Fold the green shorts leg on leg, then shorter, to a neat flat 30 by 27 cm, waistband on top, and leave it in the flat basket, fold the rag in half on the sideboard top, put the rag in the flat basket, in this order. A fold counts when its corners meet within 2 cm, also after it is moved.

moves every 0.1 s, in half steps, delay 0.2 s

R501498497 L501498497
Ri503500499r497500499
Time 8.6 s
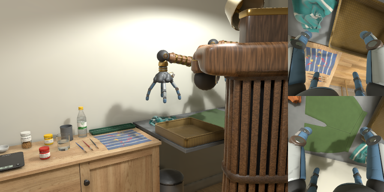C510 R636556734500600500400500500195t500390679i609500679m500609679r391500679e729501689 L532576657500600500600500500195t500610679i610500679m500390679r390500679e627529689

Ri513500494r487500494
Ri523500489r477500489
Ri526500486r474500486
Ri521500486r479500486
Ri514500489r486500489
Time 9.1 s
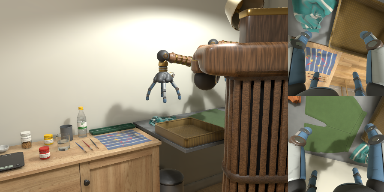C510 R636556734500600500400500500195t500390679i627500671m500609679r373500671e729501689 L532576657500600500600500500195t500610679i610500679m500390679r390500679e627529689

Ri505500495r495500495
Ri505500496r495500496
Ri505500496r495500496
Li503500499r497500499
Ri504500496r496500496 Li513500495r487500495
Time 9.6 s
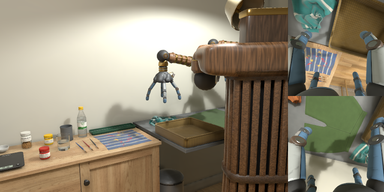C510 R636556734500600500400500500195t500390679i640500663m500609679r360500663e729501689 L532576657500600500600500500195t500610679i610500679m500390679r390500679e627529689

Li523500489r477500489
Li529500483r471500483
Li523500484r477500484
Lr488500490
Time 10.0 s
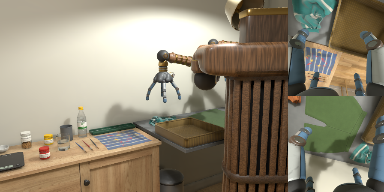C510 R636556734500600500400500500195t500390679i645500658m500609679r355500658e729501689 L532576657500600500600500500195t500610679i622500674m500390679r378500674e627529689

Li506500495r495500495
Li505500496r495500496
Lr495500496
Li501500499
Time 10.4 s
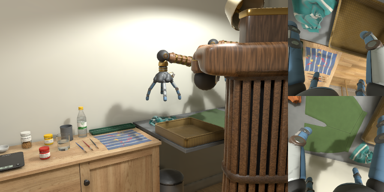C510 R636556734500600500400500500195t500390679i646500657m500609679r354500657e729501689 L532576657500600500600500500195t500610679i643500661m500390679r359500662e627529689

Li501500499r497500497
hold
hold
hold
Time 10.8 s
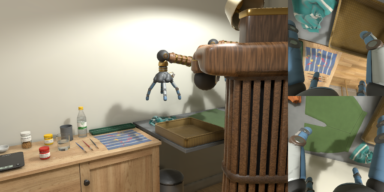C510 R636556734500600500400500500195t500390679i646500657m500609679r354500657e729501689 L532576657500600500600500500195t500610679i645500659m500390679r355500659e627529689

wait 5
Ri499500501r501500501
Ri491500507r509500507
Ri479500515r521500515
Ri470500518r530500518
Ri473500514r527500514
Ri483500508r517500508
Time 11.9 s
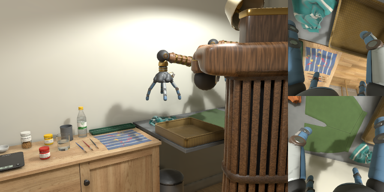C510 R636556734500600500400500500195t500390679i637500664m500609679r363500664e729501689 L532576657500600500600500500195t500610679i645500659m500390679r354500657e627529689

hold
hold
hold
R503498497
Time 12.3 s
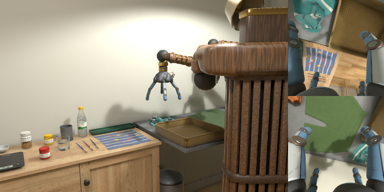C510 R636556734500600500400500500195t500390679i611500679m500609679r389500679e729501689 L532576657500600500600500500195t500610679i645500659m500390679r354500657e627529689

R506498498 B500500502
R510498498500502500500 B500500504
R514498498 B500500505
R519498499500504500500 B500500507
R523500499 B500500509
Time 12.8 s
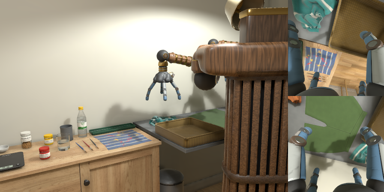C510 R637556734500600500400500500195t500390679i610500679m500609679r390500679e729501689 L531576657500600500600500501195t500610679i645500659m500390679r354500657e627529689

R527500497500504500500 B500500511
R530498498500506500500e522500495 B500500513
R534498499500506500500e526498494 B500500514
R539498499500506500500e527500493 B500500515
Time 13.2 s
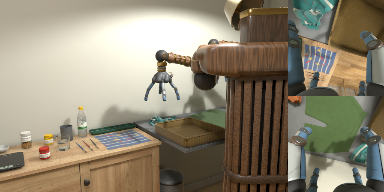C510 R637556734500600500400500500195t500390679i610500679m500609679r390500679e730502690 L529576654500600500600500503195t500610679i645500659m500390679r354500657e623529688

R543498499500508500500e531502491 B500500517
R545498499500508500500e533500491 B500500519
R548498500500508500500 B500500520
R549498499499508498500 B500500520
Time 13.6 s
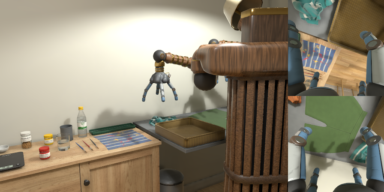C510 R637556734500600500400500501195t500390679i610500679m500609679r390500679e732501692 L525576648500600500600500508195t500610679i645500659m500390679r354500657e618529687

R551500498499508498500 B500500521
R554500499500508500500 B500500522
R556498498500510500500e542500487 B500500523
R556498498500510500500e541496485 B500500523
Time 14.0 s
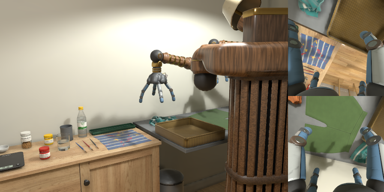C510 R637556734500600500400500500195t500390679i610500679m500609679r390500679e733501695 L520576640500600500599500515195t500610679i645500659m500390679r354500657e610529685

R556498498500508500500e541500485 B500500523
R556498498499508498500e540502486 B500500523
R554498499499510498500e540502486 B500500524
R554498499500510500500e542506487 B500500523
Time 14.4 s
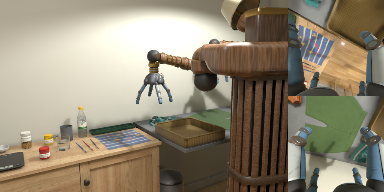C510 R638556734500600500400500500195t500390679i610500679m500609679r390500679e735500698 L515576631500600500598500522195t500610679i645500659m500390679r354500657e601529682

R554498499500510500500e541504485 B500500523
R554498499500510500500e540504486 B500500522
R552498500499508498500e538504486 B500500522
R549498499499508498500e535500485 B500500521
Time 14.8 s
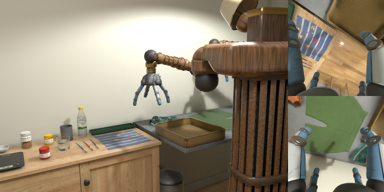C510 R638556734500600500400500501195t500390679i610500679m500609679r390500679e736500700 L511576621500600500596500529195t500610679i645500659m500390679r354500657e593529678

R545498499500508500500e533502486 B500500520
R542498498500508500500e531504487 B500500518
R540498498500506500500e528504488 B500500517
R539498499499506498500e526502489 B500500516
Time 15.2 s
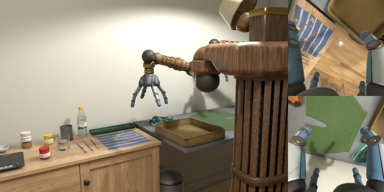C510 R638556734500600500400500501195t500390679i610500679m500609679r390500679e737500702 L507576612500600500594500535195t500610679i645500659m500390679r354500657e586529675

R533500497499506498500 B500500515
R529500497500506500500 B500500513
R525498498500504500500 B500500511
R522496500500504500500 B500500509
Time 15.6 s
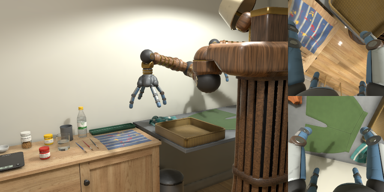C510 R638556734500600500400500501195t500390679i610500679m500609679r390500679e737500704 L505576605500600500592500540195t500610679i645500659m500390679r354500657e580529671

R516498498 B500500508
R514498496 B500500506
R507498497499502498500 B500500504
R503498497
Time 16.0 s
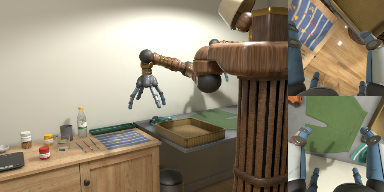C510 R638556735500600500400500501195t500390679i610500679m500609679r390500679e737501705 L504576601500600500591500542195t500610679i645500659m500390679r354500657e577529669

R501498497500500500500
hold
R498498496
hold
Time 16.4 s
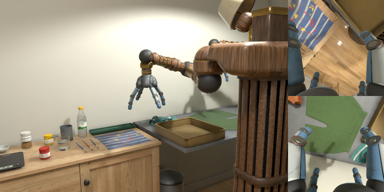C510 R638556735500600500400500501195t500390679i610500679m500609679r390500679e737501705 L504576600500600500590500543195t500610679i645500659m500390679r354500657e576529669

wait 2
L498498496
Re495500504 L499494498e503498501
R498500496e498496505 L499488498e504492500
Re499494507 L500480496e503484501
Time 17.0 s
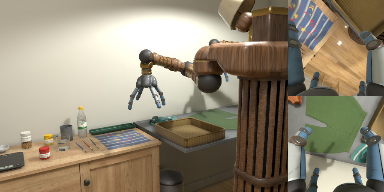C510 R638556734500600500400500501195t500390679i610500679m500609679r390500679e737501705 L504576600500600500590500543195t500610679i645500659m500390679r354500657e576529669

Re499492507 L500476496e503480501
Re499488507 L498472496e503476501
Re499486507 L498466496e503472501
Re499484507 L498462496e503466501
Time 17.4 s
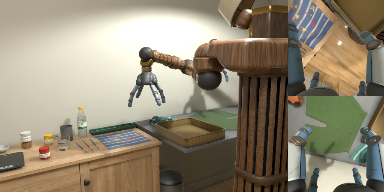C510 R638557734500600500400500501195t500390679i610500679m500609679r390500679e737499706 L504572600500600500590500543195t500610679i645500659m500390679r354500657e576525669

Re499486509 L499462498e504466500
Re499484509 L499460498e504464500
Re499482507 L498460496e503464501
Re499484507 L498462496e503466501
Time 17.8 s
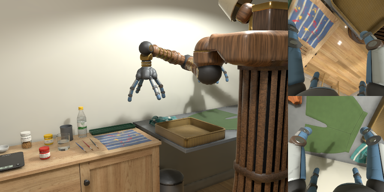C510 R638557734500600500400500501195t500390679i610500679m500609679r390500679e738495707 L504564600500600500590500543195t500610679i645500659m500390679r354500657e576517669

Re499486507 L498464496e503468501
Re499486507 L498466496e503472501
Re498488505 L498472496e503476501
R500496496e498490505 L499476498e504480500
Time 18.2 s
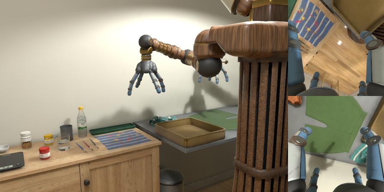C510 R638557734500600499400500501195t500390679i610500679m500609679r390500679e739491708 L504555600500600500590500543195t500610679i645500659m500390679r354500657e576508669

Re498494505 L501482497e506486498
R499496498 L500488496
L498494496
hold
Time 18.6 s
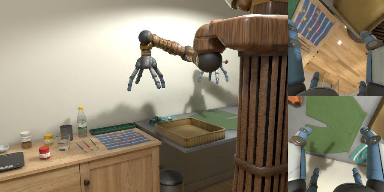C510 R638556734500600500400500501195t500390679i610500679m500609679r390500679e739488708 L504549600500600500590500543195t500610679i645500659m500390679r354500657e576502669

hold
hold
hold
R498498496e495500504 Le503502501
Re493496505 L498500496
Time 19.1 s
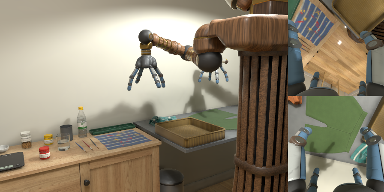C510 R638556735500600500400500501195t500390679i610500679m500609679r390500679e739488708 L504549600500600500590500543195t500610679i645500659m500390679r354500657e576502669

R498500496e495496504 Le504500500
Re495498504 L498502496e505500502
Re496496506 Le505498502
Re496492506 Le505496502
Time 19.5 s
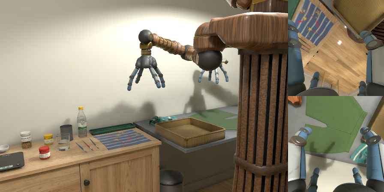C510 R638557734500600500400500501195t500390679i610500679m500609679r390500679e739487708 L504549600500600500590500543195t500610679i645500659m500390679r354500657e576501669

Re496490506 Le505496502
Re496490506 Le507496501
Re496488506 Le507492501
Re496488506 Le507492501
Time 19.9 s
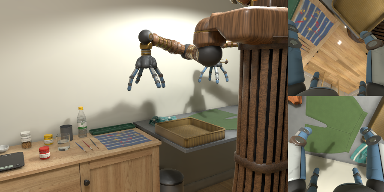C510 R638557734500600499400500501195t500390679i610500679m500609679r390500679e739485709 L504549600500600500590500543195t500610679i645500659m500390679r354500657e577500669

Re496486506 Le507492501
Re496484506 Le509490501
Re496484506 Le509488501
Re496484506 Le508488499
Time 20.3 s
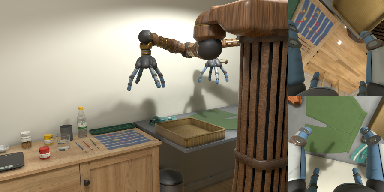C510 R638557735500600500400500501195t500390679i610500679m500609679r390500679e739481710 L504549600500600500590500543195t500610679i645500659m500390679r354500657e577497669

Re493484505 Le510488498
Re493482505 Le510488498
Re493484505 Le510486498
Re493484505 Le510486498
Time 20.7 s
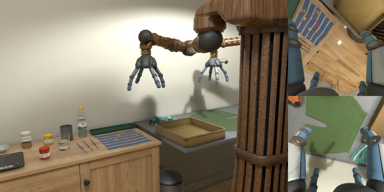C510 R638557735500600499400500501195t500390679i610500679m500609679r390500679e739477711 L504549600500600500590500543195t500610679i645500659m500390679r354500657e578494669

Re495484504 Le510486498
Re495486504 Le510486498
Re493486505 Le510486498
Re493486503 Le509488496
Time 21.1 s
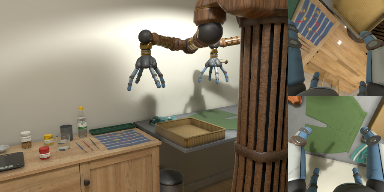C510 R638557734500600499400500501195t500390679i610500679m500609679r390500679e739472711 L504549600500600500590500543195t500610679i645500659m500390679r354500657e579490669

Re493484503 Le509486496
Re493484503 Le509484496
Re494488502 Le509486496
Re494490502 Le509488496
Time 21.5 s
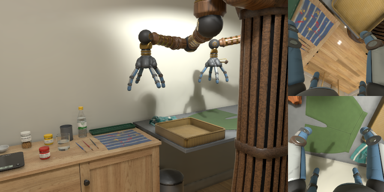C510 R638557734500600499400500501195t500390679i610500679m500609679r390500679e738468711 L504549600500600500590500543195t500610679i645500659m500390679r354500657e580487668

hold
Re494494502 Le506490500
R498494496e494492502 Le506488500
Re494492502 L498496496e506492498
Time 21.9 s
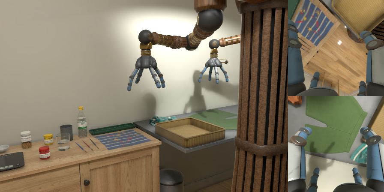C510 R638557734500600499400500501195t500390679i610500679m500609679r390500679e738466712 L504549600500600500590500543195t500610679i645500659m500390679r354500657e581484667

Le506498498
hold
hold
hold
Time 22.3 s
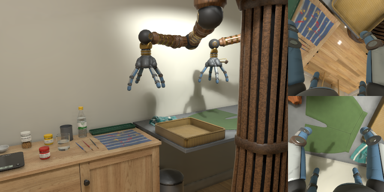C510 R638556734500600500400500501195t500390679i610500679m500609679r390500679e738464712 L504549600500600500590500543195t500610679i645500659m500390679r354500657e581483667

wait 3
L498498494
L496498495498500501500
L495496493
L494496492496498502500
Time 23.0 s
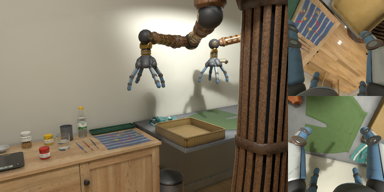C510 R638556734500600500400500501195t500390679i610500679m500609679r390500679e738464712 L503549599500600500590500543195t500610679i645500659m500390679r354500657e581483667

L492496490497498503500e507516497
L490496491497498503500e507522495
L489494489494498502500e507520495
L488492488494498502500e507518497
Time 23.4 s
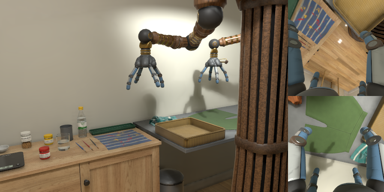C510 R638556734500600500400500501195t500390679i610500679m500609679r390500679e738464712 L502548598498600497590503544195t500610679i645500659m500390679r354500657e582484666

L486492488493498505500e508520494
L486492486493498505500e511524495
L484490487493498505500e508526494
L484488487492498506500e507526491
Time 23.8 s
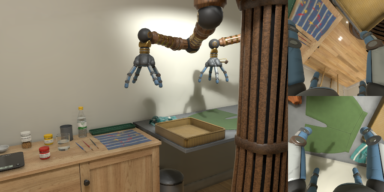C510 R638556734500600500400500501195t500390679i610500679m500609679r390500679e738464712 L499546596495600492589508545195t500610679i645500659m500390679r354500657e582489665

L484488487492498508500e511532489
L481488486492498508500e509532490
L481486486490496508500e508532488
L479484487490496508500e511534489
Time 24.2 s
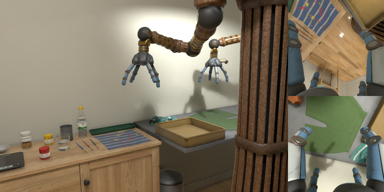C510 R638556734500600500400500501195t500390679i610500679m500609679r390500679e738464712 L496544594491599486587515546195t500610679i645500659m500390679r354500657e584495663

L480482489489498509500e508536484
L480482489489498509500e510538483
L480480489489496511500e510540483
L480478489489496511500e509542481
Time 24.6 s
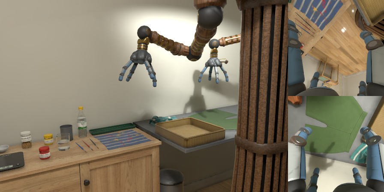C510 R638556734500600500400500501195t500390679i610500679m500609679r390500679e738464712 L491540591485596477585524547195t500610679i645500659m500390679r354500657e584502661

L479478491488498512500e509542479
L480478493488498512500e510544476
L481476495488498514500e509546475
L481474497486498514500e510546472
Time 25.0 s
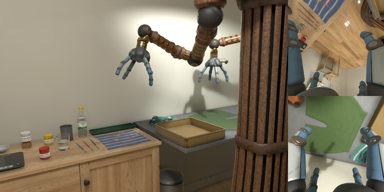C510 R638556734500600500400500501195t500390679i610500679m500609679r390500679e738464712 L487535590478592468581536546195t500610679i645500659m500390679r354500657e586511657

L482474499486498514500e507546471
L483472501487498516500e506546467
L484472502487498516500e505546465
L483472505487500516500e504546464
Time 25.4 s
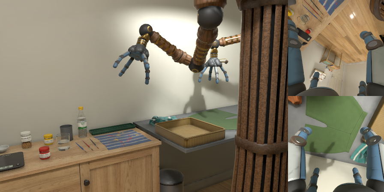C510 R638556734500600500400500501195t500390679i610500679m500609679r390500679e738464712 L483528590469585458576549543195t500610679i645500659m500390679r354500657e587521651

L486472508487500516500e504548462
L489472509486500519500e505548459
L490472513486502519500e506548456
L492472516486502519500e503546455
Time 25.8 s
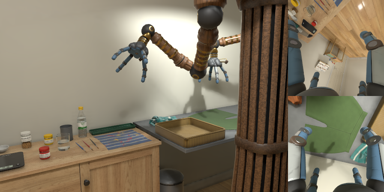C510 R638556734500600500400500501195t500390679i610500679m500609679r390500679e738464712 L479522592458576450568563538195t500610679i645500659m500390679r354500657e588531643

L492474518487502521500e502546452
L496476521489504520500e501544450
L499476524489504520500e501542450
L503478527487504521500e499542446
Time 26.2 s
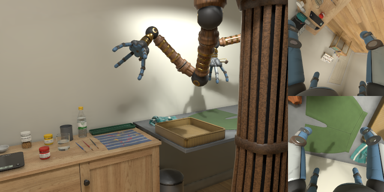C510 R638556734500600500400500501195t500390679i610500679m500609679r390500679e738464712 L477515596447563443558576530195t500610679i645500659m500390679r354500657e589542633

L505480528488506522500e498542444
L506482530488506522500e496540443
L510484530490506522500e493536442
L514488533490508522500e494534440
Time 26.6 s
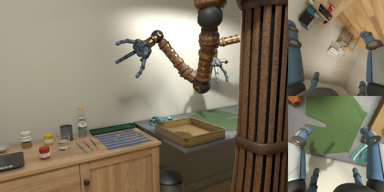C510 R638556734500600500400500501195t500390679i610500679m500609679r390500679e738464712 L478509603435547440545587520195t500610679i645500659m500390679r354500657e589551620

L516492534490510522500e495534437
L519496535490510522500e494532438
L524500536490512522500e493528436
L527502534491512521500e492526434
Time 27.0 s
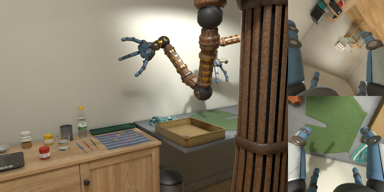C510 R638556734500600500400500501195t500390679i610500679m500609679r390500679e738464712 L481506612425530441530595510195t500610679i645500659m500390679r354500657e588559606

L530506535491514521500e490524435
L531512537491516521500e488522434
L535520542493518520500e488518434
L540532548494522518500e488514434
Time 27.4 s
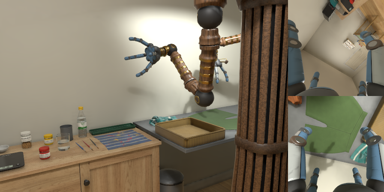C510 R638556734500600500400500501195t500390679i610500679m500609679r390500679e737464712 L488507621415512448514599500195t500610679i645500659m500390679r354500657e586566590

L546548563496528512500e488512436
L549568581501534502500
L549584597507538491500
L551592607509540479500
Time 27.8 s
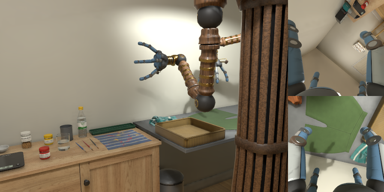C510 R638556734500600500400500501195t500390679i610500679m500609679r390500679e737464712 L497515635406500465501600496195t500610679i645500659m500390679r354500657e583570574

L555596616509540470500
L560592624511538463500e507496532
L567584624512536460500e504494542
L583592637513540453500e502494547
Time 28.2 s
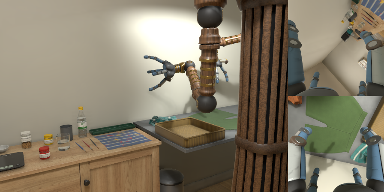C510 R638556734500600500400500501195t500390679i610500679m500609679r390500679e737464712 L509536661401515494516599499195t500610679i645500659m500390679r354500657e583570570

L597586633512540456500e500492546
L594568611509536459500e497492540
L592558596506532463500e495492539
L595554588504530464500e491492541
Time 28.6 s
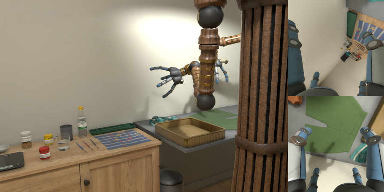C510 R638556735500600500400500501195t500390679i610500679m500609679r390500679e737464712 L528556689412542521543590499195t500610679i645500659m500390679r354500657e584569578

L592548581504528464500e486490540
L586538572502528464500e484488539
L581534564500526468500e480488541
L576528557500524468500e477486544
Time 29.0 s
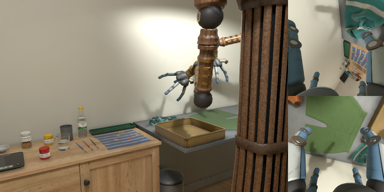C510 R638556734500600500400500501195t500390679i610500679m500609679r390500679e737464712 L550569709432562539564576491195t500610679i645500659m500390679r354500657e583567586

L567520552498520470500e473484544
L560516544497520471500e469482545
L551512539496520474500e466482542
L542510534494518474500e463480541
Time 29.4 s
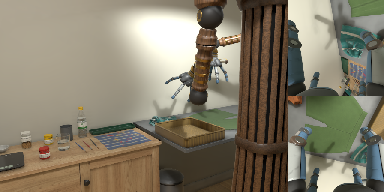C510 R638556734500600500400500501195t500390679i610500679m500609679r390500679e737464712 L567576722454575547577560478195t500610679i645500659m500390679r354500657e578564594

L535508527493516477500e460478540
L528506521493514477500e457478537
L522506517492514480500e456476536
L518506512490512480500e456476534
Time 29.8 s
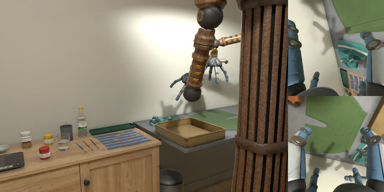C510 R638556734500600500400500501195t500390679i610500679m500609679r390500679e737464712 L578580729473584547582545466195t500610679i645500659m500390679r354500657e571561602

L513506505490512482500e455476532
L507508501489512483500e453476528
L503508497487510484500e454472526
L500508494488510486500e454472524
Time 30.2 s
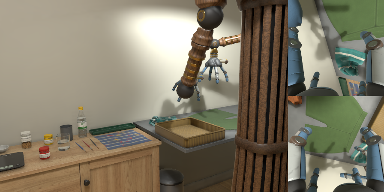C510 R638556734500600500400500501195t500390679i610500679m500609679r390500679e737464712 L583583731489590542584531455195t500610679i645500659m500390679r354500657e562556608

L496506491488510488500e452472520
L490508487487510490500e451472518
L486508482486512493500e451472518
L483510479487514495500e450472516
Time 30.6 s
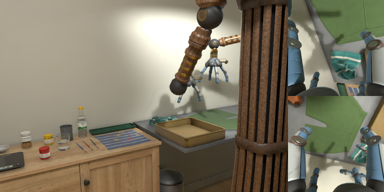C510 R638556734500600500400500501195t500390679i610500679m500609679r390500679e738464712 L584586730500594533583518447195t500610679i645500659m500390679r354500657e552551612

L480510478488514496500e452470514
L477510477488514498500e455470512
L475510476487516501500e459470511
L474510474488516503500e461472510
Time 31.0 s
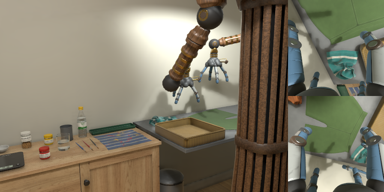C510 R638556734500600500400500501195t500390679i610500679m500609679r390500679e738464712 L581590725506597523577510437195t500610679i645500659m500390679r354500657e541546613

L475510476490516502500e464474508
L475510476490516502500e466474508
L474510474491516504500e470476506
L475512476493514505500e474478504
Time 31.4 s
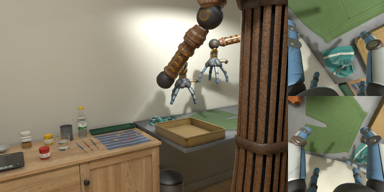C510 R638556734500600500400500501195t500390679i610500679m500609679r390500679e738464712 L575593720506599514568506427195t500610679i645500659m500390679r354500657e532541614

L476510478493512505500e474478504
L476510478493512503500e478480505
L476510478493512503500e480482504
L478508479493510503500e483484505
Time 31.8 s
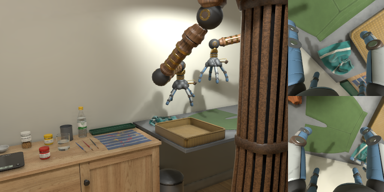C510 R638556734500600500400500501195t500390679i610500679m500609679r390500679e738464712 L570595715504600508560505420195t500610679i645500659m500390679r354500657e526537613

L481508480494510502500e484486504
L482506482494508502500e486486504
L484504483495506504500e491488504
L488504486496506502500e491490504
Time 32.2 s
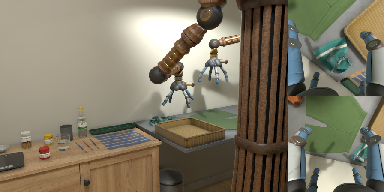C510 R638556734500600500400500501195t500390679i610500679m500609679r390500679e738464712 L565598710502600504553502415195t500610679i645500659m500390679r354500657e521534613

L488504488496504502500e493492503
L489502489498502501500e495492504
L492502492498502501500
hold
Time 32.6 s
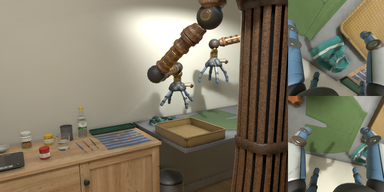C510 R638556734500600500400500501195t500390679i610500679m500609679r390500679e738464712 L562599708500600501550500413195t500610679i645500659m500390679r354500657e519532612

hold
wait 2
L498498496
L500496494
hold
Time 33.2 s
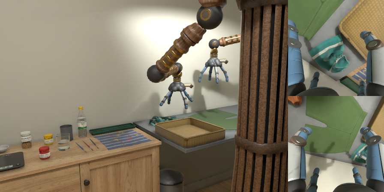C510 R638556734500600500400500501195t500390679i610500679m500609679r390500679e738464712 L562599707500600500549500413195t500610679i645500659m500390679r354500657e518532612

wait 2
L498498496
hold
Re494506502 Le499502507
hold
Re496510502 Le499510507
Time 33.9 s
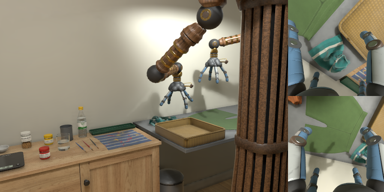C510 R638556734500600500400500501195t500390679i610500679m500609679r390500679e738464712 L562599707500600500549500413195t500610679i645500659m500390679r354500657e518532612

R499496498e496512502 Le497512508
Re496512502 Le497514508
Re496512502 Le498514510
Re496514502 Le496516510
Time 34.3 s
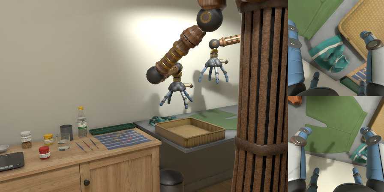C510 R638557734500600500400500501195t500390679i610500679m500609679r390500679e738465711 L562599707500600500549500413195t500610679i645500659m500390679r354500657e517534612

Re496516502 Le496518510
Re496516502 L499496498e496520510
Re496518502 Le496520512
R498496496e496520502 L498498496e495522513
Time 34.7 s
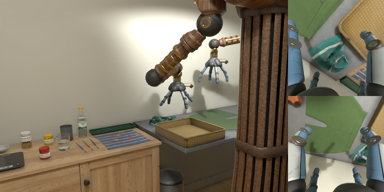C510 R638556734500600500400500501195t500390679i610500679m500609679r390500679e739468711 L562599707500600500549500413195t500610679i645500659m500390679r354500657e516538613

R498496496e496520502 Le495524513
Re496520502 Le495524513
Re496522502 Le495522515
Re494522502 Le497524514
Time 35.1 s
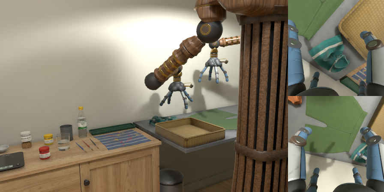C510 R638556735500600500400500501195t500390679i610500679m500609679r390500679e739471711 L562599707500600500549500413195t500610679i645500659m500390679r354500657e514544615

Re494520500 Le497524514
Re494522500 Le495522515
Re494524500 Le495522515
Re494522500 Le497524514
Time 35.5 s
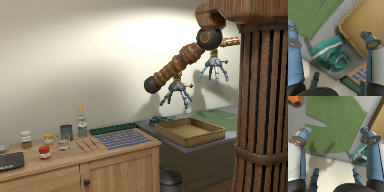C510 R638556735500600500400500501195t500390679i610500679m500609679r390500679e739475710 L562599707500600500549500413195t500610679i645500659m500390679r354500657e513549617

Re494522500 Le497522514
Re494522500 Le497522514
Re494522500 Le497522514
Re494522500 L501500497500502500500e497520514
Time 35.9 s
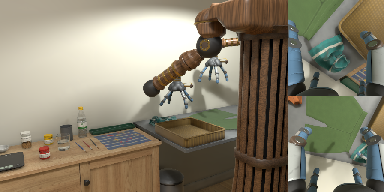C510 R638556735500600500400500501195t500390679i610500679m500609679r390500679e740480710 L562599707500600500549500413195t500610679i645500659m500390679r354500657e511555619

Re494522500 L499498498e497520514
Re494522500 Le497520514
Re493522499 L498500496e497520514
Re491522499 Le497520514
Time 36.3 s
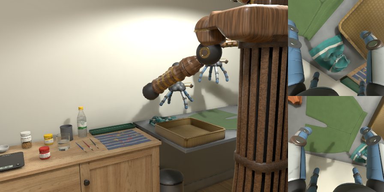C510 R638556734500600500400500501195t500390679i610500679m500609679r390500679e740484709 L562599707500600500548500412195t500610679i645500659m500390679r354500657e510560621

Re492522501 Le499518513
R498500496e492518501 Le501514513
Re492514501 Le500512511
Re492514501 Le501510508
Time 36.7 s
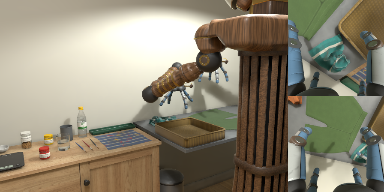C510 R638556735500600500400500501195t500390679i610500679m500609679r390500679e739488708 L562599707500600500548500413195t500610679i645500659m500390679r354500657e510565624

Re494512502 Le501508508
hold
Re493510503 L499502498e502504504
hold
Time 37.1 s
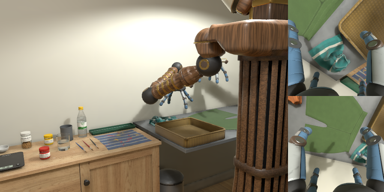C510 R638556734500600500400500501195t500390679i610500679m500609679r390500679e739490707 L562599707500600500548500412195t500610679i645500659m500390679r354500657e509567625

hold
hold
hold
R500500500500502500500t500503500i497500500m500498500r503500500 L501500497t500497500m500503500e497492503
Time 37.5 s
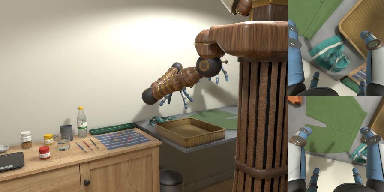C510 R638556734500600500400500501195t500390679i610500679m500609679r390500679e739491707 L562599707500600500548500412195t500610679i645500659m500390679r354500657e509568626

R502502506500504500500t500508500i491500500m500492500r509500500 L503500501t500491500m500508500e493484505
R506504508500506500500t500511500i488500500m500488500r512500500 L503498503t500488500m500512500e492480508
R507506512500508500500t500510500i489500500m500489500r511500500 L505498502t500490500m500511500e492478508
R508506514502510499500t500508500i489500500m500489500r511500500 L506500504t500493500m500511500e495478509
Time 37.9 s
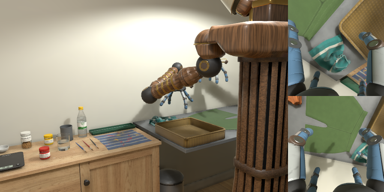C510 R639557736500600499400500503187t500396679i603500679m500604679r397500679e739491707 L562599707500600500548500412187t500603679i645500659m500396679r354500657e508566626

R508506518502512499500t500505500i489500500m500489500r511500500 L507500506t500495500m500511500e498478510
R509508522500514500500t500505500i489500500m500489500r511500500 L509500507t500495500m500511500e500482511
R511512526500516500500t500506500i489500500m500489500r511500500 L510500509t500494500m500511500e499476513
R513514527500518500500t500508500i489500500m500489500r511500500 L511500511t500493500m500511500e502478514
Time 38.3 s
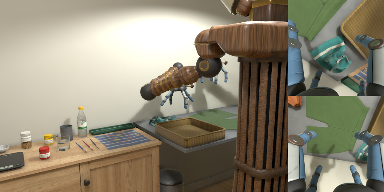C510 R641559740500600500401500511163t500407679i589500679m500589679r411500679e740492707 L564599709500600500548500413162t500593679i645500659m500411679r354500657e507561628

R515514531500518500500t500508500i489500500m500489500r511500500 L512500512t500492500m500511500e504478516
R515516535502520499500t500509500i489500500m500489500r511500500 L514504512t500492500m500512500e504478516
R515520537502522499500t500509500i489500500m500489500r511500500 L514504514t500492500m500512500e508478518
R515522537502524499500t500509500i488500500m500488500r512500500 L513504516t500492500m500512500e508478518
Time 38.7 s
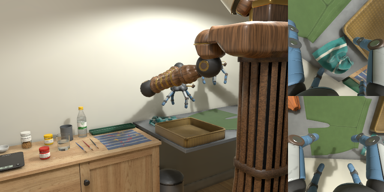C510 R644562748500600499403500525140t500416679i576500679m500576679r424500679e740494707 L567600712500600500548500412140t500584679i645500659m500424679r354500657e507556630

R516522539503526501500t500509500i488500500m500488500r512500500 L513504516t500492500m500512500e507478517
R517522541503526501500t500509500i488500500m500488500r512500500 L514504514t500492500m500512500e510480518
R519522540502524499500t500511500i488500500m500487500r512500500 L514504514t500491500m500512500e512482519
R518522538500524500500t500512500i487500500m500487500r513500500 L515504515t500489500m500513500e513490516
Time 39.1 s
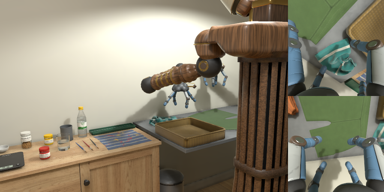C510 R648567757500600500410500543114t500428679i562500679m500562679r438500679e740496708 L570601716500600500548500413115t500574679i645500659m500439679r354500657e508551634

R515524537500526500500t500512500i487500500m500487500r513500500 L512506514t500488500m500513500e518496518
R515526537502526499500t500513500i487500500m500487500r513500500 L512508514t500488500m500513500
R515524537502524499500t500513500i487500500m500487500r513500500 L514508514t500487500m500513500
R515526537502524499500t500513499i494500499m500494499r506500499 L512506514t500487500m500513500
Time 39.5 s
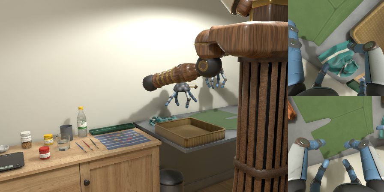C510 R652573766500600499420501560084t500443679i546500679m500546679r454500679e739499709 L573603720500600500548500412086t500560679i645500659m500454679r354500657e511548638

R515526535502524499500t500513499i494500499m500494499r506500499 L512506514t500487500m500506500
R515526535502524499500t500506499i498500499m500498499r502500499e484516509 L512508512t500487499m500507499
R515526535502526499500t500506498i487500496m500487496r513500496e482516510 L511508511t500487499
R515526535502526499500t500501500i499500500m500499500r501500500e482520510 L510508513t500496500m500503499
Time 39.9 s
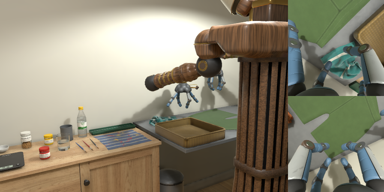C510 R655580775500600499433501574057t500460678i537500679m500536679r463500679e738503711 L576605724500600500548500412057t500543679i645500659m500466679r354500657e514548641

R515528535503524501500t500503501i501500501r499500501e479522513 L510508513t500494497i499500500m500513495r503500503
R514530533503524501500 L512508512t500499500i501500498m500501500r499500500
R513530531502526499500t500501500i501500500m500501500r499500500 L512508512t500497501m500498501
R513528531502526499500t500509496i485500494m500486494r515500494 L511510511r499500499
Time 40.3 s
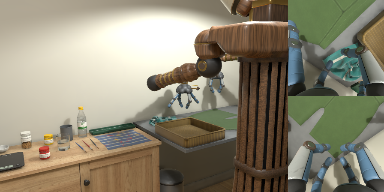C510 R659587784500600499449501586051t500463679i534500678m500534678r466500678e735507712 L579607728500600500548500413038t500533677i642500661m500475677r355500658e518549643

R513528531502524499500t500502500i501500500m500500501r499500500 L507510512m500499500
R513530531502524499500t500503499i496500499m500496499r504500499 L507512512t500492496i503500497m500512495r502500502
R513532531502526499500t500497502i508500503m500508503r492500503 L509514511t500498500m500499501r499500499
R513534531500526500500e473524513 L509514511i503500498
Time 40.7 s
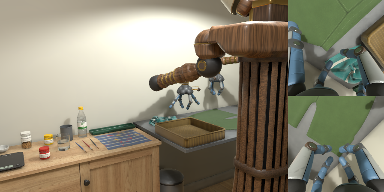C510 R662594792500600499467501594042t500468677i529500676m500529677r471500676e732511714 L581610731500600500548500412040t500531679i640500662m500472678r355500659e521549645

R510534530502524499500e466522512 L509514511i503500498
R510534530502524499500m500502501e468526511 L509516511i505500496m500497501r498500498
R512536528502524499500 L508516510i505500496
R512536528502524499500 L506516510
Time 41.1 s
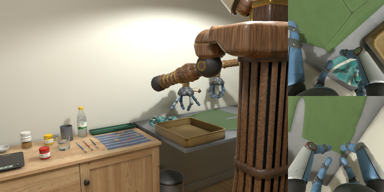C510 R665602800500600499486501599049t500466678i534500678m500534679r466500678e727516716 L583613735500600500548500412039t500530679i642500662m500471679r356500659e525550648

R511534526503524501500 L508516510r497500497
R509532522503522501500 L508516508
R509528522502520499500 L505514507
R508526518502518499500 L503512507
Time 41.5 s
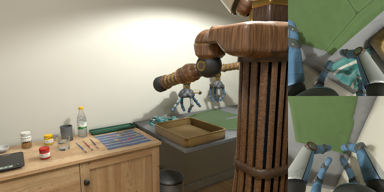C510 R667611807500600499505501600050t500466679i534500678m500535679r466500679e721522717 L585617737500600500548500412040t500530679i644500659m500470679r356500660e528551649

R506524515502516499500 L502510506e513494510
R505520513502514499500 L503510503e513496510
R504518509502512499500 L503508503
R503516507502510499500 L503508501
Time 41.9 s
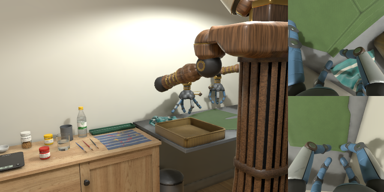C510 R669617812500600499519501598049t500466679i534500678m500535679r466500679e716527719 L586621740500600500548500413040t500530679i644500659m500470679r356500660e530552650

R503512507502508499500 L503504501500498500500
R502506504500506500500 L502504499
R501504502500504500500 L500502500
hold
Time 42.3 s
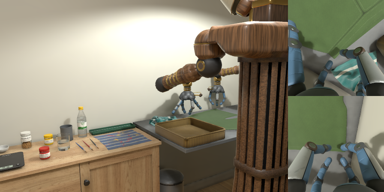C510 R670621814500600500526500597049t500466679i534500678m500535679r466500679e712530719 L587622741500600500549500413040t500530679i644500659m500470679r356500660e532552651

hold
L498498496
hold
hold
hold
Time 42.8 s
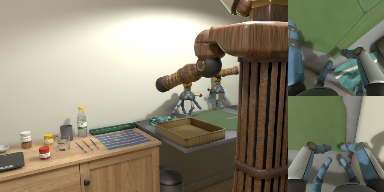C510 R670622815500600500527500596049t500466679i534500678m500535679r466500679e710531719 L587623741500600500549500413040t500530679i644500659m500470679r356500660e532552651

R500496494
R499494492
hold
hold
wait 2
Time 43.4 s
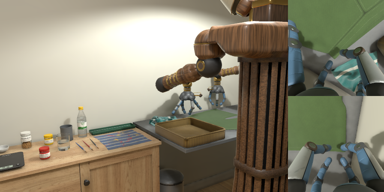C510 R670621814500600500527500596049t500466679i534500678m500535679r466500679e711531719 L587623741500600500549500413040t500530679i644500659m500470679r356500660e532552651

R497500497 L498502496
R495504498 L498504496
R491510499 L500508496
R489514500 L500512494
R490516502 L500516494
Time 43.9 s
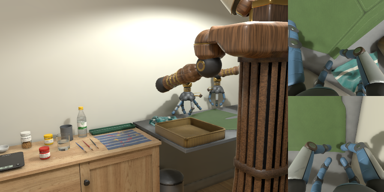C510 R670623815500600500527500596049t500466679i534500678m500535679r466500679e710531719 L587624741500600500549500413040t500530679i644500659m500470679r356500660e532553651

R494516500 L498516494
R497518497 L498516496
R497518497 L500514496
R498518496 L500514496
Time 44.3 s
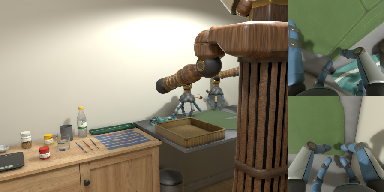C510 R668627816500600499527500596049t500466679i534500678m500535679r466500679e705534720 L587628740500600500549500413040t500530679i644500659m500470679r356500660e532555650

R500516496e470510500 L499514498
R500512496 L499510498
R498504494 L498506496
L498502496
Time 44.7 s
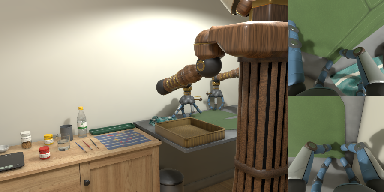C510 R668632816500600500527500596049t500466679i534500678m500535679r466500679e703537720 L587631740500600500549500413040t500530679i644500659m500470679r356500660e533557650

hold
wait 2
R498498496
R498500496 L499500498
R500502494 L499504498
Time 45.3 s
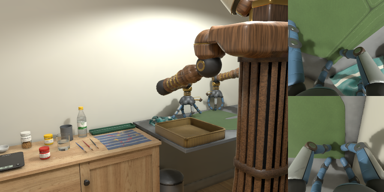C510 R668633816500600500527500596049t500466679i534500678m500535679r466500679e702537720 L587632740500600500549500413040t500530679i644500659m500470679r356500660e533557650

R501504493 L500506496
R501504493 L500506496
R500504494 L499504498
R500504494 L499506498
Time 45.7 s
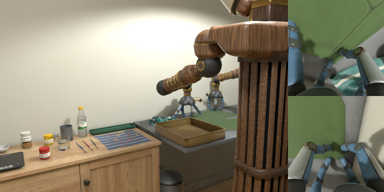C510 R668634816500600500527500596049t500466679i534500678m500535679r466500678e701538719 L587633740500600500549500413040t500530679i644500659m500470679r356500660e534558650

Rr499500501
Rt500499501 L499506498
hold
hold
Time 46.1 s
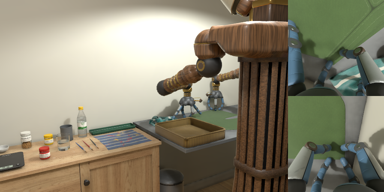C510 R668634816500600500527500596049t500466678i535500678m500535679r466500678e701538719 L587634740500600500549500413039t500530679i644500659m500471679r356500660e534558650

Rt500501500i499500500m500498499r501500500 L500506496t500498499m500503499r498500498
R500506494t500507497i491500496m500490496r509500496 L500504496t500494497i499500500m500510496r501500500
Rt500512494i483500492m500482492r517500492 Lt500490495i495500504m500515493r504500503
R500502494t500514494i481500491m500480491r519500491 L498504496t500489495i492500506m500516492r507500505
R500500496t500509496i488500495m500488494r512500495 L498502496i493500505m500510495r506500504
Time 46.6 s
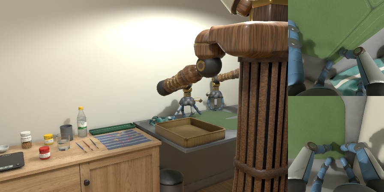C510 R668634816500600500527500596045t500468678i532500678m500532678r468500678e700538719 L587634740500600500549500413034t500528678i643500660m500474678r358500661e534558650

R500498494t500503499i496500499m500496499r504500499 L500500496t500497500i496500503m500503499r504500503
R500498494t500499501i503500503m500503503r497500503 L498500496t500501501i499500501m500498502r501500500
R500500494t500497503i507500505m500506505r494500505 L498502496t500503503m500495504r499500499
R500504494t500496503i508500505m500507505r492500505 L499506498t500504503m500494504r498500498
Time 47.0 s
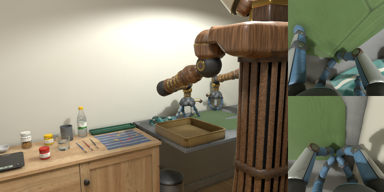C510 R667635816500600500527500596017t500479673i515500670m500515670r485500670e701539719 L587635740500600500549500413011t500518673i629500671m500487671r371500671e534559650

R500506494t500496503i507500504m500507504 Lt500505503i503500498m500494503r494500496
Rt500496503r494500503 Lt500505503i505500497m500495503r491500494
R500506496t500496503i506500503m500506503r494500503 Li506500495m500495503r489500492
R500506494t500495503i506500503r494500503 L500506496t500506504i505500496r490500493
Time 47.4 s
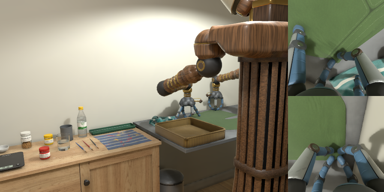C510 R668635816500600500527500596022t500478675i521500674m500520674r480500674e700539719 L587635740500600500549500413016t500518674i630500670m500483675r375500673e534559650

R499506492t500494503i507500503m499507503r493500503 Li505500496m500494503r491500493
R498506490t500496503i505500503m499505503r495500503 L501506493t500505503i514500489m500496502r486500488
R498506490t500500501i499500500m500498500r501500500 L501506493t500500501i511500491m500503499r492500493
R498506490t500508497i488500495m500487494r512500495 L501506493t500494497i505500496m500514493r496500497
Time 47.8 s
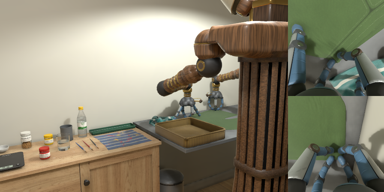C510 R668635816500600500527500596025t500477676i522500675m500522675r478500675e701539719 L587635740500600500549500413017t500519675i632500669m500482675r365500667e534559650

R497504488t500516491i476499486m500475485r524500486 L503504492t500486492i497500502m500524485r501500501
R497504488t500521486i469499479m500469478r531500479 L501504493t500481488i494500504m500529479r504500503
R498500490t500517489i477500484m499476483r524501483 L501502493i494500504m499523484r506500504
R499498492i478502484m499477484r523502484 Lt500484489i497500502m499524482r506500504
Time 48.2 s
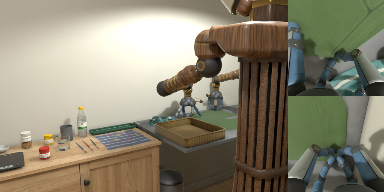C510 R667635815500600500527500596008t500484673i512500671m501513671r487499671e703539719 L588635739500600500549500413003t500514673i638500665m501491670r362500664e534559649

R499500492t500513492 L501502493t500483489r506500504
R499502492t500514491i477502483m499477483r524502483 L501504491t500482488i502500498m499525481r508500505
R498502490m499476483 L501504491
R498504490t500515490i476502483m499476482 Lt500482488i503500498r505500503
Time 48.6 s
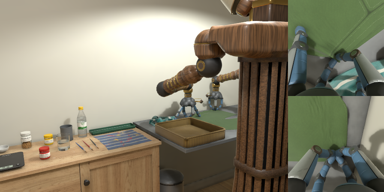C510 R667636814500600500527500596001t500489671i511498670m501510670r489497670e704539719 L588635738500600500549500413001t500513673i627500672m501492671r369500669e533560649

R498504490 L501506493m499526481r504500502
R498504490r525502482 L501506493
R498506490i476502482m499475482 L501506493r503500501
R498506490 L501506493t500481487r503500502
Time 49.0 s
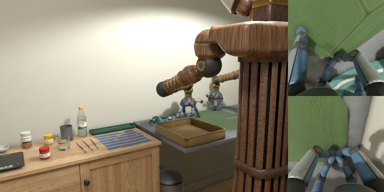C510 R667636813500600500527500596001t500489672i510498671m501510671r489498671e706538719 L589635737500600500549500413001t500512673i625500674m501491671r376500673e533560649

Rt500515490i475502482 L501504493m499527480r504500502
R499504492m499475481 L501504493
Lr502500501
Rt500516489i475502481r526502481 L500506496m499527479r503500501
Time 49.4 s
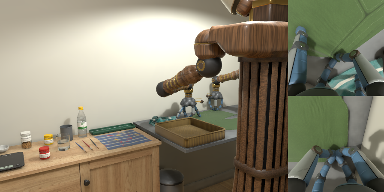C510 R667636812500600500527500596001t500489672i510498671m501510671r489498671e707538719 L589635737500600500549500413001t500512674i626500673m501491672r378500675e533560648

R500506494m499474481
L500504496
Lr504500502
Lr504500502
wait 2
R499500492 L500502496
R499496492 L500498496
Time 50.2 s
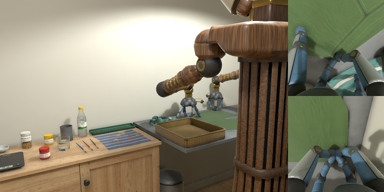C510 R667636812500600500527500596001t500489672i510498671m501510671r490498672e707538719 L589635737500600500549500413001t500512674i626500673m501491672r381499676e533560648

R500488494m499474480 L500492496
R501478493 L500486496
R501472491t500517489i475502481 L500480494
R501470491i475502481r526502480 L501478493
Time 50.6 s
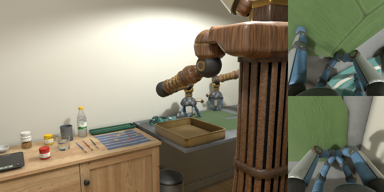C510 R667634812500600500527500596001t500489672i510498671m501510672r490498672e708538719 L589634736500600499549500413001t500512674i626500673m501491672r383499677e533560648

R501470491 L502480495
R503472492t500518488i474502481m499473480r527502480 L502482495
R502474490m499473479 L501482493
R504474490t500518487r527502479 L502482490
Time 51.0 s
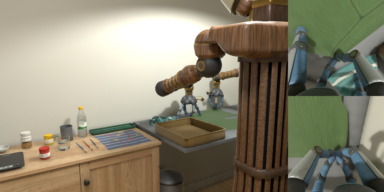C510 R667628811500600500527500596001t500489673i510498671m501510672r490498672e712534718 L590630736500600500549500413001t500512674i626500673m501491672r384499677e532559648

R504474490t500519487i474502480m499472479r528502479 L502482490
R504476488m499472478 L502484490
R502482488i474501480e496490502 L501488493
R501488493t500519486m499471477r528503478 L500492494
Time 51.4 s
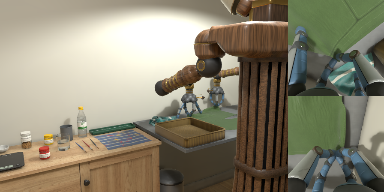C510 R668623809500600500527500596002t500489674i509499671m501510673r490497672e716531718 L590626734500600500549500413001t500512674i626500673m501491672r384499677e531558648

R501492497t500496505i508501507m499511506r489503506
hold
Rt500498504i506501506
Rt500503501i500500503r494500503
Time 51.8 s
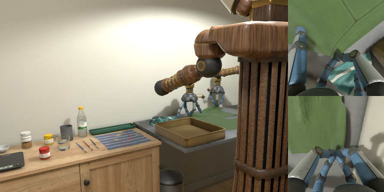C510 R669621808500600500527500596007t500487677i511499675m500513675r487499675e718529718 L590625734500600500549500413001t500512674i626500673m501491672r384499677e530558648

Rt500505500i497500501
Rt500506500i495500500
Rt500506499i494500499
R500496496500498500500t500492499i505500499m500498500r503500500
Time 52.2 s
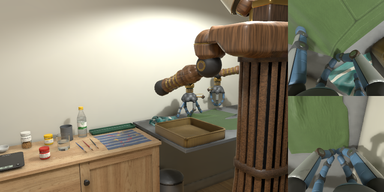C510 R669621808500600500527500596012t500489679i514500679m500521679r479500679e718529718 L590625734500600500549500413001t500512674i626500673m501491672r384499677e530558648

R503496492500494500500t500489498i511499499m500504500r497500500
R507496486500488500500t500481500i517499499m500509500r491500500
R511494480500482500500
R512492478500476500500
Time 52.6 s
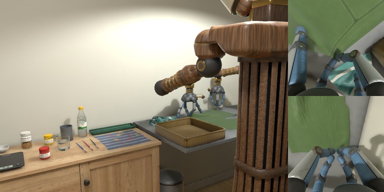C510 R669621808500600500524500597020t500482678i519500678m500522678r479500679e719529718 L590625734500600500549500413001t500512674i626500673m501491672r384499677e530558648

R514492477500472500500
R515494474500470500500
R518494475500472500500e519496494
R516492476500472500500
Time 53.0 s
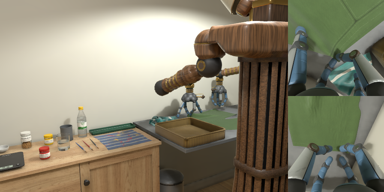C510 R672620803500600500505500600039t500471679i530500679m500529679r470500679e726528716 L590625734500600500549500413001t500512674i626500673m501491672r384499677e530558648

R514492477500472500500
R512494478500476500500
R510494483500482500500
R506494489498488501500
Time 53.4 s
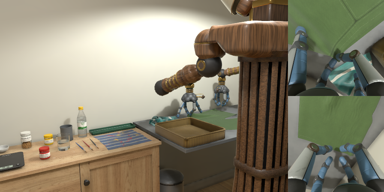C510 R676619799500600500483500599039t500471679i530500679m500529679r470500679e733526713 L590625734500600500549500413001t500512674i626500673m501491672r384499677e530557648

hold
R498498496500500500500
hold
hold
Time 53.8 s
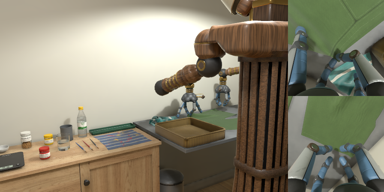C510 R677619797500600500476500597039t500471679i530500679m500529679r470500679e736526712 L590625734500600500549500413001t500512674i626500673m501491672r384499677e530557648

Rt500498500i502500501m500502500r498500501
Rt500484505i517500505m500516505r476500507
Rt500461507i565500505m500543508r443500507
Rt500440503i592500491m500565502r405500488
Rt500440496i586500479m500563495r411500474
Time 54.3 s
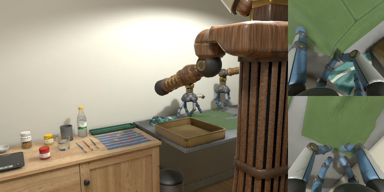C510 R677619797500600500476500597048t500466681i534500680m500533680r464500681e736526712 L590625734500600500549500413001t500512674i626500673m501491672r384499677e530557648

Rt500460493i551500478
Rt500480494r476500483
Rt500493497i514500489r492500493
Rr495500496
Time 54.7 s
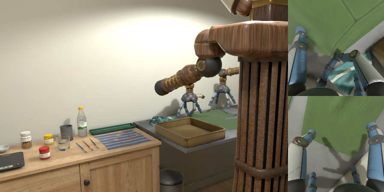C510 R677619797500600500476500597187t500396682i632500669m500604681r364500666e736526712 L590625734500600500549500413001t500512674i626500673m501491672r384499677e530557648

Rr497500497
Rt500506500m500498499r495500495
Rt500513500m500493499
Rt500513500m500489499
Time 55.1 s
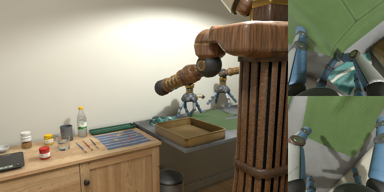C510 R677619797500600500476500597195t500389679i645500658m500609679r357500660e736526712 L590625734500600500549500413001t500512674i626500673m501491672r384499677e530557648

R499498498t500509500m500488500r499500499
Rt500506500m500488500
Rt500504500m500488500
Rt500505500m500488500
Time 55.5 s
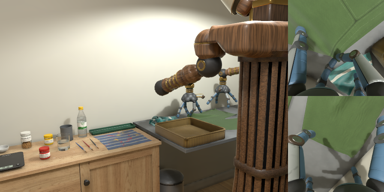C510 R677619797500600500476500597174t500404679i645500658m500598679r354500657e736526712 L590625734500600500549500413001t500512674i626500673m501491672r384499677e530557648

R499498498500502500500t500506500m500488500
R497498499t500508500m500488500
Rt500508500m500488500
R497498499t500508500m500488500
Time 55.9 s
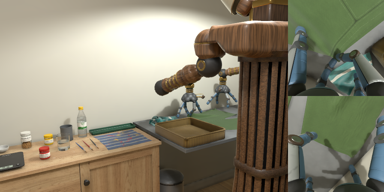C510 R677619797500600500476500597152t500411679i645500658m500583679r354500657e736527712 L590625734500600500549500413001t500512674i626500673m501491672r384499677e530557648

R499500498502502499500t500508500m500488500
R499500498t500508500m500488500
R499498498500502500500t500508500m500488500
R497498499t500508500m500488500
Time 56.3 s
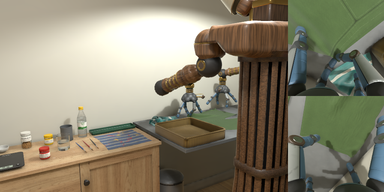C510 R677620798500600500477500597127t500421679i645500658m500568679r354500657e735527712 L590625734500600500549500413001t500512674i626500673m501491672r384499677e530557648

R497498499t500511500m500488500
R497498499500502500500t500512500m500488500
R497498499t500512500m500488500
R497500499t500512500m500488500
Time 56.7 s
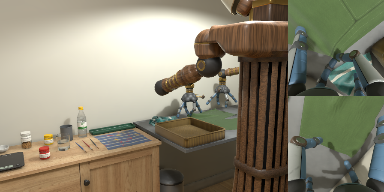C510 R677620798500600500478500598102t500432679i645500658m500554679r354500657e735527713 L590625734500600500549500413001t500512674i626500673m501491672r384499677e530557648

Rt500512500m500488500
R497498499500502500500t500512500m500495500
R497498499t500512500m500495500
R497498499502502499500t500513500m500497500
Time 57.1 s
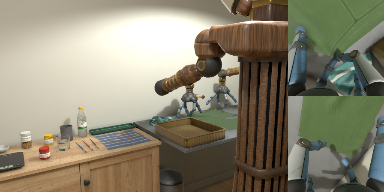C510 R676620798500600500479500598072t500448679i645500658m500539679r354500657e734528713 L590625734500600500549500413001t500512674i626500673m501491672r384499677e530557648

Rt500502499m500496499
R499498498t500510496i496500503m500482493r504500503
R497500499500502500500t500504500i501500500m500499500r499500500
Rt500507498i499500501m500493497r502500502
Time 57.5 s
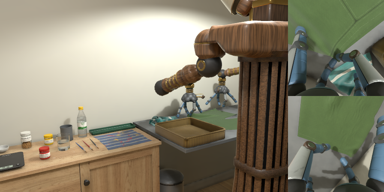C510 R676620799500600500481500598053t500462679i645500658m500535679r354500657e733528713 L590625734500600500549500413001t500512674i627500673m501491672r384499677e530557648

R497498497t500497502i503500498m500508503r498500499
R497498499t500499501
R497498499500502500500
R497498499
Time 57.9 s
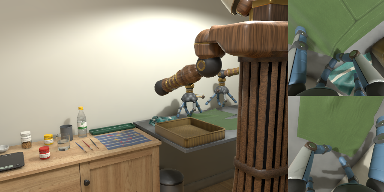C510 R676621799500600500482500598040t500467677i645500658m500527676r355500659e733528713 L590625734500600500549500413001t500512674i627500673m501491672r384499677e530557648

hold
R499498498500502500500
R499500498
hold
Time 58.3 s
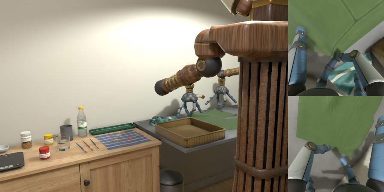C510 R675621800500600500482500598048t500466679i646500657m500533678r354500657e732528714 L590625734500600500549500413001t500512674i627500673m501491672r384499677e530557648

R497498499
Re486500504
R499496498500502500500
R499496498
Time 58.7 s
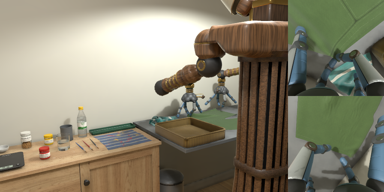C510 R675622800500600500483500599048t500466679i646500657m500533678r354500657e731529714 L590625734500600500549500413001t500512674i627500673m501491672r384499677e530557648

hold
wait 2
R497498499
R495498504
R490498508
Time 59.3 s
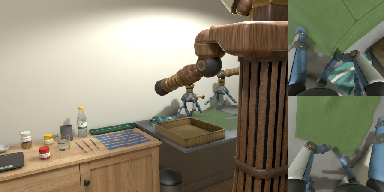C510 R675622800500600500484500599048t500466679i646500657m500533678r354500657e731528714 L590625734500600500549500413001t500512674i627500673m501491672r384499677e530557648

R488500512
R485502515
R485504517502500499500
R486506514
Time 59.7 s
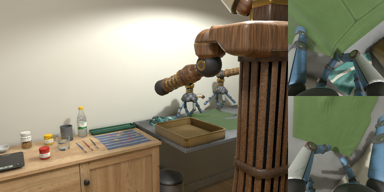C510 R673622802500600499484501599048t500466679i646500657m500533678r354500657e727529715 L590625734500600500549500413001t500512674i627500673m501491672r384499677e530557648

R488508514
R488508512
R489508511
R490510508
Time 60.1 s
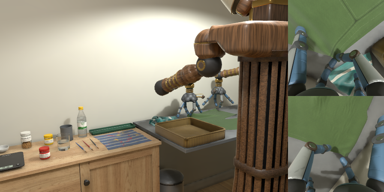C510 R670624807500600500484500599048t500466679i646500657m500533678r354500657e721531717 L590625734500600500549500413001t500512674i627500673m501491672r384499677e530557648

R492510508
R494512507
R493516505
R497518503
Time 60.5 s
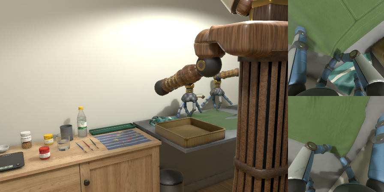C510 R669627810500600500484500599048t500466679i646500657m500533678r354500657e715533718 L590625734500600500549500413001t500512674i627500673m501491672r384499677e530557648

R496514502
R497508499
R498506496
hold
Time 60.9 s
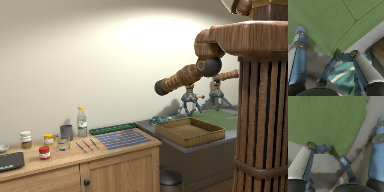C510 R668631811500600500484500599048t500466679i646500657m500533678r354500657e711536718 L590625734500600500549500413001t500512674i627500673m501491672r384499677e530557648

R498498496
hold
hold
hold
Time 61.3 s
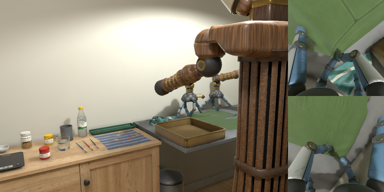C510 R667632811500600500484500599048t500466679i646500657m500533678r354500657e711537718 L590625734500600500549500413001t500512674i627500673m501491672r384499677e530557648

R500500496
R500502496
R500504496
R498504496
R498504496
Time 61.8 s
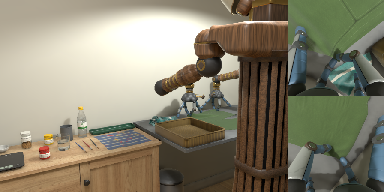C510 R668633811500600500484500599048t500466679i646500657m500533678r354500657e710537718 L590625734500600500549500413001t500512674i627500673m501491672r384499677e530557648

R498502496
R498504496
Rt500500501
Rm501501501 L499498498
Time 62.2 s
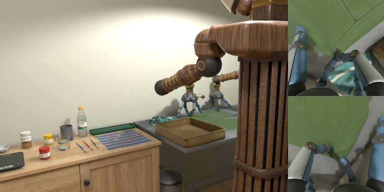C510 R668634811500600500484500599047t500466678i646500657m500533678r354500657e710538718 L590625734500600500549500413001t500512674i627500673m501491672r384499677e530557648

Rt500501500i499500501m501498500
Rt500505498i496500503m500493498r504500503
Rt500504498i492500506m500494498r508500506
Rt500502499i493500506m500497499r508500506
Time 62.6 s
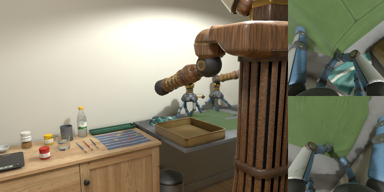C510 R668634812500600500484500599045t500467679i646500658m500532678r354500658e709538718 L590625734500600500549500413001t500512674i627500673m501491672r384499677e530557648

R500500496t500500501i492500506m500501501r508500506
Rt500499501m500502501
Ri499500500r502500502
R500502496t500503499i499500500m500496499r501500501
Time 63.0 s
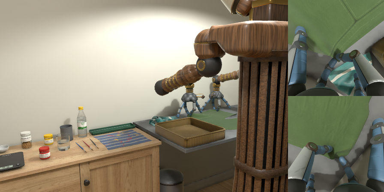C510 R667634811500600500484500599038t500470677i636500666m500528677r364500665e709538718 L590625734500600500549500413001t500512674i627500673m501491672r384499677e530557648

R500502494t500504499i493500504m500494498r507500504
Ri492500505r508500505
R500502496i492500505r508500505
R499502498t500500501i493500504m500500501r508500505
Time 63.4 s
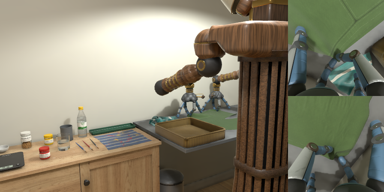C510 R667634811500600500484500599032t500473677i631500668m500524676r369500669e710538718 L590625734500600500549500413001t500512674i627500673m501491672r384499677e530557648

R499502498t500499501m500503501r505500503
Rt500498501i501500500m500503502r499500499
R501504497t500499501i506500497r493500496
R500504496t500502500i505500498m500497499r495500497
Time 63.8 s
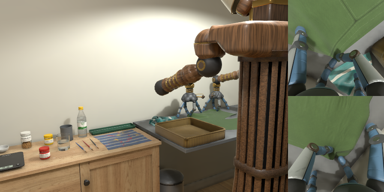C510 R667634811500600500484501599031t500473677i623500673m500524676r377500674e710539718 L590625734500600500549500413001t500512674i627500673m501491672r384499677e530557648

R500504494t500505498i498500501m500493497r501500501
R501504493t500510495m500485492r504500502
R501502493t500514493i495500502m500480489r506500503
R501500493t500518490i494500503m500476484r505500503
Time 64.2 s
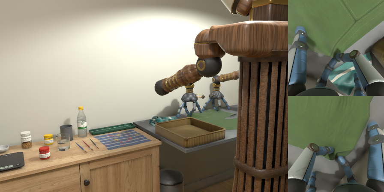C510 R667635811500600499484501599024t500476675i627500672m500520675r373500671e710539718 L590625734500600500549500413001t500512674i627500673m501491672r384499677e530557648

R500500494t500515492i494500503m500481487r506500503
R501498493t500513493i494500503m500484490r506500503
R501500491t500513492m500483488
R500502494t500515491i495500502m500481488r503500501
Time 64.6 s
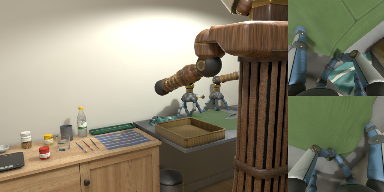C510 R668636810500600500484500599000t500487671i621500674m500507668r380500675e712539718 L590625734500600500549500413001t500512674i627500673m501491672r384499677e530557648

R500504494t500515492i495500502m500483491r503500501
R501504491t500513495m500487495
R501504491t500512496m500489496
R501506491t500512496m500489496
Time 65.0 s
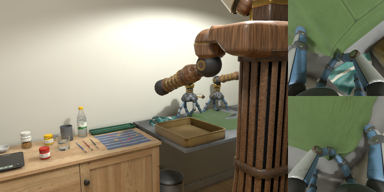C510 R668635809500600500484500599000t500486674i618501675m500506669r383500676e713539717 L590625734500600500549500413001t500512674i627500673m501491672r384499677e530557648

R501506491t500509497m500491497
R500508489
R500508489t500508495i500499500m500488494
R500506489t500515490i502499500m500477485r498500499
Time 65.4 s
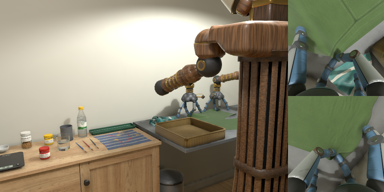C510 R668635808500600500484500599000t500489676i616501676m500509674r384500677e714539717 L590625734500600500549500413001t500512674i627500673m501491672r384499677e530557648

R501506491t500520486i501500500m500471478r499500500
R501506491t500523483m500468474
R501504491i499500501m500467473r501500501
Ri499500501
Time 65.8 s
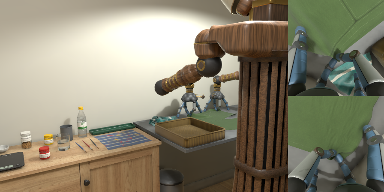C510 R668635808500600500484500599000t500490676i617500676m500508674r383500676e716539717 L590625734500600500549500413001t500512674i627500673m501491672r384499677e530557648

hold
hold
R500506494
hold
R500504494
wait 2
R500496496
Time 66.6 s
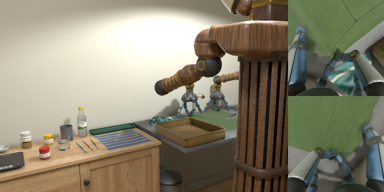C510 R668635807500600500484500599000t500490676i617501677m500508674r384500677e717539717 L590625734500600500549500413001t500512674i627500673m501491672r384499677e530557648

R500496494
R500490494
R500480494
R501474493
R503472492
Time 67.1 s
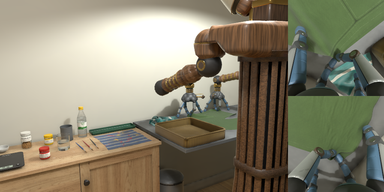C510 R668634807500600500484500599000t500490676i617501677m500508674r384500677e717538717 L590625734500600500549500413001t500512674i627500673m501491672r384499677e530557648

R503472492
R501472491
R502472490
R504472490
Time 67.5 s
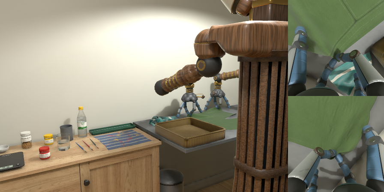C510 R669629806500600500484500599000t500490676i616500677m500508674r384500677e720535716 L590625734500600500549500413001t500512674i627500673m501491672r384499677e530557648

R506474489
R505474487e503486501
R505476487
R504478490
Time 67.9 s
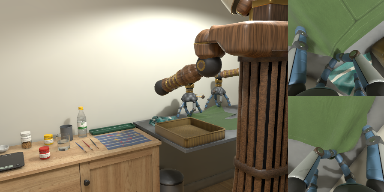C510 R670623804500600500484500599000t500490676i616500677m500508674r384500677e724533716 L590625734500600500549500413001t500512674i627500673m501491672r384499677e530557648

R502484490
R501488493
hold
hold
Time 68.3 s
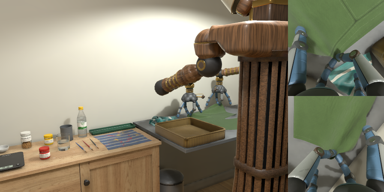C510 R671619802500600500484500599000t500490676i616500677m500508674r384500677e727530715 L590625734500600500549500413001t500512674i627500673m501491672r384499677e530557648

hold
R500492496 L500496496
R501488493503498501500 L500494496503500501500
R504484490504496500500 L500492494505500502500
R507480486504496500500 L501490493
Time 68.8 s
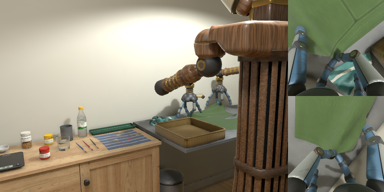C510 R671618802500600500484500599000t500490676i616500677m500508674r384500677e728529715 L591625734500600500549500413001t500512674i627500673m501491672r384499677e530557648

R506474484505494502500 L501488493505500502500
R509472481506492504500 L502486490506500504500
R510472478508492503500 L502484488506500504500
R512472478507494501500e530484488 L502484490508500503500
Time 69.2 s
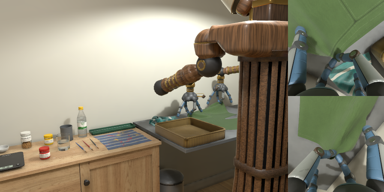C510 R673615800499600504481496598000t500490676i616500677m500508674r384500677e734527713 L591623733498600503549504413001t500512674i627500673m501491672r384499677e529557647

R512472478505494502500e529486486 L502484490508500503500
R512472478506492504500e531490485 L502486488506500504500
R512474476508492503500 L504486488506500504500
R513476475507492501500 L504486490508502503500
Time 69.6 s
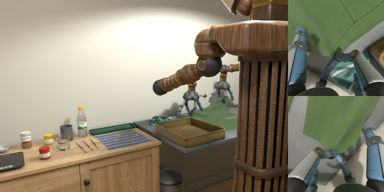C510 R675609796497600509475490596000t500490676i616500677m500508674r384500677e744523709 L592620731495600509549510413001t500512674i627500673m501491672r384499677e527557646

R515478474507492501500 L504486490508502503500
R515478474508492503500 L504486488506500504500
R514478472508492503500 L504486488506500504500
R514480472505492502500 L505488487508500503500
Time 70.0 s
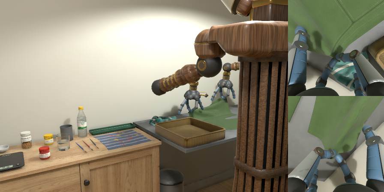C510 R679604791495599515469484594000t500490676i616500677m500508675r384500677e753521704 L593617730493599514548516414001t500512674i627500673m501491672r384499677e525557645

R514482472505492502500e526492480 L505488487508500503500
R514484472507494501500 L504490488506500504500
R513486475505494502500 L504490488503500503500
R511488480503494503500 L502492490503500503500e499492503
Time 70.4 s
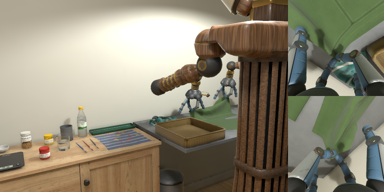C510 R682600786491598520464478591000t500490676i616500677m500508675r384500677e761519697 L594615728490598519548522415001t500512674i627500673m501491672r384499677e524556644

R509492485503496501500 L501494493503500503500
R504494490 L501496493503500501500
R501496493
L498498496
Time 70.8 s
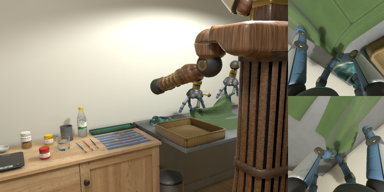C510 R685598782489597523461475588000t500490676i616500677m500508675r384500677e767518693 L594613726487597522547526415001t500512674i627500673m501491672r384499677e523555644

hold
hold
hold
hold
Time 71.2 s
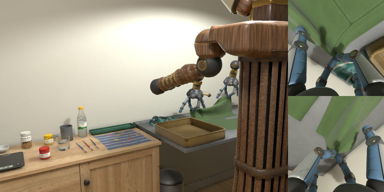C510 R685598781489597523461475588000t500490676i616500677m500508675r384500677e767518692 L595613726487597523547526416001t500512674i627500673m501491672r384499677e523555644

B497500500
R498498496502500499500 B487499500
B472498500
B459498501
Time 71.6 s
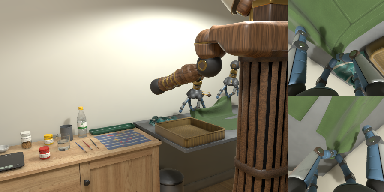C510 R685598781490597523461475589000t500490676i616500677m500508675r384500677e767518692 L595613726488597522547526415001t500512674i627500673m501491672r384499677e523555644

R506488489 B449498501
B443497501
B442496501
B444497501
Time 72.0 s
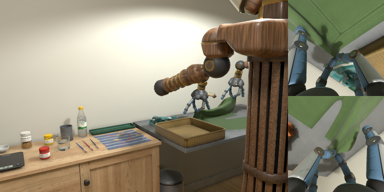C510 R693598766490597523461474588000t500490676i616500677m500508675r384500677e776518677 L603613711487597522547526416001t500512674i627500673m501491672r384499677e531555629

B450497500
B458498500
B470498501
B483499500
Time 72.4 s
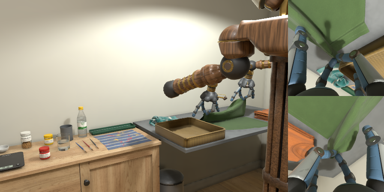C510 R705598744490597523460474588000t500490676i616500677m500508675r384500677e787518656 L615613688487597523547526416001t500512674i627500673m501491672r384499677e543555607

hold
hold
hold
hold
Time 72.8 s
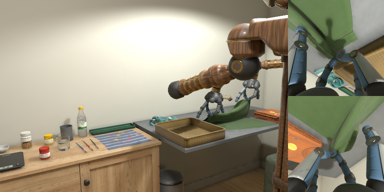C510 R709597736490597524460474588000t500490676i616500677m500508675r384500677e791518648 L619613681487597523547526416001t500512674i627500673m501491672r384499677e547555599

hold
hold
hold
hold
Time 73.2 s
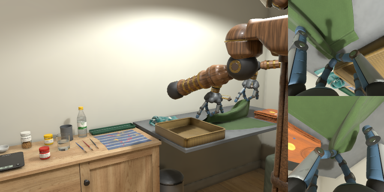C510 R709598737490597523460474588000t500490676i616500677m500508675r384500677e792518648 L618613681487597522547526416001t500512674i627500673m501491672r384499677e547555599

hold
hold
hold
hold
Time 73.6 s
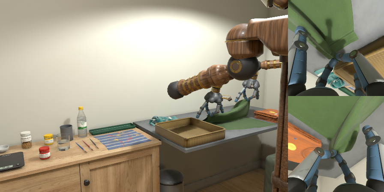C510 R709598737490597523460474588000t500490676i616500677m500508675r384500677e791518648 L619613681487597522547526416001t500512674i627500673m501491672r384499677e547555599

hold
hold
R501498493
R504498490502500499500 L500500496
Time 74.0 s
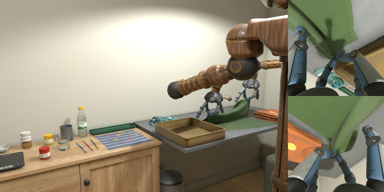C510 R709598737490597523460474588000t500490676i616500677m500508675r384500677e792518648 L619613681487597523547526416001t500512674i627500673m501491672r384499677e547555599

R507500486504498500500 L501502493503500501500
R509500481 L501502493503500503500
R512502476504498500500 L501502493503500503500
R513504473506496500500 L502504490503500503500
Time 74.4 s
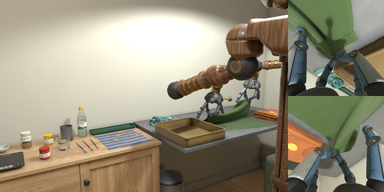C510 R710598735489596525460473587000t500490676i616500677m500508675r384500677e793519646 L619614680487596523547527416001t500512674i627500673m501491672r384499677e547556599

R516508470506496500500 L502506488504500505500
R519508468506496500500e525508472 L502506490506498504500
R518508466505496502500e523506473 L504506490506498504500
R518510466507496501500e524508470 L504508490504500505500
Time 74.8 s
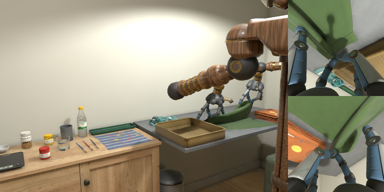C510 R714600729489595529458469585000t500490676i616500677m500508675r384500677e799520641 L619615679484595526546531417001t500512674i627500673m501491672r384499677e547556599

R520514466506496500500 L502508490504500505500
R519510468506496500500 L502506490506500504500
R517514469507496501500 L502510488504500505500
R517514469507496501500 L502508490504500505500
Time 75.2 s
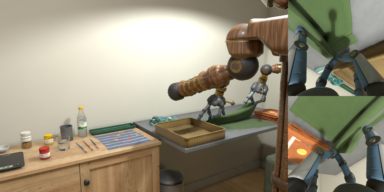C510 R718603723487593533455465582000t500490676i616500677m500509675r384500677e805521633 L620617678481594530546535418001t500512674i627500673m501491672r384499677e548557598

R517516469506498500500 L504508490506500504500
R516516470508498499500e518510471 L504508490504498505500
R516516470508496499500 L501508491504498505500
R518520471506496500500 L501510491504500505500
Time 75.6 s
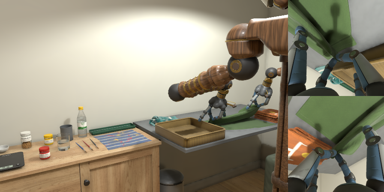C510 R722607716486591538453460579000t500490676i616500677m500509675r384500677e811525625 L621619676477592533545540420001t500512674i627500673m501492672r384499677e548559598

R516522472507496501500 L501510491506500504500
R514522472507496501500 L502510490506500504500
R514522472506496500500 L502508490504500505500
R515524474506496500500 L501508491504498505500t500480486e506498504
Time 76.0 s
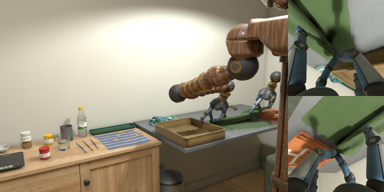C510 R726612710485589543451456575000t500490676i616500677m500509675r384500677e815529616 L622622675474590536544544422001t500512674i627500673m501492672r384499677e549560598

R512524478506496500500 L500508494m499527479
R511522480506498500500 L500506494503500503500
R508516482504498500500 L500506494503500503500
R506512484504498500500 L500504494503500503500
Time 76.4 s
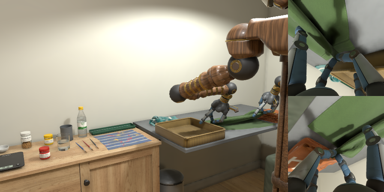C510 R729618706483587547449452571000t500490676i616500677m499509675r384500677e819534608 L622624674471588538543547423001t500512674i627500673m501492672r384499677e550560598

R506508489 L500504494m499527478
R506506493502500499500
R503502497
hold
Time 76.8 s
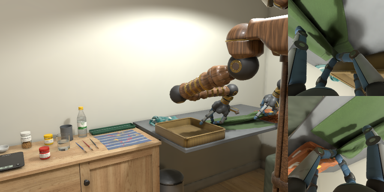C510 R730621703482586549448450569000t500490676i616500677m499509675r384500677e820538603 L623625673470587540542550424001t500512674i627500673m501492672r384499677e550561598

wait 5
R501498497 L499500498
R501500497 L499502498
R500504496 L499504498
R500506496 L498506496
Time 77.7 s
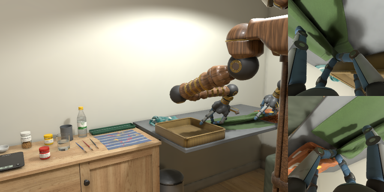C510 R730621703482585549448450569000t500490676i616500677m499509675r384500677e820538602 L623625673470587540542549424001t500512674i627500673m501492672r384499677e550561598

R498506496 L498508496
R498504496 L499508498
R498504496 L499508498
R500506496 L498508496
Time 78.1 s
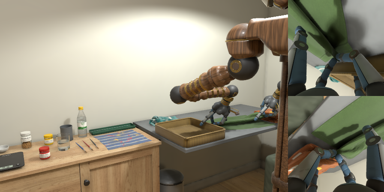C510 R730623703482585549448450569000t500490676i616500677m499509675r384500677e820540602 L623627673470587540542549424001t500512674i627500673m501492672r384499677e551562598

R500506496 L500508496
R498504496e499498507 L500508496
R498504496 L498506496
R498502496 L499504498
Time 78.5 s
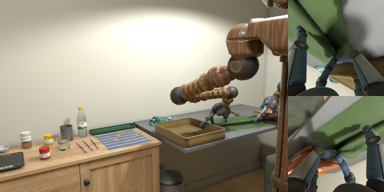C510 R730625702483585549448450569000t500490676i616500677m499509675r384500677e820541602 L623629673470587540542550424001t500512674i627500673m501492672r384499677e551564598

hold
Rr501500500
hold
hold
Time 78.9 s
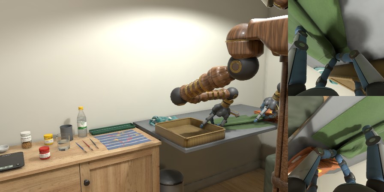C510 R730625702483586549448450569000t500490676i616500677m499509675r384500677e820541602 L623631673470587540542549424001t500512674i627500673m501492672r384499677e551564597

hold
hold
R501498497
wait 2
R499498498
hold
Li503500498
Rt500519486i503500498m501472477r496500498 Lt500483489i505500496m499523483r497501498
Rt500505495i514500492m501490492r485500492 Lt500496497i510500493m499507495r485501491
Rt500489502i517500490m501510502r479500487 Lt500509503i517500487m499488504r479500488
Rt500485503i521500486m501517504r478500486 Lt500513504m499482506r478500486
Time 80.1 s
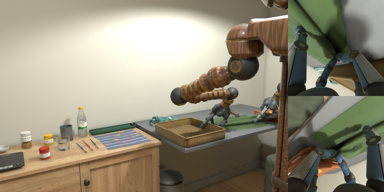C510 R730626702483586549448450569000t500490675i618500676m499509675r382500676e820541602 L623630673470587540542549424001t500512674i627500672m501492672r382500676e551564597

Rt500484504i516500489m501520506r482500487 Lt500513505i509500492m499480508r483500487
Rt500492502i512500491m500512503 Lt500507502i505500496m499489504r490500492
Rt500498501i507500494m500504501 Lt500502500i505500496m500497501
Rt500501500 Li503500497
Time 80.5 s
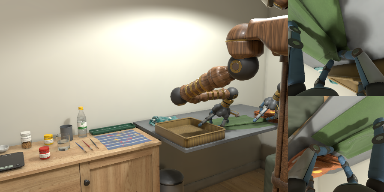C510 R730626702483586549448450569031t500474679i642500661m500525678r357500660e820541602 L623631673470587540542550424031t500526679i640500663m500475679r357500660e551564597

Rm500499500 Lt500500501i504500496
Ri504500496 Lt500500501
hold
hold
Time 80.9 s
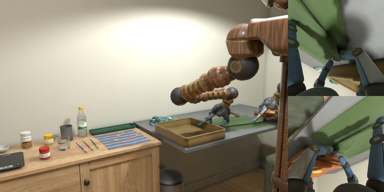C510 R730626702483586549448450569033t500474679i643500660m500526679r354500658e820541602 L623631673470587540542550424033t500526679i644500659m500474679r354500657e551564597

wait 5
R500494496 L500496496e500492504
R501490493497500499500 L500494494
R502486490496502500500 L501490493497502499500
R502482488496502500500 L503488492497502497500
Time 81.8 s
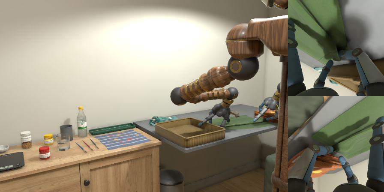C510 R730625702483586549448450569032t500474679i643500660m500526679r354500658e820540602 L623630673470587540542550424032t500526679i646500657m500474679r354500657e551564598

R502478488495504498500 L503484492494502496500
R500476489493504499500 L502484490494502496500
R497478493493504499500 L501482493494502496500
R494480496490504498500 L501478493491502495500
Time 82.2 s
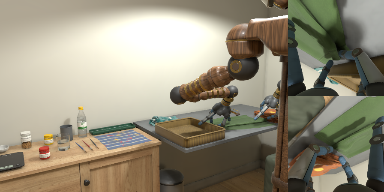C510 R731622700484587546449453572032t500474679i643500660m500526679r354500658e820537603 L624628671472588538542546422032t500526679i646500657m500474679r354500657e550563598

R487482501488504498500 L501476497491504495500
R477484507488506498500 L501476502491504495500
R470486510490506496500 L502476506491504495500
R464488513490504496500 L505474511491504493500e505480513
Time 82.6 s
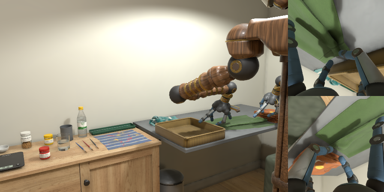C510 R729618699487591540451459577032t500474679i643500660m500526679r354500658e819532608 L625624670476591533541540418032t500526679i646500657m500474679r354500657e549561598

R461490516488504498500 L505474513491504493500
R459490517488506498500t500503500i503500497m500498500 L504476516491504495500t500497500m500503500
R463494515490506498500t500505500m500496500e463488561 L505482517491504495500t500495500m500505500
R468496516490506498500t500505500m500496500e461490557 L506486519491502495500t500494500m500505500
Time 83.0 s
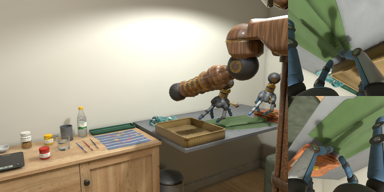C510 R722616703490594532453467582032t500474679i643500660m500526679r354500658e813529621 L626619673481594527541532415032t500526679i646500657m500474679r354500657e550558600

R467498514490506498500t500505500m500495500 L507492517491502495500t500494500m500505500
R469500513490504498500t500505500m500495500 L507496517491504493500t500494500m500505500
R469500513488504498500t500505500m500495500 L507500517492504492500t500494500m500505500
R469500513488506498500t500505500m500495500 L505500517493504494500t500494500m500506500
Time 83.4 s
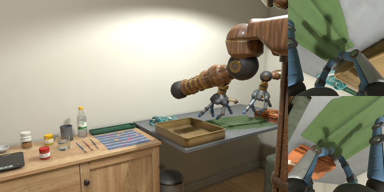C510 R714615706493597525457475587022t500480679i642500661m500522679r354500658e805528633 L627616677486597520540525412021t500519679i646500657m500479679r354500657e552555602

R469502513490506498500t500505500m500495500 L505500517491504495500t500494500m500506500
R469504515490506498500t500505500m500495500 L506500519491504495500t500494500m500506500
R469506515490504498500t500505500m500494500 L507502521493504494500t500494499m500506499
R471506514490504498500t500505500m500494500 L507502521492504492500m500506499
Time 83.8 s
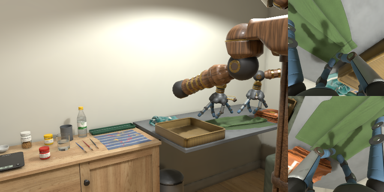C510 R708616709496599516460483590010t500486679i642500661m500516679r354500658e797528642 L629616681491599514538516409007t500512679i646500657m500485679r354500657e556555605

R471506514490506498500t500505500m500494500 L507504521491504495500t500499499
R473508513490506498500t500502499m500497498e458504535 L506506519491504495500t500492495i498500502m500512493r502500501
R472508512491504499500t500509495i505500496m500486492r503500503e459504532 L508508518494502496500t500488493i492500506m500516489r508500507
R475506508493504499500t500513492i501500499m500481488r507500506 L509508516497502497500t500494498i492501506m500506496
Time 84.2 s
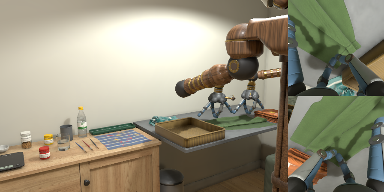C510 R702618713498600508464492593000t500492679i640500663m500510680r354500658e788530650 L631617687495600507535508407000t500507679i644500659m500490679r354500657e560554607

R478504505496502500500t500506497i496501503m500491496 L507508512497504497500t500497499i492501506m500503498r508500506
R482502503496502502500t500503499i498501501m500495498r508500506 L506508508495504498500t500498499i494502504m500503498
R486502504496504502500t500502499i501501499m500496498r508500506 L506504504t500498498i498501501
R490502502t500503498i508501494r507500505 L503502503498502501500i502501499r505500503
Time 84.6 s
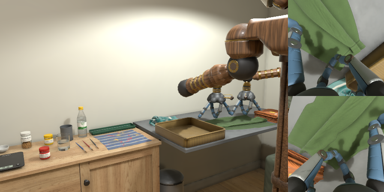C510 R697621716501600502466498594000t500494678i630499670m500508679r360500662e781530656 L632619691500600503534503406000t500506679i630499669m500490679r362500664e564554609

Rt500514491i512501492m500480487 Li504500497
R497498497498500501500t500524483i511500492m500466473r504500502 Li505500497
Rt500530477i508500494m500459463r506500504 Lt500498499r501500501
Ri505500496m500459464r508500505
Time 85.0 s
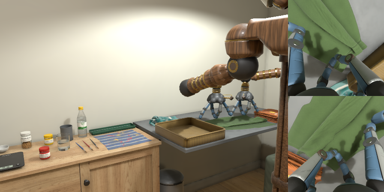C510 R695622717500600501467500595000t500493679i625500673m500508679r367500668e779531657 L632620692500600500533500406000t500506678i626499672m500490678r368500668e566554610

Rt500529478i505500497r508500505
Ri505500496r507500504 Lm500503498
Ri506500496
Rr504500502
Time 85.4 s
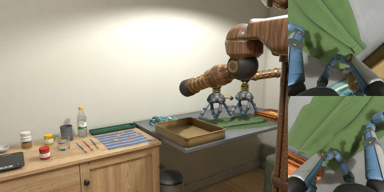C510 R695622717500600500467500594000t500495678i624500674m500507678r375500673e779531657 L632620692500600500533500406000t500507678i627499671m500490678r369500669e566554610

Rt500524482i503500498m500464471r506500503
Rt500518487i499500500m500472479r509500504 L501500497
R497498499t500512491i498500501m500481486r509500504 L501502497
R496502502501504502500t500506496i499500501m500490493r509500504 L500504496501498502500
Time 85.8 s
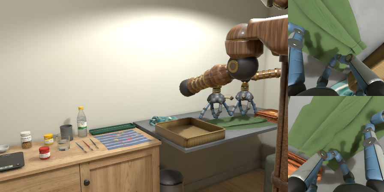C510 R695622717500600500467500594000t500495678i623500675m500507678r381500676e779531657 L633620692500600500533500406000t500506678i628499671m500490678r369500669e566554610

R495504504501506502500t500499499i504500498m500499498r505500502 L502506495501496502500
R495506504501506502500i511500493m500499499r496500498 L504508494500496500500
R493508505501506502500i513500492m500499499r487500494 L504510494498494501500e510500504
R493510503501508502500i513500491r484500492 L503512492499494503500e511498506
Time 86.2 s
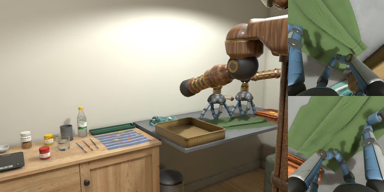C510 R694623717499600500469500595000t500493678i619500677m500508678r391500681e778532657 L633621692499600501534501406000t500506678i631499669m500490678r369500669e567554610

R494510500501508502500i512500492r486500492 L506514493499494503500
R495510498499508503500i508500494r490500494 L506514493501494502500
R495512498499508503500t500496501i511500491m500505501r486500491 L504514494501494502500
R494512496501508502500t500499501i513500489m500501501r481500486 L502514495498494501500
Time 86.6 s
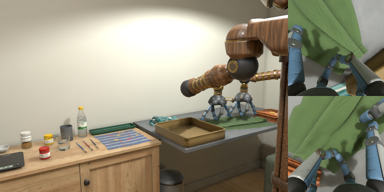C510 R693625719498600500475500597000t500492677i630500670m500509678r376500673e777534658 L634625691498600499539500408000t500506678i631499669m500490678r369500669e569555611

R495510493502508504500 L505514496498494501500
R494510492502508504500e499510498 L505514496501494502500
R494512492499508503500t500502500m500497500e494506502 L507514495501494502500
R494512490499508503500t500506496i504500496m500489493r501500501e496514500 L505512496499494503500
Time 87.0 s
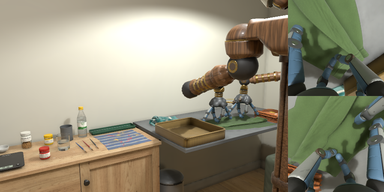C510 R692628718495600500481499598001t500490678i639500663m500511679r358500660e777538657 L635628690497600498543500410000t500506678i631499669m500490678r369500669e570557611

R494510490501508502500t500517488i500500499m500473481r504500504 L503512497498494501500
R496506491501506502500t500525481i496500503m500464469r508500506 L503510497500496500500
R497504493501504502500t500518487i490500507m500473479r508500506 L503506497
R498502494t500511492i488500508m500482487r508500506 L501502497501498502500t500497498m500506497r499500499
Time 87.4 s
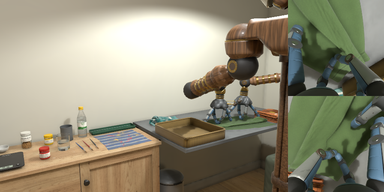C510 R690631717493600500488499599000t500493677i639500663m500507677r356500659e778539656 L637632690495600497547500412000t500506678i631499669m500490678r369500669e573558611

Rt500505496i490500507m500491493r508500505 Lt500485490i501501499m500522485
Rt500498500m500500499r508500505 Lt500475482i498501501m500536472r503500501
Rt500497500i506500496m500502500r508500505 Lt500472478i493500504m500540466r508500505
Ri510500493r506500504 Lt500472479i492500505r508500505
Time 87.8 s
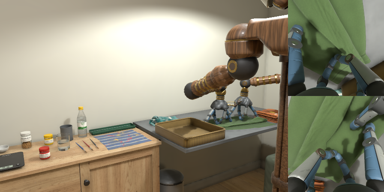C510 R690632716493600500489499599000t500492676i622500675m501507677r366500667e778540656 L637633690495600497549500413000t500505678i631500669m500491678r368500668e574558611

Rt500508495i511500493m500489492r502500502 Li492500505r508500504
Rt500520488i504500497m500473480 Li492500504r508500504
Rt500527481i499500501m500464469r503500502 Lr507500503
Rm499464470r506500503 Li495500503
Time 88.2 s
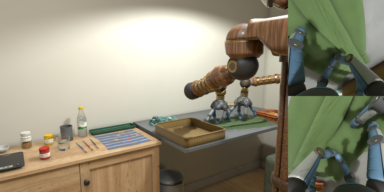C510 R690632716493600500489499599000t500491676i630500670m501507676r374500672e778540656 L637633690495600498549500413000t500504677i624500673m500492677r377500673e574558611

Ri496500502r507500503 Li495500502
Rt500525482i499500500r506500503 Lr501500501
Ri499500500m499464470r505500503 L498500496500500500500r501500501
R498498496i495500502r505500502
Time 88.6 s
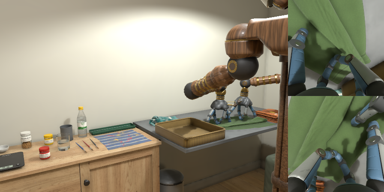C510 R690632716493600500489499599000t500494676i629500671m501506675r378500674e778540656 L637633690495600498549500413000t500504677i620500675m500492677r383500676e573558611

R500500494i493500504m499463469 L500498494
R502502490t500526481i493500504m499462469 L502498490
R505502487i494500503 L505498487
R508502484r502499501 L506498484
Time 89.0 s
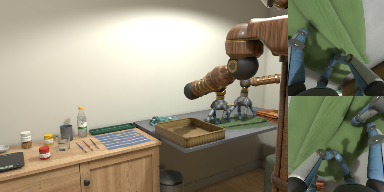C510 R690632716493600500489499599000t500494676i624500673m501506676r382501676e778540656 L637633690495600498549500413000t500504677i618500676m500492677r384500677e573559611

R509502479 L508500482
R510500476t500527480i497500501m499463468 L509500479
R512500476 L509498479
R512500476e513500490 L509498479
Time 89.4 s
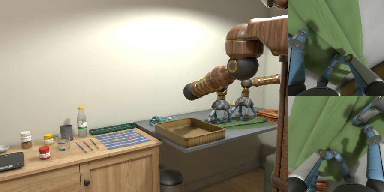C510 R692633713493600500489499599000t500493677i618500676m501506677r383502676e781541654 L639633687495600498549501413000t500504677i617499676m500492677r384500677e572560610

R513502475 L510500478
R512500476 L510500478e503500501
R512500476r501498501 L510500478e501496502
R512500476 L509498479e503500501
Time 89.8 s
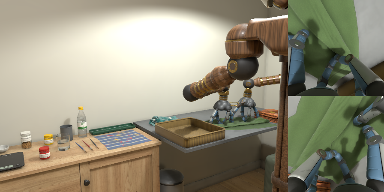C510 R694633708494600501489499599000t500493677i615500677m501506677r384502676e784540651 L641633683495600498549501413000t500504677i617499676m500492677r384500677e571561609

R512500476 L509498479
R513502475 L509500479
R513502475 L510500478
R512500478 L509498481
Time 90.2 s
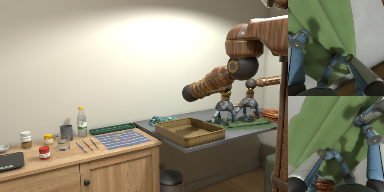C510 R697633703494600501489499599000t500493677i615500677m501506677r384502677e788540649 L643633679495600498549501413000t500504677i617499676m500492677r384500677e570562609

R509502481 L506498484
R508502484 L504500488
R505500487 L502500490
R505502491 L501498493
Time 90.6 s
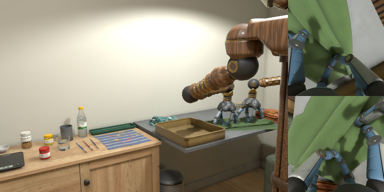C510 R699633699494600501489499599000t500493677i615500677m501506677r384502677e791540646 L645633675495600498549501413000t500504677i617499676m500492677r384500677e570563608

R502502495
L500500496
hold
hold
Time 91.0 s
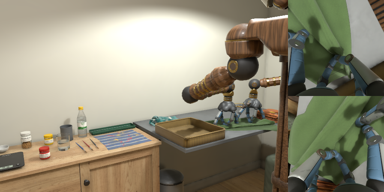C510 R700633698494600501489499599000t500493677i615500677m501506677r385502677e792540645 L646633674495600498549500413000t500504677i617499676m500492677r384500677e570564608

R499500498 L500498496
R498502501499502503500
R496502506 L502496495
R495502509 L501496493
R492502512 L503496492
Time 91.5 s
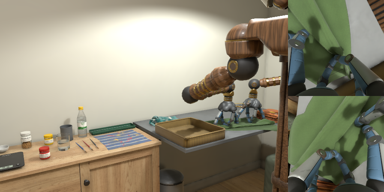C510 R700633698494600500489499599000t500493677i615500677m501506677r384501677e792540645 L646633674495600498549500413000t500504677i617499676m500492677r384500677e570564607

R491502515e486500512 L502496490
R490502517e486502512 L504496490
R488502518 L504498490
R486502519 L504498490
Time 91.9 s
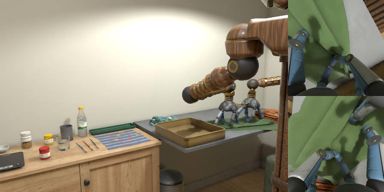C510 R698633701494600500490500599000t500493677i615500677m501506677r382498676e789540647 L647632672495600498549500413000t500504677i616500676m500492677r384500677e570564607

R486500519 L504498490
R486500519 L504500488
R488502518 L504498488
R488500518 L504498488
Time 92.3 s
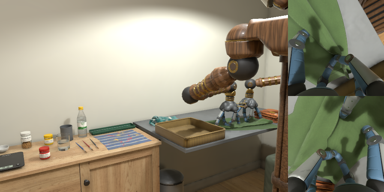C510 R696633705494600500490500600000t500493677i615500677m501506677r381498675e786540650 L648632670495600498549500413000t500504677i616500677m500492677r384500677e570565607

R486500519 L505498487
R486502519 L506498489e503496503
R486500519 L504498490
R486500519 L504498488
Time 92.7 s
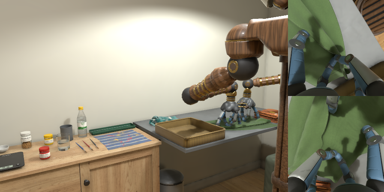C510 R693633710494600500490500600000t500493677i615500677m501506677r381498675e782541653 L649632668495600498549500413000t500504677i616500677m500492677r384500677e569565607

R485502517e481504512 L505500487
R486500514e483502511 L504500488
R486500514e484506509 L504498490
R488500514 L502498490
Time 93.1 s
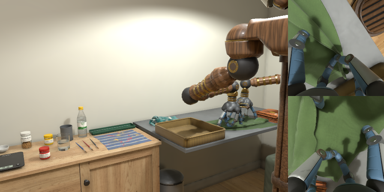C510 R690633714494600500490500600000t500493677i615500677m501506677r380498675e778541656 L650632666495600498549500413000t500504677i616500677m500492677r384500677e569565607

R491500510 L503498492
R494502507 L501500493
R495500504
hold
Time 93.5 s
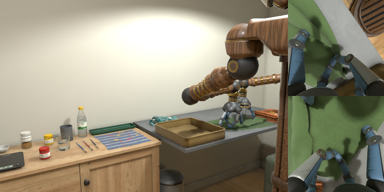C510 R688633717494600500490500600000t500493677i615500677m501506677r380498675e775541658 L651632664495600498549500413000t500504677i616500677m500492677r384500677e569566606

hold
hold
R497504499
R497506499 L500498496
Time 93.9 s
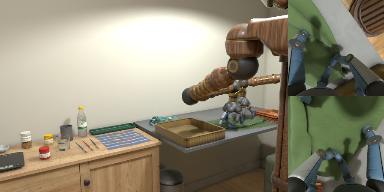C510 R688633718494600500490500600000t500493677i615500677m501506677r380498675e775541658 L651632664495600498549500413000t500504677i616500677m500492677r384500677e569566606

R497506497
L502498495
L505498491
L507498486
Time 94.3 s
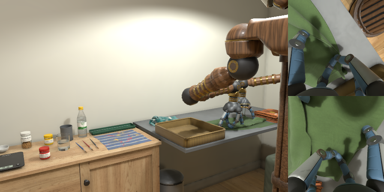C510 R688634718495600500490499600000t500493677i615500677m501506677r380498675e774541658 L652632664495600498549500413000t500504677i616500677m500492677r384500677e569566606

L508496484
L508496484
L510496483
L512496482
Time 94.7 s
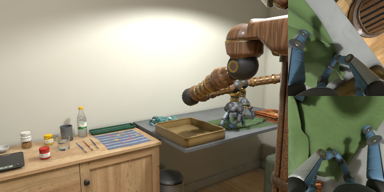C510 R688634718495600500490499600000t500493677i615500677m501506677r380498675e774541658 L653631661495600498548501413000t500504677i616500677m500492677r384500677e570567606

L512496482
L511498480
L511496480e503498503
L514496481
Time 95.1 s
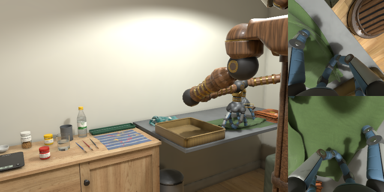C510 R688634718495600500490499600000t500493677i615500677m501506677r380498675e774541658 L656631658495600498549501413000t500504677i616500677m500492677r384500677e570568606

L515496483
L513496484
L513494484
L513494484
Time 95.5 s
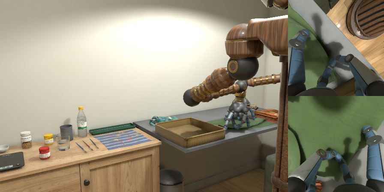C510 R688634718495600500490499600000t500493677i615500677m501506677r380498675e774541658 L659630654495600498548501413000t500504677i616500677m500492677r384500677e571568606

L511492485
L511492485
L509494485
L506494489
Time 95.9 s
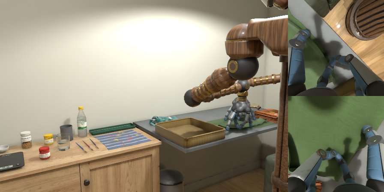C510 R688634718495600500490499600000t500493677i615500677m501506677r380498675e774541658 L662629651495600498549501413000t500504677i616500677m500492677r384500677e573569606

L505494491
L504496494t500473479m500539467
L500498496t500478483i492500503m500532474r507500503
Lt500484488i491500504m500525482r509500504
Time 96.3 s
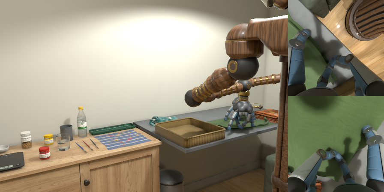C510 R688634718495600500490499600000t500493677i615500677m501506677r380498675e774541658 L664628649495600498549500413000t500504677i616500677m500492677r384500677e574569606

L499498498t500491493i491500503m500516489r509500503
Lt500497497i491500503m500507495r509500503
Lt500502500i498500501m500499500r502500500
Li511500496m500499500r489500496
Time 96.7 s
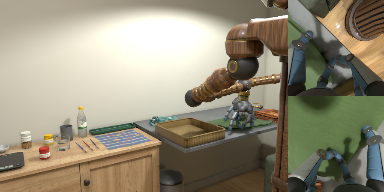C510 R688634718495600500490499600000t500493677i615500677m501506677r380498675e774541658 L664628649495600498548500413000t500506677i607500680m500492677r393500681e574569606

Li519500493r482500492
Li519500492r481500491
Lt500505501i531500480m500495502r468500480
Lt500502501m500498502
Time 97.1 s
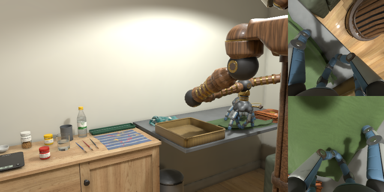C510 R688634718495600500490499600000t500493677i615500677m501506677r380498675e774541658 L664628649495600498549500413000t500508677i618500676m500490678r383500676e574569606

Lm500500501
hold
Lt500498500m500504500
Lt500497500i501500499m500504500
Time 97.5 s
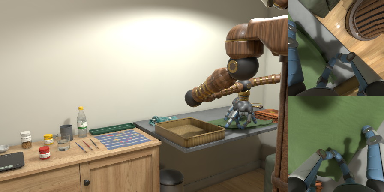C510 R688634718495600500490499600000t500493677i615500677m501506677r380498675e774541658 L664628649495600498549500413002t500510678i644500659m500488679r355500658e574569606

Lt500497498m500506496
Lt500485490i496500504m500523484r503500503
Lt500478484i492500506m500532474r508500507
Lt500485490i492500506m500523484r508500507
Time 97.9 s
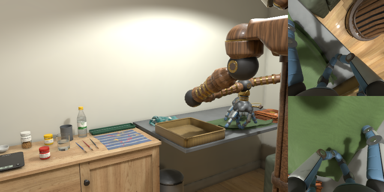C510 R688634718495600500490499600000t500493677i615500677m501506677r380498675e774541658 L664628649495600498549500413000t500508678i645500658m500492678r354500658e574569606

Lt500492495i492500506m500513491r509500507
Lt500499499i492500505m500504498r510500507
Lt500502500i492500505m500500499r509500506
Li492500505r505500503
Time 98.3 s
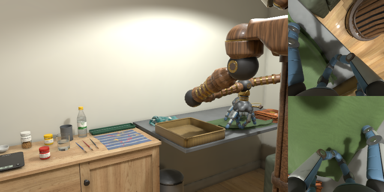C510 R688634718495600500490499600000t500493677i615500677m501506677r380498675e774541658 L664628649495600498549500413000t500507677i636500665m500493677r364500666e574569606

Li496500503
Lt500497498i499500501m500505497r500500499
Lt500486491i502500499m500521486r499500499
Lt500479485i497500502m500530476r504500502
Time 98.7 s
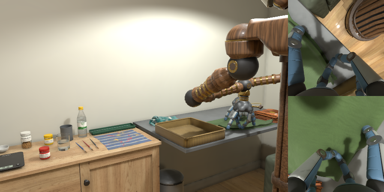C510 R688634718495600500490499600000t500493677i615500677m501506677r380498675e774541658 L664628649495600498549500413000t500509677i628500670m500492677r371500671e574569606

Lt500486491i492500505m500521485r508500505
Lt500493495m500511492r508500505
Lt500500499i491500504m500502498r509500504
Lt500503501i492500504m500497501r507500504
Li499500500r501500500
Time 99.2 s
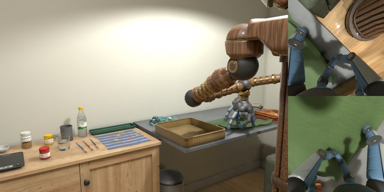C510 R688634718495600500490499600000t500493677i615500677m501506677r380498675e774541658 L664628649495600498549500413000t500507676i622500674m500494676r377500674e574569606

Li507500497r493500496
Lt500491495i512500494m500512493r489500494
Lt500480487i509500495m500528480
Lt500475482i498500501m500535471r501500501
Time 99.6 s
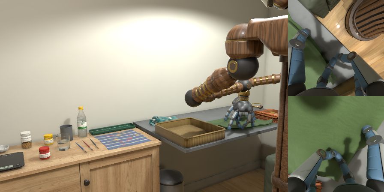C510 R688634718495600500490499600000t500493677i615500677m501506677r380498675e774541658 L664628649495600498549500413000t500510677i619500675m500491677r381500675e574569606

Lt500482487i491500505m500526479r509500505
Lt500489492m500518487
Lt500495496i491500504m500509494r509500504
Lt500501500i491500504m500500499r509500504
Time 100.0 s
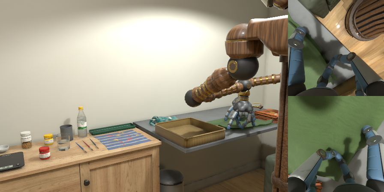C510 R688634718495600500490499600000t500493677i615500677m501506677r380498675e774541658 L664628649495600498549500413000t500507676i623500674m500494675r377500674e574569606

Lt500504501i496500502m500496502r505500502
Li505500498r496500498
Lt500501500i512500494m500499500r488500494
Lt500487492i513500493m500518488r486500493
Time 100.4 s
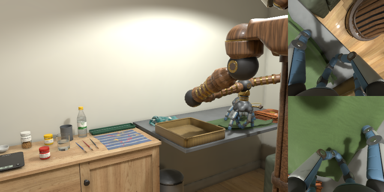C510 R688634718495600500490499600000t500493677i615500677m501506677r380498675e774541658 L664628649495600498549500413000t500510676i613500679m500492676r387500678e574569606

R499502498t500525481i502500499m499465470r503502502 L499498498t500485492i510500494m500520487r489500494e498490505
R499500498t500512490i512500494m499481484r493502496 L499496498t500498497i512500493m500505495r488500493e495480509
R499498498500496504500t500493499i523500486m499505498r481502488 L499492498t500513502i516500489m500486502r484500489e495478509
R499494498t500484502i522500486m499517502r477502484 L499488498t500520503i516500488m500478504r485500489e495476509
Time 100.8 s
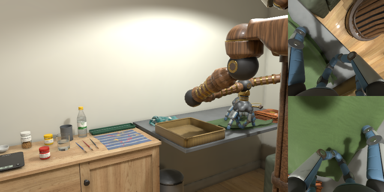C510 R688634718495600500490499600000t500493677i616500677m501506677r380498675e774541658 L664628649495600498548500413000t500508675i626500672m500494675r374500672e573568607

R498488496499496503500t500484503i516500489m500517504r480501485 L498484496t500517504i511500491m500480506r489500491e495478509
R498482496500494500500i510500492r490501492 L497482497t500508502m500489504e496484506
R498480496502492499500i507500495r496500497 L497480499t500501500m500497501e498488505
R500480496501492497500 L498480501t500498500i501500499
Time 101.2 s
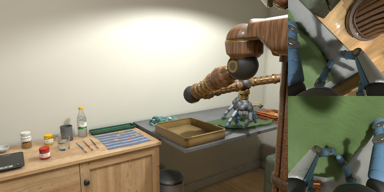C510 R688633718494600499488500599019t500480678i639500663m500518677r358500660e775540658 L664626649495600498549501413030t500526678i643500660m500476678r356500660e572563609

R501480497499494498500m500501500 L498480501m500501500
R501478497499492498500 L496484502501500497500
R500480496500490496500 L494488502t500499500m500502500
R500480494500488496500 L493490503
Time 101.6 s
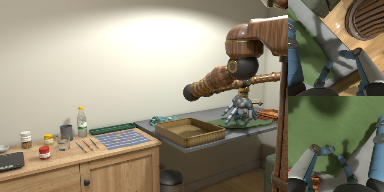C510 R688628718495600500482500598028t500476679i646500657m500523679r353500657e775538659 L663622649495600498549500413032t500526679i646500658m500474679r354500658e572561610

R502480495499484498500 L489490505t500499500
R507484495500476500500e501486502 L484492509
R508486494500470500500e503484501 L480492510t500499500m500501500
R512486493500468500500 L477494512
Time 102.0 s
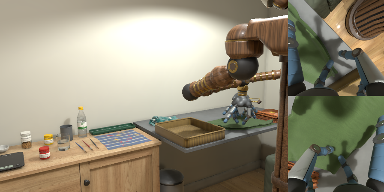C510 R688624717497600499472500596028t500476679i646500657m500524679r354500657e775535659 L662619651496600498548500413030t500525679i646500658m500475679r354500658e570560609

R516486491500468500500 L473494513501500497500
R518486490500468500500 L473494513
R522488491500468500500 L470496512
R524488490500468500500 L469496515e483488496
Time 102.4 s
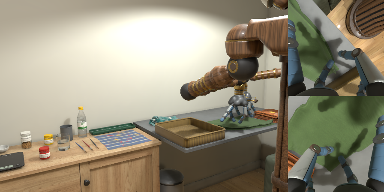C510 R691622716497600498450500586028t500476679i646500657m500524679r354500657e777532658 L657618654497600498548500413028t500524679i646500658m500476679r354500658e567559608

R523490488500468500500 L469496515
R524492490502468499500e512488493 L468496516
R526492489499468498500 L468496516502500499500
R526492489499470498500 L469496515
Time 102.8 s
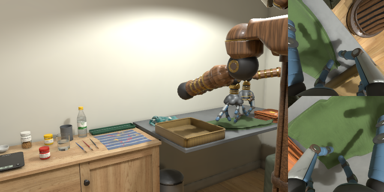C510 R697620715498600498429500571028t500476679i646500657m500524679r354500657e782530655 L651617658497600498548500412028t500524679i646500658m500476679r354500658e562558607

R526494489500470500500 L471498514
R524496490500468500500 L473498513
R524498490500466500500 L476498514
R523498488500466500500e511496491 L476500514501500497500
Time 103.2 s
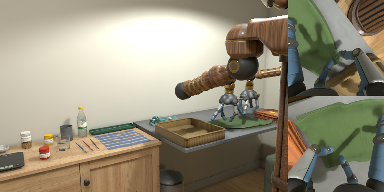C510 R702619713499600498414500551028t500476679i646500657m500524679r354500657e786527653 L644617662498600499548500412028t500524679i646500658m500476679r354500658e558557605

R523498488500466500500e511494491 L475500513
R524500490500464500500e511494491 L475500513
R526502489500464500500 L478502514
R526502489499466498500 L478502514
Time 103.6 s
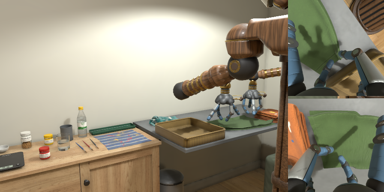C510 R708619711499600497403500526028t500476679i646500657m500524679r354500657e790526650 L638617665499600499548500412028t500524679i646500658m500476679r354500658e556557604

R526502489501466497500 L476502514e493492499
R525504487502466499500 L475504513e493494499
R525504487500466500500 L477506512502500499500e495498498
R526504489500468500500 L479506513
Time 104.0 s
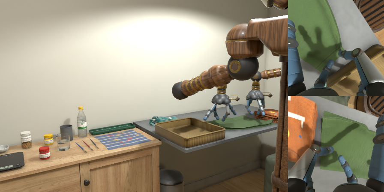C510 R714620709500600497400500498028t500476679i646500657m500524679r354500657e793525647 L633618669499600499548500412028t500524679i646500658m500476679r354500658e554556603

R522504491500472500500 L481504512
R520506490500474500500 L484504509
R518506490500476500500 L484504509
R516504491500480500500 L485504506
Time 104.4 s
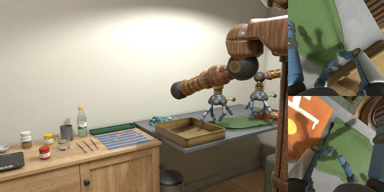C510 R720621707501600498404500473028t500476679i646500657m500524679r354500657e797525643 L629620672499600500548500412028t500524679i646500658m500476679r354500658e552556602

R514504492500484500500e500496500 L487504505501500497500
R512502493500486500500 L489502505
R510500494500488500500 L491502504
R507500495500492500500 L494500502
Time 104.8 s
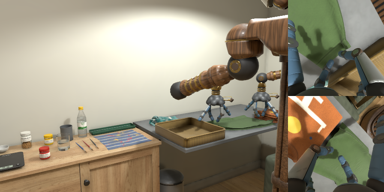C510 R724623706501600498409500458028t500476679i646500657m500524679r354500657e799524641 L626621674500600500548500412028t500524679i646500658m500476679r354500658e551557601

R505500496500494500500 L496500500
hold
hold
hold
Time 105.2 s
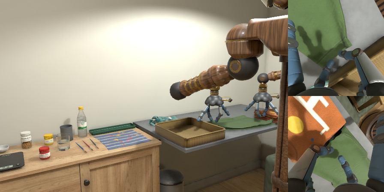C510 R726623705501600497413499451028t500476679i646500657m500524679r354500657e800524640 L624622676500600500548500412028t500524679i646500658m500476679r354500658e551557601

R498500496 L501500497
R498504496 L501504497
R500506496 L498508496
R500508496502500499500 L498510496
R501510493 L500514496
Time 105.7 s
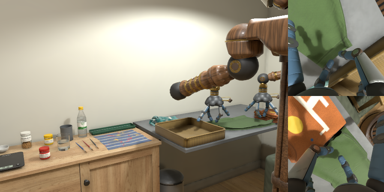C510 R725624705501600497413499451028t500476679i646500657m500524679r354500657e800525639 L624622676500600500548500412028t500524679i646500658m500476679r354500658e551557601

R503512492 L501516493
R503512492 L501516493
R502510490 L501514493
R504508488 L501512493
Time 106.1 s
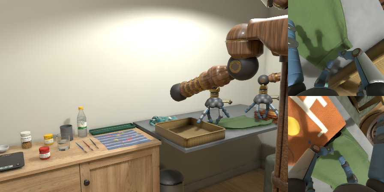C510 R726627704501600498413500451028t500476679i646500657m500524679r354500657e800526639 L624626675500600500548500412028t500524679i646500658m500476679r354500658e551559600

R505508487 L502510490e503500501
R507506486 L504508490
R506504484503500501500 L504506490
R506504484 L505506485
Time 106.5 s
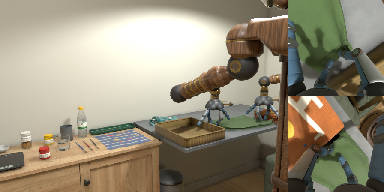C510 R727629702501600498413500451028t500476679i646500657m500524679r354500657e801528637 L625629674500600500548500412028t500524679i646500658m500476679r354500658e551560599

R508504484 L508504482
R508502482500502500500 L509502481
R508500482 L509502479
R508500484 L507502480
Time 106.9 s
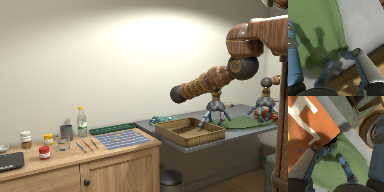C510 R729631699501600499413500451028t500476679i646500657m500524679r354500657e804528634 L626630671500600500548500412028t500524678i646500658m500476679r354500658e551562598

R508500484 L508502482
R508500484502500499500e506496493 L508500484
R506502484t500501500 L507500486
R505500487 L505500487
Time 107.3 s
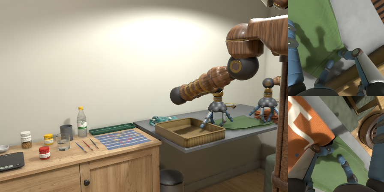C510 R731631696501600499412500452028t500476679i646500657m500524679r354500657e806529632 L629631667500600500548500412028t500524678i646500658m500476679r354500658e550564597

R506498489 L504500488
R505498491 L502500490t500500501
R501498493 L501500493
R500498496
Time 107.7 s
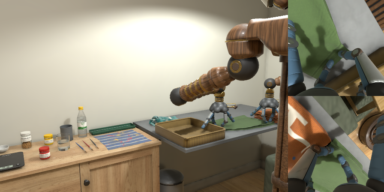C510 R732632694501600500413501452027t500477679i646500657m500524679r354500657e808528629 L630632665500600500548500412028t500524678i646500658m500476679r354500658e550565597

Rt500499500
Lt500501500
R499498498501500502500
hold
hold
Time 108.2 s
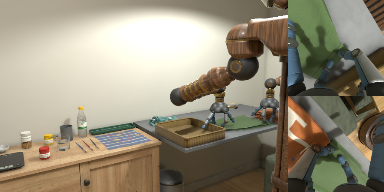C510 R733632693501600500413501452028t500476679i646500657m500524679r354500657e808528629 L630632664500600500548500412027t500523679i646500658m500476679r354500658e550565597

R498500496
R498502496 L498502496
R499502498 L498504496
R499502498 L499504498t500501500
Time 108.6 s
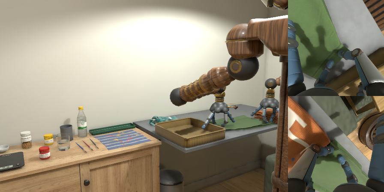C510 R733632693500600500413500452028t500476679i646500657m500524679r354500657e808528629 L630632664500600500548500412027t500523679i646500658m500476679r354500658e550565597

R499504498 L499504498
R499504498
R498504496 L501502497
Lt500501501m499500500
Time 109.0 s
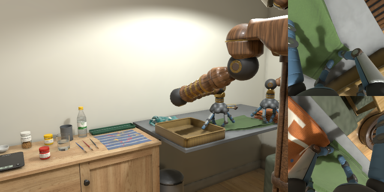C510 R733633693500600500413500452028t500476679i646500657m500524679r354500657e808529629 L630633664500600500548500412027t500524679i646500658m500476679r354500658e551565596

R499504498 L498502496
L498502496
Lm500499500
Rm499501501
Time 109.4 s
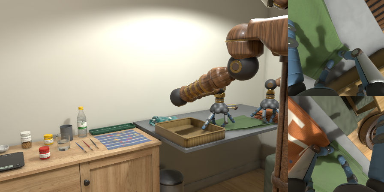C510 R733634693500600500413500452027t500476679i646500657m500523678r354500657e808529629 L630633664500600500548500412027t500524679i646500658m500477679r354500658e551566596

hold
Lm500499501
Rm499502501
L501502497t500505501m500496501
hold
L502502495t500508501m500493501
L501502493t500508501m500492502
L501502491t500510501m500490502
L501502493t500509501m500490502
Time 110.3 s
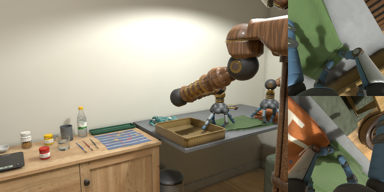C510 R733634693500600500413500452027t500476679i646500657m500523678r354500657e808529629 L631633664500600500548500412032t500526678i646500658m500475678r354500658e551566596

Rt500500501 L503502492t500509501m500488502
L503502492t500506501m500489502
Rt500499501m499502502 L501500493t500506500m500487502
L501500493t500501500
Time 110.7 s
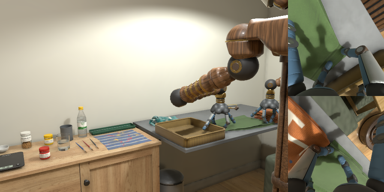C510 R733634693500600500413500452027t500477679i646500657m500523679r354500657e808529629 L631633663500600500548500412049t500537679i646500658m500468678r354500658e551566596

Rm499502501 L501502493m500488502
Rm499503501 Lt500498500
L500502496t500501500m500489502
L501502493
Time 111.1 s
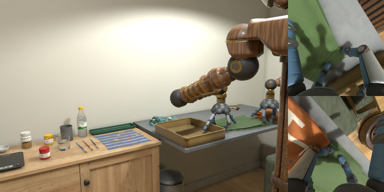C510 R733634693500600500413500452027t500477679i646500657m500523679r354500657e808529629 L632633661500600500548500412059t500539679i646500658m500460678r354500658e551567596

L501502493t500504499m500489501
L500502494
L500502496t500502500
Lm500494502
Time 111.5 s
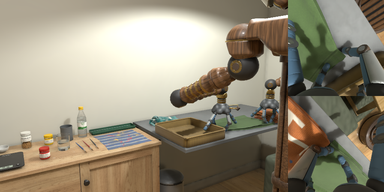C510 R733634693500600500413500452027t500477679i646500657m500524679r354500657e808529629 L633633660500600500548500412068t500542679i646500658m500454678r354500658e550567595

Rt500498500 Lm500496502
Lm500497502
Lm500498503
Lm500499503
Lm500499502
Lm500499502
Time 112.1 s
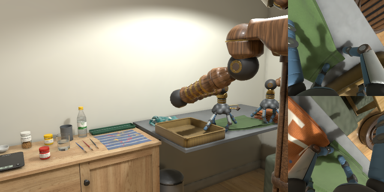C510 R733634693500600500413500452028t500476679i646500657m500523679r354500657e808529629 L633633660500600501548500412070t500543679i646500658m500454679r354500658e550567595

Lm500500501
Rt500499501m499504502 L499498498500500500500
L501498497m500500501
L501494497497500499500m500501500
L499486498
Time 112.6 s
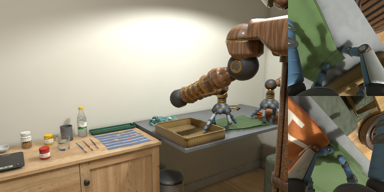C510 R733634693500600500413500452027t500476679i646500657m500523679r354500657e808529629 L632633660500600501548501413068t500543679i646500658m500455680r354500658e550567595

L499482498m501502499
Rm498504502 L500480500
L500478500m500502499
L499478503
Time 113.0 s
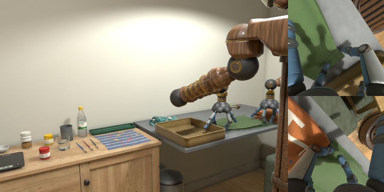C510 R733634693500600500413500452027t500476679i646500657m500524679r354500657e808529629 L633630660500600500548500412067t500543679i646500658m500456680r354500658e550566596

L498480505
L499482509
L498482512
L497482514
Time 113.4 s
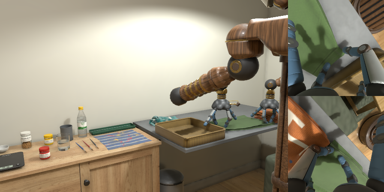C510 R733634693500600500413500452027t500476679i646500657m500524679r354500657e808529629 L633625661500600500548500412066t500543679i646500658m500457679r354500658e551564597

L498484516
L500488515e507484512
L498490512
L499492509
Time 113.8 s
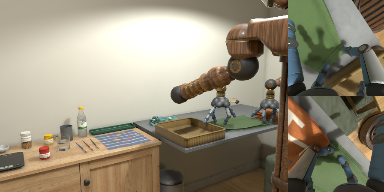C510 R733634693500600500413500451027t500476679i646500657m500524679r354500657e808529629 L632622665500600500548500413066t500543679i646500658m500457679r354500658e552562599

L498496505
Rt500498501 L498498501
hold
hold
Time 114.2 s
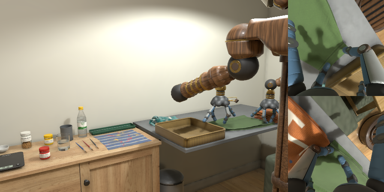C510 R733634693500600500413500451027t500476679i646500657m500524679r354500657e808529629 L632621667500600500548500412066t500543679i646500658m500457679r354500658e552560601

R499498498m499504502
R497498497
R495496498
R493490499
R490484498500502500500
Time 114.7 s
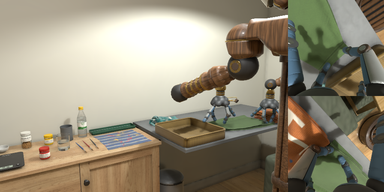C510 R733633693500600500413500452029t500476679i646500657m500525679r354500657e808529629 L632621667500600500548500412066t500543679i646500658m500457679r354500658e552560600

R490482496
R487486495t500501499m501498499
R485490495
R482494494m501497498
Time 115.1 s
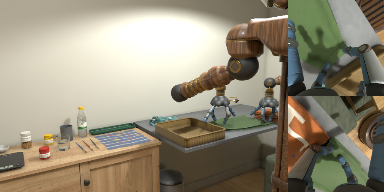C510 R731630693500600500412500452033t500475680i646500657m499527681r354500657e808528629 L632621667500600500548500412066t500543679i646500658m500457679r354500658e552560600

R480496493500502500500m500498499
R477496492
R476496490
R476496488500502500500
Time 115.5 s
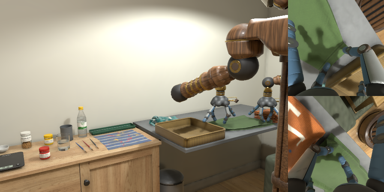C510 R727630692500600500412500453029t500476679i646500657m500524679r354500657e806528631 L632621667500600500548500412066t500543679i646500658m500457679r354500658e552560600

R475498487
R475498487
R476498488e487500516
R478498490500502500500
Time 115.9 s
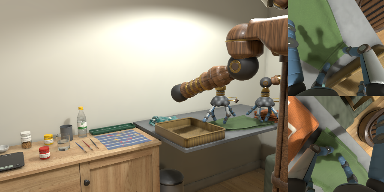C510 R721629690500600500411500454028t500476679i646500657m500524679r354500657e804529633 L632621667500600500548500412066t500543679i646500658m500457679r354500658e552560600

R482498488
R483500485
R487504484
R492508480
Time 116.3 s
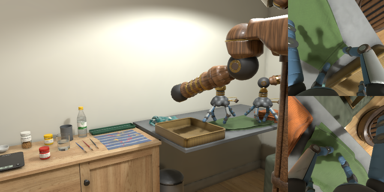C510 R717629688500600500411500455028t500476679i646500657m500524679r354500657e803529636 L632621667500600500548500412066t500543679i646500658m500457679r354500658e552560600

R497510477501502502500
R502510480
R504508483
R505504485
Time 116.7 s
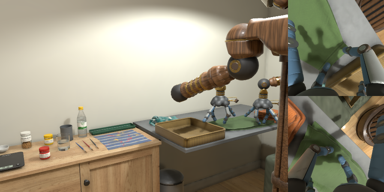C510 R715632684500600500410500456028t500476679i646500657m500524679r354500657e803531635 L632621667500600500548500412066t500543679i646500658m500457679r354500658e552560600

R504502488
R502502490
R501500493
R500500496499502498500
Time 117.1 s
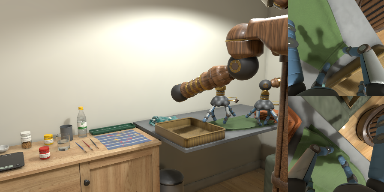C510 R717633681500600500410500456028t500476679i646500657m500524679r354500657e804532633 L632621667500600500548500412066t500543679i646500658m500457679r354500658e552560600

hold
R499498498500500500500
Rt500501500m501500500
hold
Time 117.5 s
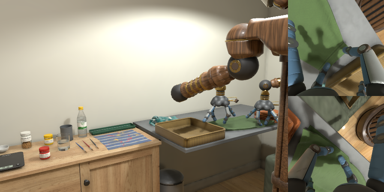C510 R717633681500600500410500456028t500476679i646500657m500524679r354500657e804532633 L632621667500600500548500412066t500543679i646500658m500457679r354500658e552560600

R500500496
hold
R499502498
R499502498t500497500m501503500
R499502498t500495500m501505500
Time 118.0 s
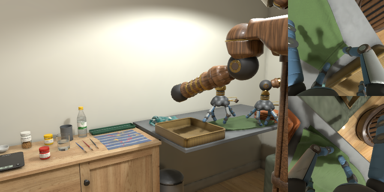C510 R717633681500600500410500456027t500477679i646500657m500524679r354500657e805532633 L632621667500600500548500412066t500543679i646500658m500457679r354500658e552560600

Rt500494501m501506501
hold
Rt500492502m500508502
Rt500490502m500510502
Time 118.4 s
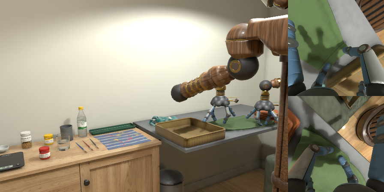C510 R717634681500600500410500456032t500474678i646500657m500525678r354500657e804533633 L632621667500600500548500412066t500543679i646500658m500457679r354500658e552560600

R499502498t500490502m500511502
Rt500491502m500511502
Rt500489502m500513502
R501500497t500487503m500514503
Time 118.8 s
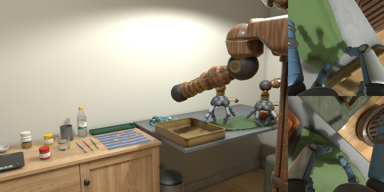C510 R717634681500600500410500456040t500470678i646500657m500529677r354500657e804533633 L632621667500600500548500412066t500543679i646500658m500457679r354500658e552560600

Rt500486503m500514503
R501502497t500484502m500515502
Rt500485502m500515502
Rt500482502m500517502
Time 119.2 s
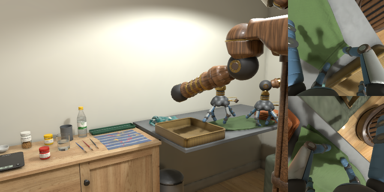C510 R717634681500600500410500456055t500463678i646500657m500538678r354500657e804533633 L632621667500600500548500412066t500543679i646500658m500457679r354500658e552560600

Rt500482502m500517502
R502500499t500482502m500518502
Rt500481501m500518501
Rt500484501m499516501
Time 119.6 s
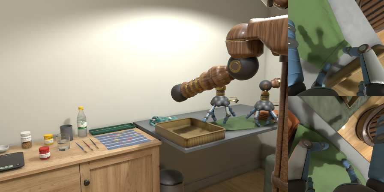C510 R717634681500600500410500456077t500452678i646500657m500549678r354500657e804533633 L632621667500600500548500412066t500543679i646500658m500457679r354500658e552560600

R501502497t500501500i499500501m500496499r501500501
Rt500518497i495500504m500475495r504500503
Rt500530492i493500506m500457486r507500506
Rt500532488i492500506m500455480r508500506
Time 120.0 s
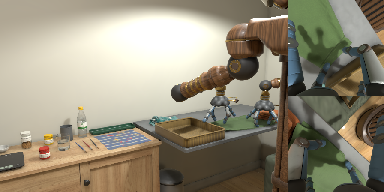C510 R717634681500600500410500456094t500444678i646500658m500558678r354500658e804533633 L632621667500600500548500412066t500543679i646500658m500457679r354500658e552560600

Rt500519493i492500506m500474489r508500506
Rt500483508i506500495m500525512r494500495
R499500498t500472511i509500493m500538517
hold
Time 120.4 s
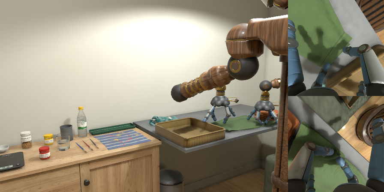C510 R717634681500600500410500456017t500477669i636500665m500513663r363500665e804533633 L632621667500600500548500412066t500543679i646500658m500457679r354500658e552560600

R499502498t500485503m500517504
Rt500488502m500513503
Rt500491499m500513502
R499502498m500514503
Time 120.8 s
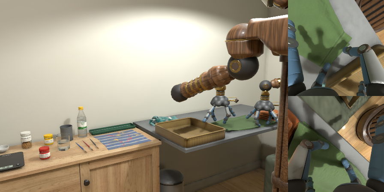C510 R717634681500600500410500456069t500455677i646500658m500544677r354500658e804533633 L632621667500600500548500412066t500543679i646500658m500457679r354500658e552560600

Rt500494500m499516503
R498502496t500492501m499518503
Rt500491501m499520502
Rt500490501m500522502
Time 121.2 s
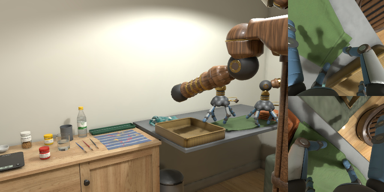C510 R717634681500600500410500456083t500447676i646500658m500550678r354500658e804533633 L632621667500600500548500412066t500543679i646500658m500457679r354500658e553560600

Rt500491501m500521501
Rt500491501m501521501
Rt500490501m501521500
Rt500488501m501523500
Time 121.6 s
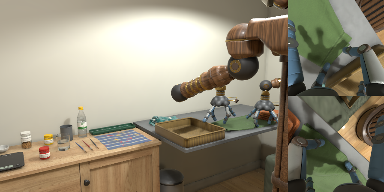C510 R717634681500600500410499456103t500438677i646500658m499562678r354500658e805533633 L632621667500600500548500412066t500543679i646500658m500457679r354500658e552560600

Rt500490501m501520500
Rt500488500m500519499
Rt500486500m500520499
Rt500485500m500518499
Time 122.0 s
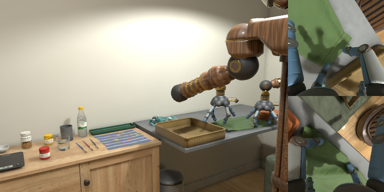C510 R717634681500600500410499456120t500432678i646500658m500572678r354500658e805533633 L632621667500600500548500412066t500543679i646500658m500457679r354500658e552560600

Rt500484500m500518499
Rt500486500m500514499
Rt500483499m500516498
Rt500482499m500517498
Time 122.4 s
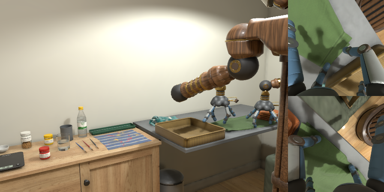C510 R717634681500600500410500456141t500423678i646500658m500583678r354500658e804533633 L632621667500600500548500412066t500543679i646500658m500457679r354500658e552560600

Rt500484499m500513498
Rt500485499
Rt500489499m499509499
Rt500493500
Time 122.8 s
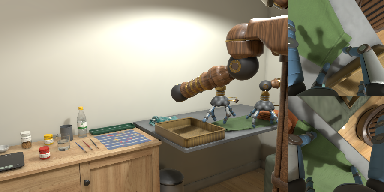C510 R717634681500600500410500456171t500405678i646500658m501596677r354500658e804533633 L632621667500600500548500412066t500543679i646500658m500457679r354500658e552560600

Rt500494500m499509499
Rt500497501m500506500
R499502498t500507502m500493503r501500500
Rt500518502i497500502m500476504r503500503
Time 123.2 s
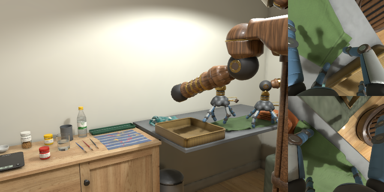C510 R717634681500600500410500456186t500397678i646500658m500603677r354500658e804533633 L632621667500600500548500412066t500543679i646500658m500457679r354500658e552560600

Rt500530502i494500505m500459503r507500506
Rt500539500i492500506m500445498r508500506
Rt500532499i494500505m500452496r506500505
R500506496t500510500i498500502m500481499r499500499
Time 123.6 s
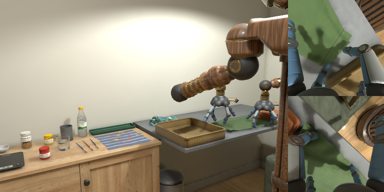C510 R717634681500600500410500456146t500416680i642500661m500581680r359500662e804533633 L632621667500600500548500412066t500543679i646500658m500457679r354500658e552560600

R498502496t500482502i505500496m500524503r492500493
Rt500467500i508500494m500547501r491500492
Rt500467498m500547498r493500494
Rt500477496m501540495
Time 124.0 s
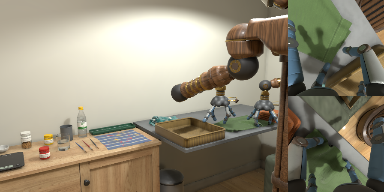C510 R717633681501600500410501456116t500425681i641500662m500561680r364500666e804532633 L632621667500600500548500412066t500543679i646500658m500457679r354500658e553560600

R498502496t500486497m501525494r495500496
R498498496t500491498i501500499m500515496
Rt500496499m500498501r495500496
R499500498t500500499m500490503r495500496
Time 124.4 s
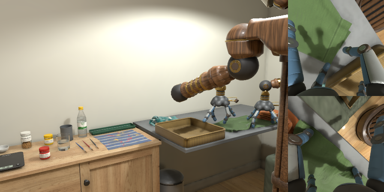C510 R717634681500600500410500456194t500395677i645500659m500608676r361500664e804533633 L632621667500600500548500412066t500543679i646500658m500457679r354500658e552560600

Rt500498500i502500498m500492503r495500496
R499502498t500499501
Rt500497501m500502501
R501502497m500503501
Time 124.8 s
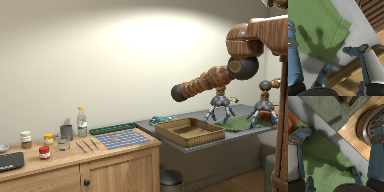C510 R717634681500600500410500456191t500392676i644500659m500603678r356500659e804533633 L632621667500600500548500412066t500543679i646500658m500457679r354500658e552560600

Ri503500497m500504500
Rt500500501
R499502498t500499501m500504500
Rt500497501m500506500
Rt500498500
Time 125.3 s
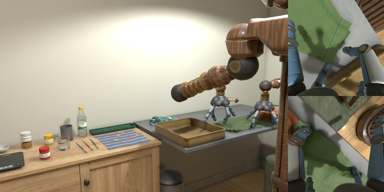C510 R717634681500600500410500456195t500390678i644500660m500606679r354500658e804533633 L632621667500600500548500412066t500543679i646500658m500457679r354500658e552560600

R501500497t500499500m499503500
hold
Rt500501500
Rm500499500
hold
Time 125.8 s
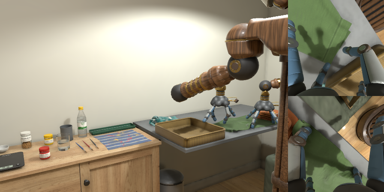C510 R717634681501600500410501456195t500389678i644500660m500612679r354500658e804533633 L632621667500600500548500412066t500543679i646500658m500457679r354500658e552560600

Rm500498500
Rt500501501 Lt500502500m500498500
L501498497500502500500t500508500m500492500
R498500496m500499500 L504496498500504500500t500511500m500488500
R498498496m500499500 L504494500500508500500t500509500
Rm500499500 L507494501500510500500
R499496498 L509494501500512500500
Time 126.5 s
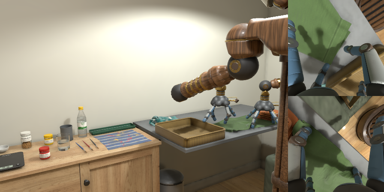C510 R717634681501600500410501456195t500389679i644500660m500610679r354500658e804533633 L633621667500600500547500412080t500550679i646500658m500451679r354500658e553560601

R499494498t500502500 L509494501502514499500
R499492498 L512494502502518499500
R498490496 L513494501500520500500
R498490496t500499500 L514494503500522500500
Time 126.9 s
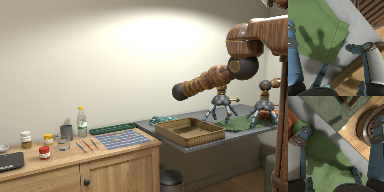C510 R717634681500600500410500456195t500390679i644500660m500609679r354500658e804532633 L635620668500600500539500408090t500555679i646500658m500445679r354500658e554558602

R499488498 L515494505500524500500
R499486498 L517494504500524500500
R499486498t500503500i502500498m500497500 L519494503500526500500e515484515
R498486496t500509500m500491500 L517494504500526500500
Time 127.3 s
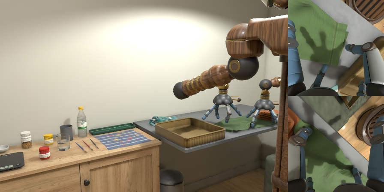C510 R717632681500600500410500456195t500390679i644500660m500609679r354500658e805532633 L638619670500600500522500402090t500555679i646500658m500445679r354500658e557556604

R498486496t500512500m500488500 L517496504500526500500
R499486498t500510500m500489500 L517496504502528499500
R499486498t500507500m500489500 L516496502502528499500
R499486498t500505500m500489500 L518498501500526500500
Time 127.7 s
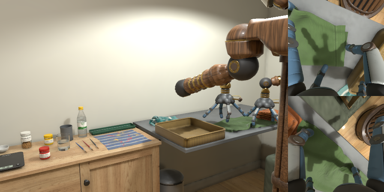C510 R717629681500600500410500456182t500399679i643500661m500600679r354500658e805530633 L642618671500600499501499400090t500555679i646500658m500445679r354500658e560553607

R499486498t500505500m500489500 L519500503500526500500
R499484498t500506500m500489500 L519500503500526500500e518488512
R499484498t500508500m500489500 L518500501500526500500e518488512
R501484497t500508500m500489500 L520502502502526499500e520492511
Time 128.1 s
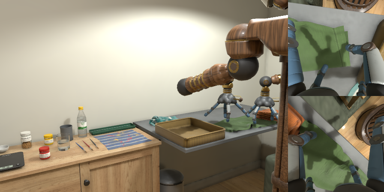C510 R717626681500600500410500456159t500408679i643500661m500587679r354500658e805529632 L646618672500600500480500402090t500555679i646500658m500445679r354500658e563552609

R502484499t500508500m500488500 L520504502502524499500
R503484501t500508500m500488500 L520506500500524500500
R503482501t500508500m500488500 L520508500500526500500
R503482501t500508500m500488500 L518508501502526499500
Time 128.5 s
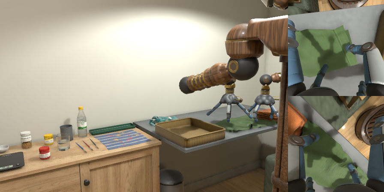C510 R717623681500600500410500456136t500418679i643500661m500573679r354500658e806527632 L651619673500600500460500408090t500555679i646500658m500445679r354500658e566550612

R503482503t500508500m500488500 L513506501502526499500
R503482503t500510500m500488500 L511508500500526500500
R505482502t500511500m500487500 L508510499500526500500
R506482504t500512500m500487500 L506510498500520500500
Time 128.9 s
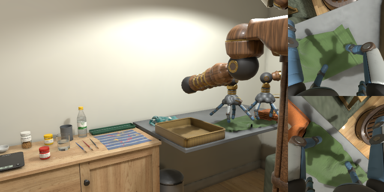C510 R718619682500600500410500456111t500428679i643500661m500559679r354500658e806525632 L655621674500600500442500418090t500555679i646500658m500445679r354500658e570550613

R507480506t500512500m500489500 L501512497500512500500
R506480504t500513500m500494500e499484503 L499514498502506499500e504504500
R506482504t500513500m500496500 L497516497502504499500e503502501
R504482505t500513500 L497518497
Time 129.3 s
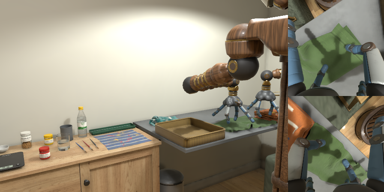C510 R719616683500600500410500456081t500443679i643500661m500544679r354500658e807522631 L657624674500600500430500428090t500555679i646500658m500445679r354500658e572550614

R503484503t500504499m500493498r501500501 L499518498500502500500
R505486502t500510495i500501500m500483493r505500504 L499516498
R505488502t500503499i503500497m500498499r500501500 L500514496500502500500
R503488501t500502501i505500496m500506502r499500499 L500512496
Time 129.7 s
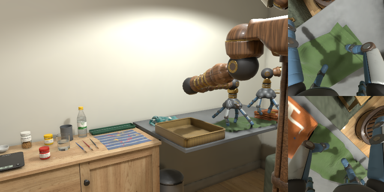C510 R721612685500600500410500456062t500457679i643500661m500539679r354500658e807519631 L656628674500600500429500430090t500555679i646500658m500445679r354500658e572552613

R502490499 L499510498
R502492499i503500497 L499508498500502500500
R500494500r499500499 L498504496
hold
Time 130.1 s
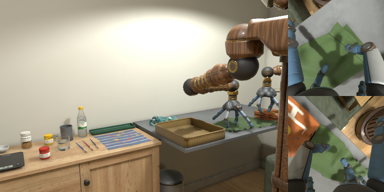C510 R722610686500600500410500456057t500461678i645500658m500538678r355500658e808518630 L656631674500600500428500431090t500555679i646500658m500445679r354500658e572553613

R499496498 L499498498
hold
hold
hold
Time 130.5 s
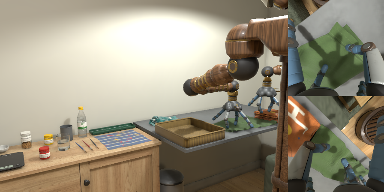C510 R722609686500600500410500456059t500461679i646500658m500539679r354500657e808518630 L656632674500600500427500431090t500555679i646500658m500445679r354500658e572554613

L499500498
L498504496
L498504496
L499502498
L499502498
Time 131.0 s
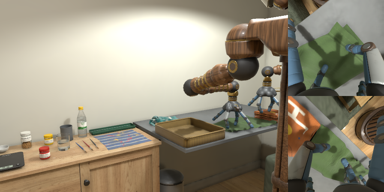C510 R722609686500600500410500456059t500461679i646500658m500539679r354500657e808518630 L656633674500600500427500431090t500555679i646500658m500445679r354500658e572554613

hold
L499502498
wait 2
L498502496
L497502497
L495502498m500501500
L493502499502502499500
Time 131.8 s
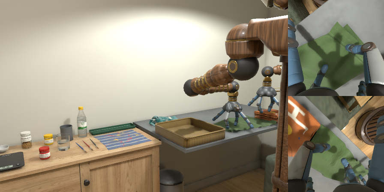C510 R722609686500600500410500456059t500461679i646500658m500539679r354500657e808518630 L656633674500600500427499431090t500555679i646500658m500445679r354500658e573554613

L490502498502504499500
L487502499500504500500m499501499
L485502500500504500500
L482502499502506499500
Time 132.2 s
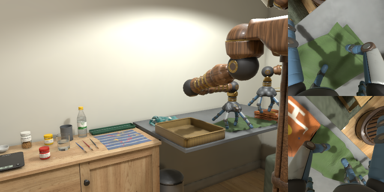C510 R722609686500600500410500456059t500461679i646500658m500539679r354500657e808518630 L655633674500600500426500432089t500554679i646500658m500445679r354500658e572554612

L482502499502506499500t500502500m499500500
L481502501499506498500
L481502501499506498500t500503501
L481502501502506499500
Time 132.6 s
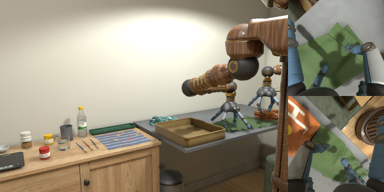C510 R722609686500600500410500456059t500461679i646500658m500539679r354500657e808518630 L652633675500600500424500435088t500553678i646500658m500446678r354500658e569554611

L481502501502506499500m500500501
L482502503502508499500t500503501
L482502503502508499500
L482504503502506499500
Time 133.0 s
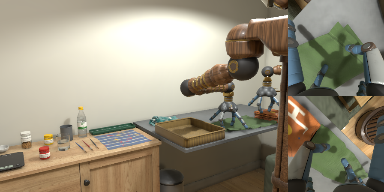C510 R722609686500600500410500456059t500461679i646500658m500539679r354500657e808518630 L649633676500600499421500439089t500554678i646500658m500445678r354500658e567554611

L480504504502506499500t500504501
L480502504502506499500
L481502506500506500500m499500500
L483504505500506500500
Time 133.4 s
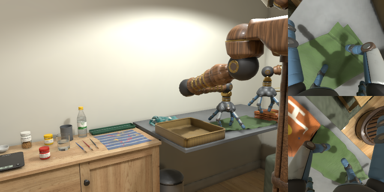C510 R722609686500600500410500456059t500461679i646500658m500539679r354500657e808518630 L645633677500600500418500443089t500554678i646500658m500445679r354500658e565554610

L483504505502506499500
L482502503502506499500
L482502503501506497500t500504502
L484504502501506497500
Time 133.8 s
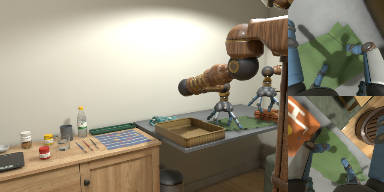C510 R722609686500600500410500456059t500461679i646500658m500539679r354500657e808518630 L642633679500600500415500447089t500554679i646500658m500445679r354500658e564553609

L486504502502506499500
L487504501t500504501
L489504500502504499500
L491504499
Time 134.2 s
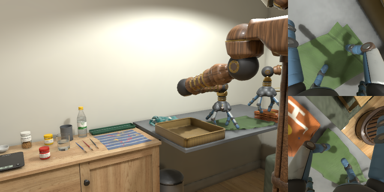C510 R722609686500600500410500456059t500461679i646500658m500539679r354500657e808518630 L639633680500600500413500451089t500554679i646500658m500445679r354500658e562553609

L493504499501502497500
L495504498m500500499
hold
Lt500505500
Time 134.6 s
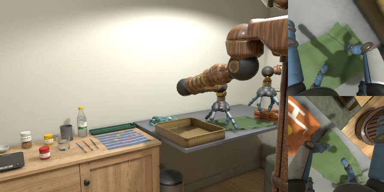C510 R722609686500600500410500456059t500461679i646500658m500539679r354500657e808518630 L637633680500600500412500453089t500554679i646500658m500445679r354500658e561553609

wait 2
R498500496 L497500497t500502500
R497500497 L498496496501502497500t500497500i498500502m500505500r501500501
R496502500 L498492496t500493499i492500506m500510498r505500504
R496504502 L498488496501504497500t500490498m500514497r509500507
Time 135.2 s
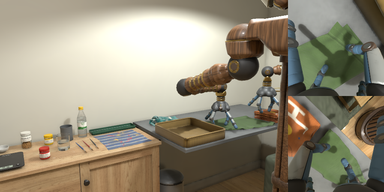C510 R722610686500600500410500456059t500461679i646500658m500539679r354500657e808518630 L637633680500600500412500453090t500555678i646500658m500445678r354500658e561553608

R496506500 L500484496i492500506m500509498r508500507
R494508500502498499500 L500480496501504497500t500506501i507500495m500491502r495500495
R494510500 L500480496501506497500t500515502i508500494m500482503
R494512500 L500482496501506497500t500519502m500478502r493500494
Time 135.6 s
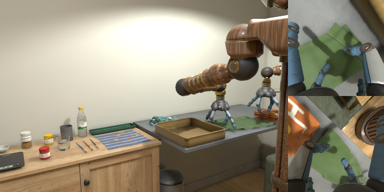C510 R721611687500600500410500456059t500461679i646500658m500539679r354500657e807519631 L637631680501600501411501455069t500546677i638500664m500457676r362500664e560552608

R493514503 L501486491501506497500t500516501m500482501
R493514503500498500500 L502488488499508498500i502500498
R494512500 L506490482499508498500
R494512500 L510490476501506497500
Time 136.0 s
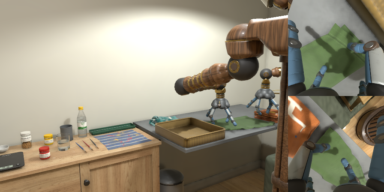C510 R720614688500600500410500455059t500461679i646500658m500539679r354500657e806521633 L637627679503600501409504459110t500565679i644500659m500436679r354500657e558551607

R494514500 L513492473501506497500e495498498
R494514500500498500500 L512494471501506497500
R494514500 L512494471501506497500
R496514500 L512496471501508497500
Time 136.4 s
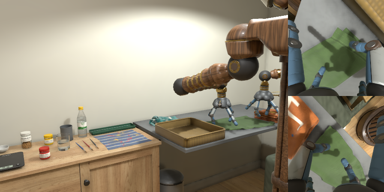C510 R718618688500600500411500455059t500461679i646500658m500539679r354500657e805524634 L640626675505600501407505464119t500570679i644500659m500430679r354500658e556551606

R497514499e494506507 L510496472501508497500
R497514499 L510498472499506498500
R497514499502498499500 L510498472499506498500
R499514498 L511498469501508497500
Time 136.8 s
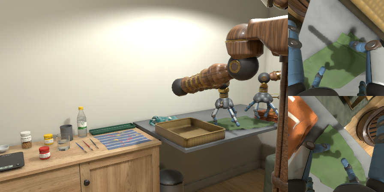C510 R718621689500600500411500454059t500461679i646500658m500539679r354500657e803525635 L642625669507600502405507469119t500570679i644500659m500430679r354500658e554552605

R499514498 L508498468501508497500
R498514496500498500500 L507498471501506497500
R498514496 L507498475500506496500
R499514498 L505500481498506496500e495500498
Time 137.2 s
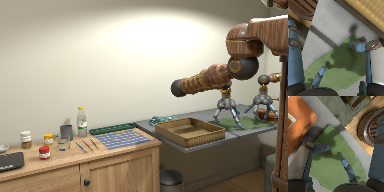C510 R717625689500600500412500453059t500461679i646500658m500539679r354500657e803527636 L645625663509600502404509475119t500570679i644500659m500430679r354500658e552553603

R499514498 L502502488499506498500
R499514498 L498504496502506499500
R499512498 L499510498501506497500
R499510498500498500500 L498516496499506498500
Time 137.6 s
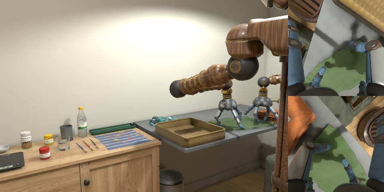C510 R717629689500600500412500452059t500461679i646500658m500539679r354500657e803530636 L646625659511599502403511479119t500570679i644500659m500430679r354500658e550554602

R498506496 L498516496499504498500
R498504496 L499514498501502497500
R499504498 L499510498502502499500
R499502498 L498506496
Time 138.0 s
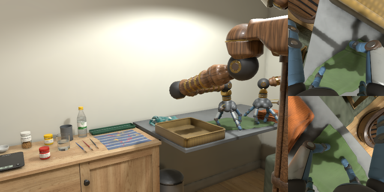C510 R717631689500600500413500451059t500461679i646500658m500539679r354500657e802531636 L646628659512599501402512483119t500570679i644500659m500430679r354500658e550556601

hold
hold
hold
R498500496 L501500497
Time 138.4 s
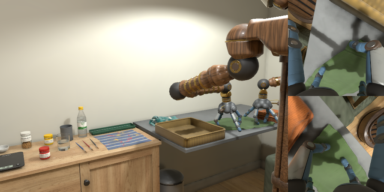C510 R717632689500600500413500452059t500461679i646500658m500539679r354500657e802532636 L646630659513599502402513484119t500570679i644500659m500430679r354500658e550557600

L501502497
R499502498
R499502498 L499502498
R499502498 L499502498
R499502498 L499502498
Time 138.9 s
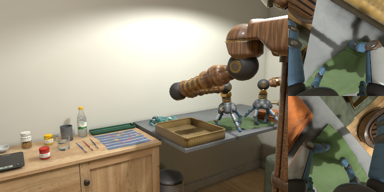C510 R717633689500600500413500452059t500461679i646500658m500539679r354500657e802532636 L646631659512599502402513484120t500570679i644500659m500430679r354500658e550557600

L499502498
R499502498 L501504497
L501504497
Rt500499500 L499504498
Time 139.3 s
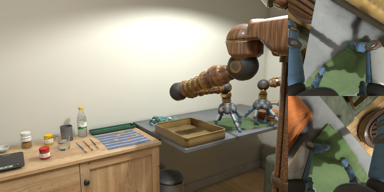C510 R717633689500600500413500452059t500461679i646500658m500539679r354500657e802533636 L646631659512599502402513484120t500570679i644500659m500430679r354500658e550558600

Rm500501501
R499502498t500499501
hold
Rm500502501
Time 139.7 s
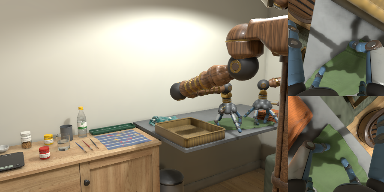C510 R717634689500600500413500452059t500460679i646500658m500539679r354500657e802533636 L646632659512599502402512484120t500570679i644500659m500430679r354500658e551558601

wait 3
L497502497
hold
Rt500499500m499503500 L495502498
L492502497
L490504498t500501500
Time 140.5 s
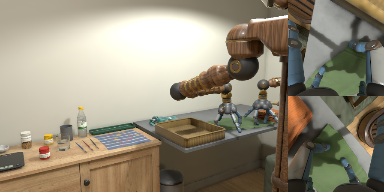C510 R717633689500600500412500452059t500461679i646500658m500539679r354500657e802533636 L646632659512599502402512484119t500569679i644500659m500430679r354500658e551558601

Rm499502501 L488504498t500502500
L488502498t500503500
Rt500502500i499500501m500498500r501500501 L489504500t500504501
Rt500505498i494500505m500493498r507500506 L489504500t500505501
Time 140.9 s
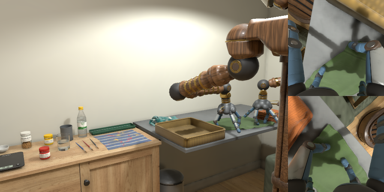C510 R717634689500600500413500452059t500461679i646500658m500540678r354500657e802533636 L644632659512599502402512484116t500567678i644500659m500430679r354500658e550558600

Rt500506498i492500506m500492497 L489502500
Ri492500506m500495499r508500506 L488504503t500506501
Rt500501500i492500506m500499500r508500506 L489504505
Rt500499501i493500505m500501501r508500506 L491504504t500507501
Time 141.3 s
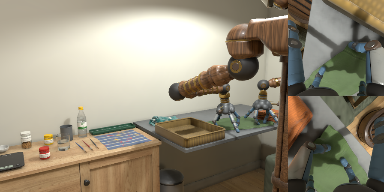C510 R717634689500600500413500452049t500465677i639500663m500534676r360500662e802533636 L643632660512599502402512484117t500567679i644500659m500430679r354500658e549558599

Rm500502501r506500504 L490504502t500507500
Rt500499501i499500501r501500501 L490504502t500507500
Ri503500498m500502501r497500498 Lt500507500
Ri505500497r494500496
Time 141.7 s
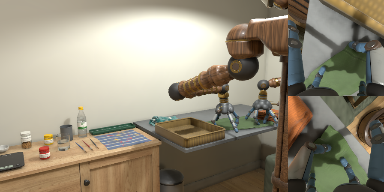C510 R717634689500600500413500452050t500465677i632500668m500535677r368500669e802533636 L641632661511599502402512484118t500569679i644500659m500430679r354500658e548558599

Rt500499501i505500496r495500496
Ri505500496r495500496
Ri504500497r496500497 Lt500506501
Ri504500497r497500497 L499498498500500500500
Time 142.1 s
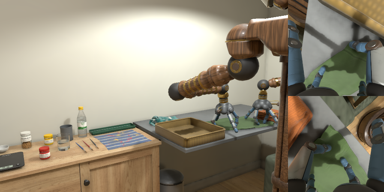C510 R717634689500600500413500452051t500465678i637500665m500536678r363500665e802533636 L641632661511599502402512484119t500570678i644500659m500430679r354500658e548558599

Rr498500498 L497498499499500498500
Rr498500498 L495496498500502496500
Ri501500499 L497488497
Ri501500499 L499482498
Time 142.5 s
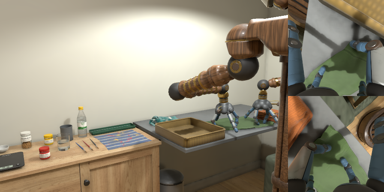C510 R717634689500600500413500452051t500466678i641500661m500536678r359500662e802533636 L641632661512599501402512484122t500572679i644500659m500430679r354500658e548557599

Rr499500499 L504480500t500499500
L506480500t500496500
L508480499t500495500
L510480498
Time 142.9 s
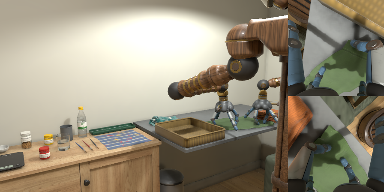C510 R717634689500600500413500452051t500465678i642500660m500536678r358500660e802533636 L642628661513599502402513485124t500574679i644500659m500430679r354500658e548556599

Ri501500500 L514480496
L516482496
L517484495
L517486495
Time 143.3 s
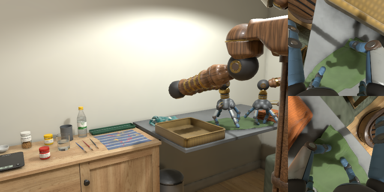C510 R717634689500600500413500452051t500466678i643500660m500536678r358500660e802533636 L644624661513599502402513485120t500570679i644500659m500430679r354500658e549555601

L514490496
Ri501500499 L507494497
L503496497
hold
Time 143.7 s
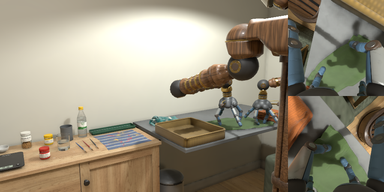C510 R717634689500600500413500452051t500466678i643500660m500536678r358500660e802533636 L648622661513599502402513485120t500570679i644500659m500430679r354500658e551554602

Ri499500500
hold
R501500497 L499498498
R500490496e498492501 L499486498e502482504
R498472496e498476501 L499470498e502466504
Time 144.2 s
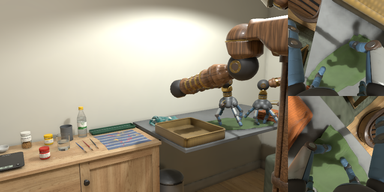C510 R717634689500600500413500452051t500466678i643500660m500536678r358500660e802533636 L648621661513599502402513485120t500570679i644500659m500430679r354500658e552554603

R499458498e497464503 L498458496e503460501
R499458498t500496501i503500498m500503501r497500497e497462503 L500460496e503460501
R499466498e497470503 L499468498e503468501
R499482498r497500498e497486503 L499484498e503482501
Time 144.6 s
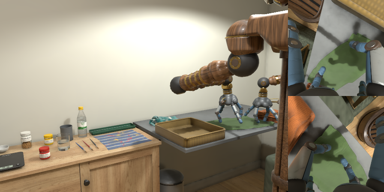C510 R717628689500600500413500452052t500465678i643500660m500537678r358500660e802528636 L648616661513599502402513485120t500570679i644500659m500430679r354500658e551547603

Rt500498500r499500500 Le503496501
L499498498
hold
hold
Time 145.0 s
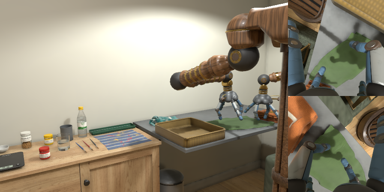C510 R717624689500600500413500452059t500461679i646500658m500539679r354500657e802523636 L648612661513599502402513485120t500570679i644500659m500430679r354500658e551543603

hold
R496498495502498499500 L497498493 B501500499
R491498493 L494498490500498500500 B503500496
R486498493500498500500 L489498485500496500500 B506500492
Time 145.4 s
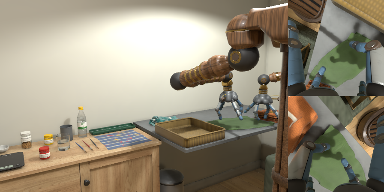C510 R717624689500600500413500451059t500460679i646500658m500539679r354500658e802523636 L648611661513599502402513485120t500570679i644500659m500430679r354500658e551543603

R483498490500496500500 L485500480500496500500 B508501489
R479498487500494500500 L484500476500494500500 B511501487
R475498487500494500500 L481498471500494500500 B512500485
R472498486500494500500 L479498470500494500500 B513500483
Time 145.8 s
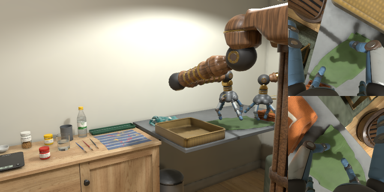C510 R717624689500600500413501451059t500460679i646500658m500539679r355500658e802524636 L648612660513599502402513485120t500570679i644500659m500430679r354500658e549544606

R472498484500492500500 L480498467500492500500 B514501482
R472498484500492500500 L479498465500492500500 B515501481
R472498484500492500500 L478500464500494500500 B515500481
R472498484500494500500 L480500467500494500500 B514500483
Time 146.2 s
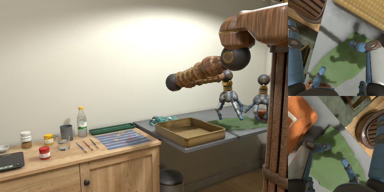C510 R717624689501600500413501451059t500460679i646500658m500539679r355500658e803524637 L648611661513599502402513484120t500570679i644500659m500430679r354500658e546545613

R474498485501494502500 L481498471498494501500 B512501484
R477498486500494500500e489498515 L482498473498494501500e483498490 B511501485
R482496488500496500500 L486498476500496500500 B509500488
R485496491500496500500 L489498483500498500500 B507500491
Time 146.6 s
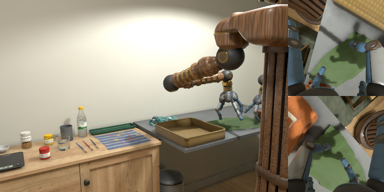C510 R718624689500600500413500451059t500460679i646500658m500539679r355500658e804526638 L648611661513599502402513485120t500570679i644500659m500430679r354500658e542547621

R491498493 L493498488500498500500 B505500494
R494498496
L498500496
hold
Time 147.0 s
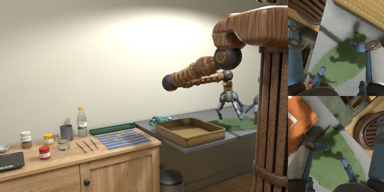C510 R718624689500600500413500452059t500460679i646500658m500539679r355500658e805525639 L649611661513599502402513485120t500570679i644500659m500430679r354500658e541547626

hold
hold
Rt500499500m500502500 L496498502t500498500i502500498m500502500
Rt500495500m500506500 L495498504t500493500m500507500
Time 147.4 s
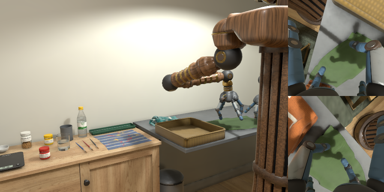C510 R718624689500600500413500452059t500460679i646500658m500539679r355500658e805525639 L649611661513599502402513485120t500570679i644500659m500430679r354500658e541547626

R498496496 L494498507t500488500m500512500
R497494497500502500500 L491498510500498500500t500488500m500512500
R497494499 L489496515501498502500t500487500m500512500
R497494497500502500500 L490496517t500487500m500513500
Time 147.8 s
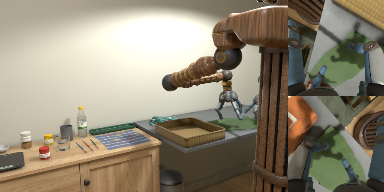C510 R718624689500600500412500452069t500455679i646500658m500544679r355500658e805525639 L648611662513599502402513485103t500561679i643500660m500439679r354500658e541547626

R495494498 L489496520500498500500t500496499m500504499
R494494496500502500500 L488496522499498503500t500490497i501500499m500513496r503500502
R491494495 L485496526499498503500t500496500i503500497m500503500r500500499
R489494494502502499500 L486498530501498502500m500503501r499500499
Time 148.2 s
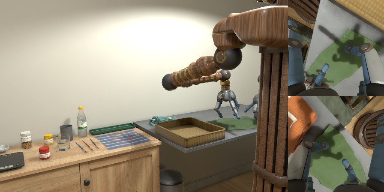C510 R717623689500600500412500453070t500455679i646500658m500545679r355500658e805525639 L645611667512599502402512483079t500549679i643500660m500450679r354500658e541546626

R487494495502504499500 L484498530501496502500t500497499i503500497m500505499r499500500
R486494493500504500500 L484496530t500485495i499500500m500521493r503500503e506488508
R486496493 L485496532501498502500t500501500i505500496m500500501r500500501e506488508
R484498494500502500500 L487498531501498502500i503500497r499500499e508490510
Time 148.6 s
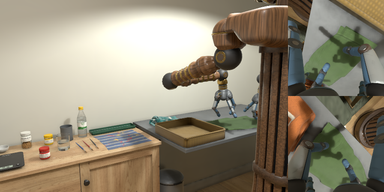C510 R715622688500600501411501455070t500455679i646500658m500545679r355500658e804525640 L642611674510599501402510481065t500542678i642500661m500458677r354500658e541545627

R482498492500504500500 L489500531501498502500t500509503i506500494
R479498491500504500500 L489498531501496502500
R476498488500504500500 L489498531501496502500i505500496
R471498488 L490500532501498502500m500499500
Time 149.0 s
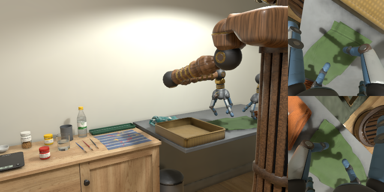C510 R711622687500600500410500457070t500455679i646500658m500545679r355500658e802526642 L640611682508600501402508480068t500544679i641500662m500456679r354500658e543542629

R469500487500502500500 L492500534501498502500
R466500486500504500500 L496502536501496502500i504500496
R465500484 L498504538501496502500
R465500484500502500500 L501506539501498502500e527488519
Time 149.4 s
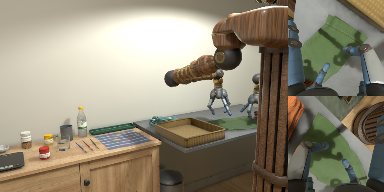C510 R705622685500600500409500460070t500455679i646500658m500545679r355500658e799528645 L638611690507600501403507477070t500545679i644500660m500455679r354500658e545541631

R465500484500504500500 L505506539501498502500i504500496
R463500483 L505506537502496504500
R465502484500502500500e475508523 L508508534
R466502486500504500500 L511510532501498502500
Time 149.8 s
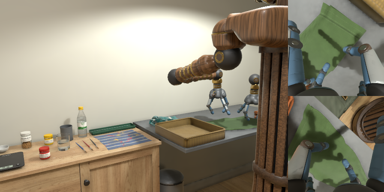C510 R697622682500600500407500462070t500455679i646500658m500545679r355500658e795531650 L639613699505600500403505475070t500545679i643500661m500455679r354500658e551539635

R467502483 L513510527501498502500
R467502483501502502500 L516510522501498502500
R468502485 L515512520501496502500
R468502485500504500500 L518514516
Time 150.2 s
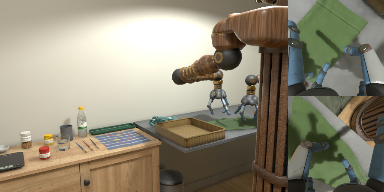C510 R690623679500600500407500464070t500455679i646500658m500545679r355500658e789533654 L641615707503600500404503473070t500545679i643500660m500455679r354500658e558539638

R468504485 L518516516503498501500
R470504484500502500500 L517520515501498502500
R472504486500502500500 L516520513501498502500
R476504488500502500500 L515518511501498502500
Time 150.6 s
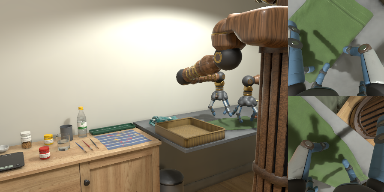C510 R683624676500600500406500466070t500455679i646500658m500545679r355500658e784536657 L645619711502600500404502471070t500545679i643500660m500455679r354500657e565540641

R478502490500502500500 L515516509501498502500
R481502491 L514514507
R485502491500502500500 L510512504503498501500e522498506
R487502490 L508510503
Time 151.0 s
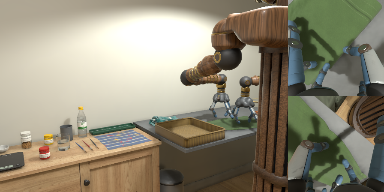C510 R678625674500600500405500468070t500455679i646500658m500545679r355500658e780539660 L649624714501600499405500470070t500545679i643500660m500455679r354500657e572541642

R488500492 L507506501
R491500495 L504504500500500500500
hold
R498498496
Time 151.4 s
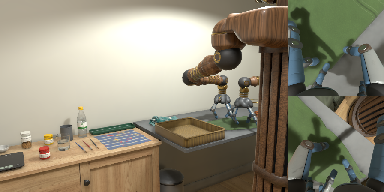C510 R675626672500600500405500468070t500455679i646500658m500545679r355500658e777540661 L651626715500600500405500469070t500545679i643500660m500455679r354500658e576541643

L498498496
hold
hold
R499502498 L499500498
R499504498 L499504498
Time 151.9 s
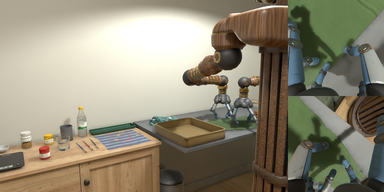C510 R675626672500600500405500468070t500455679i646500658m500545679r355500658e777541661 L651626715500600500405500469070t500545679i643500660m500455679r354500658e576541643

R499508498 L498508496
R499510498 L498510496
R499512498 L498512496
R499512498 L500512496
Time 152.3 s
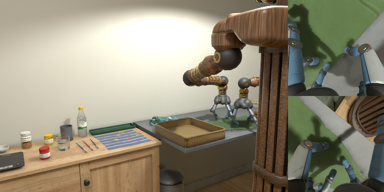C510 R675628672500600500405500468070t500455679i646500658m500545679r355500658e777541661 L651628715500600500405500469070t500545679i643500660m500455679r354500658e577542643

R498512496 L500510496
R498512496 L498510496
R499510498 L498508496
R499506498 L498504496
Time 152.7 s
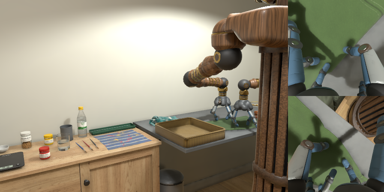C510 R675631672500600500405500468070t500455679i646500658m500545679r355500658e777543661 L651631715500600500405500469070t500545679i643500660m500455679r354500658e577544643

Re497496503
L499500498
hold
hold
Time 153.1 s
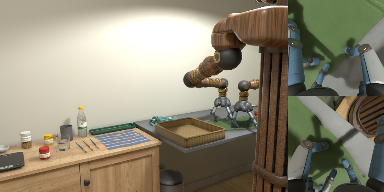C510 R675632672500600500405500468070t500455679i646500658m500545679r355500658e777543661 L651632715500600500405500469070t500545679i643500660m500455679r354500658e577545642

hold
R499502498 L498500496
R499504498 L498502496
R498504496 L498502496
R498504496 L499502498
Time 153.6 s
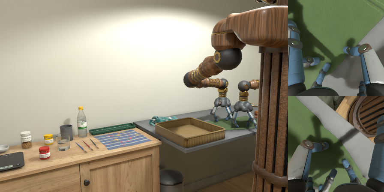C510 R675633672500600500405500468070t500455679i646500658m500545679r355500658e777543661 L651632715500600500405500469070t500545679i643500660m500455679r354500658e577545642

R497504499 L499504498
R499506498
L498502496
R499504498
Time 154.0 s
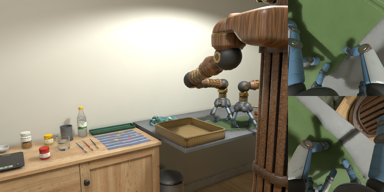C510 R675633672500600500405500468070t500455679i646500658m500544679r355500658e776544661 L651633715500600500405500469069t500545679i643500660m500456679r354500658e578545642

L499504498
Rt500501500 Lm501499500
L498504496m501499500
Rm501500501
hold
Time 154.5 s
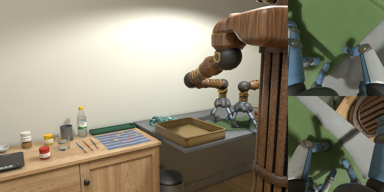C510 R675633672500600500405500468070t500455679i646500658m500545678r355500658e776544661 L651633715500600500405500469069t500544679i643500660m500456678r354500658e578545642

hold
Rt500503499m500497499 Lt500499500i503500497m501500500
Rt500510497i495500504m500487496r504500504 Lt500493498i501500499m500510497r503500503
Rt500515494i492500506m500479492r508500506 L498504496t500486495i498500502m500520493r507500506
R498504496t500514495i492500506m500480493r508500506 Lt500482493i494500505m500526490r507500506
R498502496t500507498i492500506m500490497r508500506 L498502496t500488496i492500506m500517494r508500506
R499502498t500500502i492500506m500501502r508500506 L499502498t500496500i492500506m500504500r508500506
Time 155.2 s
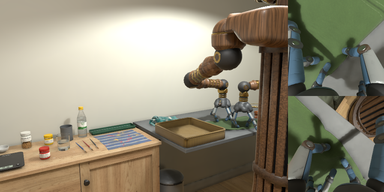C510 R675634672500600500405500469050t500464676i642500661m500534675r358500661e776544661 L651634715500600500405500469054t500538677i641500662m500464676r357500660e578546642

R499502498t500498503i492500505m500506504r508500505 Lt500502503i493500505m500495504r508500506
R498504496t500497503i492500505m500506504r508500505 L498500496t500503503i494500504m500493505r508500505
Ri492500505m500505503r508500505 L498504496t500503503m500494504r508500505
Rt500496503i496500503m500505503r504500502 Li499500500m500495503r505500503
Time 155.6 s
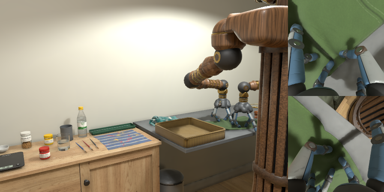C510 R675634672500600500405500468036t500470675i632500668m500526674r369500669e776544661 L651635715500600500405500469031t500528674i632500669m500477672r366500668e578546642

Ri502500499m500505503r498500499 Lt500504503i502500498m500495503r503500501
R499506498501502502500i507500496m500506503r493500496 L499506498m500495503r498500498
R499506498t500495503i507500496r492500495 Lt500505503i504500497m500495503r495500497
Rt500493503i510500493m500508503r490500493 Lt500508503i508500494m500492503r489500493
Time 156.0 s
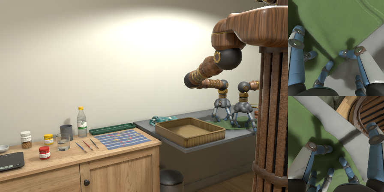C510 R675634672501600500405501468038t500470676i626500672m500528675r374500672e776544661 L651634715500600500405500469034t500527675i629500671m500473675r374500672e578546642

R499504498t500491503i513500490m500510503r487500490 Lt500511503i513500490m500489503r485500489
Rt500490503i512500490m500511503r488500490 L498506496t500512503i512500490m500488503r486500489
Rt500490503m500511503r492500493 L498504496t500512503i509500493m500488503r490500492
Rt500489503i504500497m499511503 Lt500511503m500488503
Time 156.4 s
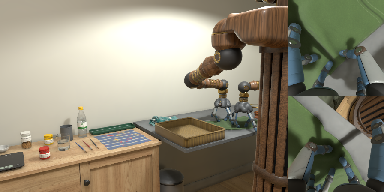C510 R675634672500600501405500469042t500469676i638500664m500531676r362500664e776544660 L651634715500600500405500469040t500530676i637500664m500471676r364500665e578546642

Rt500489504m499511504 Lt500510503m500488503
R499504498t500489504m499512504 Lt500510503m500489504
Rt500497502m500503502 Lt500502501i499500501m500499501
Rt500505499i497500503m500492498r503500503 Lt500493498i496500504m500512497r505500504
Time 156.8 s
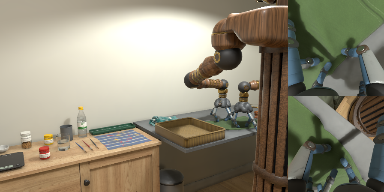C510 R675634672500600501405500469051t500465677i647500657m500535677r355500658e776544660 L651634715500600500405500469054t500537677i646500657m500463677r354500657e578546642

Rt500511496i493500506m500484494r506500505 Lt500485494i493500506m500522491r507500506
Rt500512495i491500508m500483493r508500506 Lt500483492i492500507m500525488r508500506
R498502496t500513495i492500507m500482492r508500506 L498502496t500486494i490500508m500518491r508500506
R498500496t500507497i492500506m500490496r508500506 Lt500493498i493500505m500508497r508500506
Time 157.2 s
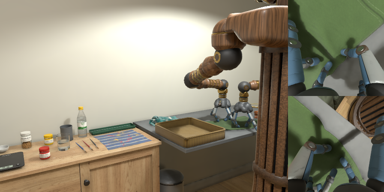C510 R675634672500600501405500469042t500468676i644500660m500530675r357500660e776544660 L651634715500600500405500469039t500531675i643500661m500472674r358500660e578546642

R498502496t500502500i492500506m500498500r508500505 L498500496t500499502i494500504m500500503r508500505
Rt500497503i494500504m500505504r508500505 L498502496t500503504i496500503m500495505r508500505
R499502498t500496504m500508506r508500505 L499504498t500503504i494500503m500495506r508500505
R499506498t500495504m500508505r507500504 L499506498t500500504i495500503m500497505r508500505
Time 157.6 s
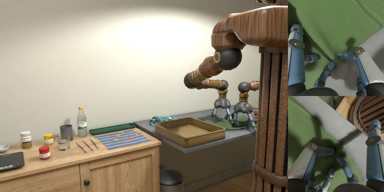C510 R675635672500600500405500469016t500479672i631500670m500515669r367500667e776545660 L651635715500600500405500469013t500520672i632500669m500486669r367500668e578546642

Rt500497504m500505504r505500503 Li498500501r508500504
Ri501500499 Lt500500503i498500501m500498503r504500502
Rt500496503i502500498m500504503r499500500 Lt500503503i499500500m500497503r499500500
R499506498t500493504i508500494m500507504r491500495 L499508498t500508503i508500494m500492503r489500494
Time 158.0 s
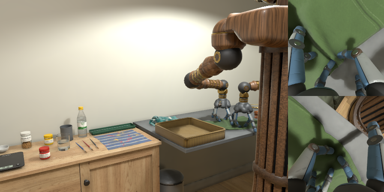C510 R675635672500600501405500469023t500478674i629500671m500521674r376500672e776545660 L651635715500600500405500469016t500519675i627500672m500483674r377500673e578546642

Rt500490504i514500490m500511504r485500491 L499506498t500513504i515500489m500486504r484500490
Rt500489504i515500489m500512504r484500489 Lt500514504i516500489m500484504r484500489
Rt500487505m500513505r487500490 L498506496t500514504i512500491m500484504r485500489
R499506498t500487505m500513505r492500493 Lt500514504i507500494m500486504r490500492
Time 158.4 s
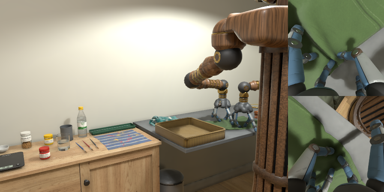C510 R675635672500600501405500469023t500478675i637500665m500522675r368500668e776545660 L651634715500600500405500469020t500520675i633500667m500481675r369500669e579546642

Rt500485506m500514506r495500496 L498506496t500513505m500487505
R501506497t500485506m500515506 Lt500512505i504500497m500487505
Rt500495503m500504502 Lt500506503i503500497m500494503
R501508497t500504499i496500503m500493498r503500503 L498508496t500496499i501500499m500507498r499500499
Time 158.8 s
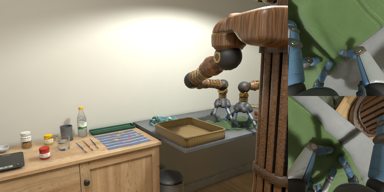C510 R675634672500600501405500469033t500473676i646500658m500527676r355500658e776545660 L651634715500600500405500469038t500529677i643500661m500471677r356500659e578546642

Rt500510496i493500506m500485493r507500506 L498506496t500488495i494500505m500518492r502500502
R499506498t500512495i492500506m500482491r509500508 Lt500483492i492500506m500525487r506500505
Rt500512494i492500506m500482490r508500507 Lt500486493i492500506r508500506
Rt500509496i492500506m500488494r508500506 L498500496t500491496i492500506m500511494r508500506
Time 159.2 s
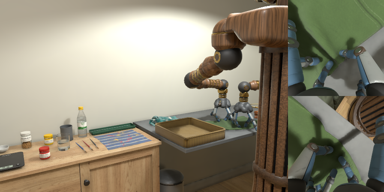C510 R675634672500600501405500469027t500476675i642500660m500522675r356500660e777545660 L651634715500600500405500469029t500526676i644500659m500477675r358500661e578546642

R498500496t500505498i492500505m500495498r508500506 L498500496t500496499i492500505m500505499r506500504
R498502496t500500502i492500505m500501503 L498502496t500498501i492500505m500502501r502500501
R499504498t500498503i492500505m500504505r502500501 L499504498t500499501i492500505m500500502
R499506498t500499504i492500505m500504506 Lt500498502i492500505m500499504r498500499
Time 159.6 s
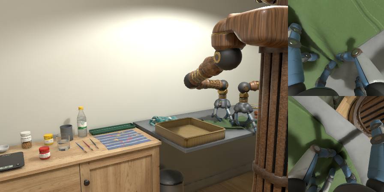C510 R675635672500600500405500469000t500487671i633500668m500507667r369500670e776545660 L651635715500600500405500469003t500514671i633500667m500491668r371500671e578546642

R499506498i491500505m500503505 Lt500499503i492500505m500498505
Rt500499504i493500504m500503504r503500501 L499506498t500500503i491500504m500497504
Rt500497504i498500501m500504504r501500500 Lt500502502i496500502m500497503r496500497
Rt500493504i511500494m500508504r492500495 Lt500506503i509500495m500493504r491500493
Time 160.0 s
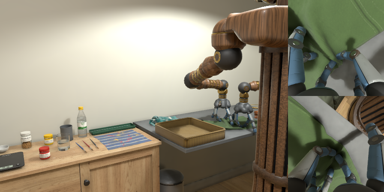C510 R675635672500600501405500469002t500488673i623500674m500510672r371500671e777545660 L651635715500600500405500469004t500514674i624500673m500490672r374500673e578546642

R497508497t500488505i517500490m500513505r484500489 L499508498t500511504i517500490m500489505r483500487
R498506496t500486505i516500489m500514505r486500489 L498506496t500512505i520500487m500487505
R499506498t500485506i515500489m500516506 L498506496t500513505i516500488m500486505
Rt500484506i512500490m500516506r495500496 L498506496t500512505m500486505
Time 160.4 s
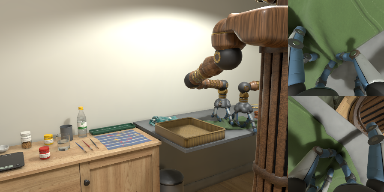C510 R675635672500600501405500469004t500488674i629500670m500511674r364500666e776545660 L651635715500600500405500469007t500514674i630500670m500487674r368500669e579546642

R502506499t500484507m500516507r497500497 Lt500513505i504500496m501486505r497500497
R502506499t500484507i502500498m500517507 L498506496t500512505i503500497m501486505
R499506498t500494504m500505503r495500495 Lt500503502i502500498m500497501
R499506498t500504499i500500499m500492497r496500497 Lt500493497i500500499m500511495r501500500
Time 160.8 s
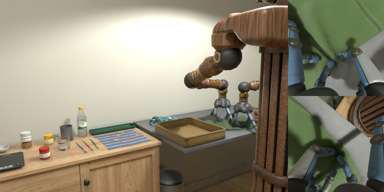C510 R675634672500600501405500469018t500481675i643500660m500518675r359500662e776545660 L651634715500600500405500469022t500521676i644500660m500479676r356500659e578546642

Rt500512494i497500503m500482490r499500499 L498506496t500486493i497500503m500522489r503500503
Rt500514492i493500505m500478487r504500503 Lt500484491i494500505m500524486r506500505
R498502496t500511494i493500505r508500506 Lt500489494i493500505m500516490r507500505
Ri492500505m500490494r508500506 L498500496i493500505m500511493r507500505
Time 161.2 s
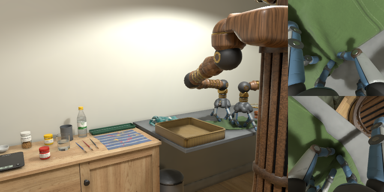C510 R675635672500600500405500469009t500484674i640500663m500513673r359500662e776545660 L651635715500600500405500469010t500516674i640500663m500486673r361500663e578546642

R498502496i492500505r508500506 Li494500504r506500504
Rt500508496i492500505m500489493r507500505 L499502498t500492496i493500504r507500504
Ri492500505m500489494r504500503 L499504498i493500504m500512493r507500504
R499504498t500508497i491500505m500491496r501500500 L499504498t500491496i493500504m500511494r507500504
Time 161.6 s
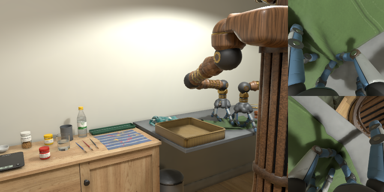C510 R675635672500600500405500469000t500488673i630500669m500508670r368500669e776545660 L651635715500600500405500469001t500513673i632500669m500492670r368500669e578546642

R499506498t500505498m500494498 Lt500493497i493500504m500510495r507500504
Rt500504499i495500502m500496499 L499506498t500494497i493500503m500508496r506500503
Rt500508496i497500501m500490494 L499506498t500490495m500513493
R499506498t500509495i497500501m500488493 Lt500490494i495500502m500514491r503500501
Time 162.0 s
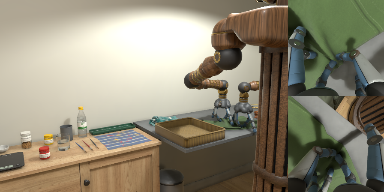C510 R675635672500600501405500469000t500488674i621500675m500508671r375500673e776545660 L651635715500600500405500469001t500512674i625500673m500491671r376500674e578546642

Rt500510494m500486491 L499504498i494500503m500515491r503500501
Rt500510494i498500501m500485491 Lt500489493r503500501
R499504498 Lt500489494r503500501
hold
Rt500511494m500485490
Lm501516489
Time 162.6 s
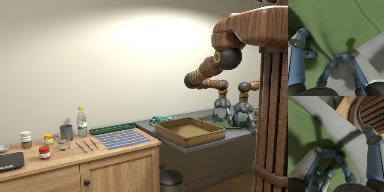C510 R675635672500600501405500469000t500489674i616500677m500508672r376500674e776545660 L651635715500600500405500469001t500512674i619500676m500491673r385500677e579546642

R499506498 L499504498t500489493
Rm500484490
Rt500511493
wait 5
R499504498 L499502498
R499500498 L499498498
R499494498 L499492498
R499488498 L499488498
R501484497m500484489 L498482496
R500480496 L497480497
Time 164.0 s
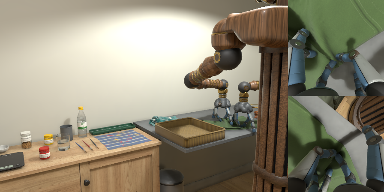C510 R675634672500600500405500469000t500488675i616500677m500508673r377500675e777545660 L651634715500600500405500469001t500512674i617500676m500491672r385500677e578546642

R498480496 L497478499
R497480499 L499478498
R497480499 L498480496
R499480498 L498480496
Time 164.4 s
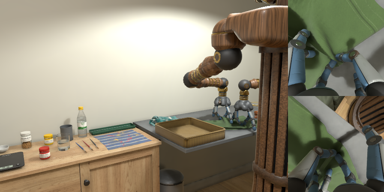C510 R675630672500600500405500469000t500488675i616500677m500508673r377500675e777543660 L651630715500600500405500469000t500511674i616500677m500491672r385500677e577545642

R499480498 L499480498
R499480498 L499480498
R499482498 L498482496
R498486496 L498484496
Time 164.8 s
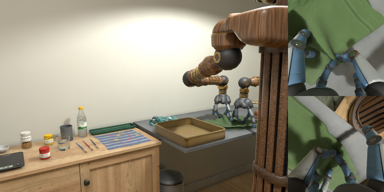C510 R675626672500600500405500469000t500488675i616500677m500508673r377500675e778541661 L651626715500600500405500469000t500511674i616500677m500491672r385500677e576543643

R498488496 L499488498
R499492498 L499490498
R499496498
hold
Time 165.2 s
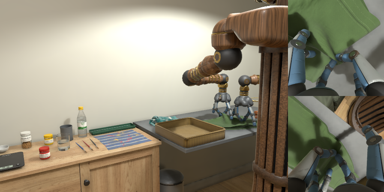C510 R675623672500600500405500469000t500488675i616500677m500508673r377500675e778539661 L651623715500600500405500469000t500511674i616500677m500491672r385500677e576542643

hold
R498500496
R498504496
R497510499
R497514499
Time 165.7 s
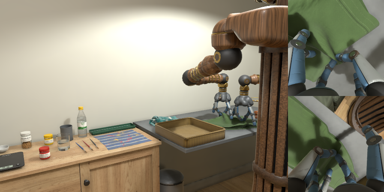C510 R675623672500600500405500469000t500488675i616500677m500508673r377500675e778539661 L651622715500600500405500469000t500511674i616500677m500491672r385500677e576542643

R498514496
R498514496
R499516498
R499516498
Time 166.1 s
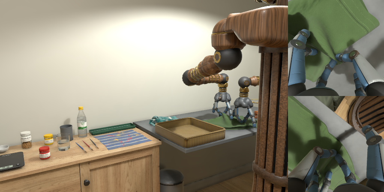C510 R675626672500600500405500469000t500488675i616500677m500508673r377500675e777541661 L651622715500600500405500469000t500511674i616500677m500491672r385500677e576542643

R498514496
R498512496
R498510496
R499506498
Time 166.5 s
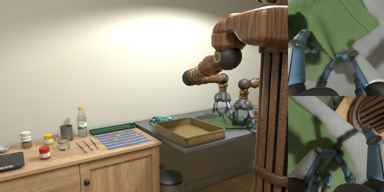C510 R675630672500600500405500469000t500488675i616500677m500508673r377500675e777543661 L651622715500600500405500469000t500511674i616500677m500491672r385500677e576542643

R499502498
hold
hold
Rt500511493m500485490r494500497
Rt500498498i508500496m500500497
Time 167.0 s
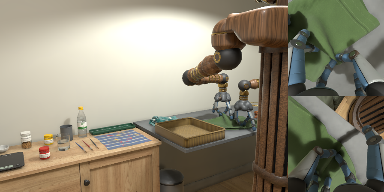C510 R675631672500600500405500469000t500488675i616500677m500508673r377500675e777544660 L651622715500600500405500469000t500511674i616500677m500491672r385500677e576542643

Rt500475503i517500491m500529505r489500492
Rt500461505i527500482m500543507r485500489
Rt500459505i523500484m500547507
Rt500474501i514500489r488500490
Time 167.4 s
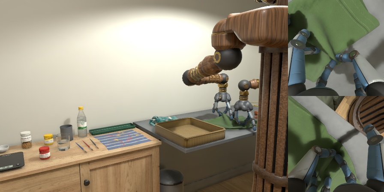C510 R675631672500600500405500469011t500482674i623500674m500512672r371500671e777544660 L651622715500600500405500469000t500511674i616500677m500491672r385500677e576542643

Rm500515500
hold
hold
hold
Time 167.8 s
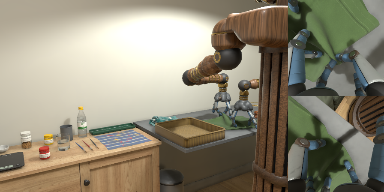C510 R675631672500600500405500469097t500441679i645500658m500558679r356500659e777544660 L651622715500600500405500469000t500511674i616500677m500491672r385500677e576542643

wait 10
R498500496
hold
hold
R500498496
hold
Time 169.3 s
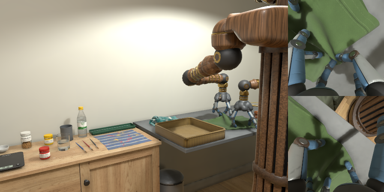C510 R675631672500600500405500469100t500440679i646500658m500560679r354500657e777544660 L651622715500600500405500469000t500511674i616500677m500491672r385500677e576542643

hold
R499500498
R500500496
hold
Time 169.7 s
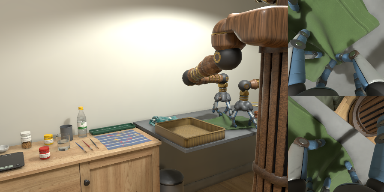C510 R675631672500600500405500469100t500440679i646500658m500560679r354500657e777544660 L651622715500600500405500469000t500511674i616500677m500491672r385500677e576542643

hold
hold
hold
R498500496
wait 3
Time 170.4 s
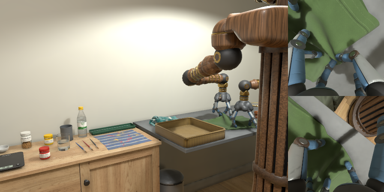C510 R675632671500600500405500469100t500440679i646500658m500560679r354500657e777544660 L651622715500600500405500469000t500511674i616500677m500491672r385500677e576542643

R501500497
R499504498
R499506498
R498506496
R498506496
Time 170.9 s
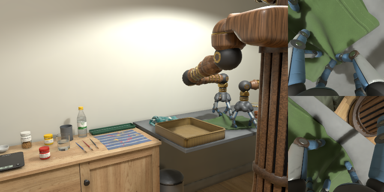C510 R675633671500600500405500469100t500440679i646500658m500560679r354500657e777545660 L651622715500600500405500469000t500511674i616500677m500491672r385500677e576542643

R499508498
R499508498t500501500
hold
hold
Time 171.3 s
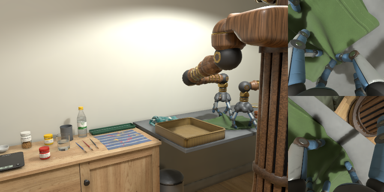C510 R675634671500600500405500469100t500440678i646500658m500560679r354500657e777545659 L651622715500600500405500469000t500511674i616500677m500491672r385500677e576542643

hold
hold
Rt500501501m501500501
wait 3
Rt500501500
Rm500499500
Rt500509498i497500503m500488498r503500503
Rt500517496i494500505m500476494r507500506
Rt500523494i492500506m500469491r508500506
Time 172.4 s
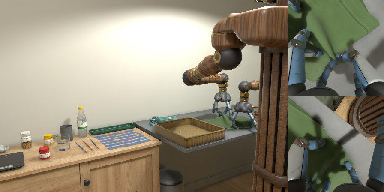C510 R675634671500600501405500469099t500440679i646500658m500559679r354500658e777545660 L651622715500600500405500469000t500511674i616500677m500491672r385500677e576542643

Rt500520495i492500506m500474492r508500506
R498504496i492500506m500486497r508500506
Rt500504501i492500505m500498502r508500505
R498502496t500499503i492500505m500505505r508500505
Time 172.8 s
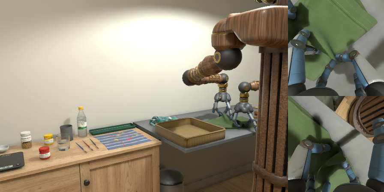C510 R675635671500600500405500469046t500464673i637500665m500529671r363500665e777546660 L651622715500600500405500469000t500511674i616500677m500492672r385500677e576542643

R498504496t500498503i492500505m500506504r508500505
R498506496t500498503i492500505m501506504r508500505
Rt500498503r507500504
Rt500497503i499500501m501505503r501500501
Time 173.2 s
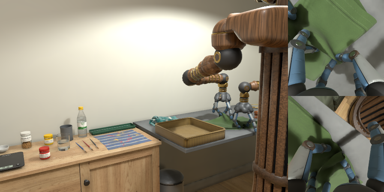C510 R676635671500600501405500469046t500465675i627500671m499531674r373500671e777546659 L651622715500600500405500469000t500511674i616500677m500492672r385500677e576542643

Rt500495503i503500499m500506503r497500498
Rt500492503i511500493m500510503r488500493
Rt500488503i516500489m500514503r484500489
Rt500487503i516500489m500515503r484500489
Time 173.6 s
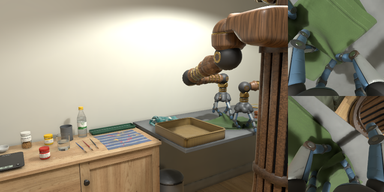C510 R676634671500600501405501469047t500466676i626500672m500532675r375500672e777546660 L651622715500600500405500469000t500511674i616500677m500492672r385500677e576542643

R499508498t500486503i512500490m500515503r487500490
Rt500486504i507500494m501514504
R501508497t500487504m501513504
R501508497t500487504m501512504r499500499
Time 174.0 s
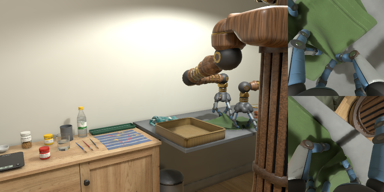C510 R675634671500600501405500469064t500458677i643500660m500542677r356500659e777546660 L651622715500600500405500469000t500511674i616500677m500492672r385500677e576542643

Rt500495502m500504502
R501508497t500506499i497500503m500491498r502500501
Rt500514495i493500506m500479493r505500505
R499508498t500519493i493500506m500472489r508500506
Rt500516494i492500506m500478491r508500506
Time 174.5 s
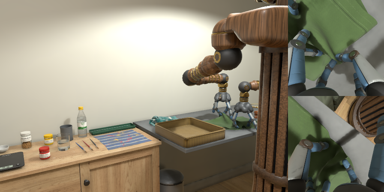C510 R675634671500600501405500469071t500455678i646500658m500545678r355500658e777545659 L651622715500600500405500469000t500511674i616500677m500492672r385500677e576542643

R498502496t500511497i492500506m500486495r508500506
R498502496t500506500i492500506m500494500r508500506
R499504498t500500503i492500505m500502504r508500505
R499506498t500498503i492500505m500505505r508500505
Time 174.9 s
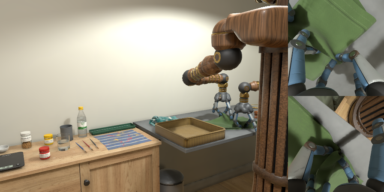C510 R675635671500600500405500469024t500474671i636500665m500518668r364500665e777546659 L651622715500600500405500469000t500511674i616500677m500492672r385500677e576542643

R498508496t500499504i492500505m500504505r508500505
Rt500499504i492500505m500503504r508500505
Rt500498505i494500503m501503505r507500504
Ri499500500m501504504r503500501
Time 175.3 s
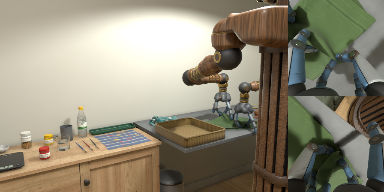C510 R676635671500600501405500469023t500477673i627500672m499520672r373500671e777546659 L651622715500600500405500469000t500511674i616500677m500492672r385500677e576542643

R497510497t500492504i511500493m500509504r491500494
R497510497t500487504i519500487m500515504r484500490
Rt500486504i516500489m500516504r484500489
R499508498t500485505i513500490m501516505r486500490
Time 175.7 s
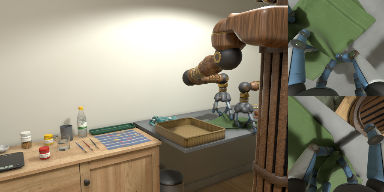C510 R676635671500600501405501469021t500479674i624500673m500520674r376500673e777546659 L651622715500600500405500469000t500511674i616500677m500492672r385500677e576542643

R501508497t500484506m501516506r490500492
Rt500494504i506500496m500504503
Rt500504500i498500502m500492498r502500502
R501510497t500512496i493500506m500481492r508500506
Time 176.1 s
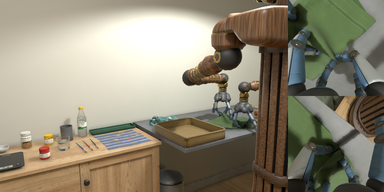C510 R675634671500600501405500469039t500471675i642500660m500529676r357500660e777546659 L651622715500600500405500469000t500511674i616500677m500492672r385500677e576542643

Rt500514494m500478489
R498506496i492500506m500485493r508500506
Rt500501501i492500506m500497500r508500505
Rt500497503i492500505m500504504r508500505
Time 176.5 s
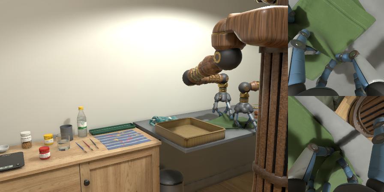C510 R676635671500600501405500469015t500481672i639500663m500515670r362500664e777546659 L651622715500600500405500469000t500511674i616500677m500492672r385500677e576542643

Rt500496504i492500505m500506505r508500505
Rt500497504i492500505m500506505r508500505
Ri492500505r507500504
Rt500498503i496500502m500504503r504500502
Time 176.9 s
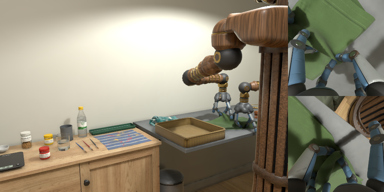C510 R676635671500600501405500469016t500480673i629500670m500516672r371500670e777546659 L651622715500600500405500469000t500511674i616500677m500492672r385500677e576542643

Rt500497503i501500499m500504503r498500499
R498506496t500504499i506500496m500493497r494500497
Rt500512493i505500497m500480488r495500498
R498504496t500521487i499500501m500469478r501500501
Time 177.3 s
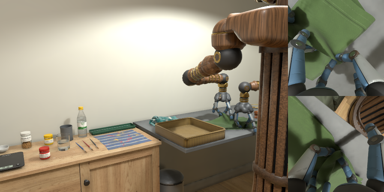C510 R676635671500600501405500469017t500482675i623500673m500518675r377500673e777546659 L651622715500600500405500469000t500511674i616500677m500492672r385500677e576542643

Ri494500504r506500503
R499502498i492500504m501475482
Ri494500503r506500503
R499504498i495500502m501474481r507500503
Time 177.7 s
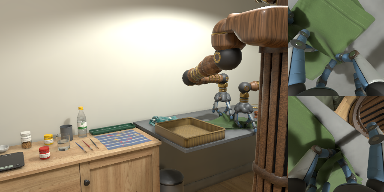C510 R675635671500600500405500469005t500487672i625500673m499512672r374500672e777546659 L651622715500600500405500469000t500511674i616500677m500492672r385500677e576542643

Ri496500502r507500503
hold
Rr504500502
hold
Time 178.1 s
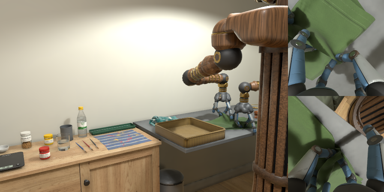C510 R675635671500600501405500469005t500487672i617500676m500512672r381500675e777546659 L651622715500600500405500469000t500511674i616500677m500492672r385500677e576542643

Ri499500500
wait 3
R499498498
R499496498
R501492497
R501486497t500516489
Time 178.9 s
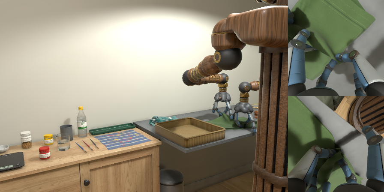C510 R675635671499600501405500469005t500487673i615500677m500512672r382500676e777546659 L651622715500600500405500469000t500511674i616500677m500492672r385500677e576542643

R499482498r502500501
R499480498
R498480496
R499480498
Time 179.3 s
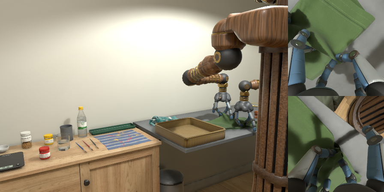C510 R675632671500600500405500469005t500487673i615500677m500512672r384500677e778545659 L651622715500600500405500469000t500511674i616500677m500492672r385500677e576542643

R499480498
R498480496m500474480
R498482496
R499482498
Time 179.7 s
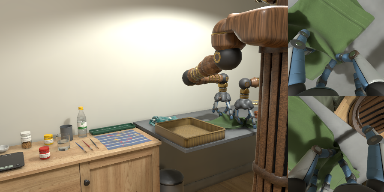C510 R676628671500600500405500469005t500487673i615500677m500512672r384500677e778543660 L651622715500600500405500469000t500511674i616500677m500492672r385500677e576542643

R499486498
R499490498
hold
hold
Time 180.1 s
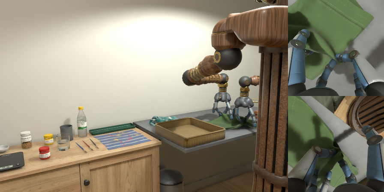C510 R676624671500600500405500469005t500487673i615500677m499512672r384500677e778541660 L651622715500600500405500469000t500511674i616500677m500492672r385500677e576542643

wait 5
R498494496 L498494496
R498490496 L498488496
R499484498 L499482498
R499478498 L499476498
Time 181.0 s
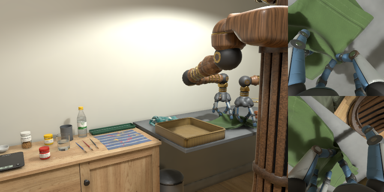C510 R676624671500600500405500469005t500487673i615500677m499512672r384500677e778541660 L651622715500600500405500469000t500511674i616500677m500492672r385500677e575542643

R497474499 L499470498
R497470499 L497468497
R497470497 L498466496
R497468497 L498466496
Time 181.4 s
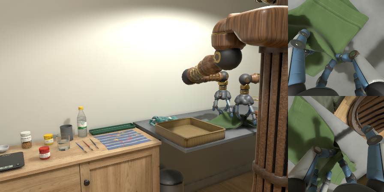C510 R676620672500600500405500469005t500487673i615500677m499512672r384500677e779539661 L651617715500600500405500469000t500511674i616500677m500492672r385500677e575540643

R499468498 L499466498
R499470498 L499464498e502480506
R497470499e497478508 L498464496e503478507
R497468497 L497466497
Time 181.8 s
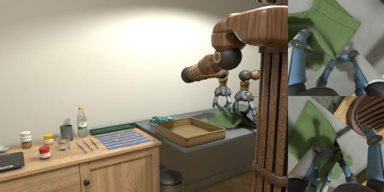C510 R675613672500600500405500469005t500487673i615500677m499512672r384500677e779536662 L651610715500600500405500469000t500511674i616500677m500492672r385500677e574537644

R497468499 L497466497
R499470498 L499466498
R498474496 L499468498
R499478498 L498474496
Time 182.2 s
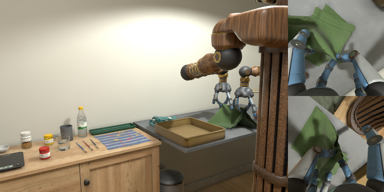C510 R675606672500600500405500469005t500487673i615500677m499512672r384500677e779531663 L651603715500600500405500469000t500511674i616500677m500492672r385500677e573533645

R499482498 L498482496
R497488497 L499486498
R497494497
R499496498
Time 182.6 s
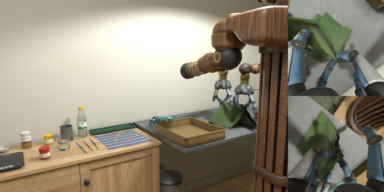C510 R675602672500600500405500469005t500487673i615500677m499512672r384500677e779529664 L651597715500600500405500469000t500511674i616500677m500492672r385500677e573530645

hold
hold
hold
R498494496 L498492496
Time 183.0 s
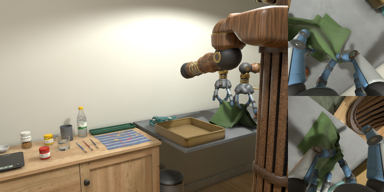C510 R675601672500600500405500469005t500487673i615500677m499512672r384500677e779529664 L651597715500600500405500469000t500511674i616500677m500492672r385500677e573530645

R498488496 L498488496
R498480496 L497480497
R498476496 L497474497
R497470497 L498468496e504480505
R497464497 L498466496e504478505
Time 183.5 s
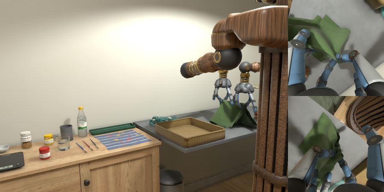C510 R675599672500600500405500469005t500487673i615500677m499512672r384500677e779528664 L651595715500600500405500469000t500511674i616500677m500492672r385500677e573529646

R498462496 L497462497e504478505
R497460497 L496458495
R494458496 L496456495
R494458496 L494458496
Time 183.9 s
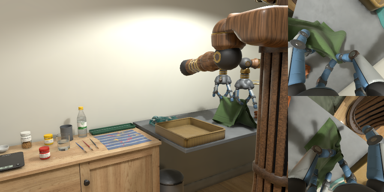C510 R675592672500600501405500469005t500487673i615500677m499512672r384500677e779524665 L651588715500600500405500469000t500511674i616500677m500492672r385500677e572524646

R494460496 L492460497
R493460494e490472508 L494460496
R493460494 L493460494
R493462494 L493460494
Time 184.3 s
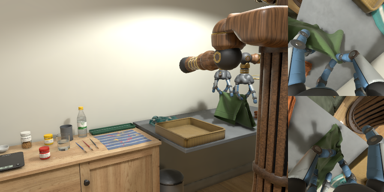C510 R674583672500600500405500469005t500487673i615500677m499512672r384500677e778519666 L650579714500600500405500469000t500511674i616500677m500492672r385500677e571520646

R493462494 L491460495
R491462493 L489460494
R485462491 L486462493e493478499
R481462491 L484464492
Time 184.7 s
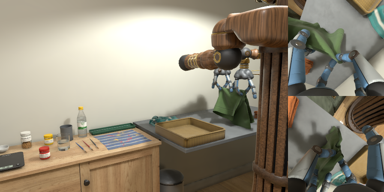C510 R673575671500600501405500469005t500487673i615500677m499512672r384500677e776513668 L649570714500600500405500469000t500511674i616500677m500492672r385500677e570516647

R479464491 L481464491
R481468491 L478468490
R484474492 L482474492e490482498
R486480493 L488478492e491474499
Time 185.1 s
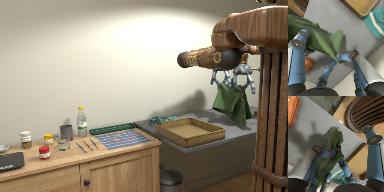C510 R669567669500600500405500469005t500487673i615500677m499512672r384500677e772509670 L645562713500600500405500469000t500511674i616500677m500492672r385500677e567512646

R491484493 L491482493e495472498
R493488494 L491488495e497480499
Le500488500
R497496497
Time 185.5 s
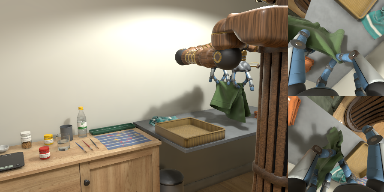C510 R667562668500600500405500469005t500487673i615500677m499512672r384500677e769506672 L642558712500600500405500469000t500511674i616500677m500492672r385500677e564507645

hold
hold
L498496496
hold
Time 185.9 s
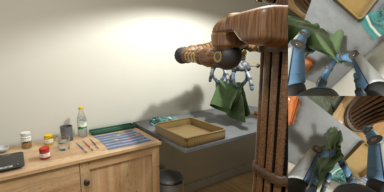C510 R666562668500600500405500469005t500487673i615500677m499512672r384500677e769505672 L642557712500600500405500469000t500511674i616500677m500492672r385500677e563505645

hold
hold
hold
hold
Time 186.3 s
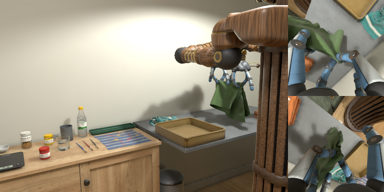C510 R666562668500600500405500469005t500487673i615500677m499512672r384500677e769505672 L642557712500600500405500469000t500511674i616500677m500492672r385500677e563505645

hold
hold
hold
hold
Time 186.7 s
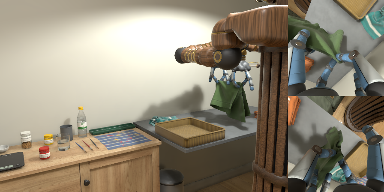C510 R666562668500600500405500469005t500487673i615500677m499512672r384500677e769505672 L642557712500600500405500469000t500511674i616500677m500492672r385500677e563505645

hold
hold
hold
hold
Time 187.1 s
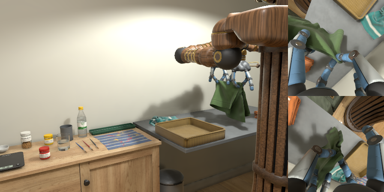C510 R666562668500600500405500469005t500487673i615500677m499512672r384500677e769505672 L642557712500600500405500469000t500511674i616500677m500492672r385500677e563505645

hold
hold
hold
hold
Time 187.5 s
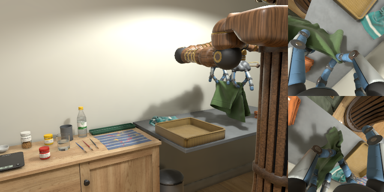C510 R666562668500600500405500469005t500487673i615500677m499512672r384500677e769505672 L642557712500600500405500469000t500511674i616500677m500492672r385500677e563505645

hold
hold
hold
hold
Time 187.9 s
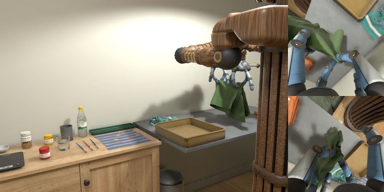C510 R666562668500600500405500469005t500487673i615500677m499512672r384500677e769505672 L642557712500600500405500469000t500511674i616500677m500492672r385500677e563505645

hold
hold
hold
hold
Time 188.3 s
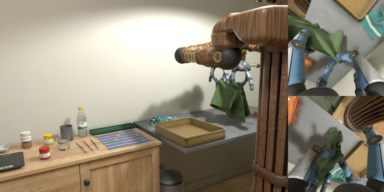C510 R666562668500600500405500469005t500487673i615500677m499512672r384500677e769505672 L642557712500600500405500469000t500511674i616500677m500492672r385500677e563505645

hold
hold
hold
R493496494 L493498494
R487496490 L487498490
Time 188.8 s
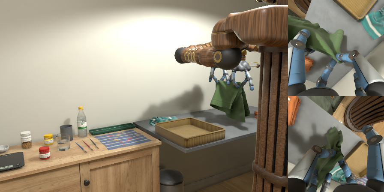C510 R666562668500600500405500469005t500487673i615500677m499512672r384500677e769505672 L642557712500600500405500469000t500511674i616500677m500492672r385500677e563505645

R482496488 L482496488
R477494486 L477496486
R472492484 L472496484
R469492483e465490515 L469496483
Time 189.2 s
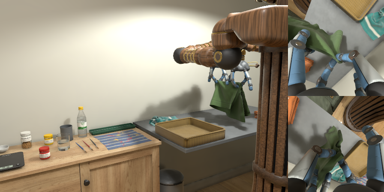C510 R663561667500600500405500469005t500487673i615500677m499512672r384500677e766505673 L639557710500600500405500469000t500511674i616500677m500492672r385500677e561505644

R463492479e461486516 L464496480
R460490476 L458496476e463498483
R454490474 L451496475e457476479
R449490471 L447494472e452470474
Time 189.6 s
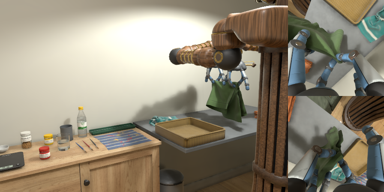C510 R656560663500600500405500469005t500487673i615500677m499512672r384500677e759503677 L632557706500600500405500469000t500511674i616500677m500492672r385500677e554506641

R444490469 L443494467e449488471
R439488469 L440496466e448504470
R436490466 L436496466e450506469
R434492462 L433498465e449510465
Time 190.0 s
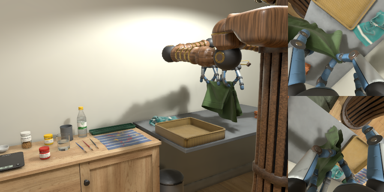C510 R644558657500600500405500469005t500487673i615500677m499512672r384500677e746500681 L620556700500600501405500469000t500511674i616500677m500492672r385500677e542502635

R434492462 L433496465e447504461
R435494464 L435496464
R437496463 L437496463
R436498462 L437498463
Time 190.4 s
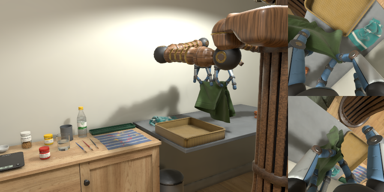C510 R630557650500600500405500469005t500487673i615500677m499512672r384500677e729497684 L605556693500600501405500469000t500511674i616500677m500492672r385500677e529503626

R437498463 L435498464e451492451
R437498463 L435498464e454462448
R437496463 L437496463e456472447
R439496463 L437496463e459494448
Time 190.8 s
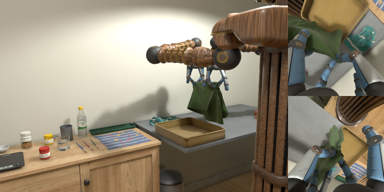C510 R615557642500600500405501469005t500487673i615500677m499512672r384500677e710496685 L590556685500600501405500469000t500511674i616500677m500492672r385500677e518503615

R439498463 L439498463e461506449
R439498463 L440498464e463508448
R440498464 L440498464e468504450
R440498464e433496480 L440498464e467506447
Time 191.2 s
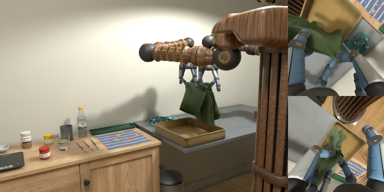C510 R600557634501600500405501469005t500487673i615500677m499512672r384500677e693495683 L576556677500600501405500469000t500511674i616500677m500492672r385500677e508499602

R439496463e432496478 L440496464e472508449
R439496463e434500476 L440496464e471508445
R439500463e435502473 L437498463e472508444
R440498464e436502470 L437498463e474506444
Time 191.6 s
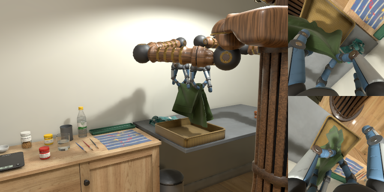C510 R586556626501600500405501469005t500487673i615500677m499512672r384500677e677494678 L561556669500600500405501469000t500511674i616500677m500492672r385500677e500501589

R440496464e437502468 L440498464e478506446
R439498463e438502465 L440496464e480506448
R441498462e439502463 L440496464e480506446
R441498462e442504464 L439498463e486508445
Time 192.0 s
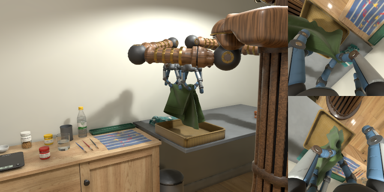C510 R571557618501600500405501469005t500487673i615500677m499512672r384500677e662493671 L547556661500600500405500469000t500511674i616500677m500492672r385500677e494502575

R439498463e439504458 L439500463e486508445
R437500463e440504454 L439500463e486488441
R439502463e441506453 L439502463e492468438
R443504463e446510453 L440504464e493480447
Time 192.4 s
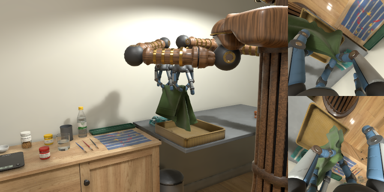C510 R556557610501600500405501469005t500487673i615500677m499512672r384500677e648494662 L532556653500600500405501469000t500511674i616500677m500492672r385500677e490503561

R449508467e451510455 L448504468e494502455
R454508472e457508459 L455508471e497512462
R462508477e463508463 L462510477e497512467
R470508480e466508466 L468508481
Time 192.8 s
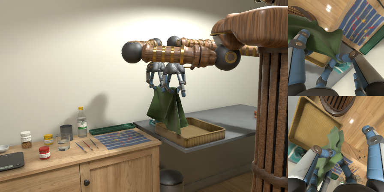C510 R543559602501600500405501469005t500487673i615500677m499512672r384500677e636495652 L519558646500600500405500469000t500511674i616500677m500492672r385500677e489499548

R476514484e473510472 L475512482
R480518484 L481516486
R486518488 L485518489
R489518489 L488518492
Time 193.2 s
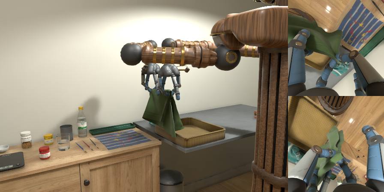C510 R536562598501600500405501469005t500487673i615500677m499512672r384500677e630496645 L511561642500600500405500469000t500511674i616500677m500492672r385500677e488501541

R492514492 L492514492
R496510495 L495510493
R498504496
hold
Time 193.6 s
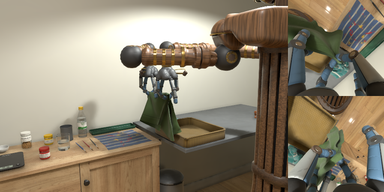C510 R533566596500600500405500469005t500487673i615500677m499512672r384500677e627499642 L508566640500600500405500469000t500511674i616500677m500492672r385500677e488504539

L504496498
hold
R504496498
hold
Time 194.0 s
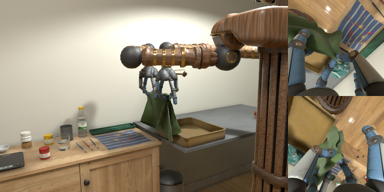C510 R532567596500600500405500469005t500487673i615500677m499512672r384500677e627500642 L508566640500600500405500469000t500511674i616500677m500492672r385500677e488505538

R506496498 L504496500
R508496499 L506496500
hold
hold
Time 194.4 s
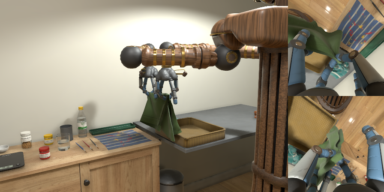C510 R533567596500600500405500469005t500487673i615500677m499512672r384500677e627500642 L508566640500600500405500469000t500511674i616500677m500492672r385500677e488505538

hold
hold
hold
hold
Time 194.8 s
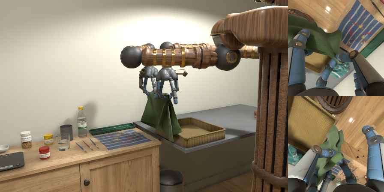C510 R533567596500600500405500469005t500487673i615500677m499512672r384500677e627500642 L508566640500600500405500469000t500511674i616500677m500492672r385500677e488505538

R507498501 L507498501
R512500504 L512498504
R518500506 L518500508
R523502508499500503500 L524502510499500503500
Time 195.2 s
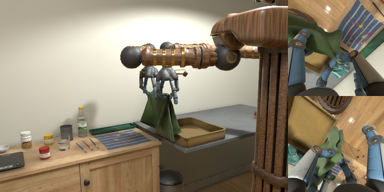C510 R533567597500600500405500469005t500487673i615500677m499512672r384500677e627500642 L509566640500600500405500469000t500511674i616500677m500492672r385500677e488505539

R527504513 L527504513
R530506516499500503500e521500524 L532506515500500504500
R535508516499500503500 L535508516500500504500e502498530
R539510516497500503500 L537510517499500503500e503498533
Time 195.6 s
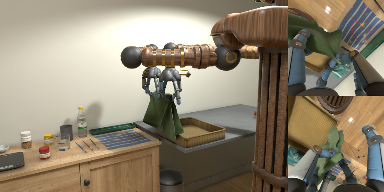C510 R538568599498600500405498469005t500487673i615500677m499512672r384500677e631501647 L514567643499600499405499469000t500511674i616500677m500492672r385500677e488505543

R540512518497500503500 L540512518499500503500
R538514519499500503500e533510532 L540512518500500504500
R538512519500500504500 L538512519500500504500
R539518516 L539516516500500504500
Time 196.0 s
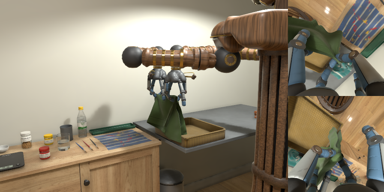C510 R546571604496600498405495469005t500487673i615500677m499512672r384500677e639503655 L521571647496600499405495469000t500511674i616500677m500492672r385500677e489505550

R537520517499500503500 L537518517500500504500
R536516518497500503500 L536516518500500504500
R535518516497500503500 L536520518499500503500
R535520516500500504500e534514525 L535520516499500503500
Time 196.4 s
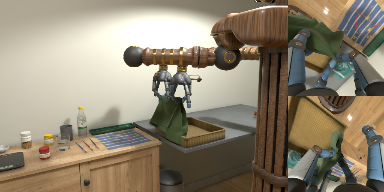C510 R554575608493600498405492469005t500487673i615500677m499512672r384500677e647504662 L529574652492600498405492469000t500511674i616500677m500492672r385500677e490505558

R535522516500500504500e536512524 L535520516500500504500
R535522516499498503500e533514523 L537522515500500504500
R535524516499498503500 L535524516500500504500
R532524515497500503500 L532524515500500504500
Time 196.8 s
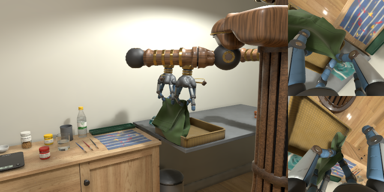C510 R561581612489599497406489469005t500487673i615500677m499512672r384500677e656508668 L536580656489599497406489469000t500511674i616500677m500492672r385500677e491506567

R532528515497500503500 L532526515499500503500
R531528513500500504500 L531528513499500503500
R529526512t500516489 L529526512500500504500
R526524511499500503500e526514511 L524522510500500504500
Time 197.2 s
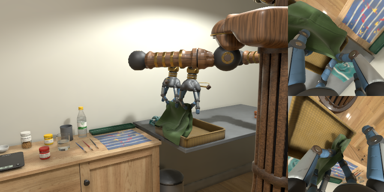C510 R567587616487599495406486469005t500487672i615500677m499512672r384500677e664512673 L543586660487599495406486469000t500512674i616500677m500492672r385500677e494510576

R520518507 L520518507
R516514506499500503500 L518514506501500502500
R512512504 L514510503
R510506502m501473480 L510506502
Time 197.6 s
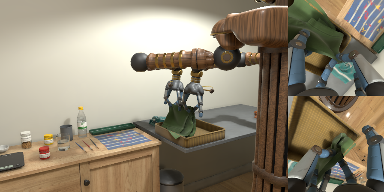C510 R572592618485599495406484469005t500488672i615500677m499512673r384500677e671515676 L548592662484599495406484469000t500512674i616500677m500492672r385500677e497513582

R506502500
hold
Rt500517489
hold
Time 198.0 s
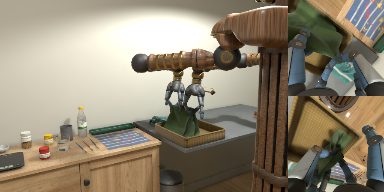C510 R573594619484599494406483469005t500487673i615500677m500512673r384500677e673517677 L549593663484599495406483469000t500512674i616500677m500492672r385500677e497514584

hold
Rm500472479
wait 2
R502494499t500517488 L502494499
R501490497 L501490497
R498486496 L498486496
R496484495 L496484495
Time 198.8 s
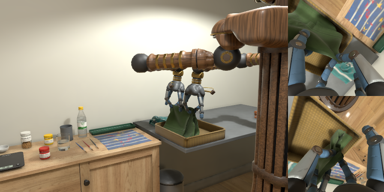C510 R573593619484599494406483469005t500488673i615500677m499512673r384500677e673517677 L549593663484599495406483469000t500512674i616500677m500492672r385500677e497514584

R495480493502500499500 L495480493e498488496
R495478493 L494478492499500498500e498486494
R492474492e493496499 L492474492e495486489
R491470493501500497500e479484491 L491470493
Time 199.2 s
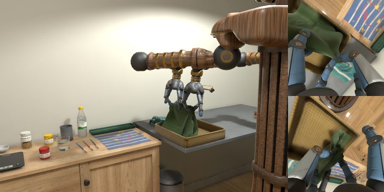C510 R571589618485599495406484469005t500488673i615500677m499512673r384500677e671515676 L547589662484599495406484469000t500512674i616500677m500492672r385500677e497512582

R488464492e476472490 L488464492501500497500
R487464490501500497500 L486464488
R486462488 L486462488501500497500
R485458489501500497500 L485458491
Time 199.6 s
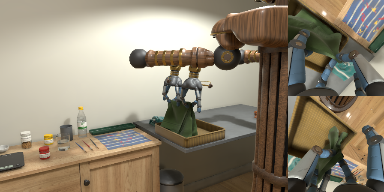C510 R569583617486599495406486469005t500488673i615500677m499512673r384500677e667511675 L544583660486599495406485469000t500512674i616500677m500492672r385500677e495508579

R486460488 L485460489501500497500
R486460486 L485460489
R485458489501500497500e474474485 L485458489501500497500
R485456489e471470482 L485456489
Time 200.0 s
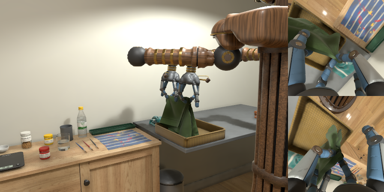C510 R565575614488599496406487469005t500487673i615500677m499512673r384500677e662506672 L541574658488599496406488469000t500512674i616500677m500492672r385500677e493505573

R484452487501500497500e476474484 L484454487499500498500
R485450489e479476485 L484452487
R485454489502502499500 L485454489501500497500
R485460489501502497500 L485460489
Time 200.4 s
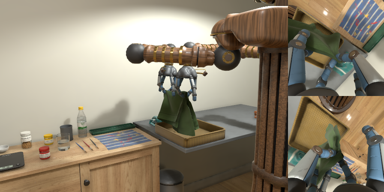C510 R561565612490599496406490469005t500487673i615500677m499512673r384500677e657500669 L536565656490599496405489469000t500512674i616500677m500492672r385500677e492500568

R481470486501500497500 L481470486501500497500e495490478
R479482485t500518488 L479482485e494496476
R474492480501500497500 L473490483501500497500e494500470
R470496480503500497500 L470496480e493508468
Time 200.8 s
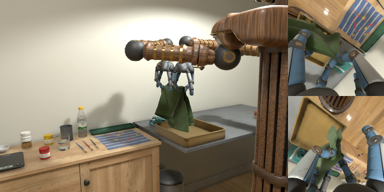C510 R556557610492600497405492469005t500487673i615500677m499512673r384500677e652495665 L532557653492600497405492469000t500512674i616500677m500492672r385500677e491497563

R464496476 L465498478501500497500e493514468
R461498475502500499500 L461498475e493510462
R461500475501500497500 L461498475501498497500e495506461
R461498475 L461498475e495508463
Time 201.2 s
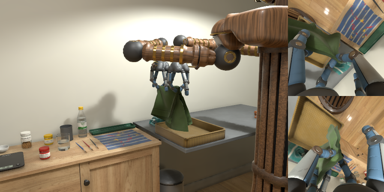C510 R548557605494600498405494469005t500488673i615500677m499512673r384500677e644494659 L524557649494600498405494470000t500512674i616500677m500492672r385500677e490498556

R464498476502500499500 L462498477499500498500
R467500479502500499500 L467498479
R473502481e469498467 L473502481502500499500
R478504483502500499500 L478506483502500499500
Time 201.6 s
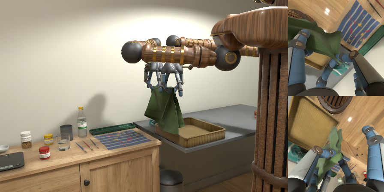C510 R539557600497600499405497469005t500488673i615500677m499512673r384500677e635495650 L515557644497600498405496469000t500511674i616500677m500492672r385500677e488499547

R481510486 L484512487501500497500
R486520488500500500500m501472478 L485518489
R490524491500500500500 L488522492
R492522492502500499500 L492522492500500500500
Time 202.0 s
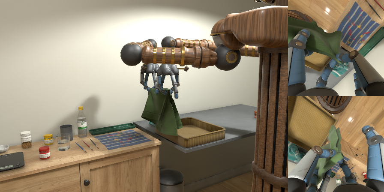C510 R534560597498600500405498469005t500488673i615500677m499512673r384500677e629495644 L509560641498600499405498469000t500511674i616500677m500492672r385500677e488502541

R495520493 L495518493502500499500
R498516494 L496514495502500499500
R498512494500500500500 L498512496
R498506496 L500508496
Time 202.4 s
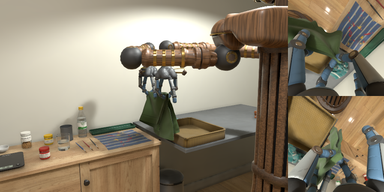C510 R531565596499600500405499469005t500488673i615500677m500512673r384500677e627498641 L507565639499600500405499469000t500511674i616500677m500492672r385500677e488506538

L501502497
R504498498
hold
hold
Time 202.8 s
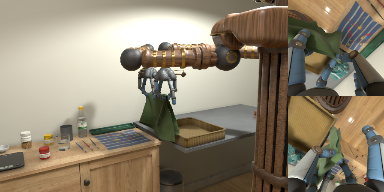C510 R530567595499600500405499469005t500488673i615500677m500512673r384500677e626500640 L506567639499600500405499469000t500511674i616500677m500492672r385500677e488507538

hold
R506500500 L506500498
R509502501 L506502500
R509504501 L510504502
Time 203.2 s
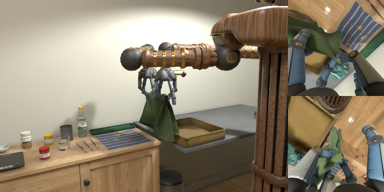C510 R531567595499600500405499469005t500488673i615500677m500512673r384500677e626500640 L506567639499600500405499469000t500511674i616500677m500492672r385500677e488507538

R510504502499500503500 L512504504499500503500
R512508504e508502510 L512506504e499498513
R515510505499500503500 L515508505500500504500e499500513
R518510506500500504500 L518510506500500504500e501500517
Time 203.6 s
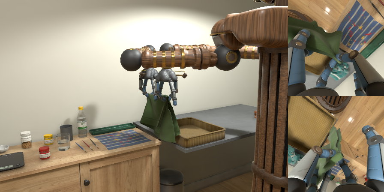C510 R532569596498600500405498469005t500488673i615500677m500512673r384500677e627501642 L508569640498600499405498469000t500511674i616500677m500492672r385500677e488508539

R519512505500500504500 L518512506499500503500e500506520
R520516507498500505500 L520514507500500504500e500508520
R522516510498500505500 L524516510500500504500
R526518511498500505500 L524516512498500505500
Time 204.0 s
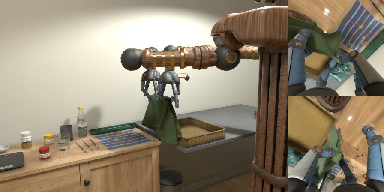C510 R535572598495600499405495469005t500488673i615500677m500512673r384500677e631501647 L511572641496600498405495469000t500512674i616500677m500492672r385500677e488508542

R528516510498500505500 L526516511499500507500
R529518512498500505500 L529518512499500507500
R531518511498500505500 L531518513498500505500
R532518515498500505500 L530516514499500507500
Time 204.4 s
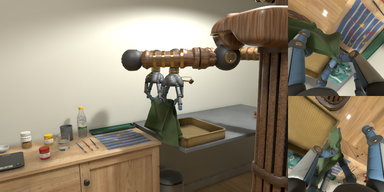C510 R540576601491600497405491469005t500488673i615500677m500512673r384500677e637504653 L516576644491600497405490469000t500512674i616500677m500492672r385500677e488508547

R530516516499500507500 L532516515499500507500
R531516513499500507500e536512528 L532516515499500507500
R531516513496500506500e534512525 L531514513499500507500e505498539
R532514515496500506500 L531512513498500505500
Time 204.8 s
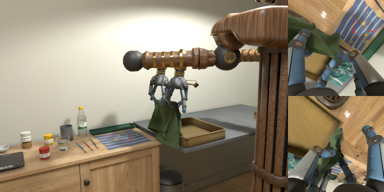C510 R546581604486599496406485469004t500488673i615500677m500512674r384500677e644508660 L522581648486599495406485469000t500512674i616500677m500492672r385500677e489510555

R533512517498500505500 L534512514498500505500
R535512516498500505500 L535512516499500507500
R534510514498500505500 L535510516499500507500
R535510516499500507500 L535508516498500505500
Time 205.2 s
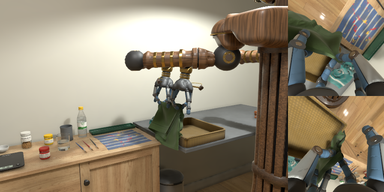C510 R553584608482598494407481470004t500488673i615500677m500512674r384500677e653511667 L529585651481598493407480470000t500512674i616500677m500492672r385500677e491510564

R535510516499500507500e545512525 L535508516499500507500
R535510516498500505500m500471478e544510523 L535510516499502507500
R534510514498500505500e543512521 L534510514499502507500
R532512515498500505500 L532512515500500506500
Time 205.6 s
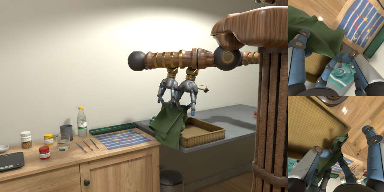C510 R560587611476597493408475470004t500488673i615500677m500512674r384500677e663514672 L536587655476597492408475470000t500512674i616500677m500492672r385500677e493511574

R532514515498500505500 L532514515500500504500
R532516515498500505500t500518488 L530516514498500505500e522498547
R530518514499500507500 L531516513499500507500e522478547
R531520513499500507500 L532518515499500507500e526474552
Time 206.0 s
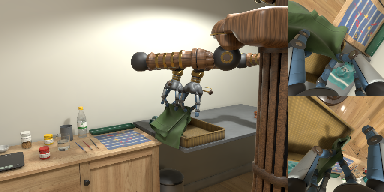C510 R567591615472596491409471471004t500488673i615500677m500512674r384500677e673517677 L542591659472596491409471471000t500512674i616500677m500492672r385500677e497512583

R531520513499500507500m500470477 L530520514498500505500e527488549
R529522512498500505500 L529520512498500505500
R527524513498500505500 L527522513499500507500
R524524512499500507500 L526524511500500506500
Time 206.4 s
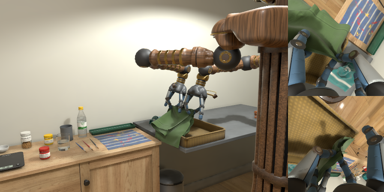C510 R573595618467594490411466471004t500488673i615500677m500513674r384500677e683522680 L548595662467594489411465471000t500512675i616500677m500492672r385500677e502507593

R526524511499500507500 L525524509500500506500
R524524510498500505500 L524524510499500507500
R523524508498500505500e538522504 L522524510498500505500
R521524509499500507500e538522502 L520524507498500505500
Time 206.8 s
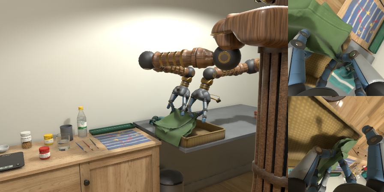C510 R577601621463592488412461472004t500488673i615500677m500513674r384500677e692528681 L553601665463592488413461471000t500512675i616500677m500492672r385500677e507511601

R518524508498500505500e533518501 L518520506500500504500
R515520505498500505500t500518488e528518499 L516518506500502504500
R514518503 L512518504500502504500
R512516502500500504500 L512518504500500504500
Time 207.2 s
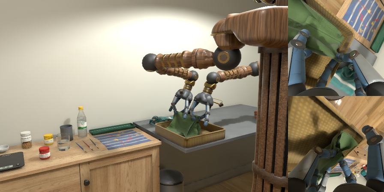C510 R581607623459590486414457472004t500489673i615500677m499513675r384500677e700532682 L557607667459590487414457472000t500512675i616500677m500492672r385500677e512514608

R510516502 L510514502
R510514502499500503500m501469476 L510510502499500503500
R507510501499500503500 L509510501
R507506501 L506508500
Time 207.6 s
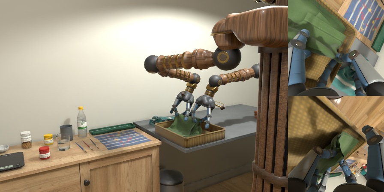C510 R583611624457589486415455472004t500489673i615500677m499513675r384500677e705536682 L559611668457589486415455472000t500512675i616500677m500492672r385500677e515517611

R506504500501500502500 L504504500501500502500
R504502498
hold
hold
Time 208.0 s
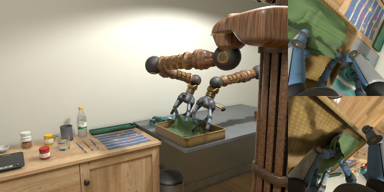C510 R584613625456589486416454472004t500489673i615500677m500513675r384500677e707538681 L560613668456589486416454473000t500512675i616500677m500492672r385500677e516518613

hold
hold
hold
R502500499
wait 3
R504500498 L504500498
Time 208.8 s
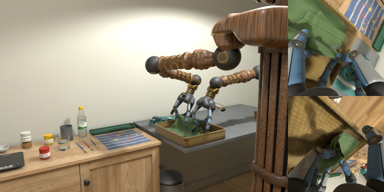C510 R584613625456589486416454472004t500489673i615500677m500513675r384500677e707538681 L560613668456589486416454473000t500512675i616500677m500492672r385500677e516518613

R507500501 L507502501
R510502502 L510502502498500501500
R512502504 L512502504
R515504505499500503500 L513504505501500502500
R516506506 L516504506e515504515
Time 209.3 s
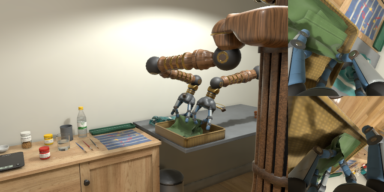C510 R585614625456589486416454472004t500489673i615500677m500513675r384500677e708539681 L561613669456588485416453473000t500512675i616500677m500492672r385500677e517519614

R518506508 L518506508e518504518
R520504507 L519506509499500503500e522506521
R520504507 L519506509e521510519
R519504509 L519504509e518506516
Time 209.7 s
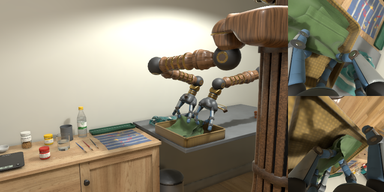C510 R588615627455588485416453473004t500489673i615500677m500513675r384500677e713540681 L564615671455588485416453473000t500512675i616500677m500492672r385500677e520520616

R519504509499500503500 L521502509
R521504509 L520502507
R520502507 L520502507501500502500
R520502507 L521502509
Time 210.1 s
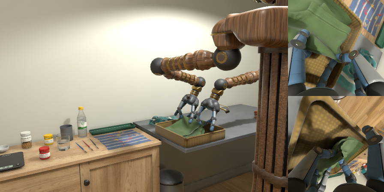C510 R592617630454587485417452473004t500489673i615500677m500513675r384500677e718540681 L568616673454588485417452473000t500512675i616500677m500492672r385500677e524521620

R521502509e524492501 L519504509
R519502509e524492501 L521502509498500501500
R519502509501500502500e525496498 L521502509e524498522
R520502507 L519502509501500502500e524490520
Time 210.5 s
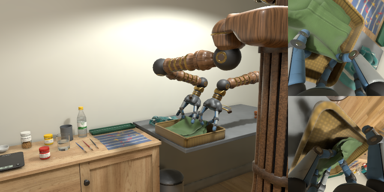C510 R596617632454587485417451473004t500489673i615500677m500513675r384500677e724540681 L572617675453587485417451473000t500512675i616500677m500492672r385500677e528522623

R520500507498500501500 L520500507e524486520
R518500508 L518498506e524482520
R515500505 L514498507
R510500504501500502500 L510498504500500500500
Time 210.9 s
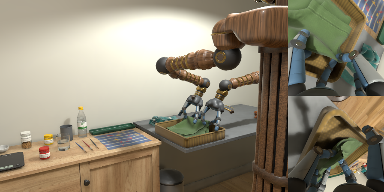C510 R600618634453587484417450474004t500489673i615500677m500513675r384500677e729539680 L576618678452587484418450473000t500512675i616500677m500492672r385500677e533520628

R508500503 L507500501
R507498501 L507500501
hold
hold
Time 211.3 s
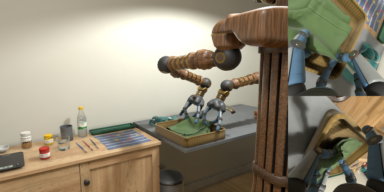C510 R603618635452586484418450473004t500489673i615500677m500513675r384500677e733539680 L578618679452586484418450473000t500512675i616500677m500492672r385500677e535519630

hold
hold
hold
R499500498 L499498498
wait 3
R501498497 L501500497
L502504499
L502506499
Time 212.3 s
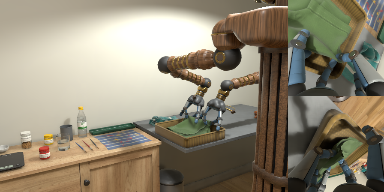C510 R603618635452586484418450473004t500489673i615500677m500513675r384500677e733539680 L578618679452587484418450473000t500512675i616500677m500492672r385500677e535519630

L502506499
L502504499
L501502497m500515490r499500500
L501500497t500495496i508500496m500507495r492500496
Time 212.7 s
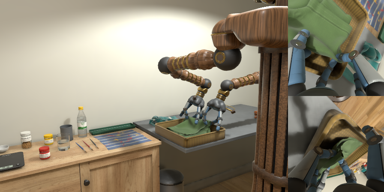C510 R603618635452586484418450473004t500489673i615500677m500513675r384500677e733539680 L579620679452587484418450473000t500512675i616500677m500492672r385500677e536520630

Lt500506501i519500489m501493502r483500491
Lt500514504i523500486m501483506r478500487
Lt500515505i519500487m501481507r478500485
Lt500510503i513500490m500486505r485500488
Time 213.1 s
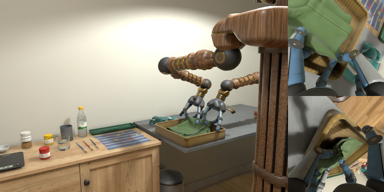C510 R603618635452586484418450473004t500489673i615500677m500513675r384500677e733539680 L579620679452587484418450473006t500515675i628500671m500489673r373500671e536521630

Lt500503501i508500493m500494502r492500493
hold
Lm500496501
hold
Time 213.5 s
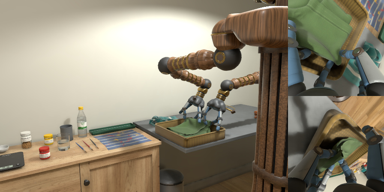C510 R603618635452586484418450473004t500489673i615500677m500513675r384500677e733539680 L578620679452587484418450473032t500527679i644500659m500476678r355500658e536520630

Lm500496502
Lm499495502
hold
Lm499495502
hold
Lm500494502
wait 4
L504498498m499494502
L504494498
L502490499m499494501
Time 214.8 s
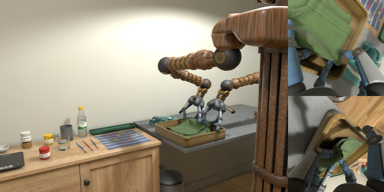C510 R603618635452586484418450473004t500489673i615500677m500513675r384500677e733539680 L578620679453587484418450473033t500527679i646500657m500474679r354500658e536520630

L499486498500500500500
L498482496501500497500m500498500
L498480496m501503499
L496480495501498497500m501505499
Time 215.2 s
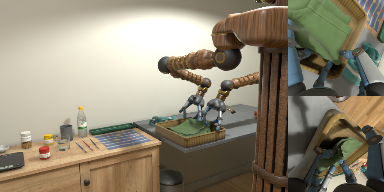C510 R603618635452586484418450474004t500489673i615500677m500513675r384500677e733539680 L578618679453587485417450473039t500527679i646500657m499468680r354500658e535520630

L496478495501498497500
L493476494500500496500e488486492
L492474492500500496500e488482492
L490472491502500495500
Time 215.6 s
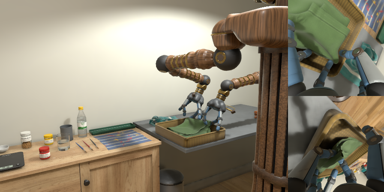C510 R603618635452586484418450473004t500489673i615500677m500513675r384500677e733539680 L578613679455588485416453472035t500527679i646500657m500472679r354500658e533517628

L488474492
L487478490503500497500
L486482488504498494500
L480482484508498492500
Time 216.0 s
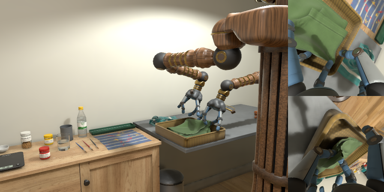C510 R603618635452586484418450473004t500489673i615500677m500513675r384500677e733539680 L575608677458590486415456472034t500527679i646500657m500473679r354500658e528513625

L477484477511498491500
L474484470511498491500
Re498500501 L473486466512496493500e452490448
L471486462514496492500e453488444
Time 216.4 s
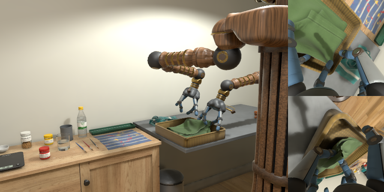C510 R603618635452586484418450473004t500489673i615500677m500513675r384500677e733539680 L571605673464593492413463468034t500527679i646500657m500473679r354500658e520511617

L472488458511498491500
L471488456511498491500
L473490455511496491500
L477492455511496491500
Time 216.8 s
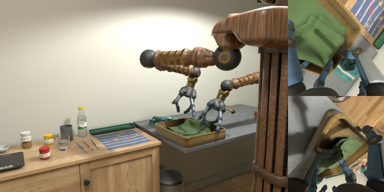C510 R603618635452586484418450473004t500489673i615500677m500513675r384500677e733539680 L564602665470595501411473463034t500527679i646500657m500473679r354500658e508509603

L480494458511498491500
L485496459512498493500
L491498458513498495500
L497502456514496496500
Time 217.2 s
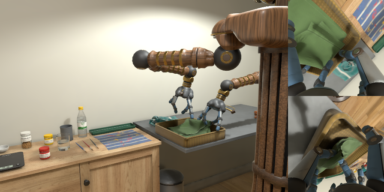C510 R602618635452586484418450473004t500489673i615500677m500513675r384500677e733539680 L559601656477597510411483459034t500527679i646500657m500473679r354500658e498509586

L503506451512496497500e480510448
L509510444512498497500e486512452
L511512443513498499500
L511516443513496499500
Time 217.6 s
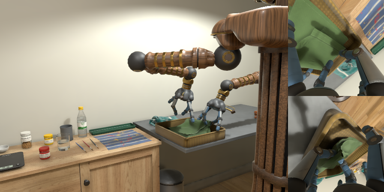C510 R602618635452586484418450473004t500489673i615500677m500513675r384500677e733539680 L559602646479596519411490455034t500527679i646500657m500473679r354500658e493512572

L512518445513496499500
L511520454513498499500
L508520468510498498500
L505518485508498499500
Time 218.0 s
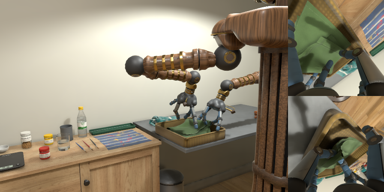C510 R602618635452586484418450473004t500489673i615500677m500513675r384500677e733539680 L561606634479593529412495452034t500527679i646500657m500473679r354500658e490517560

L504518494506498500500
L503516497
L503514497
L503514497
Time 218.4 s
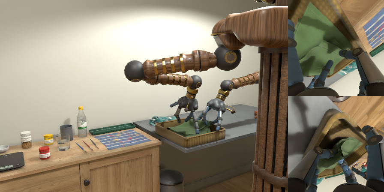C510 R602618635452586484418450473004t500489673i615500677m500513675r384500677e733539680 L561610632480592534413499451034t500527679i646500657m500473679r354500658e490523554

L503512497
L504510498
L502510499
L502508499
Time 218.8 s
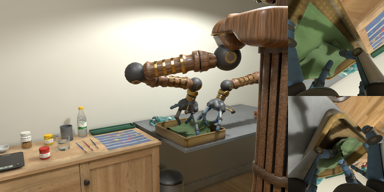C510 R602618635452587484418450473004t500489673i615500677m500513675r384500677e733539680 L561613631480592534413499451034t500527679i646500657m500473679r354500658e490526553

L504504498
hold
hold
hold
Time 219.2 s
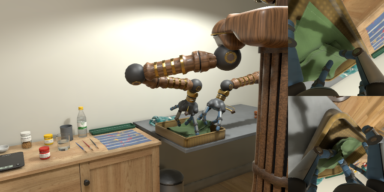C510 R602618635452586484418450473004t500489673i615500677m500513675r384500677e733539680 L562615631480592534413499451034t500527679i646500657m500473679r354500658e490527553

hold
hold
L504498498
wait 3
L502502499
L502504499
L502508499
L502512499
L502514499
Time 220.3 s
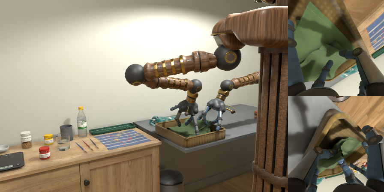C510 R602618635452587484418450473004t500489673i615500677m500513675r384500677e733539680 L562616631480592534413499451034t500527679i646500657m500473679r354500658e490528554

L502514499
L502512499
L502510499
L502508499
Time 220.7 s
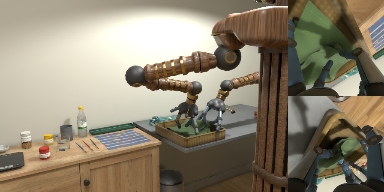C510 R602618635452587484418450473004t500489673i615500677m500513675r384500677e733539680 L562619632480592534413499451034t500527679i646500657m500473679r354500658e491530554

L502506499
hold
L504500498
hold
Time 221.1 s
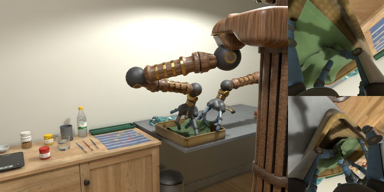C510 R602618635452587484418450473004t500489673i615500677m500513675r384500677e733539680 L561621632480592534413499451034t500527679i646500657m500473679r354500658e491531553

hold
Li500500501
L502500499
L502502499
L502504499
hold
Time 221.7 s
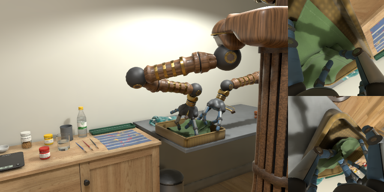C510 R602618635452586484418450473004t500489673i615500677m500513675r384500677e733539680 L562622632480592534413499451034t500527679i647500657m500473679r354500658e491531554

L502502499i499500501
L502502499
L502502499
L502502499
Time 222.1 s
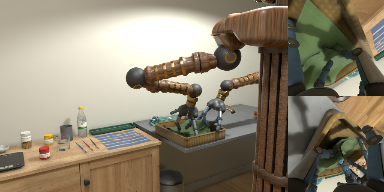C510 R602618635452586484418450473004t500489673i615500677m500513675r384500677e733539680 L562623632480592534413499451034t500527679i646500657m500473679r354500658e491532554

L502504499
L504504498i499500501
L504502498
L501502497i501500499
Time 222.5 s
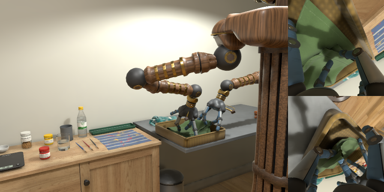C510 R602618635452586484418450473004t500489673i615500677m500513675r384500677e733539680 L562624632480592534413499451034t500527679i646500657m500473679r354500658e491533553

hold
L502500499
L502500499
L502502499
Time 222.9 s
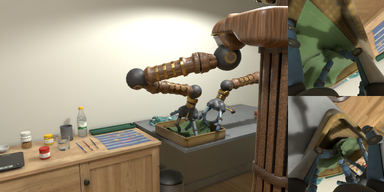C510 R602618635452586484418450473004t500489673i615500677m500513675r384500677e733539680 L562624632480592533413499451034t500527679i647500657m500473679r354500658e491533553

hold
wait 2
R504498498
R506498500 Li500500499
R508498503
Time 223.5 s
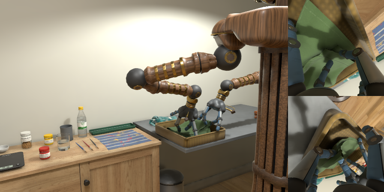C510 R602618635452586484418450473004t500489673i615500677m500513675r384500677e733539680 L562625632480592533413499451034t500527679i647500657m500473679r354500658e491533554

R510498502 Li499500500
R510498502 Li500500499
R510498504
R512498504 Li501500498
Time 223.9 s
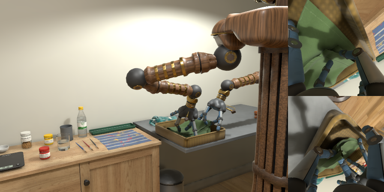C510 R604618636452586484418450473004t500489673i615500677m500513675r384500677e734539680 L562625632481592533413499451034t500527679i645500658m500473679r354500658e491533554

R512498504 Li502501496
R512498504 Li503501495
R512498504 Li505500494
R510498504 Li506500493
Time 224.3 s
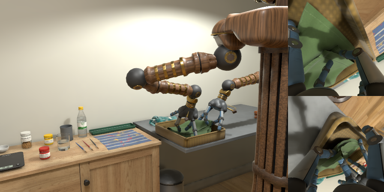C510 R605618637452586484418450473004t500489673i615500677m500513675r384500677e736538680 L562625632481593533413499451034t500527679i644500659m500473679r354500658e491533554

R510498502 Li506500492
R509498501 Li507500491
R506498500 Li508500490
Li507500491
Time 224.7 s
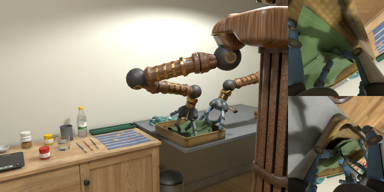C510 R607618638452586484418450473004t500489673i615500677m500513675r384500677e739538679 L562625632480592533413499451034t500527679i646500657m500473679r354500658e491533554

Li507500491
Li508500490
Li508500490
Li507500490
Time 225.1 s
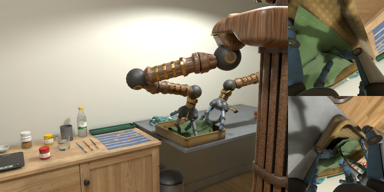C510 R608618638452586484418450473004t500489673i615500677m500513675r384500677e739538679 L561625632480592533413499451034t500527679i650500654m500473679r354500658e491533553

Li503500495
R504498500 Li497500503
Li496500505
R504498498
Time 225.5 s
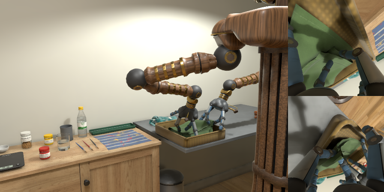C510 R608618638452586484418450473004t500489673i615500677m500513675r384500677e739538679 L561625632480592534413499451034t500527679i653500650m500473679r354500658e492533553

hold
Li496500504
Li494500505
L502496499i494500506
L502492499i494500505
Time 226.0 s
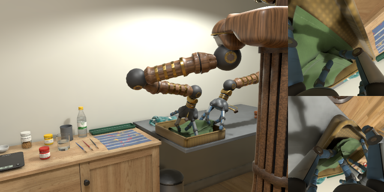C510 R608618638452586484418450473004t500489673i615500677m500513675r384500677e739537679 L562625632480592534413499451034t500527679i650500653m500473679r354500658e491533553

L502488499i495500504
L502484499
L504482500i501500499
L505484502i503500498
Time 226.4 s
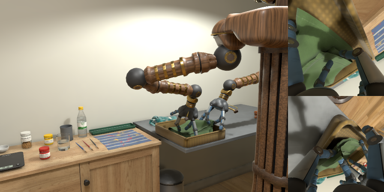C510 R608618638452586484418450473004t500489673i615500677m500513675r384500677e739538679 L562623632480592534413499451034t500527679i643500660m500473679r354500658e491532553

L506490504i503500498
L509494507
L510498509
L510498509
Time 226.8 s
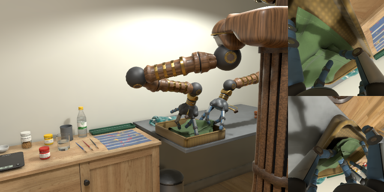C510 R608618638452586484418450473004t500489673i615500677m500513675r384500677e739537679 L562620632480592534413499451034t500527679i646500658m500473679r354500658e491531554

L508502508
L504508505
L502512499
L501510497
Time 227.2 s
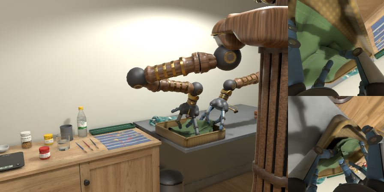C510 R608618638452586484418450473004t500489673i615500677m500513675r384500677e739537679 L564621635480592534413499451034t500527679i646500658m500473679r354500658e492532557

hold
L504500498
L504500498
Li499500500
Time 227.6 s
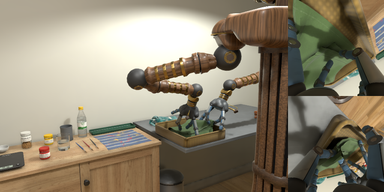C510 R608618638452586484418450473004t500489673i615500677m500513675r384500677e739537679 L563623635480592534413499451034t500527679i646500657m500473679r354500658e492534557

hold
hold
hold
L502500499i501500500
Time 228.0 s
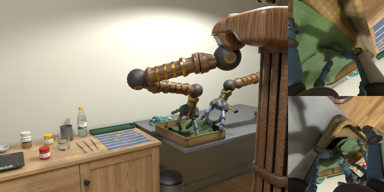C510 R608618638452586484418450473004t500489673i615500677m500513675r384500677e739537679 L564623635480592534413499451034t500527679i645500658m500473679r354500658e492534557

hold
L502502499
hold
Li499500501
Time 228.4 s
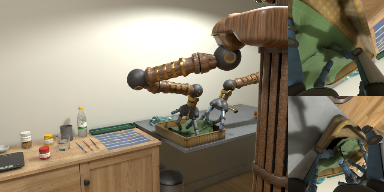C510 R608618638452586484418450473004t500489673i615500677m500513675r384500677e739537679 L564623635480592534413499451034t500527679i647500657m500473679r354500658e492534557

hold
Li498500501
L504500498
hold
L502500499
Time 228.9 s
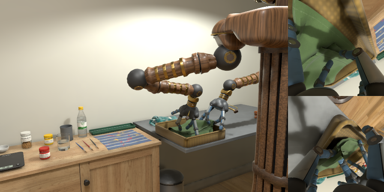C510 R608618638452586484418450473004t500489673i615500677m500513675r384500677e739537679 L564624635480592533413499451034t500527679i646500657m500473679r354500658e492534557

Li499499501
L502500499
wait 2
R504498498 L502500499
R504498500
R508498503
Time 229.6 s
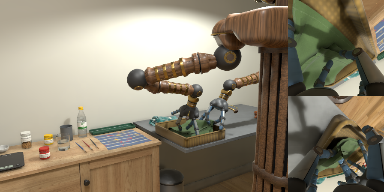C510 R608618638452586484418450473004t500489673i615500677m500513675r384500677e739537679 L564624635480592533413499451034t500527679i646500657m500473679r354500658e492534558

R509498505 Li499500502
R510496504
R511496506
R511496506
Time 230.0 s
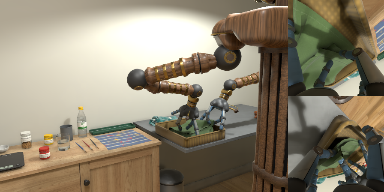C510 R609618639452586484418450473004t500489673i615500677m500513675r384500677e741537679 L564624635480592533413499451034t500527679i646500657m500473679r354500658e492534558

R511498506
R511498506
R511496506
R511496506
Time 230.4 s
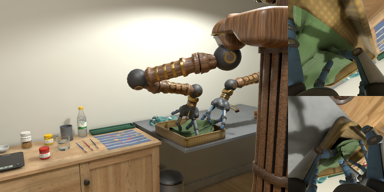C510 R611618641452586484418450473004t500489673i615500677m500513675r384500677e743536679 L564624635480592533413499451034t500527679i646500658m500473679r354500658e492534558

R511496506
R509498507
R508498503
R507498501
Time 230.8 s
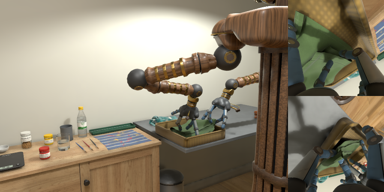C510 R613617642452586484418450473004t500489673i615500677m500513675r384500677e745535678 L564624635480592533413499451034t500527679i646500658m500473679r354500658e492534558

hold
hold
R501498497 L501500497
R498498496 L499500498503502501500
R498498494 L497500497503504501500
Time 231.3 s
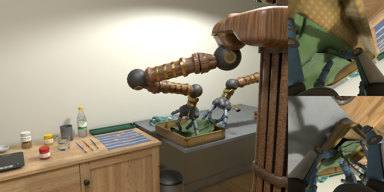C510 R614617643452586484418450473004t500489673i615500677m500513675r384500677e746535678 L564624635480592533413499451034t500527679i646500658m500473679r354500658e492534558

R497498493 L497500497503504501500
R494500490 L496500495503506501500
R492500490 L494500496501508502500
R491500489 L493500494501508502500i499501501
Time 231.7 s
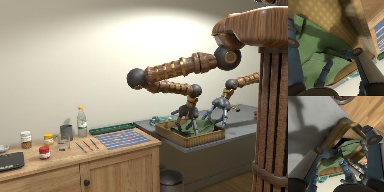C510 R613618642452586484418450473004t500489673i615500677m500513675r384500677e745535678 L563624634481592533412500452034t500527679i646499657m500473679r354500658e492533556

R490500487 L493500494503506501500i500501500
R490500487 L493500494502506499500i501501499
R490500487 L493500494500508500500i501501498
R490502487 L493500494500508500500i501500499
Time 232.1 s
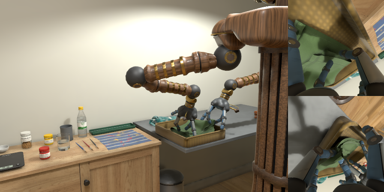C510 R610618640452587484418450473004t500489673i615500677m500513675r384500677e742537679 L561624634483592535410499457034t500527679i646500658m500473679r354500658e491530553

R490502487e482502503 L496498495500508500500i499500500
R490500487 L495498493500508500500i499500501
R490500487 L493500494500508500500
R490500487 L493500494500508500500i498500502
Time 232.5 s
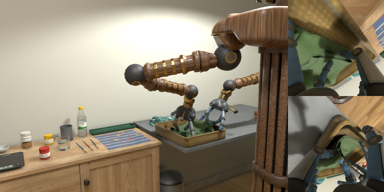C510 R607619637452587484418450473004t500489673i615500677m500513675r384500677e738538679 L560624633485592535407500462034t500527679i647500656m500473679r354500658e490527550

R490500487 L495498493500508500500i498500502
R490500487 L495498493500506500500i499500501
R490502487 L493500494500506500500
R491502489 L493500494500508500500
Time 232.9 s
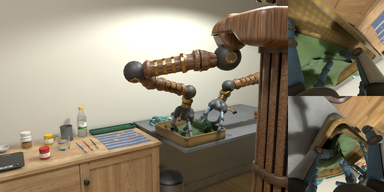C510 R605619635452587484418450473004t500489673i615500677m500513675r384500677e735540679 L558625631488593536405500468034t500527679i645500658m500473679r354500658e489523547

R492500490 L495500493500508500500
R494500490 L498500494i501500500
R496500491 L498498494500504500500
R498500494 L498498496
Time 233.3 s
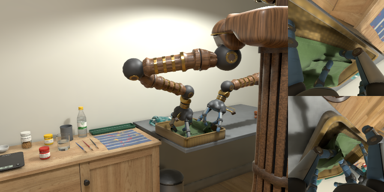C510 R602619633452587484418450473004t500489673i615500677m500513675r384500677e732542679 L556625630490593536404500473034t500527679i645500658m500473679r354500658e488520545

R498500496 L499498498502502499500
Li501500499
R503498497
hold
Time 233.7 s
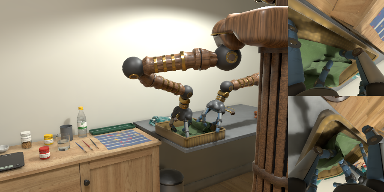C510 R601620631452587484418450473004t500489673i615500677m500513675r384500677e730542679 L555625630491593536403500475034t500527679i645500658m500473679r354500658e488518543

hold
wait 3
R502500499 L501494497
Re497492499 L501486497e500488504
Re497486497 L504480498e500480506
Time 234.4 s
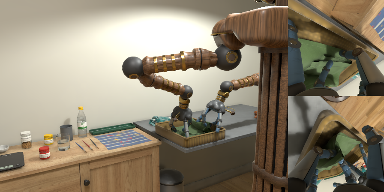C510 R601620631452587484418450473004t500489673i615500677m500513675r384500677e730543679 L555625630491593536403501475034t500527679i645500658m500473679r354500658e488518543

Re498486494 L504474498e500476506
Re498488494 L502468499e500472504
Re498488494 L502464499e500466504
Re499488492 L502462499e500464504
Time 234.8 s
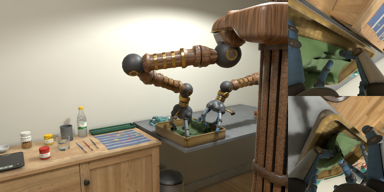C510 R601620631452587484418450473004t500489673i615500677m500513675r384500677e730540679 L555621630491593536403500475034t500527679i645500659m500473679r354500658e488514543

Re499484492 L504460498e502464504
Re497482493 L503460497e502464504
Re497484493 L501462497e500464504
Re497484493 L502466499e500466504
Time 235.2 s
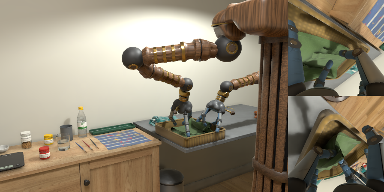C510 R601620631452586484418450473004t500489673i615500677m500513675r384500677e730537677 L555612630491593536403500475034t500527679i645500659m500473679r354500658e488506543

Re497482493 L502470499e502470504
Re497484493 L504476498e502476504
L504482498e502486506
R503498497 L502488499
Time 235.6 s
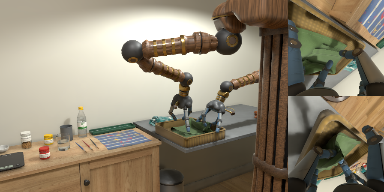C510 R601620631452587484418450473004t500489673i615500677m500513675r384500677e730533675 L555605630491593536403500476034t500527679i645500659m500473679r354500658e488498543

hold
hold
hold
hold
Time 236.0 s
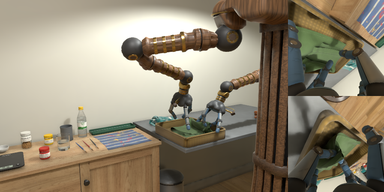C510 R601620631452587484418450473004t500489673i615500677m500513675r384500677e730532675 L555603630491593536403501476034t500527679i645500659m500473679r354500658e488496543

hold
L508502494498500501500t500504500m500496500
L513506490496498500500t500509500m500491500
L518512486493494499500
L525518481490490498500
L531522476488490496500
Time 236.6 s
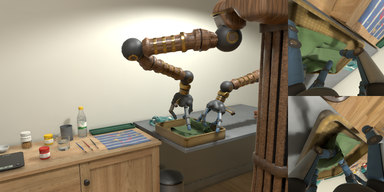C510 R601620631452587484418450473004t500489673i615500677m500513675r384500677e730532675 L556603629491593535403500475042t500531679i645500659m500470679r354500658e488497544

L535524475487488495500
L536528472485488495500
L535528470486488497500
L534528468488490498500
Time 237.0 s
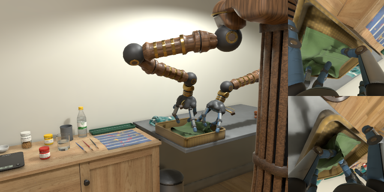C510 R601620631452587484418450473004t500489673i615500677m500513675r384500677e730532675 L562609624492596526406501467052t500536679i645500659m500464679r354500658e490503549

L536528468492490497500
L534526466497492499500
L533526465501494502500
L534528466503494501500
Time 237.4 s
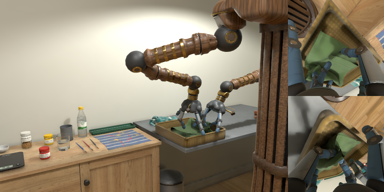C510 R601620631452587484418450473004t500489673i615500677m500513675r384500677e730532675 L570616617493598517409500459052t500536679i645500659m500464679r354500658e492513553

L532528467503494501500
R502498499 L527524471501494502500
L522518476501494502500
L518514480
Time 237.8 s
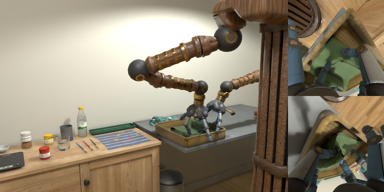C510 R601620631452587484418450473004t500489673i615500677m500513675r384500677e730532675 L577622610491598518411500455052t500536679i645500659m500464679r354500658e495523552

L514508486
L510504492
L503500497500498500500
hold
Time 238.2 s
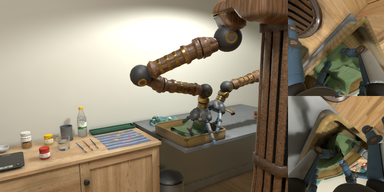C510 R601620631452587484418450473004t500489673i615500677m500513675r384500677e730532675 L580626605490598518412500452052t500536679i645500659m500464679r354500658e497529551

L502498499
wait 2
L503502501
L501506502
L501508502
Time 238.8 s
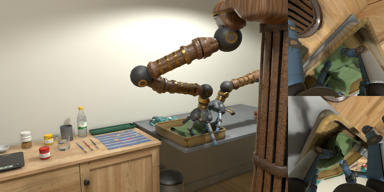C510 R601620631452587484418450473004t500489673i615500677m500513675r384500677e730532675 L580626605490598518413500451052t500536679i645500659m500464679r354500658e497529551

L501510502
L502510504
L500510504
L501508502
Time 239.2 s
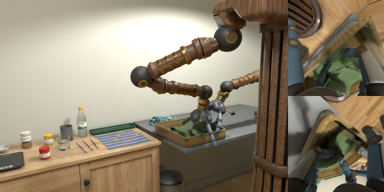C510 R601620631452587484418450473004t500489673i615500677m500513675r384500677e730532675 L580628606490598518413500451052t500536679i645500659m500464679r354500658e497530551

L502506499
L502504499
hold
hold
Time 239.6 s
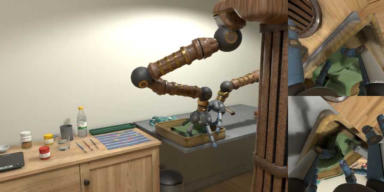C510 R601620631452587484418450473004t500489673i615500677m500513675r384500677e730532675 L580630607490598518413500451052t500536679i645500659m500464679r354500658e498531551

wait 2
L502500499
L502502499
L502504499
hold
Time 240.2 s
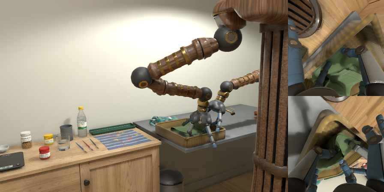C510 R601620631452587484418450473004t500489673i615500677m500513675r384500677e730532675 L580631607490598518413500451052t500536679i645500659m500464679r354500658e498531551

L503502497
L503504497
L502504499
L502502499
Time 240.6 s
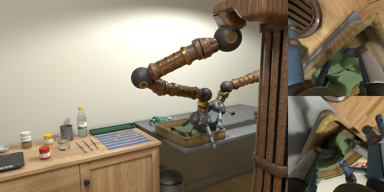C510 R601620631452587484418450473004t500489673i615500677m500513675r384500677e730532675 L580632607490598518413500451052t500536679i645500659m500464679r354500658e498532551

L502502499
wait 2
Lt500499500i501500499
Lt500496499m500504499
L504502498t500490496i498500502m500513495r505500505
L504502500t500484493i495500504m500522490r508500506
L505502502t500482491i492500507m501525487r508500506
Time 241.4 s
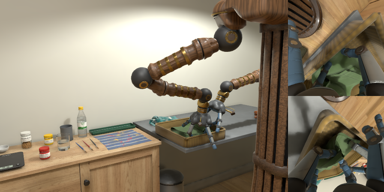C510 R601620631452587484418450473004t500489673i615500677m500513675r384500677e730532675 L580632607490598518413500451050t500535679i644500659m500465678r354500658e498532551

L507500501i491500507r508500506
L507500501t500493497i493500505m500510495r508500506
L507502501t500497500i495500504m500504500r508500505
L507502501t500497500i495500503m500503501r508500505
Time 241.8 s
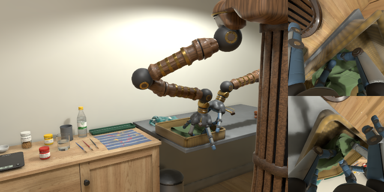C510 R601620631452587484418450473004t500489673i615500677m500513675r384500677e730532675 L581633607490598518413500451005t500515670i636500666m500490666r363500664e499533552

L507502501t500495500m500505500r508500505
L507504501t500493499i499500501m500507499r508500505
L507504501t500492499m500507499r509500505
L507502501t500494500m500504501r507500504
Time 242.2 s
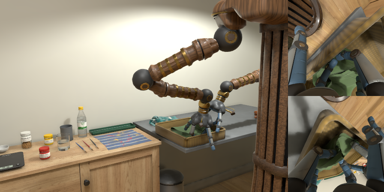C510 R601620631452587484418450473004t500489673i615500677m500513675r384500677e730532675 L582633608490598518413500451000t500513671i626500673m500494667r373500671e499534553

L509504501t500494500i503500498m500504501r506500502
L510506502t500496501m500501503r504500501
L508506503t500496500m500502502r503500501
L508506503m500501501
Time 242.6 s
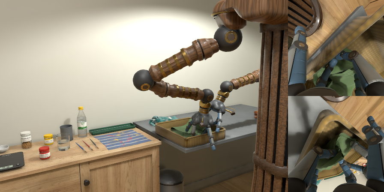C510 R601620631452587484418450473004t500489673i615500677m500513675r384500677e730532675 L583633608489598518413499451000t500512675i627500672m500494671r382500676e500535554

L508506503t500492496i504500497m500510495r497500499
L508504503t500485491m500519487
L507504501m500520486r498500499
L507504501i504500498r501500500
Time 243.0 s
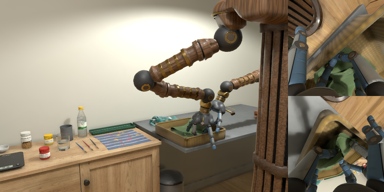C510 R601620631452587484418450473004t500489673i615500677m500513675r384500677e730532675 L584633609489598518413499451000t500511676i626500673m500492675r384500677e501536555

hold
L504502500i503500498
Li500500499r501500501
Li498500501
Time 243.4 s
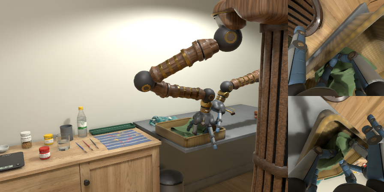C510 R601620631452587484418450473004t500489673i615500677m500513675r384500677e730532675 L585633609489598518413499451000t500510676i628500672m500492675r384500676e501536556

Li497500502
Li494500503
Li496500502
hold
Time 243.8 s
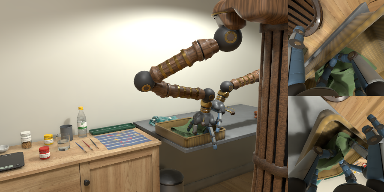C510 R601620631452587484418450473004t500489673i615500677m500513675r384500677e730532675 L585633609490598518413499451000t500510676i627500672m500492675r384500677e501536556

Li497500501
L499504498i496500502
L498504496i496500502
L496504495i496500502
L491504493i497500501
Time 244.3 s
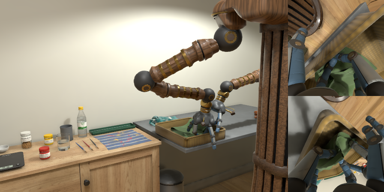C510 R601620631452587484418450473004t500489673i615500677m500513675r384500677e730532675 L585633609490598518413500451000t500510676i620500675m500492675r384500677e501536556

L488504492
L485504489i498500500
L482504488
L482504488
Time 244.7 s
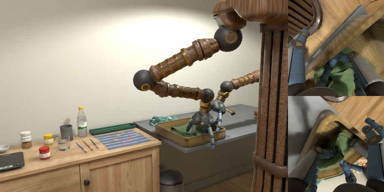C510 R601620631452586484418450473004t500489673i615500677m500513675r384500677e730532675 L583633609490598518413500451000t500510676i616500677m500492675r384500677e500535554

L482504488
L484504487
L484504487
L482504488
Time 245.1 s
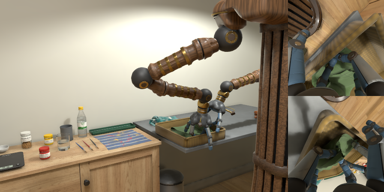C510 R601620631452586484418450473004t500489673i615500677m500513675r384500677e730532675 L579633606490598518413500451000t500510676i615500677m500492675r384500677e498531551

L482504488
L482504488
L482504488
L482504488
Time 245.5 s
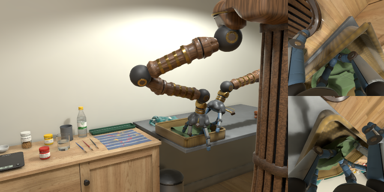C510 R601620631452586484418450473004t500489673i615500677m500513675r384500677e730532675 L576633604490598518413500451000t500510676i615500677m500492675r384500677e496528547

L484504487
L486504488
L490504491
L492506492
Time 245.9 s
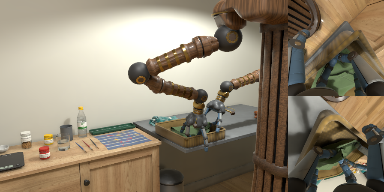C510 R601620631452586484418450473004t500489673i615500677m500513675r384500677e730532675 L572633602490598518413500452000t500510676i615500677m500492675r384500677e495525544

hold
L496504495t500486491
hold
hold
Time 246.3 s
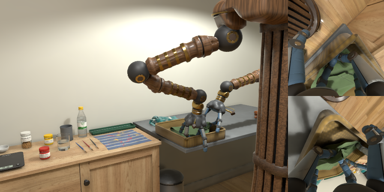C510 R601620631452586484418450473004t500489673i615500677m500513675r384500677e730532675 L571633601490598518413500452000t500510676i615500677m500492675r384500677e494524542

hold
Rt500514490i504500498m500474480r496500498
Rt500499498i516500492m500492493r485500492
Rt500484504i520500489m500512502r478500487
Rt500480505i522500486m500519504
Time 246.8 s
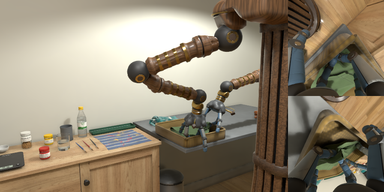C510 R601620631452586484418450473005t500489673i617500676m500513675r382500676e730532675 L571633601490598518413500451000t500510676i615500677m500492675r384500677e494523542

Rt500481505i516500488m500522506r485500489
Rt500491502i511500491m500512503r489500491
Rt500499501m500503501
Rt500502500r496500497
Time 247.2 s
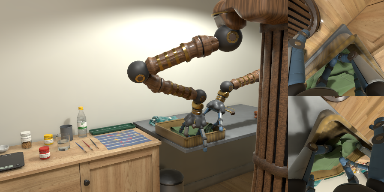C510 R601620631452586484418450473045t500467679i642500661m500531678r360500662e730532675 L571633601490598518413500451000t500510676i615500677m500492675r384500677e494523542

hold
hold
R504498498
hold
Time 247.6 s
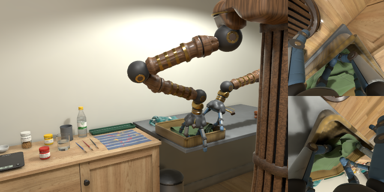C510 R601620631452586484418450473045t500468679i646500658m500532679r353500657e730532675 L571633601490598518413500451000t500510676i615500677m500492675r384500677e494523542

hold
R503498501
hold
R504498498
R504498498
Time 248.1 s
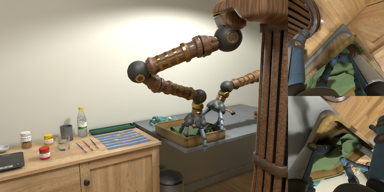C510 R601619632452586484418450473045t500468679i646500658m500532679r354500657e730532675 L571633601490598518413500451000t500510676i615500677m500492675r384500677e494523542

hold
R502498499
hold
R504496500
R507492501502502499500
R508486503503502497500
R509480507503502497500
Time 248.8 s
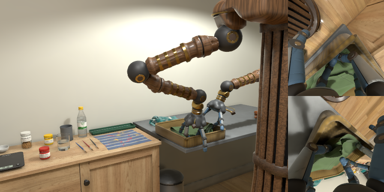C510 R601619632452586484418450473045t500468679i646500658m500532679r354500657e730532675 L571633601490598518413500451000t500510676i615500677m500492675r384500677e494523542

R514476512505504496500
R513474516506506493500
R511474517508506492500
R509476516511508491500
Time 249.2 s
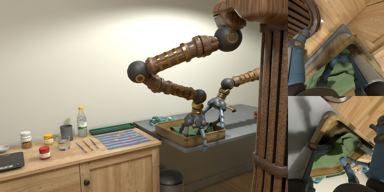C510 R604615634454588488416453474045t500468679i646500658m500532679r354500657e731529676 L571633601490598518413500451000t500510676i615500677m500492675r384500677e494523542

R508476518514512488500
R506476519515516485500
R504480520517516484500
R502480525520516485500e446474512
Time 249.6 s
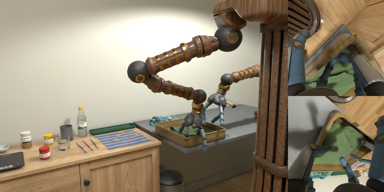C510 R606610639460592498411461477044t500468679i646500658m500532679r354500657e728525678 L571633601490598518413500451000t500510676i615500677m500492675r384500677e494523542

R499480529520516485500e444472510
R496484528517516484500e440478508
R496486526516516487500e444480506
R496486526515514489500e450480504
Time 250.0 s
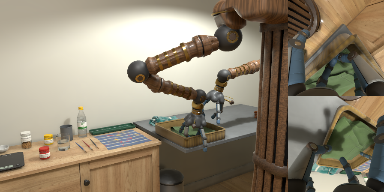C510 R606606645472595515405474484044t500468679i646500658m500532679r354500657e717520680 L570633601490598518413500451000t500510676i615500677m500492675r384500677e494523542

R497490519511510491500e461488501
R499494513508506492500
R499496509507504495500
hold
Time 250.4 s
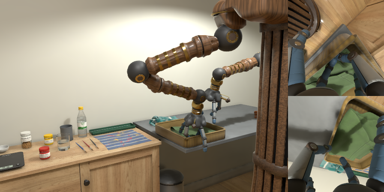C510 R605603651482595527402484492044t500468679i646500658m500532679r354500657e707516681 L570633601490598518413500451000t500510676i615500677m500492675r384500677e494523542

hold
hold
L502504499m500519487
L504504500t500487492
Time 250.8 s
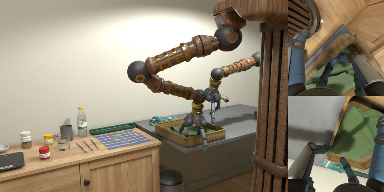C510 R605603652485594530401486493044t500468679i646500658m500532679r354500657e704515681 L571633601490598518413500451000t500510676i615500677m500492675r384500677e494523542

L504504500t500489493i504500499m500516490r496500498
L507504501t500496498i514500493m500506497r484500491
L510502502t500506502i524500486m500493503r479500488
L510504502t500506503i521500486m500492504r479500487
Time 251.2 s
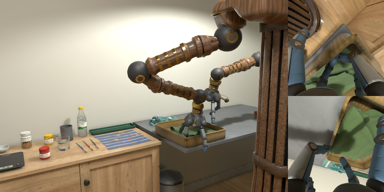C510 R605603652485594530401487493044t500468679i646500658m500532679r354500657e704515681 L571633601489598518413499451000t500510676i618500676m500492675r382500676e494524543

L510504502t500512503i516500489m500485505r483500487
L510502502i510500492
L507504501t500513502m500484503
L507504501t500511503m500486503r497500497
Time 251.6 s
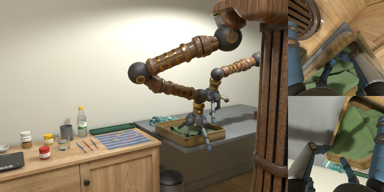C510 R605603652485594530401486493044t500468679i646500658m500532679r354500657e704515681 L572632602489598518413499451011t500516677i642500661m500485677r358500661e495525544

L507504501t500514503m500483503r497500497
L507504501t500513503m500485503r497500497
L507504501t500518503m500481503r497500497
L507502501r497500497
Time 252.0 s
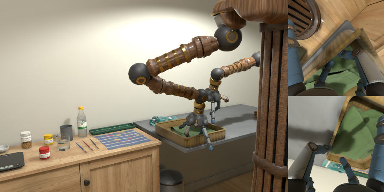C510 R605603652485594530401486493044t500468679i646500658m500532679r354500657e704515681 L574632603490598518413500451029t500524677i646500658m500475677r360500662e495526545

L507504501t500518503m501481503r494500494
L505504502t500517503m502482503
L505504502t500517503m502483503
L507502501t500505501m501494501
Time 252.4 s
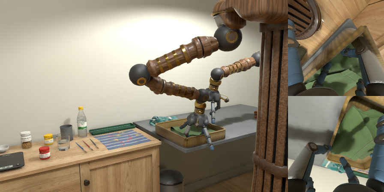C510 R605603652485594530401486493044t500468679i646500658m500532679r354500657e704515681 L575632604490598518413500451053t500536677i646500657m499464678r361500663e496527546

L507502501t500492498i495500504m501509498r497500497
L507504501t500485496i493500506m501519494r498500498
L507504501t500488496m501515495r497500497
L510502502t500499500i500501500m500502500r495500496
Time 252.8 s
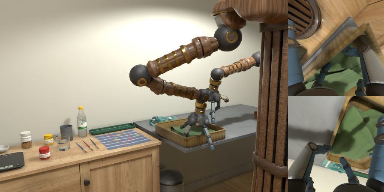C510 R605603652485594530401486493044t500468679i646500658m500532679r354500657e704515681 L576632604490598518413500451053t500537677i644500660m500464677r361500664e496528547

L510500502t500513503i505500496m500483505r491500492
L507500501t500516504i506500495m500479506
L506502500t500515504m500480505r495500496
L504504500t500511503m500482504r495500496
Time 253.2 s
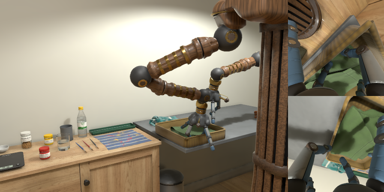C510 R605603652485594530401486493044t500468679i646500658m500532679r354500657e704515681 L577633605490598518413500451049t500536676i644500660m500468675r358500661e497530549

Lt500509502m501483504
L502506499m501482504r499500499
Lt500509502m501481504r499500499
Lm502479505
L502498499m502481505
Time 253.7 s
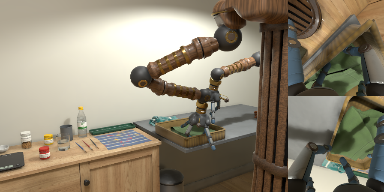C510 R605603652485594530401486493044t500468679i646500658m500532679r354500657e704515681 L578633605490598518413500451062t500544678i646500658m499461676r355500659e497530549

Lt500498502m501497504
L502498499t500488500m501508501
L500490500t500486499m501511500
L497482499t500487499m501513500
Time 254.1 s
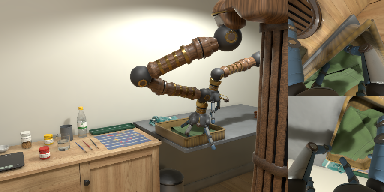C510 R605603652485594530401486493044t500468679i646500658m500532679r354500657e704515681 L578632605490598518413500451071t500546680i646500658m499455679r355500659e497529549

L496472502t500494500m500505500
L495468504t500496500m500505500
L490466508t500496498i499500500m500507497r499500499
L484464513497498499500t500489495i496500503m500518492r503500502
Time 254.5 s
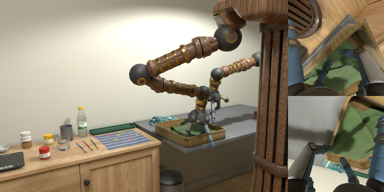C510 R605603652485594530401486493044t500468679i646500658m500532679r354500657e704515681 L577627606490598518413500451045t500531679i646500658m500467679r355500659e496527549

L480466519t500498499i500500499m500503499r499500499
L475468523499498498500t500496499i501500499m500506498r500500499
L474472526499498498500t500506503i509500492m500492504r497500497
L473476529497496499500m500494503r495500496
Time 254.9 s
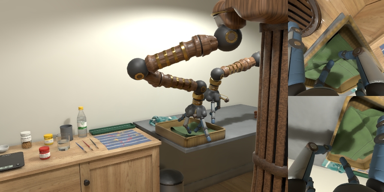C510 R605603652485594530401486493044t500468679i646500658m500532679r354500657e704515681 L573620609491598516413500450028t500525676i639500664m500477675r359500662e494520549

L472480527500496500500i505500496r495500496
L474484526503494503500i503500497
L476488525506492504500i501500499r495500496
L475488528506490504500r497500497
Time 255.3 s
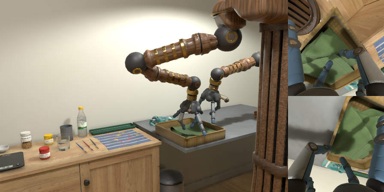C510 R605603652485594530401486493044t500468679i646500658m500532679r354500657e704515681 L566615616491598516415500448038t500529679i645500659m500471678r358500661e492513549

L473490529506490504500
L474492526507490506500
L478492524506492504500r496500497
L482494520506494504500
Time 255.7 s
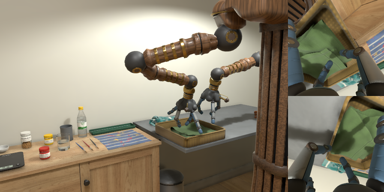C510 R605603652485594530401486493044t500468679i646500658m500532679r354500657e704515681 L559613622487597519419500442039t500530679i646500657m500471678r357500660e491512548

L487498516503494503500r498500498
L491498510503496503500
L496498506
hold
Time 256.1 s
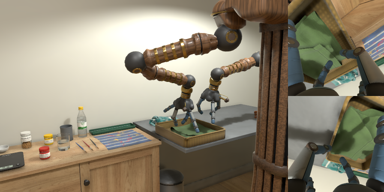C510 R605603652485594530401486493044t500468679i646500658m500532679r354500657e704515681 L555612627483596521422500438039t500530679i646500658m500471678r354500657e491512548

hold
Rt500501500
R501498497501500502500t500505500m500495500 L504498498502498499500t500499499m500502499
R499498498503500503500t500505500 L506496498504496500500t500492497i497500503m500511496r504500503
R497500497508502503500t500503499m500496499 L510494498507496501500t500499500i499500500m500501500r500500499
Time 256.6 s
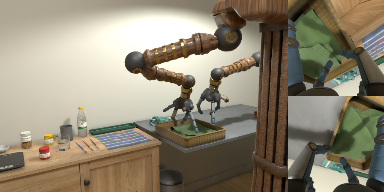C510 R605603652485594530401486493044t500468679i646500658m500532679r354500657e704515681 L554612627483596522422500437039t500530679i646500658m500471678r354500658e491512548

R494500496510504504500t500510496i495500504m500486494r503500503 L512492497509494501500t500494497i498500502m500509496r503500502
R493500494511504506500t500501500i501500500m500499500r501500500 L512492497513490499500t500502502i502500498m500497503r497500498
R492500492513504505500i501500499r500500499 L513494495515490500500t500498500i500499500m500503499r499500500
R494502492516506506500r498500498 L515494494515490500500t500493497i496500503m500511495r505500504
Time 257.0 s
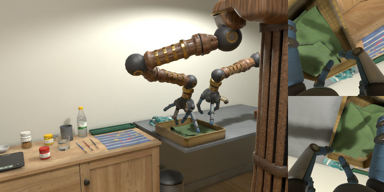C510 R603603652483592536401484494025t500477677i644500659m500522676r355500659e702516681 L556611628482595527425504434026t500524676i645500659m500478676r356500659e492515546

R496504491516506506500 L512496493515490500500t500501501i503500497m500497501r500500499
R496504491516506506500 L514498492517490499500i503500497r498500498
R497504493516506508500 L511500491517488499500t500506503i503500497
R501506491516506508500e475512491 L511502489515490500500i503500497m500496502
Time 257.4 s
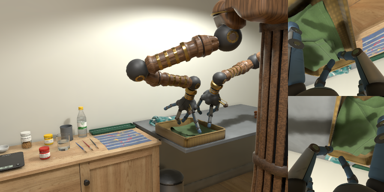C510 R601603651480586547402480496033t500474679i646500657m500526678r354500657e697519679 L558610627480591536431513429023t500523677i640500663m500480676r357500660e493521540

R504508490514504507500e475508491 L511504489513492501500i503500497
R501512493510502504500 L511510495i504500497
R498518496505502502500 L513514501503498501500
R498522501 L512518504
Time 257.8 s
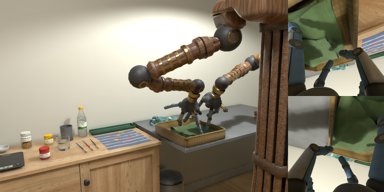C510 R601605650478579557403474498033t500474679i646500657m500526679r354500657e692522677 L560611625477587544436521426033t500527679i638500664m500474679r354500657e496528532

R499524503 L512520504i505500496
R498520501 L511518500i505500496
R499516498 L508514499i504500496
R501512497 L506510500
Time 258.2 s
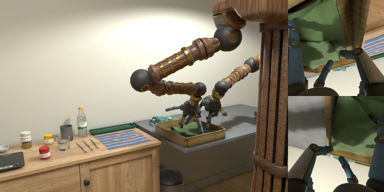C510 R600610650478578558403474498033t500474679i646500657m500526679r354500657e690525675 L562616626476586545436521426033t500527679i643500660m500474679r354500657e498533533

R501508497 L506508498i503500497
hold
hold
hold
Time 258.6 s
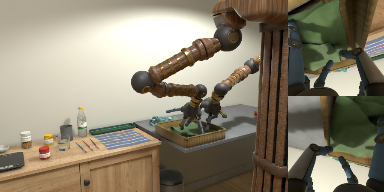C510 R599613650478578558403474498033t500474679i646500657m500526679r354500657e690527675 L563618626476586545436521426033t500527679i643500660m500474679r354500657e499535534

R502500499 L500498496
L497498493
R502502499 L495498489
R502504499 L495500487
R504504498 L494500490
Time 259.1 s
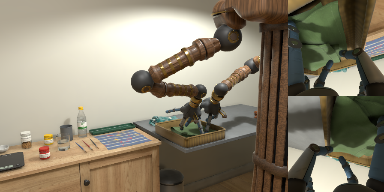C510 R599613650478578558403474498033t500474679i646500657m500526679r354500657e690527675 L562618625476586545436521426033t500527679i644500660m500474679r354500657e499534533

R504504498 L494500492
R503504501 L496502491
R503504501 L499504492
R502504499 L500506496
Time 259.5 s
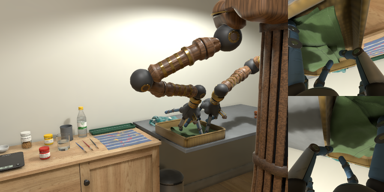C510 R599614650478578558403474498033t500474679i646500657m500526679r354500657e690528674 L561618623476586545436521426033t500527679i644500660m500474679r354500657e498533530

L501506497
L501502497
hold
hold
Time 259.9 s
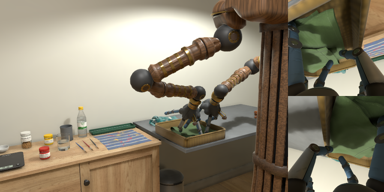C510 R599615651478578558403474498033t500474679i646500657m500526679r354500657e690528674 L560620622476586545436521426033t500527679i644500660m500474679r354500657e498533529

hold
R502500499 L502500499
R502502499
R504504498 L504502498
R504504498 L504504498
R502504499
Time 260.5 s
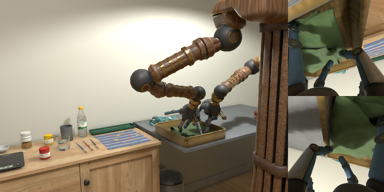C510 R599616651478578558403474498033t500474679i646500657m500526679r354500657e690528674 L560620622476586545436521426033t500527679i644500660m500474679r354500657e498533529

R502504499 L502502499i504500496
R504504498 Li505500495
L502502499
Li506501494
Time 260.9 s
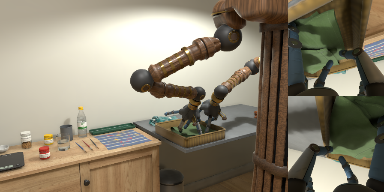C510 R599617651478579558404474498033t500474679i646500657m500526679r354500657e690529674 L560621622477587544436521426033t500527679i644500660m500474679r354500657e498533529

R501502497 Li506501493
Li506501493
Ri501499500 Li505501494
hold
Li505500494
Ri501499499 L500502500i505500493
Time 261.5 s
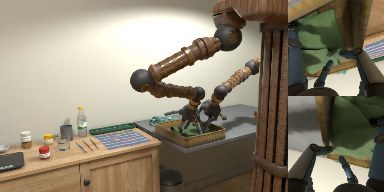C510 R599617650477579557404474498033t500474679i645501658m500526679r354500657e691529674 L560621622477587544436521426033t500527679i645500658m500474679r354500657e498533529

L498504501i505500492
Ri502498498 L498504501i506501491
R504502498 L500504500i507501490
R504502500 Li508501489
R507502501 Li508501489
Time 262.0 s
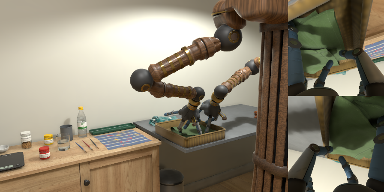C510 R599617650477579557404474498033t500474679i645500658m500526679r354500657e691529674 L560622622478587544436521426033t500527679i646500657m500474679r354500657e498532529

R511502500 L502502499i507501490
R513502501 Li507501489
R514500503 Li508501489
R512500504 Li508501488
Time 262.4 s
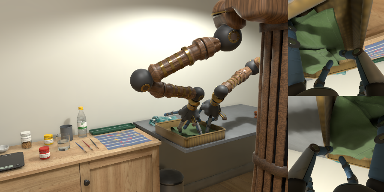C510 R600617651477579557404473499033t500474679i646500657m500526679r354500657e692529674 L560622623478587544437521426033t500527679i649500655m500474679r354500657e498532529

R512502502 Li509501487
R512500502i499498501 Li509501487
R512500504 Li509501487
R512500504i498498502 Li508502488
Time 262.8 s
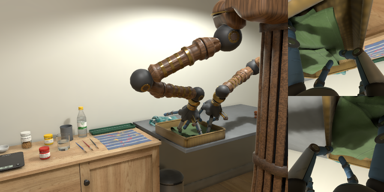C510 R602617651477579557404473499033t500474679i648501656m500526679r354500657e694529675 L560622623477587544437521426033t500527679i650500654m500474679r354500657e498532529

Li508502488
R506502500i497497503 Li508502488
Li508501488
Ri496497503 Li508501488
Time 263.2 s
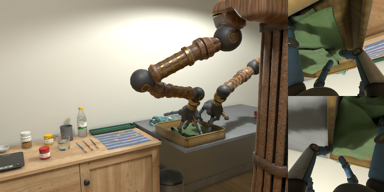C510 R604617652477579557404473499033t500474679i648501656m500526679r354500657e695529675 L560622623477587544437521426033t500527679i651500653m500474679r354500657e498533529

Ri496497503 Li508501488
R504500500i496497503 Li508501488
Li508501488
Ri497497503 Li508501488
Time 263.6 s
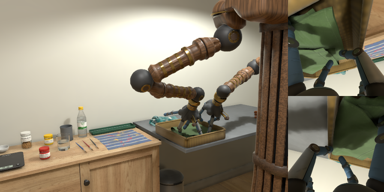C510 R604617652477579557404473499033t500474679i647500656m500526679r354500657e696529675 L560622623477587544437521426033t500527679i651500653m500474679r354500657e498533529

Ri497498503 Li508501488
Li508501488
Li508501488
Ri497498503 Li508501488
Li508501488
Li508501488
Li508501488
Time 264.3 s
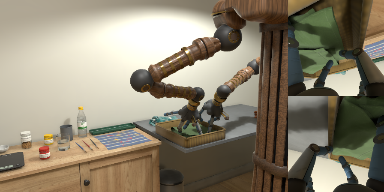C510 R604617652477579557404473499033t500474679i646500657m500526679r354500657e696529675 L560622623477587544437521426033t500527679i651500653m500474679r354500657e498533529

Li508502488
Ri497499502 Li508502488
Li508502488
Li508501488
Li508501488
Li508501488
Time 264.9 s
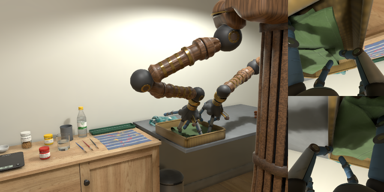C510 R604617652477579557404473499033t500474679i646500658m500526679r354500657e696529675 L560622623477587544437521426033t500527679i651500653m500474679r354500657e498533529

Li508501488
Li508501488
Li508501488
Li508501488
Li508501488
Li508501488
Li508501488
Li508502488
Li508502488
Li508502488
Li508501488
Li508501488
Li508501488
Li508501488
Li508501488
Li508501488
Ri496499504 Li508501488
Ri495499504 Li508501488
Ri495499505 Li508502488
Li508502488
Ri495498504 Li508502488
Li508501488
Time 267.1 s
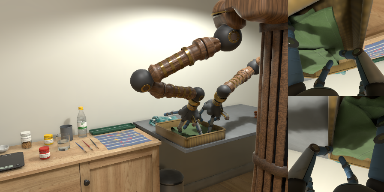C510 R604617652477579557404474499033t500474679i645500658m500526679r354500657e696529675 L560622623477587544437521426033t500527679i651500652m500474679r354500657e498533529

Ri496498503 Li508501488
Li508501488
Ri498498502 Li508501488
Li508501488
Li507501489
Ri498499502 Li507502489
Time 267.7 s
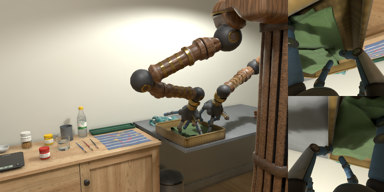C510 R604617652477579557404474499033t500474679i644500659m500526679r354500657e696529675 L560622623477587544437521426033t500527679i651500652m500474679r354500657e498533529

Ri498499501 Li507502489
Li508502488
R504502500i500498500 Li508501488
Ri501498499 Li508501488
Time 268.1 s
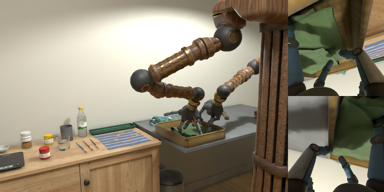C510 R604617652477579557404473499033t500474679i644500660m500526679r354500657e696529675 L560622623477587544437521426033t500527679i651500652m500474679r354500657e498533529

R508502503i502498498 Li507501489
R510502502i503498497 Li507501489
R510502504 Li507502489
R512502504i504497497 Li507502489
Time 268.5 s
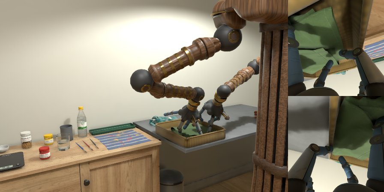C510 R604617652477579557404473499033t500474679i643501660m500526679r354500657e696529675 L560622623477587544437521425033t500527679i651500652m500474679r354500657e498533529

R512502504i504497497 Li507502489
R512502504i503497497 Li507501489
R512502504e497490503 Li507501489
R512502504 Li507501489
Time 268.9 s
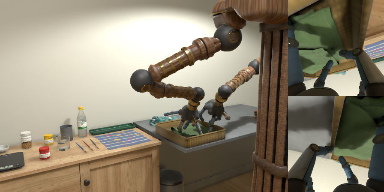C510 R606617653477579557404473499033t500474679i647501656m500526679r354500657e698529676 L560622623477587544437521425033t500527679i651500652m500474679r354500657e498533529

R512502504i501497499 Li507501489
R512502504 Li507502489
R512502504i500496499 Li507502489
R510502502i499496500 Li507502489
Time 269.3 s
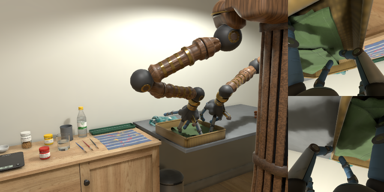C510 R608617654477579557404473499033t500474679i648501656m500526679r354500657e699527676 L560622623477587544437521425033t500527679i651500652m500474679r354500657e498533529

R507500501 Li507502489
R507500501i502496498 Li507501489
Li507501489
R505502502i503497496 Li507501489
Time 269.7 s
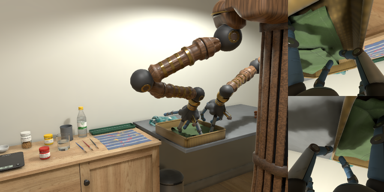C510 R609617654477579557404473499033t500474679i646500658m500526679r354500657e700527677 L560622623477587544437521425033t500527679i651500652m500474679r354500657e499533529

Ri501497497 Li507501489
Ri501497497 Li507502489
Ri502497496 Li507502489
Ri504497495 Li507502489
Ri505497493 Li507502489
Ri506497492 Li507502489
R502502499i507497491 L500500496i507501489
R499502498i507497490 L498500496i507501489
R497502497i508498490 L496502495i507502489
R496502495i508498489 L493502494i507502489
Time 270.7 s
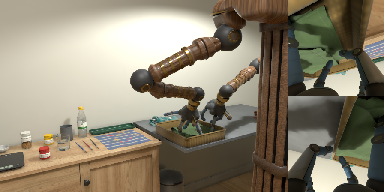C510 R609617654477579557404473499033t500474679i648500656m500526679r354500657e700527677 L559622623477587544437521425033t500527679i651500652m500474679r354500657e498533528

R493502494i508499489 L491500493i506502490
R491502495i508499489 L489500494i506503491
R490502496i507500490 L489500494i505503491
R490500496i506500491 L490500496i504503492
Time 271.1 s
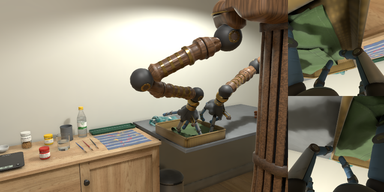C510 R607617654477579557404473499033t500474679i651498653m500526679r354500657e699528676 L558622623477586544437522425033t500527679i653499650m500474679r354500657e498531527

R490500496i506501492 L490500496i504502493
R490502496i505501492 L488500496i503502493
R490500496i504502493 L488500496i503501494
R490500496i504502494 L488498496i502501495
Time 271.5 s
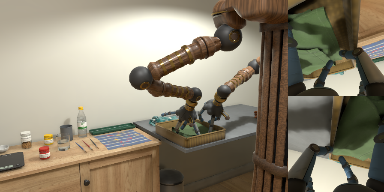C510 R604617653478579557403474498033t500474679i654498650m500526679r354500657e696528675 L555622622477587544437521425033t500527679i655501649m500474679r354500657e497529525

R490502496i503501495e479500496 L490498496i501500496
R490500498i503501495 L490500498i501500496
R490500498i502501495 L490500498i501500496
R493500499i502501496 L493500499i501500496
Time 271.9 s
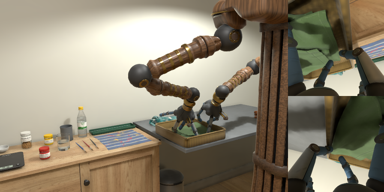C510 R602617652478579557403474498033t500474679i654500649m500526679r354500657e693528675 L552622621477587544437521426033t500527679i654501649m500474679r354500657e496526524

R497500497i502501496 L497500497i501500497
R497500499i502501496 Li501500497
Ri502501496 L500500500i501501497
Ri502500496 L500500500i501501496
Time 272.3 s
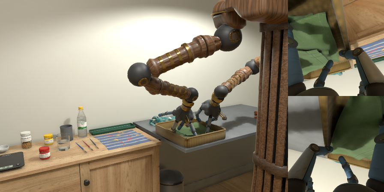C510 R600617652478579557403474498033t500474679i654500649m500526679r354500657e692528674 L550622621477587544437521426033t500527679i654500650m500474679r354500657e496525523

Ri501500497 Li501501496
Ri501500497 Li501501496
Ri501500497 Li501501496
Ri502500496 Li501501496
Ri502500496 Li502501496
Ri502500496 Li502501496
Ri502500497 Li502501495
Ri501500497 L501502502i502501495
Ri501500497 L502504504i502501495
R504500500i501500497 L502504504i502501496
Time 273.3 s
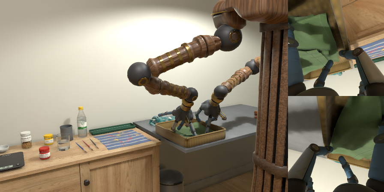C510 R600617652477579557403474498033t500474679i653500650m500526679r354500657e692529674 L550622621477587544437521426033t500527679i652500651m500474679r354500657e496524523

R505500502i502500496 Li501501496
R509502505i502500496 Li501500496
R509500505i502500496 Li501500496
R511500506i502499496 Li501500496
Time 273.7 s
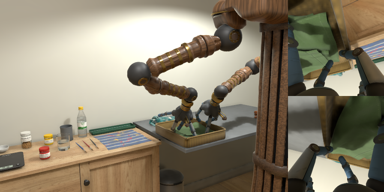C510 R600617652477579557403474498033t500474679i653500651m500526679r354500657e692529674 L550622621478587544436521426033t500527679i653501650m500474679r354500657e496524523

R511500506i502499496 Li501500497
R513500505i502499496 Li501500497
R513500505i502498496 Li501500497
R513500505i502498496 L503502501i501500497
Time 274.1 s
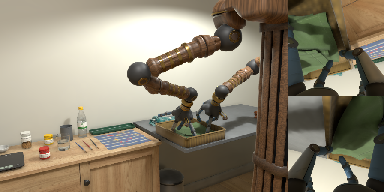C510 R601617653477579557404474498033t500474679i653501651m500526679r354500657e694528675 L550622621478587544436521426033t500527679i653500650m500474679r354500657e496524523

R513500505i502497496 Li501500497
R511500506i502497496 Li501500497
R511500506i502497496 Li501501497
R513500505i502497496 Li500501497
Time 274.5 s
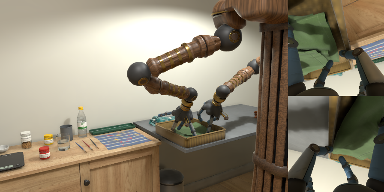C510 R604617654477579557404473499033t500474679i653501651m500526679r354500657e696528675 L550623621478587544436521426033t500527679i653500650m500474679r354500657e496524523

R513502505i502497496 Li500501497
R511502506i502498496 Li500501497
R510500504i502498496 Li500501497
R508500503i502498496 Li500500497
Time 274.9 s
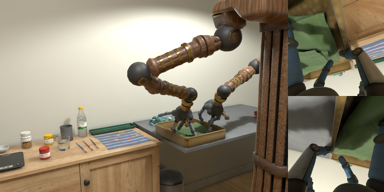C510 R605617655477579557404473499033t500474679i653500651m500526679r354500657e698528676 L550623622478587544436521426033t500527679i653500650m500474679r354500657e496524523

Ri502497496e490492502 Li500500497
Ri502497496 Li500500497
Ri502497496 Li500501497
Ri502498496 Li500501497
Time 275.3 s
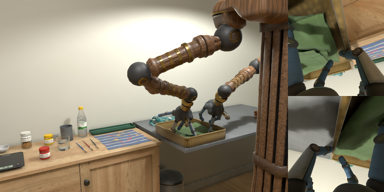C510 R606617656477579557404473499033t500474679i653500651m500526679r354500657e699527676 L550623622478587544436521426033t500527679i653500650m500474679r354500657e496524523

Ri502498496 Li500501497
Ri502498496 Li500501497
Ri502498496 Li500501497
Ri502498496 Li500501497
Ri502498496 Li500501497
Ri502498496 Li500501497
R502496499i502498496 Li500501497
R499490498i502498496 Li500501497
R494486496i502498496 Li500501497
R488486492i503499495 Li500501497
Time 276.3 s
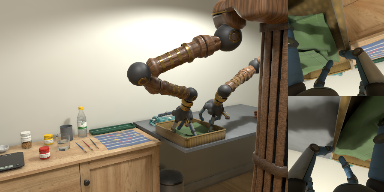C510 R606617655478579557404473499033t500474679i652499651m500526679r354500657e699527677 L550623622478587544437521426033t500527679i653500650m500474679r354500657e496524523

R485490489i502500496 Li500501497
R482496488i499502501 Li500501497
R479498487i498502502 Li500501497
R479498487i499502501 Li500500497
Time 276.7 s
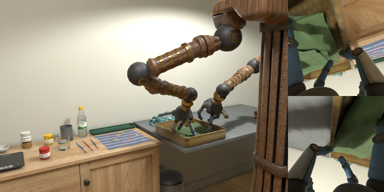C510 R603615654478578558403474498033t500474679i650498653m500526679r354500657e696527676 L550623622478587544437521426033t500527679i653500650m500474679r354500657e496524523

R479498487i500501500e471500493 Li500500497
R479500487 Li500500497
R482500488i501500499 Li500501497
R485502489 Li500501497
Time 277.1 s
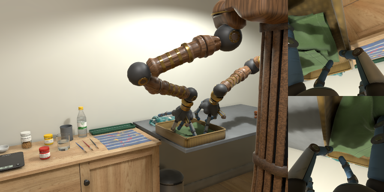C510 R598614651478578558403474498033t500474679i646500658m500526679r354500657e690528674 L550622622478587544437521426033t500527679i653500650m500474679r354500657e496524523

R486508493 Li500501497
R491512493 Li500501497
R496510495 Li500501497
R497506499 Li501501497
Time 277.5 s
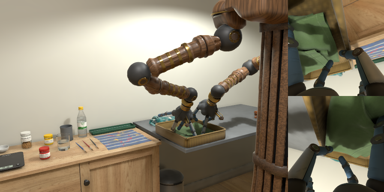C510 R594616649478578558403474498033t500474679i645500659m500526679r354500657e686529673 L550623622478587543437521426033t500527679i653500650m500474679r354500657e496524523

Ri503500497 Li501501497
Ri503500496 L500502500i501500497
Ri504500496 Li501500497
Ri505500494 Li501500497
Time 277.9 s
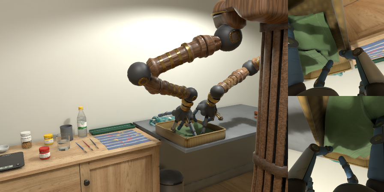C510 R593617649477579557403474498033t500474679i644500659m500526679r354500657e686530672 L550622622478587544436521426033t500527679i653500651m500474679r354500657e496524523

Ri505501495 Li501501497
R502504499i505501494 Li501501497
Ri505501493 Li501501497
Ri506501493 Li501501497
Ri506500492 Li501501497
R504504498i507500491 Li501501497
R504506498i508500489 Li501501497
Ri510500487 Li501501497
R502504499i511500486 Li501501497
Ri511499486 Li501501497
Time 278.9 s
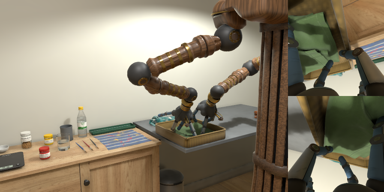C510 R593617649477579556404474498033t500474679i645501659m500526679r354500657e686530672 L550623622478587544437521426033t500527679i653500651m500474679r354500657e496524523

Ri510499486 Li501501497
Ri509499487 Li501501497
Ri508498488 Li501501497
Ri507498489 Li501501497
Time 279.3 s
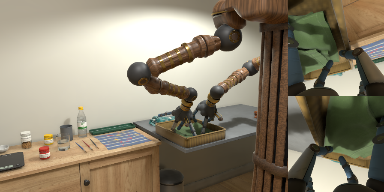C510 R593617649477579557404474498033t500474679i651501653m500526679r354500657e686530672 L550623622478587543437521426033t500527679i653500650m500474679r354500657e496524523

Ri506498490 Li501501496
Ri506498490 Li501501496
R506502498i506499491 Li501501496
R506504500i505499491 Li501501497
R509504501i505499491 Li501501497
R511502500i505498492 Li501501497
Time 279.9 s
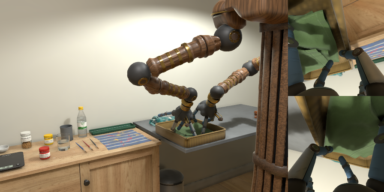C510 R593617649477579557404473499033t500474679i653501650m500526679r354500657e686531672 L550623622478587544437521426033t500527679i653500650m500474679r354500657e496524523

R512502502i504498492 Li501500497
R513502501i504497493 Li501500497
R513502501i503497493 Li501501497
R512502504i503497494 Li501501497
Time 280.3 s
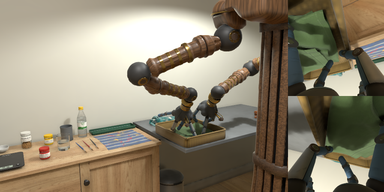C510 R594618650477579557404473499033t500474679i654501649m500526679r354500657e687531672 L550623622478587544437521426033t500527679i653500650m500474679r354500657e496524523

R512502504i502497494 Li501501497
R514502503i502497495 Li501501497
R514502503i502497495 Li501501497
R512502504i501497496 Li501501497
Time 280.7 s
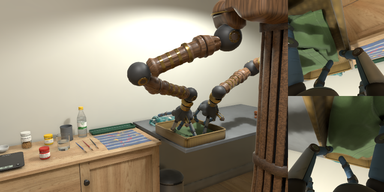C510 R596618650477579557404473499033t500474679i654500649m500526679r354500657e689531673 L550623622478587544437521426033t500527679i653500650m500474679r354500657e496524523

R510502502i501497496 Li501501497
R509502501i501497497 Li501501497
Ri501497497 Li501501497
Ri501497497 Li501501497
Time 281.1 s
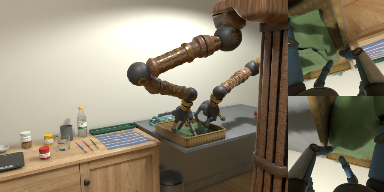C510 R598618651477579557404473499033t500474679i654500649m500526679r354500657e691531673 L550622622478587544437521426033t500527679i653500650m500474679r354500657e496524523

R505502502i501497497 Li501501497
Ri501497497 Li501501497
Ri501497497 Li501501497
Ri500497497 Li501501497
Ri500497497 Li501501497
Ri500497497 Li501501497
Ri501497497 Li501501497
Ri501497497 L502496499i501501497
Ri501497497 L503490497i501501497
Ri501497497 L505482496i501501496
Ri501497497 L505472496i502501495
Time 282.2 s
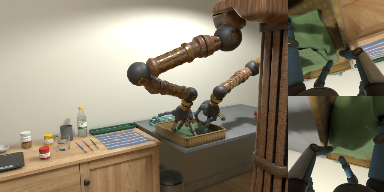C510 R598618651477579556404473499033t500474679i653500650m500526679r354500657e691531673 L550622621477587544437521426033t500527679i652500652m500474679r354500657e496524523

Ri501498496 L506468498i499500501
Ri501498496 L506468500i497499503
Ri501498496 L508470508499504503500i497499503
Ri501498496 L508476518499510503500i500499500
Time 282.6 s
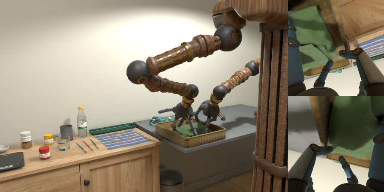C510 R598618651477579556404473499033t500474679i652499651m500526679r354500657e691530673 L550616621476586545436521426033t500527679i648501655m500474679r354500657e495522523

Ri502499496 L508482534500512504500
Ri502499496 L504484546498512505500
Ri502499496 L503486553498512505500i502500498
Ri502499495 L502486558500512504500
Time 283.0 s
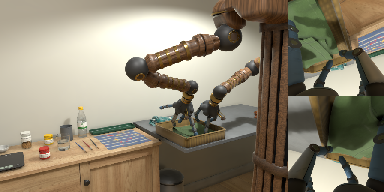C510 R598618651477579556404473499033t500474679i652499651m500526679r354500657e691530674 L551611627478586545431519430033t500527679i645500659m500474679r354500657e493519528

Ri502498495 L503488559500514506500
Ri502498495 L504490557500512506500
Ri502498495 L502496551500510504500e498484553
Ri502498495 L501500543e500490541
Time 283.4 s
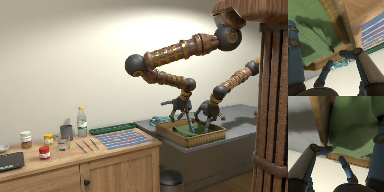C510 R598618651477579556404473499033t500474679i652500651m500526679r354500657e691530674 L551609640478586547423515438033t500527679i644500659m500474679r354500657e492515542

Ri502498495 L498506536500502500500e504500531
Ri502498495 L498514531
Ri502499495 L499518524
Ri502499495 L500516520
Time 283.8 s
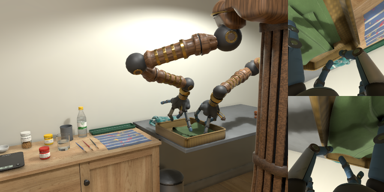C510 R598618651477579556404473499033t500474679i653500651m500526679r354500657e691530674 L551610650479586547421513440033t500527679i644500659m500474679r354500657e492514552

Ri502499495 L499512513
Ri502498495 L501508508
Ri502498495 L503504503
Ri502498495 L503500501
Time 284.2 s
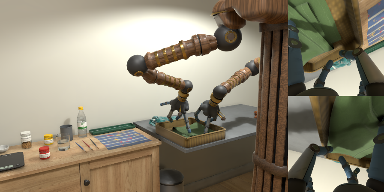C510 R598618651477579556404473499033t500474679i653500651m500526679r354500657e691530673 L550614654479586547421514440033t500527679i644500659m500474679r354500657e493516555

Ri502498495
Ri502498495
Ri502498495
Ri502498495
Ri502498495
Ri502498495 L502500495
Ri502498495 L502502490
Ri502498495 L502504488
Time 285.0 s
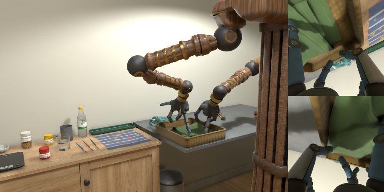C510 R598618651477579556404473499033t500474679i653500651m500526679r354500657e691530673 L550614654479586547421514440033t500527679i644500659m500474679r354500657e493517555

Ri502498495 L500506489
Ri502498495 L501508493
Ri502498495 L503510497
Ri502499495 L501510497
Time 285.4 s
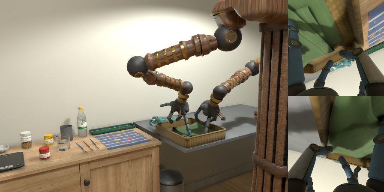C510 R598618651477579557404473499033t500474679i653500651m500526679r354500657e691530673 L550616652479586547421514440033t500527679i644500659m500474679r354500657e493517554

Ri502499495 L502508499i503500497
Ri502499495 Li504500496
Ri503498495
Ri503498495 Li505500495
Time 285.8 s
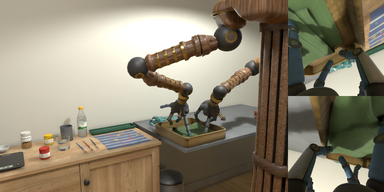C510 R598618651477579556404473499033t500474679i653500651m500526679r354500657e691530673 L550618652480586547421514440033t500527679i644500659m500474679r354500657e494519553

Ri503498495 Li506500494
Ri503498495 Li506500493
Ri503498495 Li506501493
Ri503498495 Li507501492
Ri503498494 Li505501493
Ri503498495 Li505501493
Ri502498495 L501500497i505500492
Ri502498495 L499500498i507500491
Ri502499495 L496500500i508500489
Ri502499495 L494500500i509501488
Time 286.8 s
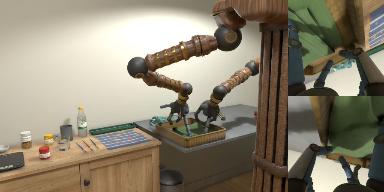C510 R598618651477579557404473499033t500474679i653500650m500526679r354500657e691530673 L550618652480586547421514440033t500527679i645500659m500474679r354500657e494519553

Ri502499495 L494500500i509501488
Ri502498495 L492498501i508502488
Ri502498495 L490498502i508502489
Ri502498495 L490498502i506502490
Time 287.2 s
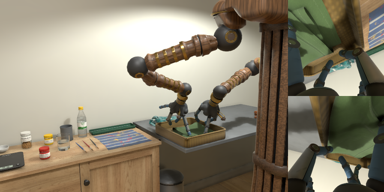C510 R598618651477579557404473499033t500474679i653500650m500526679r354500657e691530673 L548618653480586547421514440033t500527679i650499654m500474679r354500657e493518553

Ri502498495 L492498501i505501491
Ri502498495 L492498501i504501493
Ri502498495 L492498501i503500493
Ri502498495 L492498501i503500494
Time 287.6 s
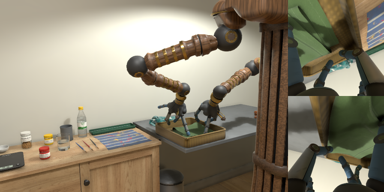C510 R598618651477579557404473499033t500474679i653500650m500526679r354500657e691530673 L546618653480586547421514440033t500527679i654501649m500474679r354500657e493517552

Ri502498495 L496500500i502500495
Ri502498495 L498500501i502500495
Ri502499495 L500498500i501500496
Ri502499495 Li501500496
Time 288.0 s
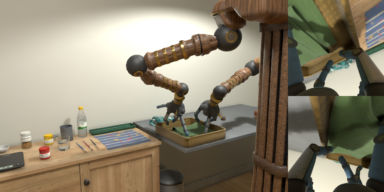C510 R598618651477579557404473499033t500474679i653500650m500526679r354500657e691530673 L544618654480586547421514440033t500527679i654500649m500474679r354500657e493516551

Ri502499495 Li501500496
Ri502498495 Li501500496
Ri502498495 Li502500496
Ri502498495 Li502500495
Ri502498495 Li502500495
Ri502498495 Li502500495
Ri502498495 Li502500495
Ri502498495 Li502500495
Ri502499495 Li502500495
Ri502499495 Li502500495
Ri502499495 Li502500495m500499500
R504498500i502498495 L502496499t500505500i502500495m500495500
R504494500i502498495 L502490499i502500495
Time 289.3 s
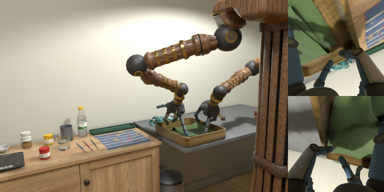C510 R598618651477579557404473499033t500474679i653500651m500526679r354500657e691530673 L543618654480586547421514440034t500527679i653500651m500474679r354500657e493516551

R504486500i502498495 L503484497i502501495
R507480501i503499494 L504478494i503501494e497486503
R509474501i501501498e499480507 L506476493i498500501e493480505
R510472502i496502504 L509478490i496499504e496484502
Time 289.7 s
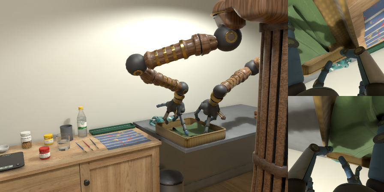C510 R598615651477579557404474498033t500474679i652498652m500526679r354500657e691530674 L544616653480586547421514440043t500532679i651500652m500469679r354500657e492515551

R516472508494494502500i495501505 L513484484493504499500i496499504e497480508
R525472513486488504500 L518494480483506496500e496466526
R537474521480486504500 L529500475478508494500i503500498
R548478528478484505500i503500497 L537504469477510492500i503500497
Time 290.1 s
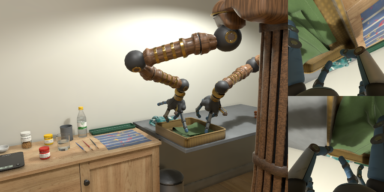C510 R601610653475580555404473496033t500474679i645500659m500526679r354500657e694525676 L545612650481588544420512441043t500532679i644500659m500469679r354500657e491510551

R556480531479484507500 L541504463476510490500i501500499
R556480531479484507500e625446513 L545506457475508491500
R554484530478482505500e611440506 L545508457475508493500
R549488529478484505500e601444499 L544508460475508493500
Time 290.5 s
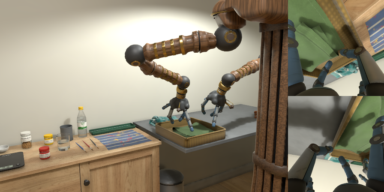C510 R611605659466586538406468489033t500474679i643500660m500526679r354500657e717516681 L553614643489595529417507445043t500532679i646500657m500469679r354500657e491503558

R542488524481486506500e585448495 L543508463480506493500
R536490520484486504500 L545508462486506497500
R533492517487488501500 L546508459491504499500
R532492515489488500500 L544508460493502499500
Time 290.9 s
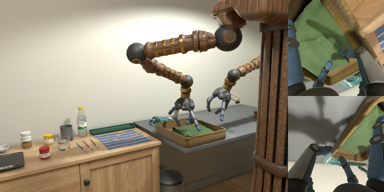C510 R620603664460589520409463483033t500474679i643500660m500526679r354500657e739504682 L563616634495599514414503449043t500532679i646500658m500469679r354500657e492501566

R529494512492488501500 L540510466493504499500
R527494513492488501500 L531512476494504500500
R524494510491488499500 L525514483496502500500
R523496508491490499500 L518514486
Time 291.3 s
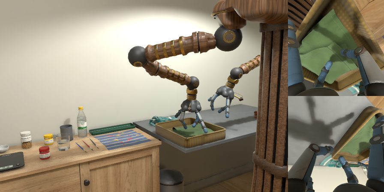C510 R627601667458590510411461477033t500474679i643500660m500526679r354500657e748494680 L572618626496600509413501451043t500532679i646500658m500469679r354500657e494505570

R518498506492492501500 L511514491
R512498502494494500500e496470502 L508512494
R509498501496494500500 L506510498
R506498500 L504508498
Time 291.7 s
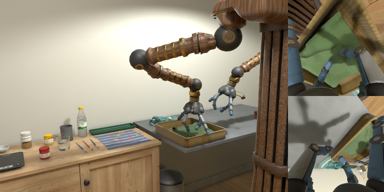C510 R631601669457590501413459474033t500474679i643500660m500526679r354500657e751486680 L576622624496600507412500452043t500532679i646500658m500469679r354500657e495509572

R504498500498498501500
hold
hold
hold
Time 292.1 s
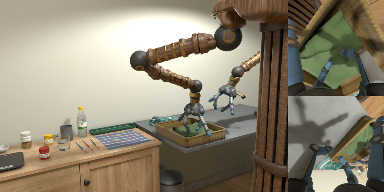C510 R632601669457590498414458472033t500474679i643500660m500526679r354500657e750482680 L576623624496600507412500452043t500532679i646500658m500469679r354500657e496511572

hold
hold
R500500496 L499500498
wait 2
L501500497
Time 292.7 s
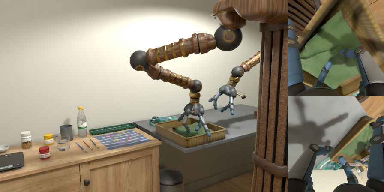C510 R632601669457590498414458472033t500474679i643500660m500526679r354500657e750482680 L576623623496600507412500452043t500532679i646500658m500469679r354500657e496510572

L502504499
L504508498
L504514498
L504518498
L504518500
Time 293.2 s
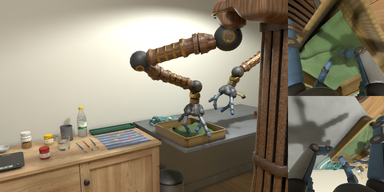C510 R632601669457590498414458472033t500474679i643500660m500526679r354500657e750482680 L576624623496600507412500452043t500532679i646500658m500469679r354500657e496511572

L504518500e506506515
L504516498e505506513
L502510499e504508505
L502504499e503506503
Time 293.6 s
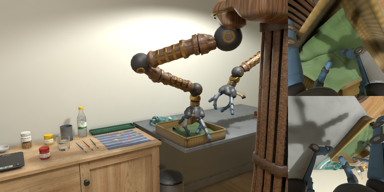C510 R632601669457590498414458472033t500474679i643500660m500526679r354500657e750482680 L577629624496600507412500452043t500532679i646500658m500469679r354500657e497514573

Le503504501
L501500497m500499500
hold
hold
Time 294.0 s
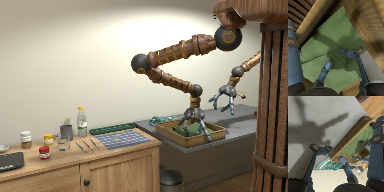C510 R632601669457590498414458472033t500474679i643500660m500526679r354500657e750482680 L577630624496600507412500452043t500532679i646500657m500469679r354500657e497515573

L502500499
L502502499
hold
L502504499m500499501
Li499500500
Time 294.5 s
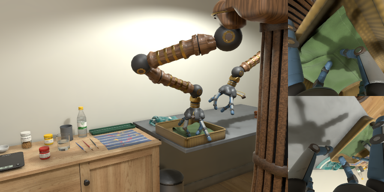C510 R632601669457590498414458472033t500474679i643500660m500526679r354500657e750482680 L577631624496600507412500452043t500532679i646500657m500469678r354500657e497515573

hold
hold
Lm500498501
L501502497
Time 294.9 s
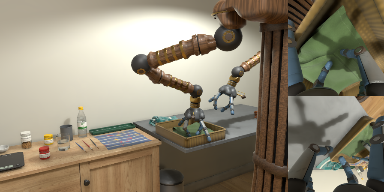C510 R632601669457590498414458472033t500474679i643500660m500526679r354500657e750482680 L577631624496600507412500452043t500532679i645500658m500469679r354500657e497515573

hold
L502502499i500500501
Lt500500501
Li500500501
Lt500498500m500501500
Lt500494497i497500502m500507497r502500502
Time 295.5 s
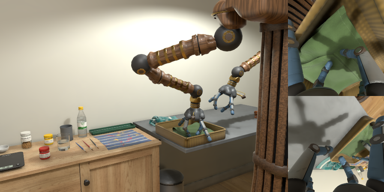C510 R632601669457590498414458472033t500474679i643500660m500526679r354500657e750482680 L577631624496600507412500452043t500532679i648500656m500469679r354500657e497515573

L503504501t500489495i494500505m501516493r507500506
L503504503t500484492i491500508m501524488r508500506
L502504506t500485492i488500510m500522488r508500506
L502504506t500489495i489499509m500515492r508500506
L505504507i489499508m500507497r508500505
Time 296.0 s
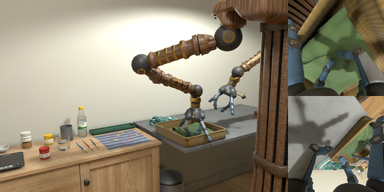C510 R632601669457590498414458472033t500474679i643500660m500526679r354500657e750482680 L578631623497600506412500452017t500521674i645501659m500483672r360500662e498515574

L503504507t500497500i489499508m500503500r508500505
L502504506t500497500i489499508m500502501r508500505
L504502505t500495500m500503502r508500505
L504502505t500496501m500501504r508500505
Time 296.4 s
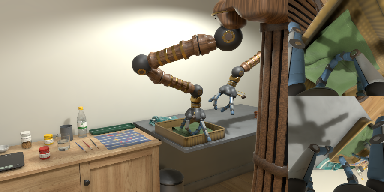C510 R632601669457590498414458472033t500474679i643500660m500526679r354500657e750482680 L579631624497600506412500452000t500512671i635501667m500496666r370500669e498516575

L504504505t500506506i519499484m500487511r480500486
L504504505t500503505i517499486m500486510
L505502502t500497503i513499489m500489506
L506502500t500498502m500497503
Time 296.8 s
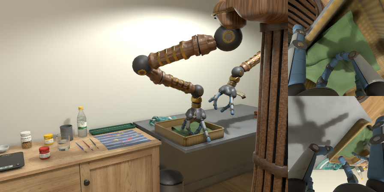C510 R632601669457590498414458472033t500474679i643500660m500526679r354500657e750482680 L579631625497600506412500452000t500512675i633501668m500494672r372500671e499517576

L506504500t500497500i502500498m500498501
L507502501t500494497i500500499m500506497r502500501
L507504501t500487493i497500502m500514491r505500504
Lt500482489i495500504m500522485r508500506
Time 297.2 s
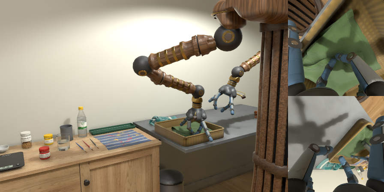C510 R632601669457590498414458472033t500474679i643500660m500526679r354500657e750482680 L580632626496600507412500452002t500510678i643500660m500488677r354500658e499518576

L504500498t500485490i494500504r508500506
L502500499i495500504r508500506
L502502499i496500503r508500505
Li496500502r508500505
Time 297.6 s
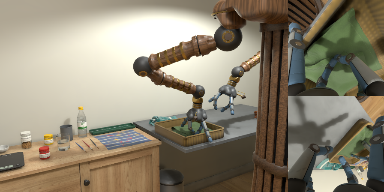C510 R632601669457590498414458472033t500474679i643500660m500526679r354500657e750482680 L581632626496600507412500452000t500505676i635500667m499492674r362500664e500518577

Li497500502r508500505
Li497500502r508500505
L502498499500500500500i494500503r508500505
L500496500497500499500i496500503r509500504
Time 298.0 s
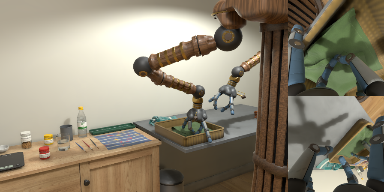C510 R632601669457590498414458472033t500474679i643500660m500526679r354500657e750482680 L581632626496600507412500452000t500505676i630500670m500492674r371500670e500519577

L498494501495500498500i496500503r508500504
L498490501492500497500i496500502
L496484502492500497500i499500500
L496482502490500496500
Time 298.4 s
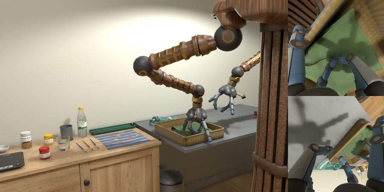C510 R632601669457590498414458472033t500474679i643500660m500526679r354500657e750482680 L581631626497600505412500452000t500505676i630500671m500492674r382500676e500518577

L498482501489500494500t500488492i497500502m500517489r501500500
L499482503489500494500t500486491i494500503m500518488
L498482501490500496500t500503503i518500486m500494505r470500481
L500484500491500495500t500500503i522500484m500497505r469500480
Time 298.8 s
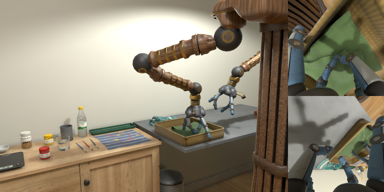C510 R632601669457590498414458472033t500474679i643500660m500526679r354500657e750482680 L580628626501600497412500452000t500505676i627500672m500492674r384500677e499514579

L500490500t500498502m500499504
Lt500496501m500503501r492500493
Lt500500499m501506499
L502498499m501502498
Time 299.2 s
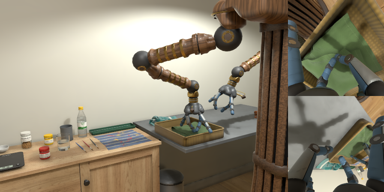C510 R632601669457590498414458472033t500474679i643500660m500526679r354500657e750482680 L580625626504600491412500452000t500506680i645500659m499488679r357500660e499511580

L502496499t500519504m500487501
L500494500t500537502m500470501
L501492502t500542499m500459500
L502490504t500531496m500464499
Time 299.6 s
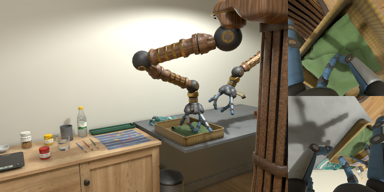C510 R632601669457590498414458472033t500474679i643500660m500526679r354500657e750482680 L580625627504600491412500452003t500511680i646500657m500488679r354500658e499511580

L502488504t500518497
L502488506
L501490508500502500500
L500492511503504501500
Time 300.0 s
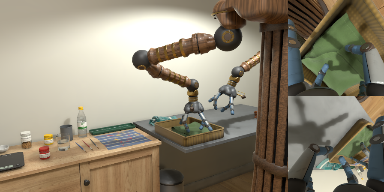C510 R632601669457590498414458472033t500474679i643500660m500526679r354500657e750482680 L580623627504600491412500452088t500555679i646500657m500446679r354500658e498509580

L502496514503506501500
L503498518503506501500
L503498523503508501500
L502496525504508500500
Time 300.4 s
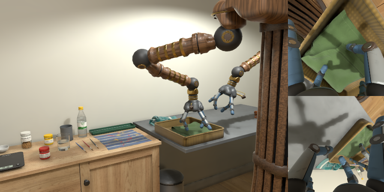C510 R632601669457590498414458472033t500474679i643500660m500526679r354500657e750482680 L580621630504600492411500454096t500558679i646500657m500443679r354500658e499508582

L501496528505508502500
L501498528503508503500
L503498527503508501500
L502498525504508500500
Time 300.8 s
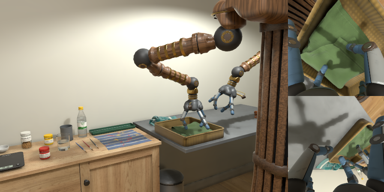C510 R632601669457590498414458472033t500474679i643500660m500526679r354500657e750482680 L580621636502600495408500460096t500558679i646500657m500443679r354500658e500508585

L501498523505508502500
L504498520505508502500
L504498516504508500500
L503498512503508501500e506492515
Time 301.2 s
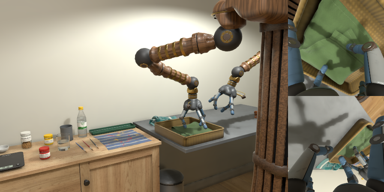C510 R632601669457590498414458472033t500474679i643500660m500526679r354500657e750482680 L580621643501600497406500466096t500558679i646500657m500443679r354500658e502507589

L500500506503506501500
L501502502503504501500
L503508501
L503512501500502500500
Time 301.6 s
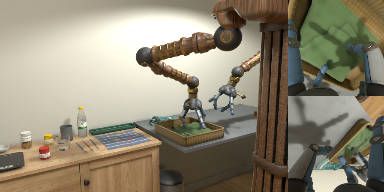C510 R632601669457590498414458472033t500474679i643500660m500526679r354500657e750482680 L580621646500600499404500471096t500558679i646500657m500443679r354500658e503506592

L502516499500502500500
L501518497
L501518497
L502516499
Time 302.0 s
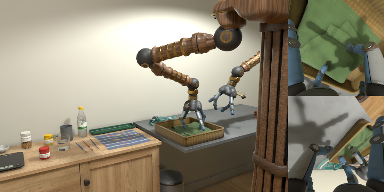C510 R632601669457590498414458472033t500474679i643500660m500526679r354500657e750482680 L580624646500600500404500473096t500558679i646500657m500443679r354500658e504508592

L502514499500502500500
L501510497
L501506497
L501504497
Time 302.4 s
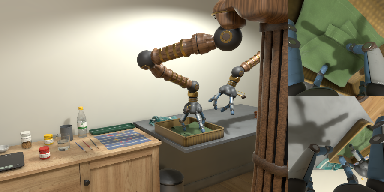C510 R632601669457590498414458472033t500474679i643500660m500526679r354500657e750482680 L580628646500600500404500474096t500558679i646500657m500443679r354500658e505510592

hold
hold
hold
hold
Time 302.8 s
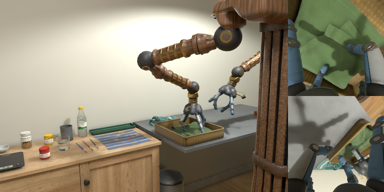C510 R632601669457590498414458472033t500474679i643500660m500526679r354500657e750482680 L580629646500600500403500474096t500558679i646500657m500443679r354500658e505511592

hold
L502502499
L502504499
L501506497
L499506498
L499506498
L501506497
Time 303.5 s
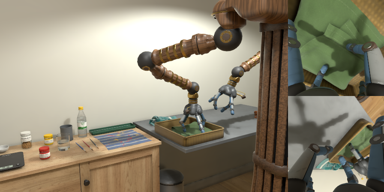C510 R632601669457590498414458472033t500474679i643500660m500526679r354500657e750482680 L581630646500600500403500474096t500558679i646500657m500443679r354500658e505512593

hold
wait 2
Lt500499500
hold
hold
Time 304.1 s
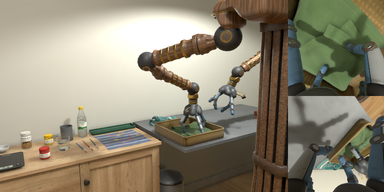C510 R632601669457590498414458472033t500474679i643500660m500526679r354500657e750482680 L580631646500600500403500474096t500558679i646500657m500442678r354500658e505512593

hold
hold
hold
Lm500500499
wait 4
Lm500501501
L497504499502498499500
L496504500
L494502500500496500500t500501500
L492502501500496500500
L490504502500494500500m499502500
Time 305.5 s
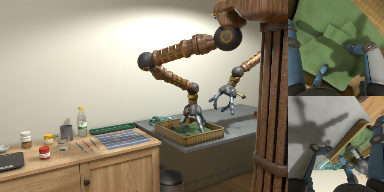C510 R632601669457590498414458472033t500474679i643500660m500526679r354500657e750482680 L580631646500600500404500473096t500557679i646500657m501441679r354500658e505512592

L490504502500494500500
L490502502500494500500t500503501m498503500
L490502502500494500500
L490504502500494500500t500504501
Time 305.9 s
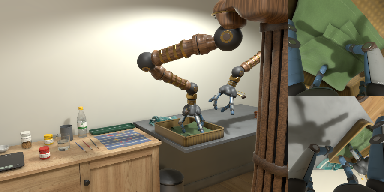C510 R632601669457590498414458472033t500474679i643500660m500526679r354500657e750482680 L578631647500600500405500469095t500556678i646500657m501441679r354500658e504513591

L488504503501494502500
L488502503501494502500t500504501m497502500
L488502503500494500500
L487504501500494500500
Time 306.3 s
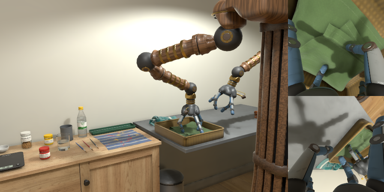C510 R632601669457590498414458472033t500474679i643500660m500526679r354500657e750482680 L576631648500600500406500465095t500557678i646500657m501442679r354500658e504513590

L489504500
L490502502503496501500
Lt500504501
L496504500500496500500
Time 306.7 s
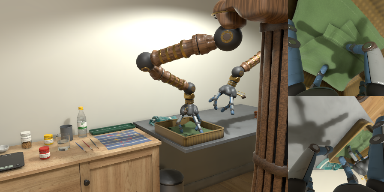C510 R632601669457590498414458472033t500474679i643500660m500526679r354500657e750482680 L574631648500600499407500462095t500557679i646500657m500442679r354500658e503513589

hold
hold
hold
L497498499t500496500m499506500
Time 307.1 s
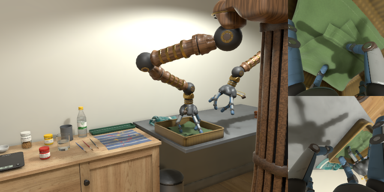C510 R632601669457590498414458472033t500474679i643500660m500526679r354500657e750482680 L573631649500600500408500460095t500558679i646500657m500443679r354500658e503513588

L497494499t500495500m500505500
L499488498t500495500m500505500
L501480497t500496499m500506499r500500501
L503476497t500488497i496500503m500517495r505500504
L505474496500502500500t500482494i492500507m500526491r508500506
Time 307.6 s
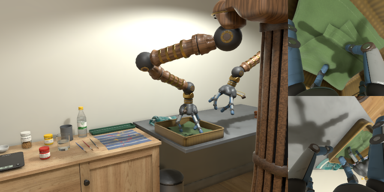C510 R632601669457590498414458472033t500474679i643500660m500526679r354500657e750482680 L573629649500600500408500460087t500554679i646500657m500447679r354500658e503512588

L504478494500506500500t500502501i501500499m500496501r499500499
L502488495500508500500
L503494497
Li503500497m500493502
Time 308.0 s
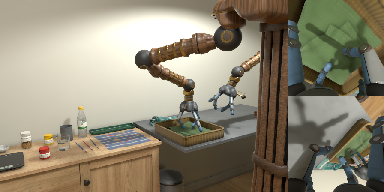C510 R632601669457590498414458472033t500474679i643500660m500526679r354500657e750482680 L573624648500600500408500462056t500540675i642500661m500465674r359500661e502509587

hold
Li503500497
L502498495500502500500
L502498490500506500500i504500496
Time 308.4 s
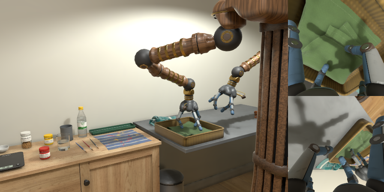C510 R632601669457590498414458472033t500474679i643500660m500526679r354500657e750482680 L574624648500600500407500464082t500551679i643500660m500449679r355500658e501508587

L505496485501512502500
L507496480503516501500
L509496475503520501500
L509496470501526502500
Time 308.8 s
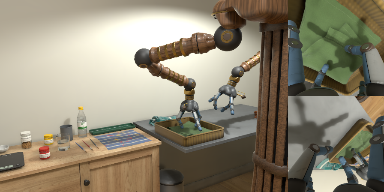C510 R632601669457590498414458472033t500474679i643500660m500526679r354500657e750482680 L574623646499600500405500470082t500551679i643500660m500449679r355500658e501508587

L508496468501530502500
L510496468503532501500
L510496468503532501500
L509496470501532502500
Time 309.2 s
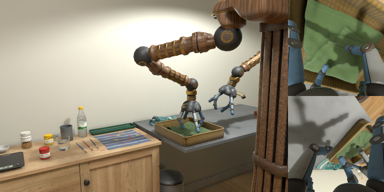C510 R632601669457590498414458472033t500474679i643500660m500526679r354500657e750482680 L576623639499600502400499491082t500551679i643500660m500449679r355500658e500505586

L510498472501534502500
L509498475501534502500e504478514
L508498477501532502500e504478516
L508498482503532501500e503480512
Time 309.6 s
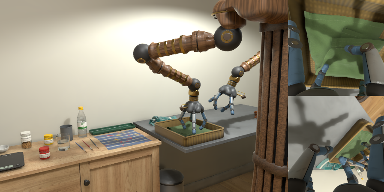C510 R632601669457590498414458472033t500474679i643500660m500526679r354500657e750482680 L578623633498600504401498517082t500551679i643500660m500449679r355500658e500501587

L506498482503532501500e505480513
L505498485503532501500
L505502487501528502500
L505504491501518502500
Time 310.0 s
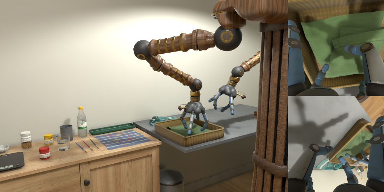C510 R632601669457590498414458472033t500474679i643500660m500526679r354500657e750482680 L579622630498600506409496541082t500551679i643500660m500449679r355500658e500496589

L504510494501510502500
L504518494
L503520497
L503518497
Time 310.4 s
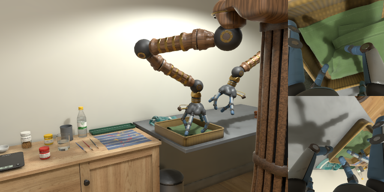C510 R632601669457590498414458472033t500474679i643500660m500526679r354500657e750482680 L580624628498600507415495553082t500551679i643500660m500449679r355500658e501495591

L501514497
L501510497
L501506497
hold
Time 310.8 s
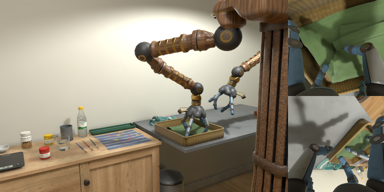C510 R632601669457590498414458472033t500474679i643500660m500526679r354500657e750482680 L580628628498600507415495553082t500551679i643500660m500449679r355500658e502499591

hold
L502500499
L502504499
L501506497
L501508497
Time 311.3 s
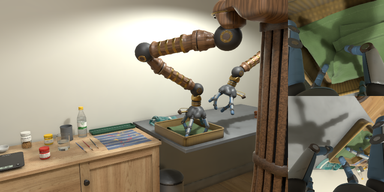C510 R632601669457590498414458472033t500474679i643500660m500526679r354500657e750482680 L580629628498600507415495552082t500551679i643500660m500449679r355500658e502499591

L501508497
L501504497
hold
hold
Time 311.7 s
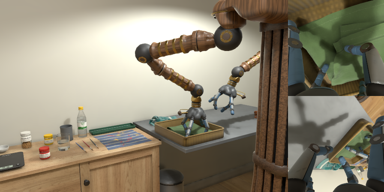C510 R632601669457590498414458472033t500474679i643500660m500526679r354500657e750482680 L580631628498600507415495552082t500551679i643500660m500449679r355500658e502501591

L502502499
L502506499
hold
L499504498
L499506498
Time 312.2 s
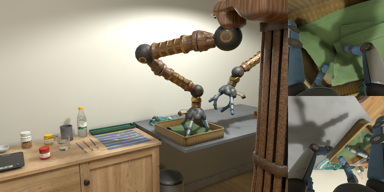C510 R632601669457590498414458472033t500474679i643500660m500526679r354500657e750482680 L580631627498600507415495553082t500552679i643500660m500450678r355500658e502501592

L499506498
L499508498m500498501
hold
hold
hold
Lm500497502
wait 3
Lt500501501m500494502
L497508499500498500500
L496508500500496500500t500504501m500491502
L494508500501496502500t500505500m500491502
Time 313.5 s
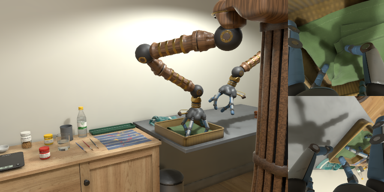C510 R632601669457590498414458472033t500474679i643500660m500526679r354500657e750482680 L580632627499600507415495552083t500552679i643500660m500449678r355500658e502501591

L494508500501496502500t500507500m500489501
L494508500501496502500t500507500m500489501
L496508500501496502500t500508501m500488502
L496506500t500508501m500488502
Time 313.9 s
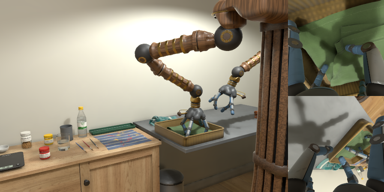C510 R632601669457590498414458472033t500474679i643500660m500526679r354500657e750482680 L579632628499600507414496550089t500555678i643500660m500445678r355500658e502501590

L496508500501496502500t500509501m500486502
L496508500t500508501m500486502
L495508498t500509500m500484502
L493508499501496502500t500508500m500485502
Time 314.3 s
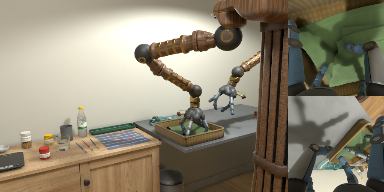C510 R632601669457590498414458472033t500474679i643500660m500526679r354500657e750482680 L578632628499600506413496548099t500560679i643500660m500442678r355500658e501501590

Lt500509500m500483502
L496508500m500483501
L497508499501498502500
Lt500503500i503500497m500493501
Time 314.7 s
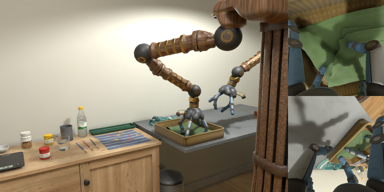C510 R632601669457590498414458472033t500474679i643500660m500526679r354500657e750482680 L577632628499600506412496547111t500567678i643500660m500437678r355500658e501501589

Lt500494500i501500499m500509500r502500502
Lt500486498i498500502m500521497r506500505
Lt500479497i495500504m500530494r508500506
Lt500484497i492500506m501523495r508500506
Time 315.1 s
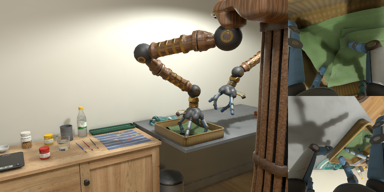C510 R632601669457590498414458472033t500474679i643500660m500526679r354500657e750482680 L577632628499600506412496546110t500566678i642500661m500437678r355500659e501501588

Lt500490499i492500506m501511499r508500506
Li492500506m500501502r508500505
Lt500497501i492500505m500497503r508500505
Lt500498502i496500502m500496503r508500505
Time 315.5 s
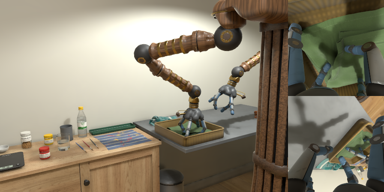C510 R632601669457590498414458472033t500474679i643500660m500526679r354500657e750482680 L576632628498600507411495546069t500551676i634500667m500462674r365500666e501502589

Lt500499501i501500499m500496502
Li500500499
Lt500498500m500497502r498500499
Li501500499m500496502r495500497
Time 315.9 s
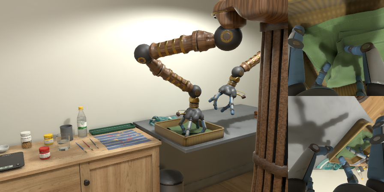C510 R632601669457590498414458472033t500474679i643500660m500526679r354500657e750482680 L576632628497600507411494546071t500551678i629500670m500460676r374500672e501502589

Lt500499501i505500497r493500496
Li507500496r492500495
Li507500495r493500495
Li506500496m500496502r494500496
Li505500496r495500496
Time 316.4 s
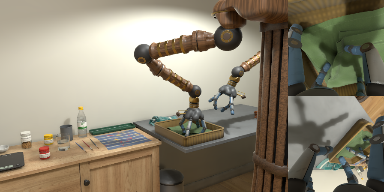C510 R632601669457590498414458472033t500474679i643500660m500526679r354500657e750482680 L577632628497600507411494546072t500551679i634500667m500459677r366500667e501502589

Li504500497r496500497
L502498499500500500500i503500498r497500498
Li502500498r498500498
Lt500498500i501500499r499500499
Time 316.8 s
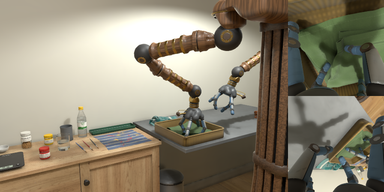C510 R632601669457590498414458472033t500474679i643500660m500526679r354500657e750482680 L576632628497600507411494546072t500551679i640500663m500459677r360500662e501502589

L501502497i502500498
hold
L502498499500500500500
Lm500499501
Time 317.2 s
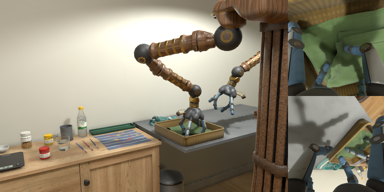C510 R632601669457590498414458472033t500474679i643500660m500526679r354500657e750482680 L576631628497600507411494546073t500550679i639500664m500457678r359500661e501501589

hold
hold
L501498497t500498500
hold
L502500499
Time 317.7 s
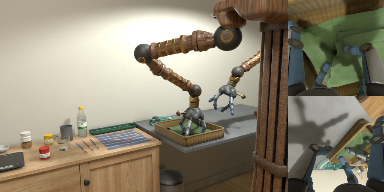C510 R632601669457590498414458472033t500474679i643500660m500526679r354500657e750482680 L577631628497600507411494546073t500550679i641500662m500457678r358500661e501501589

hold
Li505500496r499500499
Lt500504500m500494501r498500499
Lt500513500m500483501r497500497
Lt500517500i502500498m500478500r497500497
Lt500515500m500479500
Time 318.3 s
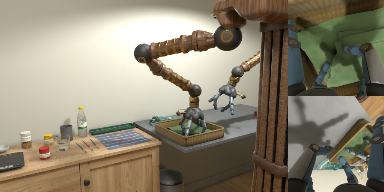C510 R632601669457590498414458472033t500474679i643500660m500526679r354500657e750482680 L577631628497600507411494546076t500550679i644500659m500455679r357500660e501501589

Lt500511499m500483499
Lt500507500m500487500
Lt500505500m500490500
Lm500493500
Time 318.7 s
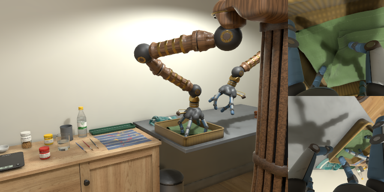C510 R632601669457590498414458472033t500474679i643500660m500526679r354500657e750482680 L577631629497600507411494546114t500568678i646500658m500434678r354500657e501501589

Lt500496500i499500501m500506500r501500501
Lt500488499i494500505m500518498r504500504
Lt500480497i493500506m500529495r506500505
Lt500481496i492500506m500528494r508500506
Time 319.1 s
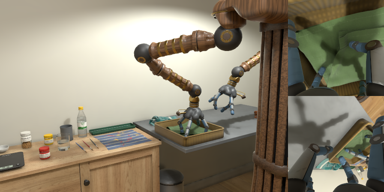C510 R632601669457590498414458472033t500474679i643500660m500526679r354500657e750482680 L577631628497600507411494546116t500568679i645500658m500432678r355500658e501501589

Lt500487498i492500506m500516498r508500506
Lt500494500i492500506m500504501r508500506
Lt500498502i492500505m500498503r508500505
Li492500505r508500505
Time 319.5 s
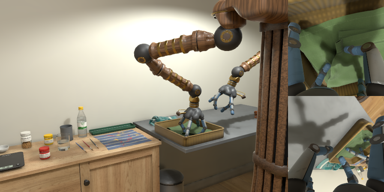C510 R632601669457590498414458472033t500474679i643500660m500526679r354500657e750482680 L577631629497600507411494546067t500547675i635500666m500460674r364500665e501501589

Li493500504m500498502r508500505
Lt500500501m500498502r504500503
Li502500499m500498502r499500500
Li506500496m500498501r494500497
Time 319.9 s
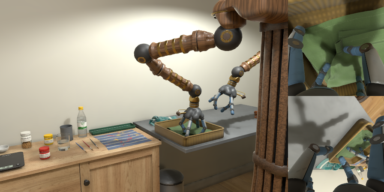C510 R632601669457590498414458472033t500474679i643500660m500526679r354500657e750482680 L577631628497600507411494546069t500547677i626500672m500457677r373500671e501501589

Li509500494r492500495
Li509500494r492500495
Li507500495r493500495
Li505500496r495500496
L501502497t500502501i505500496m500497501r495500496
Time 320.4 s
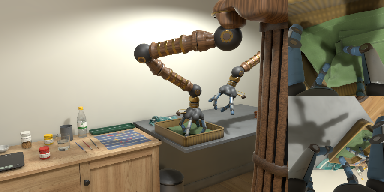C510 R632601669457590498414458472033t500474679i643500660m500526679r354500657e750482680 L577631628497600507411494546071t500547678i634500667m500456678r366500667e501501589

L503502497499500498500t500504501i507500495m500494501r495500496
L503494497t500505501i507500494m500492501
L501486497m500492501r495500496
L499482498t500503500r495500495
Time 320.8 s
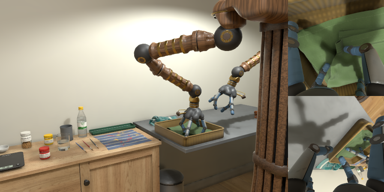C510 R632601669457590498414458472033t500474679i643500660m500526679r354500657e750482680 L577631628498600507411495546073t500548679i642500661m500455678r360500663e501501589

L501480497i505500496m500498500
L501480497i505500496r496500496
L502480499r497500497
L502480499t500499500m500501500r497500497
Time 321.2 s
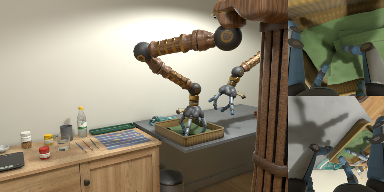C510 R632601669457590498414458472033t500474679i643500660m500526679r354500657e750482680 L577628628498600507411495546085t500552679i642500661m500448679r358500661e500498588

L502482499
L502486499r497500497
L501490497r497500497
Lr494500495
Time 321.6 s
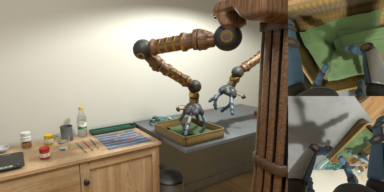C510 R632601669457590498414458472033t500474679i643500660m500526679r354500657e750482680 L577624628498600507411495546084t500552679i646500658m500448679r360500663e500495588

hold
Lr493500493
Lr497500497
Lr498500498
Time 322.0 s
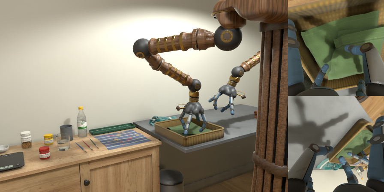C510 R632601669457590498414458472033t500474679i643500660m500526679r354500657e750482680 L577623628498600507411495546083t500552679i646500658m500448679r357500660e500494588

hold
Lr496500496
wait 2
L504500498r497500497
L506504498r497500497
L508506499500504500500
L510508498
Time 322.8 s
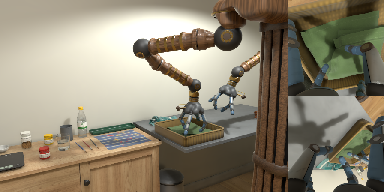C510 R632601669457590498414458472033t500474679i643500660m500526679r354500657e750482680 L577623628498600507411495546083t500552679i646500658m500448679r357500661e500494588

L510510498502504499500r497500497
L508512499503506501500
L506512498
L503512497500502500500r497500497
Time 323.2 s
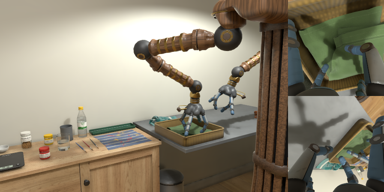C510 R632601669457590498414458472033t500474679i643500660m500526679r354500657e750482680 L578625628498600507413495549083t500552679i646500658m500448679r358500661e500496589

L501514497500502500500
L502514499r497500497
L502512499r494500495
L501510497
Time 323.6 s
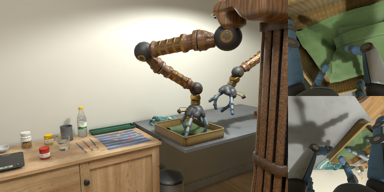C510 R632601669457590498414458472033t500474679i643500660m500526679r354500657e750482680 L579628628498600507414495551083t500552679i646500658m500448679r360500663e501499590

L501508497r495500496
L502506499r497500497
hold
hold
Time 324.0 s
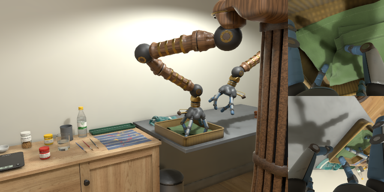C510 R632601669457590498414458472033t500474679i643500660m500526679r354500657e750482680 L579631628498600508414494551083t500552679i646500658m500449679r355500659e502501590

Lm500499500
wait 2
L501502497
L501506497
Lm500499501
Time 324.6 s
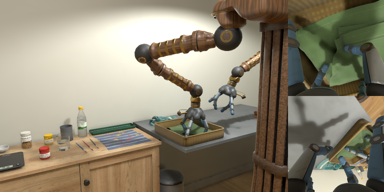C510 R632601669457590498414458472033t500474679i643500660m500526679r354500657e750482680 L579631628498600507414495551083t500552679i646500658m500449678r354500657e502501590

L499506498
hold
Lt500502500m500496502
L497506499m500495502
L496506500501498502500t500504500m500493502
L496506500501496502500t500504500m500492502
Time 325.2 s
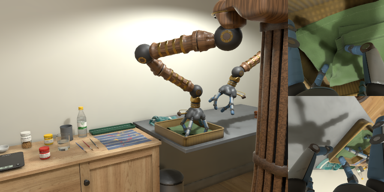C510 R632601669457590498414458472033t500474679i643500660m500526679r354500657e750482680 L579632628499600507414495551083t500552679i646500658m500449678r354500657e502502590

L494506500501496502500t500505500m500491501
L494506500501496502500t500506500m500490501
Lm500490502
L496504500501496502500t500507501m500489502
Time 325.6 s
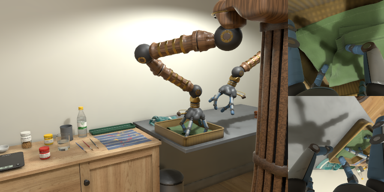C510 R632601669457590498414458472033t500474679i643500660m500526679r354500657e750482680 L578632628499600507413496549089t500555678i646500658m500447678r354500657e501501589

L496504500t500507501m500487502
L496506500t500507501m500486502
L496506500502498504500t500507501m500486502
L496506500502496504500t500507500m500486501
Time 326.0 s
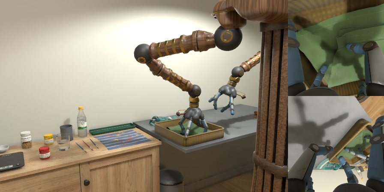C510 R632601669457590498414458472033t500474679i643500660m500526679r354500657e750482680 L577632629499600507412496547099t500560679i646500658m500442678r354500657e501501589

L497506499501496502500t500507500m501485501
L497506497m500485501
L497506497501498502500t500506500m500485501
L497506497502496504500m501486501
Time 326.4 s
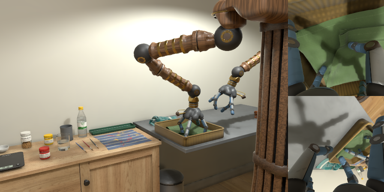C510 R632601669457590498414458472033t500474679i643500660m500526679r354500657e750482680 L576631629499600507411496546111t500567679i646500658m500436678r354500657e500501588

hold
L501504497t500497500i499500500m500502501r501500501
L501502497t500489499i497500503m500514499r506500505
L501496497t500482497i492500506m500525496r507500506
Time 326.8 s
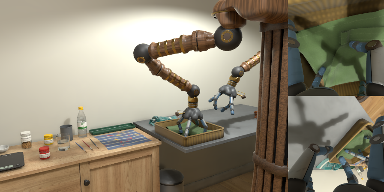C510 R632601669457590498414458472033t500474679i643500660m500526679r354500657e750482680 L575631629498600507410495544120t500570679i646500658m500431678r354500657e500501587

L501488497t500482497m500527495r508500506
L501478497t500488498i490500508m500516497r508500506
L501472497t500494501i494500504m500506501r508500506
L501472497t500507503i506500495m500486505r491500493
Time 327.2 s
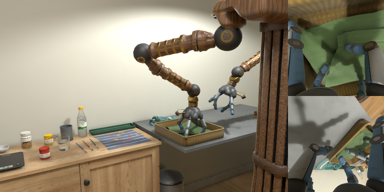C510 R632601669457590498414458472033t500474679i643500660m500526679r354500657e750482680 L575630629498600507410495544081t500553676i637500665m500452675r361500663e500500587

L502474499t500514503i510500493m500480504
L502478499t500517501m500478502
L502484499t500511500i506500495
Lt500505500i508500493m500493500
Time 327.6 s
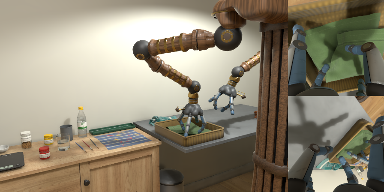C510 R632601669457590498414458472033t500474679i643500660m500526679r354500657e750482680 L575624629497600507410494544089t500556678i633500668m500447678r358500661e499496587

Li507500494
hold
hold
L503498497499496498500t500494500m500506500
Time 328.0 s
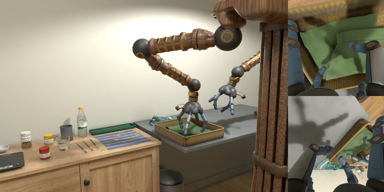C510 R632601669457590498414458472033t500474679i643500660m500526679r354500657e750482680 L575622629497600507410494544113t500566679i644500660m500434679r354500658e499494587

L502496495501494497500t500489500m500511500
L501496493502490499500t500497500m500504500
L502496490500486500500t500491498i496500503m500514497r503500502
L504494488499484498500t500496500i500500499m500503500r500500499
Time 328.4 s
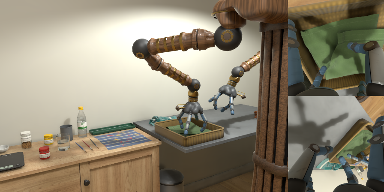C510 R632601669457590498414458472033t500474679i643500660m500526679r354500657e750482680 L575622629498600507409495542103t500561679i646500658m500438679r354500658e498495586

L503494486499480498500t500496500i500500499m500505500r500500499
L502494484499476498500t500489498i496500503m500515497r504500503
L503494481499474498500t500498500i502500499m500503500r499500499
L502494478500470496500t500503501i502500499m500496501r499500499
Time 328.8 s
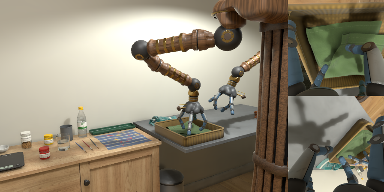C510 R632601669457590498414458472033t500474679i643500660m500526679r354500657e750482680 L576621626498600507405496529089t500555678i644500659m500446678r356500658e497497582

L503494477500470496500t500506502i503500497r497500498
L503496477499470498500i501500499e494520474
L503498477499470498500r499500499e496522476
L503498475501470497500e496522469
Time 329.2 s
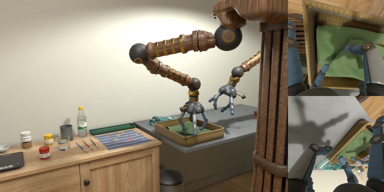C510 R632601669457590498414458472033t500474679i643500660m500526679r354500657e750482680 L576620622500600506400499507086t500554679i645500658m500448678r355500658e495502574

L504498472502468499500e497528467
L502500469501468502500r499500500
L501502467503468501500
L504502468503468501500
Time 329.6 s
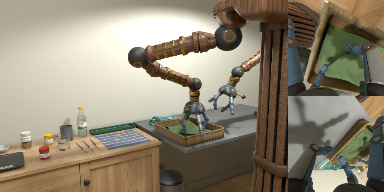C510 R632601669457590498414458472033t500474679i643500660m500526679r354500657e750482680 L576620617499600506401500483089t500554679i646500657m500446678r355500657e493507567

L504504468501466502500
L502504473501466502500
L502504480503470501500
L504506488503478501500
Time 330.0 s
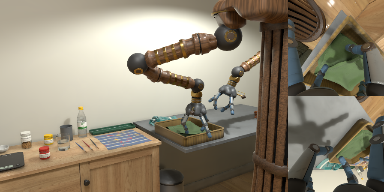C510 R632601669457590498414458472033t500474679i643500660m500526679r354500657e750482680 L576620610497600507409500458089t500554679i646500657m500446678r354500657e493515557

L503510492500488500500
L503516497500496500500
L504520498
L503522497
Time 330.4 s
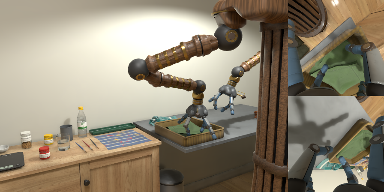C510 R632601669457590498414458472033t500474679i643500660m500526679r354500657e750482680 L577622607495600508418501443089t500554679i646500657m500446678r354500657e494521551

L501522497
L501518497
L502514499
L502512499
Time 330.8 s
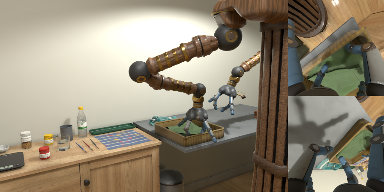C510 R632601669457590498414458472033t500474679i643500660m500526679r354500657e750482680 L577627607495600508418501442089t500554679i646500657m500446678r354500657e495524551

L502508499
hold
hold
hold
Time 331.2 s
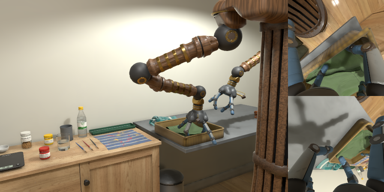C510 R632601669457590498414458472033t500474679i643500660m500526679r354500657e750482680 L577630607495600508418500442089t500554679i646500657m500446678r354500657e496526551

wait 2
L501502497
L501506497
L501508497
L501508497
L501508497
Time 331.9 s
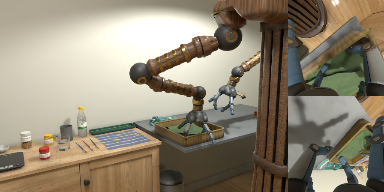C510 R632601669457590498414458472033t500474679i643500660m500526679r354500657e750482680 L577631607495600508418501442089t500554679i646500657m500446678r354500657e496526551

L501506497
L502506499
Lm501500501
hold
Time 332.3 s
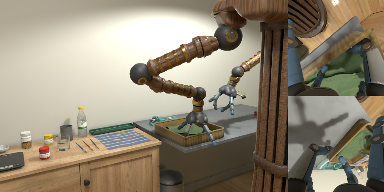C510 R632601669457590498414458472033t500474679i643500660m500526679r354500657e750482680 L577632607495600508418501443089t500554679i646500657m500446678r354500657e496527550

Lm501499502
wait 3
Lm500500501
L502506499t500495499i498500502m500506499r501500501
L504506500498498501500t500489497i494500505m500515496r504500504
L504506500t500483495i492500506m500524492r508500506
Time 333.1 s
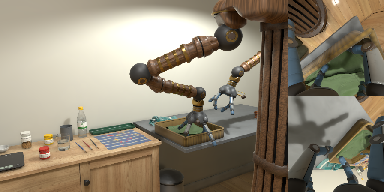C510 R632601669457590498414458472033t500474679i643500660m500526679r354500657e750482680 L577632607495600508418501443088t500555679i646500657m500447679r354500657e496527550

L504504500t500481494i492500506m500527491r509500507
Lt500487496i492500506m500518494r508500506
L504500500t500495500i492500505m500505500r508500506
L504498500t500501503i492500505m500496504r508500505
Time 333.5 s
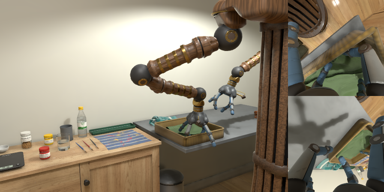C510 R632601669457590498414458472033t500474679i643500660m500526679r354500657e750482680 L577633607495600507419500442043t500535673i638500664m500472671r362500664e497528551

Lt500503504i492500505m500493506r508500505
Li493500504m500494504r507500504
L504500500t500505502i501500500m500492503r499500499
L505500502t500505502i511500493m500492503r488500492
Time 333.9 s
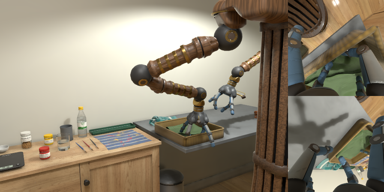C510 R632601669457590498414458472033t500474679i643500660m500526679r354500657e750482680 L578633607495600507419500442044t500534676i628500670m500471675r372500671e497528552

L505502502t500511502i519500487m500485503r484500489
L505502502t500506502i516500488m500490503r486500489
L505502502t500511502i509500493m501483503r491500493
L505502502t500507502m501487503
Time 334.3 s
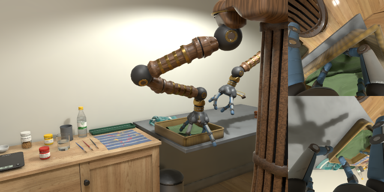C510 R632601669457590498414458472033t500474679i643500660m500526679r354500657e750482680 L579633608495600507419500442058t500541678i641500662m500463676r361500663e497529553

L505502502t500513501m501481502
L505504502t500508501m501486503
L505504502t500513500m501481502
L507504501500498500500
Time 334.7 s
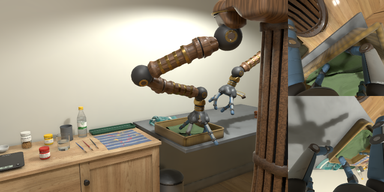C510 R632601669457590498414458472033t500474679i643500660m500526679r354500657e750482680 L579632609495600507419500442078t500550679i646500657m500452678r354500658e498529554

L507504501t500515500m501476501
L505504502t500510500
L506502504t500515500m502474501
L507502501m502477501
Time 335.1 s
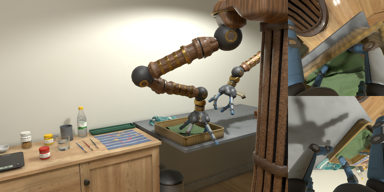C510 R632601669457590498414458472033t500474679i643500660m500526679r354500657e750482680 L580632609496600507419501441097t500560678i646500658m499443678r354500658e498530554

L507504501t500515500m502476500
L505504502t500515500m502479499
L505504502m502479500
L503502501t500513500m501484499
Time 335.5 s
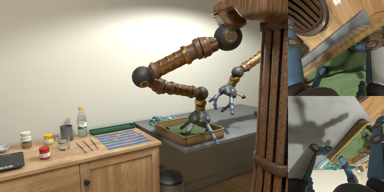C510 R632601669457590498414458472033t500474679i643500660m500526679r354500657e750482680 L582632610496600508419501441119t500568678i646500658m500429678r354500658e499531555

L504502500t500500501m500501501
L504504500t500488500i496500503m499519500r503500503
L503502503t500480498i493500506m499531498r507500505
L503502501t500478497i492500506m500534496r510500508
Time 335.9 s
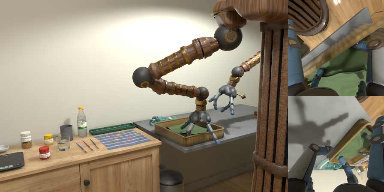C510 R632601669457590498414458472033t500474679i643500660m500526679r354500657e750482680 L583632611496600508419501441133t500574678i646500658m501420678r355500658e499532556

L502500499t500486498i492500506m500522497r508500506
L502496499t500491500i492500506m500511499r508500506
L502486499t500495501i492500505m500503501r508500505
L501478497i492500505m500499502r508500505
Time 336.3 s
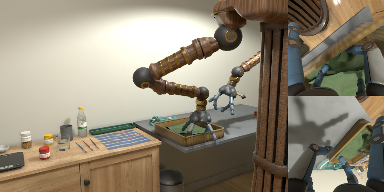C510 R632601669457590498414458472033t500474679i643500660m500526679r354500657e750482680 L583632611496600507419501441077t500550676i636500665m500453675r365500666e500532557

L501472497t500499501i492500505r508500505
L502468499t500500501i494500504
L502468499t500510502i518500487m500490502r484500489
L502470499t500515502i516500489m500485502r480500485
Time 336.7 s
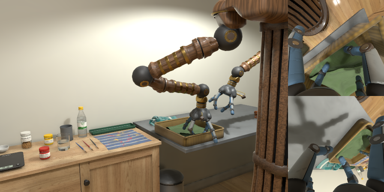C510 R632601669457590498414458472033t500474679i643500660m500526679r354500657e750482680 L583627611495600507419500441074t500547677i627500672m500453677r374500672e499530557

L502474499t500519501i515500489m500481501r483500487
L501480497t500518500i507500494m500482500r495500495
Lr495500496
Lm500493500r495500496
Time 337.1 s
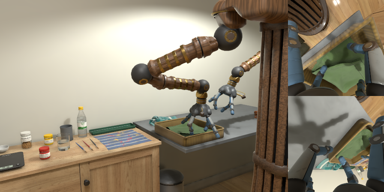C510 R632601669457590498414458472033t500474679i643500660m500526679r354500657e750482680 L583621611495600507419500441108t500564679i643500660m500437679r359500662e498527558

Li502500498
L502498499
hold
hold
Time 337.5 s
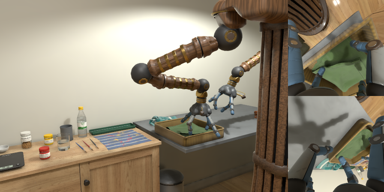C510 R632601669457590498414458472033t500474679i643500660m500526679r354500657e750482680 L583621611495600507419500441126t500573679i644500659m500428679r355500658e497527558

L496496500501500502500t500497500i502500498m500503500
L491494504t500492500m500509500
L485490506503502501500t500488500m500512500
L482488508t500488500m500512500
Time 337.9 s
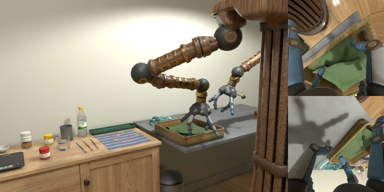C510 R632601669457590498414458472033t500474679i643500660m500526679r354500657e750482680 L582620612495600507419500441123t500571679i644500660m500429679r354500657e497526558

L478486509503502501500t500497500m500501500
L476484510503504503500t500494499i501500499m500509499r502500502
L476484510t500497500i503500497m500502500r501500500
L476484510503502501500t500495500i503500497m500505500
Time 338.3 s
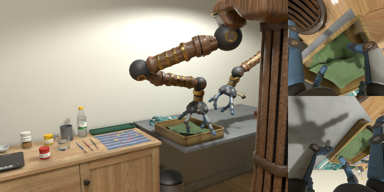C510 R632601669457590498414458472033t500474679i643500660m500526679r354500657e750482680 L577617614494599509418500443102t500560679i643500660m500439679r354500657e495522556

L478484509503502503500t500495499i503500498m500507499
L480486508503502503500t500487497i499500501m500519496r501500500
L484488509t500498500i503500497m500502500r495500495
L491492504501502502500t500504501m500495501r495500496
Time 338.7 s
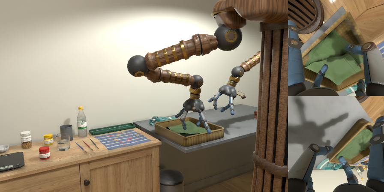C510 R632601669457590498414458472033t500474679i643500660m500526679r354500657e750482680 L572614616492599511417500444087t500553678i644500660m500447678r360500663e493517554

L496496502t500507502m500491502r494500495
Li504500497r495500496
Lr496500496
Li502500498
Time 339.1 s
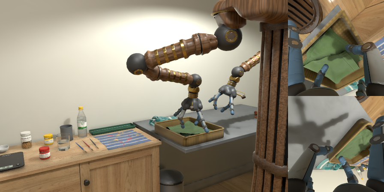C510 R632601669457590498414458472033t500474679i643500660m500526679r354500657e750482680 L570613618492599512416500445088t500554679i643500660m500447678r357500660e493514554

hold
Lr496500496
Lr497500497
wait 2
L502498506499500498500r497500497
L506498515499502498500
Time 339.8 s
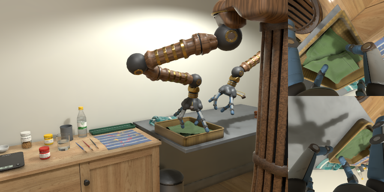C510 R632601669457590498414458472033t500474679i643500660m500526679r354500657e750482680 L570613618492599512416500445089t500555679i646500657m500446678r358500661e493514554

L509500527497502499500r497500497
L511502537495502498500r497500497
L512504545494504496500r497500497
L516506548494504496500r497500497
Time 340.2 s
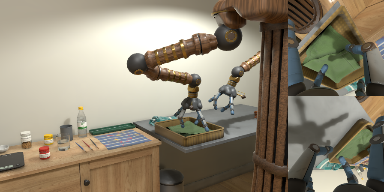C510 R632601669457590498414458472033t500474679i643500660m500526679r354500657e750482680 L570613621493599511416500446089t500555679i646500657m500446678r360500663e493514557

L516508548493504494500r497500497
L514510544493504494500
L512512540494504496500r495500496
L511514537494504496500r494500495
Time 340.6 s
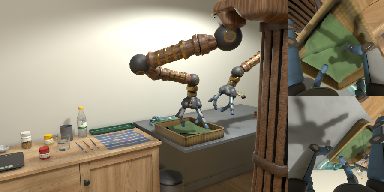C510 R632601669457590498414458472033t500474679i643500660m500526679r354500657e750482680 L573615632497600505414500448089t500555679i646500657m500446678r363500665e496516568

L510516530497504497500
L512518528499504498500r495500496
L514524522499504498500r495500496
L512526519r495500496
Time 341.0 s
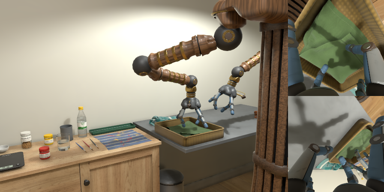C510 R632601669457590498414458472033t500474679i643500660m500526679r354500657e750482680 L576618640500600500413500451089t500555679i646500657m500446678r360500663e499518576

L506526510r497500497
L502526504e508512510
L502522499
L501518497
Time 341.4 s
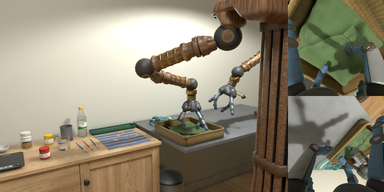C510 R632601669457590498414458472033t500474679i643500660m500526679r354500657e750482680 L578624645501600499412500453089t500555679i646500657m500446678r356500659e502522580

L501512497
L501508497
L502506499
L502506499
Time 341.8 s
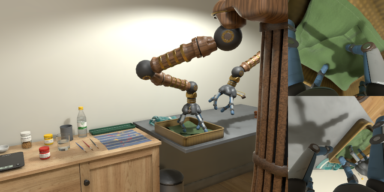C510 R632601669457590498414458472033t500474679i643500660m500526679r354500657e750482680 L578629645501600500412501453089t500555679i646500657m500446678r354500658e503523580

L501508497500502500500
L501508497
hold
Lm500499501
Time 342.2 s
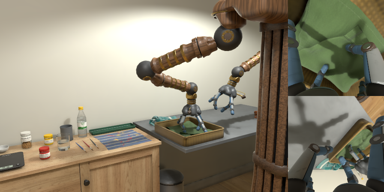C510 R632601669457590498414458472033t500474679i643500660m500526679r354500657e750482680 L578631645501600500412501453089t500555679i646500657m500446678r354500658e503524580

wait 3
L500504500
L496504502
L494502502
L493502505
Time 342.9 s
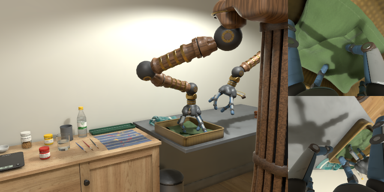C510 R632601669457590498414458472033t500474679i643500660m500526679r354500657e750482680 L578631645501600500412501453089t500555679i646500657m500446679r354500658e504525581

L490504508
L490502508m499499500
L490502508m498499500
L490504508
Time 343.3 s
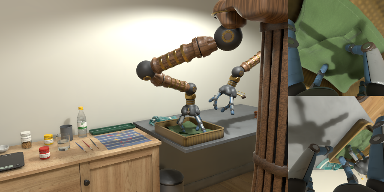C510 R632601669457590498414458472033t500474679i643500660m500526679r354500657e750482680 L576631646501600500412501453089t500554679i646500657m502445679r354500658e503524581

L490502506m497500500
L490502506
L492502506t500502501
L493502505m497500501
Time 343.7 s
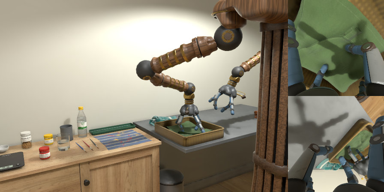C510 R632601669457590498414458472033t500474679i643500660m500526679r354500657e750482680 L574631648501600500412501453089t500554679i646500657m501445679r354500658e503524581

hold
hold
L499496498t500503500
L499486498
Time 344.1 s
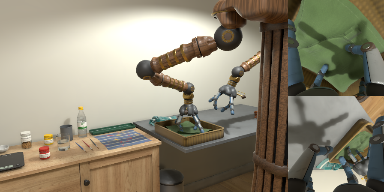C510 R632601669457590498414458472033t500474679i643500660m500526679r354500657e750482680 L573631649501600500412501453089t500554679i646500657m500445679r354500658e503523581

L500474500m498500500
L500464500
L501460497t500499500m501501499e494476507
L501462497t500498500m502500499e494474507
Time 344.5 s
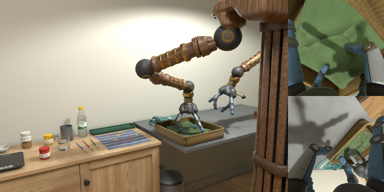C510 R632601669457590498414458472033t500474679i643500660m500526679r354500657e750482680 L573627649501600500412501453092t500557679i646500657m498445679r354500658e502522580

L501474497m502500500
L502486499
L502494499
hold
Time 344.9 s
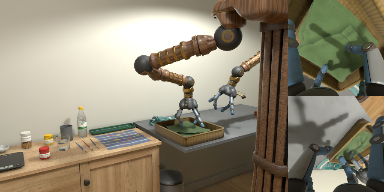C510 R632601669457590498414458472033t500474679i643500660m500526679r354500657e750482680 L573620649501600500412501453090t500555679i646500657m500445679r354500658e501517581

hold
L504498494500498500500t500494500m500506500
L508498488500496500500t500489500m500512500
L512498482501494502500t500488500m500513500
L516498476501494502500t500488500m500513500
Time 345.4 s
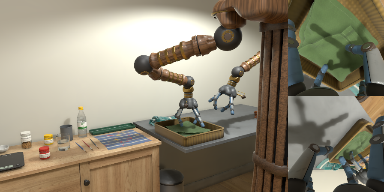C510 R632601669457590498414458472033t500474679i643500660m500526679r354500657e750482680 L573620649501600500412501453087t500553679i646500657m500446679r354500658e501517581

L519498468500492500500t500488500m500513500
L522498465500488500500t500488500m500513500
L525498461500488500500t500497499m500505498
L526498459500486500500t500490496i495500504m500515494r505500504
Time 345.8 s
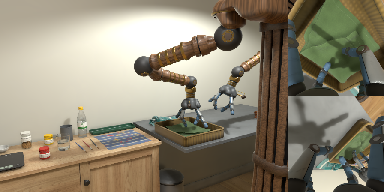C510 R632601669457590498414458472033t500474679i643500660m500526679r354500657e750482680 L576620644500600500415500448055t500537679i646500657m500462679r354500658e500519578

L524498460500486500500t500499500i500499500m500501500r499500500
L524498460500486500500t500493498i498500502m500510497r502500502
L524500460498486501500t500489495i493500506m500516492r506500505
L523500462498486501500t500502501i501500499m500498501r499500499
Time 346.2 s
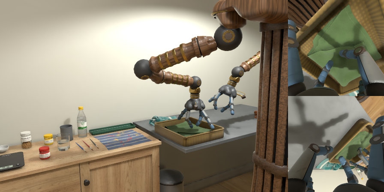C510 R632601669457590498414458472033t500474679i643500660m500526679r354500657e750482680 L582619635500600501421501439033t500527677i644500659m500475676r357500659e500523575

L521500463500486500500t500499500i499500500m500503500r501500501e504514494
L521500463500488500500t500507504i505500495m500489506r495500496e503514492
L521504463498488501500e505520491
L521508463497488499500m500493503
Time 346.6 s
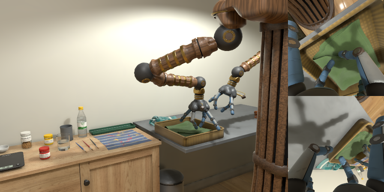C510 R632601669457590498414458472033t500474679i643500660m500526679r354500657e750482680 L587619627500600500428500431027t500525677i642500661m500479675r357500660e501527572

L518514466499488498500
L515516474499490498500
L510516483499494498500
L504518490
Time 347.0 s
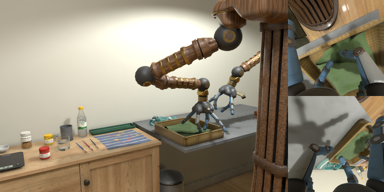C510 R632601669457590498414458472033t500474679i643500660m500526679r354500657e750482680 L591621619501600500435500424036t500528678i645500657m500473679r354500658e502532568

L502518495
L503518497
L503518497
L503516497
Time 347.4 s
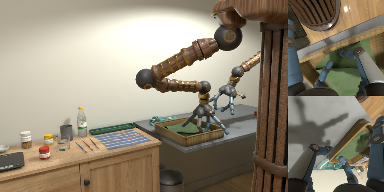C510 R632601669457590498414458472033t500474679i643500660m500526679r354500657e750482680 L592626617501600499437500422036t500528679i645500657m500472679r354500658e503535566

L501510497
L499506498
hold
L502500499
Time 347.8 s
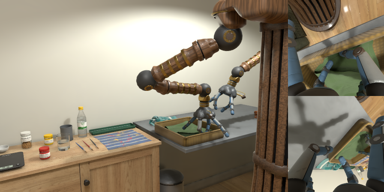C510 R632601669457590498414458472033t500474679i643500660m500526679r354500657e750482680 L593629616501600499437500422036t500528679i645500657m500472679r354500658e504536566

hold
hold
hold
L501504497502494499500
L501508497505488496500
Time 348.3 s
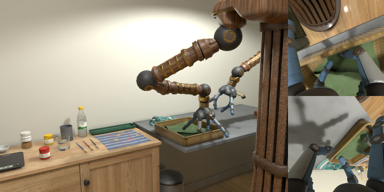C510 R632601669457590498414458472033t500474679i643500660m500526679r354500657e750482680 L593630616502600499437500422036t500528679i645500657m500472679r354500658e504537566

L501510497
L499510498502498499500
L499508498
L501506497
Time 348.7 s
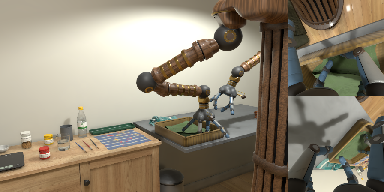C510 R632601669457590498414458472033t500474679i643500660m500526679r354500657e750482680 L593632616503600501441503419036t500528679i645500657m500472679r354500658e504538562

L501506497
Lt500502501m500497501
L504506498t500503501
L504506500502502499500t500505501m500495500
hold
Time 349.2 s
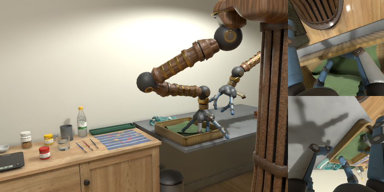C510 R632601669457590498414458472033t500474679i643500660m500526679r354500657e750482680 L592632616503600501441503419036t500528678i645500657m500472678r354500658e504539562

L504504500500502500500t500506501m500493501
L504504500500502500500t500506502m500493502
L504504500502502499500t500508502m500493502
L504504500502502499500m500492502
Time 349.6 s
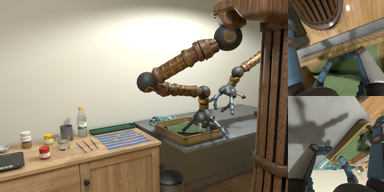C510 R632601669457590498414458472033t500474679i643500660m500526679r354500657e750482680 L593633617503600501440503420043t500531678i645500657m500469678r354500658e504539563

L504504500500502500500t500508502m500492502
L504504500500502500500m500492501
L504504500502502499500t500508502m500492502
L504504500502502499500t500508502m500493502
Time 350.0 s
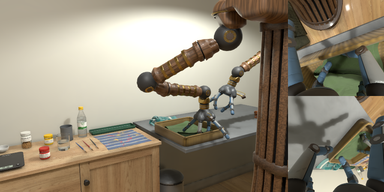C510 R632601669457590498414458472033t500474679i643500660m500526679r354500657e750482680 L594632617503600501438503421051t500535678i645500657m500465678r354500658e504539564

L503506501500502500500t500509502m500493502
L503506501500502500500m501494501
hold
L502504499502502499500
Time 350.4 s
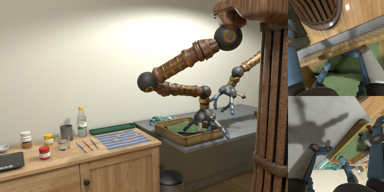C510 R632601669457590498414458472033t500474679i643500660m500526679r354500657e750482680 L594632618503600501437503422057t500539678i645500657m499461679r354500658e505539565

L502500499t500500501i500500501m501502499
L501492497t500494498i497500503m500511497r503500503
L500480500t500488495i493500506m500518493r507500506
L499470503t500487495i492500506m500517493r509500508
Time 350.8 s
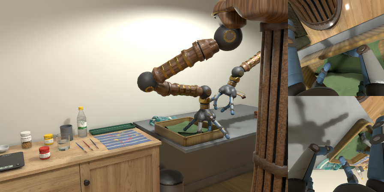C510 R632601669457590498414458472033t500474679i643500660m500526679r354500657e750482680 L594632618503600502436503423059t500540679i646500657m500461678r354500658e505538566

L499466503t500505502i503500497m500492503r497500497
L497464503
L496464506r495500496
L498468510r495500496
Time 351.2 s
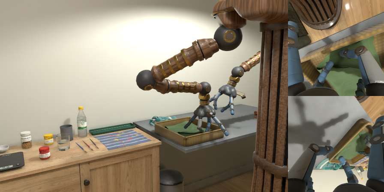C510 R632601669457590498414458472033t500474679i643500660m500526679r354500657e750482680 L594626619503600502436504423043t500533677i642500661m500470675r360500663e504536566

L496472510r496500496
L494480507r498500498
L497488503r497500497
hold
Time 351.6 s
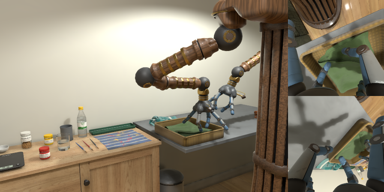C510 R632601669457590498414458472033t500474679i643500660m500526679r354500657e750482680 L593619621503600502436504423057t500539679i645500657m500462678r356500660e502533567

hold
hold
R492498497502500499500 L500498496
R481498497503500497500 L499498492501502497500r498500498
R468500496506502493500 L495500489503506497500t500497499i499500501m500504499r499500499
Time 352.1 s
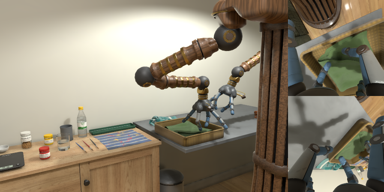C510 R632601669457590498414458472033t500474679i643500660m500526679r354500657e750482680 L592618621503600502436504423057t500539679i645500657m500462678r356500660e502532567

R456502492508502492500 L494502485503508497500t500498500i501500500m500501500r498500498
R444504491509502490500 L492502482504508494500t500497499i500500501m500504499
R438506491511504489500e404510518 L490502480504510494500t500493497i494500505m500511496r501500500
R435510490512504488500 L490504480504512494500t500500501i499500501m500501500r497500497
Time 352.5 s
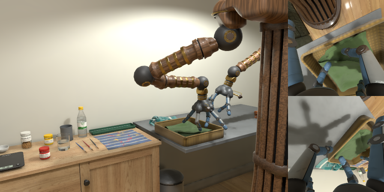C510 R625601668461592502412463471033t500474679i643500660m500526679r354500657e742484682 L592618619506600503434506425053t500537678i646500658m500464678r358500661e500530564

R436512488512502486500 L492506482505510491500t500497499i499500501m500505498r498500498
R438514487512502486500 L495506483505510491500t500503502i506500495m500496503r493500494
R442516485512504488500e395512498 L496506484506512493500t500499500i503500497m500500501r494500495
R445518482512504488500 L496508486506512493500t500494498i499500500m500508497r498500498
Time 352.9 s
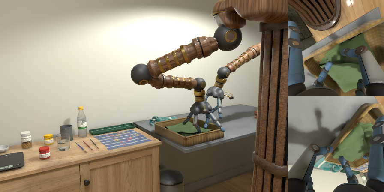C510 R611604667470595510408474471033t500474679i643500660m500526679r354500657e720487685 L589619616511599506428512431046t500534678i642500661m500468677r360500663e497527555

R448518480512502488500 L496508486506510493500t500501501i502500498m500499501r497500497
R450520478512502488500 L497508488504510494500t500498500i503500498m500503499r499500499
R451524477512504488500e399516477 L500512489504512494500t500502502i506500495m500496503r497500498
R456532477512504486500 L499514492506510493500t500499500m500501500r500500499
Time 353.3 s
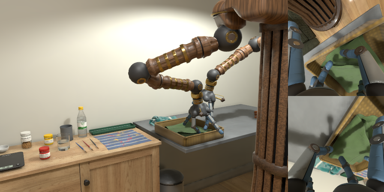C510 R598608663479596519405485471033t500474679i643500660m500526679r354500657e697490684 L588621613517598509423519439039t500531677i640500663m500472676r357500660e495525547

R458536476511502489500 L499514492506510493500t500495498i498500501m500508497r504500503
R465536478510502492500 L501514493504510494500t500499500i501500499m500501500r500500499
R473532483508502492500 L502512495502508495500t500496499i499500501m500505498r498500498
R483522490506502493500 L501508497503504497500t500502502i503500498m500496503r493500494
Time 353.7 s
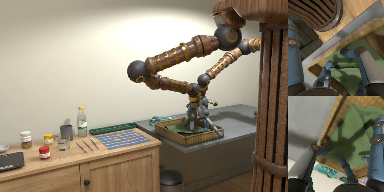C510 R587615659489596527404497473033t500474679i643500660m500526679r354500657e676495678 L588624611523597511420526446039t500531678i644500659m500472677r358500661e494523543

R490514491505500496500 L501506497502502499500t500499500i500501500m500501500r494500495
R498506494 L503502497502502499500t500494497i497500503m500509496r498500498
R501500497 Lt500500501i502500498m500498501r497500497
hold
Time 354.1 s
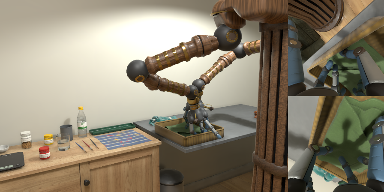C510 R582621656495595532404504474033t500474679i643500660m500526679r354500657e666500673 L587627610526596512418529450037t500530678i645500659m500473678r357500661e494522541

Li503500497r497500497
hold
hold
hold
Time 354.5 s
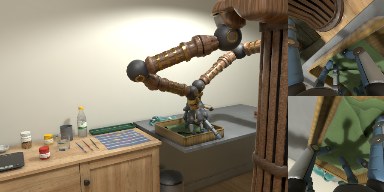C510 R582621656495594532404504474033t500474679i643500660m500526679r354500657e666500673 L588627610527596512418529451038t500529679i646500658m500472678r355500658e494522541

R503498501
Re495496498
hold
hold
hold
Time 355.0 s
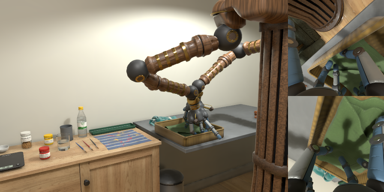C510 R582621657495594532404504473033t500474679i643500660m500526679r354500657e666500673 L588627610527596512418529451039t500529679i646500657m500471679r354500657e494522541

R504500498 L504500498
R503502497 L504504498500502500500
R501504497 L504506498
R501508497 L501508497500502500500
R501508497 L501508497500504500500
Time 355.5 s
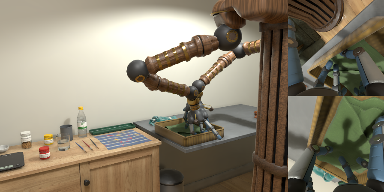C510 R582622656495595532404504473033t500474679i643500660m500526679r354500657e666500673 L588628610527596512418529451039t500529679i646500657m500471679r354500657e494522541

R501508497 L504508498500504500500
R504508498 L504508498498504501500
R504508498 L503508497
R502506499 L501506497500502500500
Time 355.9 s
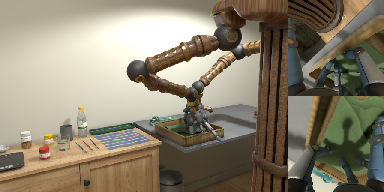C510 R582624656495595532404504473033t500474679i643500660m500526679r354500657e665501672 L588630610527596511416529453039t500529679i646500657m500471679r354500657e494522542

R501504497 L502506499
Ri504501496 Lt500503501
R502500499i505501495 L504504498t500504501
Ri506501494 Lt500505501
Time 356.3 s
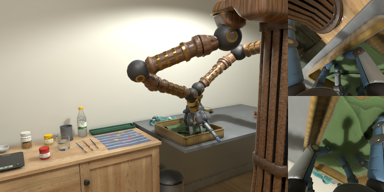C510 R582625656495595532404504473033t500474679i643499660m500526679r354500657e665503672 L588631610527596510416529455036t500527678i646500657m500471679r354500657e494522543

Ri505501495 Lt500505502
Ri505500495 Lt500506503
R504500498i505500494 Lt500506503
R504502498i505500494 Lt500507503
Ri507500492 Lt500507503
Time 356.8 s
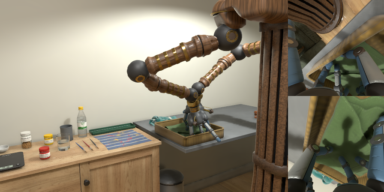C510 R582625656495595532404504473033t500474679i645500659m500526679r354500657e665503672 L588631610527596510416529455037t500527677i646500657m500471679r354500657e494522543

R504500500i507500492 Lt500507504
R508500503i507500491 Lt500508504
R508500503i507500491
R509500505i507500491
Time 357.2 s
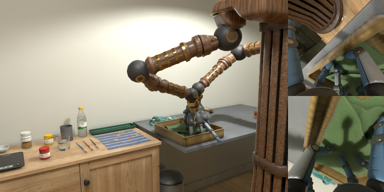C510 R582626656495595532404503474033t500474679i646500657m500526679r354500657e665503672 L588631610527596510416529455037t500528678i646500657m500471679r354500657e494522544

R510500504i507499490 Lt500509504
R510498504i507499490
R510498504i507499491 Lt500510504
R510498504i506500491 Lt500510504
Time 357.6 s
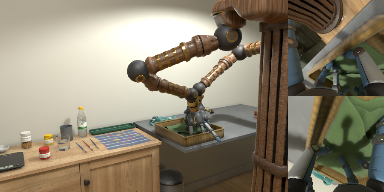C510 R584626657495595532404503474033t500474679i650500654m500526679r354500657e667503673 L588631610527596510416529455037t500528678i646500657m500471679r354500657e494522544

R510498504i500500499e501494502
R509498505i497500503 Lt500510504
R508498503i497500503 Lt500511504
R508498503i499500501
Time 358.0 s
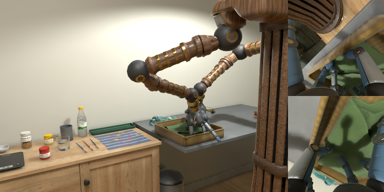C510 R586626659495594532404504474033t500474679i650500654m500526679r354500657e668502674 L588631610527596510416529455037t500528678i646500657m500471679r354500657e494522544

Ri499500500
hold
R502500499i499500501 Lt500511505
Ri500500499
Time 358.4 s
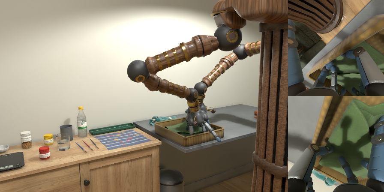C510 R587626659495595532404503474033t500474679i646500658m500526679r354500657e669502674 L588631610527596510416529455038t500529678i646500657m500471679r354500657e494522544

Lt500512505
Ri502499497
R502496499i504499495 L501504497
R502494499i505499494 L501500497
R502490499i506499493 L502498499t500512504
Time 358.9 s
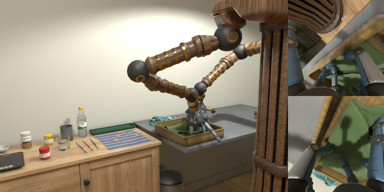C510 R587626659495595531404503474033t500474679i644500659m500526679r354500657e669502674 L588630610527596510416529455038t500529679i646500657m500471679r354500657e494522544

R502486499i507500491 L502496499
R501486497i506500494 L504496498
R498492494i504501496 L507496501500498500500t500506501
R487496490i502500498 L516498506t500503500
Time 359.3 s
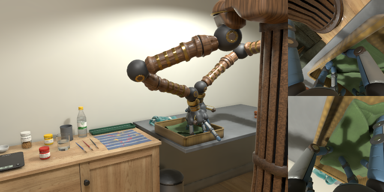C510 R587624659495595532404503473033t500474679i646499658m500526679r354500657e670501675 L588629610527596510416529454045t500535681i646500657m500471679r354500657e494522544

R479498487 L522500510t500500499
R477498486i502500498 L524500512501498502500t500497499
R479498485503502501500e472502486 L524500510t500496499
R486502488i502500498 L518502506t500494499
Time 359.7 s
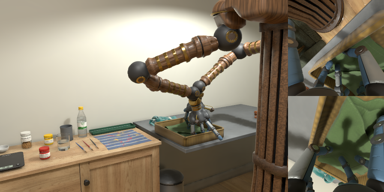C510 R583623657495595532404504474033t500474679i645500658m500526679r354500657e667501674 L591629612527596510416529454047t500538681i646500657m500471679r354500657e495524546

R496506495 L507504501t500494499
R501512497 L504508498500498500500t500495499
R502516499 L504510498t500497499
R502514499 L502510499t500499499
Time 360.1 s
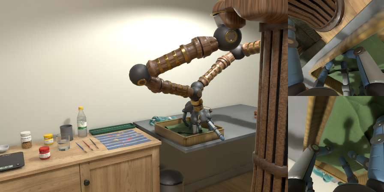C510 R580624656495594533403504475033t500474679i645500659m500526679r354500657e663502671 L594630613526596511416528453041t500531680i646500657m500471679r354500657e496527549

R502510499 L502510499
Ri503501497
Ri503501497 Lt500504502
Lt500506503
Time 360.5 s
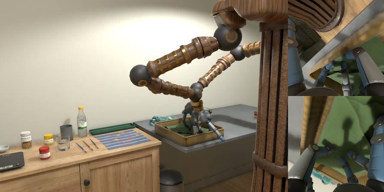C510 R580626656495595531403503474033t500474679i645499658m500526679r354500657e663504671 L594631613526596511417528452035t500525676i646500657m500471679r354500657e497528549

Ri503501497
Ri503501496 Lt500507504
R504504498 Lt500508504
R506504500i503501496 Lt500509504
R507504501i501501497 Lt500509504
R507502501i501501497 Lt500510505
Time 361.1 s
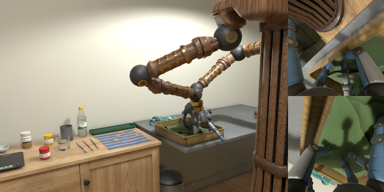C510 R580626656495595531403503474033t500474679i646500657m500526679r354500657e663504671 L594631613526596511417528452035t500526677i646500657m500471679r354500657e497528549

R508502503i501500496 Lt500510505
R509502505i503499495 Lt500511505
R511502506i504498494 Lt500512505
R511502506i505498493
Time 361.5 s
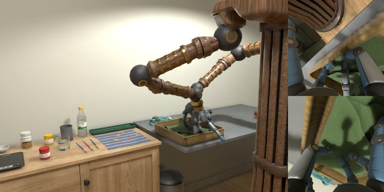C510 R581626656495595531403503475033t500474679i646502657m500526679r354500657e664504672 L594631613526596511417528452036t500527678i646500657m500471679r354500657e497528549

R511502506i506498492 Lt500513505
R509502505i506498491
R509502505i506497491 Lt500514505
R510500504i505497492
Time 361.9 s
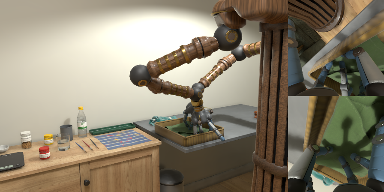C510 R582627657495595531403503475033t500474679i649502654m500526679r354500657e666504672 L594631613526596511417528452036t500527678i646500657m500471679r354500657e497528549

R510500504i505498492 Lt500514505
R508500503i504498493 Lt500515505
R507500501i504499493
R505500502i503499494e495496498
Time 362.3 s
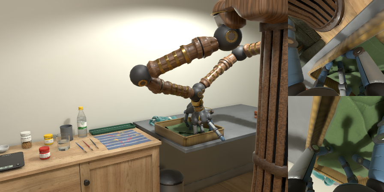C510 R584627659495595532403503475033t500474679i652500651m500526679r354500657e667504673 L594631614526596511417528452037t500528678i646500657m500471679r354500657e497528549

Ri503499494
Ri503499494
Ri503499494
Ri502500495 Lt500515506
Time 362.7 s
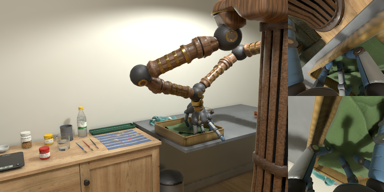C510 R584627659495594532403503475033t500474679i653499650m500526679r354500657e667503673 L594631614526596511417528452038t500529678i646500657m500471679r354500657e497528549

Ri502500495
R504500500i502500495
Ri502500495
R504500505i502499495
R505500507i502499495 Lt500514505
R507500506i502499495
R507500506i502499496
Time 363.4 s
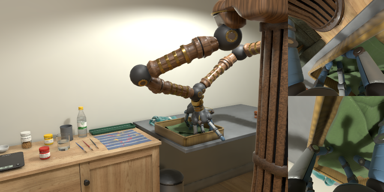C510 R584627659495594532403503475033t500474679i653500650m500526679r354500657e667503673 L594631614526596511417528452038t500529678i646500657m500471679r354500657e497528549

R506500508i501499496
R506500508i501499496
R505500507i501499496
R506502504i501499496
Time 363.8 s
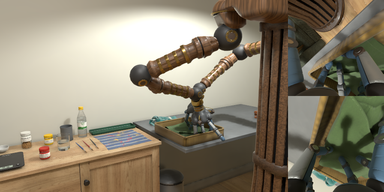C510 R585627661495595532403503475033t500474679i653500650m500526679r354500657e668503674 L594631614526596511417528452038t500529678i646500657m500471679r354500657e497528549

R506502504i501499496
Ri501499497
R503500501i501499497
R503500501i501499497
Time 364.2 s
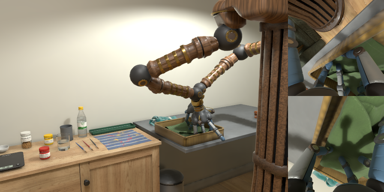C510 R586627662495595532403503475033t500474679i653500650m500526679r354500657e670503674 L594631614526596511417528452038t500529678i646500657m500471679r354500657e497528549

Ri501499497
Ri500499497
Ri500499497
R502498499i500499497
R502496499i500499497
R502494499i501499497
R502492499i501500496 L499508498t500513505
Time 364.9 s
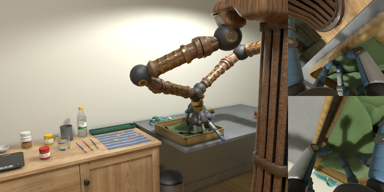C510 R586627663495595532403503475033t500474679i653500651m500526679r354500657e670503674 L594631614526596511417528452038t500529678i646500657m500471679r354500657e497528549

R502486499i502500495
R502480499i503500494 L499506498
R502476499i499500500e499482503 L499500498
R504474500i497501503e499480503 L497492499
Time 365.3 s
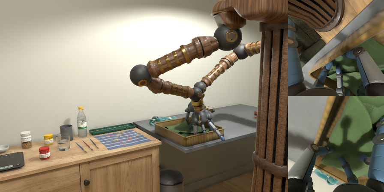C510 R586624663495594533403503474033t500474679i650499653m500526679r354500657e670501675 L594631614526596511417528452038t500529678i646500657m500471679r354500657e497528549

R512466504i497501503e512476508 L497486499
R523462508e522472512 L500480500t500506502
R533460512i502500498e530466516 L500476500499496503500t500501500
R540458514 L501474502498492505500t500492497
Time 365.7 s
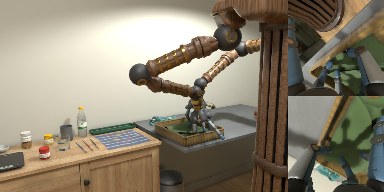C510 R588618663494594533403503474033t500474679i644500659m500526679r354500657e671497676 L594628614526596511417528452049t500540683i646500657m500471679r354500657e496527549

R541460515496502500500 L500472504497492508500t500490496
R541464515493504499500 L494470507498492510500t500492497
R546468516488504498500 L490468508497490508500
R551470513487506499500e558474515 L489466509495490509500e498490510
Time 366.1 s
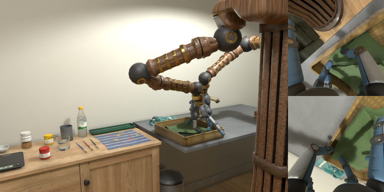C510 R596609667494595532403503475033t500474679i644500659m500526679r354500657e680489680 L593622615521597510418523447041t500532679i646500657m500471679r354500657e496526551

R556470514485506500500 L486464512496492510500t500499500e498478527
R559470512484506498500 L484464513496492510500e494470533
R562474513486506497500 L484464513497490508500e496474526
R558478510487506499500 L484464513497492508500e496476521
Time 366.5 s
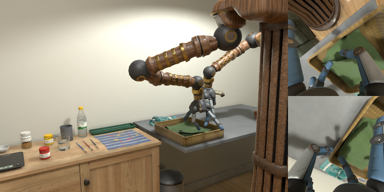C510 R607602670496598522402501479033t500474679i644500659m500526679r354500657e694483684 L589615617514599508421516441039t500530679i646500657m500471679r354500657e495522554

R551482509489504500500 L485470511497494508500e497482519
R544484508491502499500 L489476509498494505500e498484516
R535490505493502499500 L490480506500496504500
R523494503496502500500 L493486503499498503500
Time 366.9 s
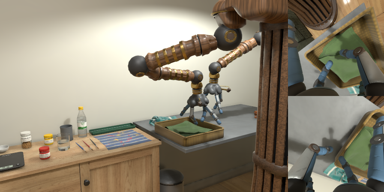C510 R619598672497599513402500482033t500474679i644500659m500526679r354500657e709478685 L585608620508599507424511436039t500530679i646500657m500471679r354500657e494517559

R513496499497502499500 L498494501
L502498499
hold
hold
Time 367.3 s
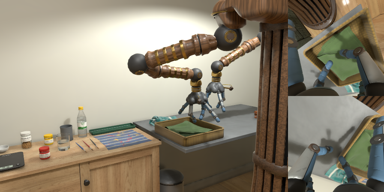C510 R623597673498600510401500484033t500474679i644500659m500526679r354500657e715477685 L583605621507600506425509434039t500530679i646500657m500471679r354500657e494515560

hold
R504500498
L504500498
R504500498
L504498498
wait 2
R496498495 L495500498501496502500
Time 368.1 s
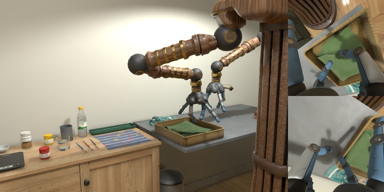C510 R624597673498600510401500484033t500474679i644500659m500526679r354500657e715477685 L583605621507600506425509434039t500530679i646500657m500471679r354500657e494515560

R488498492503500501500 L487500495501492502500
R479500487504498500500 L478498490499488503500
R473500481504498500500 L469498487499484503500
R465500478504498500500 L461498484502480504500
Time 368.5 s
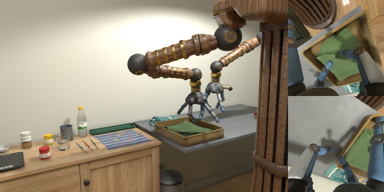C510 R621597672498599511401500483033t500474679i644500659m500526679r354500657e713478685 L581605620506600506428509431039t500530679i646500657m500471679r354500657e493515558

R458500476506498500500e446504496 L455498480500476504500
R452502472509496501500e437504494 L448498478500474504500
R449504471509496501500e436510492 L442498476500470506500
R449506471509496501500e433512489 L444500474500468506500
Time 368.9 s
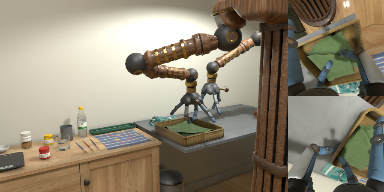C510 R612597667498599515402501481033t500474679i644500659m500526679r354500657e704479685 L571605617502600507440507420039t500530679i646500657m500471679r354500657e492514549

R448508470509496501500e436514488 L445500473500468506500
R449508471508496503500e440516486 L448498474499468507500
R452510472510496502500e439514484 L450498473499468507500
R454510474509496501500e438514482 L452498474501468508500
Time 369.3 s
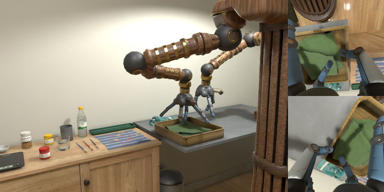C510 R600599661497598521402502479033t500474679i644500659m500526679r354500657e689481682 L557606611496600507461505408039t500530679i646500657m500471679r354500657e491512534

R458514472509496501500e444520480 L454502472500468506500
R459512474510498502500e444518480 L453506470499470507500
R460510476510496502500e446512479 L452512468497474508500
R462512477507496501500 L453524465496476506500
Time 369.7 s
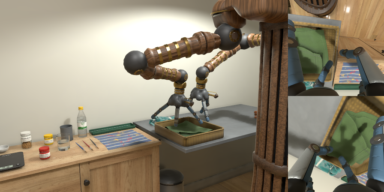C510 R589602656496596528403503476033t500474679i644500659m500526679r354500657e676484678 L546606605490599505486503401039t500530679i646500657m500471679r354500657e492512522

R465516478504498500500 L457534464498476505500
R467522479 L465538469499476507500
R469528478 L475540476497476508500
R471534482e460528476 L488540486498482505500
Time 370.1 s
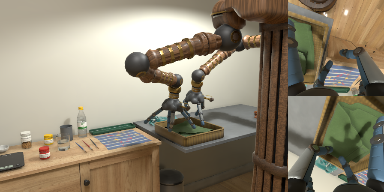C510 R580605651495595532403504474033t500474679i644500659m500526679r354500657e665488673 L535612597486599500505501400039t500530679i646500657m500471679r354500657e494513512

R473538483 L498536496499490503500
R479538485 L502532499
R481536486 L504528498
R485530489 L504522498
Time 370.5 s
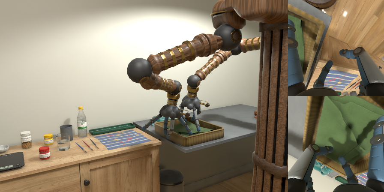C510 R573614647496595532403504474033t500474679i644500659m500526679r354500657e657494669 L532621595483598497516500401039t500530679i646500657m500471679r354500657e497520510

R490524491 L502520499
R494516492 L502514499
R496510495 L504508498
L504504498
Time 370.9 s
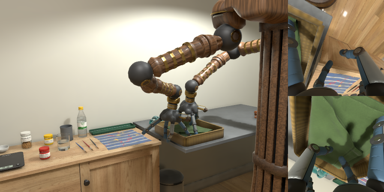C510 R570621645495595532403504474033t500474679i644500659m500526679r354500657e653501665 L532627595483598497516500401039t500530679i646500657m500471679r354500657e498523511

hold
R504498498
hold
hold
hold
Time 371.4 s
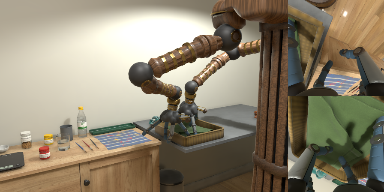C510 R569622645495595532403504474033t500474679i644500659m500526679r354500657e652502665 L532628595483598497516500401039t500530679i646500657m500471679r354500657e498524511

hold
L499496498
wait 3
R502502499 L504500498
R502506499e494498496 L503502497
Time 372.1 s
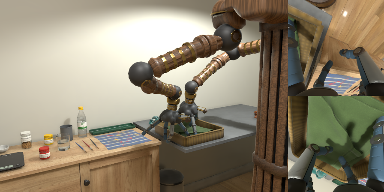C510 R569622645495595532403504474033t500474679i644500659m500526679r354500657e652502665 L532628595483598497516500401039t500530679i646500657m500471679r354500657e498523510

R504508498e491502493 L500504496
R504508498 L501506497
R503512497 L504510498
R502512499 L504512498
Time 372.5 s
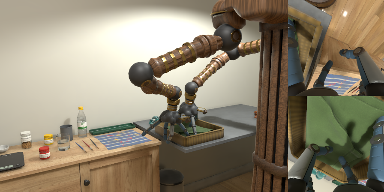C510 R569623645495595532403504474033t500474679i644500659m500526679r354500657e652502664 L532628595483598497516500401039t500530679i646500657m500471679r354500657e498524510

R502508499 L502508499
R504506498i503500497 L502506499
Ri504500496
R504502498503500501500 L504500500
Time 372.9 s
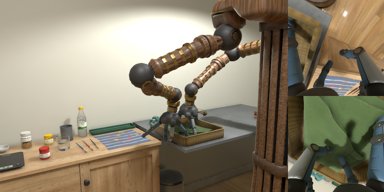C510 R569626645495595532403504474033t500474679i644500659m500526679r354500657e651504664 L532631595483598497516500401039t500530679i646500657m500471679r354500657e499525510

Ri504500495
Ri504500495 L507498501i499500501
Ri503500496 L508498503
Ri504500495 L508498503
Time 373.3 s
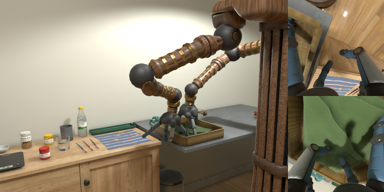C510 R569626645495595531403503474033t500474679i645500658m500526679r354500657e652504664 L532632595483598497516500401039t500530679i646500657m500471679r354500657e499526511

Ri504500495 L506498504
Ri504500494 L508498503
Ri505500493 L507500501i500499500
Ri505500493 L507500501
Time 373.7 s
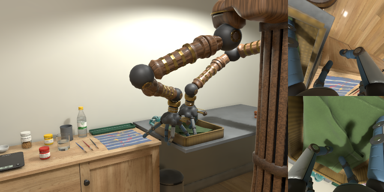C510 R569626645495595531403503474033t500474679i645500659m500526679r354500657e652504664 L533631596483598497516500401039t500530679i646500658m500471679r354500657e499526512

Ri506500491 L505498502
Ri507500490
Ri508500489
Ri508500488
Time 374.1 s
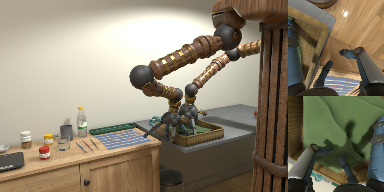C510 R569626645495595531403503474033t500474679i646500657m500526679r354500657e652504664 L534631596483599497516500401039t500530679i646500657m500471679r354500657e499527512

Ri508500488
Ri508500489
Ri507500490
Ri506500490
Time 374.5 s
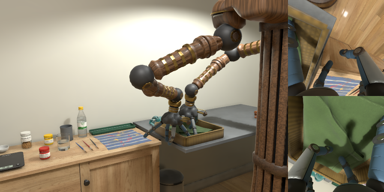C510 R569626645495595532403504474033t500474679i651500652m500526679r354500657e652504664 L534631596483599497516500401039t500530679i646500657m500471679r354500657e499527513

R501496497i505500491
R503492497i505500492 L504500498
R503486497i504500492
R502482499i500500499 L502500499
R500482500i494500506 Li500500501
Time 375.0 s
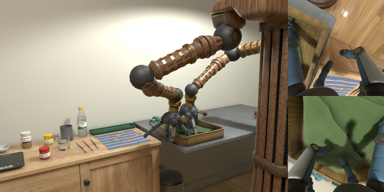C510 R570626645495595532403504474033t500474679i654500650m500526679r354500657e651504664 L534632596483599497516500401039t500530679i646500657m500471679r354500657e499527513

R499480498i494500507 L502500499
R494482496 Li499501501
R487484495
R484490492e482496488
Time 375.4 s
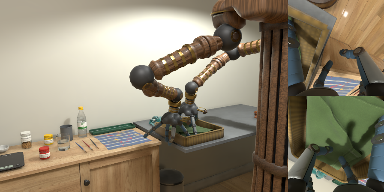C510 R569622644495594532403503474033t500474679i646500657m500526679r354500657e652502664 L534632596483599497516500401039t500530679i647500657m500471679r354500657e499527513

R483496490
R487500490
R492500492i500500501
hold
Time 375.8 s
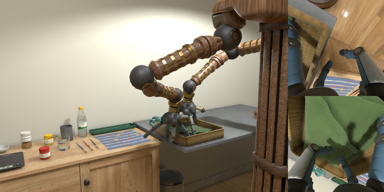C510 R565620643495594532403504474033t500474679i646500657m500526679r354500657e649501662 L534632596484599497516500401039t500530679i646500658m500471679r354500657e499527512

Li499500500
Li499500499
Li501500498
Li503500496
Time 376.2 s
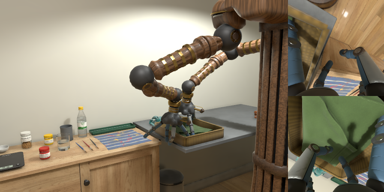C510 R564620642495594532403504474033t500474679i646500658m500526679r354500657e648501662 L534632596484599497516500401039t500530679i646500658m500471679r354500657e499527512

R501500497 Li504500495
R501502497 Li505499494
R501504497 Li506499493
R503506497 Li507499492
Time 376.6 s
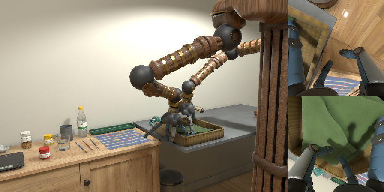C510 R564621642495594532403504474033t500474679i645500658m500526679r354500657e648502661 L534632596484599497516500401039t500530679i645500659m500471679r354500657e499527512

R503508497 Li508500491
R503510497 Li508500490
R503510497 Li508500489
R503508497 Li508500489
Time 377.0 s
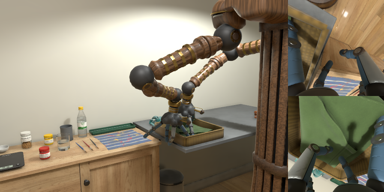C510 R564623642495594532403504474033t500474679i645500658m500526679r354500657e647503661 L534632596483599497516500401039t500530679i648500656m500471679r354500657e499527512

R504504498i501500499 Li507500491
R508502499i502500498 Li506500492
R514502503i504500496 Li505500493
R518502506i502500498e507494506 Li501500499
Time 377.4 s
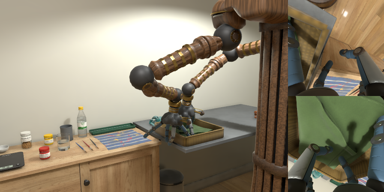C510 R564624641495594532403504474033t500474679i645500659m500526679r354500657e647504661 L534632596483598497516500401039t500530679i651500652m500471679r354500657e499527513

R518500508i502500498 Li498500502
R521498509i502500497 Li497500503
R522498512 Li497500503
R525498513i504500496
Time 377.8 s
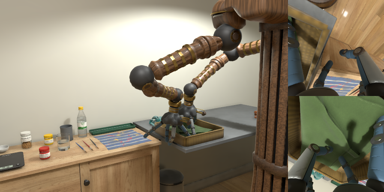C510 R567625643495595532403503474033t500474679i645500659m500526679r354500657e649504662 L534632596483598497516500401039t500530679i649500655m500471679r354500657e499528513

R525500513i504500495
R526500515i505500494 Li499500501
R525498513i504500494
R525498513i505500493e515492511 Li499500501
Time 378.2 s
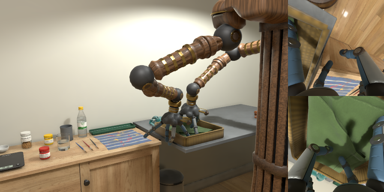C510 R573625646495595532403503474033t500474679i644500659m500526679r354500657e654503665 L534632596483599497516500401039t500530679i647500657m500471679r354500657e499527513

R525498513i505500493 Li498500501
R523498514i507500491
R523498514i504500496 Li497500501
R523498514i502500498 Li498500501
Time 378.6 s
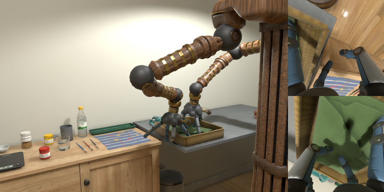C510 R578625649495595532403503474033t500474679i645500659m500526679r354500657e658502668 L534632596483599497516500401039t500530679i647500657m500471679r354500657e499527512

R523498514i501500499
R521498513i501500499 Li499500501
R515498511 Li499500502
R512498508i503500497e503492503
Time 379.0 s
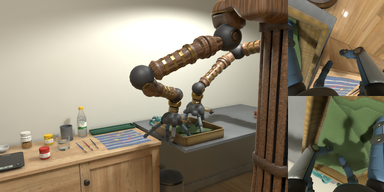C510 R582625653495594532403503474033t500474679i644500659m500526679r354500657e662501671 L534632596483599497516500401039t500530679i645500657m500471679r354500657e499527512

R509498505e501492502 Li498500502
Le496496510
hold
hold
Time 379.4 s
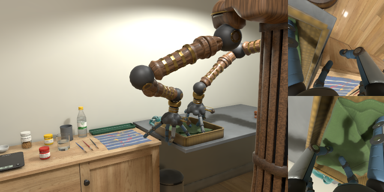C510 R584625655495595532403503474033t500474679i644500660m500526679r354500657e664500672 L534632596484599497516500401039t500530679i646500657m500471679r354500657e499527512

hold
R502496499 L502496499
R502492499 L504494498
R501488497 L504490498500500504500i499500501
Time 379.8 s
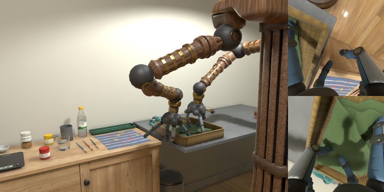C510 R584625655495595532403503474033t500474679i644500660m500526679r354500657e664500672 L534632596484599497516500401039t500530679i645500658m500471679r354500657e499526513

R500486496 L504486498i501500500
R496486495 L503484497500500504500
R489488489 L501484497498500505500i501500499
R478492479 L501484497500500504500
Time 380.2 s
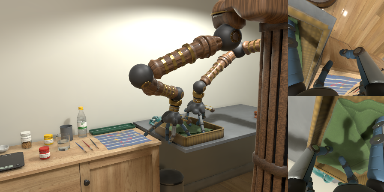C510 R584622654495594532403503474033t500474679i644500660m500526679r354500657e664498673 L534629596482598497516500401039t500530679i646500658m500471679r354500657e498526514

R468494470 L501484497500500504500
R461494464e460506476 L498486494500500504500
R459496465e459506474 L496486495500500504500
R465498469e467508477 L496490495500500504500
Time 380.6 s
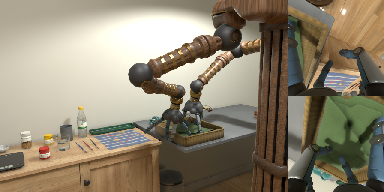C510 R578621650495595532403504474033t500474679i644500660m500526679r354500657e660499670 L534626596478598496516500401039t500530679i646500657m500471679r354500657e498525514

R476500473e469510478 L498494494500500504500
R483502481 L498496494
R488502486 L498496494499502503500
R491502489 L498498496
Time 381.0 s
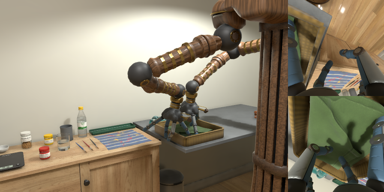C510 R570621643495594532403504474033t500474679i644500660m500526679r354500657e652500665 L532625595475597496516500401039t500530679i646500657m500471679r354500657e497524514

R496502491 L499500498499500503500
hold
hold
hold
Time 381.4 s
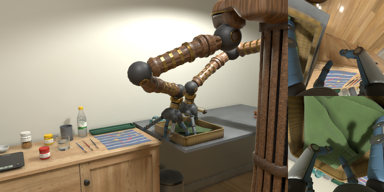C510 R568622641495594532403504474033t500474679i643500660m500526679r354500657e650502663 L531625594474596495516500401039t500530679i646500657m500471679r354500657e497523515

R501502497
R501504497 L501502497
R502506499 L500504496
R502508499 L503506497
R502510499 L504508498
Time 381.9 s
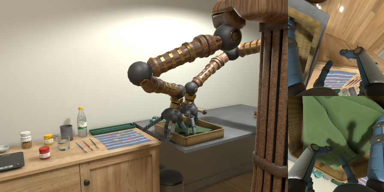C510 R568623641495594532403504474033t500474679i643500660m500526679r354500657e650502663 L531625594474596495516500401039t500530679i646500657m500471679r354500657e497523515

R500508500 L504510498
R502506499 L502508499
R502506499i504500496 L502506499
Ri505500495
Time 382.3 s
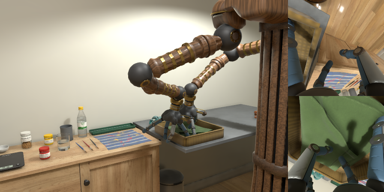C510 R568625641495595532403504474033t500474679i644500660m500526679r354500657e649504662 L532627594474596495516500401039t500530679i646500657m500471679r354500657e498524515

Ri505500495 L504500498
Ri504500496 L506498500
Ri504500495 L508498503
Ri504500495 L508498503
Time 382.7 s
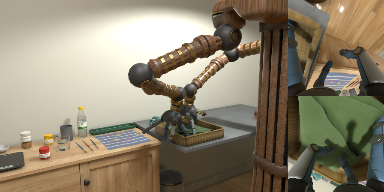C510 R567626641495595532403504474033t500474679i645500659m500526679r354500657e649505662 L532628594474596495516500401039t500530679i646500657m500471679r354500657e498525515

Ri504500495 L508498503
Ri505500494 L508498503
Ri505500493 L508498503
Ri506500492 L507498501
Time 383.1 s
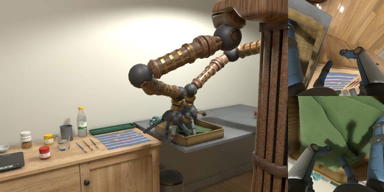C510 R568626641495595532403504474033t500474679i644500659m500526679r354500657e649505662 L533628595474596495516500401039t500530679i646500657m500471679r354500657e498526516

Ri506500491 L507498501
Ri507500490 L505498502
Ri508500489
Ri509501488
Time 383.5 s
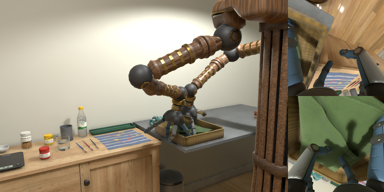C510 R568626641495595532403504474033t500474679i646500658m500526679r354500657e649505662 L534628596474596495515500401039t500530679i646500657m500471679r354500657e498527517

Ri509501488
Ri508500488
Ri507500489
Ri507500490
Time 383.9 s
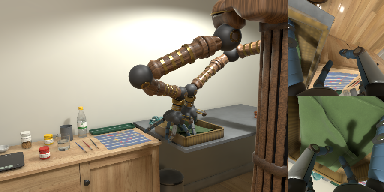C510 R567626641495595532403504474033t500474679i650500653m500526679r354500657e649505662 L534628596474596495515500401039t500530679i646500657m500471679r354500657e498527518

Ri506500490
R504496498i505500491 L504500498
R504494498i505500492 L504502498
R504490498i504500492 L502502499
R504486498i503500495 L502502499
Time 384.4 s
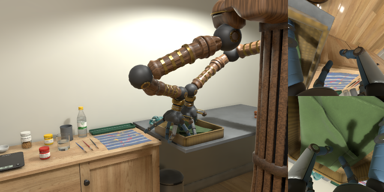C510 R568625641495595532403503474033t500474679i654500650m500526679r354500657e649505662 L534628596474596495515500401039t500530679i646500657m500471679r354500657e498527518

R502484499i495500505e496488500
R503484501i493500507
R502482504500506500500i495500505 Li499500501
R500484504500512500500i499500501
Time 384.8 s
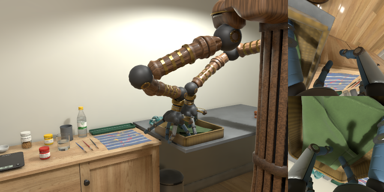C510 R568623641495594532403503474033t500474679i649500654m500526679r354500657e649503663 L534629596474597496515500401039t500530679i646500657m500471679r354500657e498527517

R495490504498514501500
R494498502498516501500i503500497
R496502502499516498500
R497506499499516498500
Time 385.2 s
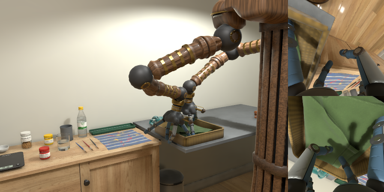C510 R567620642497595532402503483033t500474679i644500660m500526679r354500657e649502663 L534629596474597496515500401039t500530679i646500657m500471679r354500657e498527517

R498508496500512500500 Li499499502
R501508497501508502500i504500496
R504508498e496504495
R504510500 Li498500502
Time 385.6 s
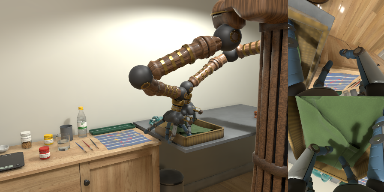C510 R566622642502595531400504494033t500474679i643500660m500526679r354500657e648505661 L534629596474597496515500401039t500530679i647500657m500471679r354500657e498527517

R502508499 Li499500501
R502506499
R502502499
Ri503500498
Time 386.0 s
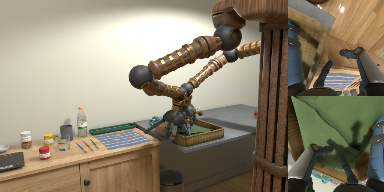C510 R566624642502595531400503495033t500474679i643500660m500526679r354500657e647506660 L534629596475597496515500401039t500530679i646500658m500471679r354500657e498527517

hold
Ri503500497
hold
R504500500500502500500i501500499 Li499500500
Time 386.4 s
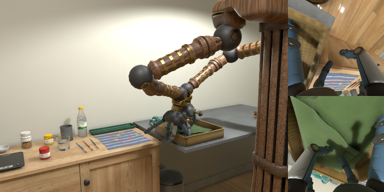C510 R566625642501595531400503494033t500474679i645500658m500526679r354500657e647506660 L534629596475597496515500401039t500530679i646500658m500471679r354500657e498527517

R510504502498506501500
R512506504498508501500 Li500500499
R512506502499510498500i499500501 L502498499i497500502
L501498497
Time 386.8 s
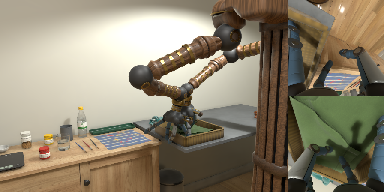C510 R567626643502595531400503498033t500474679i647500657m500526679r354500657e648507660 L534629596475597496515500401039t500530679i643500660m500471679r354500657e498527517

R504500498500502500500 L501498497501498502500i499500500
L502496495i504500496
L504496494500500500500i505500494
L507496495500500500500i506500493
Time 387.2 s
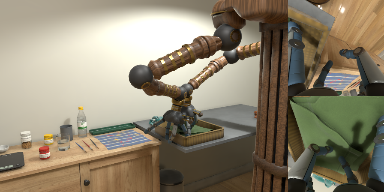C510 R568626643504595530400504501033t500474679i646500657m500526679r354500657e648508660 L534628596475597496516500401039t500530679i639500664m500471679r354500657e498527517

L507498497500498500500
Ri499499501 L508500499502498499500i506500495
L511500500
L511500500499498498500
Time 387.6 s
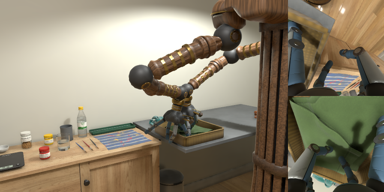C510 R568626643504595530400504501033t500474679i646500657m500526679r354500657e648508661 L535628595476597496517500401039t500530679i639500663m500471679r354500657e498527516

L511502500499498498500i504500496
L510502502501500497500
Ri500501500 L510502502501500497500i503500497
L509504501501498497500i506500495
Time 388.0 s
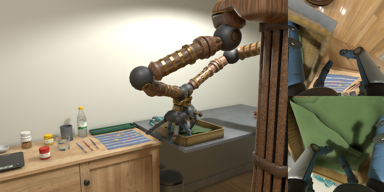C510 R568626643504595530400504501033t500474679i646499658m500526679r354500657e648508661 L537629596477597496518500402039t500530679i643500660m500471679r354500657e499528516

L509504501
L509504501502498499500i506500494
L508506499501498497500
L506506498
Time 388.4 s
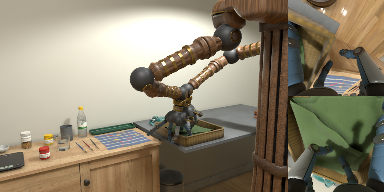C510 R568626643504595530400504501033t500474679i646500658m500526679r354500657e648508661 L539630596479598496519500402039t500530679i646500657m500471679r354500657e499530516

L504502498i501500498
L504500498i500500499
hold
Li500500501
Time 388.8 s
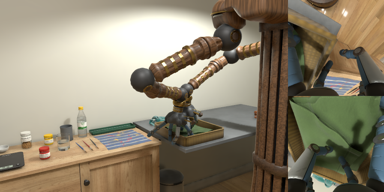C510 R568626643504595530400504501033t500474679i646500658m500526679r354500657e648508660 L539631596481598497519500402039t500530679i648500655m500471679r354500657e500530515

Li500500501
Li500500501
hold
Li499500501
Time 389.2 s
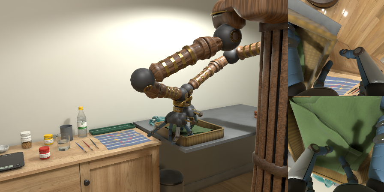C510 R568626643504595530400504501033t500474679i646500658m500526679r354500657e648508660 L539631596481598497519500402039t500530679i647500656m500471679r354500657e500531515

R504496498
R504492498 L503498501i499500501
R501488497 L503496501i499500501
R501486497 L502496499501502502500
R504486498 L500496500i499500501
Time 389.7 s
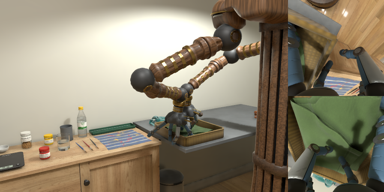C510 R569626643504595530400504501033t500474679i646500658m500526679r354500657e648508661 L539631596481598497519500402039t500530679i647500657m500471679r354500657e500530515

R502486499 L497496499499502503500i499500500
R500484500501494502500e493486499 L494498496
R500484500501490502500 L489498494500502500500i501500499
R503486501500488500500 L484498492500504500500i505500496
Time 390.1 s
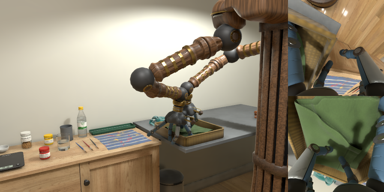C510 R568623643504595530400504501033t500474679i646500658m500526679r354500657e649506661 L539630596480598497518501402039t500530679i646500658m500471679r354500657e500530515

R505490502502488499500 L481498491i505500495
R508490503503488501500 L483496490499502503500i502500498
R507492501503490501500 L486492493
R504494500500488500500 L486490493500502500500
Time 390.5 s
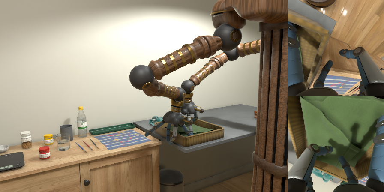C510 R568620644501595531400504492033t500474679i646500658m500526679r354500657e649503662 L535630595480598497516500401039t500530679i646500657m500471679r354500657e499527513

R503498497500488500500 L486490493500504500500
R502498495502488499500 L488490492
R502500495502488499500 L491490493
R503500497501490502500 L493492494501502502500
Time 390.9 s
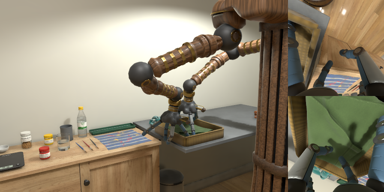C510 R569619644498595532401503483033t500474679i646500658m500526679r354500657e651501664 L531629594480598497514500401039t500530679i646500657m500471679r354500657e498523511

R503500497501492502500 L496494495
R503498497500494500500 L498496496
R503498497 L499498498
hold
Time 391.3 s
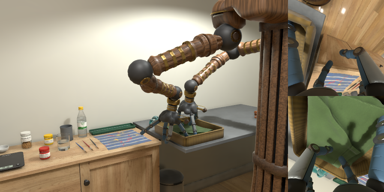C510 R569620643495594532403503476033t500474679i646500658m500526679r354500657e651501664 L529627592479598498513500401039t500530679i646500657m500471679r354500657e498521509

hold
hold
R503502497
R505504496
R508508494
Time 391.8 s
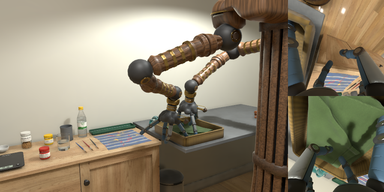C510 R569620643495595532403504474033t500474679i646500658m500526679r354500657e651501664 L529627592479598498513500401039t500530679i646500657m500471679r354500657e498521509

R508510492e497504497
R506510493e491504493
R503510497
R500510496
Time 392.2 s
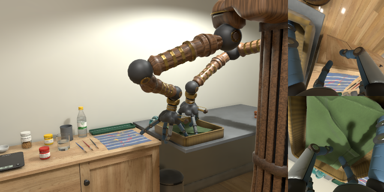C510 R570622642495595532403503474033t500474679i646500658m500526679r354500657e651502664 L529627592479598498513500401039t500530679i646500657m500471679r354500657e498521509

R498510494
R498508494
R498506496
R497504499
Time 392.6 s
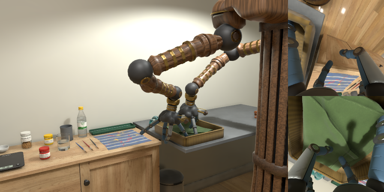C510 R569624641495595532403504474033t500474679i646500658m500526679r354500657e650503663 L529627592479598498513500401039t500530679i646500657m500471679r354500657e498521509

R497502499
R498502501
R497500503
R497500508
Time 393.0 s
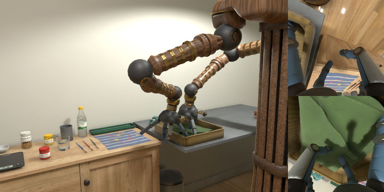C510 R568626641495595532403504474033t500474679i646500657m500526679r354500657e649504662 L529627592479598498513500401039t500530679i646500657m500471679r354500657e498521509

R496500510i499500501
R497498508
R498498505i498500502
Ri497500502
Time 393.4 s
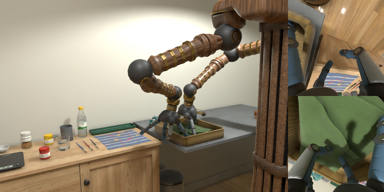C510 R567626643495595532403504474033t500474679i647500656m500526679r354500657e649505662 L529627592479598498513500401039t500530679i646500657m500471679r354500657e498521509

hold
Ri497500502
R503500501
hold
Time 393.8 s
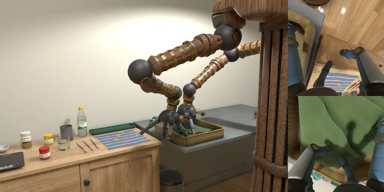C510 R566626643495595532403504474033t500474679i646500657m500526679r354500657e649505662 L529627592479598498513500401039t500530679i646500657m500471679r354500657e498521509

Ri498500502
R502498499
L502500499
Ri497500503 L502504499
L504506498
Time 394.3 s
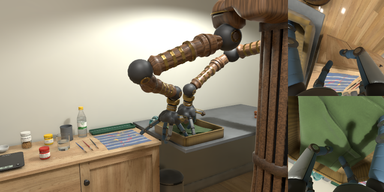C510 R566626644495595532403504474033t500474679i646500657m500526679r354500657e650505662 L529627592479598498513500401039t500530679i646500657m500471679r354500657e498521509

L504508498
L501508497
L502506499
Ri498501502 L504502500
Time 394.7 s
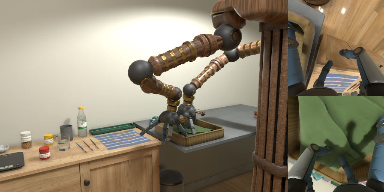C510 R566626644495595532403504474033t500474679i646500657m500526679r354500657e649505662 L529629592479598498513500401039t500530679i646500657m500471679r354500657e498522509

L507500501
L507500501
L507498501
L507498501
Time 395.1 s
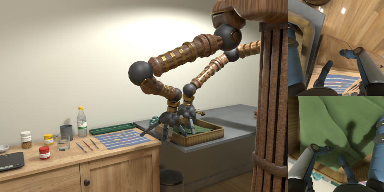C510 R566626644495595532403504474033t500474679i646500657m500526679r354500657e650505662 L529630593479598497513500401039t500530679i646500657m500471679r354500657e498523510

L507498501
L507498501
L507496501
Ri497500502 L507496501
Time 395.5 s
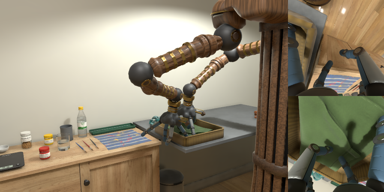C510 R566626644495595531403504474033t500474679i646500657m500526679r354500657e650505662 L530630593479598497513500401039t500530679i646500657m500471679r354500657e498524510

L505496502
L505494502
Ri498500502 L507494501
L507494501
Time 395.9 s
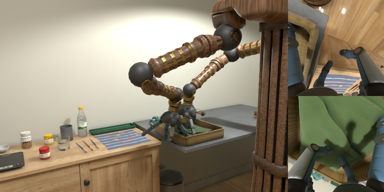C510 R566626644495595531403504474033t500474679i645500658m500526679r354500657e650505662 L531630594479598498513500401039t500530679i646500657m500471679r354500657e498524511

hold
Ri498500502 L504496500
L507496501
Ri499499501 L507496501
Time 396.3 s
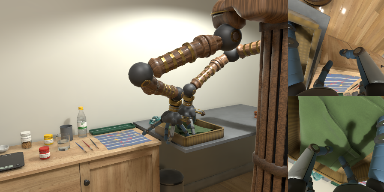C510 R566626644495595531403504474033t500474679i645500658m500526679r354500657e650505662 L532629594479598498513500401039t500530679i646500657m500471679r354500657e498524512

L504496500
hold
Ri499500501
hold
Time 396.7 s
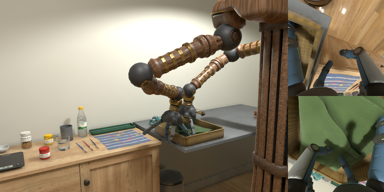C510 R566626644495595531403504474033t500474679i646500658m500526679r354500657e650505662 L533629595479598497513500401039t500530679i646500657m500471679r354500657e498524512

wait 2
L502496499
L504494498
L504492500
L504492500
L504494500
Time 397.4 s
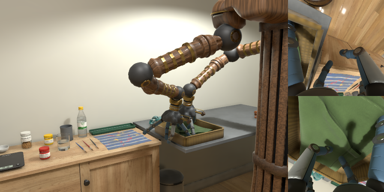C510 R566626644495595531403504474033t500474679i646500658m500526679r354500657e650505662 L533628595479598498513500401039t500530679i646500657m500471679r354500657e498524512

Ri500501500 L504494500
L506494500
L506494500
L505494502
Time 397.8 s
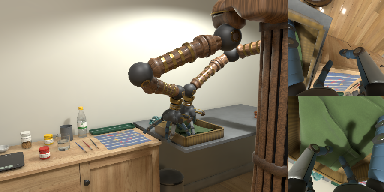C510 R566626644495595531403504474033t500474679i646500658m500526679r354500657e650505662 L534627595479598498513500401039t500530679i646500657m500471679r354500657e498524513

L505494502
Ri500499500
hold
L504498498
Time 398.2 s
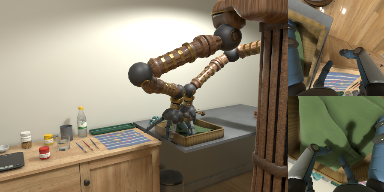C510 R566626644495595531403504474033t500474679i646500658m500526679r354500657e650505662 L534626596479598498513500401039t500530679i646500657m500471679r354500657e498524514

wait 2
R504496498
R502492499 L501498497
R502488499 L499496498
R503484497
R503488497 L499496498
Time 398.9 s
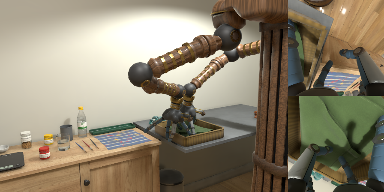C510 R566625644495595532403504474033t500474679i646500658m500526679r354500657e650505662 L534626596479598498513500401039t500530679i646500657m500471679r354500657e498524514

R503494497e495490498 L499494498
R505496491e494494496 L499494498499500503500e494492507
R508496488 L497496499
R509500490 L497498499
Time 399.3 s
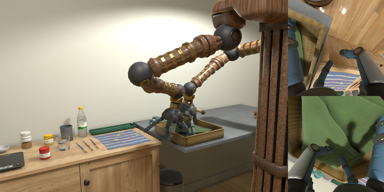C510 R566623643495595532403503474033t500474679i646500658m500526679r354500657e649503662 L534625596479598498513500401039t500530679i646500657m500471679r354500657e498524513

R504502494 L499498498
R503506497 L499498498501500502500
R501508497 L497498499
R502508499 L497500499
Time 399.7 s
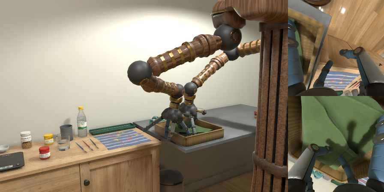C510 R567623641495595532403503474033t500474679i646500658m500526679r354500657e649503662 L533625596478597497513500401039t500530679i646500657m500471679r354500657e497522514

R502506499 L497500499
R501506502 L499500498499502503500
R500504504i500501500 L499500498
R502502504 L500500500
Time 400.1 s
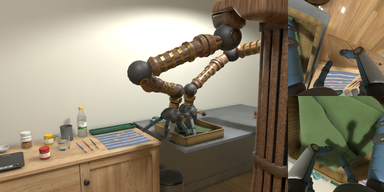C510 R567625641495595532403504474033t500474679i646500657m500526679r354500657e649504662 L532625596477597497513500401039t500530679i646500657m500471679r354500657e497522514

R501500502i498501501 L500498500
hold
R502500499i497500502
Ri498500502
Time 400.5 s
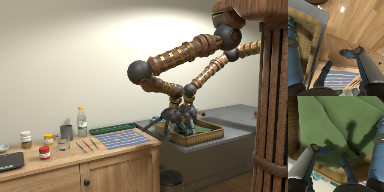C510 R567626642495595531403504474033t500474679i648500656m500526679r354500657e649505662 L531625596476597497512500401039t500530679i646500657m500471679r354500657e497522514

hold
Ri497500503
L501500497
Ri497500503 L498502496
L497502493
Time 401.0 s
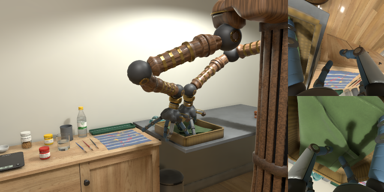C510 R567626642495595531403504474033t500474679i647500657m500526679r354500657e649505662 L531625596476597497512500401039t500530679i646500657m500471679r354500657e497522514

L497502493
Ri497500503 L497504493
L500506494
L500506496
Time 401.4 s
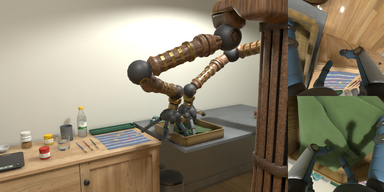C510 R567626642495595531403504474033t500474679i646500657m500526679r354500657e649505662 L530626594476597497512500401039t500530679i646500657m500471679r354500657e497522513

L503508497
L504508498
L504506498
L506504498
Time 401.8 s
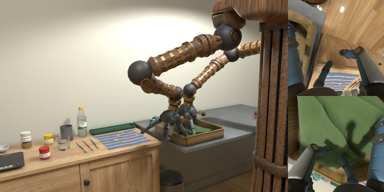C510 R567626642495595531403504474033t500474679i646500658m500526679r354500657e649505662 L530628594476597497512500401039t500530679i646500657m500471679r354500657e497522512

L506502500
L507500501
Ri497499502 L507498501
L507498501
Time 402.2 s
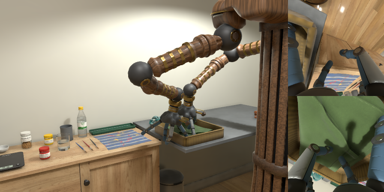C510 R567626642495595531403504474033t500474679i646500658m500526679r354500657e649505662 L530630594476597497512500401039t500530679i646500657m500471679r354500657e498523513

hold
L504496500
L506496500
Ri497500502 L507496501
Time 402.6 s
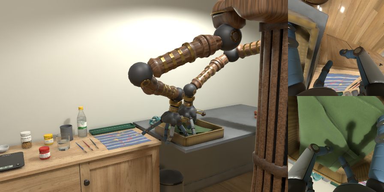C510 R567626642495595531403504474033t500474679i646499657m500526679r354500657e649505662 L531630594476597497512500401039t500530679i646500657m500471679r354500657e498524513

L507496501
Ri498501502 L507496501
Ri498501502 L506496500
L506494500
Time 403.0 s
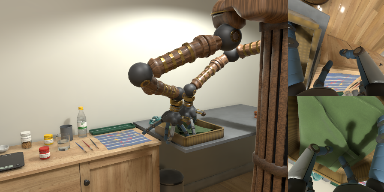C510 R567626642495595531403504474033t500474679i645500657m500526679r354500657e649505662 L532629595476597497512500401039t500530679i646500657m500471679r354500657e498524514

L505494502
L505496502
hold
L504498498
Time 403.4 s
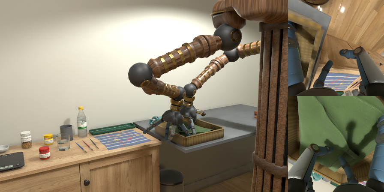C510 R567626642495595531403504474033t500474679i646500657m500526679r354500657e649505662 L533628595476597497512500401039t500530679i646500657m500471679r354500657e498525515

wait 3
L504498500
L506498500
L506498500
hold
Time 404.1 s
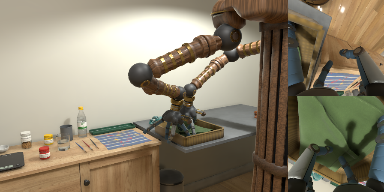C510 R567626642495595531403504474033t500474679i646500657m500526679r354500657e649505662 L534628595476597497512500401039t500530679i646500657m500471679r354500657e498525515

Ri498500502 L504498500
L504500498
hold
L502502499
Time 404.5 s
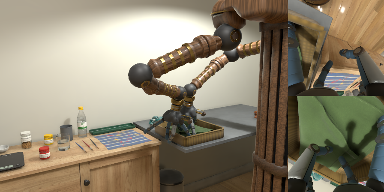C510 R567626642495595531403504474033t500474679i646500657m500526679r354500657e649505662 L534628596476597497512500401039t500530679i646500657m500471679r354500657e498525515

L502502499
L502502499
L501502497
L501502497
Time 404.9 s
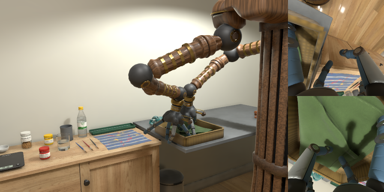C510 R567626642495595531403504474033t500474679i646500657m500526679r354500657e649505662 L534629596476597497512500401039t500530679i646500657m500471679r354500657e498526515

hold
hold
R502496499
R503492501
R501488502i498500502
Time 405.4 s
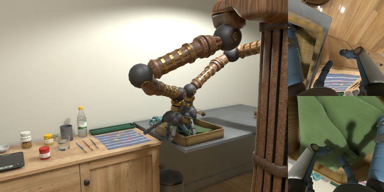C510 R567626642495595531403504474033t500474679i646500658m500526679r354500657e649505662 L534629595476597497512500401039t500530679i646500657m500471679r354500657e498526515

R500484500i498500502
R499486498i501500500
R498490496i502500498
R496492491
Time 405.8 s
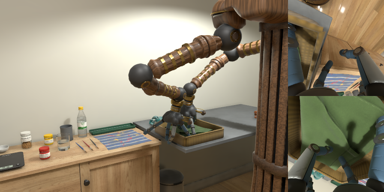C510 R566624642495595532403504474033t500474679i644500659m500526679r354500657e649504662 L534629595476597497512500401039t500530679i646500657m500471679r354500657e498526515

R493492488i502500498e485498489
R492496486i503500497e487498490
R491500489i503500497e484502487
R494504490i505500496
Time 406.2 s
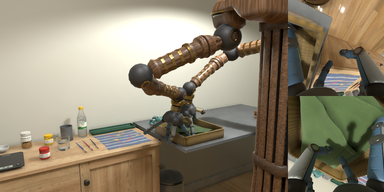C510 R565622641495595532403504474033t500474679i642500661m500526679r354500657e648503661 L534629595476597497512500401039t500530679i646500657m500471679r354500657e498526515

R495504493i503500497
R500506496i504500496
R504508498i501500499
R504510500i501500499
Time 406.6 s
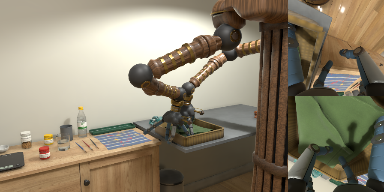C510 R563623639495595532403504475033t500474679i645500659m500526679r354500657e646503659 L534629595476597497512500401039t500530679i646500657m500471679r354500657e498526515

R504508500
R507504501
R508502503
R506502504
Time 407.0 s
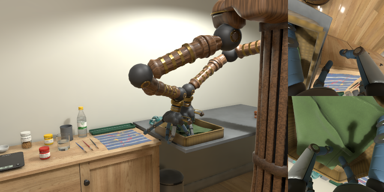C510 R563625639495595532403504474033t500474679i646500657m500526679r354500657e646505659 L534629595476597497512500401039t500530679i646500657m500471679r354500657e498526515

hold
R504500500i499500501
hold
Ri498500502
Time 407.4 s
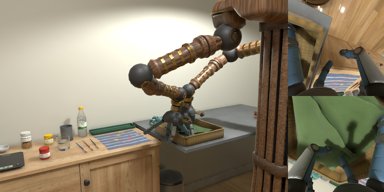C510 R564626640495595532403503475033t500474679i647500656m500526679r354500657e647505660 L534629595476597497512500401039t500530679i646500657m500471679r354500657e498526515

Ri498499502
hold
R504498498i498499502
R506498498
R507496497i498499502
R510496498
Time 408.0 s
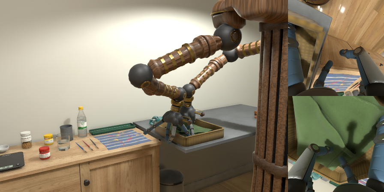C510 R564626640495595531403503475033t500474679i646500657m500526679r354500657e647505660 L534629595476597497512500401039t500530679i646500657m500471679r354500657e498526515

R513496499
R515498500
R519498503
R519498505
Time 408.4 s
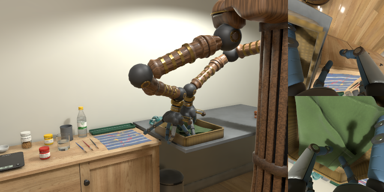C510 R566625640495595532403503475033t500474679i645500658m500526679r354500657e648505661 L534629595476597497512500401039t500530679i646500657m500471679r354500657e498526515

R520498507i499500500
R521498509e508492508
R522498512
R522498512i501500499
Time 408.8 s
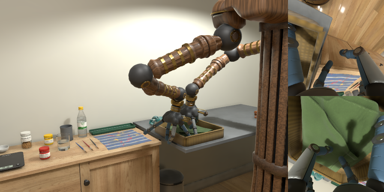C510 R570625641495595532403503475033t500474679i644500659m500526679r354500657e651504663 L534629595476597497512500401039t500530679i646500657m500471679r354500657e498526515

R521498515i501500499
R523498514i501500499
R522498512
R521498515
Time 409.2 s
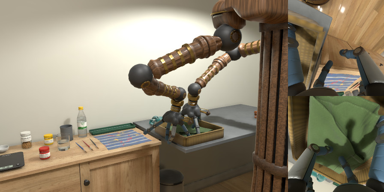C510 R575625645495595532403503475033t500474679i645500657m500526679r354500657e654503666 L534629595476597497512500401039t500530679i646500657m500471679r354500657e498526515

R520498516
R519498514e512492508
R518498516i500499501e509490507
R517498515
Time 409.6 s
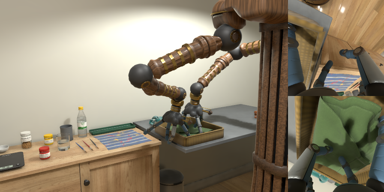C510 R579625648495595532403503474033t500474679i646500657m500526679r354500657e659502669 L534629595476597497512500401039t500530679i646500657m500471679r354500657e498526515

R514498512
R509498507
R505498502i498500502
hold
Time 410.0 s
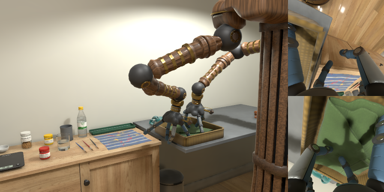C510 R582625651495595532403503475033t500474679i647500657m500526679r354500657e661501671 L534629595476597497512500401039t500530679i646500657m500471679r354500657e498526515

R502498499
hold
Ri499500501
hold
L499500498
R502496499 L499500498499500498500
Ri499500500 L497500497
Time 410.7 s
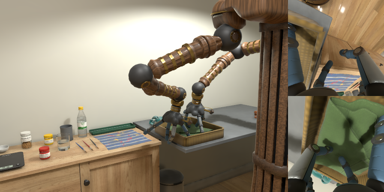C510 R582625652495595532403504474033t500474679i646500658m500526679r354500657e662500671 L534629595476597497512500401039t500530679i646500657m500471679r354500657e498526515

R504494500 L494500496499500498500
R505492502i500500499 L494500496498502496500
R505490502i504500495 L493496499
R505490502i505501495 L491492499499500498500
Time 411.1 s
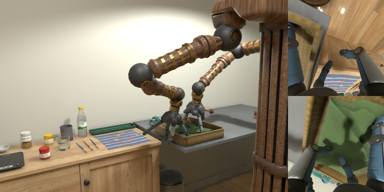C510 R582624652495595532403504474033t500474679i641500662m500526679r354500657e662500671 L532630595478597496511499401039t500530679i646500657m500471679r354500657e498525514

R505488502i505500495 L491488499498500496500
R506486504 L489486500497502497500
R509486505 L489482500
R510484509i505500496 L488478503499500498500
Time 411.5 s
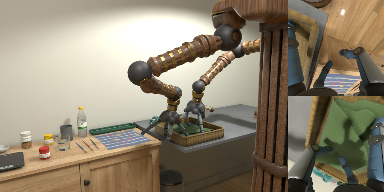C510 R583622653495595532403503474033t500474679i641500662m500526679r354500657e663499672 L530628595480598495511497401039t500530679i646500657m500471679r354500657e497523513

R510482509 L489476505498500496500
R510482509 L491474504
R509486507i504500496e503486503 L493478503499502498500e492478508
R507488506i502500498 L494484502
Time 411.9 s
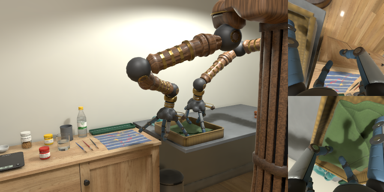C510 R584618655495595532403503474033t500474679i643500660m500526679r354500657e666496673 L527624596482598494510496401039t500530679i646500657m500471679r354500657e496519513

Ri503500498 L496490502
Ri504500497
R504498498i502500498
L504498498
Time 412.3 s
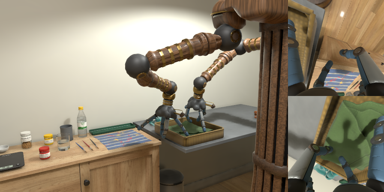C510 R585617656495595532403503474033t500474679i645500659m500526679r354500657e667494674 L526621597483598494509495401039t500530679i646500657m500471679r354500657e495515514

hold
Ri502500498
R501498497
R495498493 L504500498
R488498486 L505502496500498500500
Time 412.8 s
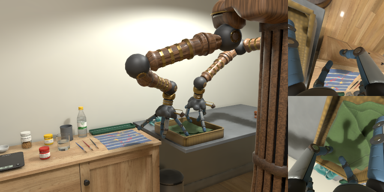C510 R585616656495595532403504474033t500474679i644500660m500526679r354500657e667494674 L526621597483598494509495401039t500530679i646500657m500471679r354500657e495515514

R477498477 L506506493500496500500
R470500469 L510508492
R464500465e460508478 L511510491501496502500
R462500462e454508472 L511510489503494501500
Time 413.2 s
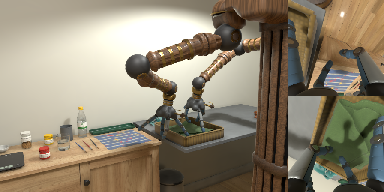C510 R582616653495595532403504474033t500474679i644500660m500526679r354500657e664495673 L526622596483598493510495401039t500530679i646500657m500471679r354500657e495516513

R466500464 L511510489503494501500
R471502467 L512512488501494502500
R477508471 L513512490501496502500
R480512474 L511510491503494501500
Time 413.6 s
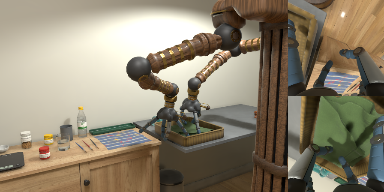C510 R573617645495595532403504475033t500474679i644500660m500526679r354500657e655497667 L528624594483598494514496401039t500530679i646500657m500471679r354500657e496518511

R486516478 L511510489503494501500
R490516482 L511510489501494502500
R496518491e486512488 L511510491500494500500
R500516496 L510510492502496499500
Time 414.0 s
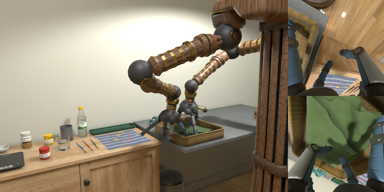C510 R568620640495595532403504475033t500474679i644500660m500526679r354500657e650501663 L530628592482598494519498402039t500530679i646500657m500471679r354500657e498522510

R501512497 L508508492503496501500
R502512499 L508504492501494502500
R503508501 L506504493501494502500
R501504502 L505504496
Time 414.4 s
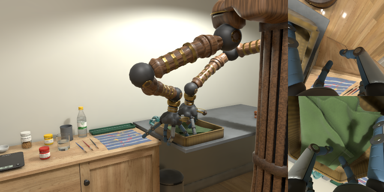C510 R567624638495595532403504475033t500474679i644500660m500526679r354500657e648503661 L532630590482598495523499403039t500530679i646500657m500471679r354500657e500525508

R501502502 L505502496500498500500
R501502502i503500497 L505500496500498500500
Ri503500497
Ri504500496
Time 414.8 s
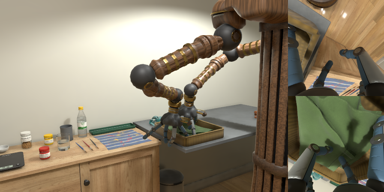C510 R567625639495595532403504474033t500474679i644500659m500526679r354500657e648504661 L533631589482598494526499403039t500530679i646500657m500471679r354500657e500526507

hold
Ri505500495
hold
Ri505500495 L503498501
Ri504501495 L504498500
Ri503500496 L505498502
Ri501500499 L506498504
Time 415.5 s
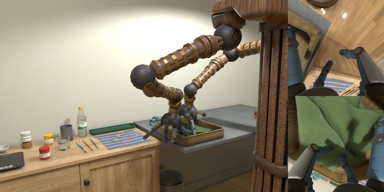C510 R567626639495595532403504474033t500474679i646500657m500526679r354500657e648505661 L533631589482598494526499403039t500530679i646500657m500471679r354500657e500526507

Ri500500499 L508498503
L508498503
Ri503500496 L505498502
Ri506500494 L505498502
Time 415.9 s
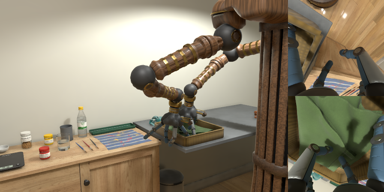C510 R567626639495595532403504474033t500474679i645500659m500526679r354500657e648505661 L534631590482598494526499403039t500530679i646500657m500471679r354500657e500527508

Ri507500493 L508498503
Ri507500493 L508498503
Ri506500493 L505498502
Ri504500496 L505496502
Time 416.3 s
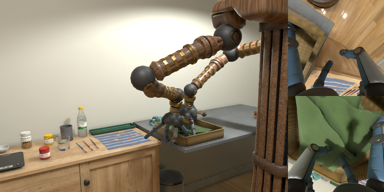C510 R567626639495595532403504474033t500474679i645500659m500526679r354500657e648504661 L535631591482598494526499403039t500530679i646500657m500471679r354500657e500528509

Ri503500498 L508496503
Ri502500498 L508498503
Ri499500500 L507498501
Ri499500501 L507496501
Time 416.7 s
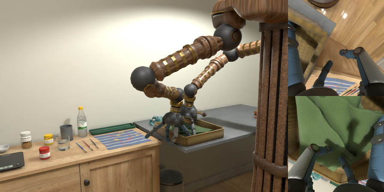C510 R567626639495595532403504474033t500474679i646500657m500526679r354500657e648505661 L536631592482598494526499403039t500530679i646500657m500471679r354500657e500529510

L508496503
L508498503
L505498502
hold
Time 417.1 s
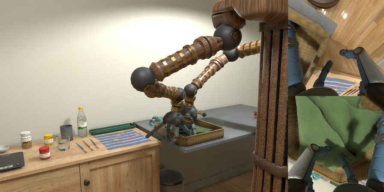C510 R567626639495595532403504474033t500474679i646500657m500526679r354500657e648504661 L537631593482598494526499403039t500530679i646500658m500471679r354500657e500529511

hold
L504498500
L507498501
R504496498 Li502499498
R504494498i501502499 L504496500
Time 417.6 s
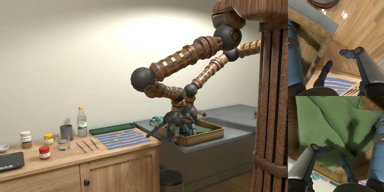C510 R567626639495595532403504474033t500474679i646499658m500526679r354500657e648504661 L537631593482598494526499403039t500530679i645501658m500471679r354500657e500530512

R502494499 L504494500
R502492499 L504492500
R504492498 L504492498i503499497
R504492498 L504492500i504499497
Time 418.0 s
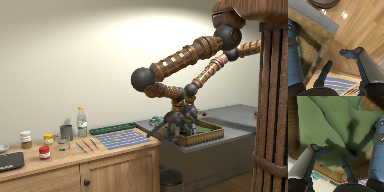C510 R567625639495595532404504474033t500474679i645499658m500526679r354500657e648504661 L538630594482598494526499403039t500530679i644500659m500471679r354500657e500530512

R502492499i502502498 L503492501
R502492499 L503492501i504499496
R502492499 L504492500i504499496
R504490498i502503498 L504492500
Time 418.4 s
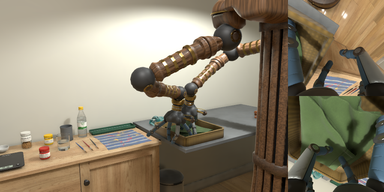C510 R568624640495595532404504474033t500474679i645499658m500526679r354500657e649503662 L538629594482598494526499403039t500530679i645500659m500471679r354500657e500529512

R504490498i502503498 L504492500i505499496
R502492499 L504492500
R502494499i503502498 L504494500
L504496500
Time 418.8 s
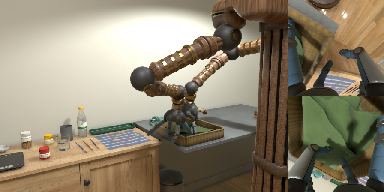C510 R568622640495594532404504474033t500474679i645500658m500526679r354500657e649502662 L538627594482598494526499403039t500530679i645500658m500471679r354500657e500529513

hold
hold
R501496497 L504496498i505499495
R501494497 L504494500
R504492498i502503498 L504492500
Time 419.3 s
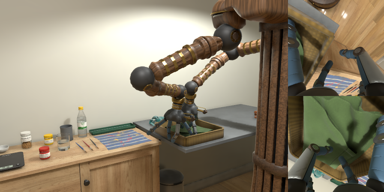C510 R568622640495595532404504473033t500474679i646500657m500526679r354500657e649502663 L538627594481598494525499403039t500530679i645500658m500471679r354500657e500529513

R504492498e497494499 L506490500
R504490500e501492502 L507490501
R504490500e503496503 L507490501
R504492500i501502499e500500500 L507492501
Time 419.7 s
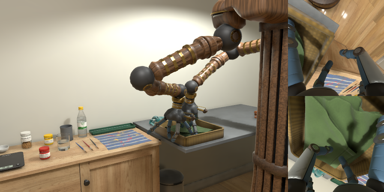C510 R568620640495594532404504473033t500474679i646500657m500526679r354500657e650501663 L538625594481598494526499403039t500530679i646500658m500471679r354500657e500528513

R504494500e500498500 L508494503
R506496500 L508496503
R507496501 L510496502
R509498501 L512496502
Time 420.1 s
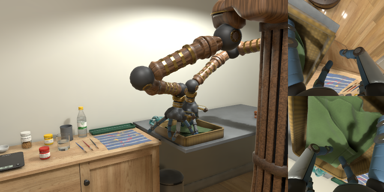C510 R569619641495595532404504473033t500474679i646500657m500526679r354500657e650499664 L539624595481598494526499403039t500530679i646500658m500471679r354500657e499528514

R509498501 L512498504
R510498502 L512498504
R510498504 L512496504i505499495
R510498504 L513498505
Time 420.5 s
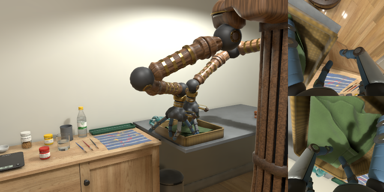C510 R571619642495595532404504473033t500474679i646500657m500526679r354500657e652499665 L541624596481598494526499403039t500530679i646500658m500471679r354500657e499529515

R510498502 L513498505
R509498501 L510498502
R506498500 L509498501
hold
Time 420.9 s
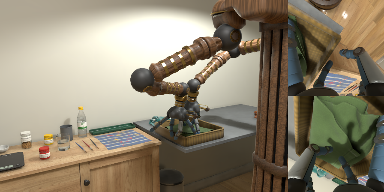C510 R573618643495595532404504473033t500474679i646500657m500526679r354500657e653499666 L543624597481598494526499403039t500530679i646500658m500471679r354500657e500531517

Ri501503499
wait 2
R501500497 L505500496502498499500
L506502493502494499500
R503502497 L506504489501492497500
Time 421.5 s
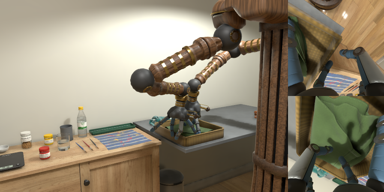C510 R573618643495595532404504473033t500474679i646500658m500526679r354500657e654498666 L543624598481598494526499403039t500530679i646500657m500471679r354500657e500531518

R503504497 L507506486501490497500i505500495
R501506497 L510510483501486497500
R502508499 L510510483503484497500
R502508499 L510512483503484497500i504500496
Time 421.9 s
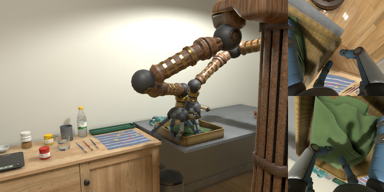C510 R573619643495595532404504473033t500474679i646501658m500526679r354500657e654499666 L544625595482598494531500405039t500530679i646500657m500471679r354500657e501533515

R503508497 L510512483503486497500i503500497
R503510497 L509512490501492497500i502499498
R502512499i502501499 L505510496i501499499
R502512499e493508494 L504510498i500499500
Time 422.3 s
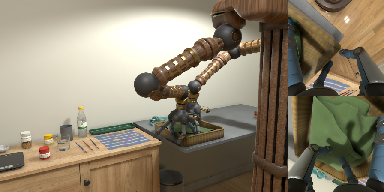C510 R573621643495595532404504473033t500474679i646501658m500526679r354500657e654500666 L546628592485599494541501409039t500530679i645500657m500471679r354500657e504536509

R504512498e493506494 L504512498i500499501
R504510498 L504512498i499499502
R504508498 L504510498i500500501
R502506499 L502506499
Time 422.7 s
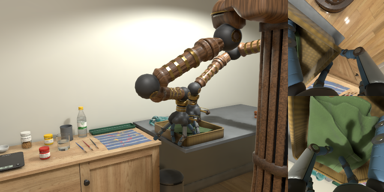C510 R574624643495595532404504474033t500474679i646501657m500526679r354500657e653502665 L546631592486599494542500409039t500530679i644500659m500471679r354500657e505537509

R502504499 L502504499i500500499
R499502498 Li501500498
Ri501500499 L499502498i503500497
R497500499 L497502497i503500498
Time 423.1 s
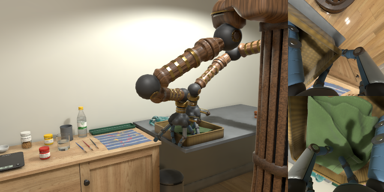C510 R574626643495595531404504474033t500474679i647501657m500526679r354500657e654503665 L546632592487599494542500409039t500530679i643500660m500471679r354500657e505537508

R495500498i500501499 L495502498i503500497
R494500496 L492500497i505500496
R492500497i501502498 L492500497
R493500499i501502498 L492500497i503500497
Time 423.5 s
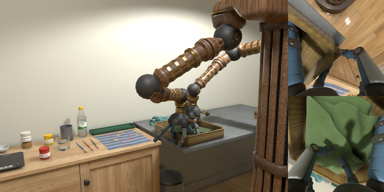C510 R573626643495595531404504474033t500474679i646499657m500526679r354500657e653503665 L546632591487599495542500409039t500530679i644500659m500471679r354500657e505537507

R493500499i502503497 L494498496
R492500497i502503496 L494498496
R492500497i503503495 L494500496
R490500498i504503493 L494500496
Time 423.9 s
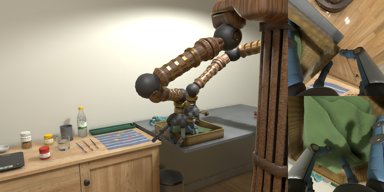C510 R571626642495595531404504473033t500474679i645499659m500526679r354500657e652504664 L543632591487599494542500409039t500530679i647500657m500471679r354500657e505536507

R490500498i506503492 L494498496
R492500497i507503490 L494498496
R491500495i508504489 L494500496i501500499
R491500495i508504489 L494500496
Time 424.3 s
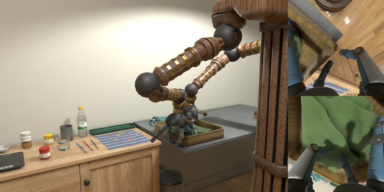C510 R569626642495595531404504473033t500474679i645499658m500526679r354500657e651505663 L541632590487599494543500409039t500530679i646500657m500471679r354500657e505535505

R492498497i509504488e488496492 L494498496i501500500
R492498497i509503488 L495498498
R494498496i508503488 L497500499
R496498495i508503488 L497500499i501499499
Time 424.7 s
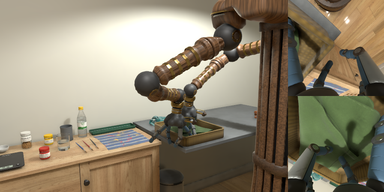C510 R567626642495595532404504473033t500474679i649500655m500526679r354500657e649504662 L539632589487599494542500409039t500530679i646501657m500471679r354500657e505533504

Ri507503489 Li501498499
Ri507502489
Ri506501491
Ri505501492
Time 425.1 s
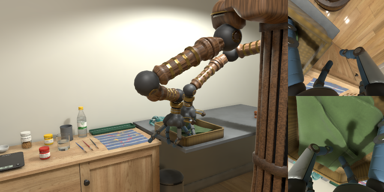C510 R566626641495595532404504473033t500474679i653501650m500526679r354500657e648504661 L538632589487599494542500409039t500530679i645501658m500471679r354500657e504533503

Ri504501493 Li502498498
Ri503500493
Ri503500494 L502500499
R503498497i503500494
R507496497i503501494 L502500499
R510496498i503501494 L502500499
R511494500i503500494
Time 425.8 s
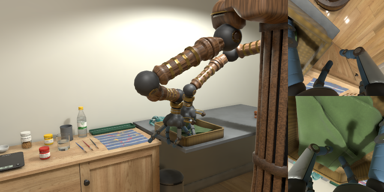C510 R566626641495595532404504474033t500474679i654500650m500526679r354500657e648504661 L538633589487599494542500409039t500530679i646500657m500471679r354500657e504533504

R512490502i496499504 Li499500501
R510486502i494499506
R510482502i495499505 Li498500502
R510482504i499499501 Li497500502
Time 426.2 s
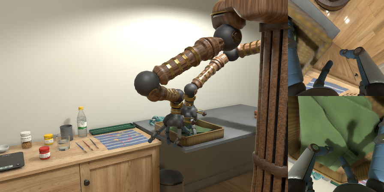C510 R568625641495595532403503474033t500474679i652501652m500526679r354500657e649504662 L538633589486599494542500409039t500530679i648499656m500471679r354500657e504533504

R511482506 Li497501503
R515482509i503500497
R516484513 Li497501503
R516486517
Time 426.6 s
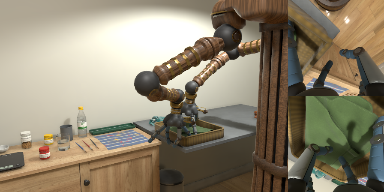C510 R570621642495595532403503474033t500474679i644500660m500526679r354500657e651501664 L538633589487599494542500409039t500530679i647499656m500471679r354500657e505533504

R516488517e513486510 L501500497i497500503
R512490514
R510492509
hold
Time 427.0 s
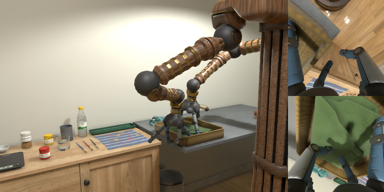C510 R573618646495595532403503474033t500474679i644500660m500526679r354500657e655498667 L538633589487599494542500409039t500530679i646500657m500471679r354500657e505533503

hold
hold
R504498500
R507496501 Li497501502
R507494501 L500498496
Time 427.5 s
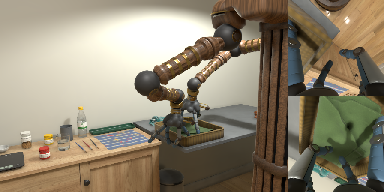C510 R574617647495595532403503474033t500474679i644500660m500526679r354500657e656497668 L538633589487599494542500409039t500530679i646500658m500471679r354500657e505533503

R509492501 Le494494507
R510490502 L498500494i499500502e489486511
R512490504 L496498495e485480515
R513488505 L493496499499502503500i499500502e480472524
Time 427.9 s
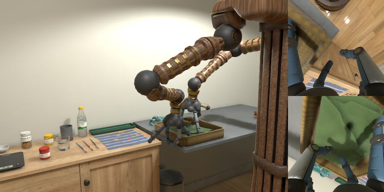C510 R575617648495595532403504474033t500474679i644500660m500526679r354500657e657497669 L538633589487599494542500409039t500530679i645500658m500471679r354500657e504532503

R513488505 L492492501499504503500e480470526
R513488505 L490488502499506503500e484474520
R515488505 L489486505498508501500i500499500e488482514
R515488505 L485482511498514501500i502500499e485476517
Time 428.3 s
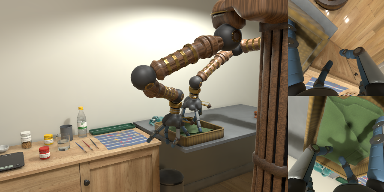C510 R577614649495595532403503474033t500474679i644500660m500526679r354500657e659495670 L536632588486599494541500409039t500530679i645500659m500471679r354500657e500526506

R514488503 L480478519498518501500
R515488505 L478474524497520499500i501500499
R513488505 L474470526497522497500
R512488504 L475468528497522497500
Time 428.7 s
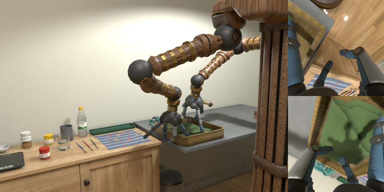C510 R580612650495595532403503474033t500474679i644500660m500526679r354500657e662493672 L532628591485599494531499405039t500530679i646500658m500471679r354500657e497520510

R514488503 L477466527499522498500i503500498
R515488505 L480472524499520498500
R512488504 L482478520498516496500i502500498
R512490502e503492501 L487482516498512496500
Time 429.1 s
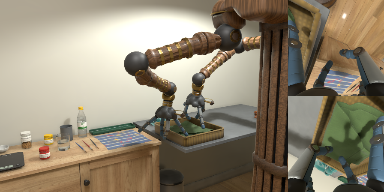C510 R582610652495595532403503474033t500474679i644500660m500526679r354500657e665491673 L526622597486599494514497401039t500530679i644500659m500471679r354500657e493511516

R510492502e501490502 L491486515498508496500
R507494501 L493492509499506498500
R507496501 L498494505499504498500
L501492502500502500500
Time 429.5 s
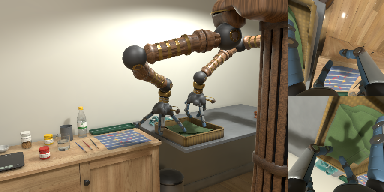C510 R584608653495595532403503474033t500474679i644500660m500526679r354500657e666488674 L522618602488599494504495400039t500530679i647500657m500471679r354500657e491506519

L502498499
hold
hold
hold
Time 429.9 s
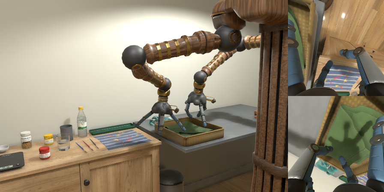C510 R585607653495595532403504474033t500474679i644500660m500526679r354500657e667488675 L522617603488599494502494400039t500530679i646500657m500471679r354500657e491506519

B499504501
B498511503
B496519505
B494527507
B493534509
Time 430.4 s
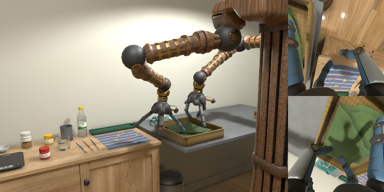C510 R583607652495595532403503474033t500474679i644500660m500526679r354500657e664488674 L520617601488599494503494400039t500530679i646500657m500471679r354500657e489506518

B492539510
B491543511
B490546513
B489549513
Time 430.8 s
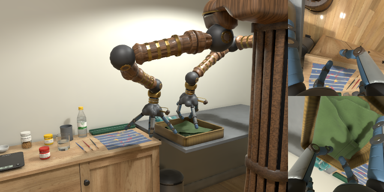C510 R566607642494595532404503471033t500474679i644500660m500526679r354500657e648488666 L505617590489599494505494400039t500530679i646500657m500471679r354500657e477506506

B489550513
B489550514
B489549514
B490547513
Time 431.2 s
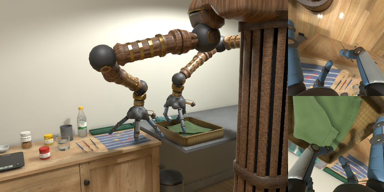C510 R543607627493595532405504468033t500474679i644500660m500526679r354500657e623488655 L484617573489599494509495401039t500530679i646500657m500471679r354500657e459506488

B491544512
B492539510
B493533508
B494527507
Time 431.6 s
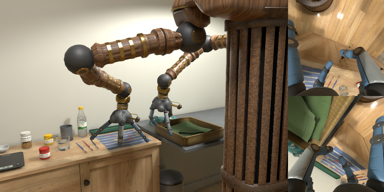C510 R520607612492595531407504464033t500474679i644500660m500526679r354500657e600488643 L463617555489599493513495401039t500530679i646500657m500471679r354500657e442506469

B496520506
B497512504
hold
hold
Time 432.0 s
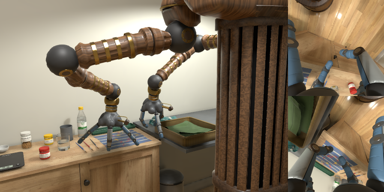C510 R508607602491595531408504462033t500474679i644500660m500526679r354500657e587488635 L452617544490599493516495401039t500530679i646500657m500471679r354500657e433506458

hold
hold
hold
hold
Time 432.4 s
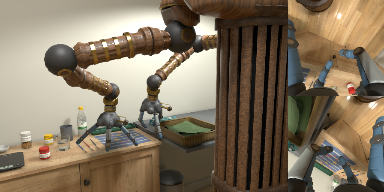C510 R507607602491595531408503462033t500474679i644500660m500526679r354500657e585488634 L452617543489599493516495401039t500530679i646500657m500471679r354500657e432506457

hold
hold
hold
R503498503t500499500m500501500 L503496507500504500500
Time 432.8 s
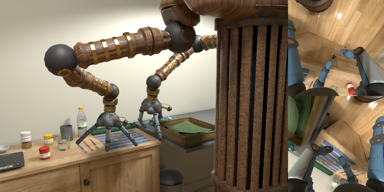C510 R506607601491595531408504461033t500474679i644500660m500526679r354500657e585488634 L451617543489599493516495401039t500530679i646500657m500471679r354500657e432506456

R501500508498500501500 L502496516500508500500t500496498i498500502m500505498r501500501
R501502513497498499500t500499500 L502496525500512500500t500498500i499500500m500501500r499500500
R501502519497498499500 L501494534503518501500t500497499i498500502m500505498r501500501
R501502523496498500500 L502494542503522501500t500494497i494500505m500510496r507500506
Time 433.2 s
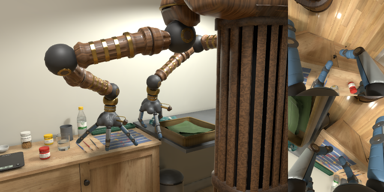C510 R507608602490595531408503461034t500473679i644500660m500527679r354500657e586488634 L451617545489599493513495401037t500529679i646500657m500472678r354500658e431505458

R500504526494498500500 L504492550502526499500t500501501i501500499m500499501r500499500
R502508530493498499500 L502492558502530499500r498500498
R500510532493496499500e511506506 L500494563503534501500
R499510533494496500500 L503496564504536500500
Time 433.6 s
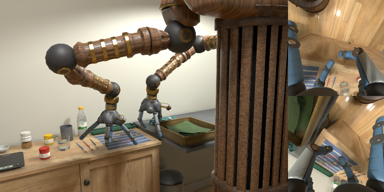C510 R506609607491596527409503460035t500472679i644500660m500527679r354500657e589489637 L451616554489599496496496400026t500524677i642500661m500479676r358500661e429504466

R499510533494496500500 L502496562504536500500
R501512528493496499500 L502496558504536500500
R498512527493498499500 L503494555504538500500
R498514527493498499500 L503496553503536501500e495488550
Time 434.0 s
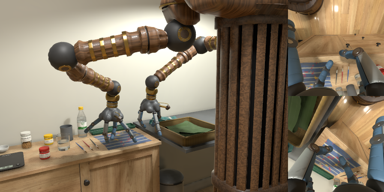C510 R505612615491597522410501457035t500472679i644500660m500527679r354500657e593491639 L451616569488599501469498405035t500528679i646500657m500473679r354500657e427502479

R500514526494496500500 L504498552502536499500e496490547
R499516524494496500500 L504502552502534499500e498494548
R498518522496498500500 L504506552503530501500
R498520522497498499500e491516495 L506514552503528501500
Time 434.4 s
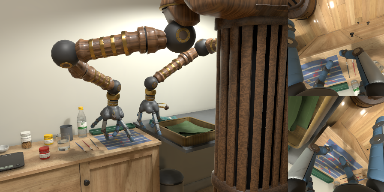C510 R505615621492598516411500455035t500472679i644500660m500527679r354500657e596494640 L451616582490599506443499418035t500528679i646500657m500473679r354500657e426500489

R498520520497498499500 L506520550502528499500
R496522517497498499500 L505526543500528500500
R498524516497498499500 L505528537500528500500
R500524511 L504528526502526499500
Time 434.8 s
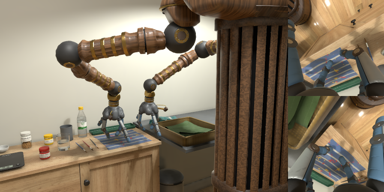C510 R503620626493599512412500453035t500472679i644500660m500527679r354500657e596497640 L451619594492599509425500433035t500528679i646500657m500473679r354500657e426501500

R502524504500498500500 L505528513503522501500
R502524499500498500500 L503524503501514502500
R502522499 L502522499e505514511
R502520499 L502518499e505512511
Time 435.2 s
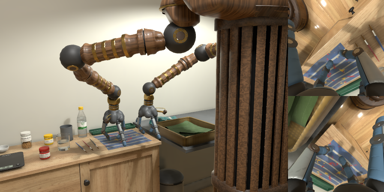C510 R503626628494599511413500452035t500472679i644500660m500527679r354500657e596503639 L452626600494599511413500450035t500528679i646500657m500473679r354500657e428504506

R503516501 L504516498e504512509
R504512500 L504512498
R504508498 L502508499
hold
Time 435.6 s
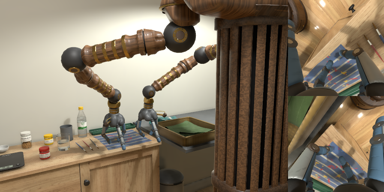C510 R503631629494599511413500451035t500472679i644500660m500527679r354500657e595506638 L452631600494599510412500452035t500528679i646500657m500473679r354500657e428507508

hold
hold
hold
hold
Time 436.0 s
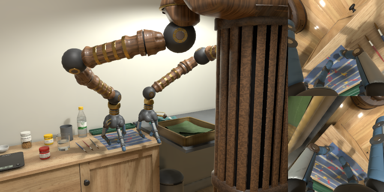C510 R503632629494599511413500451035t500472679i644500660m500527679r354500657e595507638 L452632600494599511413500452035t500528679i646500657m500473679r354500657e428508508

hold
R501496497
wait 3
R504500498
R503502501 L502500499
R503504501 L502502499
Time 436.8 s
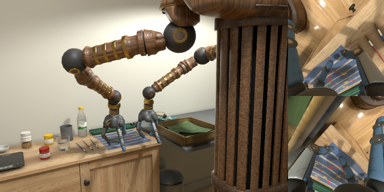C510 R502632628494599511413500451035t500472679i644500660m500527679r354500657e595507638 L452632600494599511413500452035t500528679i646500657m500473679r354500657e428508508

R502504499 L500504500
R502506499 L500506500
R501508502 L502508499
R501508502 L502508499
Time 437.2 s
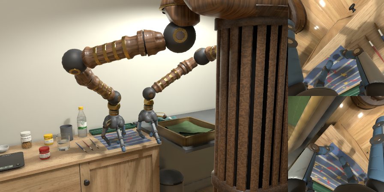C510 R502633629494599511413500451035t500472679i644500660m500527679r354500657e594508637 L451633600494599510413500452035t500528679i646500657m500473679r354500657e429508508

R502508499e491508493 L500508500
R504510498e491508493 L500510500
R502510499e491510493 L502510499
R502508499 L503508501
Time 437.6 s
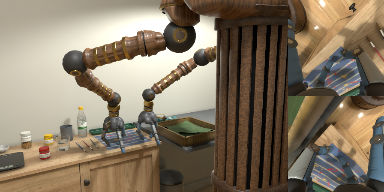C510 R502636629494599511413500451035t500472679i644500660m500527679r354500657e594509637 L451635601494599510413500452035t500528679i646500657m500473679r354500657e429510508

R502508499 L503508501502500499500
R502508499 L502508499
R502508499 L501506497
R502506499500500500500 L501506497
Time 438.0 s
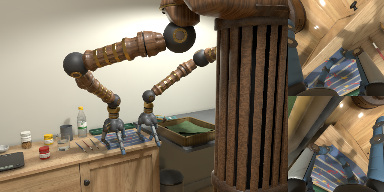C510 R502638629494599511413500451035t500472679i644500660m500527679r354500657e593510636 L451638601494599511413501452035t500528679i646500657m500473679r354500657e429512509

R502504499 L502504499
R502504499 L504504498
Rm500501501 Lt500501500
Rt500499501
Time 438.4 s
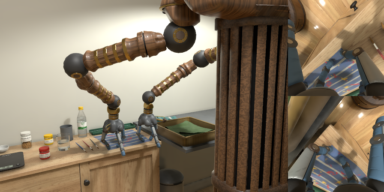C510 R502639629494599511413500451034t500473678i644500660m500527678r354500657e593511635 L451639601494599511413500452035t500527679i646500657m500473679r354500657e430513509

Rm501501501
R504504498m501502501 Lm500499500
Ri502500498m501500500 Lt500499500m500501500
R502506499t500504498i501500499m500494497r502500502 L504504498t500496498i498500502m500507497r502500502
Rt500508497i497500502m500489495r507500506 L504506500t500491496i494500505m500515493r506500505
Rt500509496i494500505m500486494r507500506 Lt500488494i492500506m500520490r508500506
R504504498t500506497i493500506m500489495r508500506 Li492500506r508500506
Rt500503499i494500504m500495498r508500506 L504500498t500496498i492500506m500506497r508500506
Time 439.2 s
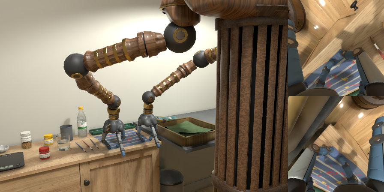C510 R502640629494599511413500451025t500477677i641500662m500522676r356500659e592512635 L451640601494599511413500451024t500523676i644500659m500479676r356500659e430513509

R503502497t500499501i495500503m500501501r508500506 L504500498t500511506i507500495m500483509r494500496
R504498498t500497503i495500503m500504503r508500505 L504496498r492500494
Rt500497502i493500504m500503502r508500505 Lt500512507i509500493r491500493
Rt500499501i492500505m500501501r508500505 Lt500509505m500492504
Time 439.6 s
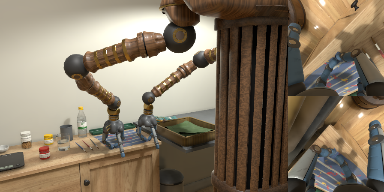C510 R502640629494599511413500451009t500484674i631500669m500513673r366500667e592512635 L451640601494599511413501452007t500515673i637500665m500489671r363500665e430514509

Ri493500504m500499500r508500505 Lt500508504m500493503r496500497
Ri495500503r508500504 Lt500508504m500493503r498500498
Rt500498502i498500501m500500501r505500502 Lt500509504
Ri501500499m500501501r501500500 Lt500505503m501496502
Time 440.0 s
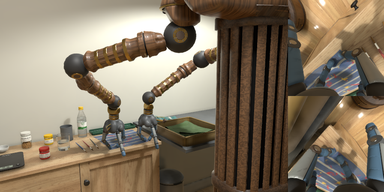C510 R502640629494599511413500451013t500483675i623500674m500516675r376500673e593512635 L451639601494599511413500452025t500522677i646500658m500477677r355500658e430513509

R499502498t500505498i503500498m500491495r495500497 Lt500499502m500502501
R499506498t500514493i502500498m500479487r496500498 L502506499t500498501m500503501
R499506498t500517490i498500500m500475483r499500500 L505506502t500497501m500503501r498500498
R499502498i496500502m500483488r504500502 L508508503t500497501m500504501
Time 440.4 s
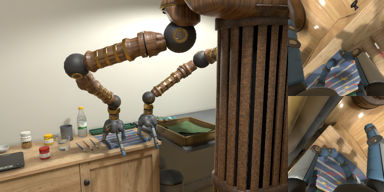C510 R502640629494599511413500451010t500484675i623500674m500514674r379500675e592512635 L451639601494599511413500452026t500522678i646500658m500476678r356500659e430513509

R498504496t500512493i495500503m500484489r506500503 L507506501t500497501m500504501
R498504496i496500502 L509506501t500497501m500504501
R498506494t500513492i496500502m500483488r503500501 Lt500497501m500504501
R498508494t500514492m500481488r502500501 L507506501t500497501m500504501
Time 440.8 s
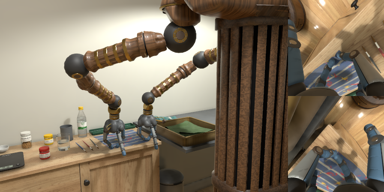C510 R501641629494599511413500451000t500490672i620500675m500505670r381500675e592513634 L452639602494599511413500452015t500517678i646500658m500482678r357500660e430513509

Rt500514492m500481487 L507506501t500497501m501504501
Rt500514492m501480486 L507508501t500496500m501505500
Rm501479485r501500500 Lt500496500m501505500
Rt500514491 L502506499t500499499m500503498
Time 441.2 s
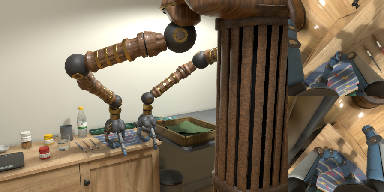C510 R501641629494599511413500452000t500492673i616500677m499505671r383500677e591513634 L453639602494599511412500452003t500511678i646500658m499489679r357500660e430514510

Lt500488493i498500502m500517489r500500499
Lt500479486i494500505m500530478r504500503
Lt500474483i490500508m500536473r507500506
L504504498t500475483r506500505
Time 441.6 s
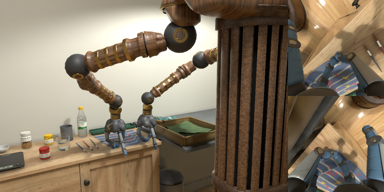C510 R501640629494599511413500452000t500493673i616500677m499506672r385500677e591513634 L453639602494599511412500452000t500510679i645500658m500490679r357500661e430514510

Li492500506r505500503
R503506497 Li492500506r505500503
Li492500505
Li493500505r499500499
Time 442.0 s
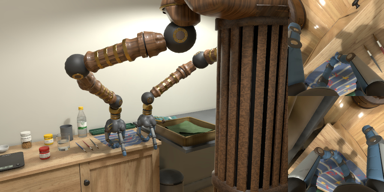C510 R501640629494599511413500452000t500493673i616500677m499506672r385500677e591513634 L453639602494599511413500452000t500509678i635500666m500491679r367500669e430514510

Li495500503
R503504497 L504502498i496500502
R503498497 L504498498i499500500
R502492495 L504492498i498500501
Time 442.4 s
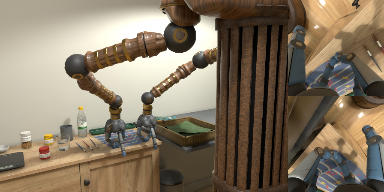C510 R501640629494599511413500452000t500493673i616500677m499506672r385500677e591513634 L453639602494599511413500452000t500509678i627500672m500491679r376500674e430514510

R503484497 L504486498t500476484i496500502m500535474r495500497
R503478497t500511493i498500500m501484489r501500501 L503480497t500482489i494500503m500527482r496500497
R504478498t500506497i497500501m501491495r502500501 L503480497t500487493i495500503m500519489r497500498
R504482498t500508495i499500500m501487492r501500501 L504484498t500488493i496500502m500518489r497500498
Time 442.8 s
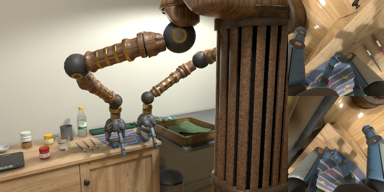C510 R500639628494599511413500451000t500492674i616500677m499505672r385500677e592512635 L453638602494599511413500451000t500509679i623500674m500491679r376500674e430513510

R504488498t500495504i532500480m501507506r469500480 L502490499i498500501
Rt500497504m500505506 Li500500499
Rt500499504m500504505 L502498499i500500499
Rt500503502m500498502 Li499500500
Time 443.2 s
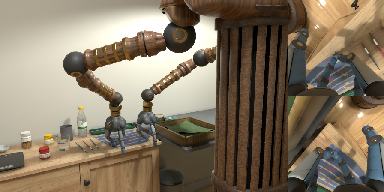C510 R501635628494599511413500451000t500490675i621500674m500506674r379500674e593510636 L454635602494599511413501452000t500510679i618500677m500491679r375500674e429511509

Rt500501500m500500501 Li498500501
Rt500492500m500508500
Rt500486500m500514500
Rt500482500m500519500
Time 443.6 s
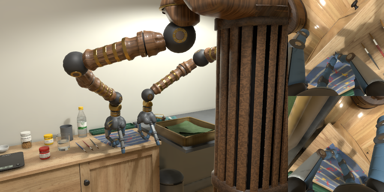C510 R501635628494599511413500451000t500490679i645500658m500510679r355500658e593510636 L454635602494599511413501452000t500510679i617500676m500491679r375500673e429511509

Rt500486500m500516500
hold
hold
hold
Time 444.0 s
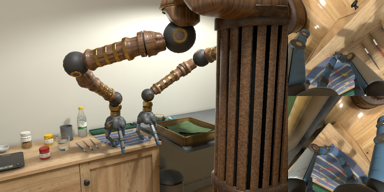C510 R501635628494599511413500451035t500472679i646500658m500527679r355500658e593510636 L454635602494599511413501452000t500510679i616500677m500491679r375500673e429511509

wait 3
R501498497
hold
R501498497
hold
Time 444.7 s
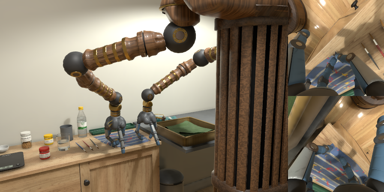C510 R501635628494599511413500451043t500468679i646500658m500532679r355500658e593510636 L454635602494599511413501452000t500510679i616500677m500491679r375500673e429511509

hold
R502500499
hold
hold
R502500499
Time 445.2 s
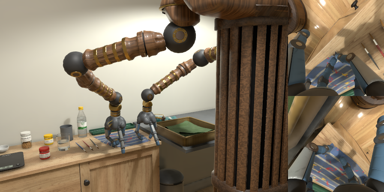C510 R500635628494599511413500451043t500468679i646500658m500532679r355500658e592510636 L454635602494599511413501452000t500510679i616500677m500491679r375500673e429511509

R502504499
R502508499
R502508499
R502508499
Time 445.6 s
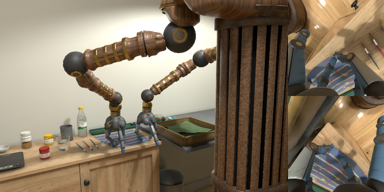C510 R500637628494599511413500451043t500468679i646500658m500532679r355500658e592511635 L454635602494599511413501452000t500510679i616500677m500491679r375500673e429511509

R504508498
R504508498
R502506499
R502504499
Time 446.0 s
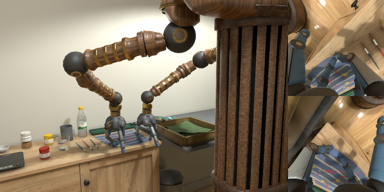C510 R500639628494599511413500451043t500468679i646500658m500532679r355500658e592513635 L454635602494599511413501452000t500510679i616500677m500491679r374500673e429511509

Rt500499500
L502498499
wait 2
Rt500503500m500496500
R501504497t500504500
Rm500496500 Lr497500498
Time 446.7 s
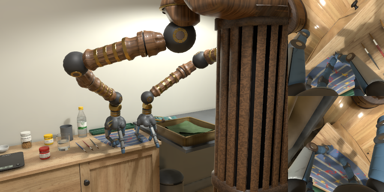C510 R500639628494599511413500451043t500469678i646500658m500531678r355500658e592513634 L454635602494599511413501452000t500510679i616500677m500491679r374500673e429511509

R500504496t500503501m500496501
R500506496t500503501m500496501
R500506496t500503501m500496501
R500506496t500504500m500495500
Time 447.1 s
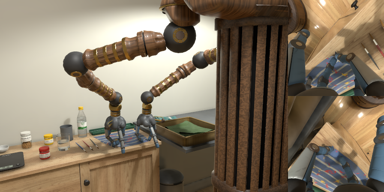C510 R500639628494599511413500451033t500474678i646500658m500526678r355500658e591513634 L454635602494599511413501452000t500510679i616500677m500491679r374500673e429511509

R500506496t500504500m500495500
R500506496t500504500m501495500
R500504496t500503501m501496501
R500504496t500503501m501496501
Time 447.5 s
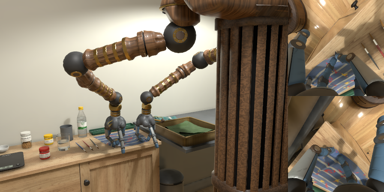C510 R499639627494599511413500451021t500479678i646500658m499520678r355500658e591514634 L454635602494599511413501452000t500510679i616500677m500491679r374500673e429511509

Rt500503501m501496501
R501506497t500504500m501495500
R501504497t500504500m501495500
R501504497t500504500m500495500
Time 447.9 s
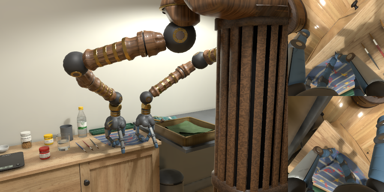C510 R498639627494599511413500451011t500484679i646500658m499515679r355500658e590514633 L454635602494599511413501452000t500510679i616500677m500491679r374500673e429511509

R501504497t500504500m500495500
R501506497t500504500m500495501
Rt500502499m500493500
Rt500513493i496500504m500482489r504500503
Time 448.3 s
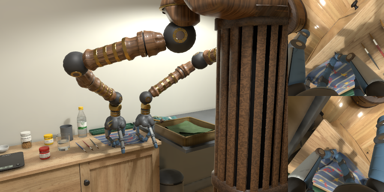C510 R497639626494599511413500451001t500489679i646500658m500509679r355500658e590514633 L454635602494599511413501452000t500510679i616500677m500491679r374500673e429511509

R504508500t500523486i492500506m501470477r506500505
R506506500t500528481m501464469r508500506
Ri492500506m501464470r508500506
Ri492500506r508500506
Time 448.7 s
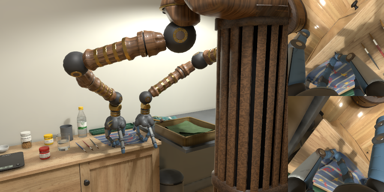C510 R497639626494599511413500451000t500489679i642500661m499507680r358500660e590514633 L454635602494599511413501452000t500510679i616500677m500491679r374500673e429511509

Ri492500505r508500505
Ri492500505r508500505
Ri492500505r508500505
Ri492500505r507500504
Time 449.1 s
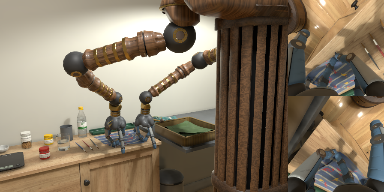C510 R497639626494599511413500451000t500490679i632500668m499507680r367500667e590514633 L454635602494599511413501452000t500510679i616500677m500491679r374500673e429511509

Ri491500505r507500504
R504500500i492500504r507500504 L504494498
R506494500499500498500r506500503 L503488497
R507486497i496500502r506500503 L502484495
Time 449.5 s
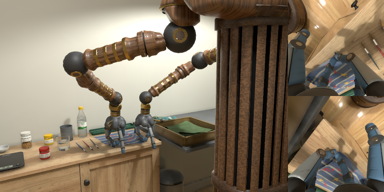C510 R497639626494599511413500451000t500490679i622500674m499507680r376500672e590514633 L454635602494599511413501452000t500510679i616500677m500491679r374500673e429511509

R507478495497500499500t500525483m500465472 L505480491497500499500
R508472494t500519488i496500501m500472480r505500502 L506476489
R510470492497500499500t500514492i496500501m500481487r505500502 L506474489497500499500
R510470492497500499500t500513493i498500500m501481488r502500501 L507474486497500499500
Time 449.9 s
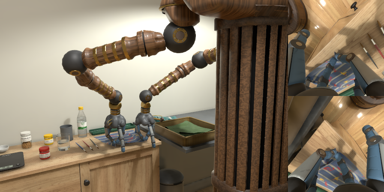C510 R498636626495599509413500451000t500490679i616500677m500507680r383500676e591512634 L454632601495599510413500452000t500510679i616500677m500491679r374500673e429509508

R511468491497500499500i501500500e498480505 L506474484497500497500
R512468486497500497500r498500500e500480504 L508474484495500498500
R513472484497500497500i502500500 L511474480t500486491m500522486r497500498
R516472480 L512476478497500499500t500488493m500518489
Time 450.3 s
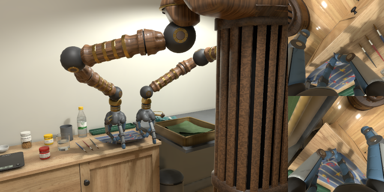C510 R500630624495600508413500451000t500490679i613500678m500508680r386500678e593508636 L455626598496600508413501451000t500510679i616500677m500490679r374500673e428505506

R517474478497500499500 L513478475497500497500
R518476475497500497500 L513480475495500498500
R518478475497500497500t500513492i500500499m500480486 L513482475e498482501
R516480476497500497500t500516490m500476483 L514486477497500499500e498486494
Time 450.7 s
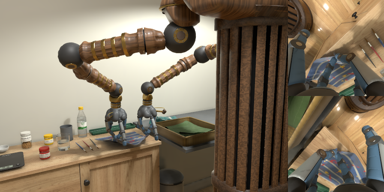C510 R503624620497600506413500451000t500492678i615500678m500506679r385500677e595504638 L457621593497600506413501451000t500510679i616500677m500490679r374500673e427501503

R517482473495500498500t500518488m500472480 L516488476497500497500
R516484472t500521486i501500500m500470477 L515488474
R519488473497500499500t500523484m500467474e501492502 L514488472496500500500
R520488474497500497500t500524483m500465472 L515490474496500500500
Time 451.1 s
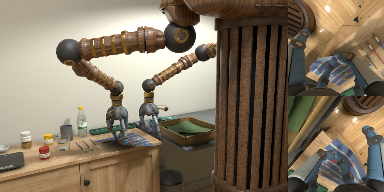C510 R506620614499600503413500451000t500492678i615500677m500505679r385500677e597502640 L460618588499600504413500452000t500510679i616500677m500490679r374500673e426498500

R516490476t500519487i494500503m500471478r505500502 L514492477497500499500
R513492479497500499500t500513491i491500504m500479485r508500503 L511494480497500499500
R511494485t500506495i491500503m500489492r509500503 L511496485497500499500
R510496487t500499499m500498498 L509498490
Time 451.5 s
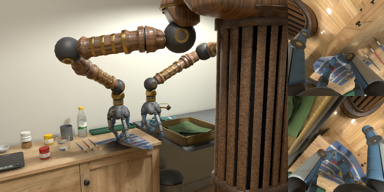C510 R510617609500600501413500452000t500493678i615500678m500505679r386500678e598500640 L463616582499600501413500451000t500510679i616500677m500490679r374500673e426497497

R507498491i507500497m500499498r493500497 L506498493
Rt500500499i516500493r485500493
Ri518500492r482500492
Ri514500493r485500493
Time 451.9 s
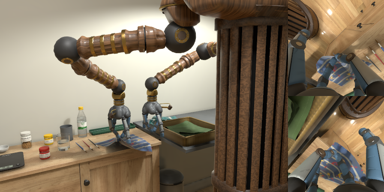C510 R511617606500600500412500452000t500490678i608500680m500507678r392500680e598500641 L464616580500600500413500451000t500510679i616500677m500490679r374500673e426496496

Ri510500495r490500495 L504498498
Ri506500496r494500497
Rt500496501i519500486m500504501r481500486
Rt500500501m500502501r483500487
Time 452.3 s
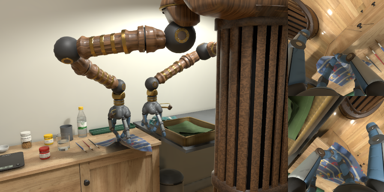C510 R511617606500600500413500452000t500490678i627500671m500507678r373500671e598500641 L464616580500600500413500452000t500510679i616500677m500490679r374500673e426496496

R501498502t500492501i512500491m500512501r489500491
R496498506t500488501i504500496m500516501r496500496
R488500512t500483500m500519501
R481500517t500483500i501500499m500519501
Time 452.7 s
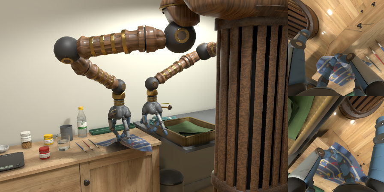C510 R511617606500600500413500451004t500487679i644500659m500511678r356500659e598500641 L464616580500600500413500452000t500510679i616500677m500490679r374500673e426496496

R474500522503500501500t500486500m500516500e480504489
R468502528e475502487
R466504532503500503500m500505500
R464504532503500503500
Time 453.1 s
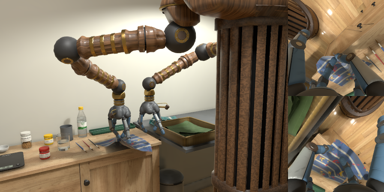C510 R506617610500600501413500452047t500466679i646500657m500533679r354500658e596501639 L464616580500600500413500451000t500510679i616500677m500490679r374500673e426496496

R462504533503500503500t500501500m500499500 L502496499
R461508531503500503500t500501500
R462510533506500504500e469514478
R459512532e468514474
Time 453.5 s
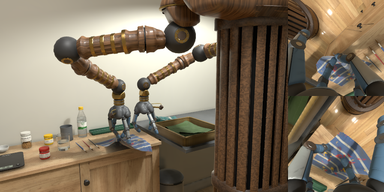C510 R497618618499600503413500451055t500463679i646500657m500537679r354500657e591503636 L464616580500600500413500451000t500510679i616500677m500490679r374500673e426496496

R459516532503500503500e464522472
R459522532505500502500
R461524531506500504500
R466528527504500505500
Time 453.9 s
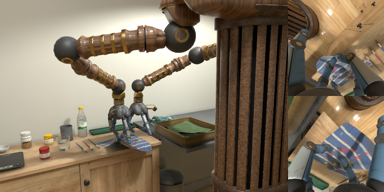C510 R488622625498600505413500451053t500463679i646500657m500536679r354500657e584506631 L464616580500600500413500452000t500510679i616500677m500490679r374500673e426496496

R472532522504500505500
R479534517
R486534512505500502500
R492532508505500502500
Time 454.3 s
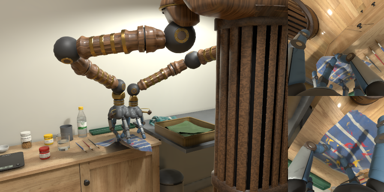C510 R479629632496600507413500451053t500463679i646500657m500536679r354500657e577513624 L464616580500600500413500451000t500510679i616500677m500490679r374500673e426496496

R498526505503500503500e484518478
R499520503
R501510502
hold
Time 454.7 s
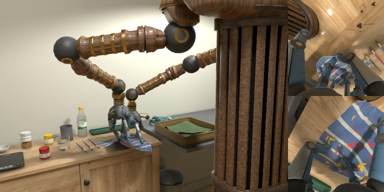C510 R476636634495599509413500451053t500463679i646500657m500536679r354500657e573519619 L464616580500600500413500452000t500510679i616500677m500490679r374500673e426496496

hold
hold
R504498498
R503500497501500502500
R503502497
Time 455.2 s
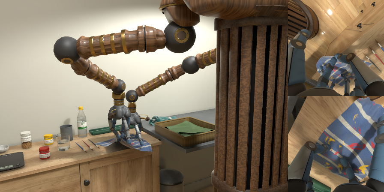C510 R476638635495599510413500451053t500463679i646500657m500536679r354500657e573520618 L464616580500600500413500452000t500510679i616500677m500490679r374500673e426496496

R504504498503500501500
R504504498
R504502498
hold
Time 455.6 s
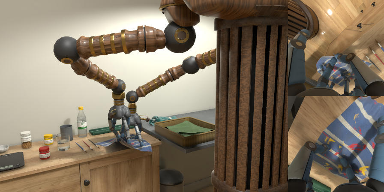C510 R476639635494599511413500451053t500463679i646500657m500536679r354500657e573520618 L464616580500600500413500451000t500510679i616500677m500490679r374500673e426496496

hold
R503500501m500501500 L501500502
R502500506t500499500 L500504504
R505500511 L499508509
R504500516 L496510512
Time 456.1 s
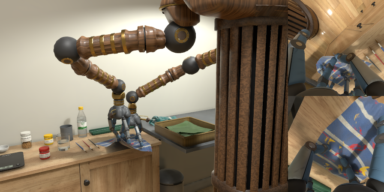C510 R476639635494599511413500451053t500464679i646500657m500536678r354500657e573520618 L464616580500600500413500452000t500510679i616500677m500490679r374500673e426496496

R504498520m500500501 L495512515503500501500
R503498523 L494516518
R504500524 L495518519e504512524
R506500524 L495518519503500501500
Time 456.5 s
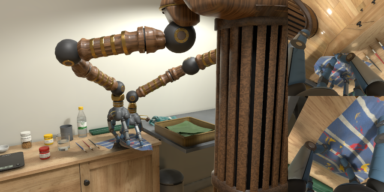C510 R476639639494599511413500451054t500463679i646500657m500537679r354500657e573521617 L462619583500600501413500451000t500510679i616500677m500490679r374500673e426499498

R506500526 L493518520
R506500524 L492518518
R504500524 L494518518501500502500
R502500525 L495518519503500501500
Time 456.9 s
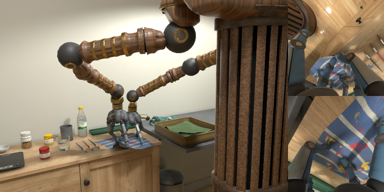C510 R476639645494599511413500451053t500463679i646500657m501536679r354500657e573522617 L460624588499600502413500452000t500510679i616500677m500490679r374500673e427501502

R504500524m498501500 L495520519503500501500
R506500526 L495520519
R506500526t500500501 L497518519503500501500
R505500522m499501501 L497516519
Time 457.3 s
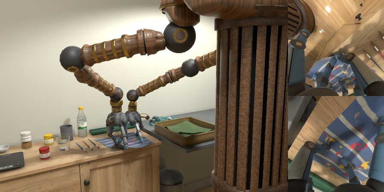C510 R476639650494599511413500451053t500463679i646500657m500536679r354500657e571524614 L458629593499600503413500452000t500510679i616500677m500490679r374500673e428505505

R505498517m499501501 L495516515
R504500516 L496512512502500504500
R505500511 L499508509
R507500506t500498500 L500506504
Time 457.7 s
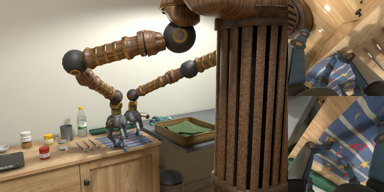C510 R476639656494599511413500451053t500464679i646500657m500537679r354500657e569526611 L457633597498600504413500451000t500510679i616500677m500490679r374500673e429509509

R508500503 L501502502
hold
Rm499501500
Rt500498501
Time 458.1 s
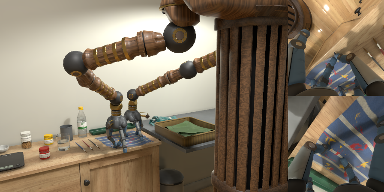C510 R476639657494599511413500451054t500463679i646500657m500537679r354500657e567527609 L457634598497600504413500452000t500510679i616500677m500490679r374500673e429510510

hold
R510494492t500498501
R512488488
R516478487e520476533
R519472479t500501500m501499500
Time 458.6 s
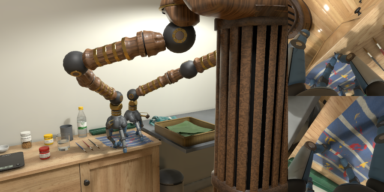C510 R476639657494599511413500451055t500462679i646500657m499537679r354500657e568526610 L456634598497600504413500452000t500510679i616500677m500490679r374500673e429510510

R525478472
R531488465
R533494460
R534496458
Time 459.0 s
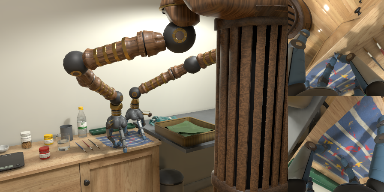C510 R481635652494599512413500451054t500463679i646500657m500537679r354500657e576519621 L457634598497600504413500452000t500510679i616500677m500490679r374500673e429510510

R537496459
R537496459e521486519
R538498456e518486516
R537498454e519490514
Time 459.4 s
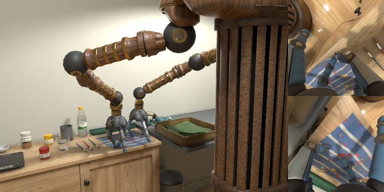C510 R488634643493599512413500451054t500463679i646500657m500537679r354500657e585516629 L457634598497600504413500452000t500510679i616500677m500490679r374500673e429510510

R536496457
R536498457
R533498460
R530500464e507496506
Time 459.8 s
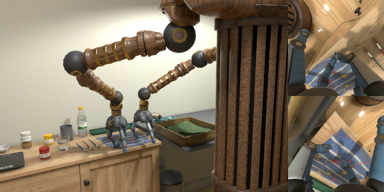C510 R496634633493599512413500451054t500463679i646500657m500537679r354500657e590512634 L457634598497600504413500452000t500510679i616500677m500490679r374500673e429510510

R527508471
R520514476
R514514481
R509510490
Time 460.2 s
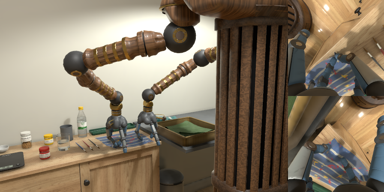C510 R502636626493599511413500451054t500463679i646500657m500537679r354500657e593510636 L457634598497600504413500452000t500510679i616500677m500490679r374500673e429510510

R507504495500502500500
hold
L504498498
hold
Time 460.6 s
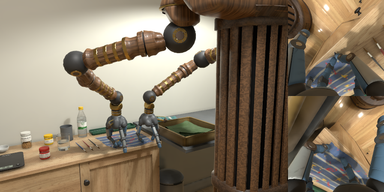C510 R503638624494599511412500452054t500463679i646500657m500537679r354500657e594512636 L457634598497600504413500452000t500510679i616500677m500490679r374500673e429510510

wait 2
R502500499
R502504499500498500500
R503506497
R504506498
R502504499
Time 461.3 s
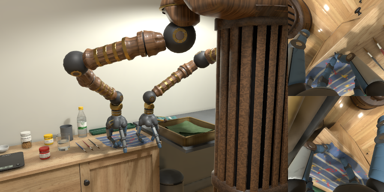C510 R503638624494599511413500451054t500463679i646500657m500537679r354500657e594512636 L457634598497600504413500452000t500510679i616500677m500490679r374500673e429510510

R502504499
R502506499498500501500
hold
R502498499500500500500m500501500
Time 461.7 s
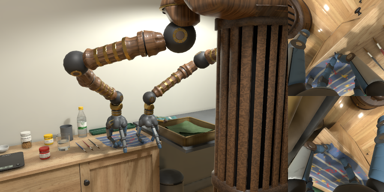C510 R503639624494599511413500451053t500463679i646500657m500536679r354500657e594513635 L457634598497600504413500452000t500510679i616500677m500490679r374500673e429510510

Rt500500499
R502500499t500500499
hold
Rt500500501
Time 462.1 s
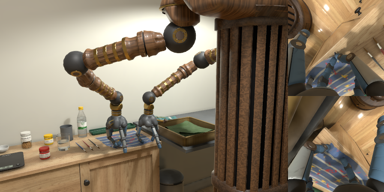C510 R503639624495599511413501451053t500464679i646500657m500536678r354500657e593513635 L457634598497600504413500452000t500510679i616500677m500490679r374500673e429510510

hold
hold
R501500497t500505500m500496500
R500504496
R498506496t500505500m500496500
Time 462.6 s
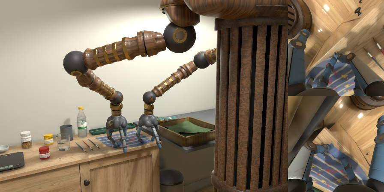C510 R503639624494599511413500451053t500464679i646500657m500537679r354500657e594513635 L457634598497600504413500452000t500510679i616500677m500490679r374500673e429510510

R498508496t500504500m500496500
R498506496t500504501m500496501
Rt500504501
R498506496t500504500m500496500
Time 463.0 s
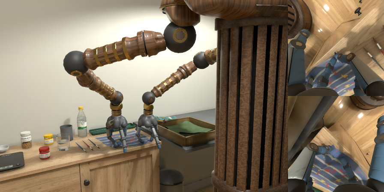C510 R502639624494599511413501451040t500471678i646500657m500531678r354500657e593514635 L457634598497600504413500452000t500510679i616500677m500490679r374500673e429510510

Rt500505500m500496500
R498506496t500505500m500496500
R498504496m500497501
R498504496t500504501m500497501
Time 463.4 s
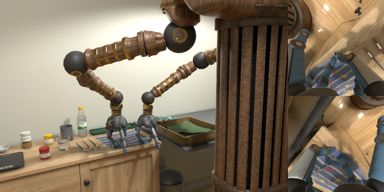C510 R501639623495599511413501451029t500478678i646500657m500526678r354500657e592514634 L457634598497600504413500452000t500510679i616500677m500490679r374500673e429510510

R498504496t500503501m500497501
R498506496t500504501m500496501
R498506496t500504500m500496500
R500506496t500504500m500496500
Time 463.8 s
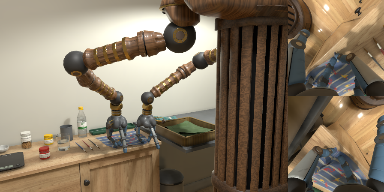C510 R500639623494599511413500451018t500483679i646500657m500521678r354500657e591514634 L457634598497600504413500452000t500510679i616500677m500490679r374500673e429510510

R500504496t500504500m500496500
R498504496t500503501m501496501
R499506498t500503501m501496501
R499506498t500503501m500496501
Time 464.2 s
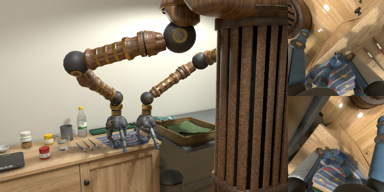C510 R499639622494599511413500451007t500490678i646500657m499516678r354500657e591514633 L457634598497600504413500452000t500510679i616500677m500490679r374500673e429510510

R500506496t500504500m500495500
Rt500500499m500495500
Rt500503498m500496498
R504508498t500514492i496500504m500483489r504500504
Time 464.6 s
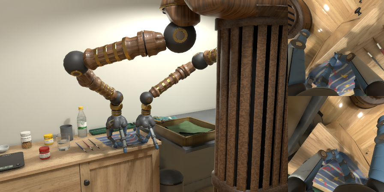C510 R499639622494599511413500451000t500492680i646500657m500512680r354500657e590515633 L457634598497600504413500452000t500510679i616500677m500490679r374500673e429510510

Rt500523486i492500506m500471479r507500506
R504506498t500527482i492500506m500464473r508500506
Ri492500506r508500506
Ri492500506r508500506
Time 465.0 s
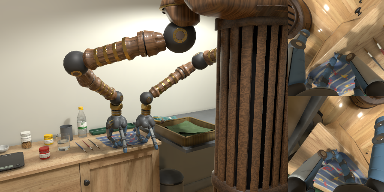C510 R498639622494599511413500451000t500493679i640500662m500511679r359500662e590515633 L457634598497600504413500452000t500510679i616500677m500490679r374500673e429510510

Ri492500505r508500505
Ri492500505r508500505
Ri492500505r508500505
R502498499i492500505r508500505
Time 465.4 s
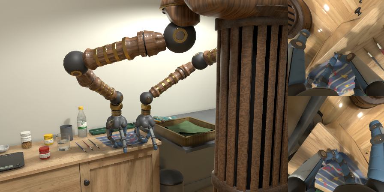C510 R498639622494599511413500451000t500493679i630500669m500511679r369500669e590515633 L457634598497600504413500452000t500510679i616500677m500490679r374500673e429510510

R504500498i491500505r509500505
Ri492500504r508500504
R504498498497500499500t500524484i493500503m500467476r507500503
R504494498t500526482m500465473
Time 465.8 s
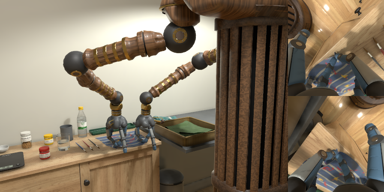C510 R498639622494599511413500451000t500493679i621500675m500512679r379500675e590515633 L457634598497600504413500452000t500510679i616500677m500490679r374500673e429510510

R504488498497500499500
R504486498t500520487i497500501m500472481r503500501
R502486499497500499500t500514492i496500502m500480488r504500502
R502486499497500499500t500513492i498500501m500482489r502500501
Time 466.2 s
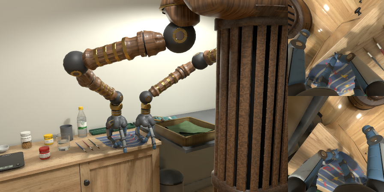C510 R499638622495599509413500451000t500493679i616500677m500512679r384500677e590514633 L457634598497600504413500452000t500510679i616500677m500490679r374500673e429510510

R502486499497500499500i501500500
R504486498497500499500t500513492r499500499
R504488498r498500499
R502492499
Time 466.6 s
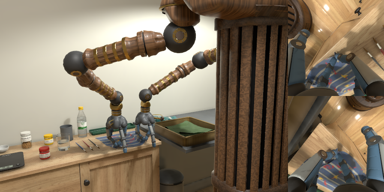C510 R499635621496600507413500451000t500493679i614500678m500512679r387500678e591513634 L457634598497600504413500452000t500510679i616500677m500490679r374500673e429510510

R502496499
hold
hold
R504496498497500499500 L504496498
R505492496 L505492496
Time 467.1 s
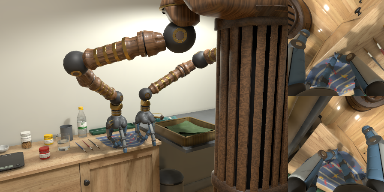C510 R499634621496600507413500451000t500493679i615500677m500512679r385500677e591513634 L457634598497600504413500452000t500510679i616500677m500490679r374500673e429510510

R506488493 L504488494
R506486493 L506484493
R507482491e496488502 L507482491
R510480487 L508480488497500499500
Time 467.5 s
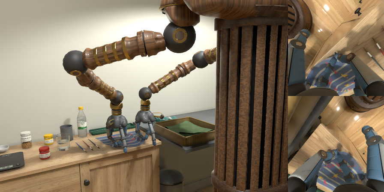C510 R499632621497600505413500451000t500493679i615500677m500512679r385500677e592512635 L457633597497600504412500452000t500510679i616500677m500490679r374500673e429509509

R510478487497500499500 L510476487
R512478486 L510476487
R511478485497500499500 L510478487
R511478485 L511478485499500498500
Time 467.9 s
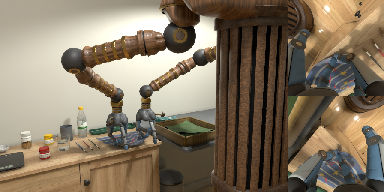C510 R500628619497600505413500451000t500493679i615500677m500512679r385500677e593509636 L458629595498600503413500452000t500510679i616500677m500490679r374500673e428507507

R511480485499500498500 L512480482497500499500
R512482482497500499500 L510482483
R512482482497500499500 L510482483
R515482483e498490501 L512482482499500498500
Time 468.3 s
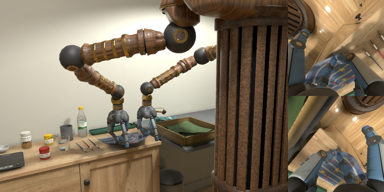C510 R502624615498600504413500451000t500493679i615500677m500512679r385500677e594507637 L460624592498600503413500452000t500510679i616500677m500490679r374500673e427504505

R513484479497500499500e498488501 L514482481
R513484479 L516482480497500499500
R515484479497500497500 L515484479
R514484481 L513484479e498486494
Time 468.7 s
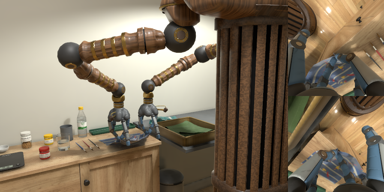C510 R505620611499600502413500451000t500493679i615500677m500512679r385500677e595504638 L462621588499600502413500452000t500510679i616500677m500490679r374500673e427501502

R513486479 L513486479
R511488480 L514488481497500499500
R512490482497500499500 L512490482
R510492487 L509492485
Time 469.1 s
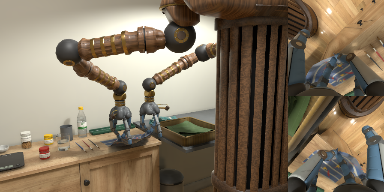C510 R507617607500600501413500452000t500493679i615500677m500512679r385500677e596502639 L465617583499600501413500451000t500510679i616500677m500490679r374500673e426498499

R507494491 L507494491
R506496493 L506496493
R505498496 L505496496
hold
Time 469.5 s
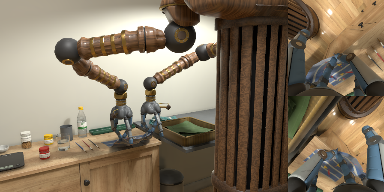C510 R509616604500600500413500452000t500493679i615500677m500512679r385500677e597502640 L467616580500600500413500451000t500510679i616500677m500490679r374500673e426497497

hold
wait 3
R501496502 L501496502
R500492506 L498492505
R498490512 L496488510
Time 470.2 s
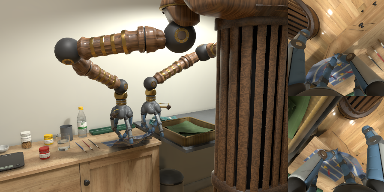C510 R509616603500600499413500452000t500492679i615500677m500512679r385500677e597502640 L467616580500600500413500451000t500510679i616500677m500490679r374500673e426497497

R495488515 L494486516
R491486519e495494498 L491486521
R488486524e492494497 L488484524
R488486529e495496498 L486482528
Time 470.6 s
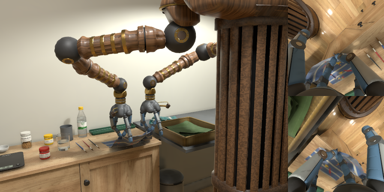C510 R508614606500600499413500452000t500493679i615500677m500512679r385500677e597501640 L466614583500600500413500451000t500510679i616500677m500490679r374500673e426496498

R488486529e497496499 L484484530
R485486532e492498497 L484486530
R485488532 L484488530
R485490532 L483490533
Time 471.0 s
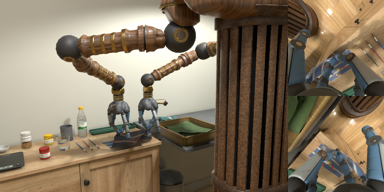C510 R505611612500600499413500452000t500493679i615500677m500512679r385500677e597499640 L462611589500600500413500451000t500510679i616500677m500490679r374500673e426494502

R485494532 L482492534e504498531
R485496532 L483492533
R485494532e488502492 L484492535
R485494532e485500491 L482494534
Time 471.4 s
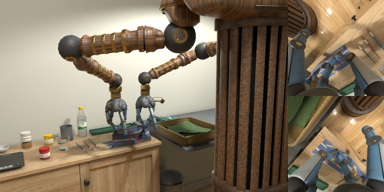C510 R501610620500600499413500452000t500493679i615500677m500512679r385500677e596499639 L457609596500600500413500451000t500510679i616500677m500490679r374500673e427494507

R485498532e483508490 L483498531
R487504531e483514490 L484504530
R485504532 L483504533
R486506530 L487506531
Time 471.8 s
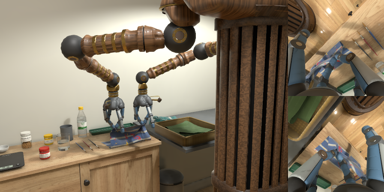C510 R497609627501600499413500451000t500493679i615500677m500512679r385500677e593500638 L453608604500600500413500451000t500510679i616500677m500490679r374500673e428494513

R489506526 L487508527
R492508523 L490508522
R494506518 L492506516
R496504512 L494504511
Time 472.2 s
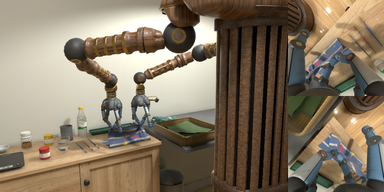C510 R493611634501600499413500451000t500493679i615500677m500512679r385500677e591502636 L449610611500600500413500451000t500510679i616500677m500490679r374500673e429497518

R499502507 L497502508
R501500502 L500500504
hold
R502498499
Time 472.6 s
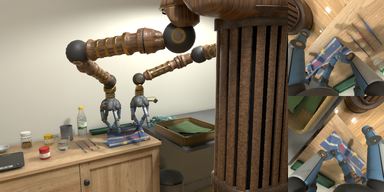C510 R492612638501600499413500451000t500493679i615500677m500512679r385500677e590504635 L447612614500600500413500451000t500510679i616500677m500490679r374500673e430498520

L504498498500500500500
hold
R506496493 L505496496
R508494488 L509494490
R511492485 L510490483
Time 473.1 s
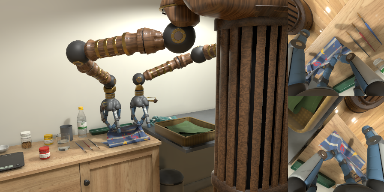C510 R491613638500600499413500451000t500493679i615500677m500512679r385500677e589504635 L447612615500600500413500451000t500510679i616500677m500490679r374500673e430499520

R515492479e501492502 L514490477e497492493
R519492473 L517490473
R519494468 L520492470
R520496466 L519492468
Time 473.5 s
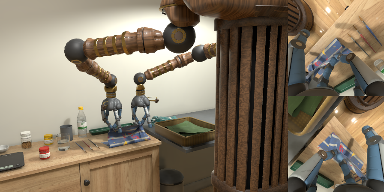C510 R494611634500600500413500451000t500493679i615500677m500512679r385500677e591502636 L449611611500600500413500451000t500510679i616500677m500490679r374500673e429497518

R520498466 L518494466
R521500467e505498502 L520498466
R521504467e503500501 L523504467
R520510466e497506499 L521508467
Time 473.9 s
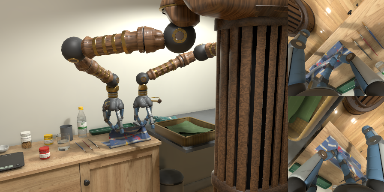C510 R498611627500600500413500451000t500493679i615500677m500512679r385500677e594501638 L453610604500600500413500451000t500510679i616500677m500490679r374500673e428495512

R520516466 L520510466
R518516471 L519512468e498506486
R518518471 L518514471e499504492
R516520472 L518516471
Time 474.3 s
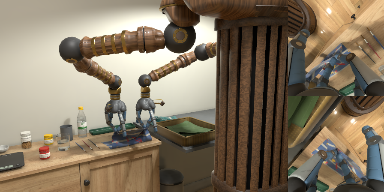C510 R502614619500600500413500452000t500493679i615500677m500512679r385500677e595501639 L457612596500600500413500451000t500510679i616500677m500490679r374500673e427496508

R516522476 L517518473
R514520481 L513518479
R511520485 L511518485
R506514489 L508512488
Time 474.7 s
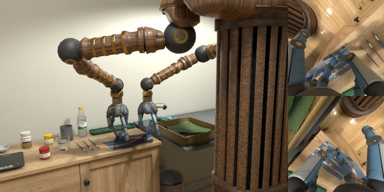C510 R505619614500600500413500452000t500493679i615500677m500512679r385500677e596503639 L461616590500600500413500451000t500510679i616500677m500490679r374500673e426497504

R505508491 L507508491
R505504496
R504500498
hold
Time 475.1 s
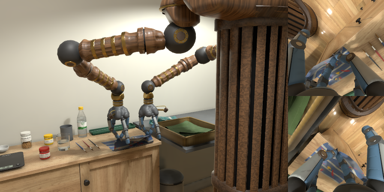C510 R506622612500600499413500451000t500493679i615500677m500512679r385500677e596506639 L462619588500600500413500451000t500510679i616500677m500490679r374500673e426499503

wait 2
R501496502 L501496502
R500492504e492492497 L500492504
R499488507e495492498 L498490510
R498486510 L495486513
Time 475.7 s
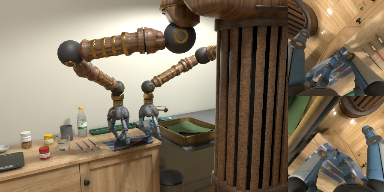C510 R506622612500600499413500451000t500493679i615500677m500512679r385500677e596506639 L462619589500600500413500451000t500510679i616500677m500490679r374500673e426499503

R495484513 L494484516
R492480516 L491482519
R491482519 L490484522
R491484521 L490484522
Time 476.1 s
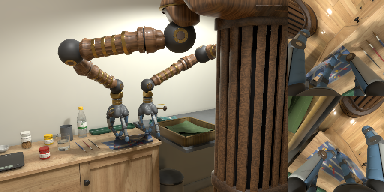C510 R504619615500600499413500452000t500493679i615500677m500512679r385500677e596504639 L460616592500600500413500451000t500510679i616500677m500490679r374500673e427498505

R492486523 L488486524
R490486524 L488486524
R490488524e489496494 L488488524e502498521
R490490522 L487488525e504494524
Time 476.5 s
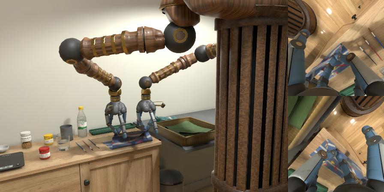C510 R502616619500600499413500451000t500493679i615500677m500512679r385500677e596503639 L457613597500600500413500451000t500510679i616500677m500490679r374500673e427497508

R488494524 L488492524
R490498524 L488496524
R490498524 L488498524
R490500524 L488500524
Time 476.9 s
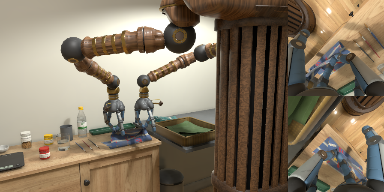C510 R499614625500600499413500451000t500493679i615500677m500512679r385500677e594503638 L454611603500600500413500451000t500510679i616500677m500490679r374500673e428496512

R492500518 L490502522
R494502516e483504490 L492502516
R496502510 L496500510
R498500505 L499500507
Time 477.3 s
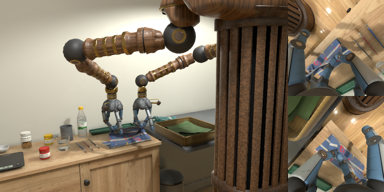C510 R496615630501600499413500451000t500493679i615500677m500512679r385500677e593504637 L450612608500600500413500451000t500510679i616500677m500490679r374500673e429497516

hold
R503498501
hold
hold
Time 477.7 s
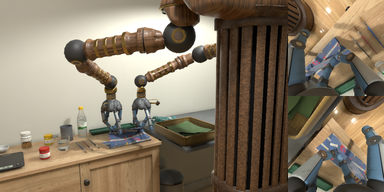C510 R495615632500600499413500451000t500493679i615500677m500512679r385500677e591504636 L449613610500600500413500451000t500510679i616500677m500490679r374500673e429498517

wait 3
R501498502 L500498504
R499500507 L498498510
R496502512 L495498513
R496502517 L491500519
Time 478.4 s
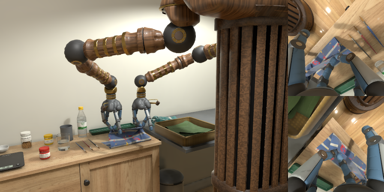C510 R494615633500600499413500451000t500493679i615500677m500512679r385500677e591504636 L449613611500600500413500451000t500510679i616500677m500490679r374500673e429498517

R493504520 L488504522
R491506521 L488506522e509506527
R491508519 L490506522
R491508519 L488506522
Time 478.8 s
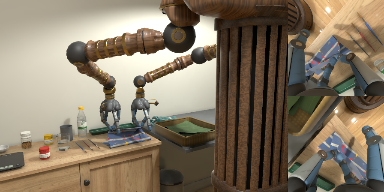C510 R493617637501600499413500451000t500493679i615500677m500512679r385500677e590506635 L446614615500600500413500451000t500510679i616500677m500490679r374500673e430500521

R493510520 L490510522
R493512520 L491512521
R492514518 L491516521
R492514516 L491518519
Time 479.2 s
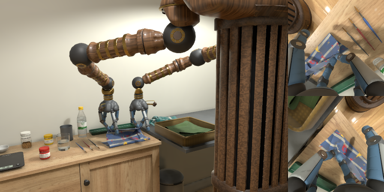C510 R490619642501600499413500452000t500493679i615500677m500512679r385500677e587509633 L443616621500600500413500452000t500510679i616500677m500490679r374500673e432501525

R495514515 L494518516
R496514512 L495518513
R497510508 L497512508
R500504504 L498506505
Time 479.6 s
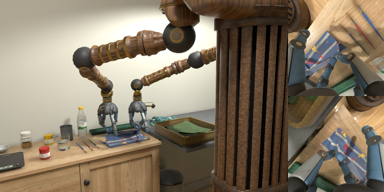C510 R488623646501600499413500451000t500493679i615500677m500512679r385500677e584512630 L441621625500600500413500451000t500510679i616500677m500490679r374500673e434505530

R503500501 L501502502
hold
hold
R504498498
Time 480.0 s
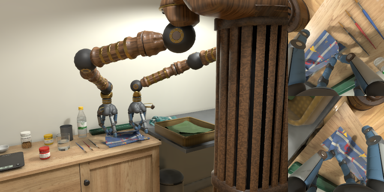C510 R487624647500600499413500452000t500493679i615500677m500512679r385500677e582514628 L440622626500600500413500451000t500510679i616500677m500490679r374500673e435507531

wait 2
R507496495 L503494497
R509494490e495494498 L506492493
R509490485 L508490488
R512488482 L510488483
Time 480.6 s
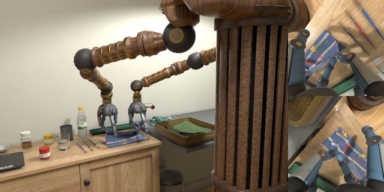C510 R488624646500600499413500451000t500493679i615500677m500512679r385500677e583514628 L440622626500600500413500451000t500510679i616500677m500490679r374500673e435507531

R515492479 L512488482e497492497
R514494477 L512490482
R515498479 L512492482
R515500479 L511494480
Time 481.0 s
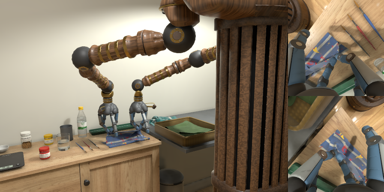C510 R490623642500600500413500451000t500493679i615500677m500512679r385500677e585511631 L442620623500600500413500451000t500510679i616500677m500490679r374500673e433505528

R514500477 L511496480
R513502479 L512496482
R511502485 L509496485
R509502490 L509498490
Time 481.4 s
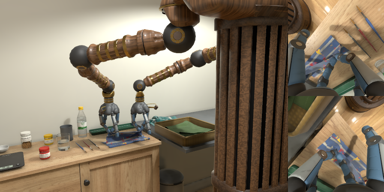C510 R492623637500600500413500452000t500493679i615500677m500512679r385500677e588510633 L444620619500600500413500451000t500510679i616500677m500490679r374500673e432504525

R507500495
hold
hold
hold
R503492497 L505492496
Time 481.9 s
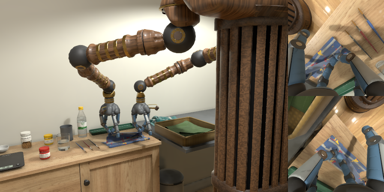C510 R493624636500600499413500452000t500493679i615500677m500512679r385500677e589511634 L445620617500600500413500451000t500510679i616500677m500490679r374500673e431504523

R503484497e495492498 L506484493
R505474496497500499500e496486500 L507476491497500499500
R506468493 L509470485
R507466491497500499500 L512468482497500499500e497480497
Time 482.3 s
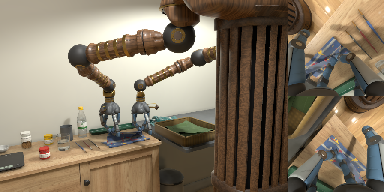C510 R493622635500600499413500452000t500493679i615500677m500512679r385500677e589509634 L446618616500600500413500451000t500510679i616500677m500490679r374500673e431503523

R509464485497500499500 L515470479497500497500
R510472483497500497500 L516476476497500497500
R514484481497500497500 L518486471497500497500
R515494474497500497500 L519494468495500498500
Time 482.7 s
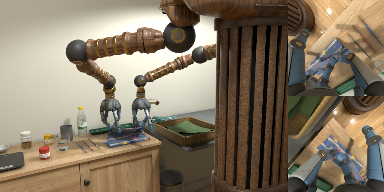C510 R495615633501600497413500452000t500493679i615500677m500512679r385500677e591505636 L448611612502600498413500451000t500510679i616500677m500490679r374500673e430498520

R518498471497500497500 L520500466
R522500465496500500500e508502503 L524502464497500499500e495498489
R524500464496500500500e506500504 L523504462497500497500
R520502466497500497500 L521504463495500498500
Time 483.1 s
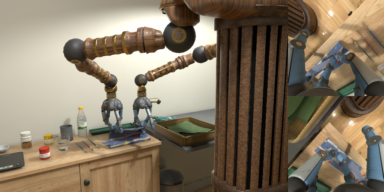C510 R498614627503600495412500452000t500493679i615500677m500512679r385500677e592504637 L452611605503600495413500451000t500510679i616500677m500490679r374500673e429497516

R517506469497500497500 L520508466495500498500
R518512471495498498500 L519512468497500497500
R518518475 L518516471497500497500
R514518477497500499500 L516516476
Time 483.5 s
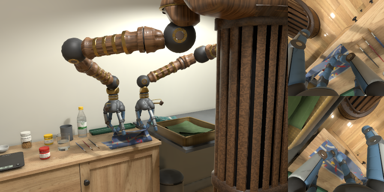C510 R502615620505600492413500451000t500493679i615500677m500512679r385500677e594504638 L456613597504600492413500451000t500510679i616500677m500490679r374500673e428497512

R512516482497500499500 L515514479497500499500
R510512487497500499500 L511510485
R507508491e491506495 L509506490497500499500
R504504494 L504502494
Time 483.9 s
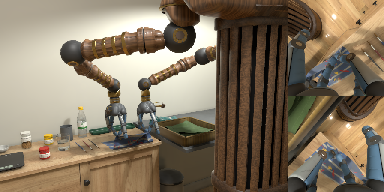C510 R504619615506599490413500451000t500493679i615500677m500512679r385500677e596507638 L459616592506599490413500451000t500510679i616500677m500490679r374500673e427499509

hold
L502498499
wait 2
R501496502 L501496502e502498510
R500494506 L500494506e502494516
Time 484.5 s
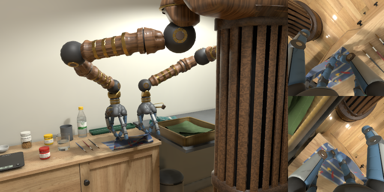C510 R505620614506599489413500451000t500493679i615500677m500512679r385500677e595508638 L460617591506599489413500451000t500510679i616500677m500490679r374500673e427500509

R498492510497500499500 L498490510e503498518
R496490512 L495488515497500499500
R494490516497500499500 L492486518
R492490518497500499500 L490488522497500499500
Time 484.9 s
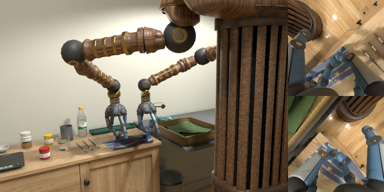C510 R504620616506599488413500451000t500493679i615500677m500512679r385500677e595508638 L459616592506599489413500451000t500510679i616500677m500490679r374500673e428499511

R491490519497500499500 L488488524495502498500
R490492522497500499500 L489490526
R490494524497500499500 L489490526497500499500
R490494524497502499500 L487490525497500499500
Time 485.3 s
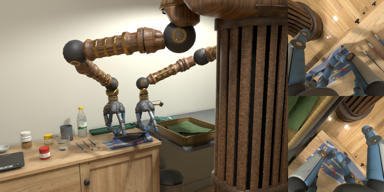C510 R502618620507599486413500451000t500493679i615500677m500512679r385500677e594508637 L456614597508599486412500452000t500510679i616500677m500490679r374500673e429499515

R488494522497502499500e474504485 L487492525497500499500
R490496522497500499500 L487496525497500499500
R490498522497500499500 L487498527497500499500e513508536
R490502522497500497500 L489502526496500500500e514508540
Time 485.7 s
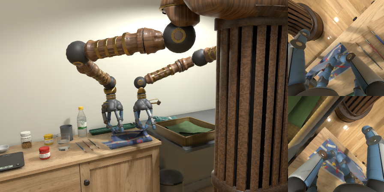C510 R499617625509598483412500452000t500493679i615500677m500512679r385500677e591509635 L453612603509598484412500452000t500510679i616500677m500490679r374500673e430499521

R491506521 L488504524496500500500e515510541
R493510520499500498500 L490508522497500499500e515514535
R494508516497500499500 L491506521e513520527
R496508510 L494506516498500501500e514520522
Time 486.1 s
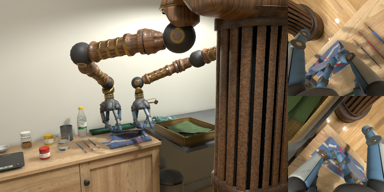C510 R496618631511598481412500452000t500493679i615500677m500512679r385500677e586511632 L450613609511597480412500452000t500510679i616500677m500490679r374500673e432501528

R497506508500500500500 L496506510e513514525
R500502506 L499502507500500500500e509508522
R503500503 L501500502
L502498499
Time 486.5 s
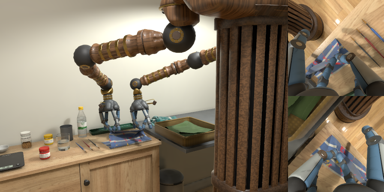C510 R494620634512597479412500452000t500493679i615500677m500512679r385500677e582513628 L447615613511597479412500452000t500510679i616500677m500490679r374500673e435503532

hold
hold
hold
hold
R502500499 L501498502
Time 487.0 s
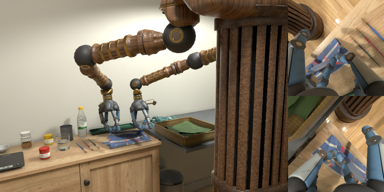C510 R494620634512597479412500452000t500493679i615500677m500512679r385500677e582514628 L447616614512597479412500452000t500510679i616500677m500490679r374500673e435503533

R499502503 L499500507
R498506505 L495504513
R499508507 L493506514
R499508509500500500500 L494508516
R498508510 L494508516
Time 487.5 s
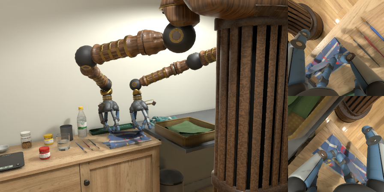C510 R493621635512597479412500452000t500493679i615500677m500512679r385500677e581515627 L446616615512597479412500452000t500510679i616500677m500490679r374500673e436504534

R497508508 L494510516
R499508507 L493510514
R502506504 L496508510
R503504501 L499504507
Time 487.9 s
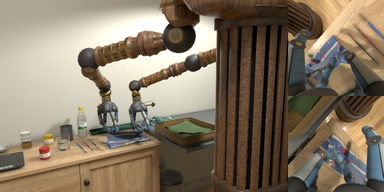C510 R492624638512597479412500452000t500493679i615500677m500512679r385500677e578517623 L444619619512597479412500452000t500510679i616500677m500490679r374500673e438507538

hold
hold
R504496498
hold
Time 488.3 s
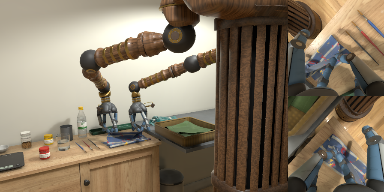C510 R491625639512597479412500452000t500493679i615500677m500512679r385500677e576518622 L443621621512597479412500452000t500510679i616500677m500490679r374500673e439508540

hold
R505492496 L505494496
R507486495 L508488492
R510476492 L510480487
R512472486 L513474484e494484496
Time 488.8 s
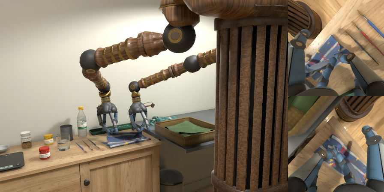C510 R491625638512597479412500452000t500493679i615500677m500512679r385500677e577518622 L443620621511597479412500452000t500510679i616500677m500490679r374500673e439508539

R514468486 L517470478
R516466482e511480515 L520470474
R518472480e512482514 L522476469t500486492m500520487
R519482477e514492512 L522482469t500488493i499500500m500518489
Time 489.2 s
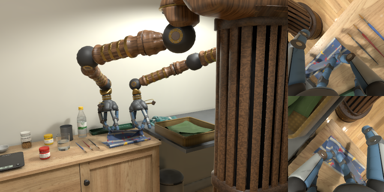C510 R493619636512597480412500452000t500493679i615500677m500512679r385500677e581514627 L445615618511597480412500452000t500510679i616500677m500490679r374500673e436504536

R522490474e515498511 L524492468
R523494471e515500509 L525496466
R526498470e517500510 L528498464
R526498468e515500509 L526498463i501500500
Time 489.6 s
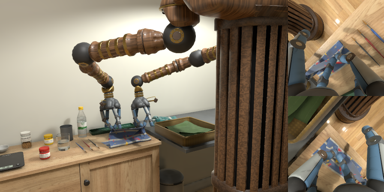C510 R497615631511597480412500452000t500493679i615500677m500512679r385500677e587510632 L450612611511597480412500452000t500510679i615500677m500490679r374500673e433500530

R524498468e514502507 L526500463
R522502469e510504504 L525502466
R523508471e508508503 L523506467
R521514472e504512500 L521512467
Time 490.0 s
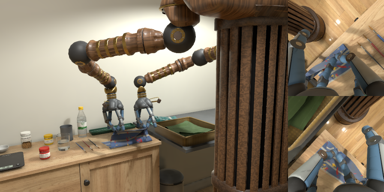C510 R502615625511597480412500452000t500493679i615500677m500512679r385500677e592509636 L455612603511597480412500452000t500510679i616500677m500490679r374500673e431499524

R517516478 L519514473
R514514481 L517514478
R512512486 L513510484
R507508491 L509506490
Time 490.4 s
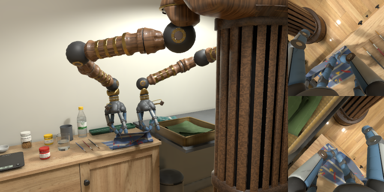C510 R505618619512597479412500452000t500493679i615500677m500512679r385500677e595510637 L460615596511597479412500452000t500510679i616500677m500490679r374500673e430500519

L504502494
hold
R504498498
hold
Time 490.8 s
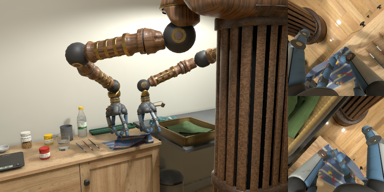C510 R507620617512597479412500452000t500493679i615500677m500512679r385500677e595511637 L461617594511597479412500452000t500510679i616500677m500490679r374500673e429501518

hold
R503498501 L503496501
R502496504 L500494504
R498494505 L497492508
R497492508 L496490512
R496490512 L494488516
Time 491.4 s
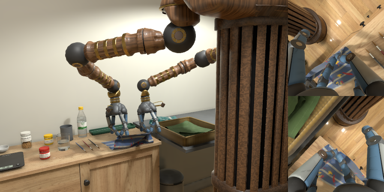C510 R507620617512597479412500452000t500493679i615500677m500512679r385500677e595511637 L461616594511597479412500452000t500510679i616500677m500490679r374500673e430501518

R495490515 L491488519
R494490516 L490488522
R492492518 L490490524e508496529
R492494518e483500490 L488490524e508498529
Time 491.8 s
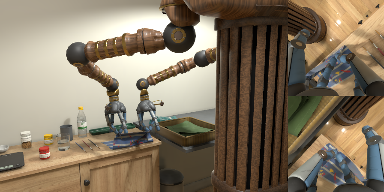C510 R505618620512597479412500452000t500493679i615500677m500512679r385500677e594511636 L459615598512597479412500452000t500510679i616500677m500490679r374500673e430501520

R492496518e480500489 L488490524
R492496518e485502489 L488492524
R492496518e482506488 L488496524
R492498518e481508486 L487498525
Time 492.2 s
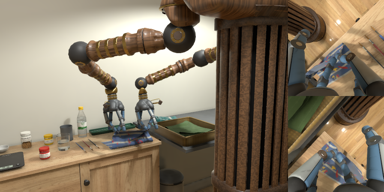C510 R503617625512597479412500452000t500493679i615500677m500512679r385500677e592510635 L456613604512597479412500452000t500510679i616500677m500490679r374500673e431500525

R492500518e481508486 L487502527
R492504518 L489506526
R492506518 L490508522
R494508516 L490508522
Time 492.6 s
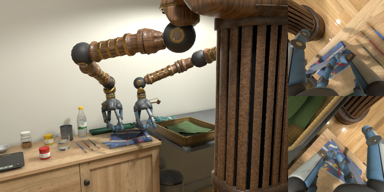C510 R500617629512597479412500452000t500493679i615500677m500512679r385500677e590511634 L452613610512597479412500452000t500510679i616500677m500490679r374500673e433501529

R494508516 L490510522
R494508516 L491510521
R495508513 L492510518
R498506510 L493510514
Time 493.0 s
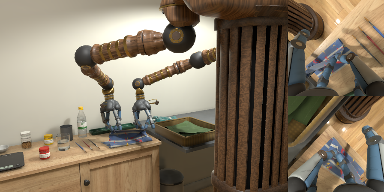C510 R498620633512597479412500452000t500493679i615500677m500512679r385500677e586513631 L449615615512597479412500452000t500510679i616500677m500490679r374500673e435504534

R499506507 L496508512
R500504504 L498504510
R502502504 L500502504
L500500500
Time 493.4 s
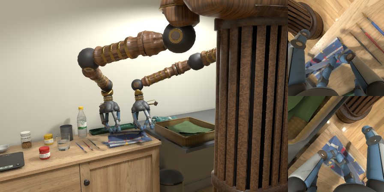C510 R496622636512597479412500452000t500493679i615500677m500512679r385500677e584515629 L447618619512597479412500452000t500510679i616500677m500490679r374500673e438507538

hold
hold
L504498498
hold
hold
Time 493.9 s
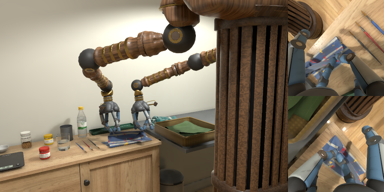C510 R496622637512597479412500452000t500493679i615500677m500512679r385500677e583516628 L447619620512597479412500452000t500510679i616500677m500490679r374500673e438507538

hold
R502498499
R500500500 L499498498e506500515
R497502499 L498498496
R496502500 L498498496
R494500500 L498498496
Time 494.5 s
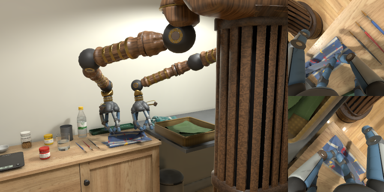C510 R496622637512597479412500452000t500493679i615500677m500512679r385500677e583516628 L447619620512597479412500452000t500510679i616500677m500490679r374500673e438507539

R494500502 L498498496
R498502501 L498498496
R500500500
L501498497
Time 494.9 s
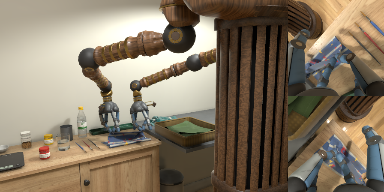C510 R494623637512597479412500452000t500493679i615500677m500512679r385500677e580517625 L446619619512597479412500452000t500510679i616500677m500490679r374500673e438506538

hold
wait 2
R504498498 L504498500
R506498500
L503496501
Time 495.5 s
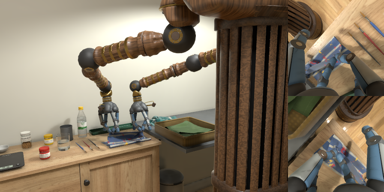C510 R493624638512597479412500452000t500493679i615500677m500512679r385500677e580517625 L445619619512597479412500452000t500510679i616500677m500490679r374500673e438507538

R506498500i501500499m500482489r499500500 Lr496500497
R507498501t500505495i509500496m500490492r491500496 Lt500496496i508500496m500509493r495500496
R507498501t500489499i517500491m500506497r480500489 L499498498t500509499i517500491m500493498r486500490
R508498503t500480501i526500484m500517500r478500486 L497498497t500520501i521500487m500481500
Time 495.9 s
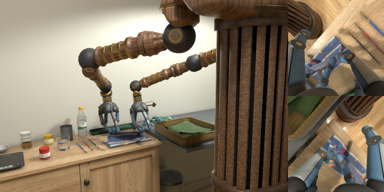C510 R494624638512597479412500452000t500493679i615500677m500512679r385500677e580517625 L445619619512597479412500452000t500510679i616500677m500490679r374500673e438507538

R510498502t500478501i522500484m500519502r478500484 L495498498t500520501i518500488m500478501r481500485
R510496502t500487501r487500490 L497498499t500512501i515500489m500485502r489500491
R508496503i505500495m500506501 L499498498t500503500i510500492r495500495
R508498503r497500498 L498496496r498500498
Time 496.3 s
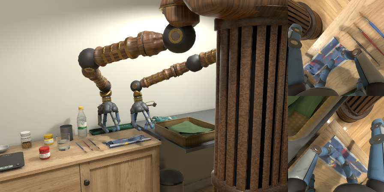C510 R495624639512597479412500452030t500475679i641500662m500524678r362500663e581517626 L444619619512597479412500452030t500527679i636500665m500477678r360500663e438507538

R507498501i505500496 L497496497
R507498501 L497498499
R508496503 L497498499
R508498503i504500496 L497498499
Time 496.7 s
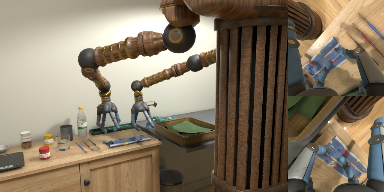C510 R496624640512597479412500452040t500470679i641500662m500530679r353500657e582517627 L443619619511597479412500452040t500530679i646500658m500471679r354500658e438507538

R508498503 L497498497
R507498501 L498498496
R507496501i504500496e488498492 L498496496
R508496503 L497496499
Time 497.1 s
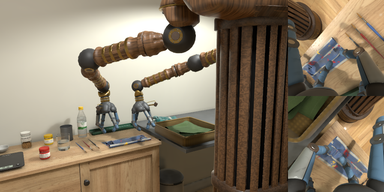C510 R497624641512597479412500452040t500470679i643500660m500530679r354500657e583517627 L442619619512597479412500452040t500530679i646500658m500471679r354500657e438507538

R508496503 L497498499
hold
hold
hold
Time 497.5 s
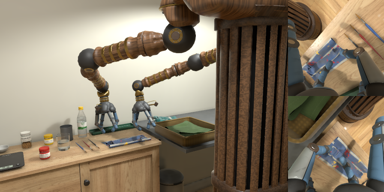C510 R497624642512597479412500452040t500470679i643500660m500530679r354500657e583516628 L441619619512597479412500452040t500530679i646500658m500471679r354500657e438507537

R505498496t500502499i503500497m500499499 L505498496t500498499m500501499
R505500491503500503500t500507497i501500499m500491496r502500502 L510500492503500503500t500493497i498500502m500508496r503500503
R508504488506500504500t500503500i503500497m500498500r501500500 L512504486506500504500t500497500i500500499m500502500r501500500
R509504485509500505500t500503499i503500497m500496499 L516506482508500503500t500497498i499500500m500505498r501500501
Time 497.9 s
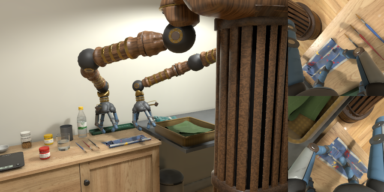C510 R498624642511597479412500452038t500471679i643500660m500529678r354500657e583516628 L441620618511597480412500452038t500529679i646500658m500471678r354500657e437507537

R508506482509500505500t500510495i500500499m500487493r503500502 L518510480509500505500t500490495i497500503m500514493r503500503
R509510481511500506500t500501500i504500496m500499500r496500497 L519514479511500506500t500501501i503500497m500499501r497500497e490498476
R511514480511500506500t500505498i502500498m500494497r497500497 L519516479511500506500t500497499i503500498m500505498r499500499
R512512482511500506500t500494503i507500494m500508505r493500494 L519516479511500506500t500506504i504500496m500492505r497500497
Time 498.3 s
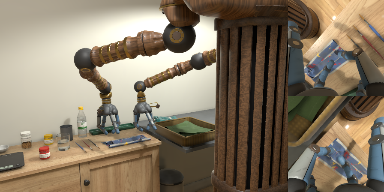C510 R499626639508599486412500452019t500480675i640500663m500519674r361500664e588515632 L444622615507599486412500452018t500520675i641500662m500482673r357500661e435507531

R510514483511500506500r495500496 L519518479511498506500t500499500i500500499m500502500r501500500
R508514484512498508500t500495503i505500496 L518518480511498506500t500504502i502500498m500494503r498500498
R508514484512498508500i503500497r497500497e504496505 L518520480511500506500m500496502
R508514484511500506500i501500499e501494502 L518520482513500505500
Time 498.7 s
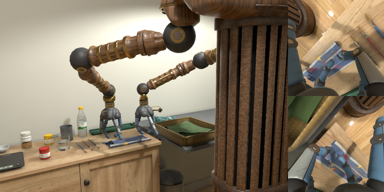C510 R500629635503600495412500452030t500475678i644500659m500525678r356500659e592514635 L448627611502600495413500451025t500523678i644500659m500479677r356500659e432506524

R507516486511500506500 L516522482513500505500
R508518488509500507500 L515524483511500506500
R506516493509500507500 L511522489509500507500
R506514498509500505500 L507520495509500505500e502514495
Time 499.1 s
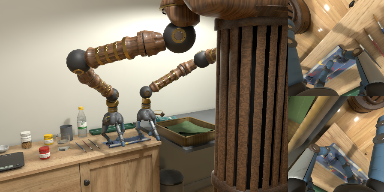C510 R501633632498600504413500451032t500474679i646500658m500526679r354500657e594512636 L451632607498600504413500451032t500526678i646500657m500474679r354500657e430508517

R504510498506500504500 L505514496506500504500
R503506497 L504508498503500503500
R503502497503500501500 L502502499503500501500
hold
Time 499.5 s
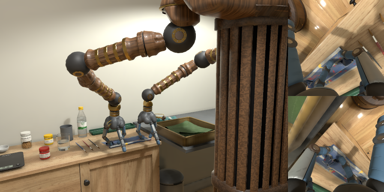C510 R501636632494599510413500451032t500474679i646500658m500526679r354500657e595512636 L452636606494599510413500451032t500526679i646500657m500474679r354500657e430511514

hold
hold
R503500501 L502500499
R503504501 L502504499
R502506499 L504506498
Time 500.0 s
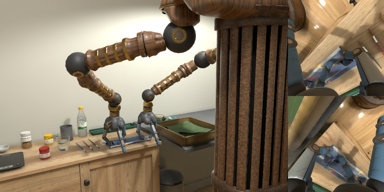C510 R501637632494599511413500451032t500474679i646500658m500526679r354500657e595513636 L452637606494599510413500451032t500526679i646500657m500474679r354500657e430511514

R502508499 L504506498
R502508499 L502508499
R504506498 L502508499
R504502498
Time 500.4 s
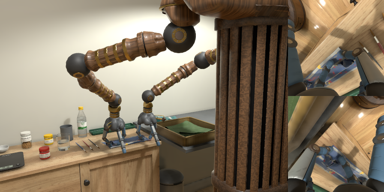C510 R501638632494599511413500451032t500474679i646500658m500526679r354500657e595514636 L451638606494599510413500451032t500526679i646500657m500474679r354500657e431513514

L504502498t500501501
hold
Rt500499500m501501501
hold
R501502497t500505500m500496500 Lt500496500m500504500
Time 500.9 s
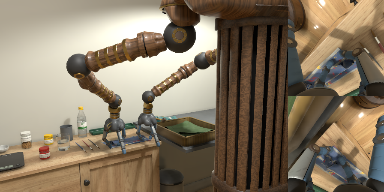C510 R501639632494599511413500451032t500474679i646500658m500526678r354500657e594514636 L451639606494599510413500451031t500526678i646500657m500474679r354500657e431513514

R498504496t500505500 L506504500
R498504496m500496500 L507504501t500496500m500505500
R498504496t500504500m500496500 L507502501t500496501m501505500
R498504496t500504501m501496501 L507502501m501505500
R498506496t500504501m501496501 L507504501t500496501m500505500
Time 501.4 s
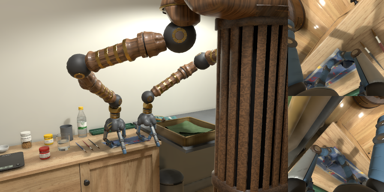C510 R501639632494599511413500451023t500479678i646500658m499522678r354500657e594515635 L452639607494599510413500451024t500521678i646500657m499478679r354500657e431513514

R498506496t500504500m500496500 L509504501t500496500m500505500
R500506496t500505500m500495500 L509504501t500496500m500505500
R500506496t500504500m500495500 L507504501t500496500m500505500
R498506496t500504501 L506504500t500496501m501505500
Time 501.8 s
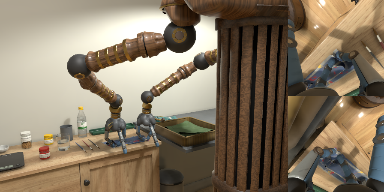C510 R500639631494599511413500451012t500485679i646500658m500517679r354500657e593515634 L453639607494599511413500451013t500515679i646500657m500483679r354500657e431514515

Rt500504500m501501500 L506504500t500496501m500505500
R498506496t500505497i499500501m500493496r501500501 L507504501t500496501m501505500
Rt500514491i496500504m500478487r506500505 Lt500495500m501506499
Rt500519486i493500506m500468478r507500506 Lt500498499m500504499
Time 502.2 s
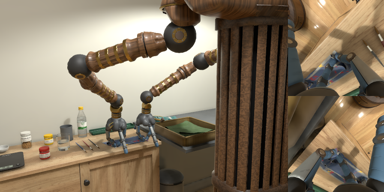C510 R499639631494599511413500451005t500489679i646500658m500514679r354500657e592515634 L454639608494599511413500451002t500509679i646500657m499488679r354500657e431514516

Rt500522485i491500507m500467476r508500506 Lt500488493i497500503m500517490r504500503
Ri491500507r508500506 L506506500t500479486i494500505m500531479r507500506
R503506497i494500505r508500506 L504504498t500472481i492500506m500539470r508500506
Ri497500502r508500505 L504504498i492500506r508500506
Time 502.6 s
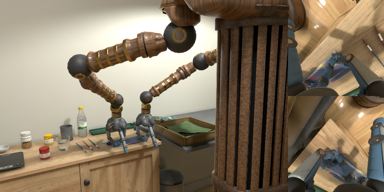C510 R498639631494599511413500451000t500492677i637500665m500511677r360500663e592516634 L454639608494599511413500451000t500509680i646500658m500489680r355500658e431514516

Rr508500505 Li492500506r508500506
Ri498500501r508500505 Li492500505r508500505
Ri497500502r508500505 Li492500505r508500505
Ri496500502r509500505 Li492500505r508500505
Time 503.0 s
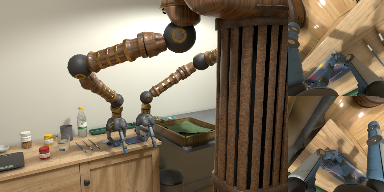C510 R498639631494599511413500451000t500492677i630500670m500511677r371500670e592516634 L454639608494599511413500451000t500508680i636500665m499489680r364500665e432514516

Ri496500502r508500504 Li492500505r508500504
Li492500504r508500504
R504502498497500499500i496500502r504500502 L504500498i492500504r507500504
R504498498i496500502 L504496498i493500504
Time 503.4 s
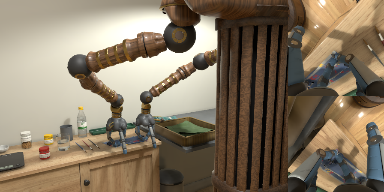C510 R498639631494599511413500451000t500492677i625500673m500511677r381500675e592516634 L454639608494599511413500451000t500508680i626500671m499489680r374500672e432514516

R502492499i496500502 L504490498497500499500r504500503
R502484499497500499500i496500502 L502484499i496500502r504500502
R504480498t500517488i496500502m500474482r502500500 L503478501497500499500
R504478500497500499500t500511493i495500502m500482489r503500501 L503478501497500499500
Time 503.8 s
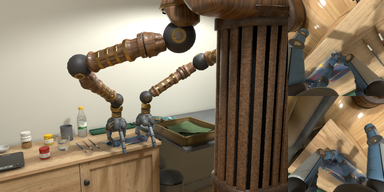C510 R498639631495599510413500451000t500492677i621500675m500510677r384500677e592516634 L454638608494599510413500451000t500508680i618500676m499489680r381500675e431513516

R503478501497500499500t500509494m500485491 L503478501497500499500
R503478501496500500500r499500500 L500478500497500497500
R502478499495500498500i499500500 L500478500
R502478499 L500478500497500499500
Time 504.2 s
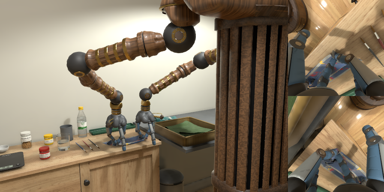C510 R499635631496600508413500451000t500491678i616500677m500510677r387500678e593514635 L454634608495600508413500451000t500508680i615500677m499489680r384500677e431511516

R502480499497500499500e493490499 L502480499497500499500
R502482499497502499500 L502482499497500499500
R503484501 L502486499497500499500
R502490499499500498500 L502490499
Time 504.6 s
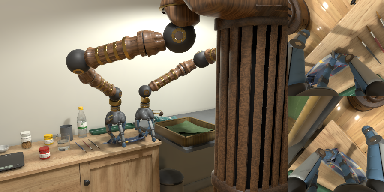C510 R498630631497600505413500451000t500491678i615500677m500510677r385500678e593511636 L454629608497600506413500451000t500508680i615500677m499489680r384500677e430508516

R502494499r499500499
hold
hold
Ri501500500
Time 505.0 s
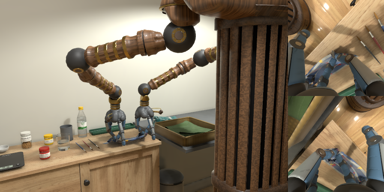C510 R498628631498600504412500452000t500491678i615500677m500510677r385500678e593510636 L454627608498600505413500451000t500508680i615500677m499489680r384500677e430507517

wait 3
R503494501 L502492499
R503488501498500501500 L503486501
R503480501 L501480502497500499500e501488513
R502474504497500499500 L499476503e501486513
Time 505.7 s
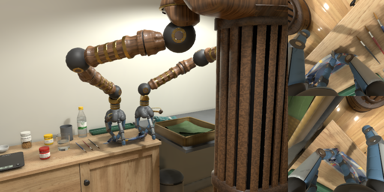C510 R498627631498600504412500452000t500491678i616500677m500510677r384500677e593510636 L454626608498600505413500451000t500508680i615500677m499489680r384500677e430507517

R500468506 L497470503497502499500e500486511
R501466508497500499500 L495466504497500497500e500484511
R500464511497500497500 L495462509495500498500e502484514
R496460512497500497500 L496462510
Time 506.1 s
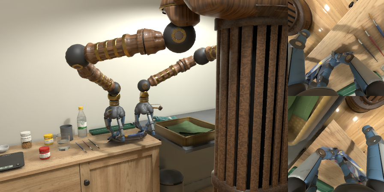C510 R498622632499600502413500452000t500491678i616500677m500510677r384500677e594507637 L453621609499600503412500452000t500508680i615500677m499489680r384500677e430503518

R496462512497500499500 L495466509497500499500
R498466512496500500500 L493464509497500497500
R497466514 L494466511495500498500
R496466517497500499500e485488495 L495468513
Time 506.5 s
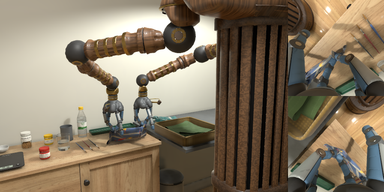C510 R497614635500600499413500451000t500491678i616500677m500510677r384500677e594504638 L451613612500600500413500452000t500508680i615500677m499489680r384500677e429499519

R494466518497500497500 L494468516497500499500
R492466518497500497500 L492468516497500497500
R492470518497500499500 L490468517497500497500e507488527
R492472518497500499500 L488470518496500500500
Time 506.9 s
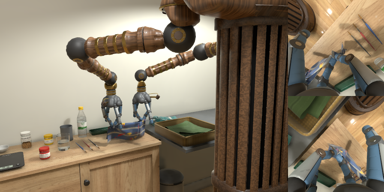C510 R495606639502600497413500452000t500491678i616500677m500510677r384500677e593500638 L449606615502600497412500452000t500508680i615500677m499489680r384500677e430496521

R492476518497500499500 L492476518
R494478516 L495480515497500499500
R498484510 L495484509
R499490507500500500500 L496488506
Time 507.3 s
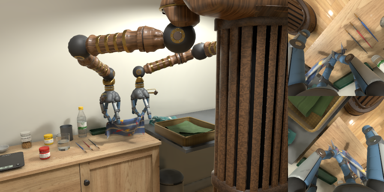C510 R493601644503600494413500451000t500491678i616500677m500510677r384500677e591499637 L447601619503600494412500452000t500508680i615500677m499489680r384500677e431492525

R502494504
hold
R504498500500500500500
hold
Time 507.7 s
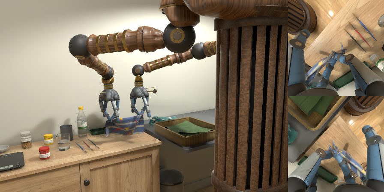C510 R492599645503600494413500451000t500491678i616500677m500510677r384500677e590499637 L445599620503600494413500452000t500508680i615500677m499489680r384500677e431492527

hold
hold
hold
hold
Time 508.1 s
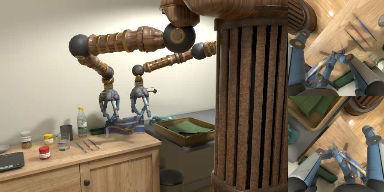C510 R492599645503600494413500451000t500491678i616500677m500510677r384500677e590499637 L446599620503600494413500452000t500508680i615500677m499489680r384500677e431492527

hold
hold
hold
hold
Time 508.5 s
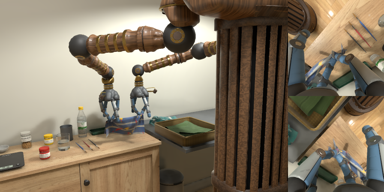C510 R492599645503600494413500451000t500491678i616500677m500510677r384500677e590499637 L446599620503600494413500452000t500508680i615500677m499489680r384500677e431492527

hold
R501498502 L502498504
R499498507 L498498510501500502500
R495500513503500501500 L495500513503500503500
R492500516505500502500e482504488 L494500518505500502500
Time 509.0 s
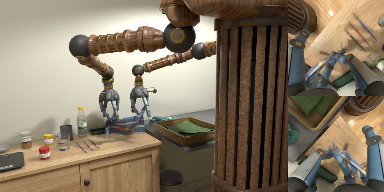C510 R492599646503600494413500451000t500491678i616500677m500510677r384500677e590499636 L445599621503600494413500452000t500508680i615500677m499489680r384500677e431492527

R491500519506500504500e480500489 L490500522505500502500
R490502524506500504500 L487502525506500504500
R488504529506500504500 L487504527509500505500
R488506529508500503500 L486506530509500505500
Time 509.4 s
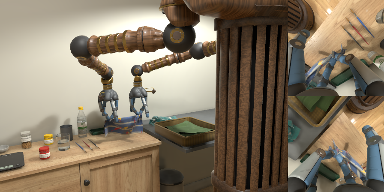C510 R489600650501600497413500451000t500491678i616500677m500510677r384500677e588499635 L442600626502600497413500452000t500508680i615500677m499489680r384500677e432493529

R488506529509500505500 L484506530506500504500e511512526
R486508528507500506500 L486508530506500504500e512510523
R486510528506500504500 L488508529506500504500e512516523
R489510526505500502500t500511494m500484490 L487510525506500504500e512516523
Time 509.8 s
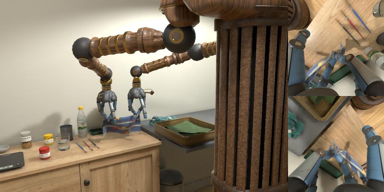C510 R486602657498600502413500451000t500491678i616500677m500510677r384500677e586500633 L438602633499600502413500452000t500508680i615500677m499489680r384500677e433495532

R492514518t500513492m500480488 L492514518
R496510510503500503500t500510494i499500500m500485491r501500501 L496510510503500503500
R504514498 L504512498
R511514489 L509512490
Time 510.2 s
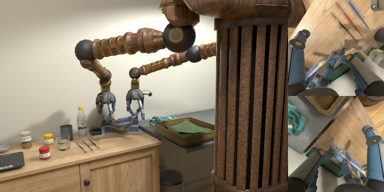C510 R482605663497600504413500451000t500491678i616500677m500510677r384500677e581503630 L436605638497600505412500452000t500508680i615500677m499489680r384500677e435497536

R513512484 L511512485
R514512481 L511512480
R515510479 L513510479
R513508475i501500500 L515508479499500498500
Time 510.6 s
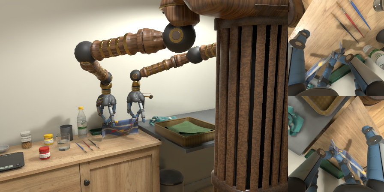C510 R484608661497600506413500451000t500491678i615500677m500510677r385500678e583505630 L437608636496600506413500452000t500508680i615500677m499489680r384500677e435499535

R515506474499500498500e502500499 L517508473
R519506473497500499500r499500499e503500501 L518508471e494502492
R520506470t500511493m500484490 L518506471497500499500
R519508468t500510494m500485491 L518506471
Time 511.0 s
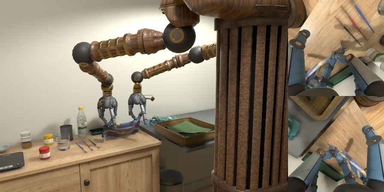C510 R487611656497600505413500451000t500491678i616500677m500510677r385500678e586505633 L440611631497600506413500451000t500508680i615500677m499489680r384500677e433500531

R518510471497500499500 L518508471
R518510471 L518510471
R518514471 L516514472
R517516473e502506499 L516516472
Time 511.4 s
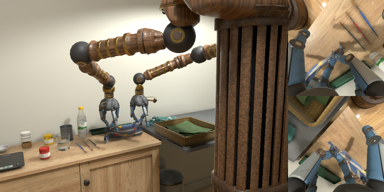C510 R490613649497600504413500451000t500491678i616500677m500510677r384500677e589504635 L443613625497600505413500451000t500508680i615500677m499489680r384500677e432500527

R517516473 L519516473
R517516473 L519516473
R519520473 L517518473e500510494
R517518473 L515520474e500510494
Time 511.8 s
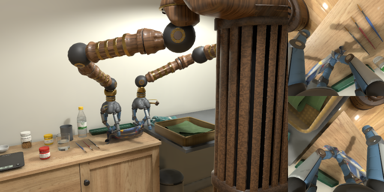C510 R493617643497600504413500451000t500491678i616500677m500510677r384500677e592505636 L447617619497600505413500452000t500508680i615500677m499489680r384500677e431501523

R515518474 L516518476e500512494
R515520474 L515520474
R516522476502500499500 L515522474
R516522476503500501500 L514522477503500501500
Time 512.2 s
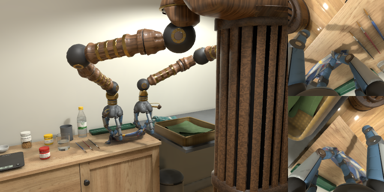C510 R497622638497600504413500451000t500491678i616500677m500510677r384500677e594507637 L450622613497600505413500451000t500508680i615500677m499489680r384500677e430503520

R514524477 L515522479
R515524479e493512494 L515522479
R514522481501500502500 L513522479
R512520482 L512522482501500502500
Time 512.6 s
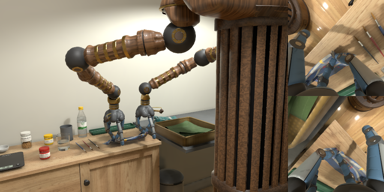C510 R499628633497600505413500451000t500491678i616500677m500510677r384500677e595510637 L452628608497600506413500451000t500508680i615500677m499489680r384500677e430506516

R511520485503500501500 L511520485503500503500
R510518487 L509518485
R508516488503498501500 L508516488503500501500
R508514488 L509512490
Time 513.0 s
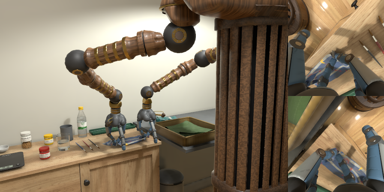C510 R501633629496600507413500451000t500491678i616500677m500510677r384500677e595511637 L454633605496600507413500451000t500508680i615500677m499489680r384500677e430509514

R507510491503500501500 L506508493503500501500
R507508495 L504508494e502504504
R505504496501500502500 L504506494501500502500
R503502497 L503502497
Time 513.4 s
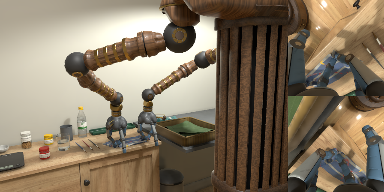C510 R502636627496600508413500451000t500491678i616500677m500510677r384500677e595513636 L455636603496600509413500451000t500508680i615500677m499489680r384500677e430511512

hold
L504498498
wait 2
R502502499 L502502499
R504506498 L502504499
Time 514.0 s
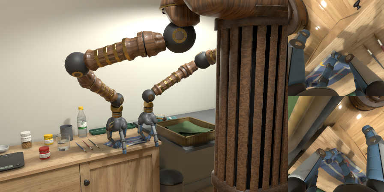C510 R503637627495600508413500451000t500491678i616500677m500510677r384500677e595514636 L456637602495599509413500451000t500508680i615500677m499489680r384500677e430511512

R504508498 L502506499
R503506501 L504506498
R502504499 L504504498
Rt500509494m500486491 Li501500500m501538471
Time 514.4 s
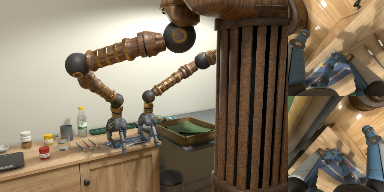C510 R503638627495600508413500451000t500491678i616500677m500510677r384500677e595515636 L455638602495599509413500451000t500508680i615500677m499489680r384500677e430512512

R504500500t500503497i508500496m500493495r492500497 L501502497t500483487i508500496m501527480r492500496
R507500501t500491500i517500491m500506499r483500491 L498502496t500503496i517500491m501503493r483500491
R509498501t500484501i528500482m500516501r478500487 L496500495t500519501i522500487m500486499r475500485
R509498501t500483502m500518503r484500489 L496500495t500519500i519500487m500482500r483500489
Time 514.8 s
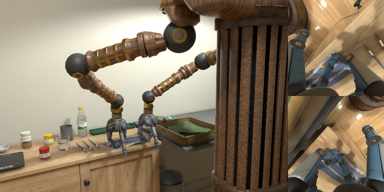C510 R503639627495600508413500451000t500491678i617500677m500510677r382500676e595515636 L455639602495599509413500451000t500508679i617500676m500489680r383500676e430513512

R508498503t500490501i512500491m500513503r485500489 L496498495t500516502i515500489m500482503r486500489
R508498503i505500495m500505501 L498498494t500510501m500492502
R507498501i502500498e497498499 L496498495t500506501i505500496m500498501
R507498501i503500497e497496499 Lt500502500m500501500
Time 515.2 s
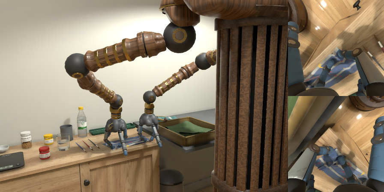C510 R504639628495600508413500451032t500474679i644500660m500525678r360500663e597515636 L454639602495599509413500451031t500526678i641500661m500475678r359500662e430513511

R507498501 L497500497t500495498i499500501m500506497r502500501
R507498501 L496500495t500490497i496500504m500511495r506500505
R507498501i504500496 L496498495t500487495i492500507m500516491r508500506
R509498501 L498496496t500490496i491500507m500513493r508500506
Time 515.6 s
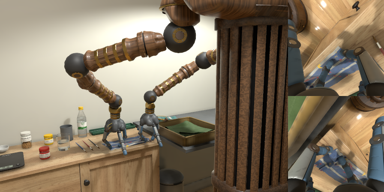C510 R505639628495600508413500451034t500473679i643500660m500526678r355500658e597514637 L453639601495599509413500451034t500529678i646500658m500474678r355500658e430512511

Lt500506504i504500496m500490505r495500496
Ri503500497 L502498499t500510505
hold
hold
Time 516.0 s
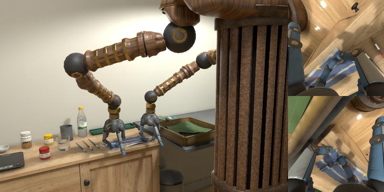C510 R506639629495600508413500451034t500473679i643500660m500527678r354500658e598514638 L452639600495599509413500451012t500518675i638500664m500486672r361500663e430512510

Ri503500497 Lt500502501r499500499
Lt500502501
Lt500502501
Ri503500497 Lt500502501
hold
Ri503500497 Lt500502501
Rt500495500i503500497m500505500 L504498498t500507501m500495500
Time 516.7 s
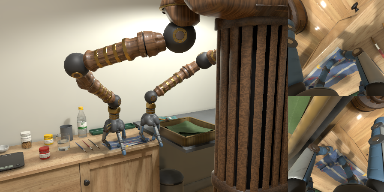C510 R506639629495600508413500451034t500473679i640500663m500527678r354500658e598514638 L452639600495599509413500451032t500526678i646500657m500474679r354500658e430512510

R503494501t500491500i503500497m500509500 L504494500t500513501m500490500
R503488501i503500497 L504490500502500499500t500514501
R500484500499500503500 L506484504501500497500
R499480503 L505480507t500500499
R496480506499502503500 L505478511501500497500t500496499
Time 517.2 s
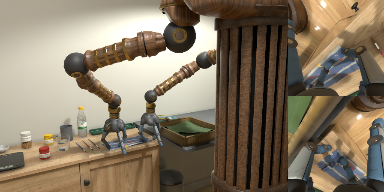C510 R506638629495600508413500451048t500465679i638500665m500533678r354500658e598513638 L452638601495599509413500451051t500538679i646500657m500466678r354500658e430512509

R492482508497502503500 L502482516500500496500
R486486512497500503500i506500495 L496488521500500496500
R479490522497500503500 L493492529502500495500t500499500
R468492528497500503500e479508487 L488492538e506504530
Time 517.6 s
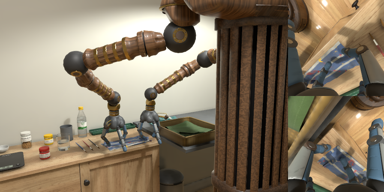C510 R505634630493600507413497452051t500464679i637500665m500535678r354500658e600512639 L453634603498600510413503451053t500537679i646500657m500464679r354500658e429510510

R463492535497500503500i505500496e472508484 L482494544501500497500e509504537
R460492538497500503500i505500496 L479494548501500497500e512510538
R460496538i505500496 L479494548503500497500e513514536
R464496534500500504500i504500496 L481494543502500495500e513514536
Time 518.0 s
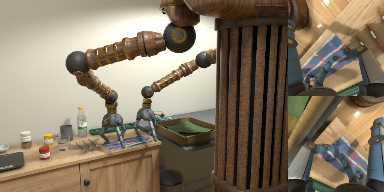C510 R497632637491599504413494452052t500464679i640500663m500535678r354500658e596513637 L450633612501599510413506451052t500536679i646500657m500464679r354500658e431511515

R469496530498500505500 L485496537
R478500524498500505500i503500497 L491500530501500497500
R484504520i505500496 L492504523503500497500
R489506515500500504500 L494504518
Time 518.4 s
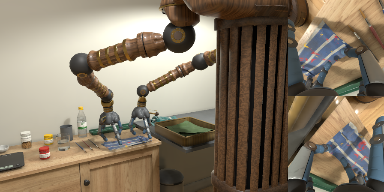C510 R488632645489599502413491452052t500464679i643500660m500535678r354500658e591516633 L445632622504599511413509451052t500536679i646500657m500464679r354500658e433512522

R491506510i502500498 L496504512502500499500
R496504506 L499504507
R499502503 L502502504
L501498502500500500500
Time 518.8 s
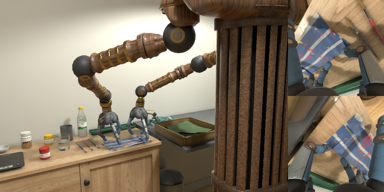C510 R485634649487599501413489452052t500464679i646500657m500535678r354500658e588519630 L443634626507599512413512452052t500536679i646500657m500464679r354500658e434515525

hold
hold
hold
R501500497 L501498497
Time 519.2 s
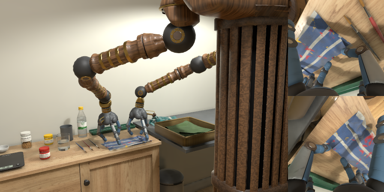C510 R484634649486599501413489452052t500464679i646500658m500535678r354500658e588520630 L443634627507599512413512452052t500536679i646500657m500464679r354500658e435516525

R501502493 L499502498
R501504491 L497504499
R501506493 L497506499
R502506495 L499506498
R503508497 L499506498
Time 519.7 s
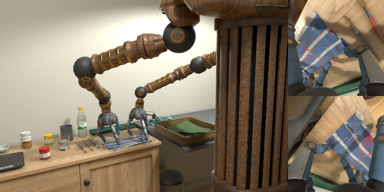C510 R484635648486599501413489452052t500464679i646500658m500535678r354500658e587520629 L442635627507599512413512452052t500536679i646500657m500464679r354500658e435517525

R504508498 L499506498
R504508498 L501506497
R503506497 L503506497
hold
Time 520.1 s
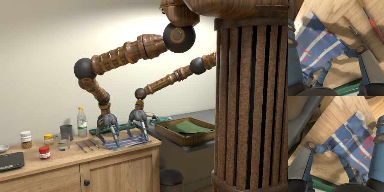C510 R484638648487599501413489452052t500464679i646500658m500535678r354500658e586522628 L441637627507599512413512452052t500536679i646500657m500464679r354500658e435518525

R503502497498500501500t500499501
Lt500501501
hold
hold
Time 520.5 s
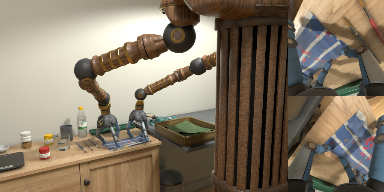C510 R484638648487599501413489452050t500465678i646500658m500535678r354500658e586523628 L441638626507599512413512452051t500535678i646500657m500464679r354500658e436519525

hold
Rt500498502 L501500497t500502501
Rt500497502 L498500496
L498500496
L496500495t500503501
L496500495
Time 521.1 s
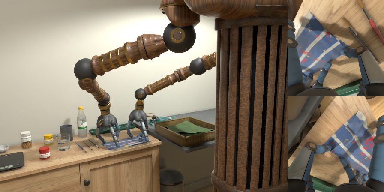C510 R484638648487599501413489452050t500466679i646500658m500535678r354500658e586523627 L440638626507599512413512452051t500534678i646500657m500464679r354500658e436519525

Rt500496501 L496500495t500504502e502500506
L495500493
L495500493t500505502
Rt500496502 L496500495
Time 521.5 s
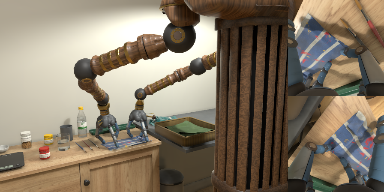C510 R484638648487599501413489452050t500465679i646500658m500535678r354500658e586523627 L440638626507599512413512452050t500534678i646500657m500464679r354500658e435518525

Lt500506502
hold
hold
L501502497
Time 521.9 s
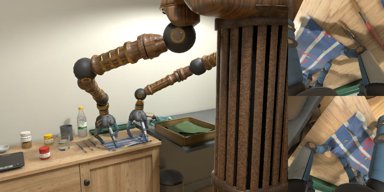C510 R484638648487599501413489452051t500465679i646500658m500535678r354500658e586523627 L439638625507599512413512452051t500535679i646500657m500464679r354500658e435518524

R503502497 L501504497t500506502
hold
R504500498
hold
R507500501t500496501
R510500502 Lt500507502
R508502503
R508500503 Lt500507503
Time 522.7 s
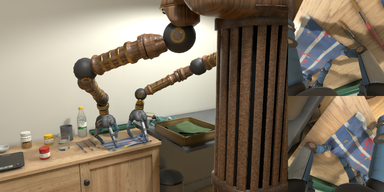C510 R484638648487599500413488452052t500464679i646500658m500535678r354500658e586523628 L439638625507599512413511452051t500535678i646500657m500464679r354500658e435518525

R510500504
R511500506e497500499 Lt500507503
R510500504 L501504497
R508500503
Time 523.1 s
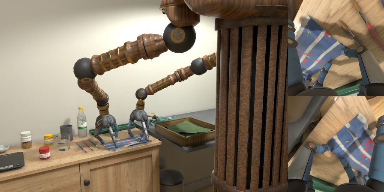C510 R485638649486599500413488452051t500464679i646500658m500535678r354500658e587523628 L439638625507599512413511452051t500535679i646500657m500464679r354500658e435518525

R508500503t500497501
hold
R505500502t500498501
R504500500
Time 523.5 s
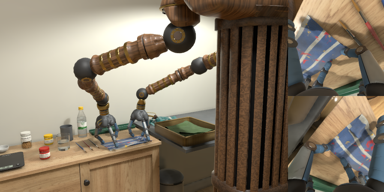C510 R486638650486599500413488452052t500463679i646500658m500535678r354500658e588522629 L439638625506599512413511452052t500535679i646500657m500464679r354500658e435518525

Lt500508503
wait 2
R504498498 L501502497
R504496498 L501500497
R502492499 L501496497
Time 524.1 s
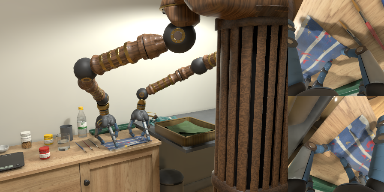C510 R487638650486599500413488452052t500464679i646500658m500535678r354500658e588522629 L439638625506599512413511452052t500536679i646500657m500464679r354500658e435518525

R502488499t500502500m500498500 L500492496t500501501m500502500
R504486498t500505498i499500501m500496498r501500501 L501488497t500495498i499500501m500504498r501500501
R504486498t500504499i500500499m500499500r500500499 L502486499t500494498i500500501m500502500r499500500
R503486497499500498500t500505500i500500499m500497501 L502486499498500501500t500493499m500504501
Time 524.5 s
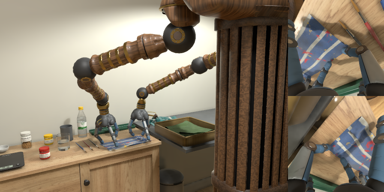C510 R487637650486599500413488452051t500464679i646500658m500535678r354500658e589521630 L439637625507599512413512452054t500539680i646500657m500465679r354500658e435517524

R504486498500500496500i501500499r499500499 L502486499496500502500m500502501
R504488498499500492500t500504500m500496500 L502488499492500501500t500496500m500504500
R504490498498500490500t500504499i500500501m500495498r500500501 L501490497490500502500t500496499m500506498r501500500
R503490497498500490500t500509496i495500504m500488495r505500505 L502490495491502504500t500491496i497500502m500514494r503500503
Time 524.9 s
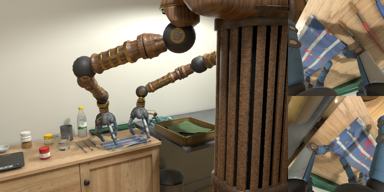C510 R487634650489599500413490452043t500469679i646500657m500532679r354500657e589520631 L438634625506599510413510451043t500531679i645500659m500468679r354500658e434516525

R505490496498500490500t500501499i499500501m500498499r501500501 L501490493489502505500t500499499i501500499m500502499r499500499
R507492495498498490500t500503498i497500503m500495498r502500501 L500492494491500504500t500496499i500500499m500505498r499500499
R507494497499498492500t500496502i503500498m500505503r498500498 L500494496493500503500t500504503m500494504r497500497
R505494496498500494500t500497502r495500496 L500494496493500503500t500503502i505500496m500495503
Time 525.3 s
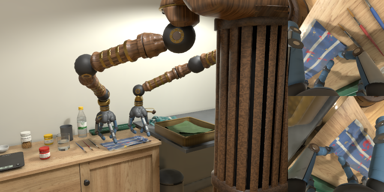C510 R487632650497600498412496452030t500475677i644500659m500524676r357500660e584519627 L438633624504600502413504452029t500525677i641500662m500476676r357500660e435514529

R506496498498500496500r495500496 Li508500493r498500498
L503498497498500501500
Li504500496
Rr499500499
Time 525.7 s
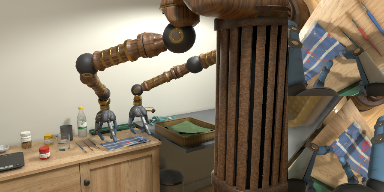C510 R488632650501600497413499451037t500472679i645500659m500528679r354500658e581519625 L438632623503600498413501451037t500528679i644500659m500472679r355500658e436513532

hold
Li503500497
Li503500497
Li505500496
hold
Li503500497
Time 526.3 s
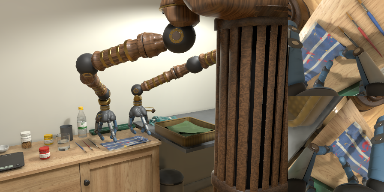C510 R488632649501600497413499451037t500472679i645500659m500528679r355500659e581519625 L438632623503600497413501451037t500528679i643500660m500472679r354500658e436513532

hold
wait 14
Rt500498500m500502500
R501498497 L502500499
R498500496t500498500 L501502497
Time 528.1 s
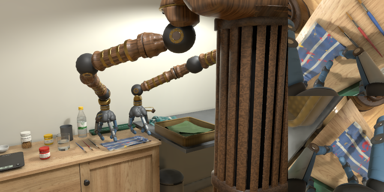C510 R488632649501600497413499451037t500472679i645500659m500528679r355500659e581519625 L438632623503600497413501451037t500528679i646500657m500472679r354500658e436513532

R496502495 L501504497
R494504496 L498504496e506504515
R496504495 L499504498e507504517
R498506494 L500504500e507510512
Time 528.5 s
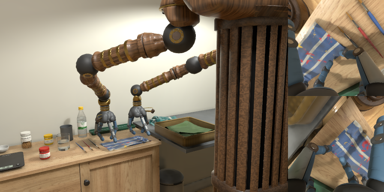C510 R487633649501600497413499451041t500469679i645500659m500530679r355500659e579520623 L437634623503600497413501451037t500528679i646500657m500472679r354500658e436513532

R498506494502500499500 L504506498
R496506495 L503506497
R499506498 L501508497
R501508497 L501508497
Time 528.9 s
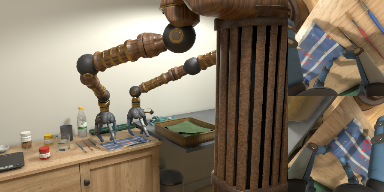C510 R485635649502600497413500451041t500469679i645500659m500530679r355500659e576522620 L437635623503600497413501451037t500528679i646500657m500472679r354500658e437513533

R503508497 L504506498499500503500
R506508498 L504506498
R506508498 L504508498
R503508497 L502506499
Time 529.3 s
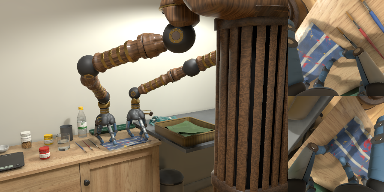C510 R485637648502600497413500451041t500469679i645500659m500530679r355500659e574524617 L437637622502600497413500451037t500528679i646500657m500472679r354500658e437515533

R503506497 L502504499
hold
L504502498
Rm500501501
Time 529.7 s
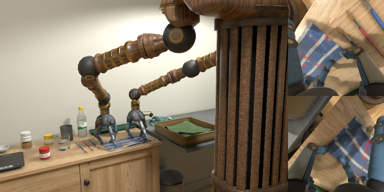C510 R485639649502600497413500451041t500469679i645500659m500530678r355500659e573525616 L437639623502600497413500451037t500528679i646500657m500472679r354500658e438516534

hold
Rm501502501 Lt500501500
R503502497t500504500m500496500 Lt500496500m500505500
L504504500
R502502495t500504500m500496500 L507504501
R500504496t500504500m500496500 L506504500t500496501m500505500
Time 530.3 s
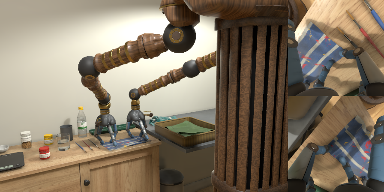C510 R484639649502600497413500451039t500470678i645500659m500529678r355500659e573525615 L437639623501600497413500451035t500527678i646500657m500472679r354500658e438516534

Rt500504500m500496500 L506504500m500505500
R502502495t500503501m500496501 L506504500t500496500m500505500
R502504495t500503501m500496501 L507504501t500495500m500505500
R500504496t500504500m500496500 L507504501m500505500
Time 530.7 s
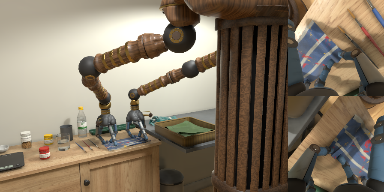C510 R484639648502600497413500451028t500477678i645500659m500524678r355500659e571526613 L438639623501600497413500451024t500521679i646500657m500477679r354500658e438516534

R502504495t500504500m499495500 L506504500t500496501m500505500
R502504495t500504500m499495500 L506504500t500496501m499505500
R502504495t500503501 L506504500t500496501m500505500
R504504494t500504501m499496501 L506504500t500495500m500506500
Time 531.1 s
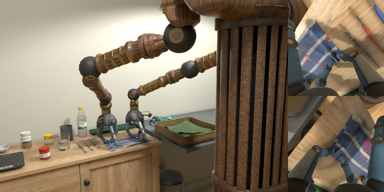C510 R482639648501600497413500451018t500482678i645500659m501519678r355500659e570526612 L439639624502600497413500451013t500515678i646500657m500483679r354500658e439516535

R504504494t500504501m499496501 L508506499t500495500m500501500
R502506495t500504500m499495500 L509506501t500495497i499500501m500508496
R502506495t500505500m499501500 L509506501t500485490i494500505m500523486r506500505
R504506494t500505500 Lt500477484i493500506m500535476r508500506
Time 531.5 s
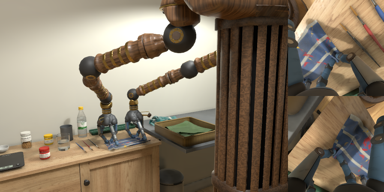C510 R481639647501600497413500451007t500487679i645500659m501514679r355500659e569526610 L439639624501600497413500451006t500511680i646500657m500486680r354500658e439516535

R504506494t500503498i501500499m499494497r499500499 Lt500474483i492500506m499537473r508500506
Rt500511492i498500502m499479488r502500502 Li492500506r508500506
R506504493t500519486i494500505m499467478r506500505 Li492500506r508500506
Rt500523483i491500507m499465474r509500507 Li492500505r508500505
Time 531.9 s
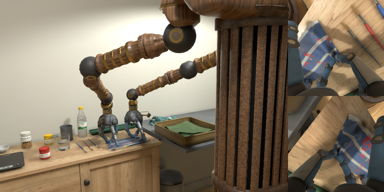C510 R481639647502600497413500451002t500492679i645500659m501514679r355500659e567527608 L440639624501600497413500451000t500509678i640500663m501489678r361500663e439517536

Rt500522484i491500507r509500507 L504504498i492500505r508500505
Ri494500505r506500504 Li492500505r508500505
Ri497500502r503500502 Li492500505r508500505
Li491500505r509500504
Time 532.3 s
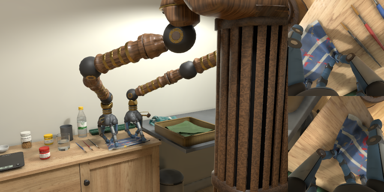C510 R480639647502600497413500451000t500491678i633500668m501512678r367500668e567527608 L440639624501600497413500451000t500508678i630500669m501488679r371500670e439517535

Ri498500501 Li492500504r508500504
Ri497500502 L504502498i494500503r506500503
R508498494i496500502r498500498 L504498498i496500502
R508492492 L505494496
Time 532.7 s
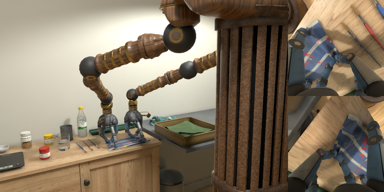C510 R480639647502600498413500451000t500491678i629500671m501511678r373500672e567527608 L440639624501600497413500451000t500508678i620500675m501488679r381500675e439517535

R510484492 L507486495
R512476493i496500502 L506478493503500501500
R510472492501500502500i495500502 L506476493
R510474492503500501500i495500502 L506476493503500501500
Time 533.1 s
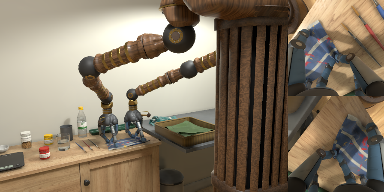C510 R481638646502600498413500451000t500491678i625500673m501511678r377500675e570525612 L440638624501600497413500451000t500508678i616500677m501488679r384500677e438516534

R508476492i496500502 L505476496
R506476493501500502500i495500502r494500496 L504478494
R507478495 L504480494502500499500
R508482494 L505482496e497490499
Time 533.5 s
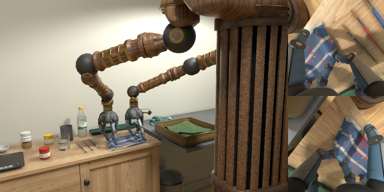C510 R482633645501600499413501451000t500491678i620500675m501511678r377500675e574521619 L441633623501600499412500452000t500508678i616500677m501488679r384500677e436513531

R507486495 L505486496
R505490496 L503490497
hold
hold
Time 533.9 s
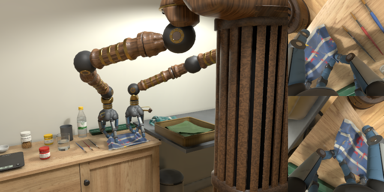C510 R483629644500600499413500451000t500491678i615500677m501511678r376500674e577519622 L442630622501600500412501452000t500508678i616500677m501488679r384500677e435510530

hold
L504498500501500502500
R504496498 L504496498
R505490496 L503490497
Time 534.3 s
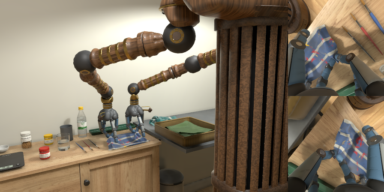C510 R483629644501600499413500451000t500491678i615500677m501511678r376500674e577519622 L442629622501600500412501452000t500508678i616500677m501488679r384500677e435509529

R506484493503500501500 L504484494
R507476491e505482507 L507476491
R511468489e506478510 L508470488503498501500
R512458486501500502500e511476517 L508460484
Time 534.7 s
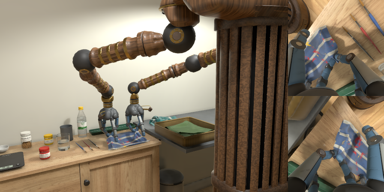C510 R483627643500600500413500451000t500491678i615500677m501511678r376500674e579518624 L442627621500600500412500452000t500508678i616500677m501488679r384500677e434508529

R512454482503500501500 L511452480503500501500
R516448480503500501500 L515448479503500501500
R517448478503500501500 L514448477503500501500
R517448478 L513448475503500501500e490468476
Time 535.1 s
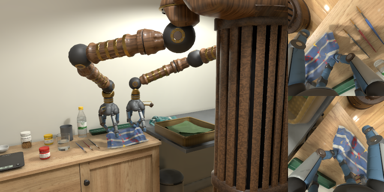C510 R485618640499600502413500451000t500491678i615500677m501511678r376500674e583510629 L444618618499600502413500451000t500508678i616500677m501488679r384500677e431502523

R518448475501500502500 L515448474503500501500e491464478
R517448473503500501500e517464515 L517448473501500502500
R521450472503500501500e512466512 L519450473501500502500
R521450472e511468511 L518450471503500501500
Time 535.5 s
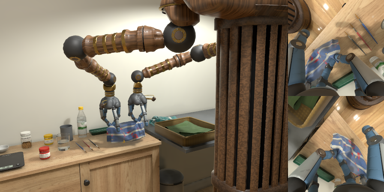C510 R488606635497600504413500452000t500491678i615500677m501511678r376500674e589502635 L447607612498600505413500451000t500508678i616500677m501488679r384500677e428494516

R523452473501500502500 L520452470503500501500
R525454472503500501500 L523452471
R526454474 L525454472503500501500
R530458474503500501500 L528458473
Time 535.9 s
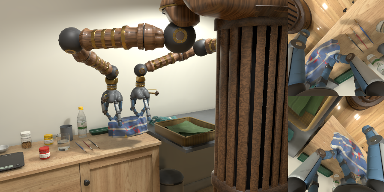C510 R492596629496600507413500451000t500491678i615500677m501511678r376500674e593494639 L451596606496600507413500451000t500508678i616500677m501488679r384500677e427486509

R534462477e518474508 L531462476501500502500e499474487
R532468482e516474506 L529466481501500502500e501476497
R527474487500500500500 L526472485e500484496
R522482491 L520482490500500500500e500492500
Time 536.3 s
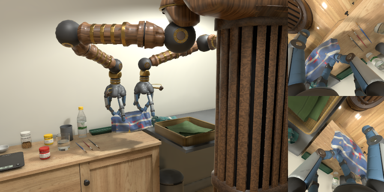C510 R499587624495599509413500451000t500491678i615500677m501511678r376500674e599487642 L457587601495599509413500451000t500508678i616500677m501488679r384500677e426479504

R515486494502500499500 L514488492
R509492496 L508492494
hold
hold
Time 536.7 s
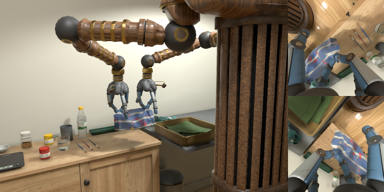C510 R502583622495599510413500451000t500491678i615500677m501511678r376500674e602482643 L460583599495599509413500451000t500508678i616500677m501488679r384500677e426476503

hold
R504498498
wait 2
R509498501 L509498501
R516498502 L516498502
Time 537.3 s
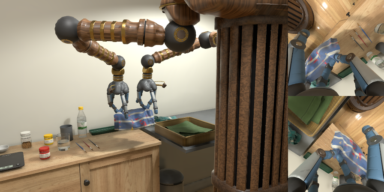C510 R502583622495599510413500452000t500491678i615500677m501511678r376500674e602482643 L460583599495599509413500451000t500508678i616500677m501488679r384500677e426476502

R526496504 L525496503
R533496506 L531496507
R540496507 L538496508
R546496507 L544496508e503502529
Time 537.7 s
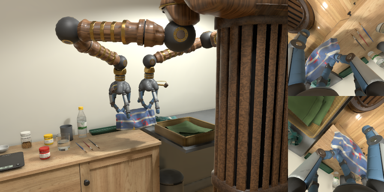C510 R506583623495599510412500452000t500491678i615500677m501511678r376500674e605482644 L464583600495599509413500451000t500508678i616500677m501488679r384500677e426476504

R554496510 L553494508e507500538
R560496514e547492513 L561494511e507504543
R567496515e554490514 L566496514e509508548
R573496515e567490515 L573496515e513510557
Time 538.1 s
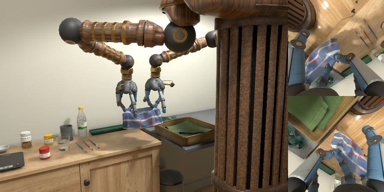C510 R516583625495599510413500452000t500491678i615500677m501511678r376500674e614481647 L474583602495599509413500451000t500508678i616500677m501488679r384500677e427476510

R578498515e568492513 L578498515e514512559
R579498517e569492510 L579498517e519512566
R580498516e573492509 L579498517e521512565
R583500517e576492505 L580498516e524514568
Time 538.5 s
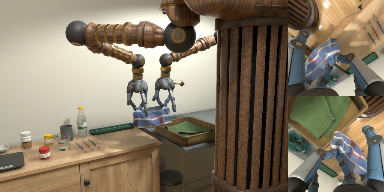C510 R532582629494599510413500451000t500491678i615500677m501511678r376500674e628478651 L490582606495599509413500451000t500508678i616500677m501488679r384500677e430478522

R584500519e577490503 L585498517e530516572
R586500519e580490499 L586500519e533516575
R588500518e583490496 L586500519e538516575
R586500519e581490492 L586500519e542516576
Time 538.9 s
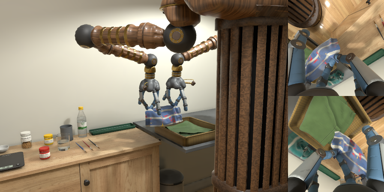C510 R550582633494599510413500451000t500491678i615500677m501511678r376500674e646475652 L508582610495599509413500451000t500508678i616500677m501488679r384500677e436480537

R584502519e582492490 L584500519e543518573
R579502519e574492486 L579502519e544518568
R573502519e569492484 L573502519e544516564
R569502521e562492483 L569502519e544514560
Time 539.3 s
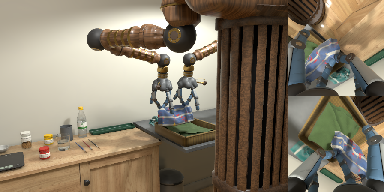C510 R569583638494599510413500451000t500491678i615500677m501511678r376500674e665472650 L527582615494599509413499451000t500508678i616500677m501488679r384500677e445483554

R568504522e566494481 L567504520
R567508520e563496480 L565508521
R563512521e557498481 L562512520502500499500
R555512518e547502483 L555512518
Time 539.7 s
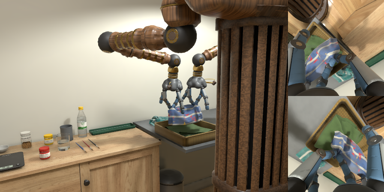C510 R585584643494599510413500451000t500491678i615500677m501511678r376500674e681470646 L543584620494599509413499451000t500508678i616500677m501488679r384500677e456486567

R540514512e528506488 L538516512
R525516507e517510495 L522518506
R512520504e504516500 L510520502
R504522500e502518504 L504522498
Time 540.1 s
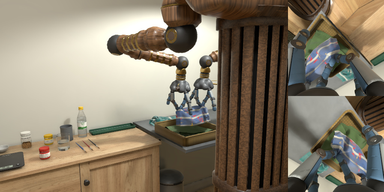C510 R596587647495599509413500451000t500491678i615500677m501511678r376500674e692470642 L554587624494599509413499451000t500508678i616500677m501488679r384500677e465489576

R503522497e495520504 L501524497
R502520499e493516505 L501520497
R501518497 L501518497
R501516497 L499516498
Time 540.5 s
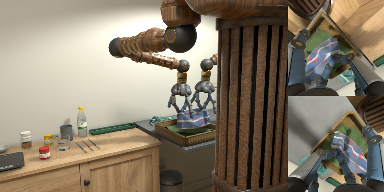C510 R597593648495599509413500451000t500491678i615500677m501511678r376500674e693473642 L555593625495599509413500451000t500508678i616500677m501488679r384500677e467493578

R501514497 L498514496
R499508498 L498508496
hold
L498500496
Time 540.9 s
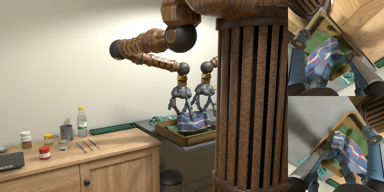C510 R598596648495599509413500452000t500491678i615500677m501511678r376500674e693476642 L556596625495599509413500451000t500508678i616500677m501488679r384500677e468496578

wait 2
R501502497 L499502498
R498506496 L498506496
R498508496 L498510496
R497510499 L497512497
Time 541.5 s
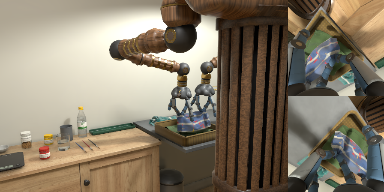C510 R598597648495599510413500452000t500491678i615500677m501511678r376500674e693477642 L556597625495599509413500451000t500508678i616500677m501488679r384500677e468496578

R497514499499500498500 L497516497
R496518502 L496520500
R494520502 L496522500
R495520504500500500500 L494522502
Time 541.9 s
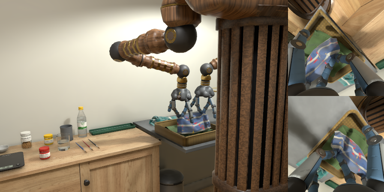C510 R597600648495599509413500452000t500491678i615500677m501511678r376500674e692479643 L555600625495599509413500451000t500508678i616500677m501488679r384500677e468498578

R492518508 L493522505
R490514513497500499500e483512507 L493520505e503506501
R489514515e478508509 L489516511
R488514518 L485516517
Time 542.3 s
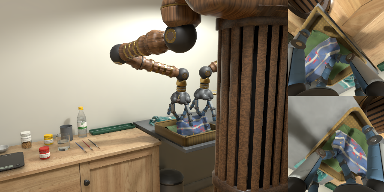C510 R596605650495600509413500452000t500491678i615500677m501511678r376500674e690483644 L554605626495599509413500451000t500508678i616500677m501488679r384500677e469502578

R488514518 L485516517
R489514515 L488516518
R491518515499500498500 L490516517
R491518515 L489518515
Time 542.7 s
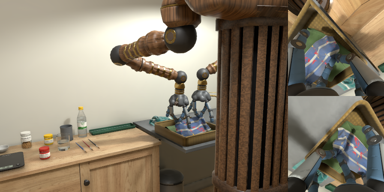C510 R593608654496600507413500451000t500491678i615500677m501511678r376500674e686485645 L552610630495599509413500451000t500508678i616500677m501488679r384500677e469503578

R490518513 L490520513500502500500
R492520512500500500500 L490520513
R492520512 L489520511
R493520509 L489520511
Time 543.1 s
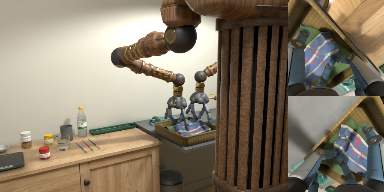C510 R591613658497600506413500451000t500491678i615500677m501511678r376500674e683489646 L550614634495599509413500452000t500508678i616500677m501488679r384500677e470506578

R493520509499500498500 L491522510e508508503
R493520509 L493522509
R494518507 L492520508
R497516503500500500500e488512503 L493518505
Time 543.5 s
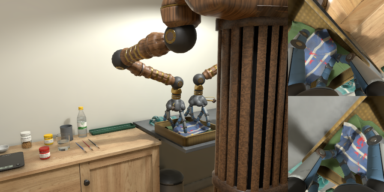C510 R590618661497600505413500451000t500491678i615500677m501511678r376500674e680493647 L548619637495599509412500452000t500508678i616500677m501488679r384500677e471508578

R496512502e488510503 L495512504
R496510502e490512502 L496510502
R498508501e490510502 L496508502
R498506501 L497506499
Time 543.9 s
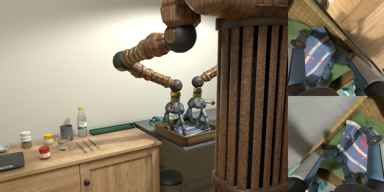C510 R589622662497600505413500451000t500491678i615500677m501511678r376500674e678496648 L547623639495599509412500452000t500508678i616500677m501488679r384500677e472511578

hold
hold
L499498498
hold
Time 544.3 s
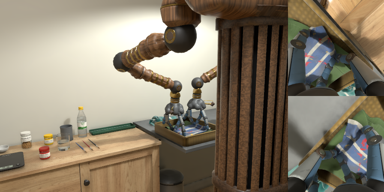C510 R588624663497600505413500451000t500491678i615500677m501511678r376500674e677497648 L546625640495599509412500452000t500508678i616500677m501488679r384500677e472512578

Rm499466475 Lt500477484m499535474
R501498497t500513490i508500496m499477483r491500494 L498498496t500486489i507500496m499524482r492500496
R502498499t500496497i517500491m499498495r483500488 L496498495t500504497i517500491m499503494r483500491
R504498500t500484501i525500484m499513501r485500489 Lt500517501i522500487m499487500r478500487
R504498500t500482502i517500489m499517502r482500486 L496500495t500519502i519500487m499484502r480500487
R504496498t500485503i513500490m500516503 L496498495i513500490m499484503r485500488
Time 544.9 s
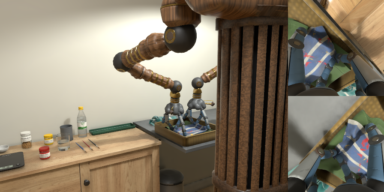C510 R589624663497600505413500451003t500489676i627500671m500512676r368500669e678497648 L546625640495599509412500452003t500511676i628500671m501488676r373500671e472512578

R502496499t500495501i508500494m500507502r490500491 Lt500505501i509500492m500493502
R502496499i506500495r495500496 L497496497
R504496498t500501500r497500497 L496496495t500499500m500501500
R504496500m500499500 L496496495i501500499
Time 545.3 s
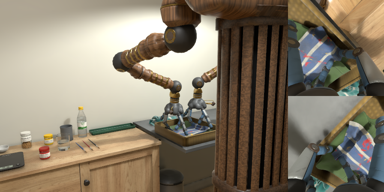C510 R590623664497600505413500451036t500472679i644500659m500528679r356500660e679496648 L546625639495599509412500452036t500528679i644500659m500472679r355500658e472512578

R502496499r499500499 L497496497
R502494499 L498494496
R502490499 L498492496
R501488497 L498490496
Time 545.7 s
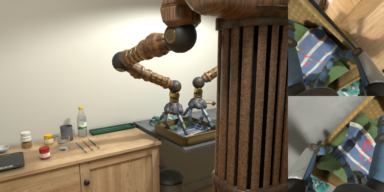C510 R591623664497600505413500451034t500473679i646500657m500527679r354500657e679496647 L545624639495599509412500452034t500527679i646500657m500473679r354500657e471511577

R498488496 L498488496
R498488496 L499486498
R499488498 L499486498
R499486498 L499486498
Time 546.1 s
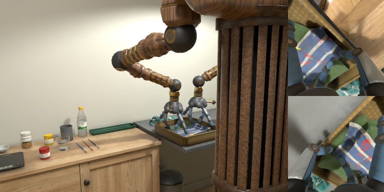C510 R591621664497600505413500451034t500473679i646500657m500527679r354500657e680495647 L545622639495599509412500452034t500527679i646500657m500473679r354500657e471510577

R499486498 L499488498
R499488498 L499488498
R499488498 L498488496
R498486496 L498488496
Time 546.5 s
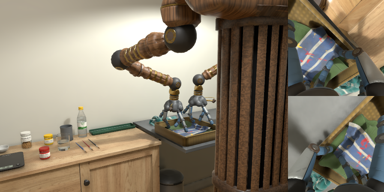C510 R591618664497600505413500451034t500473679i646500657m500527679r354500657e681493647 L545620639495599509412500452034t500527679i646500657m500473679r354500657e470509577

R498486496 L499488498
R498490496 L499490498
hold
hold
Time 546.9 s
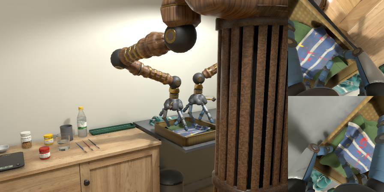C510 R591616664497600505413500452034t500473679i646500657m500527679r354500657e681492647 L545617639495599509412500452034t500527679i646500657m500473679r354500657e469508577

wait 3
R498498496 L498498494
R497498497
hold
R498498496 L499500498
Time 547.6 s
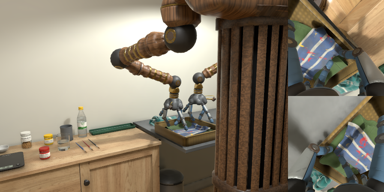C510 R591616664497600505413500451034t500473679i646500657m500527679r354500657e681491647 L545617639495599509412500452034t500527679i646500657m500473679r354500657e469507577

hold
R501498497 L497498499e504494505
R503494503e498498501 L494494502
R506490508e496492502 L493488509
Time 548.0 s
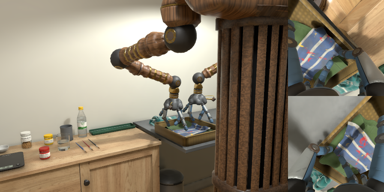C510 R591616664497600505413500451034t500473679i646500657m500527679r354500657e681491647 L545617639495599509412500452034t500527679i646500657m500473679r354500657e469508577

R508486514498500501500 L487482516497500499500
R511482521 L483478522495500498500
R517480530 L481474532494500496500
R521480535499500498500 L477474538496500495500
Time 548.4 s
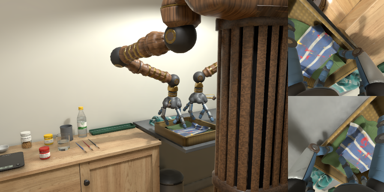C510 R592613667497600504413499451034t500473679i646500657m500527679r354500657e682490647 L542614642495600508412499452034t500527679i646500657m500473679r354500657e469505577

R520480537 L473478539497500497500
R516484539499500498500 L472484542495500498500e516496513
R516490539497500499500 L473492544494500496500e519500514
R517494541 L473494544494498496500
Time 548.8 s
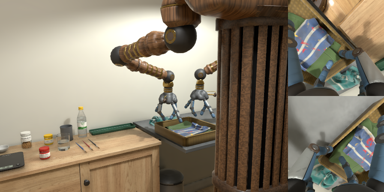C510 R597610676498600503413500451034t500473679i646500657m500527679r354500657e685487646 L537610651498600503412500452034t500527679i646500657m500473679r354500657e469504578

R517496541e491502504 L473496544495498498500
R515496541499500498500 L473496544497500497500
R515496541 L471496545497500497500
R513496542 L471496545495500498500e540510522
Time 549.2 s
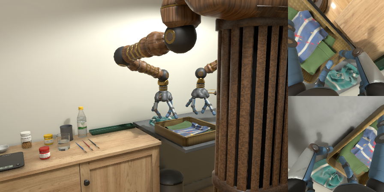C510 R600609685498600502413499451034t500473679i646500657m500527679r354500657e685487646 L532609661501600498413500451034t500527679i646500657m500473679r354500657e473504581

R514496544 L474498546495500498500e544506523
R512496540499500498500 L473498544497500497500
R510498535 L476498536497500499500
R506496530 L482498529497500499500
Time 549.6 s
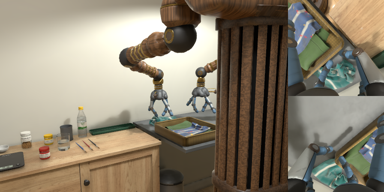C510 R604608696499600501413499451034t500473679i646500657m500527679r354500657e684488646 L525609672504600493413500451034t500527679i646500657m500473679r354500657e480506585

R504496520 L487498521
R503496512500500500500 L489498511
R502498504 L495496504
hold
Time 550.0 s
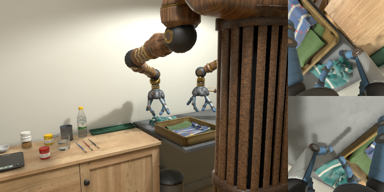C510 R605608702500600500413499451034t500473679i646500657m500527679r354500657e682490647 L522609679505599491413500452034t500527679i646500657m500473679r354500657e487508588

L500498496
hold
L498498496499500498500t500503500m500497500
L500498496499502498500
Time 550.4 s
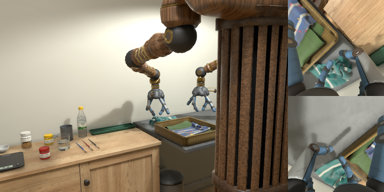C510 R605608702499600500413499451034t500473679i646500657m500527679r354500657e682491647 L521608679505600491413500451034t500527679i646500657m500473679r354500657e488508589

L502498495501506497500
L505496491503510497500
L506496489503512497500
L505496487502516495500
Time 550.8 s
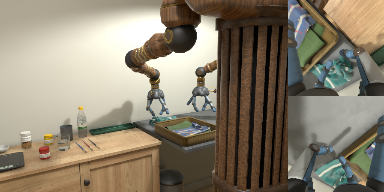C510 R605609703499600500413499451034t500473679i646500657m500527679r354500657e682491647 L522608679506599491411501454039t500530679i646500657m500471679r354500657e488509588

L506496484501520493500
L508498482503522492500e491502495
L509498481503526492500
L510496478503528492500
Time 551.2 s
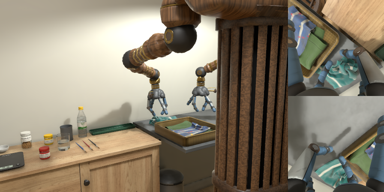C510 R605608702499600500413499451034t500473679i646500657m500527679r354500657e682491647 L524608676509599492406506467040t500530679i646500657m500470679r354500657e484509586

L512496476502530490500
L513496473504532488500
L513496473504532488500
L513498473504534490500e493510494
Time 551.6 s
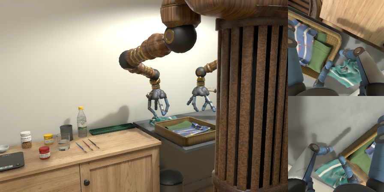C510 R605608702499600500413499451034t500473679i646500657m500527679r354500657e682491647 L527608672514599492401513490040t500530679i646500657m500470679r354500657e480510584

L513498473504534490500e492506492
L512498471504532490500
L512498471502532490500
L510498472502534488500
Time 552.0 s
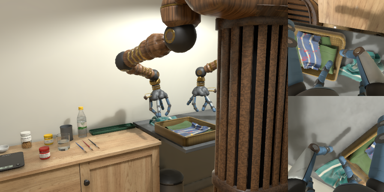C510 R605608702499600500413499451034t500473679i646500657m500527679r354500657e682491647 L530608667520598491404521516040t500530679i646500657m500470679r354500657e475511580

L512500471502532488500
L512502471499528487500
L513502473495526487500e513512505
L514506470491524489500
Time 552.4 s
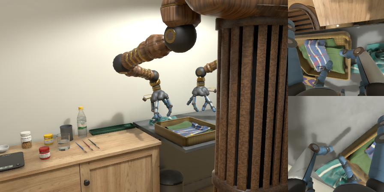C510 R605608702499600500413499451034t500473679i646500657m500527679r354500657e682491647 L533608661525596487413528540040t500530679i646500657m500470679r354500657e472514577

L517510469491524489500
L519514468490524487500
L517516469491522489500
L516518470491522489500
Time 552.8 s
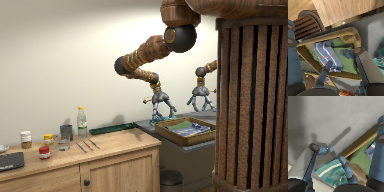C510 R605608703499600500413499451034t500473679i646500657m500527679r354500657e682491647 L537610654530592476425539554040t500530679i646500657m500470679r354500657e474517578

L513520473491522489500
L510520478489522489500
L508522482492520490500
L507522486496512495500e532512515
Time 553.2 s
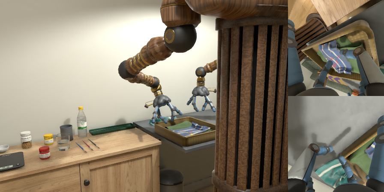C510 R605608702499600500413499451034t500473679i646500657m500527679r354500657e682491647 L540614648533587464440549563040t500530679i646500657m500470679r354500657e479523579

L505524487e521510509
L504522490500500500500e517512504
L502522490
L503520492
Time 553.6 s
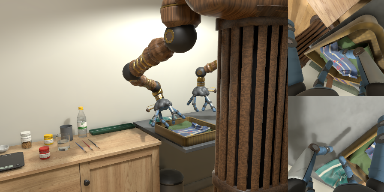C510 R606608703499600500413499451034t500473679i646500657m500527679r354500657e682491647 L542620645533585458446553565040t500530679i646500657m500470679r354500657e484526581

L502518495
L500514496
L500512496
L500508496
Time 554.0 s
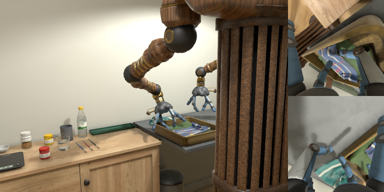C510 R605608703499600500413499451034t500473679i646500657m500527679r354500657e682491647 L543624645533584458447554565040t500530679i646500657m500470679r354500657e486529581

L498504496
hold
hold
L500498496
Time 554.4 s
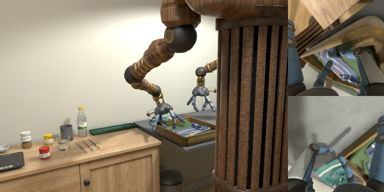C510 R605608702499600500413499451034t500473679i646500657m500527679r354500657e682491647 L543626644533584458446553565040t500530679i646500657m500470679r354500657e486530580

L500500496
L500502496
L502502495
L505502491
L504502490
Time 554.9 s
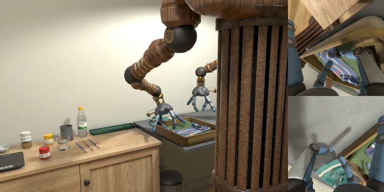C510 R605608702499600500413499451034t500473679i646500657m500527679r354500657e682491647 L543627644533585458446553565040t500530679i646500657m500470679r354500657e487530580

L504502490
L505500487
L507500486
L507500486
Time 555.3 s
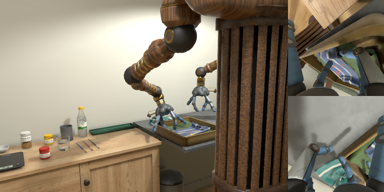C510 R605608702499600500413499451034t500473679i646500657m500527679r354500657e682491647 L544628643533585458446553565040t500530679i646500657m500470679r354500657e486531580

L506498484
L505498485e503498501
L505498487e503498503
L507498486e503502503
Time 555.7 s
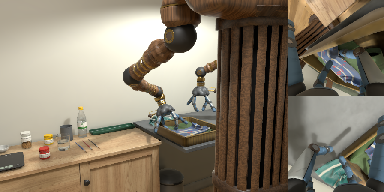C510 R605608703499600500413499451034t500473679i646500657m500527679r354500657e682491647 L546628640533585459446553566040t500530679i646500657m500470679r354500657e484532578

L505498487
L504498490
L504498490
L503498492
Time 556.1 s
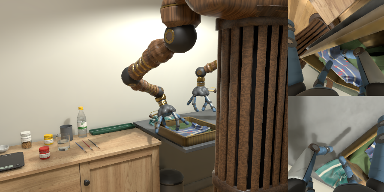C510 R605608703499600500413499451034t500473679i646500657m500527679r354500657e682491647 L547628638533585458446553565040t500530679i646500657m500470679r354500657e483531577

L501498493
hold
hold
hold
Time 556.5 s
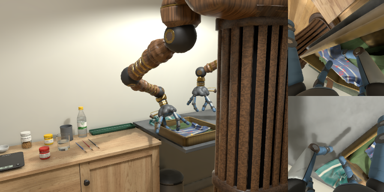C510 R605608702499600500413499451034t500473679i646500657m500527679r354500657e682491647 L548628637533585458446553565040t500530679i646500657m500470679r354500657e482532577

L500496496
L500494496
L502490495
L501488493
L501486493
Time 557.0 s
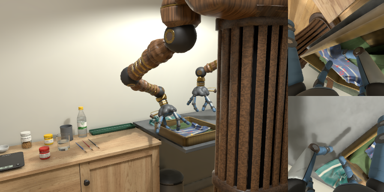C510 R605608703499600500413499451034t500473679i646500657m500527679r354500657e682491647 L548627636533585458446553565040t500530679i646500657m500470679r354500657e482532577

L501484493
L501484493
L500486496
L500484496
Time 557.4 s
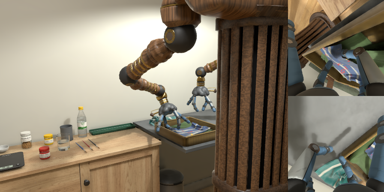C510 R605608702499600500413499451034t500473679i646500657m500527679r354500657e682491647 L549624635533585459446553565040t500530679i646500657m500470679r354500657e480531576

L502484495
L500486496
L498486496
L498488496
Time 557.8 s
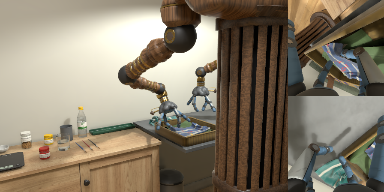C510 R605608703499600500413499451034t500473679i646500657m500527679r354500657e682491647 L549621635533585459446553566040t500530679i646500657m500470679r354500657e479529576

L500492496e505492507
hold
hold
hold
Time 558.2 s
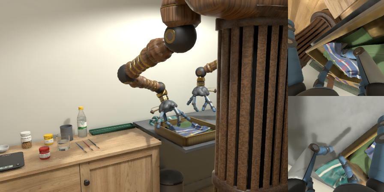C510 R605608702499600500413499451034t500473679i646500657m500527679r354500657e682491647 L549619635533585458446553565040t500530679i646500657m500470679r354500657e478528576

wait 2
L497498497
L494500496
L491500495
L489500494
L488502492
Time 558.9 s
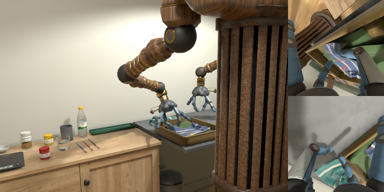C510 R605608702499600500413499451034t500473679i646500657m500527679r354500657e682491647 L549619635533585458446553565040t500530679i646500657m500470679r354500657e477528576

L489504494
L490504496
L491506495
L491508495
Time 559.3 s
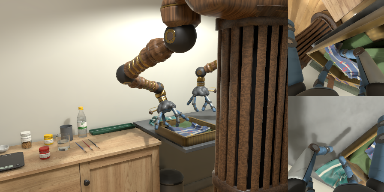C510 R605608702499600500413499451034t500473679i646500657m500527679r354500657e682491647 L546620634534585458446553565040t500530679i646500657m500470679r354500657e476528575

L491508495
L491508495
L494508496
L496506495
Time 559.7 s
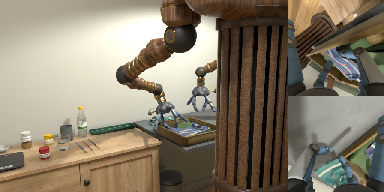C510 R605608703499600500413499451034t500473679i646500657m500527679r354500657e682491647 L545622634533585458446553565040t500530679i646500657m500470679r354500657e476529574

L498504496
hold
hold
hold
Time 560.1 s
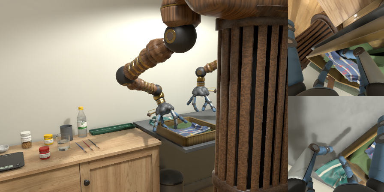C510 R605608702499600500413499451034t500473679i646500657m500527679r354500657e682491647 L544624633534585458446553565040t500530679i646500657m500470679r354500657e476530573

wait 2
L502500499
L503500501
L504500500
L505502502
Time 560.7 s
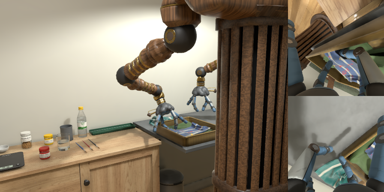C510 R605608702499600500413499451034t500473679i646500657m500527679r354500657e682491647 L544624634533585458446553565040t500530679i646500657m500470679r354500657e476530574

L505502502
L505502502
L503504501
L501504502
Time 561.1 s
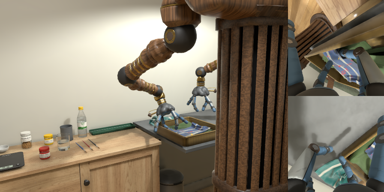C510 R605608703499600500413499451034t500473679i646500657m500527679r354500657e682491647 L545625635533584458446554565040t500530679i646500657m500470679r354500657e478531575

L501504502
L502502499
L501500497
L499500498
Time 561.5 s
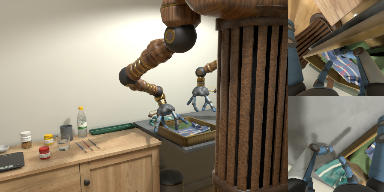C510 R605608702499600500413499451034t500473679i646500657m500527679r354500657e682491647 L546626636533584458446554565040t500530679i646500657m500470679r354500657e480531575

hold
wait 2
L501498497
hold
L502498499
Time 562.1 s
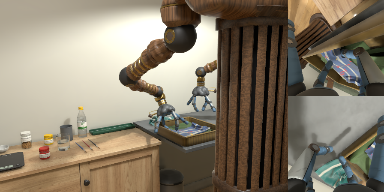C510 R605608703499600500413499451034t500473679i646500657m500527679r354500657e682491647 L546626636533585458446553565040t500530679i646500657m500470679r354500657e480532575

L503500501
L503500501
L503498501e514494512
L503498501
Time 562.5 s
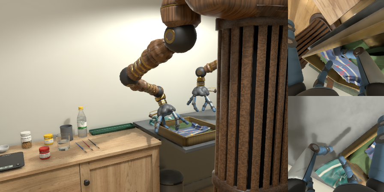C510 R605608702499600500413499451034t500473679i646500657m500527679r354500657e682491647 L547627636533585458446553565040t500530679i646500657m500470679r354500657e481532576

L503498503
L503498501
L500498500
hold
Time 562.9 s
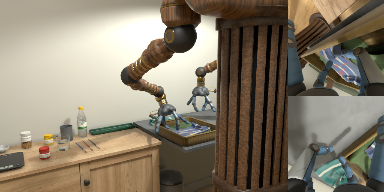C510 R605608703499600500413499451034t500473679i646500657m500527679r354500657e682491647 L547627637533584458446553565040t500530679i646500657m500470679r354500657e482531577

L499498498
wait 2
L499498498
hold
L498498501
L495498504
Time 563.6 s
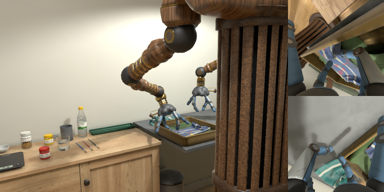C510 R605608702499600500413499451034t500473679i646500657m500527679r354500657e682491647 L548627638533585458446553565040t500530679i646500657m500470679r354500657e482531578

L495500504
L495500504
L494498507
L492496508
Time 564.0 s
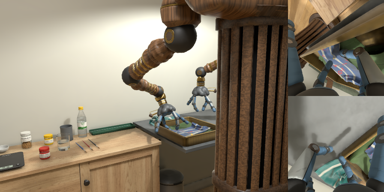C510 R605608703499600500413499451034t500473679i646500657m500527679r354500657e682491647 L547627639534584458447554565040t500530679i646500657m500470679r354500657e483531578

L493498505
L493498505
L494498507
L494496507
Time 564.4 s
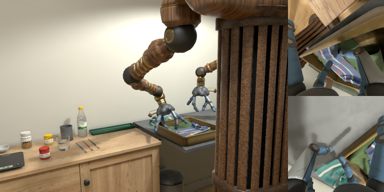C510 R605608703499600500413499451034t500473679i646500657m500527679r354500657e682491647 L546627641534584458446554565040t500530679i646500657m500470679r354500657e485531579

L494496507
L494496507
L495496504
L496496502
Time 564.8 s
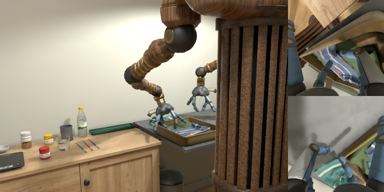C510 R605608703499600500413499451034t500473679i646500657m500527679r354500657e682491647 L544626644533584458446554565040t500530679i646500657m500470679r354500657e486530580

L498496501
hold
hold
L498498496
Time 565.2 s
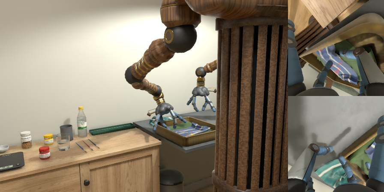C510 R605608702499600500413499451034t500473679i646500657m500527679r354500657e682491647 L544626645533585458446553565040t500530679i646500657m500470679r354500657e487530581

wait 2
L499494498
L499488498
L497482499
L498476501
L498470501e504482509
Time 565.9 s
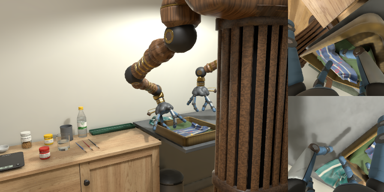C510 R605608703499600500413499451034t500473679i646500657m500527679r354500657e682491647 L544625645533585458446553565040t500530679i646500657m500470679r354500657e487530581

L500468500
L503464501
L505462502
L508464503
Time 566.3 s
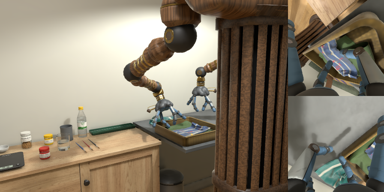C510 R605608703499600500413499451034t500473679i646500657m500527679r354500657e682491647 L544619646533585459446553566040t500530679i646500657m500470679r354500657e485526581

L510464502
L510464502
L510466504e509478511
L514468503
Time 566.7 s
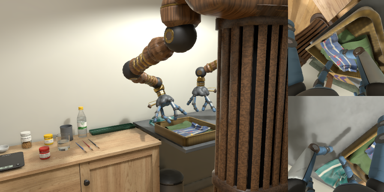C510 R605608702499600500413499451034t500473679i646500657m500527679r354500657e682491647 L545611647533585459446553565040t500530679i646500657m500470679r354500657e484523582

L514466503
L516468502
L516470502
L516474502
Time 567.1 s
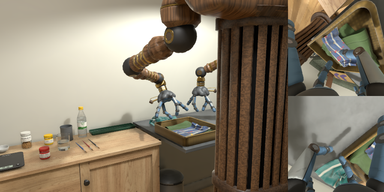C510 R605608703499600500413499451034t500473679i646500657m500527679r354500657e682491647 L548604649533585458446553565040t500530679i646500657m500470679r354500657e484519584

L513478501
L511484500
L506488500
hold
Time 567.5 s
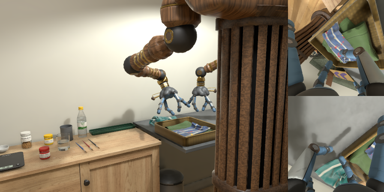C510 R605608702499600500413499451034t500473679i646500657m500527679r354500657e682491647 L552598650533585458446553565040t500530679i646500657m500470679r354500657e486516585

hold
hold
R499496498 L500496496
Re491506504 Le507500506
hold
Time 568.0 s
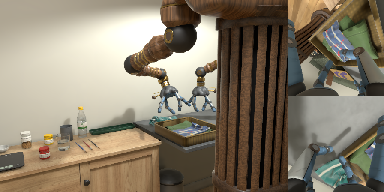C510 R605608703499600500413499451034t500473679i646500657m500527679r354500657e682491647 L553597650533585458446553565040t500530679i646500657m500470679r354500657e486516586

R498496496e496514502 Le506512504
Re498518501 Le504518505
Re498520501 L498498496e502520506
Re498520501 Le502518506
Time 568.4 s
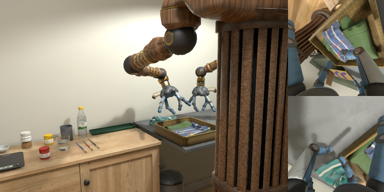C510 R605608703499600500413499451034t500473679i646500657m500527679r354500657e682491647 L553597650533585458446553565040t500530679i646500657m500470679r354500657e485516586

Re498522501 Le502518506
Re498522501 Le502520506
Re498522501 Le502522506
Re498522501 Le502522506
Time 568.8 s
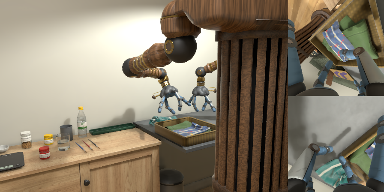C510 R605608703500600500413500451034t500473679i646500657m500527679r354500657e683494646 L553597650533585459446553565040t500530679i646500657m500470679r354500657e484520586

Re496524500 Le505524507
Re496524500 Le505522507
Re496520502 Le507518506
Re494518502 L498500496e506514504
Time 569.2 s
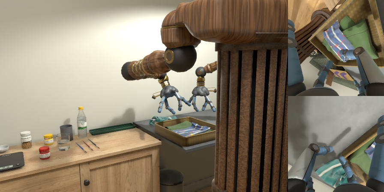C510 R605608703499600500413500451034t500473679i646500657m500527679r354500657e685498646 L553597650533585459446553565040t500530679i646500657m500470679r354500657e482525586

R501500497e493516503 Le509512505
R500502496e493514503 Le509510505
hold
hold
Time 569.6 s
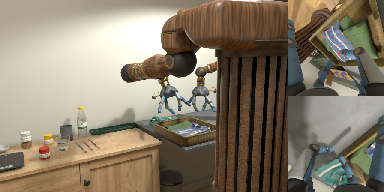C510 R605608703499600500413499451034t500473679i646500657m500527679r354500657e685500645 L553597650533585458446553565040t500530679i646500657m500470679r354500657e481528586

hold
hold
R504496500t500498500m500503500 L504500500
R512492502 L509500505
R519488505t500495500m500505500 L514502507500498500500
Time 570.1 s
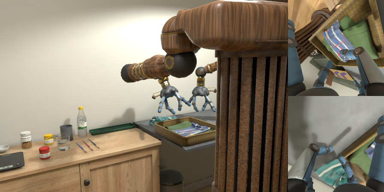C510 R605608702499600500413499451034t500473679i646500657m500527679r354500657e685500645 L553597650533585458446553565040t500530679i646500657m500470679r354500657e481528586

R527486508t500498500m500502500 L519504509
R532482510t500495500m500505500 L525506513500498500500
R540480512t500498500m500502500 L531508517502496499500
R545478514t500494500m500506500e518492490 L534510518
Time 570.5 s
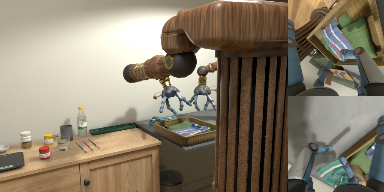C510 R610606704500600500413499451042t500469679i646500657m500531679r354500657e688499644 L556598652534584458446554565040t500530679i646500657m500470679r354500657e485528588

R547476513t500498500m500502500e516490491 L534512520501496502500e550502522
R551476513t500494500m500507500e518496490 L534512520e555498523
R550478512t500498500m500503500e520496490 L534514520502496499500
R550480512t500494500m500507500 L534516518502496499500
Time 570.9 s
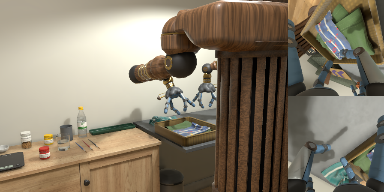C510 R620602708499600500413499451052t500464679i646500657m500535679r354500657e694497641 L564600657535584459444554563040t500530679i646500657m500470679r354500657e493530592

R550480512t500498500m500502500 L534516518
R552480511t500493500m500507500 L534516520502496499500
R552480511t500498500m500502500e514498492 L534520520
R551480509t500493500m500507500 L534524518503496501500
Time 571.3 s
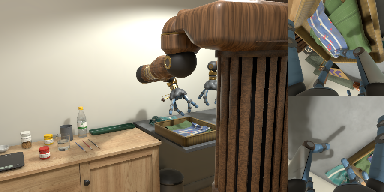C510 R631598711499600500413499451062t500459679i646500657m500541679r354500657e700495638 L572604663536584460443554562040t500530679i646500657m500470679r354500657e504531595

R551480507t500498500m500502500 L533526517
R552482506t500494500m500507500 L528528514502496499500
R552482506t500498500m500502500e513496490 L524528510
R552484504t500493500m500507500 L517530504500496500500
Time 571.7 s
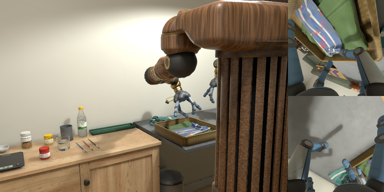C510 R643594714499600500413499451074t500453679i646500657m500546679r354500657e706494634 L579609668537585461441553561040t500530679i646500657m500470679r354500657e516533598

R546484502t500498500m500502500 L513530499
R539486501t500494500m500507500 L507528497503498501500
R530488500t500499500m500502500 L507524495503498501500
R522492500t500494500m500507500 L502518495
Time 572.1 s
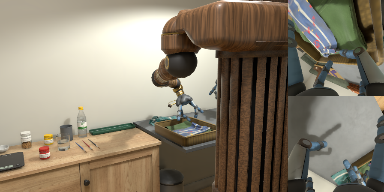C510 R655591716499600500413499451084t500447679i646500657m500552679r354500657e711492630 L584617670538584462440554559040t500530679i646500657m500470679r354500657e525537599

R514494498t500495500 L501512493
L500504494
R499496498
hold
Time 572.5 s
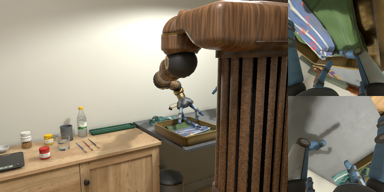C510 R661589716499600500413499451096t500442679i646500657m500558679r354500657e713492629 L585621670538585463439553559040t500530679i646500657m500470679r354500657e526539598

L500498494500498500500
hold
hold
hold
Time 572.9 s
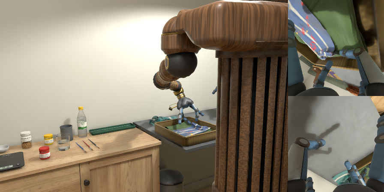C510 R661589716499600500413499451099t500440679i646500657m500559679r354500657e713492629 L585622670538585463439553559040t500530679i646500657m500470679r354500657e526539598

hold
L498496494
L497496493
hold
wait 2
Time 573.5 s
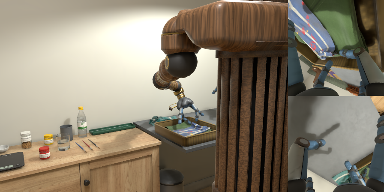C510 R661589716499600500413499451099t500440679i646500657m500559679r354500657e713492629 L585622670538585463439553558040t500530679i646500657m500470679r354500657e525540598

L500496494
L502496495
L503494497
L505494496
L507492495
L508492494
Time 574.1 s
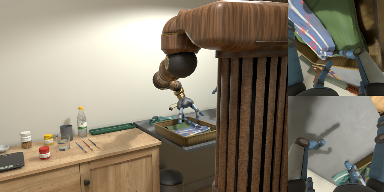C510 R661589716499600500413499451099t500440679i646500657m500559679r354500657e713492629 L586621670538585463439553558040t500530679i646500657m500470679r354500657e526539598

L508492494e526490504
L508494494
L509492496
L510494494
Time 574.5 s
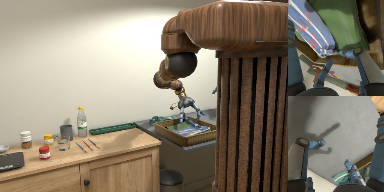C510 R661589716499600500413499451099t500440679i646500657m500559679r354500657e713492629 L588620670538585463439553558040t500530679i646500657m500470679r354500657e527538599

L510494494
L508494492
L508494492
L510494492
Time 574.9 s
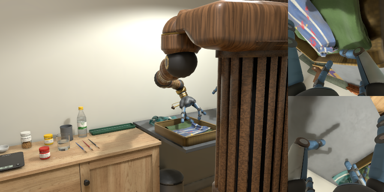C510 R661589716499600500413499451099t500440679i646500657m500559679r354500657e713492629 L590619670538585463439553558040t500530679i646500657m500470679r354500657e528538599

L511494491
L509494490
L509496490
L507496491
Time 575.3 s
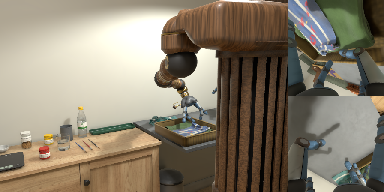C510 R661589716499600500413499451099t500440679i646500657m500559679r354500657e713492629 L592619669538585463439553558040t500530679i646500657m500470679r354500657e528537599

L508496488
L505496487
L505498485
L505498485
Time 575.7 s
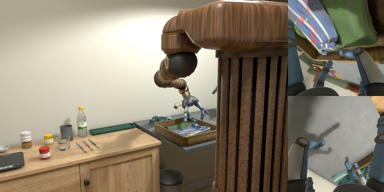C510 R661589716499600500413499451099t500440679i646500657m500559679r354500657e713492629 L594618668538585463439553558040t500530679i646500657m500470679r354500657e527537599

L504498488
L504498488
L505500485
L505500485
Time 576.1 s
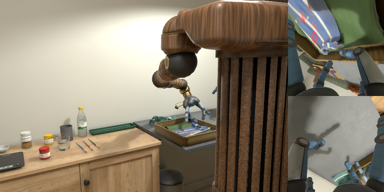C510 R661589716499600500413499451099t500440679i646500657m500559679r354500657e713492629 L596618666538585463439553558040t500530679i646500657m500470679r354500657e524538598

L501498487
L498498486
L496500486
L495498487
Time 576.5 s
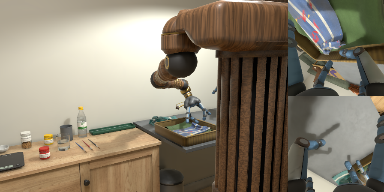C510 R661589716499600500413499451099t500440679i646500657m500559679r354500657e713492629 L597619664538585463439553558040t500530679i646500657m500470679r354500657e522539598

L491498489
L489498489
L489498489
L490498491e500496500
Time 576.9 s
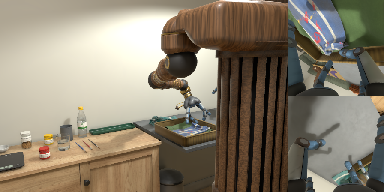C510 R661589716499600500413499451099t500440679i646500657m500559679r354500657e713492629 L596619662538585463439553558040t500530679i646500657m500470679r354500657e518539597

L490498491
L490496491
L490496491
L490496491
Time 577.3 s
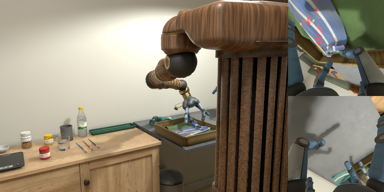C510 R661589716499600500413499451099t500440679i646500657m500559679r354500657e713492629 L594619660538585463439553558040t500530679i646500657m500470679r354500657e515539597

L490498491
L490498491
L490498491
L491498493
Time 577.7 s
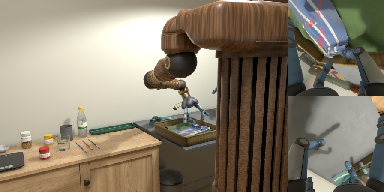C510 R661589716499600500413499451099t500440679i646500657m500559679r354500657e713492629 L592619659538585463439553558040t500530679i646500657m500470679r354500657e512539596

hold
hold
hold
hold
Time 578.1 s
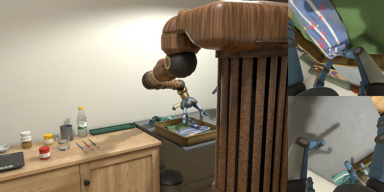C510 R661589716499600500413499451099t500440679i646500657m500559679r354500657e713492629 L590619658538585463439553558040t500530679i646500657m500470679r354500657e510539595

hold
L499498498
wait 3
L497498497
L496498495
L492498492
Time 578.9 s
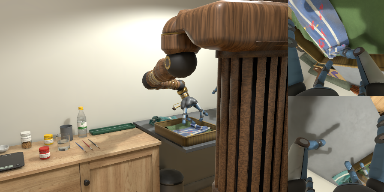C510 R661589716499600500413499451099t500440679i646500657m500559679r354500657e713492629 L590619659538585463439553558040t500530679i646500657m500470679r354500657e510539596

L490498491
L488500492
L488500492
L490500491
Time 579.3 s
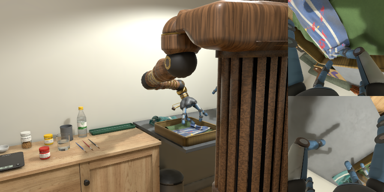C510 R661589716499600500413499451099t500440679i646500657m500559679r354500657e713492629 L589619658538585463439553558040t500530679i646500657m500470679r354500657e509540595

L490500491
L492500492
L493498494
L496498495
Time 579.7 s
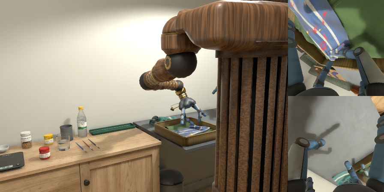C510 R661589716499600500413499451099t500440679i646500657m500559679r354500657e713492629 L587619657538585463439553558040t500530679i646500657m500470679r354500657e506540594

hold
hold
L497496497
L494492496
L491488495e502490504
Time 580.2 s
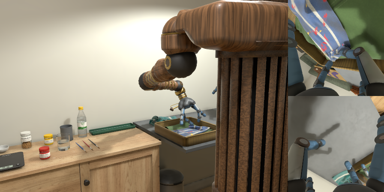C510 R661589716499600500413499451099t500440679i646500657m500559679r354500657e713492629 L586619656538585463439553558040t500530679i646500657m500470679r354500657e505541594

L491486495
L491486495
L490486496
L488486496
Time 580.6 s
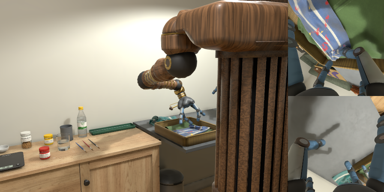C510 R661589716499600500413499451099t500440679i646500657m500559679r354500657e713492629 L584617656538585463439553558040t500530679i646500657m500470679r354500657e503539594

L488486496
L490490496
L494492496
L496496495
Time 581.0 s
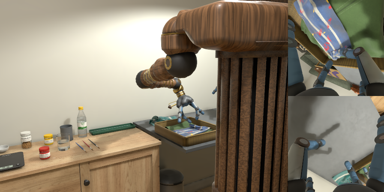C510 R661589716499600500413499451099t500440679i646500657m500559679r354500657e713492629 L582615656538585463439553558040t500530679i646500657m500470679r354500657e501538593

hold
hold
L499498498
hold
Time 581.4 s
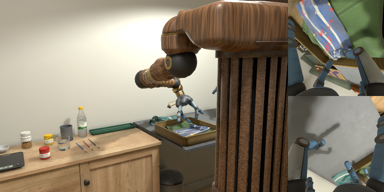C510 R661589716499600500413499451099t500440679i646500657m500559679r354500657e713492629 L581614655538585463439553558040t500530679i646500657m500470679r354500657e500538593

L500500496
L500502496
L500506496
L500508496
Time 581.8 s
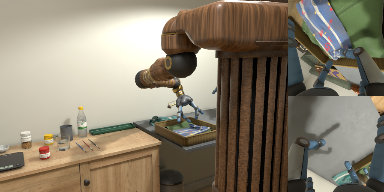C510 R661589716499600500413499451099t500440679i646500657m500559679r354500657e713492629 L581614655538585463439553558040t500530679i646500657m500470679r354500657e500538593

L500508494
L500508494
L502510495
L502510495
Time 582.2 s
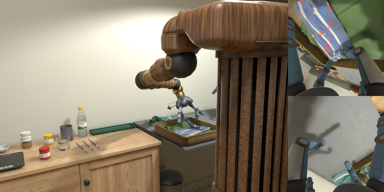C510 R661589716499600500413499451099t500440679i646500657m500559679r354500657e713492629 L581616655538585463439553558040t500530679i646500657m500470679r354500657e500539593

L502510495
L500508496
L500508496
L503508497e515500505
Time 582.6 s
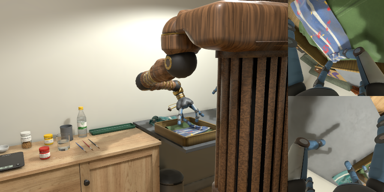C510 R661589716499600500413499451099t500440679i646500657m500559679r354500657e713492629 L582619655538585463439553558040t500530679i646500657m500470679r354500657e501540592

L504506498
L504502500
L507500501
L507498501
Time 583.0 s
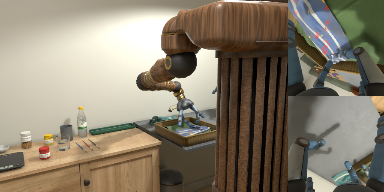C510 R661589716499600500413499451099t500440679i646500657m500559679r354500657e713492629 L583621655538585463439553558040t500530679i646500657m500470679r354500657e502541593

L507498501
L507498501
L507498501
hold
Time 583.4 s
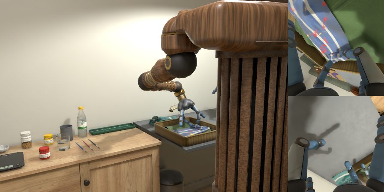C510 R661589716499600500413499451099t500440679i646500657m500559679r354500657e713492629 L585621656538585463439553558040t500530679i646500657m500470679r354500657e504541593

L501498497
hold
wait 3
L502498499
L506498500
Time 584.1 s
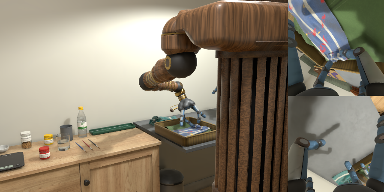C510 R661589716499600500413499451099t500440679i646500657m500559679r354500657e713492629 L586621656538585463439553558040t500530679i646500657m500470679r354500657e506541594

L509498501
L509498501
L509498501
L507498501
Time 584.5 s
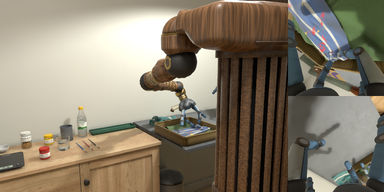C510 R661589716499600500413499451099t500440679i646500657m500559679r354500657e713492629 L587621657538585463439553558040t500530679i646500657m500470679r354500657e507541594

L508496503
L510496502
L510498502
L509498501
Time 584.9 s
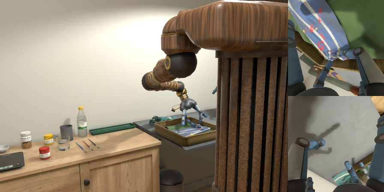C510 R661589716499600500413499451099t500440679i646500657m500559679r354500657e713492629 L589621658538585463439553558040t500530679i646500657m500470679r354500657e510541595

L509496501
L508496503
L508496503
L506498500
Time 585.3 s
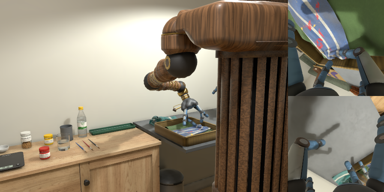C510 R661589716499600500413499451099t500440679i646500657m500559679r354500657e713492629 L591621659538585463439553558040t500530679i646500657m500470679r354500657e513541596

L504498498
hold
hold
hold
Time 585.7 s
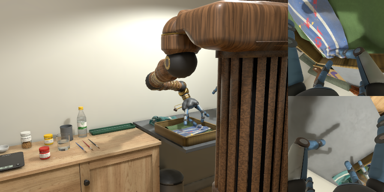C510 R661589716499600500413499451099t500440679i646500657m500559679r354500657e713492629 L593621660538585463439553558040t500530679i646500657m500470679r354500657e515541596

L501498497
L504498498
L506498500
L507498501
L507498501
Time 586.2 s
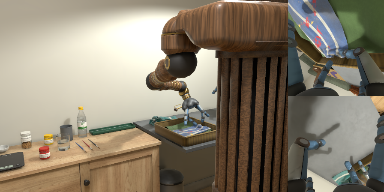C510 R661589716499600500413499451099t500440679i646500657m500559679r354500657e713492629 L593621660538585463439553558040t500530679i646500657m500470679r354500657e516541596

L507496501e526492506
L507494501
L503490503
L500490500
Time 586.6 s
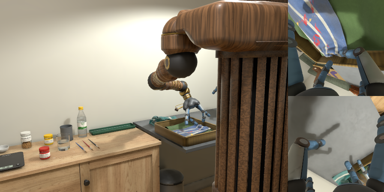C510 R661589716499600500413499451099t500440679i646500657m500559679r354500657e713492629 L595621662538585463439553558040t500530679i646500657m500470679r354500657e519540597

L498488501
L498488501
L498488501
L496488502
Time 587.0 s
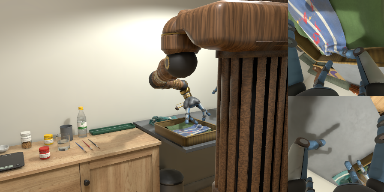C510 R661589716499600500413499451099t500440679i646500657m500559679r354500657e713492629 L596619663538585463439553558040t500530679i646500657m500470679r354500657e520539598

L495490504
L495492504
L494492502
L493494503
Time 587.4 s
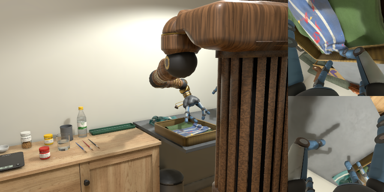C510 R661589716499600500413499451099t500440679i646500657m500559679r354500657e713492629 L595617664538585463439553558040t500530679i646500657m500470679r354500657e521538598

L492494506
L492494506
L491496504
L493496503
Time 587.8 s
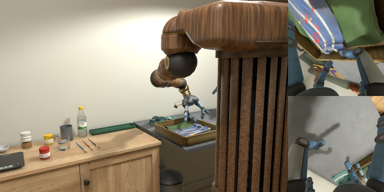C510 R661589716499600500413499451099t500440679i646500657m500559679r354500657e713492629 L594616666538585463439553558040t500530679i646500657m500470679r354500657e522537599

L493496503
L493498503
L493500503
L491500504
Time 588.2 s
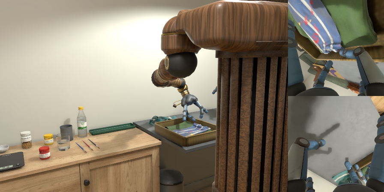C510 R661589716499600500413499451099t500440679i646500657m500559679r354500657e713492629 L592616668538585463439553558040t500530679i646500657m500470679r354500657e524537599

L491500504
L490500502
L492502501
L492502501
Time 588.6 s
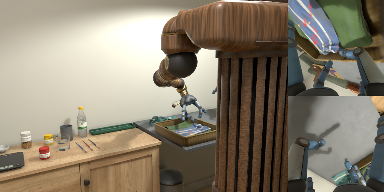C510 R661589716499600500413499451099t500440679i646500657m500559679r354500657e713492629 L591616670538585463439553558040t500530679i646500657m500470679r354500657e527537599

L493500499
L495500498
hold
hold
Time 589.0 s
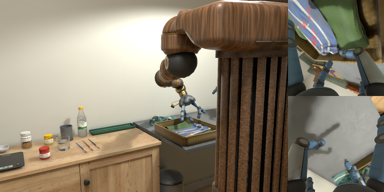C510 R661589716499600500413499451099t500440679i646500657m500559679r354500657e713492629 L589617671538585463439553558040t500530679i646500657m500470679r354500657e529537599

hold
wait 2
L497496493
hold
hold
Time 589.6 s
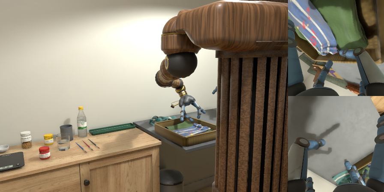C510 R661589716499600500413499451099t500440679i646500657m500559679r354500657e713492629 L589617671538585463439553558040t500530679i646500657m500470679r354500657e529537599

hold
Lt500502500m500497500
Lt500503500
hold
hold
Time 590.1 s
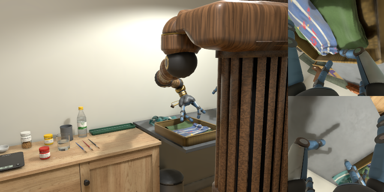C510 R661589716499600500413499451099t500440679i646500657m500559679r354500657e713492629 L589617671538585463439553558042t500531679i646500657m500469679r354500657e529537599

Lt500502500m500498500
L500496496t500503500m500497500
L501496497t500502500
L501494497t500505500m500495500
Lt500502500m500498500
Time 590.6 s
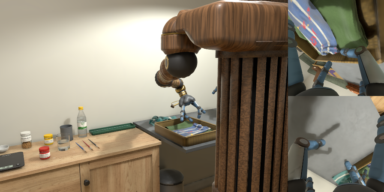C510 R661589716499600500413499451099t500440679i646500657m500559679r354500657e713492629 L589617671538585463439553558049t500535679i646500657m500466679r354500657e529537599

L500496496t500506500m500494500
L500496496t500502500m500497500
L501494497t500506500m500493500
Lt500502500m500498500
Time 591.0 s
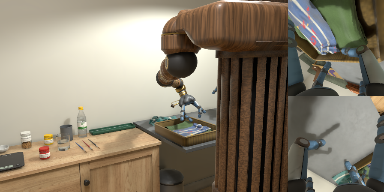C510 R661589716499600500413499451099t500440679i646500657m500559679r354500657e713492629 L589617672538585463439553558059t500540679i646500657m500461679r354500657e530536599

L500496496t500507500m500493500
hold
hold
hold
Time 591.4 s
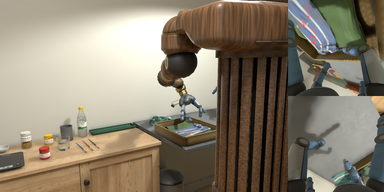C510 R661589716499600500413499451099t500440679i646500657m500559679r354500657e713492629 L590616673538585463439553558070t500545679i646500657m500455679r354500657e533536600

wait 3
L499494492t500503500m500497500
L501490493t500502500
L501484493t500504500m500495500
L501480491t500502500m500498500
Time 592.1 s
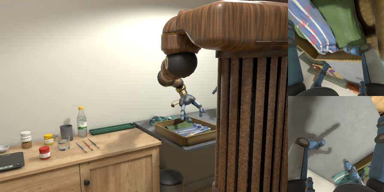C510 R661589716499600500413499451099t500440679i646500657m500559679r354500657e713492629 L590616673538585463439553558077t500549679i646500657m500452679r354500657e532536600

L499478492t500505500m500495500
L501478493t500502500m500498500
L501478493t500506500m500494500
L500480494t500502500m500498500
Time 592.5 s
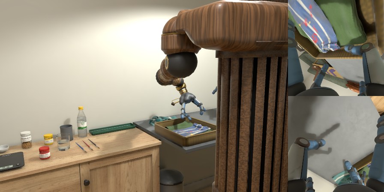C510 R661589716499600500413499451099t500440679i646500657m500559679r354500657e713492629 L590613672538585463439553558085t500553679i646500657m500448679r354500657e530535600

L500484494t500506500m500494500
L500488494
L500492496
Le522490502
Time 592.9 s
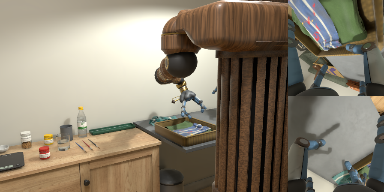C510 R661589716499600500413499451099t500440679i646500657m500559679r354500657e713492629 L590609672538585463439553558095t500557679i646500657m500443679r354500657e528533600

L500498494
hold
Rt500498500m500502500 Lt500502500m500498500
R500496496t500497500m500503500 L494492492t500503500m500497500
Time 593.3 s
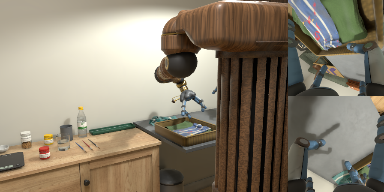C510 R661589716499600500413499451099t500440679i646500657m500559679r354500657e713492629 L591608672538585463439553558101t500561679i646500657m500440679r354500657e528531600

Rt500498500 L491486489t500502500
Rt500496500m500505500 L489478485t500504500m500496500
R500494496t500498500m500502500 L487474484t500502500m500498500
R501492497t500494500m500506500 L482468482t500505500m500494500
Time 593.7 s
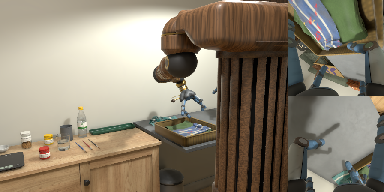C510 R661589716499600500413499451103t500438679i646500657m500561679r354500657e713492628 L590607672538585463439553558106t500563679i646500657m500437679r354500657e526531600

R501492497t500498500m500502500 L477464477t500502500m500497500
R502494495t500494500m500507500e493498505 L474458474t500506500m500494500
R502492495t500498500m500502500 L471454473t500502500m500498500
R503490497t500493500m500507500 L466450471t500506500m500494500
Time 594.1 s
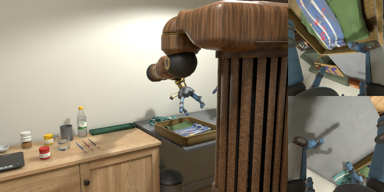C510 R661588716499600500413499451113t500433679i646500657m500566679r354500657e714492628 L586600668538585463438553559115t500567679i646500657m500433679r354500657e515529599

R505492496t500498500m500502500 L463452468t500502500m500497500
R505492496t500493500m500507500 L458460468t500507500m500493500
R502492495t500498500m500503500 L454468467t500502500m500497500e454486484
R502492495t500493500m500507500 L450472469t500507500m500493500
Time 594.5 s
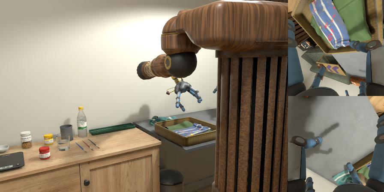C510 R662587716499600500413499451123t500428679i646500657m500571679r354500657e714490628 L579590662538585464438552559124t500572679i646500657m500428679r354500657e501525596

R503490497t500498500m500503500 L448474470t500503500m500497500
R505490496t500494500m500507500 L450478469t500507500m500493500
R505490496t500497500m500503500 L448480470t500503500m500497500e458492478
R504492494t500493500m500507500 L448480468t500506500m500494500e458490476
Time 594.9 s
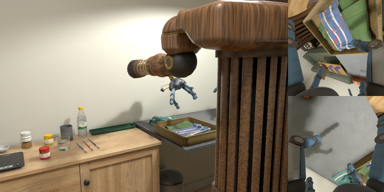C510 R663586716499600500413499451135t500423679i646500657m500577679r354500657e715490627 L568584656538585464438553559136t500578679i646500657m500422679r354500657e488522591

R504492494t500497500m500503500 L446480468t500502500m500497500e460492476
R503490497t500494500m500507500 L445482467t500506500m500494500
R503490497t500498500m500502500 L443482467t500501500m500498500
R502492495t500494499m500507499 L442484466t500506500m500494500
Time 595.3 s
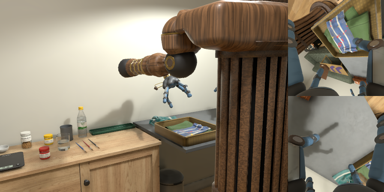C510 R664584715499600500413499451146t500417679i646500657m500583680r354500657e715489626 L557580649538585464438553559147t500584679i646500657m500417679r354500657e476520584

R502492495t500498499m500502499 L442484466t500501500m500498500e462494470
R505490496t500494500m500507500 L440486464t500507500m500493500e460492467
R505490496t500499500m500501500 L437486463t500502499m500498499e464494470
R503490497t500494500m500506500 L437488463t500507499m500493499e465500467
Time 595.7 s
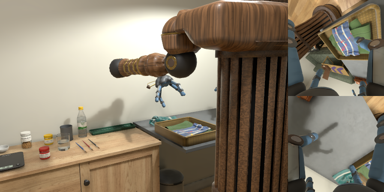C510 R665583715499600500413499451157t500412678i646500657m500588679r354500657e716488626 L544577642538585464439553559157t500588679i646500657m500412679r354500657e466519576

R503490497t500499500m500501500 L437488463t500501500m500498500e463496463
R503492497t500493500m500507500 L436492462t500506500m500493500e466498464
R502492495t500499500m500501500 L436492462t500500501m500499500e467500462
R502490495t500494500m500506499 L440492464t500505500m500495500e469498463
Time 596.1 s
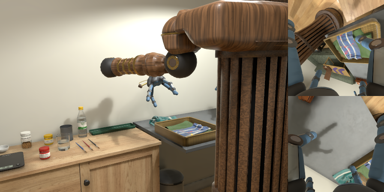C510 R666581715500600500413499451166t500407679i646500657m500593679r354500657e716488625 L530574635538585464439553559168t500594679i646500657m500406679r354500657e455518567

R504494494t500499500m500502499 L445496467t500501500m500499500e476504469
R503492497t500494500m500507500 L451496471t500507500m500493500e480502472
R503494497t500500501m500501500 L455498475t500502500m500498500e484500478
R503496497t500495500m500505500 L462500477t500506500m500494500e488504481
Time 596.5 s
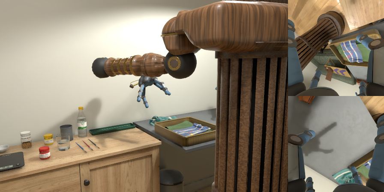C510 R667580714499600500413499451176t500402679i646500657m500597679r354500657e717487624 L517573627538585464439553559176t500598679i646500657m500402679r354500657e447518557

Rt500499500m500501500 L470496480t500501500m500499500e489498485
R498496496t500493500m500507500 L476498484t500506500m500494500
Rt500492500m500508500 L485498489t500506500m500494500
L491498493
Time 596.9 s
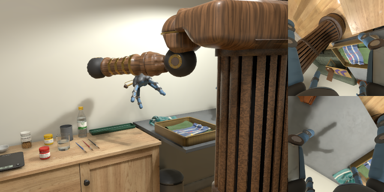C510 R668579714499600500413499451184t500398679i646500657m500602679r354500657e717486624 L508573622538585463439553558187t500603679i646500657m500396679r354500657e443517550

R501498497 L496500495
hold
hold
hold
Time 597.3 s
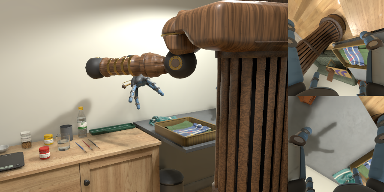C510 R668579714499600500413499451195t500390679i646500657m500610679r354500657e717487624 L506573621538585463439553558195t500610679i646500657m500390679r354500657e442518549

hold
L499500498
hold
L499500498
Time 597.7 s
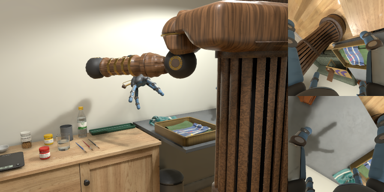C510 R668579714499600500413499451195t500390679i646500657m500610679r354500657e717487624 L506573621538585463439553558195t500610679i646500657m500390679r354500657e442518549

hold
hold
hold
hold
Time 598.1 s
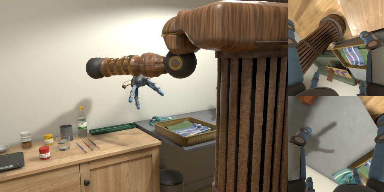C510 R668579714499600500413499451195t500390679i646500657m500610679r354500657e717487624 L506573622538585463439553558195t500610679i646500657m500390679r354500657e442518549

done
